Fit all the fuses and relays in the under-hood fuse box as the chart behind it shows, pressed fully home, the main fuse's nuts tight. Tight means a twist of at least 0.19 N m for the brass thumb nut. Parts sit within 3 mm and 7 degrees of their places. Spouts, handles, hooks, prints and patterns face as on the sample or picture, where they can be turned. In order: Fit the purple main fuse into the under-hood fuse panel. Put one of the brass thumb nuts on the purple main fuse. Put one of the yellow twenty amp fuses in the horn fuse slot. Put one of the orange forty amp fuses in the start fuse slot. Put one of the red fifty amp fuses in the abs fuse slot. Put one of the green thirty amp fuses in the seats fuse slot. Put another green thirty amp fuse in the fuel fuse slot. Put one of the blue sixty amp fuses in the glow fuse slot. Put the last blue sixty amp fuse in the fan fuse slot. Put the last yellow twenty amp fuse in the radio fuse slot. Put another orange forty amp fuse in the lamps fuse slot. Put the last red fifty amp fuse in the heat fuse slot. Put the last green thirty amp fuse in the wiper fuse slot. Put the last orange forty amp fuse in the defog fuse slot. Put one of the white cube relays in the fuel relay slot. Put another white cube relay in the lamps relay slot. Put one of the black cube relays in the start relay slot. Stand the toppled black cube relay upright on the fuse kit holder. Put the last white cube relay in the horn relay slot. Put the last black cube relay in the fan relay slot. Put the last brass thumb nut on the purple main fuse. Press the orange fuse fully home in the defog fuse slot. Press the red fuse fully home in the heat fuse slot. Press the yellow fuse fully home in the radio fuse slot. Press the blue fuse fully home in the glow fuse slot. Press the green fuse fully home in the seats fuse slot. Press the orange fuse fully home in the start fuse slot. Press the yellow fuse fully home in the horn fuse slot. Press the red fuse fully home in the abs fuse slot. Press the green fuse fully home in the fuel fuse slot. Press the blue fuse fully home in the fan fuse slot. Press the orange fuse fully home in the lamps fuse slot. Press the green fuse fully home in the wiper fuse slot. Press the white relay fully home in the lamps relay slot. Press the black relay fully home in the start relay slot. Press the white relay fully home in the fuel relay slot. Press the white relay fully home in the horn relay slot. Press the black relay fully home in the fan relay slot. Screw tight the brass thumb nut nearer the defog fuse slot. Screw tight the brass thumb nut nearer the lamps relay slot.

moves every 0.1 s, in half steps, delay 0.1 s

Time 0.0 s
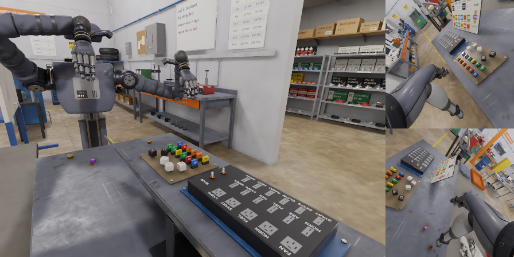C516 R402505454500600500543500410096t515488623i521606624m504606625r487607622l472604602e317467443 L494530514500600500457500590096t515512623i521394624m504394625r487393622l472396602e478539590

hold
Rm500498500
Ri498500500m500481499r500489501l500498501
Ri496500500m500456485r500458494l502476507
Ri495500500m502444462r502436467l506446496
Rm502458456r503448447l507438468
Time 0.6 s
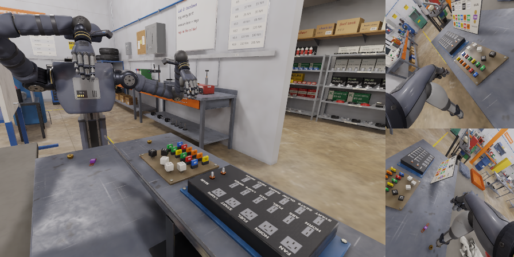C516 R402505454500600500543500410081t515488623i518606624m504562610r488564615l474578609e317467443 L494530513500600500457500590096t515512623i521394624m504394625r487393622l472396602e478539590

Ri498500500m502481468r502475456l504461454
Rl502488462
Rm500498493
Rt500501500i499499500m500500495r500501495l501500494
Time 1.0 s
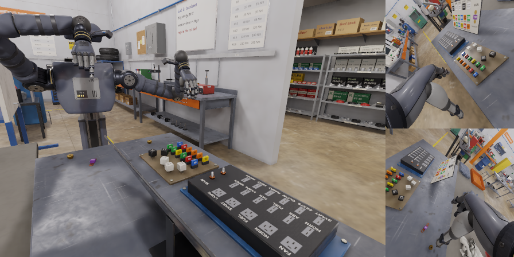C516 R402505454500600500543500410071t515488623i516605624m506544579r490539571l478539563e317467443 L494530513500600500457500590096t515512623i521394624m504394625r487393622l472396602e478539590

R500502500500498500500t500509501i499491501l500500498
R499506498500494500500t500513501i500489501
R496516498500486500500t500515501i500485501
R495528496500480500500t500513500i500487500
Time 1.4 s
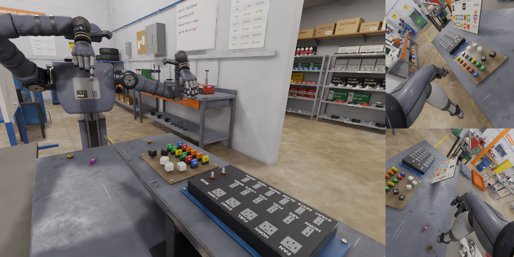C516 R402506454500600500546500411056t515498624i515595625m506544574r490540567l478539560e317468443 L494530514500600500457500590096t515512623i521394624m504394625r487393622l472396602e478539590

R494542494500474500500t500513500i500487500
R493554492500468500500t500514500i500488500
R493566492500464500500t500508500i500493500r500500499
R495576491500464500500t501524496i502478496m500500497r500500497l501500498
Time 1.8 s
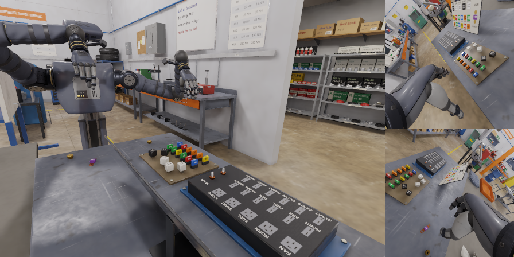C516 R401516452500600500564500423032t515514624i515579625m506544574r490540567l478539560e312475437 L494530513500600500457500590096t515512623i521394624m504394625r487393622l472396602e478539590

R496584493500466500500t500502500i500497500m501500500r500500499l501500500e471558473
R494588494502466499500t500502500i500496500e468558477
R494590494502464499500t500492502i499508502m500500502r500500501l500500501e468562479
R493590492500464500500
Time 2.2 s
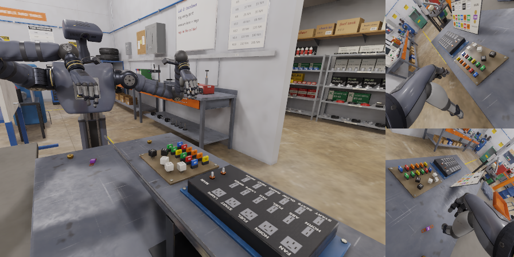C516 R400535451500600500582500442021t515521624i515571625m507544574r490540565l479539559e306488432 L494530513500600500457500590096t515512623i521394624m504394625r487393622l472396602e478539590

R493590492500466500500t500497500
R493588492499466498500
R495588491499466498500
R494588494500466500500e479550496
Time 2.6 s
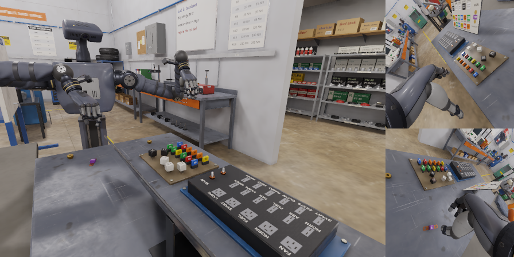C516 R398554449500600500594500466026t515518624i515575626m506544574r490540566l479539560e300502428 L494530513500600500457500590096t515512623i521394624m504394625r487393622l472396602e478539590

R494588494500466500500e480546497
R495586491502464499500e486548499
R495580491502466499500e488540500
R493572492500466500500e491534500
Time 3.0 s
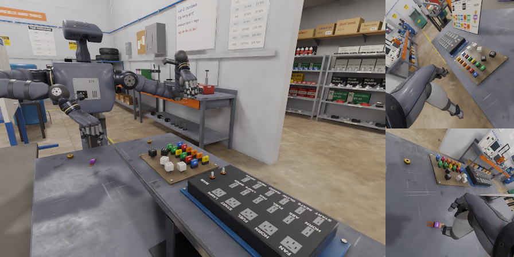C516 R397575447500600500600500495026t515518624i515575626m506544574r490540566l479539560e296515428 L494530513500600500457500590096t515512623i521394624m504394625r487393622l472396602e478539590

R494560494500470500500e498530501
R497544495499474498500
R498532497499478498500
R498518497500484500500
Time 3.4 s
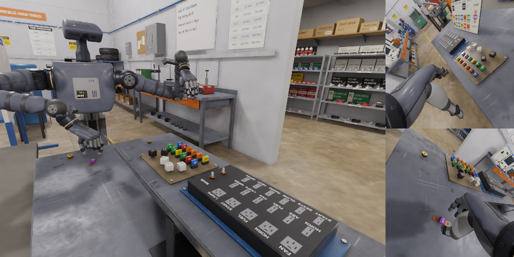C516 R397585446500600500599500513026t515518624i515575626m506544574r490540566l479539560e296519428 L494530513500600500457500590096t515512623i521394624m504394625r487393622l472396602e478539590

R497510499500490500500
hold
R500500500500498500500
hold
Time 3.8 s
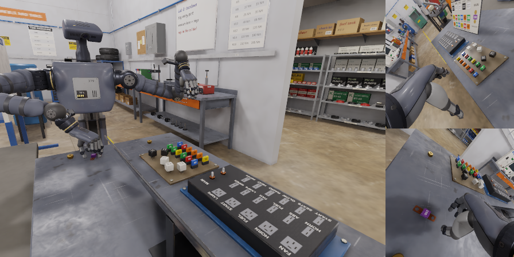C516 R396588446500600500598500519026t515518624i515575626m506544574r490540566l479539560e296521428 L494530513500600500457500590096t515512623i521394624m504394625r487393622l472396602e478539590

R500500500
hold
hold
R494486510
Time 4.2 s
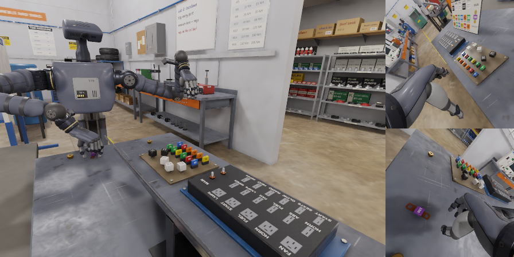C516 R396588446500600500598500520026t515518624i515575626m506544574r490540566l479539560e296521428 L494530513500600500457500590096t515512623i521394624m504394625r487393622l472396602e478539590

R489472522
R485468538
R480478550
R481500548e491494500
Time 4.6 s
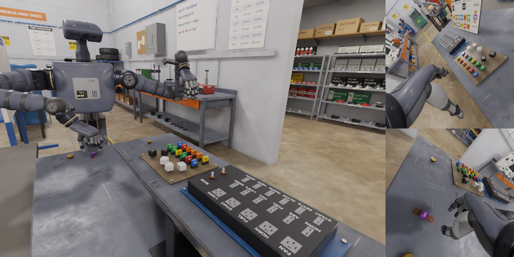C516 R393582454500600500598500520026t515518624i515575626m506544574r490540566l479539560e294518428 L494530514500600500457500590096t515512623i521394624m504394625r487393622l472396602e478539590

R484518537
R490524524
R493522513
R497512506
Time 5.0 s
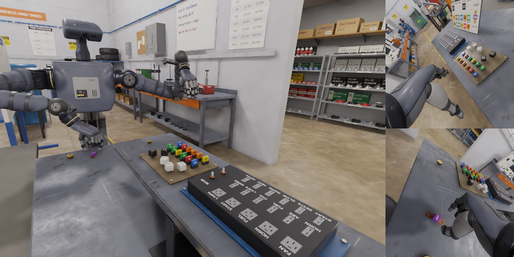C516 R391586459500600500598500520026t515518624i515575626m506544574r490540566l479539560e293520428 L494530513500600500457500590096t515512623i521394624m504394625r487393622l472396602e477539590

R499506503
hold
hold
hold
R498486501
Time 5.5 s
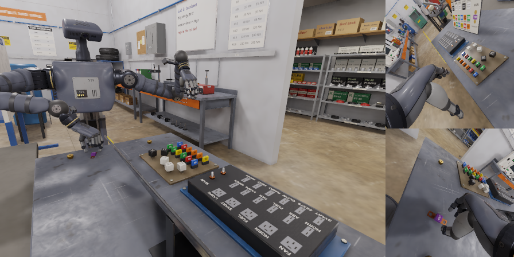C516 R391587460500600500598500520026t515518624i515575626m506544574r490540566l479539560e293521428 L494530513500600500457500590096t515512623i521394624m504394625r487393622l472396602e477539590

R498474504
R496472509
R493482513498498501500
R493502513
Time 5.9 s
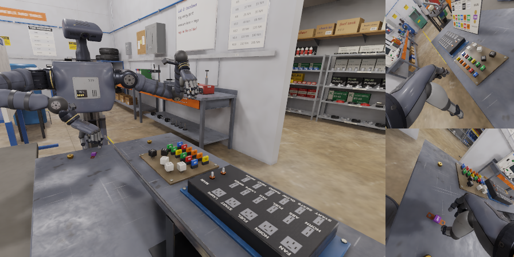C516 R390583460500600500598499520026t515518624i515575626m506544574r490540566l479539560e293519428 L494530513500600500457500590096t515512623i521394624m504394625r487393622l472396602e477539590

R497518511
R496524509
R497520506
R498512504
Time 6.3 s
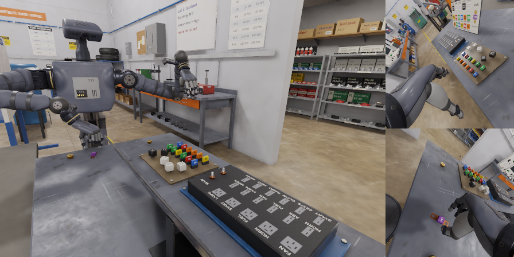C516 R389585463500600499598500521026t515518624i515575626m506544574r490540566l479539560e293521428 L494530513500600500457500590096t515512623i521394624m504394625r487393622l472396602e477539590

R499506503
hold
hold
hold
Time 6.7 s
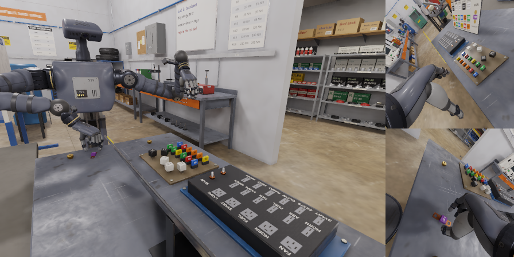C516 R389587463500600499598500521026t515518624i515575626m506544574r490540566l479539560e293522428 L494530513500600500457500590096t515512623i521394624m504394625r487393622l472396602e477539590

R500512500t500509500i500491500
R500524500t500513500i500488500
R498528501i500487500
R498526501t500510500i500494500
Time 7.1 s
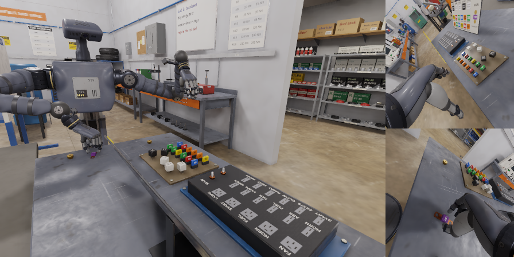C516 R389590463500600499598500521013t515527624i515566626m506544574r490540566l479539560e293523429 L494530513500600500457500590096t515512623i521394624m504394625r487393622l472396602e477539590

R500516500t499503500i500495500
Rt500499500
R499508498501500502500t501506498i502491497m500500498r500500499l500500499
R499508498t502514495i503484494m500500497r500500497l501500497
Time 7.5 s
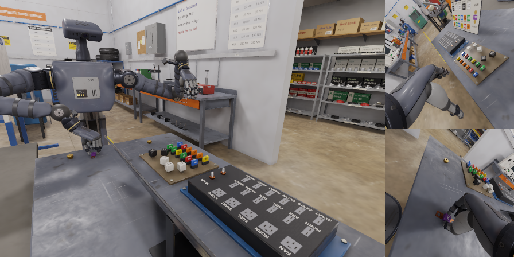C516 R389592463501600500598500521007t515530624i515561626m506544574r490540566l479539559e293525429 L494530514500600500457500590096t515512623i521394624m504394625r487393622l472396602e477539590

Rt502519493i503481492m500500497
R496506500m500500497r500500497
Rt502519494i503481493m500500497r500500497l501500497
Rm500500497 Li499500500m500507500r500502500
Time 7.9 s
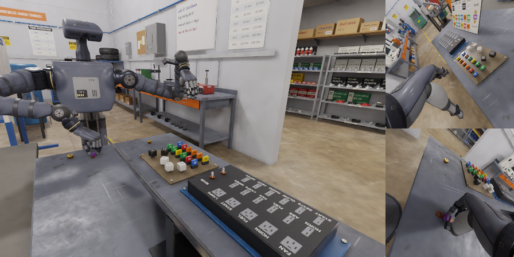C516 R389593463500600500598500521005t515531624i516559625m506544570r490540562l479539556e293526429 L494530514500600500457500590096t515512623i521394624m504394625r487393622l472396602e477539590

Rm500500497r500500497 Li497500500m500533494r500520501l501508504
Rm500500497r500501497l500500498 Li495500500m501556473r501552487l503537506
Li495500500m502552457r502563458l507561486
Rm500500497r500501497l500501498 Lm502529460r502543447l507555457
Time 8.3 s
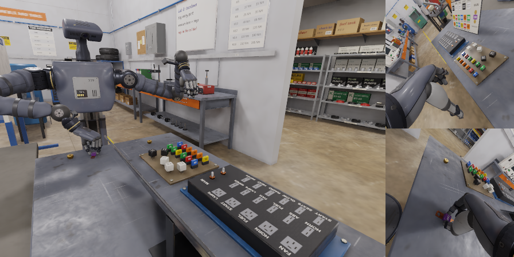C516 R389592463500600500598500521005t515531624i516559625m506544567r490540559l479539554e293526429 L494530514500600500457500590080t515512623i517395624m505439610r488431617l473419609e477539590

Lr502516459l504528453
Lm501503491r501502485l501504471
Rm500501498r500501499l500501499 Lm500500494r500500498l500499493
Lm500500496r500500498l501500498
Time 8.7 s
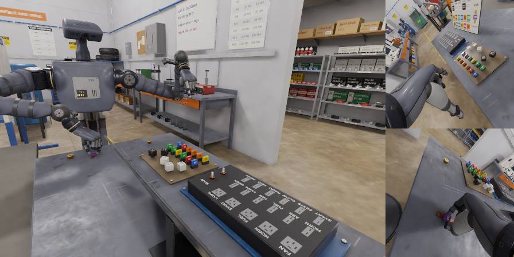C516 R389592463500600500598500521005t515531624i516560625m506544565r490541557l479540552e293526429 L494530514500600500457500590071t515512623i515395624m506457578r490461569l479461562e477539590

Lr500499497l500500498
Rm500500499r499501499l500501499 Ll500500498
hold
hold
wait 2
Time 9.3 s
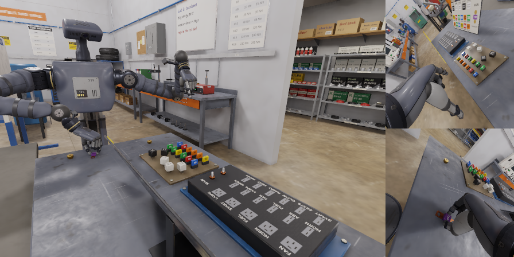C516 R389592463500600500598500521006t515531624i516560625m507545563r490542556l478542551e293526429 L494530514500600500457500590072t515512623i515395624m506456575r490460567l479461560e477539590

Le503506494
Re502496499 Le505514484
Le503524473
Le502524471
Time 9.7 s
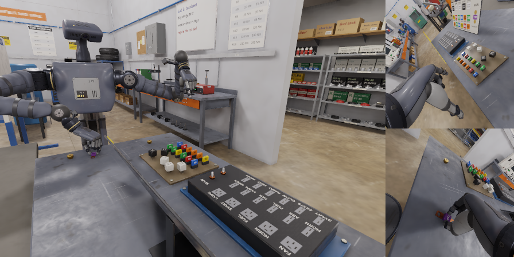C516 R389592463500600500598500521006t516531624i516560625m507545563r490542556l478542551e293525429 L494530514500600500457500590072t515512623i515395624m506456575r490460566l479461560e478542587

Le501524469
L497500499t500495502i500510502e502520471
R497502499 L494500494t500488502i500517502e503510480
R497494499 L488500491t500489501i500516501
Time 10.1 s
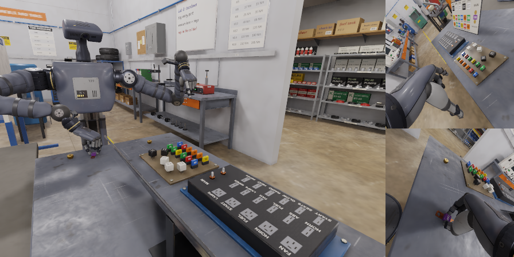C516 R389592463500600500598500521006t516531624i516560625m507545563r490542556l478542551e293525429 L494530513500600499457501590066t515510624i515400625m506456575r490460566l479461560e478546582

R496482500 L478498485t500488500i500511500
R495468498 L469498478t500491500i500511500
R484456493 L458500471500502500500t500489500i500505500
R473448488 L447500463t500488500i500504500
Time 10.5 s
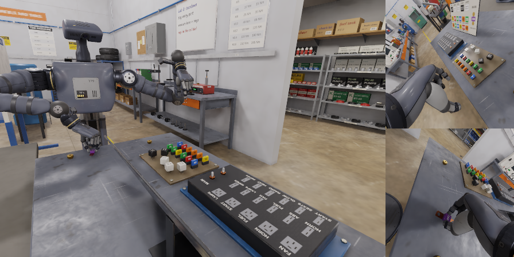C516 R388588463500600500598500521006t516531624i516560625m507545563r490542556l478542551e293523428 L489530509500600500457500591043t515495625i515417626m506456575r490460566l479461560e479544581

R459446480 L439498457t500499500i500501500
R447446475 L433498455t500488499i501517498m500500498r500500498l500499498
R434446468 L432500458500502500500t500499500i500503500m500500499r500500499l500500499
R428448467e410466532 L436500460t500497500e514416508
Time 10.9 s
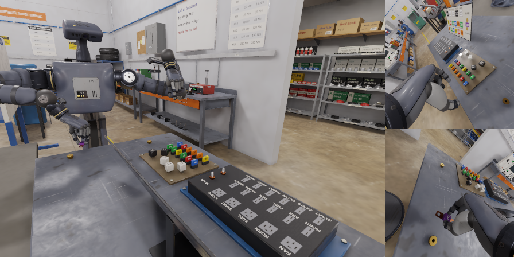C516 R376575457500600500598500521006t515531624i516560625m507545563r490542556l478542551e277513432 L474530499501600501459500591026t515484624i516428625m506456573r490460565l479461559e483530582

R436456472 L445500467498502501500t500501500m500500501r500500501l500500501e511438496
R448464477 L457500474e511486466
R455468477 L463500475e512520440
R449468474 L458500471e512526424
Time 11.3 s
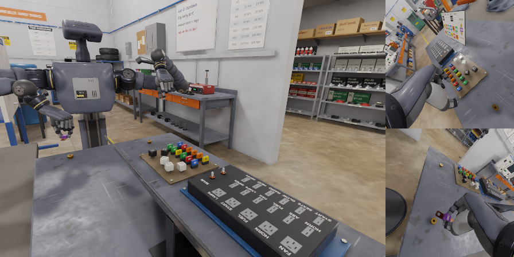C516 R365567452500600500598500521006t516531624i516560625m507545563r490542556l478542551e265510437 L464530494500600500459500591030t515485624i515422626m506457574r490460566l478461560e485523579

R433464467 L445500467e510524407
R418464461 L431498463500502500500
R413472460 L425498462
R416482460 L428498462
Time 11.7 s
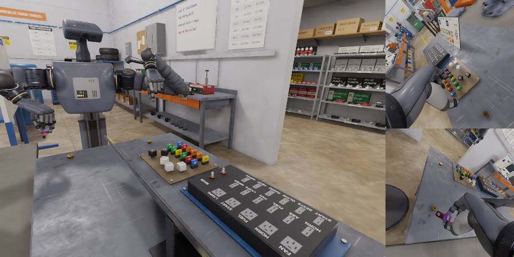C516 R347559444500600500598500520006t516531624i516560625m507545563r490542556l478542551e247510451 L450530485500600500460500592030t515484624i515422626m506457574r490460566l478461560e487529553

R418492461 L431500463500502500500
R418496461 L432502465e487482416
R417498462 L430504466e487466429
R418500464500500500500 L428508467e484468431
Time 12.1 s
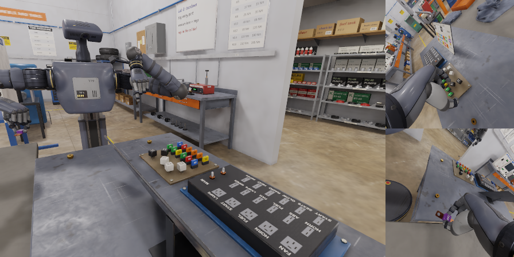C516 R332557436500600500598500521006t516531624i516560625m507545563r490542556l478542551e238512460 L437530478500600500461500592030t515484624i515422626m506457574r490460566l478461560e485528537

R425500464 L427516468500502500500e476474429
R436500467 L427528468e472488431
R449500474 L428538470e466500432
R461500480 L429548471498502501500e462512437
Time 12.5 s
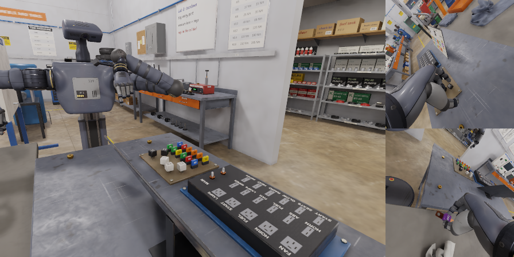C516 R316557429500600500598500520006t516531624i516560625m507545563r490542556l478542551e232514469 L420535471501600500462500592030t515484624i515422626m506457574r490460566l478461560e479523521

R475500489 L427556472
R487500493 L425564473e459520443
L425568473501502502500e460494449
L425570473e463472452
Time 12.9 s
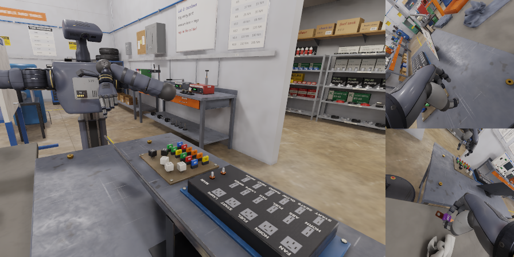C516 R311557427500600500598500521006t516531624i516560625m507545563r490542556l478542551e231514472 L404548465500600500463500593030t515484624i515422626m506457574r490460566l478461560e470526507

L424570476e457464448
L425570478498502501500e447464447
L425570478e437466446
R498500501 L428570479e432494449
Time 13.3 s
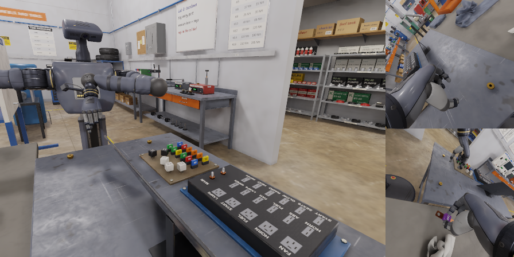C516 R311558427500600500598500521006t516531624i516560625m507545563r490542556l478542551e231514472 L388563460500600500464500593030t515484624i515422626m506457574r490460566l478461560e460519496

L432568481500502500500e436520456
L438564484
L447556488
L458546491
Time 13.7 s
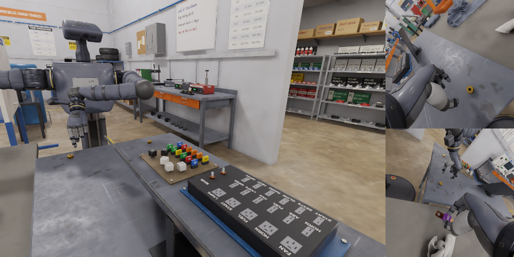C516 R311558427500600500598500521006t516531624i516560625m507545563r490542556l478542551e231514472 L373578455501600500465500594030t515484624i515422626m506456574r490460566l478461560e446521486

L469538494
L479528496
L489516497
L496508500
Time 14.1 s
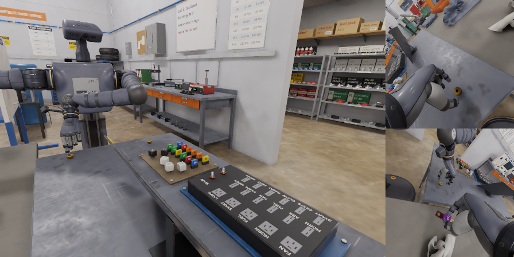C516 R311557427500600500598500521006t516531624i516560625m507545563r490542556l478542551e231514472 L367585454500600500465500594030t515484624i515422626m506457574r490460566l478461560e439527483

L498504501
L500502500
hold
hold
hold
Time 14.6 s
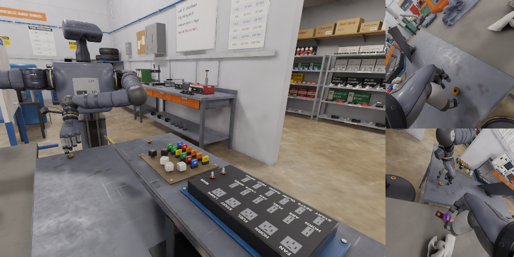C516 R311557427500600500598500521006t516531624i516560625m507545563r490542556l478542551e231514472 L367586454500600500465500594030t515484624i515422626m506457574r490460566l478461560e438528483

L503510501t500491500i500508500
L503522501t500487500i500512500
L503526501t500487500i500512500
L502524499t500495500i500506500
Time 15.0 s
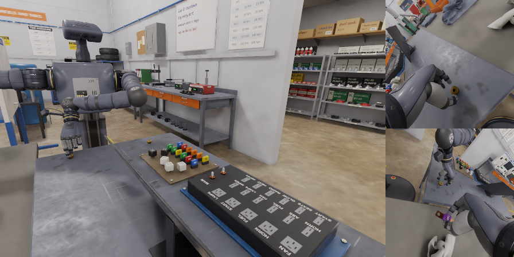C516 R311557427500600500598500521006t516531624i516560625m507545563r490542556l478542551e231514472 L367590454500600500465500594014t515474625i515432626m506457574r490460566l478461560e438530483

L500516500t500496499i500506499m500500499r500500499l501500499
Lt501488496i502513496m500500497r500500497l501500497
L500502500t502481494i503520493
Lt502481494m500500497r500500497
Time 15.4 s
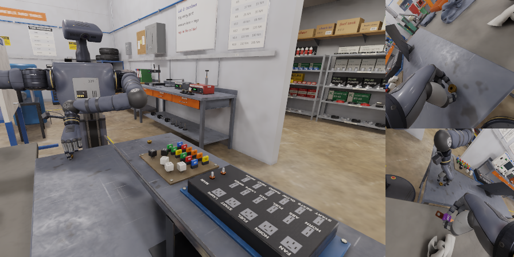C516 R311557427500600500598500521006t516531624i516560625m507545563r490542556l478542551e231514472 L367592454500600500465500594009t515470624i516436625m506456572r490460564l479461558e438532484

Lm500500497r500500497l500500498
Lm500500497l501500498
Lm500500497r500500497l501499498
L501494502m500500497r500500497l500499498e502492499
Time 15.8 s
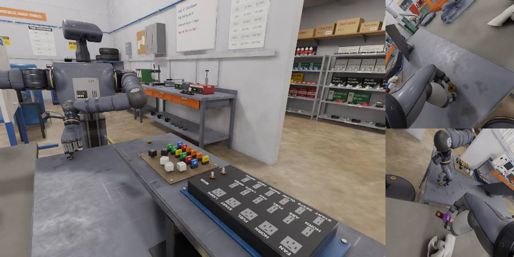C516 R311557427500600500598500521006t516531624i516560625m507545563r490542556l478542551e231514472 L367592454500600500465500594009t516470624i516437625m507456569r490460561l479461555e438532484

L500488500e501486497
L500478500m500500497r500499497l500500498
L501470497
L507458487t501482494m500500497l500499498
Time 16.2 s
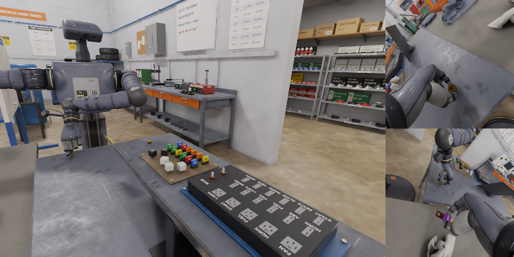C516 R311558427500600500598500521006t516531624i516560625m507545563r490542556l478542551e231514472 L367588454500600500465500594009t516470624i515437625m507456565r491459558l479460553e438529483

L512448477
L518444462m500499498r499499499
L524444452500498500500e515462503
L528444440e516460505
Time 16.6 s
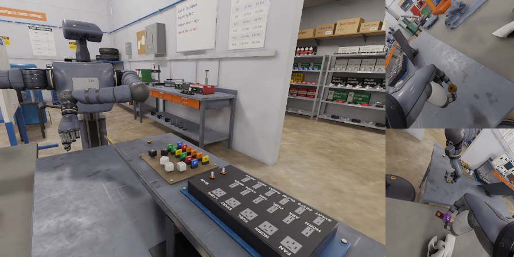C516 R311557427500600500598500521006t516531624i516560625m507545563r490542556l478542551e231514472 L370578448500600500465500593009t515470624i515437625m507456563r490459557l478459552e441524484

L531442429500498500500r500498499e514462504
L536444425498496501500e511462503
L537446424
L536450422500498500500
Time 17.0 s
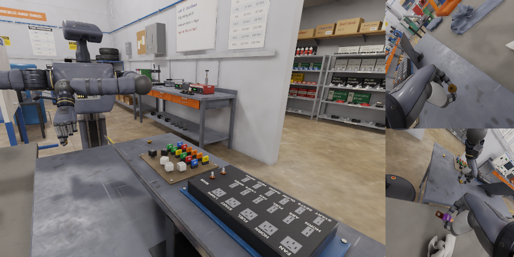C516 R311557427500600500598500520006t516531624i516560625m507545563r490542556l478542551e231515472 L378564430500600500462500593009t515470624i515437625m507455562r490457556l478459551e444514485

L537462424500498500500
L537472424498496501500
L536482422
L535492423500498500500e481492490
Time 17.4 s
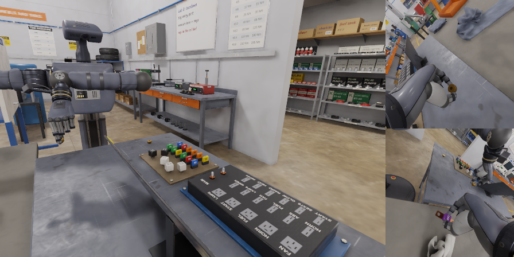C516 R311557427500600500598500521006t516531624i516560625m507545563r490542556l478542551e231515472 L385558415500600500460500592009t515470624i515437625m507455562r490457556l478459551e444512484

L536498425499496498500
L533500428
L531502437498498501500
L525500447498498501500
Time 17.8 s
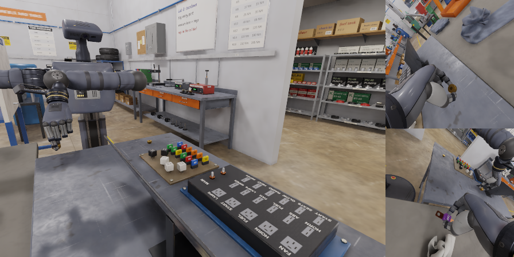C516 R311558427500600500598500521006t516531624i516560625m507545563r490542556l478542551e231514472 L393557399500600501459500591009t515470624i515437625m507455562r490457556l478459551e439511482

L520502459
L510500473
L507500484
hold
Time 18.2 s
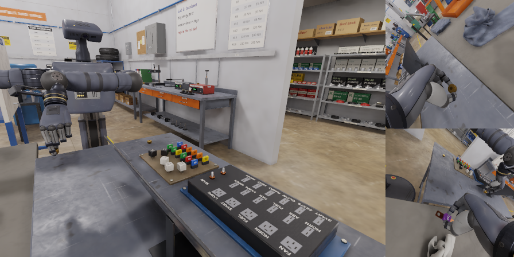C516 R311558427500600500598500521006t516531624i516560625m507545563r490542556l478542551e231514472 L397557391500600500458500591009t515470624i515437625m507455562r490457556l478459551e434512480

L502500499
hold
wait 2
B500500502
B500500507
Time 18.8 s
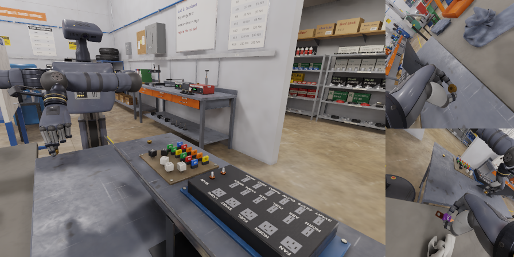C516 R311558427500600500598500521006t516531624i516560625m507545563r490542556l478542551e231514472 L397558391500600500458500591009t515470624i515437625m507455562r490457556l478459551e433512480

B500500513
B500500518
R503500501 B500500522
R503500501 L503498501500498500500 B500500527
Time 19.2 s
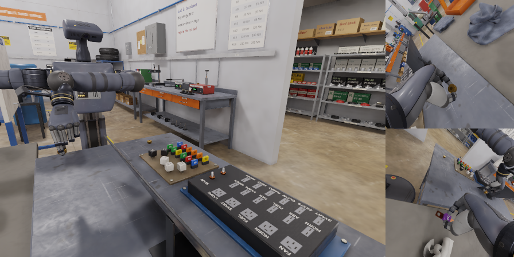C516 R317558425500600500597500525006t516531624i516560625m507545563r490542556l478542551e235514466 L405558393500600500453500589009t515470624i515437625m507455562r490457556l478459551e437512484

B500500531
B500500536
L501500502 B500500540
B500500545
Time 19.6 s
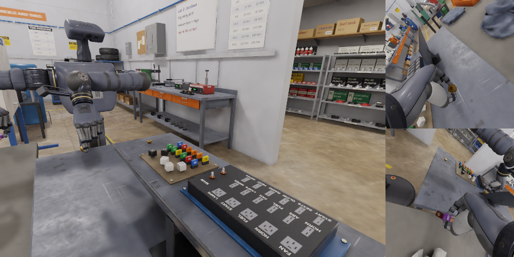C516 R329558423500600500594500534006t516531624i516560625m507545563r490542556l478542551e241514458 L419557399500600500445500583009t515470624i515437625m507455562r490457556l478459551e441512491

B500500549
B500500553
R503500501 B500500556
L501500502 B500500560
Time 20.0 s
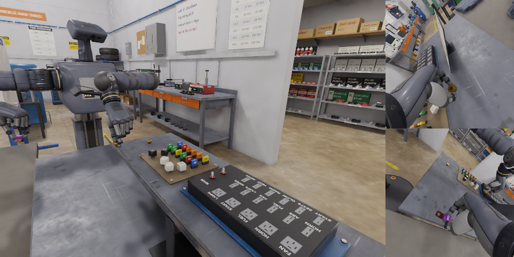C516 R348558421500600500588500548006t516531624i516560625m507545563r490542556l478542551e256514443 L441558412500600500433500574009t515470624i515437625m507455562r490457556l478459551e449512506

B500500564
B500500567
L501498502 B500500570
B500500573
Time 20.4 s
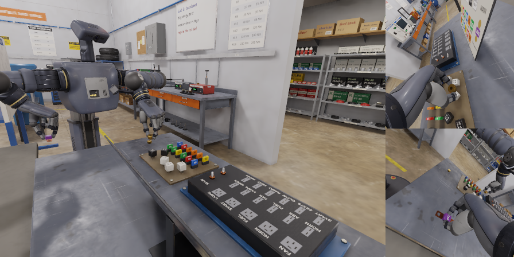C516 R374558424500600500577500564006t516531624i516560625m507545563r490542556l478542551e278514427 L466558433500600500420500560009t515470624i515437625m507455562r490457556l478459551e456512526

L501498502 B500500576
R501498502 B500500578
B500500580
B500500582
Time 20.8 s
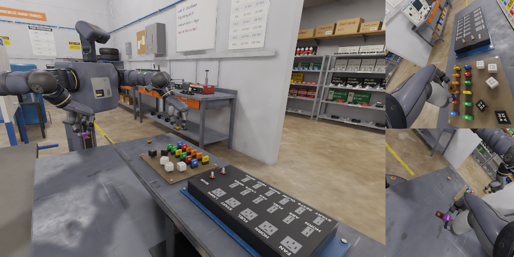C516 R402558434500600500560500580006t516531624i516560625m507545563r490542556l478542551e308514415 L490558463500600500408500540009t515470624i515437625m507455562r490457556l478459551e458512551

Rt503519493i503482493r500501500 B500500583
R498498501500498500500 B500500585
B500500586
B500500587
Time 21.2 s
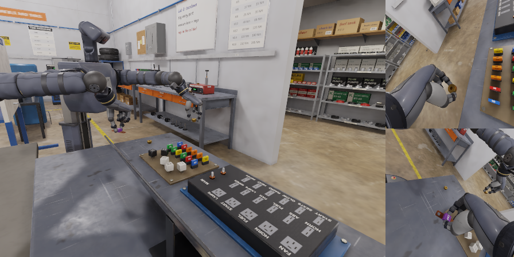C516 R429558451500600500537500593005t516532624i516560625m507545563r490543556l478542550e343514409 L507558502500600500401500515009t515470624i515437625m507455562r490457556l478459551e454512579

R501500502 B500500587
B500500587
B500500587
B500500586
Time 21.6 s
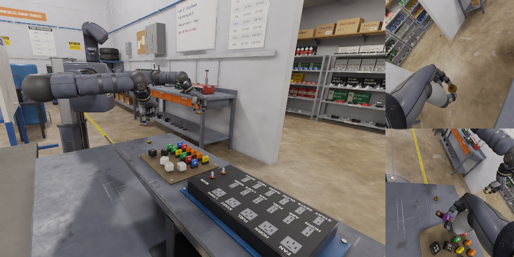C516 R455558479500600500508500600005t516532624i516560625m507545563r490543556l478542550e389514415 L514558551500600500401500486009t515470624i515437625m507455562r490457556l478459551e439512612

B500500586
B500500585
B500500584
B500500582
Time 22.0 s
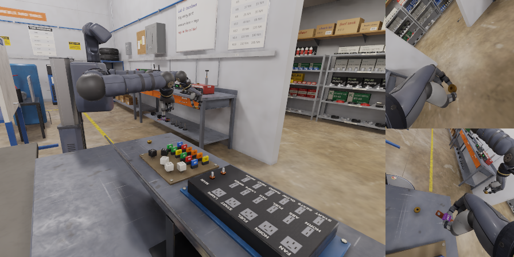C516 R468558505500600500486500599005t517532624i516560625m507545563r490543556l478542550e414514426 L510558588500600500407500464009t515470624i515437625m507455562r490457556l478459551e426512628

B500500580
B500500578
B500500576
B500500573
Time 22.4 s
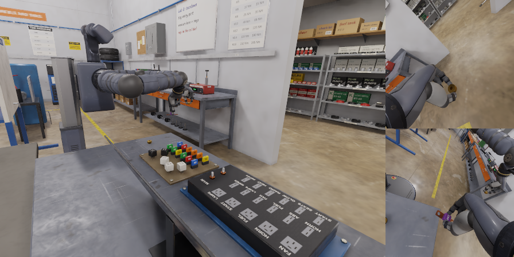C516 R475558535500600500462500593005t517532624i516560625m507545563r490543556l478542550e442514446 L496558626500600500418500442009t515470624i515437625m507455562r490457556l478459551e404512645

Rt501518494i503481493 B500500570
B500500567
R499500498 Lt503482494 B500500564
B500500560
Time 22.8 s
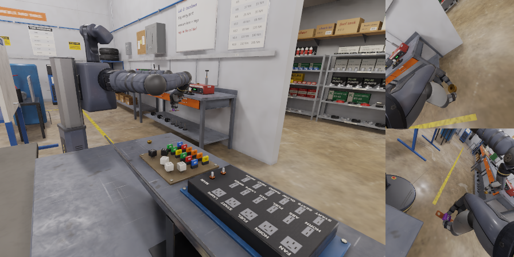C516 R475558563500600500444500583006t516532624i516560625m507545563r490543556l478542550e462514468 L476558655500600500432500427009t515470624i515437625m507455562r490457556l478459551e382512655

B500500556
R499498498 B500500553
B500500549
L501500497 B500500545
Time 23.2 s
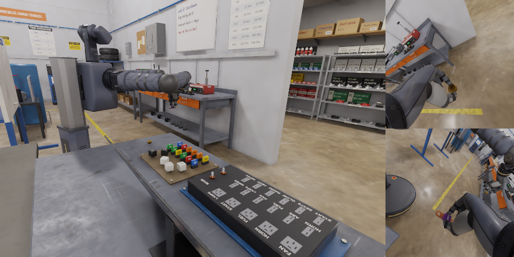C516 R471558584500600500431500572006t516532624i516560626m507545563r490543556l478542550e474514489 L457558676500600500445500416009t517470624i515437625m507455562r490457556l478459551e364512659

R499500498 B500500540
B500500535
R501500497500502500500 Lt501482494 B500500531
B500500527
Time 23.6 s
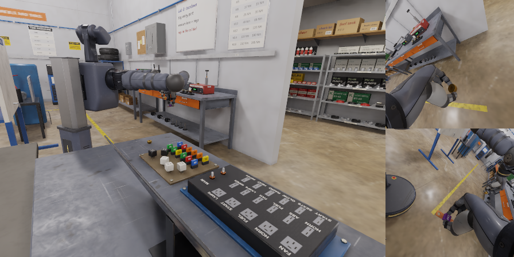C516 R466558598500600500423500564006t516532624i516560626m507545563r490543556l478542550e481514505 L441558687500600500456500410009t517470624i515437625m507455562r490457556l478459551e350512660

L500498500 B500500522
B500500516
L502498496 B500500511
B500500507
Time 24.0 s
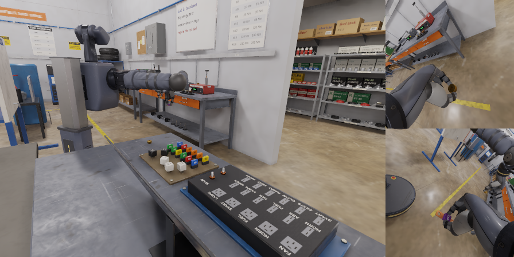C516 R463558605500600500419500559006t516532624i516560626m507545563r490543556l478542550e483514514 L433558693500600500461500408009t516470624i515437625m507455562r490457556l478459551e343512660

hold
hold
Lt500482494
hold
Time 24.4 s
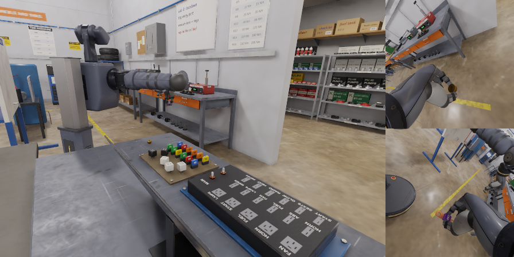C516 R463558606500600500419500559006t516532624i516560626m507545563r490543556l478542550e484514516 L432557693500600500462500408009t516470624i515437625m507455562r490457556l478459551e341512660

hold
hold
B503500497
B509500493
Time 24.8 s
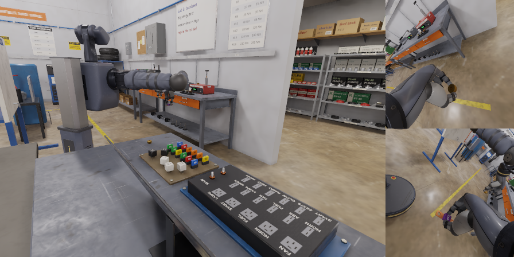C516 R463557606500600500419500559006t516532624i516560626m507545563r490543556l478542550e484514516 L432557693500600500462500408009t515470624i515436625m507455562r490457556l478459551e342512660

B515500487
B519500482
B524499478
L502500499 B530499474
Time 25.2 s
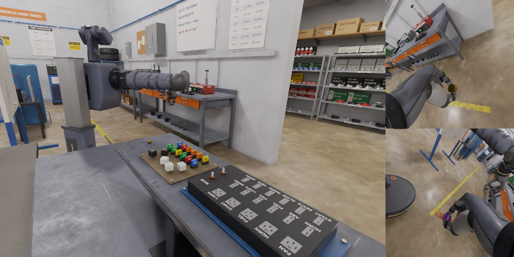C516 R468558607500600500421500562006t516532624i516560626m507545563r490543556l478542550e485514516 L441557696500600500458500409009t515470624i515436625m507455562r490457556l478459551e347512665

B535499470
B539499466
R501502502 B543498461
R502500499t500518494i504480492 L502500499 B548498458
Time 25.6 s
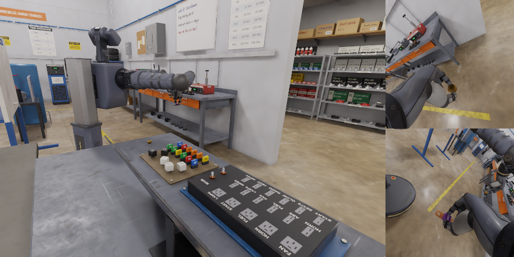C516 R479557609500600500428500569006t516532624i516560626m507545563r490543556l478542550e487514517 L461557700500600500449500414009t515470624i515436625m507455562r490457556l478459551e364512678

B552498455
B556498452
B559497448
B562497445
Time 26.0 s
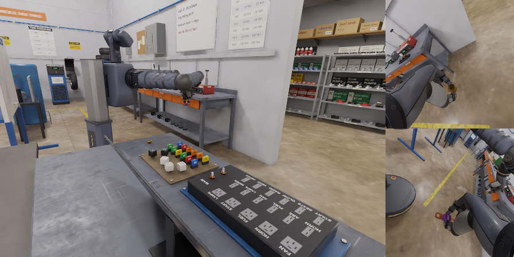C516 R497557611500600500438500579005t514532623i518560626m507545563r490543556l478542550e491514518 L492557703500600500438500422009t515470624i515436625m507455562r490457556l478459551e392512694

Rt504518494 B565496443
B567496441
L502500499 B569496440
Rt505518494 B571496439
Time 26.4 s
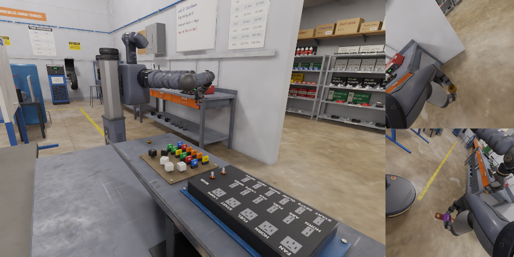C516 R521557608500600500456500590005t514532623i518560626m507545563r490543556l478542550e498514519 L535557700500600500423500436009t515470624i515436625m507455562r490457556l478459551e439512712

R499500498 B573495436
B574495435
B574495436
L501500497 B574495437
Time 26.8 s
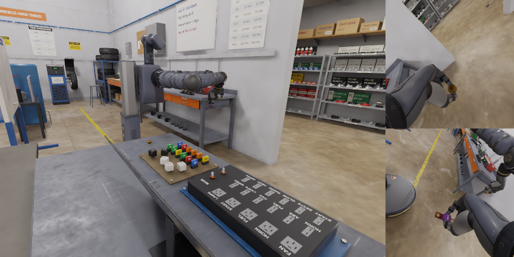C516 R544557601500600500474500597005t515532624i518560626m507545563r490543556l478542550e504514518 L576557688500600500412500452009t515470624i515436625m507455562r490457556l478459551e485512719

B574495436
Rt505518494 B574495437
B573495438
B571496439
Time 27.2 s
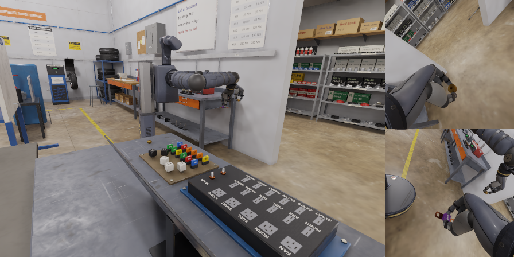C516 R566557589500600500494500600006t517531624i518560626m507545563r490543556l478542550e510514516 L614558668500600500404500471009t515470624i515436625m507455562r490457556l478459551e531512717

B569496440
B568496441
B565496443
B562496446
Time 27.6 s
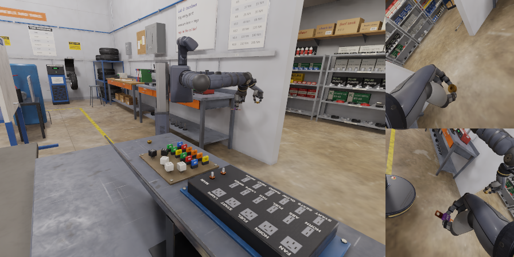C516 R581557577500600500510500600006t518531624i518559626m507545563r490543556l478542550e514514514 L642557648500600500401500486009t515470624i515436625m507455562r490457556l478459551e563512710

B559496449
B556497453
L498498501 B552497457
B548497460
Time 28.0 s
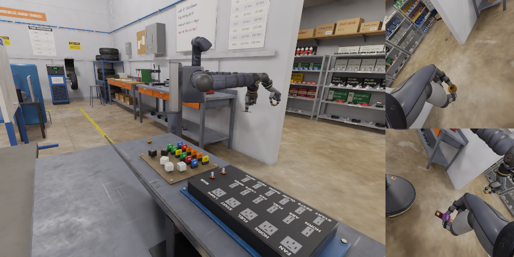C516 R594558562500600500525500597006t518531624i518559626m507545563r490543556l478542550e517514511 L665558622500600500400500502009t515470624i515436625m507455562r490457556l478459551e598512697

R498500501 B543498464
B539498470
R498498501 B535499474
L498498504 B530499478
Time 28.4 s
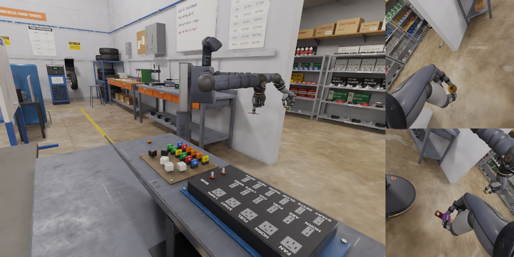C516 R603558549500600500538500593006t518531624i518559626m507545563r490543556l478542550e520514508 L680558600500600500401500515009t515470624i515436625m507455562r490457556l478459551e627512680

B524499483
R499498503 B519499486
L497496502 B514499491
B509499494
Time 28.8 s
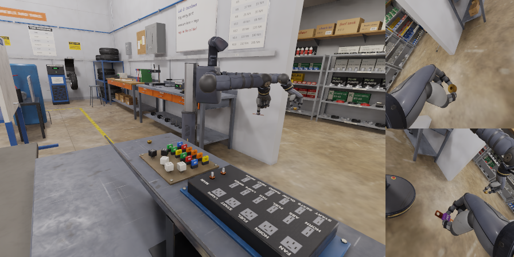C516 R606558544500600500542500591006t518531624i518559626m507545563r490543556l478542550e522514507 L686558591500600500402500520009t515470624i515436625m507455562r490457556l478459551e636512674

L499498503
hold
Lt503482494
hold
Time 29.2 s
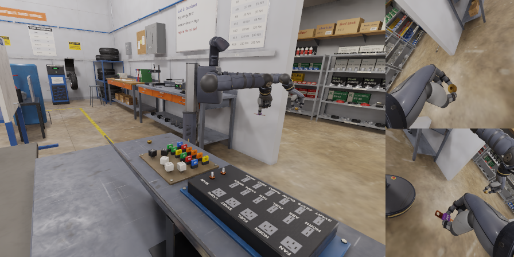C516 R608557544500600500542500591006t518531624i518559626m507545563r490543556l478542550e523514506 L688557591500600500402500520009t515470624i515436625m507455562r490457556l478459551e638512673

hold
hold
hold
hold
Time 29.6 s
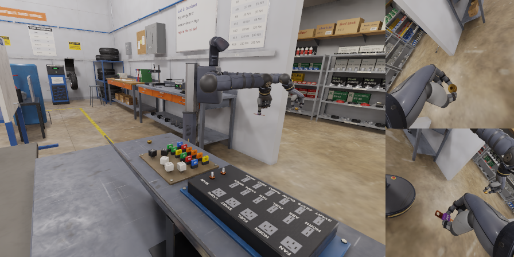C516 R607558544500600500543500590006t518531624i518559626m507545563r490543556l478542550e523514506 L687558590500600500402500520009t516470624i515437625m507455562r490457556l478459551e638512673

B500500500
Lt501482494 B501500498
B503500493
B506500487
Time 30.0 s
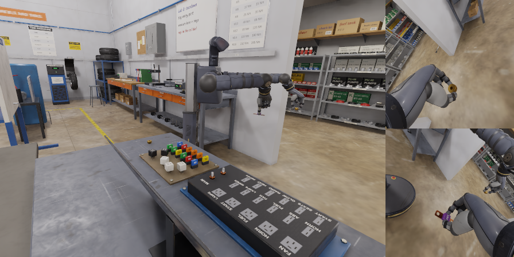C516 R607557543500600500543500590006t518531624i518559626m507545563r490543556l478542550e523514506 L687557589500600500402500521009t516470624i515437625m507455562r490457556l478459551e638512673

B509500483
B512500478
B514500474
R500500500 L499500498 B517500469
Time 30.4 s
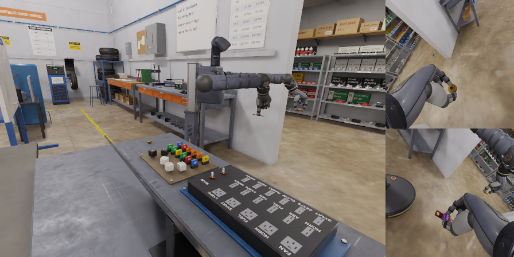C516 R604557537500600500549500587006t518531624i518559626m507545563r490543556l478542550e518514506 L687557578500600500404500527009t516470624i515437625m507455562r490457556l478459551e643512665

B519500463
R499500498 B521499458
B523499453
Rt504518494i501481492 L499500498 B526499449
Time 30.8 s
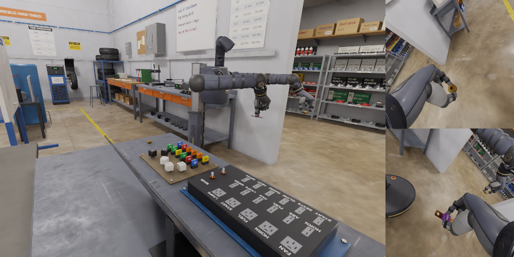C516 R596557525500600500561500579006t518531624i518559626m507545563r490543556l478542550e506514507 L685557553500600500409500541009t516470624i515437625m507455562r490457556l478459551e655512644

B528499445
R500500500 Lt500482494 B529499441
B531498436
Rt500519494i502482493 B533498432
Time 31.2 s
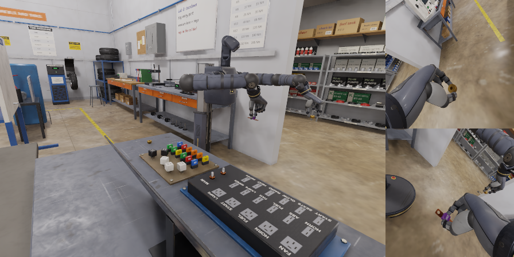C516 R585557511500600500575500566006t521531624i517559625m507545563r490543556l478542550e493514510 L677558522500600500418500557009t515470624i515436625m507455562r490457556l478459551e665513617

B534498430
L499500498 B535498427
B537497423
R498500501 B538497421
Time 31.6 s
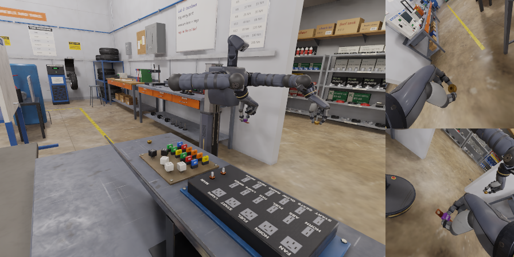C516 R568557497500600500588500548006t520531624i517559625m507545563r490543556l478542550e478514517 L660558487500600500433500574009t515470624i515436625m507455562r490457556l478459551e669513583

B538497420
Rt499518494 B539497418
L498498501 B540497416
B540497416
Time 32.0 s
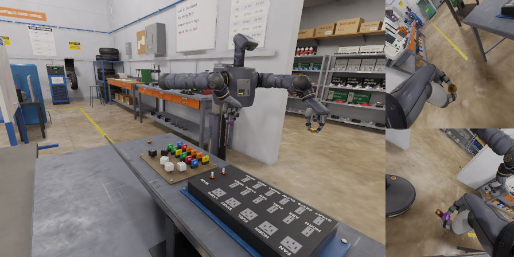C516 R549557488500600500596500527006t520531624i517559625m507545563r490543556l478542550e467514526 L636558458500600500451500587009t515470624i515436625m507455562r490457556l478459551e667513554

B540497416
B540496415
B540496415
B540496418
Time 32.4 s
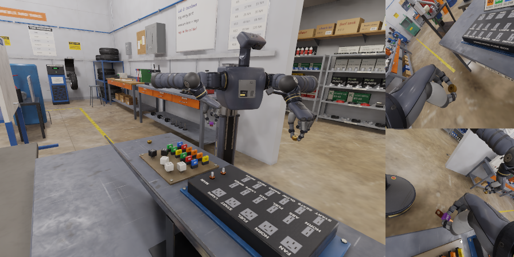C516 R520558483500600500600500498006t519531624i517559625m507545563r490543556l478542550e452514545 L595558428500600500479500598009t515470624i515436625m507455562r490457556l478459551e651512507

B539497420
B538497421
Rt499518494 B538497422
B537497424
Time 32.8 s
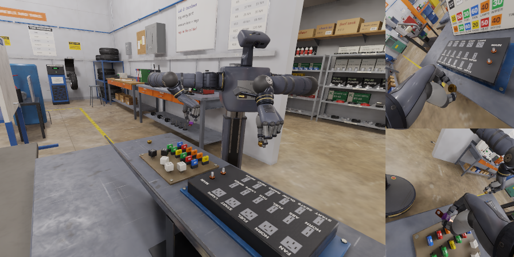C516 R500558484500600500597500476006t519531624i517559625m507545563r490543556l478542550e447514558 L561558415500600500500500600009t515470624i515436625m507455562r490457556l478459551e635512483

B535497428
B533497431
B532497435
B531497438
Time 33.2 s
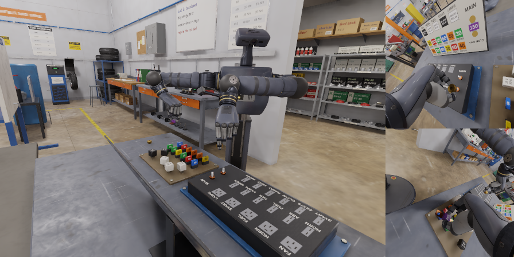C516 R478558491500600500589500455006t518531624i517560626m507545563r490543556l478542550e444514574 L522558409500600500523500597009t515470624i515436625m507455562r490457556l478459551e609512458

B529498443
L502500499 B527498448
Lt503483495 B525498452
B523498456
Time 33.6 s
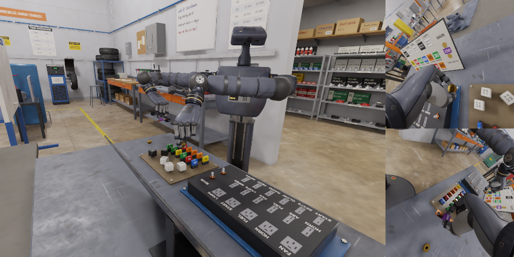C516 R462558500500600500579500439006t518531624i517560626m507545563r490543556l478542550e444514588 L490558411500600500541500591009t515470624i515436625m507455562r490457556l478459551e585512443

B520499462
R502498499 B518499467
B515499470
L503498498 B513499474
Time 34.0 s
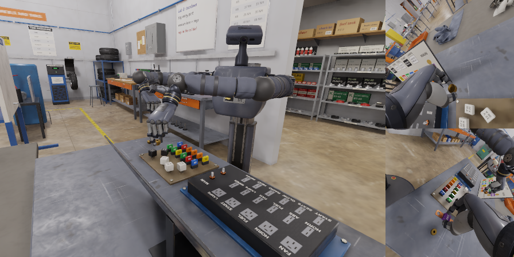C516 R453557506500600500571500430006t518531624i517560626m507545563r490543556l478542550e446514598 L470558415500600500552500586009t516470624i515437625m507455562r490457556l478459551e566513435

B510499479
B508499483
R502500499 Lt501482494 B505499488
B503499493
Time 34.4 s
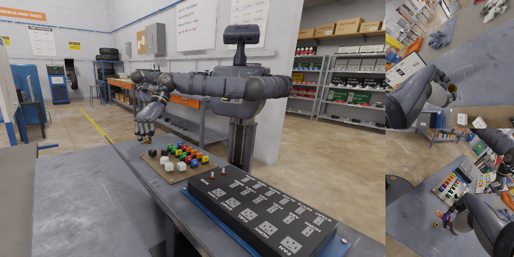C516 R448557510500600500567500426006t518531624i517560626m507545563r490543556l478542550e447514602 L460558418500600500557500582009t516470624i515437625m507455562r490457556l478459551e556513432

hold
hold
hold
hold
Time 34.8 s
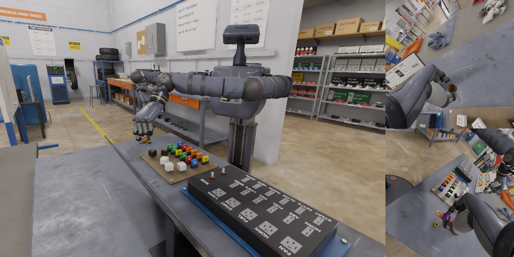C516 R448558510500600500567500425006t518531624i517560626m507545563r490543556l478542550e447514602 L459557418500600500557500582009t516470624i515437625m507455562r490457556l478459551e555513431

hold
L502500499
hold
Rt499518494i502481492
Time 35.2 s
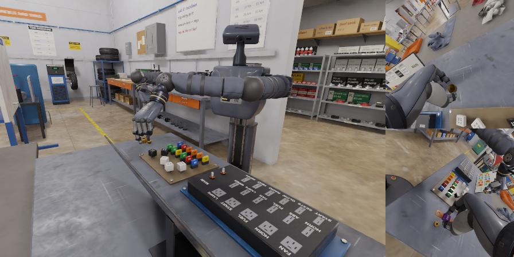C516 R448558511500600500566500425006t518531624i517560626m507545563r490543556l478542550e447514603 L459558419500600500557500582009t516470624i515437625m507455562r490457556l478459551e554513431

hold
hold
R500496500 L500496500 B500500500
R503492498 L500490500
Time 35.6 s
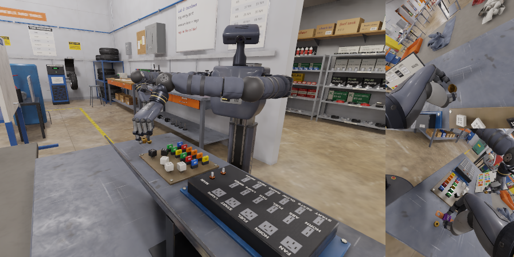C516 R448558511500600500566500425006t516531624i516559625m507545563r490543556l478542550e447514603 L459558419500600500557500582009t516470624i515437625m507455562r490457556l478459551e554513431

R507494489 L503480501
R513498479 L506472499
R524498466 L517464497
R534498451500502500500 L530458497
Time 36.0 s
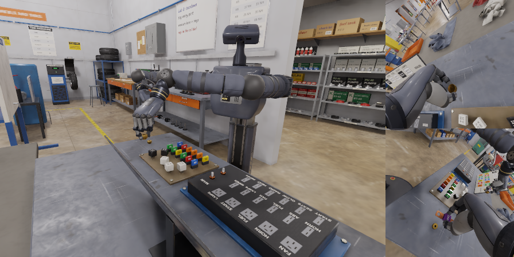C516 R450557508500600500566500425006t516531624i516559625m507545563r490543556l478542550e446514601 L460553418500600500557500582009t516470624i515437625m507455562r490457556l478459551e555511431

R545500433 L547454494
R554500421500502500500 L562452492
R559498414500502500500 L579452490e569474459
R560498411498504501500 L590452488e576472459
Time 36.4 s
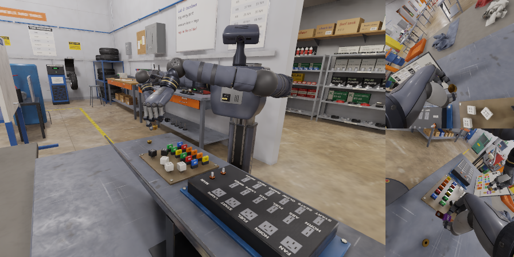C516 R460557493500600501565500424006t516531624i516559625m507545563r490543556l478542550e440512589 L471543417500600500557501582009t516470624i515437625m507455562r490457556l478459551e563507425

R562500410e476482405 L597452489e584476462
R562500410 L598452490
R562498410500502500500 L600452489t500482494
R562498410500504500500 L599454488
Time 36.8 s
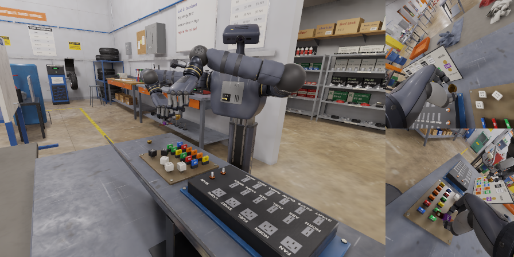C516 R475557470500600501564501423006t516531624i516559625m507545563r490543556l478542550e434508562 L494531415499600499557501582009t516470624i515437625m507455562r490457556l478459551e586501415

R559498409e504482397 L599458488
R560500411497502499500 L600464489e590488488
R562500410497502499500 L600472489e590490493
R562500410498504501500 L598480490e590498497
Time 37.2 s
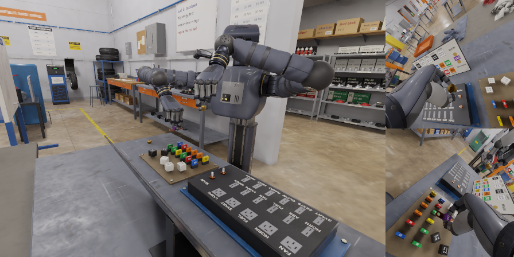C516 R487556453500600501563500422006t516531624i516559625m507545563r490543556l478542550e436506545 L513524413499600499557501582009t515470624i515437625m507455562r490457556l478459551e600499412

R560500411 L597492489e595508501
R560500411 L597498489
R562500410497502499500t502518494i503481493 L597498489
R560500411498504501500 L598498490
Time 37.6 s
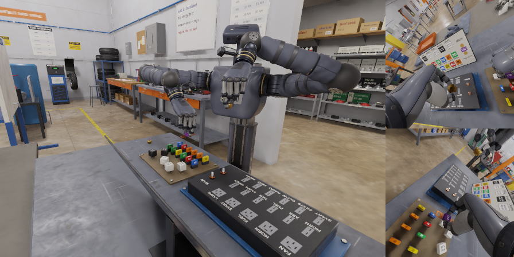C516 R500557433500600501561500421006t516531624i516559625m507545563r490543556l478542550e443503522 L534523410499600499557501582009t514470624i515437625m507455562r490457556l478459551e621500413

R558498412 L598498490
R559498414500502500500e566502417 L598500490
R557502417499502498500e568502425 L597500489
R551508423497502499500 L597500489
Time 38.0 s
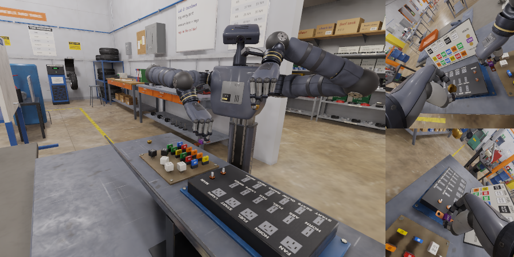C516 R515557412500600501560501420006t516531624i516560625m507545563r490543556l478542550e460504499 L559523408500600499557501582009t514470624i515437625m507455562r490457556l478459551e648505421

R541524435498502501500 L591498490
R534540446498502501500 L581498493
R525554458 L566500495
R516558472 L550500495t503482494
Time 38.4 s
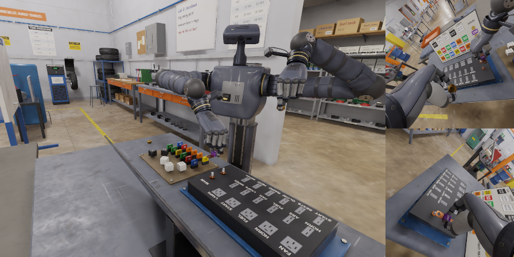C516 R523563401500600501559500419006t516531624i516560626m507545563r490543556l478542550e470508490 L575522406499600500557501582009t514470624i515437625m507455562r490457556l478459551e661508429

R509546483 L532498496
R502526492 L520500498
R501512497 L509500500
R500506500
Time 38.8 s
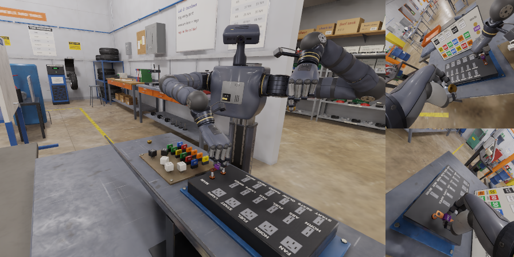C516 R525572397500600500559500419006t516531624i516560625m507545563r490543556l478542550e475515487 L582523405500600500557500582009t516470624i515437625m507455562r490457556l478459551e668510436

hold
R498500501500502500500
hold
hold
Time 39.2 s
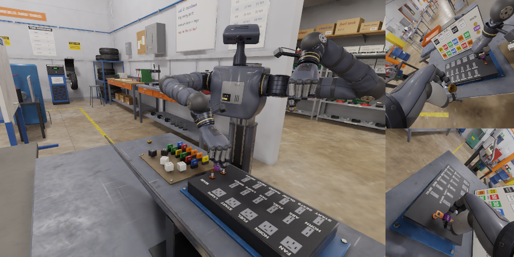C516 R524572397500600500558500418006t516531624i516560625m507545563r490543556l478542550e475515487 L582523405500600500557500582009t516470624i515437625m507455562r490457556l478459551e668510436

R500498500
hold
R501500502500498500500
R502502503500496500500
R501504502498496501500
R501508502
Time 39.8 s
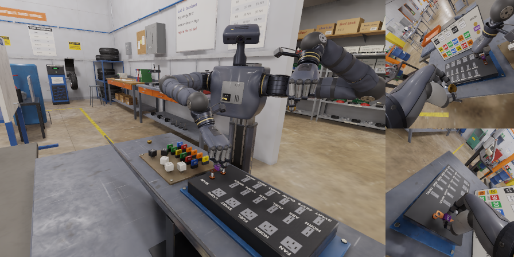C516 R525572397500600500559500419006t516531624i516560625m507545563r490543556l478542550e475516487 L582523405500600500557500582009t516470624i515437625m507455562r490457556l478459551e668510436

R499510503500498500500e500500500
R498508501
R500506500
hold
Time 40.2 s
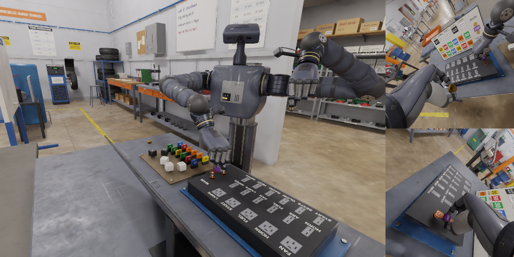C516 R525574397500600499560500420006t516531624i516560626m507545563r490543556l478542550e475516487 L582522405500600500557500582009t516470624i515437625m507455562r490457556l478459551e668509436

R500502500
hold
hold
hold
R500504500
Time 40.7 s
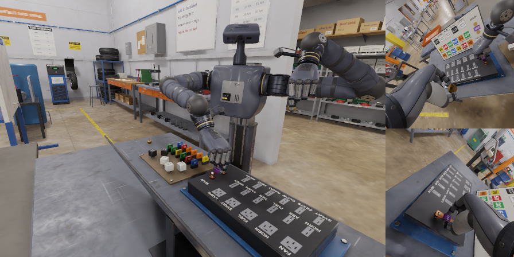C516 R525574397500600500560500420006t516531624i516560625m507545563r490543556l478542550e475516487 L582523405500600500557500582009t516470624i515437625m507455562r490457556l478459551e668509436

R500510500
R500514500
R500512500
hold
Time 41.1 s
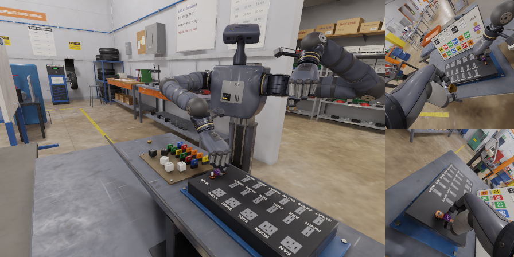C516 R525577397500600500560500420006t516531624i516559625m507545563r490543556l478542550e475517487 L582523405500600500557500582009t516470624i515437625m507455562r490457556l478459551e668509436

hold
Rt501509498i502490497 L500492500
R500500500t500499500i500499500 L499484498
R498494501t500499500i500502500 L492482498500498500500
R499488503t500498500i499503500 L482486496500496500500
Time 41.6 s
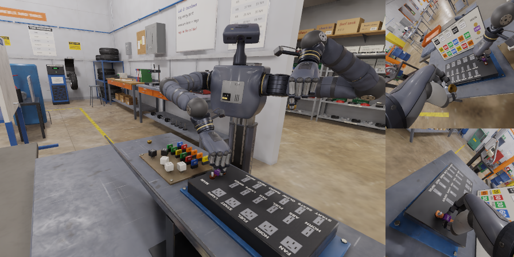C516 R525577397500600500560500420008t516529624i516560626m507545563r490543556l478542550e475518487 L582520405500600500557500582009t516470624i515437625m507455562r490457556l478459551e667509435

R498478501t500497500i499504500 L468496495500494500500
R497466502t500492500i500509500m500500502r500499502l500499501 L458508494500492500500
R492446509t500487500i500514500m500497504r500497503l501498505 L445520492500488500500
R484430521t499491500m500500505r500499505l500499504e475452517 L434530489500486500500
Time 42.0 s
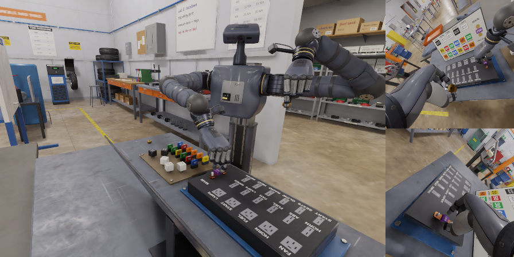C516 R524572398499600500560500420014t516526624i515565626m507545563r490543556l478542551e474515487 L576520404500600500554500584009t516470624i515437625m507455562r490457556l478459551e661508430

R471432535m500500506r500499503l501498504 L427540489500486500500e438498459
R460446548m500500506r500500502l500499504 L424548488500484500500e435492463
R449466561m500500506r500501504l501499504 L424556488498484501500e432500465
R439488576m500500504r500501504l500501503 L422568489500484500500
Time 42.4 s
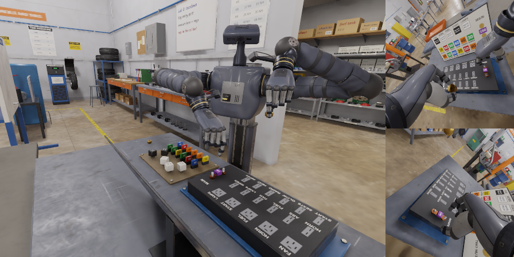C516 R519559404499600499560500420028t515517624i515577626m507544570r490541561l478539556e466506493 L560528401500600500544500590009t516470624i515437625m507455562r490457556l478459551e648507421

R433498581l501500502 L423572486500484500500
R430502583r500500502 L423572486498484501500
R429502586r500499501 L424570488498486501500
R430500588502500499500e444502592 L427570489500486500500
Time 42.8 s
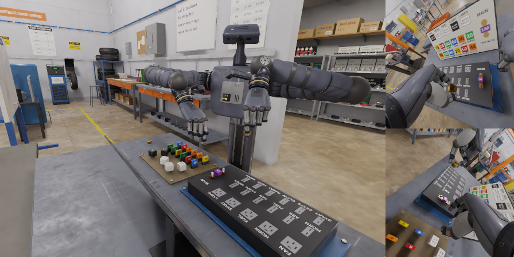C516 R505557421499600499560499420028t515517624i515577626m507544574r490542565l479539559e450505509 L544544398500600500533500594009t516470624i515437625m507455562r490457556l478459551e631511414

R429500586r500499501e453500591 L431570488500486500500
R429500586e459504594 L437568490498486501500
R429500586e466508598 L445562492498488501500
R431500585e472510601 L455552493498490501500
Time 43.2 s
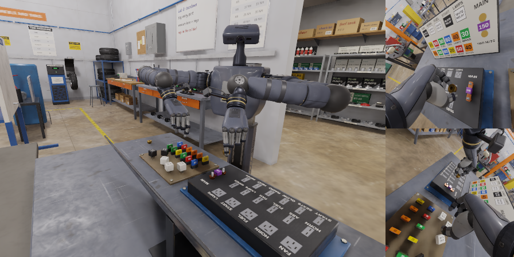C516 R489557440500600499560499420028t515517624i515577626m507544574r490541566l479539559e439505530 L528559395500600501523499597009t516470624i515437625m507455562r490457556l478459551e615517411

R431500585e479512601 L467540494498492501500e462510501
R431500585e486512602 L477532497e471508502
R431500585e493512598 L487520498500498500500
R431500585e500512601 L495512498500498500500
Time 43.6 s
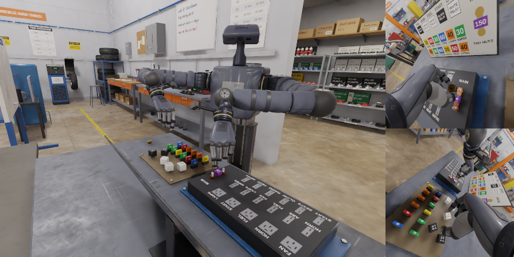C516 R472557461500600499560499420028t515517624i515577626m507544574r490540566l479539559e434509558 L520570394500600500517500599009t516470624i515437625m507455562r490457556l478459551e605522411

R431500585e507510597 L497504499
R431500585 L498502501
R431500585
R431500585
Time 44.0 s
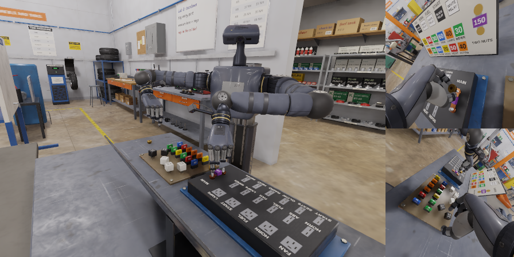C516 R459557477500600499560499420028t515517624i515577626m507544574r490540566l479539559e436511574 L519571394500600500516500599009t516470624i515437625m507455562r490457556l478459551e604522411

R429500586
R430500583
R434500579
R442500572
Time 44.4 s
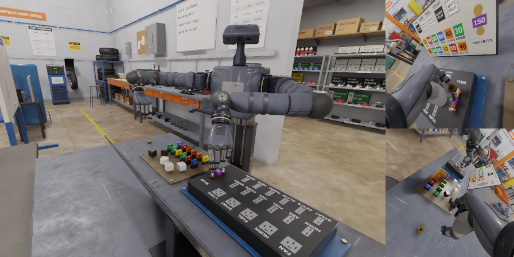C516 R443557496500600499560499420028t515517624i515577626m507544574r490540566l479539559e441513591 L519571394500600500516500599009t516470624i515437625m507455562r490457556l478459551e604522411

R453500559
R462500547
R474500531
R485500518
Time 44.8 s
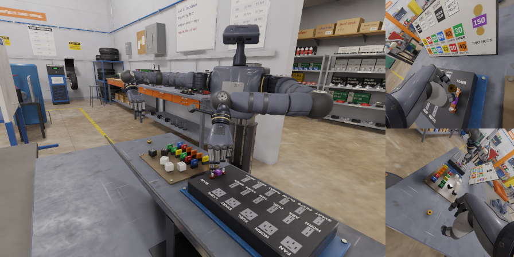C516 R433557509500600499560499420028t515517624i515577626m507544574r490540566l479539559e445514599 L519571394500600500516500599009t516470624i515437625m507455562r490457556l478459551e604522411

hold
R498500501
hold
hold
L503502501
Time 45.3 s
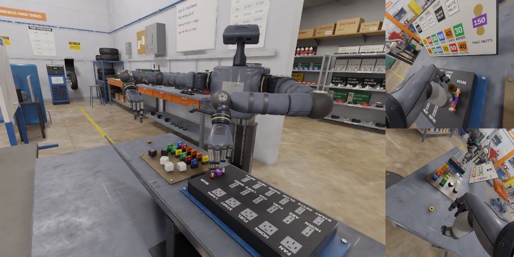C516 R430557512500600500560500420028t515517624i515577626m507544574r490540566l479539559e446514600 L519571394500600500516500599009t516470624i515437625m507455562r490457556l478459551e604522411

L505504502
L503510501
L500514500
L500514500
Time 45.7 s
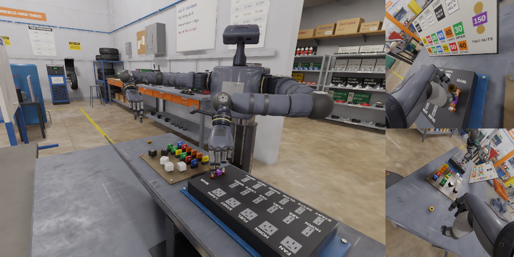C516 R430557512500600500560500420028t515517624i515577626m507544574r490540566l479539559e446514600 L520573394500600500516500599009t516470624i515437625m507455562r490457556l478459551e605523411

L500510500
hold
L502504499
hold
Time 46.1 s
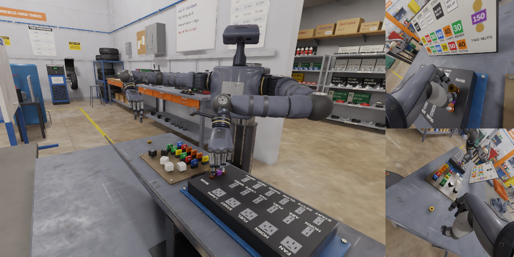C516 R430557512500600500560500420028t515517624i515577626m507544574r490540566l479539559e446514600 L520574394500600500516500599009t516470624i515437625m507455562r490457556l478459551e605524411

hold
L500500500
L500496500
L500494500
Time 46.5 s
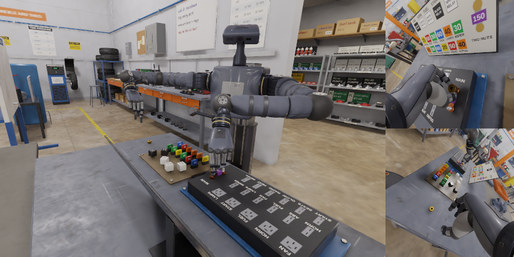C516 R430557512500600500560500420028t515517624i515577626m507544574r490540566l479539559e446514600 L520574394500600500516500599009t516470624i515437625m507455562r490457556l478459551e605524411

L500490500
hold
L502494499t501482494
hold
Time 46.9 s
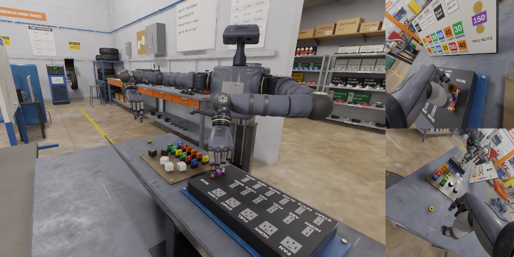C516 R430557512500600500560500420028t515517624i515577626m507544574r490540566l479539559e446514600 L520572394500600500516500599009t516470624i515437625m507455562r490457556l478459551e605523411

L500498500
hold
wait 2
L500498500500500496500
L500498500499500489500
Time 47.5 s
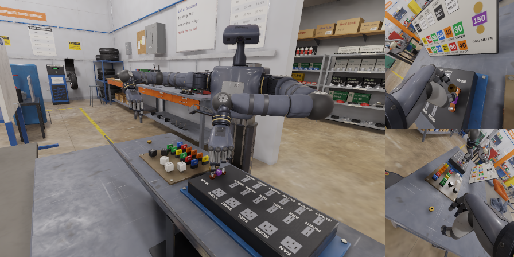C516 R430557512500600500560500420028t515517624i515577626m507544574r490540566l479539559e446514600 L520572394500600500516500599009t515470624i515436625m507455562r490457556l478459551e605523411

L497498499496500481500
L496500500495500475500
L496500500494500473500
L497500499495500475500
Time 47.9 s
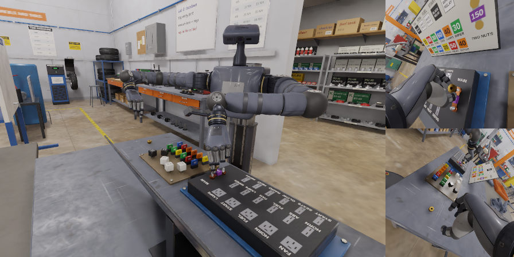C516 R430557512500600500560500420028t515517624i515577626m507544574r490540566l479539559e446514600 L520572394513599498516500599009t515470624i515436625m507455562r490457556l478459551e599521412

L497498499495500480500
L500500500497500486500
L500500500500500491500
L500500500500500496500
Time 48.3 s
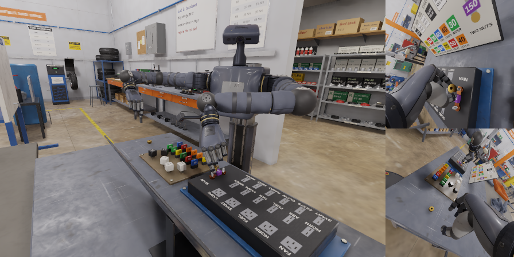C516 R430557512500600500560500420028t515517624i515577626m507544574r490540566l479539559e446514600 L520572394529596495516501599009t515470624i515436625m507455562r490457556l478459551e591520413

hold
hold
L500498500
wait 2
L500500500
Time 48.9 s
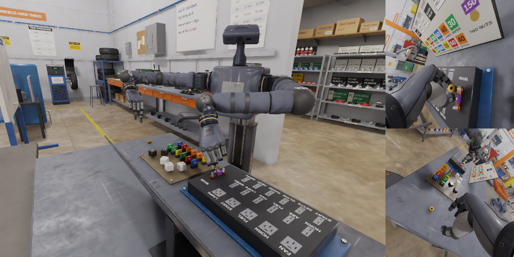C516 R430557512500600500560500420028t515517624i515577626m507544574r490540566l479539559e446514600 L520572394530595495516500599009t515470624i515436625m507455562r490457556l478459551e590520413

hold
L502504499499500503500e506498499
L503506501500500504500e508496498
L503508501502500503500
L500512500
L500514500
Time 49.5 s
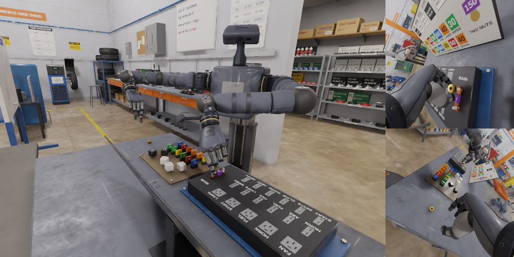C516 R431557512500600500560500420028t515517624i515577626m507544574r490540566l479539559e446514600 L520572394528596495516501599009t515470624i515436625m507455562r490457556l478459551e592519413

L498514501500500500500
L498514501
hold
L500510500
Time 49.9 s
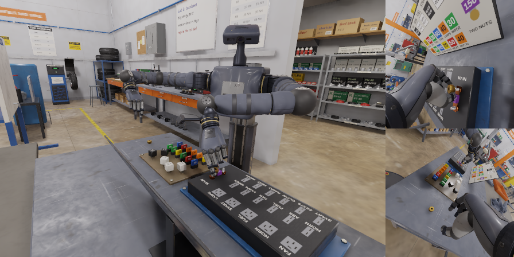C516 R431557512500600500560500420028t515517624i515577626m507544574r490540566l479539559e446514600 L520574393527596495516501599008t512469623i515436625m507455562r490457556l478459551e592520413

Lt506483495
hold
hold
L500504500
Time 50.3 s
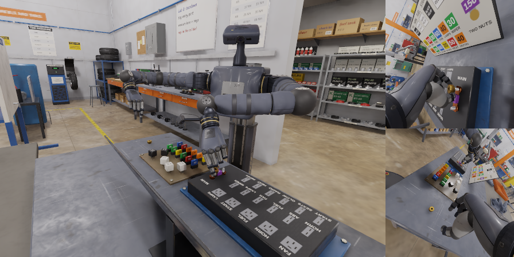C516 R431557512500600500560500420028t515517624i515577626m507544574r490540566l479539559e446514600 L520574393527596495516501599008t512469623i515436625m507455562r490457556l478459551e592520413

L500498500t508483495
L498496501
L498494501
L500494500
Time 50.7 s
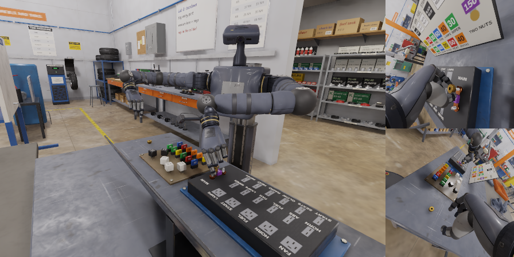C516 R430557512500600500560500420028t515517624i515577626m507544574r490540566l479539559e446514600 L520573394527596495516500599009t516470624i515436625m507455562r490457556l478459551e591520413

Lt501482494
L502496499
hold
hold
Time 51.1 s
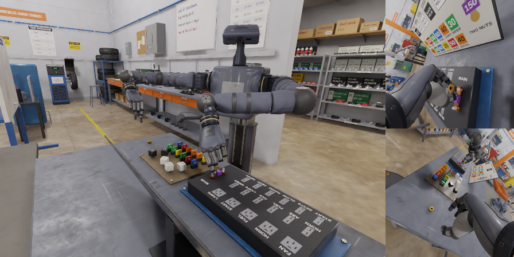C516 R430557512500600500560500420028t515517624i515577626m507544574r490540566l479539559e446514600 L520572393527596495516500599009t518470624i515436625m507455562r490457556l478459551e592519413

Lt499482494
hold
hold
L498500501498500492500
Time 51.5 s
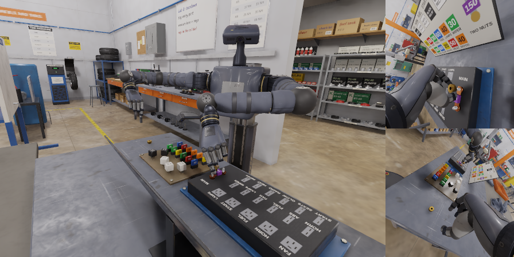C516 R430557512500600500560500420028t515517624i515577626m507544574r490540566l479539559e446514600 L520572393527596495516500599009t517470624i515436625m507455562r490457556l478459551e592519413

L495498503497500483500
L493496504496500481500
L496496505498500485500
L499498503499500489500
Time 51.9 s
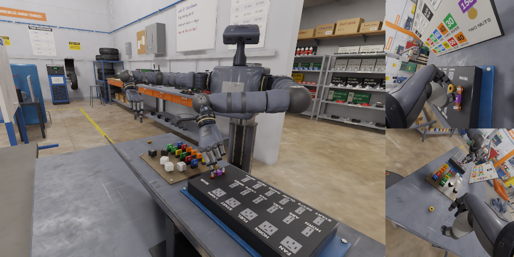C516 R430557512500600500560500420028t515517624i515577626m507544574r490540566l479539559e446514600 L519571394538592493516501599009t516470624i515436625m507455562r490457556l478459551e585518414

L500500500499500494500
hold
hold
hold
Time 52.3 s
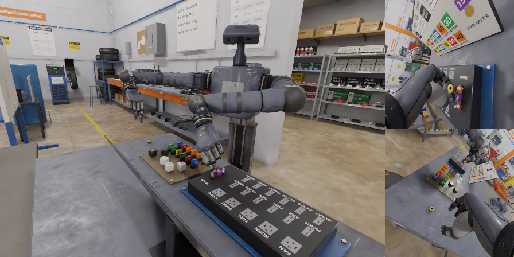C516 R430557512500600500560500420028t515517624i515577626m507544574r490540566l479539559e446514600 L519571394541591493516500599009t516470624i515436625m507455562r490457556l478459551e584518415

L502502499499500503500
L503506501501500506500
L501510502
L500512500
L500512500
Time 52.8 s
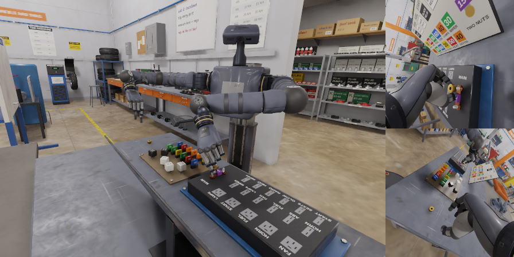C516 R431557512500600500560500420028t515517624i515577626m507544574r490540566l479539559e446514600 L520573394539592493516500599009t516470624i515436625m507455562r490457556l478459551e585519414

L500512500
R500500500 L500510500500500500500
L502508499
hold
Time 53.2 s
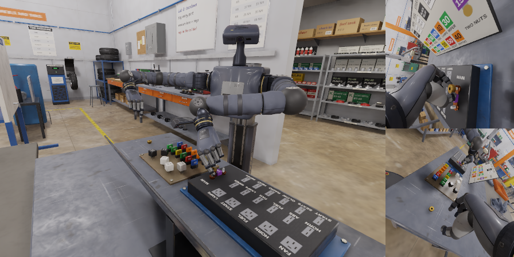C516 R430557512500600500560500420028t515517624i515577626m507544574r490540566l479539559e446514600 L519574394539592493516500599009t515470624i515436625m507455562r490457556l478459551e585520414

hold
hold
hold
hold
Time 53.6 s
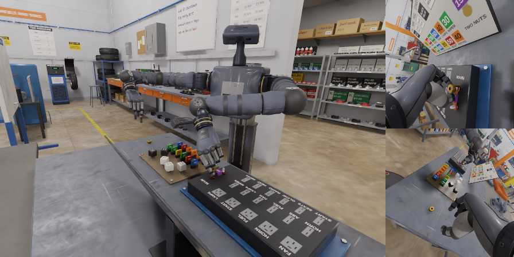C516 R430557512500600500560500420028t515517624i515577626m507544574r490540566l479539559e446514600 L519574395539592493516500599009t515470624i515436625m507455562r490457556l478459551e585520414

hold
hold
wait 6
L505500497
L505496497
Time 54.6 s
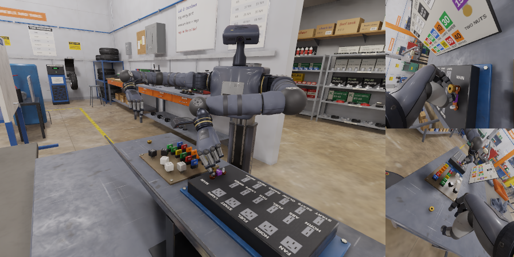C516 R430557512500600500560500420028t515517624i515577626m507544574r490540566l479539559e446514600 L519574395539592493516500599009t515470624i515436625m507455562r490457556l478459551e585520414

L502494496
L502492499
L503494498496500498500
L504500495494500494500
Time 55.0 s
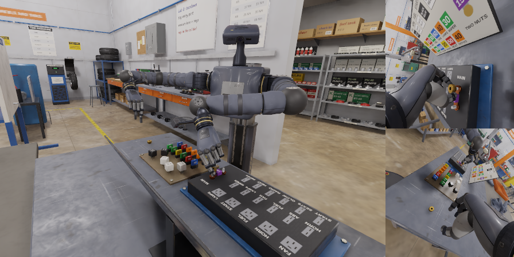C516 R430557512500600500560500420028t515517624i515577626m507544574r490540566l479539559e446514600 L519573394539592493516501599009t516470624i515437625m507455562r490457556l478459551e585520414

L501508497
L499512498
L502514499
L502514499
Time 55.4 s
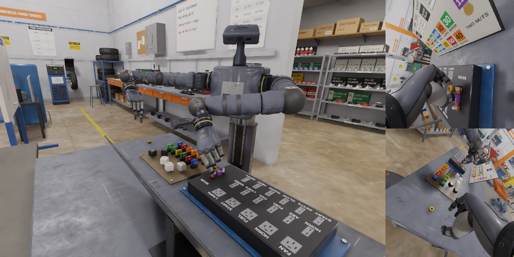C516 R430557512500600500560500420028t515517624i515577626m507544574r490540566l479539559e446514600 L520574394541591491516503599009t513470623i515436625m507455562r490457556l478459551e584520415

L502514499t506482494
L502514499502502499500
hold
hold
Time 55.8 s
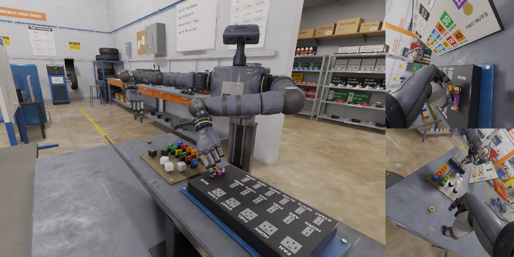C516 R431557512500600500560500420028t515517624i515577626m507544574r490540566l479539559e446514600 L520574394541591491517502599008t511469623i515436625m507455562r490457556l478459551e584520415

L502506499
L502500499t509483495e502492499
L502496499
L500494500
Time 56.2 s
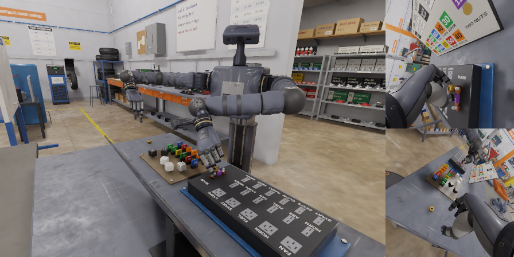C516 R431557512500600500560500420028t515517624i515577626m507544574r490540566l479539559e446514600 L520574394541591491517502599009t514470623i515436625m507455562r490457556l478459551e584519415

L500496500
L500496500t501482494
hold
hold
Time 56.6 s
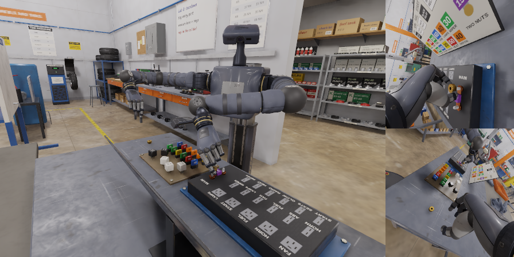C516 R430557512500600500560500420028t515517624i515577626m507544574r490540566l479539559e446514600 L520573394541591491517502599009t519470624i515436625m507455562r490457556l478459551e584519414

hold
L500498500498500497500t499482494
L498498501498500492500
L497500502497500483500
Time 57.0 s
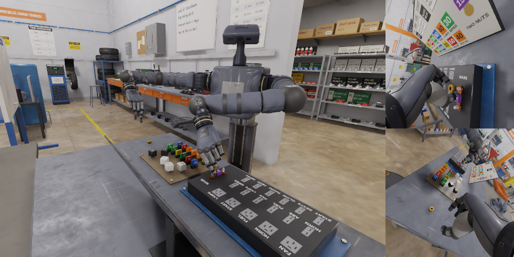C516 R430557512500600500560500420028t515517624i515577626m507544574r490540566l479539559e446514600 L520572394542590491517502599009t518470624i515436625m507455562r490457556l478459551e584518415

L494500501496500477500e458484515
L494500501495500475500e453470518
L495498503494500478500e459474516
Re500498500 L497500502496500484500t499483494e468482516
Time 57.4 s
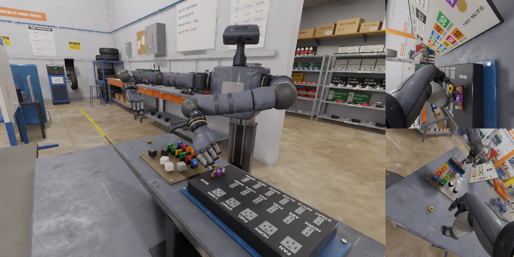C516 R430557512500600500560500420028t515517624i515577626m507544574r490540566l479539559e446513600 L519572394557581488517502598009t517470624i515436625m507455562r490457556l478459551e574514418

L498502501498500488500
hold
L500500500498500497500
L502500499499500498500
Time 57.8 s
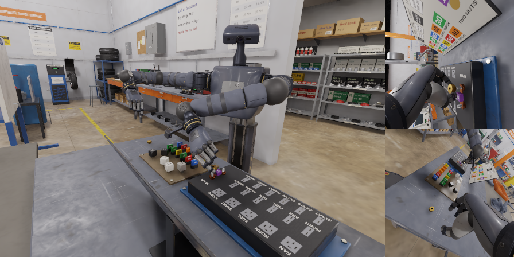C516 R430557512500600500560500420028t515517624i515577626m507544574r490540566l479539559e446514600 L519572394563576487517503598009t516470623i515436625m507455562r490457556l478459551e570513420

hold
hold
hold
L498502501501500502500
L498506501
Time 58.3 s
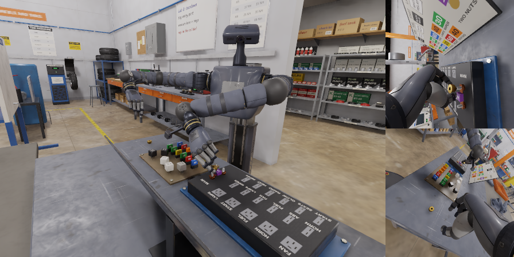C516 R430557512500600500560500420028t515517624i515577626m507544574r490540566l479539559e446514600 L519572394564576487517503598009t515470623i515436625m507455562r490457556l478459551e570513420

L500510500
L500510500
L500510500
L500512500e500500500
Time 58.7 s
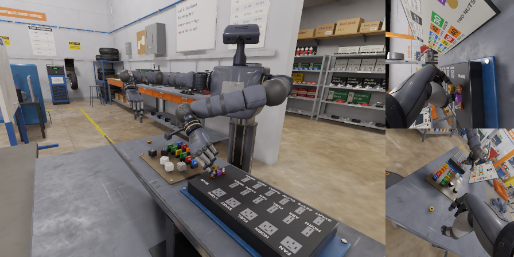C516 R431557512500600500560500420028t515517624i515577626m507544574r490540566l479539559e446514600 L519573394563576487517503598009t514470623i515436625m507455562r490457556l478459551e570514420

L500512500e498498501
Lt506483495
hold
hold
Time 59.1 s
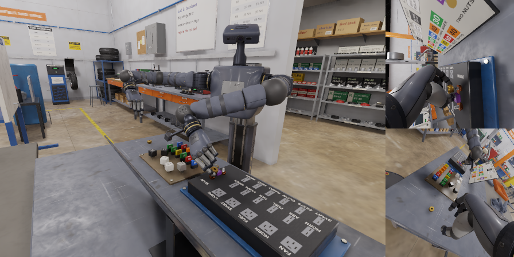C516 R431557512500600500560500420028t515517624i515577626m507544574r490540566l479539559e446513600 L519574394563576487517503598008t511469623i515436625m507455562r490457556l478459551e570514420

L498502501
L498496501
L500494500t508482495
L500494500
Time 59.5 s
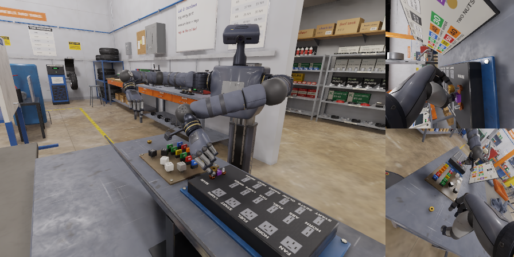C516 R430557512500600500560500420028t515517624i515577626m507544574r490540566l479539559e446513600 L519574394563576487517503598009t515470623i515437625m507455562r490457556l478459551e570513420

L500494500
L500494500t502482494
hold
Lt499482494
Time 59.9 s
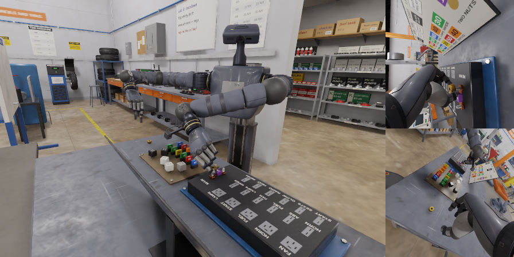C516 R430557512500600500560500420028t515517624i515577626m507544574r490540566l479539559e446513600 L519573394563576487517503598009t519470624i515436625m507455562r490457556l478459551e570513420

hold
hold
L502500499498500492500
L503500498497498483500
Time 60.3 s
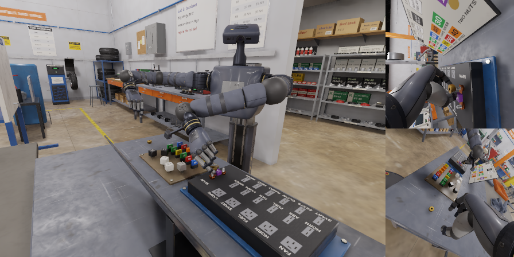C516 R431557512500600500560500420028t515517624i515577626m507544574r490540566l479539559e446513600 L519572394565575486517503598009t517470624i515436625m507455562r490457556l478459551e569513421

L502500496496498481500
L502498496496500484500
L503498498498500488500
L503500501498500492500t499483494
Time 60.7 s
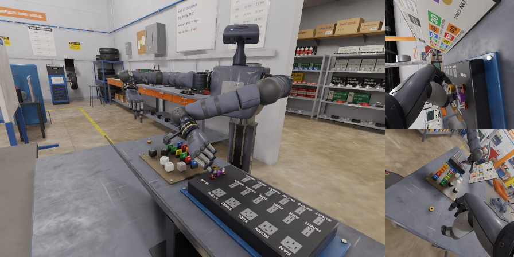C516 R430557512500600500560500420028t515517624i515577626m507544574r490540566l479539559e446513600 L520572393573567485517503598009t517470624i515436625m507455562r490457556l478459551e566513423

hold
L500500500500500500500
hold
hold
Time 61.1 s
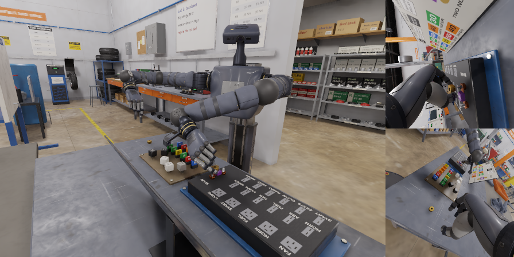C516 R430557512500600500560500420028t515517624i515577626m507544574r490540566l479539559e446513600 L520572393574565485517503599009t516470624i515436625m507455562r490457556l478459551e565514423

L502502499
L501506497501500502500
L499510498
L500510500
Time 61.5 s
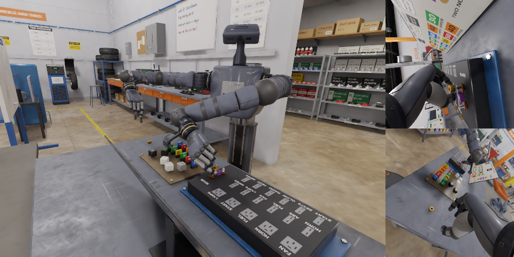C516 R430557512500600500560500420028t515517624i515577626m507544574r490540566l479539559e446513600 L520573393574566485517503599009t515470624i515436625m507455562r490457556l478459551e565514423

L501510502
L501510502
hold
L498506501
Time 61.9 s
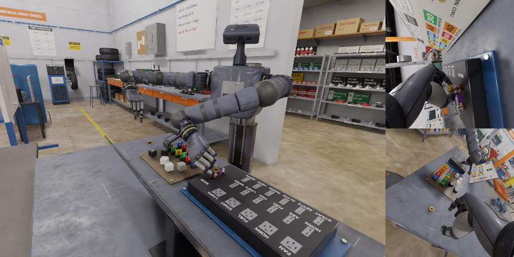C516 R431557512500600500560500420028t515517624i515577626m507544574r490540566l479539559e446513600 L520575393574566485517503599008t512469623i515436625m507455562r490457556l478459551e565515423

Lt505483495i503519494
hold
hold
L499506503t507483495
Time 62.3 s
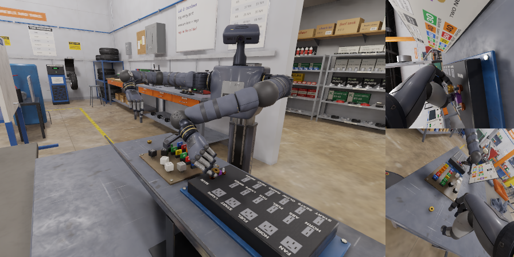C516 R431557512500600500560500420028t515517624i515577626m507544574r490540566l479539559e446513600 L520575393574566486517503599008t512469623i515436625m507455562r490457556l478459551e565516423

L499510503
L499512503
L501512502t509484495
hold
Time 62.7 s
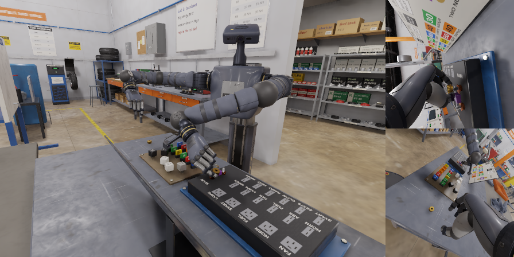C516 R431557512500600500560500420028t515517624i515577626m507544574r490540566l479539559e446513600 L520575393574566486517503599008t510468623i515435625m507455562r490457556l478459551e564516424

hold
L500502500t511484495
L500494500
L498486501
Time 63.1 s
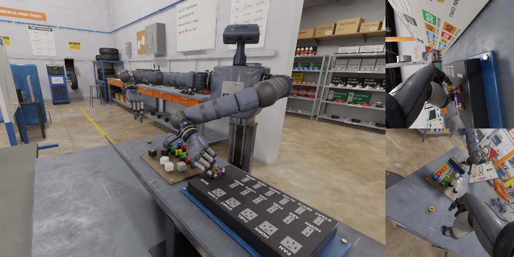C516 R431557512500600500560500420028t515517624i515577626m507544574r490540566l479539559e446513600 L520575393574566486517503599008t512469623i515435625m507455562r490457556l478459551e564516424

L497482499
L491486489498494501500
L483492478498488501500t500483495i503518494
L473500469500484500500
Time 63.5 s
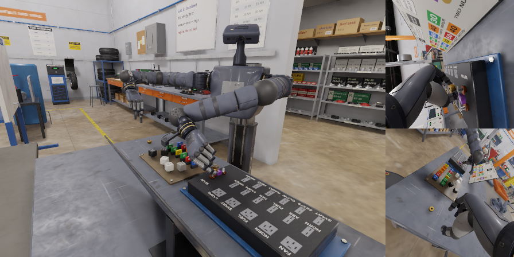C516 R431557512500600500560500420028t515517624i515577626m507544574r490540566l479539559e446514600 L519572391574566488514503599008t520469624i515436625m507455562r490457556l478459551e564515424

L470506464500484500500
L472516467500484500500t498483495
L481522474498486501500e449546552
L490524487e470540533
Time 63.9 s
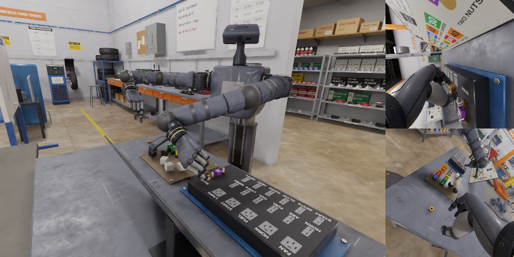C516 R430557512500600500560500420028t515517624i515577626m507544574r490540566l479539559e446513600 L513574384575566497501503600009t519470624i515436625m507455562r490457556l478459551e553520433

L498522497e491526512
L502512499
L502504499500500500500
Lt499483494
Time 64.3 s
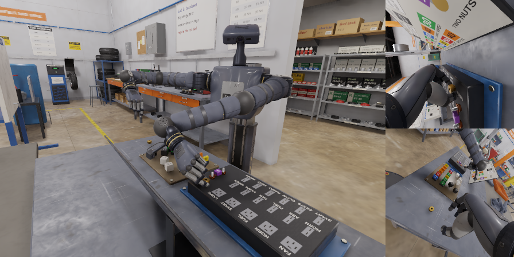C516 R430557512500600500560500420028t515517624i515577626m507544574r490540566l479539559e446514600 L513578383575566498500503600009t518470624i515436625m507455562r490457556l478459551e549526437

hold
L500500500
L500504500
L502508499
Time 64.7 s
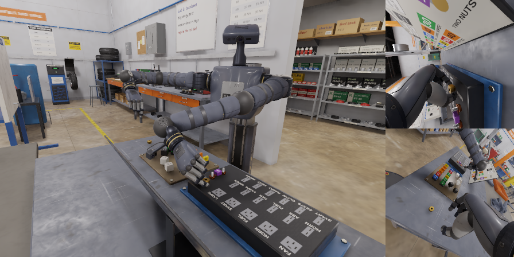C516 R430557512500600500560500420028t515517624i515577626m507544574r490540566l479539559e446514600 L512578383575566498499503600009t517470624i515436625m507455562r490457556l478459551e549526437

L500508500
L500506500
hold
Lt501483495i503519493
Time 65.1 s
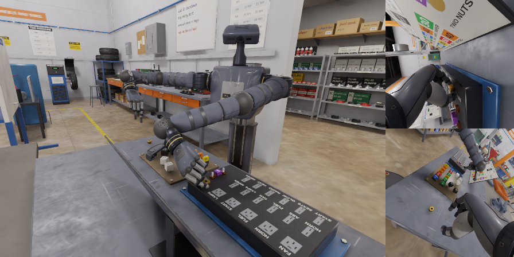C516 R430557512500600500560500420028t515517624i515577626m507544574r490540566l479539559e446514600 L512579383575566498499503600009t515469624i515436625m507455562r490457556l478459551e548527438

hold
hold
Lt501491498i501509498
L500498500t501499500i500499500
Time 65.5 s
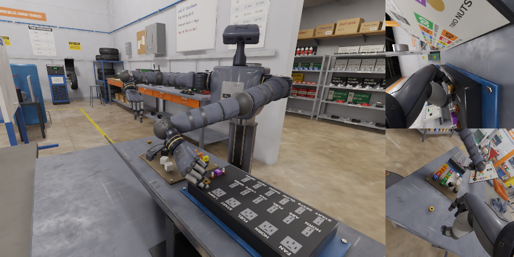C516 R430557512500600500560500420028t515517624i515577626m507544574r490540566l479539559e446514600 L512579383575566498499503600009t514470624i515437625m507455562r490457556l478459551e548527438

L500492500t501501500i500498500
L500488500t501502500i500497500
L502484499500500504500t500503500i500497500e515494482
L503480501500502509500t500508500i500493500m500501503r500501502l500501502
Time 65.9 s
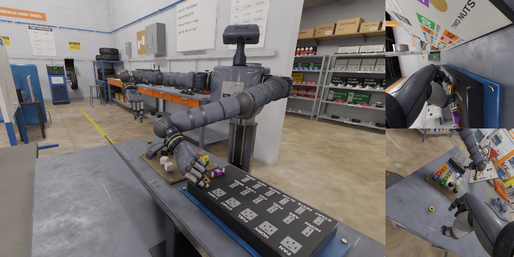C516 R430557512500600500560500420028t515517624i515577626m507544574r490540566l479539559e446514600 L512577383574567498500503600013t515473624i515433625m507455562r490457556l478459551e550526436

L504470500500504516500t500512500i500489500m500501507r500503503l500501504
L506462499502506524500m500502507r500501505l500501503
L508464498503506533500m500501507r500501503l501501505
L508470498502506536500m500500505
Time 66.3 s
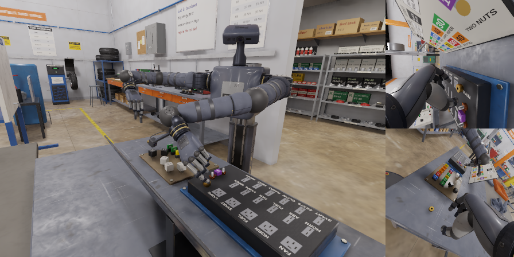C516 R430557512500600500560500420028t515517624i515577626m507544574r490540566l479539559e446514600 L513571383564577496503503600028t515483624i515423625m507457569r490459560l478460555e558522428

L506482499505506536500m500499504r500501505l501501504
L507492501506508538500l500500502
L507498501506508538500
L508498498505508536500r500500502l500500501
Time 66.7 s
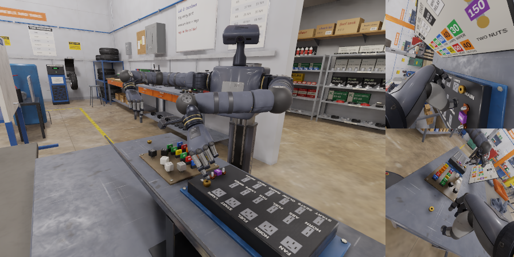C516 R430557512500600500560500420028t515517624i515577626m507544574r490540566l479539559e446514600 L513569383537593495509502600030t515485624i515422625m507456574r490460565l478461559e579520417

L506500499506508536500
L506502499505506534500e564506482
L506508499506506531500
L506512499506506527500
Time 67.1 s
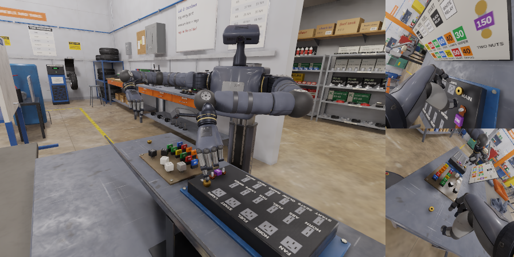C516 R430557512500600500560500420028t515517624i515577626m507544574r490540566l479539559e446514600 L513569383515599497513501599030t515485624i515422625m507456574r490460566l478461560e589522413

L504514500504504519500
L503510498502502512500
L502506499502502508500
hold
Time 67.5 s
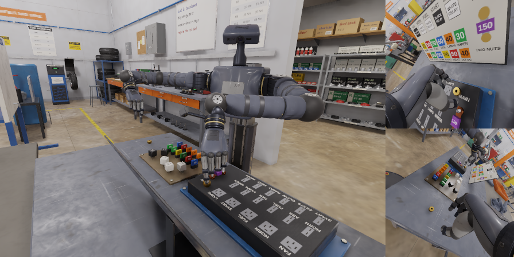C516 R430557512500600500560500420028t515517624i515577626m507544574r490540566l479539559e446514600 L514571383501600500516500599030t515485624i515422625m507456574r490460566l478461560e598525412

L500502500501500502500
hold
hold
hold
L502512499t500492500i500508500
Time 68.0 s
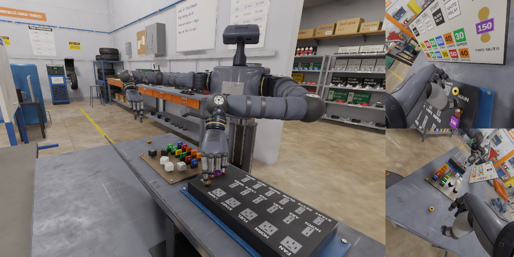C516 R430557512500600500560500420028t515517624i515577626m507544574r490540566l479539559e446514600 L514572383500600500516500599030t515485624i515422625m507456574r490460566l478461560e599525412

L503524498t500488500i500512500
L504530500t500488500i500512500
L503526501t500490500i500508500
L500516500t500498500i500506500
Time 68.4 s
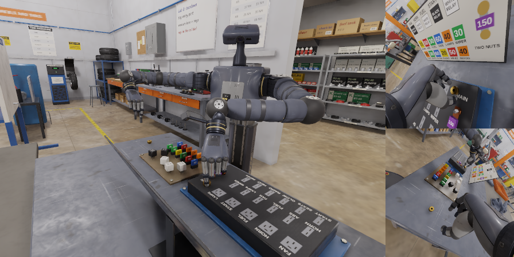C516 R430557512500600500560500420028t515517624i515577626m507544574r490540566l479539559e446514600 L514576383500600500516500599015t515475624i515432626m507456574r490460566l478461560e600527412

Li500504499
L500502500t501494498i501509497m500500498r500500498l500500498
Lt501492498m500500497r500500497l501500497
Li501506498
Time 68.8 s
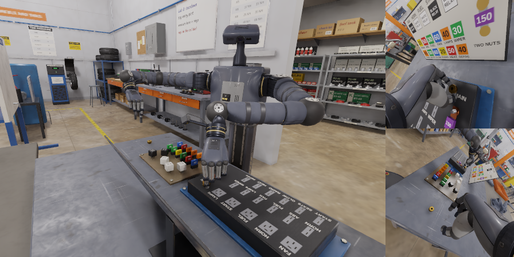C516 R430557512500600500560500420028t515517624i515577626m507544574r490540566l479539559e446514600 L514578382500600500516500599010t515472624i515438625m507456573r490460565l478461559e600528412

Lt501491498i501507499m500500497r500500497l501499497
L501498502i501508498m500500497r500500497
L502484503t501491498m500500497l500500498
L504468507t501490497i502510497m500500497r500500497l500500498
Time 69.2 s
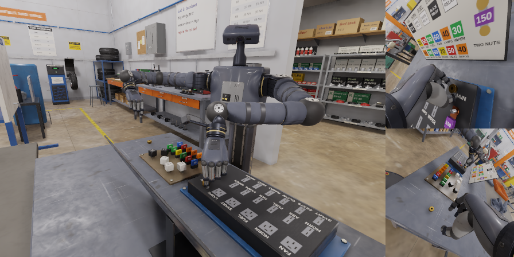C516 R430557512500600500560500420028t515517624i515577626m507544574r490540566l479539559e446514600 L514578383500600500516500599009t515471624i515437625m507456570r490460562l479460556e600528412

L507450517t501489497m500500497l500500498
L511442524i502510497m500500497r500499497l500499498
L514452529i501511497m500500497l500499498
L515474531t501489497m500500497l500499498e512486498
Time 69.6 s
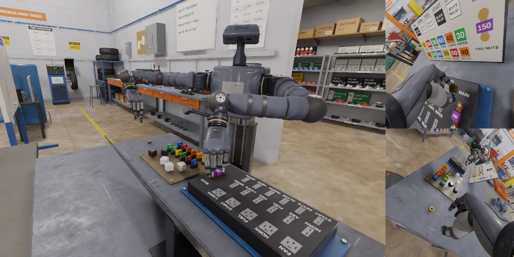C516 R430557512500600500560500420028t515517624i515577626m507544574r490540566l479539559e446514600 L516569386500600500516500599009t515471624i516438625m507456566r490460559l479460553e601525412

L513502527t501488497i501512497m500499498r499499498e511494499
L511520524i502512496l500499499
L510524517t501487497i502513496
L507518512r500498499
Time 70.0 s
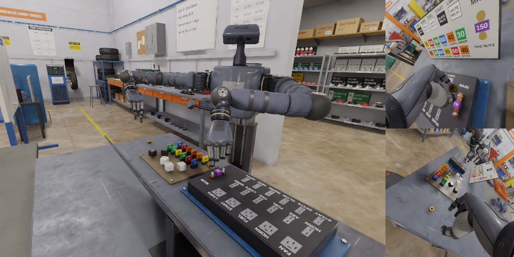C516 R430557512500600500560500420028t515517624i515577626m507544574r490540566l479539559e446514600 L519568392500600500516500599009t515471624i515438625m507455563r490458556l478458551e604525411

L504512507t501486496
L502506503i502513496
hold
Lt501485496i502514495
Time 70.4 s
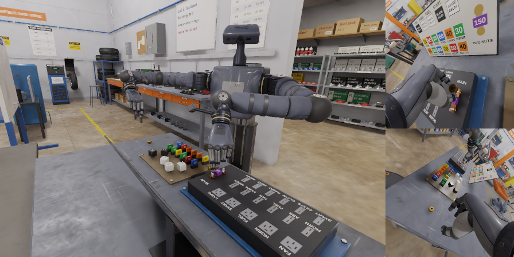C516 R430557512500600500560500420028t515517624i515577626m507544574r490540566l479539559e446514600 L519570394500600500516500599009t515471624i515438625m507455563r490457556l478458551e605525412

hold
Li503515495
Lt502484495
Li503516495
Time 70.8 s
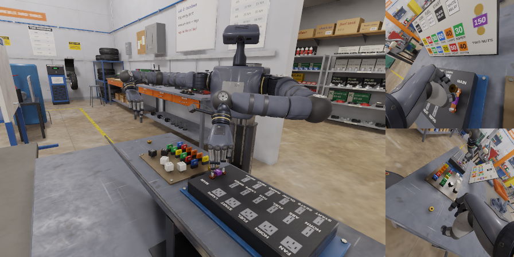C516 R430557512500600500560500420028t515517624i515577626m507544574r490540566l479539559e446514600 L519571394500600500516500599009t515471624i516438625m507455563r490457556l478458551e605526412

Lt502483495
L503500501i502517494
L505502502
L505504502t502483495
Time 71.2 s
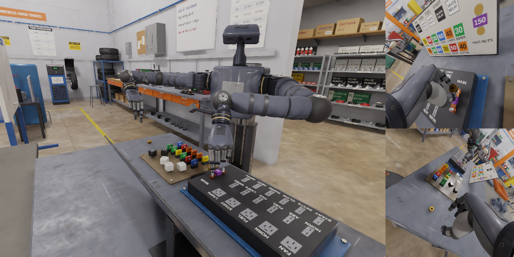C516 R430557512500600500560500420028t515517624i515577626m507544574r490540566l479539559e446514600 L520571394500600500516500599009t515470624i516438625m507455563r490457556l478458551e605526412

Lt502482494i503518493
L500502500
hold
hold
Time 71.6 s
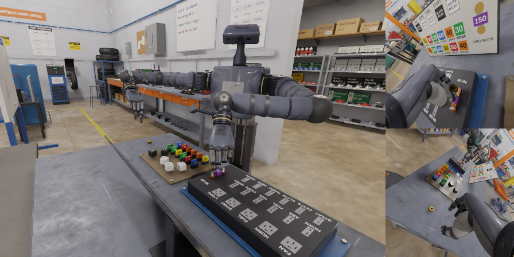C516 R430557512500600500560500420028t515517624i515577626m507544574r490540566l479539559e446514600 L520571394500600500516500599008t515470624i516438625m507455563r490457556l478458551e605526412

hold
L501502502
L501504502497500499500
L500506500
L500506500500500500500
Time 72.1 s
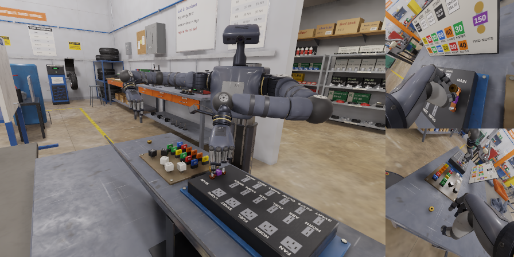C516 R430557512500600500560500420028t515517624i515577626m507544574r490540566l479539559e446514600 L520572394500600500516500599008t515470624i516438625m507455563r490457556l478458551e605526412

L502506499
L502506499
L500506500
hold
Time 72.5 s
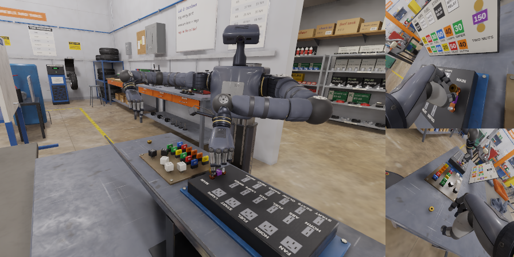C516 R430557512500600500560500420028t515517624i515577626m507544574r490540566l479539559e446514600 L520573394500600500516500599008t515470624i516438625m507455563r490457556l478458551e605527412

hold
hold
hold
L502504499
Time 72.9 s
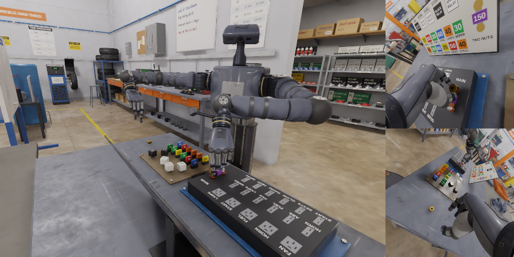C516 R430557512500600500560500420028t515517624i515577626m507544574r490540566l479539559e446514600 L520574394500600500516500599008t515470624i516438625m507455563r490457556l478458551e605527412

L502508499
L500510500
L502512499
hold
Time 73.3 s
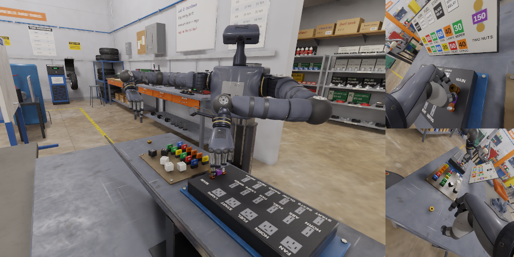C516 R431557512500600500560500420028t515517624i515577626m507544574r490540566l479539559e446514600 L520574394500600500516500599008t515470624i516438625m507455563r490457556l478458551e605527412

hold
hold
L502510499t502491498i501510497
L502508499t500501500i500501500
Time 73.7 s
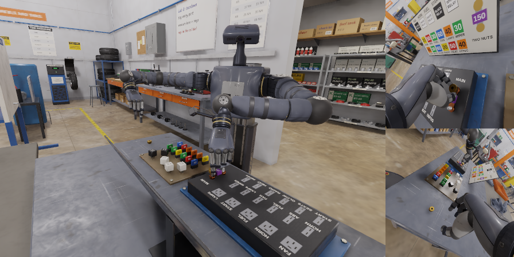C516 R431557512500600500560500420028t515517624i515577626m507544574r490540566l479539559e446514600 L520574394500600500516500599008t515470624i516438625m507455563r490457556l478458551e605527412

L502504499t500502500i500499500
L502500499t499503500i500498500
L500492500t499504500i500497499
L501484502t500508500i500492499m500501503r500501502l500501501
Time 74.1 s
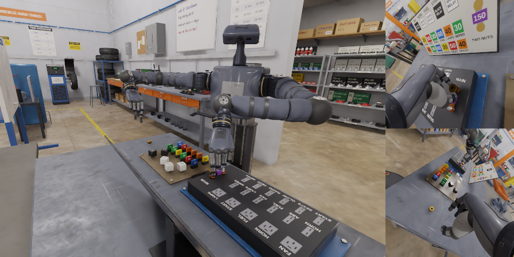C516 R430557512500600500560500420028t515517624i515577626m507544574r490540566l479539559e446514600 L520574394500600500516500599011t515472624i516435626m507455563r490457556l478458551e605527412

L499478510500504500500t500515501i500485500m500501506r500504503l501502505
L499478519500510500500t500512501r500501505l500501503
L499486531500516500500i499492500m499500506r500501503l501502504
L499494542500520500500m499500505r500499505l501502503
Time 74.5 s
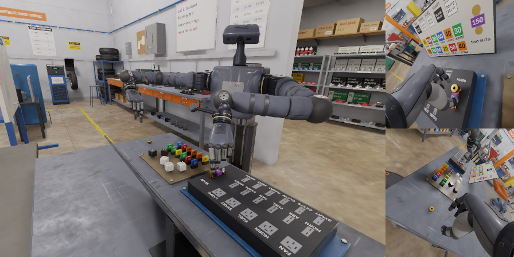C516 R430557512500600500560500420028t515517624i515577626m507544574r490540566l479539559e446514600 L520570396500600500519500598030t515484624i516422625m507456568r490460559l478460554e606526412

L498500557500526500500m499500505r500501505
L496500566500532500500m500500503l500500502e509494500
L496500574500536500500r500500502
L495500576500538500500r500500502l500500501
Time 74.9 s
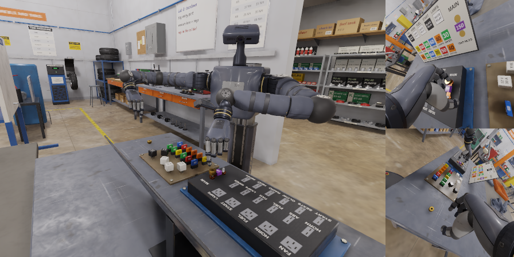C516 R430557512500600500560500420028t515517624i515577626m507544574r490540566l479539559e446514600 L519569408500600499538501593034t514487625i515420625m506456574r490460565l479462558e608525411

L495502576502538499500r500500501l500500502
L497502575503536501500
L496506574503534501500
L496512566500532500500
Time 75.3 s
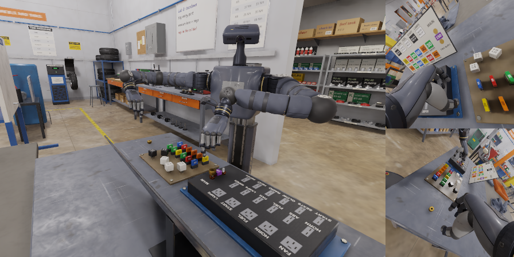C516 R430557512500600500560500420028t515517624i515577626m507544574r490540566l479539559e446514600 L518569424500600500562500578034t514487625i515420625m506456574r490460566l478461560e609526412

L496522558500528500500
L497530548500524500500e497514502
L499534535502518499500e497510502
L499530523502512499500
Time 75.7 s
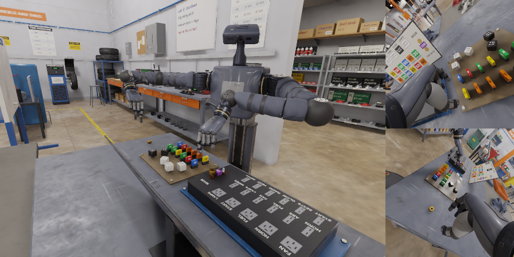C516 R430557512500600500560500420028t515517624i515577626m507544574r490540566l479539559e446514600 L518575438500600499578500562034t514487625i515420625m506456574r490460566l478461560e607529412

L499522514501508502500
L498512508
L501506502
hold
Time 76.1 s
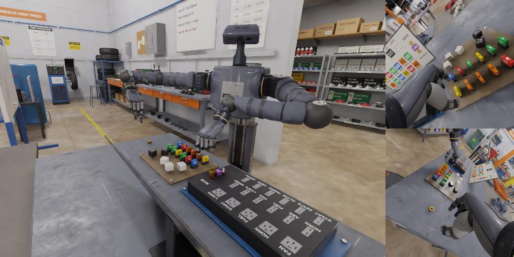C516 R430557512500600500560500420028t515517624i515577626m507544574r490540566l479539559e446514600 L517579441500600500581501558034t514487625i515420625m506456574r490460566l478461560e607531412

L500502500
hold
L500500500
hold
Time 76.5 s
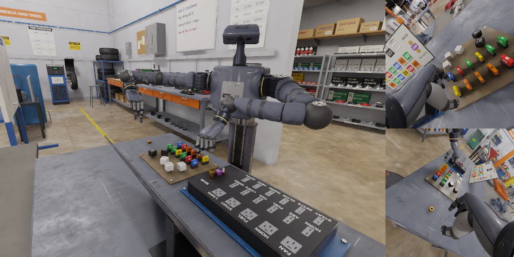C516 R430557512500600500560500420028t515517624i515577626m507544574r490540566l479539559e446514600 L517579441500600500581500558034t514487625i515420625m506456574r490460566l478461560e607531413

hold
L500512500t500492500i500508501
L500524500500498500500t500488500i500512501
L500530500t500488500i500512500
L500528500t500489500
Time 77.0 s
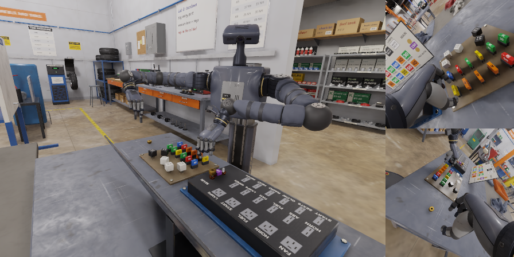C516 R430557512500600500560500420028t515517624i515577626m507544574r490540566l479539559e446514600 L517583441500600500581500559019t515477625i515430626m506456574r490460566l478461560e607534413

L502518499t500496500i500507500
Lt500499500i500502500
Lt501495498i501508498m500500499r500500499l501500499
Lt502486496i503514496m500500497r500500497l501500497
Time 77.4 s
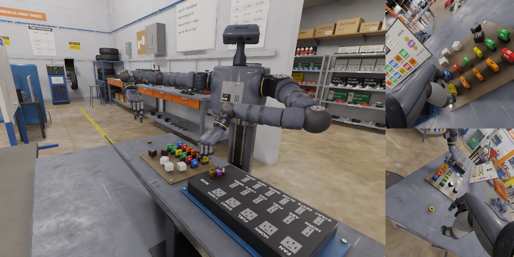C516 R430557512500600500560500420028t515517624i515577626m507544574r490540566l479539559e446514600 L517585441499600500581501559014t514474625i515433626m506456574r490460566l478461560e608535413

Lt502480493i503519493
L500500500t502480494i503518494m500500497r500500497
L500498500t502480494i502520493m500500497r500500497l501499497
L500484500i503519494m500500497
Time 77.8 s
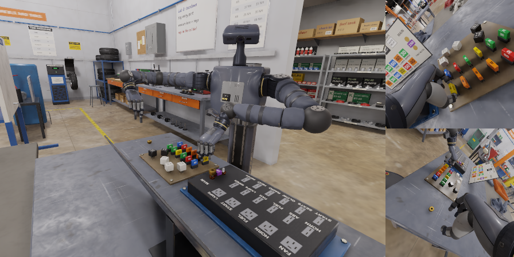C516 R430557512500600500560500420028t515517624i515577626m507544574r490540566l479539559e446514600 L517585441500600500581500559012t515473624i516434625m506456570r490460562l479461556e608535413

L502466499m500500497r500500497
L508446491i503519494m500500497r500500497l500500498
L517436481e518454492
L529446465m500500497r500499497l500500498e543460494
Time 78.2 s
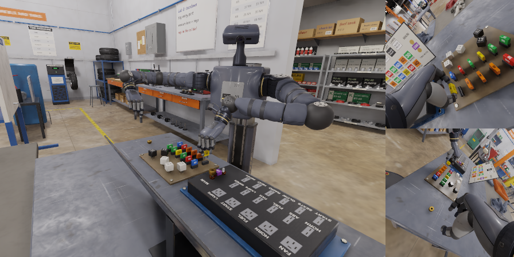C516 R430558512500600500560500420028t515517624i515577626m507544574r490540566l479539559e446514600 L519575439499600500581501559012t515473624i515434625m506456567r490460559l479460553e610529412

L540464452e560470500
L551482436m500500497l500499499
L560494423
L562500414m500499498r499499499l500499499
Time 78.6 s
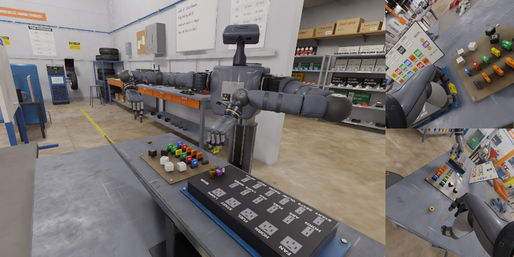C516 R430557512500600500560500420028t515517624i515577626m507544574r490540566l479539559e446514600 L528570428500600500581501559012t515473624i515434625m507456564r491459557l479460552e621525412

L563500412
L561500408
L558500407r500498499l500499499
L554500405
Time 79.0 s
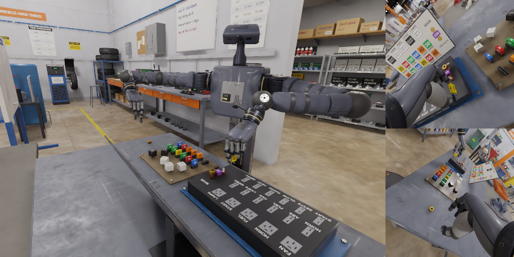C516 R431557512500600500560500420028t515517624i515577626m507544574r490540566l479539559e446514600 L543570406500600500581500559013t515473624i515434625m507455562r490458556l478459551e644522419

L552500404
L549500403e526486513
L547500400499500498500
L544500399
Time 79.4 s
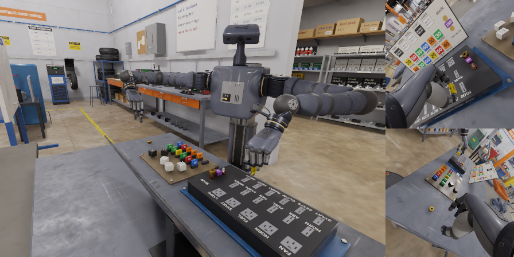C516 R431557512500600500560500420028t515517624i515577626m507544574r490540566l479539559e446514600 L552570387500600500581500559013t515473624i515434625m507455562r490457556l478458551e650520422

L541500398
L537500399
L535500400
L531500404
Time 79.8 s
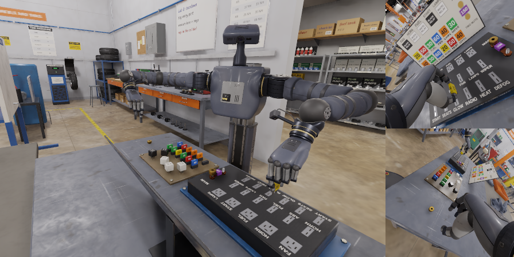C516 R431557512500600500560500420028t515517624i515577626m507544574r490540566l479539559e446514600 L562570362500600500581500559013t515473624i515434625m507455562r490457556l478458551e648521421

L527500409
L521500419
L517500433
L513504449
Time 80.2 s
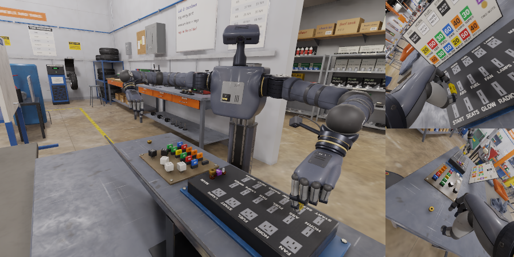C516 R430557512500600500560500420028t515517624i515577626m507544574r490540566l479539559e446514600 L566570346500600500581500559013t515473624i515434625m507455562r490457556l478458551e641522418

L508508466e476496490
L504512479e482500492
L503510489e491504496
L502510496
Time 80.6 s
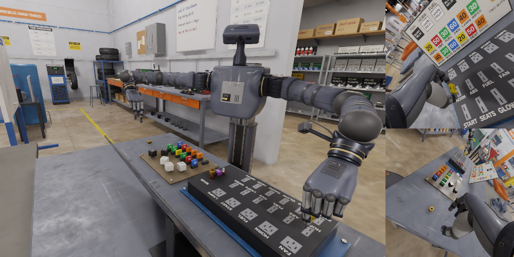C516 R430557512500600500560500420028t515517624i515577626m507544574r490540566l479539559e446514600 L568572339500600500581500559013t515473624i515434625m507455562r490457556l478458551e636522416

hold
L500500500
L500500500500502500500
hold
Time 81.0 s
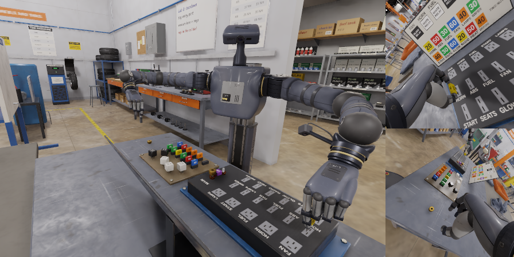C516 R430557512500600500560500420028t515517624i515577626m507544574r490540566l479539559e446514600 L568573339500600500581500559013t515473624i515434625m507455562r490457556l478458551e635523416

hold
hold
L500502500500498500500
L500504500
L501508502500498500500
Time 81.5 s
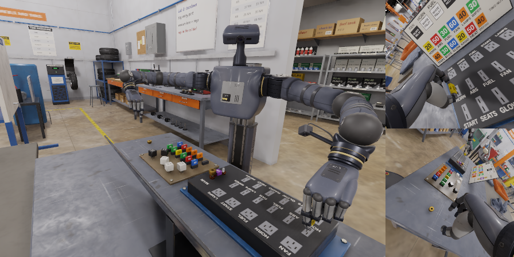C516 R430557512500600500560500420028t515517624i515577626m507544574r490540566l479539559e446514600 L568574339500600500581500559013t515473624i515434625m507455562r490457556l478458551e635523415

L501510502
L502510499
L502510499
hold
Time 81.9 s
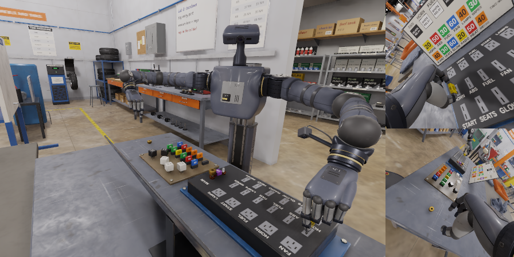C516 R431557512500600500560500420028t515517624i515577626m507544574r490540566l479539559e446514600 L568575339500600499580500559013t515473624i515434625m507455562r490457556l478458551e635523416

hold
hold
L500504500
L500498500
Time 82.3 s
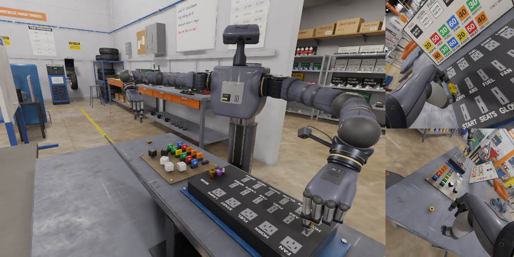C516 R431557512500600500560500420028t515517624i515577626m507544574r490540566l479539559e446514600 L568575339500600499580500559013t515473624i515434625m507455562r490457556l478458551e635524416

L500496500
L500494500
L500494500499500498500
L500498500496502498500
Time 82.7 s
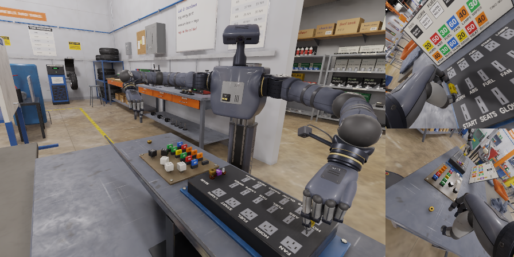C516 R430557512500600500560500420028t515517624i515577626m507544574r490540566l479539559e446514600 L568574339501600499580500559013t515473624i515434625m507455562r490457556l478458551e635523416

L500504500t501481495
L500510500
L500512500
L500510500
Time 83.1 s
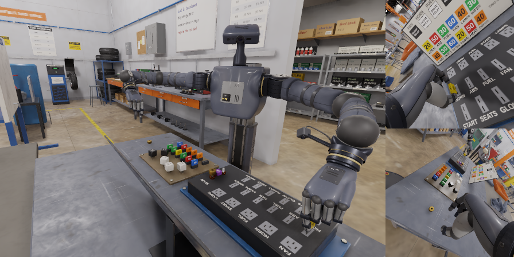C516 R430557512500600500560500420028t515517624i515577626m507544574r490540566l479539559e446514600 L568575339501600498581500559013t515473624i515434625m507455562r490457556l478458551e635524416

hold
hold
hold
L500502500
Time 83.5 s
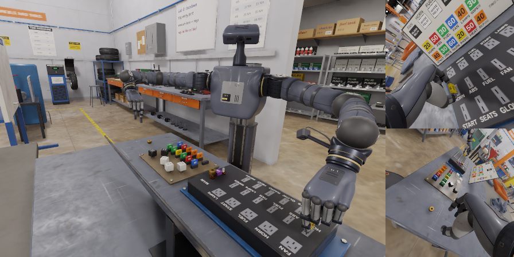C516 R430557512500600500560500420028t515517624i515577626m507544574r490540566l479539559e446514600 L568576339501600498581500559013t515473624i515434625m507455562r490457556l478458551e635524416

L500498500
L500494500
L500492500
L502496499501500502500
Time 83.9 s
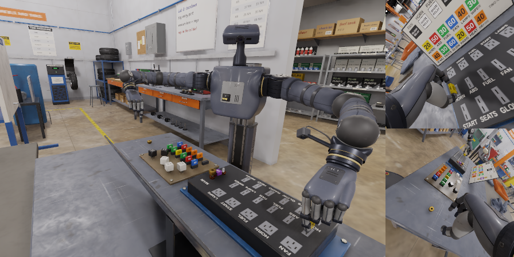C516 R430557512500600500560500420028t515517624i515577626m507544574r490540566l479539559e446514600 L568575339501600498581500559013t514473624i515434625m507455562r490457556l478458551e635523416

L501500497504500502500
L499506498503500501500
L499510498
L500510500
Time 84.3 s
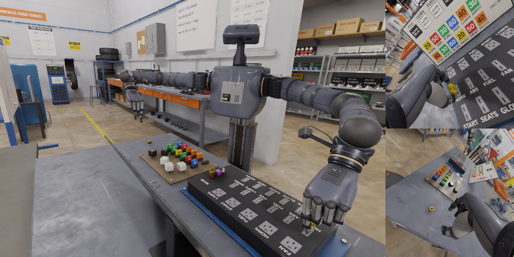C516 R430557512500600500560500420028t515517624i515577626m507544574r490540566l479539559e446514600 L568575338500600500581500559013t514473624i515435625m507455562r490457556l478458551e635524415

L500512500
L500512500
hold
hold
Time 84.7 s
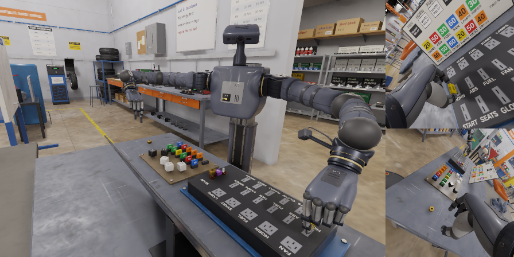C516 R431557512500600500560500420028t515517624i515577626m507544574r490540566l479539559e446514600 L568576338500600499581500559013t514473624i515435625m507455562r490457556l478458551e634524415

L500502500
L500498500
L499494498
L500492500
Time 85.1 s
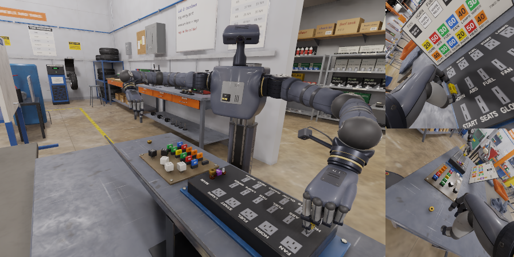C516 R430557512500600500560500420028t515517624i515577626m507544574r490540566l479539559e446514600 L568575338501600500581500559013t514473624i515435625m507455562r490457556l478458551e635524415

L498494501497500499500
L498498501
L498504501499500498500
L500510500
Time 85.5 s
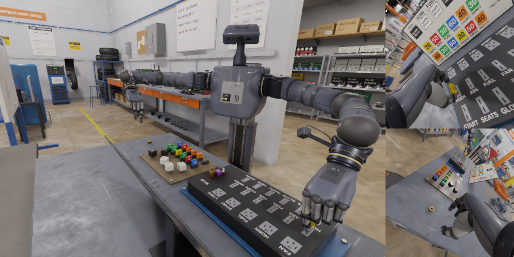C516 R430557512500600500560500420028t515517624i515577626m507544574r490540566l479539559e446514600 L568575338501600498581500559013t514473624i515435625m507455562r490457556l478458551e635524415

L500512500
L500512500
L498512501
hold
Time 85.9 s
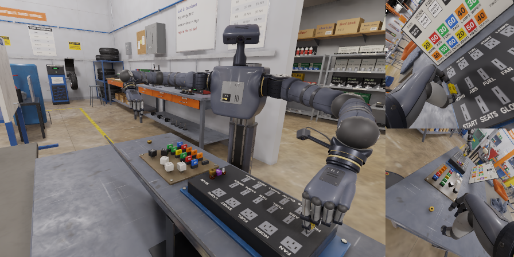C516 R431557512500600500560500420028t515517624i515577626m507544574r490540566l479539559e446514600 L568576339501600498581500559013t514473624i515435625m507455562r490457556l478458551e635524415

hold
hold
L499504498
L499498498
L499496498
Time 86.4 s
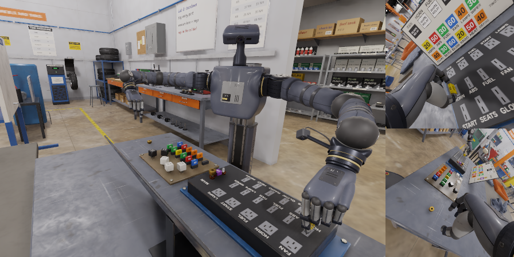C516 R431557512500600500560500420028t515517624i515577626m507544574r490540566l479539559e446514600 L568576339502600498581500559013t514473624i515435625m507455562r490457556l478458551e635524415

L500494500
L500494500
L501498497
L501506497499500498500t502480494
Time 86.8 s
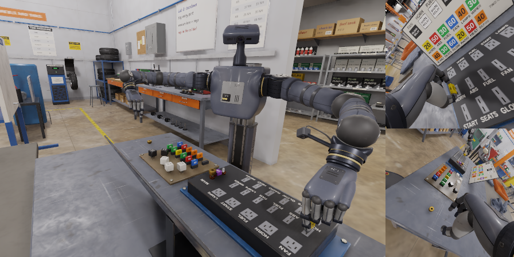C516 R431557512500600500560500420028t515517624i515577626m507544574r490540566l479539559e446514600 L568575339502600498581500559013t514473624i515435625m507455562r490457556l478458551e635524415

L499510498
L500512500
L500516500
hold
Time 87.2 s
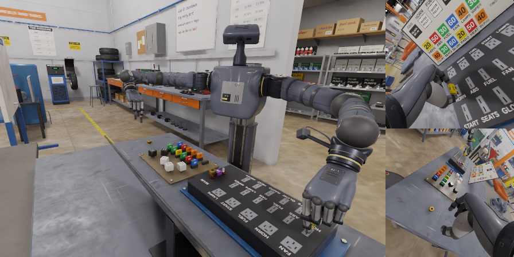C516 R431557512500600500560500420028t515517624i515577626m507544574r490540566l479539559e446514600 L568575338502600498581500559013t514473624i515435625m507455562r490457556l478458551e634524415

hold
hold
hold
L499502498
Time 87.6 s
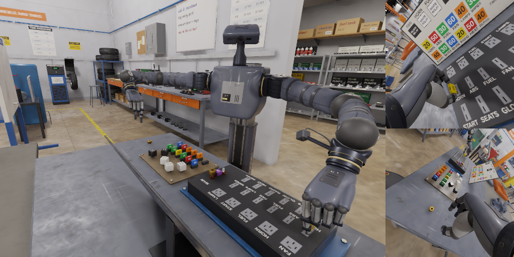C516 R431557512500600500560500420028t515517624i515577626m507544574r490540566l479539559e446514600 L568576338502600498581499559013t514473624i515435625m507455562r490457556l478458551e634524415

L499498498
L499494498e504490502
L499492498
L497494499498498501500
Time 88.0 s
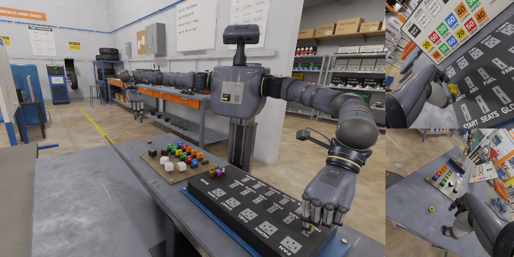C516 R431557512500600500560500420028t515517624i515577626m507544574r490540566l479539559e446514600 L568576338503600498581499559013t515473624i515435625m507455562r490457556l478458551e634524415

L496496498497498499500
L498500497
L498504497
L496508498
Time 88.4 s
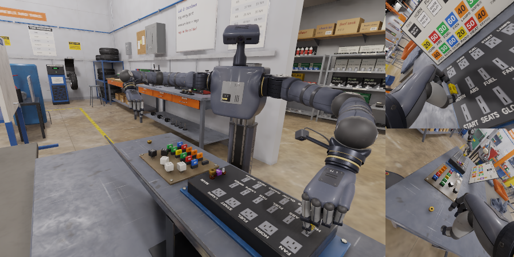C516 R431557512500600500560500420028t515517624i515577626m507544574r490540566l479539559e446514600 L568576338503600498580499559013t515473624i515435625m507455562r490457556l478458551e634523415

L497510499
L499510498
hold
hold
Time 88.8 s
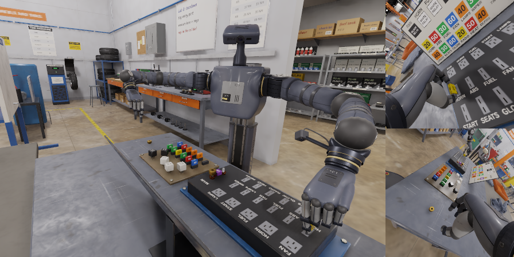C516 R431557512500600500560500420028t515517624i515577626m507544574r490540566l479539559e446514600 L568576338503600497580499560013t514474624i515436625m507455562r490457556l478458551e634523415

hold
L499504498
L499500498
L498496497
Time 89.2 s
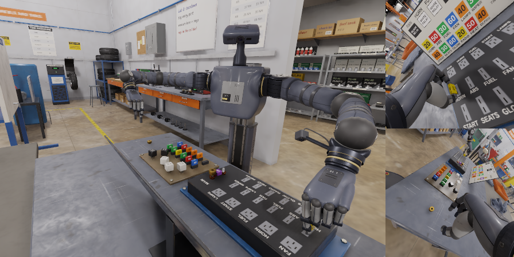C516 R431557512500600500560500420028t515517624i515577626m507544574r490540566l479539559e446514600 L568576338503600497580499559013t515474624i515436625m507455562r490457556l478458551e634523415

L499494498
L499494498497498499500
L499496498495498498500
L499500498496498500500
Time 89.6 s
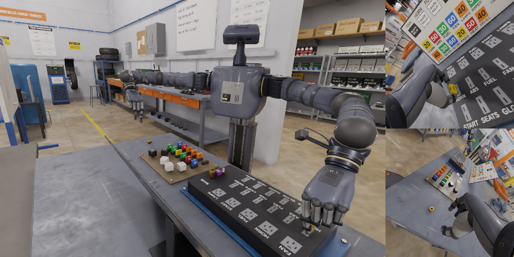C516 R431557512500600500560500420028t515517624i515577626m507544574r490540566l479539559e446514600 L568576338504600497580499560013t515474624i515436625m507455562r490457556l478458551e634523415

L499504498
L501508497
L501512497
hold
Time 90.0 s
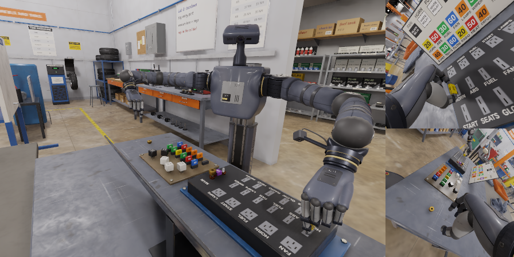C516 R431557512500600500560500420028t515517624i515577626m507544574r490540566l479539559e446514600 L568576338504600495580500560013t514474624i515436625m507455562r490457556l478458551e635523415

hold
L502506499506502503500
L504502502511506507500
hold
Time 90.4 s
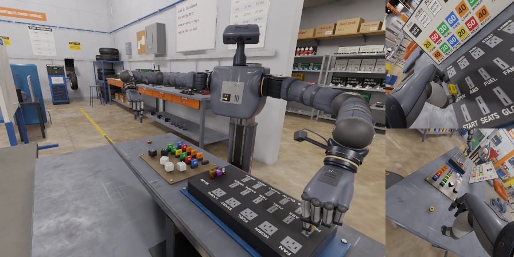C516 R431557512500600500560500420028t515517624i515577626m507544574r490540566l479539559e446514600 L568576338503600497580500560013t514474624i515435625m507455562r490457556l478458551e635524415

hold
hold
L501504502
hold
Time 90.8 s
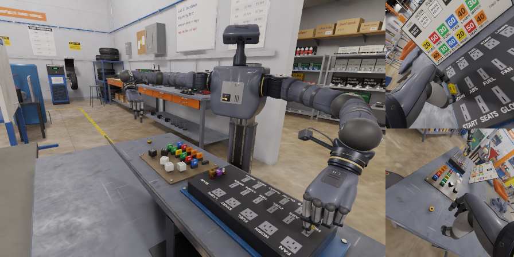C516 R430557512500600500560500420028t515517624i515577626m507544574r490540566l479539559e446514600 L568576338500600500581500558013t515473624i515435625m507455562r490457556l478458551e634524415

hold
L503512501
L503518501
L501518502
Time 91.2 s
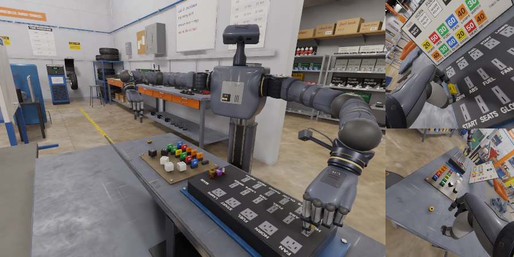C516 R430557512500600500560500420028t515517624i515577626m507544574r490540566l479539559e446514600 L568577338500600500581500558013t515473624i515435625m507455562r490457556l478458551e634524415

L500516500
L502508499
L502502499
hold
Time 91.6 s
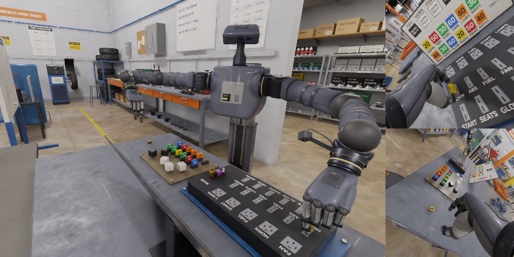C516 R431557512500600500560500420028t515517624i515577626m507544574r490540566l479539559e446514600 L568577338500600499581500558013t515473624i515435625m507455562r490457556l478458551e634525415

L501502502
hold
hold
L502502499t502485496i503514496
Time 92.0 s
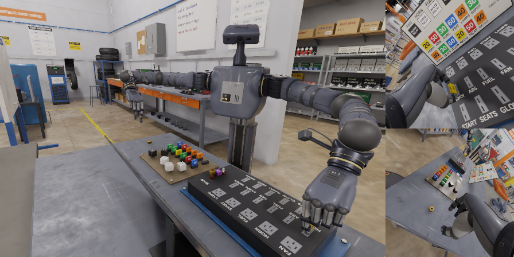C516 R430557512500600500560500420028t515517624i515577626m507544574r490540566l479539559e446514600 L568577339500600500581500558013t515473624i515435625m507455562r490457556l478458551e635524416

L502500499t501495499i501505499
L502494499t500501500i500499500
L500488500t499502500i499498500
L500478500t500503500i500497500
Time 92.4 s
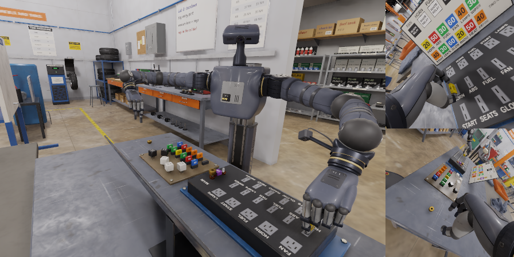C516 R430557512500600500560500420028t515517624i515577626m507544574r490540566l479539559e446514600 L568576338500600500581500558015t515474624i515433625m507455562r490457556l478458551e634524415

L499468503t500504500i500497500
L495466512t500511500i500488500m500501505r500502504l500502504
L489470522m500501506l500501503
L481482536m500499507r500502507l501502506e519486505
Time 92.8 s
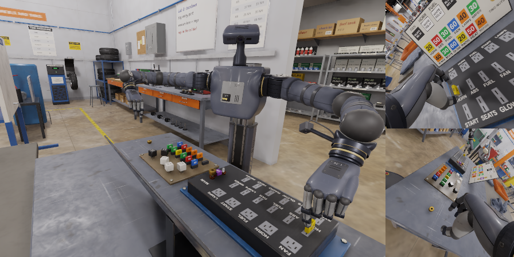C516 R430557512500600500560500420028t515517624i515577626m507544574r490540566l479539559e446514600 L568571340500600500581500558022t515479624i515428625m507455563r490457556l478459551e636522416

L472494552m500500506r500500504l501501503e527490510
L464500571m500500505r500500502l500500502e529492511
L458500584m500501504r500500502l500500502
L454498590
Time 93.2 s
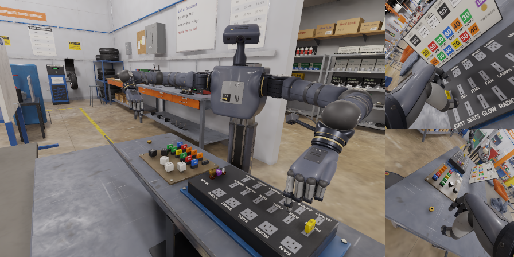C516 R431557512500600500560500420028t515517624i515577626m507544574r490540566l479539559e446514600 L562568350501600500581500558033t515486624i515420625m507456572r490459562l478461556e641520417

L452500594r500500502
L449502598r500500502l500500502
L449500598
L451500597r500501501l501500501
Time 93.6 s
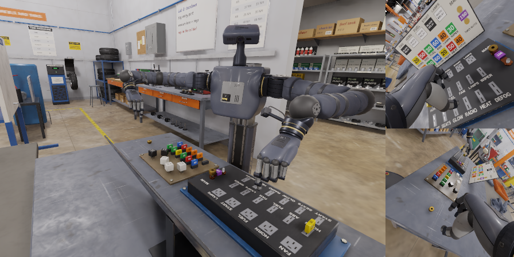C516 R430557512500600500560500420028t515517624i515577626m507544574r490540566l479539559e446514600 L552568371500600499581500558033t515487624i515420625m507456574r490459564l478461558e644520419

L451500597r500501501e484496493
L449500598
L448500596
L450500595
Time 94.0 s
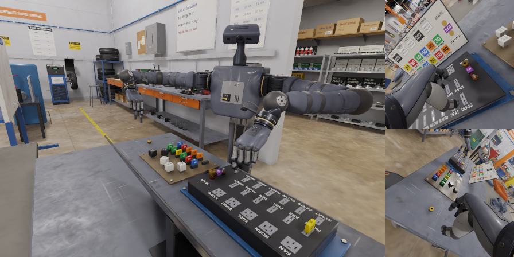C516 R431557512500600500560500420028t515517624i515577626m507544574r490540566l479539559e446514600 L541568392500600500581500558033t515487624i515420625m507456574r490460566l479461559e641520417

L450500595
L451500597e446504482
L451500597e433502483
L450500595e427508484
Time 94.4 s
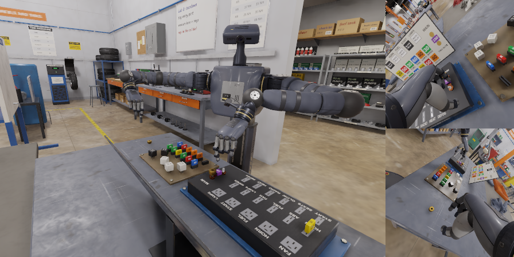C516 R431557512500600500560500420028t515517624i515577626m507544574r490540566l479539559e446514600 L530568413500600500581500558033t515487624i515420625m507456574r490460566l479461559e630521414

L452500594e415508488
L453500588e417508492
L457500582e417508496
L464508571e423508502
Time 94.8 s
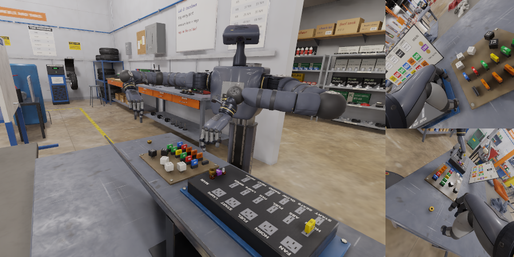C516 R430557512500600500560500420028t515517624i515577626m507544574r490540566l479539559e446514600 L520568433500600500581500558033t515487624i515420625m507456574r490460566l479461559e613523411

L472520560
L479534544
L484544529
L491540517
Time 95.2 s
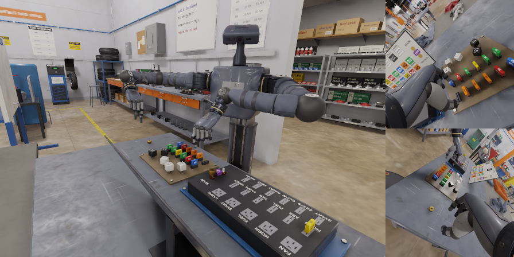C516 R430557512500600500560500420028t515517624i515577626m507544574r490540566l479539559e446514600 L513572446500600500581500558033t515487624i515420625m507456574r490460566l479461559e599526412

L496526509
L498512505
L499506503
hold
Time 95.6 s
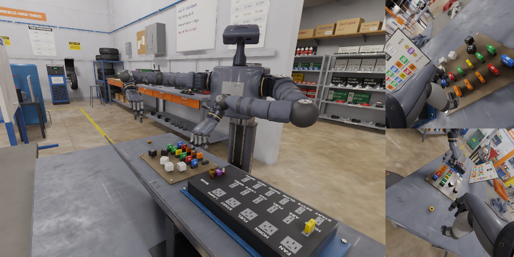C516 R430557512500600500560500420028t515517624i515577626m507544574r490540566l479539559e446514600 L511579449500600500581500558033t515487624i515420625m507456574r490460566l479461559e596530413

hold
hold
L500512500500498500500t500491500i500508500
L498526501500496500500t500488500i500512500
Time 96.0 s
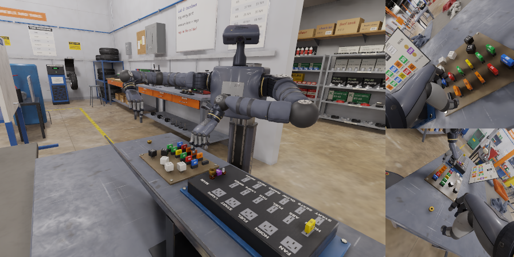C516 R430557512500600500560500420028t515517624i515577626m507544574r490540566l479539559e446514600 L511579449500600500581500558033t515487624i515420625m507456574r490460566l479461559e596531413

L498530501t500488500i500512500
L501526502t500490500i500506500
L501518502t500497500i500506500
L500508500t500501500i500501500
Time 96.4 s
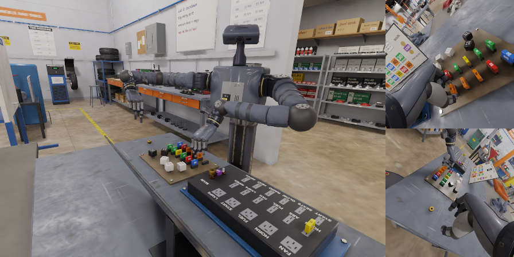C516 R430557512500600500560500420028t515517624i515577626m507544574r490540566l479539559e446514600 L511585449500600500580500560014t515474625i515432626m507456574r490460566l479461559e596535414

Lt501495498i501509498m500500499r500500499
Lt501486496i502515495m500500497r500500497l500500497
Lt502480494i503519494
Lm500500497r500500497
L502496499t502480494i503518494m500500497r500500497l501500498
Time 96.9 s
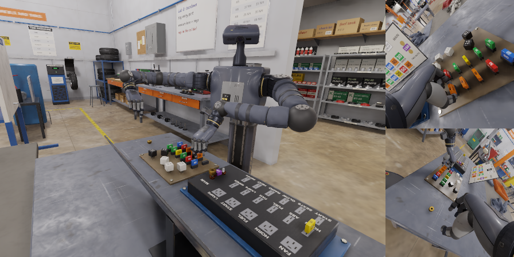C516 R430557512500600500560500420028t515517624i515577626m507544574r490540566l479539559e446514600 L511586449500600500580500560013t515473624i515435625m507456571r490460563l479461557e596535414

L502484499m500500497r500500497l501499498
L501468497m500500497r500500497l501499498e500478496
L507450492m500500497r500500497l500500498e507464492
L514438480e521458488
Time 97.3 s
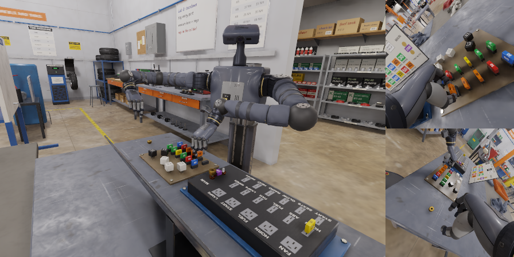C516 R430557512500600500560500420028t515517624i515577626m507544574r490540566l479539559e446514600 L511582449500600500580500560012t515473624i515435625m507456568r490460560l479460555e596533414

L524444466i503519494m500500497r500499497l500500498
L534460451
L544480436
L551494423m500499498r499499499l500499499
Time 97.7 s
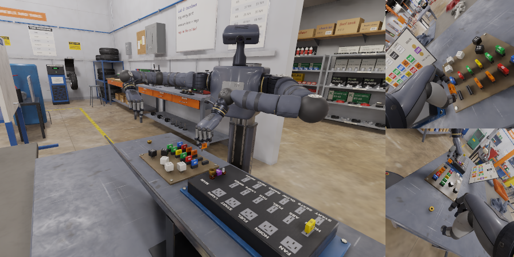C516 R430557512500600500560500420028t515517624i515577626m507544574r490540566l479539559e446514600 L516571442500600500580500560012t515473624i515435625m507456565r491459557l479460552e604525412

L557500415e604488505
L561502413e599484513
L560500411r500498499l500499499e595486518
L560500411e588486521
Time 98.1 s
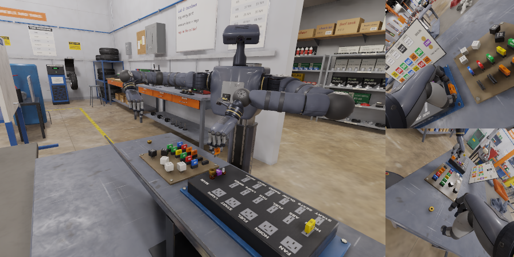C516 R430557512500600500560500420028t515517624i515577626m507544574r490540566l479539559e446514600 L528570424500600500580500560013t515473624i515435625m507455563r490459557l478459552e625522413

L560500411
L560500411
L560500411
L560500411
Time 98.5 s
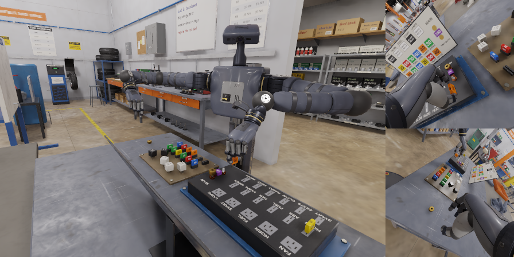C516 R430557512500600500560500420028t515517624i515577626m507544574r490540566l479539559e446514600 L543570402500600500580500560013t515473624i515435625m507455563r490457556l478458551e645520419

L560500411498502501500
L561500413
L561500413500500500500
L558500412
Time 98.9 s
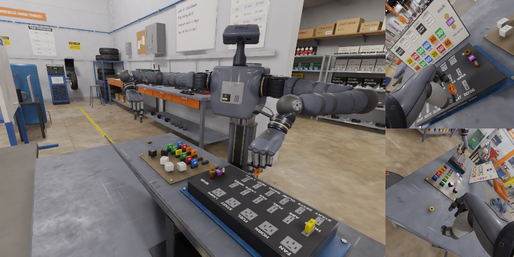C516 R430557512500600500560500420028t515517624i515577626m507544574r490540566l479539559e446514600 L554570385500600500581500559013t515473624i515435625m507455563r490457556l478458551e651519423

L558500412e506492503
L559500414
L557498417
L552502425
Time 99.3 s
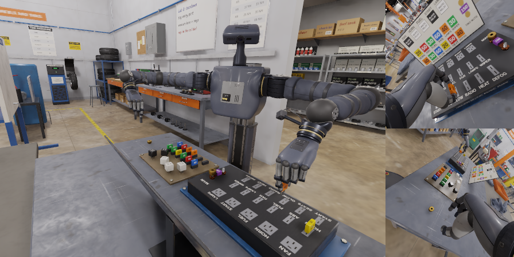C516 R430557512500600500560500420028t515517624i515577626m507544574r490540566l479539559e446514600 L567570366500600500581500559013t515473624i515435625m507455563r490457556l478458551e653518424

L543500434500502500500
L534500446
L526504460
L519510473
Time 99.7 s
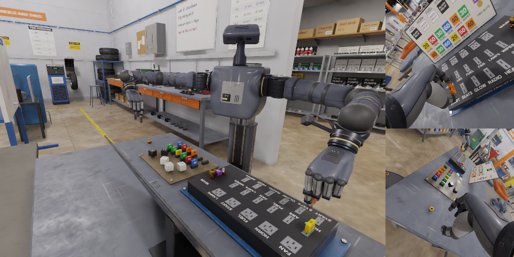C516 R431557512500600500560500420028t515517624i515577626m507544574r490540566l479539559e446514600 L577570352500600501581500558013t515473624i515435625m507455563r490457556l478458551e651519423

L512514484
L507512492
L502506496
L500502500
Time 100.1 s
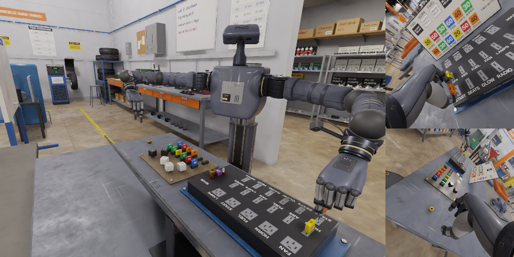C516 R430557512500600500560500420028t515517624i515577626m507544574r490540566l479539559e446514600 L580573347500600500581500558013t515473624i515435625m507455563r490457556l478458551e650521422

hold
L500502500
hold
L500500500
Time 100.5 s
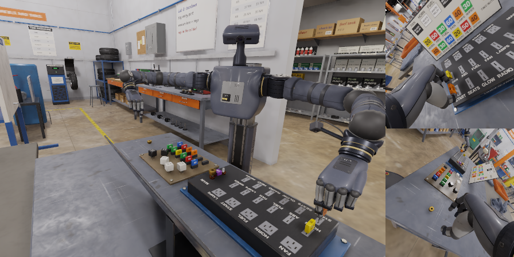C516 R430557512500600500560500420028t515517624i515577626m507544574r490540566l479539559e446514600 L580573347500600500581500559013t515473624i515435625m507455563r490457556l478458551e650521422

hold
hold
L499502503497500499500
L499504503496500498500
L499508503
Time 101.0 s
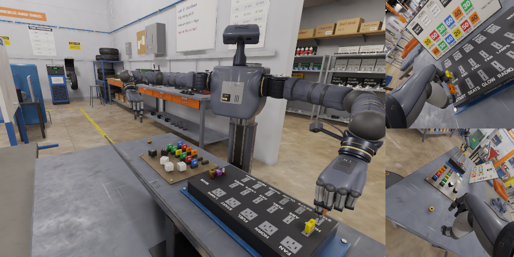C516 R430557512500600500560500420028t515517624i515577626m507544574r490540566l479539559e446514600 L580574347500600499581500559013t515473624i515435625m507455563r490457556l478458551e650521422

L498508501
L500510500
L500510500
hold
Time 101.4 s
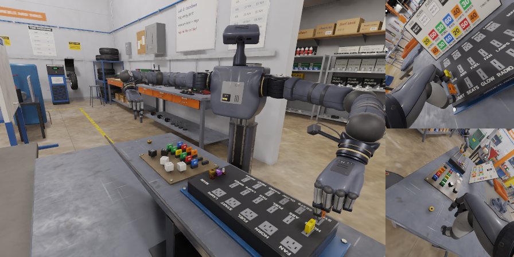C516 R430557512500600500560500420028t515517624i515577626m507544574r490540566l479539559e446514600 L580575347501600499581500559013t515473624i515435625m507455563r490457556l478458551e650521422

hold
hold
L500512500
L500518500
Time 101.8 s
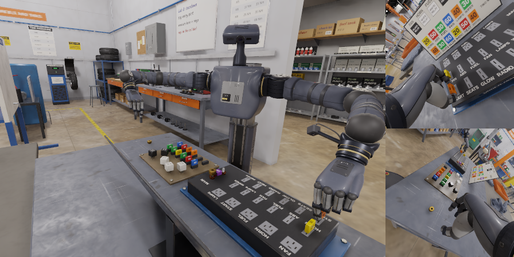C516 R430557512500600500560500420028t515517624i515577626m507544574r490540566l479539559e446514600 L580576348501600498581500559013t515473624i515435625m507455563r490457556l478458551e650521422

L500518500t501482495
L502514499
L502506499
L502500499
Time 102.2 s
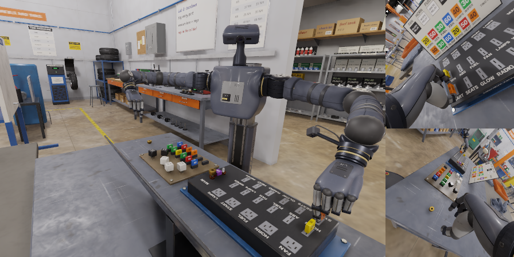C516 R431557512500600500560500420028t515517624i515577626m507544574r490540566l479539559e446514600 L580577348501600498581501559013t515473624i515435625m507455563r490457556l478458551e650522422

L502500499
hold
L501500502
hold
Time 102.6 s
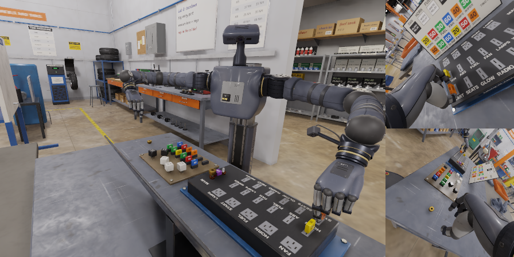C516 R430557512500600500560500420028t515517624i515577626m507544574r490540566l479539559e446514600 L580576347501600499581500559013t515473624i515434625m507455563r490457556l478458551e650522422

Lt501486497i502515496
L503498501t500495499i501505499
L503496501t500501500i500499500
L504494502t500503500i500498500
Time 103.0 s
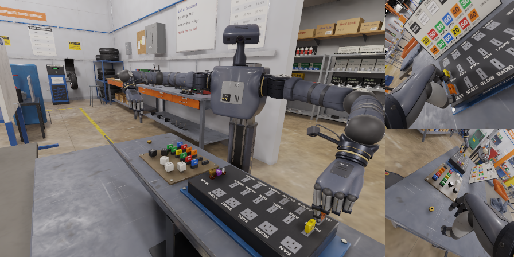C516 R430557512500600500560500420028t515517624i515577626m507544574r490540566l479539559e446514600 L580576348501600499581500559013t515473624i515434625m507455563r490457556l478458551e650521422

L505488504t500504500i500498500
L504480502t500505500i500497500
L499474503t500511500i500489499m500501505r500502504l500502504
L492476509i500488499m500501506r500501504l500501503
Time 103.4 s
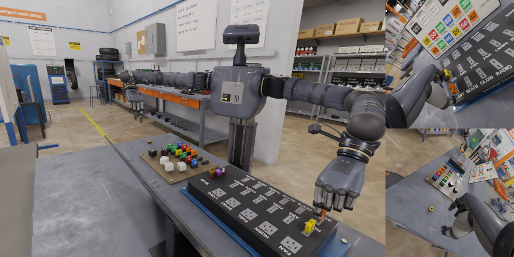C516 R430557512500600500560500420028t515517624i515577626m507544574r490540566l479539559e446514600 L581574348501600499581500558019t515477624i515429626m507455563r490457556l478458551e651521423

L483484519i500492500m499500507r500502507l501502506e506484503
L472492532m499500506l500500503e506488503
L463496544m500500505r500500504l500500503
L450500558r500500502l500500502
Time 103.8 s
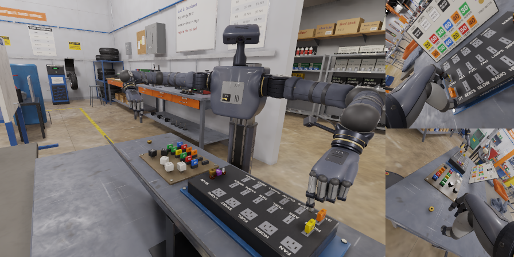C516 R430557512500600500560500420028t515517624i515577626m507544574r490540566l479539559e446514600 L577570352501600498581500559033t515486624i515419625m506456570r490459562l478460556e652518423

L440500568m500500502r500500502
L433502577
L431502581r500500502l500500501
L429500582
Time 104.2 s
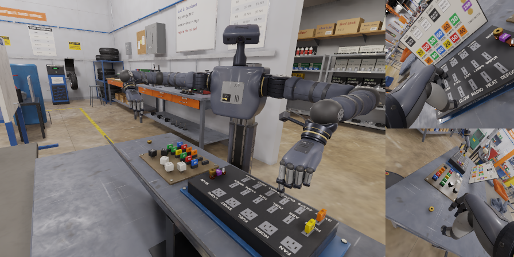C516 R431557512500600500560500420028t515517624i515577626m507544574r490540566l479539559e446514600 L565570366501600498581500559033t515486624i515419625m506456574r490459565l478460558e652519423

L430500579e476498486
L430500579l501501501e467498482
L431500581e461502480
L429498582e456506479
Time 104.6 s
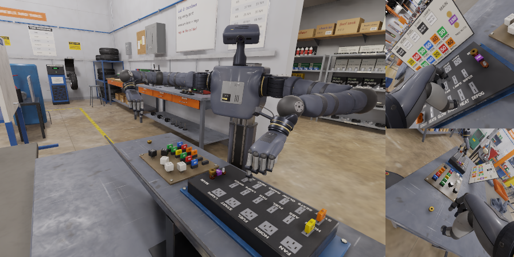C516 R431557512500600500560500420028t515517624i515577626m507544574r490540566l479539559e446514600 L549570384501600498581500558033t515486624i515419625m506456574r490459566l478460559e646519420

L429498582503500501500e446506478
L428500580e439508477
R500500500 L430500579e433508478
L431500581e425508481
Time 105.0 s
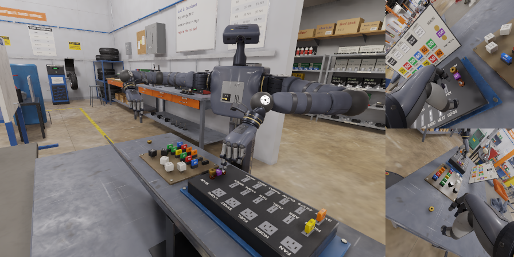C516 R430557512500600500560500420028t515517624i515577626m507544574r490540566l479539559e446514600 L534570401501600499581500559033t515486624i515419625m506456574r490459566l479461560e635520415

L429500582e421508483
L431500581e412508487
L431500578e408506492
L434500574501502502500e409504498
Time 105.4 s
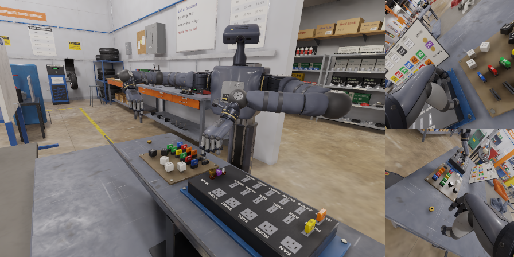C516 R430557512500600500560500420028t515517624i515577626m507544574r490540566l479539559e446514600 L517570421501600500581500559033t515486624i515419625m506456574r490459566l479461560e612522411

L440500568
L448504559
L459512549
L470526536
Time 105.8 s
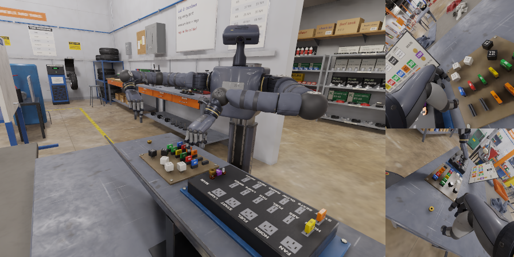C516 R430557512500600500560500420028t515517624i515577626m507544574r490540566l479539559e446514600 L505571434500600500582500558033t515486624i515419625m506456574r490459566l479461560e599523412

L478538526
L488534516
L495522507
L499512503
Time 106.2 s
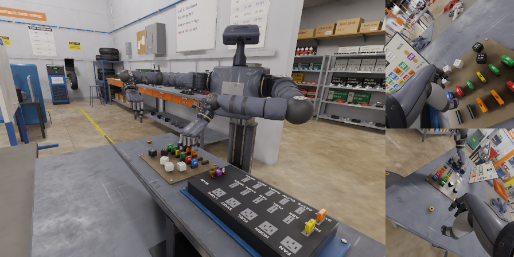C516 R430557512500600500560500420028t515517624i515577626m507544574r490540566l479539559e446514600 L500577440500600500582500558033t515486624i515419625m506456574r490459566l479461560e591528414

L499506503
L500502500
hold
hold
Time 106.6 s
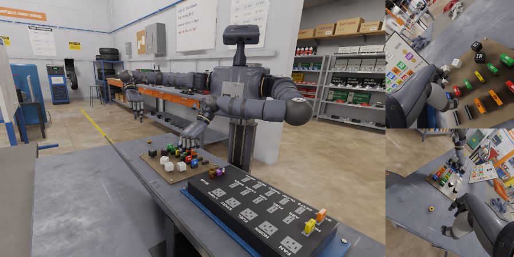C516 R430557512500600500560500420028t515517624i515577626m507544574r490540566l479539559e446514600 L500579440500600500582500558033t515486624i515419625m506456574r490459566l479461560e591529414

hold
L498512501500498500500t500492500i500508500
L497524502500496500500t500488500i500512500
L498530501t500489500i500512500e498512504
L500528500t500490500i500511500e499508503
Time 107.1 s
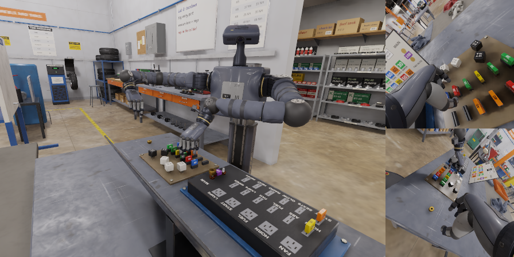C516 R430557512500600500560500420028t515517624i515577626m507544574r490540566l479539559e446514600 L499582441500600500581500559025t515480624i515425626m506456574r490459566l479461560e590531414

L502518499t500496501i500506500
Lt500502501i500502500
L500502500t501496499i502508498m500500499r500500499l500500499
Lt502487496i503515496m500500497r500500497l500500497
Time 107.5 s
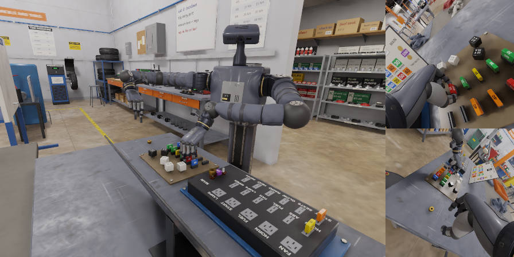C516 R430557512500600500560500420028t515517624i515577626m507544574r490540566l479539559e446514600 L499586440500600500581500559015t515475625i515433626m506456574r490459566l479461560e590532415

L500500500t502480494i503519494l501500497
Lt502481494m500500497r500500497
L500496500t502479494i502520494m500500497r500500497l501499497
L500486500t502480494m500500497
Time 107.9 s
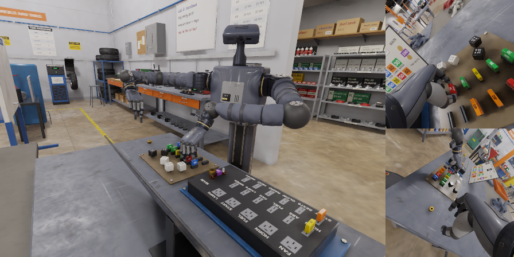C516 R430557512500600500560500420028t515517624i515577626m507544574r490540566l479539559e446514600 L499586440500600500581500559013t515474624i516435625m506456571r490459563l479461557e590532415

L502470499i503520493m500500497r500500497
L507448489m500500497r500500497l500500498
L516430479
L524426466m500500497r500499497l500500498
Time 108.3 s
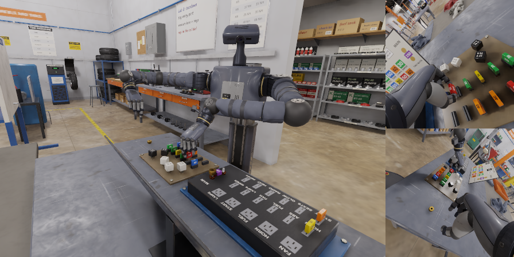C516 R430557512500600500560500420028t515517624i515577626m507544574r490540566l479539559e446514600 L500579440500600500581500559013t515474624i515435625m506456567r490460560l479460554e591529414

L532434452e548456487
L543456434e565464489
L551478423m500499498r499499498l500499499
L558492416
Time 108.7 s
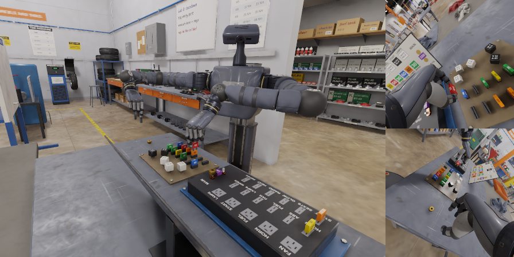C516 R430557512500600500560500420028t515517624i515577626m507544574r490540566l479539559e446514600 L508565427500600500581500559013t515474624i515435625m506456564r491459557l479460552e606520411

L561498413
L560500411
L560500411
L560500411e569490512
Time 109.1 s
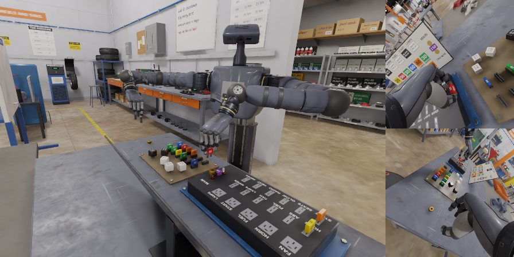C516 R430557512500600500560500420028t515517624i515577626m507544574r490540566l479539559e446514600 L521565408500600500581500559013t515474624i515435625m506455563r490458556l478459551e623520412

L560500411
L559500409
L560502411
L560500411
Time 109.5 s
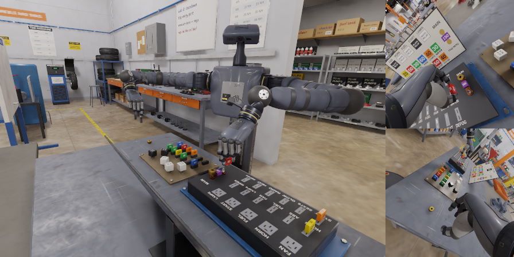C516 R430557512500600500560500420028t515517624i515577626m507544574r490540566l479539559e446514600 L534565389500600500581500559013t515474624i515435625m506455563r490458556l478459551e635519415

L560498411
L560500411
L559500414e515496506
L555500418e505494502
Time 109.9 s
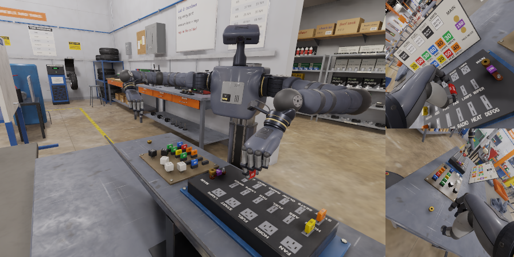C516 R430557512500600500560500420028t515517624i515577626m507544574r490540566l479539559e446514600 L547565369500600500581500559013t515474624i515435625m506455563r490458556l478459551e640519417

L551500423498502501500
L544504436
L537512447
L526524460
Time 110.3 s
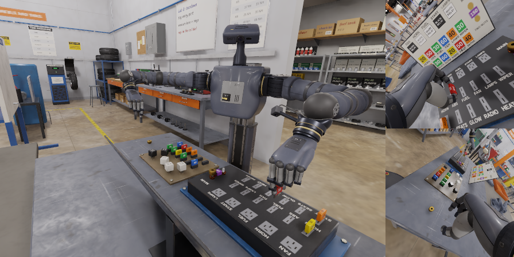C516 R430557512500600500560500420028t515517624i515577626m507544574r490540566l479539559e446513600 L557565355499600500581500559013t515474624i515435625m506455563r490458556l478459551e640519417

L518536471
L512534484
L507524492
L502512496
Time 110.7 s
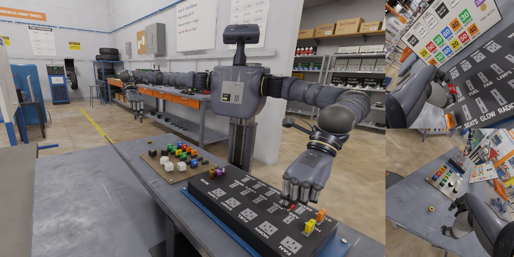C516 R430557512500600500560500420028t515517624i515577626m507544574r490540566l479539559e446513600 L561572348500600500581500559013t515474624i515435625m506455563r490458556l478459551e639522417

L500504500
hold
hold
hold
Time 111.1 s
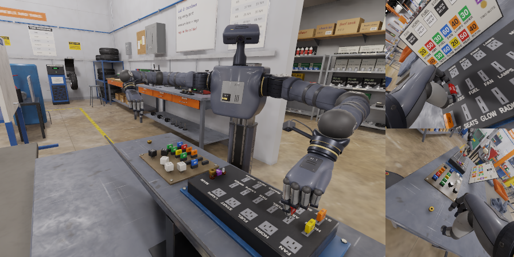C516 R430557512500600500560500420028t515517624i515577626m507544574r490540566l479539559e446513600 L562573348500600500581501559013t515474624i515435625m506455563r490458556l478459551e639522417

L500502500499500498500
L497506499
L497508499499498498500
L500510500
L501510502500500500500
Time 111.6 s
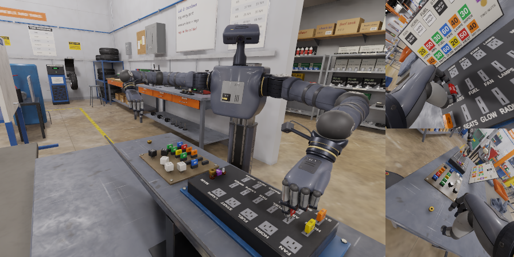C516 R430557512500600500560500420028t515517624i515577626m507544574r490540566l479539559e446513600 L561574348501600499581500559013t515474624i515435625m506455563r490458556l478459551e638523417

L501510502
hold
hold
L502512499
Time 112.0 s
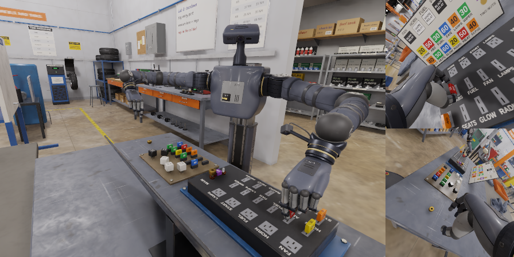C516 R430557512500600500560500420028t515517624i515577626m507544574r490540566l479539559e446513600 L561576348500600499581500559013t515474624i515435625m506455563r490458556l478459551e638523417

L502520499
L500518500
hold
L500506500
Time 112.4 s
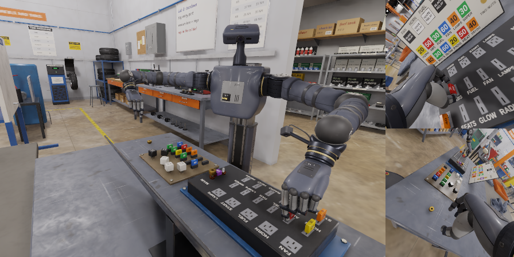C516 R431557512500600500560500420028t515517624i515577626m507544574r490540566l479539559e446513600 L561577348500600499581501559013t515474624i515436625m506455563r490458556l478459551e638524417

L502500499t503480494i503518494r500499500l500499500
L502498499
hold
hold
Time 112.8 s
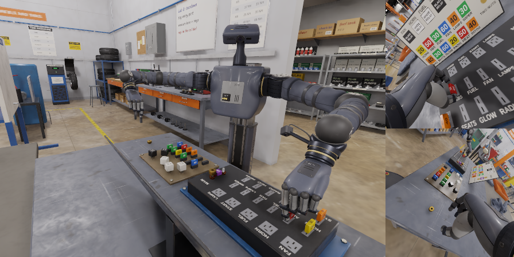C516 R430557512500600500560500420028t515517624i515577626m507544574r490540566l479539559e446513600 L561577348501600499581500559013t516474624i516435625m506455563r490457556l478458551e638524417

L500498500t501489498i501510498
L500496500t500501500i500501500
L500492500t500502500i500499500
L500486500t500503500i500498500
L500476500t500503500i500497500
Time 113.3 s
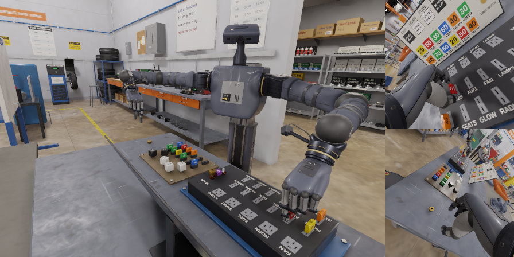C516 R430557512500600500560500420028t515517624i515577626m507544574r490540566l479539559e446513600 L561576348501600499581500559016t516476624i516434626m506455563r490457556l478458551e638524417

L498470504t500507500i500491500m500501503r500501502l500501501
L493468511t500510500i500488500m500501507r500500504l501502505e504480500
L487470521m500502507r500501504l500501503
L478482533m500501507r500503504l501502504
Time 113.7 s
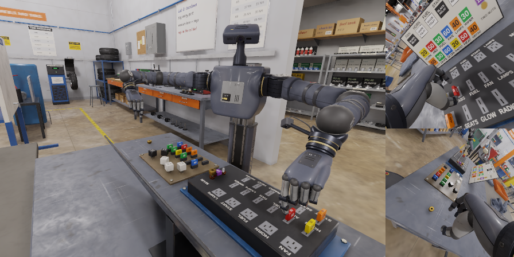C516 R430557512500600500560500420028t515517624i515577626m507544574r490540566l479539559e446514600 L561570349501600499581500559026t515482624i516425626m506456566r490458558l478459553e639521417

L469494547m500500505r500502504l501502503
L459500562r500502504
L450500574r500500502l500500502
L444500584i499499500m500500501r500500502
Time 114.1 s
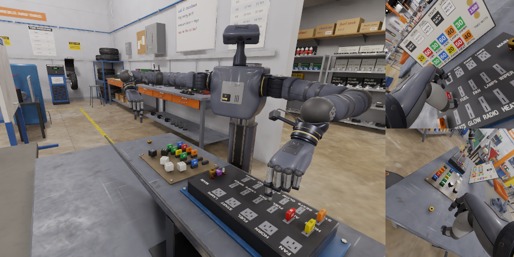C516 R430557512500600500560500420028t515517624i515577626m507544574r490540566l479539559e446514600 L553568361501600499581500559033t515487624i516421626m506457573r490461564l479462557e640520417

L442500588l500500501
L440500589l500500501
L440500589r500499501e473494490
L440500589
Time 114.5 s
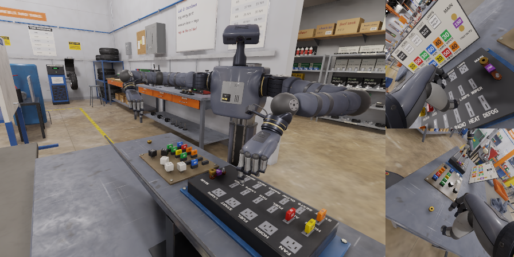C516 R430557512500600500560500420028t515517624i515577626m507544574r490540566l479539559e446514600 L542568377501600499581500559034t515487624i515420626m506457574r490460565l478462559e638520416

L441500586
L442502588503502501500
L442500588
L441500586
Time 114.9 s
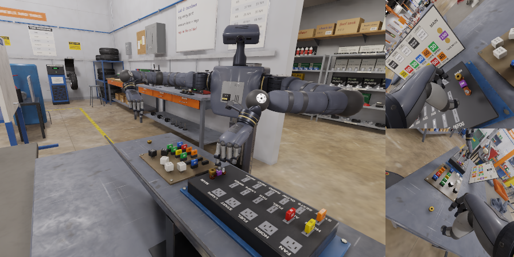C516 R430557512500600500560500420028t515517624i515577626m507544574r490540566l479539559e446514600 L527568399500600499581500558034t515487624i515420626m506457574r490460566l478461559e627521413

L441500586e430502489
L442498588e426498491
L442498588e419502495
L442500588e417504499
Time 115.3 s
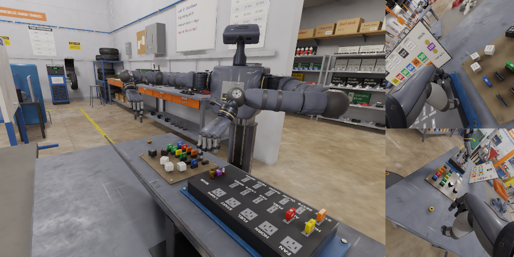C516 R430557512500600500560500420028t515517624i515577626m507544574r490540566l479539559e446514600 L514568418500600500581500558034t515487624i515420626m506457574r490460566l478461559e610521411

L443500585
L444500580
L450502574
L459510565
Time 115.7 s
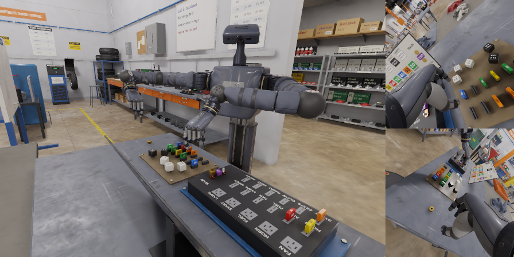C516 R430557512500600500560500420028t515517624i515577626m507544574r490540566l479539559e446514600 L503568434500600500581500558034t515487624i515420626m506457574r490460566l478461559e596522412

L464522555
L474536540e460518514
L483546526e475522512
L490540515e486520508
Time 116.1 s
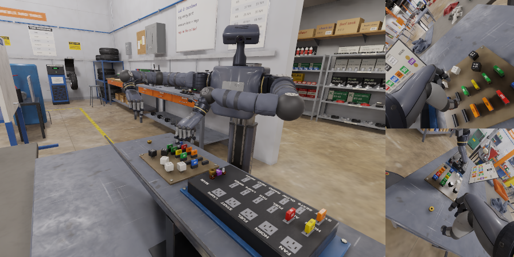C516 R430557512500600500560500420028t515517624i515577626m507544574r490540566l479539559e446514600 L495574447500600500581500558034t515487624i515420626m506457574r490460566l478461559e582527416

L494524510
L499512503
L500504500
L500502500
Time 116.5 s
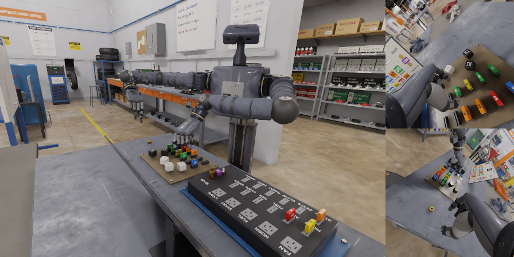C516 R430557512500600500560500420028t515517624i515577626m507544574r490540566l479539559e446514600 L494579448500600500581500558034t515487624i515420626m506457574r490460566l478461559e581529417

hold
hold
hold
L501512502500498500500t499491500i500509500
L501526502500496500500t499488500i500513500
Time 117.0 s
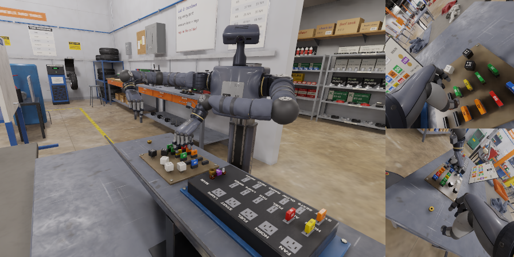C516 R430557512500600500560500420028t515517624i515577626m507544574r490540566l479539559e446514600 L494579449500600500581500558033t515487624i515420626m506457574r490460566l478461559e581529417

L499532503500496500500t500488500i501513500
L501528502t500489500
L501518502t501500500i500504499
Lt501495498i501510497m500500499r500500499
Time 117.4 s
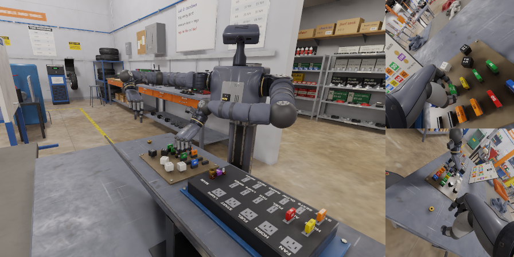C516 R430557512500600500560500420028t515517624i515577626m507544574r490540566l479539559e446514600 L494585449500600500580500560014t515474625i515432626m506457574r490460566l478461559e581533418

Lt501488496i502518495m500500497r500500497l501499498
L500500500t501480494i503520494l501499497
Lm500500497r500500497
Lt502480494m500500497r500500497l501499498
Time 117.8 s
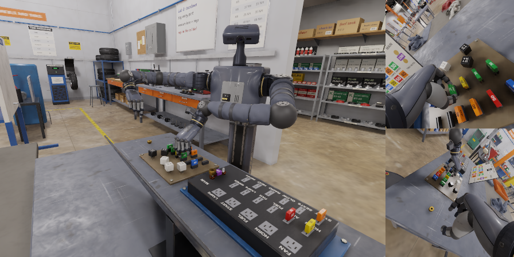C516 R430557512500600500560500420028t515517624i515577626m507544574r490540566l479539559e446514600 L494586449500600500580500560013t515475624i516436625m507457571r490459563l479460556e581533418

L500498500m500500497r500500497l501499498
L502484499m500500497r500500497l500500498
L503468498
L509448492t502481495m500500497r500499497l500500498e510470490
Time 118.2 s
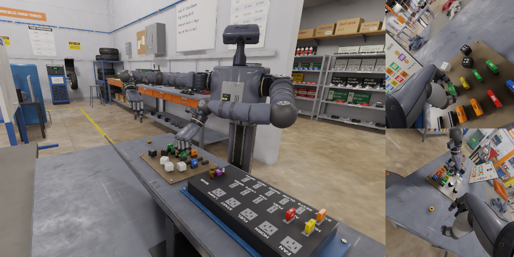C516 R430557512500600500560500420028t515517624i515577626m507544574r490540566l479539559e446514600 L494583449500600500580500560013t515474624i516436625m507457568r490460560l479460554e581533418

L519438485e521458484
L534444474m500500497r500499498l500499498
L548462463500500500500
L562480451m500499498r499499498l500499499
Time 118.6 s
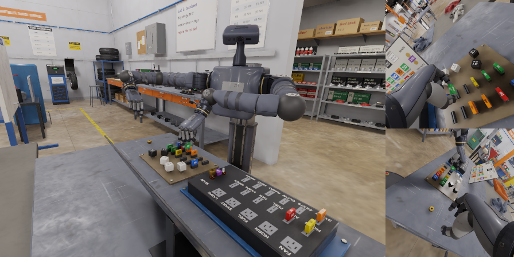C516 R430557512500600500560500420028t515517624i515577626m507544574r490540566l479539559e446514600 L499572445500600500580500560013t515474624i516436625m507457565r490459558l479459552e585525415

L575494442
L580500434e606490488
L581500431e614490495
L579500428e610490504
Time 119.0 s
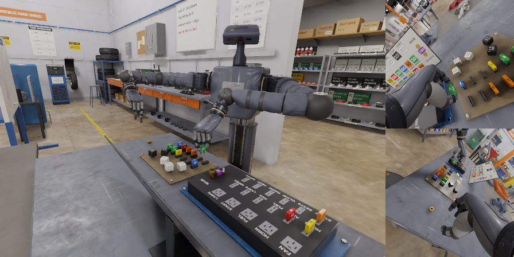C516 R430557512500600500560500420028t515517624i515577626m507544574r490540566l479539559e446514600 L515570432500600500580500560013t515474624i516436625m507456563r490458556l478459551e605523411

L578502426e610492511
L577502424e602490518
L574500424500502500500e596488524
L572500420e586486527
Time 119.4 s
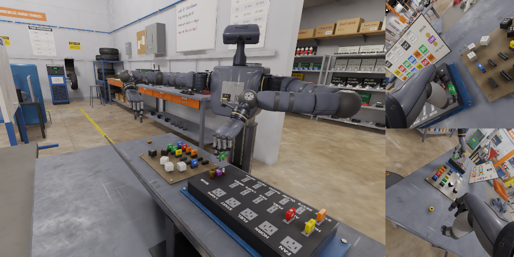C516 R430557512500600500560500420028t515517624i515577626m507544574r490540566l479539559e446514600 L534571413500600500580500560013t515474624i516436625m507456563r490458556l478459551e634521415

L569500419
L567498419
L566498417
L565500415
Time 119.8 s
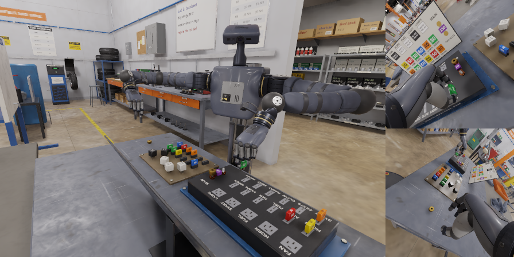C516 R430557512500600500560500420028t515517624i515577626m507544574r490540566l479539559e446514600 L547570398500600500581500559013t515474624i516436625m507456563r490458556l478459551e646519420

L564502413
L560500411
L555500411500502500500
L551500416
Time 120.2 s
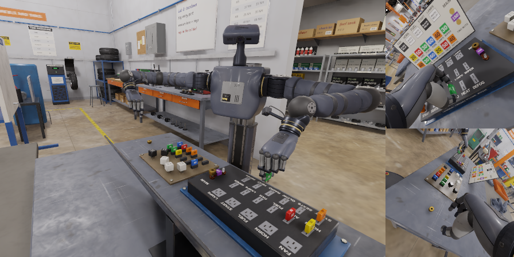C516 R431557512500600500560500420028t515517624i515577626m507544574r490540566l479539559e446514600 L560570379500600500581500559013t515474624i516436625m507456563r490458556l478459551e654519424

L547500421e499492498
L539500432e493494495
L532500443
L525506458
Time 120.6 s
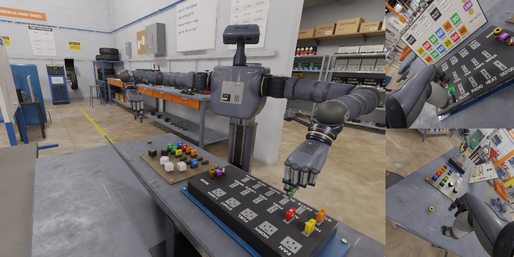C516 R430557512500600500560500420028t515517624i515577626m507544574r490540566l479539559e446514600 L571571361500600500581500559013t515474624i516436625m507456563r490458556l478459551e653518424

L517510470
L508514482
L504512491
L501506497
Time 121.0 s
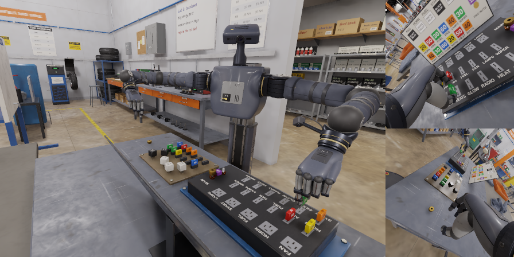C516 R430557512500600500560500420028t515517624i515577626m507544574r490540566l479539559e446514600 L573573357500600500581500559013t515474624i516436625m507456563r490458556l478459551e652519423

L502502499
L500502500
hold
hold
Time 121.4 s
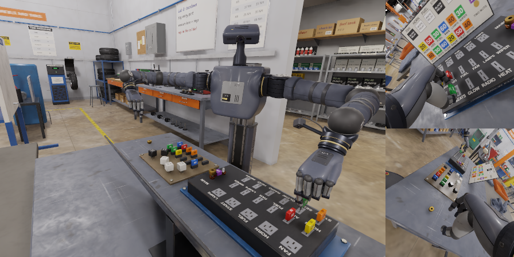C516 R430557512500600500560500420028t515517624i515577626m507544574r490540566l479539559e446514600 L573574356500600500581500559013t515474624i516436625m507456563r490458556l478459551e652519423

hold
L498502501499500498500
L497504502496500498500
L498506501
L500508500
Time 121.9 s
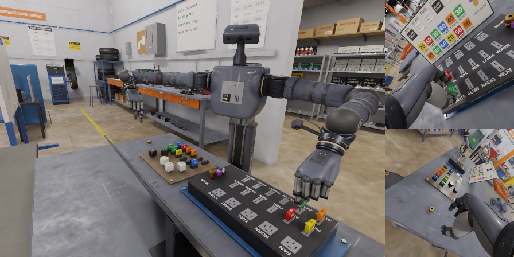C516 R430557512500600500560500420028t515517624i515577626m507544574r490540566l479539559e446514600 L573574356501600498581500559013t515474624i516436625m507456563r490458556l478459551e652519423

L500510500
L500510500
hold
hold
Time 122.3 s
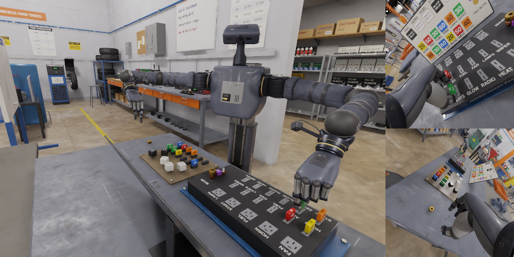C516 R431557512500600500560500420028t515517624i515577626m507544574r490540566l479539559e446514600 L573575356501600498581501559013t515474624i516436625m507456563r490458556l478459551e652520423

hold
L500514500
L500520500
L502518499
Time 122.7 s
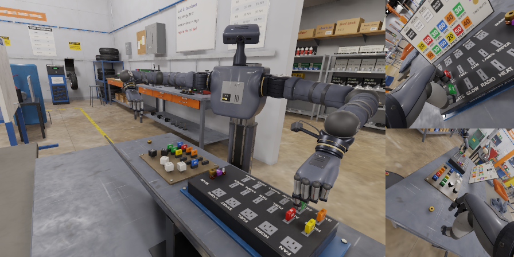C516 R431557512500600500560500420028t515517624i515577626m507544574r490540566l479539559e446514600 L573576357501600498581501559013t515474624i516436625m507456563r490458556l478459551e652520423

L502514499
L502506499
L502500499
L502500499
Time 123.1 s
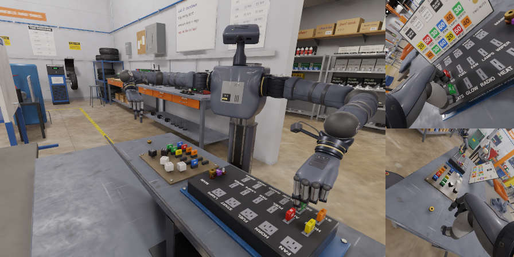C516 R430557512500600500560500420028t515517624i515577626m507544574r490540566l479539559e446514600 L573576356501600498581500559013t515474624i516436625m507456563r490458556l478459551e652520423

L500500500
hold
L500500500
Lt501486496i502514495r500499500
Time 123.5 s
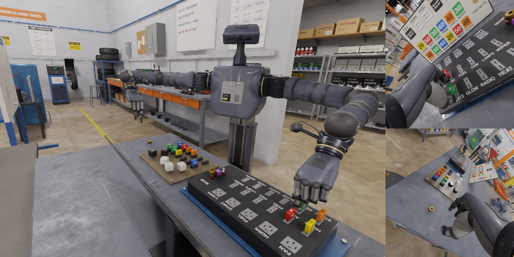C516 R430557512500600500560500420028t515517624i515577626m507544574r490540566l479539559e446514600 L573576356501600498581500559013t515474624i516436625m507456563r490458556l478459551e652520423

L501498502t500495499i500505499
L503496501t500501500i500499500r500501500
L504492502t500502500i500498500r500501500
L505488504t500504500i500497500
L504480502t500504500i500497500
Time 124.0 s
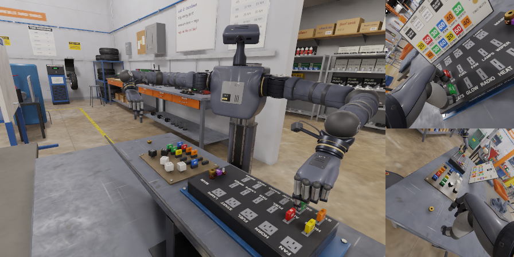C516 R430557512500600500560500420028t515517624i515577626m507544574r490540566l479539559e446514600 L573576357501600499581500559016t515475624i515433626m507456563r490458556l478459551e652520423

L500476504t500512500i500487499m500501505r500501504l500501501
L492478509t500509500i501486499m500501507l501502506
L485484518i500491500m500501507r500501507
L474490531m500500506l500501503
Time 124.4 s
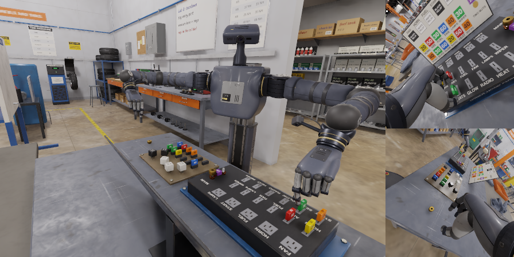C516 R430557512500600500560500420028t515517624i515577626m507544574r490540566l479539559e446514600 L573571358501600498581500559033t515486624i515419625m507457569r490459560l479460555e653519424

L464496541r500500504l500500502
L452500557i500501500m500500503l500500502
L443502569r500500502e489494493
L437500575
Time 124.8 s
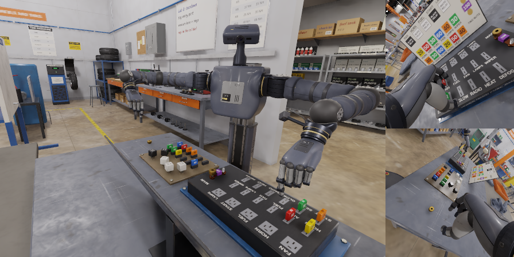C516 R431557512500600500560500420028t515517624i515577626m507544574r490540566l479539559e446514600 L565570367501600498581500559034t515487624i515419626m507457573r490460565l478461558e653519423

L433498577l501500501
L432502580
L432502580
L434500579
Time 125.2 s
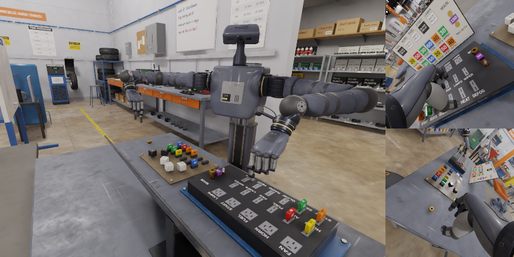C516 R430557512500600500560500420028t515517624i515577626m507544574r490540566l479539559e446514600 L551570384501600498581500559033t515487624i515420625m507457574r490460566l479461559e648519421

L434498579503500501500e453502478
L432500580e443502477
L431500578e432504477
L432500580e428506479
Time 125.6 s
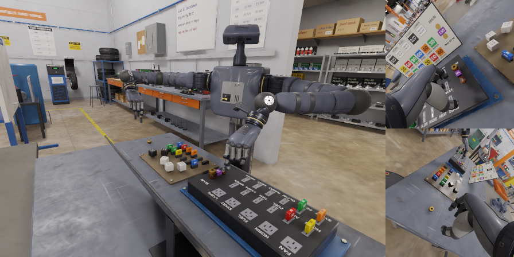C516 R430557512500600500560500420028t515517624i515577626m507544574r490540566l479539559e446514600 L535570403501600499581500559033t515487624i515420625m507457574r490460566l479461559e633520415

L434500579e423508482
L434500579e418506485
L434500579500502500500
L432498580
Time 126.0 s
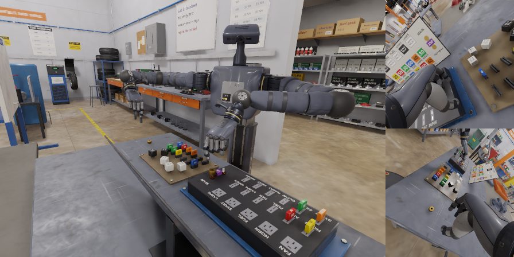C516 R430557512500600500560500420028t515517624i515577626m507544574r490540566l479539559e446514600 L522570418501600499581500559033t515487624i515420625m507457574r490460566l479461559e620521412

L432500580
L432500580
L434500579501500502500e399500513
L433500577
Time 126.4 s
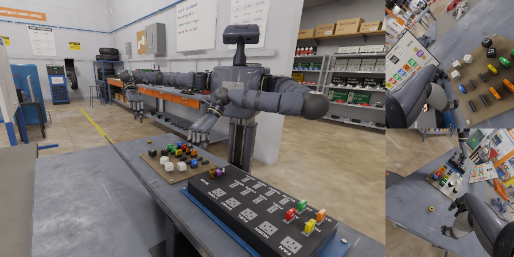C516 R430557512500600500560500420028t515517624i515577626m507544574r490540566l479539559e446514600 L507570435501600499581500558033t515487624i515420625m507457574r490460566l479461559e599523412

L435500576
L438500574
L444500568
L452504557
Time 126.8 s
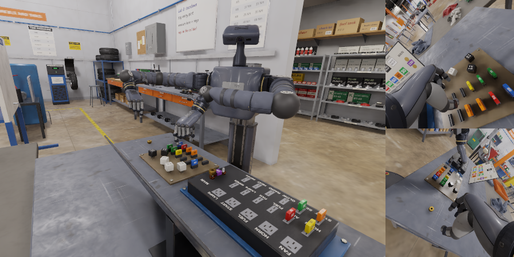C516 R430557512500600500560500420028t515517624i515577626m507544574r490540566l479539559e446514600 L493570452500600500581500558033t515487624i515420625m507457574r490460566l479461559e578524417

L460512548e444504532
L471528535e463508523
L480536525
L487534514
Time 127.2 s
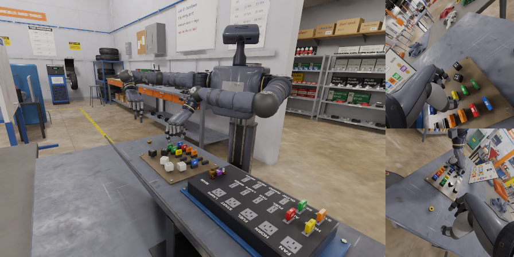C516 R430557512500600500560500420028t515517624i515577626m507544574r490540566l479539559e446514600 L484573463500600500581500558033t515487624i515420625m507457574r490460566l479461559e566525424

L492522507
L499512503
hold
L502502499
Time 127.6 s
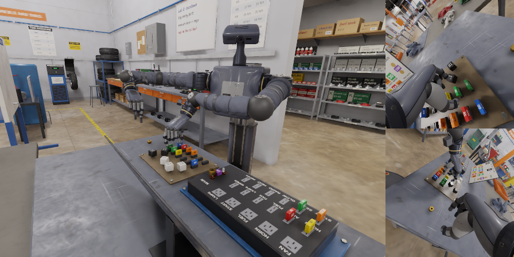C516 R430557512500600500560500420028t515517624i515577626m507544574r490540566l479539559e446514600 L482579465500600500581500558033t515487624i515420625m507457574r490460566l479461559e564529426

L500500500
hold
hold
L501512502500498500500t500491500i500508500
L499526503500494500500t500488500i500512500
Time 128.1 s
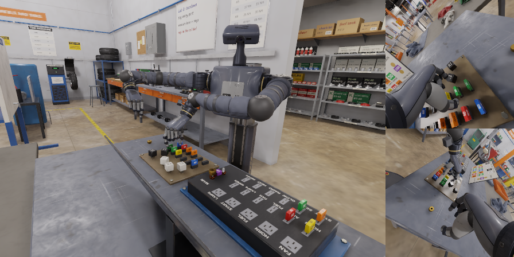C516 R430557512500600500560500420028t515517624i515577626m507544574r490540566l479539559e446514600 L482579465500600500581500558033t515487624i515420625m507457574r490460566l479461559e564529426

L501530502t500489500i500512500
L500528500t500490500i500508500
L500518500i500505500
Lt500503500i500502500
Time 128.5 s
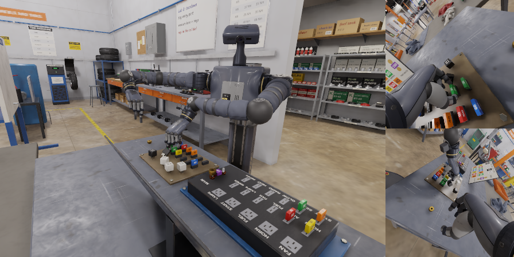C516 R430557512500600500560500420028t515517624i515577626m507544574r490540566l479539559e446514600 L482585465500600500580500560015t515475624i515432626m507457574r490460566l479461559e563532427

Lt501497499i501509498m499500499r500500499l500500499
L500502500t501489497i502516496m500500497r500500497l500500497
Lt502481495i503518494
Lm500500497r500500497
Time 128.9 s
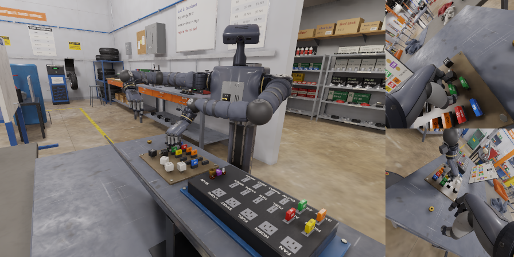C516 R430557512500600500560500420028t515517624i515577626m507544574r490540566l479539559e446514600 L482586465500600500580500560014t515475624i515436625m506457572r490460564l479461558e563533427

L502498499t502479494i503518494m500500497r500500497l501499498
L502486499m500500497l501499498
L501470497m500500497r500500497l501499498
L507450492m500500497r500500497l500500498e507466487
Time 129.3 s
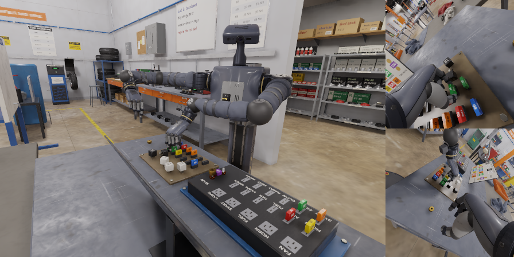C516 R430557512500600500560500420028t515517624i515577626m507544574r490540566l479539559e446514600 L482584465500600500580500560013t515474624i516436625m507457568r490460561l479460555e563531426

L514434480
L522426467m500500497r500499497l500500498
L532432452
L542454437
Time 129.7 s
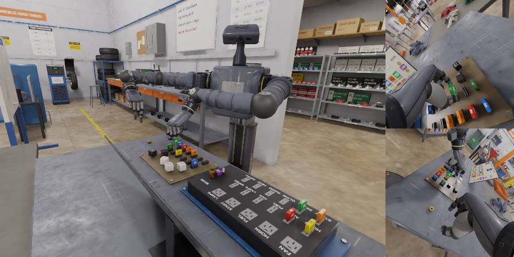C516 R430557512500600500560500420028t515517624i515577626m507544574r490540566l479539559e446514600 L486570460500600500580500560013t515474624i516436625m507457565r490459558l479460553e569523421

L550476426m500499498r500499499l500499499
L555490418e588490464
L557498415e594490467
Re500500500 L559500414500502500500m500499499r499499499l500499499
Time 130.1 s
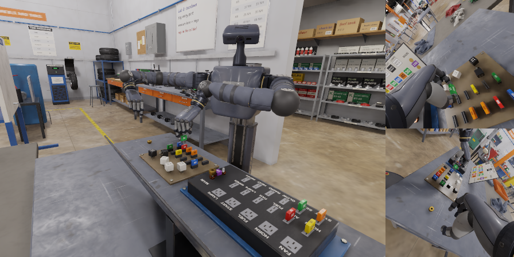C516 R430557512500600500560500420028t515517624i515577626m507544574r490540566l479539559e446514600 L497565443500600500580500560013t515474624i516436625m507456563r490458557l478459551e588521414

L559500414
L557500415
L558502416
L557500415
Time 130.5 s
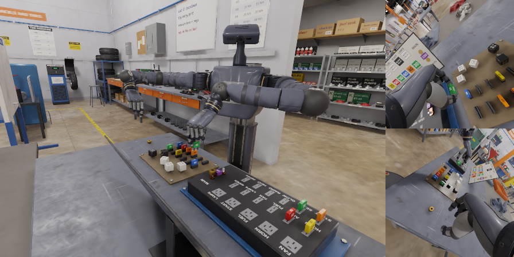C516 R430557512500600500560500420028t515517624i515577626m507544574r490540566l479539559e446514600 L508565427500600500580500559014t515474624i516436625m507455562r490458556l478458551e603520411

L558500412
L558500412
L559500414e568492510
L557500415e561490511
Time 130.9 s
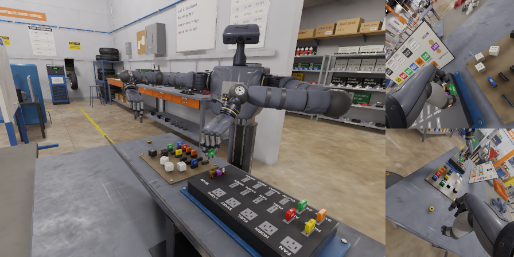C516 R430557512500600500560500420028t515517624i515577626m507544574r490540566l479539559e446514600 L520565408500600500580500559014t515474624i516436625m507455562r490458556l478458551e621521412

L557500415
L557500415500502500500
L557500415
L557500415
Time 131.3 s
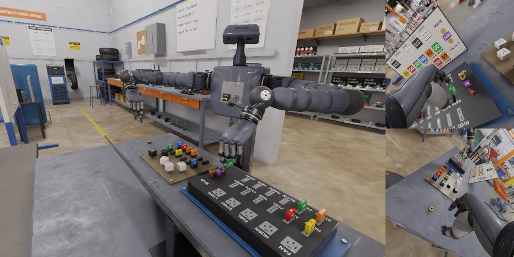C516 R430557512500600500560500420028t515517624i515577626m507544574r490540566l479539559e446514600 L535565387500600500581500559014t515474624i516436625m507455562r490458556l478458551e635519415

L558500416t503480494i502518494r500499500
L554498421
L550500426e515494506
L542506437
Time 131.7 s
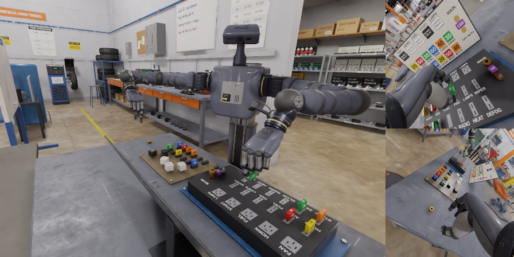C516 R430557512500600500560500420028t515517624i515577626m507544574r490540566l479539559e446514600 L545565371500600500581500559013t516474624i516436625m507455562r490457556l478458551e639520417

L535512448
L527526462
L519536473
L510534485
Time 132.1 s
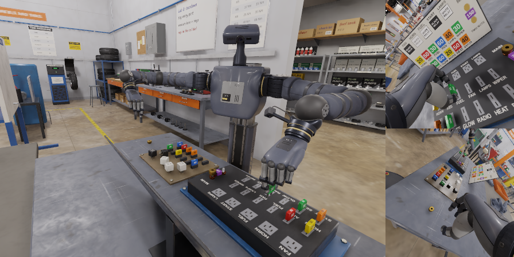C516 R430557512500600500560500420028t515517624i515577626m507544574r490540566l479539559e446514600 L554569359500600500581500559013t516474624i516435625m507455562r490457556l478458551e640521417

L505522493
L502512496
hold
hold
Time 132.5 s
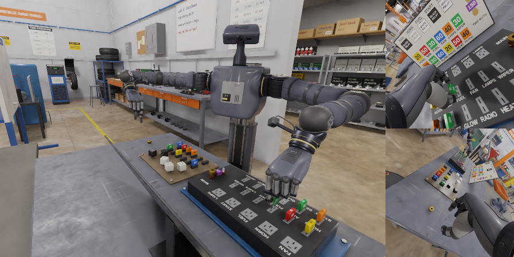C516 R430557512500600500560500420028t515517624i515577626m507544574r490540566l479539559e446514600 L555573357500600500581500559013t516474624i516435625m507455562r490457556l478458551e640522417

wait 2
L498502501500502500500
L498504501
L500508500
L500510500
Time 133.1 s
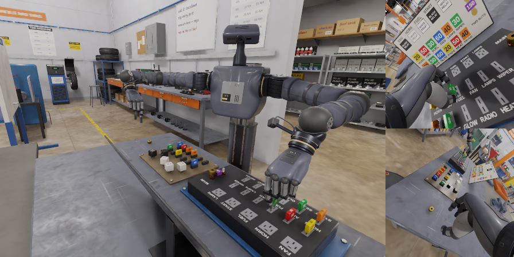C516 R430557512500600500560500420028t515517624i515577626m507544574r490540566l479539559e446514600 L555574357500600500581500558013t516474624i516435625m507455562r490457556l478458551e639522417

L500510500
L500510500
L500508500
hold
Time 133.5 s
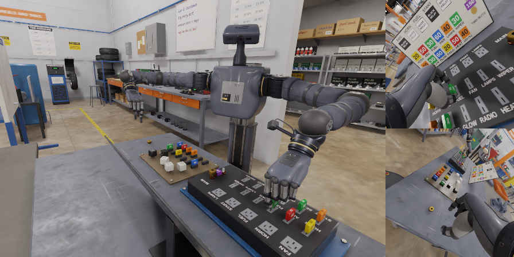C516 R430557512500600500560500420028t515517624i515577626m507544574r490540566l479539559e446514600 L555575357500600500581500558013t516474624i516436625m507455562r490457556l478458551e639523417

hold
L500512500t501481495
L500518500
L500518500
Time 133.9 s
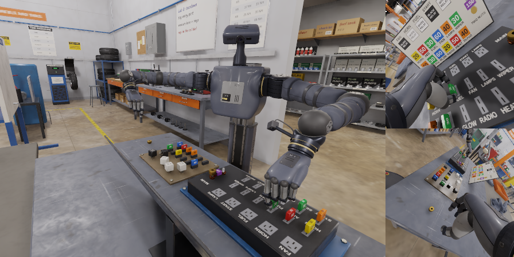C516 R431557512500600500560500420028t515517624i515577626m507544574r490540566l479539559e446514600 L555576357500600499581501558013t516474624i516436625m507455562r490457556l478458551e639523417

hold
L500506500
L502500499501500497500
L502498499
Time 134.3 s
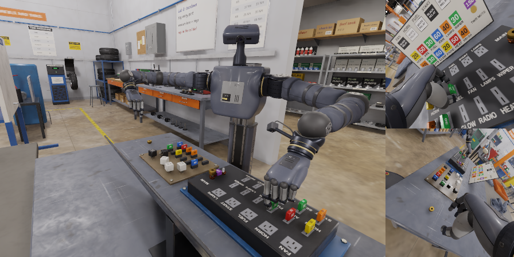C516 R431557512500600500560500420028t515517624i515577626m507544574r490540566l479539559e446514600 L555577357500600499581501558013t516474624i516436625m507455562r490457556l478458551e639524417

hold
hold
L500498500t501485496i502514496
L500496500t500495499i500505499
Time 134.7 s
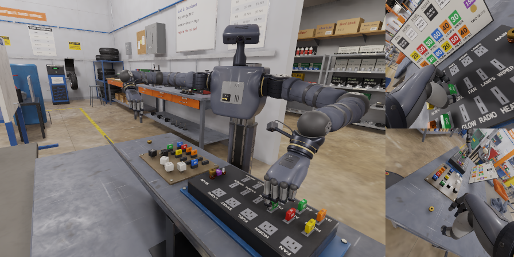C516 R430557512500600500560500420028t515517624i515577626m507544574r490540566l479539559e446514600 L555576357501600500581500558013t516474624i516435625m507455562r490457556l478458551e639523417

L500492500t500501500i500499500
L500486500t500502500i500498500
L500476500t500503500i500497500
L499468503t500504500i500496500
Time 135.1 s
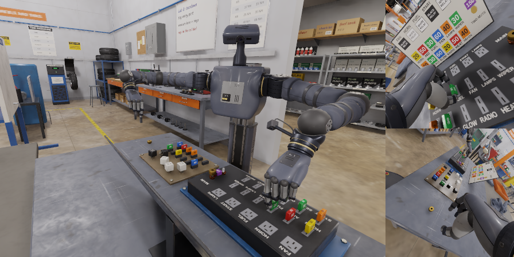C516 R430557512500600500560500420028t515517624i515577626m507544574r490540566l479539559e446514600 L555574357501600499581500558017t516477624i515433626m507455562r490457556l478458551e639523417

L493466511t500512500i500488500m500501505r500502503l500502503
L486470520t500509500i500489500m500502507r500503504
L477484536i500491500m500502508r500501505l501502506e499488498
L469494550m500500506r500501503l501500504e503492501
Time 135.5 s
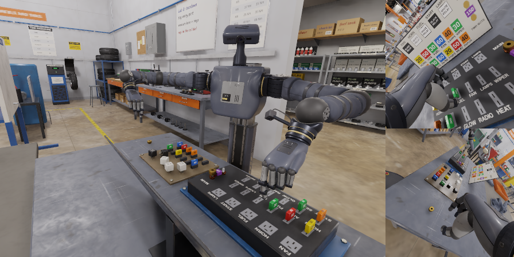C516 R430557512500600500560500420028t515517624i515577626m507544574r490540566l479539559e446514600 L553568360501600499581500558031t515486624i515422626m507457568r490459559l478460553e639521417

L457498566m500499505r500500502l501500502e500496500
L449502580r500500502l500500502e491496496
L442500588r500500502e483502494
L441500591r500500502e474506491
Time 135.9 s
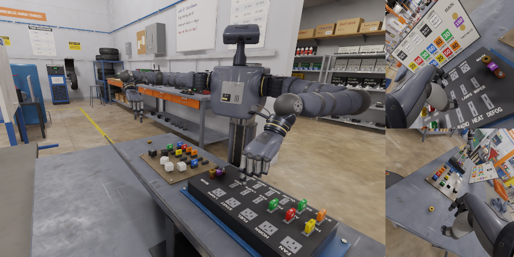C516 R430557512500600500560500420028t515517624i515577626m507544574r490540566l479539559e446514600 L543568375501600499581500558033t515487624i515420626m507456573r490459562l478460557e639519416

L439500592r500500502l500500502e464502488
L439502592m500500501r500500502e458504487
L439500592r500500502l501500501e451506486
L439500592l501501501e446506487
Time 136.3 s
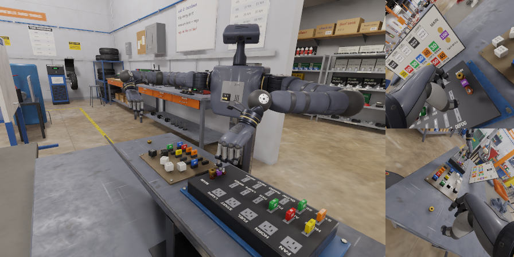C516 R431557512500600500560500420028t515517624i515577626m507544574r490540566l479539559e446513600 L530568395501600499581500558033t515487624i515420626m507456574r490459565l478460559e631520414

L439498592501500502500e436502488
L441500591e432504490
L445500586e427502493
L450502579
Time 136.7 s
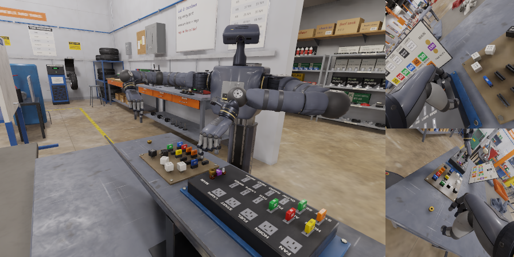C516 R430557512500600500560500420028t515517624i515577626m507544574r490540566l479539559e446514600 L516568415500600500581500558034t515487624i515420626m507456574r490460566l479461560e618521412

L455508567
L463520556
L474536543
L482546529
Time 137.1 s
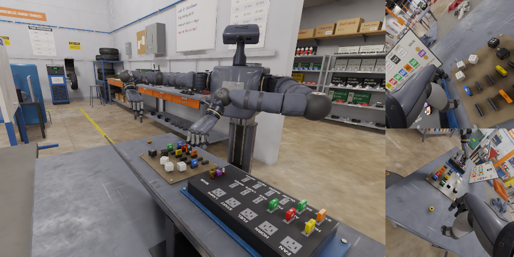C516 R430557512500600500560500420028t515517624i515577626m507544574r490540566l479539559e446514600 L507571429500600500581500558034t515487624i515420626m507456574r490460566l479461560e604523411

L491542517
L496526509
L498514504
hold
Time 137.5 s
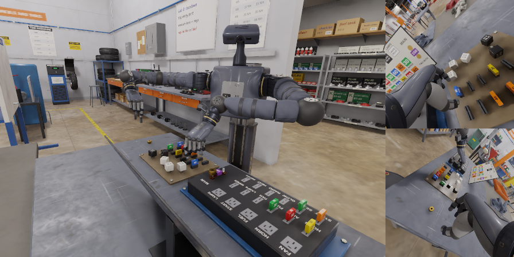C516 R430557512500600500560500420028t515517624i515577626m507544574r490540566l479539559e446514600 L505578432500600500581500558034t515487624i515420626m507456574r490460566l479461560e600529412

hold
L502500499
hold
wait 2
L500514500t500492500i500509500
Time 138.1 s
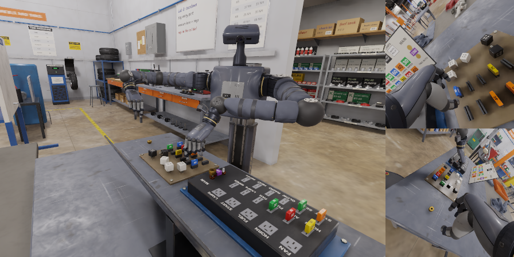C516 R430557512500600500560500420028t515517624i515577626m507544574r490540566l479539559e446514600 L505579432500600500581500558034t515487624i515420626m507456574r490460566l479461560e600529413

L500526500t500488500i500512500
L500530500t500488500i500512500
L500526500t500490500e499510503
L501518502t500498500i500506500e498502501
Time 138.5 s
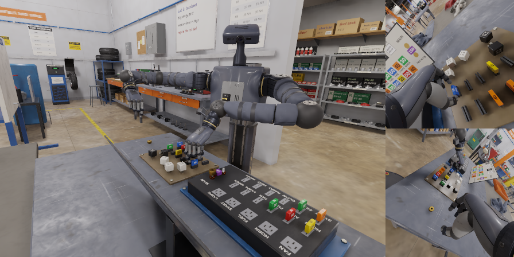C516 R430557512500600500560500420028t515517624i515577626m507544574r490540566l479539559e446514600 L505583432500600500581500558018t516477624i515430626m507456574r490460566l479461560e600532413

L501508502t500502500i500502499
L500502500t500495498i501510497m500500499r500500499l500500499
Lt501486496i502515495m500500497r500500497l501500497
Lt502480494i503518494
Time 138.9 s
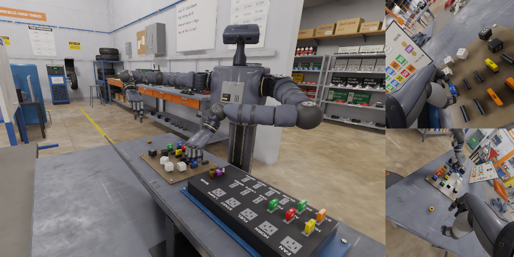C516 R430557512500600500560500420028t515517624i515577626m507544574r490540566l479539559e446514600 L505586432500600500581500558015t515476624i515434625m507456574r490460566l479461560e600532413

Lm500500497r500500497
L500498500m500500497r500500497l501500497
L500486500t501482495i502518494m500500497
L502470499m500500497r500500497
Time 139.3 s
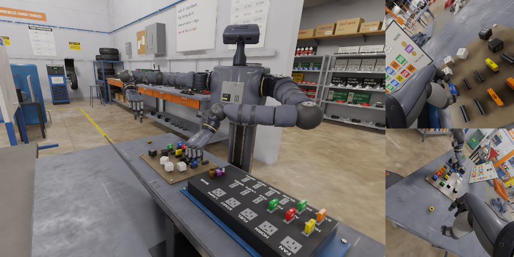C516 R430557512500600500560500420028t515517624i515577626m507544574r490540566l479539559e446514600 L505586432500600500581500558013t516474624i516435625m507456571r490460562l479461557e600532413

L510450494m500500497r500499497l500500498
L521438488
L535444480m500500497r500499497l500500498
L548458471
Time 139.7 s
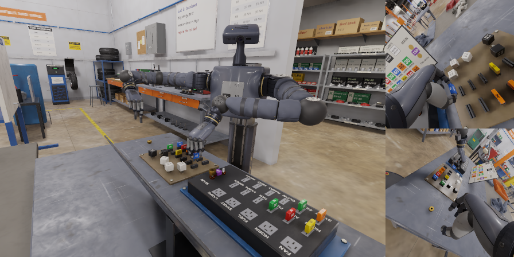C516 R430557512500600500560500420028t515517624i515577626m507544574r490540566l479539559e446514600 L507576431500600500581500558013t515474624i515435625m507456567r490459559l479461554e602527412

L562478460m500500497r500499498l500499499
L571492451e587486504
L577500445e597484509
L577500441m500499499r499499499l500499499
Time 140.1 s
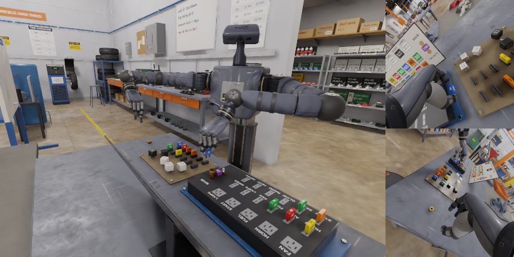C516 R430557512500600500560500420028t515517624i515577626m507544574r490540566l479539559e446514600 L520570423500600500581500558013t515474624i515435625m507456564r490458557l479460552e618523412

L575500437
L573500434
L570500428
L567500428
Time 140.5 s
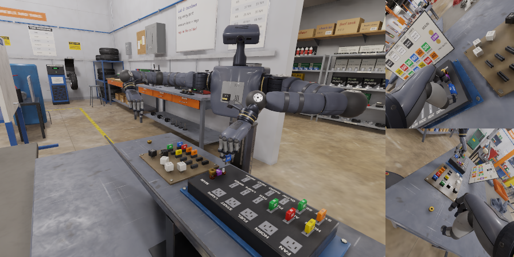C516 R430557512500600500560500420028t515517624i515577626m507544574r490540566l479539559e446514600 L536570409500600500581500558014t515474624i515435625m507455563r490458556l478459551e637521416

L563500425
L561500424
L557500422e533488518
L554500421
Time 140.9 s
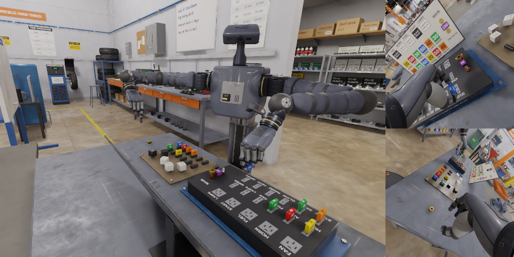C516 R430557512500600500560500420028t515517624i515577626m507544574r490540566l479539559e446514600 L552570391500600500581500558014t515474624i515435625m507455563r490458556l478459551e651519423

L548500422
L544500427
L537500435
L529502445
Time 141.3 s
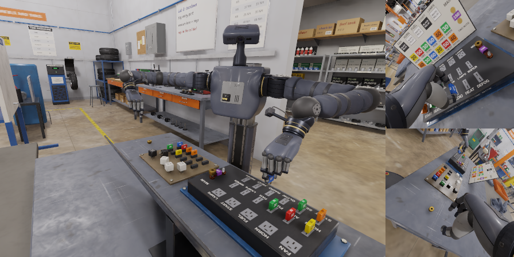C516 R430557512500600500560500420028t515517624i515577626m507544574r490540566l479539559e446514600 L561570376500600500581500558014t515474624i515435625m507455563r490458556l478459551e654519424

L519506460
L514510472
L508512482
L504512491
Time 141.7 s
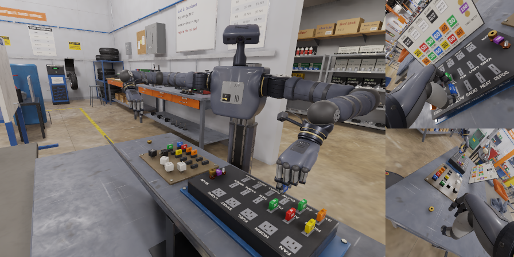C516 R430557512500600500560500420028t515517624i515577626m507544574r490540566l479539559e446514600 L566572367500600500581500558014t515474624i515435625m507455563r490458556l478459551e653519424

hold
L500504500
hold
hold
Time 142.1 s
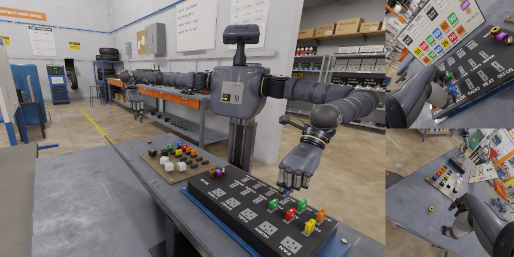C516 R430557512500600500560500420028t515517624i515577626m507544574r490540566l479539559e446514600 L567573365500600500581500558014t515474624i515435625m507455563r490458556l478459551e653520424

hold
L500502500
L500504500
L500506500
L500508500
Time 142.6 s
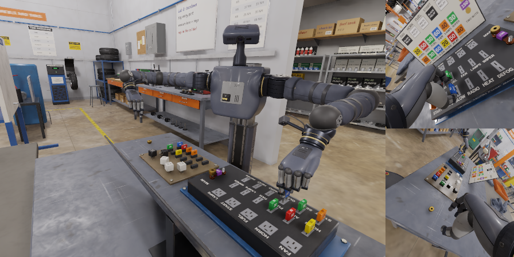C516 R430557512500600500560500420028t515517624i515577626m507544574r490540566l479539559e446514600 L566574365500600500581500558014t515474624i515435625m507455563r490458556l478459551e652520423

L500510500
L500510500
hold
L500506500
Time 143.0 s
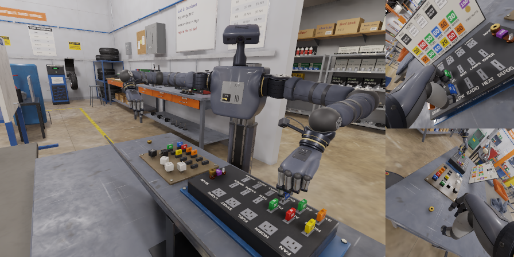C516 R431557512500600500560500420028t515517624i515577626m507544574r490540566l479539559e446514600 L567576365500600500581500558014t515474624i515435625m507455563r490458556l478459551e652520423

hold
hold
L500510500
L500516500
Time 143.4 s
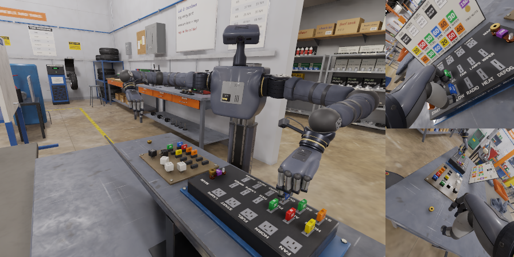C516 R431557512500600500560500420028t515517624i515577626m507544574r490540566l479539559e446514600 L567576365500600500581500558014t515474624i515435625m507455563r490458556l478459551e652521423

L500516500
hold
L500504500
L500498500
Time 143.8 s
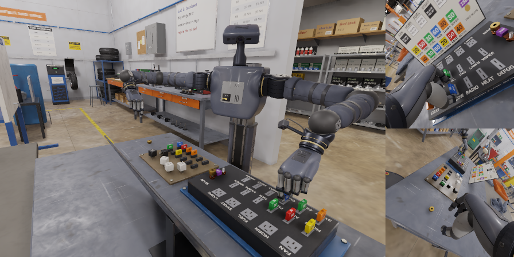C516 R431557512500600500560500420028t515517624i515577626m507544574r490540566l479539559e446514600 L567577365500600499581501558013t515474624i515435625m507455563r490458556l478459551e652521423

L500498500
L500498500
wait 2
L500496500t501490498i501509498
L501494502t500499500i500500501
L504492502t500502500i500499500
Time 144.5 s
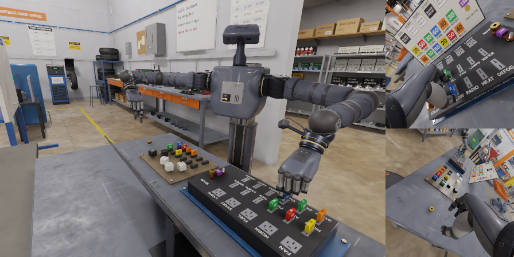C516 R430557512500600500560500420028t515517624i515577626m507544574r490540566l479539559e446514600 L567577365500600500581500558014t515474624i515435625m507455563r490458556l478459551e652521423

L505486504t500503500i500498500
L505480504t500504500i500497499
L502478503t500508500i500492499m500501503r500501502l500500502
L494480510t500510500i500487499m500501507r500502506
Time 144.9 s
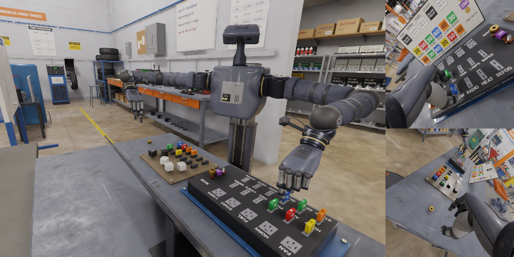C516 R430557512500600500560500420028t515517624i515577626m507544574r490540566l479539559e446514600 L567573366500600500581500558020t515477624i515430625m507455563r490458556l478459551e653520424

L488484519i500490500m500502507r500500505l501501505
L477490532m499501507r500501503l501501503e499488498
L468496546m499500505r500500502e496492498
L458498560r500500502l500500502e493496495
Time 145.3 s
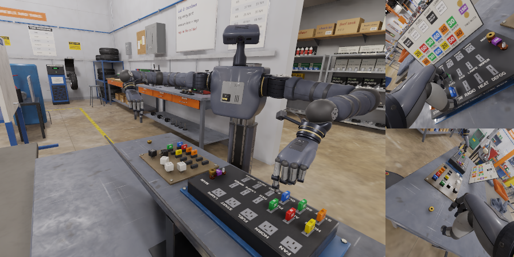C516 R430557512500600500560500420028t515517624i515577626m507544574r490540566l479539559e446514600 L564570371500600500581500558033t515486624i515419625m506457571r490459561l479460556e653518424

L452502573r500500502e490504494
L445500582m500500501r500500502e482504489
L442500584r500500502l500500502
L442500584r500500502
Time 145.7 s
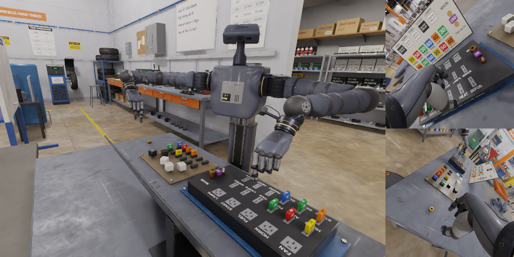C516 R431557512500600500560500420028t515517624i515577626m507544574r490540566l479539559e446514600 L554570385500600500581500558034t515487624i515419625m506456574r490459563l478460557e651519423

L440500585
L441500586r500501501
L443500585
L443500585l501501501e433504476
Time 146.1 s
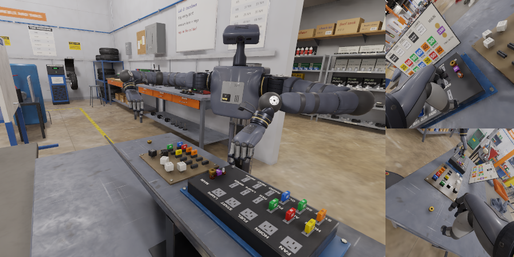C516 R430557512500600500560500420028t515517624i515577626m507544574r490540566l479539559e446514600 L541570404500600500581500558034t515487624i515419625m506457574r490459565l478460559e643520418

L442500584
L442500584
L443502585
L441500586
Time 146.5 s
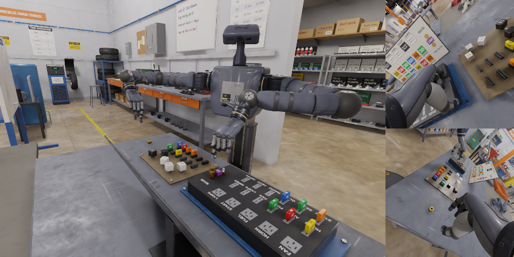C516 R430557512500600500560500420028t515517624i515577626m507544574r490540566l479539559e446514600 L529570422500600500581500558034t515487624i515419625m506457574r490460566l479461560e627522413

L441500586e395504493
L442500584
L442500584
L443500585
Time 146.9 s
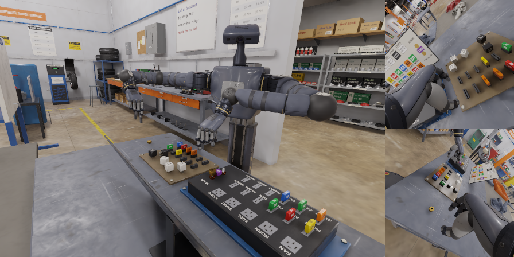C516 R430557512500600500560500420028t515517624i515577626m507544574r490540566l479539559e446514600 L516571441500600500581500558034t515487624i515419625m506457574r490460566l479461560e605524411

L443498585
L443498583e395500530
L443500583
L448500578
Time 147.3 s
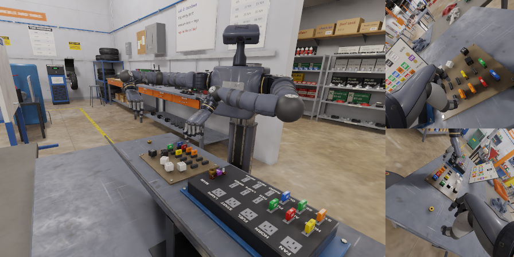C516 R430557512500600500560500420028t515517624i515577626m507544574r490540566l479539559e446514600 L503570459500600500581500558034t515487624i515419625m506457574r490460566l479461560e581526416

L452502573
L458506563
L465512552
L475524537e465506527
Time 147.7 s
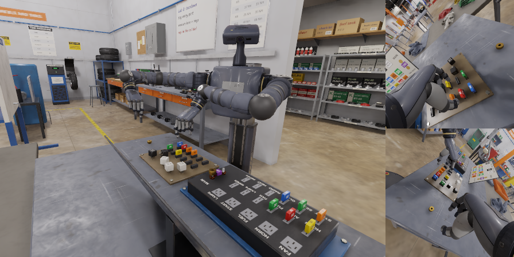C516 R430557512500600500560500420028t515517624i515577626m507544574r490540566l479539559e446514600 L491571476500600500581500558034t515487624i515419625m506457574r490460566l479461560e561528428

L483536526e479512519
L490532515
L495522507
L498512501
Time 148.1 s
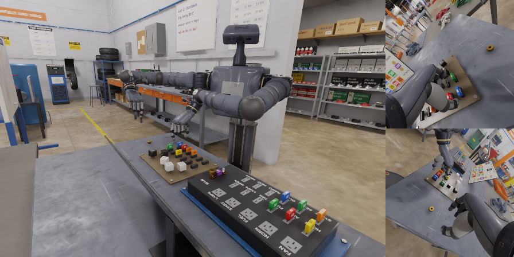C516 R430557512500600500560500420028t515517624i515577626m507544574r490540566l479539559e446514600 L488577481500600500581500558034t515487624i515419625m506457574r490460566l479461560e557530431

L500506500
hold
hold
hold
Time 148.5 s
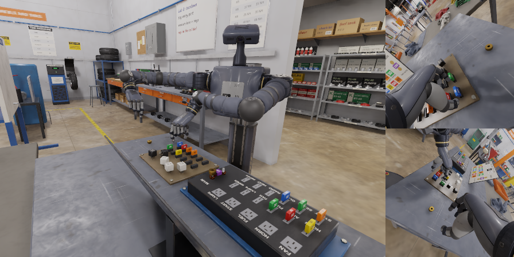C516 R430557512500600500560500420028t515517624i515577626m507544574r490540566l479539559e446514600 L488579481500600500581500558034t515487624i515419625m506457574r490460566l479461560e557531431

L501512502t500492501i500509501
L501524502500498500500t500488501i500512501
L503530501t500489500i500512500
L502528499t500489500
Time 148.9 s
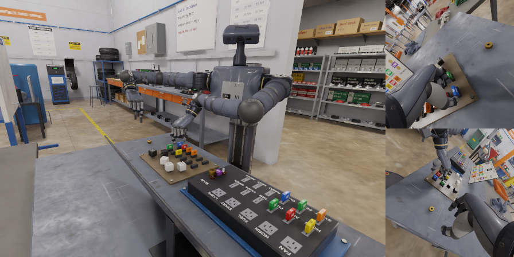C516 R430557512500600500560500420028t515517624i515577626m507544574r490540566l479539559e446514600 L488583482500600500581500559019t515477625i515429626m506457574r490460566l479461560e557534432

L500516500t500496500i500507500
L500506500t500497500i500505500
L500502500t500496498i501508498m500500499l500500499
Lt501487496i502513496m500500497r500500497l500500498
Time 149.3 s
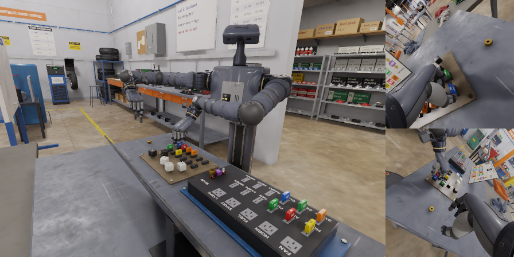C516 R430557512500600500560500420028t515517624i515577626m507544574r490540566l479539559e446514600 L488585482500600500581500559014t515474625i515433626m506457574r490460566l479461560e558535432

Lt502480494i503518494l501500497
Lm500500497r500500497
L500498500t502479494i503519494m500500497r500500497l501499497
L502488499t502480494m500500497r500500497
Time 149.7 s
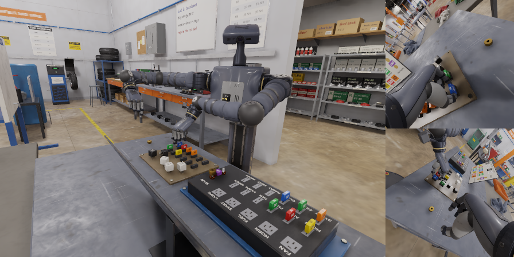C516 R430557512500600500560500420028t515517624i515577626m507544574r490540566l479539559e446514600 L488586482500600500581500559012t515473624i515434625m506456571r490460563l479461557e558535432

L502472499m500500497l500500498
L506450490m500500497r500499497l500500498
L511432480e511460480
L519426464m500500497r500499497l500499498e524454470
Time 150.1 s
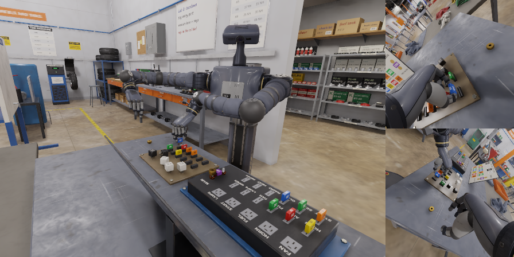C516 R430557512500600500560500420028t515517624i515577626m507544574r490540566l479539559e446514600 L489578480500600500581500559012t515473624i515434625m506456567r490460559l479461554e558533431

L527432450e539460464
L535454432e559472458
L543476421m500499498r500499499l500499499
L547490412
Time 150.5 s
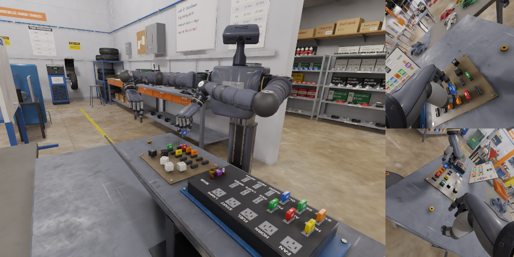C516 R430557512500600500560500420028t515517624i515577626m507544574r490540566l479539559e446514600 L495565468500600500581500559012t515473624i515434625m506456564r490459557l478460552e567524423

L547498409
L547500409r500499499l500499499
L547500409e600494473
L549500408e601492480
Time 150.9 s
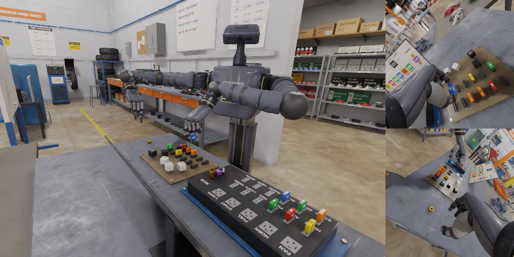C516 R430557512500600500560500420028t515517624i515577626m507544574r490540566l479539559e446513600 L506565446500600500581500559013t515473624i515434625m506455563r490458556l478458551e593523413

L549500408e596492487
L549500408e593494493
L547498409
L547500409
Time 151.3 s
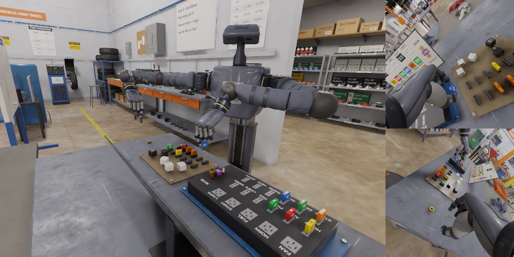C516 R430557512500600500560500420028t515517624i515577626m507544574r490540566l479539559e446514600 L516565428500600500581500559013t515473624i515434625m506455563r490458556l478458551e608522411

L549502408
L549500408
L549500408
L547500409e555490512
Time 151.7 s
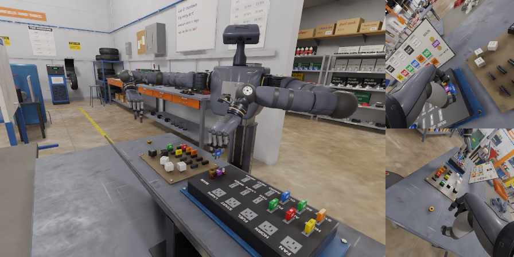C516 R430557512500600500560500420028t515517624i515577626m507544574r490540566l479539559e446514600 L526565408500600500581500559013t515473624i515434625m506455563r490458556l478458551e625522413

L547500409e544490512
L547500409e536494512
L548502411e531496510
L546500414
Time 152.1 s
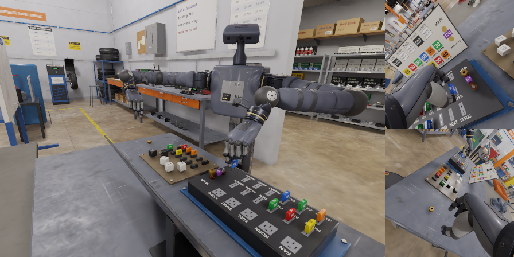C516 R430557512500600500560500420028t515517624i515577626m507544574r490540566l479539559e446513600 L537565388500600500581500559013t515473624i515434625m506455563r490458556l478458551e635520415

L541500422
L533504433
L529512445
L523524459
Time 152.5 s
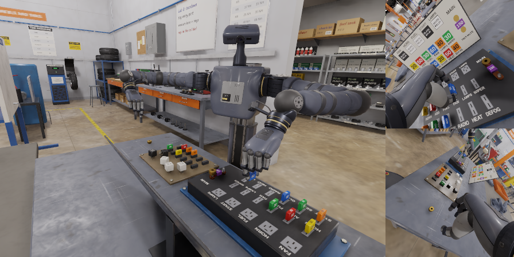C516 R430557512500600500560500420028t515517624i515577626m507544574r490540566l479539559e446514600 L546566371500600500581500559013t515473624i515434625m506455563r490458556l478458551e639521417

L516536472
L509534483
L504524491
L501512497
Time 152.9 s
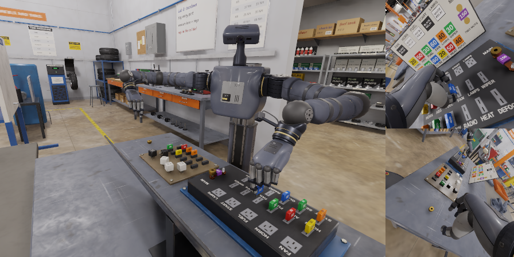C516 R430557512500600500560500420028t515517624i515577626m507544574r490540566l479539559e446514600 L548572366500600500581500559013t515473624i515434625m506455563r490458556l478458551e639523417

hold
L500500500
hold
L500500500
hold
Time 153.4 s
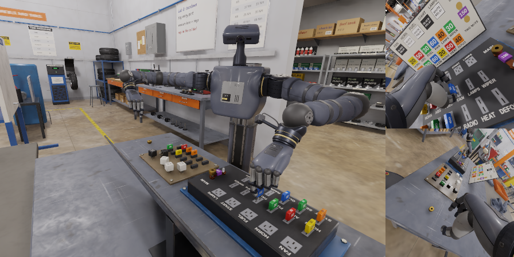C516 R430557512500600500560500420028t515517624i515577626m507544574r490540566l479539559e446514600 L548573366500600500581500559013t515473624i515434625m506455563r490458556l478458551e639523417

hold
L500502500500502500500
L501504502
L500506500
L500508500
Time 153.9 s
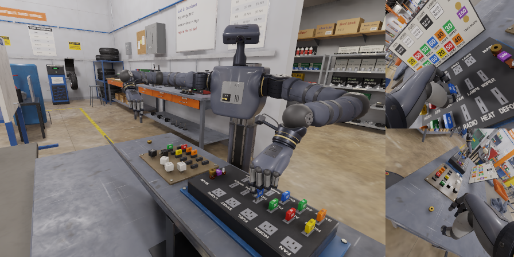C516 R430557512500600500560500420028t515517624i515577626m507544574r490540566l479539559e446514600 L548574366500600500581500558013t515473624i515434625m506455563r490458556l478458551e639523417

L500510500
L500510500
L500508500
hold
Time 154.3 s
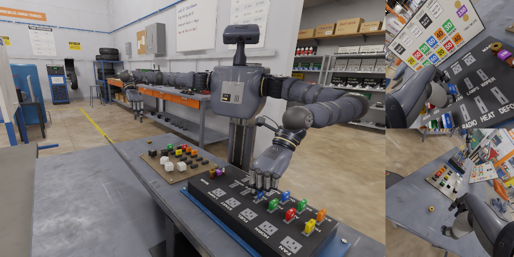C516 R431557512500600500560500420028t515517624i515577626m507544574r490540566l479539559e446514600 L548575366500600500581500558013t515473624i515434625m506455563r490458556l478458551e639524417

hold
L500514500
L500520500t503481495r499499500
L500520500
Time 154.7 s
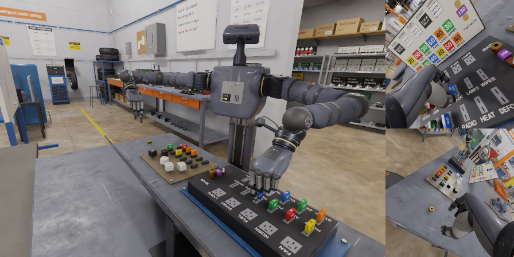C516 R431557512500600500560500420028t515517624i515577626m507544574r490540566l479539559e446514600 L548576366500600499581501558013t515473624i515434625m506455563r490458556l478458551e639524417

L500514500
L500506500
L500500500
L500500500
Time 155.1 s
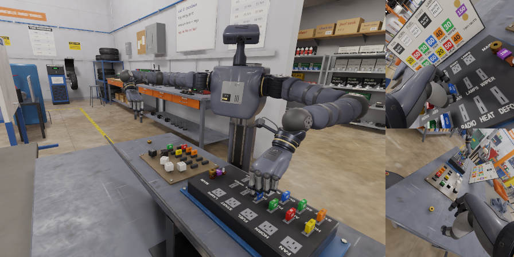C516 R431557512500600500560500420028t515517624i515577626m507544574r490540566l479539559e446514600 L548576366500600500581500558013t516473624i515435625m506455563r490457556l478458551e639525417

hold
hold
L500500500t501490498i501510498
L500498500t500501500i500501500
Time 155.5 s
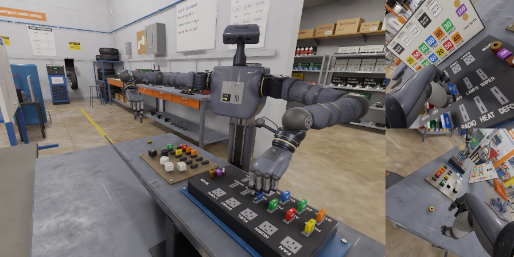C516 R430557512500600500560500420028t515517624i515577626m507544574r490540566l479539559e446514600 L548576366500600500581500558013t516473624i515435625m506455563r490457556l478458551e639524417

L500494500t500502500i500499500
L500488500t500503500i500498500
L500478500t500503500i500497500
L499470503t500507500i500492500m500501503r500501502l500501501e498480497
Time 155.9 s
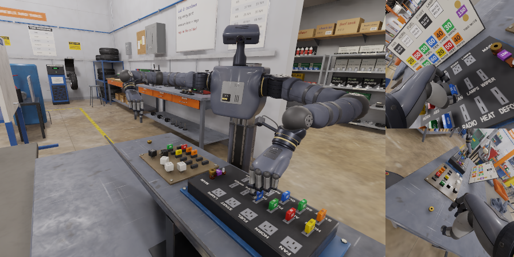C516 R430557512500600500560500420028t515517624i515577626m507544574r490540566l479539559e446514600 L548574366500600500581500558018t516477625i515432626m506455563r490457556l478458551e639524417

L494466510t500511500i500488500m500500506r500500504l501502505e498480497
L488468519t500509500m500500506r500501504l500501503
L478482533m500500506r501503504l501502506
L468494548m500500505r500502504
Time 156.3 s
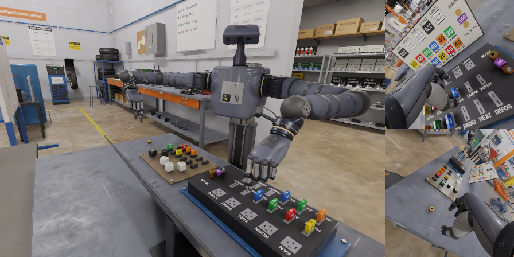C516 R430557512500600500560500420028t515517624i515577626m507544574r490540566l479539559e446514600 L546568369500600500581500558033t515486625i515421626m506456569r490458560l478460554e639521417

L458500563m500501504r500502504
L450500574m500500503r500500502l500500502
L445500582r500500502
L441500586m500500501
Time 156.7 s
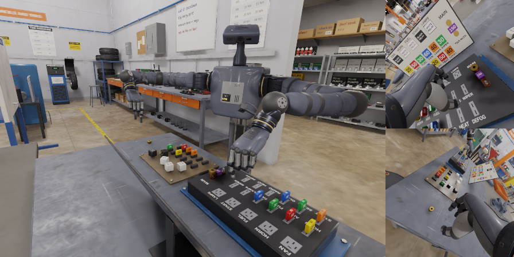C516 R430557512500600500560500420028t515517624i515577626m507544574r490540566l479539559e446514600 L537568383500600500581500558034t515487625i515420626m506456574r490460564l478461559e636521416

L442500588r500500502l501500501
L442500588e449500487
L442500588e440498488
L441500586e434502489
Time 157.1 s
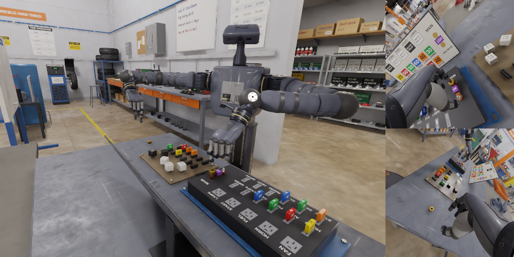C516 R430557512500600500560500420028t515517624i515577626m507544574r490540566l479539559e446514600 L524568403500600500581500558034t515487625i515420626m506456574r490460566l479461560e627522413

L442502588
L442500588
L444498587
L444500587
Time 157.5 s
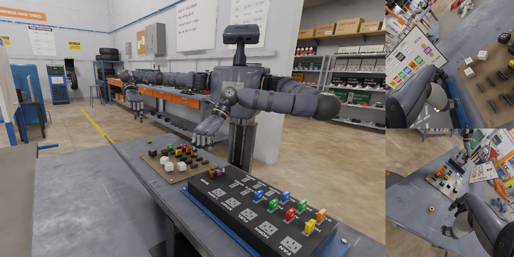C516 R430557512500600500560500420028t515517624i515577626m507544574r490540566l479539559e446514600 L510568424500600500581500558034t515487625i515420626m506456574r490460566l479461560e606524411

L443500585e411502509
L443500585e411500514
L446498579e412500520
L450502574e419502523
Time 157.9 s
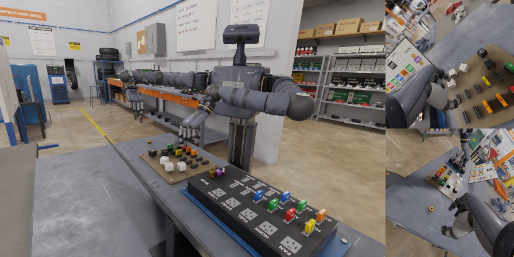C516 R430557512500600500560500420028t515517624i515577626m507544574r490540566l479539559e446513600 L499568440500600500581500558034t515487625i515420626m506456574r490460566l479461560e592525413

L459510565
L466522554
L474538540
L483548526
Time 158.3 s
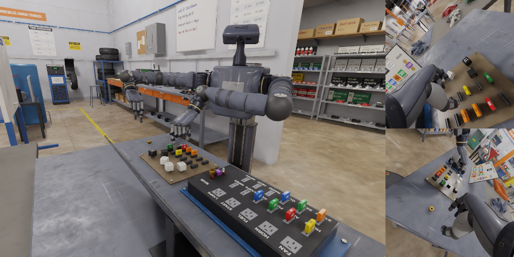C516 R430557512500600500560500420028t515517624i515577626m507544574r490540566l479539559e446514600 L490571454500600500581500558034t515487625i515420626m506456574r490460566l479461560e576526418

L490538515
L496524509
L498512504
hold
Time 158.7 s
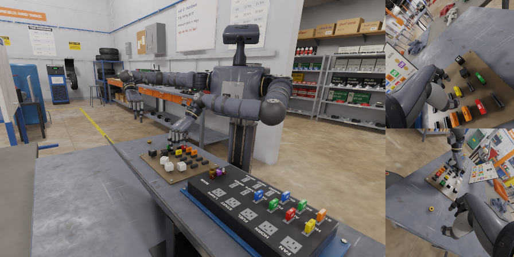C516 R430557512500600500560500420028t515517624i515577626m507544574r490540566l479539559e446514600 L488578457500600500581500558034t515487625i515420626m506456574r490460566l479461560e572531421

L502502499
hold
hold
hold
L501512502t499492500i500509500
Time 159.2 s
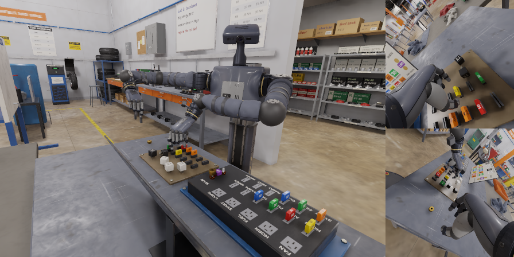C516 R430557512500600500560500420028t515517624i515577626m507544574r490540566l479539559e446514600 L488579457500600500581500558034t515487625i515420626m506456574r490460566l479461560e573532421

L501524502500498500500t499488500i500512500
L500530500t500488500i500513500e499510503
L500528500t500489500i500507500
L500518500t500496500i500506500
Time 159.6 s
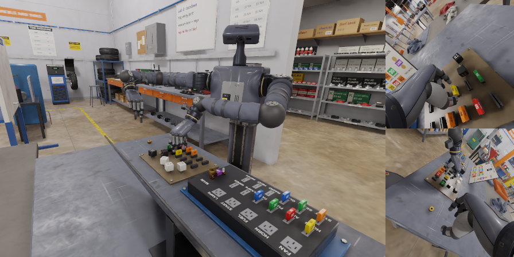C516 R430557512500600500560500420028t515517624i515577626m507544574r490540566l479539559e446514600 L488584457500600500581500559017t515476625i515432626m506457574r490460566l479461560e573534422

Lt500500499i500503499
L500502500t501494498i502511497m500500499r500499499l500500499
Lt502485496i503517495m500500497r500500497l500500497
Lt502480494i503519493l501500497
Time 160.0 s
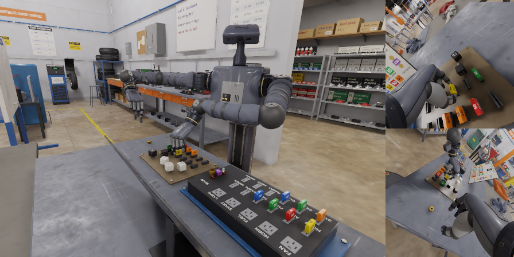C516 R430557512500600500560500420028t515517624i515577626m507544574r490540566l479539559e446514600 L488586457500600500581500559015t515475624i515435625m506457574r490460566l479461560e573535422

Lt502480494i502518494m500500497r500500497
L500496500t502480494i502519494m500500497r500500497l501499497
L500484500m500500497r500500497
L503468498m500500497r500500497
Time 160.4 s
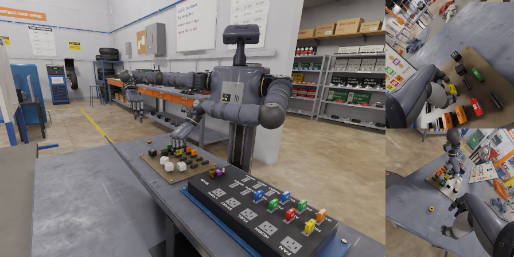C516 R430557512500600500560500420028t515517624i515577626m507544574r490540566l479539559e446514600 L488586457500600500581500559013t515474624i515436625m506456570r490460562l479461556e573535422

L512450493m500500497r500500497l500500498
L522436485
L535444476m500500497r500499497l500500498e532466480
L548462466e553470472
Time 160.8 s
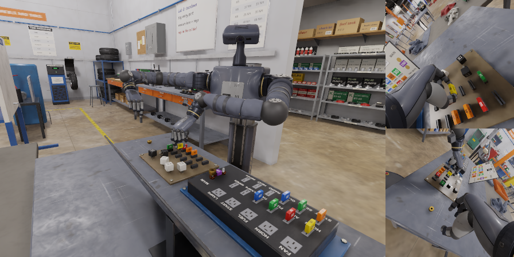C516 R430557512500600500560500420028t515517624i515577626m507544574r490540566l479539559e446514600 L490576455500600500581500559013t515474624i515435625m507456567r490460559l479460553e575530420

L563480453m500500497l500499498
L574494444
L579500437m500499498r499499499
L581500431
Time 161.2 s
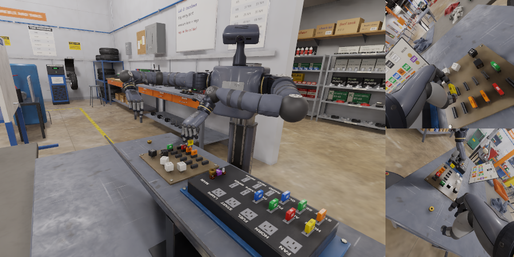C516 R430557512500600500560500420028t515517624i515577626m507544574r490540566l479539559e446514600 L503570446500600500581500559013t515474624i515435625m507456564r491459557l479459551e590526414

L580500430e616490490
L577500429r500498499l500499500e614484498
L575500425
L573500422
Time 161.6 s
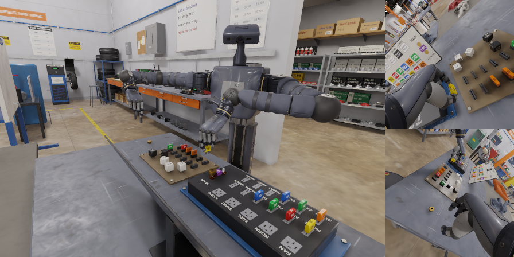C516 R430557512500600500560500420028t515517624i515577626m507544574r490540566l479539559e446514600 L520570430500600500581500559013t515474624i515435625m507455563r490458556l478459551e615525412

L570500421
L567500419
L566500417
L565500415
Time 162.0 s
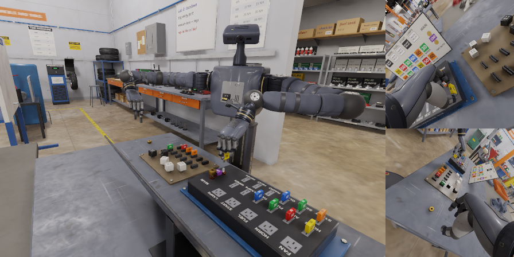C516 R430557512500600500560500420028t515517624i515577626m507544574r490540566l479539559e446514600 L537570411500600500581500559013t515474624i515435625m507455563r490457556l478458551e640522417

L560500415e555484524
L556500413e544486521
L551500416e532488516
L547500421e523492512
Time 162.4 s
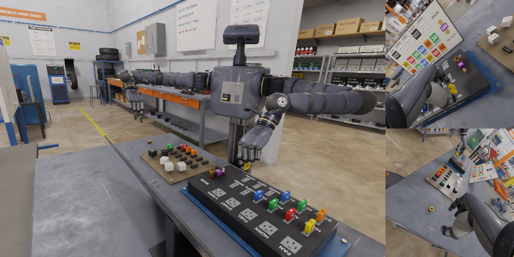C516 R431557512500600500560500420028t515517624i515577626m507544574r490540566l479539559e446514600 L549570395500600500581500559013t515474624i515435625m507455563r490457556l478458551e649520421

L539500432
L532500443
L524506457
L515510469
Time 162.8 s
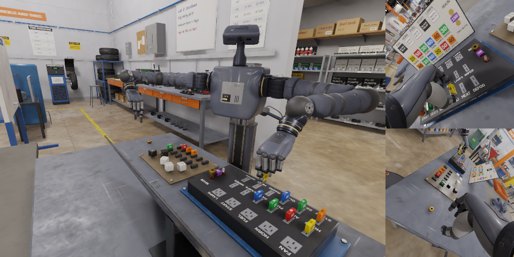C516 R430557512500600500560500420028t515517624i515577626m507544574r490540566l479539559e446514600 L558570378500600500581500559013t515474624i515435625m507455563r490457556l478458551e652519423

L508512482
L504512491
L502508496
L500504500
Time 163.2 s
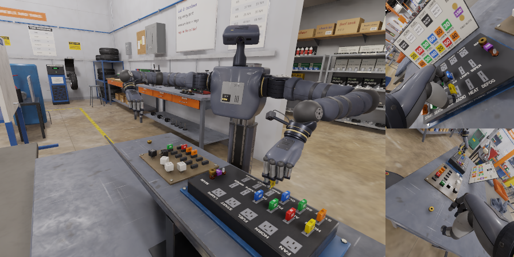C516 R430557512500600500560500420028t515517624i515577626m507544574r490540566l479539559e446514600 L560573375500600500581500559013t515474624i515435625m507455563r490457556l478458551e652520423

hold
hold
hold
L500502500500502500500
L500504500503502501500
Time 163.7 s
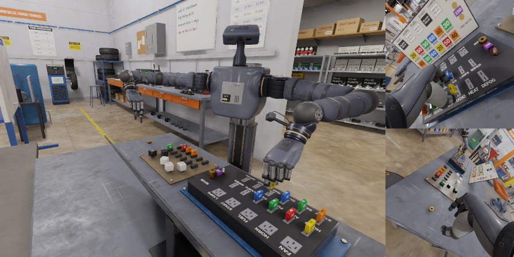C516 R430557512500600500560500420028t515517624i515577626m507544574r490540566l479539559e446514600 L560573375500600500581500559013t515474624i515435625m507455563r490457556l478458551e652520423

L502508499
L500510500
L500510500t501481495i504520493
L500510500
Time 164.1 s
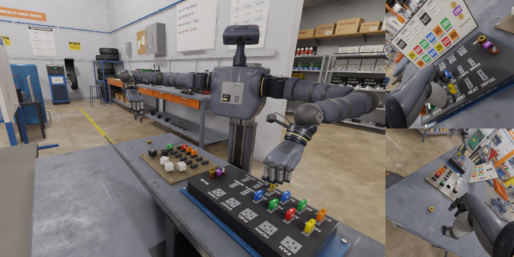C516 R430557512500600500560500420028t515517624i515577626m507544574r490540566l479539559e446514600 L560575375500600501581500558013t515474624i515435625m507455563r490457556l478458551e652520423

hold
L501506502
hold
hold
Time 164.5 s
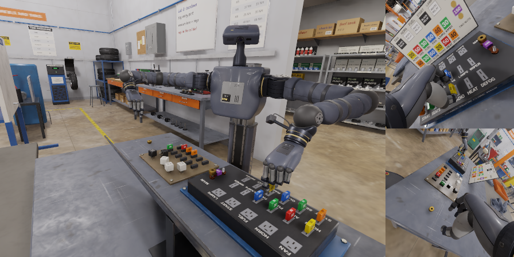C516 R430557512500600500560500420028t515517624i515577626m507544574r490540566l479539559e446514600 L560576375499600501581500558013t515474624i517436625m507455563r490457556l478458551e652521423

L501514502
L501520502
L502520499
L502516499
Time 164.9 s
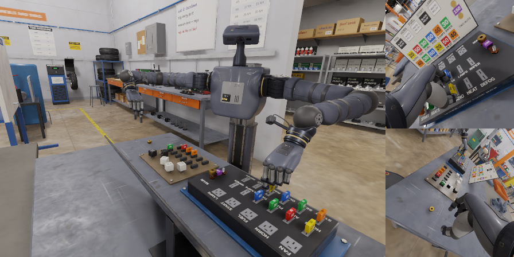C516 R431557512500600500560500420028t515517624i515577626m507544574r490540566l479539559e446514600 L560576375499600501581500558013t515474624i517436625m507455563r490457556l478458551e652521423

L501506502
L501500502
L501500502
L501500502
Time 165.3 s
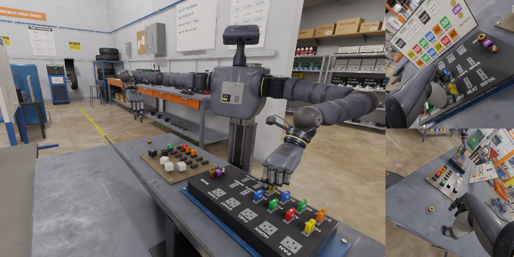C516 R430557512500600500560500420028t515517624i515577626m507544574r490540566l479539559e446514600 L560577374500600501581500558013t515474624i517436625m507455563r490457556l478458551e652521423

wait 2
L501498502t501490498i501510497
Lt500499500i500501500
L504492502t500502500i500499500
L506488503t500503500i500498500
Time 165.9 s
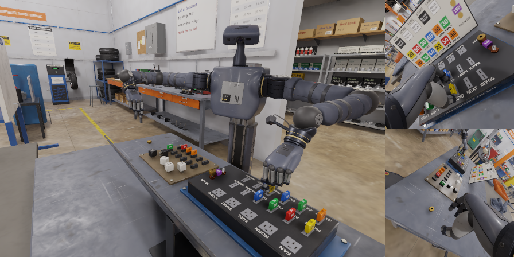C516 R430557512500600500560500420028t515517624i515577626m507544574r490540566l479539559e446514600 L560576375500600501581500558014t516474624i516435626m507455563r490457556l478458551e652521423

L505480504t500504500i501497500
L500474504t500508500i500492500m500501503r500501502l500501501
L493476511t500510500i500486499m500501506r500504503l500500503
L486484520i499489499m500500507r500502506l500501504
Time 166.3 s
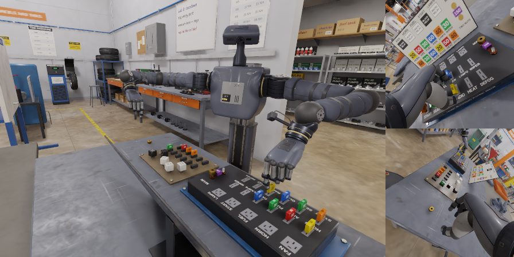C516 R430557512500600500560500420028t515517624i515577626m507544574r490540566l479539559e446514600 L561573375500600501581500558021t515479624i517429626m507456563r490457556l478458551e653520424

L476492534i499495500m500500506r500501504
L468496548i499500500m500500506r500500503l501502505
L458500563r500499504l501502503
L448500575l501501503
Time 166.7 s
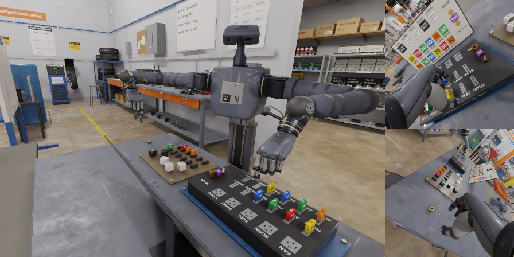C516 R430557512500600500560500420028t515517624i515577626m507544574r490540566l479539559e446514600 L556570382500600501581500558034t515487624i516419625m507456571r490460561l478460556e652520423

L443500583l500500502e467498482
L441500586r500500502
L440500589l500500501
L440502589r500501501
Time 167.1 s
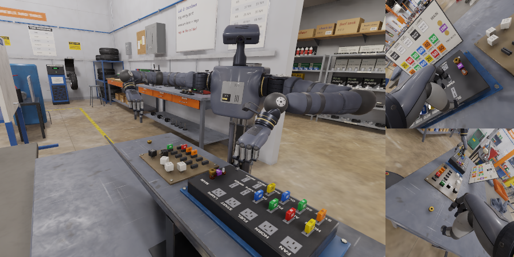C516 R430557512500600500560500420028t515517624i515577626m507544574r490540566l479539559e446514600 L542570402500600501581500558034t515487624i515420625m507456574r490459565l478461559e642521418

L440500589
L440500589
L440500589499500498500e416506477
L442500588
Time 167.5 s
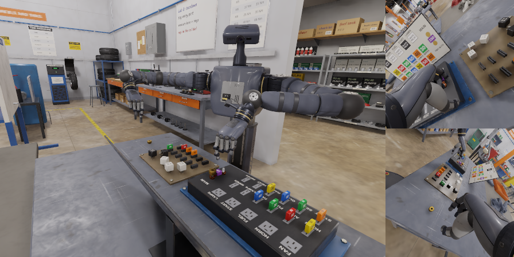C516 R430557512500600500560500420028t515517624i515577626m507544574r490540566l479539559e446514600 L529570422500600501581500558034t515487624i515420625m507456574r490460566l478461560e625523413

L441500586
L441500586
L445498582
L450500574e405504508
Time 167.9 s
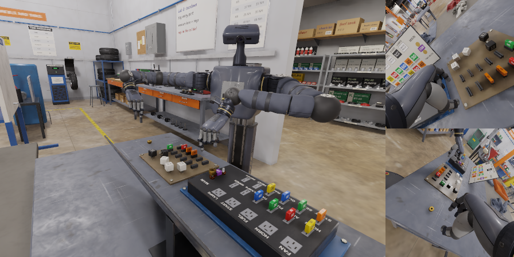C516 R430557512500600500560500420028t515517624i515577626m507544574r490540566l479539559e446514600 L518570438500600500581500558034t515487624i515420625m507456574r490460566l478461560e609525411

L457504566
L464510555
L474526540
L483538526
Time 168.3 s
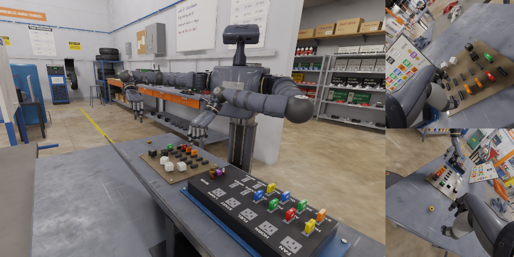C516 R430557512500600500560500420028t515517624i515577626m507544574r490540566l479539559e446514600 L507572454500600500581499558034t515487624i515420625m507456574r490460566l478461560e588528415

L491534517
L495522507
L498512504
L499506503
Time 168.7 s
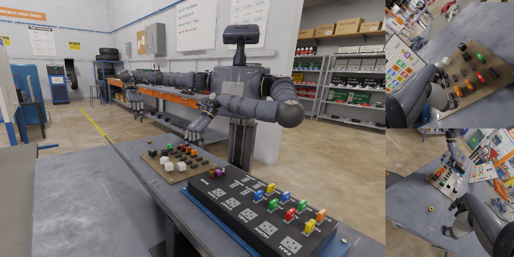C516 R430557512500600500560500420028t515517624i515577626m507544574r490540566l479539559e446514600 L505578457500600501581499558034t515487624i515420625m507456574r490460566l478461560e586532416

hold
L502500499498500501500
hold
hold
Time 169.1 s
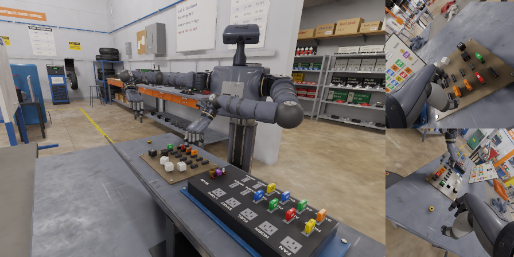C516 R430557512500600500560500420028t515517624i515577626m507544574r490540566l479539559e446514600 L505579457500600500581500558034t515487624i515420625m507456574r490460566l478461560e585532416

L500500500
hold
L500502500t500496500i500504500
L500512500t500488500i500512500
L498524501500498500500
L498530501t500489500i500512500
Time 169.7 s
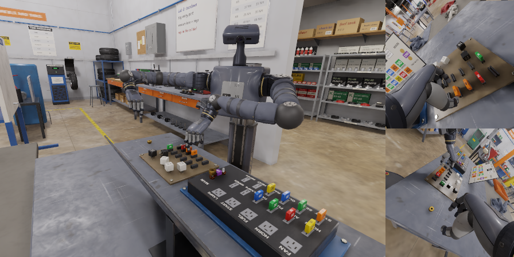C516 R430557512500600500560500420028t515517624i515577626m507544574r490540566l479539559e446514600 L505581457500600500581500558024t515480624i515427625m507456574r490460566l478461560e586533416

L500528500t500492500i500505500e501508502
L502518499t500497500i500505500
Lt500498499i500505499
L500502500t501491497i502512496m500500498r500500498l501500498
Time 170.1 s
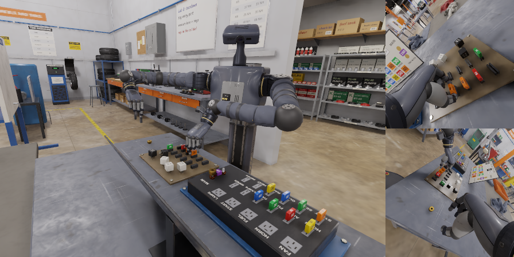C516 R430557512500600500560500420028t515517624i515577626m507544574r490540566l479539559e446514600 L505585457500600500581500559015t515475625i515433626m507456574r490460566l478461560e586535417

Lt502483495i503518494m500500497r500500497
Lt502481495i503518494m500500497l501500497
Lt501480494i502518494m500500497r500500497
L500498500m500500497r500500497l501500497
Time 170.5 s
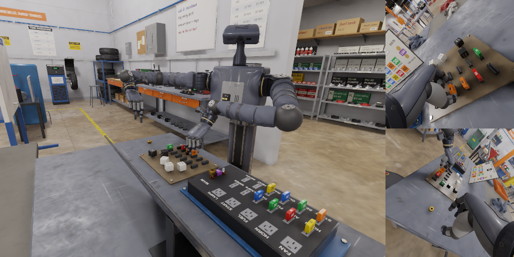C516 R430557512500600500560500420028t515517624i515577626m507544574r490540566l479539559e446514600 L505586457500600500581500559013t515474624i516435625m507456571r490460563l479461557e585535417

L502486499m500500497
L502470496m500500497r500500497l500500498
L505446488t502481495m500500497l500500498
L511428478
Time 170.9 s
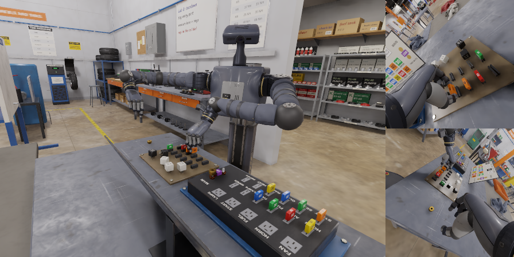C516 R430557512500600500560500420028t515517624i515577626m507544574r490540566l479539559e446514600 L505581456500600500581500559013t515474624i515435625m507456567r490460560l479461554e586534416

L518426462m500500497r500499498l500499498
L524434445
L532456427e573466482
L539480414m500499498r499499498l500499499e586474486
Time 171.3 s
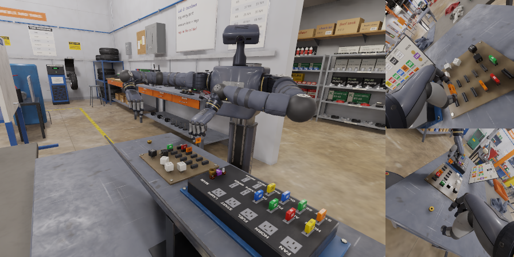C516 R430557512500600500560500420028t515517624i515577626m507544574r490540566l479539559e446514600 L509566447500600500581500559013t515474624i515435625m507456564r490459558l479460552e593526413

L544494406
L545498401
L544500399r500498499l500499499
L545500401
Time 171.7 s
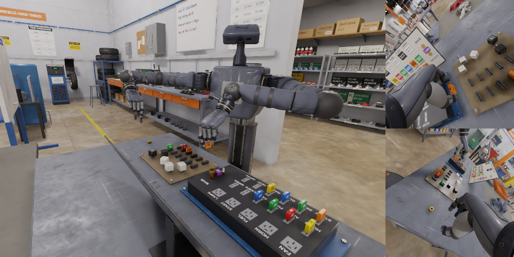C516 R430557512500600500560500420028t515517624i515577626m507544574r490540566l479539559e446514600 L519565426500600500581500559013t515474624i515435625m507455562r490458556l478459551e612522411

L545500401
L544500399
L544502399500500500500e553490512
L544502404
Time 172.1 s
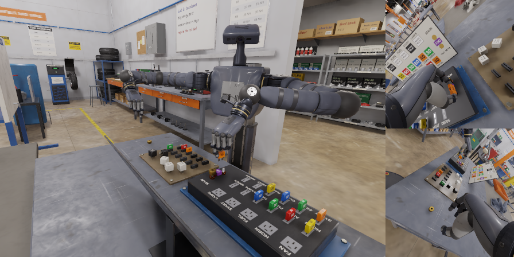C516 R430557512500600500560500420028t515517624i515577626m507544574r490540566l479539559e446514600 L529565404500600500581500559013t515474624i515435625m507455562r490457556l478458551e628522413

L542500407
L539500414
L532504427
L527510441
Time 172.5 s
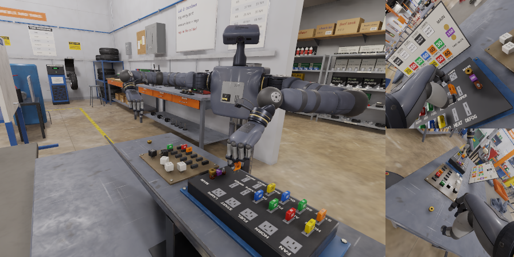C516 R430557512500600500560500420028t515517624i515577626m507544574r490540566l479539559e446514600 L537565385500600500581500559013t515474624i515435625m507455562r490457556l478458551e636521415

L519524457
L515536469
L510534481
L506524490
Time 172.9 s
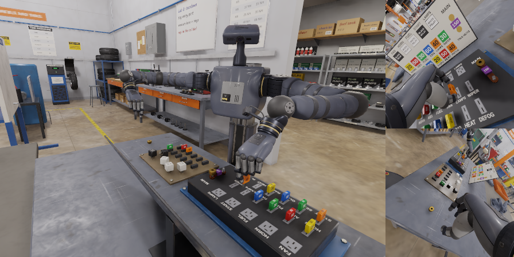C516 R430557512500600500560500420028t515517624i515577626m507544574r490540566l479539559e446514600 L541571376500600500581500559013t515474624i515435625m507455562r490457556l478458551e637522416

L502512496
L500506500
hold
hold
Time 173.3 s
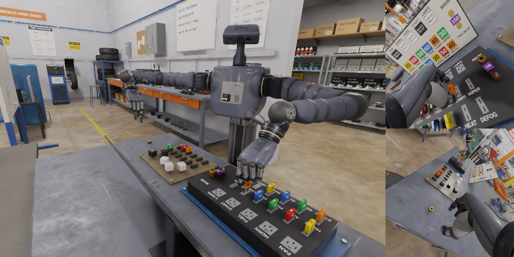C516 R430557512500600500560500420028t515517624i515577626m507544574r490540566l479539559e446514600 L542573375500600500581500559013t515474624i515435625m507455562r490457556l478458551e637524416

hold
L498502501500502500500
L498504504
L499506503
L500508500
L500510500
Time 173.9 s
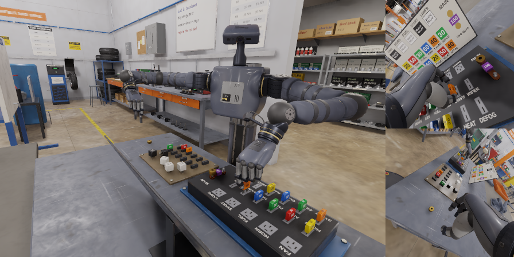C516 R430557512500600500560500420028t515517624i515577626m507544574r490540566l479539559e446514600 L541575375500600500581500558013t515474624i515435625m507455562r490457556l478458551e637524416

L500510500
L500508500
hold
hold
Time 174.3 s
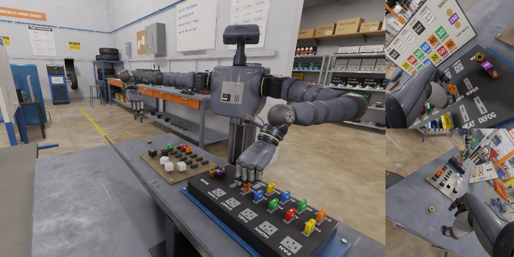C516 R431557512500600500560500420028t515517624i515577626m507544574r490540566l479539559e446514600 L541576376500600500581500558013t515474624i515435625m507455562r490457556l478458551e637525416

L500512500
L500518500e500498500
L500518500
hold
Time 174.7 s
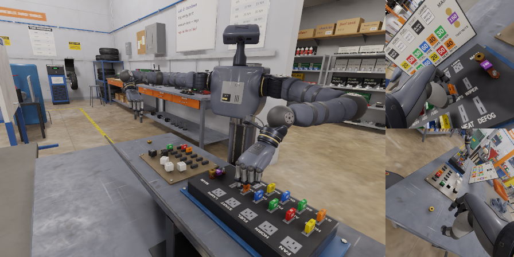C516 R431557512500600500560500420028t515517624i515577626m507544574r490540566l479539559e446514600 L541577376500600500581501558013t515474624i515435625m507455562r490457556l478458551e637524416

L501506497
L501500497
L499498498
hold
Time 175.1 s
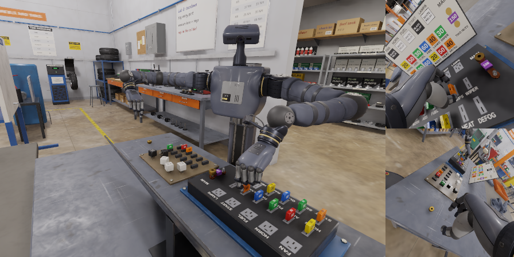C516 R430557512500600500560500420028t515517624i515577626m507544574r490540566l479539559e446514600 L541577375500600500581500558013t515474624i515435625m507455562r490457556l478458551e637524416

L500500500
hold
Lt501485496i502513496
L500498500t500495499i501505499
L500496500t500501500i500499500
L499492498t500502500i500498500
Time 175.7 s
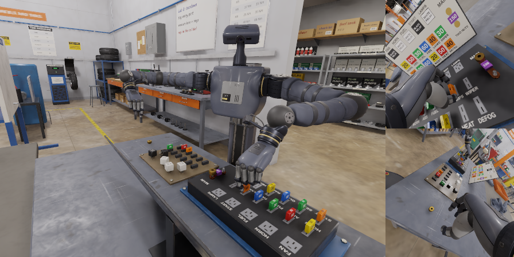C516 R430557512500600500560500420028t515517624i515577626m507544574r490540566l479539559e446514600 L541576376500600500581500558014t515474624i515435625m507455562r490457556l478458551e637524416

L500488500t500503500i500497500
L500478500t500504500i500496500
L499470503t500511500i500488500m500501505r500502504l500502504
L495468512t500509500i500489500m500501506l500501503
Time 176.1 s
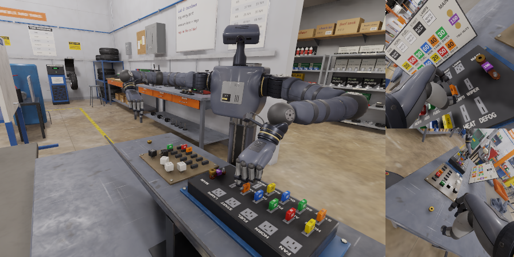C516 R430557512500600500560500420028t515517624i515577626m507544574r490540566l479539559e446514600 L541574375500600500581500558019t515478624i515432625m507455562r490457556l478458551e637523416

L489470522i500491500m499500506r500502507l501502506
L481482536m499500506r500500504
L474494551m499500506r500500503l500500503
L468500569r500500502l500500502
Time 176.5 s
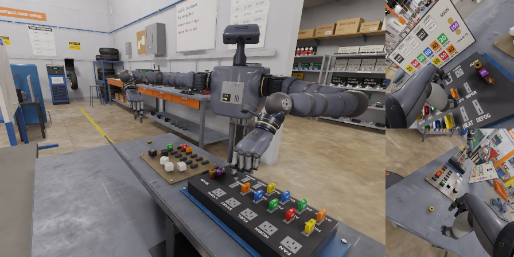C516 R430557512500600500560500420028t515517624i515577626m507544574r490540566l479539559e446514600 L539568380500600500581500558033t515486624i515420625m506456569r490459562l479460556e637521416

L461500582r500500502l500500502
L456500589r500500502e469498490
L454500593r500500502
L455500595l501500501
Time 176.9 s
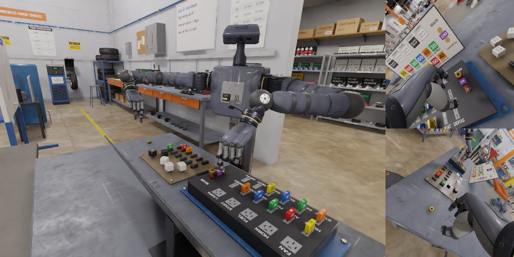C516 R430557512500600500560500420028t515517624i515577626m507544574r490540566l479539559e446514600 L530568399500600500581500558034t515487624i515420625m506456574r490459565l478460559e629522414

L455500595r500501501
L455500595
L455500595e431502491
L455500595
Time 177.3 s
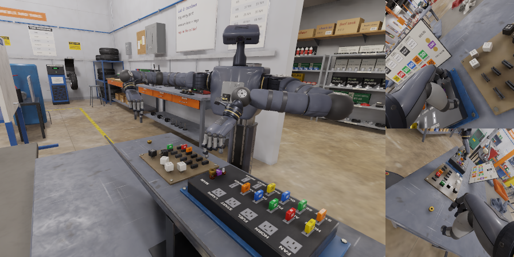C516 R430557512500600500560500420028t515517624i515577626m507544574r490540566l479539559e446514600 L521568417500600500581500558034t515487624i515420625m506456574r490460566l479461560e620524412

L454498593
L455500595
L455500595
L454500593e403502516
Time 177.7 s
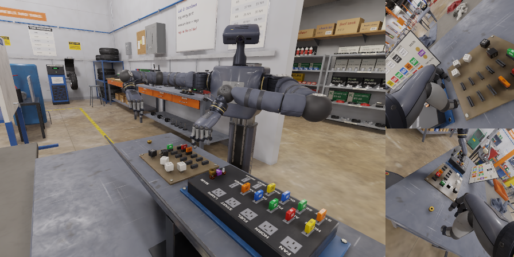C516 R430557512500600500560500420028t515517624i515577626m507544574r490540566l479539559e446514600 L511568438500600500581500558034t515487624i515420625m506456574r490460566l479461560e602525412

L455500592
L458500588
L461502582
L468510569
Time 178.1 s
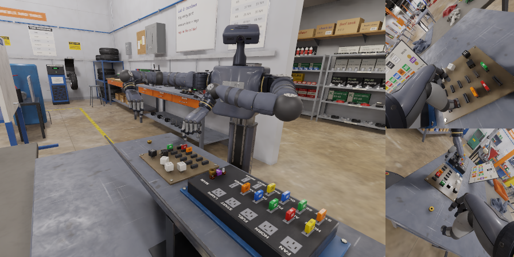C516 R430557512500600500560500420028t515517624i515577626m507544574r490540566l479539559e446514600 L500568460500600500581500558034t515487624i515420625m506456574r490460566l479461560e576527418

L472522557
L480538541e461516524
L486546528
L492538518
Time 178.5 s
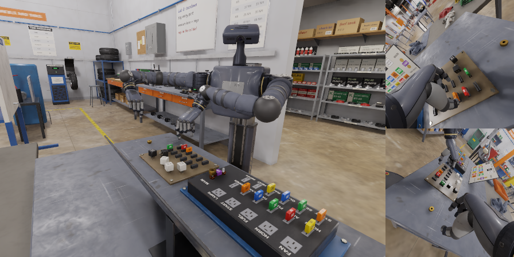C516 R430557512500600500560500420028t515517624i515577626m507544574r490540566l479539559e446514600 L495573471500600500581500558034t515487624i515420625m506456574r490460566l479461560e568529423

L496524509
L499512503
L501506502
hold
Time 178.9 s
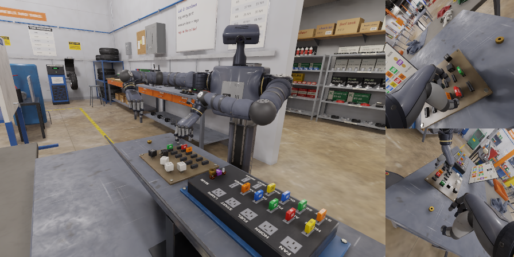C516 R430557512500600500560500420028t515517624i515577626m507544574r490540566l479539559e446514600 L494579473500600500581500558034t515487624i515420625m506456574r490460566l479461560e566532425

hold
hold
L500512500500498500500t500492500i500508500
L500526500500496500500t500488500i500512500
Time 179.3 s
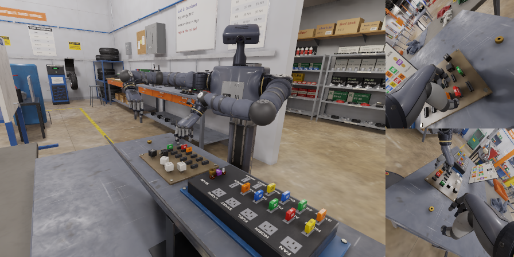C516 R430557512500600500560500420028t515517624i515577626m507544574r490540566l479539559e446514600 L494580473500600500581500559032t515486624i515421625m506456574r490460566l479461560e566533425

L501530502t500488500i500512500
L501526502t500489500i500510500
L500518500t500498500i500503500
Lt501492498i501509498m500500498r500500498l500500498
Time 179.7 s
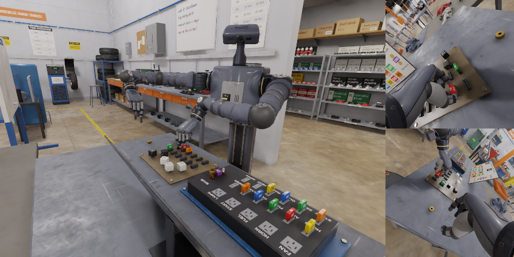C516 R430557512500600500560500420028t515517624i515577626m507544574r490540566l479539559e446514600 L494585474500600500580500559014t515474625i515432626m506456574r490460566l479461560e566536426

Lt501485495i502516495m500500497r500500497
Lt502482494i503518494l500500497
Lt502481495i503519494m500500497r500500497
Lm500500497r500500497l501500498
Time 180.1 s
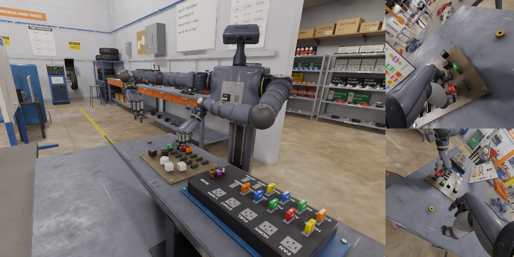C516 R430557512500600500560500420028t515517624i515577626m507544574r490540566l479539559e446514600 L494586474500600500580500560012t515473624i516434625m506456571r490460563l479460557e566537426

L500498500m500500497r500500497l501499498
L500486500m500500497r500500497l501499498
L502470499
L508450491m500500497r500499497l500500498e503468489
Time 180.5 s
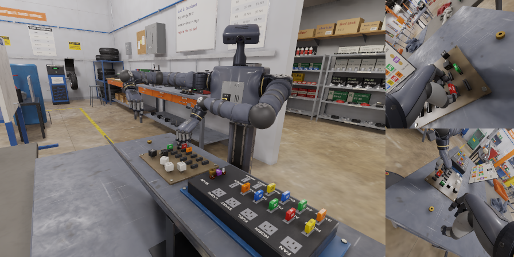C516 R430557512500600500560500420028t515517624i515577626m507544574r490540566l479539559e446514600 L494584474500600500580500560012t515472624i516434625m506456567r490460560l479460554e566536426

L514438480e512460481
L523444464m500500497l500500498e533466472
L532460452e550474467
L541478438m500499498r499499499l500499499
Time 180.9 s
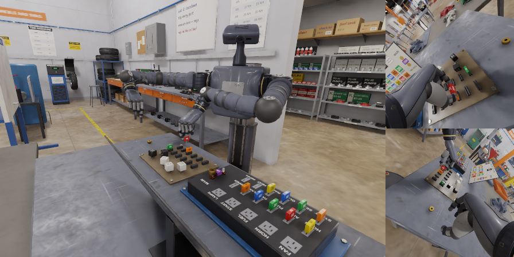C516 R430557512500600500560500420028t515517624i515577626m507544574r490540566l479539559e446514600 L497572468500600500580500560012t515472624i516434625m506456564r490459558l479460552e569529422

L548494427
L555500418
L559500414r500499499l500499499
L559500414e612490478
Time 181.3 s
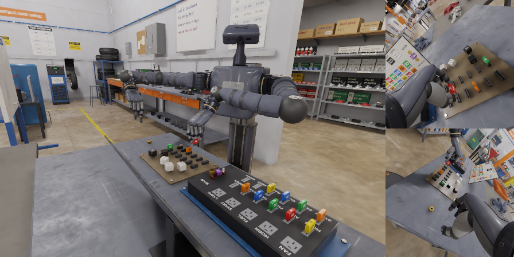C516 R430557512500600500560500420028t515517624i515577626m507544574r490540566l479539559e446514600 L510570449500600500580500559013t515472624i516434625m506455563r490458557l478458552e593527413

L557500415e611486485
L556500413e609488494
L556500413e604488501
L558500412500502500500e597486509
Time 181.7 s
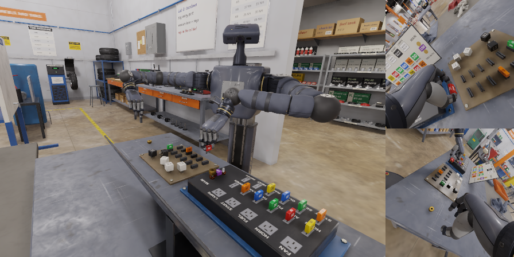C516 R430557512500600500560500420028t515517624i515577626m507544574r490540566l479539559e446513600 L521570433500600500580500559013t515472624i516434625m506455563r490458556l478458551e611525411

L559500414
L559500414
L557500415
L555500414
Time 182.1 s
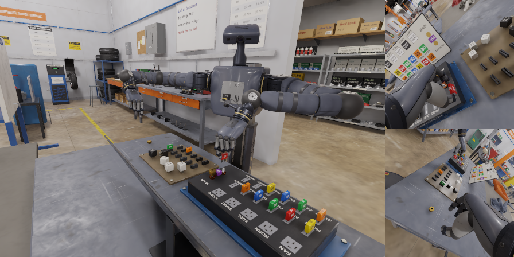C516 R430557512500600500560500420028t515517624i515577626m507544574r490540566l479539559e446514600 L534570414500600500581500559013t515472624i516434625m506455563r490458556l478458551e632523414

L556500416
L553500419
L550500426
L542500437e528490514
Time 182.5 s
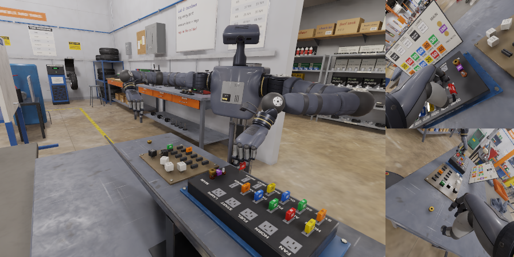C516 R430557512500600500560500420028t515517624i515577626m507544574r490540566l479539559e446514600 L545570396500600500581500559013t515472624i516434625m506455563r490458556l478458551e644521419

L535500448e519490510
L526506460e513494507
L519512473
L511512482
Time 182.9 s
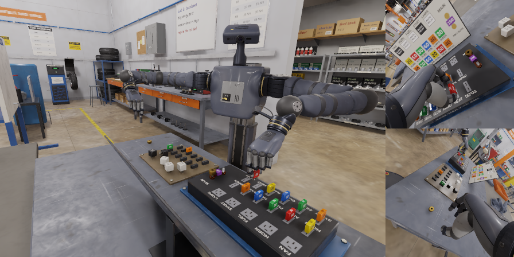C516 R430557512500600500560500420028t515517624i515577626m507544574r490540566l479539559e446514600 L552571385500600500581500559013t515472624i516434625m506455563r490458556l478458551e649520422

L505512493
L501508497
L502504499
hold
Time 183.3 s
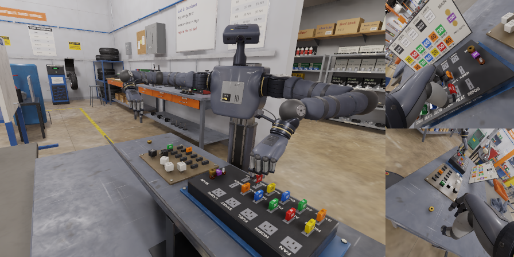C516 R430557512500600500560500420028t515517624i515577626m507544574r490540566l479539559e446513600 L553573383500600500581500559013t515472624i516434625m506455563r490458556l478458551e650520422

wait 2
L499502503
L499504503
L499506503
L500508500
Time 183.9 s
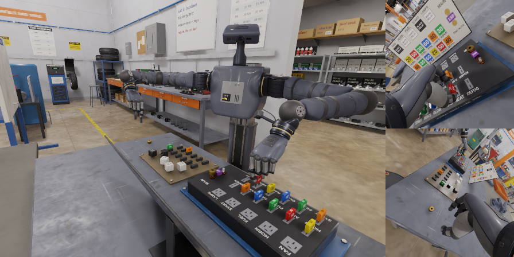C516 R430557512500600500560500420028t515517624i515577626m507544574r490540566l479539559e446513600 L553574384500600500581500559013t515472624i516434625m506455563r490458556l478458551e650520422

L500510500
L500510500
hold
hold
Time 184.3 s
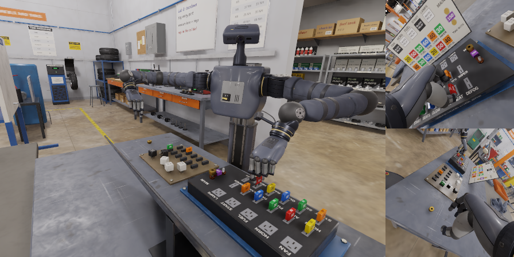C516 R431557512500600500560500420028t515517624i515577626m507544574r490540566l479539559e446513600 L553575384500600500581500559013t515473624i516434625m506455562r490458556l478458551e650521422

hold
L500514500
L500520500
L502520499
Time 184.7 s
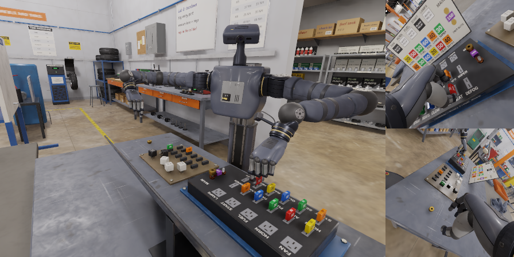C516 R431557512500600500560500420028t515517624i515577626m507544574r490540566l479539559e446513600 L553576384500600500581501559013t515473624i516435625m506455562r490458556l478458551e650521422

hold
L502506499
L500500500
L500500500
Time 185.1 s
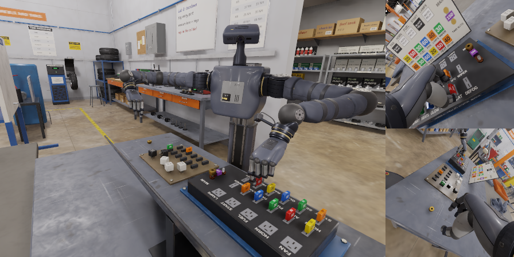C516 R430557512500600500560500420028t515517624i515577626m507544574r490540566l479539559e446514600 L553576384500600500581500559013t515473624i516435625m506455562r490458556l478458551e650521422

hold
L500500500
hold
Lt502486496i502514496r500499500
Lt501495499i501505499
L503498501t500501500i500499500r500501500
L504492502t500502500i500498500r500501500
L505488504t500503500i500497500
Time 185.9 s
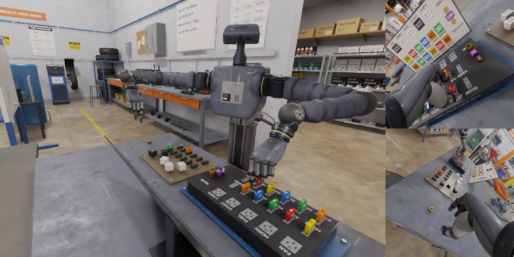C516 R430557512500600500560500420028t515517624i515577626m507544574r490540566l479539559e446513600 L554576384500600500581500559014t516474624i516433625m506455562r490457556l478458551e650521422

L504482502t500505500i500497500
L500476504t500512500i500488500m500501505r500500503l500502504
L493476508i500487500m500501506r500501503l500501503
L484482516i499492500m500500506r500501507l501502506
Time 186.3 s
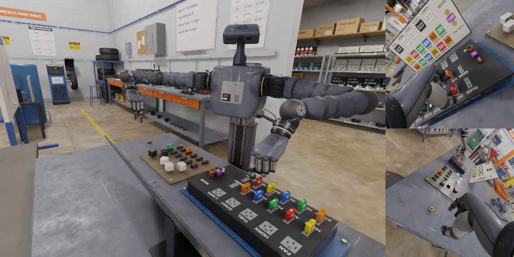C516 R430557512500600500560500420028t515517624i515577626m507544574r490540566l479539559e446513600 L554572385500600500581500559027t516482624i516424625m506456565r490458558l478459553e651520422

L473492529m500500506l500500503
L462498542i500502500m500500505l500500503
L451500555i500501500m500501504r500500502l500500502
L442500567t499500500r500500502e453504478
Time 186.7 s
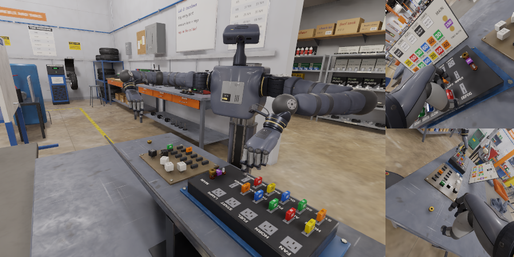C516 R430557512500600500560500420028t515517624i515577626m507544574r490540566l479539559e446513600 L549570391500600500581500559034t516487624i515419625m506456572r490459563l478460557e648520421

L436500573m500500501r500500502e445504476
L432500575m500500501l500500501e435506475
L431500578e429508476
L431500578l501501501
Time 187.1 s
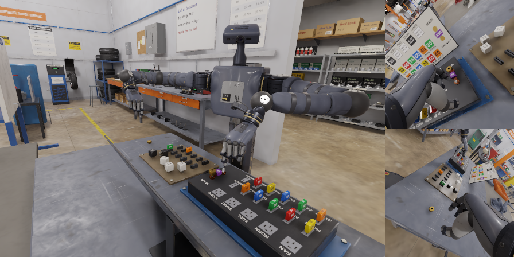C516 R430557512500600500560500420028t515517624i515577626m507544574r490540566l479539559e446514600 L535570406500600500581500559034t515487624i515420625m506457574r490459565l478460558e636521416

L431500578
L433500577
L433500577e406506491
L431500578500502500500e400502497
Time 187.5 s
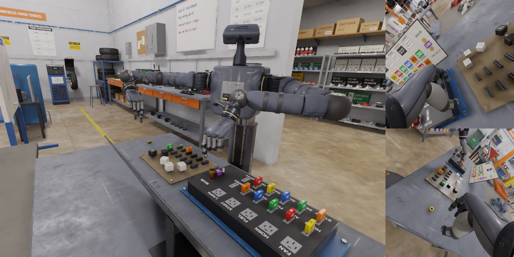C516 R430557512500600500560500420028t515517624i515577626m507544574r490540566l479539559e446514600 L520570423500600500581500559034t515487624i515420625m506457574r490459566l479461559e618524412

L431498578
L433500577
L433500577
L433500577
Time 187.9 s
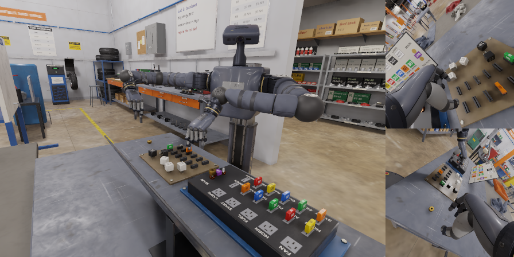C516 R430557512500600500560500420028t515517624i515577626m507544574r490540566l479539559e446514600 L505570440500600500581500558034t515487624i515420625m506457574r490459566l479461559e595525412

L433500577e400500534
L435500576e406494537
L437500572
L442500565
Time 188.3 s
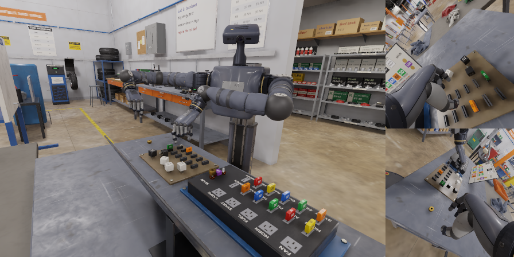C516 R430557512500600500560500420028t515517624i515577626m507544574r490540566l479539559e446514600 L491570457500600500581500558034t515487624i515420625m506457574r490459566l479461559e574526419

L451504555
L459512546
L470526536
L480536525
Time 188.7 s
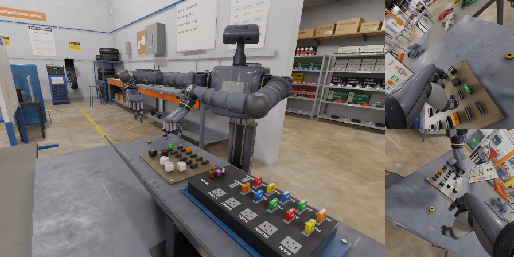C516 R430557512500600500560500420028t515517624i515577626m507544574r490540566l479539559e446514600 L479572469500600500581500558034t515487624i515420625m506457574r490459566l479461559e559527428

L489532513
L495522507
L499512503
L500506500
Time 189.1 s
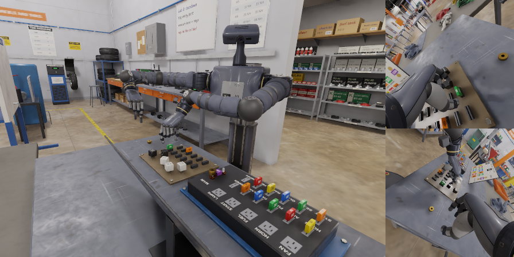C516 R430557512500600500560500420028t515517624i515577626m507544574r490540566l479539559e446514600 L476578473500600500581500558034t515487624i515420625m506457574r490459566l479461559e556531432

L500502500
hold
hold
hold
L500512500t500492500i500508500e500500500
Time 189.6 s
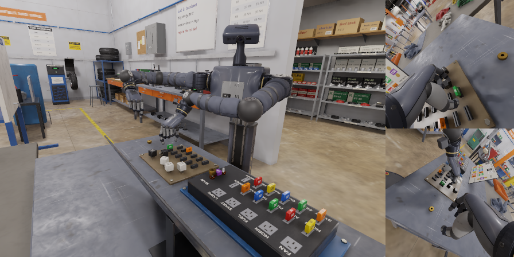C516 R430557512500600500560500420028t515517624i515577626m507544574r490540566l479539559e446514600 L476579473500600500581500558034t515487624i515420625m506457574r490459566l479461559e556532432

L500526500500498500500t500488500i500512500
L500530500t500488500i500512500
L503526501t500490500i500511500e502530508
L502516499t500497500i500506500e506530506
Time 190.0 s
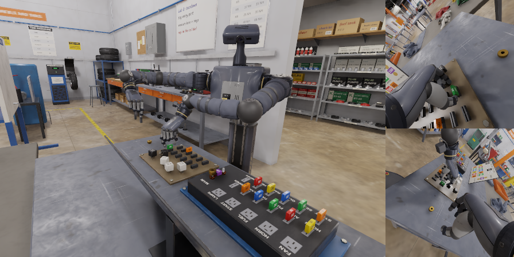C516 R430557512500600500560500420028t515517624i515577626m507544574r490540566l479539559e446514600 L476583473500600500581500559019t515477624i515430626m506457574r490459566l479461559e556533432

L502508499t500501500i500501500e505522504
Lt501494498i501508498m500500499e502512503
Lt502486496i502514495m500500497r500500497l500500498
Lt502480494i503520493
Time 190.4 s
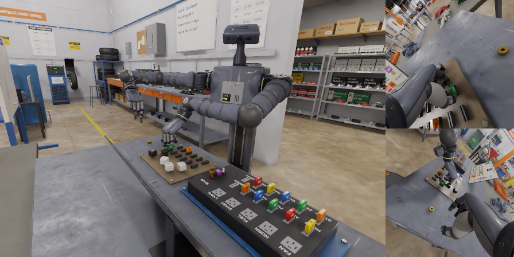C516 R430557512500600500560500420028t515517624i515577626m507544574r490540566l479539559e446514600 L476586473500600500581500559015t515475624i515433626m506457574r490459566l479461559e557538433

L500500500m500500497l501500497
L500498500t502480494m500500497r500500497
L500488500m500500497l501499498
L501472497m500500497r500500497l500500498
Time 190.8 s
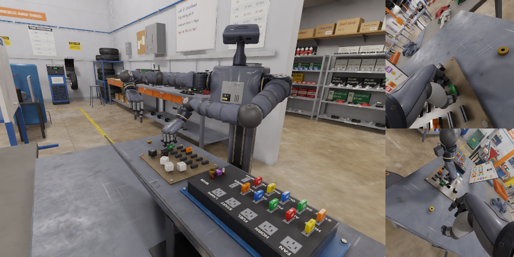C516 R430557512500600500560500420028t515517624i515577626m507544574r490540566l479539559e446514600 L476586473500600500581500559013t515474624i515435625m506457570r490460562l479461556e557538433

L507450492
L514432480m500500497r500500497l500500498
L522422467e520458470
L532424452m500500497r500499497l500499498e534456462
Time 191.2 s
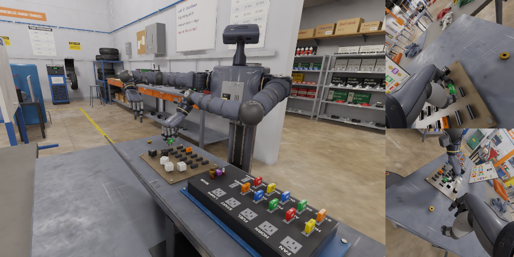C516 R430557512500600500560500420028t515517624i515577626m507544574r490540566l479539559e446514600 L477576471500600500581500559012t515473624i515435625m506457567r490460559l479461554e558534431

L542438437e552466457
L548458427e565480456
L553480419m500499498r499499499l500499499e577492457
L556494416e587496458
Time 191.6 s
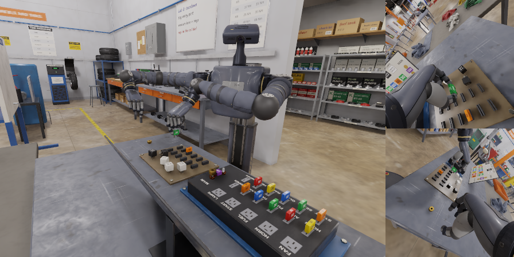C516 R430557512500600500560500420028t515517624i515577626m507544574r490540566l479539559e446513600 L486562458500600500581500559012t515473624i515435625m506457564r491459557l479460552e569527422

L556498413
L557500415
L557502415
L557500415
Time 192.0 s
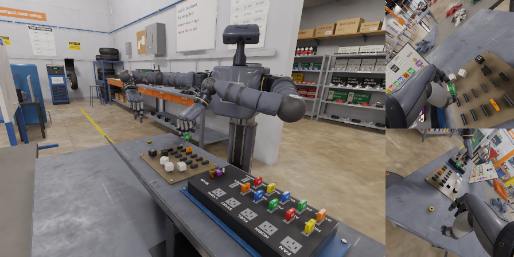C516 R430557512500600500560500420028t515517624i515577626m507544574r490540566l479539559e446514600 L500562437500600500581500559013t515473624i515435625m506456563r490458556l478459552e593527413

L557500415e592494487
L557500415e586490493
L556500413
L556500416
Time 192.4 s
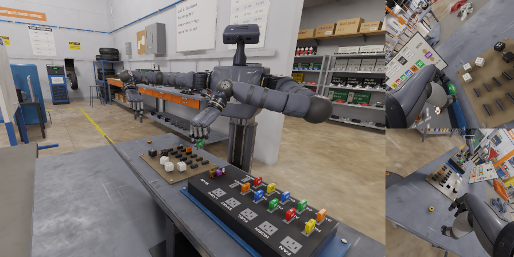C516 R430557512500600500560500420028t515517624i515577626m507544574r490540566l479539559e446514600 L511562421500600500581500559013t515473624i515435625m506456563r490458556l478459552e608526412

L556500416
L556500416
L551500420t501481494m500499500r500499499l500499499
L548504427
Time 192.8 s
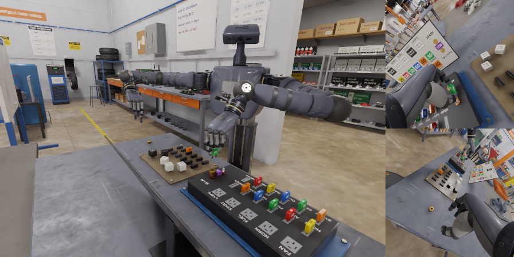C516 R430557512500600500560500420028t515517624i515577626m507544574r490540566l479539559e446514600 L524562400500600500581500559013t515473624i515435625m506455563r490458556l478459551e626525413

L542512437e537496509
L535526448e530500508
L525540463e520510507
L517548474e515512506
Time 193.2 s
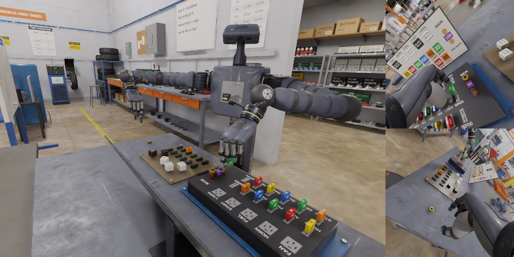C516 R430557512500600500560500420028t515517624i515577626m507544574r490540566l479539559e446513600 L532564389500600500581500559013t515473624i515435625m506455562r490457555l478458551e631525415

L512540484e509510504
L507524492e506508503
L502512496
L500506500
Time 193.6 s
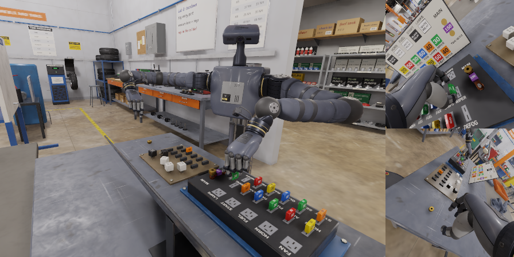C516 R430557512500600500560500420028t515517624i515577626m507544574r490540566l479539559e446514600 L535573384500600500581500559013t515473624i515435625m506455562r490457555l478458551e634527416

L498502501500502500500
hold
L500498500
hold
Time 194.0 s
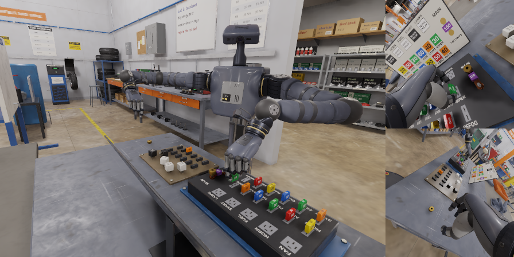C516 R430557512500600500560500420028t515517624i515577626m507544574r490540566l479539559e446514600 L535573384500600500581500558013t515473624i515435625m506455562r490457555l478458551e633528416

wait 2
L503502501500498500500
L503504501
L501508502499498498500
L498510501
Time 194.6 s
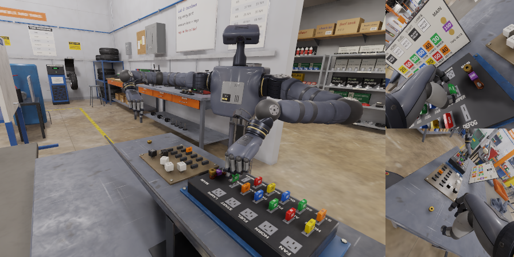C516 R430557512500600500560500420028t515517624i515577626m507544574r490540566l479539559e446514600 L535574384500600500581500559013t515473624i515435625m506455562r490457555l478458551e634528416

L498512501
L500510500
L503506501
hold
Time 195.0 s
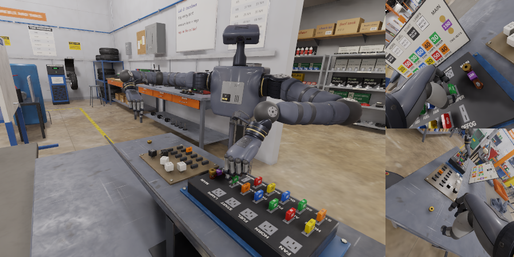C516 R430557512500600500560500420028t515517624i515577626m507544574r490540566l479539559e446514600 L535576385501600499581500559013t515473624i515435625m506455562r490457555l478458551e633528416

L500506500500500500500
hold
hold
L500512500
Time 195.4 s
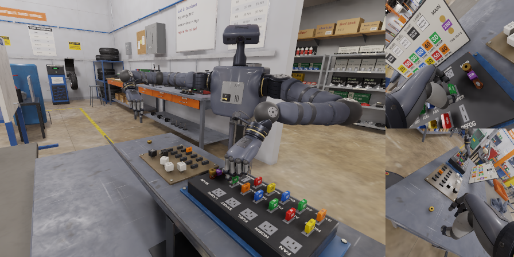C516 R431557512500600500560500420028t515517624i515577626m507544574r490540566l479539559e446514600 L535576385500600499580500559013t515473624i515435625m506455562r490457555l478458551e634529416

L502518499
L502518499
hold
L500506500
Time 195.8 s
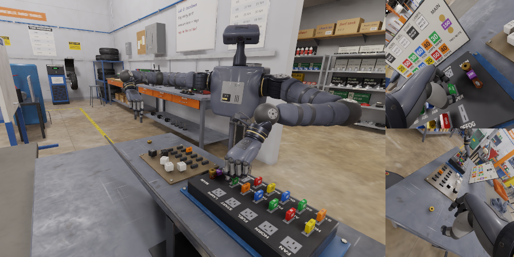C516 R431557512500600500560500420028t515517624i515577626m507544574r490540566l479539559e446514600 L535577384500600499580501559013t514474624i515435625m506455562r490457555l478458551e634529416

L500498500
hold
hold
hold
L500498500t501490498i501509498
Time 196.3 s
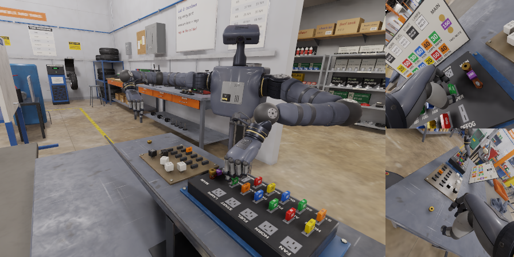C516 R430557512500600500560500420028t515517624i515577626m507544574r490540566l479539559e446514600 L535577384501600499580500559013t515474624i515435625m506455562r490457555l478458551e633529416

L500496500t500501500i500501500
L500492500t500502500i500499500
L502486499t500503500i500498500
L501476502t500503500i500497500
L500470504t500507500i500491500m500501503r500501502l500501501
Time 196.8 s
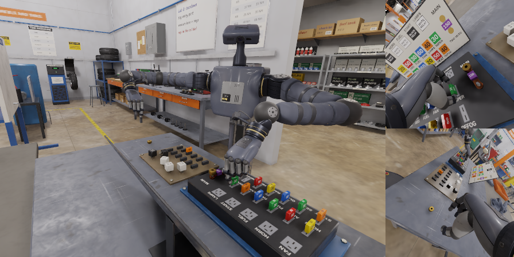C516 R430557512500600500560500420028t515517624i515577626m507544574r490540566l479539559e446514600 L535575384501600499581500559017t514476624i515433625m506455562r490457555l478458551e634529416

L495468512t500509500i500488500m500501506r500502506l501503503
L489470522r500501505l501502506
L482482538t501505500m500500506r500501503l501501504
L477494552i500498500m500500505r500501505l500500502
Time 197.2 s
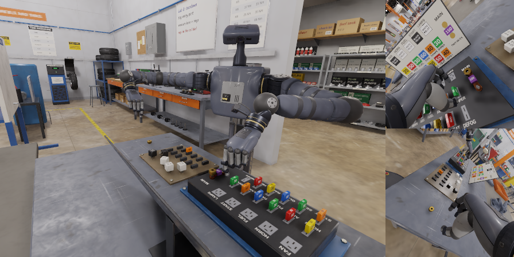C516 R430557512500600500560500420028t515517624i515577626m507544574r490540566l479539559e446514600 L534569387500600499580500559030t514484624i515422625m506456568r490459560l478460554e633527415

L469500571m500501505r500501505l500500502
L463502585
L459500594e460502490
L457500598m500500501l500500502
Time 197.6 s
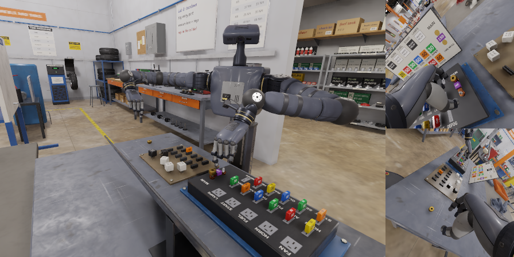C516 R430557512500600500560500420028t515517624i515577626m507544574r490540566l479539559e446514600 L528568401500600499581500559033t515487624i515420625m506457573r490460565l478460557e628528414

L457498598501502502500
L457500598
L457500598l501500501
L457500598
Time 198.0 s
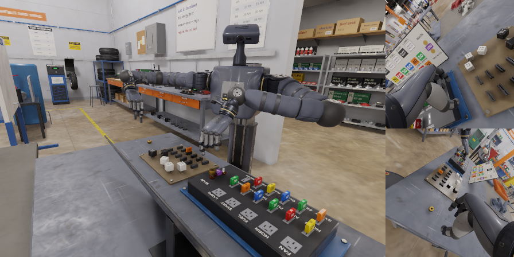C516 R430557512500600500560500420028t515517624i515577626m507544574r490540566l479539559e446514600 L518568423500600499581501559033t515487624i515420625m506457574r490460566l478460559e615530412

L457500598e409506506
L457500595e407504511
L460500592e407506518
L463502585e413506521
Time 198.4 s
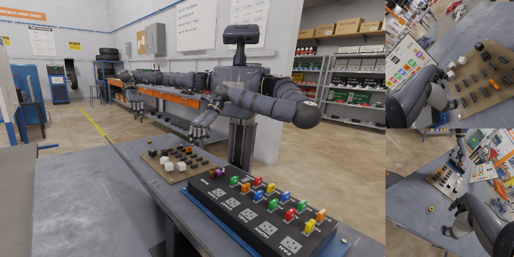C516 R430557512500600500560500420028t515517624i515577626m507544574r490540566l479539559e446513600 L508568446500600500581501559033t515487624i515420625m506457574r490460566l479460559e591532415

L468508573500502500500
L473520559
L482538545
L487546530
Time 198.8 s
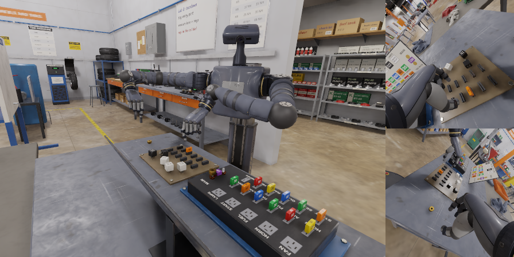C516 R430557512500600500560500420028t515517624i515577626m507544574r490540566l479539559e446514600 L501571461500600499581500558033t515487624i515420625m506457574r490460566l479460559e578536420

L494538517
L496524509
L500514504
L501506502
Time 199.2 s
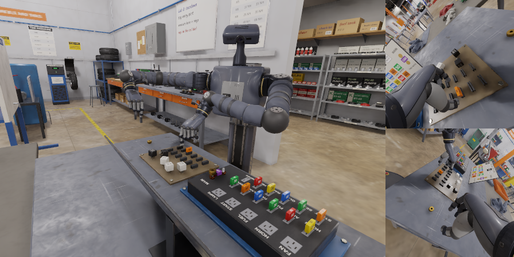C516 R430557512500600500560500420028t515517624i515577626m507544574r490540566l479539559e446514600 L499578465500600500581500558033t515487624i515420625m506457574r490460566l479460559e576539422

L500502500
hold
hold
hold
L500512500502498499500t500492500i500508500
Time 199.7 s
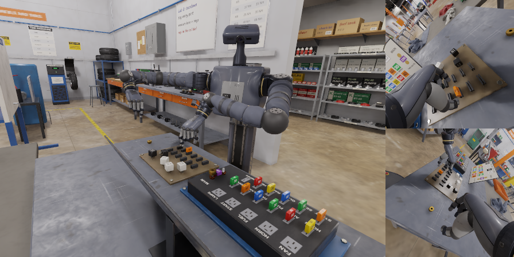C516 R430557512500600500560500420028t515517624i515577626m507544574r490540566l479539559e446514600 L499579465500600500581500558033t515487624i515420625m506457574r490460566l479460559e576540422

L500526500t500488500i500512500
L500530500500498500500t500488500i500512500
L500528500t500490500
L500518500t500493500i500505500e502502499
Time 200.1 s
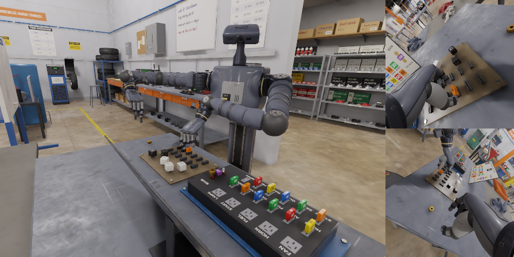C516 R430557512500600500560500420028t515517624i515577626m507544574r490540566l479539559e446514600 L499583465500600500581500559018t515477624i515430625m506457574r490460566l479460559e577542422

Lt500503500i500501500
Lt500497499i501509498m500500499r500500499l500500499
Lt501489497i502516495m500500497r500500497l500500497
Lt502481495i503519494
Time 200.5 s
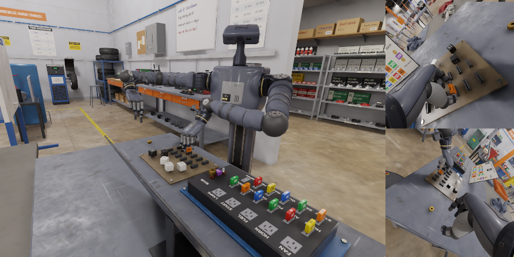C516 R430557512500600500560500420028t515517624i515577626m507544574r490540566l479539559e446514600 L499585465500600500581500559015t515475624i515433625m506457574r490460566l479460559e577542422

Lm500500497r500500497
L500498500t502480495i503517495m500500497r500500497l501499498
L502486499t502480494m500500497l501499498
L502468499m500500497r500500497l501499498
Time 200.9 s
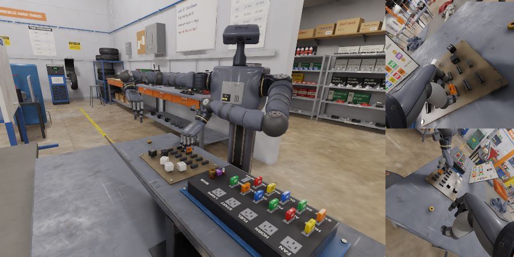C516 R430557512500600500560500420028t515517624i515577626m507544574r490540566l479539559e446514600 L499585465500600500581500559013t515474624i516435625m507457570r490460562l479460556e577542422

L507448492t501482495i502519494m500500497r500500497l500500498
L514438480
L523446464m500500497r500499497l500500498
L532462452
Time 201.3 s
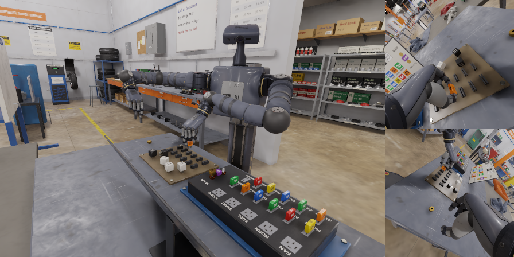C516 R430557512500600500560500420028t515517624i515577626m507544574r490540566l479539559e446514600 L501574462500600500581500559012t515473624i515435625m507456566r490460559l479460553e580536419

L541480435e573476470
L549494424m500499498r500499499l500499499
L556498416
L559500414
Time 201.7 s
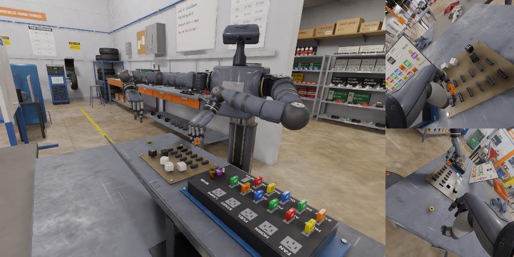C516 R430557512500600500560500420028t515517624i515577626m507544574r490540566l479539559e446514600 L511570448500600500581500559013t515473624i515435625m507456564r490459557l478459552e599533413

L558500412m500499499r499498499
L558500412
L558500412e600480506
L558500412e594480511
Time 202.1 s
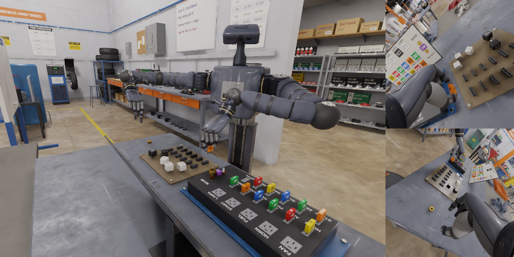C516 R430557512500600500560500420028t515517624i515577626m507544574r490540566l479539559e446514600 L524570428500600500581500559013t515473624i515435625m507455562r490457556l478458551e621530413

L558500412500502500500e585480516
L557502415
L552500418
L549500424
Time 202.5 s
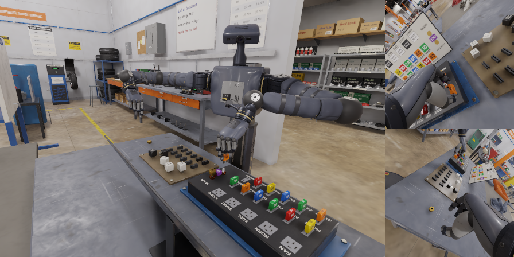C516 R430557512500600500560500420028t515517624i515577626m507544574r490540566l479539559e446514600 L535570412500600500581500558013t515473624i515435625m507455562r490457556l478458551e635527416

L543500434
L537500447
L526504460
L516510472
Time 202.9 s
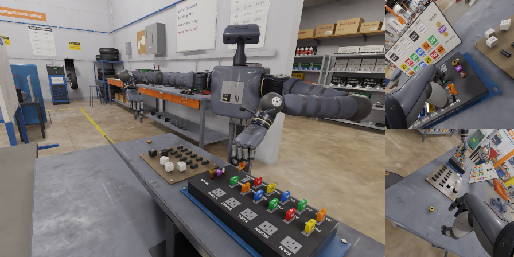C516 R430557512500600500560500420028t515517624i515577626m507544574r490540566l479539559e446514600 L544570397500600500581500558013t515473624i515435625m507455562r490457556l478458551e644525420

L511514482
L507512492
L503508498
hold
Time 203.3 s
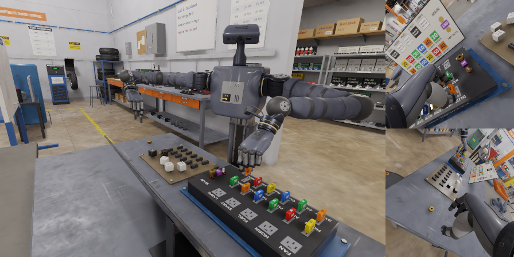C516 R430557512500600500560500420028t515517624i515577626m507544574r490540566l479539559e446514600 L547573393500600500581500558013t515473624i515435625m507455562r490457556l478458551e646525421

hold
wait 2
L498502501
L498504501499500498500
L498508501
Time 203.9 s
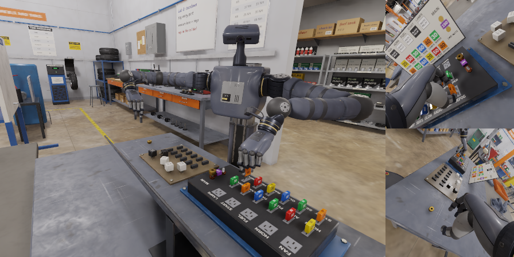C516 R430557512500600500560500420028t515517624i515577626m507544574r490540566l479539559e446514600 L547573393500600500581500558013t515473624i515435625m507455562r490457556l478458551e646526421

L500510500
L500510500
L501510502
hold
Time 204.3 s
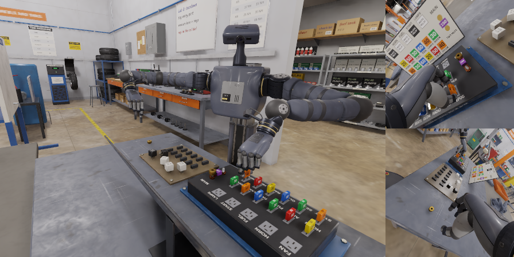C516 R430557512500600500560500420028t515517624i515577626m507544574r490540566l479539559e446514600 L547575393501600499581500558014t515474624i515435625m507455562r490457556l478458551e646526421

L500508500500500500500t502481494i503518494
hold
L502506499
hold
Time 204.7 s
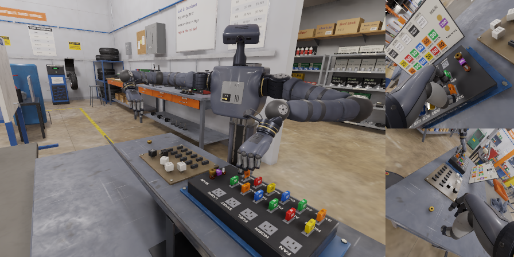C516 R431557512500600500560500420028t515517624i515577626m507544574r490540566l479539559e446514600 L547575393500600499581500558013t515474624i515435625m507455562r490457556l478458551e646526421

L502512499
L500520500
L500520500
hold
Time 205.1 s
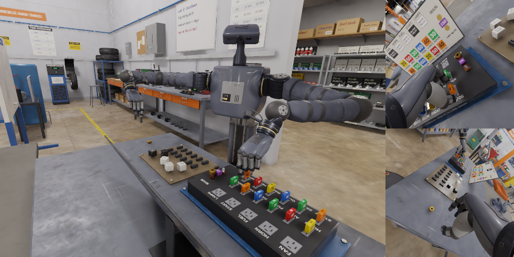C516 R431557512500600500560500420028t515517624i515577626m507544574r490540566l479539559e446514600 L547577393500600499581500558014t515474624i515436625m507455562r490457556l478458551e646527421

L502506499
L502500499
L502500499
L500500500
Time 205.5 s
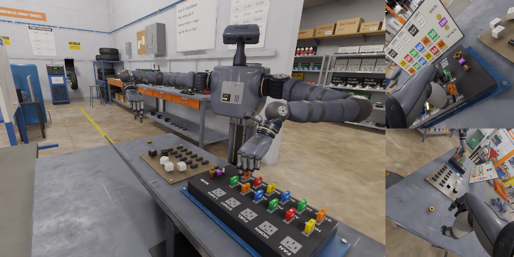C516 R430557512500600500560500420028t515517624i515577626m507544574r490540566l479539559e446514600 L547576393501600499581500558014t515474624i515435625m507455562r490457556l478458551e646527421

L500500500
hold
Lt501485496i502513496
L502498499t501495499i501505499
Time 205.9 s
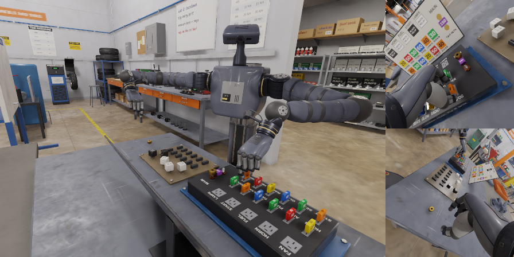C516 R430557512500600500560500420028t515517624i515577626m507544574r490540566l479539559e446514600 L547576393501600499581500558014t515474624i515435625m507455562r490457556l478458551e646527421

L503496501t500501500i500499500
L504494502t500502500i500498500
L505488504t500504500i500498500
L504482502t500505500i500497500
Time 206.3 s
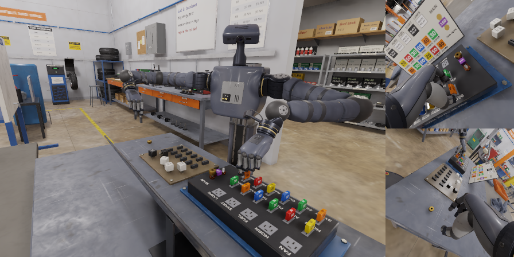C516 R430557512500600500560500420028t515517624i515577626m507544574r490540566l479539559e446514600 L547576393501600499581500558016t515475624i515433625m507455562r490457556l478458551e646526421

L500476500t500507501i500491500m500501505r500502504l501502502
L497462499i501490499m500502507r500501504l500501503e498484497
L497448499i500494500m500501508r500502507l501502506e497476495
L497442499m500501507
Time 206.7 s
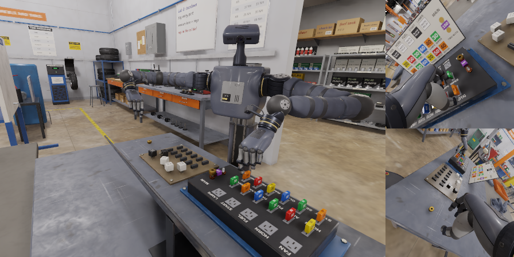C516 R430557512500600500560500420028t515517624i515577626m507544574r490540566l479539559e446514600 L547570393500600499581500558026t515482624i515424625m507456566r490459559l478460553e647524421

L497444499r500500504l500500503
L497456499i500501500r500500502l500500502
L499472498m500500501r500500502l500500502
hold
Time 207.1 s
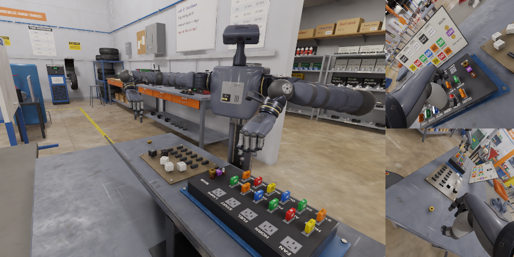C516 R430557512500600500560500420028t515517624i515577626m507544574r490540566l479539559e446514600 L547558393501600499581500558028t515483625i515423625m507457573r490459564l478460558e645520420

L500496500r500500502
hold
hold
B501500499
B506500489
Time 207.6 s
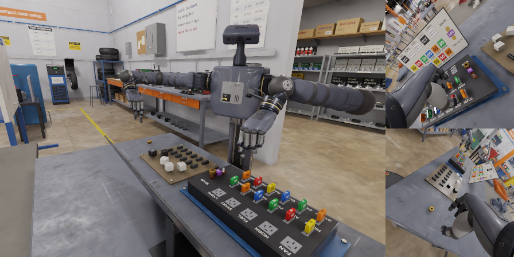C516 R430557512500600500560500420028t515517624i515577626m507544574r490540566l479539559e446514600 L547557393501600499581500558028t515483625i515423625m507457574r490459566l478461559e645520419

B514500472
R496502500 L495502498 B520499457
B522499454
B518499464
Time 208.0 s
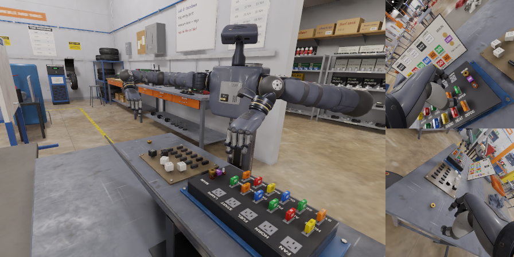C516 R426557518499600500554500416028t515517624i515577626m507544574r490540566l479539559e447514605 L533557391500600499585500552028t515483625i515423625m507457574r490459566l478461559e633520410

B510500482
R509496500 L510496501
hold
hold
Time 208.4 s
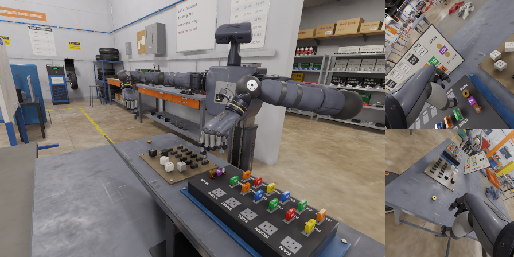C516 R421558524500600500548500412028t515517624i515577626m507544574r490540566l479539559e449514610 L519557390501600499589500546028t515483625i515423625m507457574r490459566l478461559e621520402

L497502499
R496502500
hold
hold
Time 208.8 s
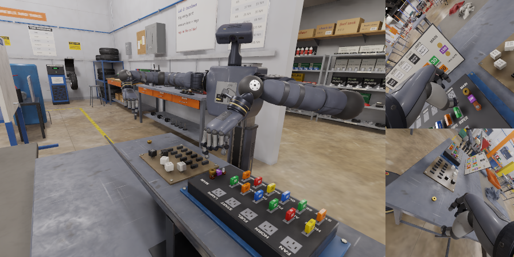C516 R421558524500600500548500412028t515517624i515577626m507544574r490540566l479539559e449514610 L520557390501600499589500546028t515483625i515423625m507457574r490459566l478461559e622520403

hold
hold
R498490501 L493500504t500502500i500498500
R498478501 L486500512t500503500i500497500
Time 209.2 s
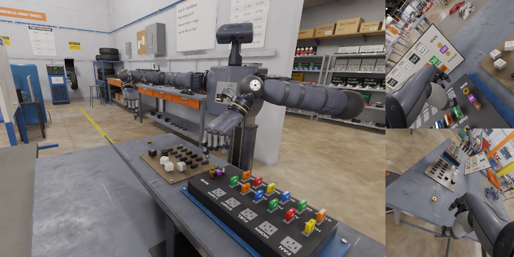C516 R422557524500600500548500412028t515517624i515577626m507544574r490540566l479539559e449514610 L520557390500600499589500546028t515483625i515423625m507457574r490459566l478461559e622520403

R494474506 L474500524
R487476514 L461500533
R474486524 L445502545
R464496534 L430506556
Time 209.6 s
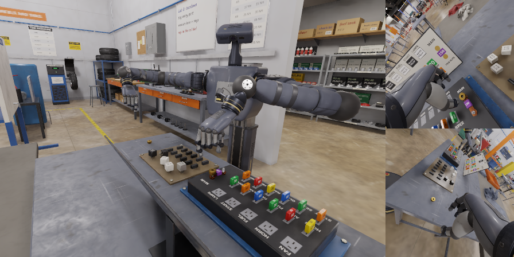C516 R420552526500600500548500412028t515517624i515577626m507544574r490540566l479539559e449514610 L515557395500600499589500546032t515485625i515420625m507457574r490459566l478461559e616521401

R456502543 L421516563
R448502550 L420526566e409512494
R446502551 L424540564e410516500
R450504549 L428548559e416526506
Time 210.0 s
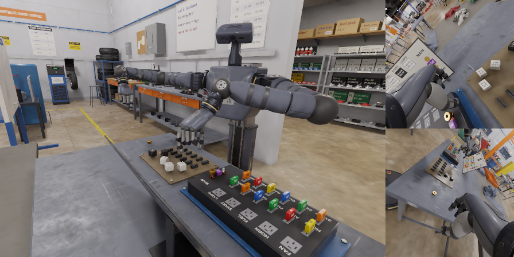C516 R411552535500600499548500412028t515517624i515577626m507544574r490540566l479539559e450513610 L499561408501600499589500546032t515486625i515420625m507457574r490459566l478461559e598524399

R456514541 L438556553501500502500e426532512
R465524531 L448558543
R478524522 L463552532
R489518513 L475540521
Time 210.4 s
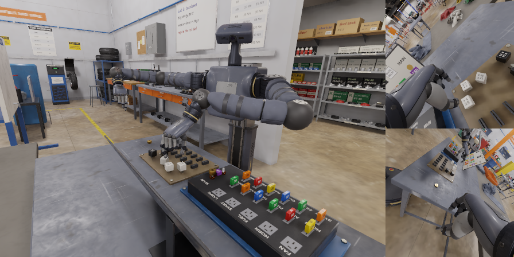C516 R400556544500600500548500412028t515517624i515577626m507544574r490540566l479539559e449514609 L484574420500600500589500546032t515486625i515420625m507457574r490459566l478461559e580531402

R496508505 L485526513
L492514507
L498506504
L500502500
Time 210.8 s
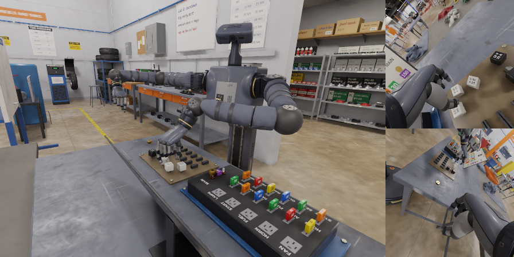C516 R399557545500600500548500412028t515517624i515577626m507544574r490540566l479539559e448514609 L481579423500600500589500546032t515486625i515420625m507457574r490459566l478461559e577534403

hold
hold
L500500500
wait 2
L499514498t500490500i500508500
L498526497t500487500i500512500
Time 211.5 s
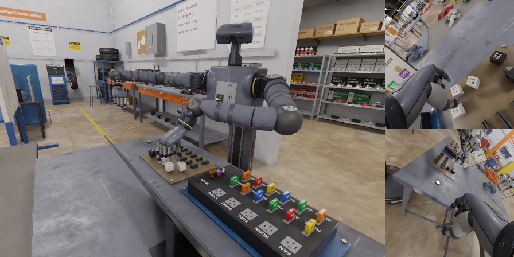C516 R399557545500600500548500412028t515517624i515577626m507544574r490540566l479539559e448514609 L480579423500600500589500546032t515486625i515420625m507457574r490459566l478461559e577534403

L501532497t500487500i500512500
L502530499t500498499i500502499
L500518500t500492498i501508498m500500499r500500499l501500499
L500508500t501485496i502515496m500500497r500500497l501500497
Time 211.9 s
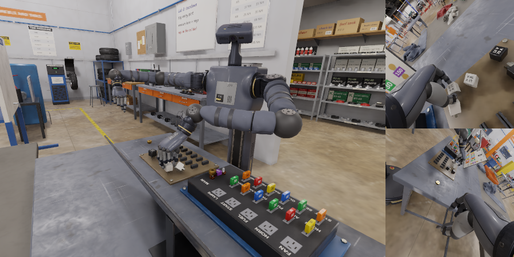C516 R399557545500600500548500412028t515517624i515577626m507544574r490540566l479539559e448514609 L480585422500600500589500546014t515473625i515431625m507457574r490459566l478461559e578537403

Lt502480494i503520495
Lm500500497r500500497
Lm500500497r500500497l501500498
Lm500500497l501500498
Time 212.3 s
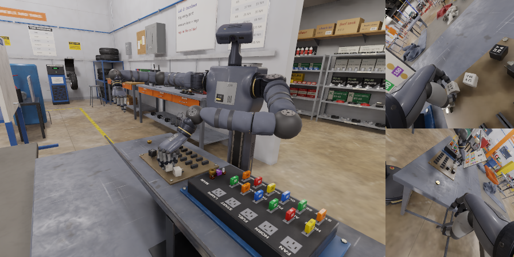C516 R399557545500600500548500412028t515517624i515577626m507544574r490540566l479539559e448514609 L480586422500600500589500546011t515471624i516434625m507457571r490459563l479461557e578538404

L500498500m500500497r500500497l500500498
L500488500m500500497r500500497l500500498
L502470499
L506448494500496500500m500500497r500499497l500499498e504470491
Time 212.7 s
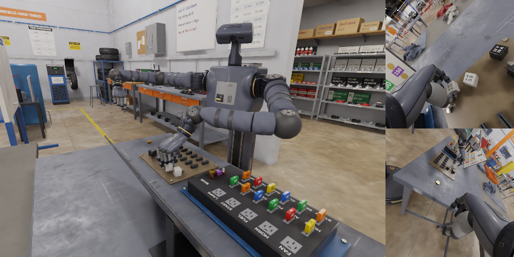C516 R399557545500600500548500412028t515517624i515577626m507544574r490540566l479539559e448514609 L480585422500600500589500546010t516471624i516433625m507457567r490460560l479460554e578537404

L509434488500492500500e501460490
L516442479502486499500
L524458473502480499500m500499499r500499499l500499499
L529478463500474500500
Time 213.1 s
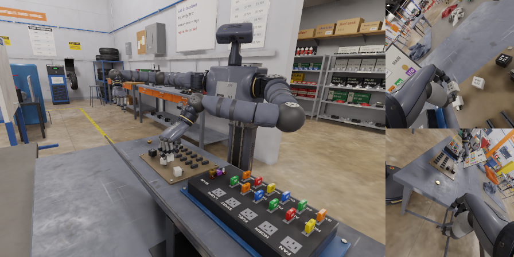C516 R399557545500600500548500412028t515517624i515577626m507544574r490540566l479539559e448514609 L482573420500600500586500552010t516471624i516433625m507457564r490459557l478460552e579531402

L537492456500470500500
L541500451500466500500t502483495m500499499r499499499l500499499
L542500449500464500500
L542500449499464498500
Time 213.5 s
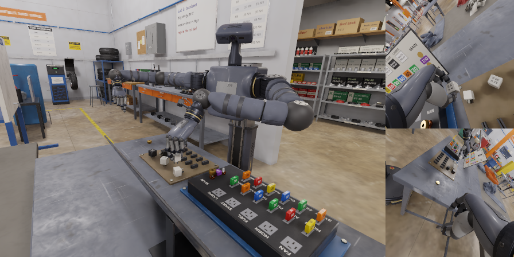C516 R399557545500600500548500412028t515517624i515577626m507544574r490540566l479539559e448514609 L490570411500600500572500569011t516471624i516433625m507456563r490458557l478458551e584530400

L542500449499464498500e523490496
L542500449500464500500
L542500449500464500500
L542500449499464498500
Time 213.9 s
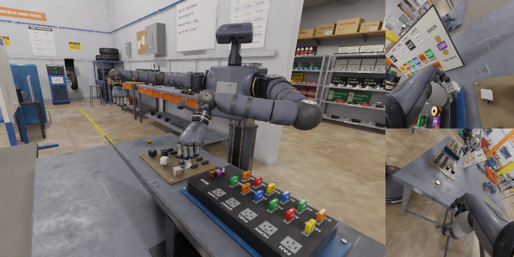C516 R399557545500600500548500412028t515517624i515577626m507544574r490540566l479539559e448514609 L499570399500600500551500586011t516471624i516434625m507455563r489458556l478458551e590528400

L542500449499464498500
L542500449500464500500
L542500449500464500500
L542498449500464500500
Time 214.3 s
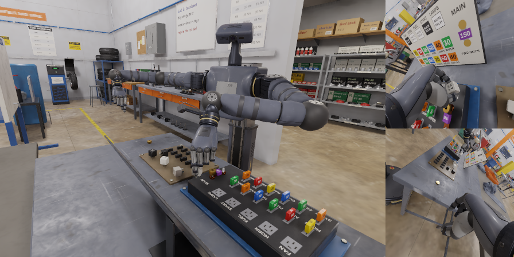C516 R399557545500600500548500412028t515517624i515577626m507544574r490540566l479539559e448514609 L508571388500600501525499597011t516471624i516434625m507455563r489458556l478458551e595529400

L543498450499464498500e515490498
L543500450499464498500
L542500449499464498500
L542500449500464500500
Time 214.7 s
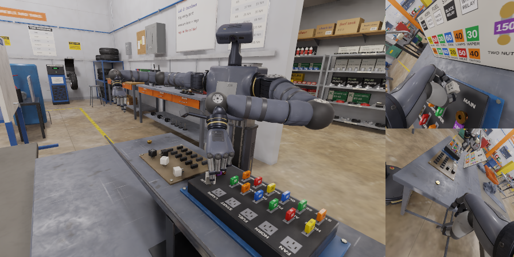C516 R399557545500600500548500412028t515517624i515577626m507544574r490540566l479539559e448514609 L519570376500600501495499600011t516471624i516434625m507455563r489458556l478458551e599528399

L542500449498464501500
L542500449498464501500
L541498451499466498500
L538498453499468498500
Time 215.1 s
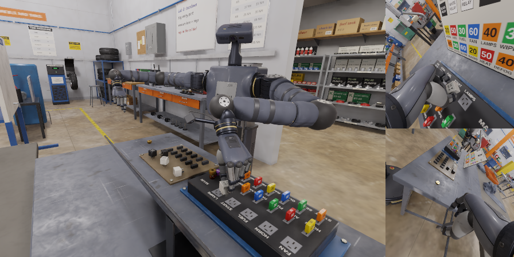C516 R399557545500600500548500412028t515517624i515577626m507544574r490540566l479539559e448514609 L528571364500600500468500595011t516471624i516434625m507455563r489458556l478458551e600528400

L535500457500468500500
L529500463500472500500e497494499
L526500469500478500500e499490498
L519504478499484498500e497496499
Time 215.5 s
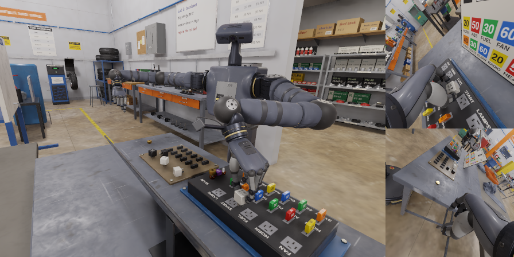C516 R399557545500600500548500412028t515517624i515577626m507544574r490540566l479539559e448514609 L535571356500600501450499586011t516471624i516434625m507455563r489458556l478458551e600528399

L514512485499488498500
L507514492
L504512495500498500500
hold
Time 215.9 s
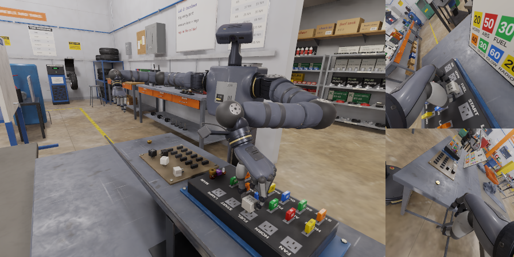C516 R399557545500600500548500412028t515517624i515577626m507544574r490540566l479539559e448514609 L538573353500600500442500582011t516471624i516434625m507455563r489458556l478458551e600528399

L502502499
hold
L500500500
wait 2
L500500504
L501502506498500501500
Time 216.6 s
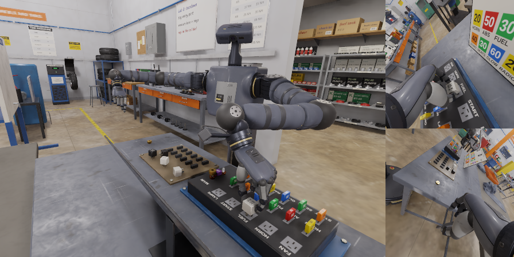C516 R399557545500600500548500412028t515517624i515577626m507544574r490540566l479539559e448514609 L538574352500600500442500581011t516471624i516434625m507455563r489458556l478458551e600528400

L502504503
L501506502
L501510502
L500514500
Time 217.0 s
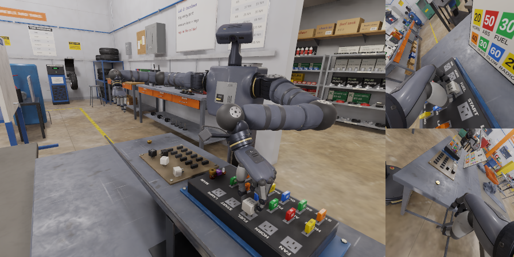C516 R399557545500600500548500412028t515517624i515577626m507544574r490540566l479539559e448514609 L538574353500600499442500581011t516471624i516434625m507455563r489458556l478458551e600528400

L500512500
hold
hold
hold
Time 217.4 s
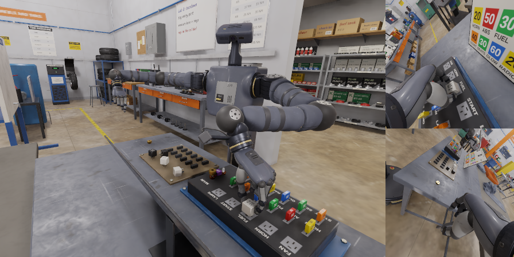C516 R399557546500600500548500412028t515517624i515577626m507544574r490540566l479539559e448514609 L538576353500600499442501581011t516471624i516434625m507455563r489458556l478458551e600529400

L500514500t503477492i503524491
L500520500t504475491i504526490
L500520500t504474491i504527490
hold
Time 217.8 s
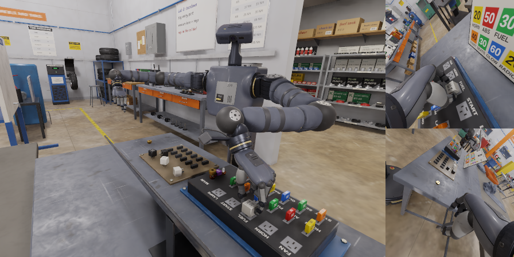C516 R399557546500600500548500412028t515517624i515577626m507544574r490540566l479539559e448514609 L538576353500600499442501581011t516471624i516434625m507455563r489458556l478458551e600530400

L499510498
L499502498
L499502498
L499502498
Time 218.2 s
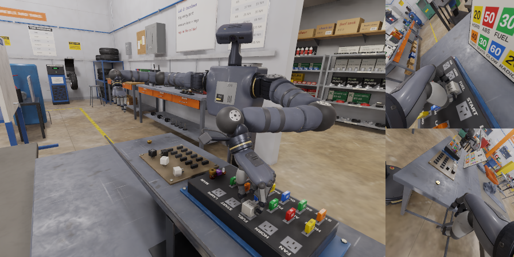C516 R399557545500600500548500412028t515517624i515577626m507544574r490540566l479539559e448514609 L538576353500600499442501581011t516471624i515434625m507455562r489458556l478458551e600530400

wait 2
Lt501486496i502514496
L500500500t501500500i500501500
L500494500t500502500i500499500
L499490498t500503500i500498500
L500478500t500503500i500497500
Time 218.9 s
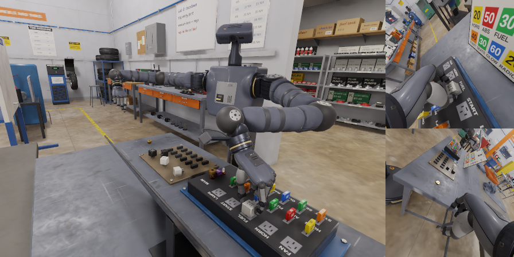C516 R399557545500600500548500412028t515517624i515577626m507544574r490540566l479539559e448514609 L538576353500600500442500581015t516474624i515433625m507455562r489458556l478458551e600529400

L499468503t500508500i500492500m500501503r500501502l500501501
L494466510499502498500t499512500i500488500m500501507r501503503l501502504
L487472521499504498500i500491500m500502507r500502506l500501503
L477482536500508500500m499501507r500501504l501502505
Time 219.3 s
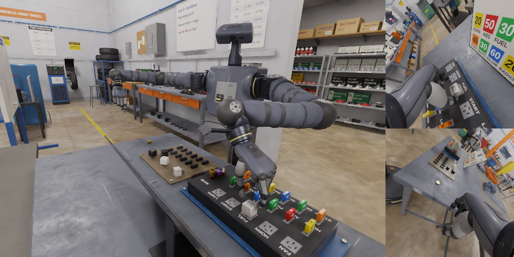C516 R399557545500600500548500412028t515517624i515577626m507544574r490540566l479539559e448514609 L538570354500600499442501582025t516480624i515425625m507456565r490459558l478459552e600527399

L469494550500512500500t500502500m499500505r500500503l500500503
L459500565500514500500r500500502l500500503e481498499
L451500576502516499500m500499502r500500502l500500502e477480497
L445500586503518501500r500500502e468464495
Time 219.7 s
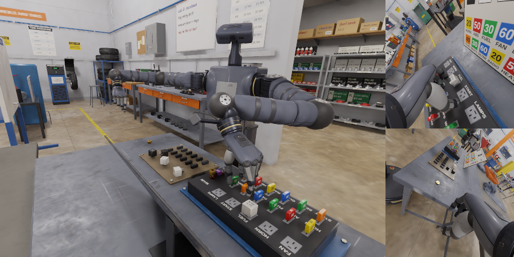C516 R399557545500600500548500412028t515517624i515577626m507544574r490540566l479539559e448514609 L531568364500600499449501586033t515486624i515421625m506457573r490460562l478460557e597527399

L443500590501520502500r500500502e461458497
L443500590500520500500r500500502l501500501e453454499
L443498590502520499500e444450502
Re502500499 L441498591502520499500e438448508
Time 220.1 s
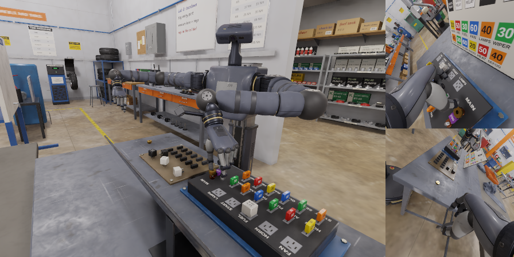C516 R399557545500600500548500412028t515517624i515577626m507544574r490540566l479539559e448514609 L519568384500600499462501593033t515486624i515421625m506456574r490460565l478460558e589519399

L441500591501520502500l500501501e432444513
L442500593501520502500e430442519
L444498592502520499500e425444526
L443498590502520499500e424466529
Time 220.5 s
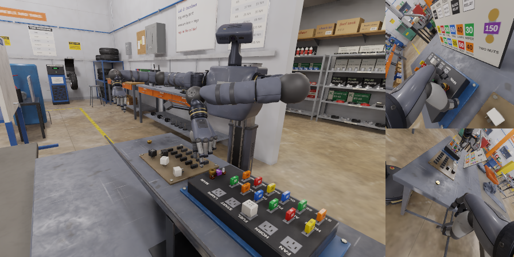C516 R399557545500600500548500412028t515517624i515577626m507544574r490540566l479539559e448514609 L504568406500600499478501598033t515486624i515421625m506456574r490460566l478461560e570504403

L443500590500520500500e429488529
L443500590501520502500e427496534
L441500591503520501500e426476544
L443500590503520501500e426474551
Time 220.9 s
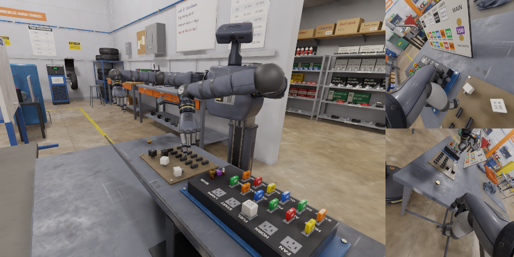C516 R399557545500600500548500412028t515517624i515577626m507544574r490540566l479539559e448514609 L494568423500600499491501600033t515486624i515421625m506456574r490460566l478461560e558502408

L445498589500520500500
L446498583500518500500
L451502576500516500500
L459510565501514502500
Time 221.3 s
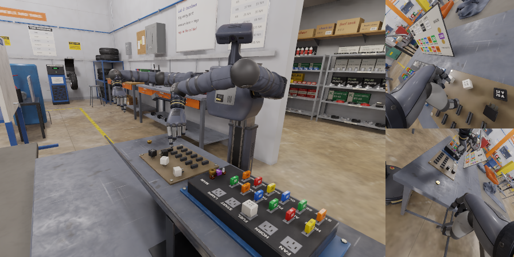C516 R399557545500600500548500412028t515517624i515577626m507544574r490540566l479539559e448514609 L481568443500600499506500600033t515486624i515421625m506456574r490460566l478461560e543499419

L467520555501512502500
L475536542501510502500e471554521
L482546529500508500500e481576511
L490540515e490562506
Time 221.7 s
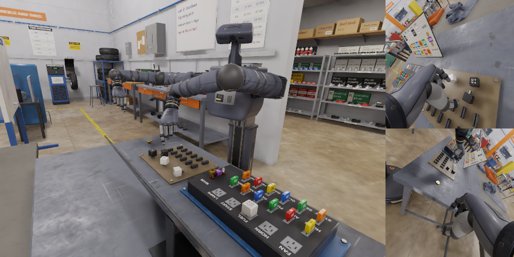C516 R399557545500600500548500412028t515517624i515577626m507544574r490540566l479539559e448514609 L473572455500600500515500599033t515486624i515421625m506456574r490460566l478461560e534505426

L495526507e497538502
L498512504e502524499
L501506502e502522499
hold
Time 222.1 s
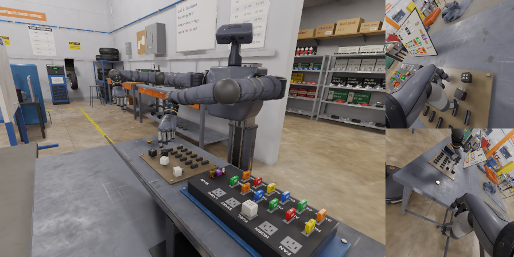C516 R399557545500600500548500412028t515517624i515577626m507544574r490540566l479539559e448514609 L472579457500600500517500599033t515486624i515421625m506456574r490460566l478461560e532516427

hold
hold
hold
L504490500500504500500
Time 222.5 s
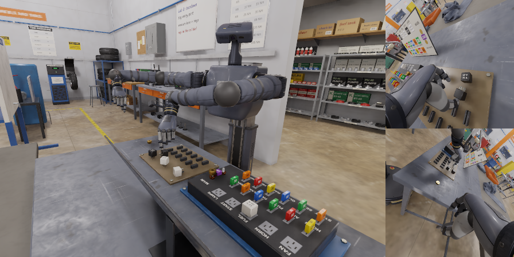C516 R399557545500600500548500412028t515517624i515577626m507544574r490540566l479539559e448513609 L472579457500600500517500599033t515486624i515421625m506456574r490460566l478461560e533517427

L508482498500506500500
L514484497500510500500
L520490495500516500500
L527494494500524500500
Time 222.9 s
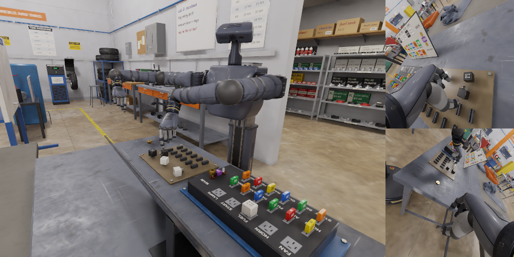C516 R399557545500600500548500412028t515517624i515577626m507544574r490540566l479539559e448513609 L475576457500600500524500597033t515486624i515421625m506456574r490460566l478461560e536515424

L533498493500528500500
L539500492502530499500
L543500491502534499500
L543500491500536500500
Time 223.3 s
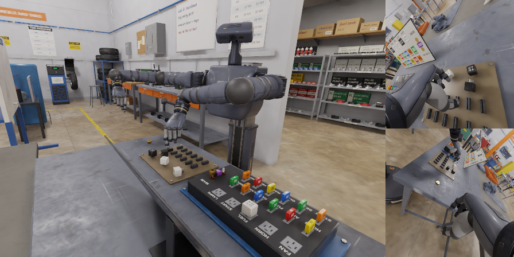C516 R399557545500600500548500412028t515517624i515577626m507544574r490540566l479539559e448513609 L481576455500600500543500590033t515486624i515421625m506456574r490460566l478461560e542513418

L543500491500534500500
L543500491500534500500e555484464
L543500491500534500500e560484464
L543500491502534499500e564490466
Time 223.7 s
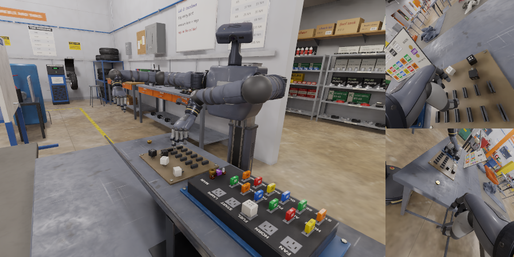C516 R399557545500600500548500412028t515517624i515577626m507544574r490540566l479539559e448514609 L491576454500600500565500576033t515486624i515421625m506456574r490460566l478461560e553511410

L542498492502534499500e562490472
L539500492500532500500
L537500493500530500500
L531500494500526500500
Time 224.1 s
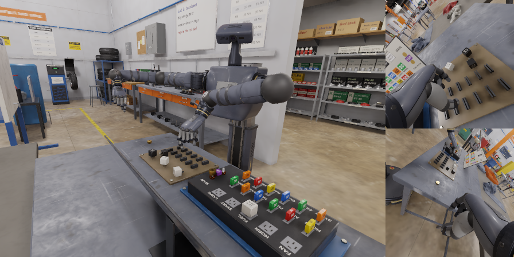C516 R399557545500600500548500412028t515517624i515577626m507544574r490540566l479539559e448514609 L501576452500600500584500555033t515486624i515421625m506456574r490460566l478461560e570509403

L527500494500522500500
L520506495500516500500
L514512497500510500500
L508514498502506499500
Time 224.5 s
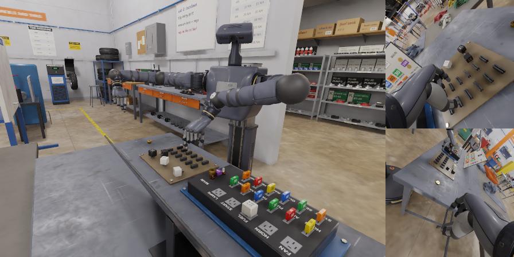C516 R399557545500600500548500412028t515517624i515577626m507544574r490540566l479539559e448514609 L505576451500600500590500544033t515486624i515421625m506456574r490460566l478461560e577509401

L504512500
L502508499
L500504500
L500502500
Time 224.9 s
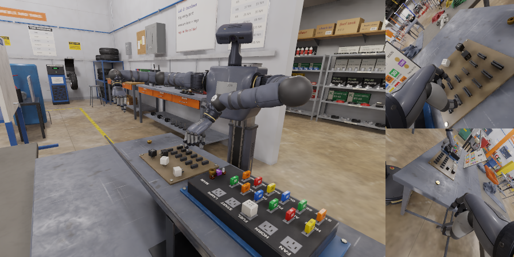C516 R399557545500600500548500412028t515517624i515577626m507544574r490540566l479539559e448514609 L506579451500600500590500543033t515486624i515421625m506456574r490460566l478461560e579510400

hold
hold
L495490503
L485482506
L471484510e470484508
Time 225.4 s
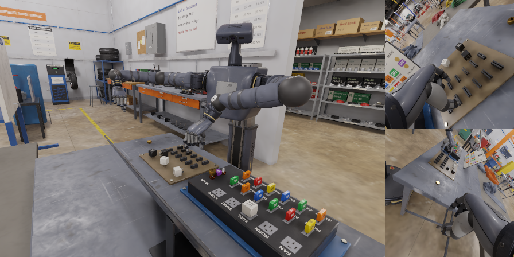C516 R399557545500600500548500412028t515517624i515577626m507544574r490540566l479539559e448514609 L505578451500600501590500543033t515486624i515421625m506456574r490460566l478461560e578510400

L459490512e457488513
L442494519e440496520
L430498523498498501500e430500523
L427500525e427500530
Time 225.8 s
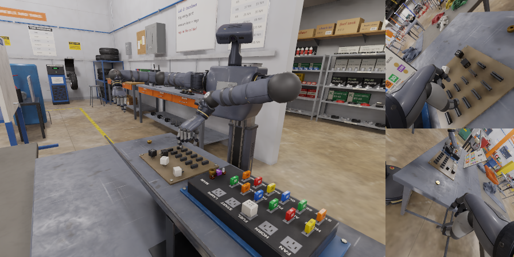C516 R399557545500600500548500412028t515517624i515577626m507544574r490540566l479539559e448514609 L496576454500600500590500543033t515486624i515421625m506456574r490460566l478461560e569508403

L427500525500498500500
L435500523
L445500517501498502500
L460506511
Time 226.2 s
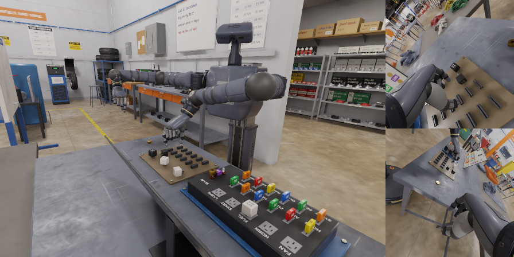C516 R399557545500600500548500412028t515517624i515577626m507544574r490540566l479539559e448514609 L481576459501600500590499544033t515486624i515421625m506456574r490460566l478461560e554509409

L474512508
L485514506
L492512502
L497506502
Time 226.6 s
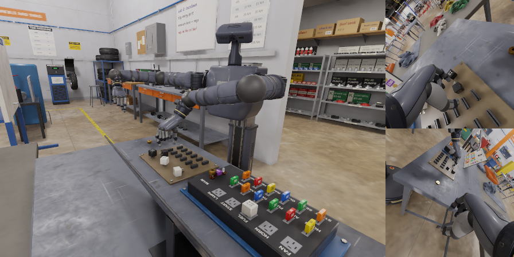C516 R399557545500600500548500412028t515517624i515577626m507544574r490540566l479539559e448514609 L474578461500600500589500545033t515486624i515421625m506456574r490460566l478461560e549512413

L500504500
hold
hold
hold
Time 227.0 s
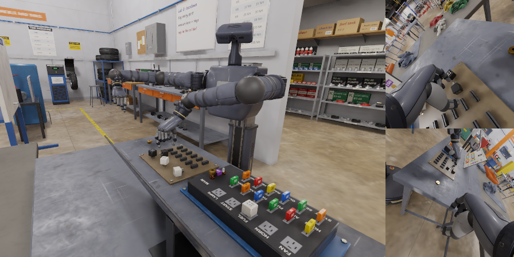C516 R399557545500600500548500412028t515517624i515577626m507544574r490540566l479539559e448514609 L474579461500600500589500545033t515486624i515421625m506456574r490460566l478461560e549512413

L494512501500486500500t500491500i500508500
L489526501500474500500t500488500i500512500e471514521
L492532502500480500500t500488500i501512500
L497528499t500490500i500507500
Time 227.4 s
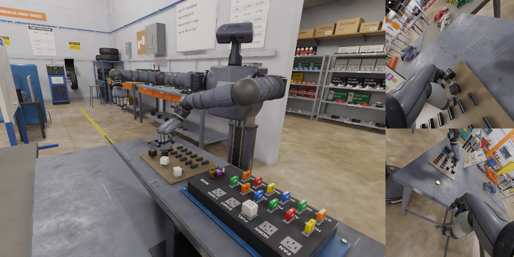C516 R399557545500600500548500412028t515517624i515577626m507544574r490540566l479539559e448514609 L472583461500600501584500555020t515478624i515429625m506456574r490460566l478461560e546514415

L502518499t500496499i501505499l501500499
L504512500t500496499i501506499m500500498r500499498l501499498
Lt500496499i501508499m500500497
Lt500496499m500500497r500500497l500500498
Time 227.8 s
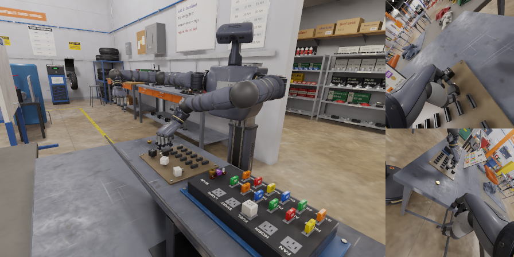C516 R400557545500600500548500412028t515517624i515577626m507544574r490540566l479539559e448514609 L472585461499600500583501556011t515472624i516434625m506456573r490460565l479461558e545516416

Lm500500498r500500498l500500498
hold
Lm500500499r500499499
L504494500
L504476500501502497500
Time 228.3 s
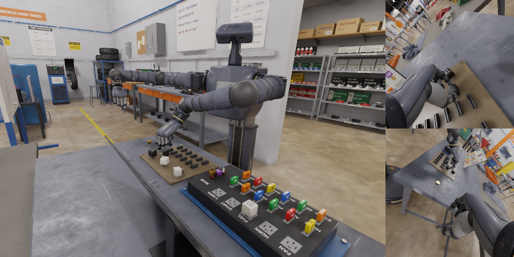C516 R399557545500600500548500412028t515517624i515577626m507544574r490540566l479539559e448514609 L472585461499600500583501556011t515471624i516434625m506456570r490459562l479460556e545516416

L503450489499506498500t501494499i501507498
L508434477499510498500t500496500i500505499r500500499l500500499e527452482
L512442461500514500500t500495499i500505499m500500499
L518460446500520500500t499502501i499498501m500500505r500501504l500501503
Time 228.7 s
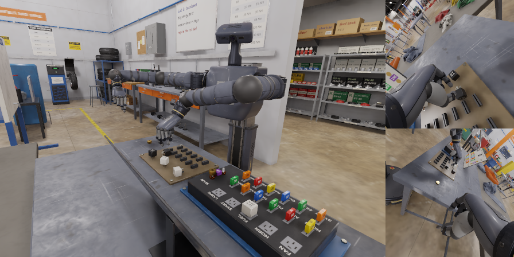C516 R399557545500600500548500412028t515517624i515577626m507544574r490540566l479539559e448514609 L473576459500600500585500553003t516466623i516441624m506456569r490459562l479460556e548510413

L524482429500528500500t500505502i499494502m500501504l500501504
L527494418502534499500
L520500443502524499500t500503501m500500502
L509500479
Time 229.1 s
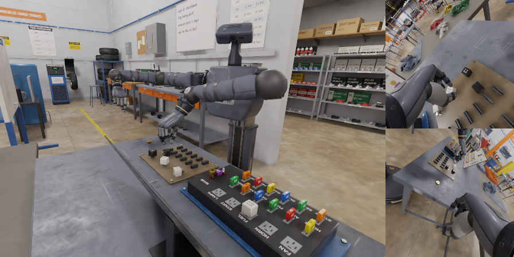C516 R399557545500600500548500412028t515517624i515577626m507544574r490540566l479539559e448514609 L477570445500600500594500535007t515469624i515438625m506457573r490460565l478461559e564507405

hold
hold
hold
hold
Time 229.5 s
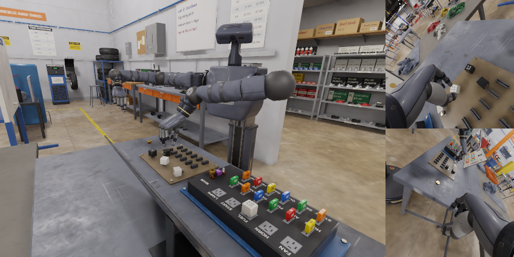C516 R399557545500600500548500412028t515517624i515577626m507544574r490540566l479539559e448514609 L478570442500600500595500531008t515470625i515437626m506457575r490460566l478461559e567507404

hold
hold
hold
L500500500500496500500t500507500i500492500
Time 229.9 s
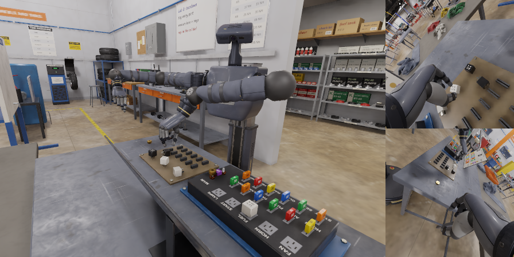C516 R399557545500600500548500412028t515517624i515577626m507544574r490540566l479539559e448514609 L479570442500600500595500531008t515470625i515437626m506457575r490460566l478461559e567507404

L499500498500492500500t500516500i500484500
L497500495500484500500i500485500
L496500493500476500500
L496500493500470500500
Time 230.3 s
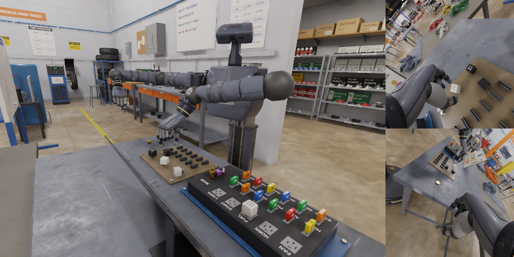C516 R399557545500600500548500412028t515517624i515577626m507544574r490540566l479539559e448514609 L478570441500600500593500538027t515482625i515424626m506457575r490460566l478461559e566507404

L496500493500468500500
L495498491500466500500
L495500491498464501500
L495500491498464501500e473496513
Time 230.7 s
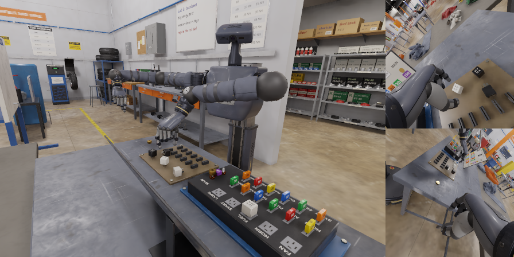C516 R399557545500600500548500412028t515517624i515577626m507544574r490540566l479539559e448514609 L477570440500600501581499558032t515486625i515421626m506457575r490460566l478461559e562508406

L493500492500466500500e470492517
L495498491499466498500
L495500491499466498500
L495504491500466500500
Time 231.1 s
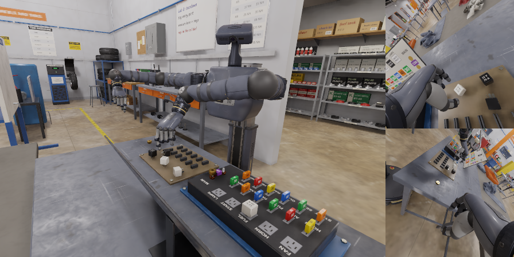C516 R399557545500600500548500412028t515517624i515577626m507544574r490540566l479539559e448515609 L476571438500600500563500578032t515486625i515421626m506457575r490460566l478461559e556507409

L495514491500468500500
L496526493500472500500
L497536495500476500500
L497532495498480501500
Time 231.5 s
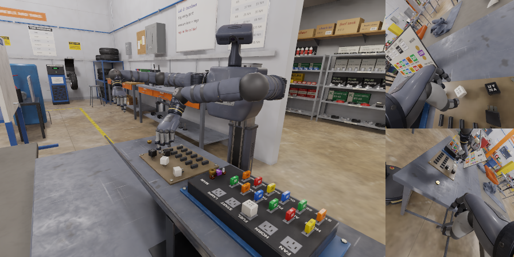C516 R399557545500600500548500412028t515517624i515577626m507544574r490540566l479539559e448515609 L475574436500600500541500591032t515486625i515421626m506457575r490460566l478461559e549512413

L498522497498486501500
L499512498
L500506500500498500500
hold
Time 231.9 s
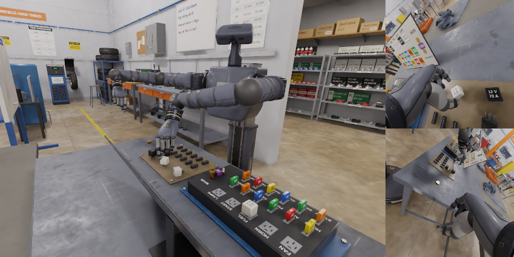C516 R399557545500600500548500412028t515517624i515577626m507544574r490540566l479539559e448515609 L474579435500600500533500594032t515486625i515421626m506457575r490460566l478461559e548514414

hold
hold
L502514499500498500500t500490500i500508500
L502528499t500487500i500512500
L500532500t500487500i500512500e497510502
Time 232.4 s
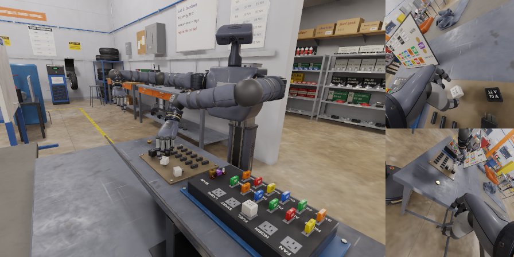C516 R399557545500600500548500412028t515517624i515577626m507544574r490540566l479539559e448515609 L474580435500600500532500595030t515484625i515422626m506457575r490460566l478461559e547515414

Re500494500 L501528502t500498499i500503499
L501518502t501492498i501509498m500500498r500500499l501499499
Lt501485496i502516496m500500497r500500497l501500497
Lt501480494i502520494m500500497
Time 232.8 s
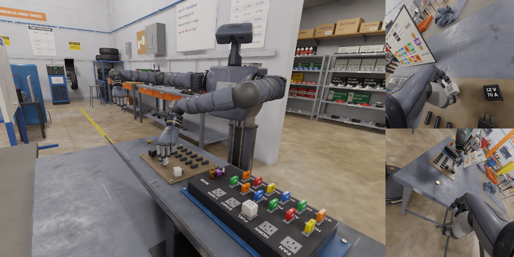C516 R399557545500600500548500412028t515517624i515577626m507544574r490540566l479539559e448514609 L474586436500600500532500595014t515474624i516433625m506457574r490460566l478461559e546516414

Lm500500497r500500497l501500497
L499502498t502481494m500500497r500500497l501499497
Li503518494m500500497
L502500499m500500497r500500497l500500498
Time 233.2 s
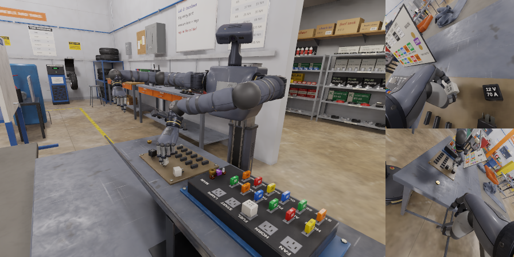C516 R399557545500600500548500412028t515517624i515577626m507544574r490540566l479539559e448514609 L474586435500600500532500595011t515472624i515435625m507457570r490460561l479460555e546516414

L502488496500502500500m500500497r500500497l500500498
L505472493500506500500
L507450489500512500500t501482495m500500497r500499498l500499498
L513432486502516499500
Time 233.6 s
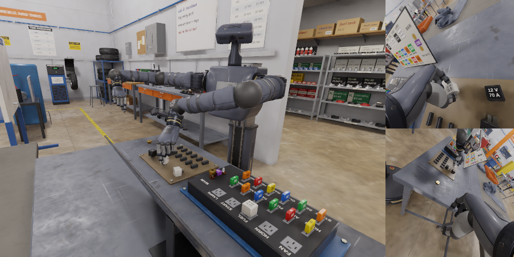C516 R399557545500600500548500412028t515517624i515577626m507544574r490540566l479539559e448514609 L475583435500600500533500594011t515472624i515435625m507457567r491460558l479460553e548515413

L518426478502522499500
L524432473500528500500m500499498r499499499l500499499
L525452467500532500500
L527472466500536500500
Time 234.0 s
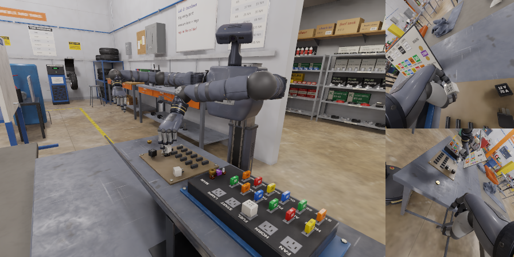C516 R399557545500600500548500412028t515517624i515577626m507544574r490540566l479539559e448514609 L479567430500600500551500586012t515472624i515435625m507456564r490459557l479459551e561506406

L528488464500536500500t501481494m500499499r500498499e570488474
L528498464500536500500
L527500466500536500500
L527500466500536500500
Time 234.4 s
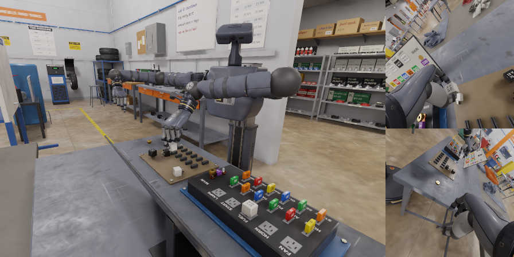C516 R399557545500600500548500412028t515517624i515577626m507544574r490540566l479539559e448514609 L484565423500600500570500571012t515472624i515435625m507455563r490457556l478459551e573504402

L528500464502536499500
L528500464502536499500
L529500465500536500500
L529500465500536500500
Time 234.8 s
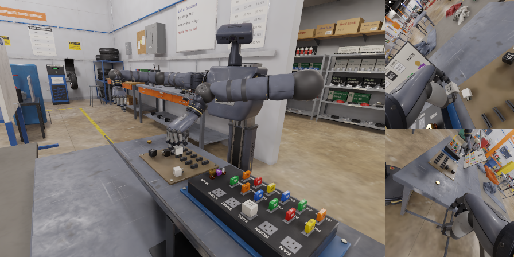C516 R399557545500600500548500412028t515517624i515577626m507544574r490540566l479539559e448514609 L490565415501600500587499550012t515472624i515435625m507455562r490457556l478459551e587506399

L528500464500536500500e552500498
L526500465500536500500e544496500
L527500466500536500500
L529500465500538500500
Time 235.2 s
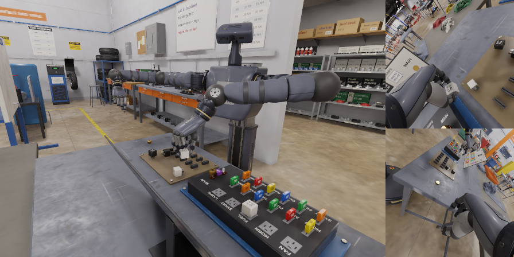C516 R399557545500600500548500412028t515517624i515577626m507544574r490540566l479539559e448514609 L497565407501600500598499522012t515472624i515435625m507455562r490457556l478459551e600507399

L528500464500538500500
L528500464500536500500
L527500466500536500500
L527500466500538500500
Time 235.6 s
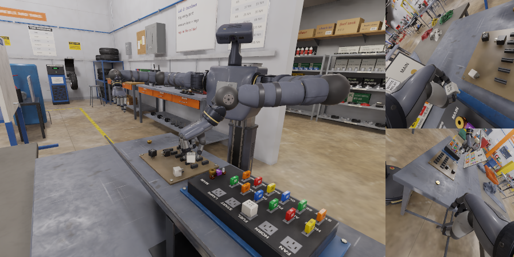C516 R399557545500600500548500412028t515517624i515577626m507544574r490540566l479539559e448514609 L502565400500600500600500498012t515472624i515435625m507455562r490457556l478459551e605509399

L527500466500538500500
L526500465500536500500
L528500464500536500500
L529500465500538500500
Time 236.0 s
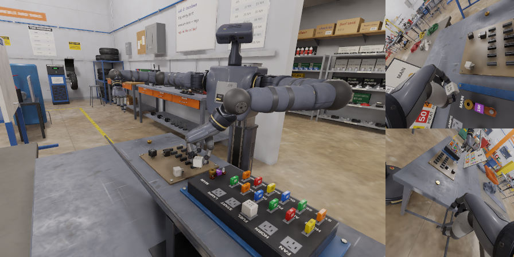C516 R399557545500600500548500412028t515517624i515577626m507544574r490540566l479539559e448514609 L509565391500600500595500468012t515472624i515435625m507455562r490457556l478459551e607513399

L527500466500538500500
L527500466500536500500e482502496
L526498465500536500500e480496497
L525500467500536500500
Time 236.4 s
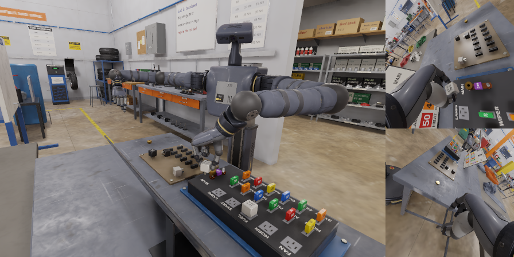C516 R399557545500600500548500412028t515517624i515577626m507544574r490540566l479539559e448514609 L514565385500600500584500446012t515472624i515435625m507455562r490457556l478459551e605515399

L523504471500532500500
L521512472500530500500
L518526476499524498500
L515538482499520498500
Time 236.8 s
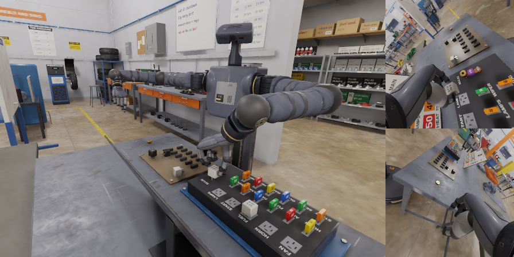C516 R399557545500600500548500412028t515517624i515577626m507544574r490540566l479539559e448514609 L519566378500600501568501427012t515472624i515435625m507455562r490457556l478459551e599516398

L511532487500514500500
L508522491500508500500
L504510495499504498500
L502504499499504498500
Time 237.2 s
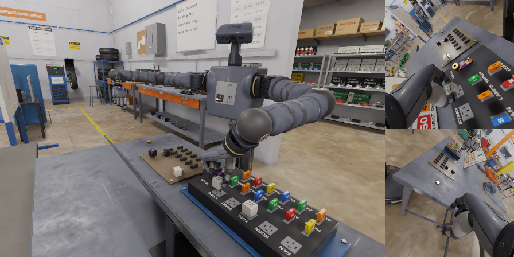C516 R399557545500600500548500412028t515517624i515577626m507544574r490540566l479539559e448514609 L522573375500600501560500420012t515472624i515435625m507455562r490457556l478459551e596519398

L500502500
hold
hold
hold
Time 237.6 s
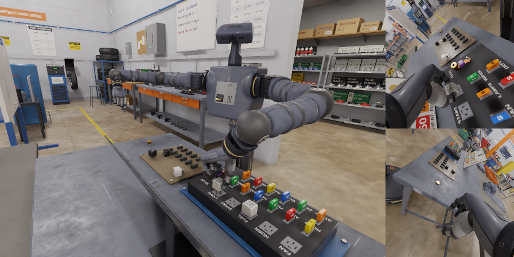C516 R399557545500600500548500412028t515517624i515577626m507544574r490540566l479539559e448514609 L522574375501600500558500419012t515472624i515435625m507455562r490457556l478459551e595519398

L500502500
L500506500503498501500
L500512500
L501516502
hold
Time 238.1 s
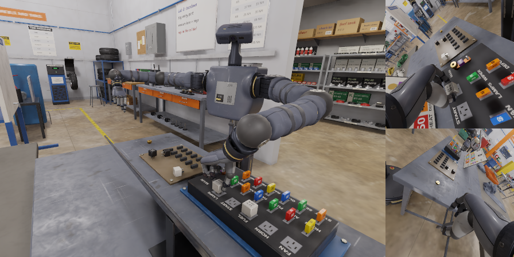C516 R399557545500600500548500412028t515517624i515577626m507544574r490540566l479539559e448514609 L522575375500600501559501419012t515472624i515435625m507455562r490457556l478459551e595520399

L500508500
hold
hold
L502514499t503478493i504521492
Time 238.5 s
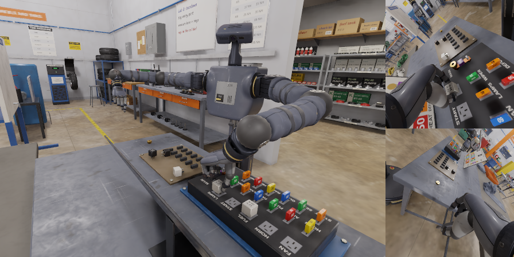C516 R399557545500600500548500412028t515517624i515577626m507544574r490540566l479539559e448514609 L521576375500600501559501419012t515472624i515435625m507455562r490457556l478459551e595521399

L502520499t503474491i504525490
L502520499
hold
L502510499
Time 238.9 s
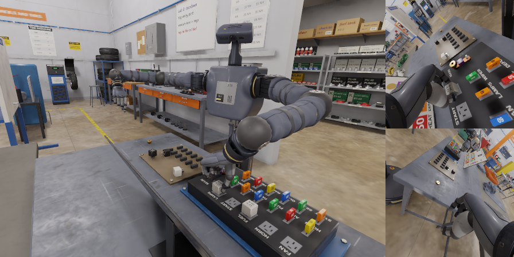C516 R399557546500600500548500412028t515517624i515577626m507544574r490540566l479539559e448514609 L522576375500600501559501419012t515472624i515435624m507455562r490457556l478459551e595521399

L502504499
L502502499
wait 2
L501512502t504467487i506530487
L500520500t504466486i506532486
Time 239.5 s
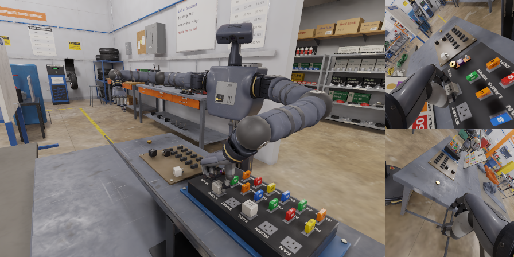C516 R399557545500600500548500412028t515517624i515577626m507544574r490540566l479539559e448514609 L521576375500600501559501419012t515472624i515435624m507455562r490457556l478459551e595521399

L502522499t504466485
hold
L502512499
L503502501e502494499
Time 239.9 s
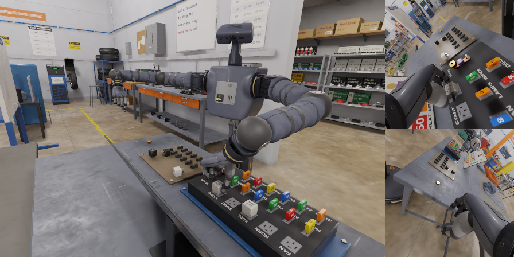C516 R399557546500600500548500412028t515517624i515577626m507544574r490540566l479539559e448514609 L521576375500600501559501419011t515471623i516435625m507455562r490457556l478459551e595521399

L503502501e502494499
L501502502e496498498
Lt504467486i505533484e500500500
hold
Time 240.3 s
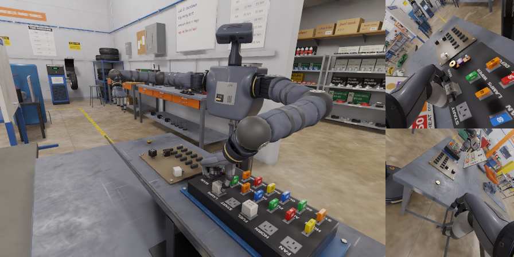C516 R399557545500600500548500412028t515517624i515577626m507544574r490540566l479539559e448514609 L522576375500600501559501419011t515471623i516435625m507455562r490457556l478459551e595520399

Lt503475491i504526490
L500500500t501491498i500509498
Lt499501500i499499500
L504496502t498502500i497498500
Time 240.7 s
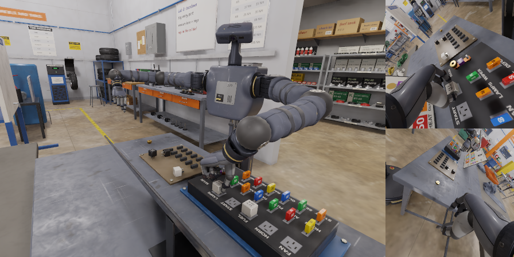C516 R399557545500600500548500412028t515517624i515577626m507544574r490540566l479539559e448514609 L521576375500600501559501420012t517471624i520434625m507455562r490457556l478459551e595520399

L503490501t499503500i499497500
L500478500t500503500i499496500
L498468501t500513500i499487500m500501505r500502504l500500503
L492466509i499489500m500502507r500501503l500501503
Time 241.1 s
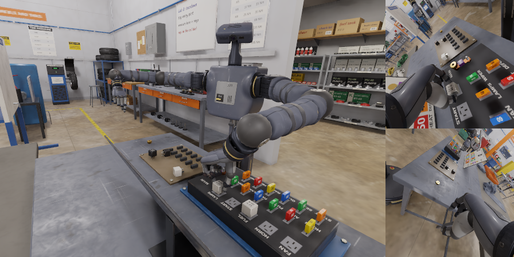C516 R399557545500600500548500412028t515517624i515577626m507544574r490540566l479539559e448514609 L522573375500600501559501419018t515475624i516430625m507455563r490457556l478459551e595519398

L484470521t500509500i499493500m500501508r500502507l501502506
L473482534500498500500m500500506l500501504
L464494546500496500500m500500505r500500504l500500503e497494499
L452500562500496500500r500500502l500500502e490492499
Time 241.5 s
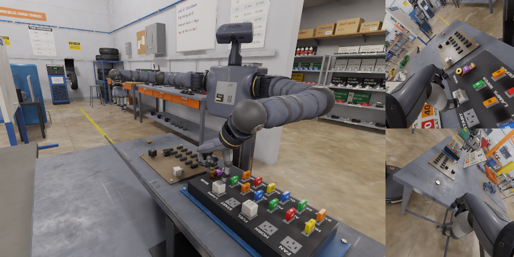C516 R399557545500600500548500412028t515517624i515577626m507544574r490540566l479539559e448514609 L518568379500600501560501420032t515486624i515420626m507456571r490459562l479460556e595517398

L443500574500496500500r500500502
L435500580500494500500
L433500584500494500500r500500502l500500501
L434500586500494500500e467494503
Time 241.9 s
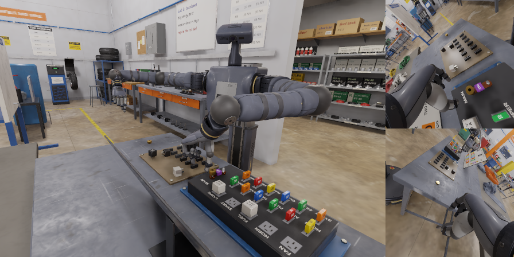C516 R399557545500600500548500412028t515517624i515577626m507544574r490540566l479539559e448514609 L506568394501600501562500422033t515486624i515420626m507457574r490459565l478460558e592517398

L434500586499494503500e461490504
L433500584499494503500e453496506
L433500584500494500500e448496509
L433500584500494500500e442494512
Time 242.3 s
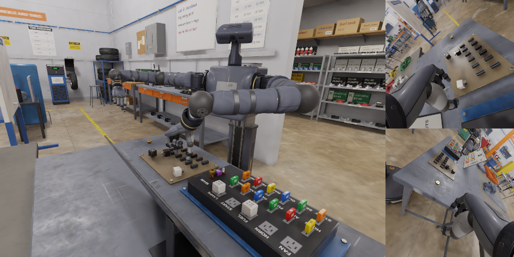C516 R399557545500600500548500412028t515517624i515577626m507544574r490540566l479539559e448514609 L490568415500600501566500425033t515486624i515420626m507457574r490459566l478460559e579515400

L431500585499494503500e440492516
L434500586499494503500e439490518
L435500585500494500500e435492523
L439498578500494500500l501501501e432494527
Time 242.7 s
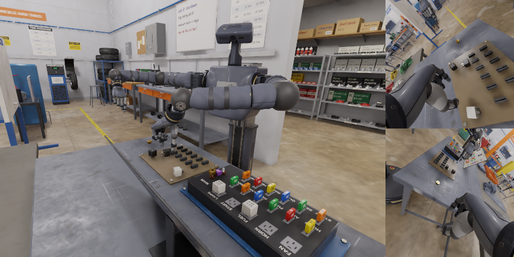C516 R399557545500600500548500412028t515517624i515577626m507544574r490540566l479539559e448514609 L477568431500600500569500428033t515486624i515420626m507457574r490459566l478460559e569514403

L442500572498494501500e438494528
L450510563e449498527
L460520550501496502500e456500525
L471536537
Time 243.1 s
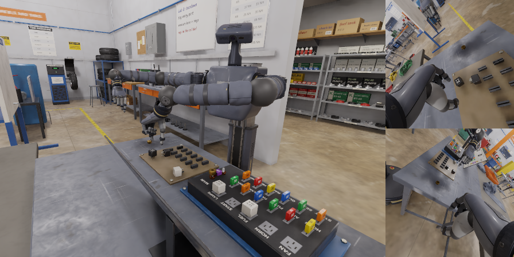C516 R399557545500600500548500412028t515517624i515577626m507544574r490540566l479539559e448514609 L463569449500600500572500431033t515486624i515420626m507457574r490459566l479461560e553513410

L480546525
L488540516
L495526507
L498512504498498501500
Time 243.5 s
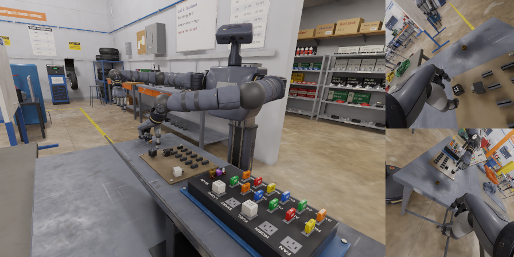C516 R399557545500600500548500412028t515517624i515577626m507544574r490540566l479539559e448514609 L459577453500600500573500431033t515486624i515420626m507457574r490459566l479461560e549516412

L500506500
L500502500500500500500
hold
hold
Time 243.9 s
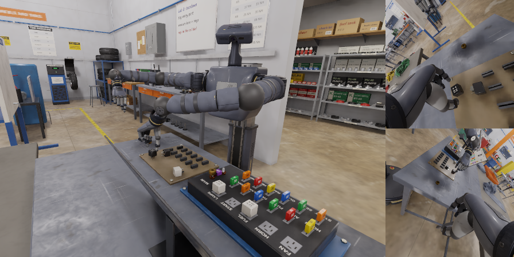C516 R399557545500600500548500412028t515517624i515577626m507544574r490540566l479539559e448514609 L458579454500600500573500432033t515486624i515420626m507457574r490459566l479461560e549517413

hold
L502512503t500492501i500509500
L500526504t500488501i500512500
L498532505t500488500i500513500
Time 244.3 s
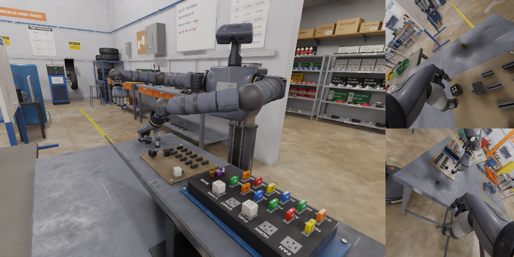C516 R399557545500600500548500412028t515517624i515577626m507544574r490540566l479539559e448514609 L459581454500600500573500432027t515483624i515425626m507457574r490459566l479461560e549518413

L498528501t500490500i500506500
L500518500t500496500i500505500
L502508499t500501500i500502500
Lt501495498i502510497m500500499r500500499l500499499
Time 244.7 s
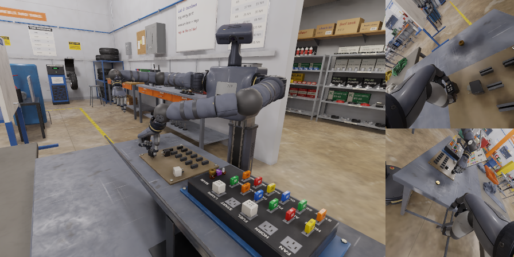C516 R399557545500600500548500412028t515517624i515577626m507544574r490540566l479539559e448514609 L458586455500600500573500432014t515474625i515433626m507457574r490459566l479461560e548521414

Lt501486496i502516495m500500497r500500497l500500497
Lt502480494i503520493l501500497
L500500500t502480494i503518494m500500497r500500497l501500497
L500498500t502479494i503518494m500500497r500500497l501499497
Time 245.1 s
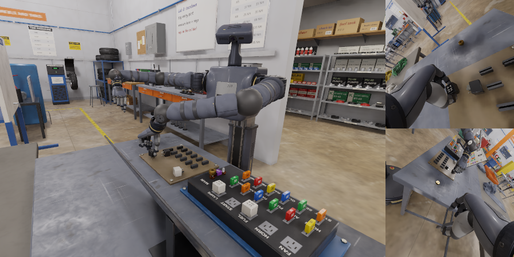C516 R399557545500600500548500412028t515517624i515577626m507544574r490540566l479539559e448514609 L458586455500600500573500432012t515474624i515436625m507456571r490459564l479461557e548522414

L500486500t502480494m500500497
L501470497m500500497r500500497l500500498
L508446491m500500497r500500497l500500498e515464489
Re500496500 L517426481500502500500e522454483
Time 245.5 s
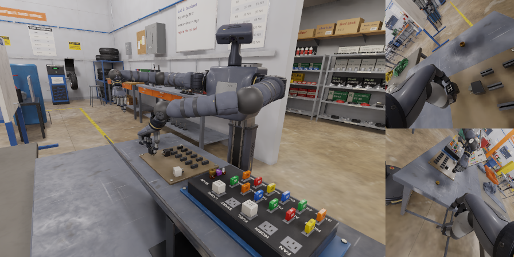C516 R399557545500600500548500412028t515517624i515577626m507544574r490540566l479539559e448514609 L458582454500600500573500432012t515473624i515436625m507456568r490459560l479460554e548520413

L529416465m500500497r500499497l500499498e536454478
L540422452500504500500e549468472
L549438436500504500500e557476470
L560466423502504499500m500499498r499499498l500499499e567488469
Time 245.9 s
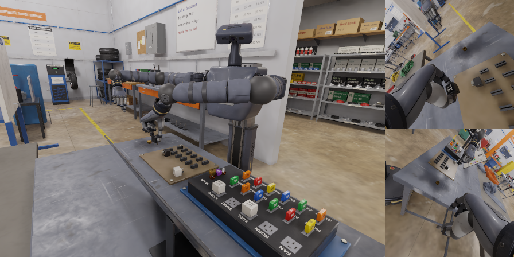C516 R399557545500600500548500412028t515517624i515577626m507544574r490540566l479539559e448514609 L465565446499600499572500430012t515473624i515436625m507456564r491459557l479459552e556511409

L566484417502506499500
L568496413
L568500413499506498500
L570500412499506498500e566508483
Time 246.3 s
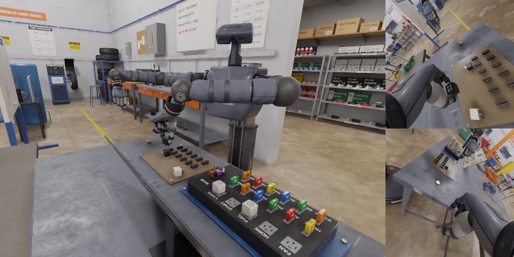C516 R399557545500600500548500412028t515517624i515577626m507544574r490540566l479539559e448514609 L481562425500600500569500427012t515473624i515436625m507455563r490458556l478459551e575512401

L568500413500506500500e564504487
L568500413500506500500e559506490
L568500413502506499500e549508493
L569502410501504497500e542502497
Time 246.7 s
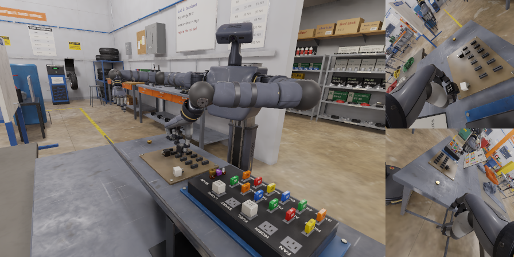C516 R399557545500600500548500412028t515517624i515577626m507544574r490540566l479539559e448514609 L495561409499600500566501425012t515473624i515436625m507455563r490458556l478459551e585513399

L568502413499504498500
L566498414499506498500
L566498414500506500500
L566500414500506500500e517502497
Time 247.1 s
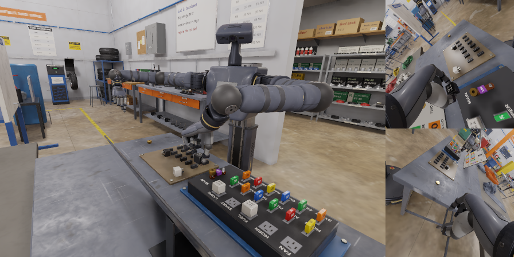C516 R399557545500600500548500412028t515517624i515577626m507544574r490540566l479539559e448514609 L509562389500600500563500422012t515473624i515436625m507455563r490458556l478459551e593514398

L564500418e512498500
L559502425499504498500e502498499
L551510436499504498500e496504500
L541522447499504498500e492508502
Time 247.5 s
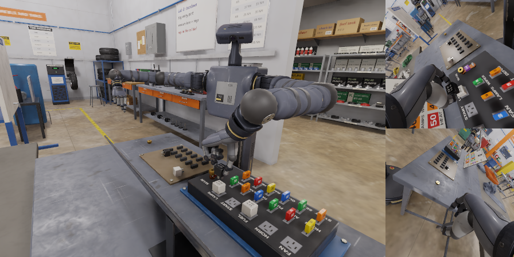C516 R399557545500600500548500412028t515517624i515577626m507544574r490540566l479539559e448514609 L523562372499600500560501420012t515473624i515436625m507455563r490458556l478459551e596514398

L530540460e489514501
L521550472500502500500e489516501
L513542483e491516500
L507526492
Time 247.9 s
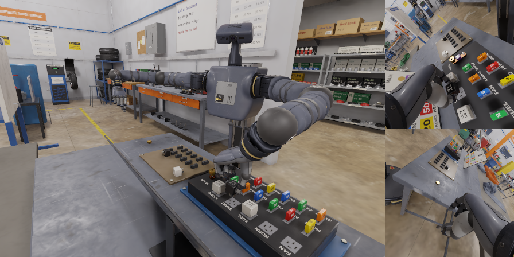C516 R399557545500600500548500412028t515517624i515577626m507544574r490540566l479539559e448514609 L529572364499600501559501419012t515473624i515436625m507455563r490458556l478459551e594518398

L503512498
L500504500
hold
hold
L500500500
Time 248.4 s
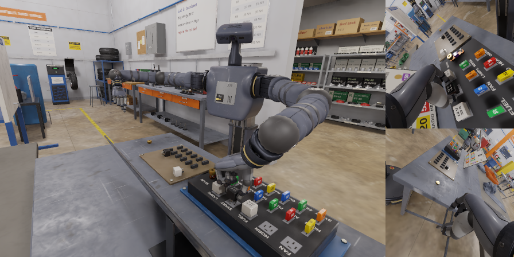C516 R399557545500600500548500412028t515517624i515577626m507544574r490540566l479539559e448514609 L530573364500600500559500419012t515473624i515436625m507455563r490458556l478459551e593519398

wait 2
L500500500
L498502501501500502500
L498504501
L500506500
L500510500
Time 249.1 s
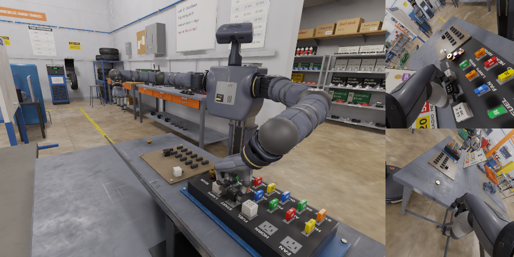C516 R399557545500600500548500412028t515517624i515577626m507544574r490540566l479539559e448514609 L529574364499600501559501419012t515473624i515436625m507455563r490458556l478459551e593519398

L500514500
L500510500
hold
hold
L502512499t502474491i504525491r500499500
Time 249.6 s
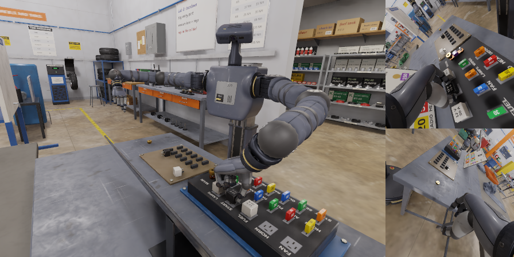C516 R399557545500600500548500412028t515517624i515577626m507544574r490540566l479539559e448514609 L529576364499600500559501419012t515473624i515436625m507455563r490458556l478459551e593520399

L502518499t503473490i505526490
L502518499
L502514499i504527489
L503506501
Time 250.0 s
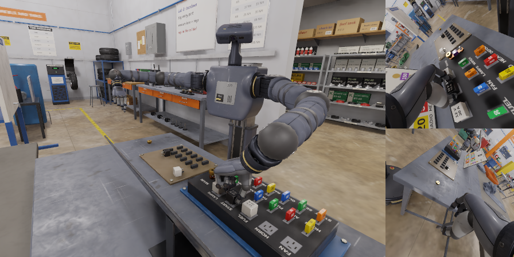C516 R399557546500600500548500412028t515517624i515577626m507544574r490540566l479539559e448514609 L529577363498600500559501419011t518472624i526436626m507455563r490457556l478459551e592521399

L505500502
L500498500
hold
Lt506473491
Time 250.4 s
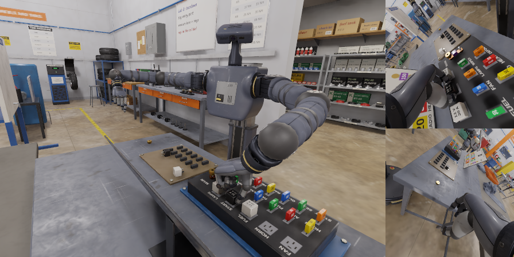C516 R400557545500600500548500412028t515517624i515577626m507544574r490540566l479539559e448514609 L530577364499600501559501419012t514472624i516436625m507455563r490457556l478459551e593521399

hold
Lt505480494i503521493
L499498498t501493498i501507498
L500496500t500501500i500499500
L500492500t499502500i499498500
L500486500t500503500i500497500
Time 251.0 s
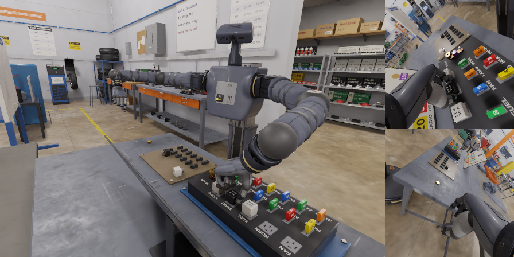C516 R399557545500600500548500412028t515517624i515577626m507544574r490540566l479539559e448514609 L529576364499600501559501419014t514474624i516434626m507455563r490457556l478459551e593521399

L500478500t500503500i500496500
L499470503t501511500i500489500m500501505r500501502l500501502
L495468512498502501500t501509500m500502507r500502506l500502505
L489472522496502505500i499493500m499502508r500501504l500501504
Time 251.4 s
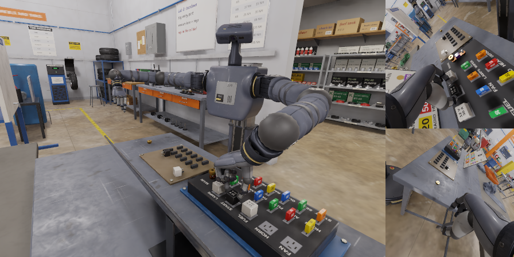C516 R399557545500600500548500412028t515517624i515577626m507544574r490540566l479539559e448514609 L529571364499600500559501419025t514481624i516426626m507456565r490458557l478459552e593519398

L482482538493500508500m499500506r500501503
L475494553493500511500m499499504r500500502l501500502e547492501
L466500570492502514500m500499503
L458500581489502518500r500500502l500500502
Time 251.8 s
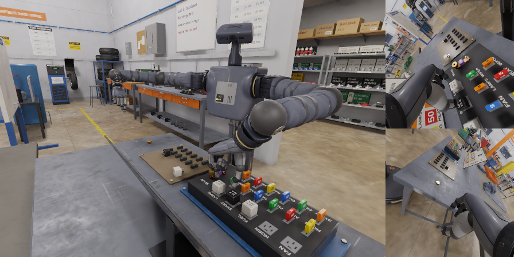C516 R399557545500600500548500412028t515517624i515577626m507544574r490540566l479539559e448514609 L524568373492600495558500418031t515485624i515422626m506457573r490459562l478460556e601517399

L453500591488502519500r500500502l500500502
L451502597488502519500r500500502
L452500598487502521500r500500502e523500503
L451500597487504521500l501500501e513496502
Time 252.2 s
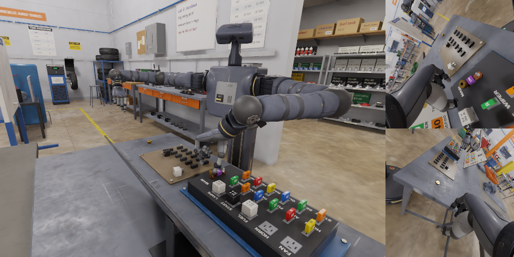C516 R399557545500600500548500412028t515517624i515577626m507544574r490540566l479539559e448514609 L513568393479597486557500418031t515485624i515422626m506457574r490459564l478460558e609518399

L451500597487504521500r500501501
L449502598487502521500l500501501
L451504597489502520500
L451502597489504520500e468496495
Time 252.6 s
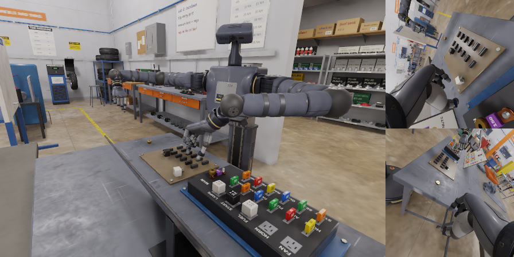C516 R399557545500600500548500412028t515517624i515577626m507544574r490540566l479539559e448514609 L502568413464590476555500417031t515485624i515422626m506457574r490460566l479461560e609518400

L450502595487502521500
L450502595487502521500l501500500
L451502597489504520500
L452502594489504520500
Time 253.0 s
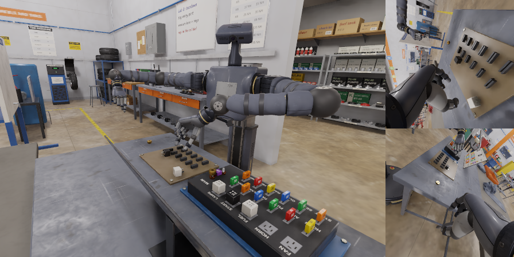C516 R399557545500600500548500412028t515517624i515577626m507544574r490540566l479539559e448514609 L490568434450581469553500415031t515485624i515422626m506457574r490460566l479461560e600518398

L453504588489502520500
L457508582489500520500
L463522569489500518500
L470538556492502514500
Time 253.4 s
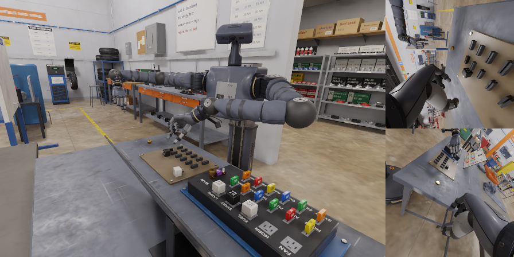C516 R399557545500600500548500412028t515517624i515577626m507544574r490540566l479539559e448514609 L480569453439571463552500414031t515485624i515422626m506457574r490460566l479461560e585527400

L477550541494502510500
L484556529495500507500
L492544518
L496528509
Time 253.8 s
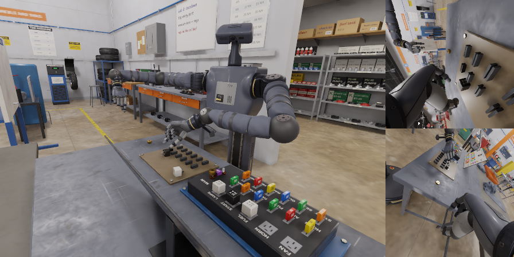C516 R399557545500600500548500412028t515517624i515577626m507544574r490540566l479539559e448514609 L475581462435565461551500414031t515485624i515422626m506457574r490460566l479461560e577544406

L499514503
L500506500
hold
hold
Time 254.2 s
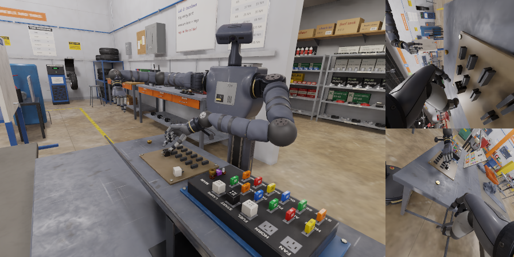C516 R399557545500600500548500412028t515517624i515577626m507544574r490540566l479539559e448514609 L475583462435565461551500414031t515485624i515422626m506457574r490460566l479461560e577545406

hold
L500514500t500491501i500509500
L498526501499500503500t500488501i500513500
L499532503t500489501i500513500
L500528500t500496500i500507500
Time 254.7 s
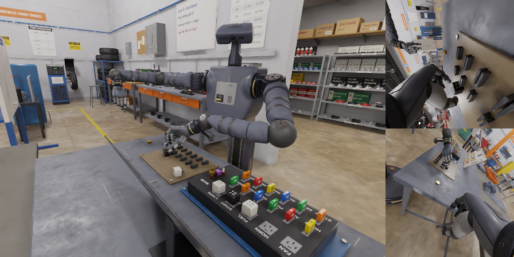C516 R399557545500600500548500412028t515517624i515577626m507544574r490540566l479539559e448514609 L475585462434564461551500414021t515479625i515429626m506457574r490460566l479461560e577547407

L500518500t500495500i500503500
L500508500t501493498i501508498m500500499l500500499
Lt502485496i503515495m500500497r500500497l500500498
L500502500t502481494i503520493l501500497
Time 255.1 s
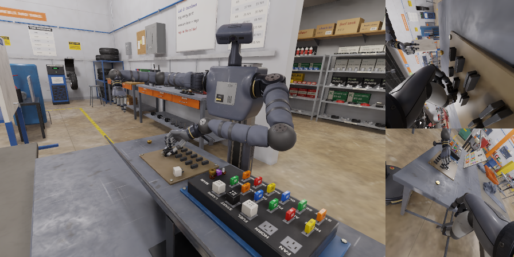C516 R399557545500600500548500412028t515517624i515577626m507544574r490540566l479539559e448514609 L475589462434564461551500414013t514474625i515435626m506456573r490460565l479461559e578550408

Lm500500497r500500497
Lt503481494m500500497r500500497l501499497
Lt503480494i503519493m500500497r500500497
Lm500500497r500500497l500500498
Lm500500497r500500497l500500498
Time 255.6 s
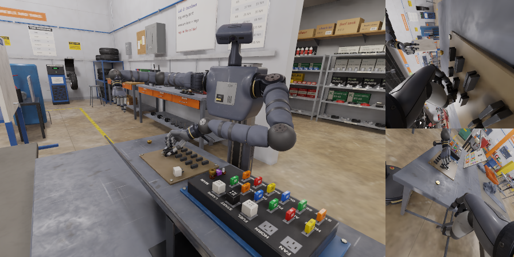C516 R399557545500600500548500412028t515517624i515577626m507544574r490540566l479539559e448514609 L475589462434564461551500414012t514473624i515436625m506456568r490460560l479460555e578550409

L502496499
L502492499m500500497r500499498l500499498
L500484500
L500478500
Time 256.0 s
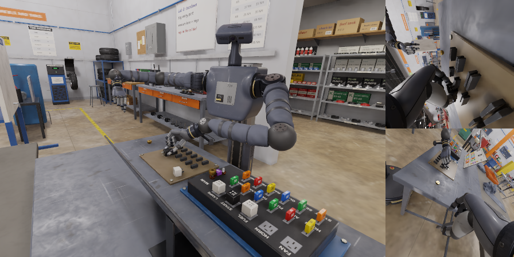C516 R399557545500600500548500412028t515517624i515577626m507544574r490540566l479539559e448514609 L475588462434564461551500414012t515473624i515436625m507456565r490460558l479460553e578550408

L500474500501500497500m500499498r500499499l500499499
L500470496503500494500
L499472494506500490500
L499480489508498486500r499499499l500499499
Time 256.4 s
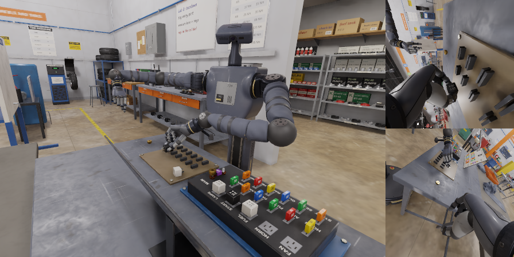C516 R399557545500600500548500412028t515517624i515577626m507544574r490540566l479539559e448514609 L475583462436567462551500414012t515473624i515436625m507455563r490459557l478459552e577545407

L498488488513496479500
L497494483516496475500
L498496480518496471500r500498499e481440490
L497496479519496469500
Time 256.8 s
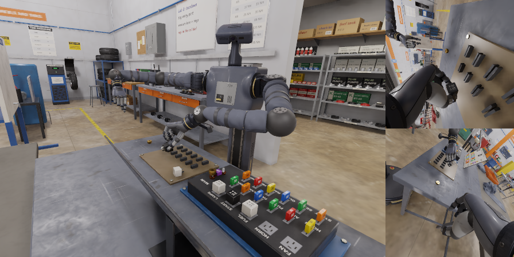C516 R399557545500600500548500412028t515517624i515577626m507544574r490540566l479539559e448514609 L475581459449579467553500415012t515473624i515436625m507455563r490458556l478458551e573536404

L496496477521496468500
L497498479522494467500
L497496479522494469500
L497496479522496469500
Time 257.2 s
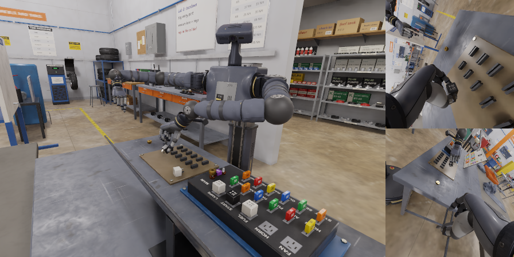C516 R399557545500600500548500412028t515517624i515577626m507544574r490540566l479539559e448514609 L475581454471593479557500418012t515473624i515436625m507455563r490457556l478458551e569525403

L497498479523496468500
L495498480523496468500
L495500480522496469500
L497500479522494469500
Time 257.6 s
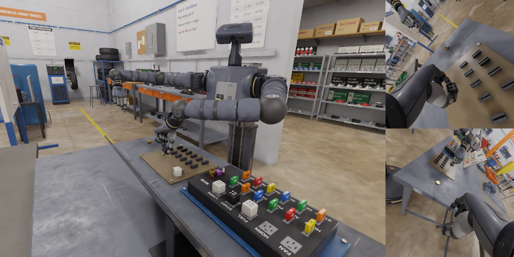C516 R399557545500600500548500412028t515517624i515577626m507544574r490540566l479539559e448514609 L475581450494600495559500419012t515473624i515436625m507455563r490457556l478458551e565526405

L497500479523494471500
L496500477523496471500
L496500477523496471500
L497502479522494469500
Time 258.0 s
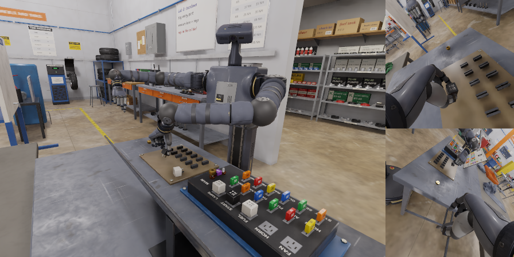C516 R399557545500600500548500412028t515517624i515577626m507544574r490540566l479539559e448514609 L475581446516598513562500421012t515473624i515436625m507455563r490457556l478458551e559528408

L496502477522494469500
L496502477523496471500e458506531
L497502479522496474500e459504533
L499504482519496478500
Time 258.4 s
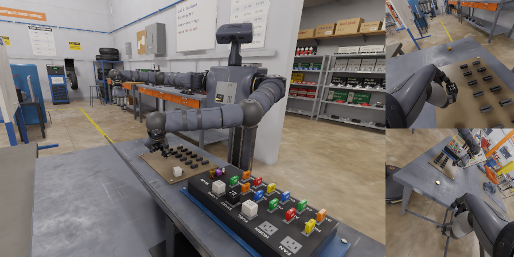C516 R399557545500600500548500412028t515517624i515577626m507544574r490540566l479539559e448514609 L475581442536588530565500424012t515473624i515436625m507455563r490457556l478458551e550531414

L501508486515498482500
L499514487512498484500
L499516489509498488500
L500514496505498493500
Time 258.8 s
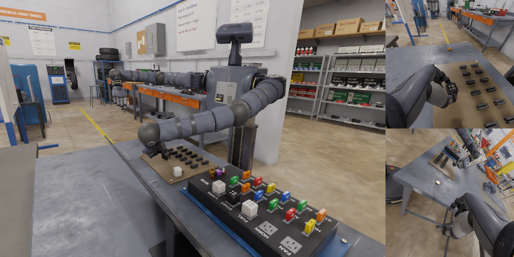C516 R399557545500600500548500412028t515517624i515577626m507544574r490540566l479539559e448514609 L475583439547578542567500425012t515473624i515436625m507455563r490457556l478458551e539533423

L501510497502500496500
hold
hold
hold
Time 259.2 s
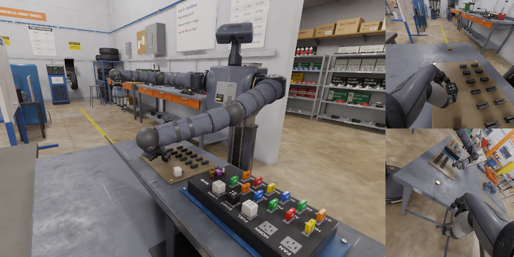C516 R399557545500600500548500412028t515517624i515577626m507544574r490540566l479539559e448514609 L475584439548577543567500425012t515473624i515436625m507455563r490457556l478458551e538534425

hold
L502506499501502502500
L502512499504502502500
L501512502504502502500
L500508500
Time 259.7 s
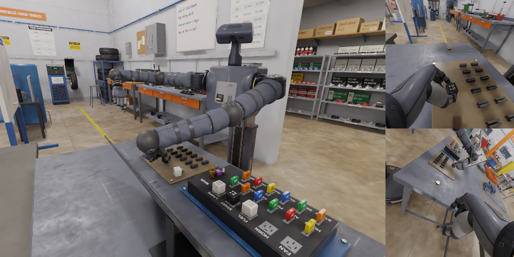C516 R399557545500600500548500412028t515517624i515577626m507544574r490540566l479539559e448514609 L475586439547577543566502425012t515473624i515436625m507455563r490457556l478458551e537535426

L500504500
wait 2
Lt500485496i502514496
Lt500495499i501505499
Lt500501500i500499500
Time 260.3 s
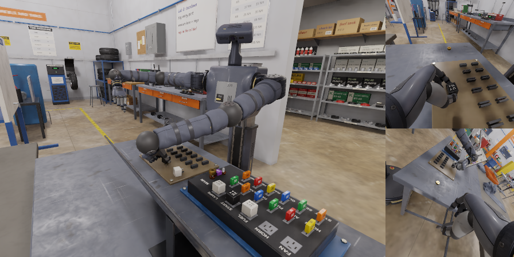C516 R399557545500600500548500412028t515517624i515577626m507544574r490540566l479539559e448514609 L475587439547577543566502424013t516474624i515436625m507455563r490457556l478458551e536535427

Lt500502500i500498500
Lt500503500i500497500
Lt500504500i500496500
Lt500511500i500488500m500501505r500502504l501502503
Lt500508500m500502507l500501503
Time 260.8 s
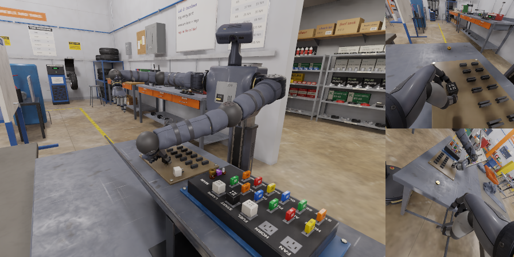C516 R399557545500600500548500412028t515517624i515577626m507544574r490540566l479539559e448514609 L475587439547577543566502424019t516478624i515431625m507455563r490457556l478458551e536536427

Lm500502508r500502507l501502505
Li500498500m500500506r500500504l500501503
Lm500499504r500500502
Lr500500502l500500502
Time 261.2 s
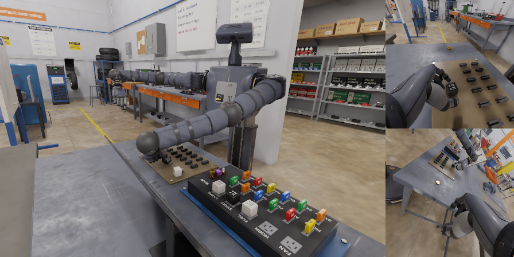C516 R399557545500600500548500412028t515517624i515577626m507544574r490540566l479539559e448514609 L475587439547577543566502424030t516485624i515422625m507457571r490459562l479460556e536536427

Lt499500500
Lm500500501r500500502
Lr500500502l500500502
L502496499
L502492499
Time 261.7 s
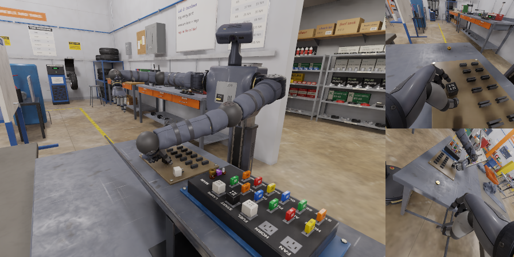C516 R399557545500600500548500412028t515517624i515577626m507544574r490540566l479539559e448514609 L475587439547577543565502424031t515485624i515422625m507456574r490459565l478460558e536536427

L500484500r500501501l501501501
L500476500
L500472500
L502474499
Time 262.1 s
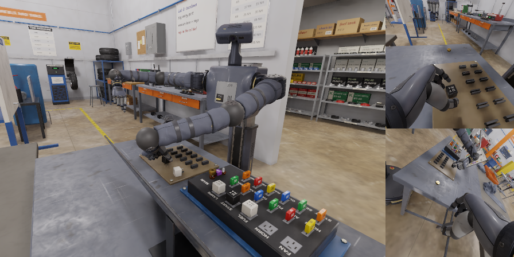C516 R399557545500600500548500412028t515517624i515577626m507544574r490540566l479539559e448514609 L475583439547577543565502424031t515485624i515422625m507456574r490460566l479461560e538534425

L504480495498502501500
L507484492497504502500
L510486485496506505500
L516488475495510507500
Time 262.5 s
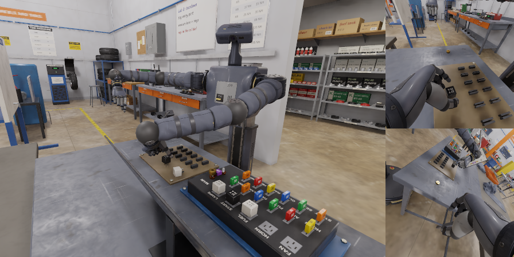C516 R399557545500600500548500412028t515517624i515577626m507544574r490540566l479539559e448514609 L476579437547578541564502423031t515485624i515422625m507456574r490460566l479461560e539532423

L523492464492516509500
L528496456489520513500e511482482
L531500453489520513500e517482481
L531500453492520514500e518486483
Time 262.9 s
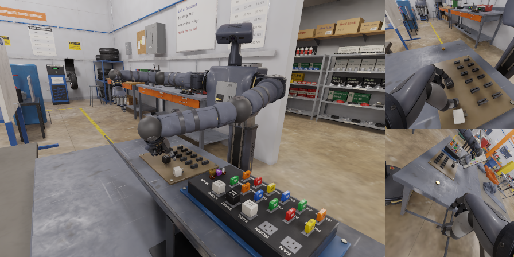C516 R399557545500600500548500412028t515517624i515577626m507544574r490540566l479539559e448514609 L482578427544585528553501415031t515485624i515422625m507456574r490460566l479461560e543528419

L527502459492518514500
L522506467493516511500
L516514475495512507500
L512518484496508505500
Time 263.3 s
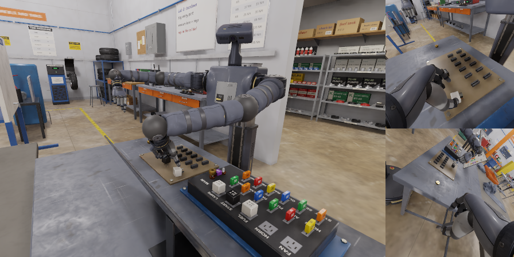C516 R399557545500600500548500412028t515517624i515577626m507544574r490540566l479539559e448514609 L487579419539590519542500409031t515485624i515422625m507456574r490460566l479461560e546527416

L508516491
L503510494498502501500
L502506496
hold
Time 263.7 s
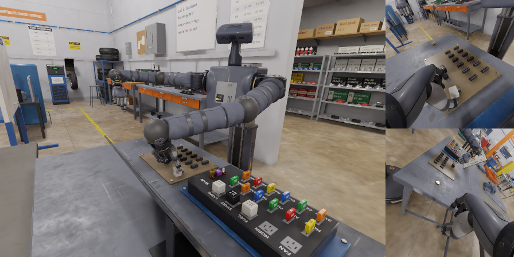C516 R399557545500600500548500412028t515517624i515577626m507544574r490540566l479539559e448514609 L488582418539591517540500408031t515485624i515422625m507456574r490460566l479461560e547528416

hold
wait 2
L499514503t500491500i500509500
L498528505500502500500t500488500i500512500
L498532505t500488500i500513500
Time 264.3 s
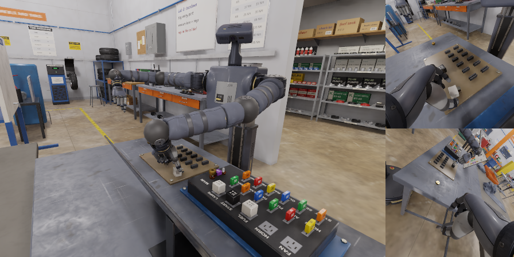C516 R399557545500600500548500412028t515517624i515577626m507544574r490540566l479539559e448514609 L488583418539591516540499408028t515484624i515424626m507456574r490460566l479461560e546529416

L499528503t500496500i500506500
L500518500t500496500i500504500
Lt501494498i501507498m500500499r500500499l500499499
L502502499t501487496i502515495m500500497r500500497l500500498
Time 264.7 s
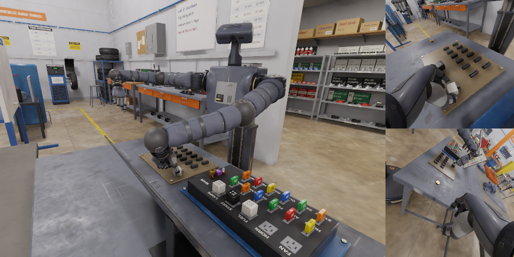C516 R399557545500600500548500412028t515517624i515577626m507544574r490540566l479539559e448514609 L488589419539591516539500408014t515474625i515434626m507456574r490460566l479461560e545532418

Lt502481494i503520493l501500497
Lm500500497r500500497l501500497
L500500500t501480494m500500497r500500497
Lm500500497r500500497l501500497
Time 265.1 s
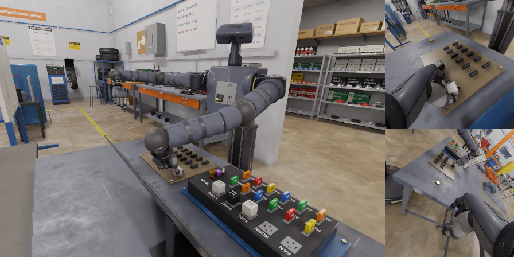C516 R399557545500600500548500412028t515517624i515577626m507544574r490540566l479539559e448514609 L488589418539591516539500408012t515473624i515436625m507456571r490460563l479461557e545532418

Lm500500497r500500497l500500498
hold
L500496500i503519494m500500497r500499497l500500498
L500492500
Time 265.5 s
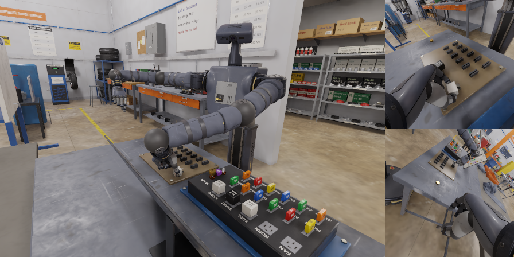C516 R399557545500600500548500412028t515517624i515577626m507544574r490540566l479539559e448514609 L488589418539591516539500408012t515473624i515436625m507456568r490460560l479461554e545532418

L500484500m500500497l500499498
L500478500501500502500m500500497r499499498
L502474499500500504500
L503474501498498508500
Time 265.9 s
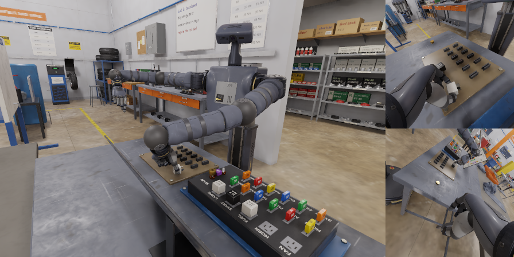C516 R399557545500600500548500412028t515517624i515577626m507544574r490540566l479539559e448514609 L488585419538591516539500408012t515473624i515436625m507456564r490459557l479460552e547530416

L505476502493496516500m500499499r500498499l500499499e553482461
L508482502489496522500e565484456
L510490506488496527500e578490458
L510496506486496533500
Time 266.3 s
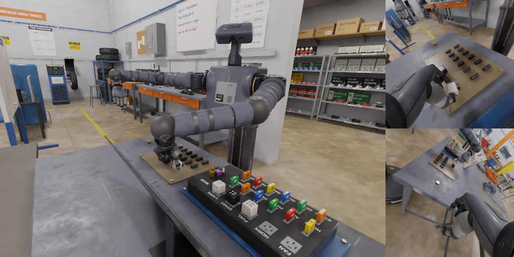C516 R399557545500600500548500412028t515517624i515577626m507544574r490540566l479539559e448514609 L488582419528595512541499409012t515473624i515436625m507455563r490457556l478459551e556528410

L510498506486494536500
L509498508486494536500
L511500507483494535500
L511500507482496533500
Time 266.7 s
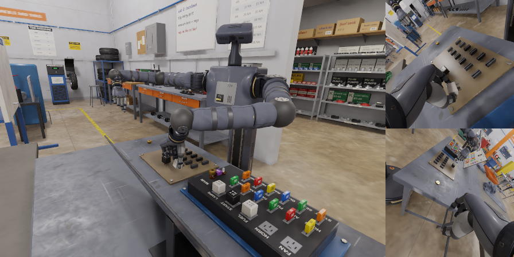C516 R399557545500600500548500412028t515517624i515577626m507544574r490540566l479539559e448514609 L489581420500600500545500411012t515473624i515436625m507455562r490457556l478459551e577528402

L511500507484496532500
L508502507484494532500
L508502507482494533500e562504495
L510502506482496533500e563500497
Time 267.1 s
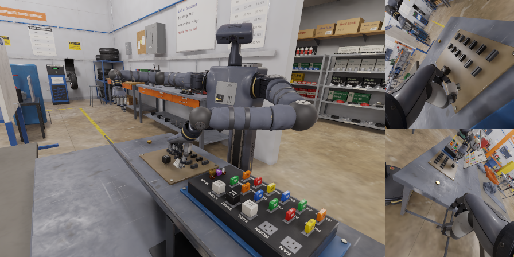C516 R399557545500600500548500412028t515517624i515577626m507544574r490540566l479539559e448514609 L490581421479597488548500412012t515473624i515436625m507455562r490457556l478459551e588529400

L511504507482496533500
L508504507482494533500
L508502507482494533500
L508504507479496532500
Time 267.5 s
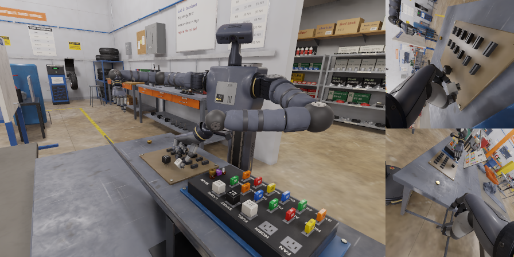C516 R399557545500600500548500412028t515517624i515577626m507544574r490540566l479539559e448514609 L491581421456586473552500414012t515473624i515436625m507455562r490457556l478459551e600530400

L508504507479496532500
L508504507481494531500
L508504507480494530500
L506506506480496530500
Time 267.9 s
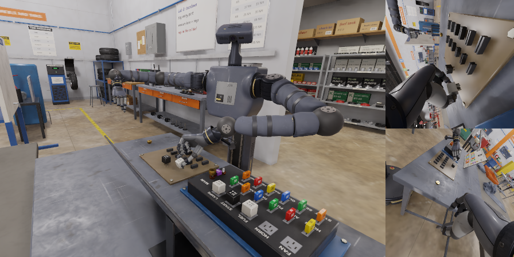C516 R399557545500600500548500412028t515517624i515577626m507544574r490540566l479539559e448514609 L492581422439568460555500417012t515473624i515436625m507455562r490457556l478459551e609535402

L505510504481496527500
L504516502483496523500
L503516501487498517500
L503516501491498512500
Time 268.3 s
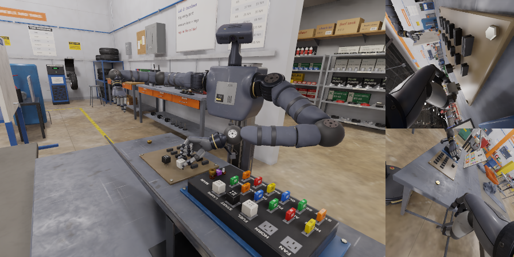C516 R399557545500600500548500412028t515517624i515577626m507544574r490540566l479539559e448514609 L493583423429549450558501418012t515473624i515436625m507455562r490457556l478459551e616546408

L501510502495498507500
L500506500498498504500
L500502500498500501500
hold
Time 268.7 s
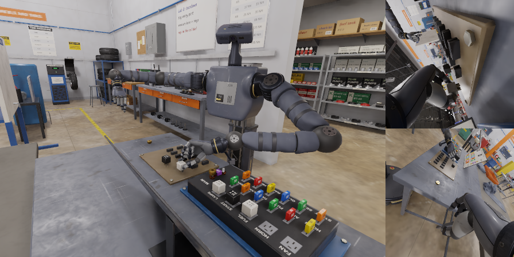C516 R399557545500600500548500412028t515517624i515577626m507544574r490540566l479539559e448514609 L493585423426542447559501419012t515473624i515436625m507455562r490457556l478459551e619552411

Lt503481494l500499500
hold
hold
L500504500
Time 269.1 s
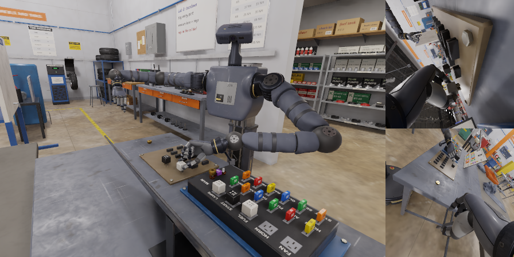C516 R399557545500600500548500412028t515517624i515577626m507544574r490540566l479539559e448514609 L493585423426542447558500419012t515473624i515436625m507455562r490457556l478458551e619552411

L500508500
L500510500
L500508500
L500506500
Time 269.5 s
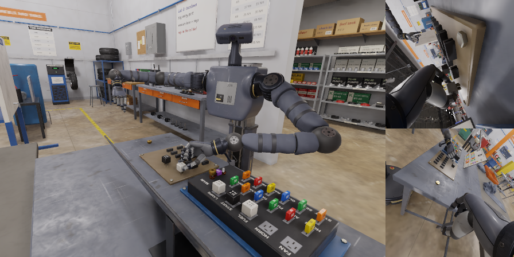C516 R399557545500600500548500412028t515517624i515577626m507544574r490540566l479539559e448514609 L493586423426542447558500419012t516473624i515436625m507455562r490457556l478458551e619553412

hold
hold
Le497492495
Le492478486
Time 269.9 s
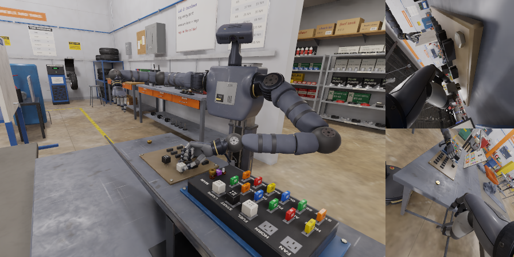C516 R399557545500600500548500412028t515517624i515577626m507544574r490540566l479539559e448514609 L493587423426542447558500419012t515473624i515436625m507455562r490457556l478458551e619553412

Le489468481
Le488466479
Le486466480
Le486466483
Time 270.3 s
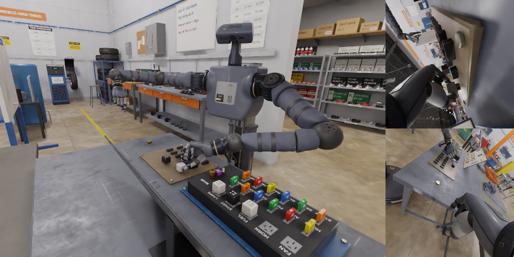C516 R399557545500600500548500412028t515517624i515577626m507544574r490540566l479539559e448514609 L493587423426542447558500419012t515473624i515436625m507455562r490457556l478458551e617548408

Le486464483
Le484466484
Le481464483
Le479462484
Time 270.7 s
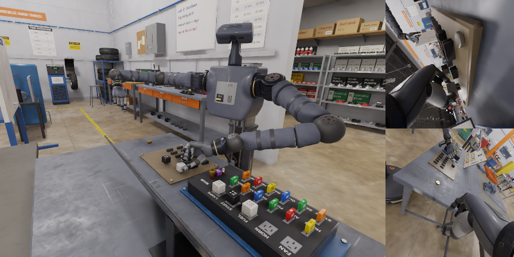C516 R399557545500600500548500412028t515517624i515577626m507544574r490540566l479539559e448514609 L493587423426542447558500419012t515473624i515435625m507455562r490457556l478458551e613538404

Le478460485
Lt502484496i503517494e476460486
Lt501493499i501507498e482470489
Lt500501500i500499500
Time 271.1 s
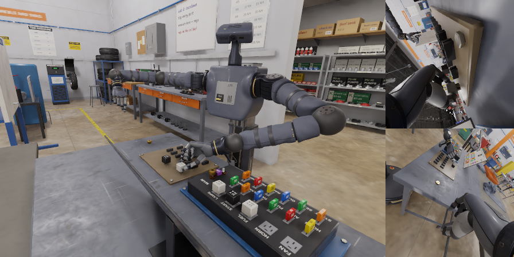C516 R399557545500600500548500412028t515517624i515577626m507544574r490540566l479539559e448514609 L493587423426542447558500419012t515473624i515436625m507455562r490457556l478458551e609532401

Lt500502500i500498500
Lt500503500i500497500
Lt500503500i500496500
Lt501510500i500489500m500501504r500502504l501502502
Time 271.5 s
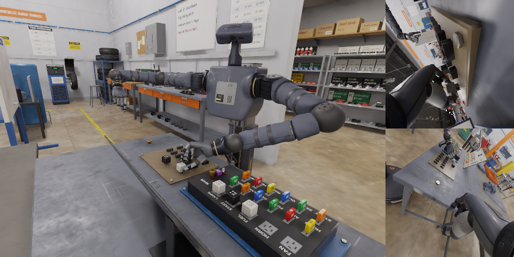C516 R399557545500600500548500412028t515517624i515577626m507544574r490540566l479539559e448514609 L493587423426542447558500419016t514475624i515433625m507455562r490457556l478458551e608530401

Lt501510500i500488500m500501506r500501503l500501503
Li500491500m499500507r500502507l501502506
Lm499500506l500501504
Lm499500506r500500504
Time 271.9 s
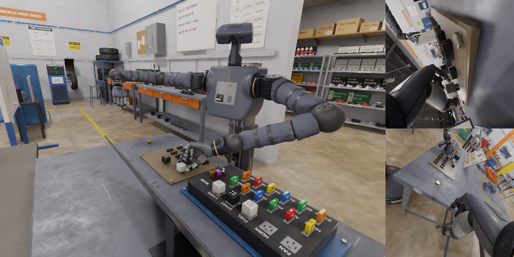C516 R399557545500600500548500412028t515517624i515577626m507544574r490540566l479539559e448514609 L493587423426542447558500419031t515485624i515421625m507456568r490458560l478460554e608530401

Lr500500502l500500502
Lr500500502
L500498500
Lr500500502l501500501
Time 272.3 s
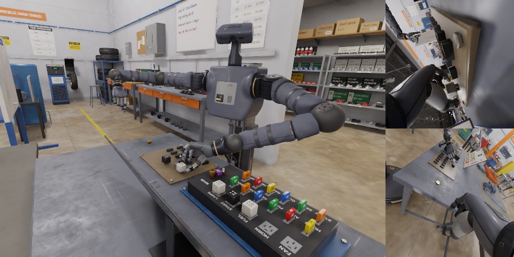C516 R399557545500600500548500412028t515517624i515577626m507544574r490540566l479539559e448514609 L493587423426542447558500419033t515486624i515420625m506456574r490459565l478460558e608530401

L500496500r500501501l501500501
L500494500
L502486499
L502478499
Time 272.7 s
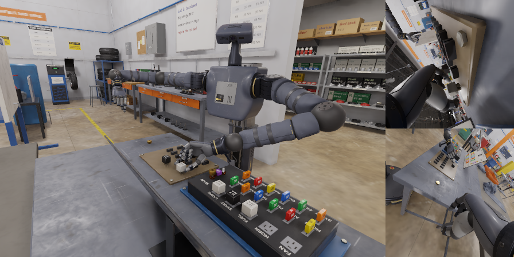C516 R399557545500600500548500412028t515517624i515577626m507544574r490540566l479539559e448514609 L493586423426542447558500419033t515486624i515420625m506456574r490460566l479460559e608529401

L500474500
L500474500l500501501
L500472500500496500500
L500470500502492499500
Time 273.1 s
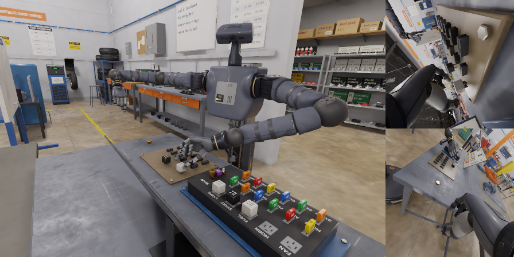C516 R399557545500600500548500412028t515517624i515577626m507544574r490540566l479539559e448514609 L493580423427542446559500419033t515486624i515420625m506456574r490460566l479461560e608524400

L498476501504486495500
L497482502505478493500
L496490505507470492500e453476494
L495496503508466491500e447482496
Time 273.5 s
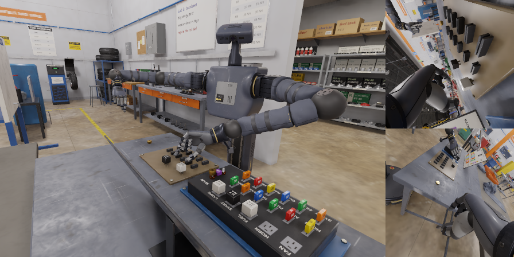C516 R399557545500600500548500412028t515517624i515577626m507544574r490540566l479539559e448514609 L493576423436547439569500427033t515486624i515420625m506456574r490460566l479461560e605520399

L497498502509464492500
L497498502509464492500
L497498502510464494500
L496498500510464494500e443500505
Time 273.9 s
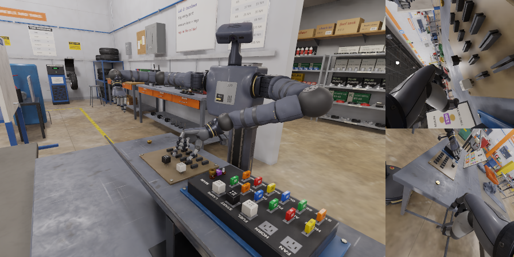C516 R399557545500600500548500412028t515517624i515577626m507544574r490540566l479539559e448514609 L493576423456555429585500448033t515486624i515420625m506456574r490460566l479461560e594518398

L496498500512462493500
L496496500513462495500
L496498500511464496500
L496498500512464498500
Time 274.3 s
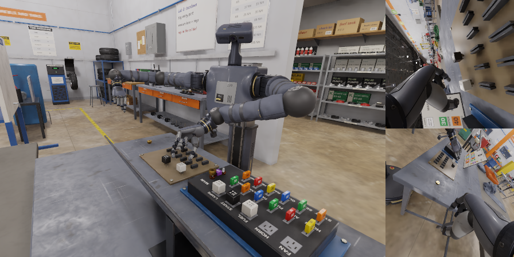C516 R399557545500600500548500412028t515517624i515577626m507544574r490540566l479539559e448514609 L493576423480563425596500474033t515486624i515420625m506456574r490460566l479461560e583518399

L496498500512464498500e453502510
L496498500512464498500
L495496498512464500500
L496498498513464502500
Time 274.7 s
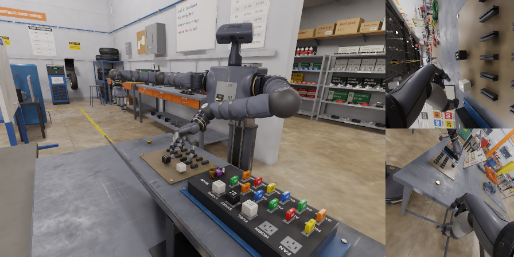C516 R399557545500600500548500412028t515517624i515577626m507544574r490540566l479539559e448514609 L493576423501570429600500501033t515486624i515420625m506456574r490460566l479461560e573520402

L496500498513464502500e467508512
L496498498513464502500e466498513
L496498498511464503500
L496498498511464503500
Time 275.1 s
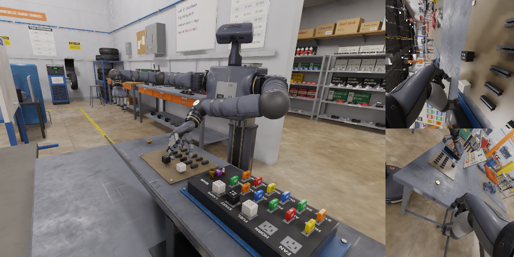C516 R399557545500600500548500412028t515517624i515577626m507544574r490540566l479539559e448514609 L493576423518577439596500528033t515486624i515420625m506456574r490460566l479461560e566521404

L498498497512464505500e478508510
L498498497511466507500
L498498497511466507500
L498498497511464507500
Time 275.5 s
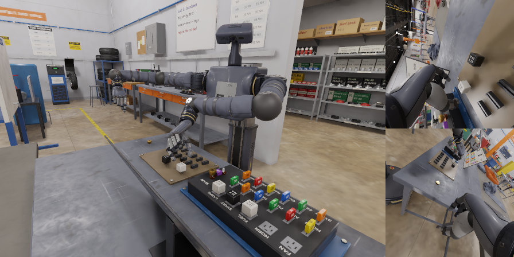C516 R399557545500600500548500412028t515517624i515577626m507544574r490540566l479539559e448514609 L492576423529583452585500552033t515486624i515420625m506456574r490460566l479461560e561523406

L498500497511464507500e484508509
L500500496509464508500e482488508
L500498496508464509500e482468505
L501498497508464509500e484462504
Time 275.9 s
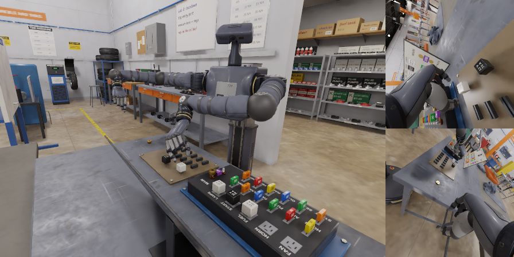C516 R399557545500600500548500412028t515517624i515577626m507544574r490540566l479539559e448514609 L492576423534588468568500574033t515486624i515420625m506456574r490460566l479461560e558524408

L501498497508464509500e482468508
L501498497506464510500e487464505
L500498496506464510500e487464505
Re500502500 L500498496506464510500e488464507
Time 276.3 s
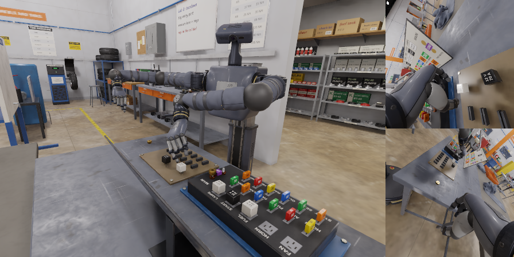C516 R399557545500600500548500412028t515517624i515577626m507544574r490540566l479539559e448514609 L493576423534592482545500589033t515486624i515420625m506456574r490460566l479461560e554516409

L501498497505464513500e487460510
L502498496503464514500e492464507
L501498497502464512500e488462511
L502498499502466512500e488464511
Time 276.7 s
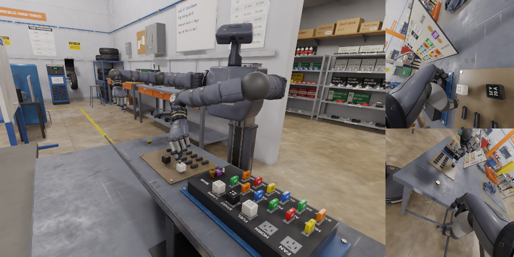C516 R399557545500600500548500412028t515517624i515577626m507544574r490540566l479539559e448514609 L492575422528596494519500598033t515486624i515420625m506456574r490460566l479461560e552509411

L503500498501464513500e492472509
L502498496501464513500
L502500499500464512500
L502500499498464513500e495504503
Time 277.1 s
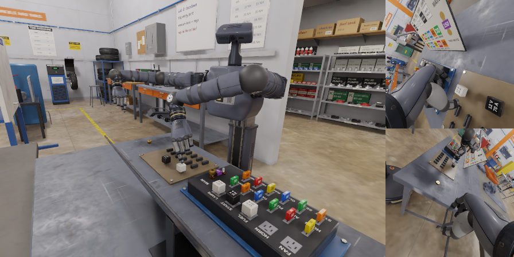C516 R399557545500600500548500412028t515517624i515577626m507544574r490540566l479539559e448514609 L492575422519598501492500600033t515486624i515420625m506456574r490460566l479461560e550503413

L502500499498466513500
L502498499498464513500
L504500500495464512500
L503500501494466510500
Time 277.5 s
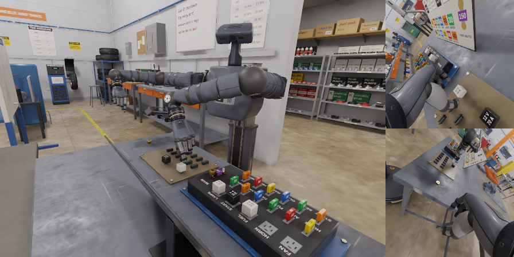C516 R399557545500600500548500412028t515517624i515577626m507544574r490540566l479539559e448514609 L492575422509600504466500594033t515486624i515420625m506456574r490460566l479461560e549505413

L502506499496470509500
L502510499496474509500
L503512501497480506500
L501514502498486504500
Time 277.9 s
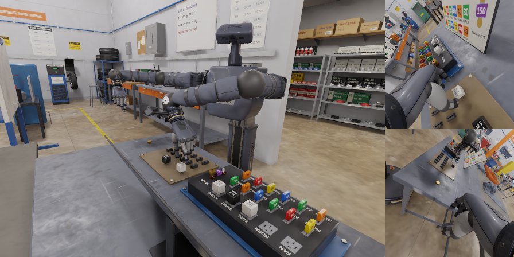C516 R399557545500600500548500412028t515517624i515577626m507544574r490540566l479539559e448514609 L493577422501600501445500584033t515486624i515420625m506456574r490460566l479461560e548508413

L500510500499492503500
L500504500498496501500
hold
hold
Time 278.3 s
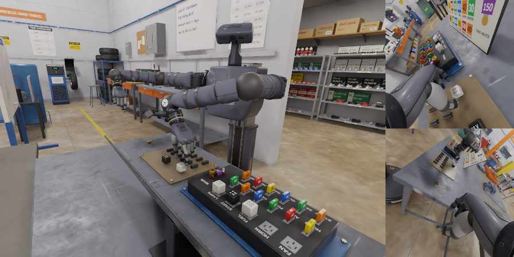C516 R399557545500600500548500412028t515517624i515577626m507544574r490540566l479539559e448514609 L492579422500600500442500581033t515486624i515420625m506456574r490460566l479461560e548509413

hold
L502514499t500493500i500507500
L503528501t500488500i500512500
L503534501t500488500i500512500
L502530499t500490500i500511500e497512502
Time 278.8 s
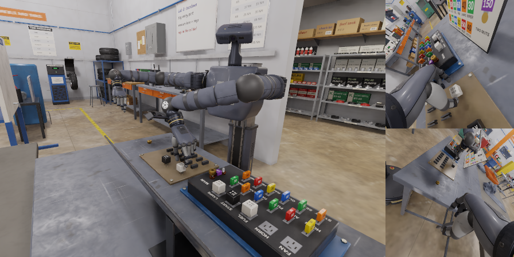C516 R399557545500600500548500412028t515517624i515577626m507544574r490540566l479539559e448514609 L493582422500600500442500581025t515481624i515426626m506456574r490460566l479461560e548511414

L500518500t500498500i500506500e497506502
Re500496500 L500508500t500501500i500504500e498500501
Lt500496499i501508498l500499499
Lt501487497i502514496m500500497r500500497l501500497
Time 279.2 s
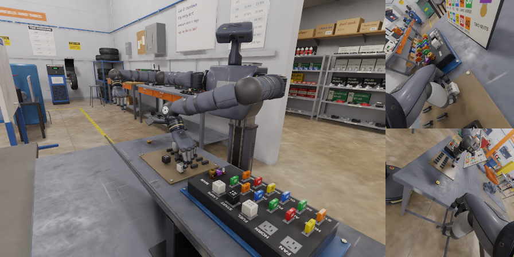C516 R399557545500600500548500412028t515517624i515577626m507544574r490540566l479539559e448513609 L493586422500600500442500581015t515475624i515434626m506456574r490460566l479461560e547513414

Lt502480494i503518493
Li503517494m500500497r500500497l501499497
L500496500t502479494i503518494m500500497r500500497l501500497
L502486499i503519494m500500497r500500497
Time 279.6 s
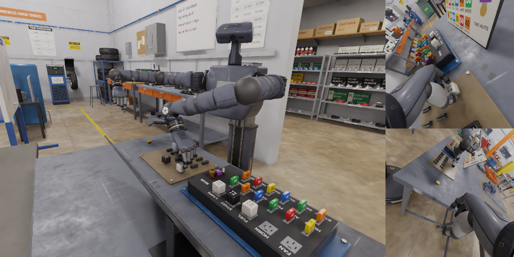C516 R399557545500600500548500412028t515517624i515577626m507544574r490540566l479539559e448513609 L493586422500600500442500581012t515473624i516436625m506456571r490460563l479461557e547513414

L502474499m500500497r500500497l500500498
L506452494500504500500m500500497r500500497l500500498
L510430485500508500500e524448489
L517420474500514500500t502481494m500500497r500499498l500499498e538432486
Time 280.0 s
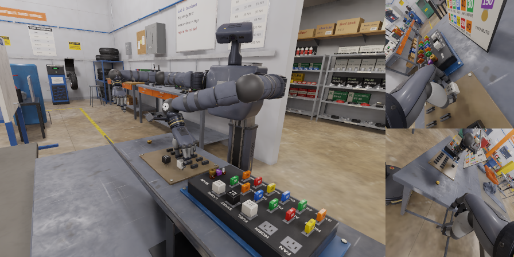C516 R399557545500600500548500412028t515517624i515577626m507544574r490540566l479539559e448514609 L493578421500600500443500582012t515473624i516436626m506456567r491460559l479461554e550506412

L524422466500520500500
L532438454500526500500m500500497
L537458444500530500500m500499498r499499499l500499499
L541480438502534499500
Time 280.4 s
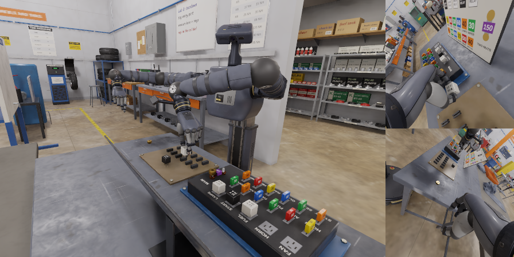C516 R399557545500600500548500412028t515517624i515577626m507544574r490540566l479539559e448514609 L498564414500600500455500589012t515473624i516436626m506456564r491460558l479460552e559497409

L541494435500536500500
L543498434500536500500r500499499l500499499e586492477
L542498437500534500500e588494480
L542500437500536500500e588502485
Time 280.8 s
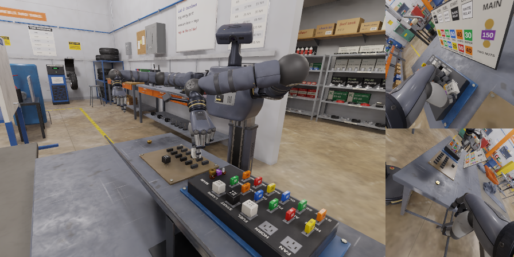C516 R399557545500600500548500412028t515517624i515577626m507544574r490540566l479539559e448514609 L508562399500600500483500599012t515473624i516436626m506455563r490459557l478458551e582495402

L544502436500536500500t503481494r500498499e591506490
L544500436500536500500
L542498437498536501500
L541498435498536501500
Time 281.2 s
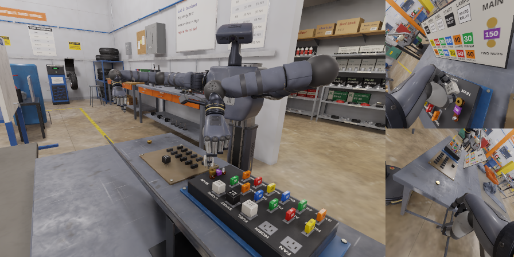C516 R399557545500600500548500412028t515517624i515577626m507544574r490540566l479539559e448514609 L518562385500600500510500599012t516473624i516435626m506455563r490457556l478458551e602497400

L543500434500536500500
L543500434500536500500e578514511
L544500436500536500500e565510514
L542500437500536500500
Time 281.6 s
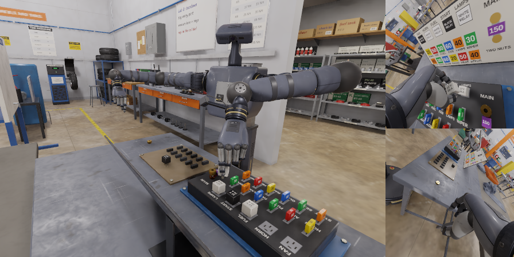C516 R399557545500600500548500412028t515517624i515577626m507544574r490540566l479539559e448514609 L526562372500600500534500594012t516473624i516435626m506455563r490457556l478458551e614500402

L542500437498536501500
L542500437498536501500
L542500437500534500500
L539500439500534500500
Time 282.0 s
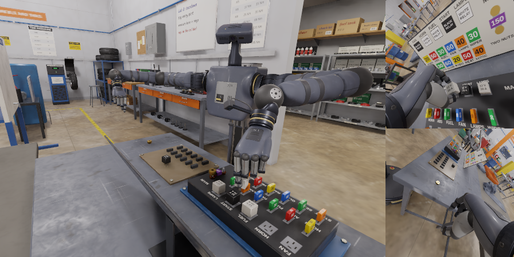C516 R399557545500600500548500412028t515517624i515577626m507544574r490540566l479539559e448514609 L536562357500600500560500580012t516473624i516435626m506455563r490457556l478458551e627504405

L536502445500532500500
L531512453500528500500
L526524460498522501500
L521542472497516499500
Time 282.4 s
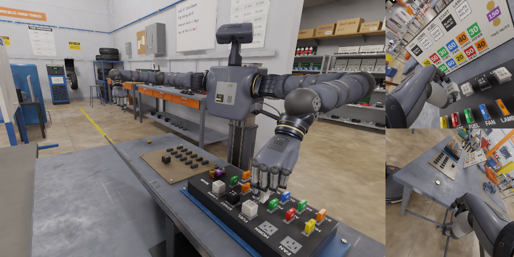C516 R399557545500600500548500412028t515517624i515577626m507544574r490540566l479539559e448514609 L543563346500600501575500566012t516473624i516435626m506455563r490457556l478458551e628506405

L514548480499512498500e494512497
L507540489500508500500e491504496
L503524494e497504499
L502512499e500504500
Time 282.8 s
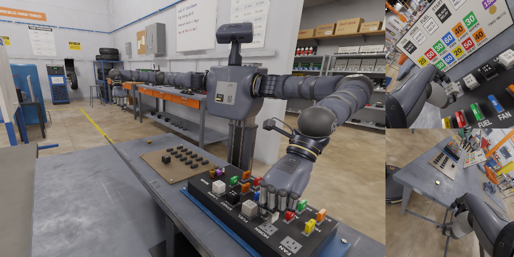C516 R399557545500600500548500412028t515517624i515577626m507544574r490540566l479539559e448514609 L546573341500600500581500559012t516473624i516435626m506455563r490457556l478458551e626509404

hold
hold
L500500500500502500500
hold
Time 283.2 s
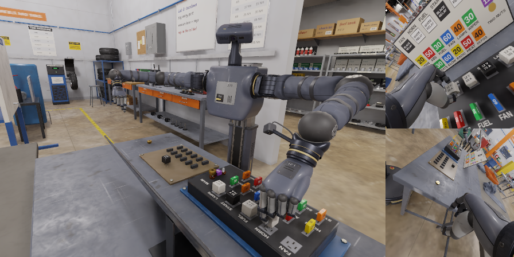C516 R399557545500600500548500412028t515517624i515577626m507544574r490540566l479539559e448514609 L546573341500600500581500559012t516473624i516435626m506455563r490457556l478458551e626509404

L500500500
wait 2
L500502500498498501500
L498506501497496502500
L500512500
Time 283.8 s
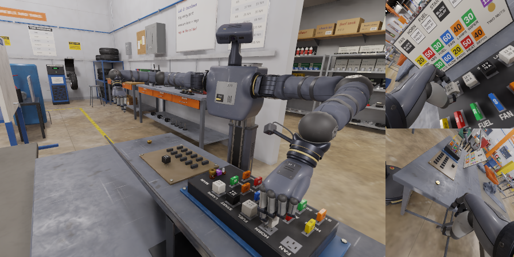C516 R399557545500600500548500412028t515517624i515577626m507544574r490540566l479539559e448514609 L546574341499600499581501559012t516473624i516435626m506455563r490457556l478458551e627509405

L500516500497498499500
hold
hold
hold
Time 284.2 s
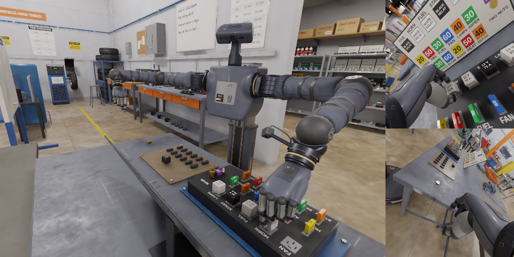C516 R399557545500600500548500412028t515517624i515577626m507544574r490540566l479539559e448514609 L546576341499600497580502560012t516472624i516435626m506455563r490457556l478458551e627510405

L502514499t502478493i503523491
L502520499t503474491i504527489
L501518502
L503516501502500499500t503473490
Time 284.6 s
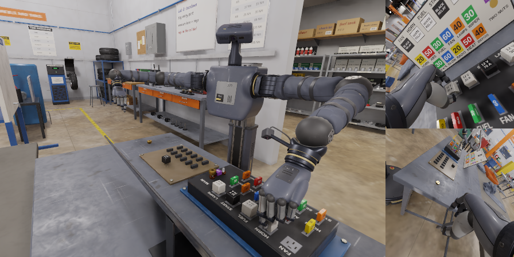C516 R399557546500600500548500412028t515517624i515577626m507544574r490540566l479539559e448514609 L546576341499600497580503560012t516473624i515436625m506455563r490457556l478458551e626510404

L502510499
L502502499
L502502499
hold
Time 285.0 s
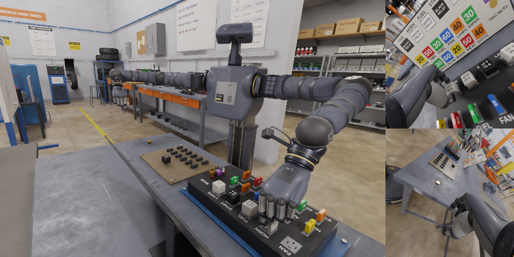C516 R399557545500600500548500412028t515517624i515577626m507544574r490540566l479539559e448514609 L546576341499600497580502560012t516472624i515436625m506455563r490457556l478458551e626510404

hold
L502500499t502486497i502514496
L502498499t500501500i500501500
L502494499t500502500i500499500
L503488501t500502500i500498500
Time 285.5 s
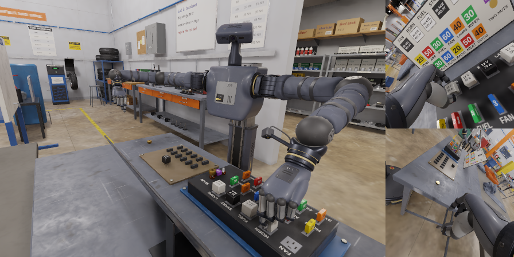C516 R399557545500600500548500412028t515517624i515577626m507544574r490540566l479539559e448514609 L546576341499600498580502560014t516474624i515434626m506455563r490457556l478458551e627510404

L501478502t500503500i500497500
L498470504t500507500i500492500m500501503r500501502l500501501
L493466508500496500500t499511500i500487499m500501507r500504504l501503503
L488470516500492500500i500489499m500502507r500501505l500501504
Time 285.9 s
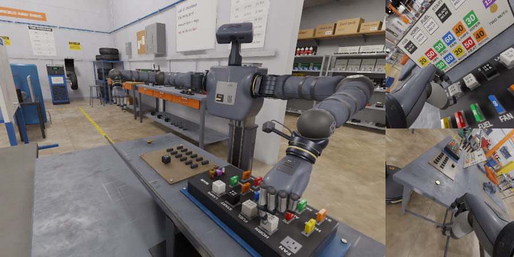C516 R399557545500600500548500412028t515517624i515577626m507544574r490540566l479539559e448514609 L546571342499600498580502560021t516479624i515428626m506456564r490457557l478459551e627509405

L478482531500486500500i500494500m500500507r500501503l500501503
L471496542502478499500m500500505r500500506l500501506e496482500
L460500555502472499500
L451498567500468500500r500501505
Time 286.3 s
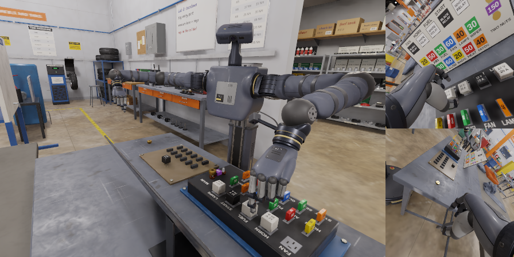C516 R399557545500600500548500412028t515517624i515577626m507544574r490540566l479539559e448514609 L541568349500600498571501570033t515486624i515420626m506457573r490460563l478461557e628506405

L446500574500464500500m500500501r500500502
L445500577500462500500l501500501
L445500577501460502500
L445500577501460502500e427478484
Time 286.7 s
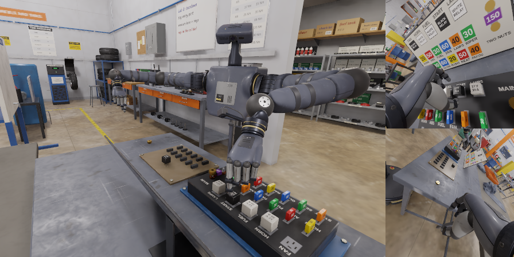C516 R399557545500600500548500412028t515517624i515577626m507544574r490540566l479539559e448514609 L528568367500600498547502588033t515486624i515420626m506457574r490460566l479461560e618503402

L443500578502460499500
L443498578502462499500
L443500578503462501500
L445500577501462502500
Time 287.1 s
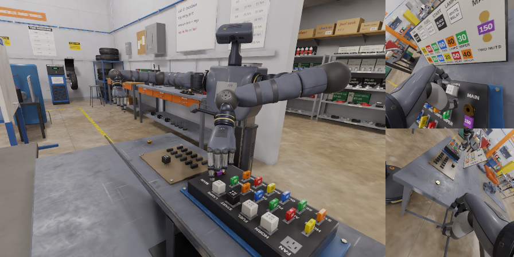C516 R399557545500600500548500412028t515517624i515577626m507544574r490540566l479539559e448514609 L517568382501600499523501597033t515486624i515420626m506457574r490460566l479461560e604500400

L445502577500462500500e389490507
L445500577500462500500e387490516
L443500578502460499500e391494523
L443500578502460499500
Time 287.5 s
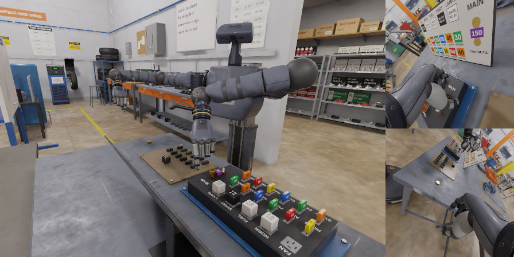C516 R399557545500600500548500412028t515517624i515577626m507544574r490540566l479539559e448514609 L503568401500600499491501600033t515486624i515420626m506457574r490460566l479461560e575498403

L445500577500462500500
L445500577501462502500e401498544
L447500576501462502500e403488555
L446498574500464500500e411500557
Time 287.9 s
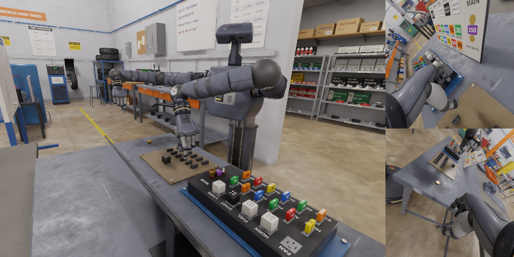C516 R399557545500600500548500412028t515517624i515577626m507544574r490540566l479539559e448514609 L492568416500600500466500594033t515486624i515420626m506457574r490460566l479461560e558499409

L449500572500466500500e421506559
L453502568501468502500e429498561
L460508555501472502500e441506554
L467518546500476500500e455538539
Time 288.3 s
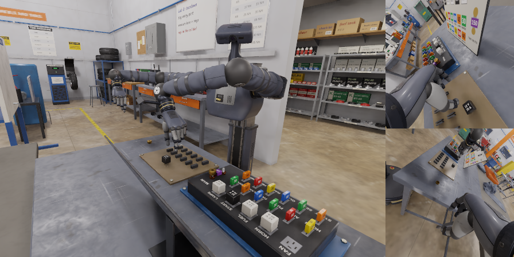C516 R399557545500600500548500412028t515517624i515577626m507544574r490540566l479539559e448514609 L482568431500600500443500582033t515486624i515420626m506457574r490460566l479461560e540498422

L476536534500484500500e469568522
L483548523501488502500e483578510
L491540512e490558506
L497526506500496500500e494532506
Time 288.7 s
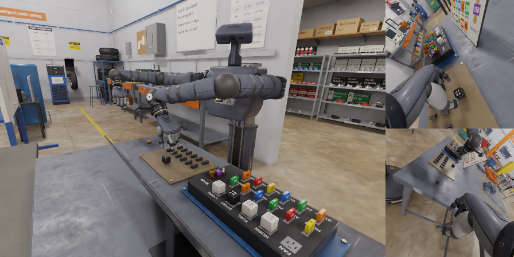C516 R399557545500600500548500412028t515517624i515577626m507544574r490540566l479539559e448514609 L476577438500600500433500575033t515486624i515420626m506457574r490460566l479461560e531513429

L499514503e498516504
Le500506500
L500502500
hold
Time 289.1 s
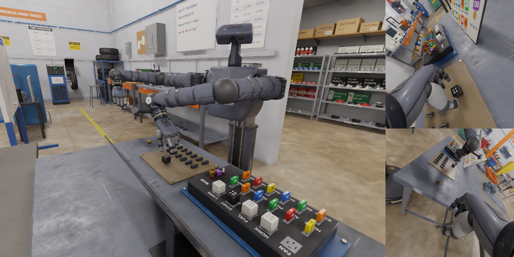C516 R399557545500600500548500412028t515517624i515577626m507544574r490540566l479539559e448514609 L476579439500600500433500574033t515486624i515420626m506457574r490460566l479461560e531515429

hold
hold
L502514499t500496501i500504500
L502526499t500488501i500512500e505528497
L502532499t500488500i500512500e504540500
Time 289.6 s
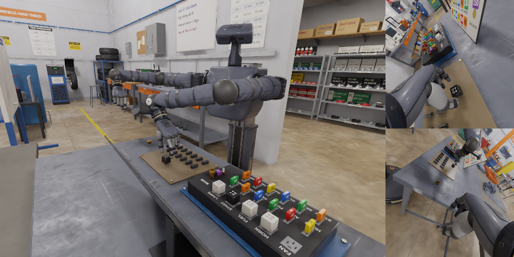C516 R399557545500600500548500412028t515517624i515577626m507544574r490540566l479539559e448515609 L476581439500600500433500574030t515485625i515422626m506457574r490460566l479461560e531516429

Re500496500 L502530499t500488500i500512500
L502520499t500496499i500505499
Lt501491497i501511497m500500498r500500498l500499498
Lt501484495i502517495m500500497r500500497l500500497
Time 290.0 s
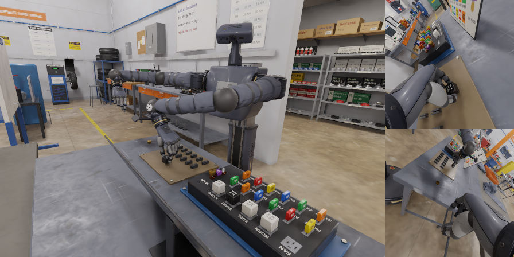C516 R399557545500600500548500412028t515517624i515577626m507544574r490540566l479539559e448514609 L477586438500600500433500574014t515474625i515433626m506457574r490460566l479461560e531523429

L500500500t502480494i503519494m500500497l501500497
Lm500500497r500500497l501500497
Lm500500497r500500497
L500498500m500500497l500500498
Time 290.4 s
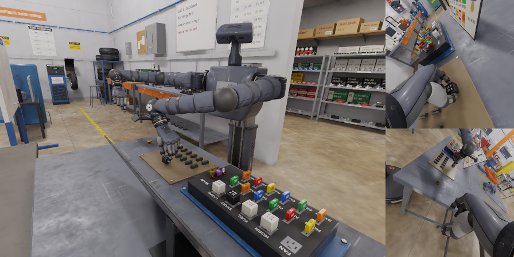C516 R399557545500600500548500412028t515517624i515577626m507544574r490540566l479539559e448514609 L476586438500600500433500574012t515472624i516435625m506456570r490460562l479461556e531522429

L500486500m500500497r500500497l500500498
L503470498
L508446491500504500500m500500497r500499497l500499498e512460484
Re500500500 L516426479500510500500e518434476
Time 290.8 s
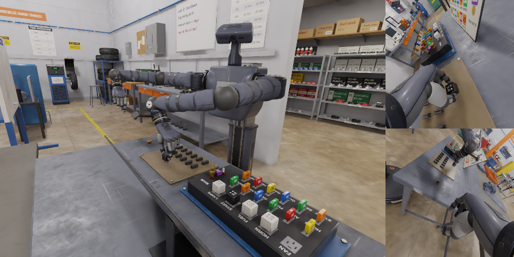C516 R399557545500600500548500412028t515517624i515577626m507544574r490540566l479539559e448513609 L477580438500600500434500575012t515472624i516435625m506456567r491460559l479461553e532518428

L524418466500516500500m500500497l500499498e532406468
L535424453500520500500r499499498e547396464
L544438436500526500500e563394462
L554464426502532499500m500499499l500499499e579426453
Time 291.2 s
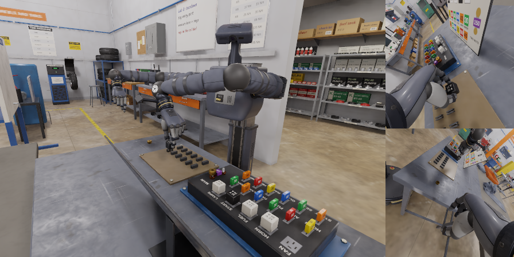C516 R399557545500600500548500412028t515517624i515577626m507544574r490540566l479539559e448514609 L483565430499600500443500582012t515472624i516435625m506456564r490459557l479460552e538503422

L561482417502536499500
L562494414500538500500m500499499r500498499
L561500413500538500500
L562500414499538498500e606492456
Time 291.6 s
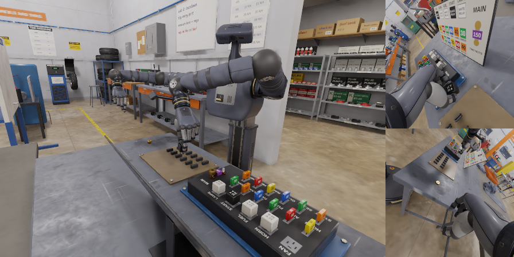C516 R399557545500600500548500412028t515517624i515577626m507544574r490540566l479539559e448514609 L496562412500600500468500595012t515472624i516435625m506455563r490457556l478459551e558492411

L562500414499538498500e614500461
L562500414500540500500
L562500414500538500500
L562500414500538500500
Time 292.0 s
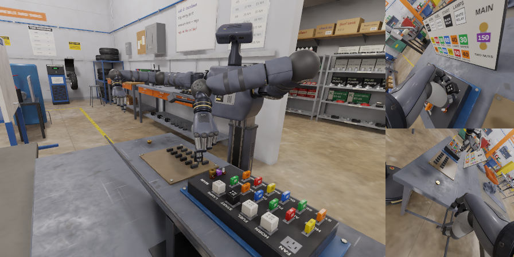C516 R399557545500600500548500412028t515517624i515577626m507544574r490540566l479539559e448514609 L509562393500600500497500600012t515472624i516435625m506455563r490457556l478459551e582493402

L562500414500538500500
L562500414500538500500e608516503
L562500414498538501500e600518510
L562498414498540501500e590522513
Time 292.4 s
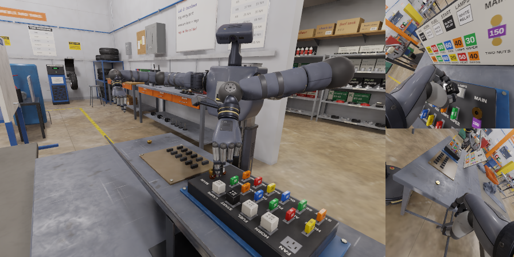C516 R399557545500600500548500412028t515517624i515577626m507544574r490540566l479539559e448514609 L522562374500600501525499597012t515472624i516435625m506455563r490457556l478459551e606496401

L562500414500540500500e578522516
L562500414500538500500
L562500414500538500500t503481494
L560498415500538500500
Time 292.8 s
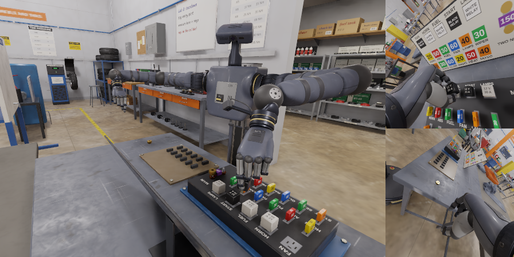C516 R399557545500600500548500412028t515517624i515577626m507544574r490540566l479539559e448514609 L536562356500600501552499585012t515472624i516435625m506455563r490457556l478459551e623501404

L556500420498536501500
L553502427498534501500
L547510437497530499500
L537522447499526498500
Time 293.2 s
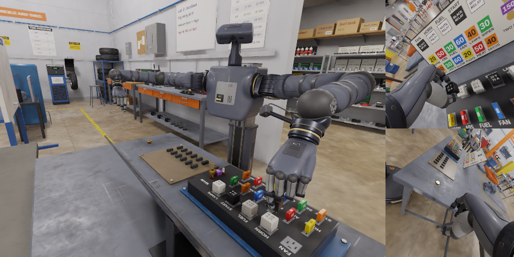C516 R399557545500600500548500412028t515517624i515577626m507544574r490540566l479539559e448514609 L549563337500600500574500568012t516472624i516435625m506455563r490457556l478459551e627506405

L527538462500520500500e481510490
L519550473498514501500e483512491
L512542484e490514494
L507528492500504500500e495514498
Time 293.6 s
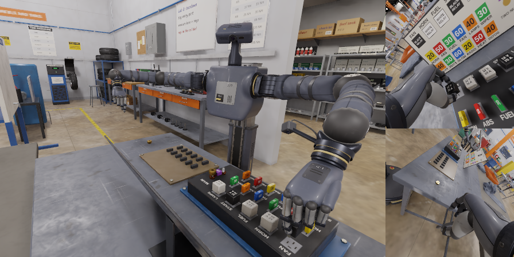C516 R399557545500600500548500412028t515517624i515577626m507544574r490540566l479539559e448514609 L554571331500600500580500559012t516472624i516435625m506455563r490457556l478459551e624508404

L502512496
L500504500
hold
L501500502
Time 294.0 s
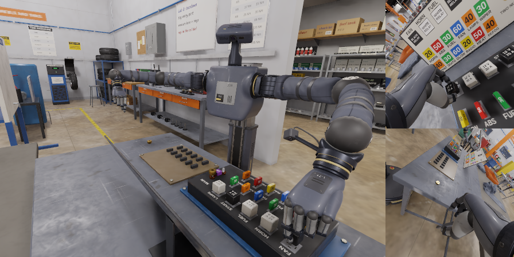C516 R399557545500600500548500412028t515517624i515577626m507544574r490540566l479539559e448514609 L554573330500600500581500558012t516472624i516435625m506455563r490457556l478459551e623510403

hold
hold
hold
L500502500497500499500
L500506500496498500500
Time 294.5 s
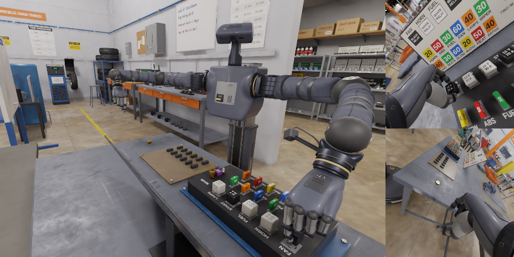C516 R399557545500600500548500412028t515517624i515577626m507544574r490540566l479539559e448514609 L554574330500600500581500558012t516472624i516435625m506455563r490457556l478459551e623510403

L500512500
L500514500498500501500
L500510500
hold
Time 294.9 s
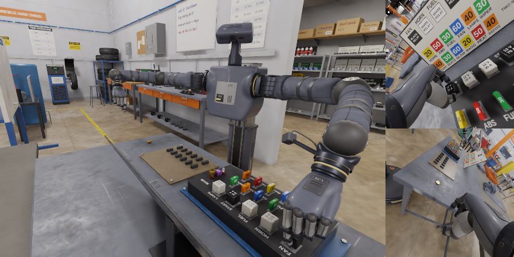C516 R399557545500600500548500412028t515517624i515577626m507544574r490540566l479539559e448514609 L554575330499600498581502559012t516472624i516435625m506455563r490457556l478459551e624511403

hold
L500514500t503476492i503524491
L501520502t503474491i503526490
L503520501
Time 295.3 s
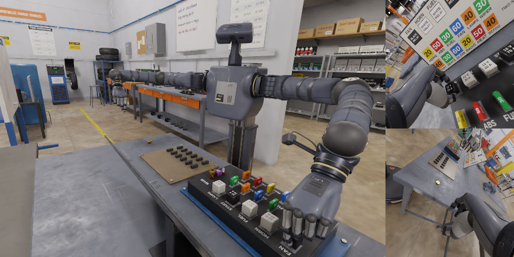C516 R399557545500600500548500412028t515517624i515577626m507544574r490540566l479539559e448514609 L554576330499600497581502559012t516472624i516435625m506455563r490457556l478459551e624511403

L502518499
L502510499
L502502499
L502502499
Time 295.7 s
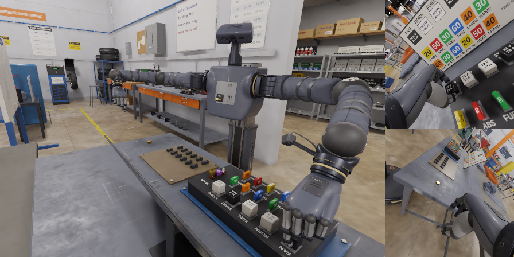C516 R399557546500600500548500412028t515517624i515577626m507544574r490540566l479539559e448514609 L554576330499600497581502559011t516472624i515435625m506455563r490457556l478459551e624512403

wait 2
L502500499t501486496i502514496
Lt500501500i500501500
L500494500t500502500i500499500
L500488500t500503500i500497500
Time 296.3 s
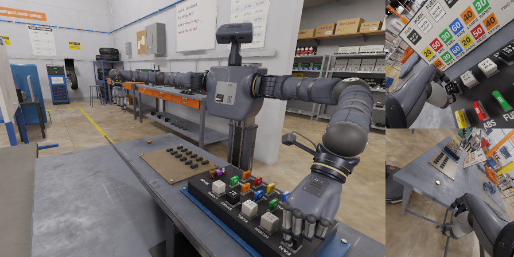C516 R399557545500600500548500412028t515517624i515577626m507544574r490540566l479539559e448514609 L554576330499600498581502559014t516473624i515434625m506455563r490457556l478459551e624511403

L500478500t500503500i500497500
L499470503t500507500i500492500m500500502r500501502l500501501
L494466510500502500500t500510500i500490500m500501507r500504504l501502505
L487470521m500502508r500501505
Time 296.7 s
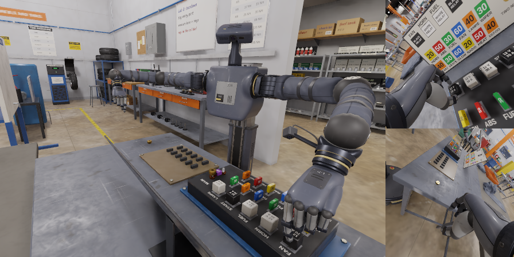C516 R399557545500600500548500412028t515517624i515577626m507544574r490540566l479539559e448514609 L554571330499600498581502559022t516479624i515428625m506455564r490457557l478459551e625510404

L479482535500504500500m500501507r500501503l501502504
L470494549500506500500m500500505r500499504l500500504
L460500567500508500500r500500504e509488504
L450500579502510499500m500500502l500499503
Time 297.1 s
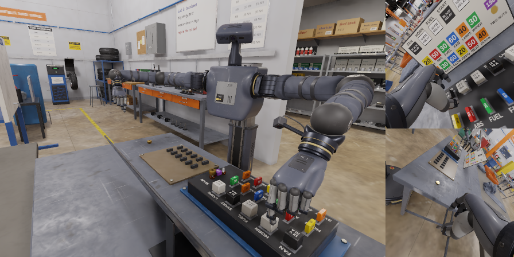C516 R399557545500600500548500412028t515517624i515577626m507544574r490540566l479539559e448514609 L548568339499600498583502556031t515485624i515422625m506457573r490459562l479461557e628509405

L445500586502512499500t499500500m500500501r500500502l500500502
L446500591500512500500r500500502
L444500592501512502500r500501501
L444500592503512501500r500501501e485492494
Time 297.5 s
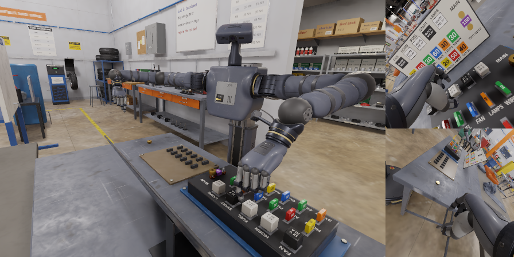C516 R399557545500600500548500412028t515517624i515577626m507544574r490540566l479539559e448514609 L537568358500600498587502548031t515485624i515422625m506457574r490459565l478461560e629507406

L442500593502512499500l501500500e480486493
L442500593500512500500e474486491
L444500592500512500500e469488490
L444500592502512499500e464488488
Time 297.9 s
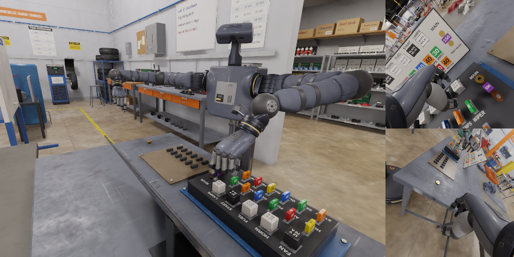C516 R399557545500600500548500412028t515517624i515577626m507544574r490540566l479539559e448514609 L524568378499600498591501540031t515485624i515422625m506457574r490460566l479461560e625505404

L443500590502512499500e454488487
L443500590501514502500e452488488
L444500592501514502500e441486490
L444500592500512500500
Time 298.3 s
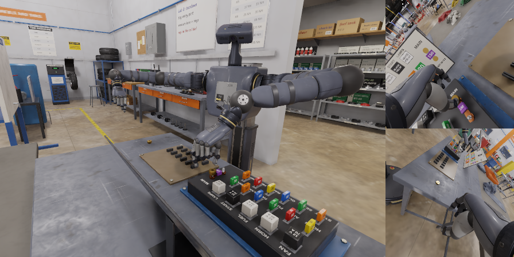C516 R399557545500600500548500412028t515517624i515577626m507544574r490540566l479539559e448514609 L512568398499600499595501531031t515485624i515422625m506457574r490460566l479461560e615502402

L444500592500512500500
L444500592500512500500
L443500590500512500500
L443500590502512499500e414490503
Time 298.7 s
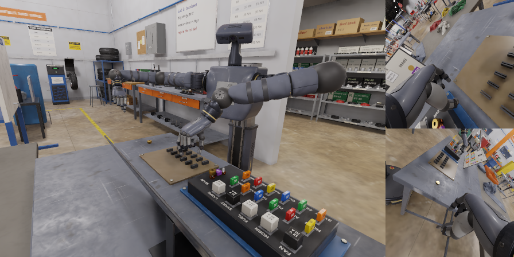C516 R399557545500600500548500412028t515517624i515577626m507544574r490540566l479539559e448514609 L499568418500600498597501523031t515485624i515422625m506457574r490460566l479461560e600500400

L442500593503512501500e413488508
L442498593501512502500e411492514
L444500592500512500500e408496520
L445500589500512500500
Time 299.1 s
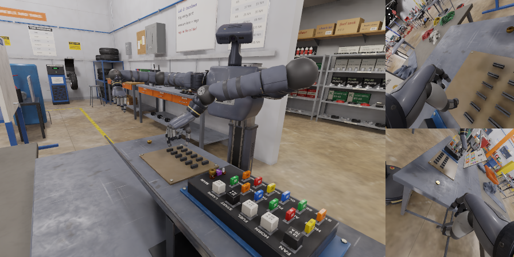C516 R399557545500600500548500412028t515517624i515577626m507544574r490540566l479539559e448514609 L487568438500600499599500514031t515485624i515422625m506457574r490460566l479461560e581498401

L444500592500512500500
L444500592500512500500
L444498592501512502500e413500542
L444500592501510502500e416498547
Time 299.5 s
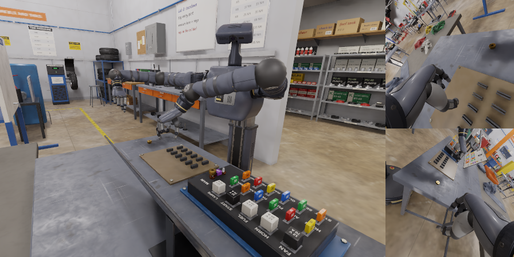C516 R399557545500600500548500412028t515517624i515577626m507544574r490540566l479539559e448514609 L474568458500600499600500505031t515485624i515422625m506457574r490460566l479461560e561498408

L444500592500512500500e418502553
L446500591500512500500e422506558
L445498589501512502500e431508557
L445500589501512502500e434528558
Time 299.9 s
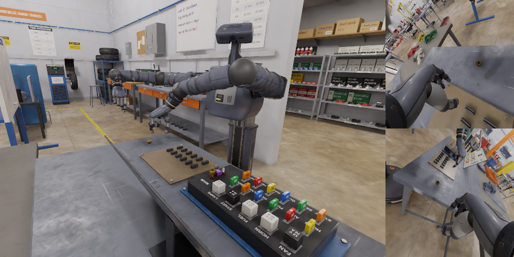C516 R399557545500600500548500412028t515517624i515577626m507544574r490540566l479539559e448514609 L462568478500600499600500496031t515485624i515422625m506457574r490460566l479461560e543499419

L449508584500512500500e440562552
L452518578500510500500e448584550
Re500500500 L459536565501508502500e460600548
L466552554501506502500e473610545
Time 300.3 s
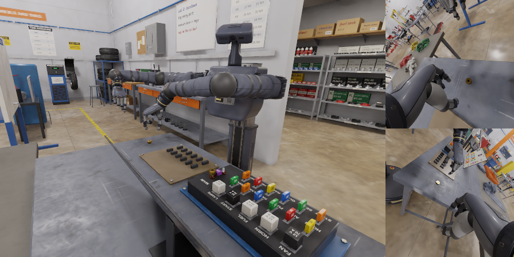C516 R399557545500600500548500412028t515517624i515577626m507544574r490540566l479539559e448514609 L451571496501600500599499488031t515485624i515422625m506457574r490460566l479461560e530510431

L474560540501506502500e485592538
L484560528e494574531
L491544517e498554522
L496526509e501534513
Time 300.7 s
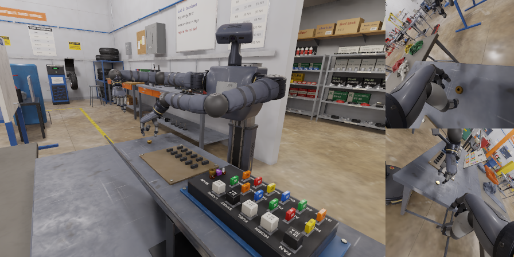C516 R399557545500600500548500412028t515517624i515577626m507544574r490540566l479539559e448514609 L446583504501600500599500484031t515485624i515422625m506457574r490460566l479461560e525530440

L499512503e501516506
L501504502500502500500e501506502
hold
hold
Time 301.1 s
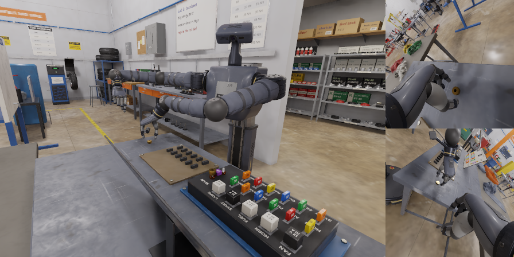C516 R399557545500600500548500412028t515517624i515577626m507544574r490540566l479539559e448514609 L445586505500600500599500483031t515485624i515422625m506457574r490460566l479461560e525535442

hold
L499512498t500491500i500508500
L497524499t500488500i500512500
L498528501t500489500i500512500
L500524500t500490500i500508500e506526506
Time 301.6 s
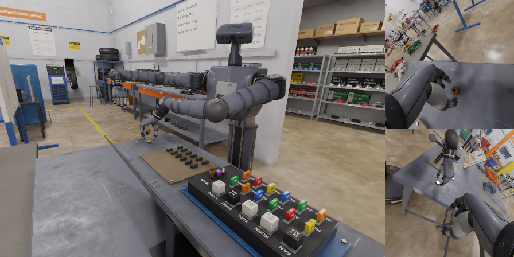C516 R399557545500600500548500412028t515517624i515577626m507544574r490540566l479539559e448514609 L445589505500600500599500483018t515477624i515430625m506457574r490460566l479461560e526537443

L503516501t500493500i500505500e507530505
L502508499t500498500i500504500e506522503
Li501505499
Lt501492497i502513496m500500498r500500498l500500498
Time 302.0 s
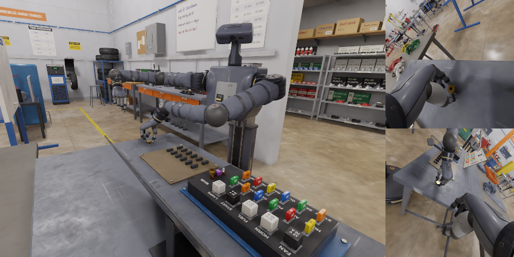C516 R399557545500600500548500412028t515517624i515577626m507544574r490540566l479539559e448514609 L445592505500600500599500483010t515471624i515435626m506457574r490460566l479461560e527541444

Lt502483495i503518494m500500497r500500497
Lt503481494i503518494m500500497l501500497
Lt502480494i503518494m500500497r500500497
L500496500m500500497r500500497l501499497
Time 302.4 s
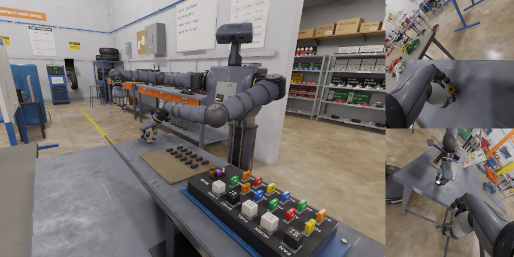C516 R399557545500600500548500412028t515517624i515577626m507544574r490540566l479539559e448514609 L445592505500600500599500483009t515472624i516438625m506457571r490460563l479461557e527541444

L502492499m500500497
L507482492m500500497r500500497l500500498
L515474482m500500497l500500498
L524466470m500500497r500499497l500500498
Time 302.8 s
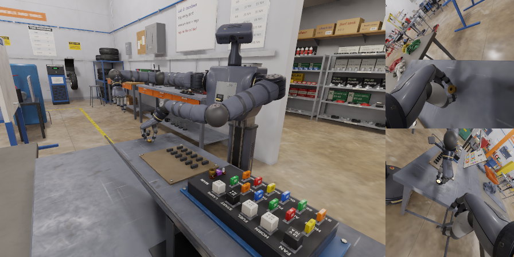C516 R399557545500600500548500412028t515517624i515577626m507544574r490540566l479539559e448514609 L446589503500600500599500483009t515471624i516438625m507456567r490460560l479460554e528540441

L535460460
L545456445t503481494m500500497l500499498
L553456435
L558456428m500499498r499499499e555474427
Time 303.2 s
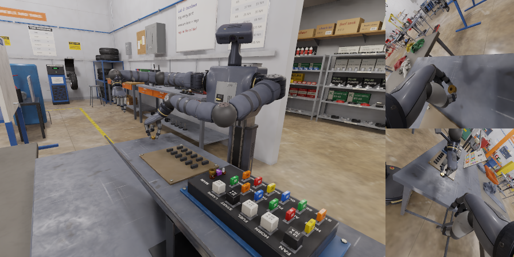C516 R399557545500600500548500412028t515517624i515577626m507544574r490540566l479539559e448514609 L455580492500600500599500484009t515471624i516438625m507456564r490459557l479459552e535537429

L561456424
L562460423
L563464425r500499499l500499499
L562470423
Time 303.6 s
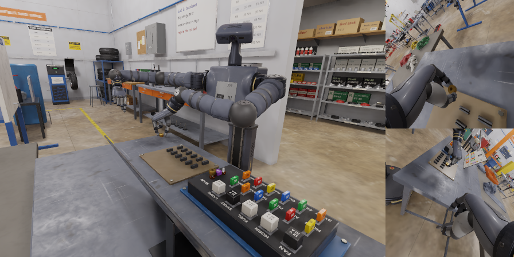C516 R399557545500600500548500412028t515517624i515577626m507544574r490540566l479539559e448514609 L469571475500600500599500483009t515471624i516438625m507455563r490458557l478459551e550532414

L562476423
L562486423e588484452
L561494424
L561498424
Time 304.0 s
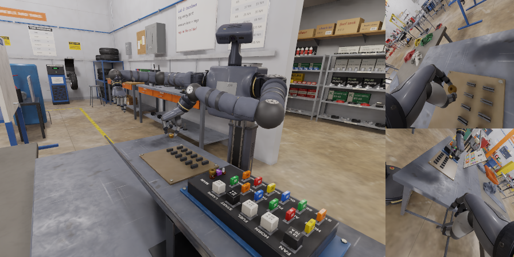C516 R399557545500600500548500412028t515517624i515577626m507544574r490540566l479539559e448514609 L481567461500600500599500483009t515471624i516438625m507455563r490458556l478458551e564530406

L562500426
L563500425
L562500423
L562500423
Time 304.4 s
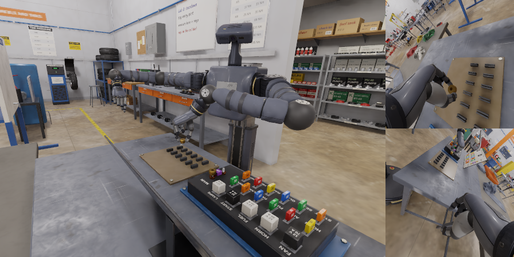C516 R399557545500600500548500412028t515517624i515577626m507544574r490540566l479539559e448514609 L496567442500600500599500483009t515471624i516438625m507455563r490458556l478458551e590528400

L561500424e595484497
L562500426
L561500424
L562500426
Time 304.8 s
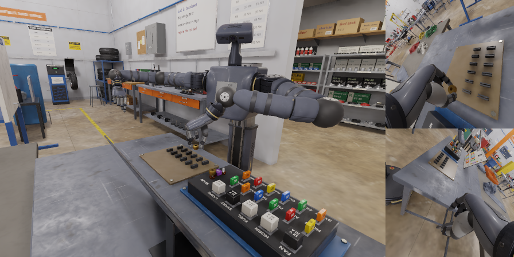C516 R399557545500600500548500412028t515517624i515577626m507544574r490540566l479539559e448514609 L508567428500600500599500483009t515471624i516438625m507455563r490458556l478458551e605526400

L560500427
L556500429
L553500435
L545500445
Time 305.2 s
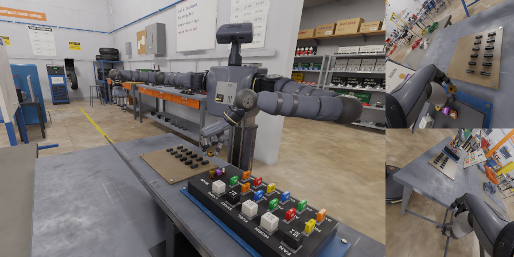C516 R399557545500600500548500412028t515517624i515577626m507544574r490540566l479539559e448514609 L520567412500600500599500483009t515471624i516438625m507455563r490458556l478458551e622524403

L536502454
L529508465
L520514475
L511512487
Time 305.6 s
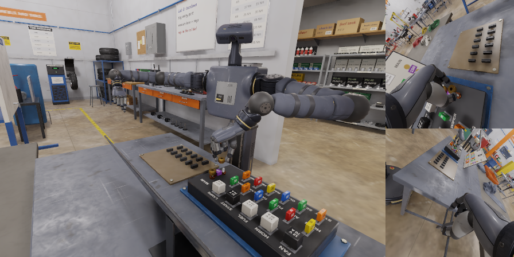C516 R399557545500600500548500412028t515517624i515577626m507544574r490540566l479539559e448514609 L528569403500600500599500483009t515471624i516438625m507455563r490458556l478458551e630523406

L505508493
hold
L502502499
hold
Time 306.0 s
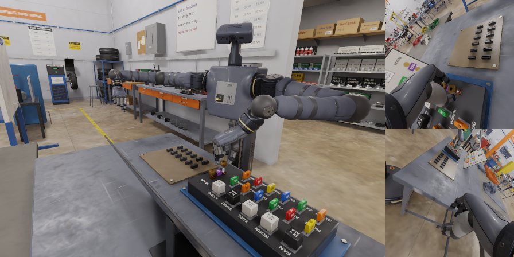C516 R399557545500600500548500412028t515517624i515577626m507544574r490540566l479539559e448514609 L529570402500600500599500483009t515471624i516438625m507455563r490458556l478458551e631523407

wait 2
L500504500
L503508501498498501500
L503510501
L500508500
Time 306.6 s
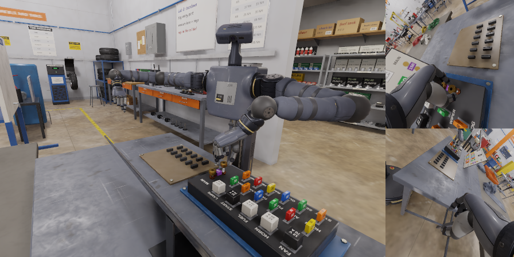C516 R399557545500600500548500412028t515517624i515577626m507544574r490540566l479539559e448514609 L529571402500600499599500484009t515471624i516438625m507455563r490458556l478458551e631523407

L500508500
L500510500
hold
L500504500
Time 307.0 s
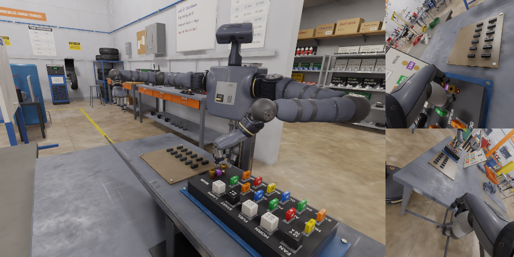C516 R399557545500600500548500412028t515517624i515577626m507544574r490540566l479539559e448514609 L529573402500600499599500484009t515471624i516438625m507455563r490458556l478458551e631524407

hold
hold
hold
hold
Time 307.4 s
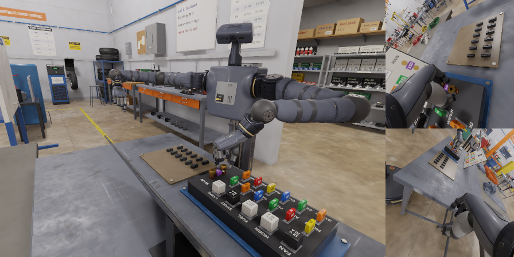C516 R399557545500600500548500412028t515517624i515577626m507544574r490540566l479539559e448514609 L529574402500600499599500484009t515471624i516438625m507455563r490458556l478458551e631524407

L500504500
L500506500
L502508499
L501508497
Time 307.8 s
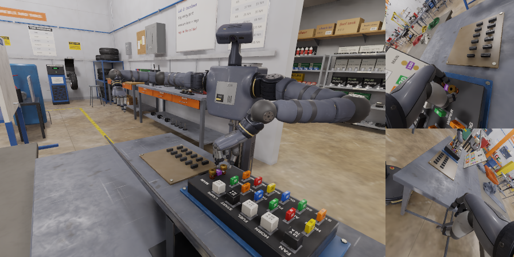C516 R399557545500600500548500412028t515517624i515577626m507544574r490540566l479539559e448514609 L529574402500600499599500484009t515471624i516438625m507455563r490458556l478458551e631524407

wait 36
Lt503482495r500499500
Lt501491498i501509498
L502504499t500501500i500499500r500501500
L502498499t500502500i500498500r500501500
L501494497t500503500i500497500
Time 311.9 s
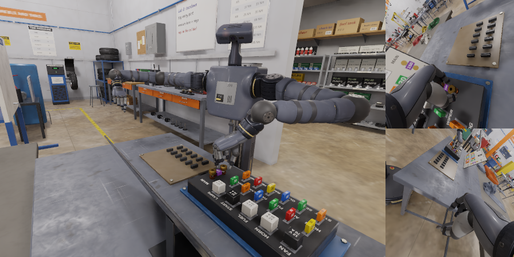C516 R399557545500600500548500412028t515517624i515577626m507544574r490540566l479539559e448514609 L529574402499600499599500484011t515472624i516437626m507455563r490458556l478458551e631524407

L502484499t500504500i500497500
L500474500t500508500i500491500m500501503r500501502l500501502
L501472502t500509500i500489500m500501507r500501504l500501503e499486498
L501474502m500502507l501502506
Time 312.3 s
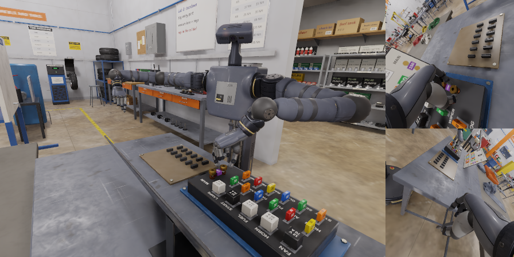C516 R399557545500600500548500412028t515517624i515577626m507544574r490540566l479539559e448514609 L529571401500600499599500484017t515476624i516432626m507456563r490458556l478458551e631524407

L500484500m500500506r500501506l500501504
Lm500500505
Li499500500r500500504l500500502
Lr500500502
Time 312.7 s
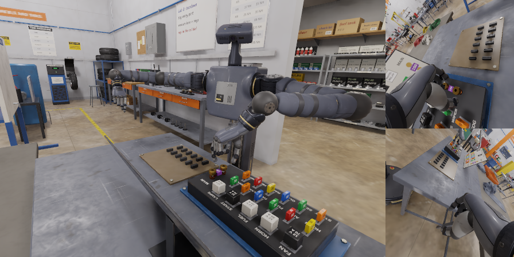C516 R399557545500600500548500412028t515517624i515577626m507544574r490540566l479539559e448514609 L529568402500600499599500484028t515483624i516423626m507457571r490460563l478460556e631522407

Lr500500502
Lt500503501i501496501m499500505l501500501
L500500500t500512501i503486501m498495523
Lt500521501i506477500m498471545
Lt500524499i508477498m500448545l500501501
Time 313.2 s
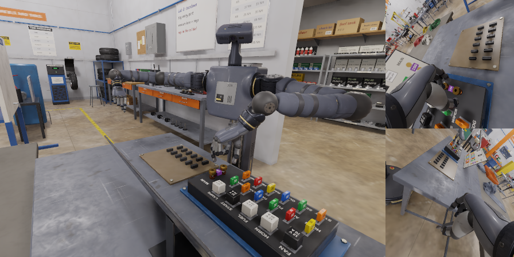C516 R399557545500600500548500412028t515517624i515577626m507544574r490540566l479539559e448514609 L529568402500600499599500484040t515490625i517414627m505456588r490460566l479460558e631522407

Lt500518498i505485498m501447528
Li503493498m501461507
Ll500500501
hold
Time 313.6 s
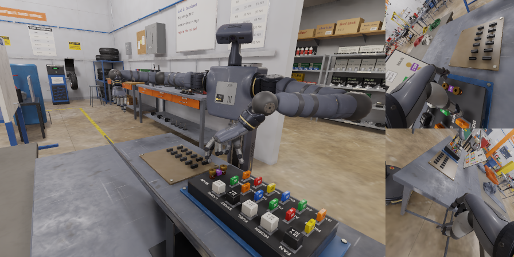C516 R399557545500600500548500412028t515517624i515577626m507544574r490540566l479539559e448514609 L529568402500600499599500484096t515511623i523395625m506402626r490460566l479461559e631522407

Lt500496501i501504500m500505500
L500500500500496500500t500489501i500511500m500513500
L502500499500492500500t500485501m500513500
L504500500500484500500t500487500i500506499m500512500
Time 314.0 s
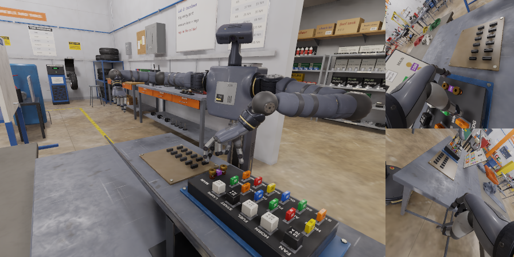C516 R399557545500600500548500412028t515517624i515577626m507544574r490540566l479539559e448514609 L529568402500600499599500486085t515505624i523405627m506404625r490460566l478461560e632522407

L504500500501476497500t500495500i500501499m500505500
L504500500501468497500t500496500i500505500m500504500
L504498500501464497500
L506498499501464497500t500494500i500501500m500502500
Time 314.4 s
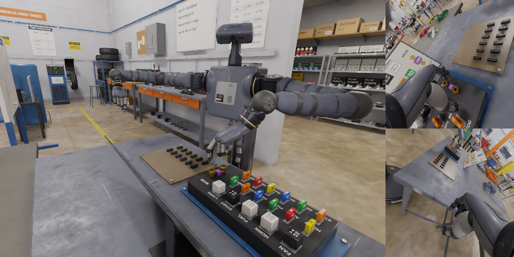C516 R399557545500600500548500412028t515517624i515577626m507544574r490540566l479539559e448514609 L530568402501600500600499502071t515496624i523409625m506411625r490460566l478461560e633521408

L506500499500464496500t501483499i500505500m500508499r500500498l501499498
L506500499500464496500t501500500i500501500m500500501r500500501l501500500
L505500502501464497500t500504500m500498501r500500501
L506500499501462497500l500500501
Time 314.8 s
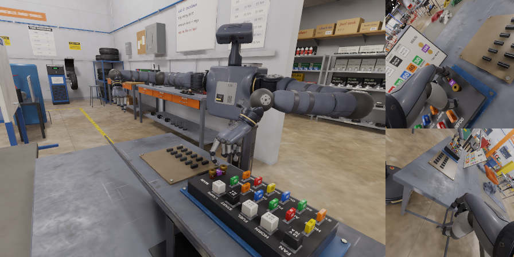C516 R399557545500600500548500412028t515517624i515577626m507544574r490540566l479539559e448514609 L532568401504600501596496529054t515485624i523414625m506417625r490460565l479461559e633521408

L506500499501462497500
L507500501501464497500
L506500499502464496500t500501500
L506500499502464496500
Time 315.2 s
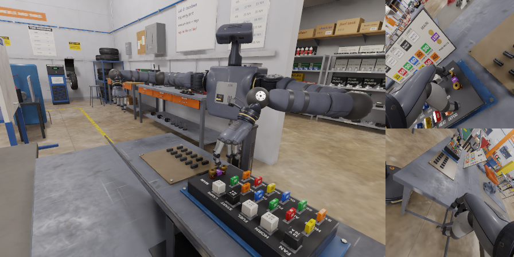C516 R399557545500600500548500412028t515517624i515577626m507544574r490540566l479539559e448514609 L533568401505600503584494555065t515493624i523413625m506412626r490460566l479461560e632522407

L506500499502464496500e483494491
L506500499502464499500
L507498501502464499500
L507500501503464498500
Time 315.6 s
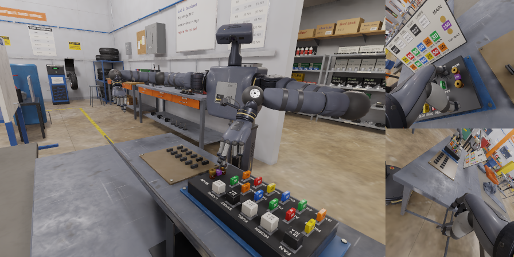C516 R399557545500600500548500412028t515517624i515577626m507544574r490540566l479539559e448514609 L534568401506600506566492575066t515494624i523413625m506412626r490460566l479461560e629521406

L506500499503464498500
L506500499502464496500
L506500499502464496500
L506500499503464498500
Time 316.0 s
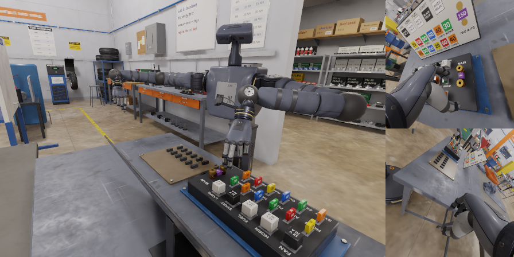C516 R399557545500600500548500412028t515517624i515577626m507544574r490540566l479539559e448514609 L536568401505599510543489590066t515494624i523413625m506412626r490460566l479461560e624522404

L507500501504464500500
L507500501503464498500
L508500498502462499500
L508500498502462499500
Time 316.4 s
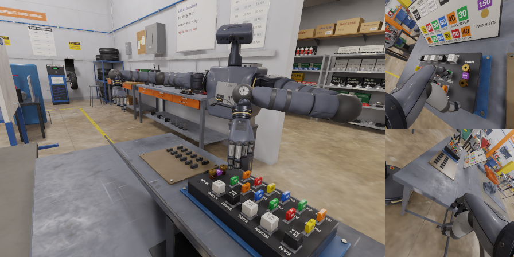C516 R399557545500600500548500412028t515517624i515577626m507544574r490540566l479539559e448514609 L538568401502599514513486598066t515494624i523413625m506412626r490460566l479461560e619523402

L507500501504464500500
L507500501504464500500
L509500500503464501500
L509502500503464501500e486488496
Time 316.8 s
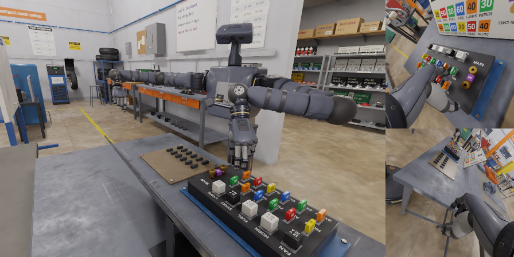C516 R399557545500600500548500412028t515517624i515577626m507544574r490540566l479539559e448514609 L539568401498599516489484598066t515494624i523413625m506412626r490460566l479461560e616524401

L507502501503464501500e488480495
L506498499503464501500e488480495
L506500499504466500500e486482496
L507502501503468501500e494484497
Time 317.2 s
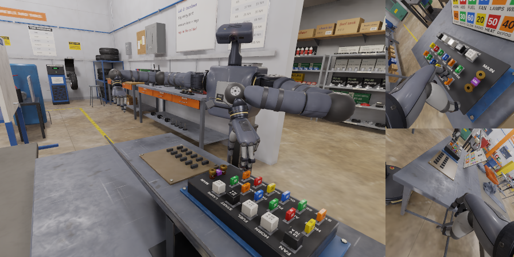C516 R399557545500600500548500412028t515517624i515577626m507544574r490540566l479539559e448514609 L540568401492598517462481591066t515494624i523413625m506412626r490460566l479461560e613521401

L507502501503472501500e496482498
L504504500503480501500
L502506499501488502500e497488499
L502504499500494500500
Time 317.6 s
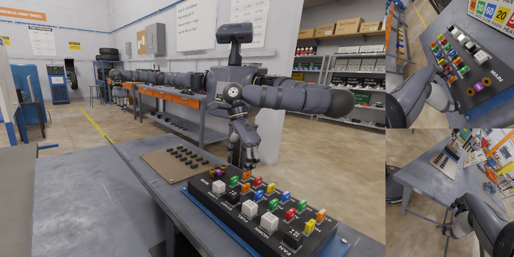C516 R399557545500600500548500412028t515517624i515577626m507544574r490540566l479539559e448514609 L541568401488598517445479581066t515494624i523413625m506412626r490460566l479461560e612518400

L502500499
hold
hold
L500514500e500498500
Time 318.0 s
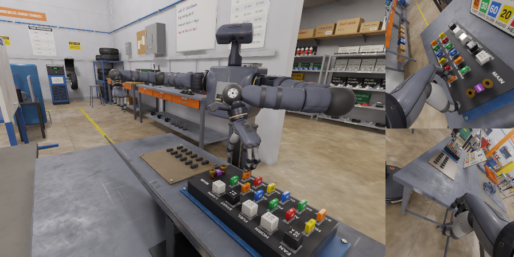C516 R399557545500600500548500412028t515517624i515577626m507544574r490540566l479539559e448514609 L542569401488598517443479579066t515494624i523413625m506412626r490460566l479461560e612517400

L500526500e502490499
L501530502
L501536502i501498500
L500542500i501497500
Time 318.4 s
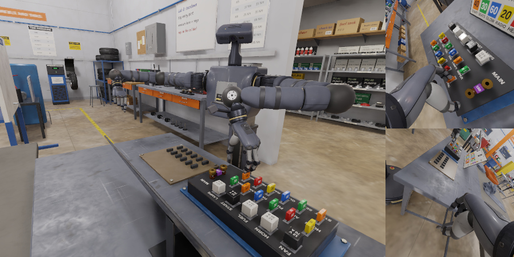C516 R399557546500600500548500412028t515517624i515577626m507544574r490540566l479539559e448514609 L541571401488598514442481580064t515494624i523415625m506414625r490460566l479461560e611515400

L500538500
L499538503i501496501m501496501
L499534503i501495501m501495502
L499518503i501494501m501495502
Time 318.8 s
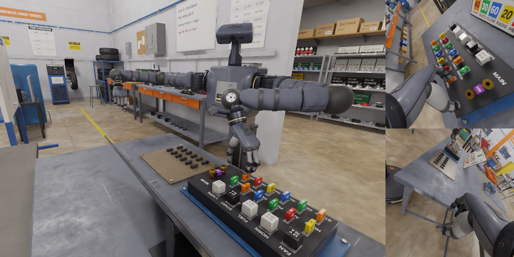C516 R400557546500600499548500412028t515517624i515577626m507544574r490540566l479539559e448514609 L542572401489599512442484580063t515494624i523415624m506415624r490460566l479461560e611516400

L501500502i501494501m501495502
L506490494i501495501m500496502
L512482484m500496501
L526482465i500501500m500499500
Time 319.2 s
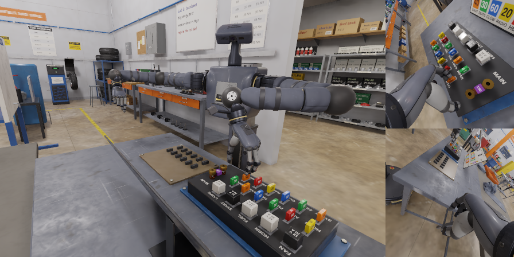C516 R399557545500600500548500412028t515517624i515577626m507544574r490540566l479539559e448514609 L542571400489598516443480579069t515494624i524409626m507410626r490460566l479461560e611516400

L537490452i499503500m500502499
L528502461m500503499
L514514480
L502520496i500501500
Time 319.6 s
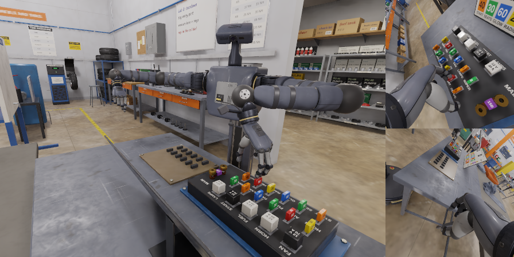C516 R400557545500600500548500412028t515517624i515577626m507544574r490540566l479539559e448514609 L548570392488598517443479579067t515494624i524412626m507412625r490460566l479461560e620515402

L499522503
L499530503
L500538500e497504499
L500538500
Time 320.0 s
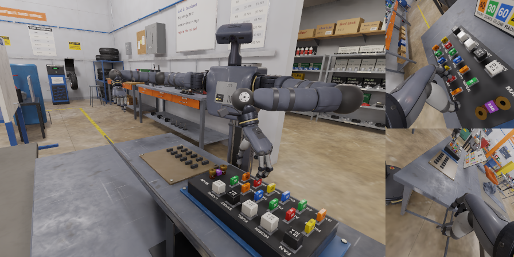C516 R399557546500600500548500412028t515517624i515577626m507544574r490540566l479539559e448514609 L548572391488598514442482580065t515494624i523414625m506414625r490460566l479461560e619516402

L499538503i501499500m500498501
L498538504i501498500m500497501
L498534504
L499518503i501497501m500496502
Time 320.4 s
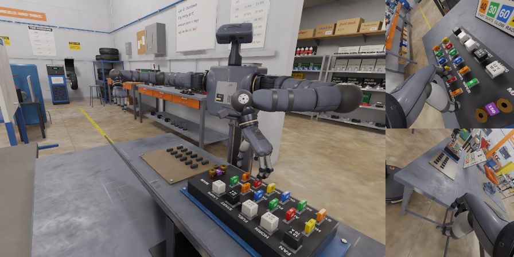C516 R400557546500600499548500412028t515517624i515577626m507544574r490540566l479539559e448514609 L548572391489599512442484580064t515494624i523414625m506415624r490460566l479461560e619516402

L501500502m500495502
L504490495i501497501
L511482487m500496501
L525482467i500501500m500499500
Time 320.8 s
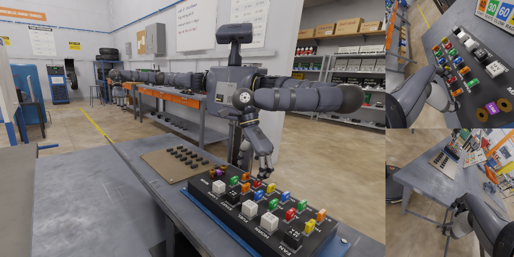C516 R399557545500600500548500412028t515517624i515577626m507544574r490540566l479539559e448514609 L549571391489598516443480579068t515494624i524411626m506411626r490460566l479461560e620515402

L537490452m500502499
L528502461
L512514481
L502520496m500501500
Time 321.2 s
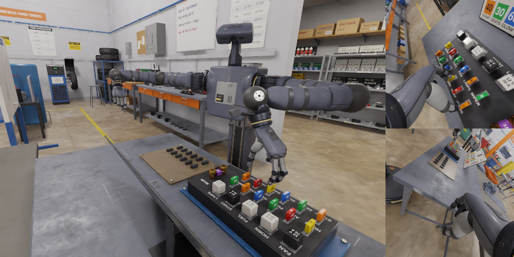C516 R400557545500600500548500412028t515517624i515577626m507544574r490540566l479539559e448514609 L555569383488598517443479579067t515494624i524413626m506412625r490460566l479461560e626515404

L499522503
L499530503
L500538500
L501542502i500497500
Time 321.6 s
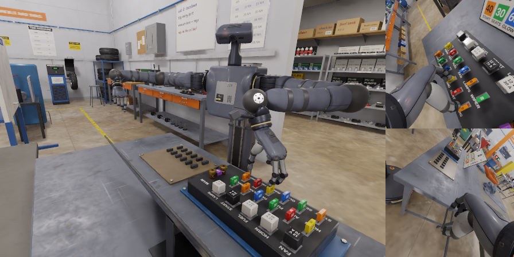C516 R399557546500600499548500412028t515517624i515577626m507544574r490540566l479539559e448514609 L555571382488598514443481580064t515494624i524415625m506414625r490460566l479461560e626515404

L499538503m501497501
L499538503i500495500
L499534503m501496502
L499518503i500494501m501495502
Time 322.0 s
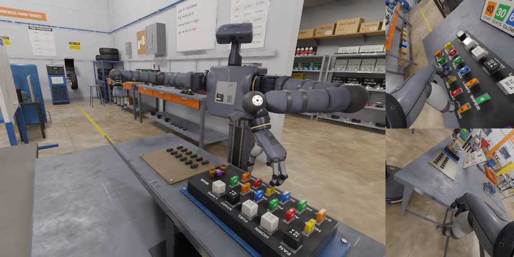C516 R399557546500600499548500412028t515517624i515577626m507544574r490540566l479539559e448514609 L555572382489599512442483580063t515494624i523415625m506415624r490460566l479461560e625516404

L501502502
L504490495i500494501m501495502
L511482487
L525482467i500501500m500499500e523488508
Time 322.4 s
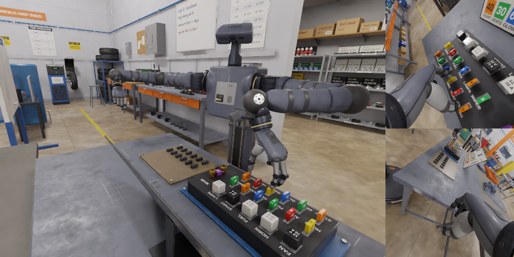C516 R399557545500600500548500412028t515517624i515577626m507544574r490540566l479539559e448514609 L555570382489598516443480580069t515494624i523409626m507410626r490460566l479461560e626516404

L537492452i500503499m500502499e530492513
L530504460m499503499e524498510
L512514481i500502500e510500501
L502518495
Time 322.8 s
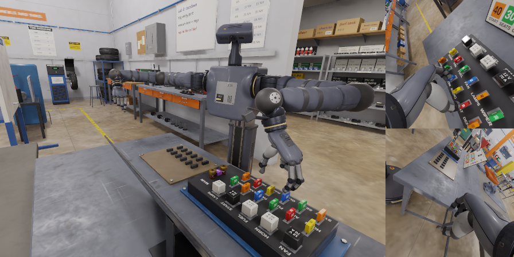C516 R400557545500600500548500412028t515517624i515577626m507544574r490540566l479539559e448514609 L561570374488598517443479579067t515494624i523412625m506412626r490460566l479461560e631514406

L498522501
L499530503
L501534502
L499534503i501499500m501499500
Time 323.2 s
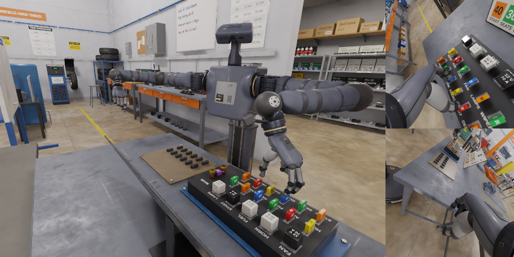C516 R399557546500600499548500412028t515517624i515577626m507544574r490540566l479539559e448514609 L561572373488598514442481580064t515494624i523414625m506414625r490460566l479461560e631515406

L499538503i501498500m501498501
L499540503i501497500m501497501
L499536503
L499520503i501496501m501496502
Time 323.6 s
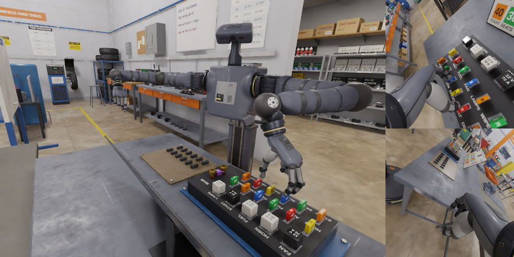C516 R399557546500600499548500412028t515517624i515577626m507544574r490540566l479539559e448514609 L561572373489599512442484580064t515494624i523415625m506415624r490460566l479461560e630515406

L501502502i501496501m501495502
L504490495i501496501
L510482485
L525482467i500501500m500499500
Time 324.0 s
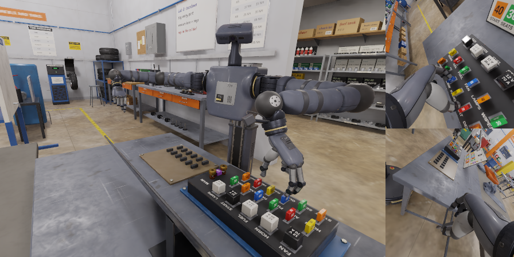C516 R399557545500600500548500412028t515517624i515577626m507544574r490540566l479539559e448514609 L562571372489598516443480579068t515494624i524411626m507411626r490460566l479461560e631515406

L535490453m500502499
L528504461
L512514481i499501500
L502520496
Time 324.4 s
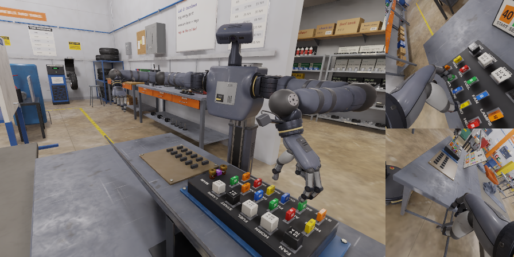C516 R399557545500600500548500412028t515517624i515577626m507544574r490540566l479539559e448514609 L568570365488598517443479579067t515494624i524412626m507412625r490460566l479461560e634515408

L501524502m499500500
L499532503
L501538502i500499500
L503542501m500498501
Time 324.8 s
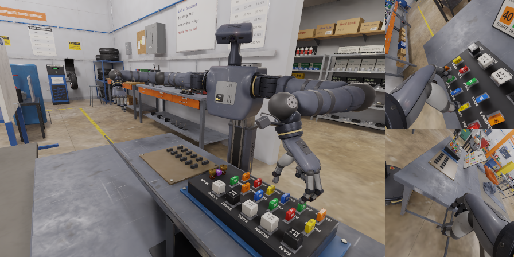C516 R399557546500600499548500412028t515517624i515577626m507544574r490540566l479539559e448514609 L567571364488598514443481580065t515494624i523414625m506414624r490460566l479461560e634515408

L501540502
Li501497500
Li501496501m501495502
Li501496501m501495502
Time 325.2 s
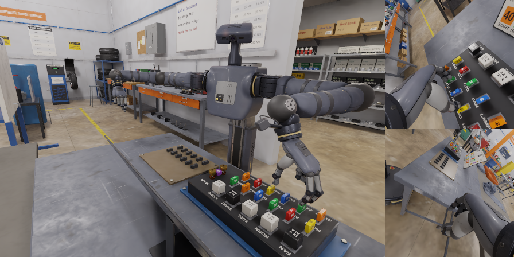C516 R399557546500600499548499412028t515517624i515577626m507544574r490540566l479539559e448514609 L568572364488599512442483580063t515494624i523415625m506416624r490460566l479461560e634516408

Li501495501m501494502
L501534502i501494501m501493502
L501520502m501493502
L503502501i501494500m501492502
L506492494
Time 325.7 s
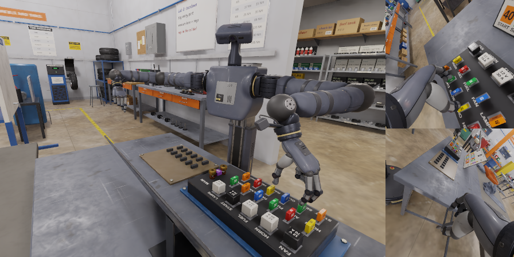C516 R399558546500600500548500412028t515517624i515577626m507544574r490540566l479539559e448514609 L568571364489598514443482580066t515494624i524412626m507413626r490460566l479461560e634516408

L511484487i501496500m500494501
L525484467i500502500m500498500
L537490452i499503500m499503499
L528504461i499504500m499505499
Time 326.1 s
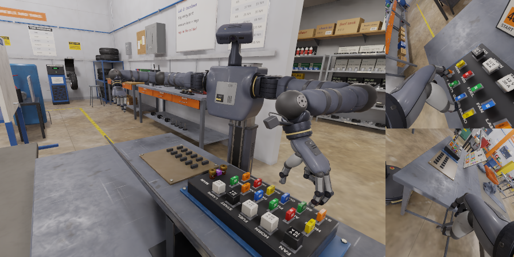C516 R399557545500600500548500412028t515517624i515577626m507544574r490540566l479539559e448514609 L572569359488598517443480579070t515494624i524410626m507408626r490460566l479461560e635515408

L512514481
L502518496
L501524502
L499532503
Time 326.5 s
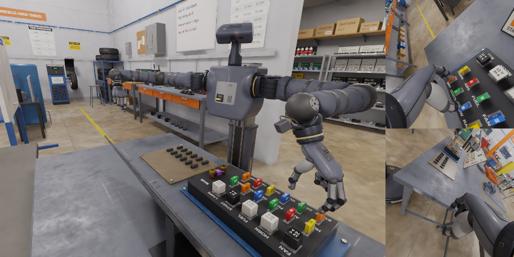C516 R399557546500600500548500412028t515517624i515577626m507544574r490540566l479539559e448514609 L574570355488598516443480580065t515494624i524414625m506413625r490460566l479461560e636515409

L501538502i500498500
L501542502i500497500m501498501
L500540500i500496500
Lm501496501
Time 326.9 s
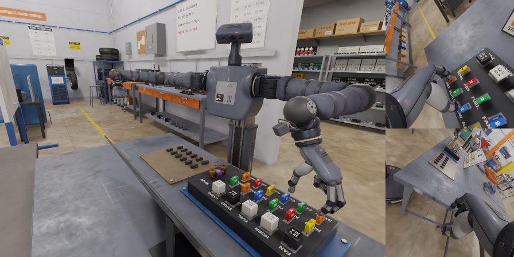C516 R399557546500600499548500412028t515517624i515577626m507544574r490540566l479539559e448514609 L574572355488598513442482580063t515494624i523416625m506415624r490460566l479461560e636516409

L499536503i501494501
L499520503i501494501m501495502
L500502500i501493501
L495490496
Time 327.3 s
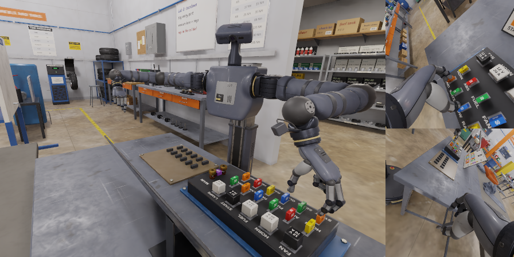C516 R399558546500600500548500412028t515517624i515577626m507544574r490540566l479539559e448514609 L574572355489598514442482580065t515494624i524414626m506413625r490460566l479461560e635516409

L483482487m501497501
L454484471i500501500m500499500e451492475
L431492456i500503500m500502499e428492467
L445504464i499504500
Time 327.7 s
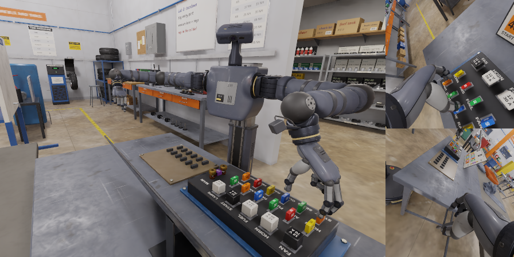C516 R400557545500600500548500412028t515517624i515577626m507544574r490540566l479539559e448514609 L568569351488598517443479579069t515494624i524409626m507410626r490460566l479461560e630515406

L477514483
L497518495
L503522501
L501532502i501499500
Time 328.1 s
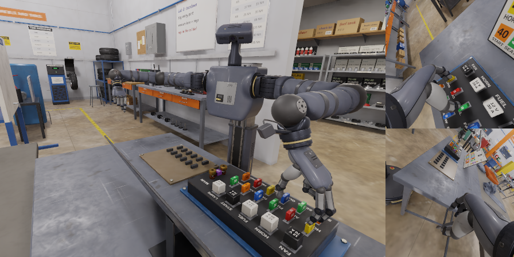C516 R399557546500600500548500412028t515517624i515577626m507544574r490540566l479539559e448514609 L562570347488598516443480580065t515494624i523414626m507413625r490460566l479461560e622515403

L501538502m499499501
L503542501
L503540501i501498500
L501540502i501497500m500497501
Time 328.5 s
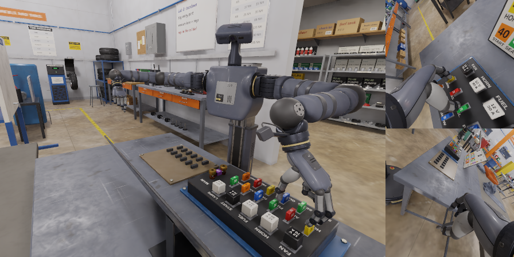C516 R399557546500600499548500412028t515517624i515577626m507544574r490540566l479539559e448514609 L562572346488598513442482580064t515494624i523415625m506415625r490460566l479461560e622516403

L501536502i501496500m500496501
L501520502i502495501
L501502502m500495502
L498490505
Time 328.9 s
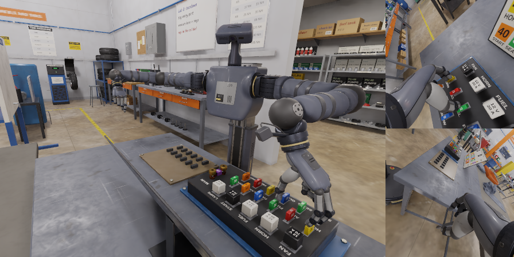C516 R399557546500600500548500412028t515517624i515577626m507544574r490540566l479539559e448514609 L562572347489598514442482580065t515494624i523414625m506413625r490460566l479461560e622516403

L493482513i501497500
L477482536i500501500m500499500
L464490555i499502500m500502499
L471504542
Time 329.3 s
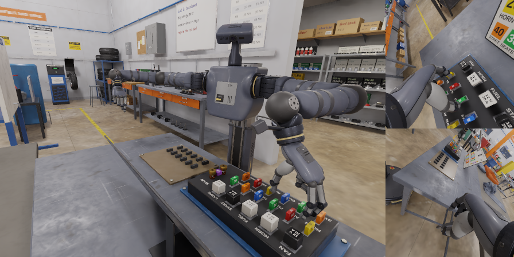C516 R399557545500600500548500412028t515517624i515577626m507544574r490540566l479539559e448514609 L559569352488598516443480579068t515494624i525411626m506410626r490460566l479461560e622515403

L487514517
L498520504m500501500
L501522502
L501530502
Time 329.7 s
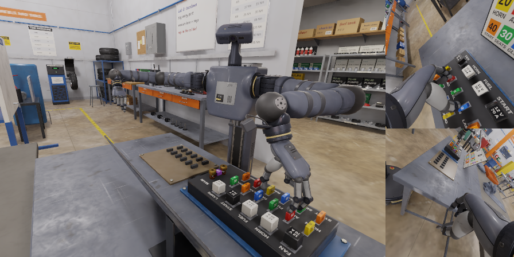C516 R399557546500600500548500412028t515517624i515577626m507544574r490540566l479539559e448514609 L556570356488598515443480580066t515494624i524413626m506413625r490460566l479461560e621516402

L500538500e500502500
L502542499
L500540500
L500540500
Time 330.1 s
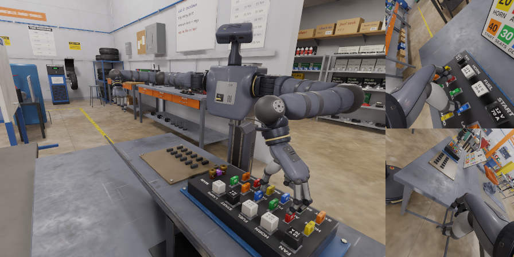C516 R399557546500600499548500412028t515517624i515577626m507544574r490540566l479539559e448514609 L556572356488598513442483580065t515494624i523414625m506414625r490460566l479461560e621516402

L500536500m501498501
L503520501
L501504502i501498500m501497501
L498492505m501497501
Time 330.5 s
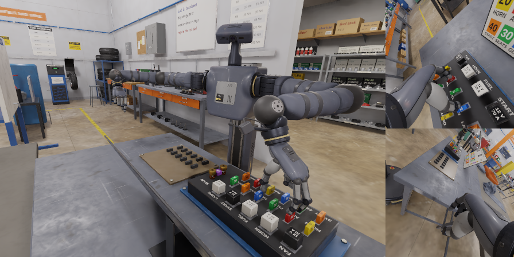C516 R399557546500600500548500412028t515517624i515577626m507544574r490540566l479539559e448514609 L556572356489598513442483580066t515494624i524413625m506413625r490460566l479461560e620516402

L492482514
L476482534
L463490553i500501500m499501500
L473504541
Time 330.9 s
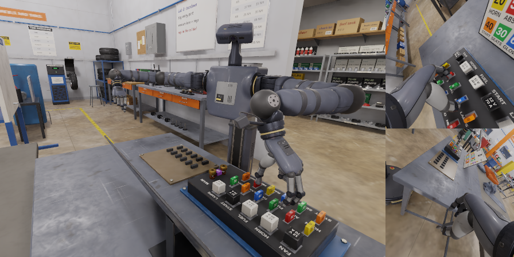C516 R399557545500600500548500412028t515517624i515577626m507544574r490540566l479539559e448514609 L552569361488598516443480579067t515494624i524412625m507411626r490460566l479461560e620515402

L487514517
L497520502
L500522500
L503530501
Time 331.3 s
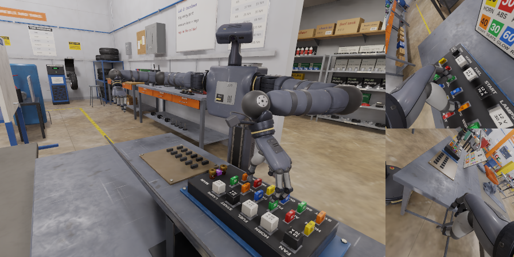C516 R399557546500600500548500412028t515517624i515577626m507544574r490540566l479539559e448514609 L549571365488598515443480579065t515494624i524413625m506414625r490460566l479461560e618516401

L500536500i499499500
L500534500
L500538500m501498501
L500540500i500498501
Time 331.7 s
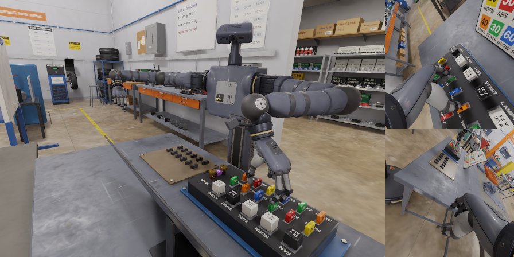C516 R399557546500600499548500412028t515517624i515577626m507544574r490540566l479539559e448514609 L549572365488598513442482580065t515494624i524414625m505414624r490460566l479461560e618517401

Lm502497501
Lm502496502
Li500497501
Lm501495502
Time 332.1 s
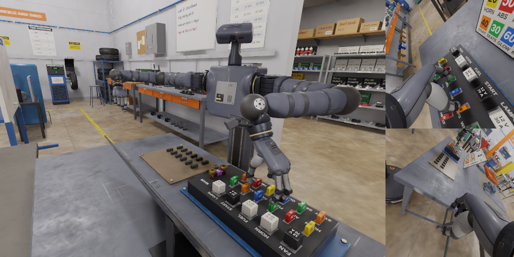C516 R399557546500600499548500412028t515517624i515577626m507544574r490540566l479539559e448514609 L549572365489599512442484580064t515494624i523414625m506415624r490460566l479461560e617517401

Li500496501
L502536499
L503520501i501496501m501494502
Re499500498 L503504501e505492502
L499492503
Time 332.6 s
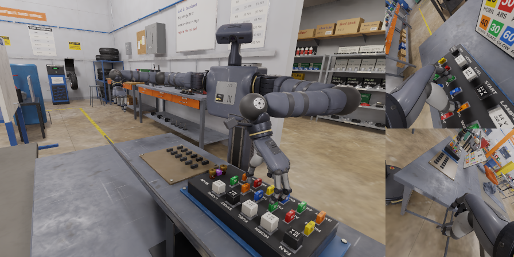C516 R399557546500600500548500412028t515517624i515577626m507544574r490540566l479539559e448514609 L549571365489598514443482580067t515494624i524412626m507412626r490460566l479461560e617516401

L493484511
L477482536i500501500m500499500
L465490552i500502499m499503499
L472504539m499504499
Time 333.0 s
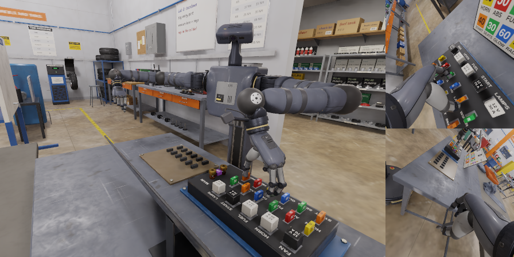C516 R399557545500600500548500412028t515517624i515577626m507544574r490540566l479539559e448514609 L545569372488598516443480579068t515494624i524411626m507410626r490460566l479461560e615516401

L487514517
L498520504
L500522500
L500530500
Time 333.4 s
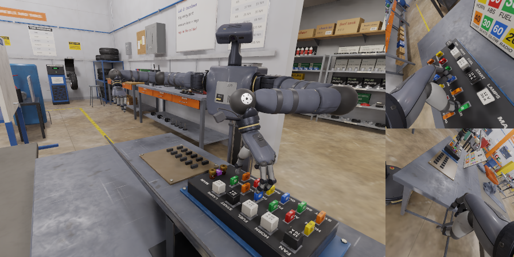C516 R399557545500600500548500412028t515517624i515577626m507544574r490540566l479539559e448514609 L543570374488598516443480579065t515494624i524413625m506414625r490460566l479461560e614516400

L500538500
L500542500i500499501m500498501
L498538501i500499501
L498538501
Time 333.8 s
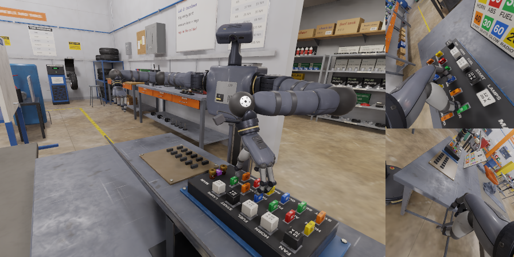C516 R400557546500600499548500412028t515517624i515577626m507544574r490540566l479539559e448514609 L543572374488598513442482580065t515494624i524414625m506414624r490460566l479461560e613517400

L500536500i500498501
L501520502m501497502
L501502502e510492501
L498492505
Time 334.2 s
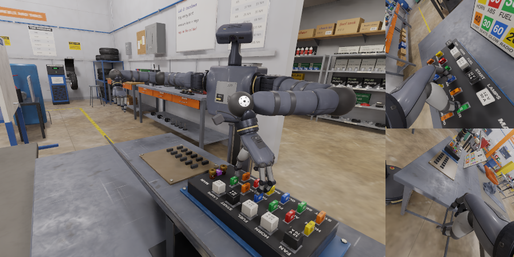C516 R399557546500600500548500412028t515517624i515577626m507544574r490540566l479539559e448514609 L543572374489598513442483580066t515494624i524412626m506413625r490460566l479461560e613517400

L492482514m501498501
L476482534m501499500
L464490550i500501500m500501499
L472504539
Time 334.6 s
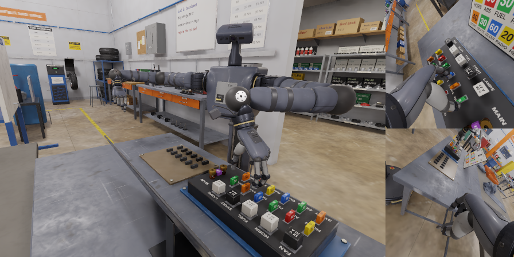C516 R400557545500600500548500412028t515517624i515577626m507544574r490540566l479539559e448514609 L539569379488598516443480579068t515494624i524412626m507411626r490460566l479461560e611516400

L487514517
L498520504
L501522502m500501500
L501530502
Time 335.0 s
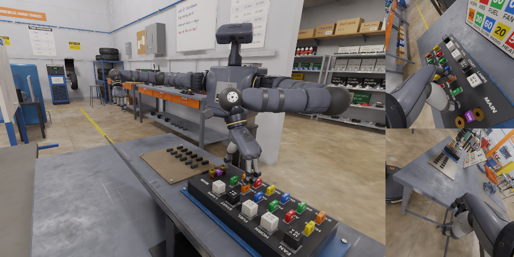C516 R399557545500600500548500412028t515517624i515577626m507544574r490540566l479539559e448514609 L536570383488598516443480579066t515494624i524413626m507413625r490460566l479461560e608517399

L500534500
L500536500m500499500
L500540500i500499500
L500540500m500498501
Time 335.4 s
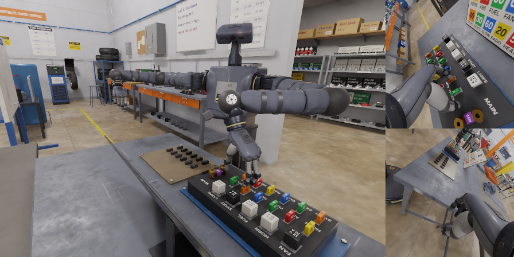C516 R400557546500600499548500412028t515517624i515577626m507544574r490540566l479539559e448514609 L536572383488598513442483580065t515494624i523414625m506414625r490460566l479461560e607518399

L500536500i501498500
L501520502
L499502503i501497501m500496502e507492501
L497490506
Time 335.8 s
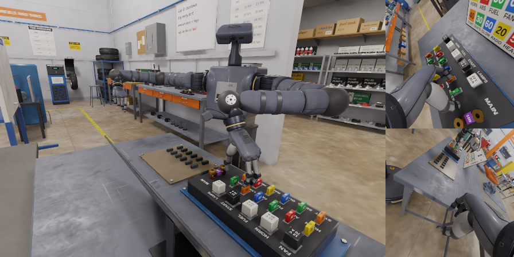C516 R399557546500600500548500412028t515517624i515577626m507544574r490540566l479539559e448514609 L536572383489598513442483580065t515494624i524413625m506414625r490460566l479461560e607518399

L492482514
L477482536i500501500
L463490553m500501499e465488495
L472504539m500502499e470486496
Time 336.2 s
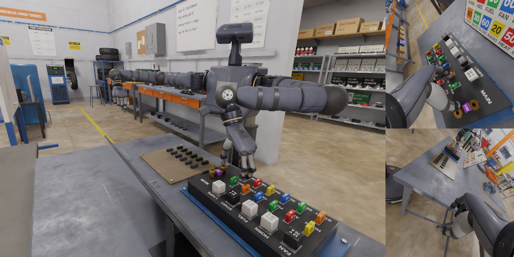C516 R400557545500600500548500412028t515517624i515577626m507544574r490540566l479539559e448514609 L533569389488598517443479579067t515494624i524412626m506411626r490460566l479461560e605516399

L486512515e485492497
L497518502e495498498
L503522501
L503530501
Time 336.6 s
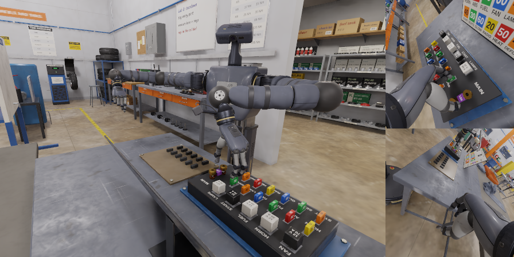C516 R399557545500600500548500412028t515517624i515577626m507544574r490540566l479539559e448514609 L530570392488598516443480579065t515494624i524413625m506414625r490460566l479461560e601514398

L500538500
L500542500m500498501
L500538500i500498500m501498501
L500540500m501497501
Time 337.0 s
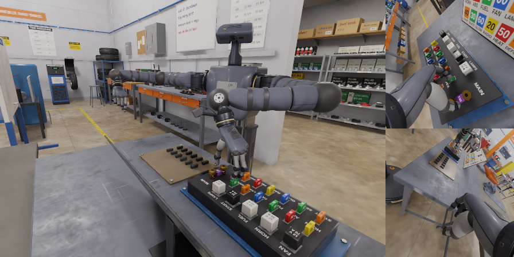C516 R400557546500600499548500412028t515517624i515577626m507544574r490540566l479539559e448514609 L530572392488598513442482580064t515494624i523414625m506415624r490460566l479461560e600515398

L500536500i500497501m501496502
L500520500
L500502500i500496501m501495502
L497488495
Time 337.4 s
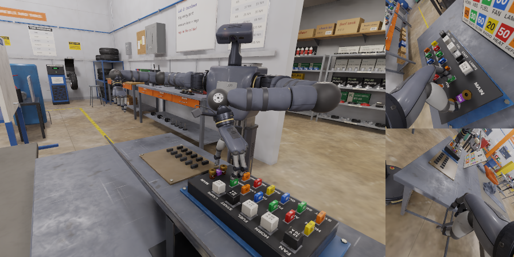C516 R399557546500600500548500412028t515517624i515577626m507544574r490540566l479539559e448514609 L529571393489598514442482580066t515494624i523413626m506413625r490460566l479461560e600515398

L489478488
L471478477i500501500m501500500
L457486469m500502499
L450496464i500502500
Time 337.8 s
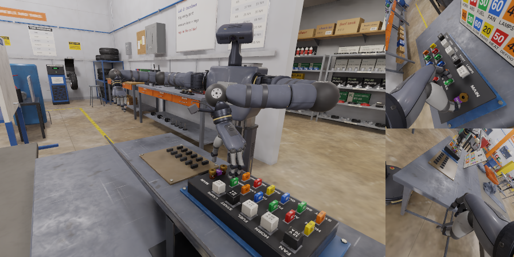C516 R399557545500600500548500412028t515517624i515577626m507544574r490540566l479539559e448514609 L524568388488598517443479579067t515494624i523412626m507411626r490460566l479461560e595514398

L453502465e455492502
L467508475
L484512488
L496518498
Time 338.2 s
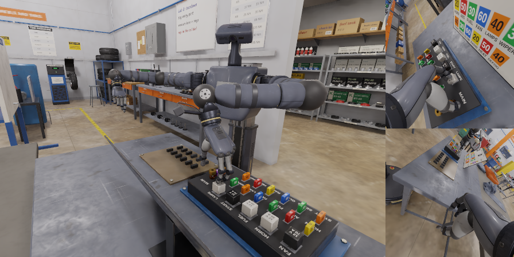C516 R399557545500600500548500412028t515517624i515577626m507544574r490540566l479539559e448514609 L516569383488598517443479579066t515494624i523413625m507412625r490460566l479461560e588513399

L500524500
L500536500
L498546501
L499552503i501497500m500497502
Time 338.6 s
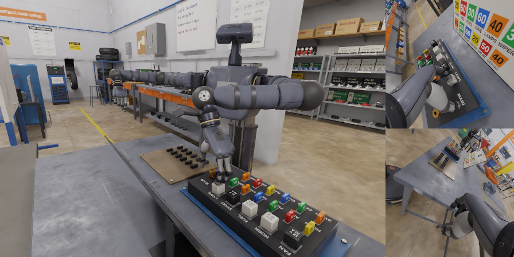C516 R400557546500600499548500412028t515517624i515577626m507544574r490540566l479539559e448514609 L516570382488598514442481580064t515494624i523415625m506415624r490460566l479461560e587514399

L500552500
Li502496501
L498550501m500495502
Li502494502
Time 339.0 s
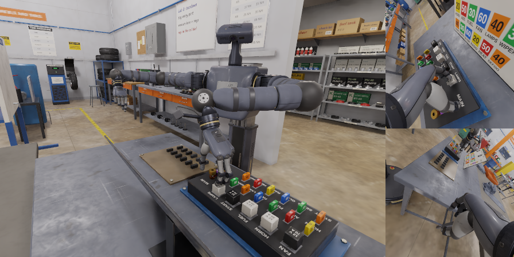C516 R400557546500600499548500412028t515517624i515577626m507544574r490540566l479539559e448514609 L516571382489599512442484580063t515494624i523416624m506416624r490460566l479461560e587515399

Lm500494503
L498546501i503493501m500493503
L500526500i503493501
L502504499i504493500m500493502
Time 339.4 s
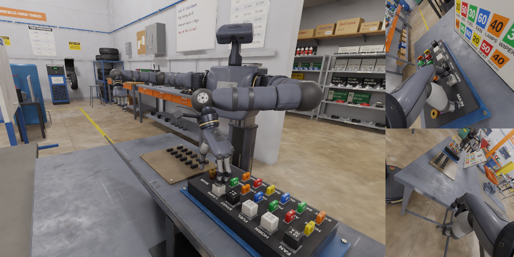C516 R400557546500600499548500412028t515517624i515577626m507544574r490540566l479539559e448514609 L516571383489599512442484580065t515494624i523414626m506413625r490460566l479461560e586514399

L507492492i503494500
L517484481
L535484460i499502500
L547490441i498504500m500503499e547490498
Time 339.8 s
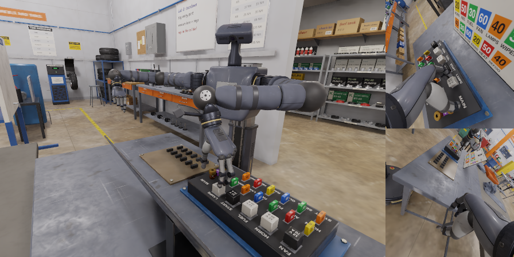C516 R399557545500600500548500412028t515517624i515577626m507544574r490540566l479539559e448514609 L518568379488598516443480579071t515494624i526408626m506408627r490460566l479461560e589514399

L537504452m500504499
L517514477i499502500m500504499
L503522494
L498524501
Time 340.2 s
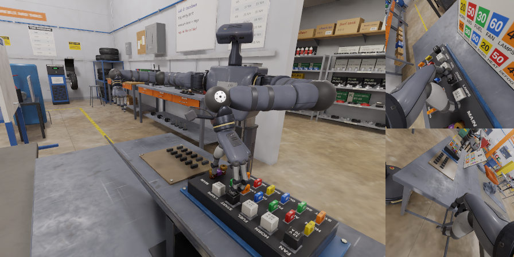C516 R399557545500600500548500412028t515517624i515577626m507544574r490540566l479539559e448514609 L525569371488598516443480579066t515494624i524413626m506414625r490460566l479461560e595513398

L497536502
L498546501
L499550498i500499500m501498501
L498552501m501497501
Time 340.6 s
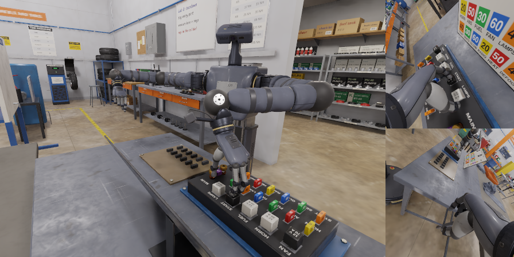C516 R400557546500600499548500412028t515517624i515577626m507544574r490540566l479539559e448514609 L524571371488598513442482580064t515494624i523414625m506415625r490460566l479461560e595514398

L497552502i501498500m502495501
Li501497500
Li501497501m502494502
Lm502493502
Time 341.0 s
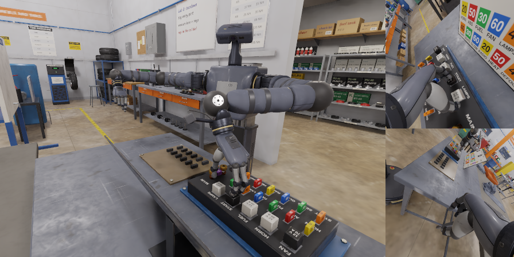C516 R400557546500600499548500412028t515517624i515577626m507544574r490540566l479539559e448514609 L525571371489599511442484580064t515494624i523414624m506416624r490460566l479461560e594515398

L498544501i501496501
L498524501i502496501m502492502
L500504500i502496501
L505490493m501493502
L512482481
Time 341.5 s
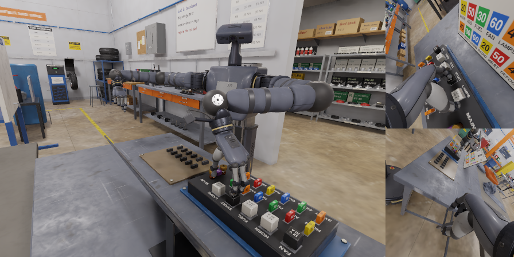C516 R399557546500600500548500412028t515517624i515577626m507544574r490540566l479539559e448514609 L524570371489598515442482580067t515494624i525411625m507412625r490460566l479461560e595514398

L532484459i499501500m500498501e523486501
L544490440i499502500m499504499
L535502453m499505499
L515514478m499504499
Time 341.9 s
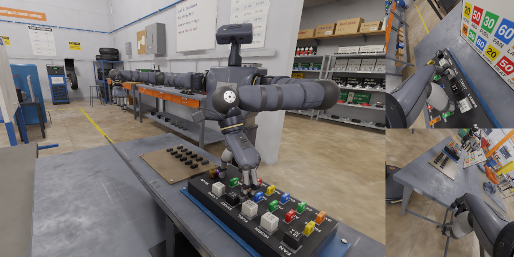C516 R399557546500600500548500412028t515517624i515577626m507544574r490540566l479539559e448515609 L530568363488598517443480579069t515494624i524411626m507408627r490460566l479461560e599512398

L503522494
L499524503
L499534503
L500546500
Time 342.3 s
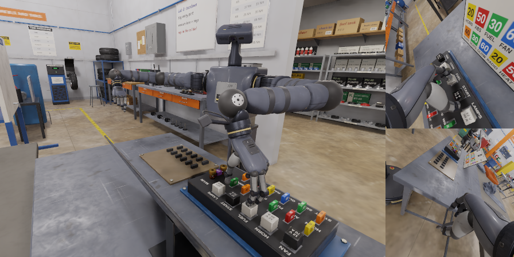C516 R399557546500600500548500412028t515517624i515577626m507544574r490540566l479539559e448514609 L532569360488598515443481580065t515494624i524414625m507413625r490460566l479461560e600514398

L500552500
L499550503m500498501
L499550503i500497500m500497501
L499546503i500496501
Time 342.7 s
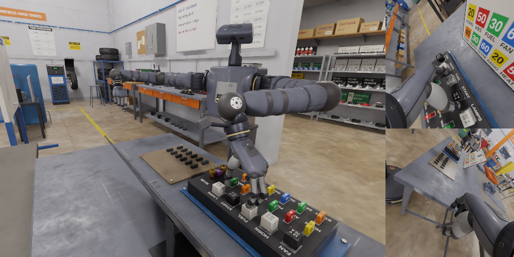C516 R400557546500600499548500412028t515517624i515577626m507544574r490540566l479539559e448514609 L532571360488599512442483580064t515494624i523415625m506415624r490460566l479461560e600514398

L499526503m500496502
L501502502i501495501m500495502
L506490494
L513482483
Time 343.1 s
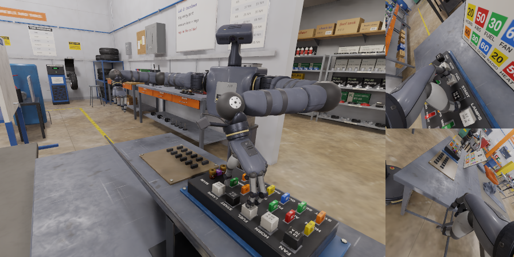C516 R399557546500600500548500412028t515517624i515577626m507544574r490540566l479539559e448515609 L532570360489598514443482580066t515494624i523413626m506413625r490460566l479461560e600514398

L531482462i500501500e517484502
L545490442m500502500
L535504453i500502500m500502499
L517516477
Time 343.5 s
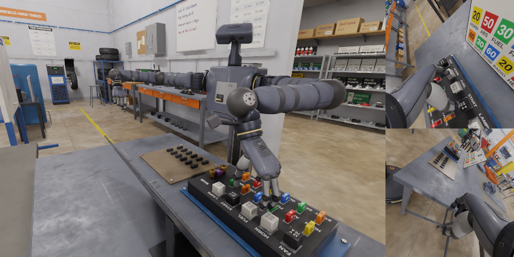C516 R399557546500600500548500412028t515517624i515577626m507544574r490540566l479539559e448514609 L538567352488598517443479579068t515494624i524411626m506410626r490460566l479461560e603512399

L503520494
L500524500
L499534503
L498546501m501499501
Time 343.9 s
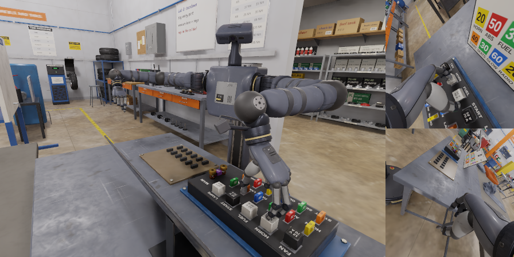C516 R399557546500600500548500412028t515517624i515577626m507544574r490540566l479539559e448514609 L540569349488598515443480580065t515494624i524414625m506413624r490460566l479461560e604513399

L498552501i499498500
L498550501
L497550502i500496501m501496502
L498546501
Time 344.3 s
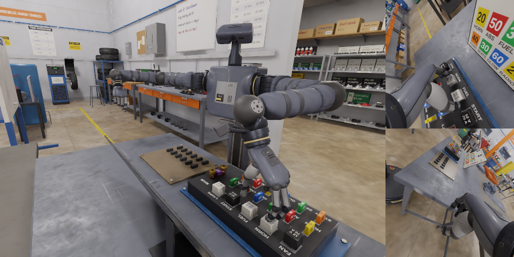C516 R400557546500600499548499412028t515517624i515577626m507544574r490540566l479539559e448514609 L540571348488599512442483580063t515494624i523416625m506415624r490460566l479461560e603514399

L499524503i501495501m501495502
L501504502i501494501m501494502
L506490494
L513482483i501495500
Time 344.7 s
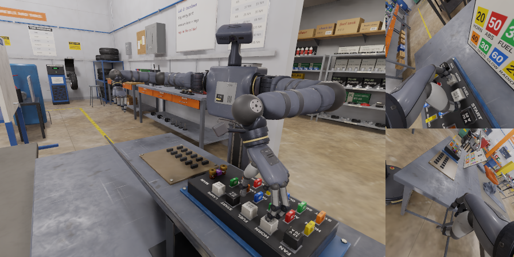C516 R399557546500600500548500412028t515517624i515577626m507544574r490540566l479539559e448514609 L540570349489598514443482580065t515494624i523414626m506414625r490460566l479461560e603514399

L530482460i501500500
L544490440i500502500m500502499e508492502
L535504453i499503500
L515514478m499503499
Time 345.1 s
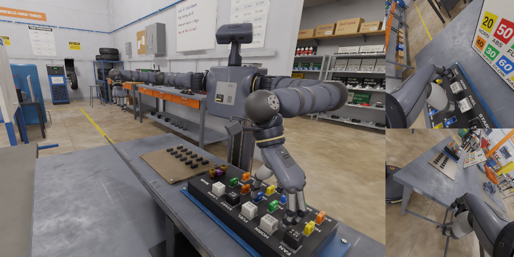C516 R399557546500600500548500412028t515517624i515577626m507544574r490540566l479539559e448514609 L546567341488598517443479579069t515494624i524410626m507410626r490460566l479461560e605513399

L503520494
L501524502
L499536503
L500546500i501498500m500499501
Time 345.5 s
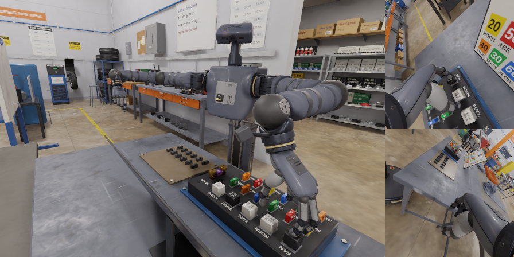C516 R399557546500600500548500412028t515517624i515577626m507544574r490540566l479539559e448514609 L548569338488598515443480580065t515494624i523414625m506414625r490460566l479461560e605513399

L502552499
L501556502i501495500m500496502
L499550503
Li501494501m500494502
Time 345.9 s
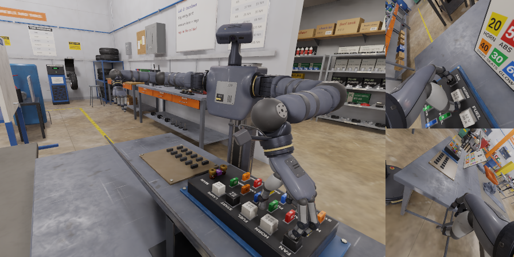C516 R400557546500600499548499412028t515517624i515577626m507544574r490540566l479539559e448514609 L548571337488599512442483580063t515494624i523416625m506416624r490460566l479461560e604515399

Li502494501
Li502494501m501494502
L500546500i502493501m501493502
L500526500
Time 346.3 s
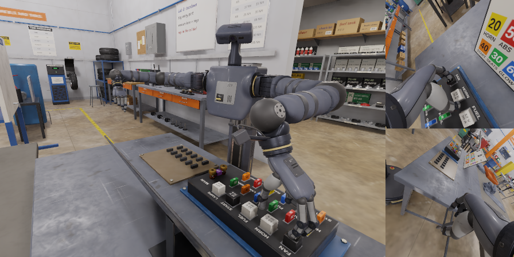C516 R400557547500600499548499412028t515517624i515577626m507544574r490540566l479539559e448514609 L548571338489599511442484580064t515494624i523415625m506415624r490460566l479461560e604515399

L500504500i502492501m501493502
L501494497m500494502
L502490499m500495501
L502484503i500500499
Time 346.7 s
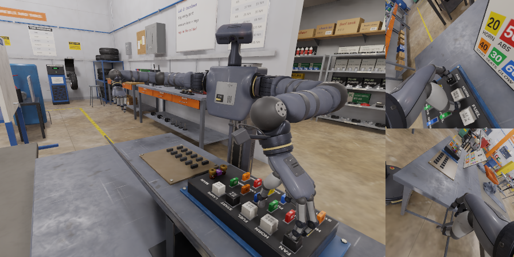C516 R399557545500600500548500412028t515517624i515577626m507544574r490540566l479539559e448514609 L548570337489598516443481580070t515494624i525408626m507410626r490460566l479461560e604514399

L499482503i499504499m500501499
L498488501i499505500m500504499
Lm500504499
Lm500503499
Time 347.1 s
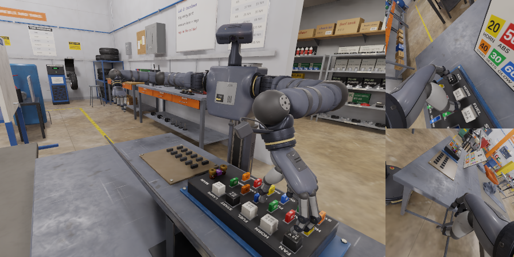C516 R399557545500600500548500412028t515517624i515577626m507544574r490540566l479539559e448514609 L548567338488598517443480579069t515494624i524411625m507410626r490460566l479461560e604513399

hold
hold
Lt500502500i499497500m499505499
Lt500507500i496491500m498521491
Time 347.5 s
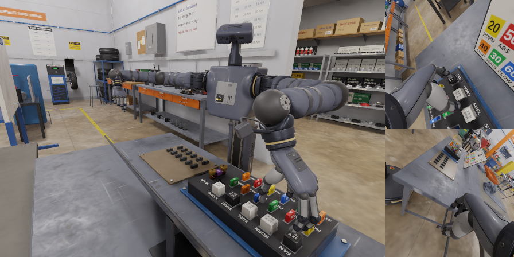C516 R399557545500600500548500412028t515517624i515577626m507544574r490540566l479539559e448514609 L548567338488598517443479579066t515494624i524413626m507413625r490460566l479461560e605513399

Lt500514500i493486499m499540469
Lt500516499i493486498m500537460
Li495491498m502521461
Lm501506478
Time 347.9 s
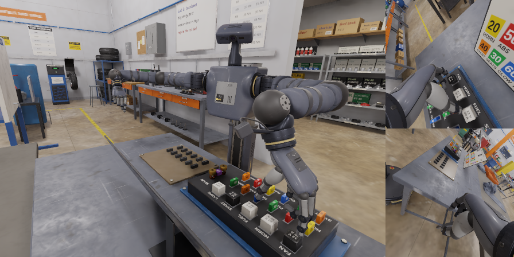C516 R399557545500600500548500412028t515517624i515577626m507544574r490540566l479539559e448514609 L548567338488598517443479579067t515507624i518398625m505451597r490460566l479461560e605513399

hold
Lm500500497
Lt500492501i500504501
L498500501500504500500t500484501i499511501m500500499
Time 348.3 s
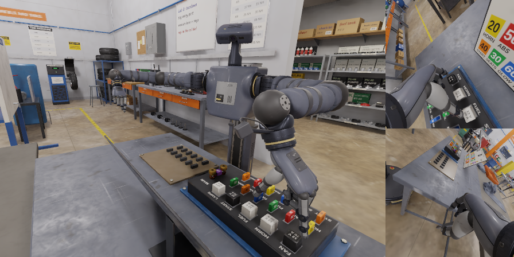C516 R399557545500600500548500412028t515517624i515577626m507544574r490540566l479539559e448514609 L548567338488598517443479579071t515512623i516395624m506456575r490460566l479461560e605513399

L498500504502506499500t500485501i499512501
L498500508502510496500t500488500i500514500
L495500512502516495500t500488500i500513500
Re501500502 L495500516501522493500t500486500i500513500e507490501
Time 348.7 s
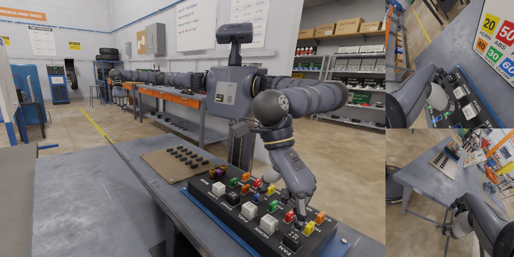C516 R399557545500600500548500412028t515517624i515577626m507544574r490540566l479539559e448514609 L548567339491598519447479582046t515494624i515411625m506456575r490460566l479461560e605513399

L493500520502528492500t500487500i500513500
L490500524504532491500t500490500i500512500
L490500527503534489500t500490499i501512499m500500499r500500499l500500499
L490500527500536488500t500501500i500502500m500500499l500501500
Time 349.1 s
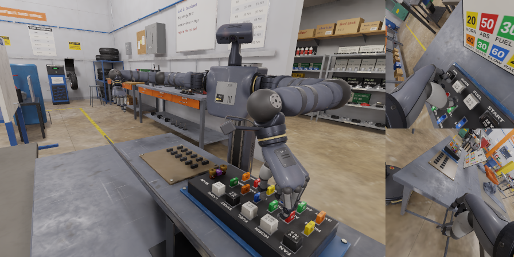C516 R399557545500600500548500412028t515517624i515577626m507544574r490540566l479539559e448514609 L546567344501598521465481592023t515480624i515426625m506457574r490460566l479461560e606512399

L490500527500536488500t500497499i500505499
L491500528500534488500t502480494i503521494m500500498r500500498l500500499
L491500528500534488500t500499500i500500501m500500501r500500501l500499500
L491500528499536489500t501490498i501508498m500500499r500500499l500499499
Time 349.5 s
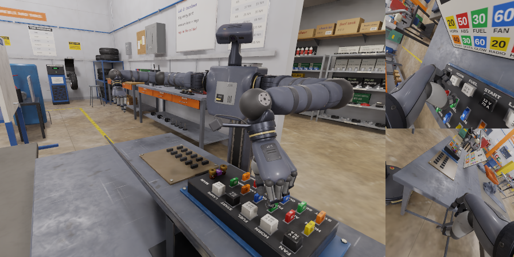C516 R399557545500600500548500412028t515517624i515577626m507544574r490540566l479539559e448514609 L545567350516597519489483598004t516468622i517441622m506457573r490460565l479461559e608511399

L491500528499536489500t499511503i498487503m500500502r500500501l500500501
L491500528497534490500m500500501
L491500528496534489500t499509502e508490502
L491502528496536489500
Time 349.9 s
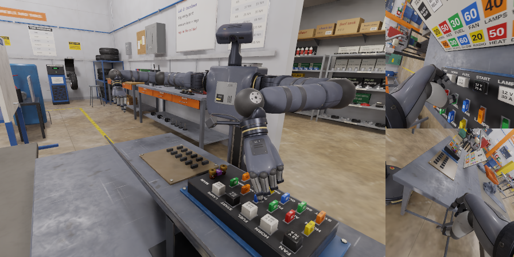C516 R399557545500600500548500412028t515517624i515577626m507544574r490540566l479539559e448514609 L543567355528596511514485598016t515475624i516431625m506457574r490460566l478461560e610511400

L491500528497536490500
L491500528495534491500
L492500530492534491500
L492500530492536491500
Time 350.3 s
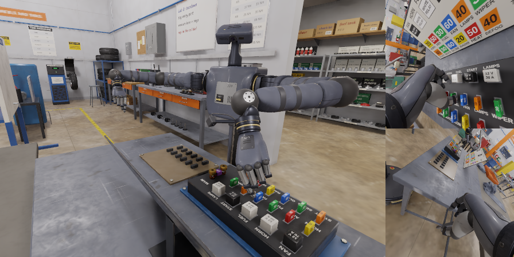C516 R399557545500600500548500412028t515517624i515577626m507544574r490540566l479539559e448514609 L541567361537593498538487591020t515478625i515429625m506457574r490460566l478461560e612510400

L492500530493536492500
L492500530493534492500
L492502530492534493500
L494502531492536493500
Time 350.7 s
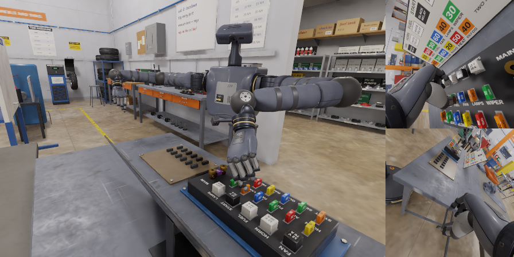C516 R399557545500600500548500412028t515517624i515577626m507544574r490540566l479539559e448514609 L539567367540590482560489579020t515478625i515429625m506457574r490460566l478461560e615510401

L494502531492536493500e516496505
L494500531490534494500e516494505
L493500529491534496500
L494502531491536496500
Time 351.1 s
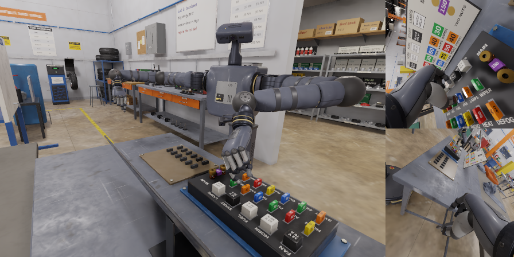C516 R399557545500600500548500412028t515517624i515577626m507544574r490540566l479539559e448513609 L538567373537586465579491561020t515478625i515429625m506457574r490460566l478461560e619510402

L496502530489536497500
L496502530489534497500
L496500530489534497500
L496500530488536500500
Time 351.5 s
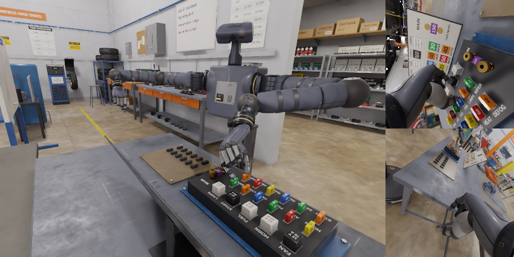C516 R399557545500600500548500412028t515517624i515577626m507544574r490540566l479539559e448513609 L536567380527581448593493536020t515478625i515429625m506457574r490460566l478461560e625511404

L496502530488536500500
L495502528488534500500
L497502527489534501500
L497502527489536501500
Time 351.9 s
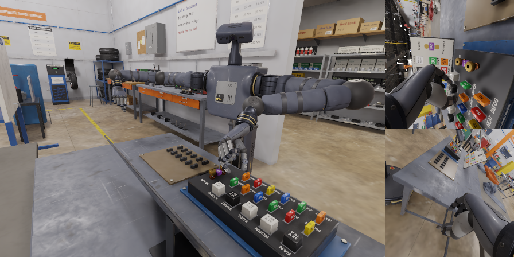C516 R399557545500600500548500412028t515517624i515577626m507544574r490540566l479539559e448513609 L535567385513576437599494514020t515478625i515429625m506457574r490460566l478461560e629512406

L498502529490536503500
L498502529490536503500
L497502527490536503500
L497500527490534506500
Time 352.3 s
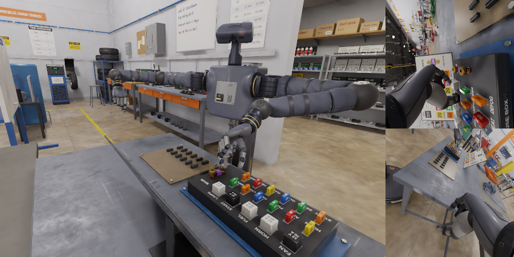C516 R399557545500600500548500412028t515517624i515577626m507544574r490540566l479539559e448513609 L533567391493571430599496487020t515478625i515429625m506457574r490460566l478461560e637514409

L497500527490534506500
L499502526490536506500
L498502524491536505500
L498502524492534507500
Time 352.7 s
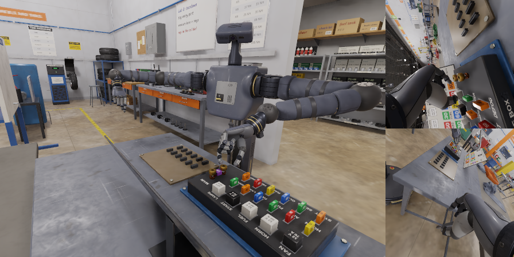C516 R399557545500600500548500412028t515517624i515577626m507544574r490540566l479539559e448513609 L532567397472564429592498461020t515478625i515429625m506457574r490460566l478461560e644515414

L497502523493532508500
L499504519494526506500
L499506514496522505500
L499518510498516504500
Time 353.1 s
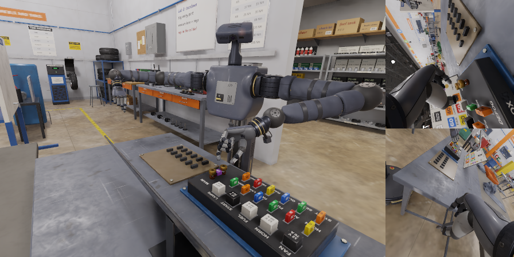C516 R399557545500600500548500412028t515517624i515577626m507544574r490540566l479539559e448513609 L531568402452559435581500441020t515478625i515429625m506457574r490460566l478461560e648516418

L498530505498510504500
L498532504
L499524503500502500500
L501512502
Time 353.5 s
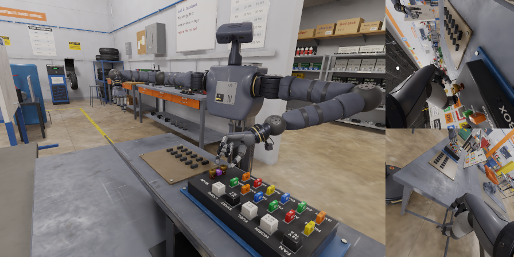C516 R399557545500600500548500412028t515517624i515577626m507544574r490540566l479539559e448513609 L530573403448557436578500437020t515478625i515429625m506457574r490460566l478461560e648516417

hold
L500500500
hold
L498502497
L487502485
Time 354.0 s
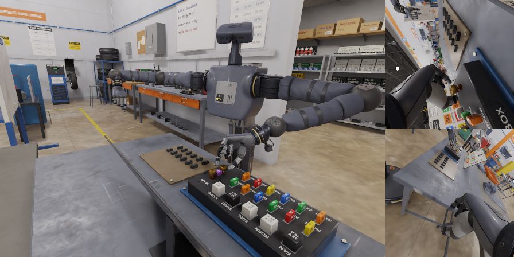C516 R399557545500600500548500412028t515517624i515577626m507544574r490540566l479539559e448513609 L530574403448557436577500437020t515478625i515429625m506457574r490460566l478461560e647517417

L481502470
L500504463
L529502474
L554498518
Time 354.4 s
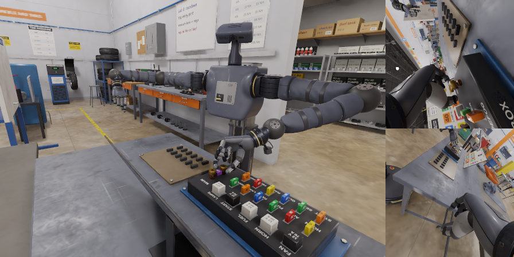C516 R399557545500600500548500412028t515517624i515577626m507544574r490540566l479539559e448513609 L528575398448557437577500437020t515478625i515429625m506457574r490460566l478461560e645516415

L560500558i500504500
L527504563i501511499
L486502549i501512499
L455502539i500503500
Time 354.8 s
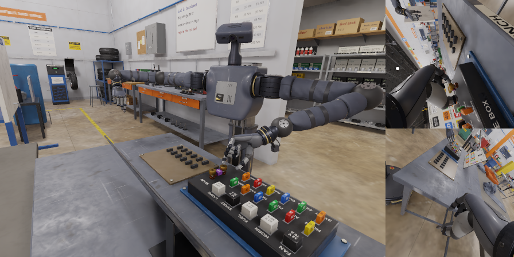C516 R400557545500600500548500412028t515517624i515577626m507544574r490540566l479539559e448514609 L537575406448557436578500437021t515478625i515427626m506457574r490460566l478461560e653516422

L441502506i500499500
L432500458i500498500
Re500502500 L464498436e460486470
L505500435t495487499
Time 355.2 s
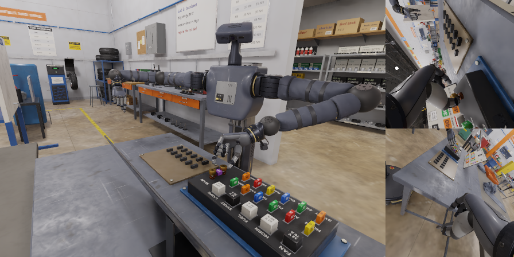C516 R400557545500600500548500412028t515517624i515577626m507544574r490540566l479539559e448514609 L526575404449557436578500438030t519488625i515429625m506457574r490460566l478461560e641515412

R496504500 L540502450500502500500t498490499
R501498502 L562498495t500497500
L570498546t500501500
L543502563i501507499
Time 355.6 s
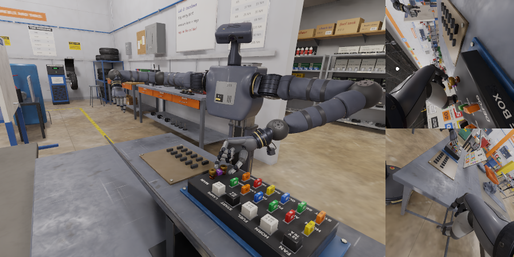C516 R399558546500600500548500412028t515517624i515577626m507544574r490540566l479539559e448514609 L532575398448557437577500436021t515476624i514423626m506457574r490460566l478461560e648514417

R502498499 L501504550i501514499
Re500498500 L467502535i500504500e464486465
L455500530i500501500e454488459
Re501500502 L445502501i500499500e442496455
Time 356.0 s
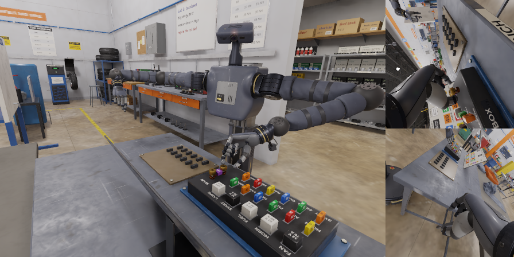C516 R399557545500600500548500412028t515517624i515577626m507544574r490540566l479539559e448514609 L533575409448557436577500437019t515478624i515430625m506457574r490460566l478461560e648515417

L438498455i500499500e433492451
L469500433e467492478
L508500433t496487499e516496507
R496504500e500500500 L543502450t498491499e546496533
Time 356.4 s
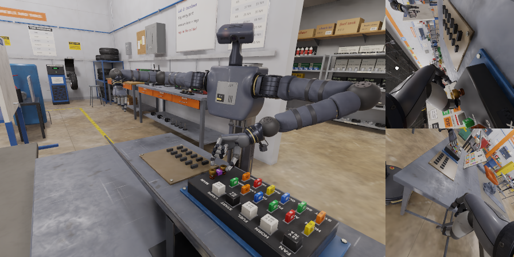C516 R400557545499600500548500412028t515517624i515577626m507544574r490540566l479539559e448513609 L526575403449557436578500437026t516484625i515429625m506457574r490460566l478461560e640514412

R502500503e500506500 L565496502t500497500e566512552
L571498552t501500500e576530565
L535504563i501509499
L493504545t500501500i501513499
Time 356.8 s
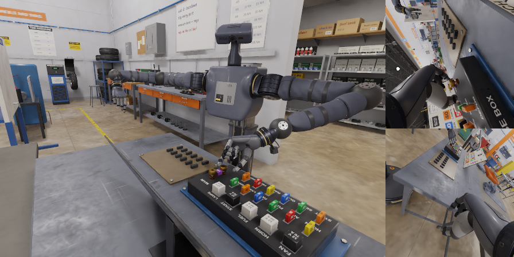C516 R399558546500600500548500412028t515517624i515577626m507544574r490540566l479539559e448514609 L536574402448557437577500436023t515476624i514419626m506457574r490460566l478461560e653517421

Re501500502 L461502533i500503500e459486461
L453502527i500499500e450490460
Re500500500 L445502492i500498500e442494455
L443496447
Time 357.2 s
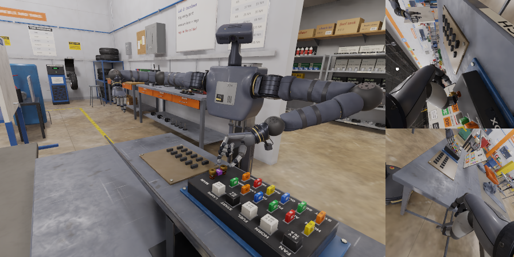C516 R399557545500600500548500412028t515517624i515577626m507544574r490540566l479539559e448514609 L531575410448558437577500437019t515477624i515430625m506457574r490460566l478461560e647515416

L477500430
L515502434t495487499
R496504500 L548502459
L566496515t500498500
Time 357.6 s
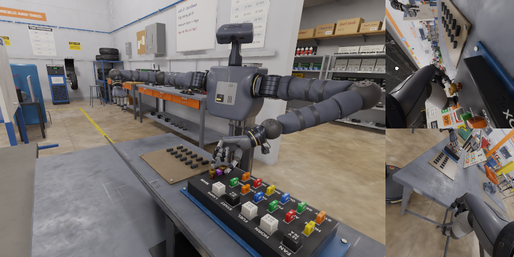C516 R399558545500600500548500412028t515517624i515577626m507544574r490540566l479539559e448514609 L527576398449558437578500437021t515478624i515429625m506457574r490460566l478461560e643513413

L566498557t501501500i501506499e576540565
L529504559i501511499
L488504539t500501500i501510499e484490484
Re500502500 L461502529i500502500e457480460
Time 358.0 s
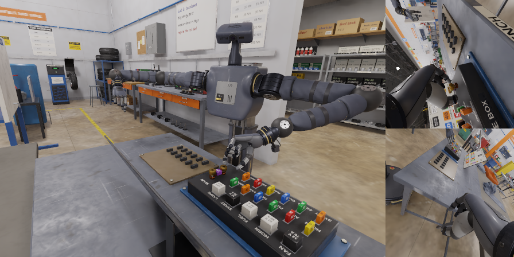C516 R400557546500600500548500412028t515517624i515577626m507544574r490540566l479539559e449513609 L538575406448557436577500437020t515477624i515428625m506457574r490460566l478461560e654518423

L456502527e451484459
Re500502500 L450500496i500498500e446492457
Re500498500 L442496450e439494457
R501498497 L473500428e474496483
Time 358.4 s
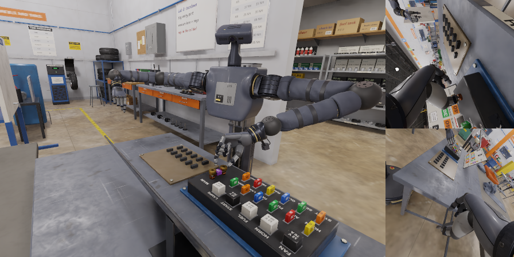C516 R399557546500600500548500412028t515517624i515577626m507544574r490540566l479539559e448514609 L529575410448558437577500437024t517482625i515430625m506457574r490460566l478461560e644514414

L512502431t495487499
L545502454
L566496511t500498500
L568498556i500506500
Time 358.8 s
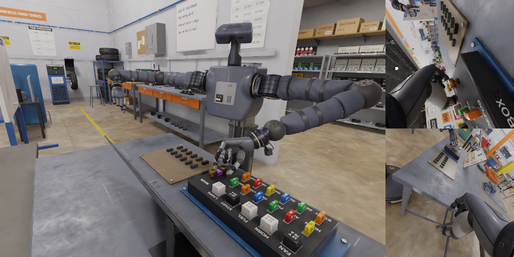C516 R399558545500600500548500412028t515517624i515577626m507544574r490540566l479539559e448513609 L531575397448557437577500436022t515476624i514421626m506457574r490460566l478461560e649514418

L532504560t500501500i501511499
L490504540t500501500i501511499
L464502530i500502500
R495504498e500498500 L459502530i500499500e455484461
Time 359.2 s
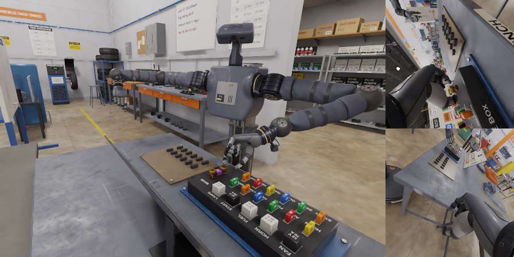C516 R400557545499600500548500412028t515517624i515577626m507544574r490540566l479539559e448513609 L536575407448557436577500437019t515477624i515430625m506457574r490460566l478461560e652517421

Re498502501 L453498502e450494460
Re500502500 L443500456i500499500e439496457
L465498430e466496476
L504502429t495488499e513498511
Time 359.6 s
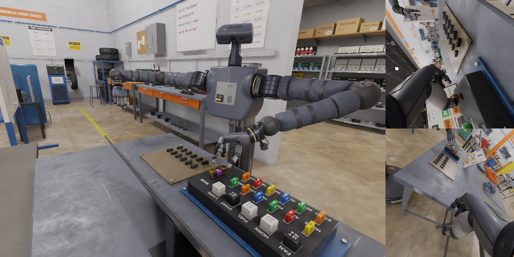C516 R400557546499600500548500412028t515517624i515577626m507544574r490540566l479539559e448513609 L526575405449557436578500438030t518488625i515429625m506457574r490460566l478461560e640514411

R493506499e500504500 L542502449t498490499e546498533
R502500503e500508500 L568498503t500497500
Re500506500 L572496551t500500501e578532569
L536500560t500502500i501510499
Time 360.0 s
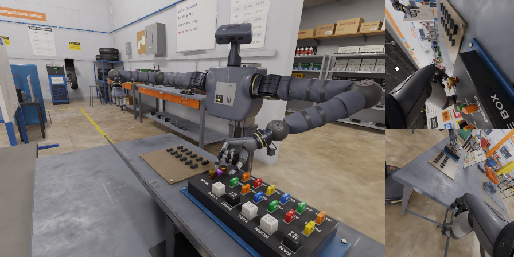C516 R399558546500600500548500412028t515517624i515577626m507544574r490540566l479539559e449514609 L532575398448557437577500436022t515476624i514420626m506457574r490460566l478461560e648515418

L501506546i501513499
L468502532i500504500
L458500528i500500501
L451498503i500498500
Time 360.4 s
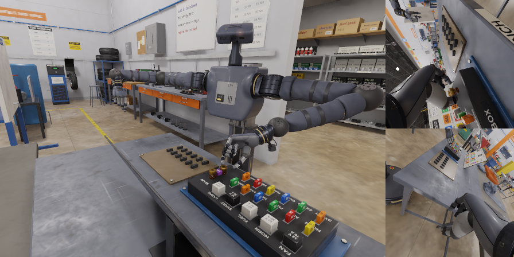C516 R400557545500600500548500412028t515517624i515577626m507544574r490540566l479539559e448514609 L534575408448557436577500437019t515478624i515431625m506457574r490460566l478461560e650516419

Re500498500 L441498457e437492453
L466500432e467498478
L508502429t495488500e517500509
R493504499e500498500 L546502451t498491499e549498534
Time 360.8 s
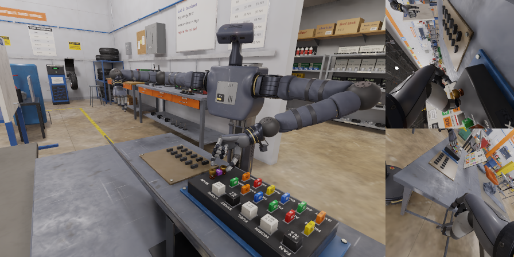C516 R400557545499600500548500412028t515517624i515577626m507544574r490540566l479539559e448513609 L526575403449557436578500437026t517484625i515429625m506457574r490460566l478461560e640514412

Re499506498 L568498507t500497500e570514555
R506496503 L567498554t500501500e573530564
L532502560t500501500i501511499
L490504543t500501500i501511499
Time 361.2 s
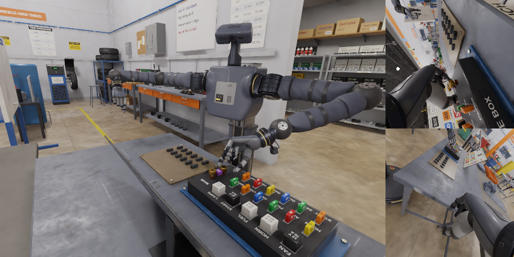C516 R399558546500600500548500412028t515517624i515577626m507544574r490540566l479539559e449514609 L536575403448557437577500436023t515476624i514421626m506457574r490460566l478461560e653517421

Re501500502 L462502531i500502500e459484461
L455500526e451490459
Re500502500 L447500491e443498456
L443496447i500499500e439496457
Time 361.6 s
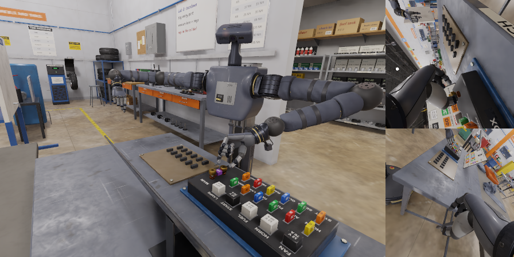C516 R399558545500600500548500412028t515517624i515577626m507544574r490540566l479539559e448514609 L530576410448558437577500436019t515478624i515430625m506457574r490460566l478461560e644515414

L478502429e478496485
L519504432t495487499e525496516
R496504500e500496500 L553502463e558500541
R503498505e500506500 L569496525t500498500e573518560
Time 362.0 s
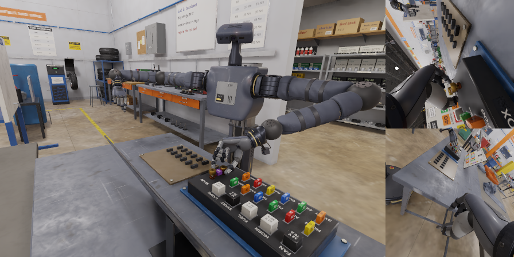C516 R399557545500600500548500412028t515517624i515577626m507544574r490540566l479539559e448513609 L527576398449558437577500437021t515479624i515429625m506457574r490460566l478461560e643514413

L561498560t501501500i501508499e565526558
L520502555i501513499e520510519
R500498496 L479504540e476492477
L458502531i500501500e454488459
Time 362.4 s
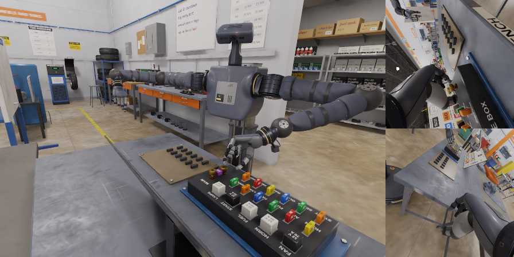C516 R400557546500600500548500412028t515517624i515577626m507544574r490540566l479539559e448514609 L537575406448557436577500437019t515477624i515428625m506457574r490460566l478461560e653517422

Re500502500 L449500515e449494458
L441498473i500498500
L454500443
L487500441t496491500
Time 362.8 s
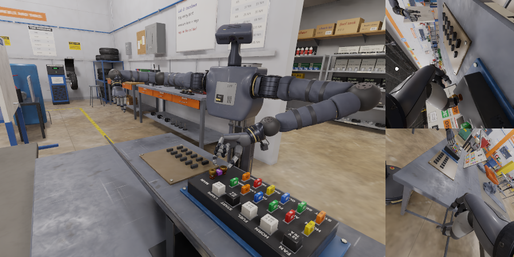C516 R399557546500600500548500412028t515517624i515577626m507544574r490540566l479539559e448514609 L528576408449558436578500437028t518486625i515429625m506457574r490460566l478461560e643515413

R494506497 L513502465t496487499
Lt499494500
R505496504 L512496500t500499500
hold
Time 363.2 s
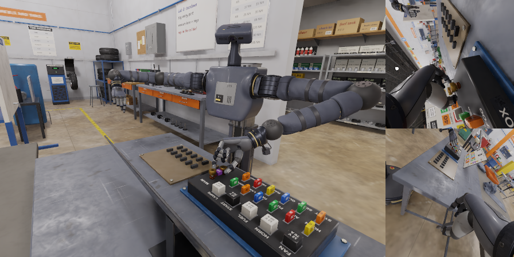C516 R399557546500600500548500412028t515517624i515577626m507544574r490540566l479539559e448514609 L527576400448557437577500437018t515476624i515429625m506457574r490460566l478461560e643514413

hold
R496502498
L500500500t500501500
L513498486
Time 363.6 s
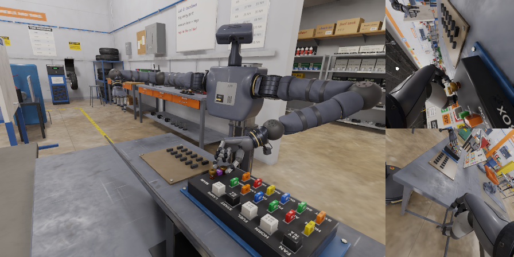C516 R399557545500600500548500412028t515517624i515577626m507544574r490540566l479539559e448514609 L528576400448557437577500437019t515477624i515429625m506457574r490460566l478461560e643514413

L527498471
L543498499
L556502542i500506500e566532557
L534504556i501511499
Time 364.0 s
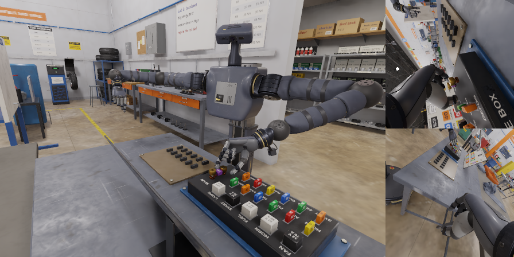C516 R399557546500600500548500412028t515517624i515577626m507544574r490540566l479539559e448514609 L532575398448557437577500436024t515477624i514420626m506457574r490460566l478461560e648514417

L498504545i502515499e492498493
Re500504500 L468502532i500505500e460486463
Re500500500 L444502506i500499500e443488452
Re500496500 L427500472e427494445
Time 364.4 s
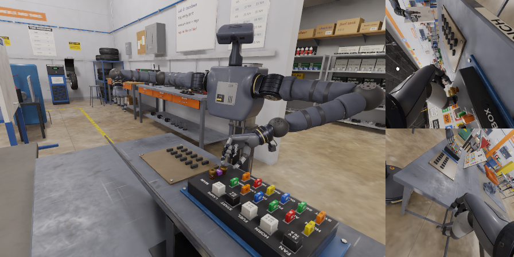C516 R400557545500600500548500412028t515517624i515577626m507544574r490540566l479539559e448514609 L534575408448557436577500437018t515478624i515432625m506457574r490460566l478461560e650516419

L454500450
L505498444t498490499
L549498452t500492499
L564496500t500498500
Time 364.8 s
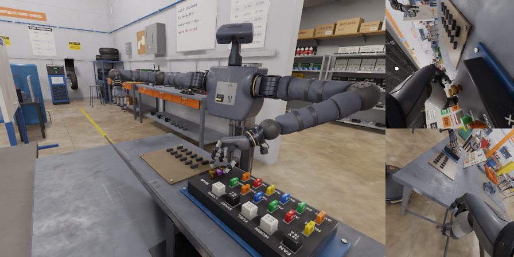C516 R399557545500600500548500412028t515517624i515577626m507544574r490540566l479539559e448514609 L526576399448558437577500437021t515479624i515429625m506457574r490460566l478461560e642514412

L564498549
L533504557t500501500i501510499
L491504542i502514499
Re500498500 L462502531i500503500e457482460
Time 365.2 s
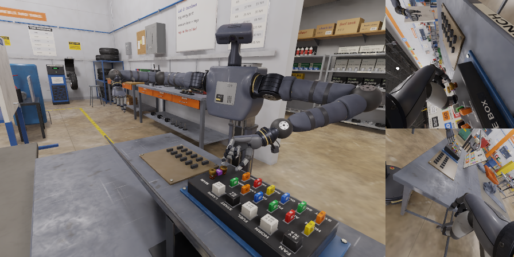C516 R399557546500600500548500412028t515517624i515577626m507544574r490540566l479539559e448514609 L537575405448557436578500437020t515477624i515427625m506457574r490460566l478461560e654518422

Re500496500 L441502501e440492451
L425500469i499498500
L462500448
L514498444t498489499i500499500
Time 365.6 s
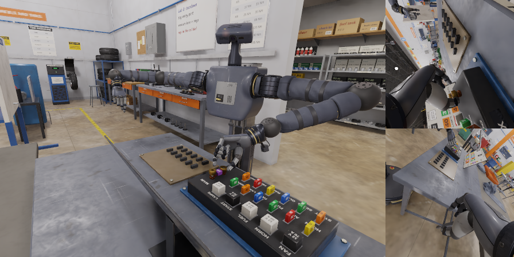C516 R399557545500600500548500412028t515517624i515577626m507544574r490540566l479539559e448513609 L526576405449558436578500437029t517487625i515430625m506457574r490460566l478461560e642515412

L555498460
L567496513t500498500
L562500552i501508499
L524506555t500501500i502512499
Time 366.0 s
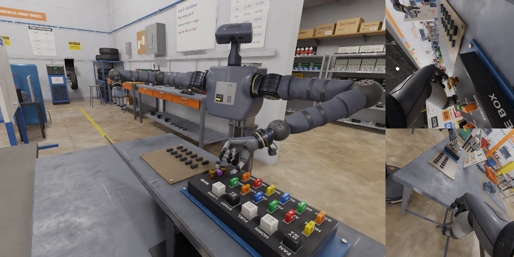C516 R399557546500600500548500412028t515517624i515577626m507544574r490540566l479539559e448513609 L533575399448557436577500436023t515477624i513420626m506457574r490460566l478461560e649514418

L485504538i502512499e480490481
Re500502500 L458502528t500501500i500502500e454484459
Re500498500 L442502499i500499500e440490451
L430500466e427490445
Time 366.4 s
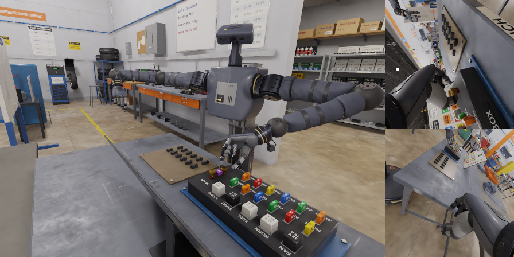C516 R399557545500600500548500412028t515517624i515577626m507544574r490540566l479539559e448514609 L533576408448557436577500437018t515477624i516431625m506457574r490460566l478461560e649515418

L467498445e465490474
Re499498503 L517498440t496489499e519492512
L556500461t498493500e558502541
Re500508500 L567498517t500498500e572520558
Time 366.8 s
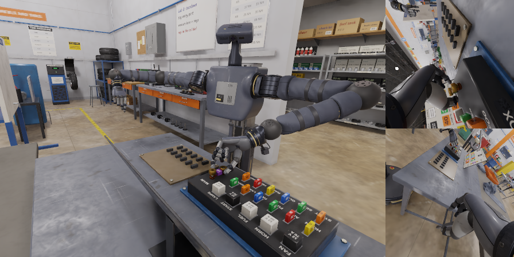C516 R399558545500600500548500412028t515517624i515577626m507544574r490540566l479539559e448513609 L528576397448558437577500436022t515478624i515425626m506457574r490460566l478461560e646514415

L560500553e565528558
L524504558i501512499e528516525
L486502540t500501500i501513499e481490483
Re500504500 L460502527i500503500e457484460
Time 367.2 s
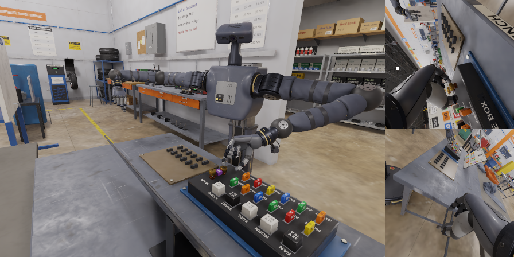C516 R400557546500600500548500412028t515517624i515577626m507544574r490540566l479539559e448513609 L537575405448557436577500437019t515477624i515428625m506457574r490460566l478461560e653517422

Re500498500 L441500497i500499500e440490451
L430500466
L469498446
L517498440t496489499
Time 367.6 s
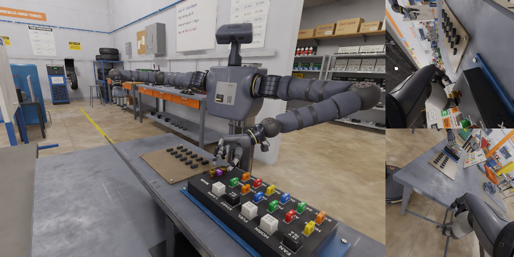C516 R400557545499600500548500412028t515517624i515577626m507544574r490540566l479539559e448513609 L525576403449557436578500437028t517486625i515429625m506457574r490460566l478461560e640514411

L553500461e558504541
L567496517t500498500
L561500555
L522504554t500501500i502513499
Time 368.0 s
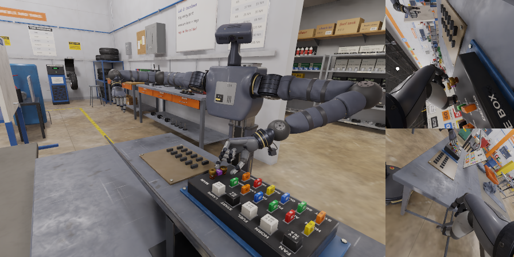C516 R399557546500600500548500412028t515517624i515577626m507544574r490540566l479539559e448513609 L533575399448557437577500436024t515477624i513419626m506457574r490460566l478461560e650515418

L483504535i501510499
Re500498500 L459502525i500502500e454484459
Re501500502 L442502499e439488449
Re500498500 L430500466i500498500e427494447
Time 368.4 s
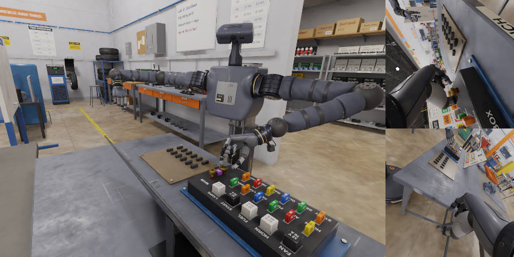C516 R399557545500600500548500412028t515517624i515577626m507544574r490540566l479539559e448513609 L533576408448557436577500437019t515477624i515431625m506457574r490460566l478461560e649515418

Re499502503 L465498455i500499500
L507498468t496489499
L530502492500494500500t498491499
L525502511500484500500t500497500
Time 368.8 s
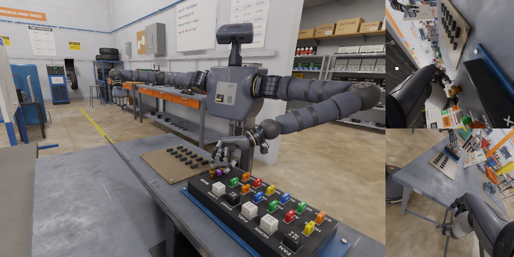C516 R399557545500600500548500412028t515517624i515577626m507544574r490540566l479539559e448513609 L526576401448558437577500437021t515479624i515429625m506457574r490460566l478461560e642514413

L512502514500480500500t500500501
L503500505500480500500
L497500499500486500500
hold
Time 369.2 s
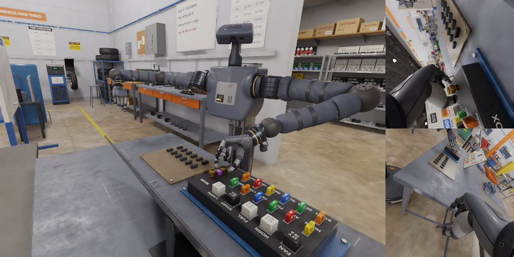C516 R399557545500600500548500412028t515517624i515577626m507544574r490540566l479539559e448513609 L530576403458558430586500448019t515477625i515429625m506457574r490460566l478461560e643516413

hold
hold
Lt501496499i500501500
Lt501493499i500504500
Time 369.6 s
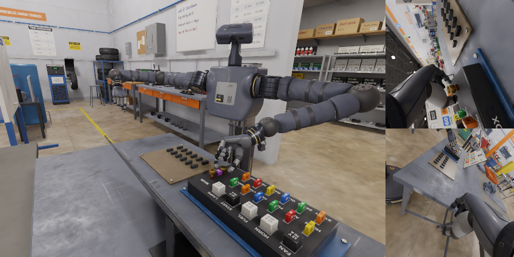C516 R399557545500600500548500412028t515517624i515577626m507544574r490540566l479539559e448513609 L530576403459558429586500449019t515477625i515429625m506457574r490460566l478461560e643516413

hold
Lt500496500
Lt500502500i500504500
hold
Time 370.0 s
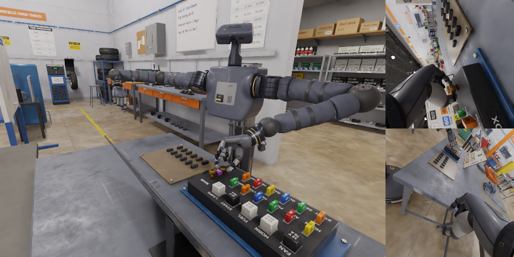C516 R399557545500600500548500412028t515517624i515577626m507544574r490540566l479539559e448513609 L530576402459558429586500449012t515472624i515433625m506457574r490460566l478461560e643516413

Li500504500
Li500504500
Li500504500
Lt501485497i502513496m500500499r500500499l501500499
Lt503467488i505530486m500500497r500500497l501500497
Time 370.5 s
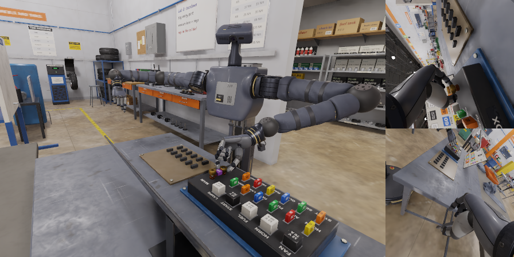C516 R399557545500600500548500412028t515517624i515577626m507544574r490540566l479539559e448513609 L530576403459558430586500449013t515474624i515436626m506457574r490460566l478461560e643516413

Lt504464484i507534482
Lt504463483i506535481m500500497r500500497
Lt505460480i507539477m500500497r500500497l501500497
L502500503t506457476i509542473m500500497
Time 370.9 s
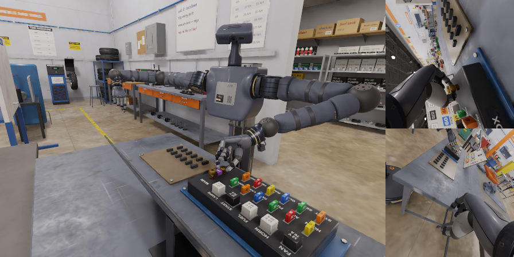C516 R399557545500600500548500412028t515517624i515577626m507544574r490540566l479539559e448513609 L529576402459558429586500449008t515470624i516438625m506456570r490460562l479461556e643516413

Lt507456475i509543472m500500497r500500497
Lm500500497r500500497l500500498
Lm500500497l500500498
hold
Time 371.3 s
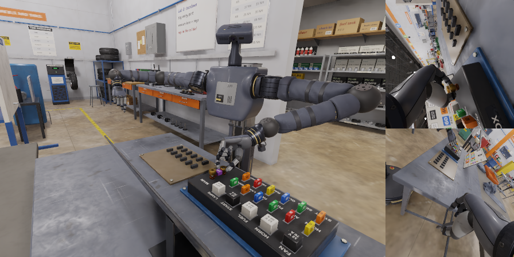C516 R399557545500600500548500412028t515517624i515577626m507544574r490540566l479539559e448513609 L530576402459557429586500449007t515468623i516437625m506456567r491460559l479461553e643516413

Li510544471m500500497r499499498l500499499
hold
hold
Lt507458476i510544472m500499498r500498499l500499499
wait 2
Re501500502 Le505512504
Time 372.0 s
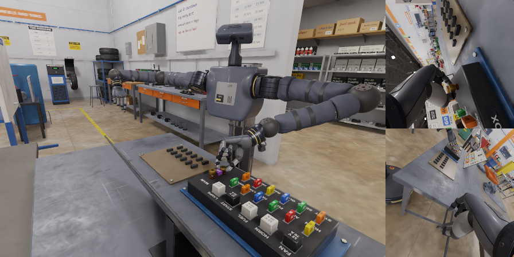C516 R399557545500600500548500412028t515517624i515577626m507544574r490540566l479539559e448513609 L530576402459558429586500450007t515468623i515437624m507455563r490458556l478459552e643516413

hold
Le506514506
hold
Le507514508
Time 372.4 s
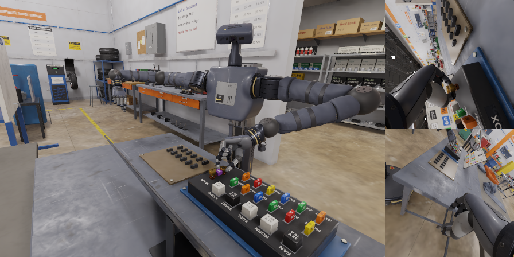C516 R399557545500600500548500412028t515517624i515577626m507544574r490540566l479539559e448513609 L530576402459558429586500450007t514468623i515437624m507455562r490458556l478459551e644519414

hold
Le504514507
hold
Le506514506
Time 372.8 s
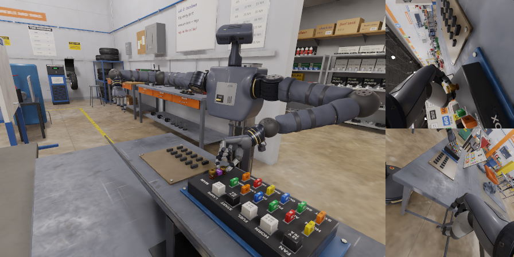C516 R399557545500600500548500412028t515517624i515577626m507544574r490540566l479539559e448513609 L530576402459558429586500450007t514468623i515437624m507455562r490458556l478459551e645522415

hold
Le507520508
hold
Le503514505
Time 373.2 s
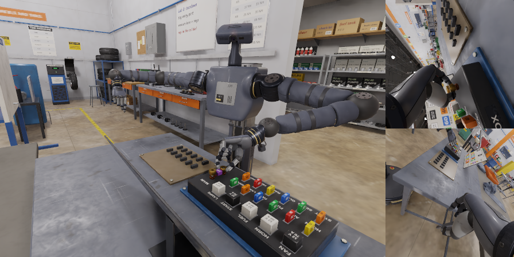C516 R399557545500600500548500412028t515517624i515577626m507544574r490540566l479539559e448513609 L530576402459558429586500450007t514468623i515437624m507455562r490458556l478459551e646524416

Le503514505
Le504518507
Le505522509
hold
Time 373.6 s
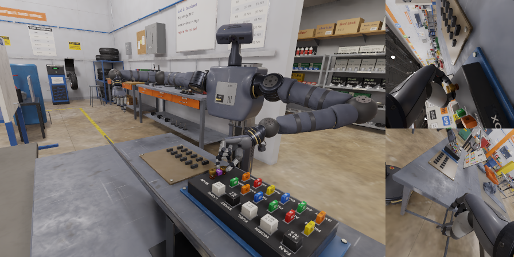C516 R399557545500600500548500412028t515517624i515577626m507544574r490540566l479539559e448513609 L530576402459558429586500450007t514468623i515437624m507455562r490458556l478459551e647528418

Le505520509
Le506526510
Le505530513
Le505530513
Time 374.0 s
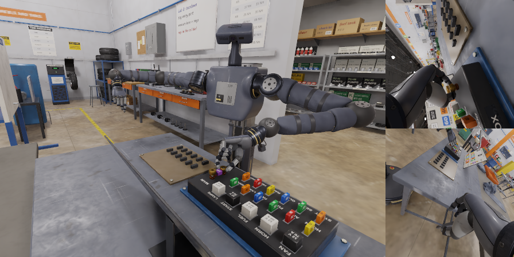C516 R399557545500600500548500412028t515517624i515577626m507544574r490540566l479539559e448513609 L530576402459558429586500449007t514468623i515437624m507455562r490458556l478459551e648532419

Le504534516
Le505538518
Le505542520
Lt508458476i510544473r499499499l500499499e502548524
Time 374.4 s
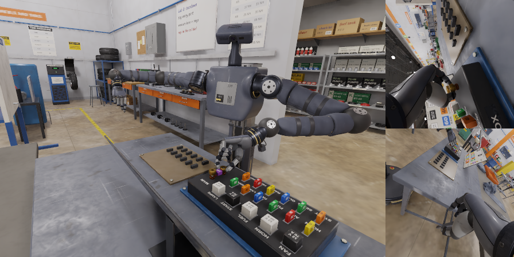C516 R399557545500600500548500412028t515517624i515577626m507544574r490540566l479539559e448513609 L530576402459558429586500449007t514468623i515437624m507455562r490458556l478459551e649538422

Le500554528
Le497558531
Le496554530
L501500506500506500500
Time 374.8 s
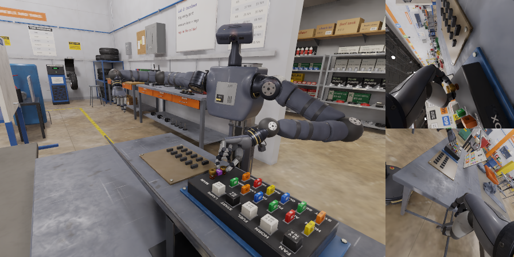C516 R399557545500600500548500412028t515517624i515577626m507544574r490540566l479539559e448513609 L530576402459558429586500449007t515468623i515437624m507455562r490457556l478458551e649549428

L501500506500512500500
L501500506500522500500e512440477
L502500508500530500500
L504500507502530499500
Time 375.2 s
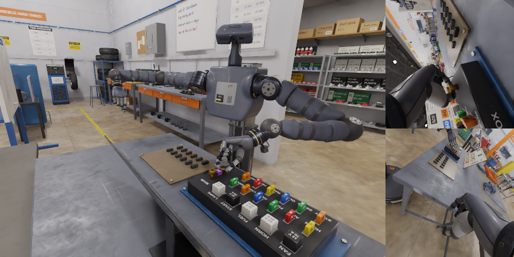C516 R399557545500600500548500412028t515517624i515577626m507544574r490540566l479539559e448513609 L530576402453557433582500442007t515468623i515437624m507455562r489457555l478458550e650545427

L506502506502526499500
L506502506502526499500
L507502505502528499500e501488497
L507502505501530502500e501518506
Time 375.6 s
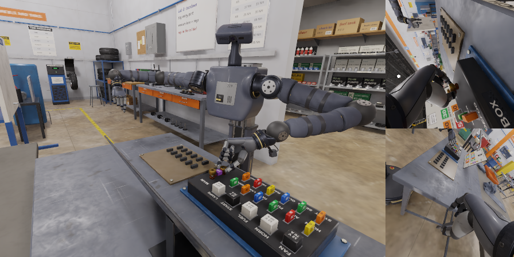C516 R399557545500600500548500412028t515517624i515577626m507544574r490540566l479539559e448513609 L530576401441557443569499427006t516467623i515436625m507455562r489457555l478458550e650529421

L507502508501532502500t506461477i511546471e498536508
L507502508502536499500e491542505
L507502508502538499500
L508502507502538499500t505463479i511548470
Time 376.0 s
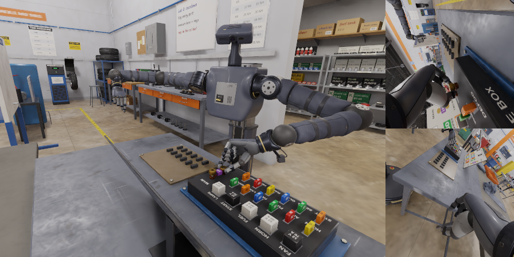C516 R399557545500600500548500412028t515517624i515577626m507544574r490540566l479539559e448513609 L530576401428557460549499413005t517465622i515434625m507455562r489457555l478458550e648538422

L509502508502538499500
L509502508502536499500
L507502508502524499500
hold
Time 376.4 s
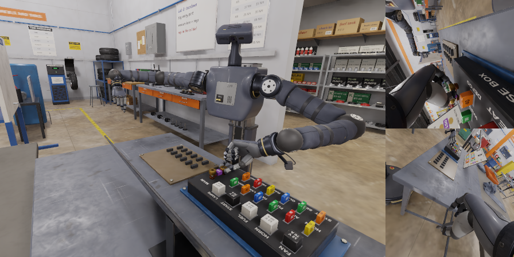C516 R399557545500600500548500412028t515517624i515577626m507544574r490540566l479539559e448513609 L531576401421557476529499404006t518465622i515434625m507455562r489457555l478458550e644544421

L503502510
Lt503463479i511549469
Lt502469485i509542478
Lt500487496i503518495
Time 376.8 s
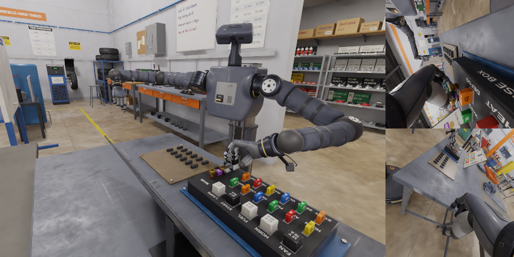C516 R399557545500600500548500412028t515517624i515577626m507544574r490540566l479539559e448513609 L531576401421557479525499403006t518466622i515434625m507455562r489457555l478458550e643545421

Lt500501500i500499500
Lt500501500i500497500
Lt501501499i500495500
Lt501501499i500495500
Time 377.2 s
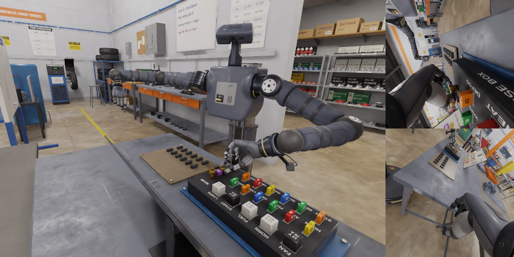C516 R399557545500600500548500412028t515517624i515577626m507544574r490540566l479539559e448513609 L531577402421557480525500403012t517471623i515432625m507455562r489457555l478458550e643545421

Lt500506500i500497500m500501505r500501502l500501501
Lt499507501i500499500m500502507r500502506l501502505
Lt498507502m500501509r500501505l500502504
L500498500t498503501m500500506r500501507l501502506
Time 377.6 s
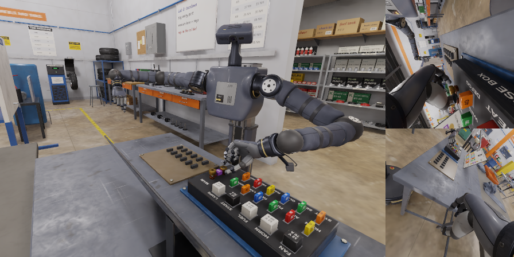C516 R399557545500600500548500412028t515517624i515577626m507544574r490540566l479539559e448513609 L531577402421558480524500403018t516476623i515429625m507457568r490459559l478460553e643545421

L500496500t499500501m500500502l500500503
L500492500m500500502r500501504l500499503
L500490500m500500502r500500502l501500502
L500486500l501500501
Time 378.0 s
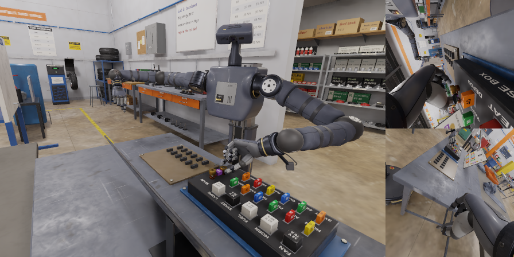C516 R399557545500600500548500412028t515517624i515577626m507544574r490540566l479539559e448513609 L531576402421557480524500403020t515478624i515429625m507457572r490460565l478460558e643545421

L499484498m500499502r500500501
L496480498500494500500l500501501
L494476497500488500500
L488480495500480500500
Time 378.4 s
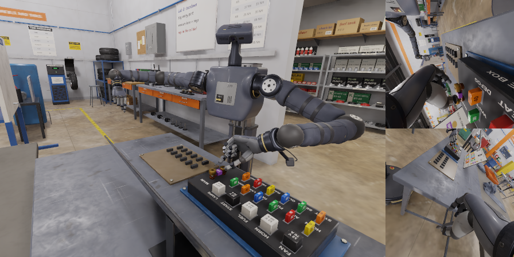C516 R399557545500600500548500412028t515517624i515577626m507544574r490540566l479539559e448513609 L530572402421558478527500404020t515477625i515429625m507456574r490460566l478461559e644544420

L482490492500472500500
L479498491500466500500
L476500490500462500500
L476500490498462501500
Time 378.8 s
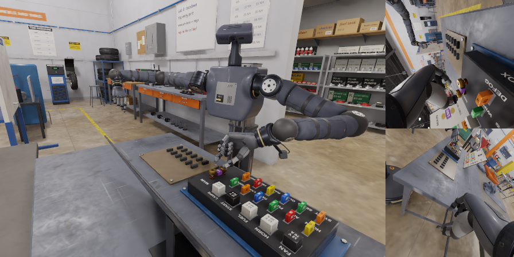C516 R399557545500600500548500412028t515517624i515577626m507544574r490540566l479539559e448513609 L527570400428558461547500412020t515477625i515429625m507456574r490460566l478461560e645540420

L476498490498462501500
L476502490500464500500
L479506491501468502500
L484512493501474502500e484526500
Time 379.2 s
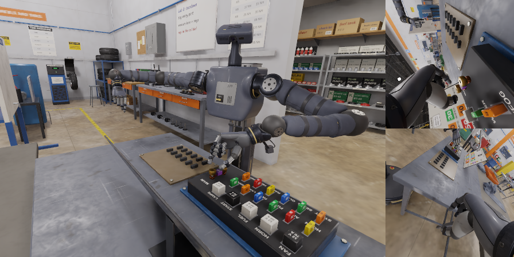C516 R399557545500600500548500412028t515517624i515577626m507544574r490540566l479539559e448513609 L521570396443557442571500430020t515477625i515429625m507456574r490460566l478461560e643540418

L488518495500480500500e485528502
L494518497
L499514498500496500500
hold
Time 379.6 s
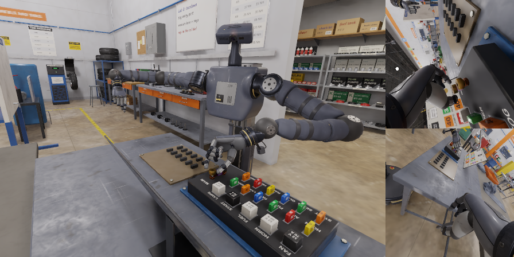C516 R399557545500600500548500412028t515517624i515577626m507544574r490540566l479539559e448513609 L520573396448557437577500436020t515477625i515429625m507456574r490460566l478461560e641544419

L500502500
hold
hold
L487508482
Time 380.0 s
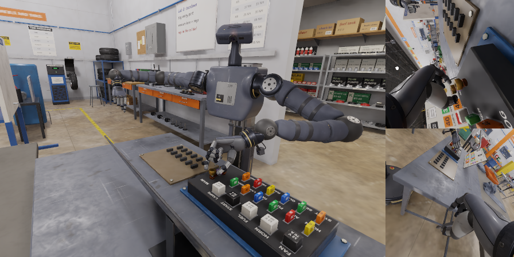C516 R399557545500600500548500412028t515517624i515577626m507544574r490540566l479539559e448513609 L520574396448557437578500437020t515477625i515429625m507456574r490460566l478461560e641545419

L478514464
L496512461
L528504473
L555494515
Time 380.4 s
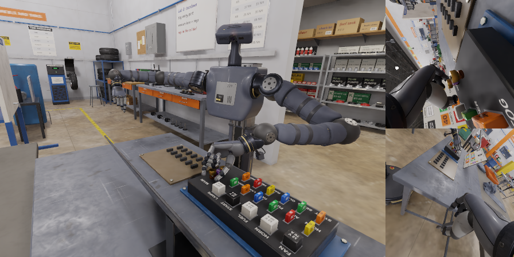C516 R399557545500600500548500412028t515517624i515577626m507544574r490540566l479539559e448513609 L518576389448558437578500437020t515477625i515429625m507456574r490460566l478461560e638546418

L556488558
L516490569i502510500
L469496550i502514499
R501500497 L432506502i500504500
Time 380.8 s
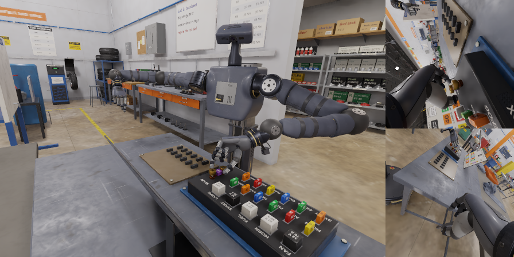C516 R400557546500600500548500412028t515517624i515577626m507544574r490540566l479539559e448513609 L524575399448557436578500437020t515478625i515428626m507456574r490460566l478461560e646538420

L427512456i499500500
L482510439
L543504446t500492499i500499500
L575492494t500497500
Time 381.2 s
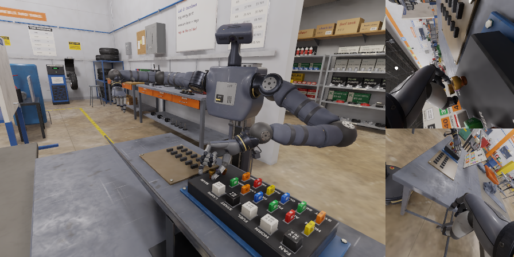C516 R399558545500600500548500412028t515517624i515577626m507544574r490540566l479539559e448513609 L516577391449558437578500437021t515479625i515429626m507456574r490460566l478461560e636549418

L567488549t500499500
L517492566t500501500
L466496549i502514499
L430506503i500504500e434594494
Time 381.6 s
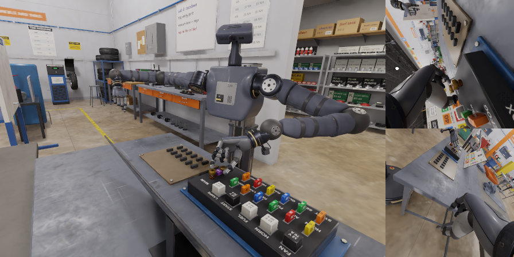C516 R400557546500600500548500412028t515517624i515577626m507544574r490540566l479539559e448513609 L523575400448557436578500437020t515478624i515429626m507456574r490460566l478461560e644542420

L428512458i500501500e428572486
L482510439t501496500i500498500
L543504446t501492500
L575492494t500497500i500499500
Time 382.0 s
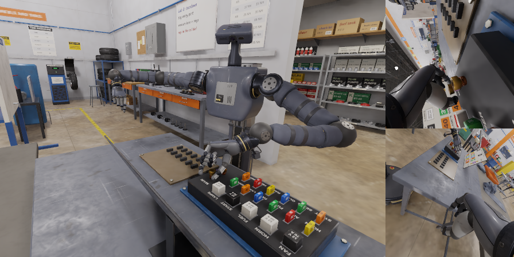C516 R399558545500600500548500412028t515517624i515577626m507544574r490540566l479539559e448513609 L516577390448558437578500437021t515479625i515429626m507456575r490460566l478461560e636549418

L567486549
L517490566i500510499
L466496549t500501500i501514499
L430506503i500504500
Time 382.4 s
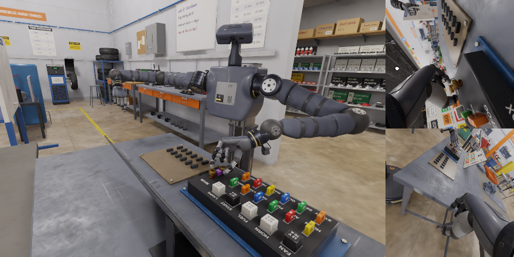C516 R400557546500600500548500412028t515517624i515577626m507544574r490540566l479539559e448513609 L524575399448557436578500437020t515477625i515428626m507456575r490460566l478461560e646538420

L428512458i500501500
L482512439t501496499i500499500
L543504446t500492499i500499500
L575492494i500499500
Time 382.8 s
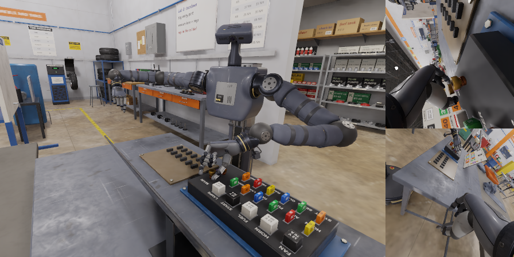C516 R399558545500600500548500412028t515517624i515577626m507544574r490540566l479539559e448513609 L516577391449558437578500437021t515479624i515430625m507456575r490460566l478461560e636549417

L567488549t500499500
L517492566
L466496549t500501500i501514498
L429506501i500504499
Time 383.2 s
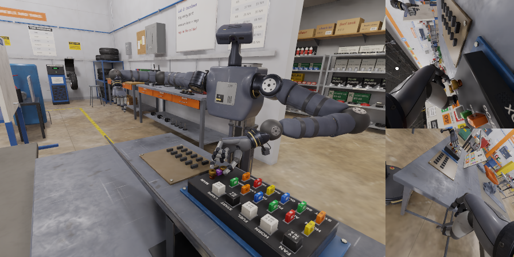C516 R400557546500600500548500412028t515517624i515577626m507544574r490540566l479539559e448513609 L523575400448557436578500437020t515478624i515429625m507456575r490460566l478461560e644542420

L428510458i500501500
L480510440t501496500i500498501
L541504447t501492500
L577492493t500497500
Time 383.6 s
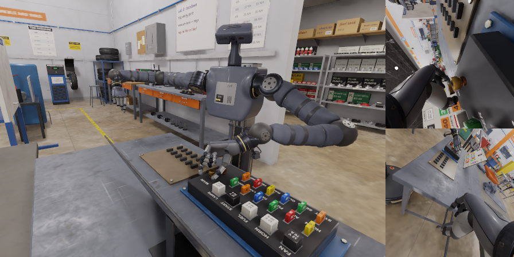C516 R399558545500600500548500412028t515517624i515577626m507544574r490540566l479539559e448513609 L516577391448558437578500437021t515479624i515429626m507456575r490460566l478461560e636548417

L569488548
L517492566t500501500i501510499e521498516
L466496549i501514498
L429506501i500504499
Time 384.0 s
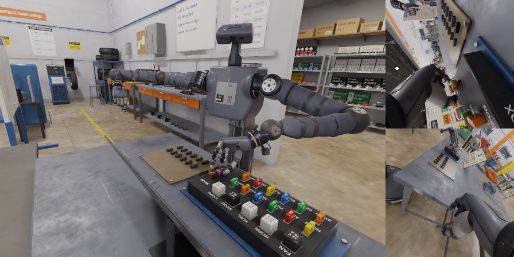C516 R400557546500600500548500412028t515517624i515577626m507544574r490540566l479539559e448513609 L524575399448557437577500437020t515477624i515428626m507456575r490460566l478461560e646537420

L427510456i499500500
L480510440t501496500i500499501
L542502449t500492499
L576492496t500497499
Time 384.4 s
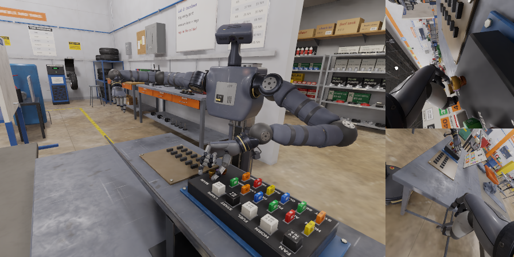C516 R399558545500600500548500412028t515517624i515577626m507544574r490540566l479539559e448513609 L518577390448558437578500437020t515478625i515429626m507456575r490460566l478461560e639544417

L567488549t500499500
L516492565t500501500
L466496549i501513498
L429506501i500503499
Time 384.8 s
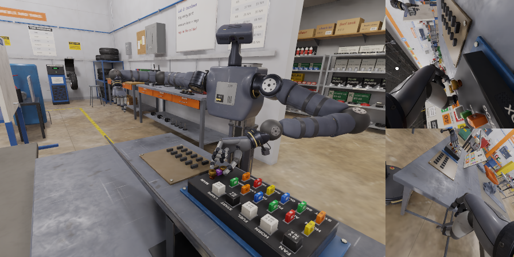C516 R400557546500600500548500412028t515517624i515577626m507544574r490540566l479539559e448513609 L523575400448557436578500437020t515478624i515429626m507456575r490460566l478461560e644542420

L428512458
L480512440i500498501
L543504446t501492499i500499500
L577492493t500497500
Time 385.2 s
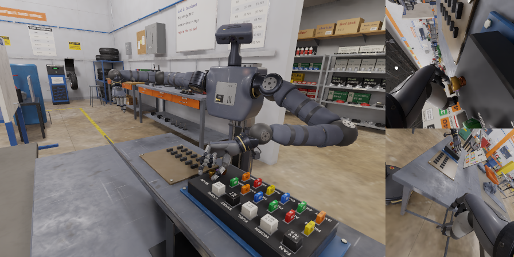C516 R399558545500600500548500412028t515517624i515577626m507544574r490540566l479539559e448513609 L518577389448558437578500437020t515478624i515429626m507456575r490460566l478461560e639544417

L567488549t500499500
L517490566
L466496549i501514499
L430506503i500504500
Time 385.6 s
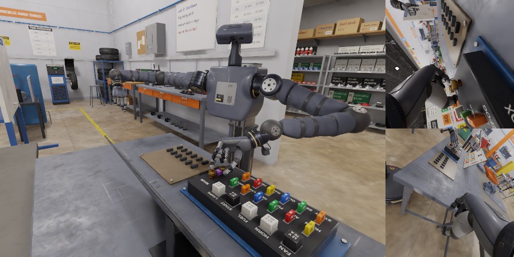C516 R400557546500600500548500412028t515517624i515577626m507544574r490540566l479539559e448513609 L523575400448557436578500437020t515478624i515429625m507456575r490460566l478461560e644541419

L428512458i500501500e428572486
L480512440i500498501
L541504447t500493499i500499500
L575490494i500499500
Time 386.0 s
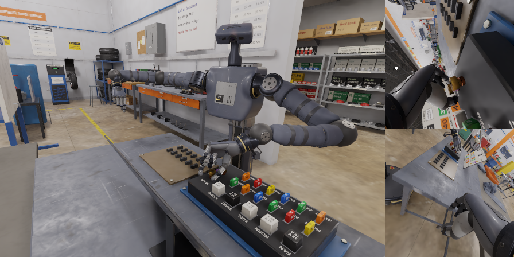C516 R399558545500600500548500412028t515517624i515577626m507544574r490540566l479539559e448513609 L518577389448558437577500437020t515478624i515429626m507456575r490460566l478461560e639544417

L567486549t499500500
L517492566t500501500i501510499
L466496549i501514499
L429506501i500504499
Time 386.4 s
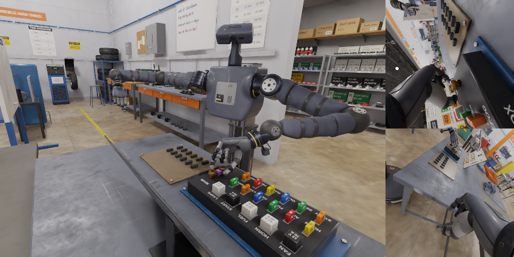C516 R400557546500600500548500412028t515517624i515577626m507544574r490540566l479539559e448513609 L524576399448557436577500437020t515477624i515428625m507456575r490460566l478461560e646537420

L425512462i499500500
L468508460t501495500i500498500
L514500476t500491500
L527496487
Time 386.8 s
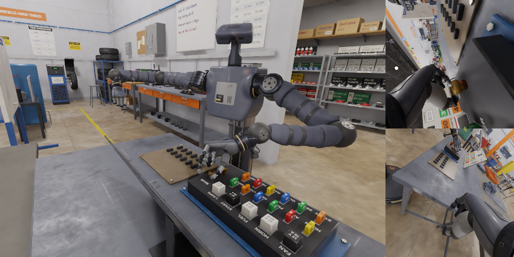C516 R399558545500600500548500412028t515517624i515577626m507544574r490540566l479539559e448513609 L515577393448558437578500437021t515479624i515429625m507456575r490460566l478461560e635549417

Lt500499500
Lt500501500
hold
hold
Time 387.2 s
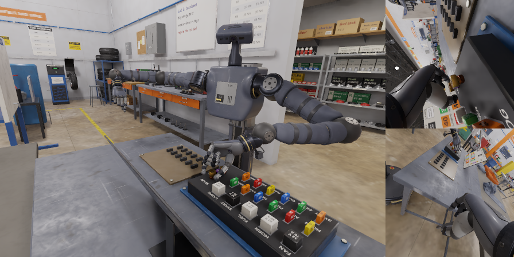C516 R399557545500600500548500412028t515517624i515577626m507544574r490540566l479539559e448513609 L517577392448557437577500437019t515477624i515429625m507456575r490460566l478461560e638545417

L501498502
hold
L503500501
L501500502
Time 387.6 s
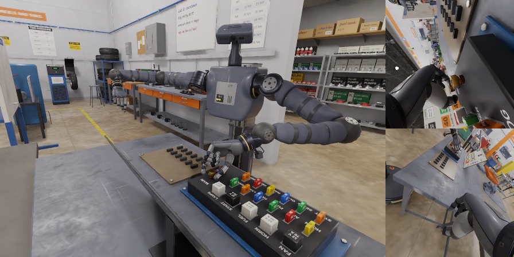C516 R399557545500600500548500412028t515517624i515577626m507544574r490540566l479539559e448513609 L517576392448557437578500437019t515477624i515429625m507456575r490460566l478461560e638545417

hold
hold
hold
L514502480
L528504468
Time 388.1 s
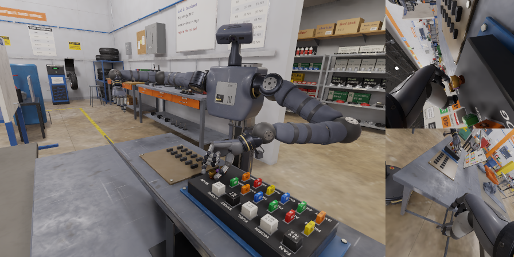C516 R399557545500600500548500412028t515517624i515577626m507544574r490540566l479539559e448513609 L517576393448557437578500437019t515477624i515429625m507456575r490460566l478461560e638545417

L548498503
L553492553
L516492569i501511500
L470494552i501514499
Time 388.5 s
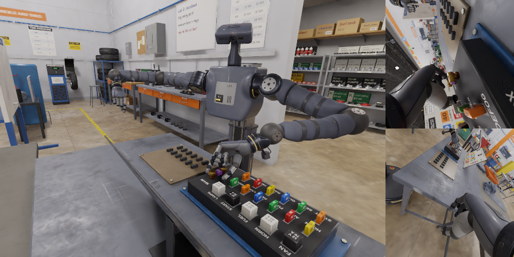C516 R399558545500600500548500412028t515517624i515577626m507544574r490540566l479539559e449513609 L525576394448557437578500437025t515477624i514418626m507456575r490460566l478461560e646536419

L432506502i500504500
L427512456i500500499
L480512440i500498500
L542504449t501492499
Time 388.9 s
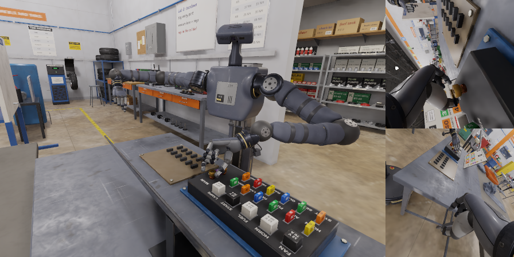C516 R400557545500600500548500412028t515517624i515577626m507544574r490540566l479539559e448513609 L515577395449557436578500437025t515483625i515430625m507456575r490460566l478461560e636548417

L576492496t500497500
L569486548t500499500
L516492565t500501500i501510499
L466496549i501514499
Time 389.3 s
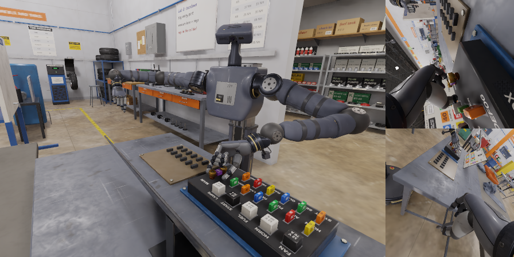C516 R399557545500600500548500412028t515517624i515577626m507544574r490540566l479539559e448513609 L526576396448557436578500437022t515477624i515424626m507456575r490460566l478461560e646536419

L430506503i500503500
L428510458t500499500
L478510441t500494499e477508488
L541502447t500492499i500499500
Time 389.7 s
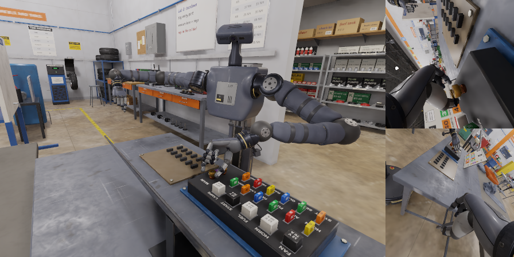C516 R400557545500600500548500412028t515517624i515577626m507544574r490540566l479539559e448513609 L515577396449557436578500437025t515484625i515430625m507456575r490460566l478461560e636548417

L575490494t500497500
L567486549
L517492566t500501500i501510499
L466496549t500501500i501514499
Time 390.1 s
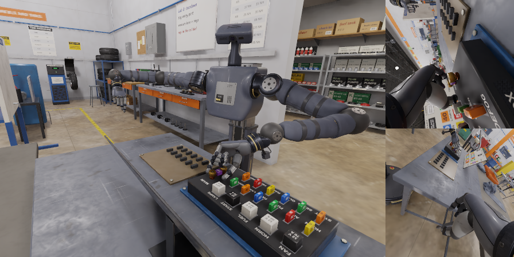C516 R399557545500600500548500412028t515517624i515577626m507544574r490540566l479539559e448513609 L526576396448557436578500437021t515477624i515424626m507456575r490460566l478461560e646536419

L429506501i500503500
L425510462
L469508462t501495500i500498500
L519498480500498500500t500491499
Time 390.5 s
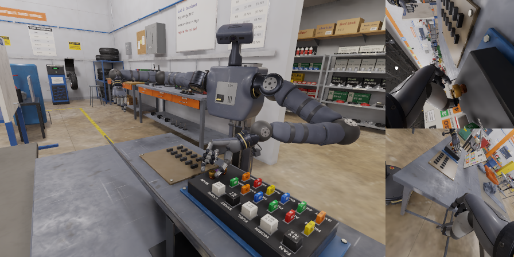C516 R400557545500600500548500412028t515517624i515577626m507544574r490540566l479539559e448513609 L515577396449557436578500437026t515484625i515430625m507456575r490460566l478461560e636548417

L536494503500488500500
L523496517500476500500t500499500
L505500513500468500500
L496500505500466500500
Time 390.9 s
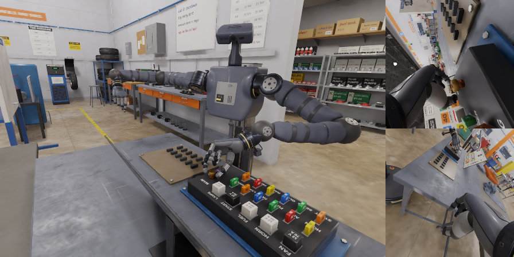C516 R400557546500600500548500412028t515517624i515577626m507544574r490540566l479539559e448513609 L519576395454558432583500444018t515476624i515429625m507456575r490460566l478461560e639548419

L496500500498466501500t500501500
L498498501498468501500
L498498501500480500500
hold
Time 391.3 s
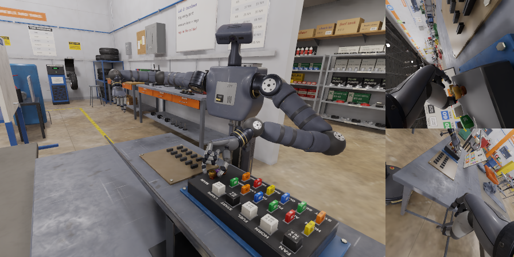C516 R399557545500600500548500412028t515517624i515577626m507544574r490540566l479539559e448513609 L519576395473557423595501468020t515478624i515429625m507456575r490460566l478461560e632563425

hold
hold
hold
hold
hold
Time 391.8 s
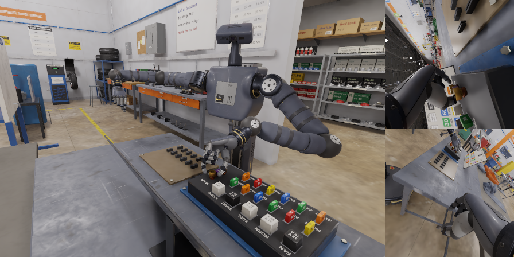C516 R399557545500600500548500412028t515517624i515577626m507544574r490540566l479539559e448513609 L519576395474558422595500469020t515478624i515429625m507456575r490460566l478461560e631564425

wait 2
Lt500495500i500504500
hold
Lt500495500i500504500
Lt500495500i500505500
Lt500501500
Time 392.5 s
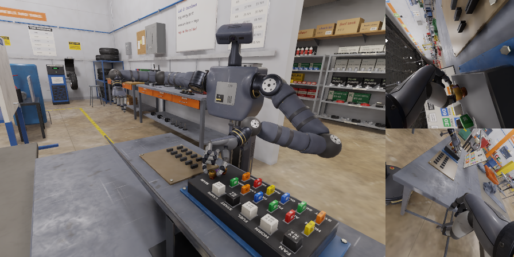C516 R399557545500600500548500412028t515517624i515577626m507544574r490540566l479539559e448513609 L519576395474557422595500469014t515474625i515433625m507456575r490460566l478461560e631564425

Li500505500
Lt501492498i501507498
Lt502476493i503520493m500500497r500500497l501499498
Lt504463484i506533483
L500500500t506462482i507535481m500500497l501499497
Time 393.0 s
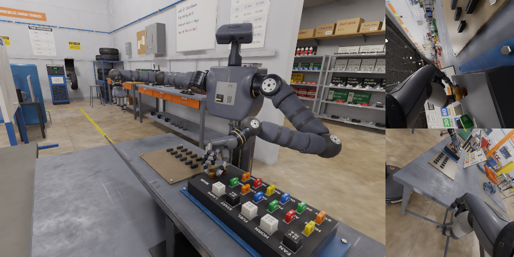C516 R399557545500600500548500412028t515517624i515577626m507544574r490540566l479539559e448513609 L519576395474557422595500469010t514472624i515437625m507456574r490460566l478461559e631564425

Lt506460479i508539477m500500497r500500497l501500497
Lt507457476i509542473m500500497
Lt507455474i510543472m500500497r500500497l500500498
Lm500500497r500500497l500500498
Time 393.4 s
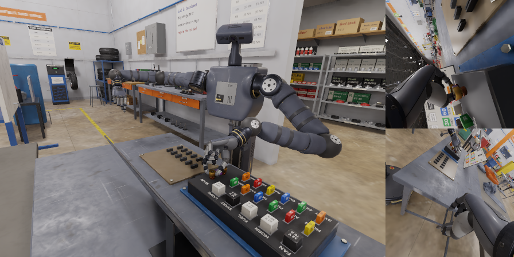C516 R399557545500600500548500412028t515517624i515577626m507544574r490540566l479539559e448513609 L519576395475557422595500469007t515469624i516438625m507456570r490460562l479460556e631564425

Lm500500497l500500498
Lm500500497r500499497l500499498
hold
Lt507457475i510545471m500500497r500499498l500499498
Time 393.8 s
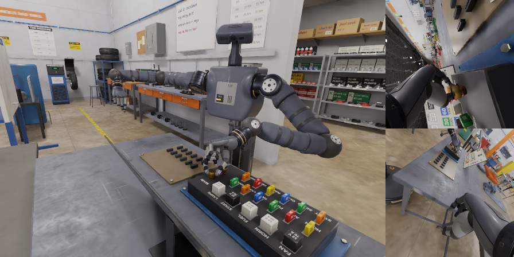C516 R399557545500600500548500412028t515517624i515577626m507544574r490540566l479539559e448513609 L519576394475557422595500469006t514468623i515437624m507456566r490460559l479460553e631563425

hold
hold
L498500505500508500500m500499499r500499499l500499499
L500500504500516500500
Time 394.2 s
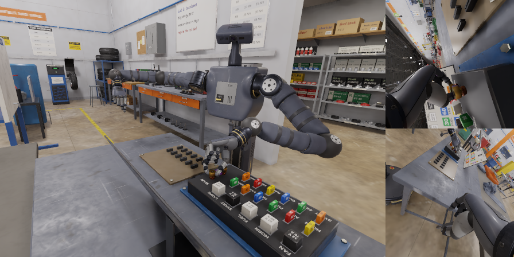C516 R399557545500600500548500412028t515517624i515577626m507544574r490540566l479539559e448513609 L519576394474557422595500469007t514468623i515437624m507456563r490459557l478459551e632562424

L503500505500526500500
L503500505500534500500r500498499
L504502507502536499500
L504502507502538499500
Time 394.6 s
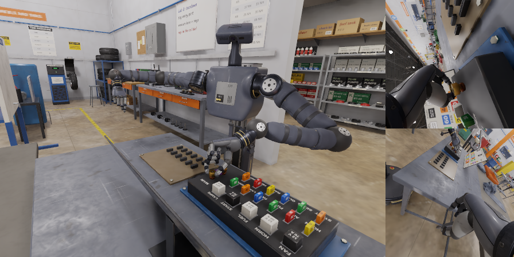C516 R399557545500600500548500412028t515517624i515577626m507544574r490540566l479539559e448513609 L519576394462557427588500453007t514468623i515437624m507455563r490458556l478458551e637554421

L506502506502536499500
L506502506503534501500
L507502505502534499500e506464490
L506502503502534499500e502496499
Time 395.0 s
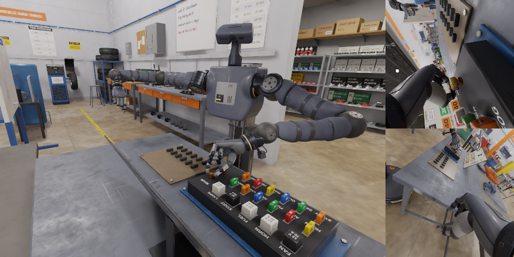C516 R399557545500600500548500412028t515517624i515577626m507544574r490540566l479539559e448513609 L519577394444557440573500432007t514468623i515436624m507455563r490457555l478458551e641539416

L506502503502536499500
L509502504500536500500
L509502504500538500500
L506502503502540499500
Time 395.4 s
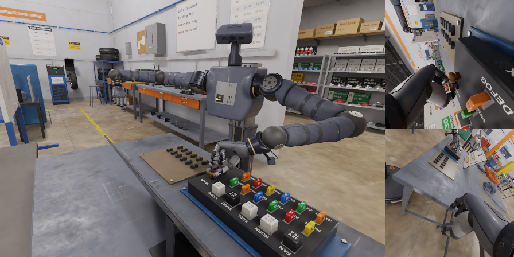C516 R399557545500600500548500412028t515517624i515577626m507544574r490540566l479539559e448513609 L520577394430557457552499415006t514466623i515435625m507455563r490457555l478458551e639541416

L509500504502540499500
L509500504502538499500
L507502505500530500500t507459477i511547470
hold
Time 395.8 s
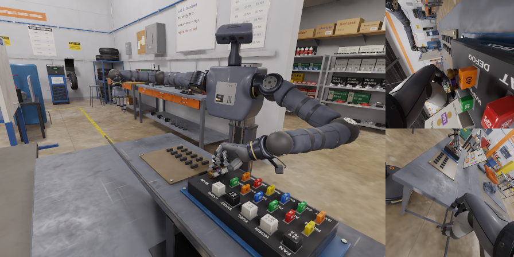C516 R399557545500600500548500412028t515517624i515577626m507544574r490540566l479539559e448513609 L520577394422557475530500405007t515467623i515435625m507455563r490457555l478458551e634546415

hold
Lt506460478i510546472
Lt502479492i504525491
Lt500501500i500499500
Lt500501500i500498500
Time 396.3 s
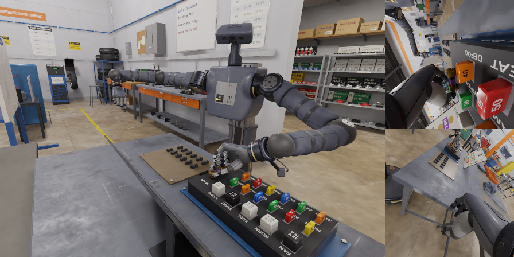C516 R399557545500600500548500412028t515517624i515577626m507544574r490540566l479539559e448513609 L520576394420557479525500403008t515468623i515435625m507455563r490457555l478458551e632547414

Lt500502500i500496500
L502500503t501501499i500496500
Lt501507500i500495500m500501503r500502502l500501502
Lt501507500i500498500m500501506r500501504l500501503
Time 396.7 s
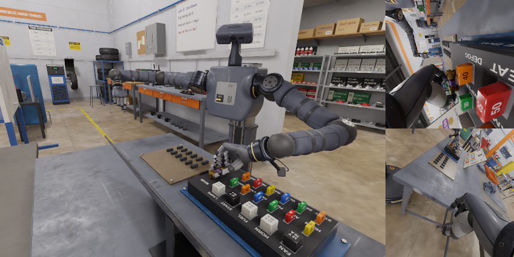C516 R399557545500600500548500412028t515517624i515577626m507544574r490540566l479539559e448513609 L521577395420557480524500403014t514472623i515431625m507455563r490457555l478458551e633547415

Lt501506501r500502507l501502506
Lt500502501m499500506l501501504
L499498498m499500506r500501503
L499494498t500499500m500500502r500500502l500500502
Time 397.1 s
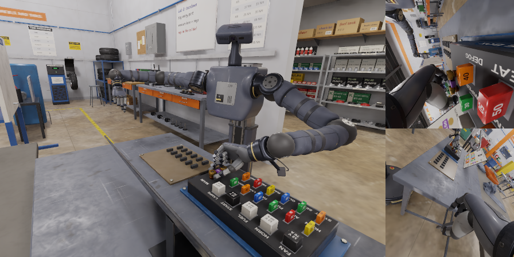C516 R399557545500600500548500412028t515517624i515577626m507544574r490540566l479539559e448513609 L521577395420557480524500403021t515479624i515429625m507456569r490459562l478460556e633547415

L500490500t500499500m500500502r500500502
L501486502500498500500m500500502
L501484502500494500500r500500502l500500502
L500482500500488500500
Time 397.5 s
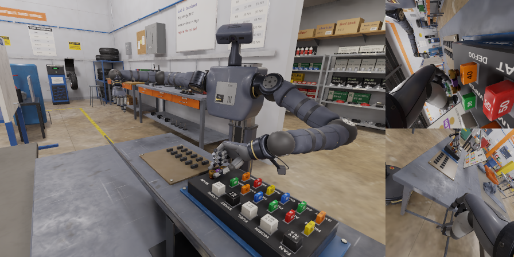C516 R399557545500600500548500412028t515517624i515577626m507544574r490540566l479539559e448513609 L521575395420557480524500403020t515478624i515429625m506456573r490459564l478460558e633546414

L498478501500480500500r500501501
L498482504500474500500r500501501l501501501
L498492505500468500500
L498500505500466500500
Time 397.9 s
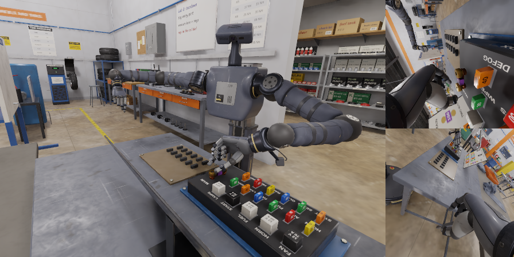C516 R399557545500600500548500412028t515517624i515577626m507544574r490540566l479539559e448513609 L520571395424557469538500407020t515478624i515429625m506456574r490460566l478460559e637542415

L498500504500466500500
L496504505500466500500
L496506505500466500500
L497512506500468500500
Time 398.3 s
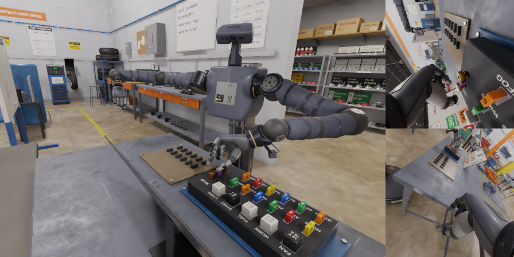C516 R399557545500600500548500412028t515517624i515577626m507544574r490540566l479539559e448513609 L520571395435557451560500420020t515478624i515429625m506456574r490460566l479461560e641537416

L498518504500472500500
L498520504500478500500e497514502
L498514501500484500500
L499508498
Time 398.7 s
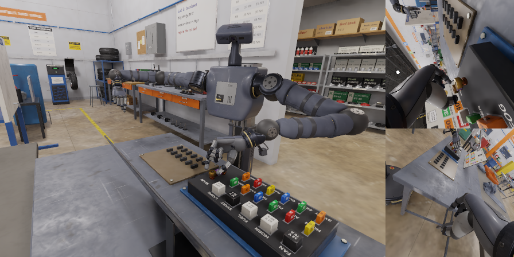C516 R399557545500600500548500412028t515517624i515577626m507544574r490540566l479539559e448513609 L520575396447557438576500435020t515477624i515429625m506456574r490460566l479461560e641538416

hold
hold
L498502497
L487506485
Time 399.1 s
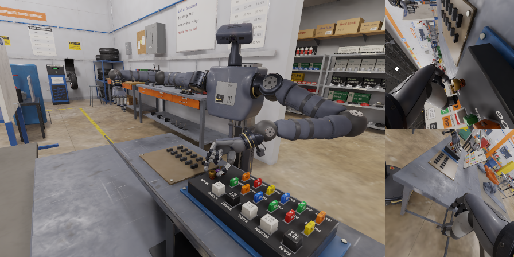C516 R399557545500600500548500412028t515517624i515577626m507544574r490540566l479539559e448513609 L520575395448557437577500436020t515477624i515429625m506456574r490460566l479461560e641539416

L478512469
L499510462
L530504472
L554492513498498501500
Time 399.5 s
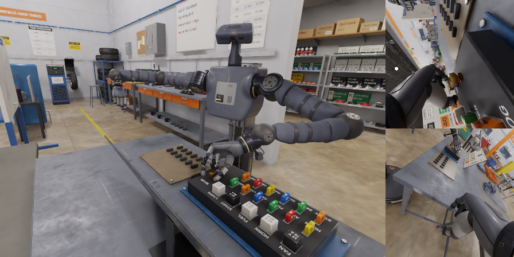C516 R399557545500600500548500412028t515517624i515577626m507544574r490540566l479539559e448513609 L517577390448558437577500436020t515477624i515429625m506456574r490460566l479461560e638540415

L556488558
L519492570
L471496553i502514499
L432506502i501504500
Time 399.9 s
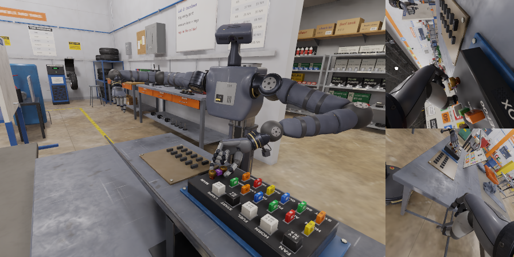C516 R399557546500600500548500412028t515517624i515577626m507544574r490540566l479539559e448513609 L525576398449557436578499437021t515477624i515426625m506456574r490460566l479461560e646533418

L427512456i500501500
L478512441502502499500
L542502449t500492499i499499500
L578490495t500497500i500499500
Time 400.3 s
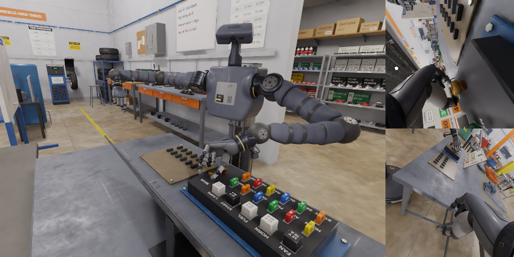C516 R399558545500600500548500412028t515517624i515577626m507544574r490540566l479539559e448513609 L515578392449558436577499437021t515479625i515430625m506456574r490460566l479461560e636543415

L569486548t500499500
L517494566t500501500i502509499
L467498551i502514499
L430506503i500504500
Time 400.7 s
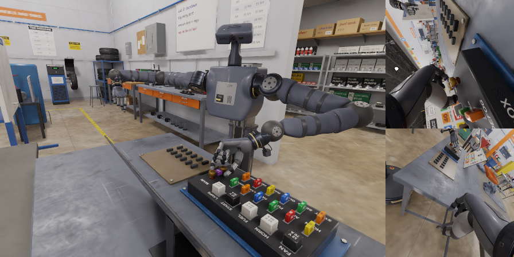C516 R399557546500600500548500412028t515517624i515577626m507544574r490540566l479539559e448513609 L525576398448557436577499437020t515477624i515426625m506456574r490460566l479461560e646533418

L428510458i499501500
L480510440t501494500
L541502447t500492499i500499500
L575492494t500497500
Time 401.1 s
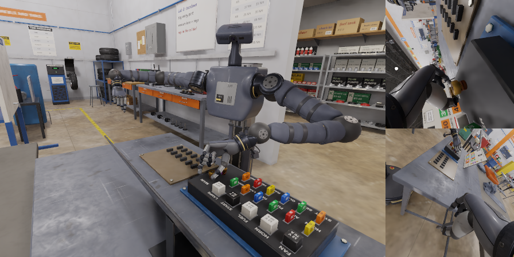C516 R399557545500600500548500412028t515517624i515577626m507544574r490540566l479539559e448513609 L515577392448558437577500437021t515480624i515430625m506456574r490460566l479461560e636542415

L567488549
L518494568t500501500
L467496551i502514499
L430504503501500502500i500504500
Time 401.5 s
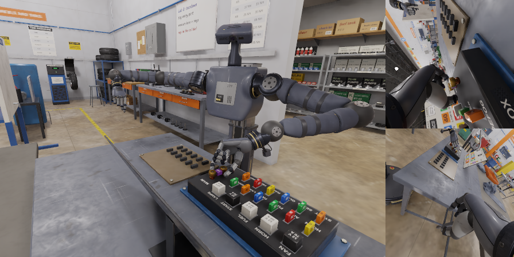C516 R400557546500600500548500412028t515517624i515577626m507544574r490540566l479539559e448513609 L524576399448557436577499437020t515477624i515428625m506456574r490460566l479461560e643536417

L425510462i500501500
L468508460t501494500
L518498478500498500500t500491499i500499500
L536496503500488500500t500494500
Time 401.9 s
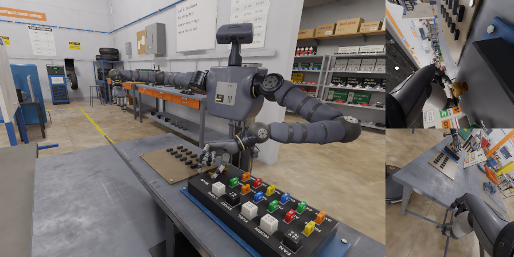C516 R399557545500600500548500412028t515517624i515577626m507544574r490540566l479539559e448513609 L514577394448557437578500437023t515481625i515430625m506456574r490460566l479461560e636543415

L523496517500476500500t500499500
L507498512500468500500t500501500
L498500504500466500500
L494500501500466500500
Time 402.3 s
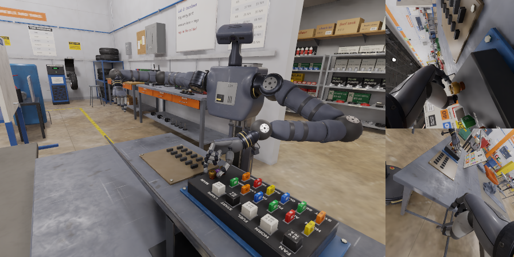C516 R400557545500600500548500412028t515517624i515577626m507544574r490540566l479539559e448513609 L520576395458558430586500449018t515476624i515429625m506456574r490460566l479461560e639546418

L496498500498468501500
L498498501498480501500
hold
hold
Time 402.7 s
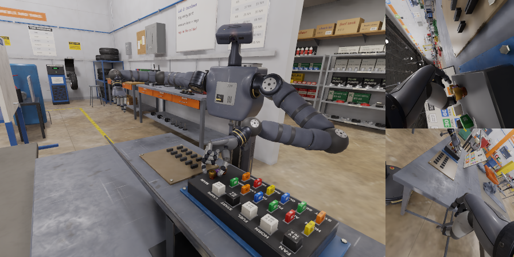C516 R399557545500600500548500412028t515517624i515577626m507544574r490540566l479539559e448513609 L519576395474557422595500469019t515477624i515429625m506456574r490460566l479461560e633557421

hold
Lt500495500i500504500
hold
Li500505500
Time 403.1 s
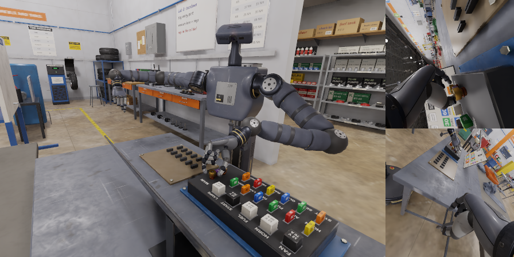C516 R399557545500600500548500412028t515517624i515577626m507544574r490540566l479539559e448513609 L519576395474557422595500469017t515475624i516431625m506456574r490460566l479461560e633558421

Lt500501500i500505500
Li500505500
Li500505500
Lt500495499i500505498
Lt502478494i503520492m500500498r500499498l500499498
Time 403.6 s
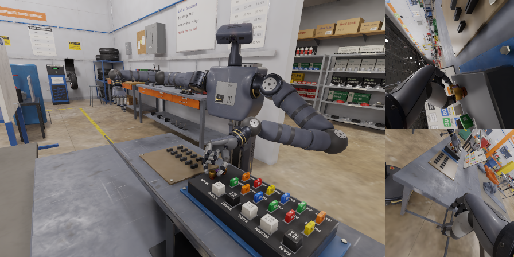C516 R399557545500600500548500412028t515517624i515577626m507544574r490540566l479539559e448513609 L519576395474557422595500469014t515475624i516436626m506456574r490460566l479461560e633558421

Lt505462484i507535482m500500497r500500497l500500497
Lt507453474i510544471l501500497
Lt506457477i509541474m500500497r500500497l501500497
Lt507457477i510542473m500500497r500500497
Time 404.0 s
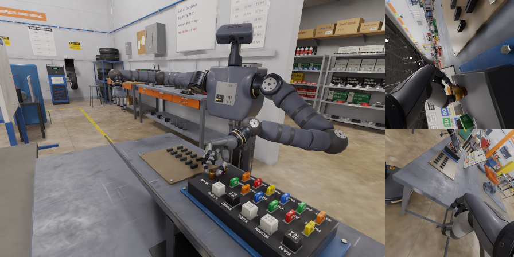C516 R399557545500600500548500412028t515517624i515577626m507544574r490540566l479539559e448513609 L519576395474557422595500469008t515470623i515438625m506456572r491460564l479461557e633557421

Lt506462481i509540477m500500497l500500498
L499500503t507458478i510543473m500500497r499500497l500500498
Lt507456475i510545470m500500497l500500498
Lm500500497r500499497l500499498
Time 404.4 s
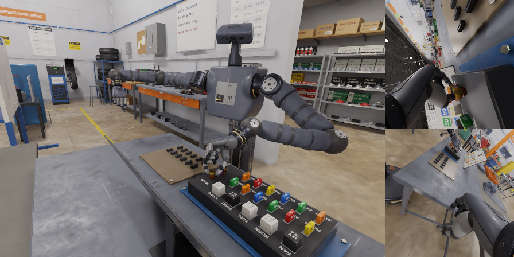C516 R399557545500600500548500412028t515517624i515577626m507544574r490540566l479539559e448513609 L519576395474557422595500469008t514470623i515437625m506456568r491460560l479461555e633557421

Lm500500497l500499498
Li510545471m500500497r500499498
hold
Lt507457476m500499498r499499499l500499499
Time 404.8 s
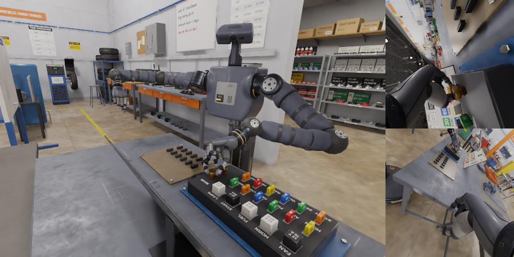C516 R399557545500600500548500412028t515517624i515577626m507544574r490540566l479539559e448513609 L519576395474557422595500469007t514469623i516437625m507456565r490459558l479460552e633557421

hold
L499500503500504500500
L499500503500510500500r500499499
L502500503500520500500
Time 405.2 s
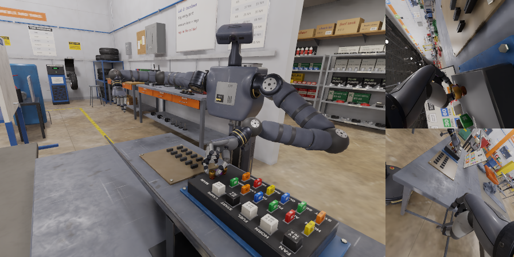C516 R399557545500600500548500412028t515517624i515577626m507544574r490540566l479539559e448513609 L519576395473557423594500467008t514469623i515437625m507455563r490458557l478459551e633557421

L502500503500530500500
L504502502502536499500
L505502504502538499500
L505502509502536499500
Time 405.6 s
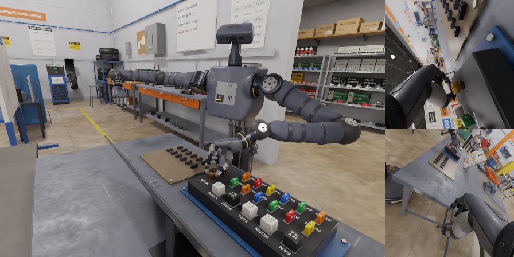C516 R399557545500600500548500412028t515517624i515577626m507544574r490540566l479539559e448513609 L519576394457557430585500447007t515468623i515437625m507455563r490458556l478459551e638546418

L506502510502534499500
L508502509502532499500
L508502507502530499500
L508502507502530499500t506460477i511547469r500499500
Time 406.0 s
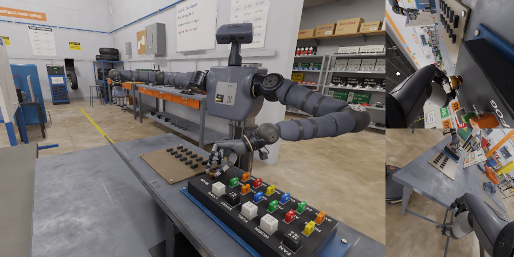C516 R399557545500600500548500412028t515517624i515577626m507544574r490540566l479539559e448513609 L520576394441557443569499428006t516466622i515435625m507455563r490458556l478459551e641533414

L508502509502532499500
L508502509502536499500t504462479i511549468
L509502511502540499500
L510502510500542500500
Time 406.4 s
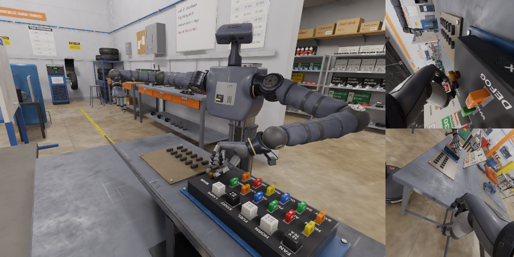C516 R399557545500600500548500412028t515517624i515577626m507544574r490540566l479539559e448513609 L520576393431557456554499416005t517465622i515434625m507455563r490457556l478459551e640534414

L510502510502542499500
L510502510502540499500t503464480
L510502510502534499500
L507502508502520499500
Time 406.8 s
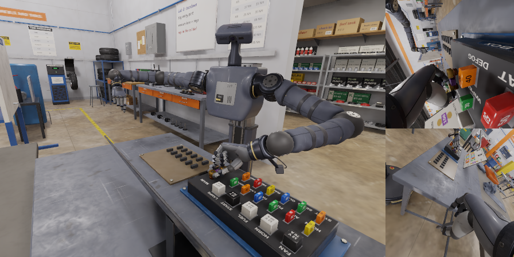C516 R399557545500600500548500412028t515517624i515577626m507544574r490540566l479539559e448513609 L520576394421557477528499404006t517466622i515434625m507455563r490457556l478459551e634540413

hold
hold
hold
L505502509500504500500t501478491i506532487
Lt500498499i500503499
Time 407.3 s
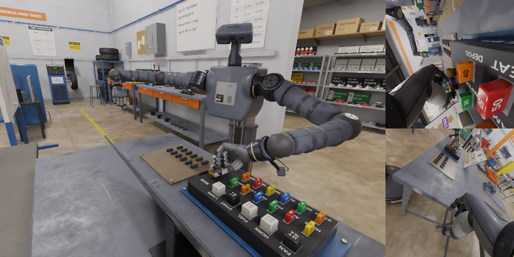C516 R399557545500600500548500412028t515517624i515577626m507544574r490540566l479539559e448513609 L520576394421557479526500403006t517466622i515434625m507455563r490457556l478459551e633541412

Lt500501500i500498500
Lt500501500i500496500
L502500503t501501499i500495500
Lt501507500i500492500m500501502r500501502l500501501
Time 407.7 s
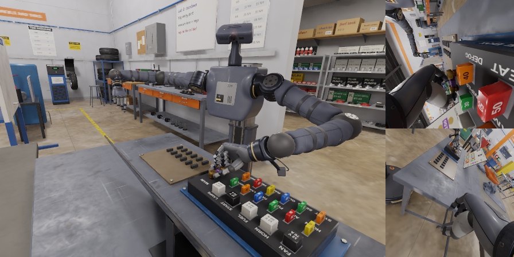C516 R399557545500600500548500412028t515517624i515577626m507544574r490540566l479539559e448513609 L521577395420557480524500403012t516471623i515433625m507455563r490457556l478459551e634541412

Lt500518500i500485500m500501506
Lt499528501i500479500m500502507r500502506l501502505
Lt499524501i500480500m500501507r500501504l501501504
Lt499514501i500489500m500500506
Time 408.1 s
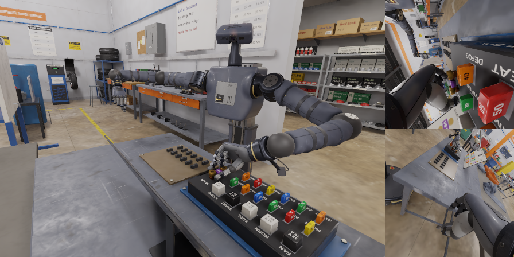C516 R399557545500600500548500412028t515517624i515577626m507544574r490540566l479539559e448513609 L521576395420557480524500403042t516492624i515413625m507457569r490459560l479460554e634541412

Lr500500502l500500502
Lr500500502
Ll500500502
L500498500m500500501r500500502l500500502
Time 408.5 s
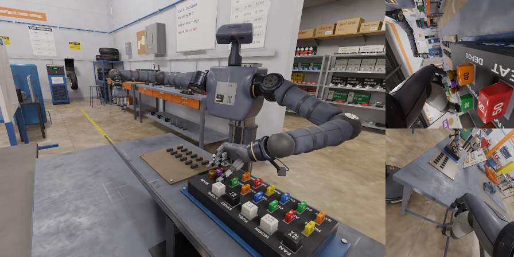C516 R399557545500600500548500412028t515517624i515577626m507544574r490540566l479539559e448513609 L521577395420557480524500403055t515501625i515406625m507456574r490459563l478461557e633541412

L500496500r500500502
L500492500l500500502
L500488500r500501501
L501484502r500501501
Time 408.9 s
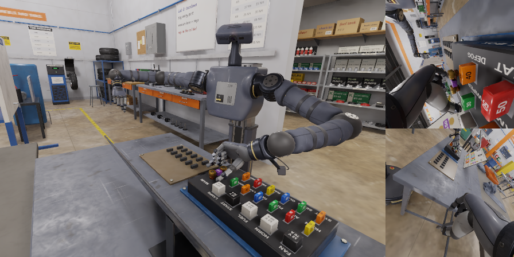C516 R399557545500600500548500412028t515517624i515577626m507544574r490540566l479539559e448513609 L521575395420557480524500403054t515501625i515406625m507456574r490459565l478461559e634540412

L505476504l501500500
L510462510
L520450519
L528440530
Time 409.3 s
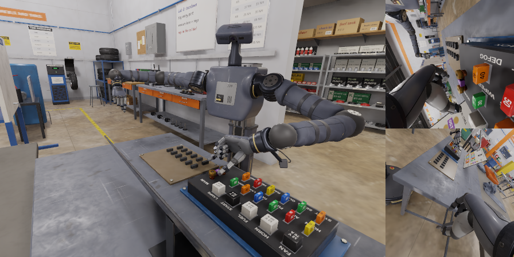C516 R399557545500600500548500412028t515517624i515577626m507544574r490540566l479539559e448513609 L522569397420557480524500403054t515501625i515406625m507456574r490460566l479461560e635538412

L536434539
L542432545
L543438544
L539448540
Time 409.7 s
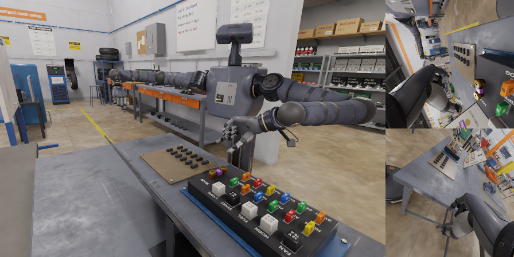C516 R399557545500600500548500412028t515517624i515577626m507544574r490540566l479539559e448513609 L532553406420557480524499403054t515501625i515406625m507456574r490460566l479461560e647523417

L528462530
L518478520
L510490510
hold
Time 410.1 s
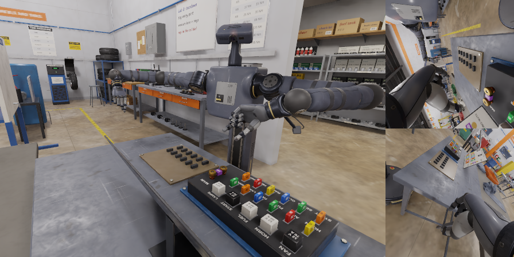C516 R399557545500600500548500412028t515517624i515577626m507544574r490540566l479539559e448513609 L536548411420557480524500403054t515501625i515406625m507456574r490460566l479461560e652515421

hold
hold
hold
hold
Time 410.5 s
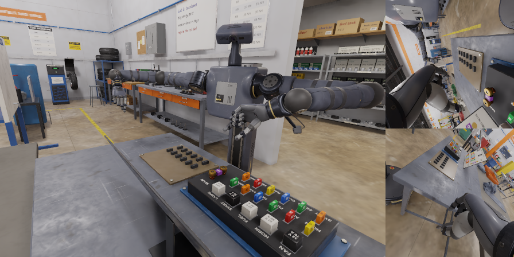C516 R399557545500600500548500412028t515517624i515577626m507544574r490540566l479539559e448513609 L536547411420557480524500403054t515501625i515406625m507456574r490460566l479461560e652514421

hold
hold
hold
hold
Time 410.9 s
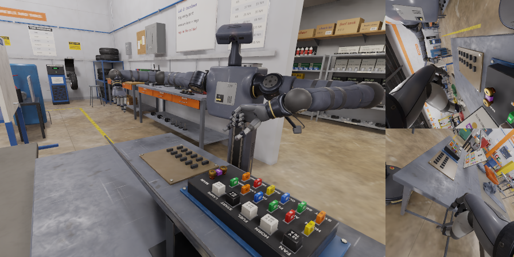C516 R399557545500600500548500412028t515517624i515577626m507544574r490540566l479539559e448513609 L536547411420557480524500403054t515501625i515406625m507456574r490460566l479461560e652514421

done
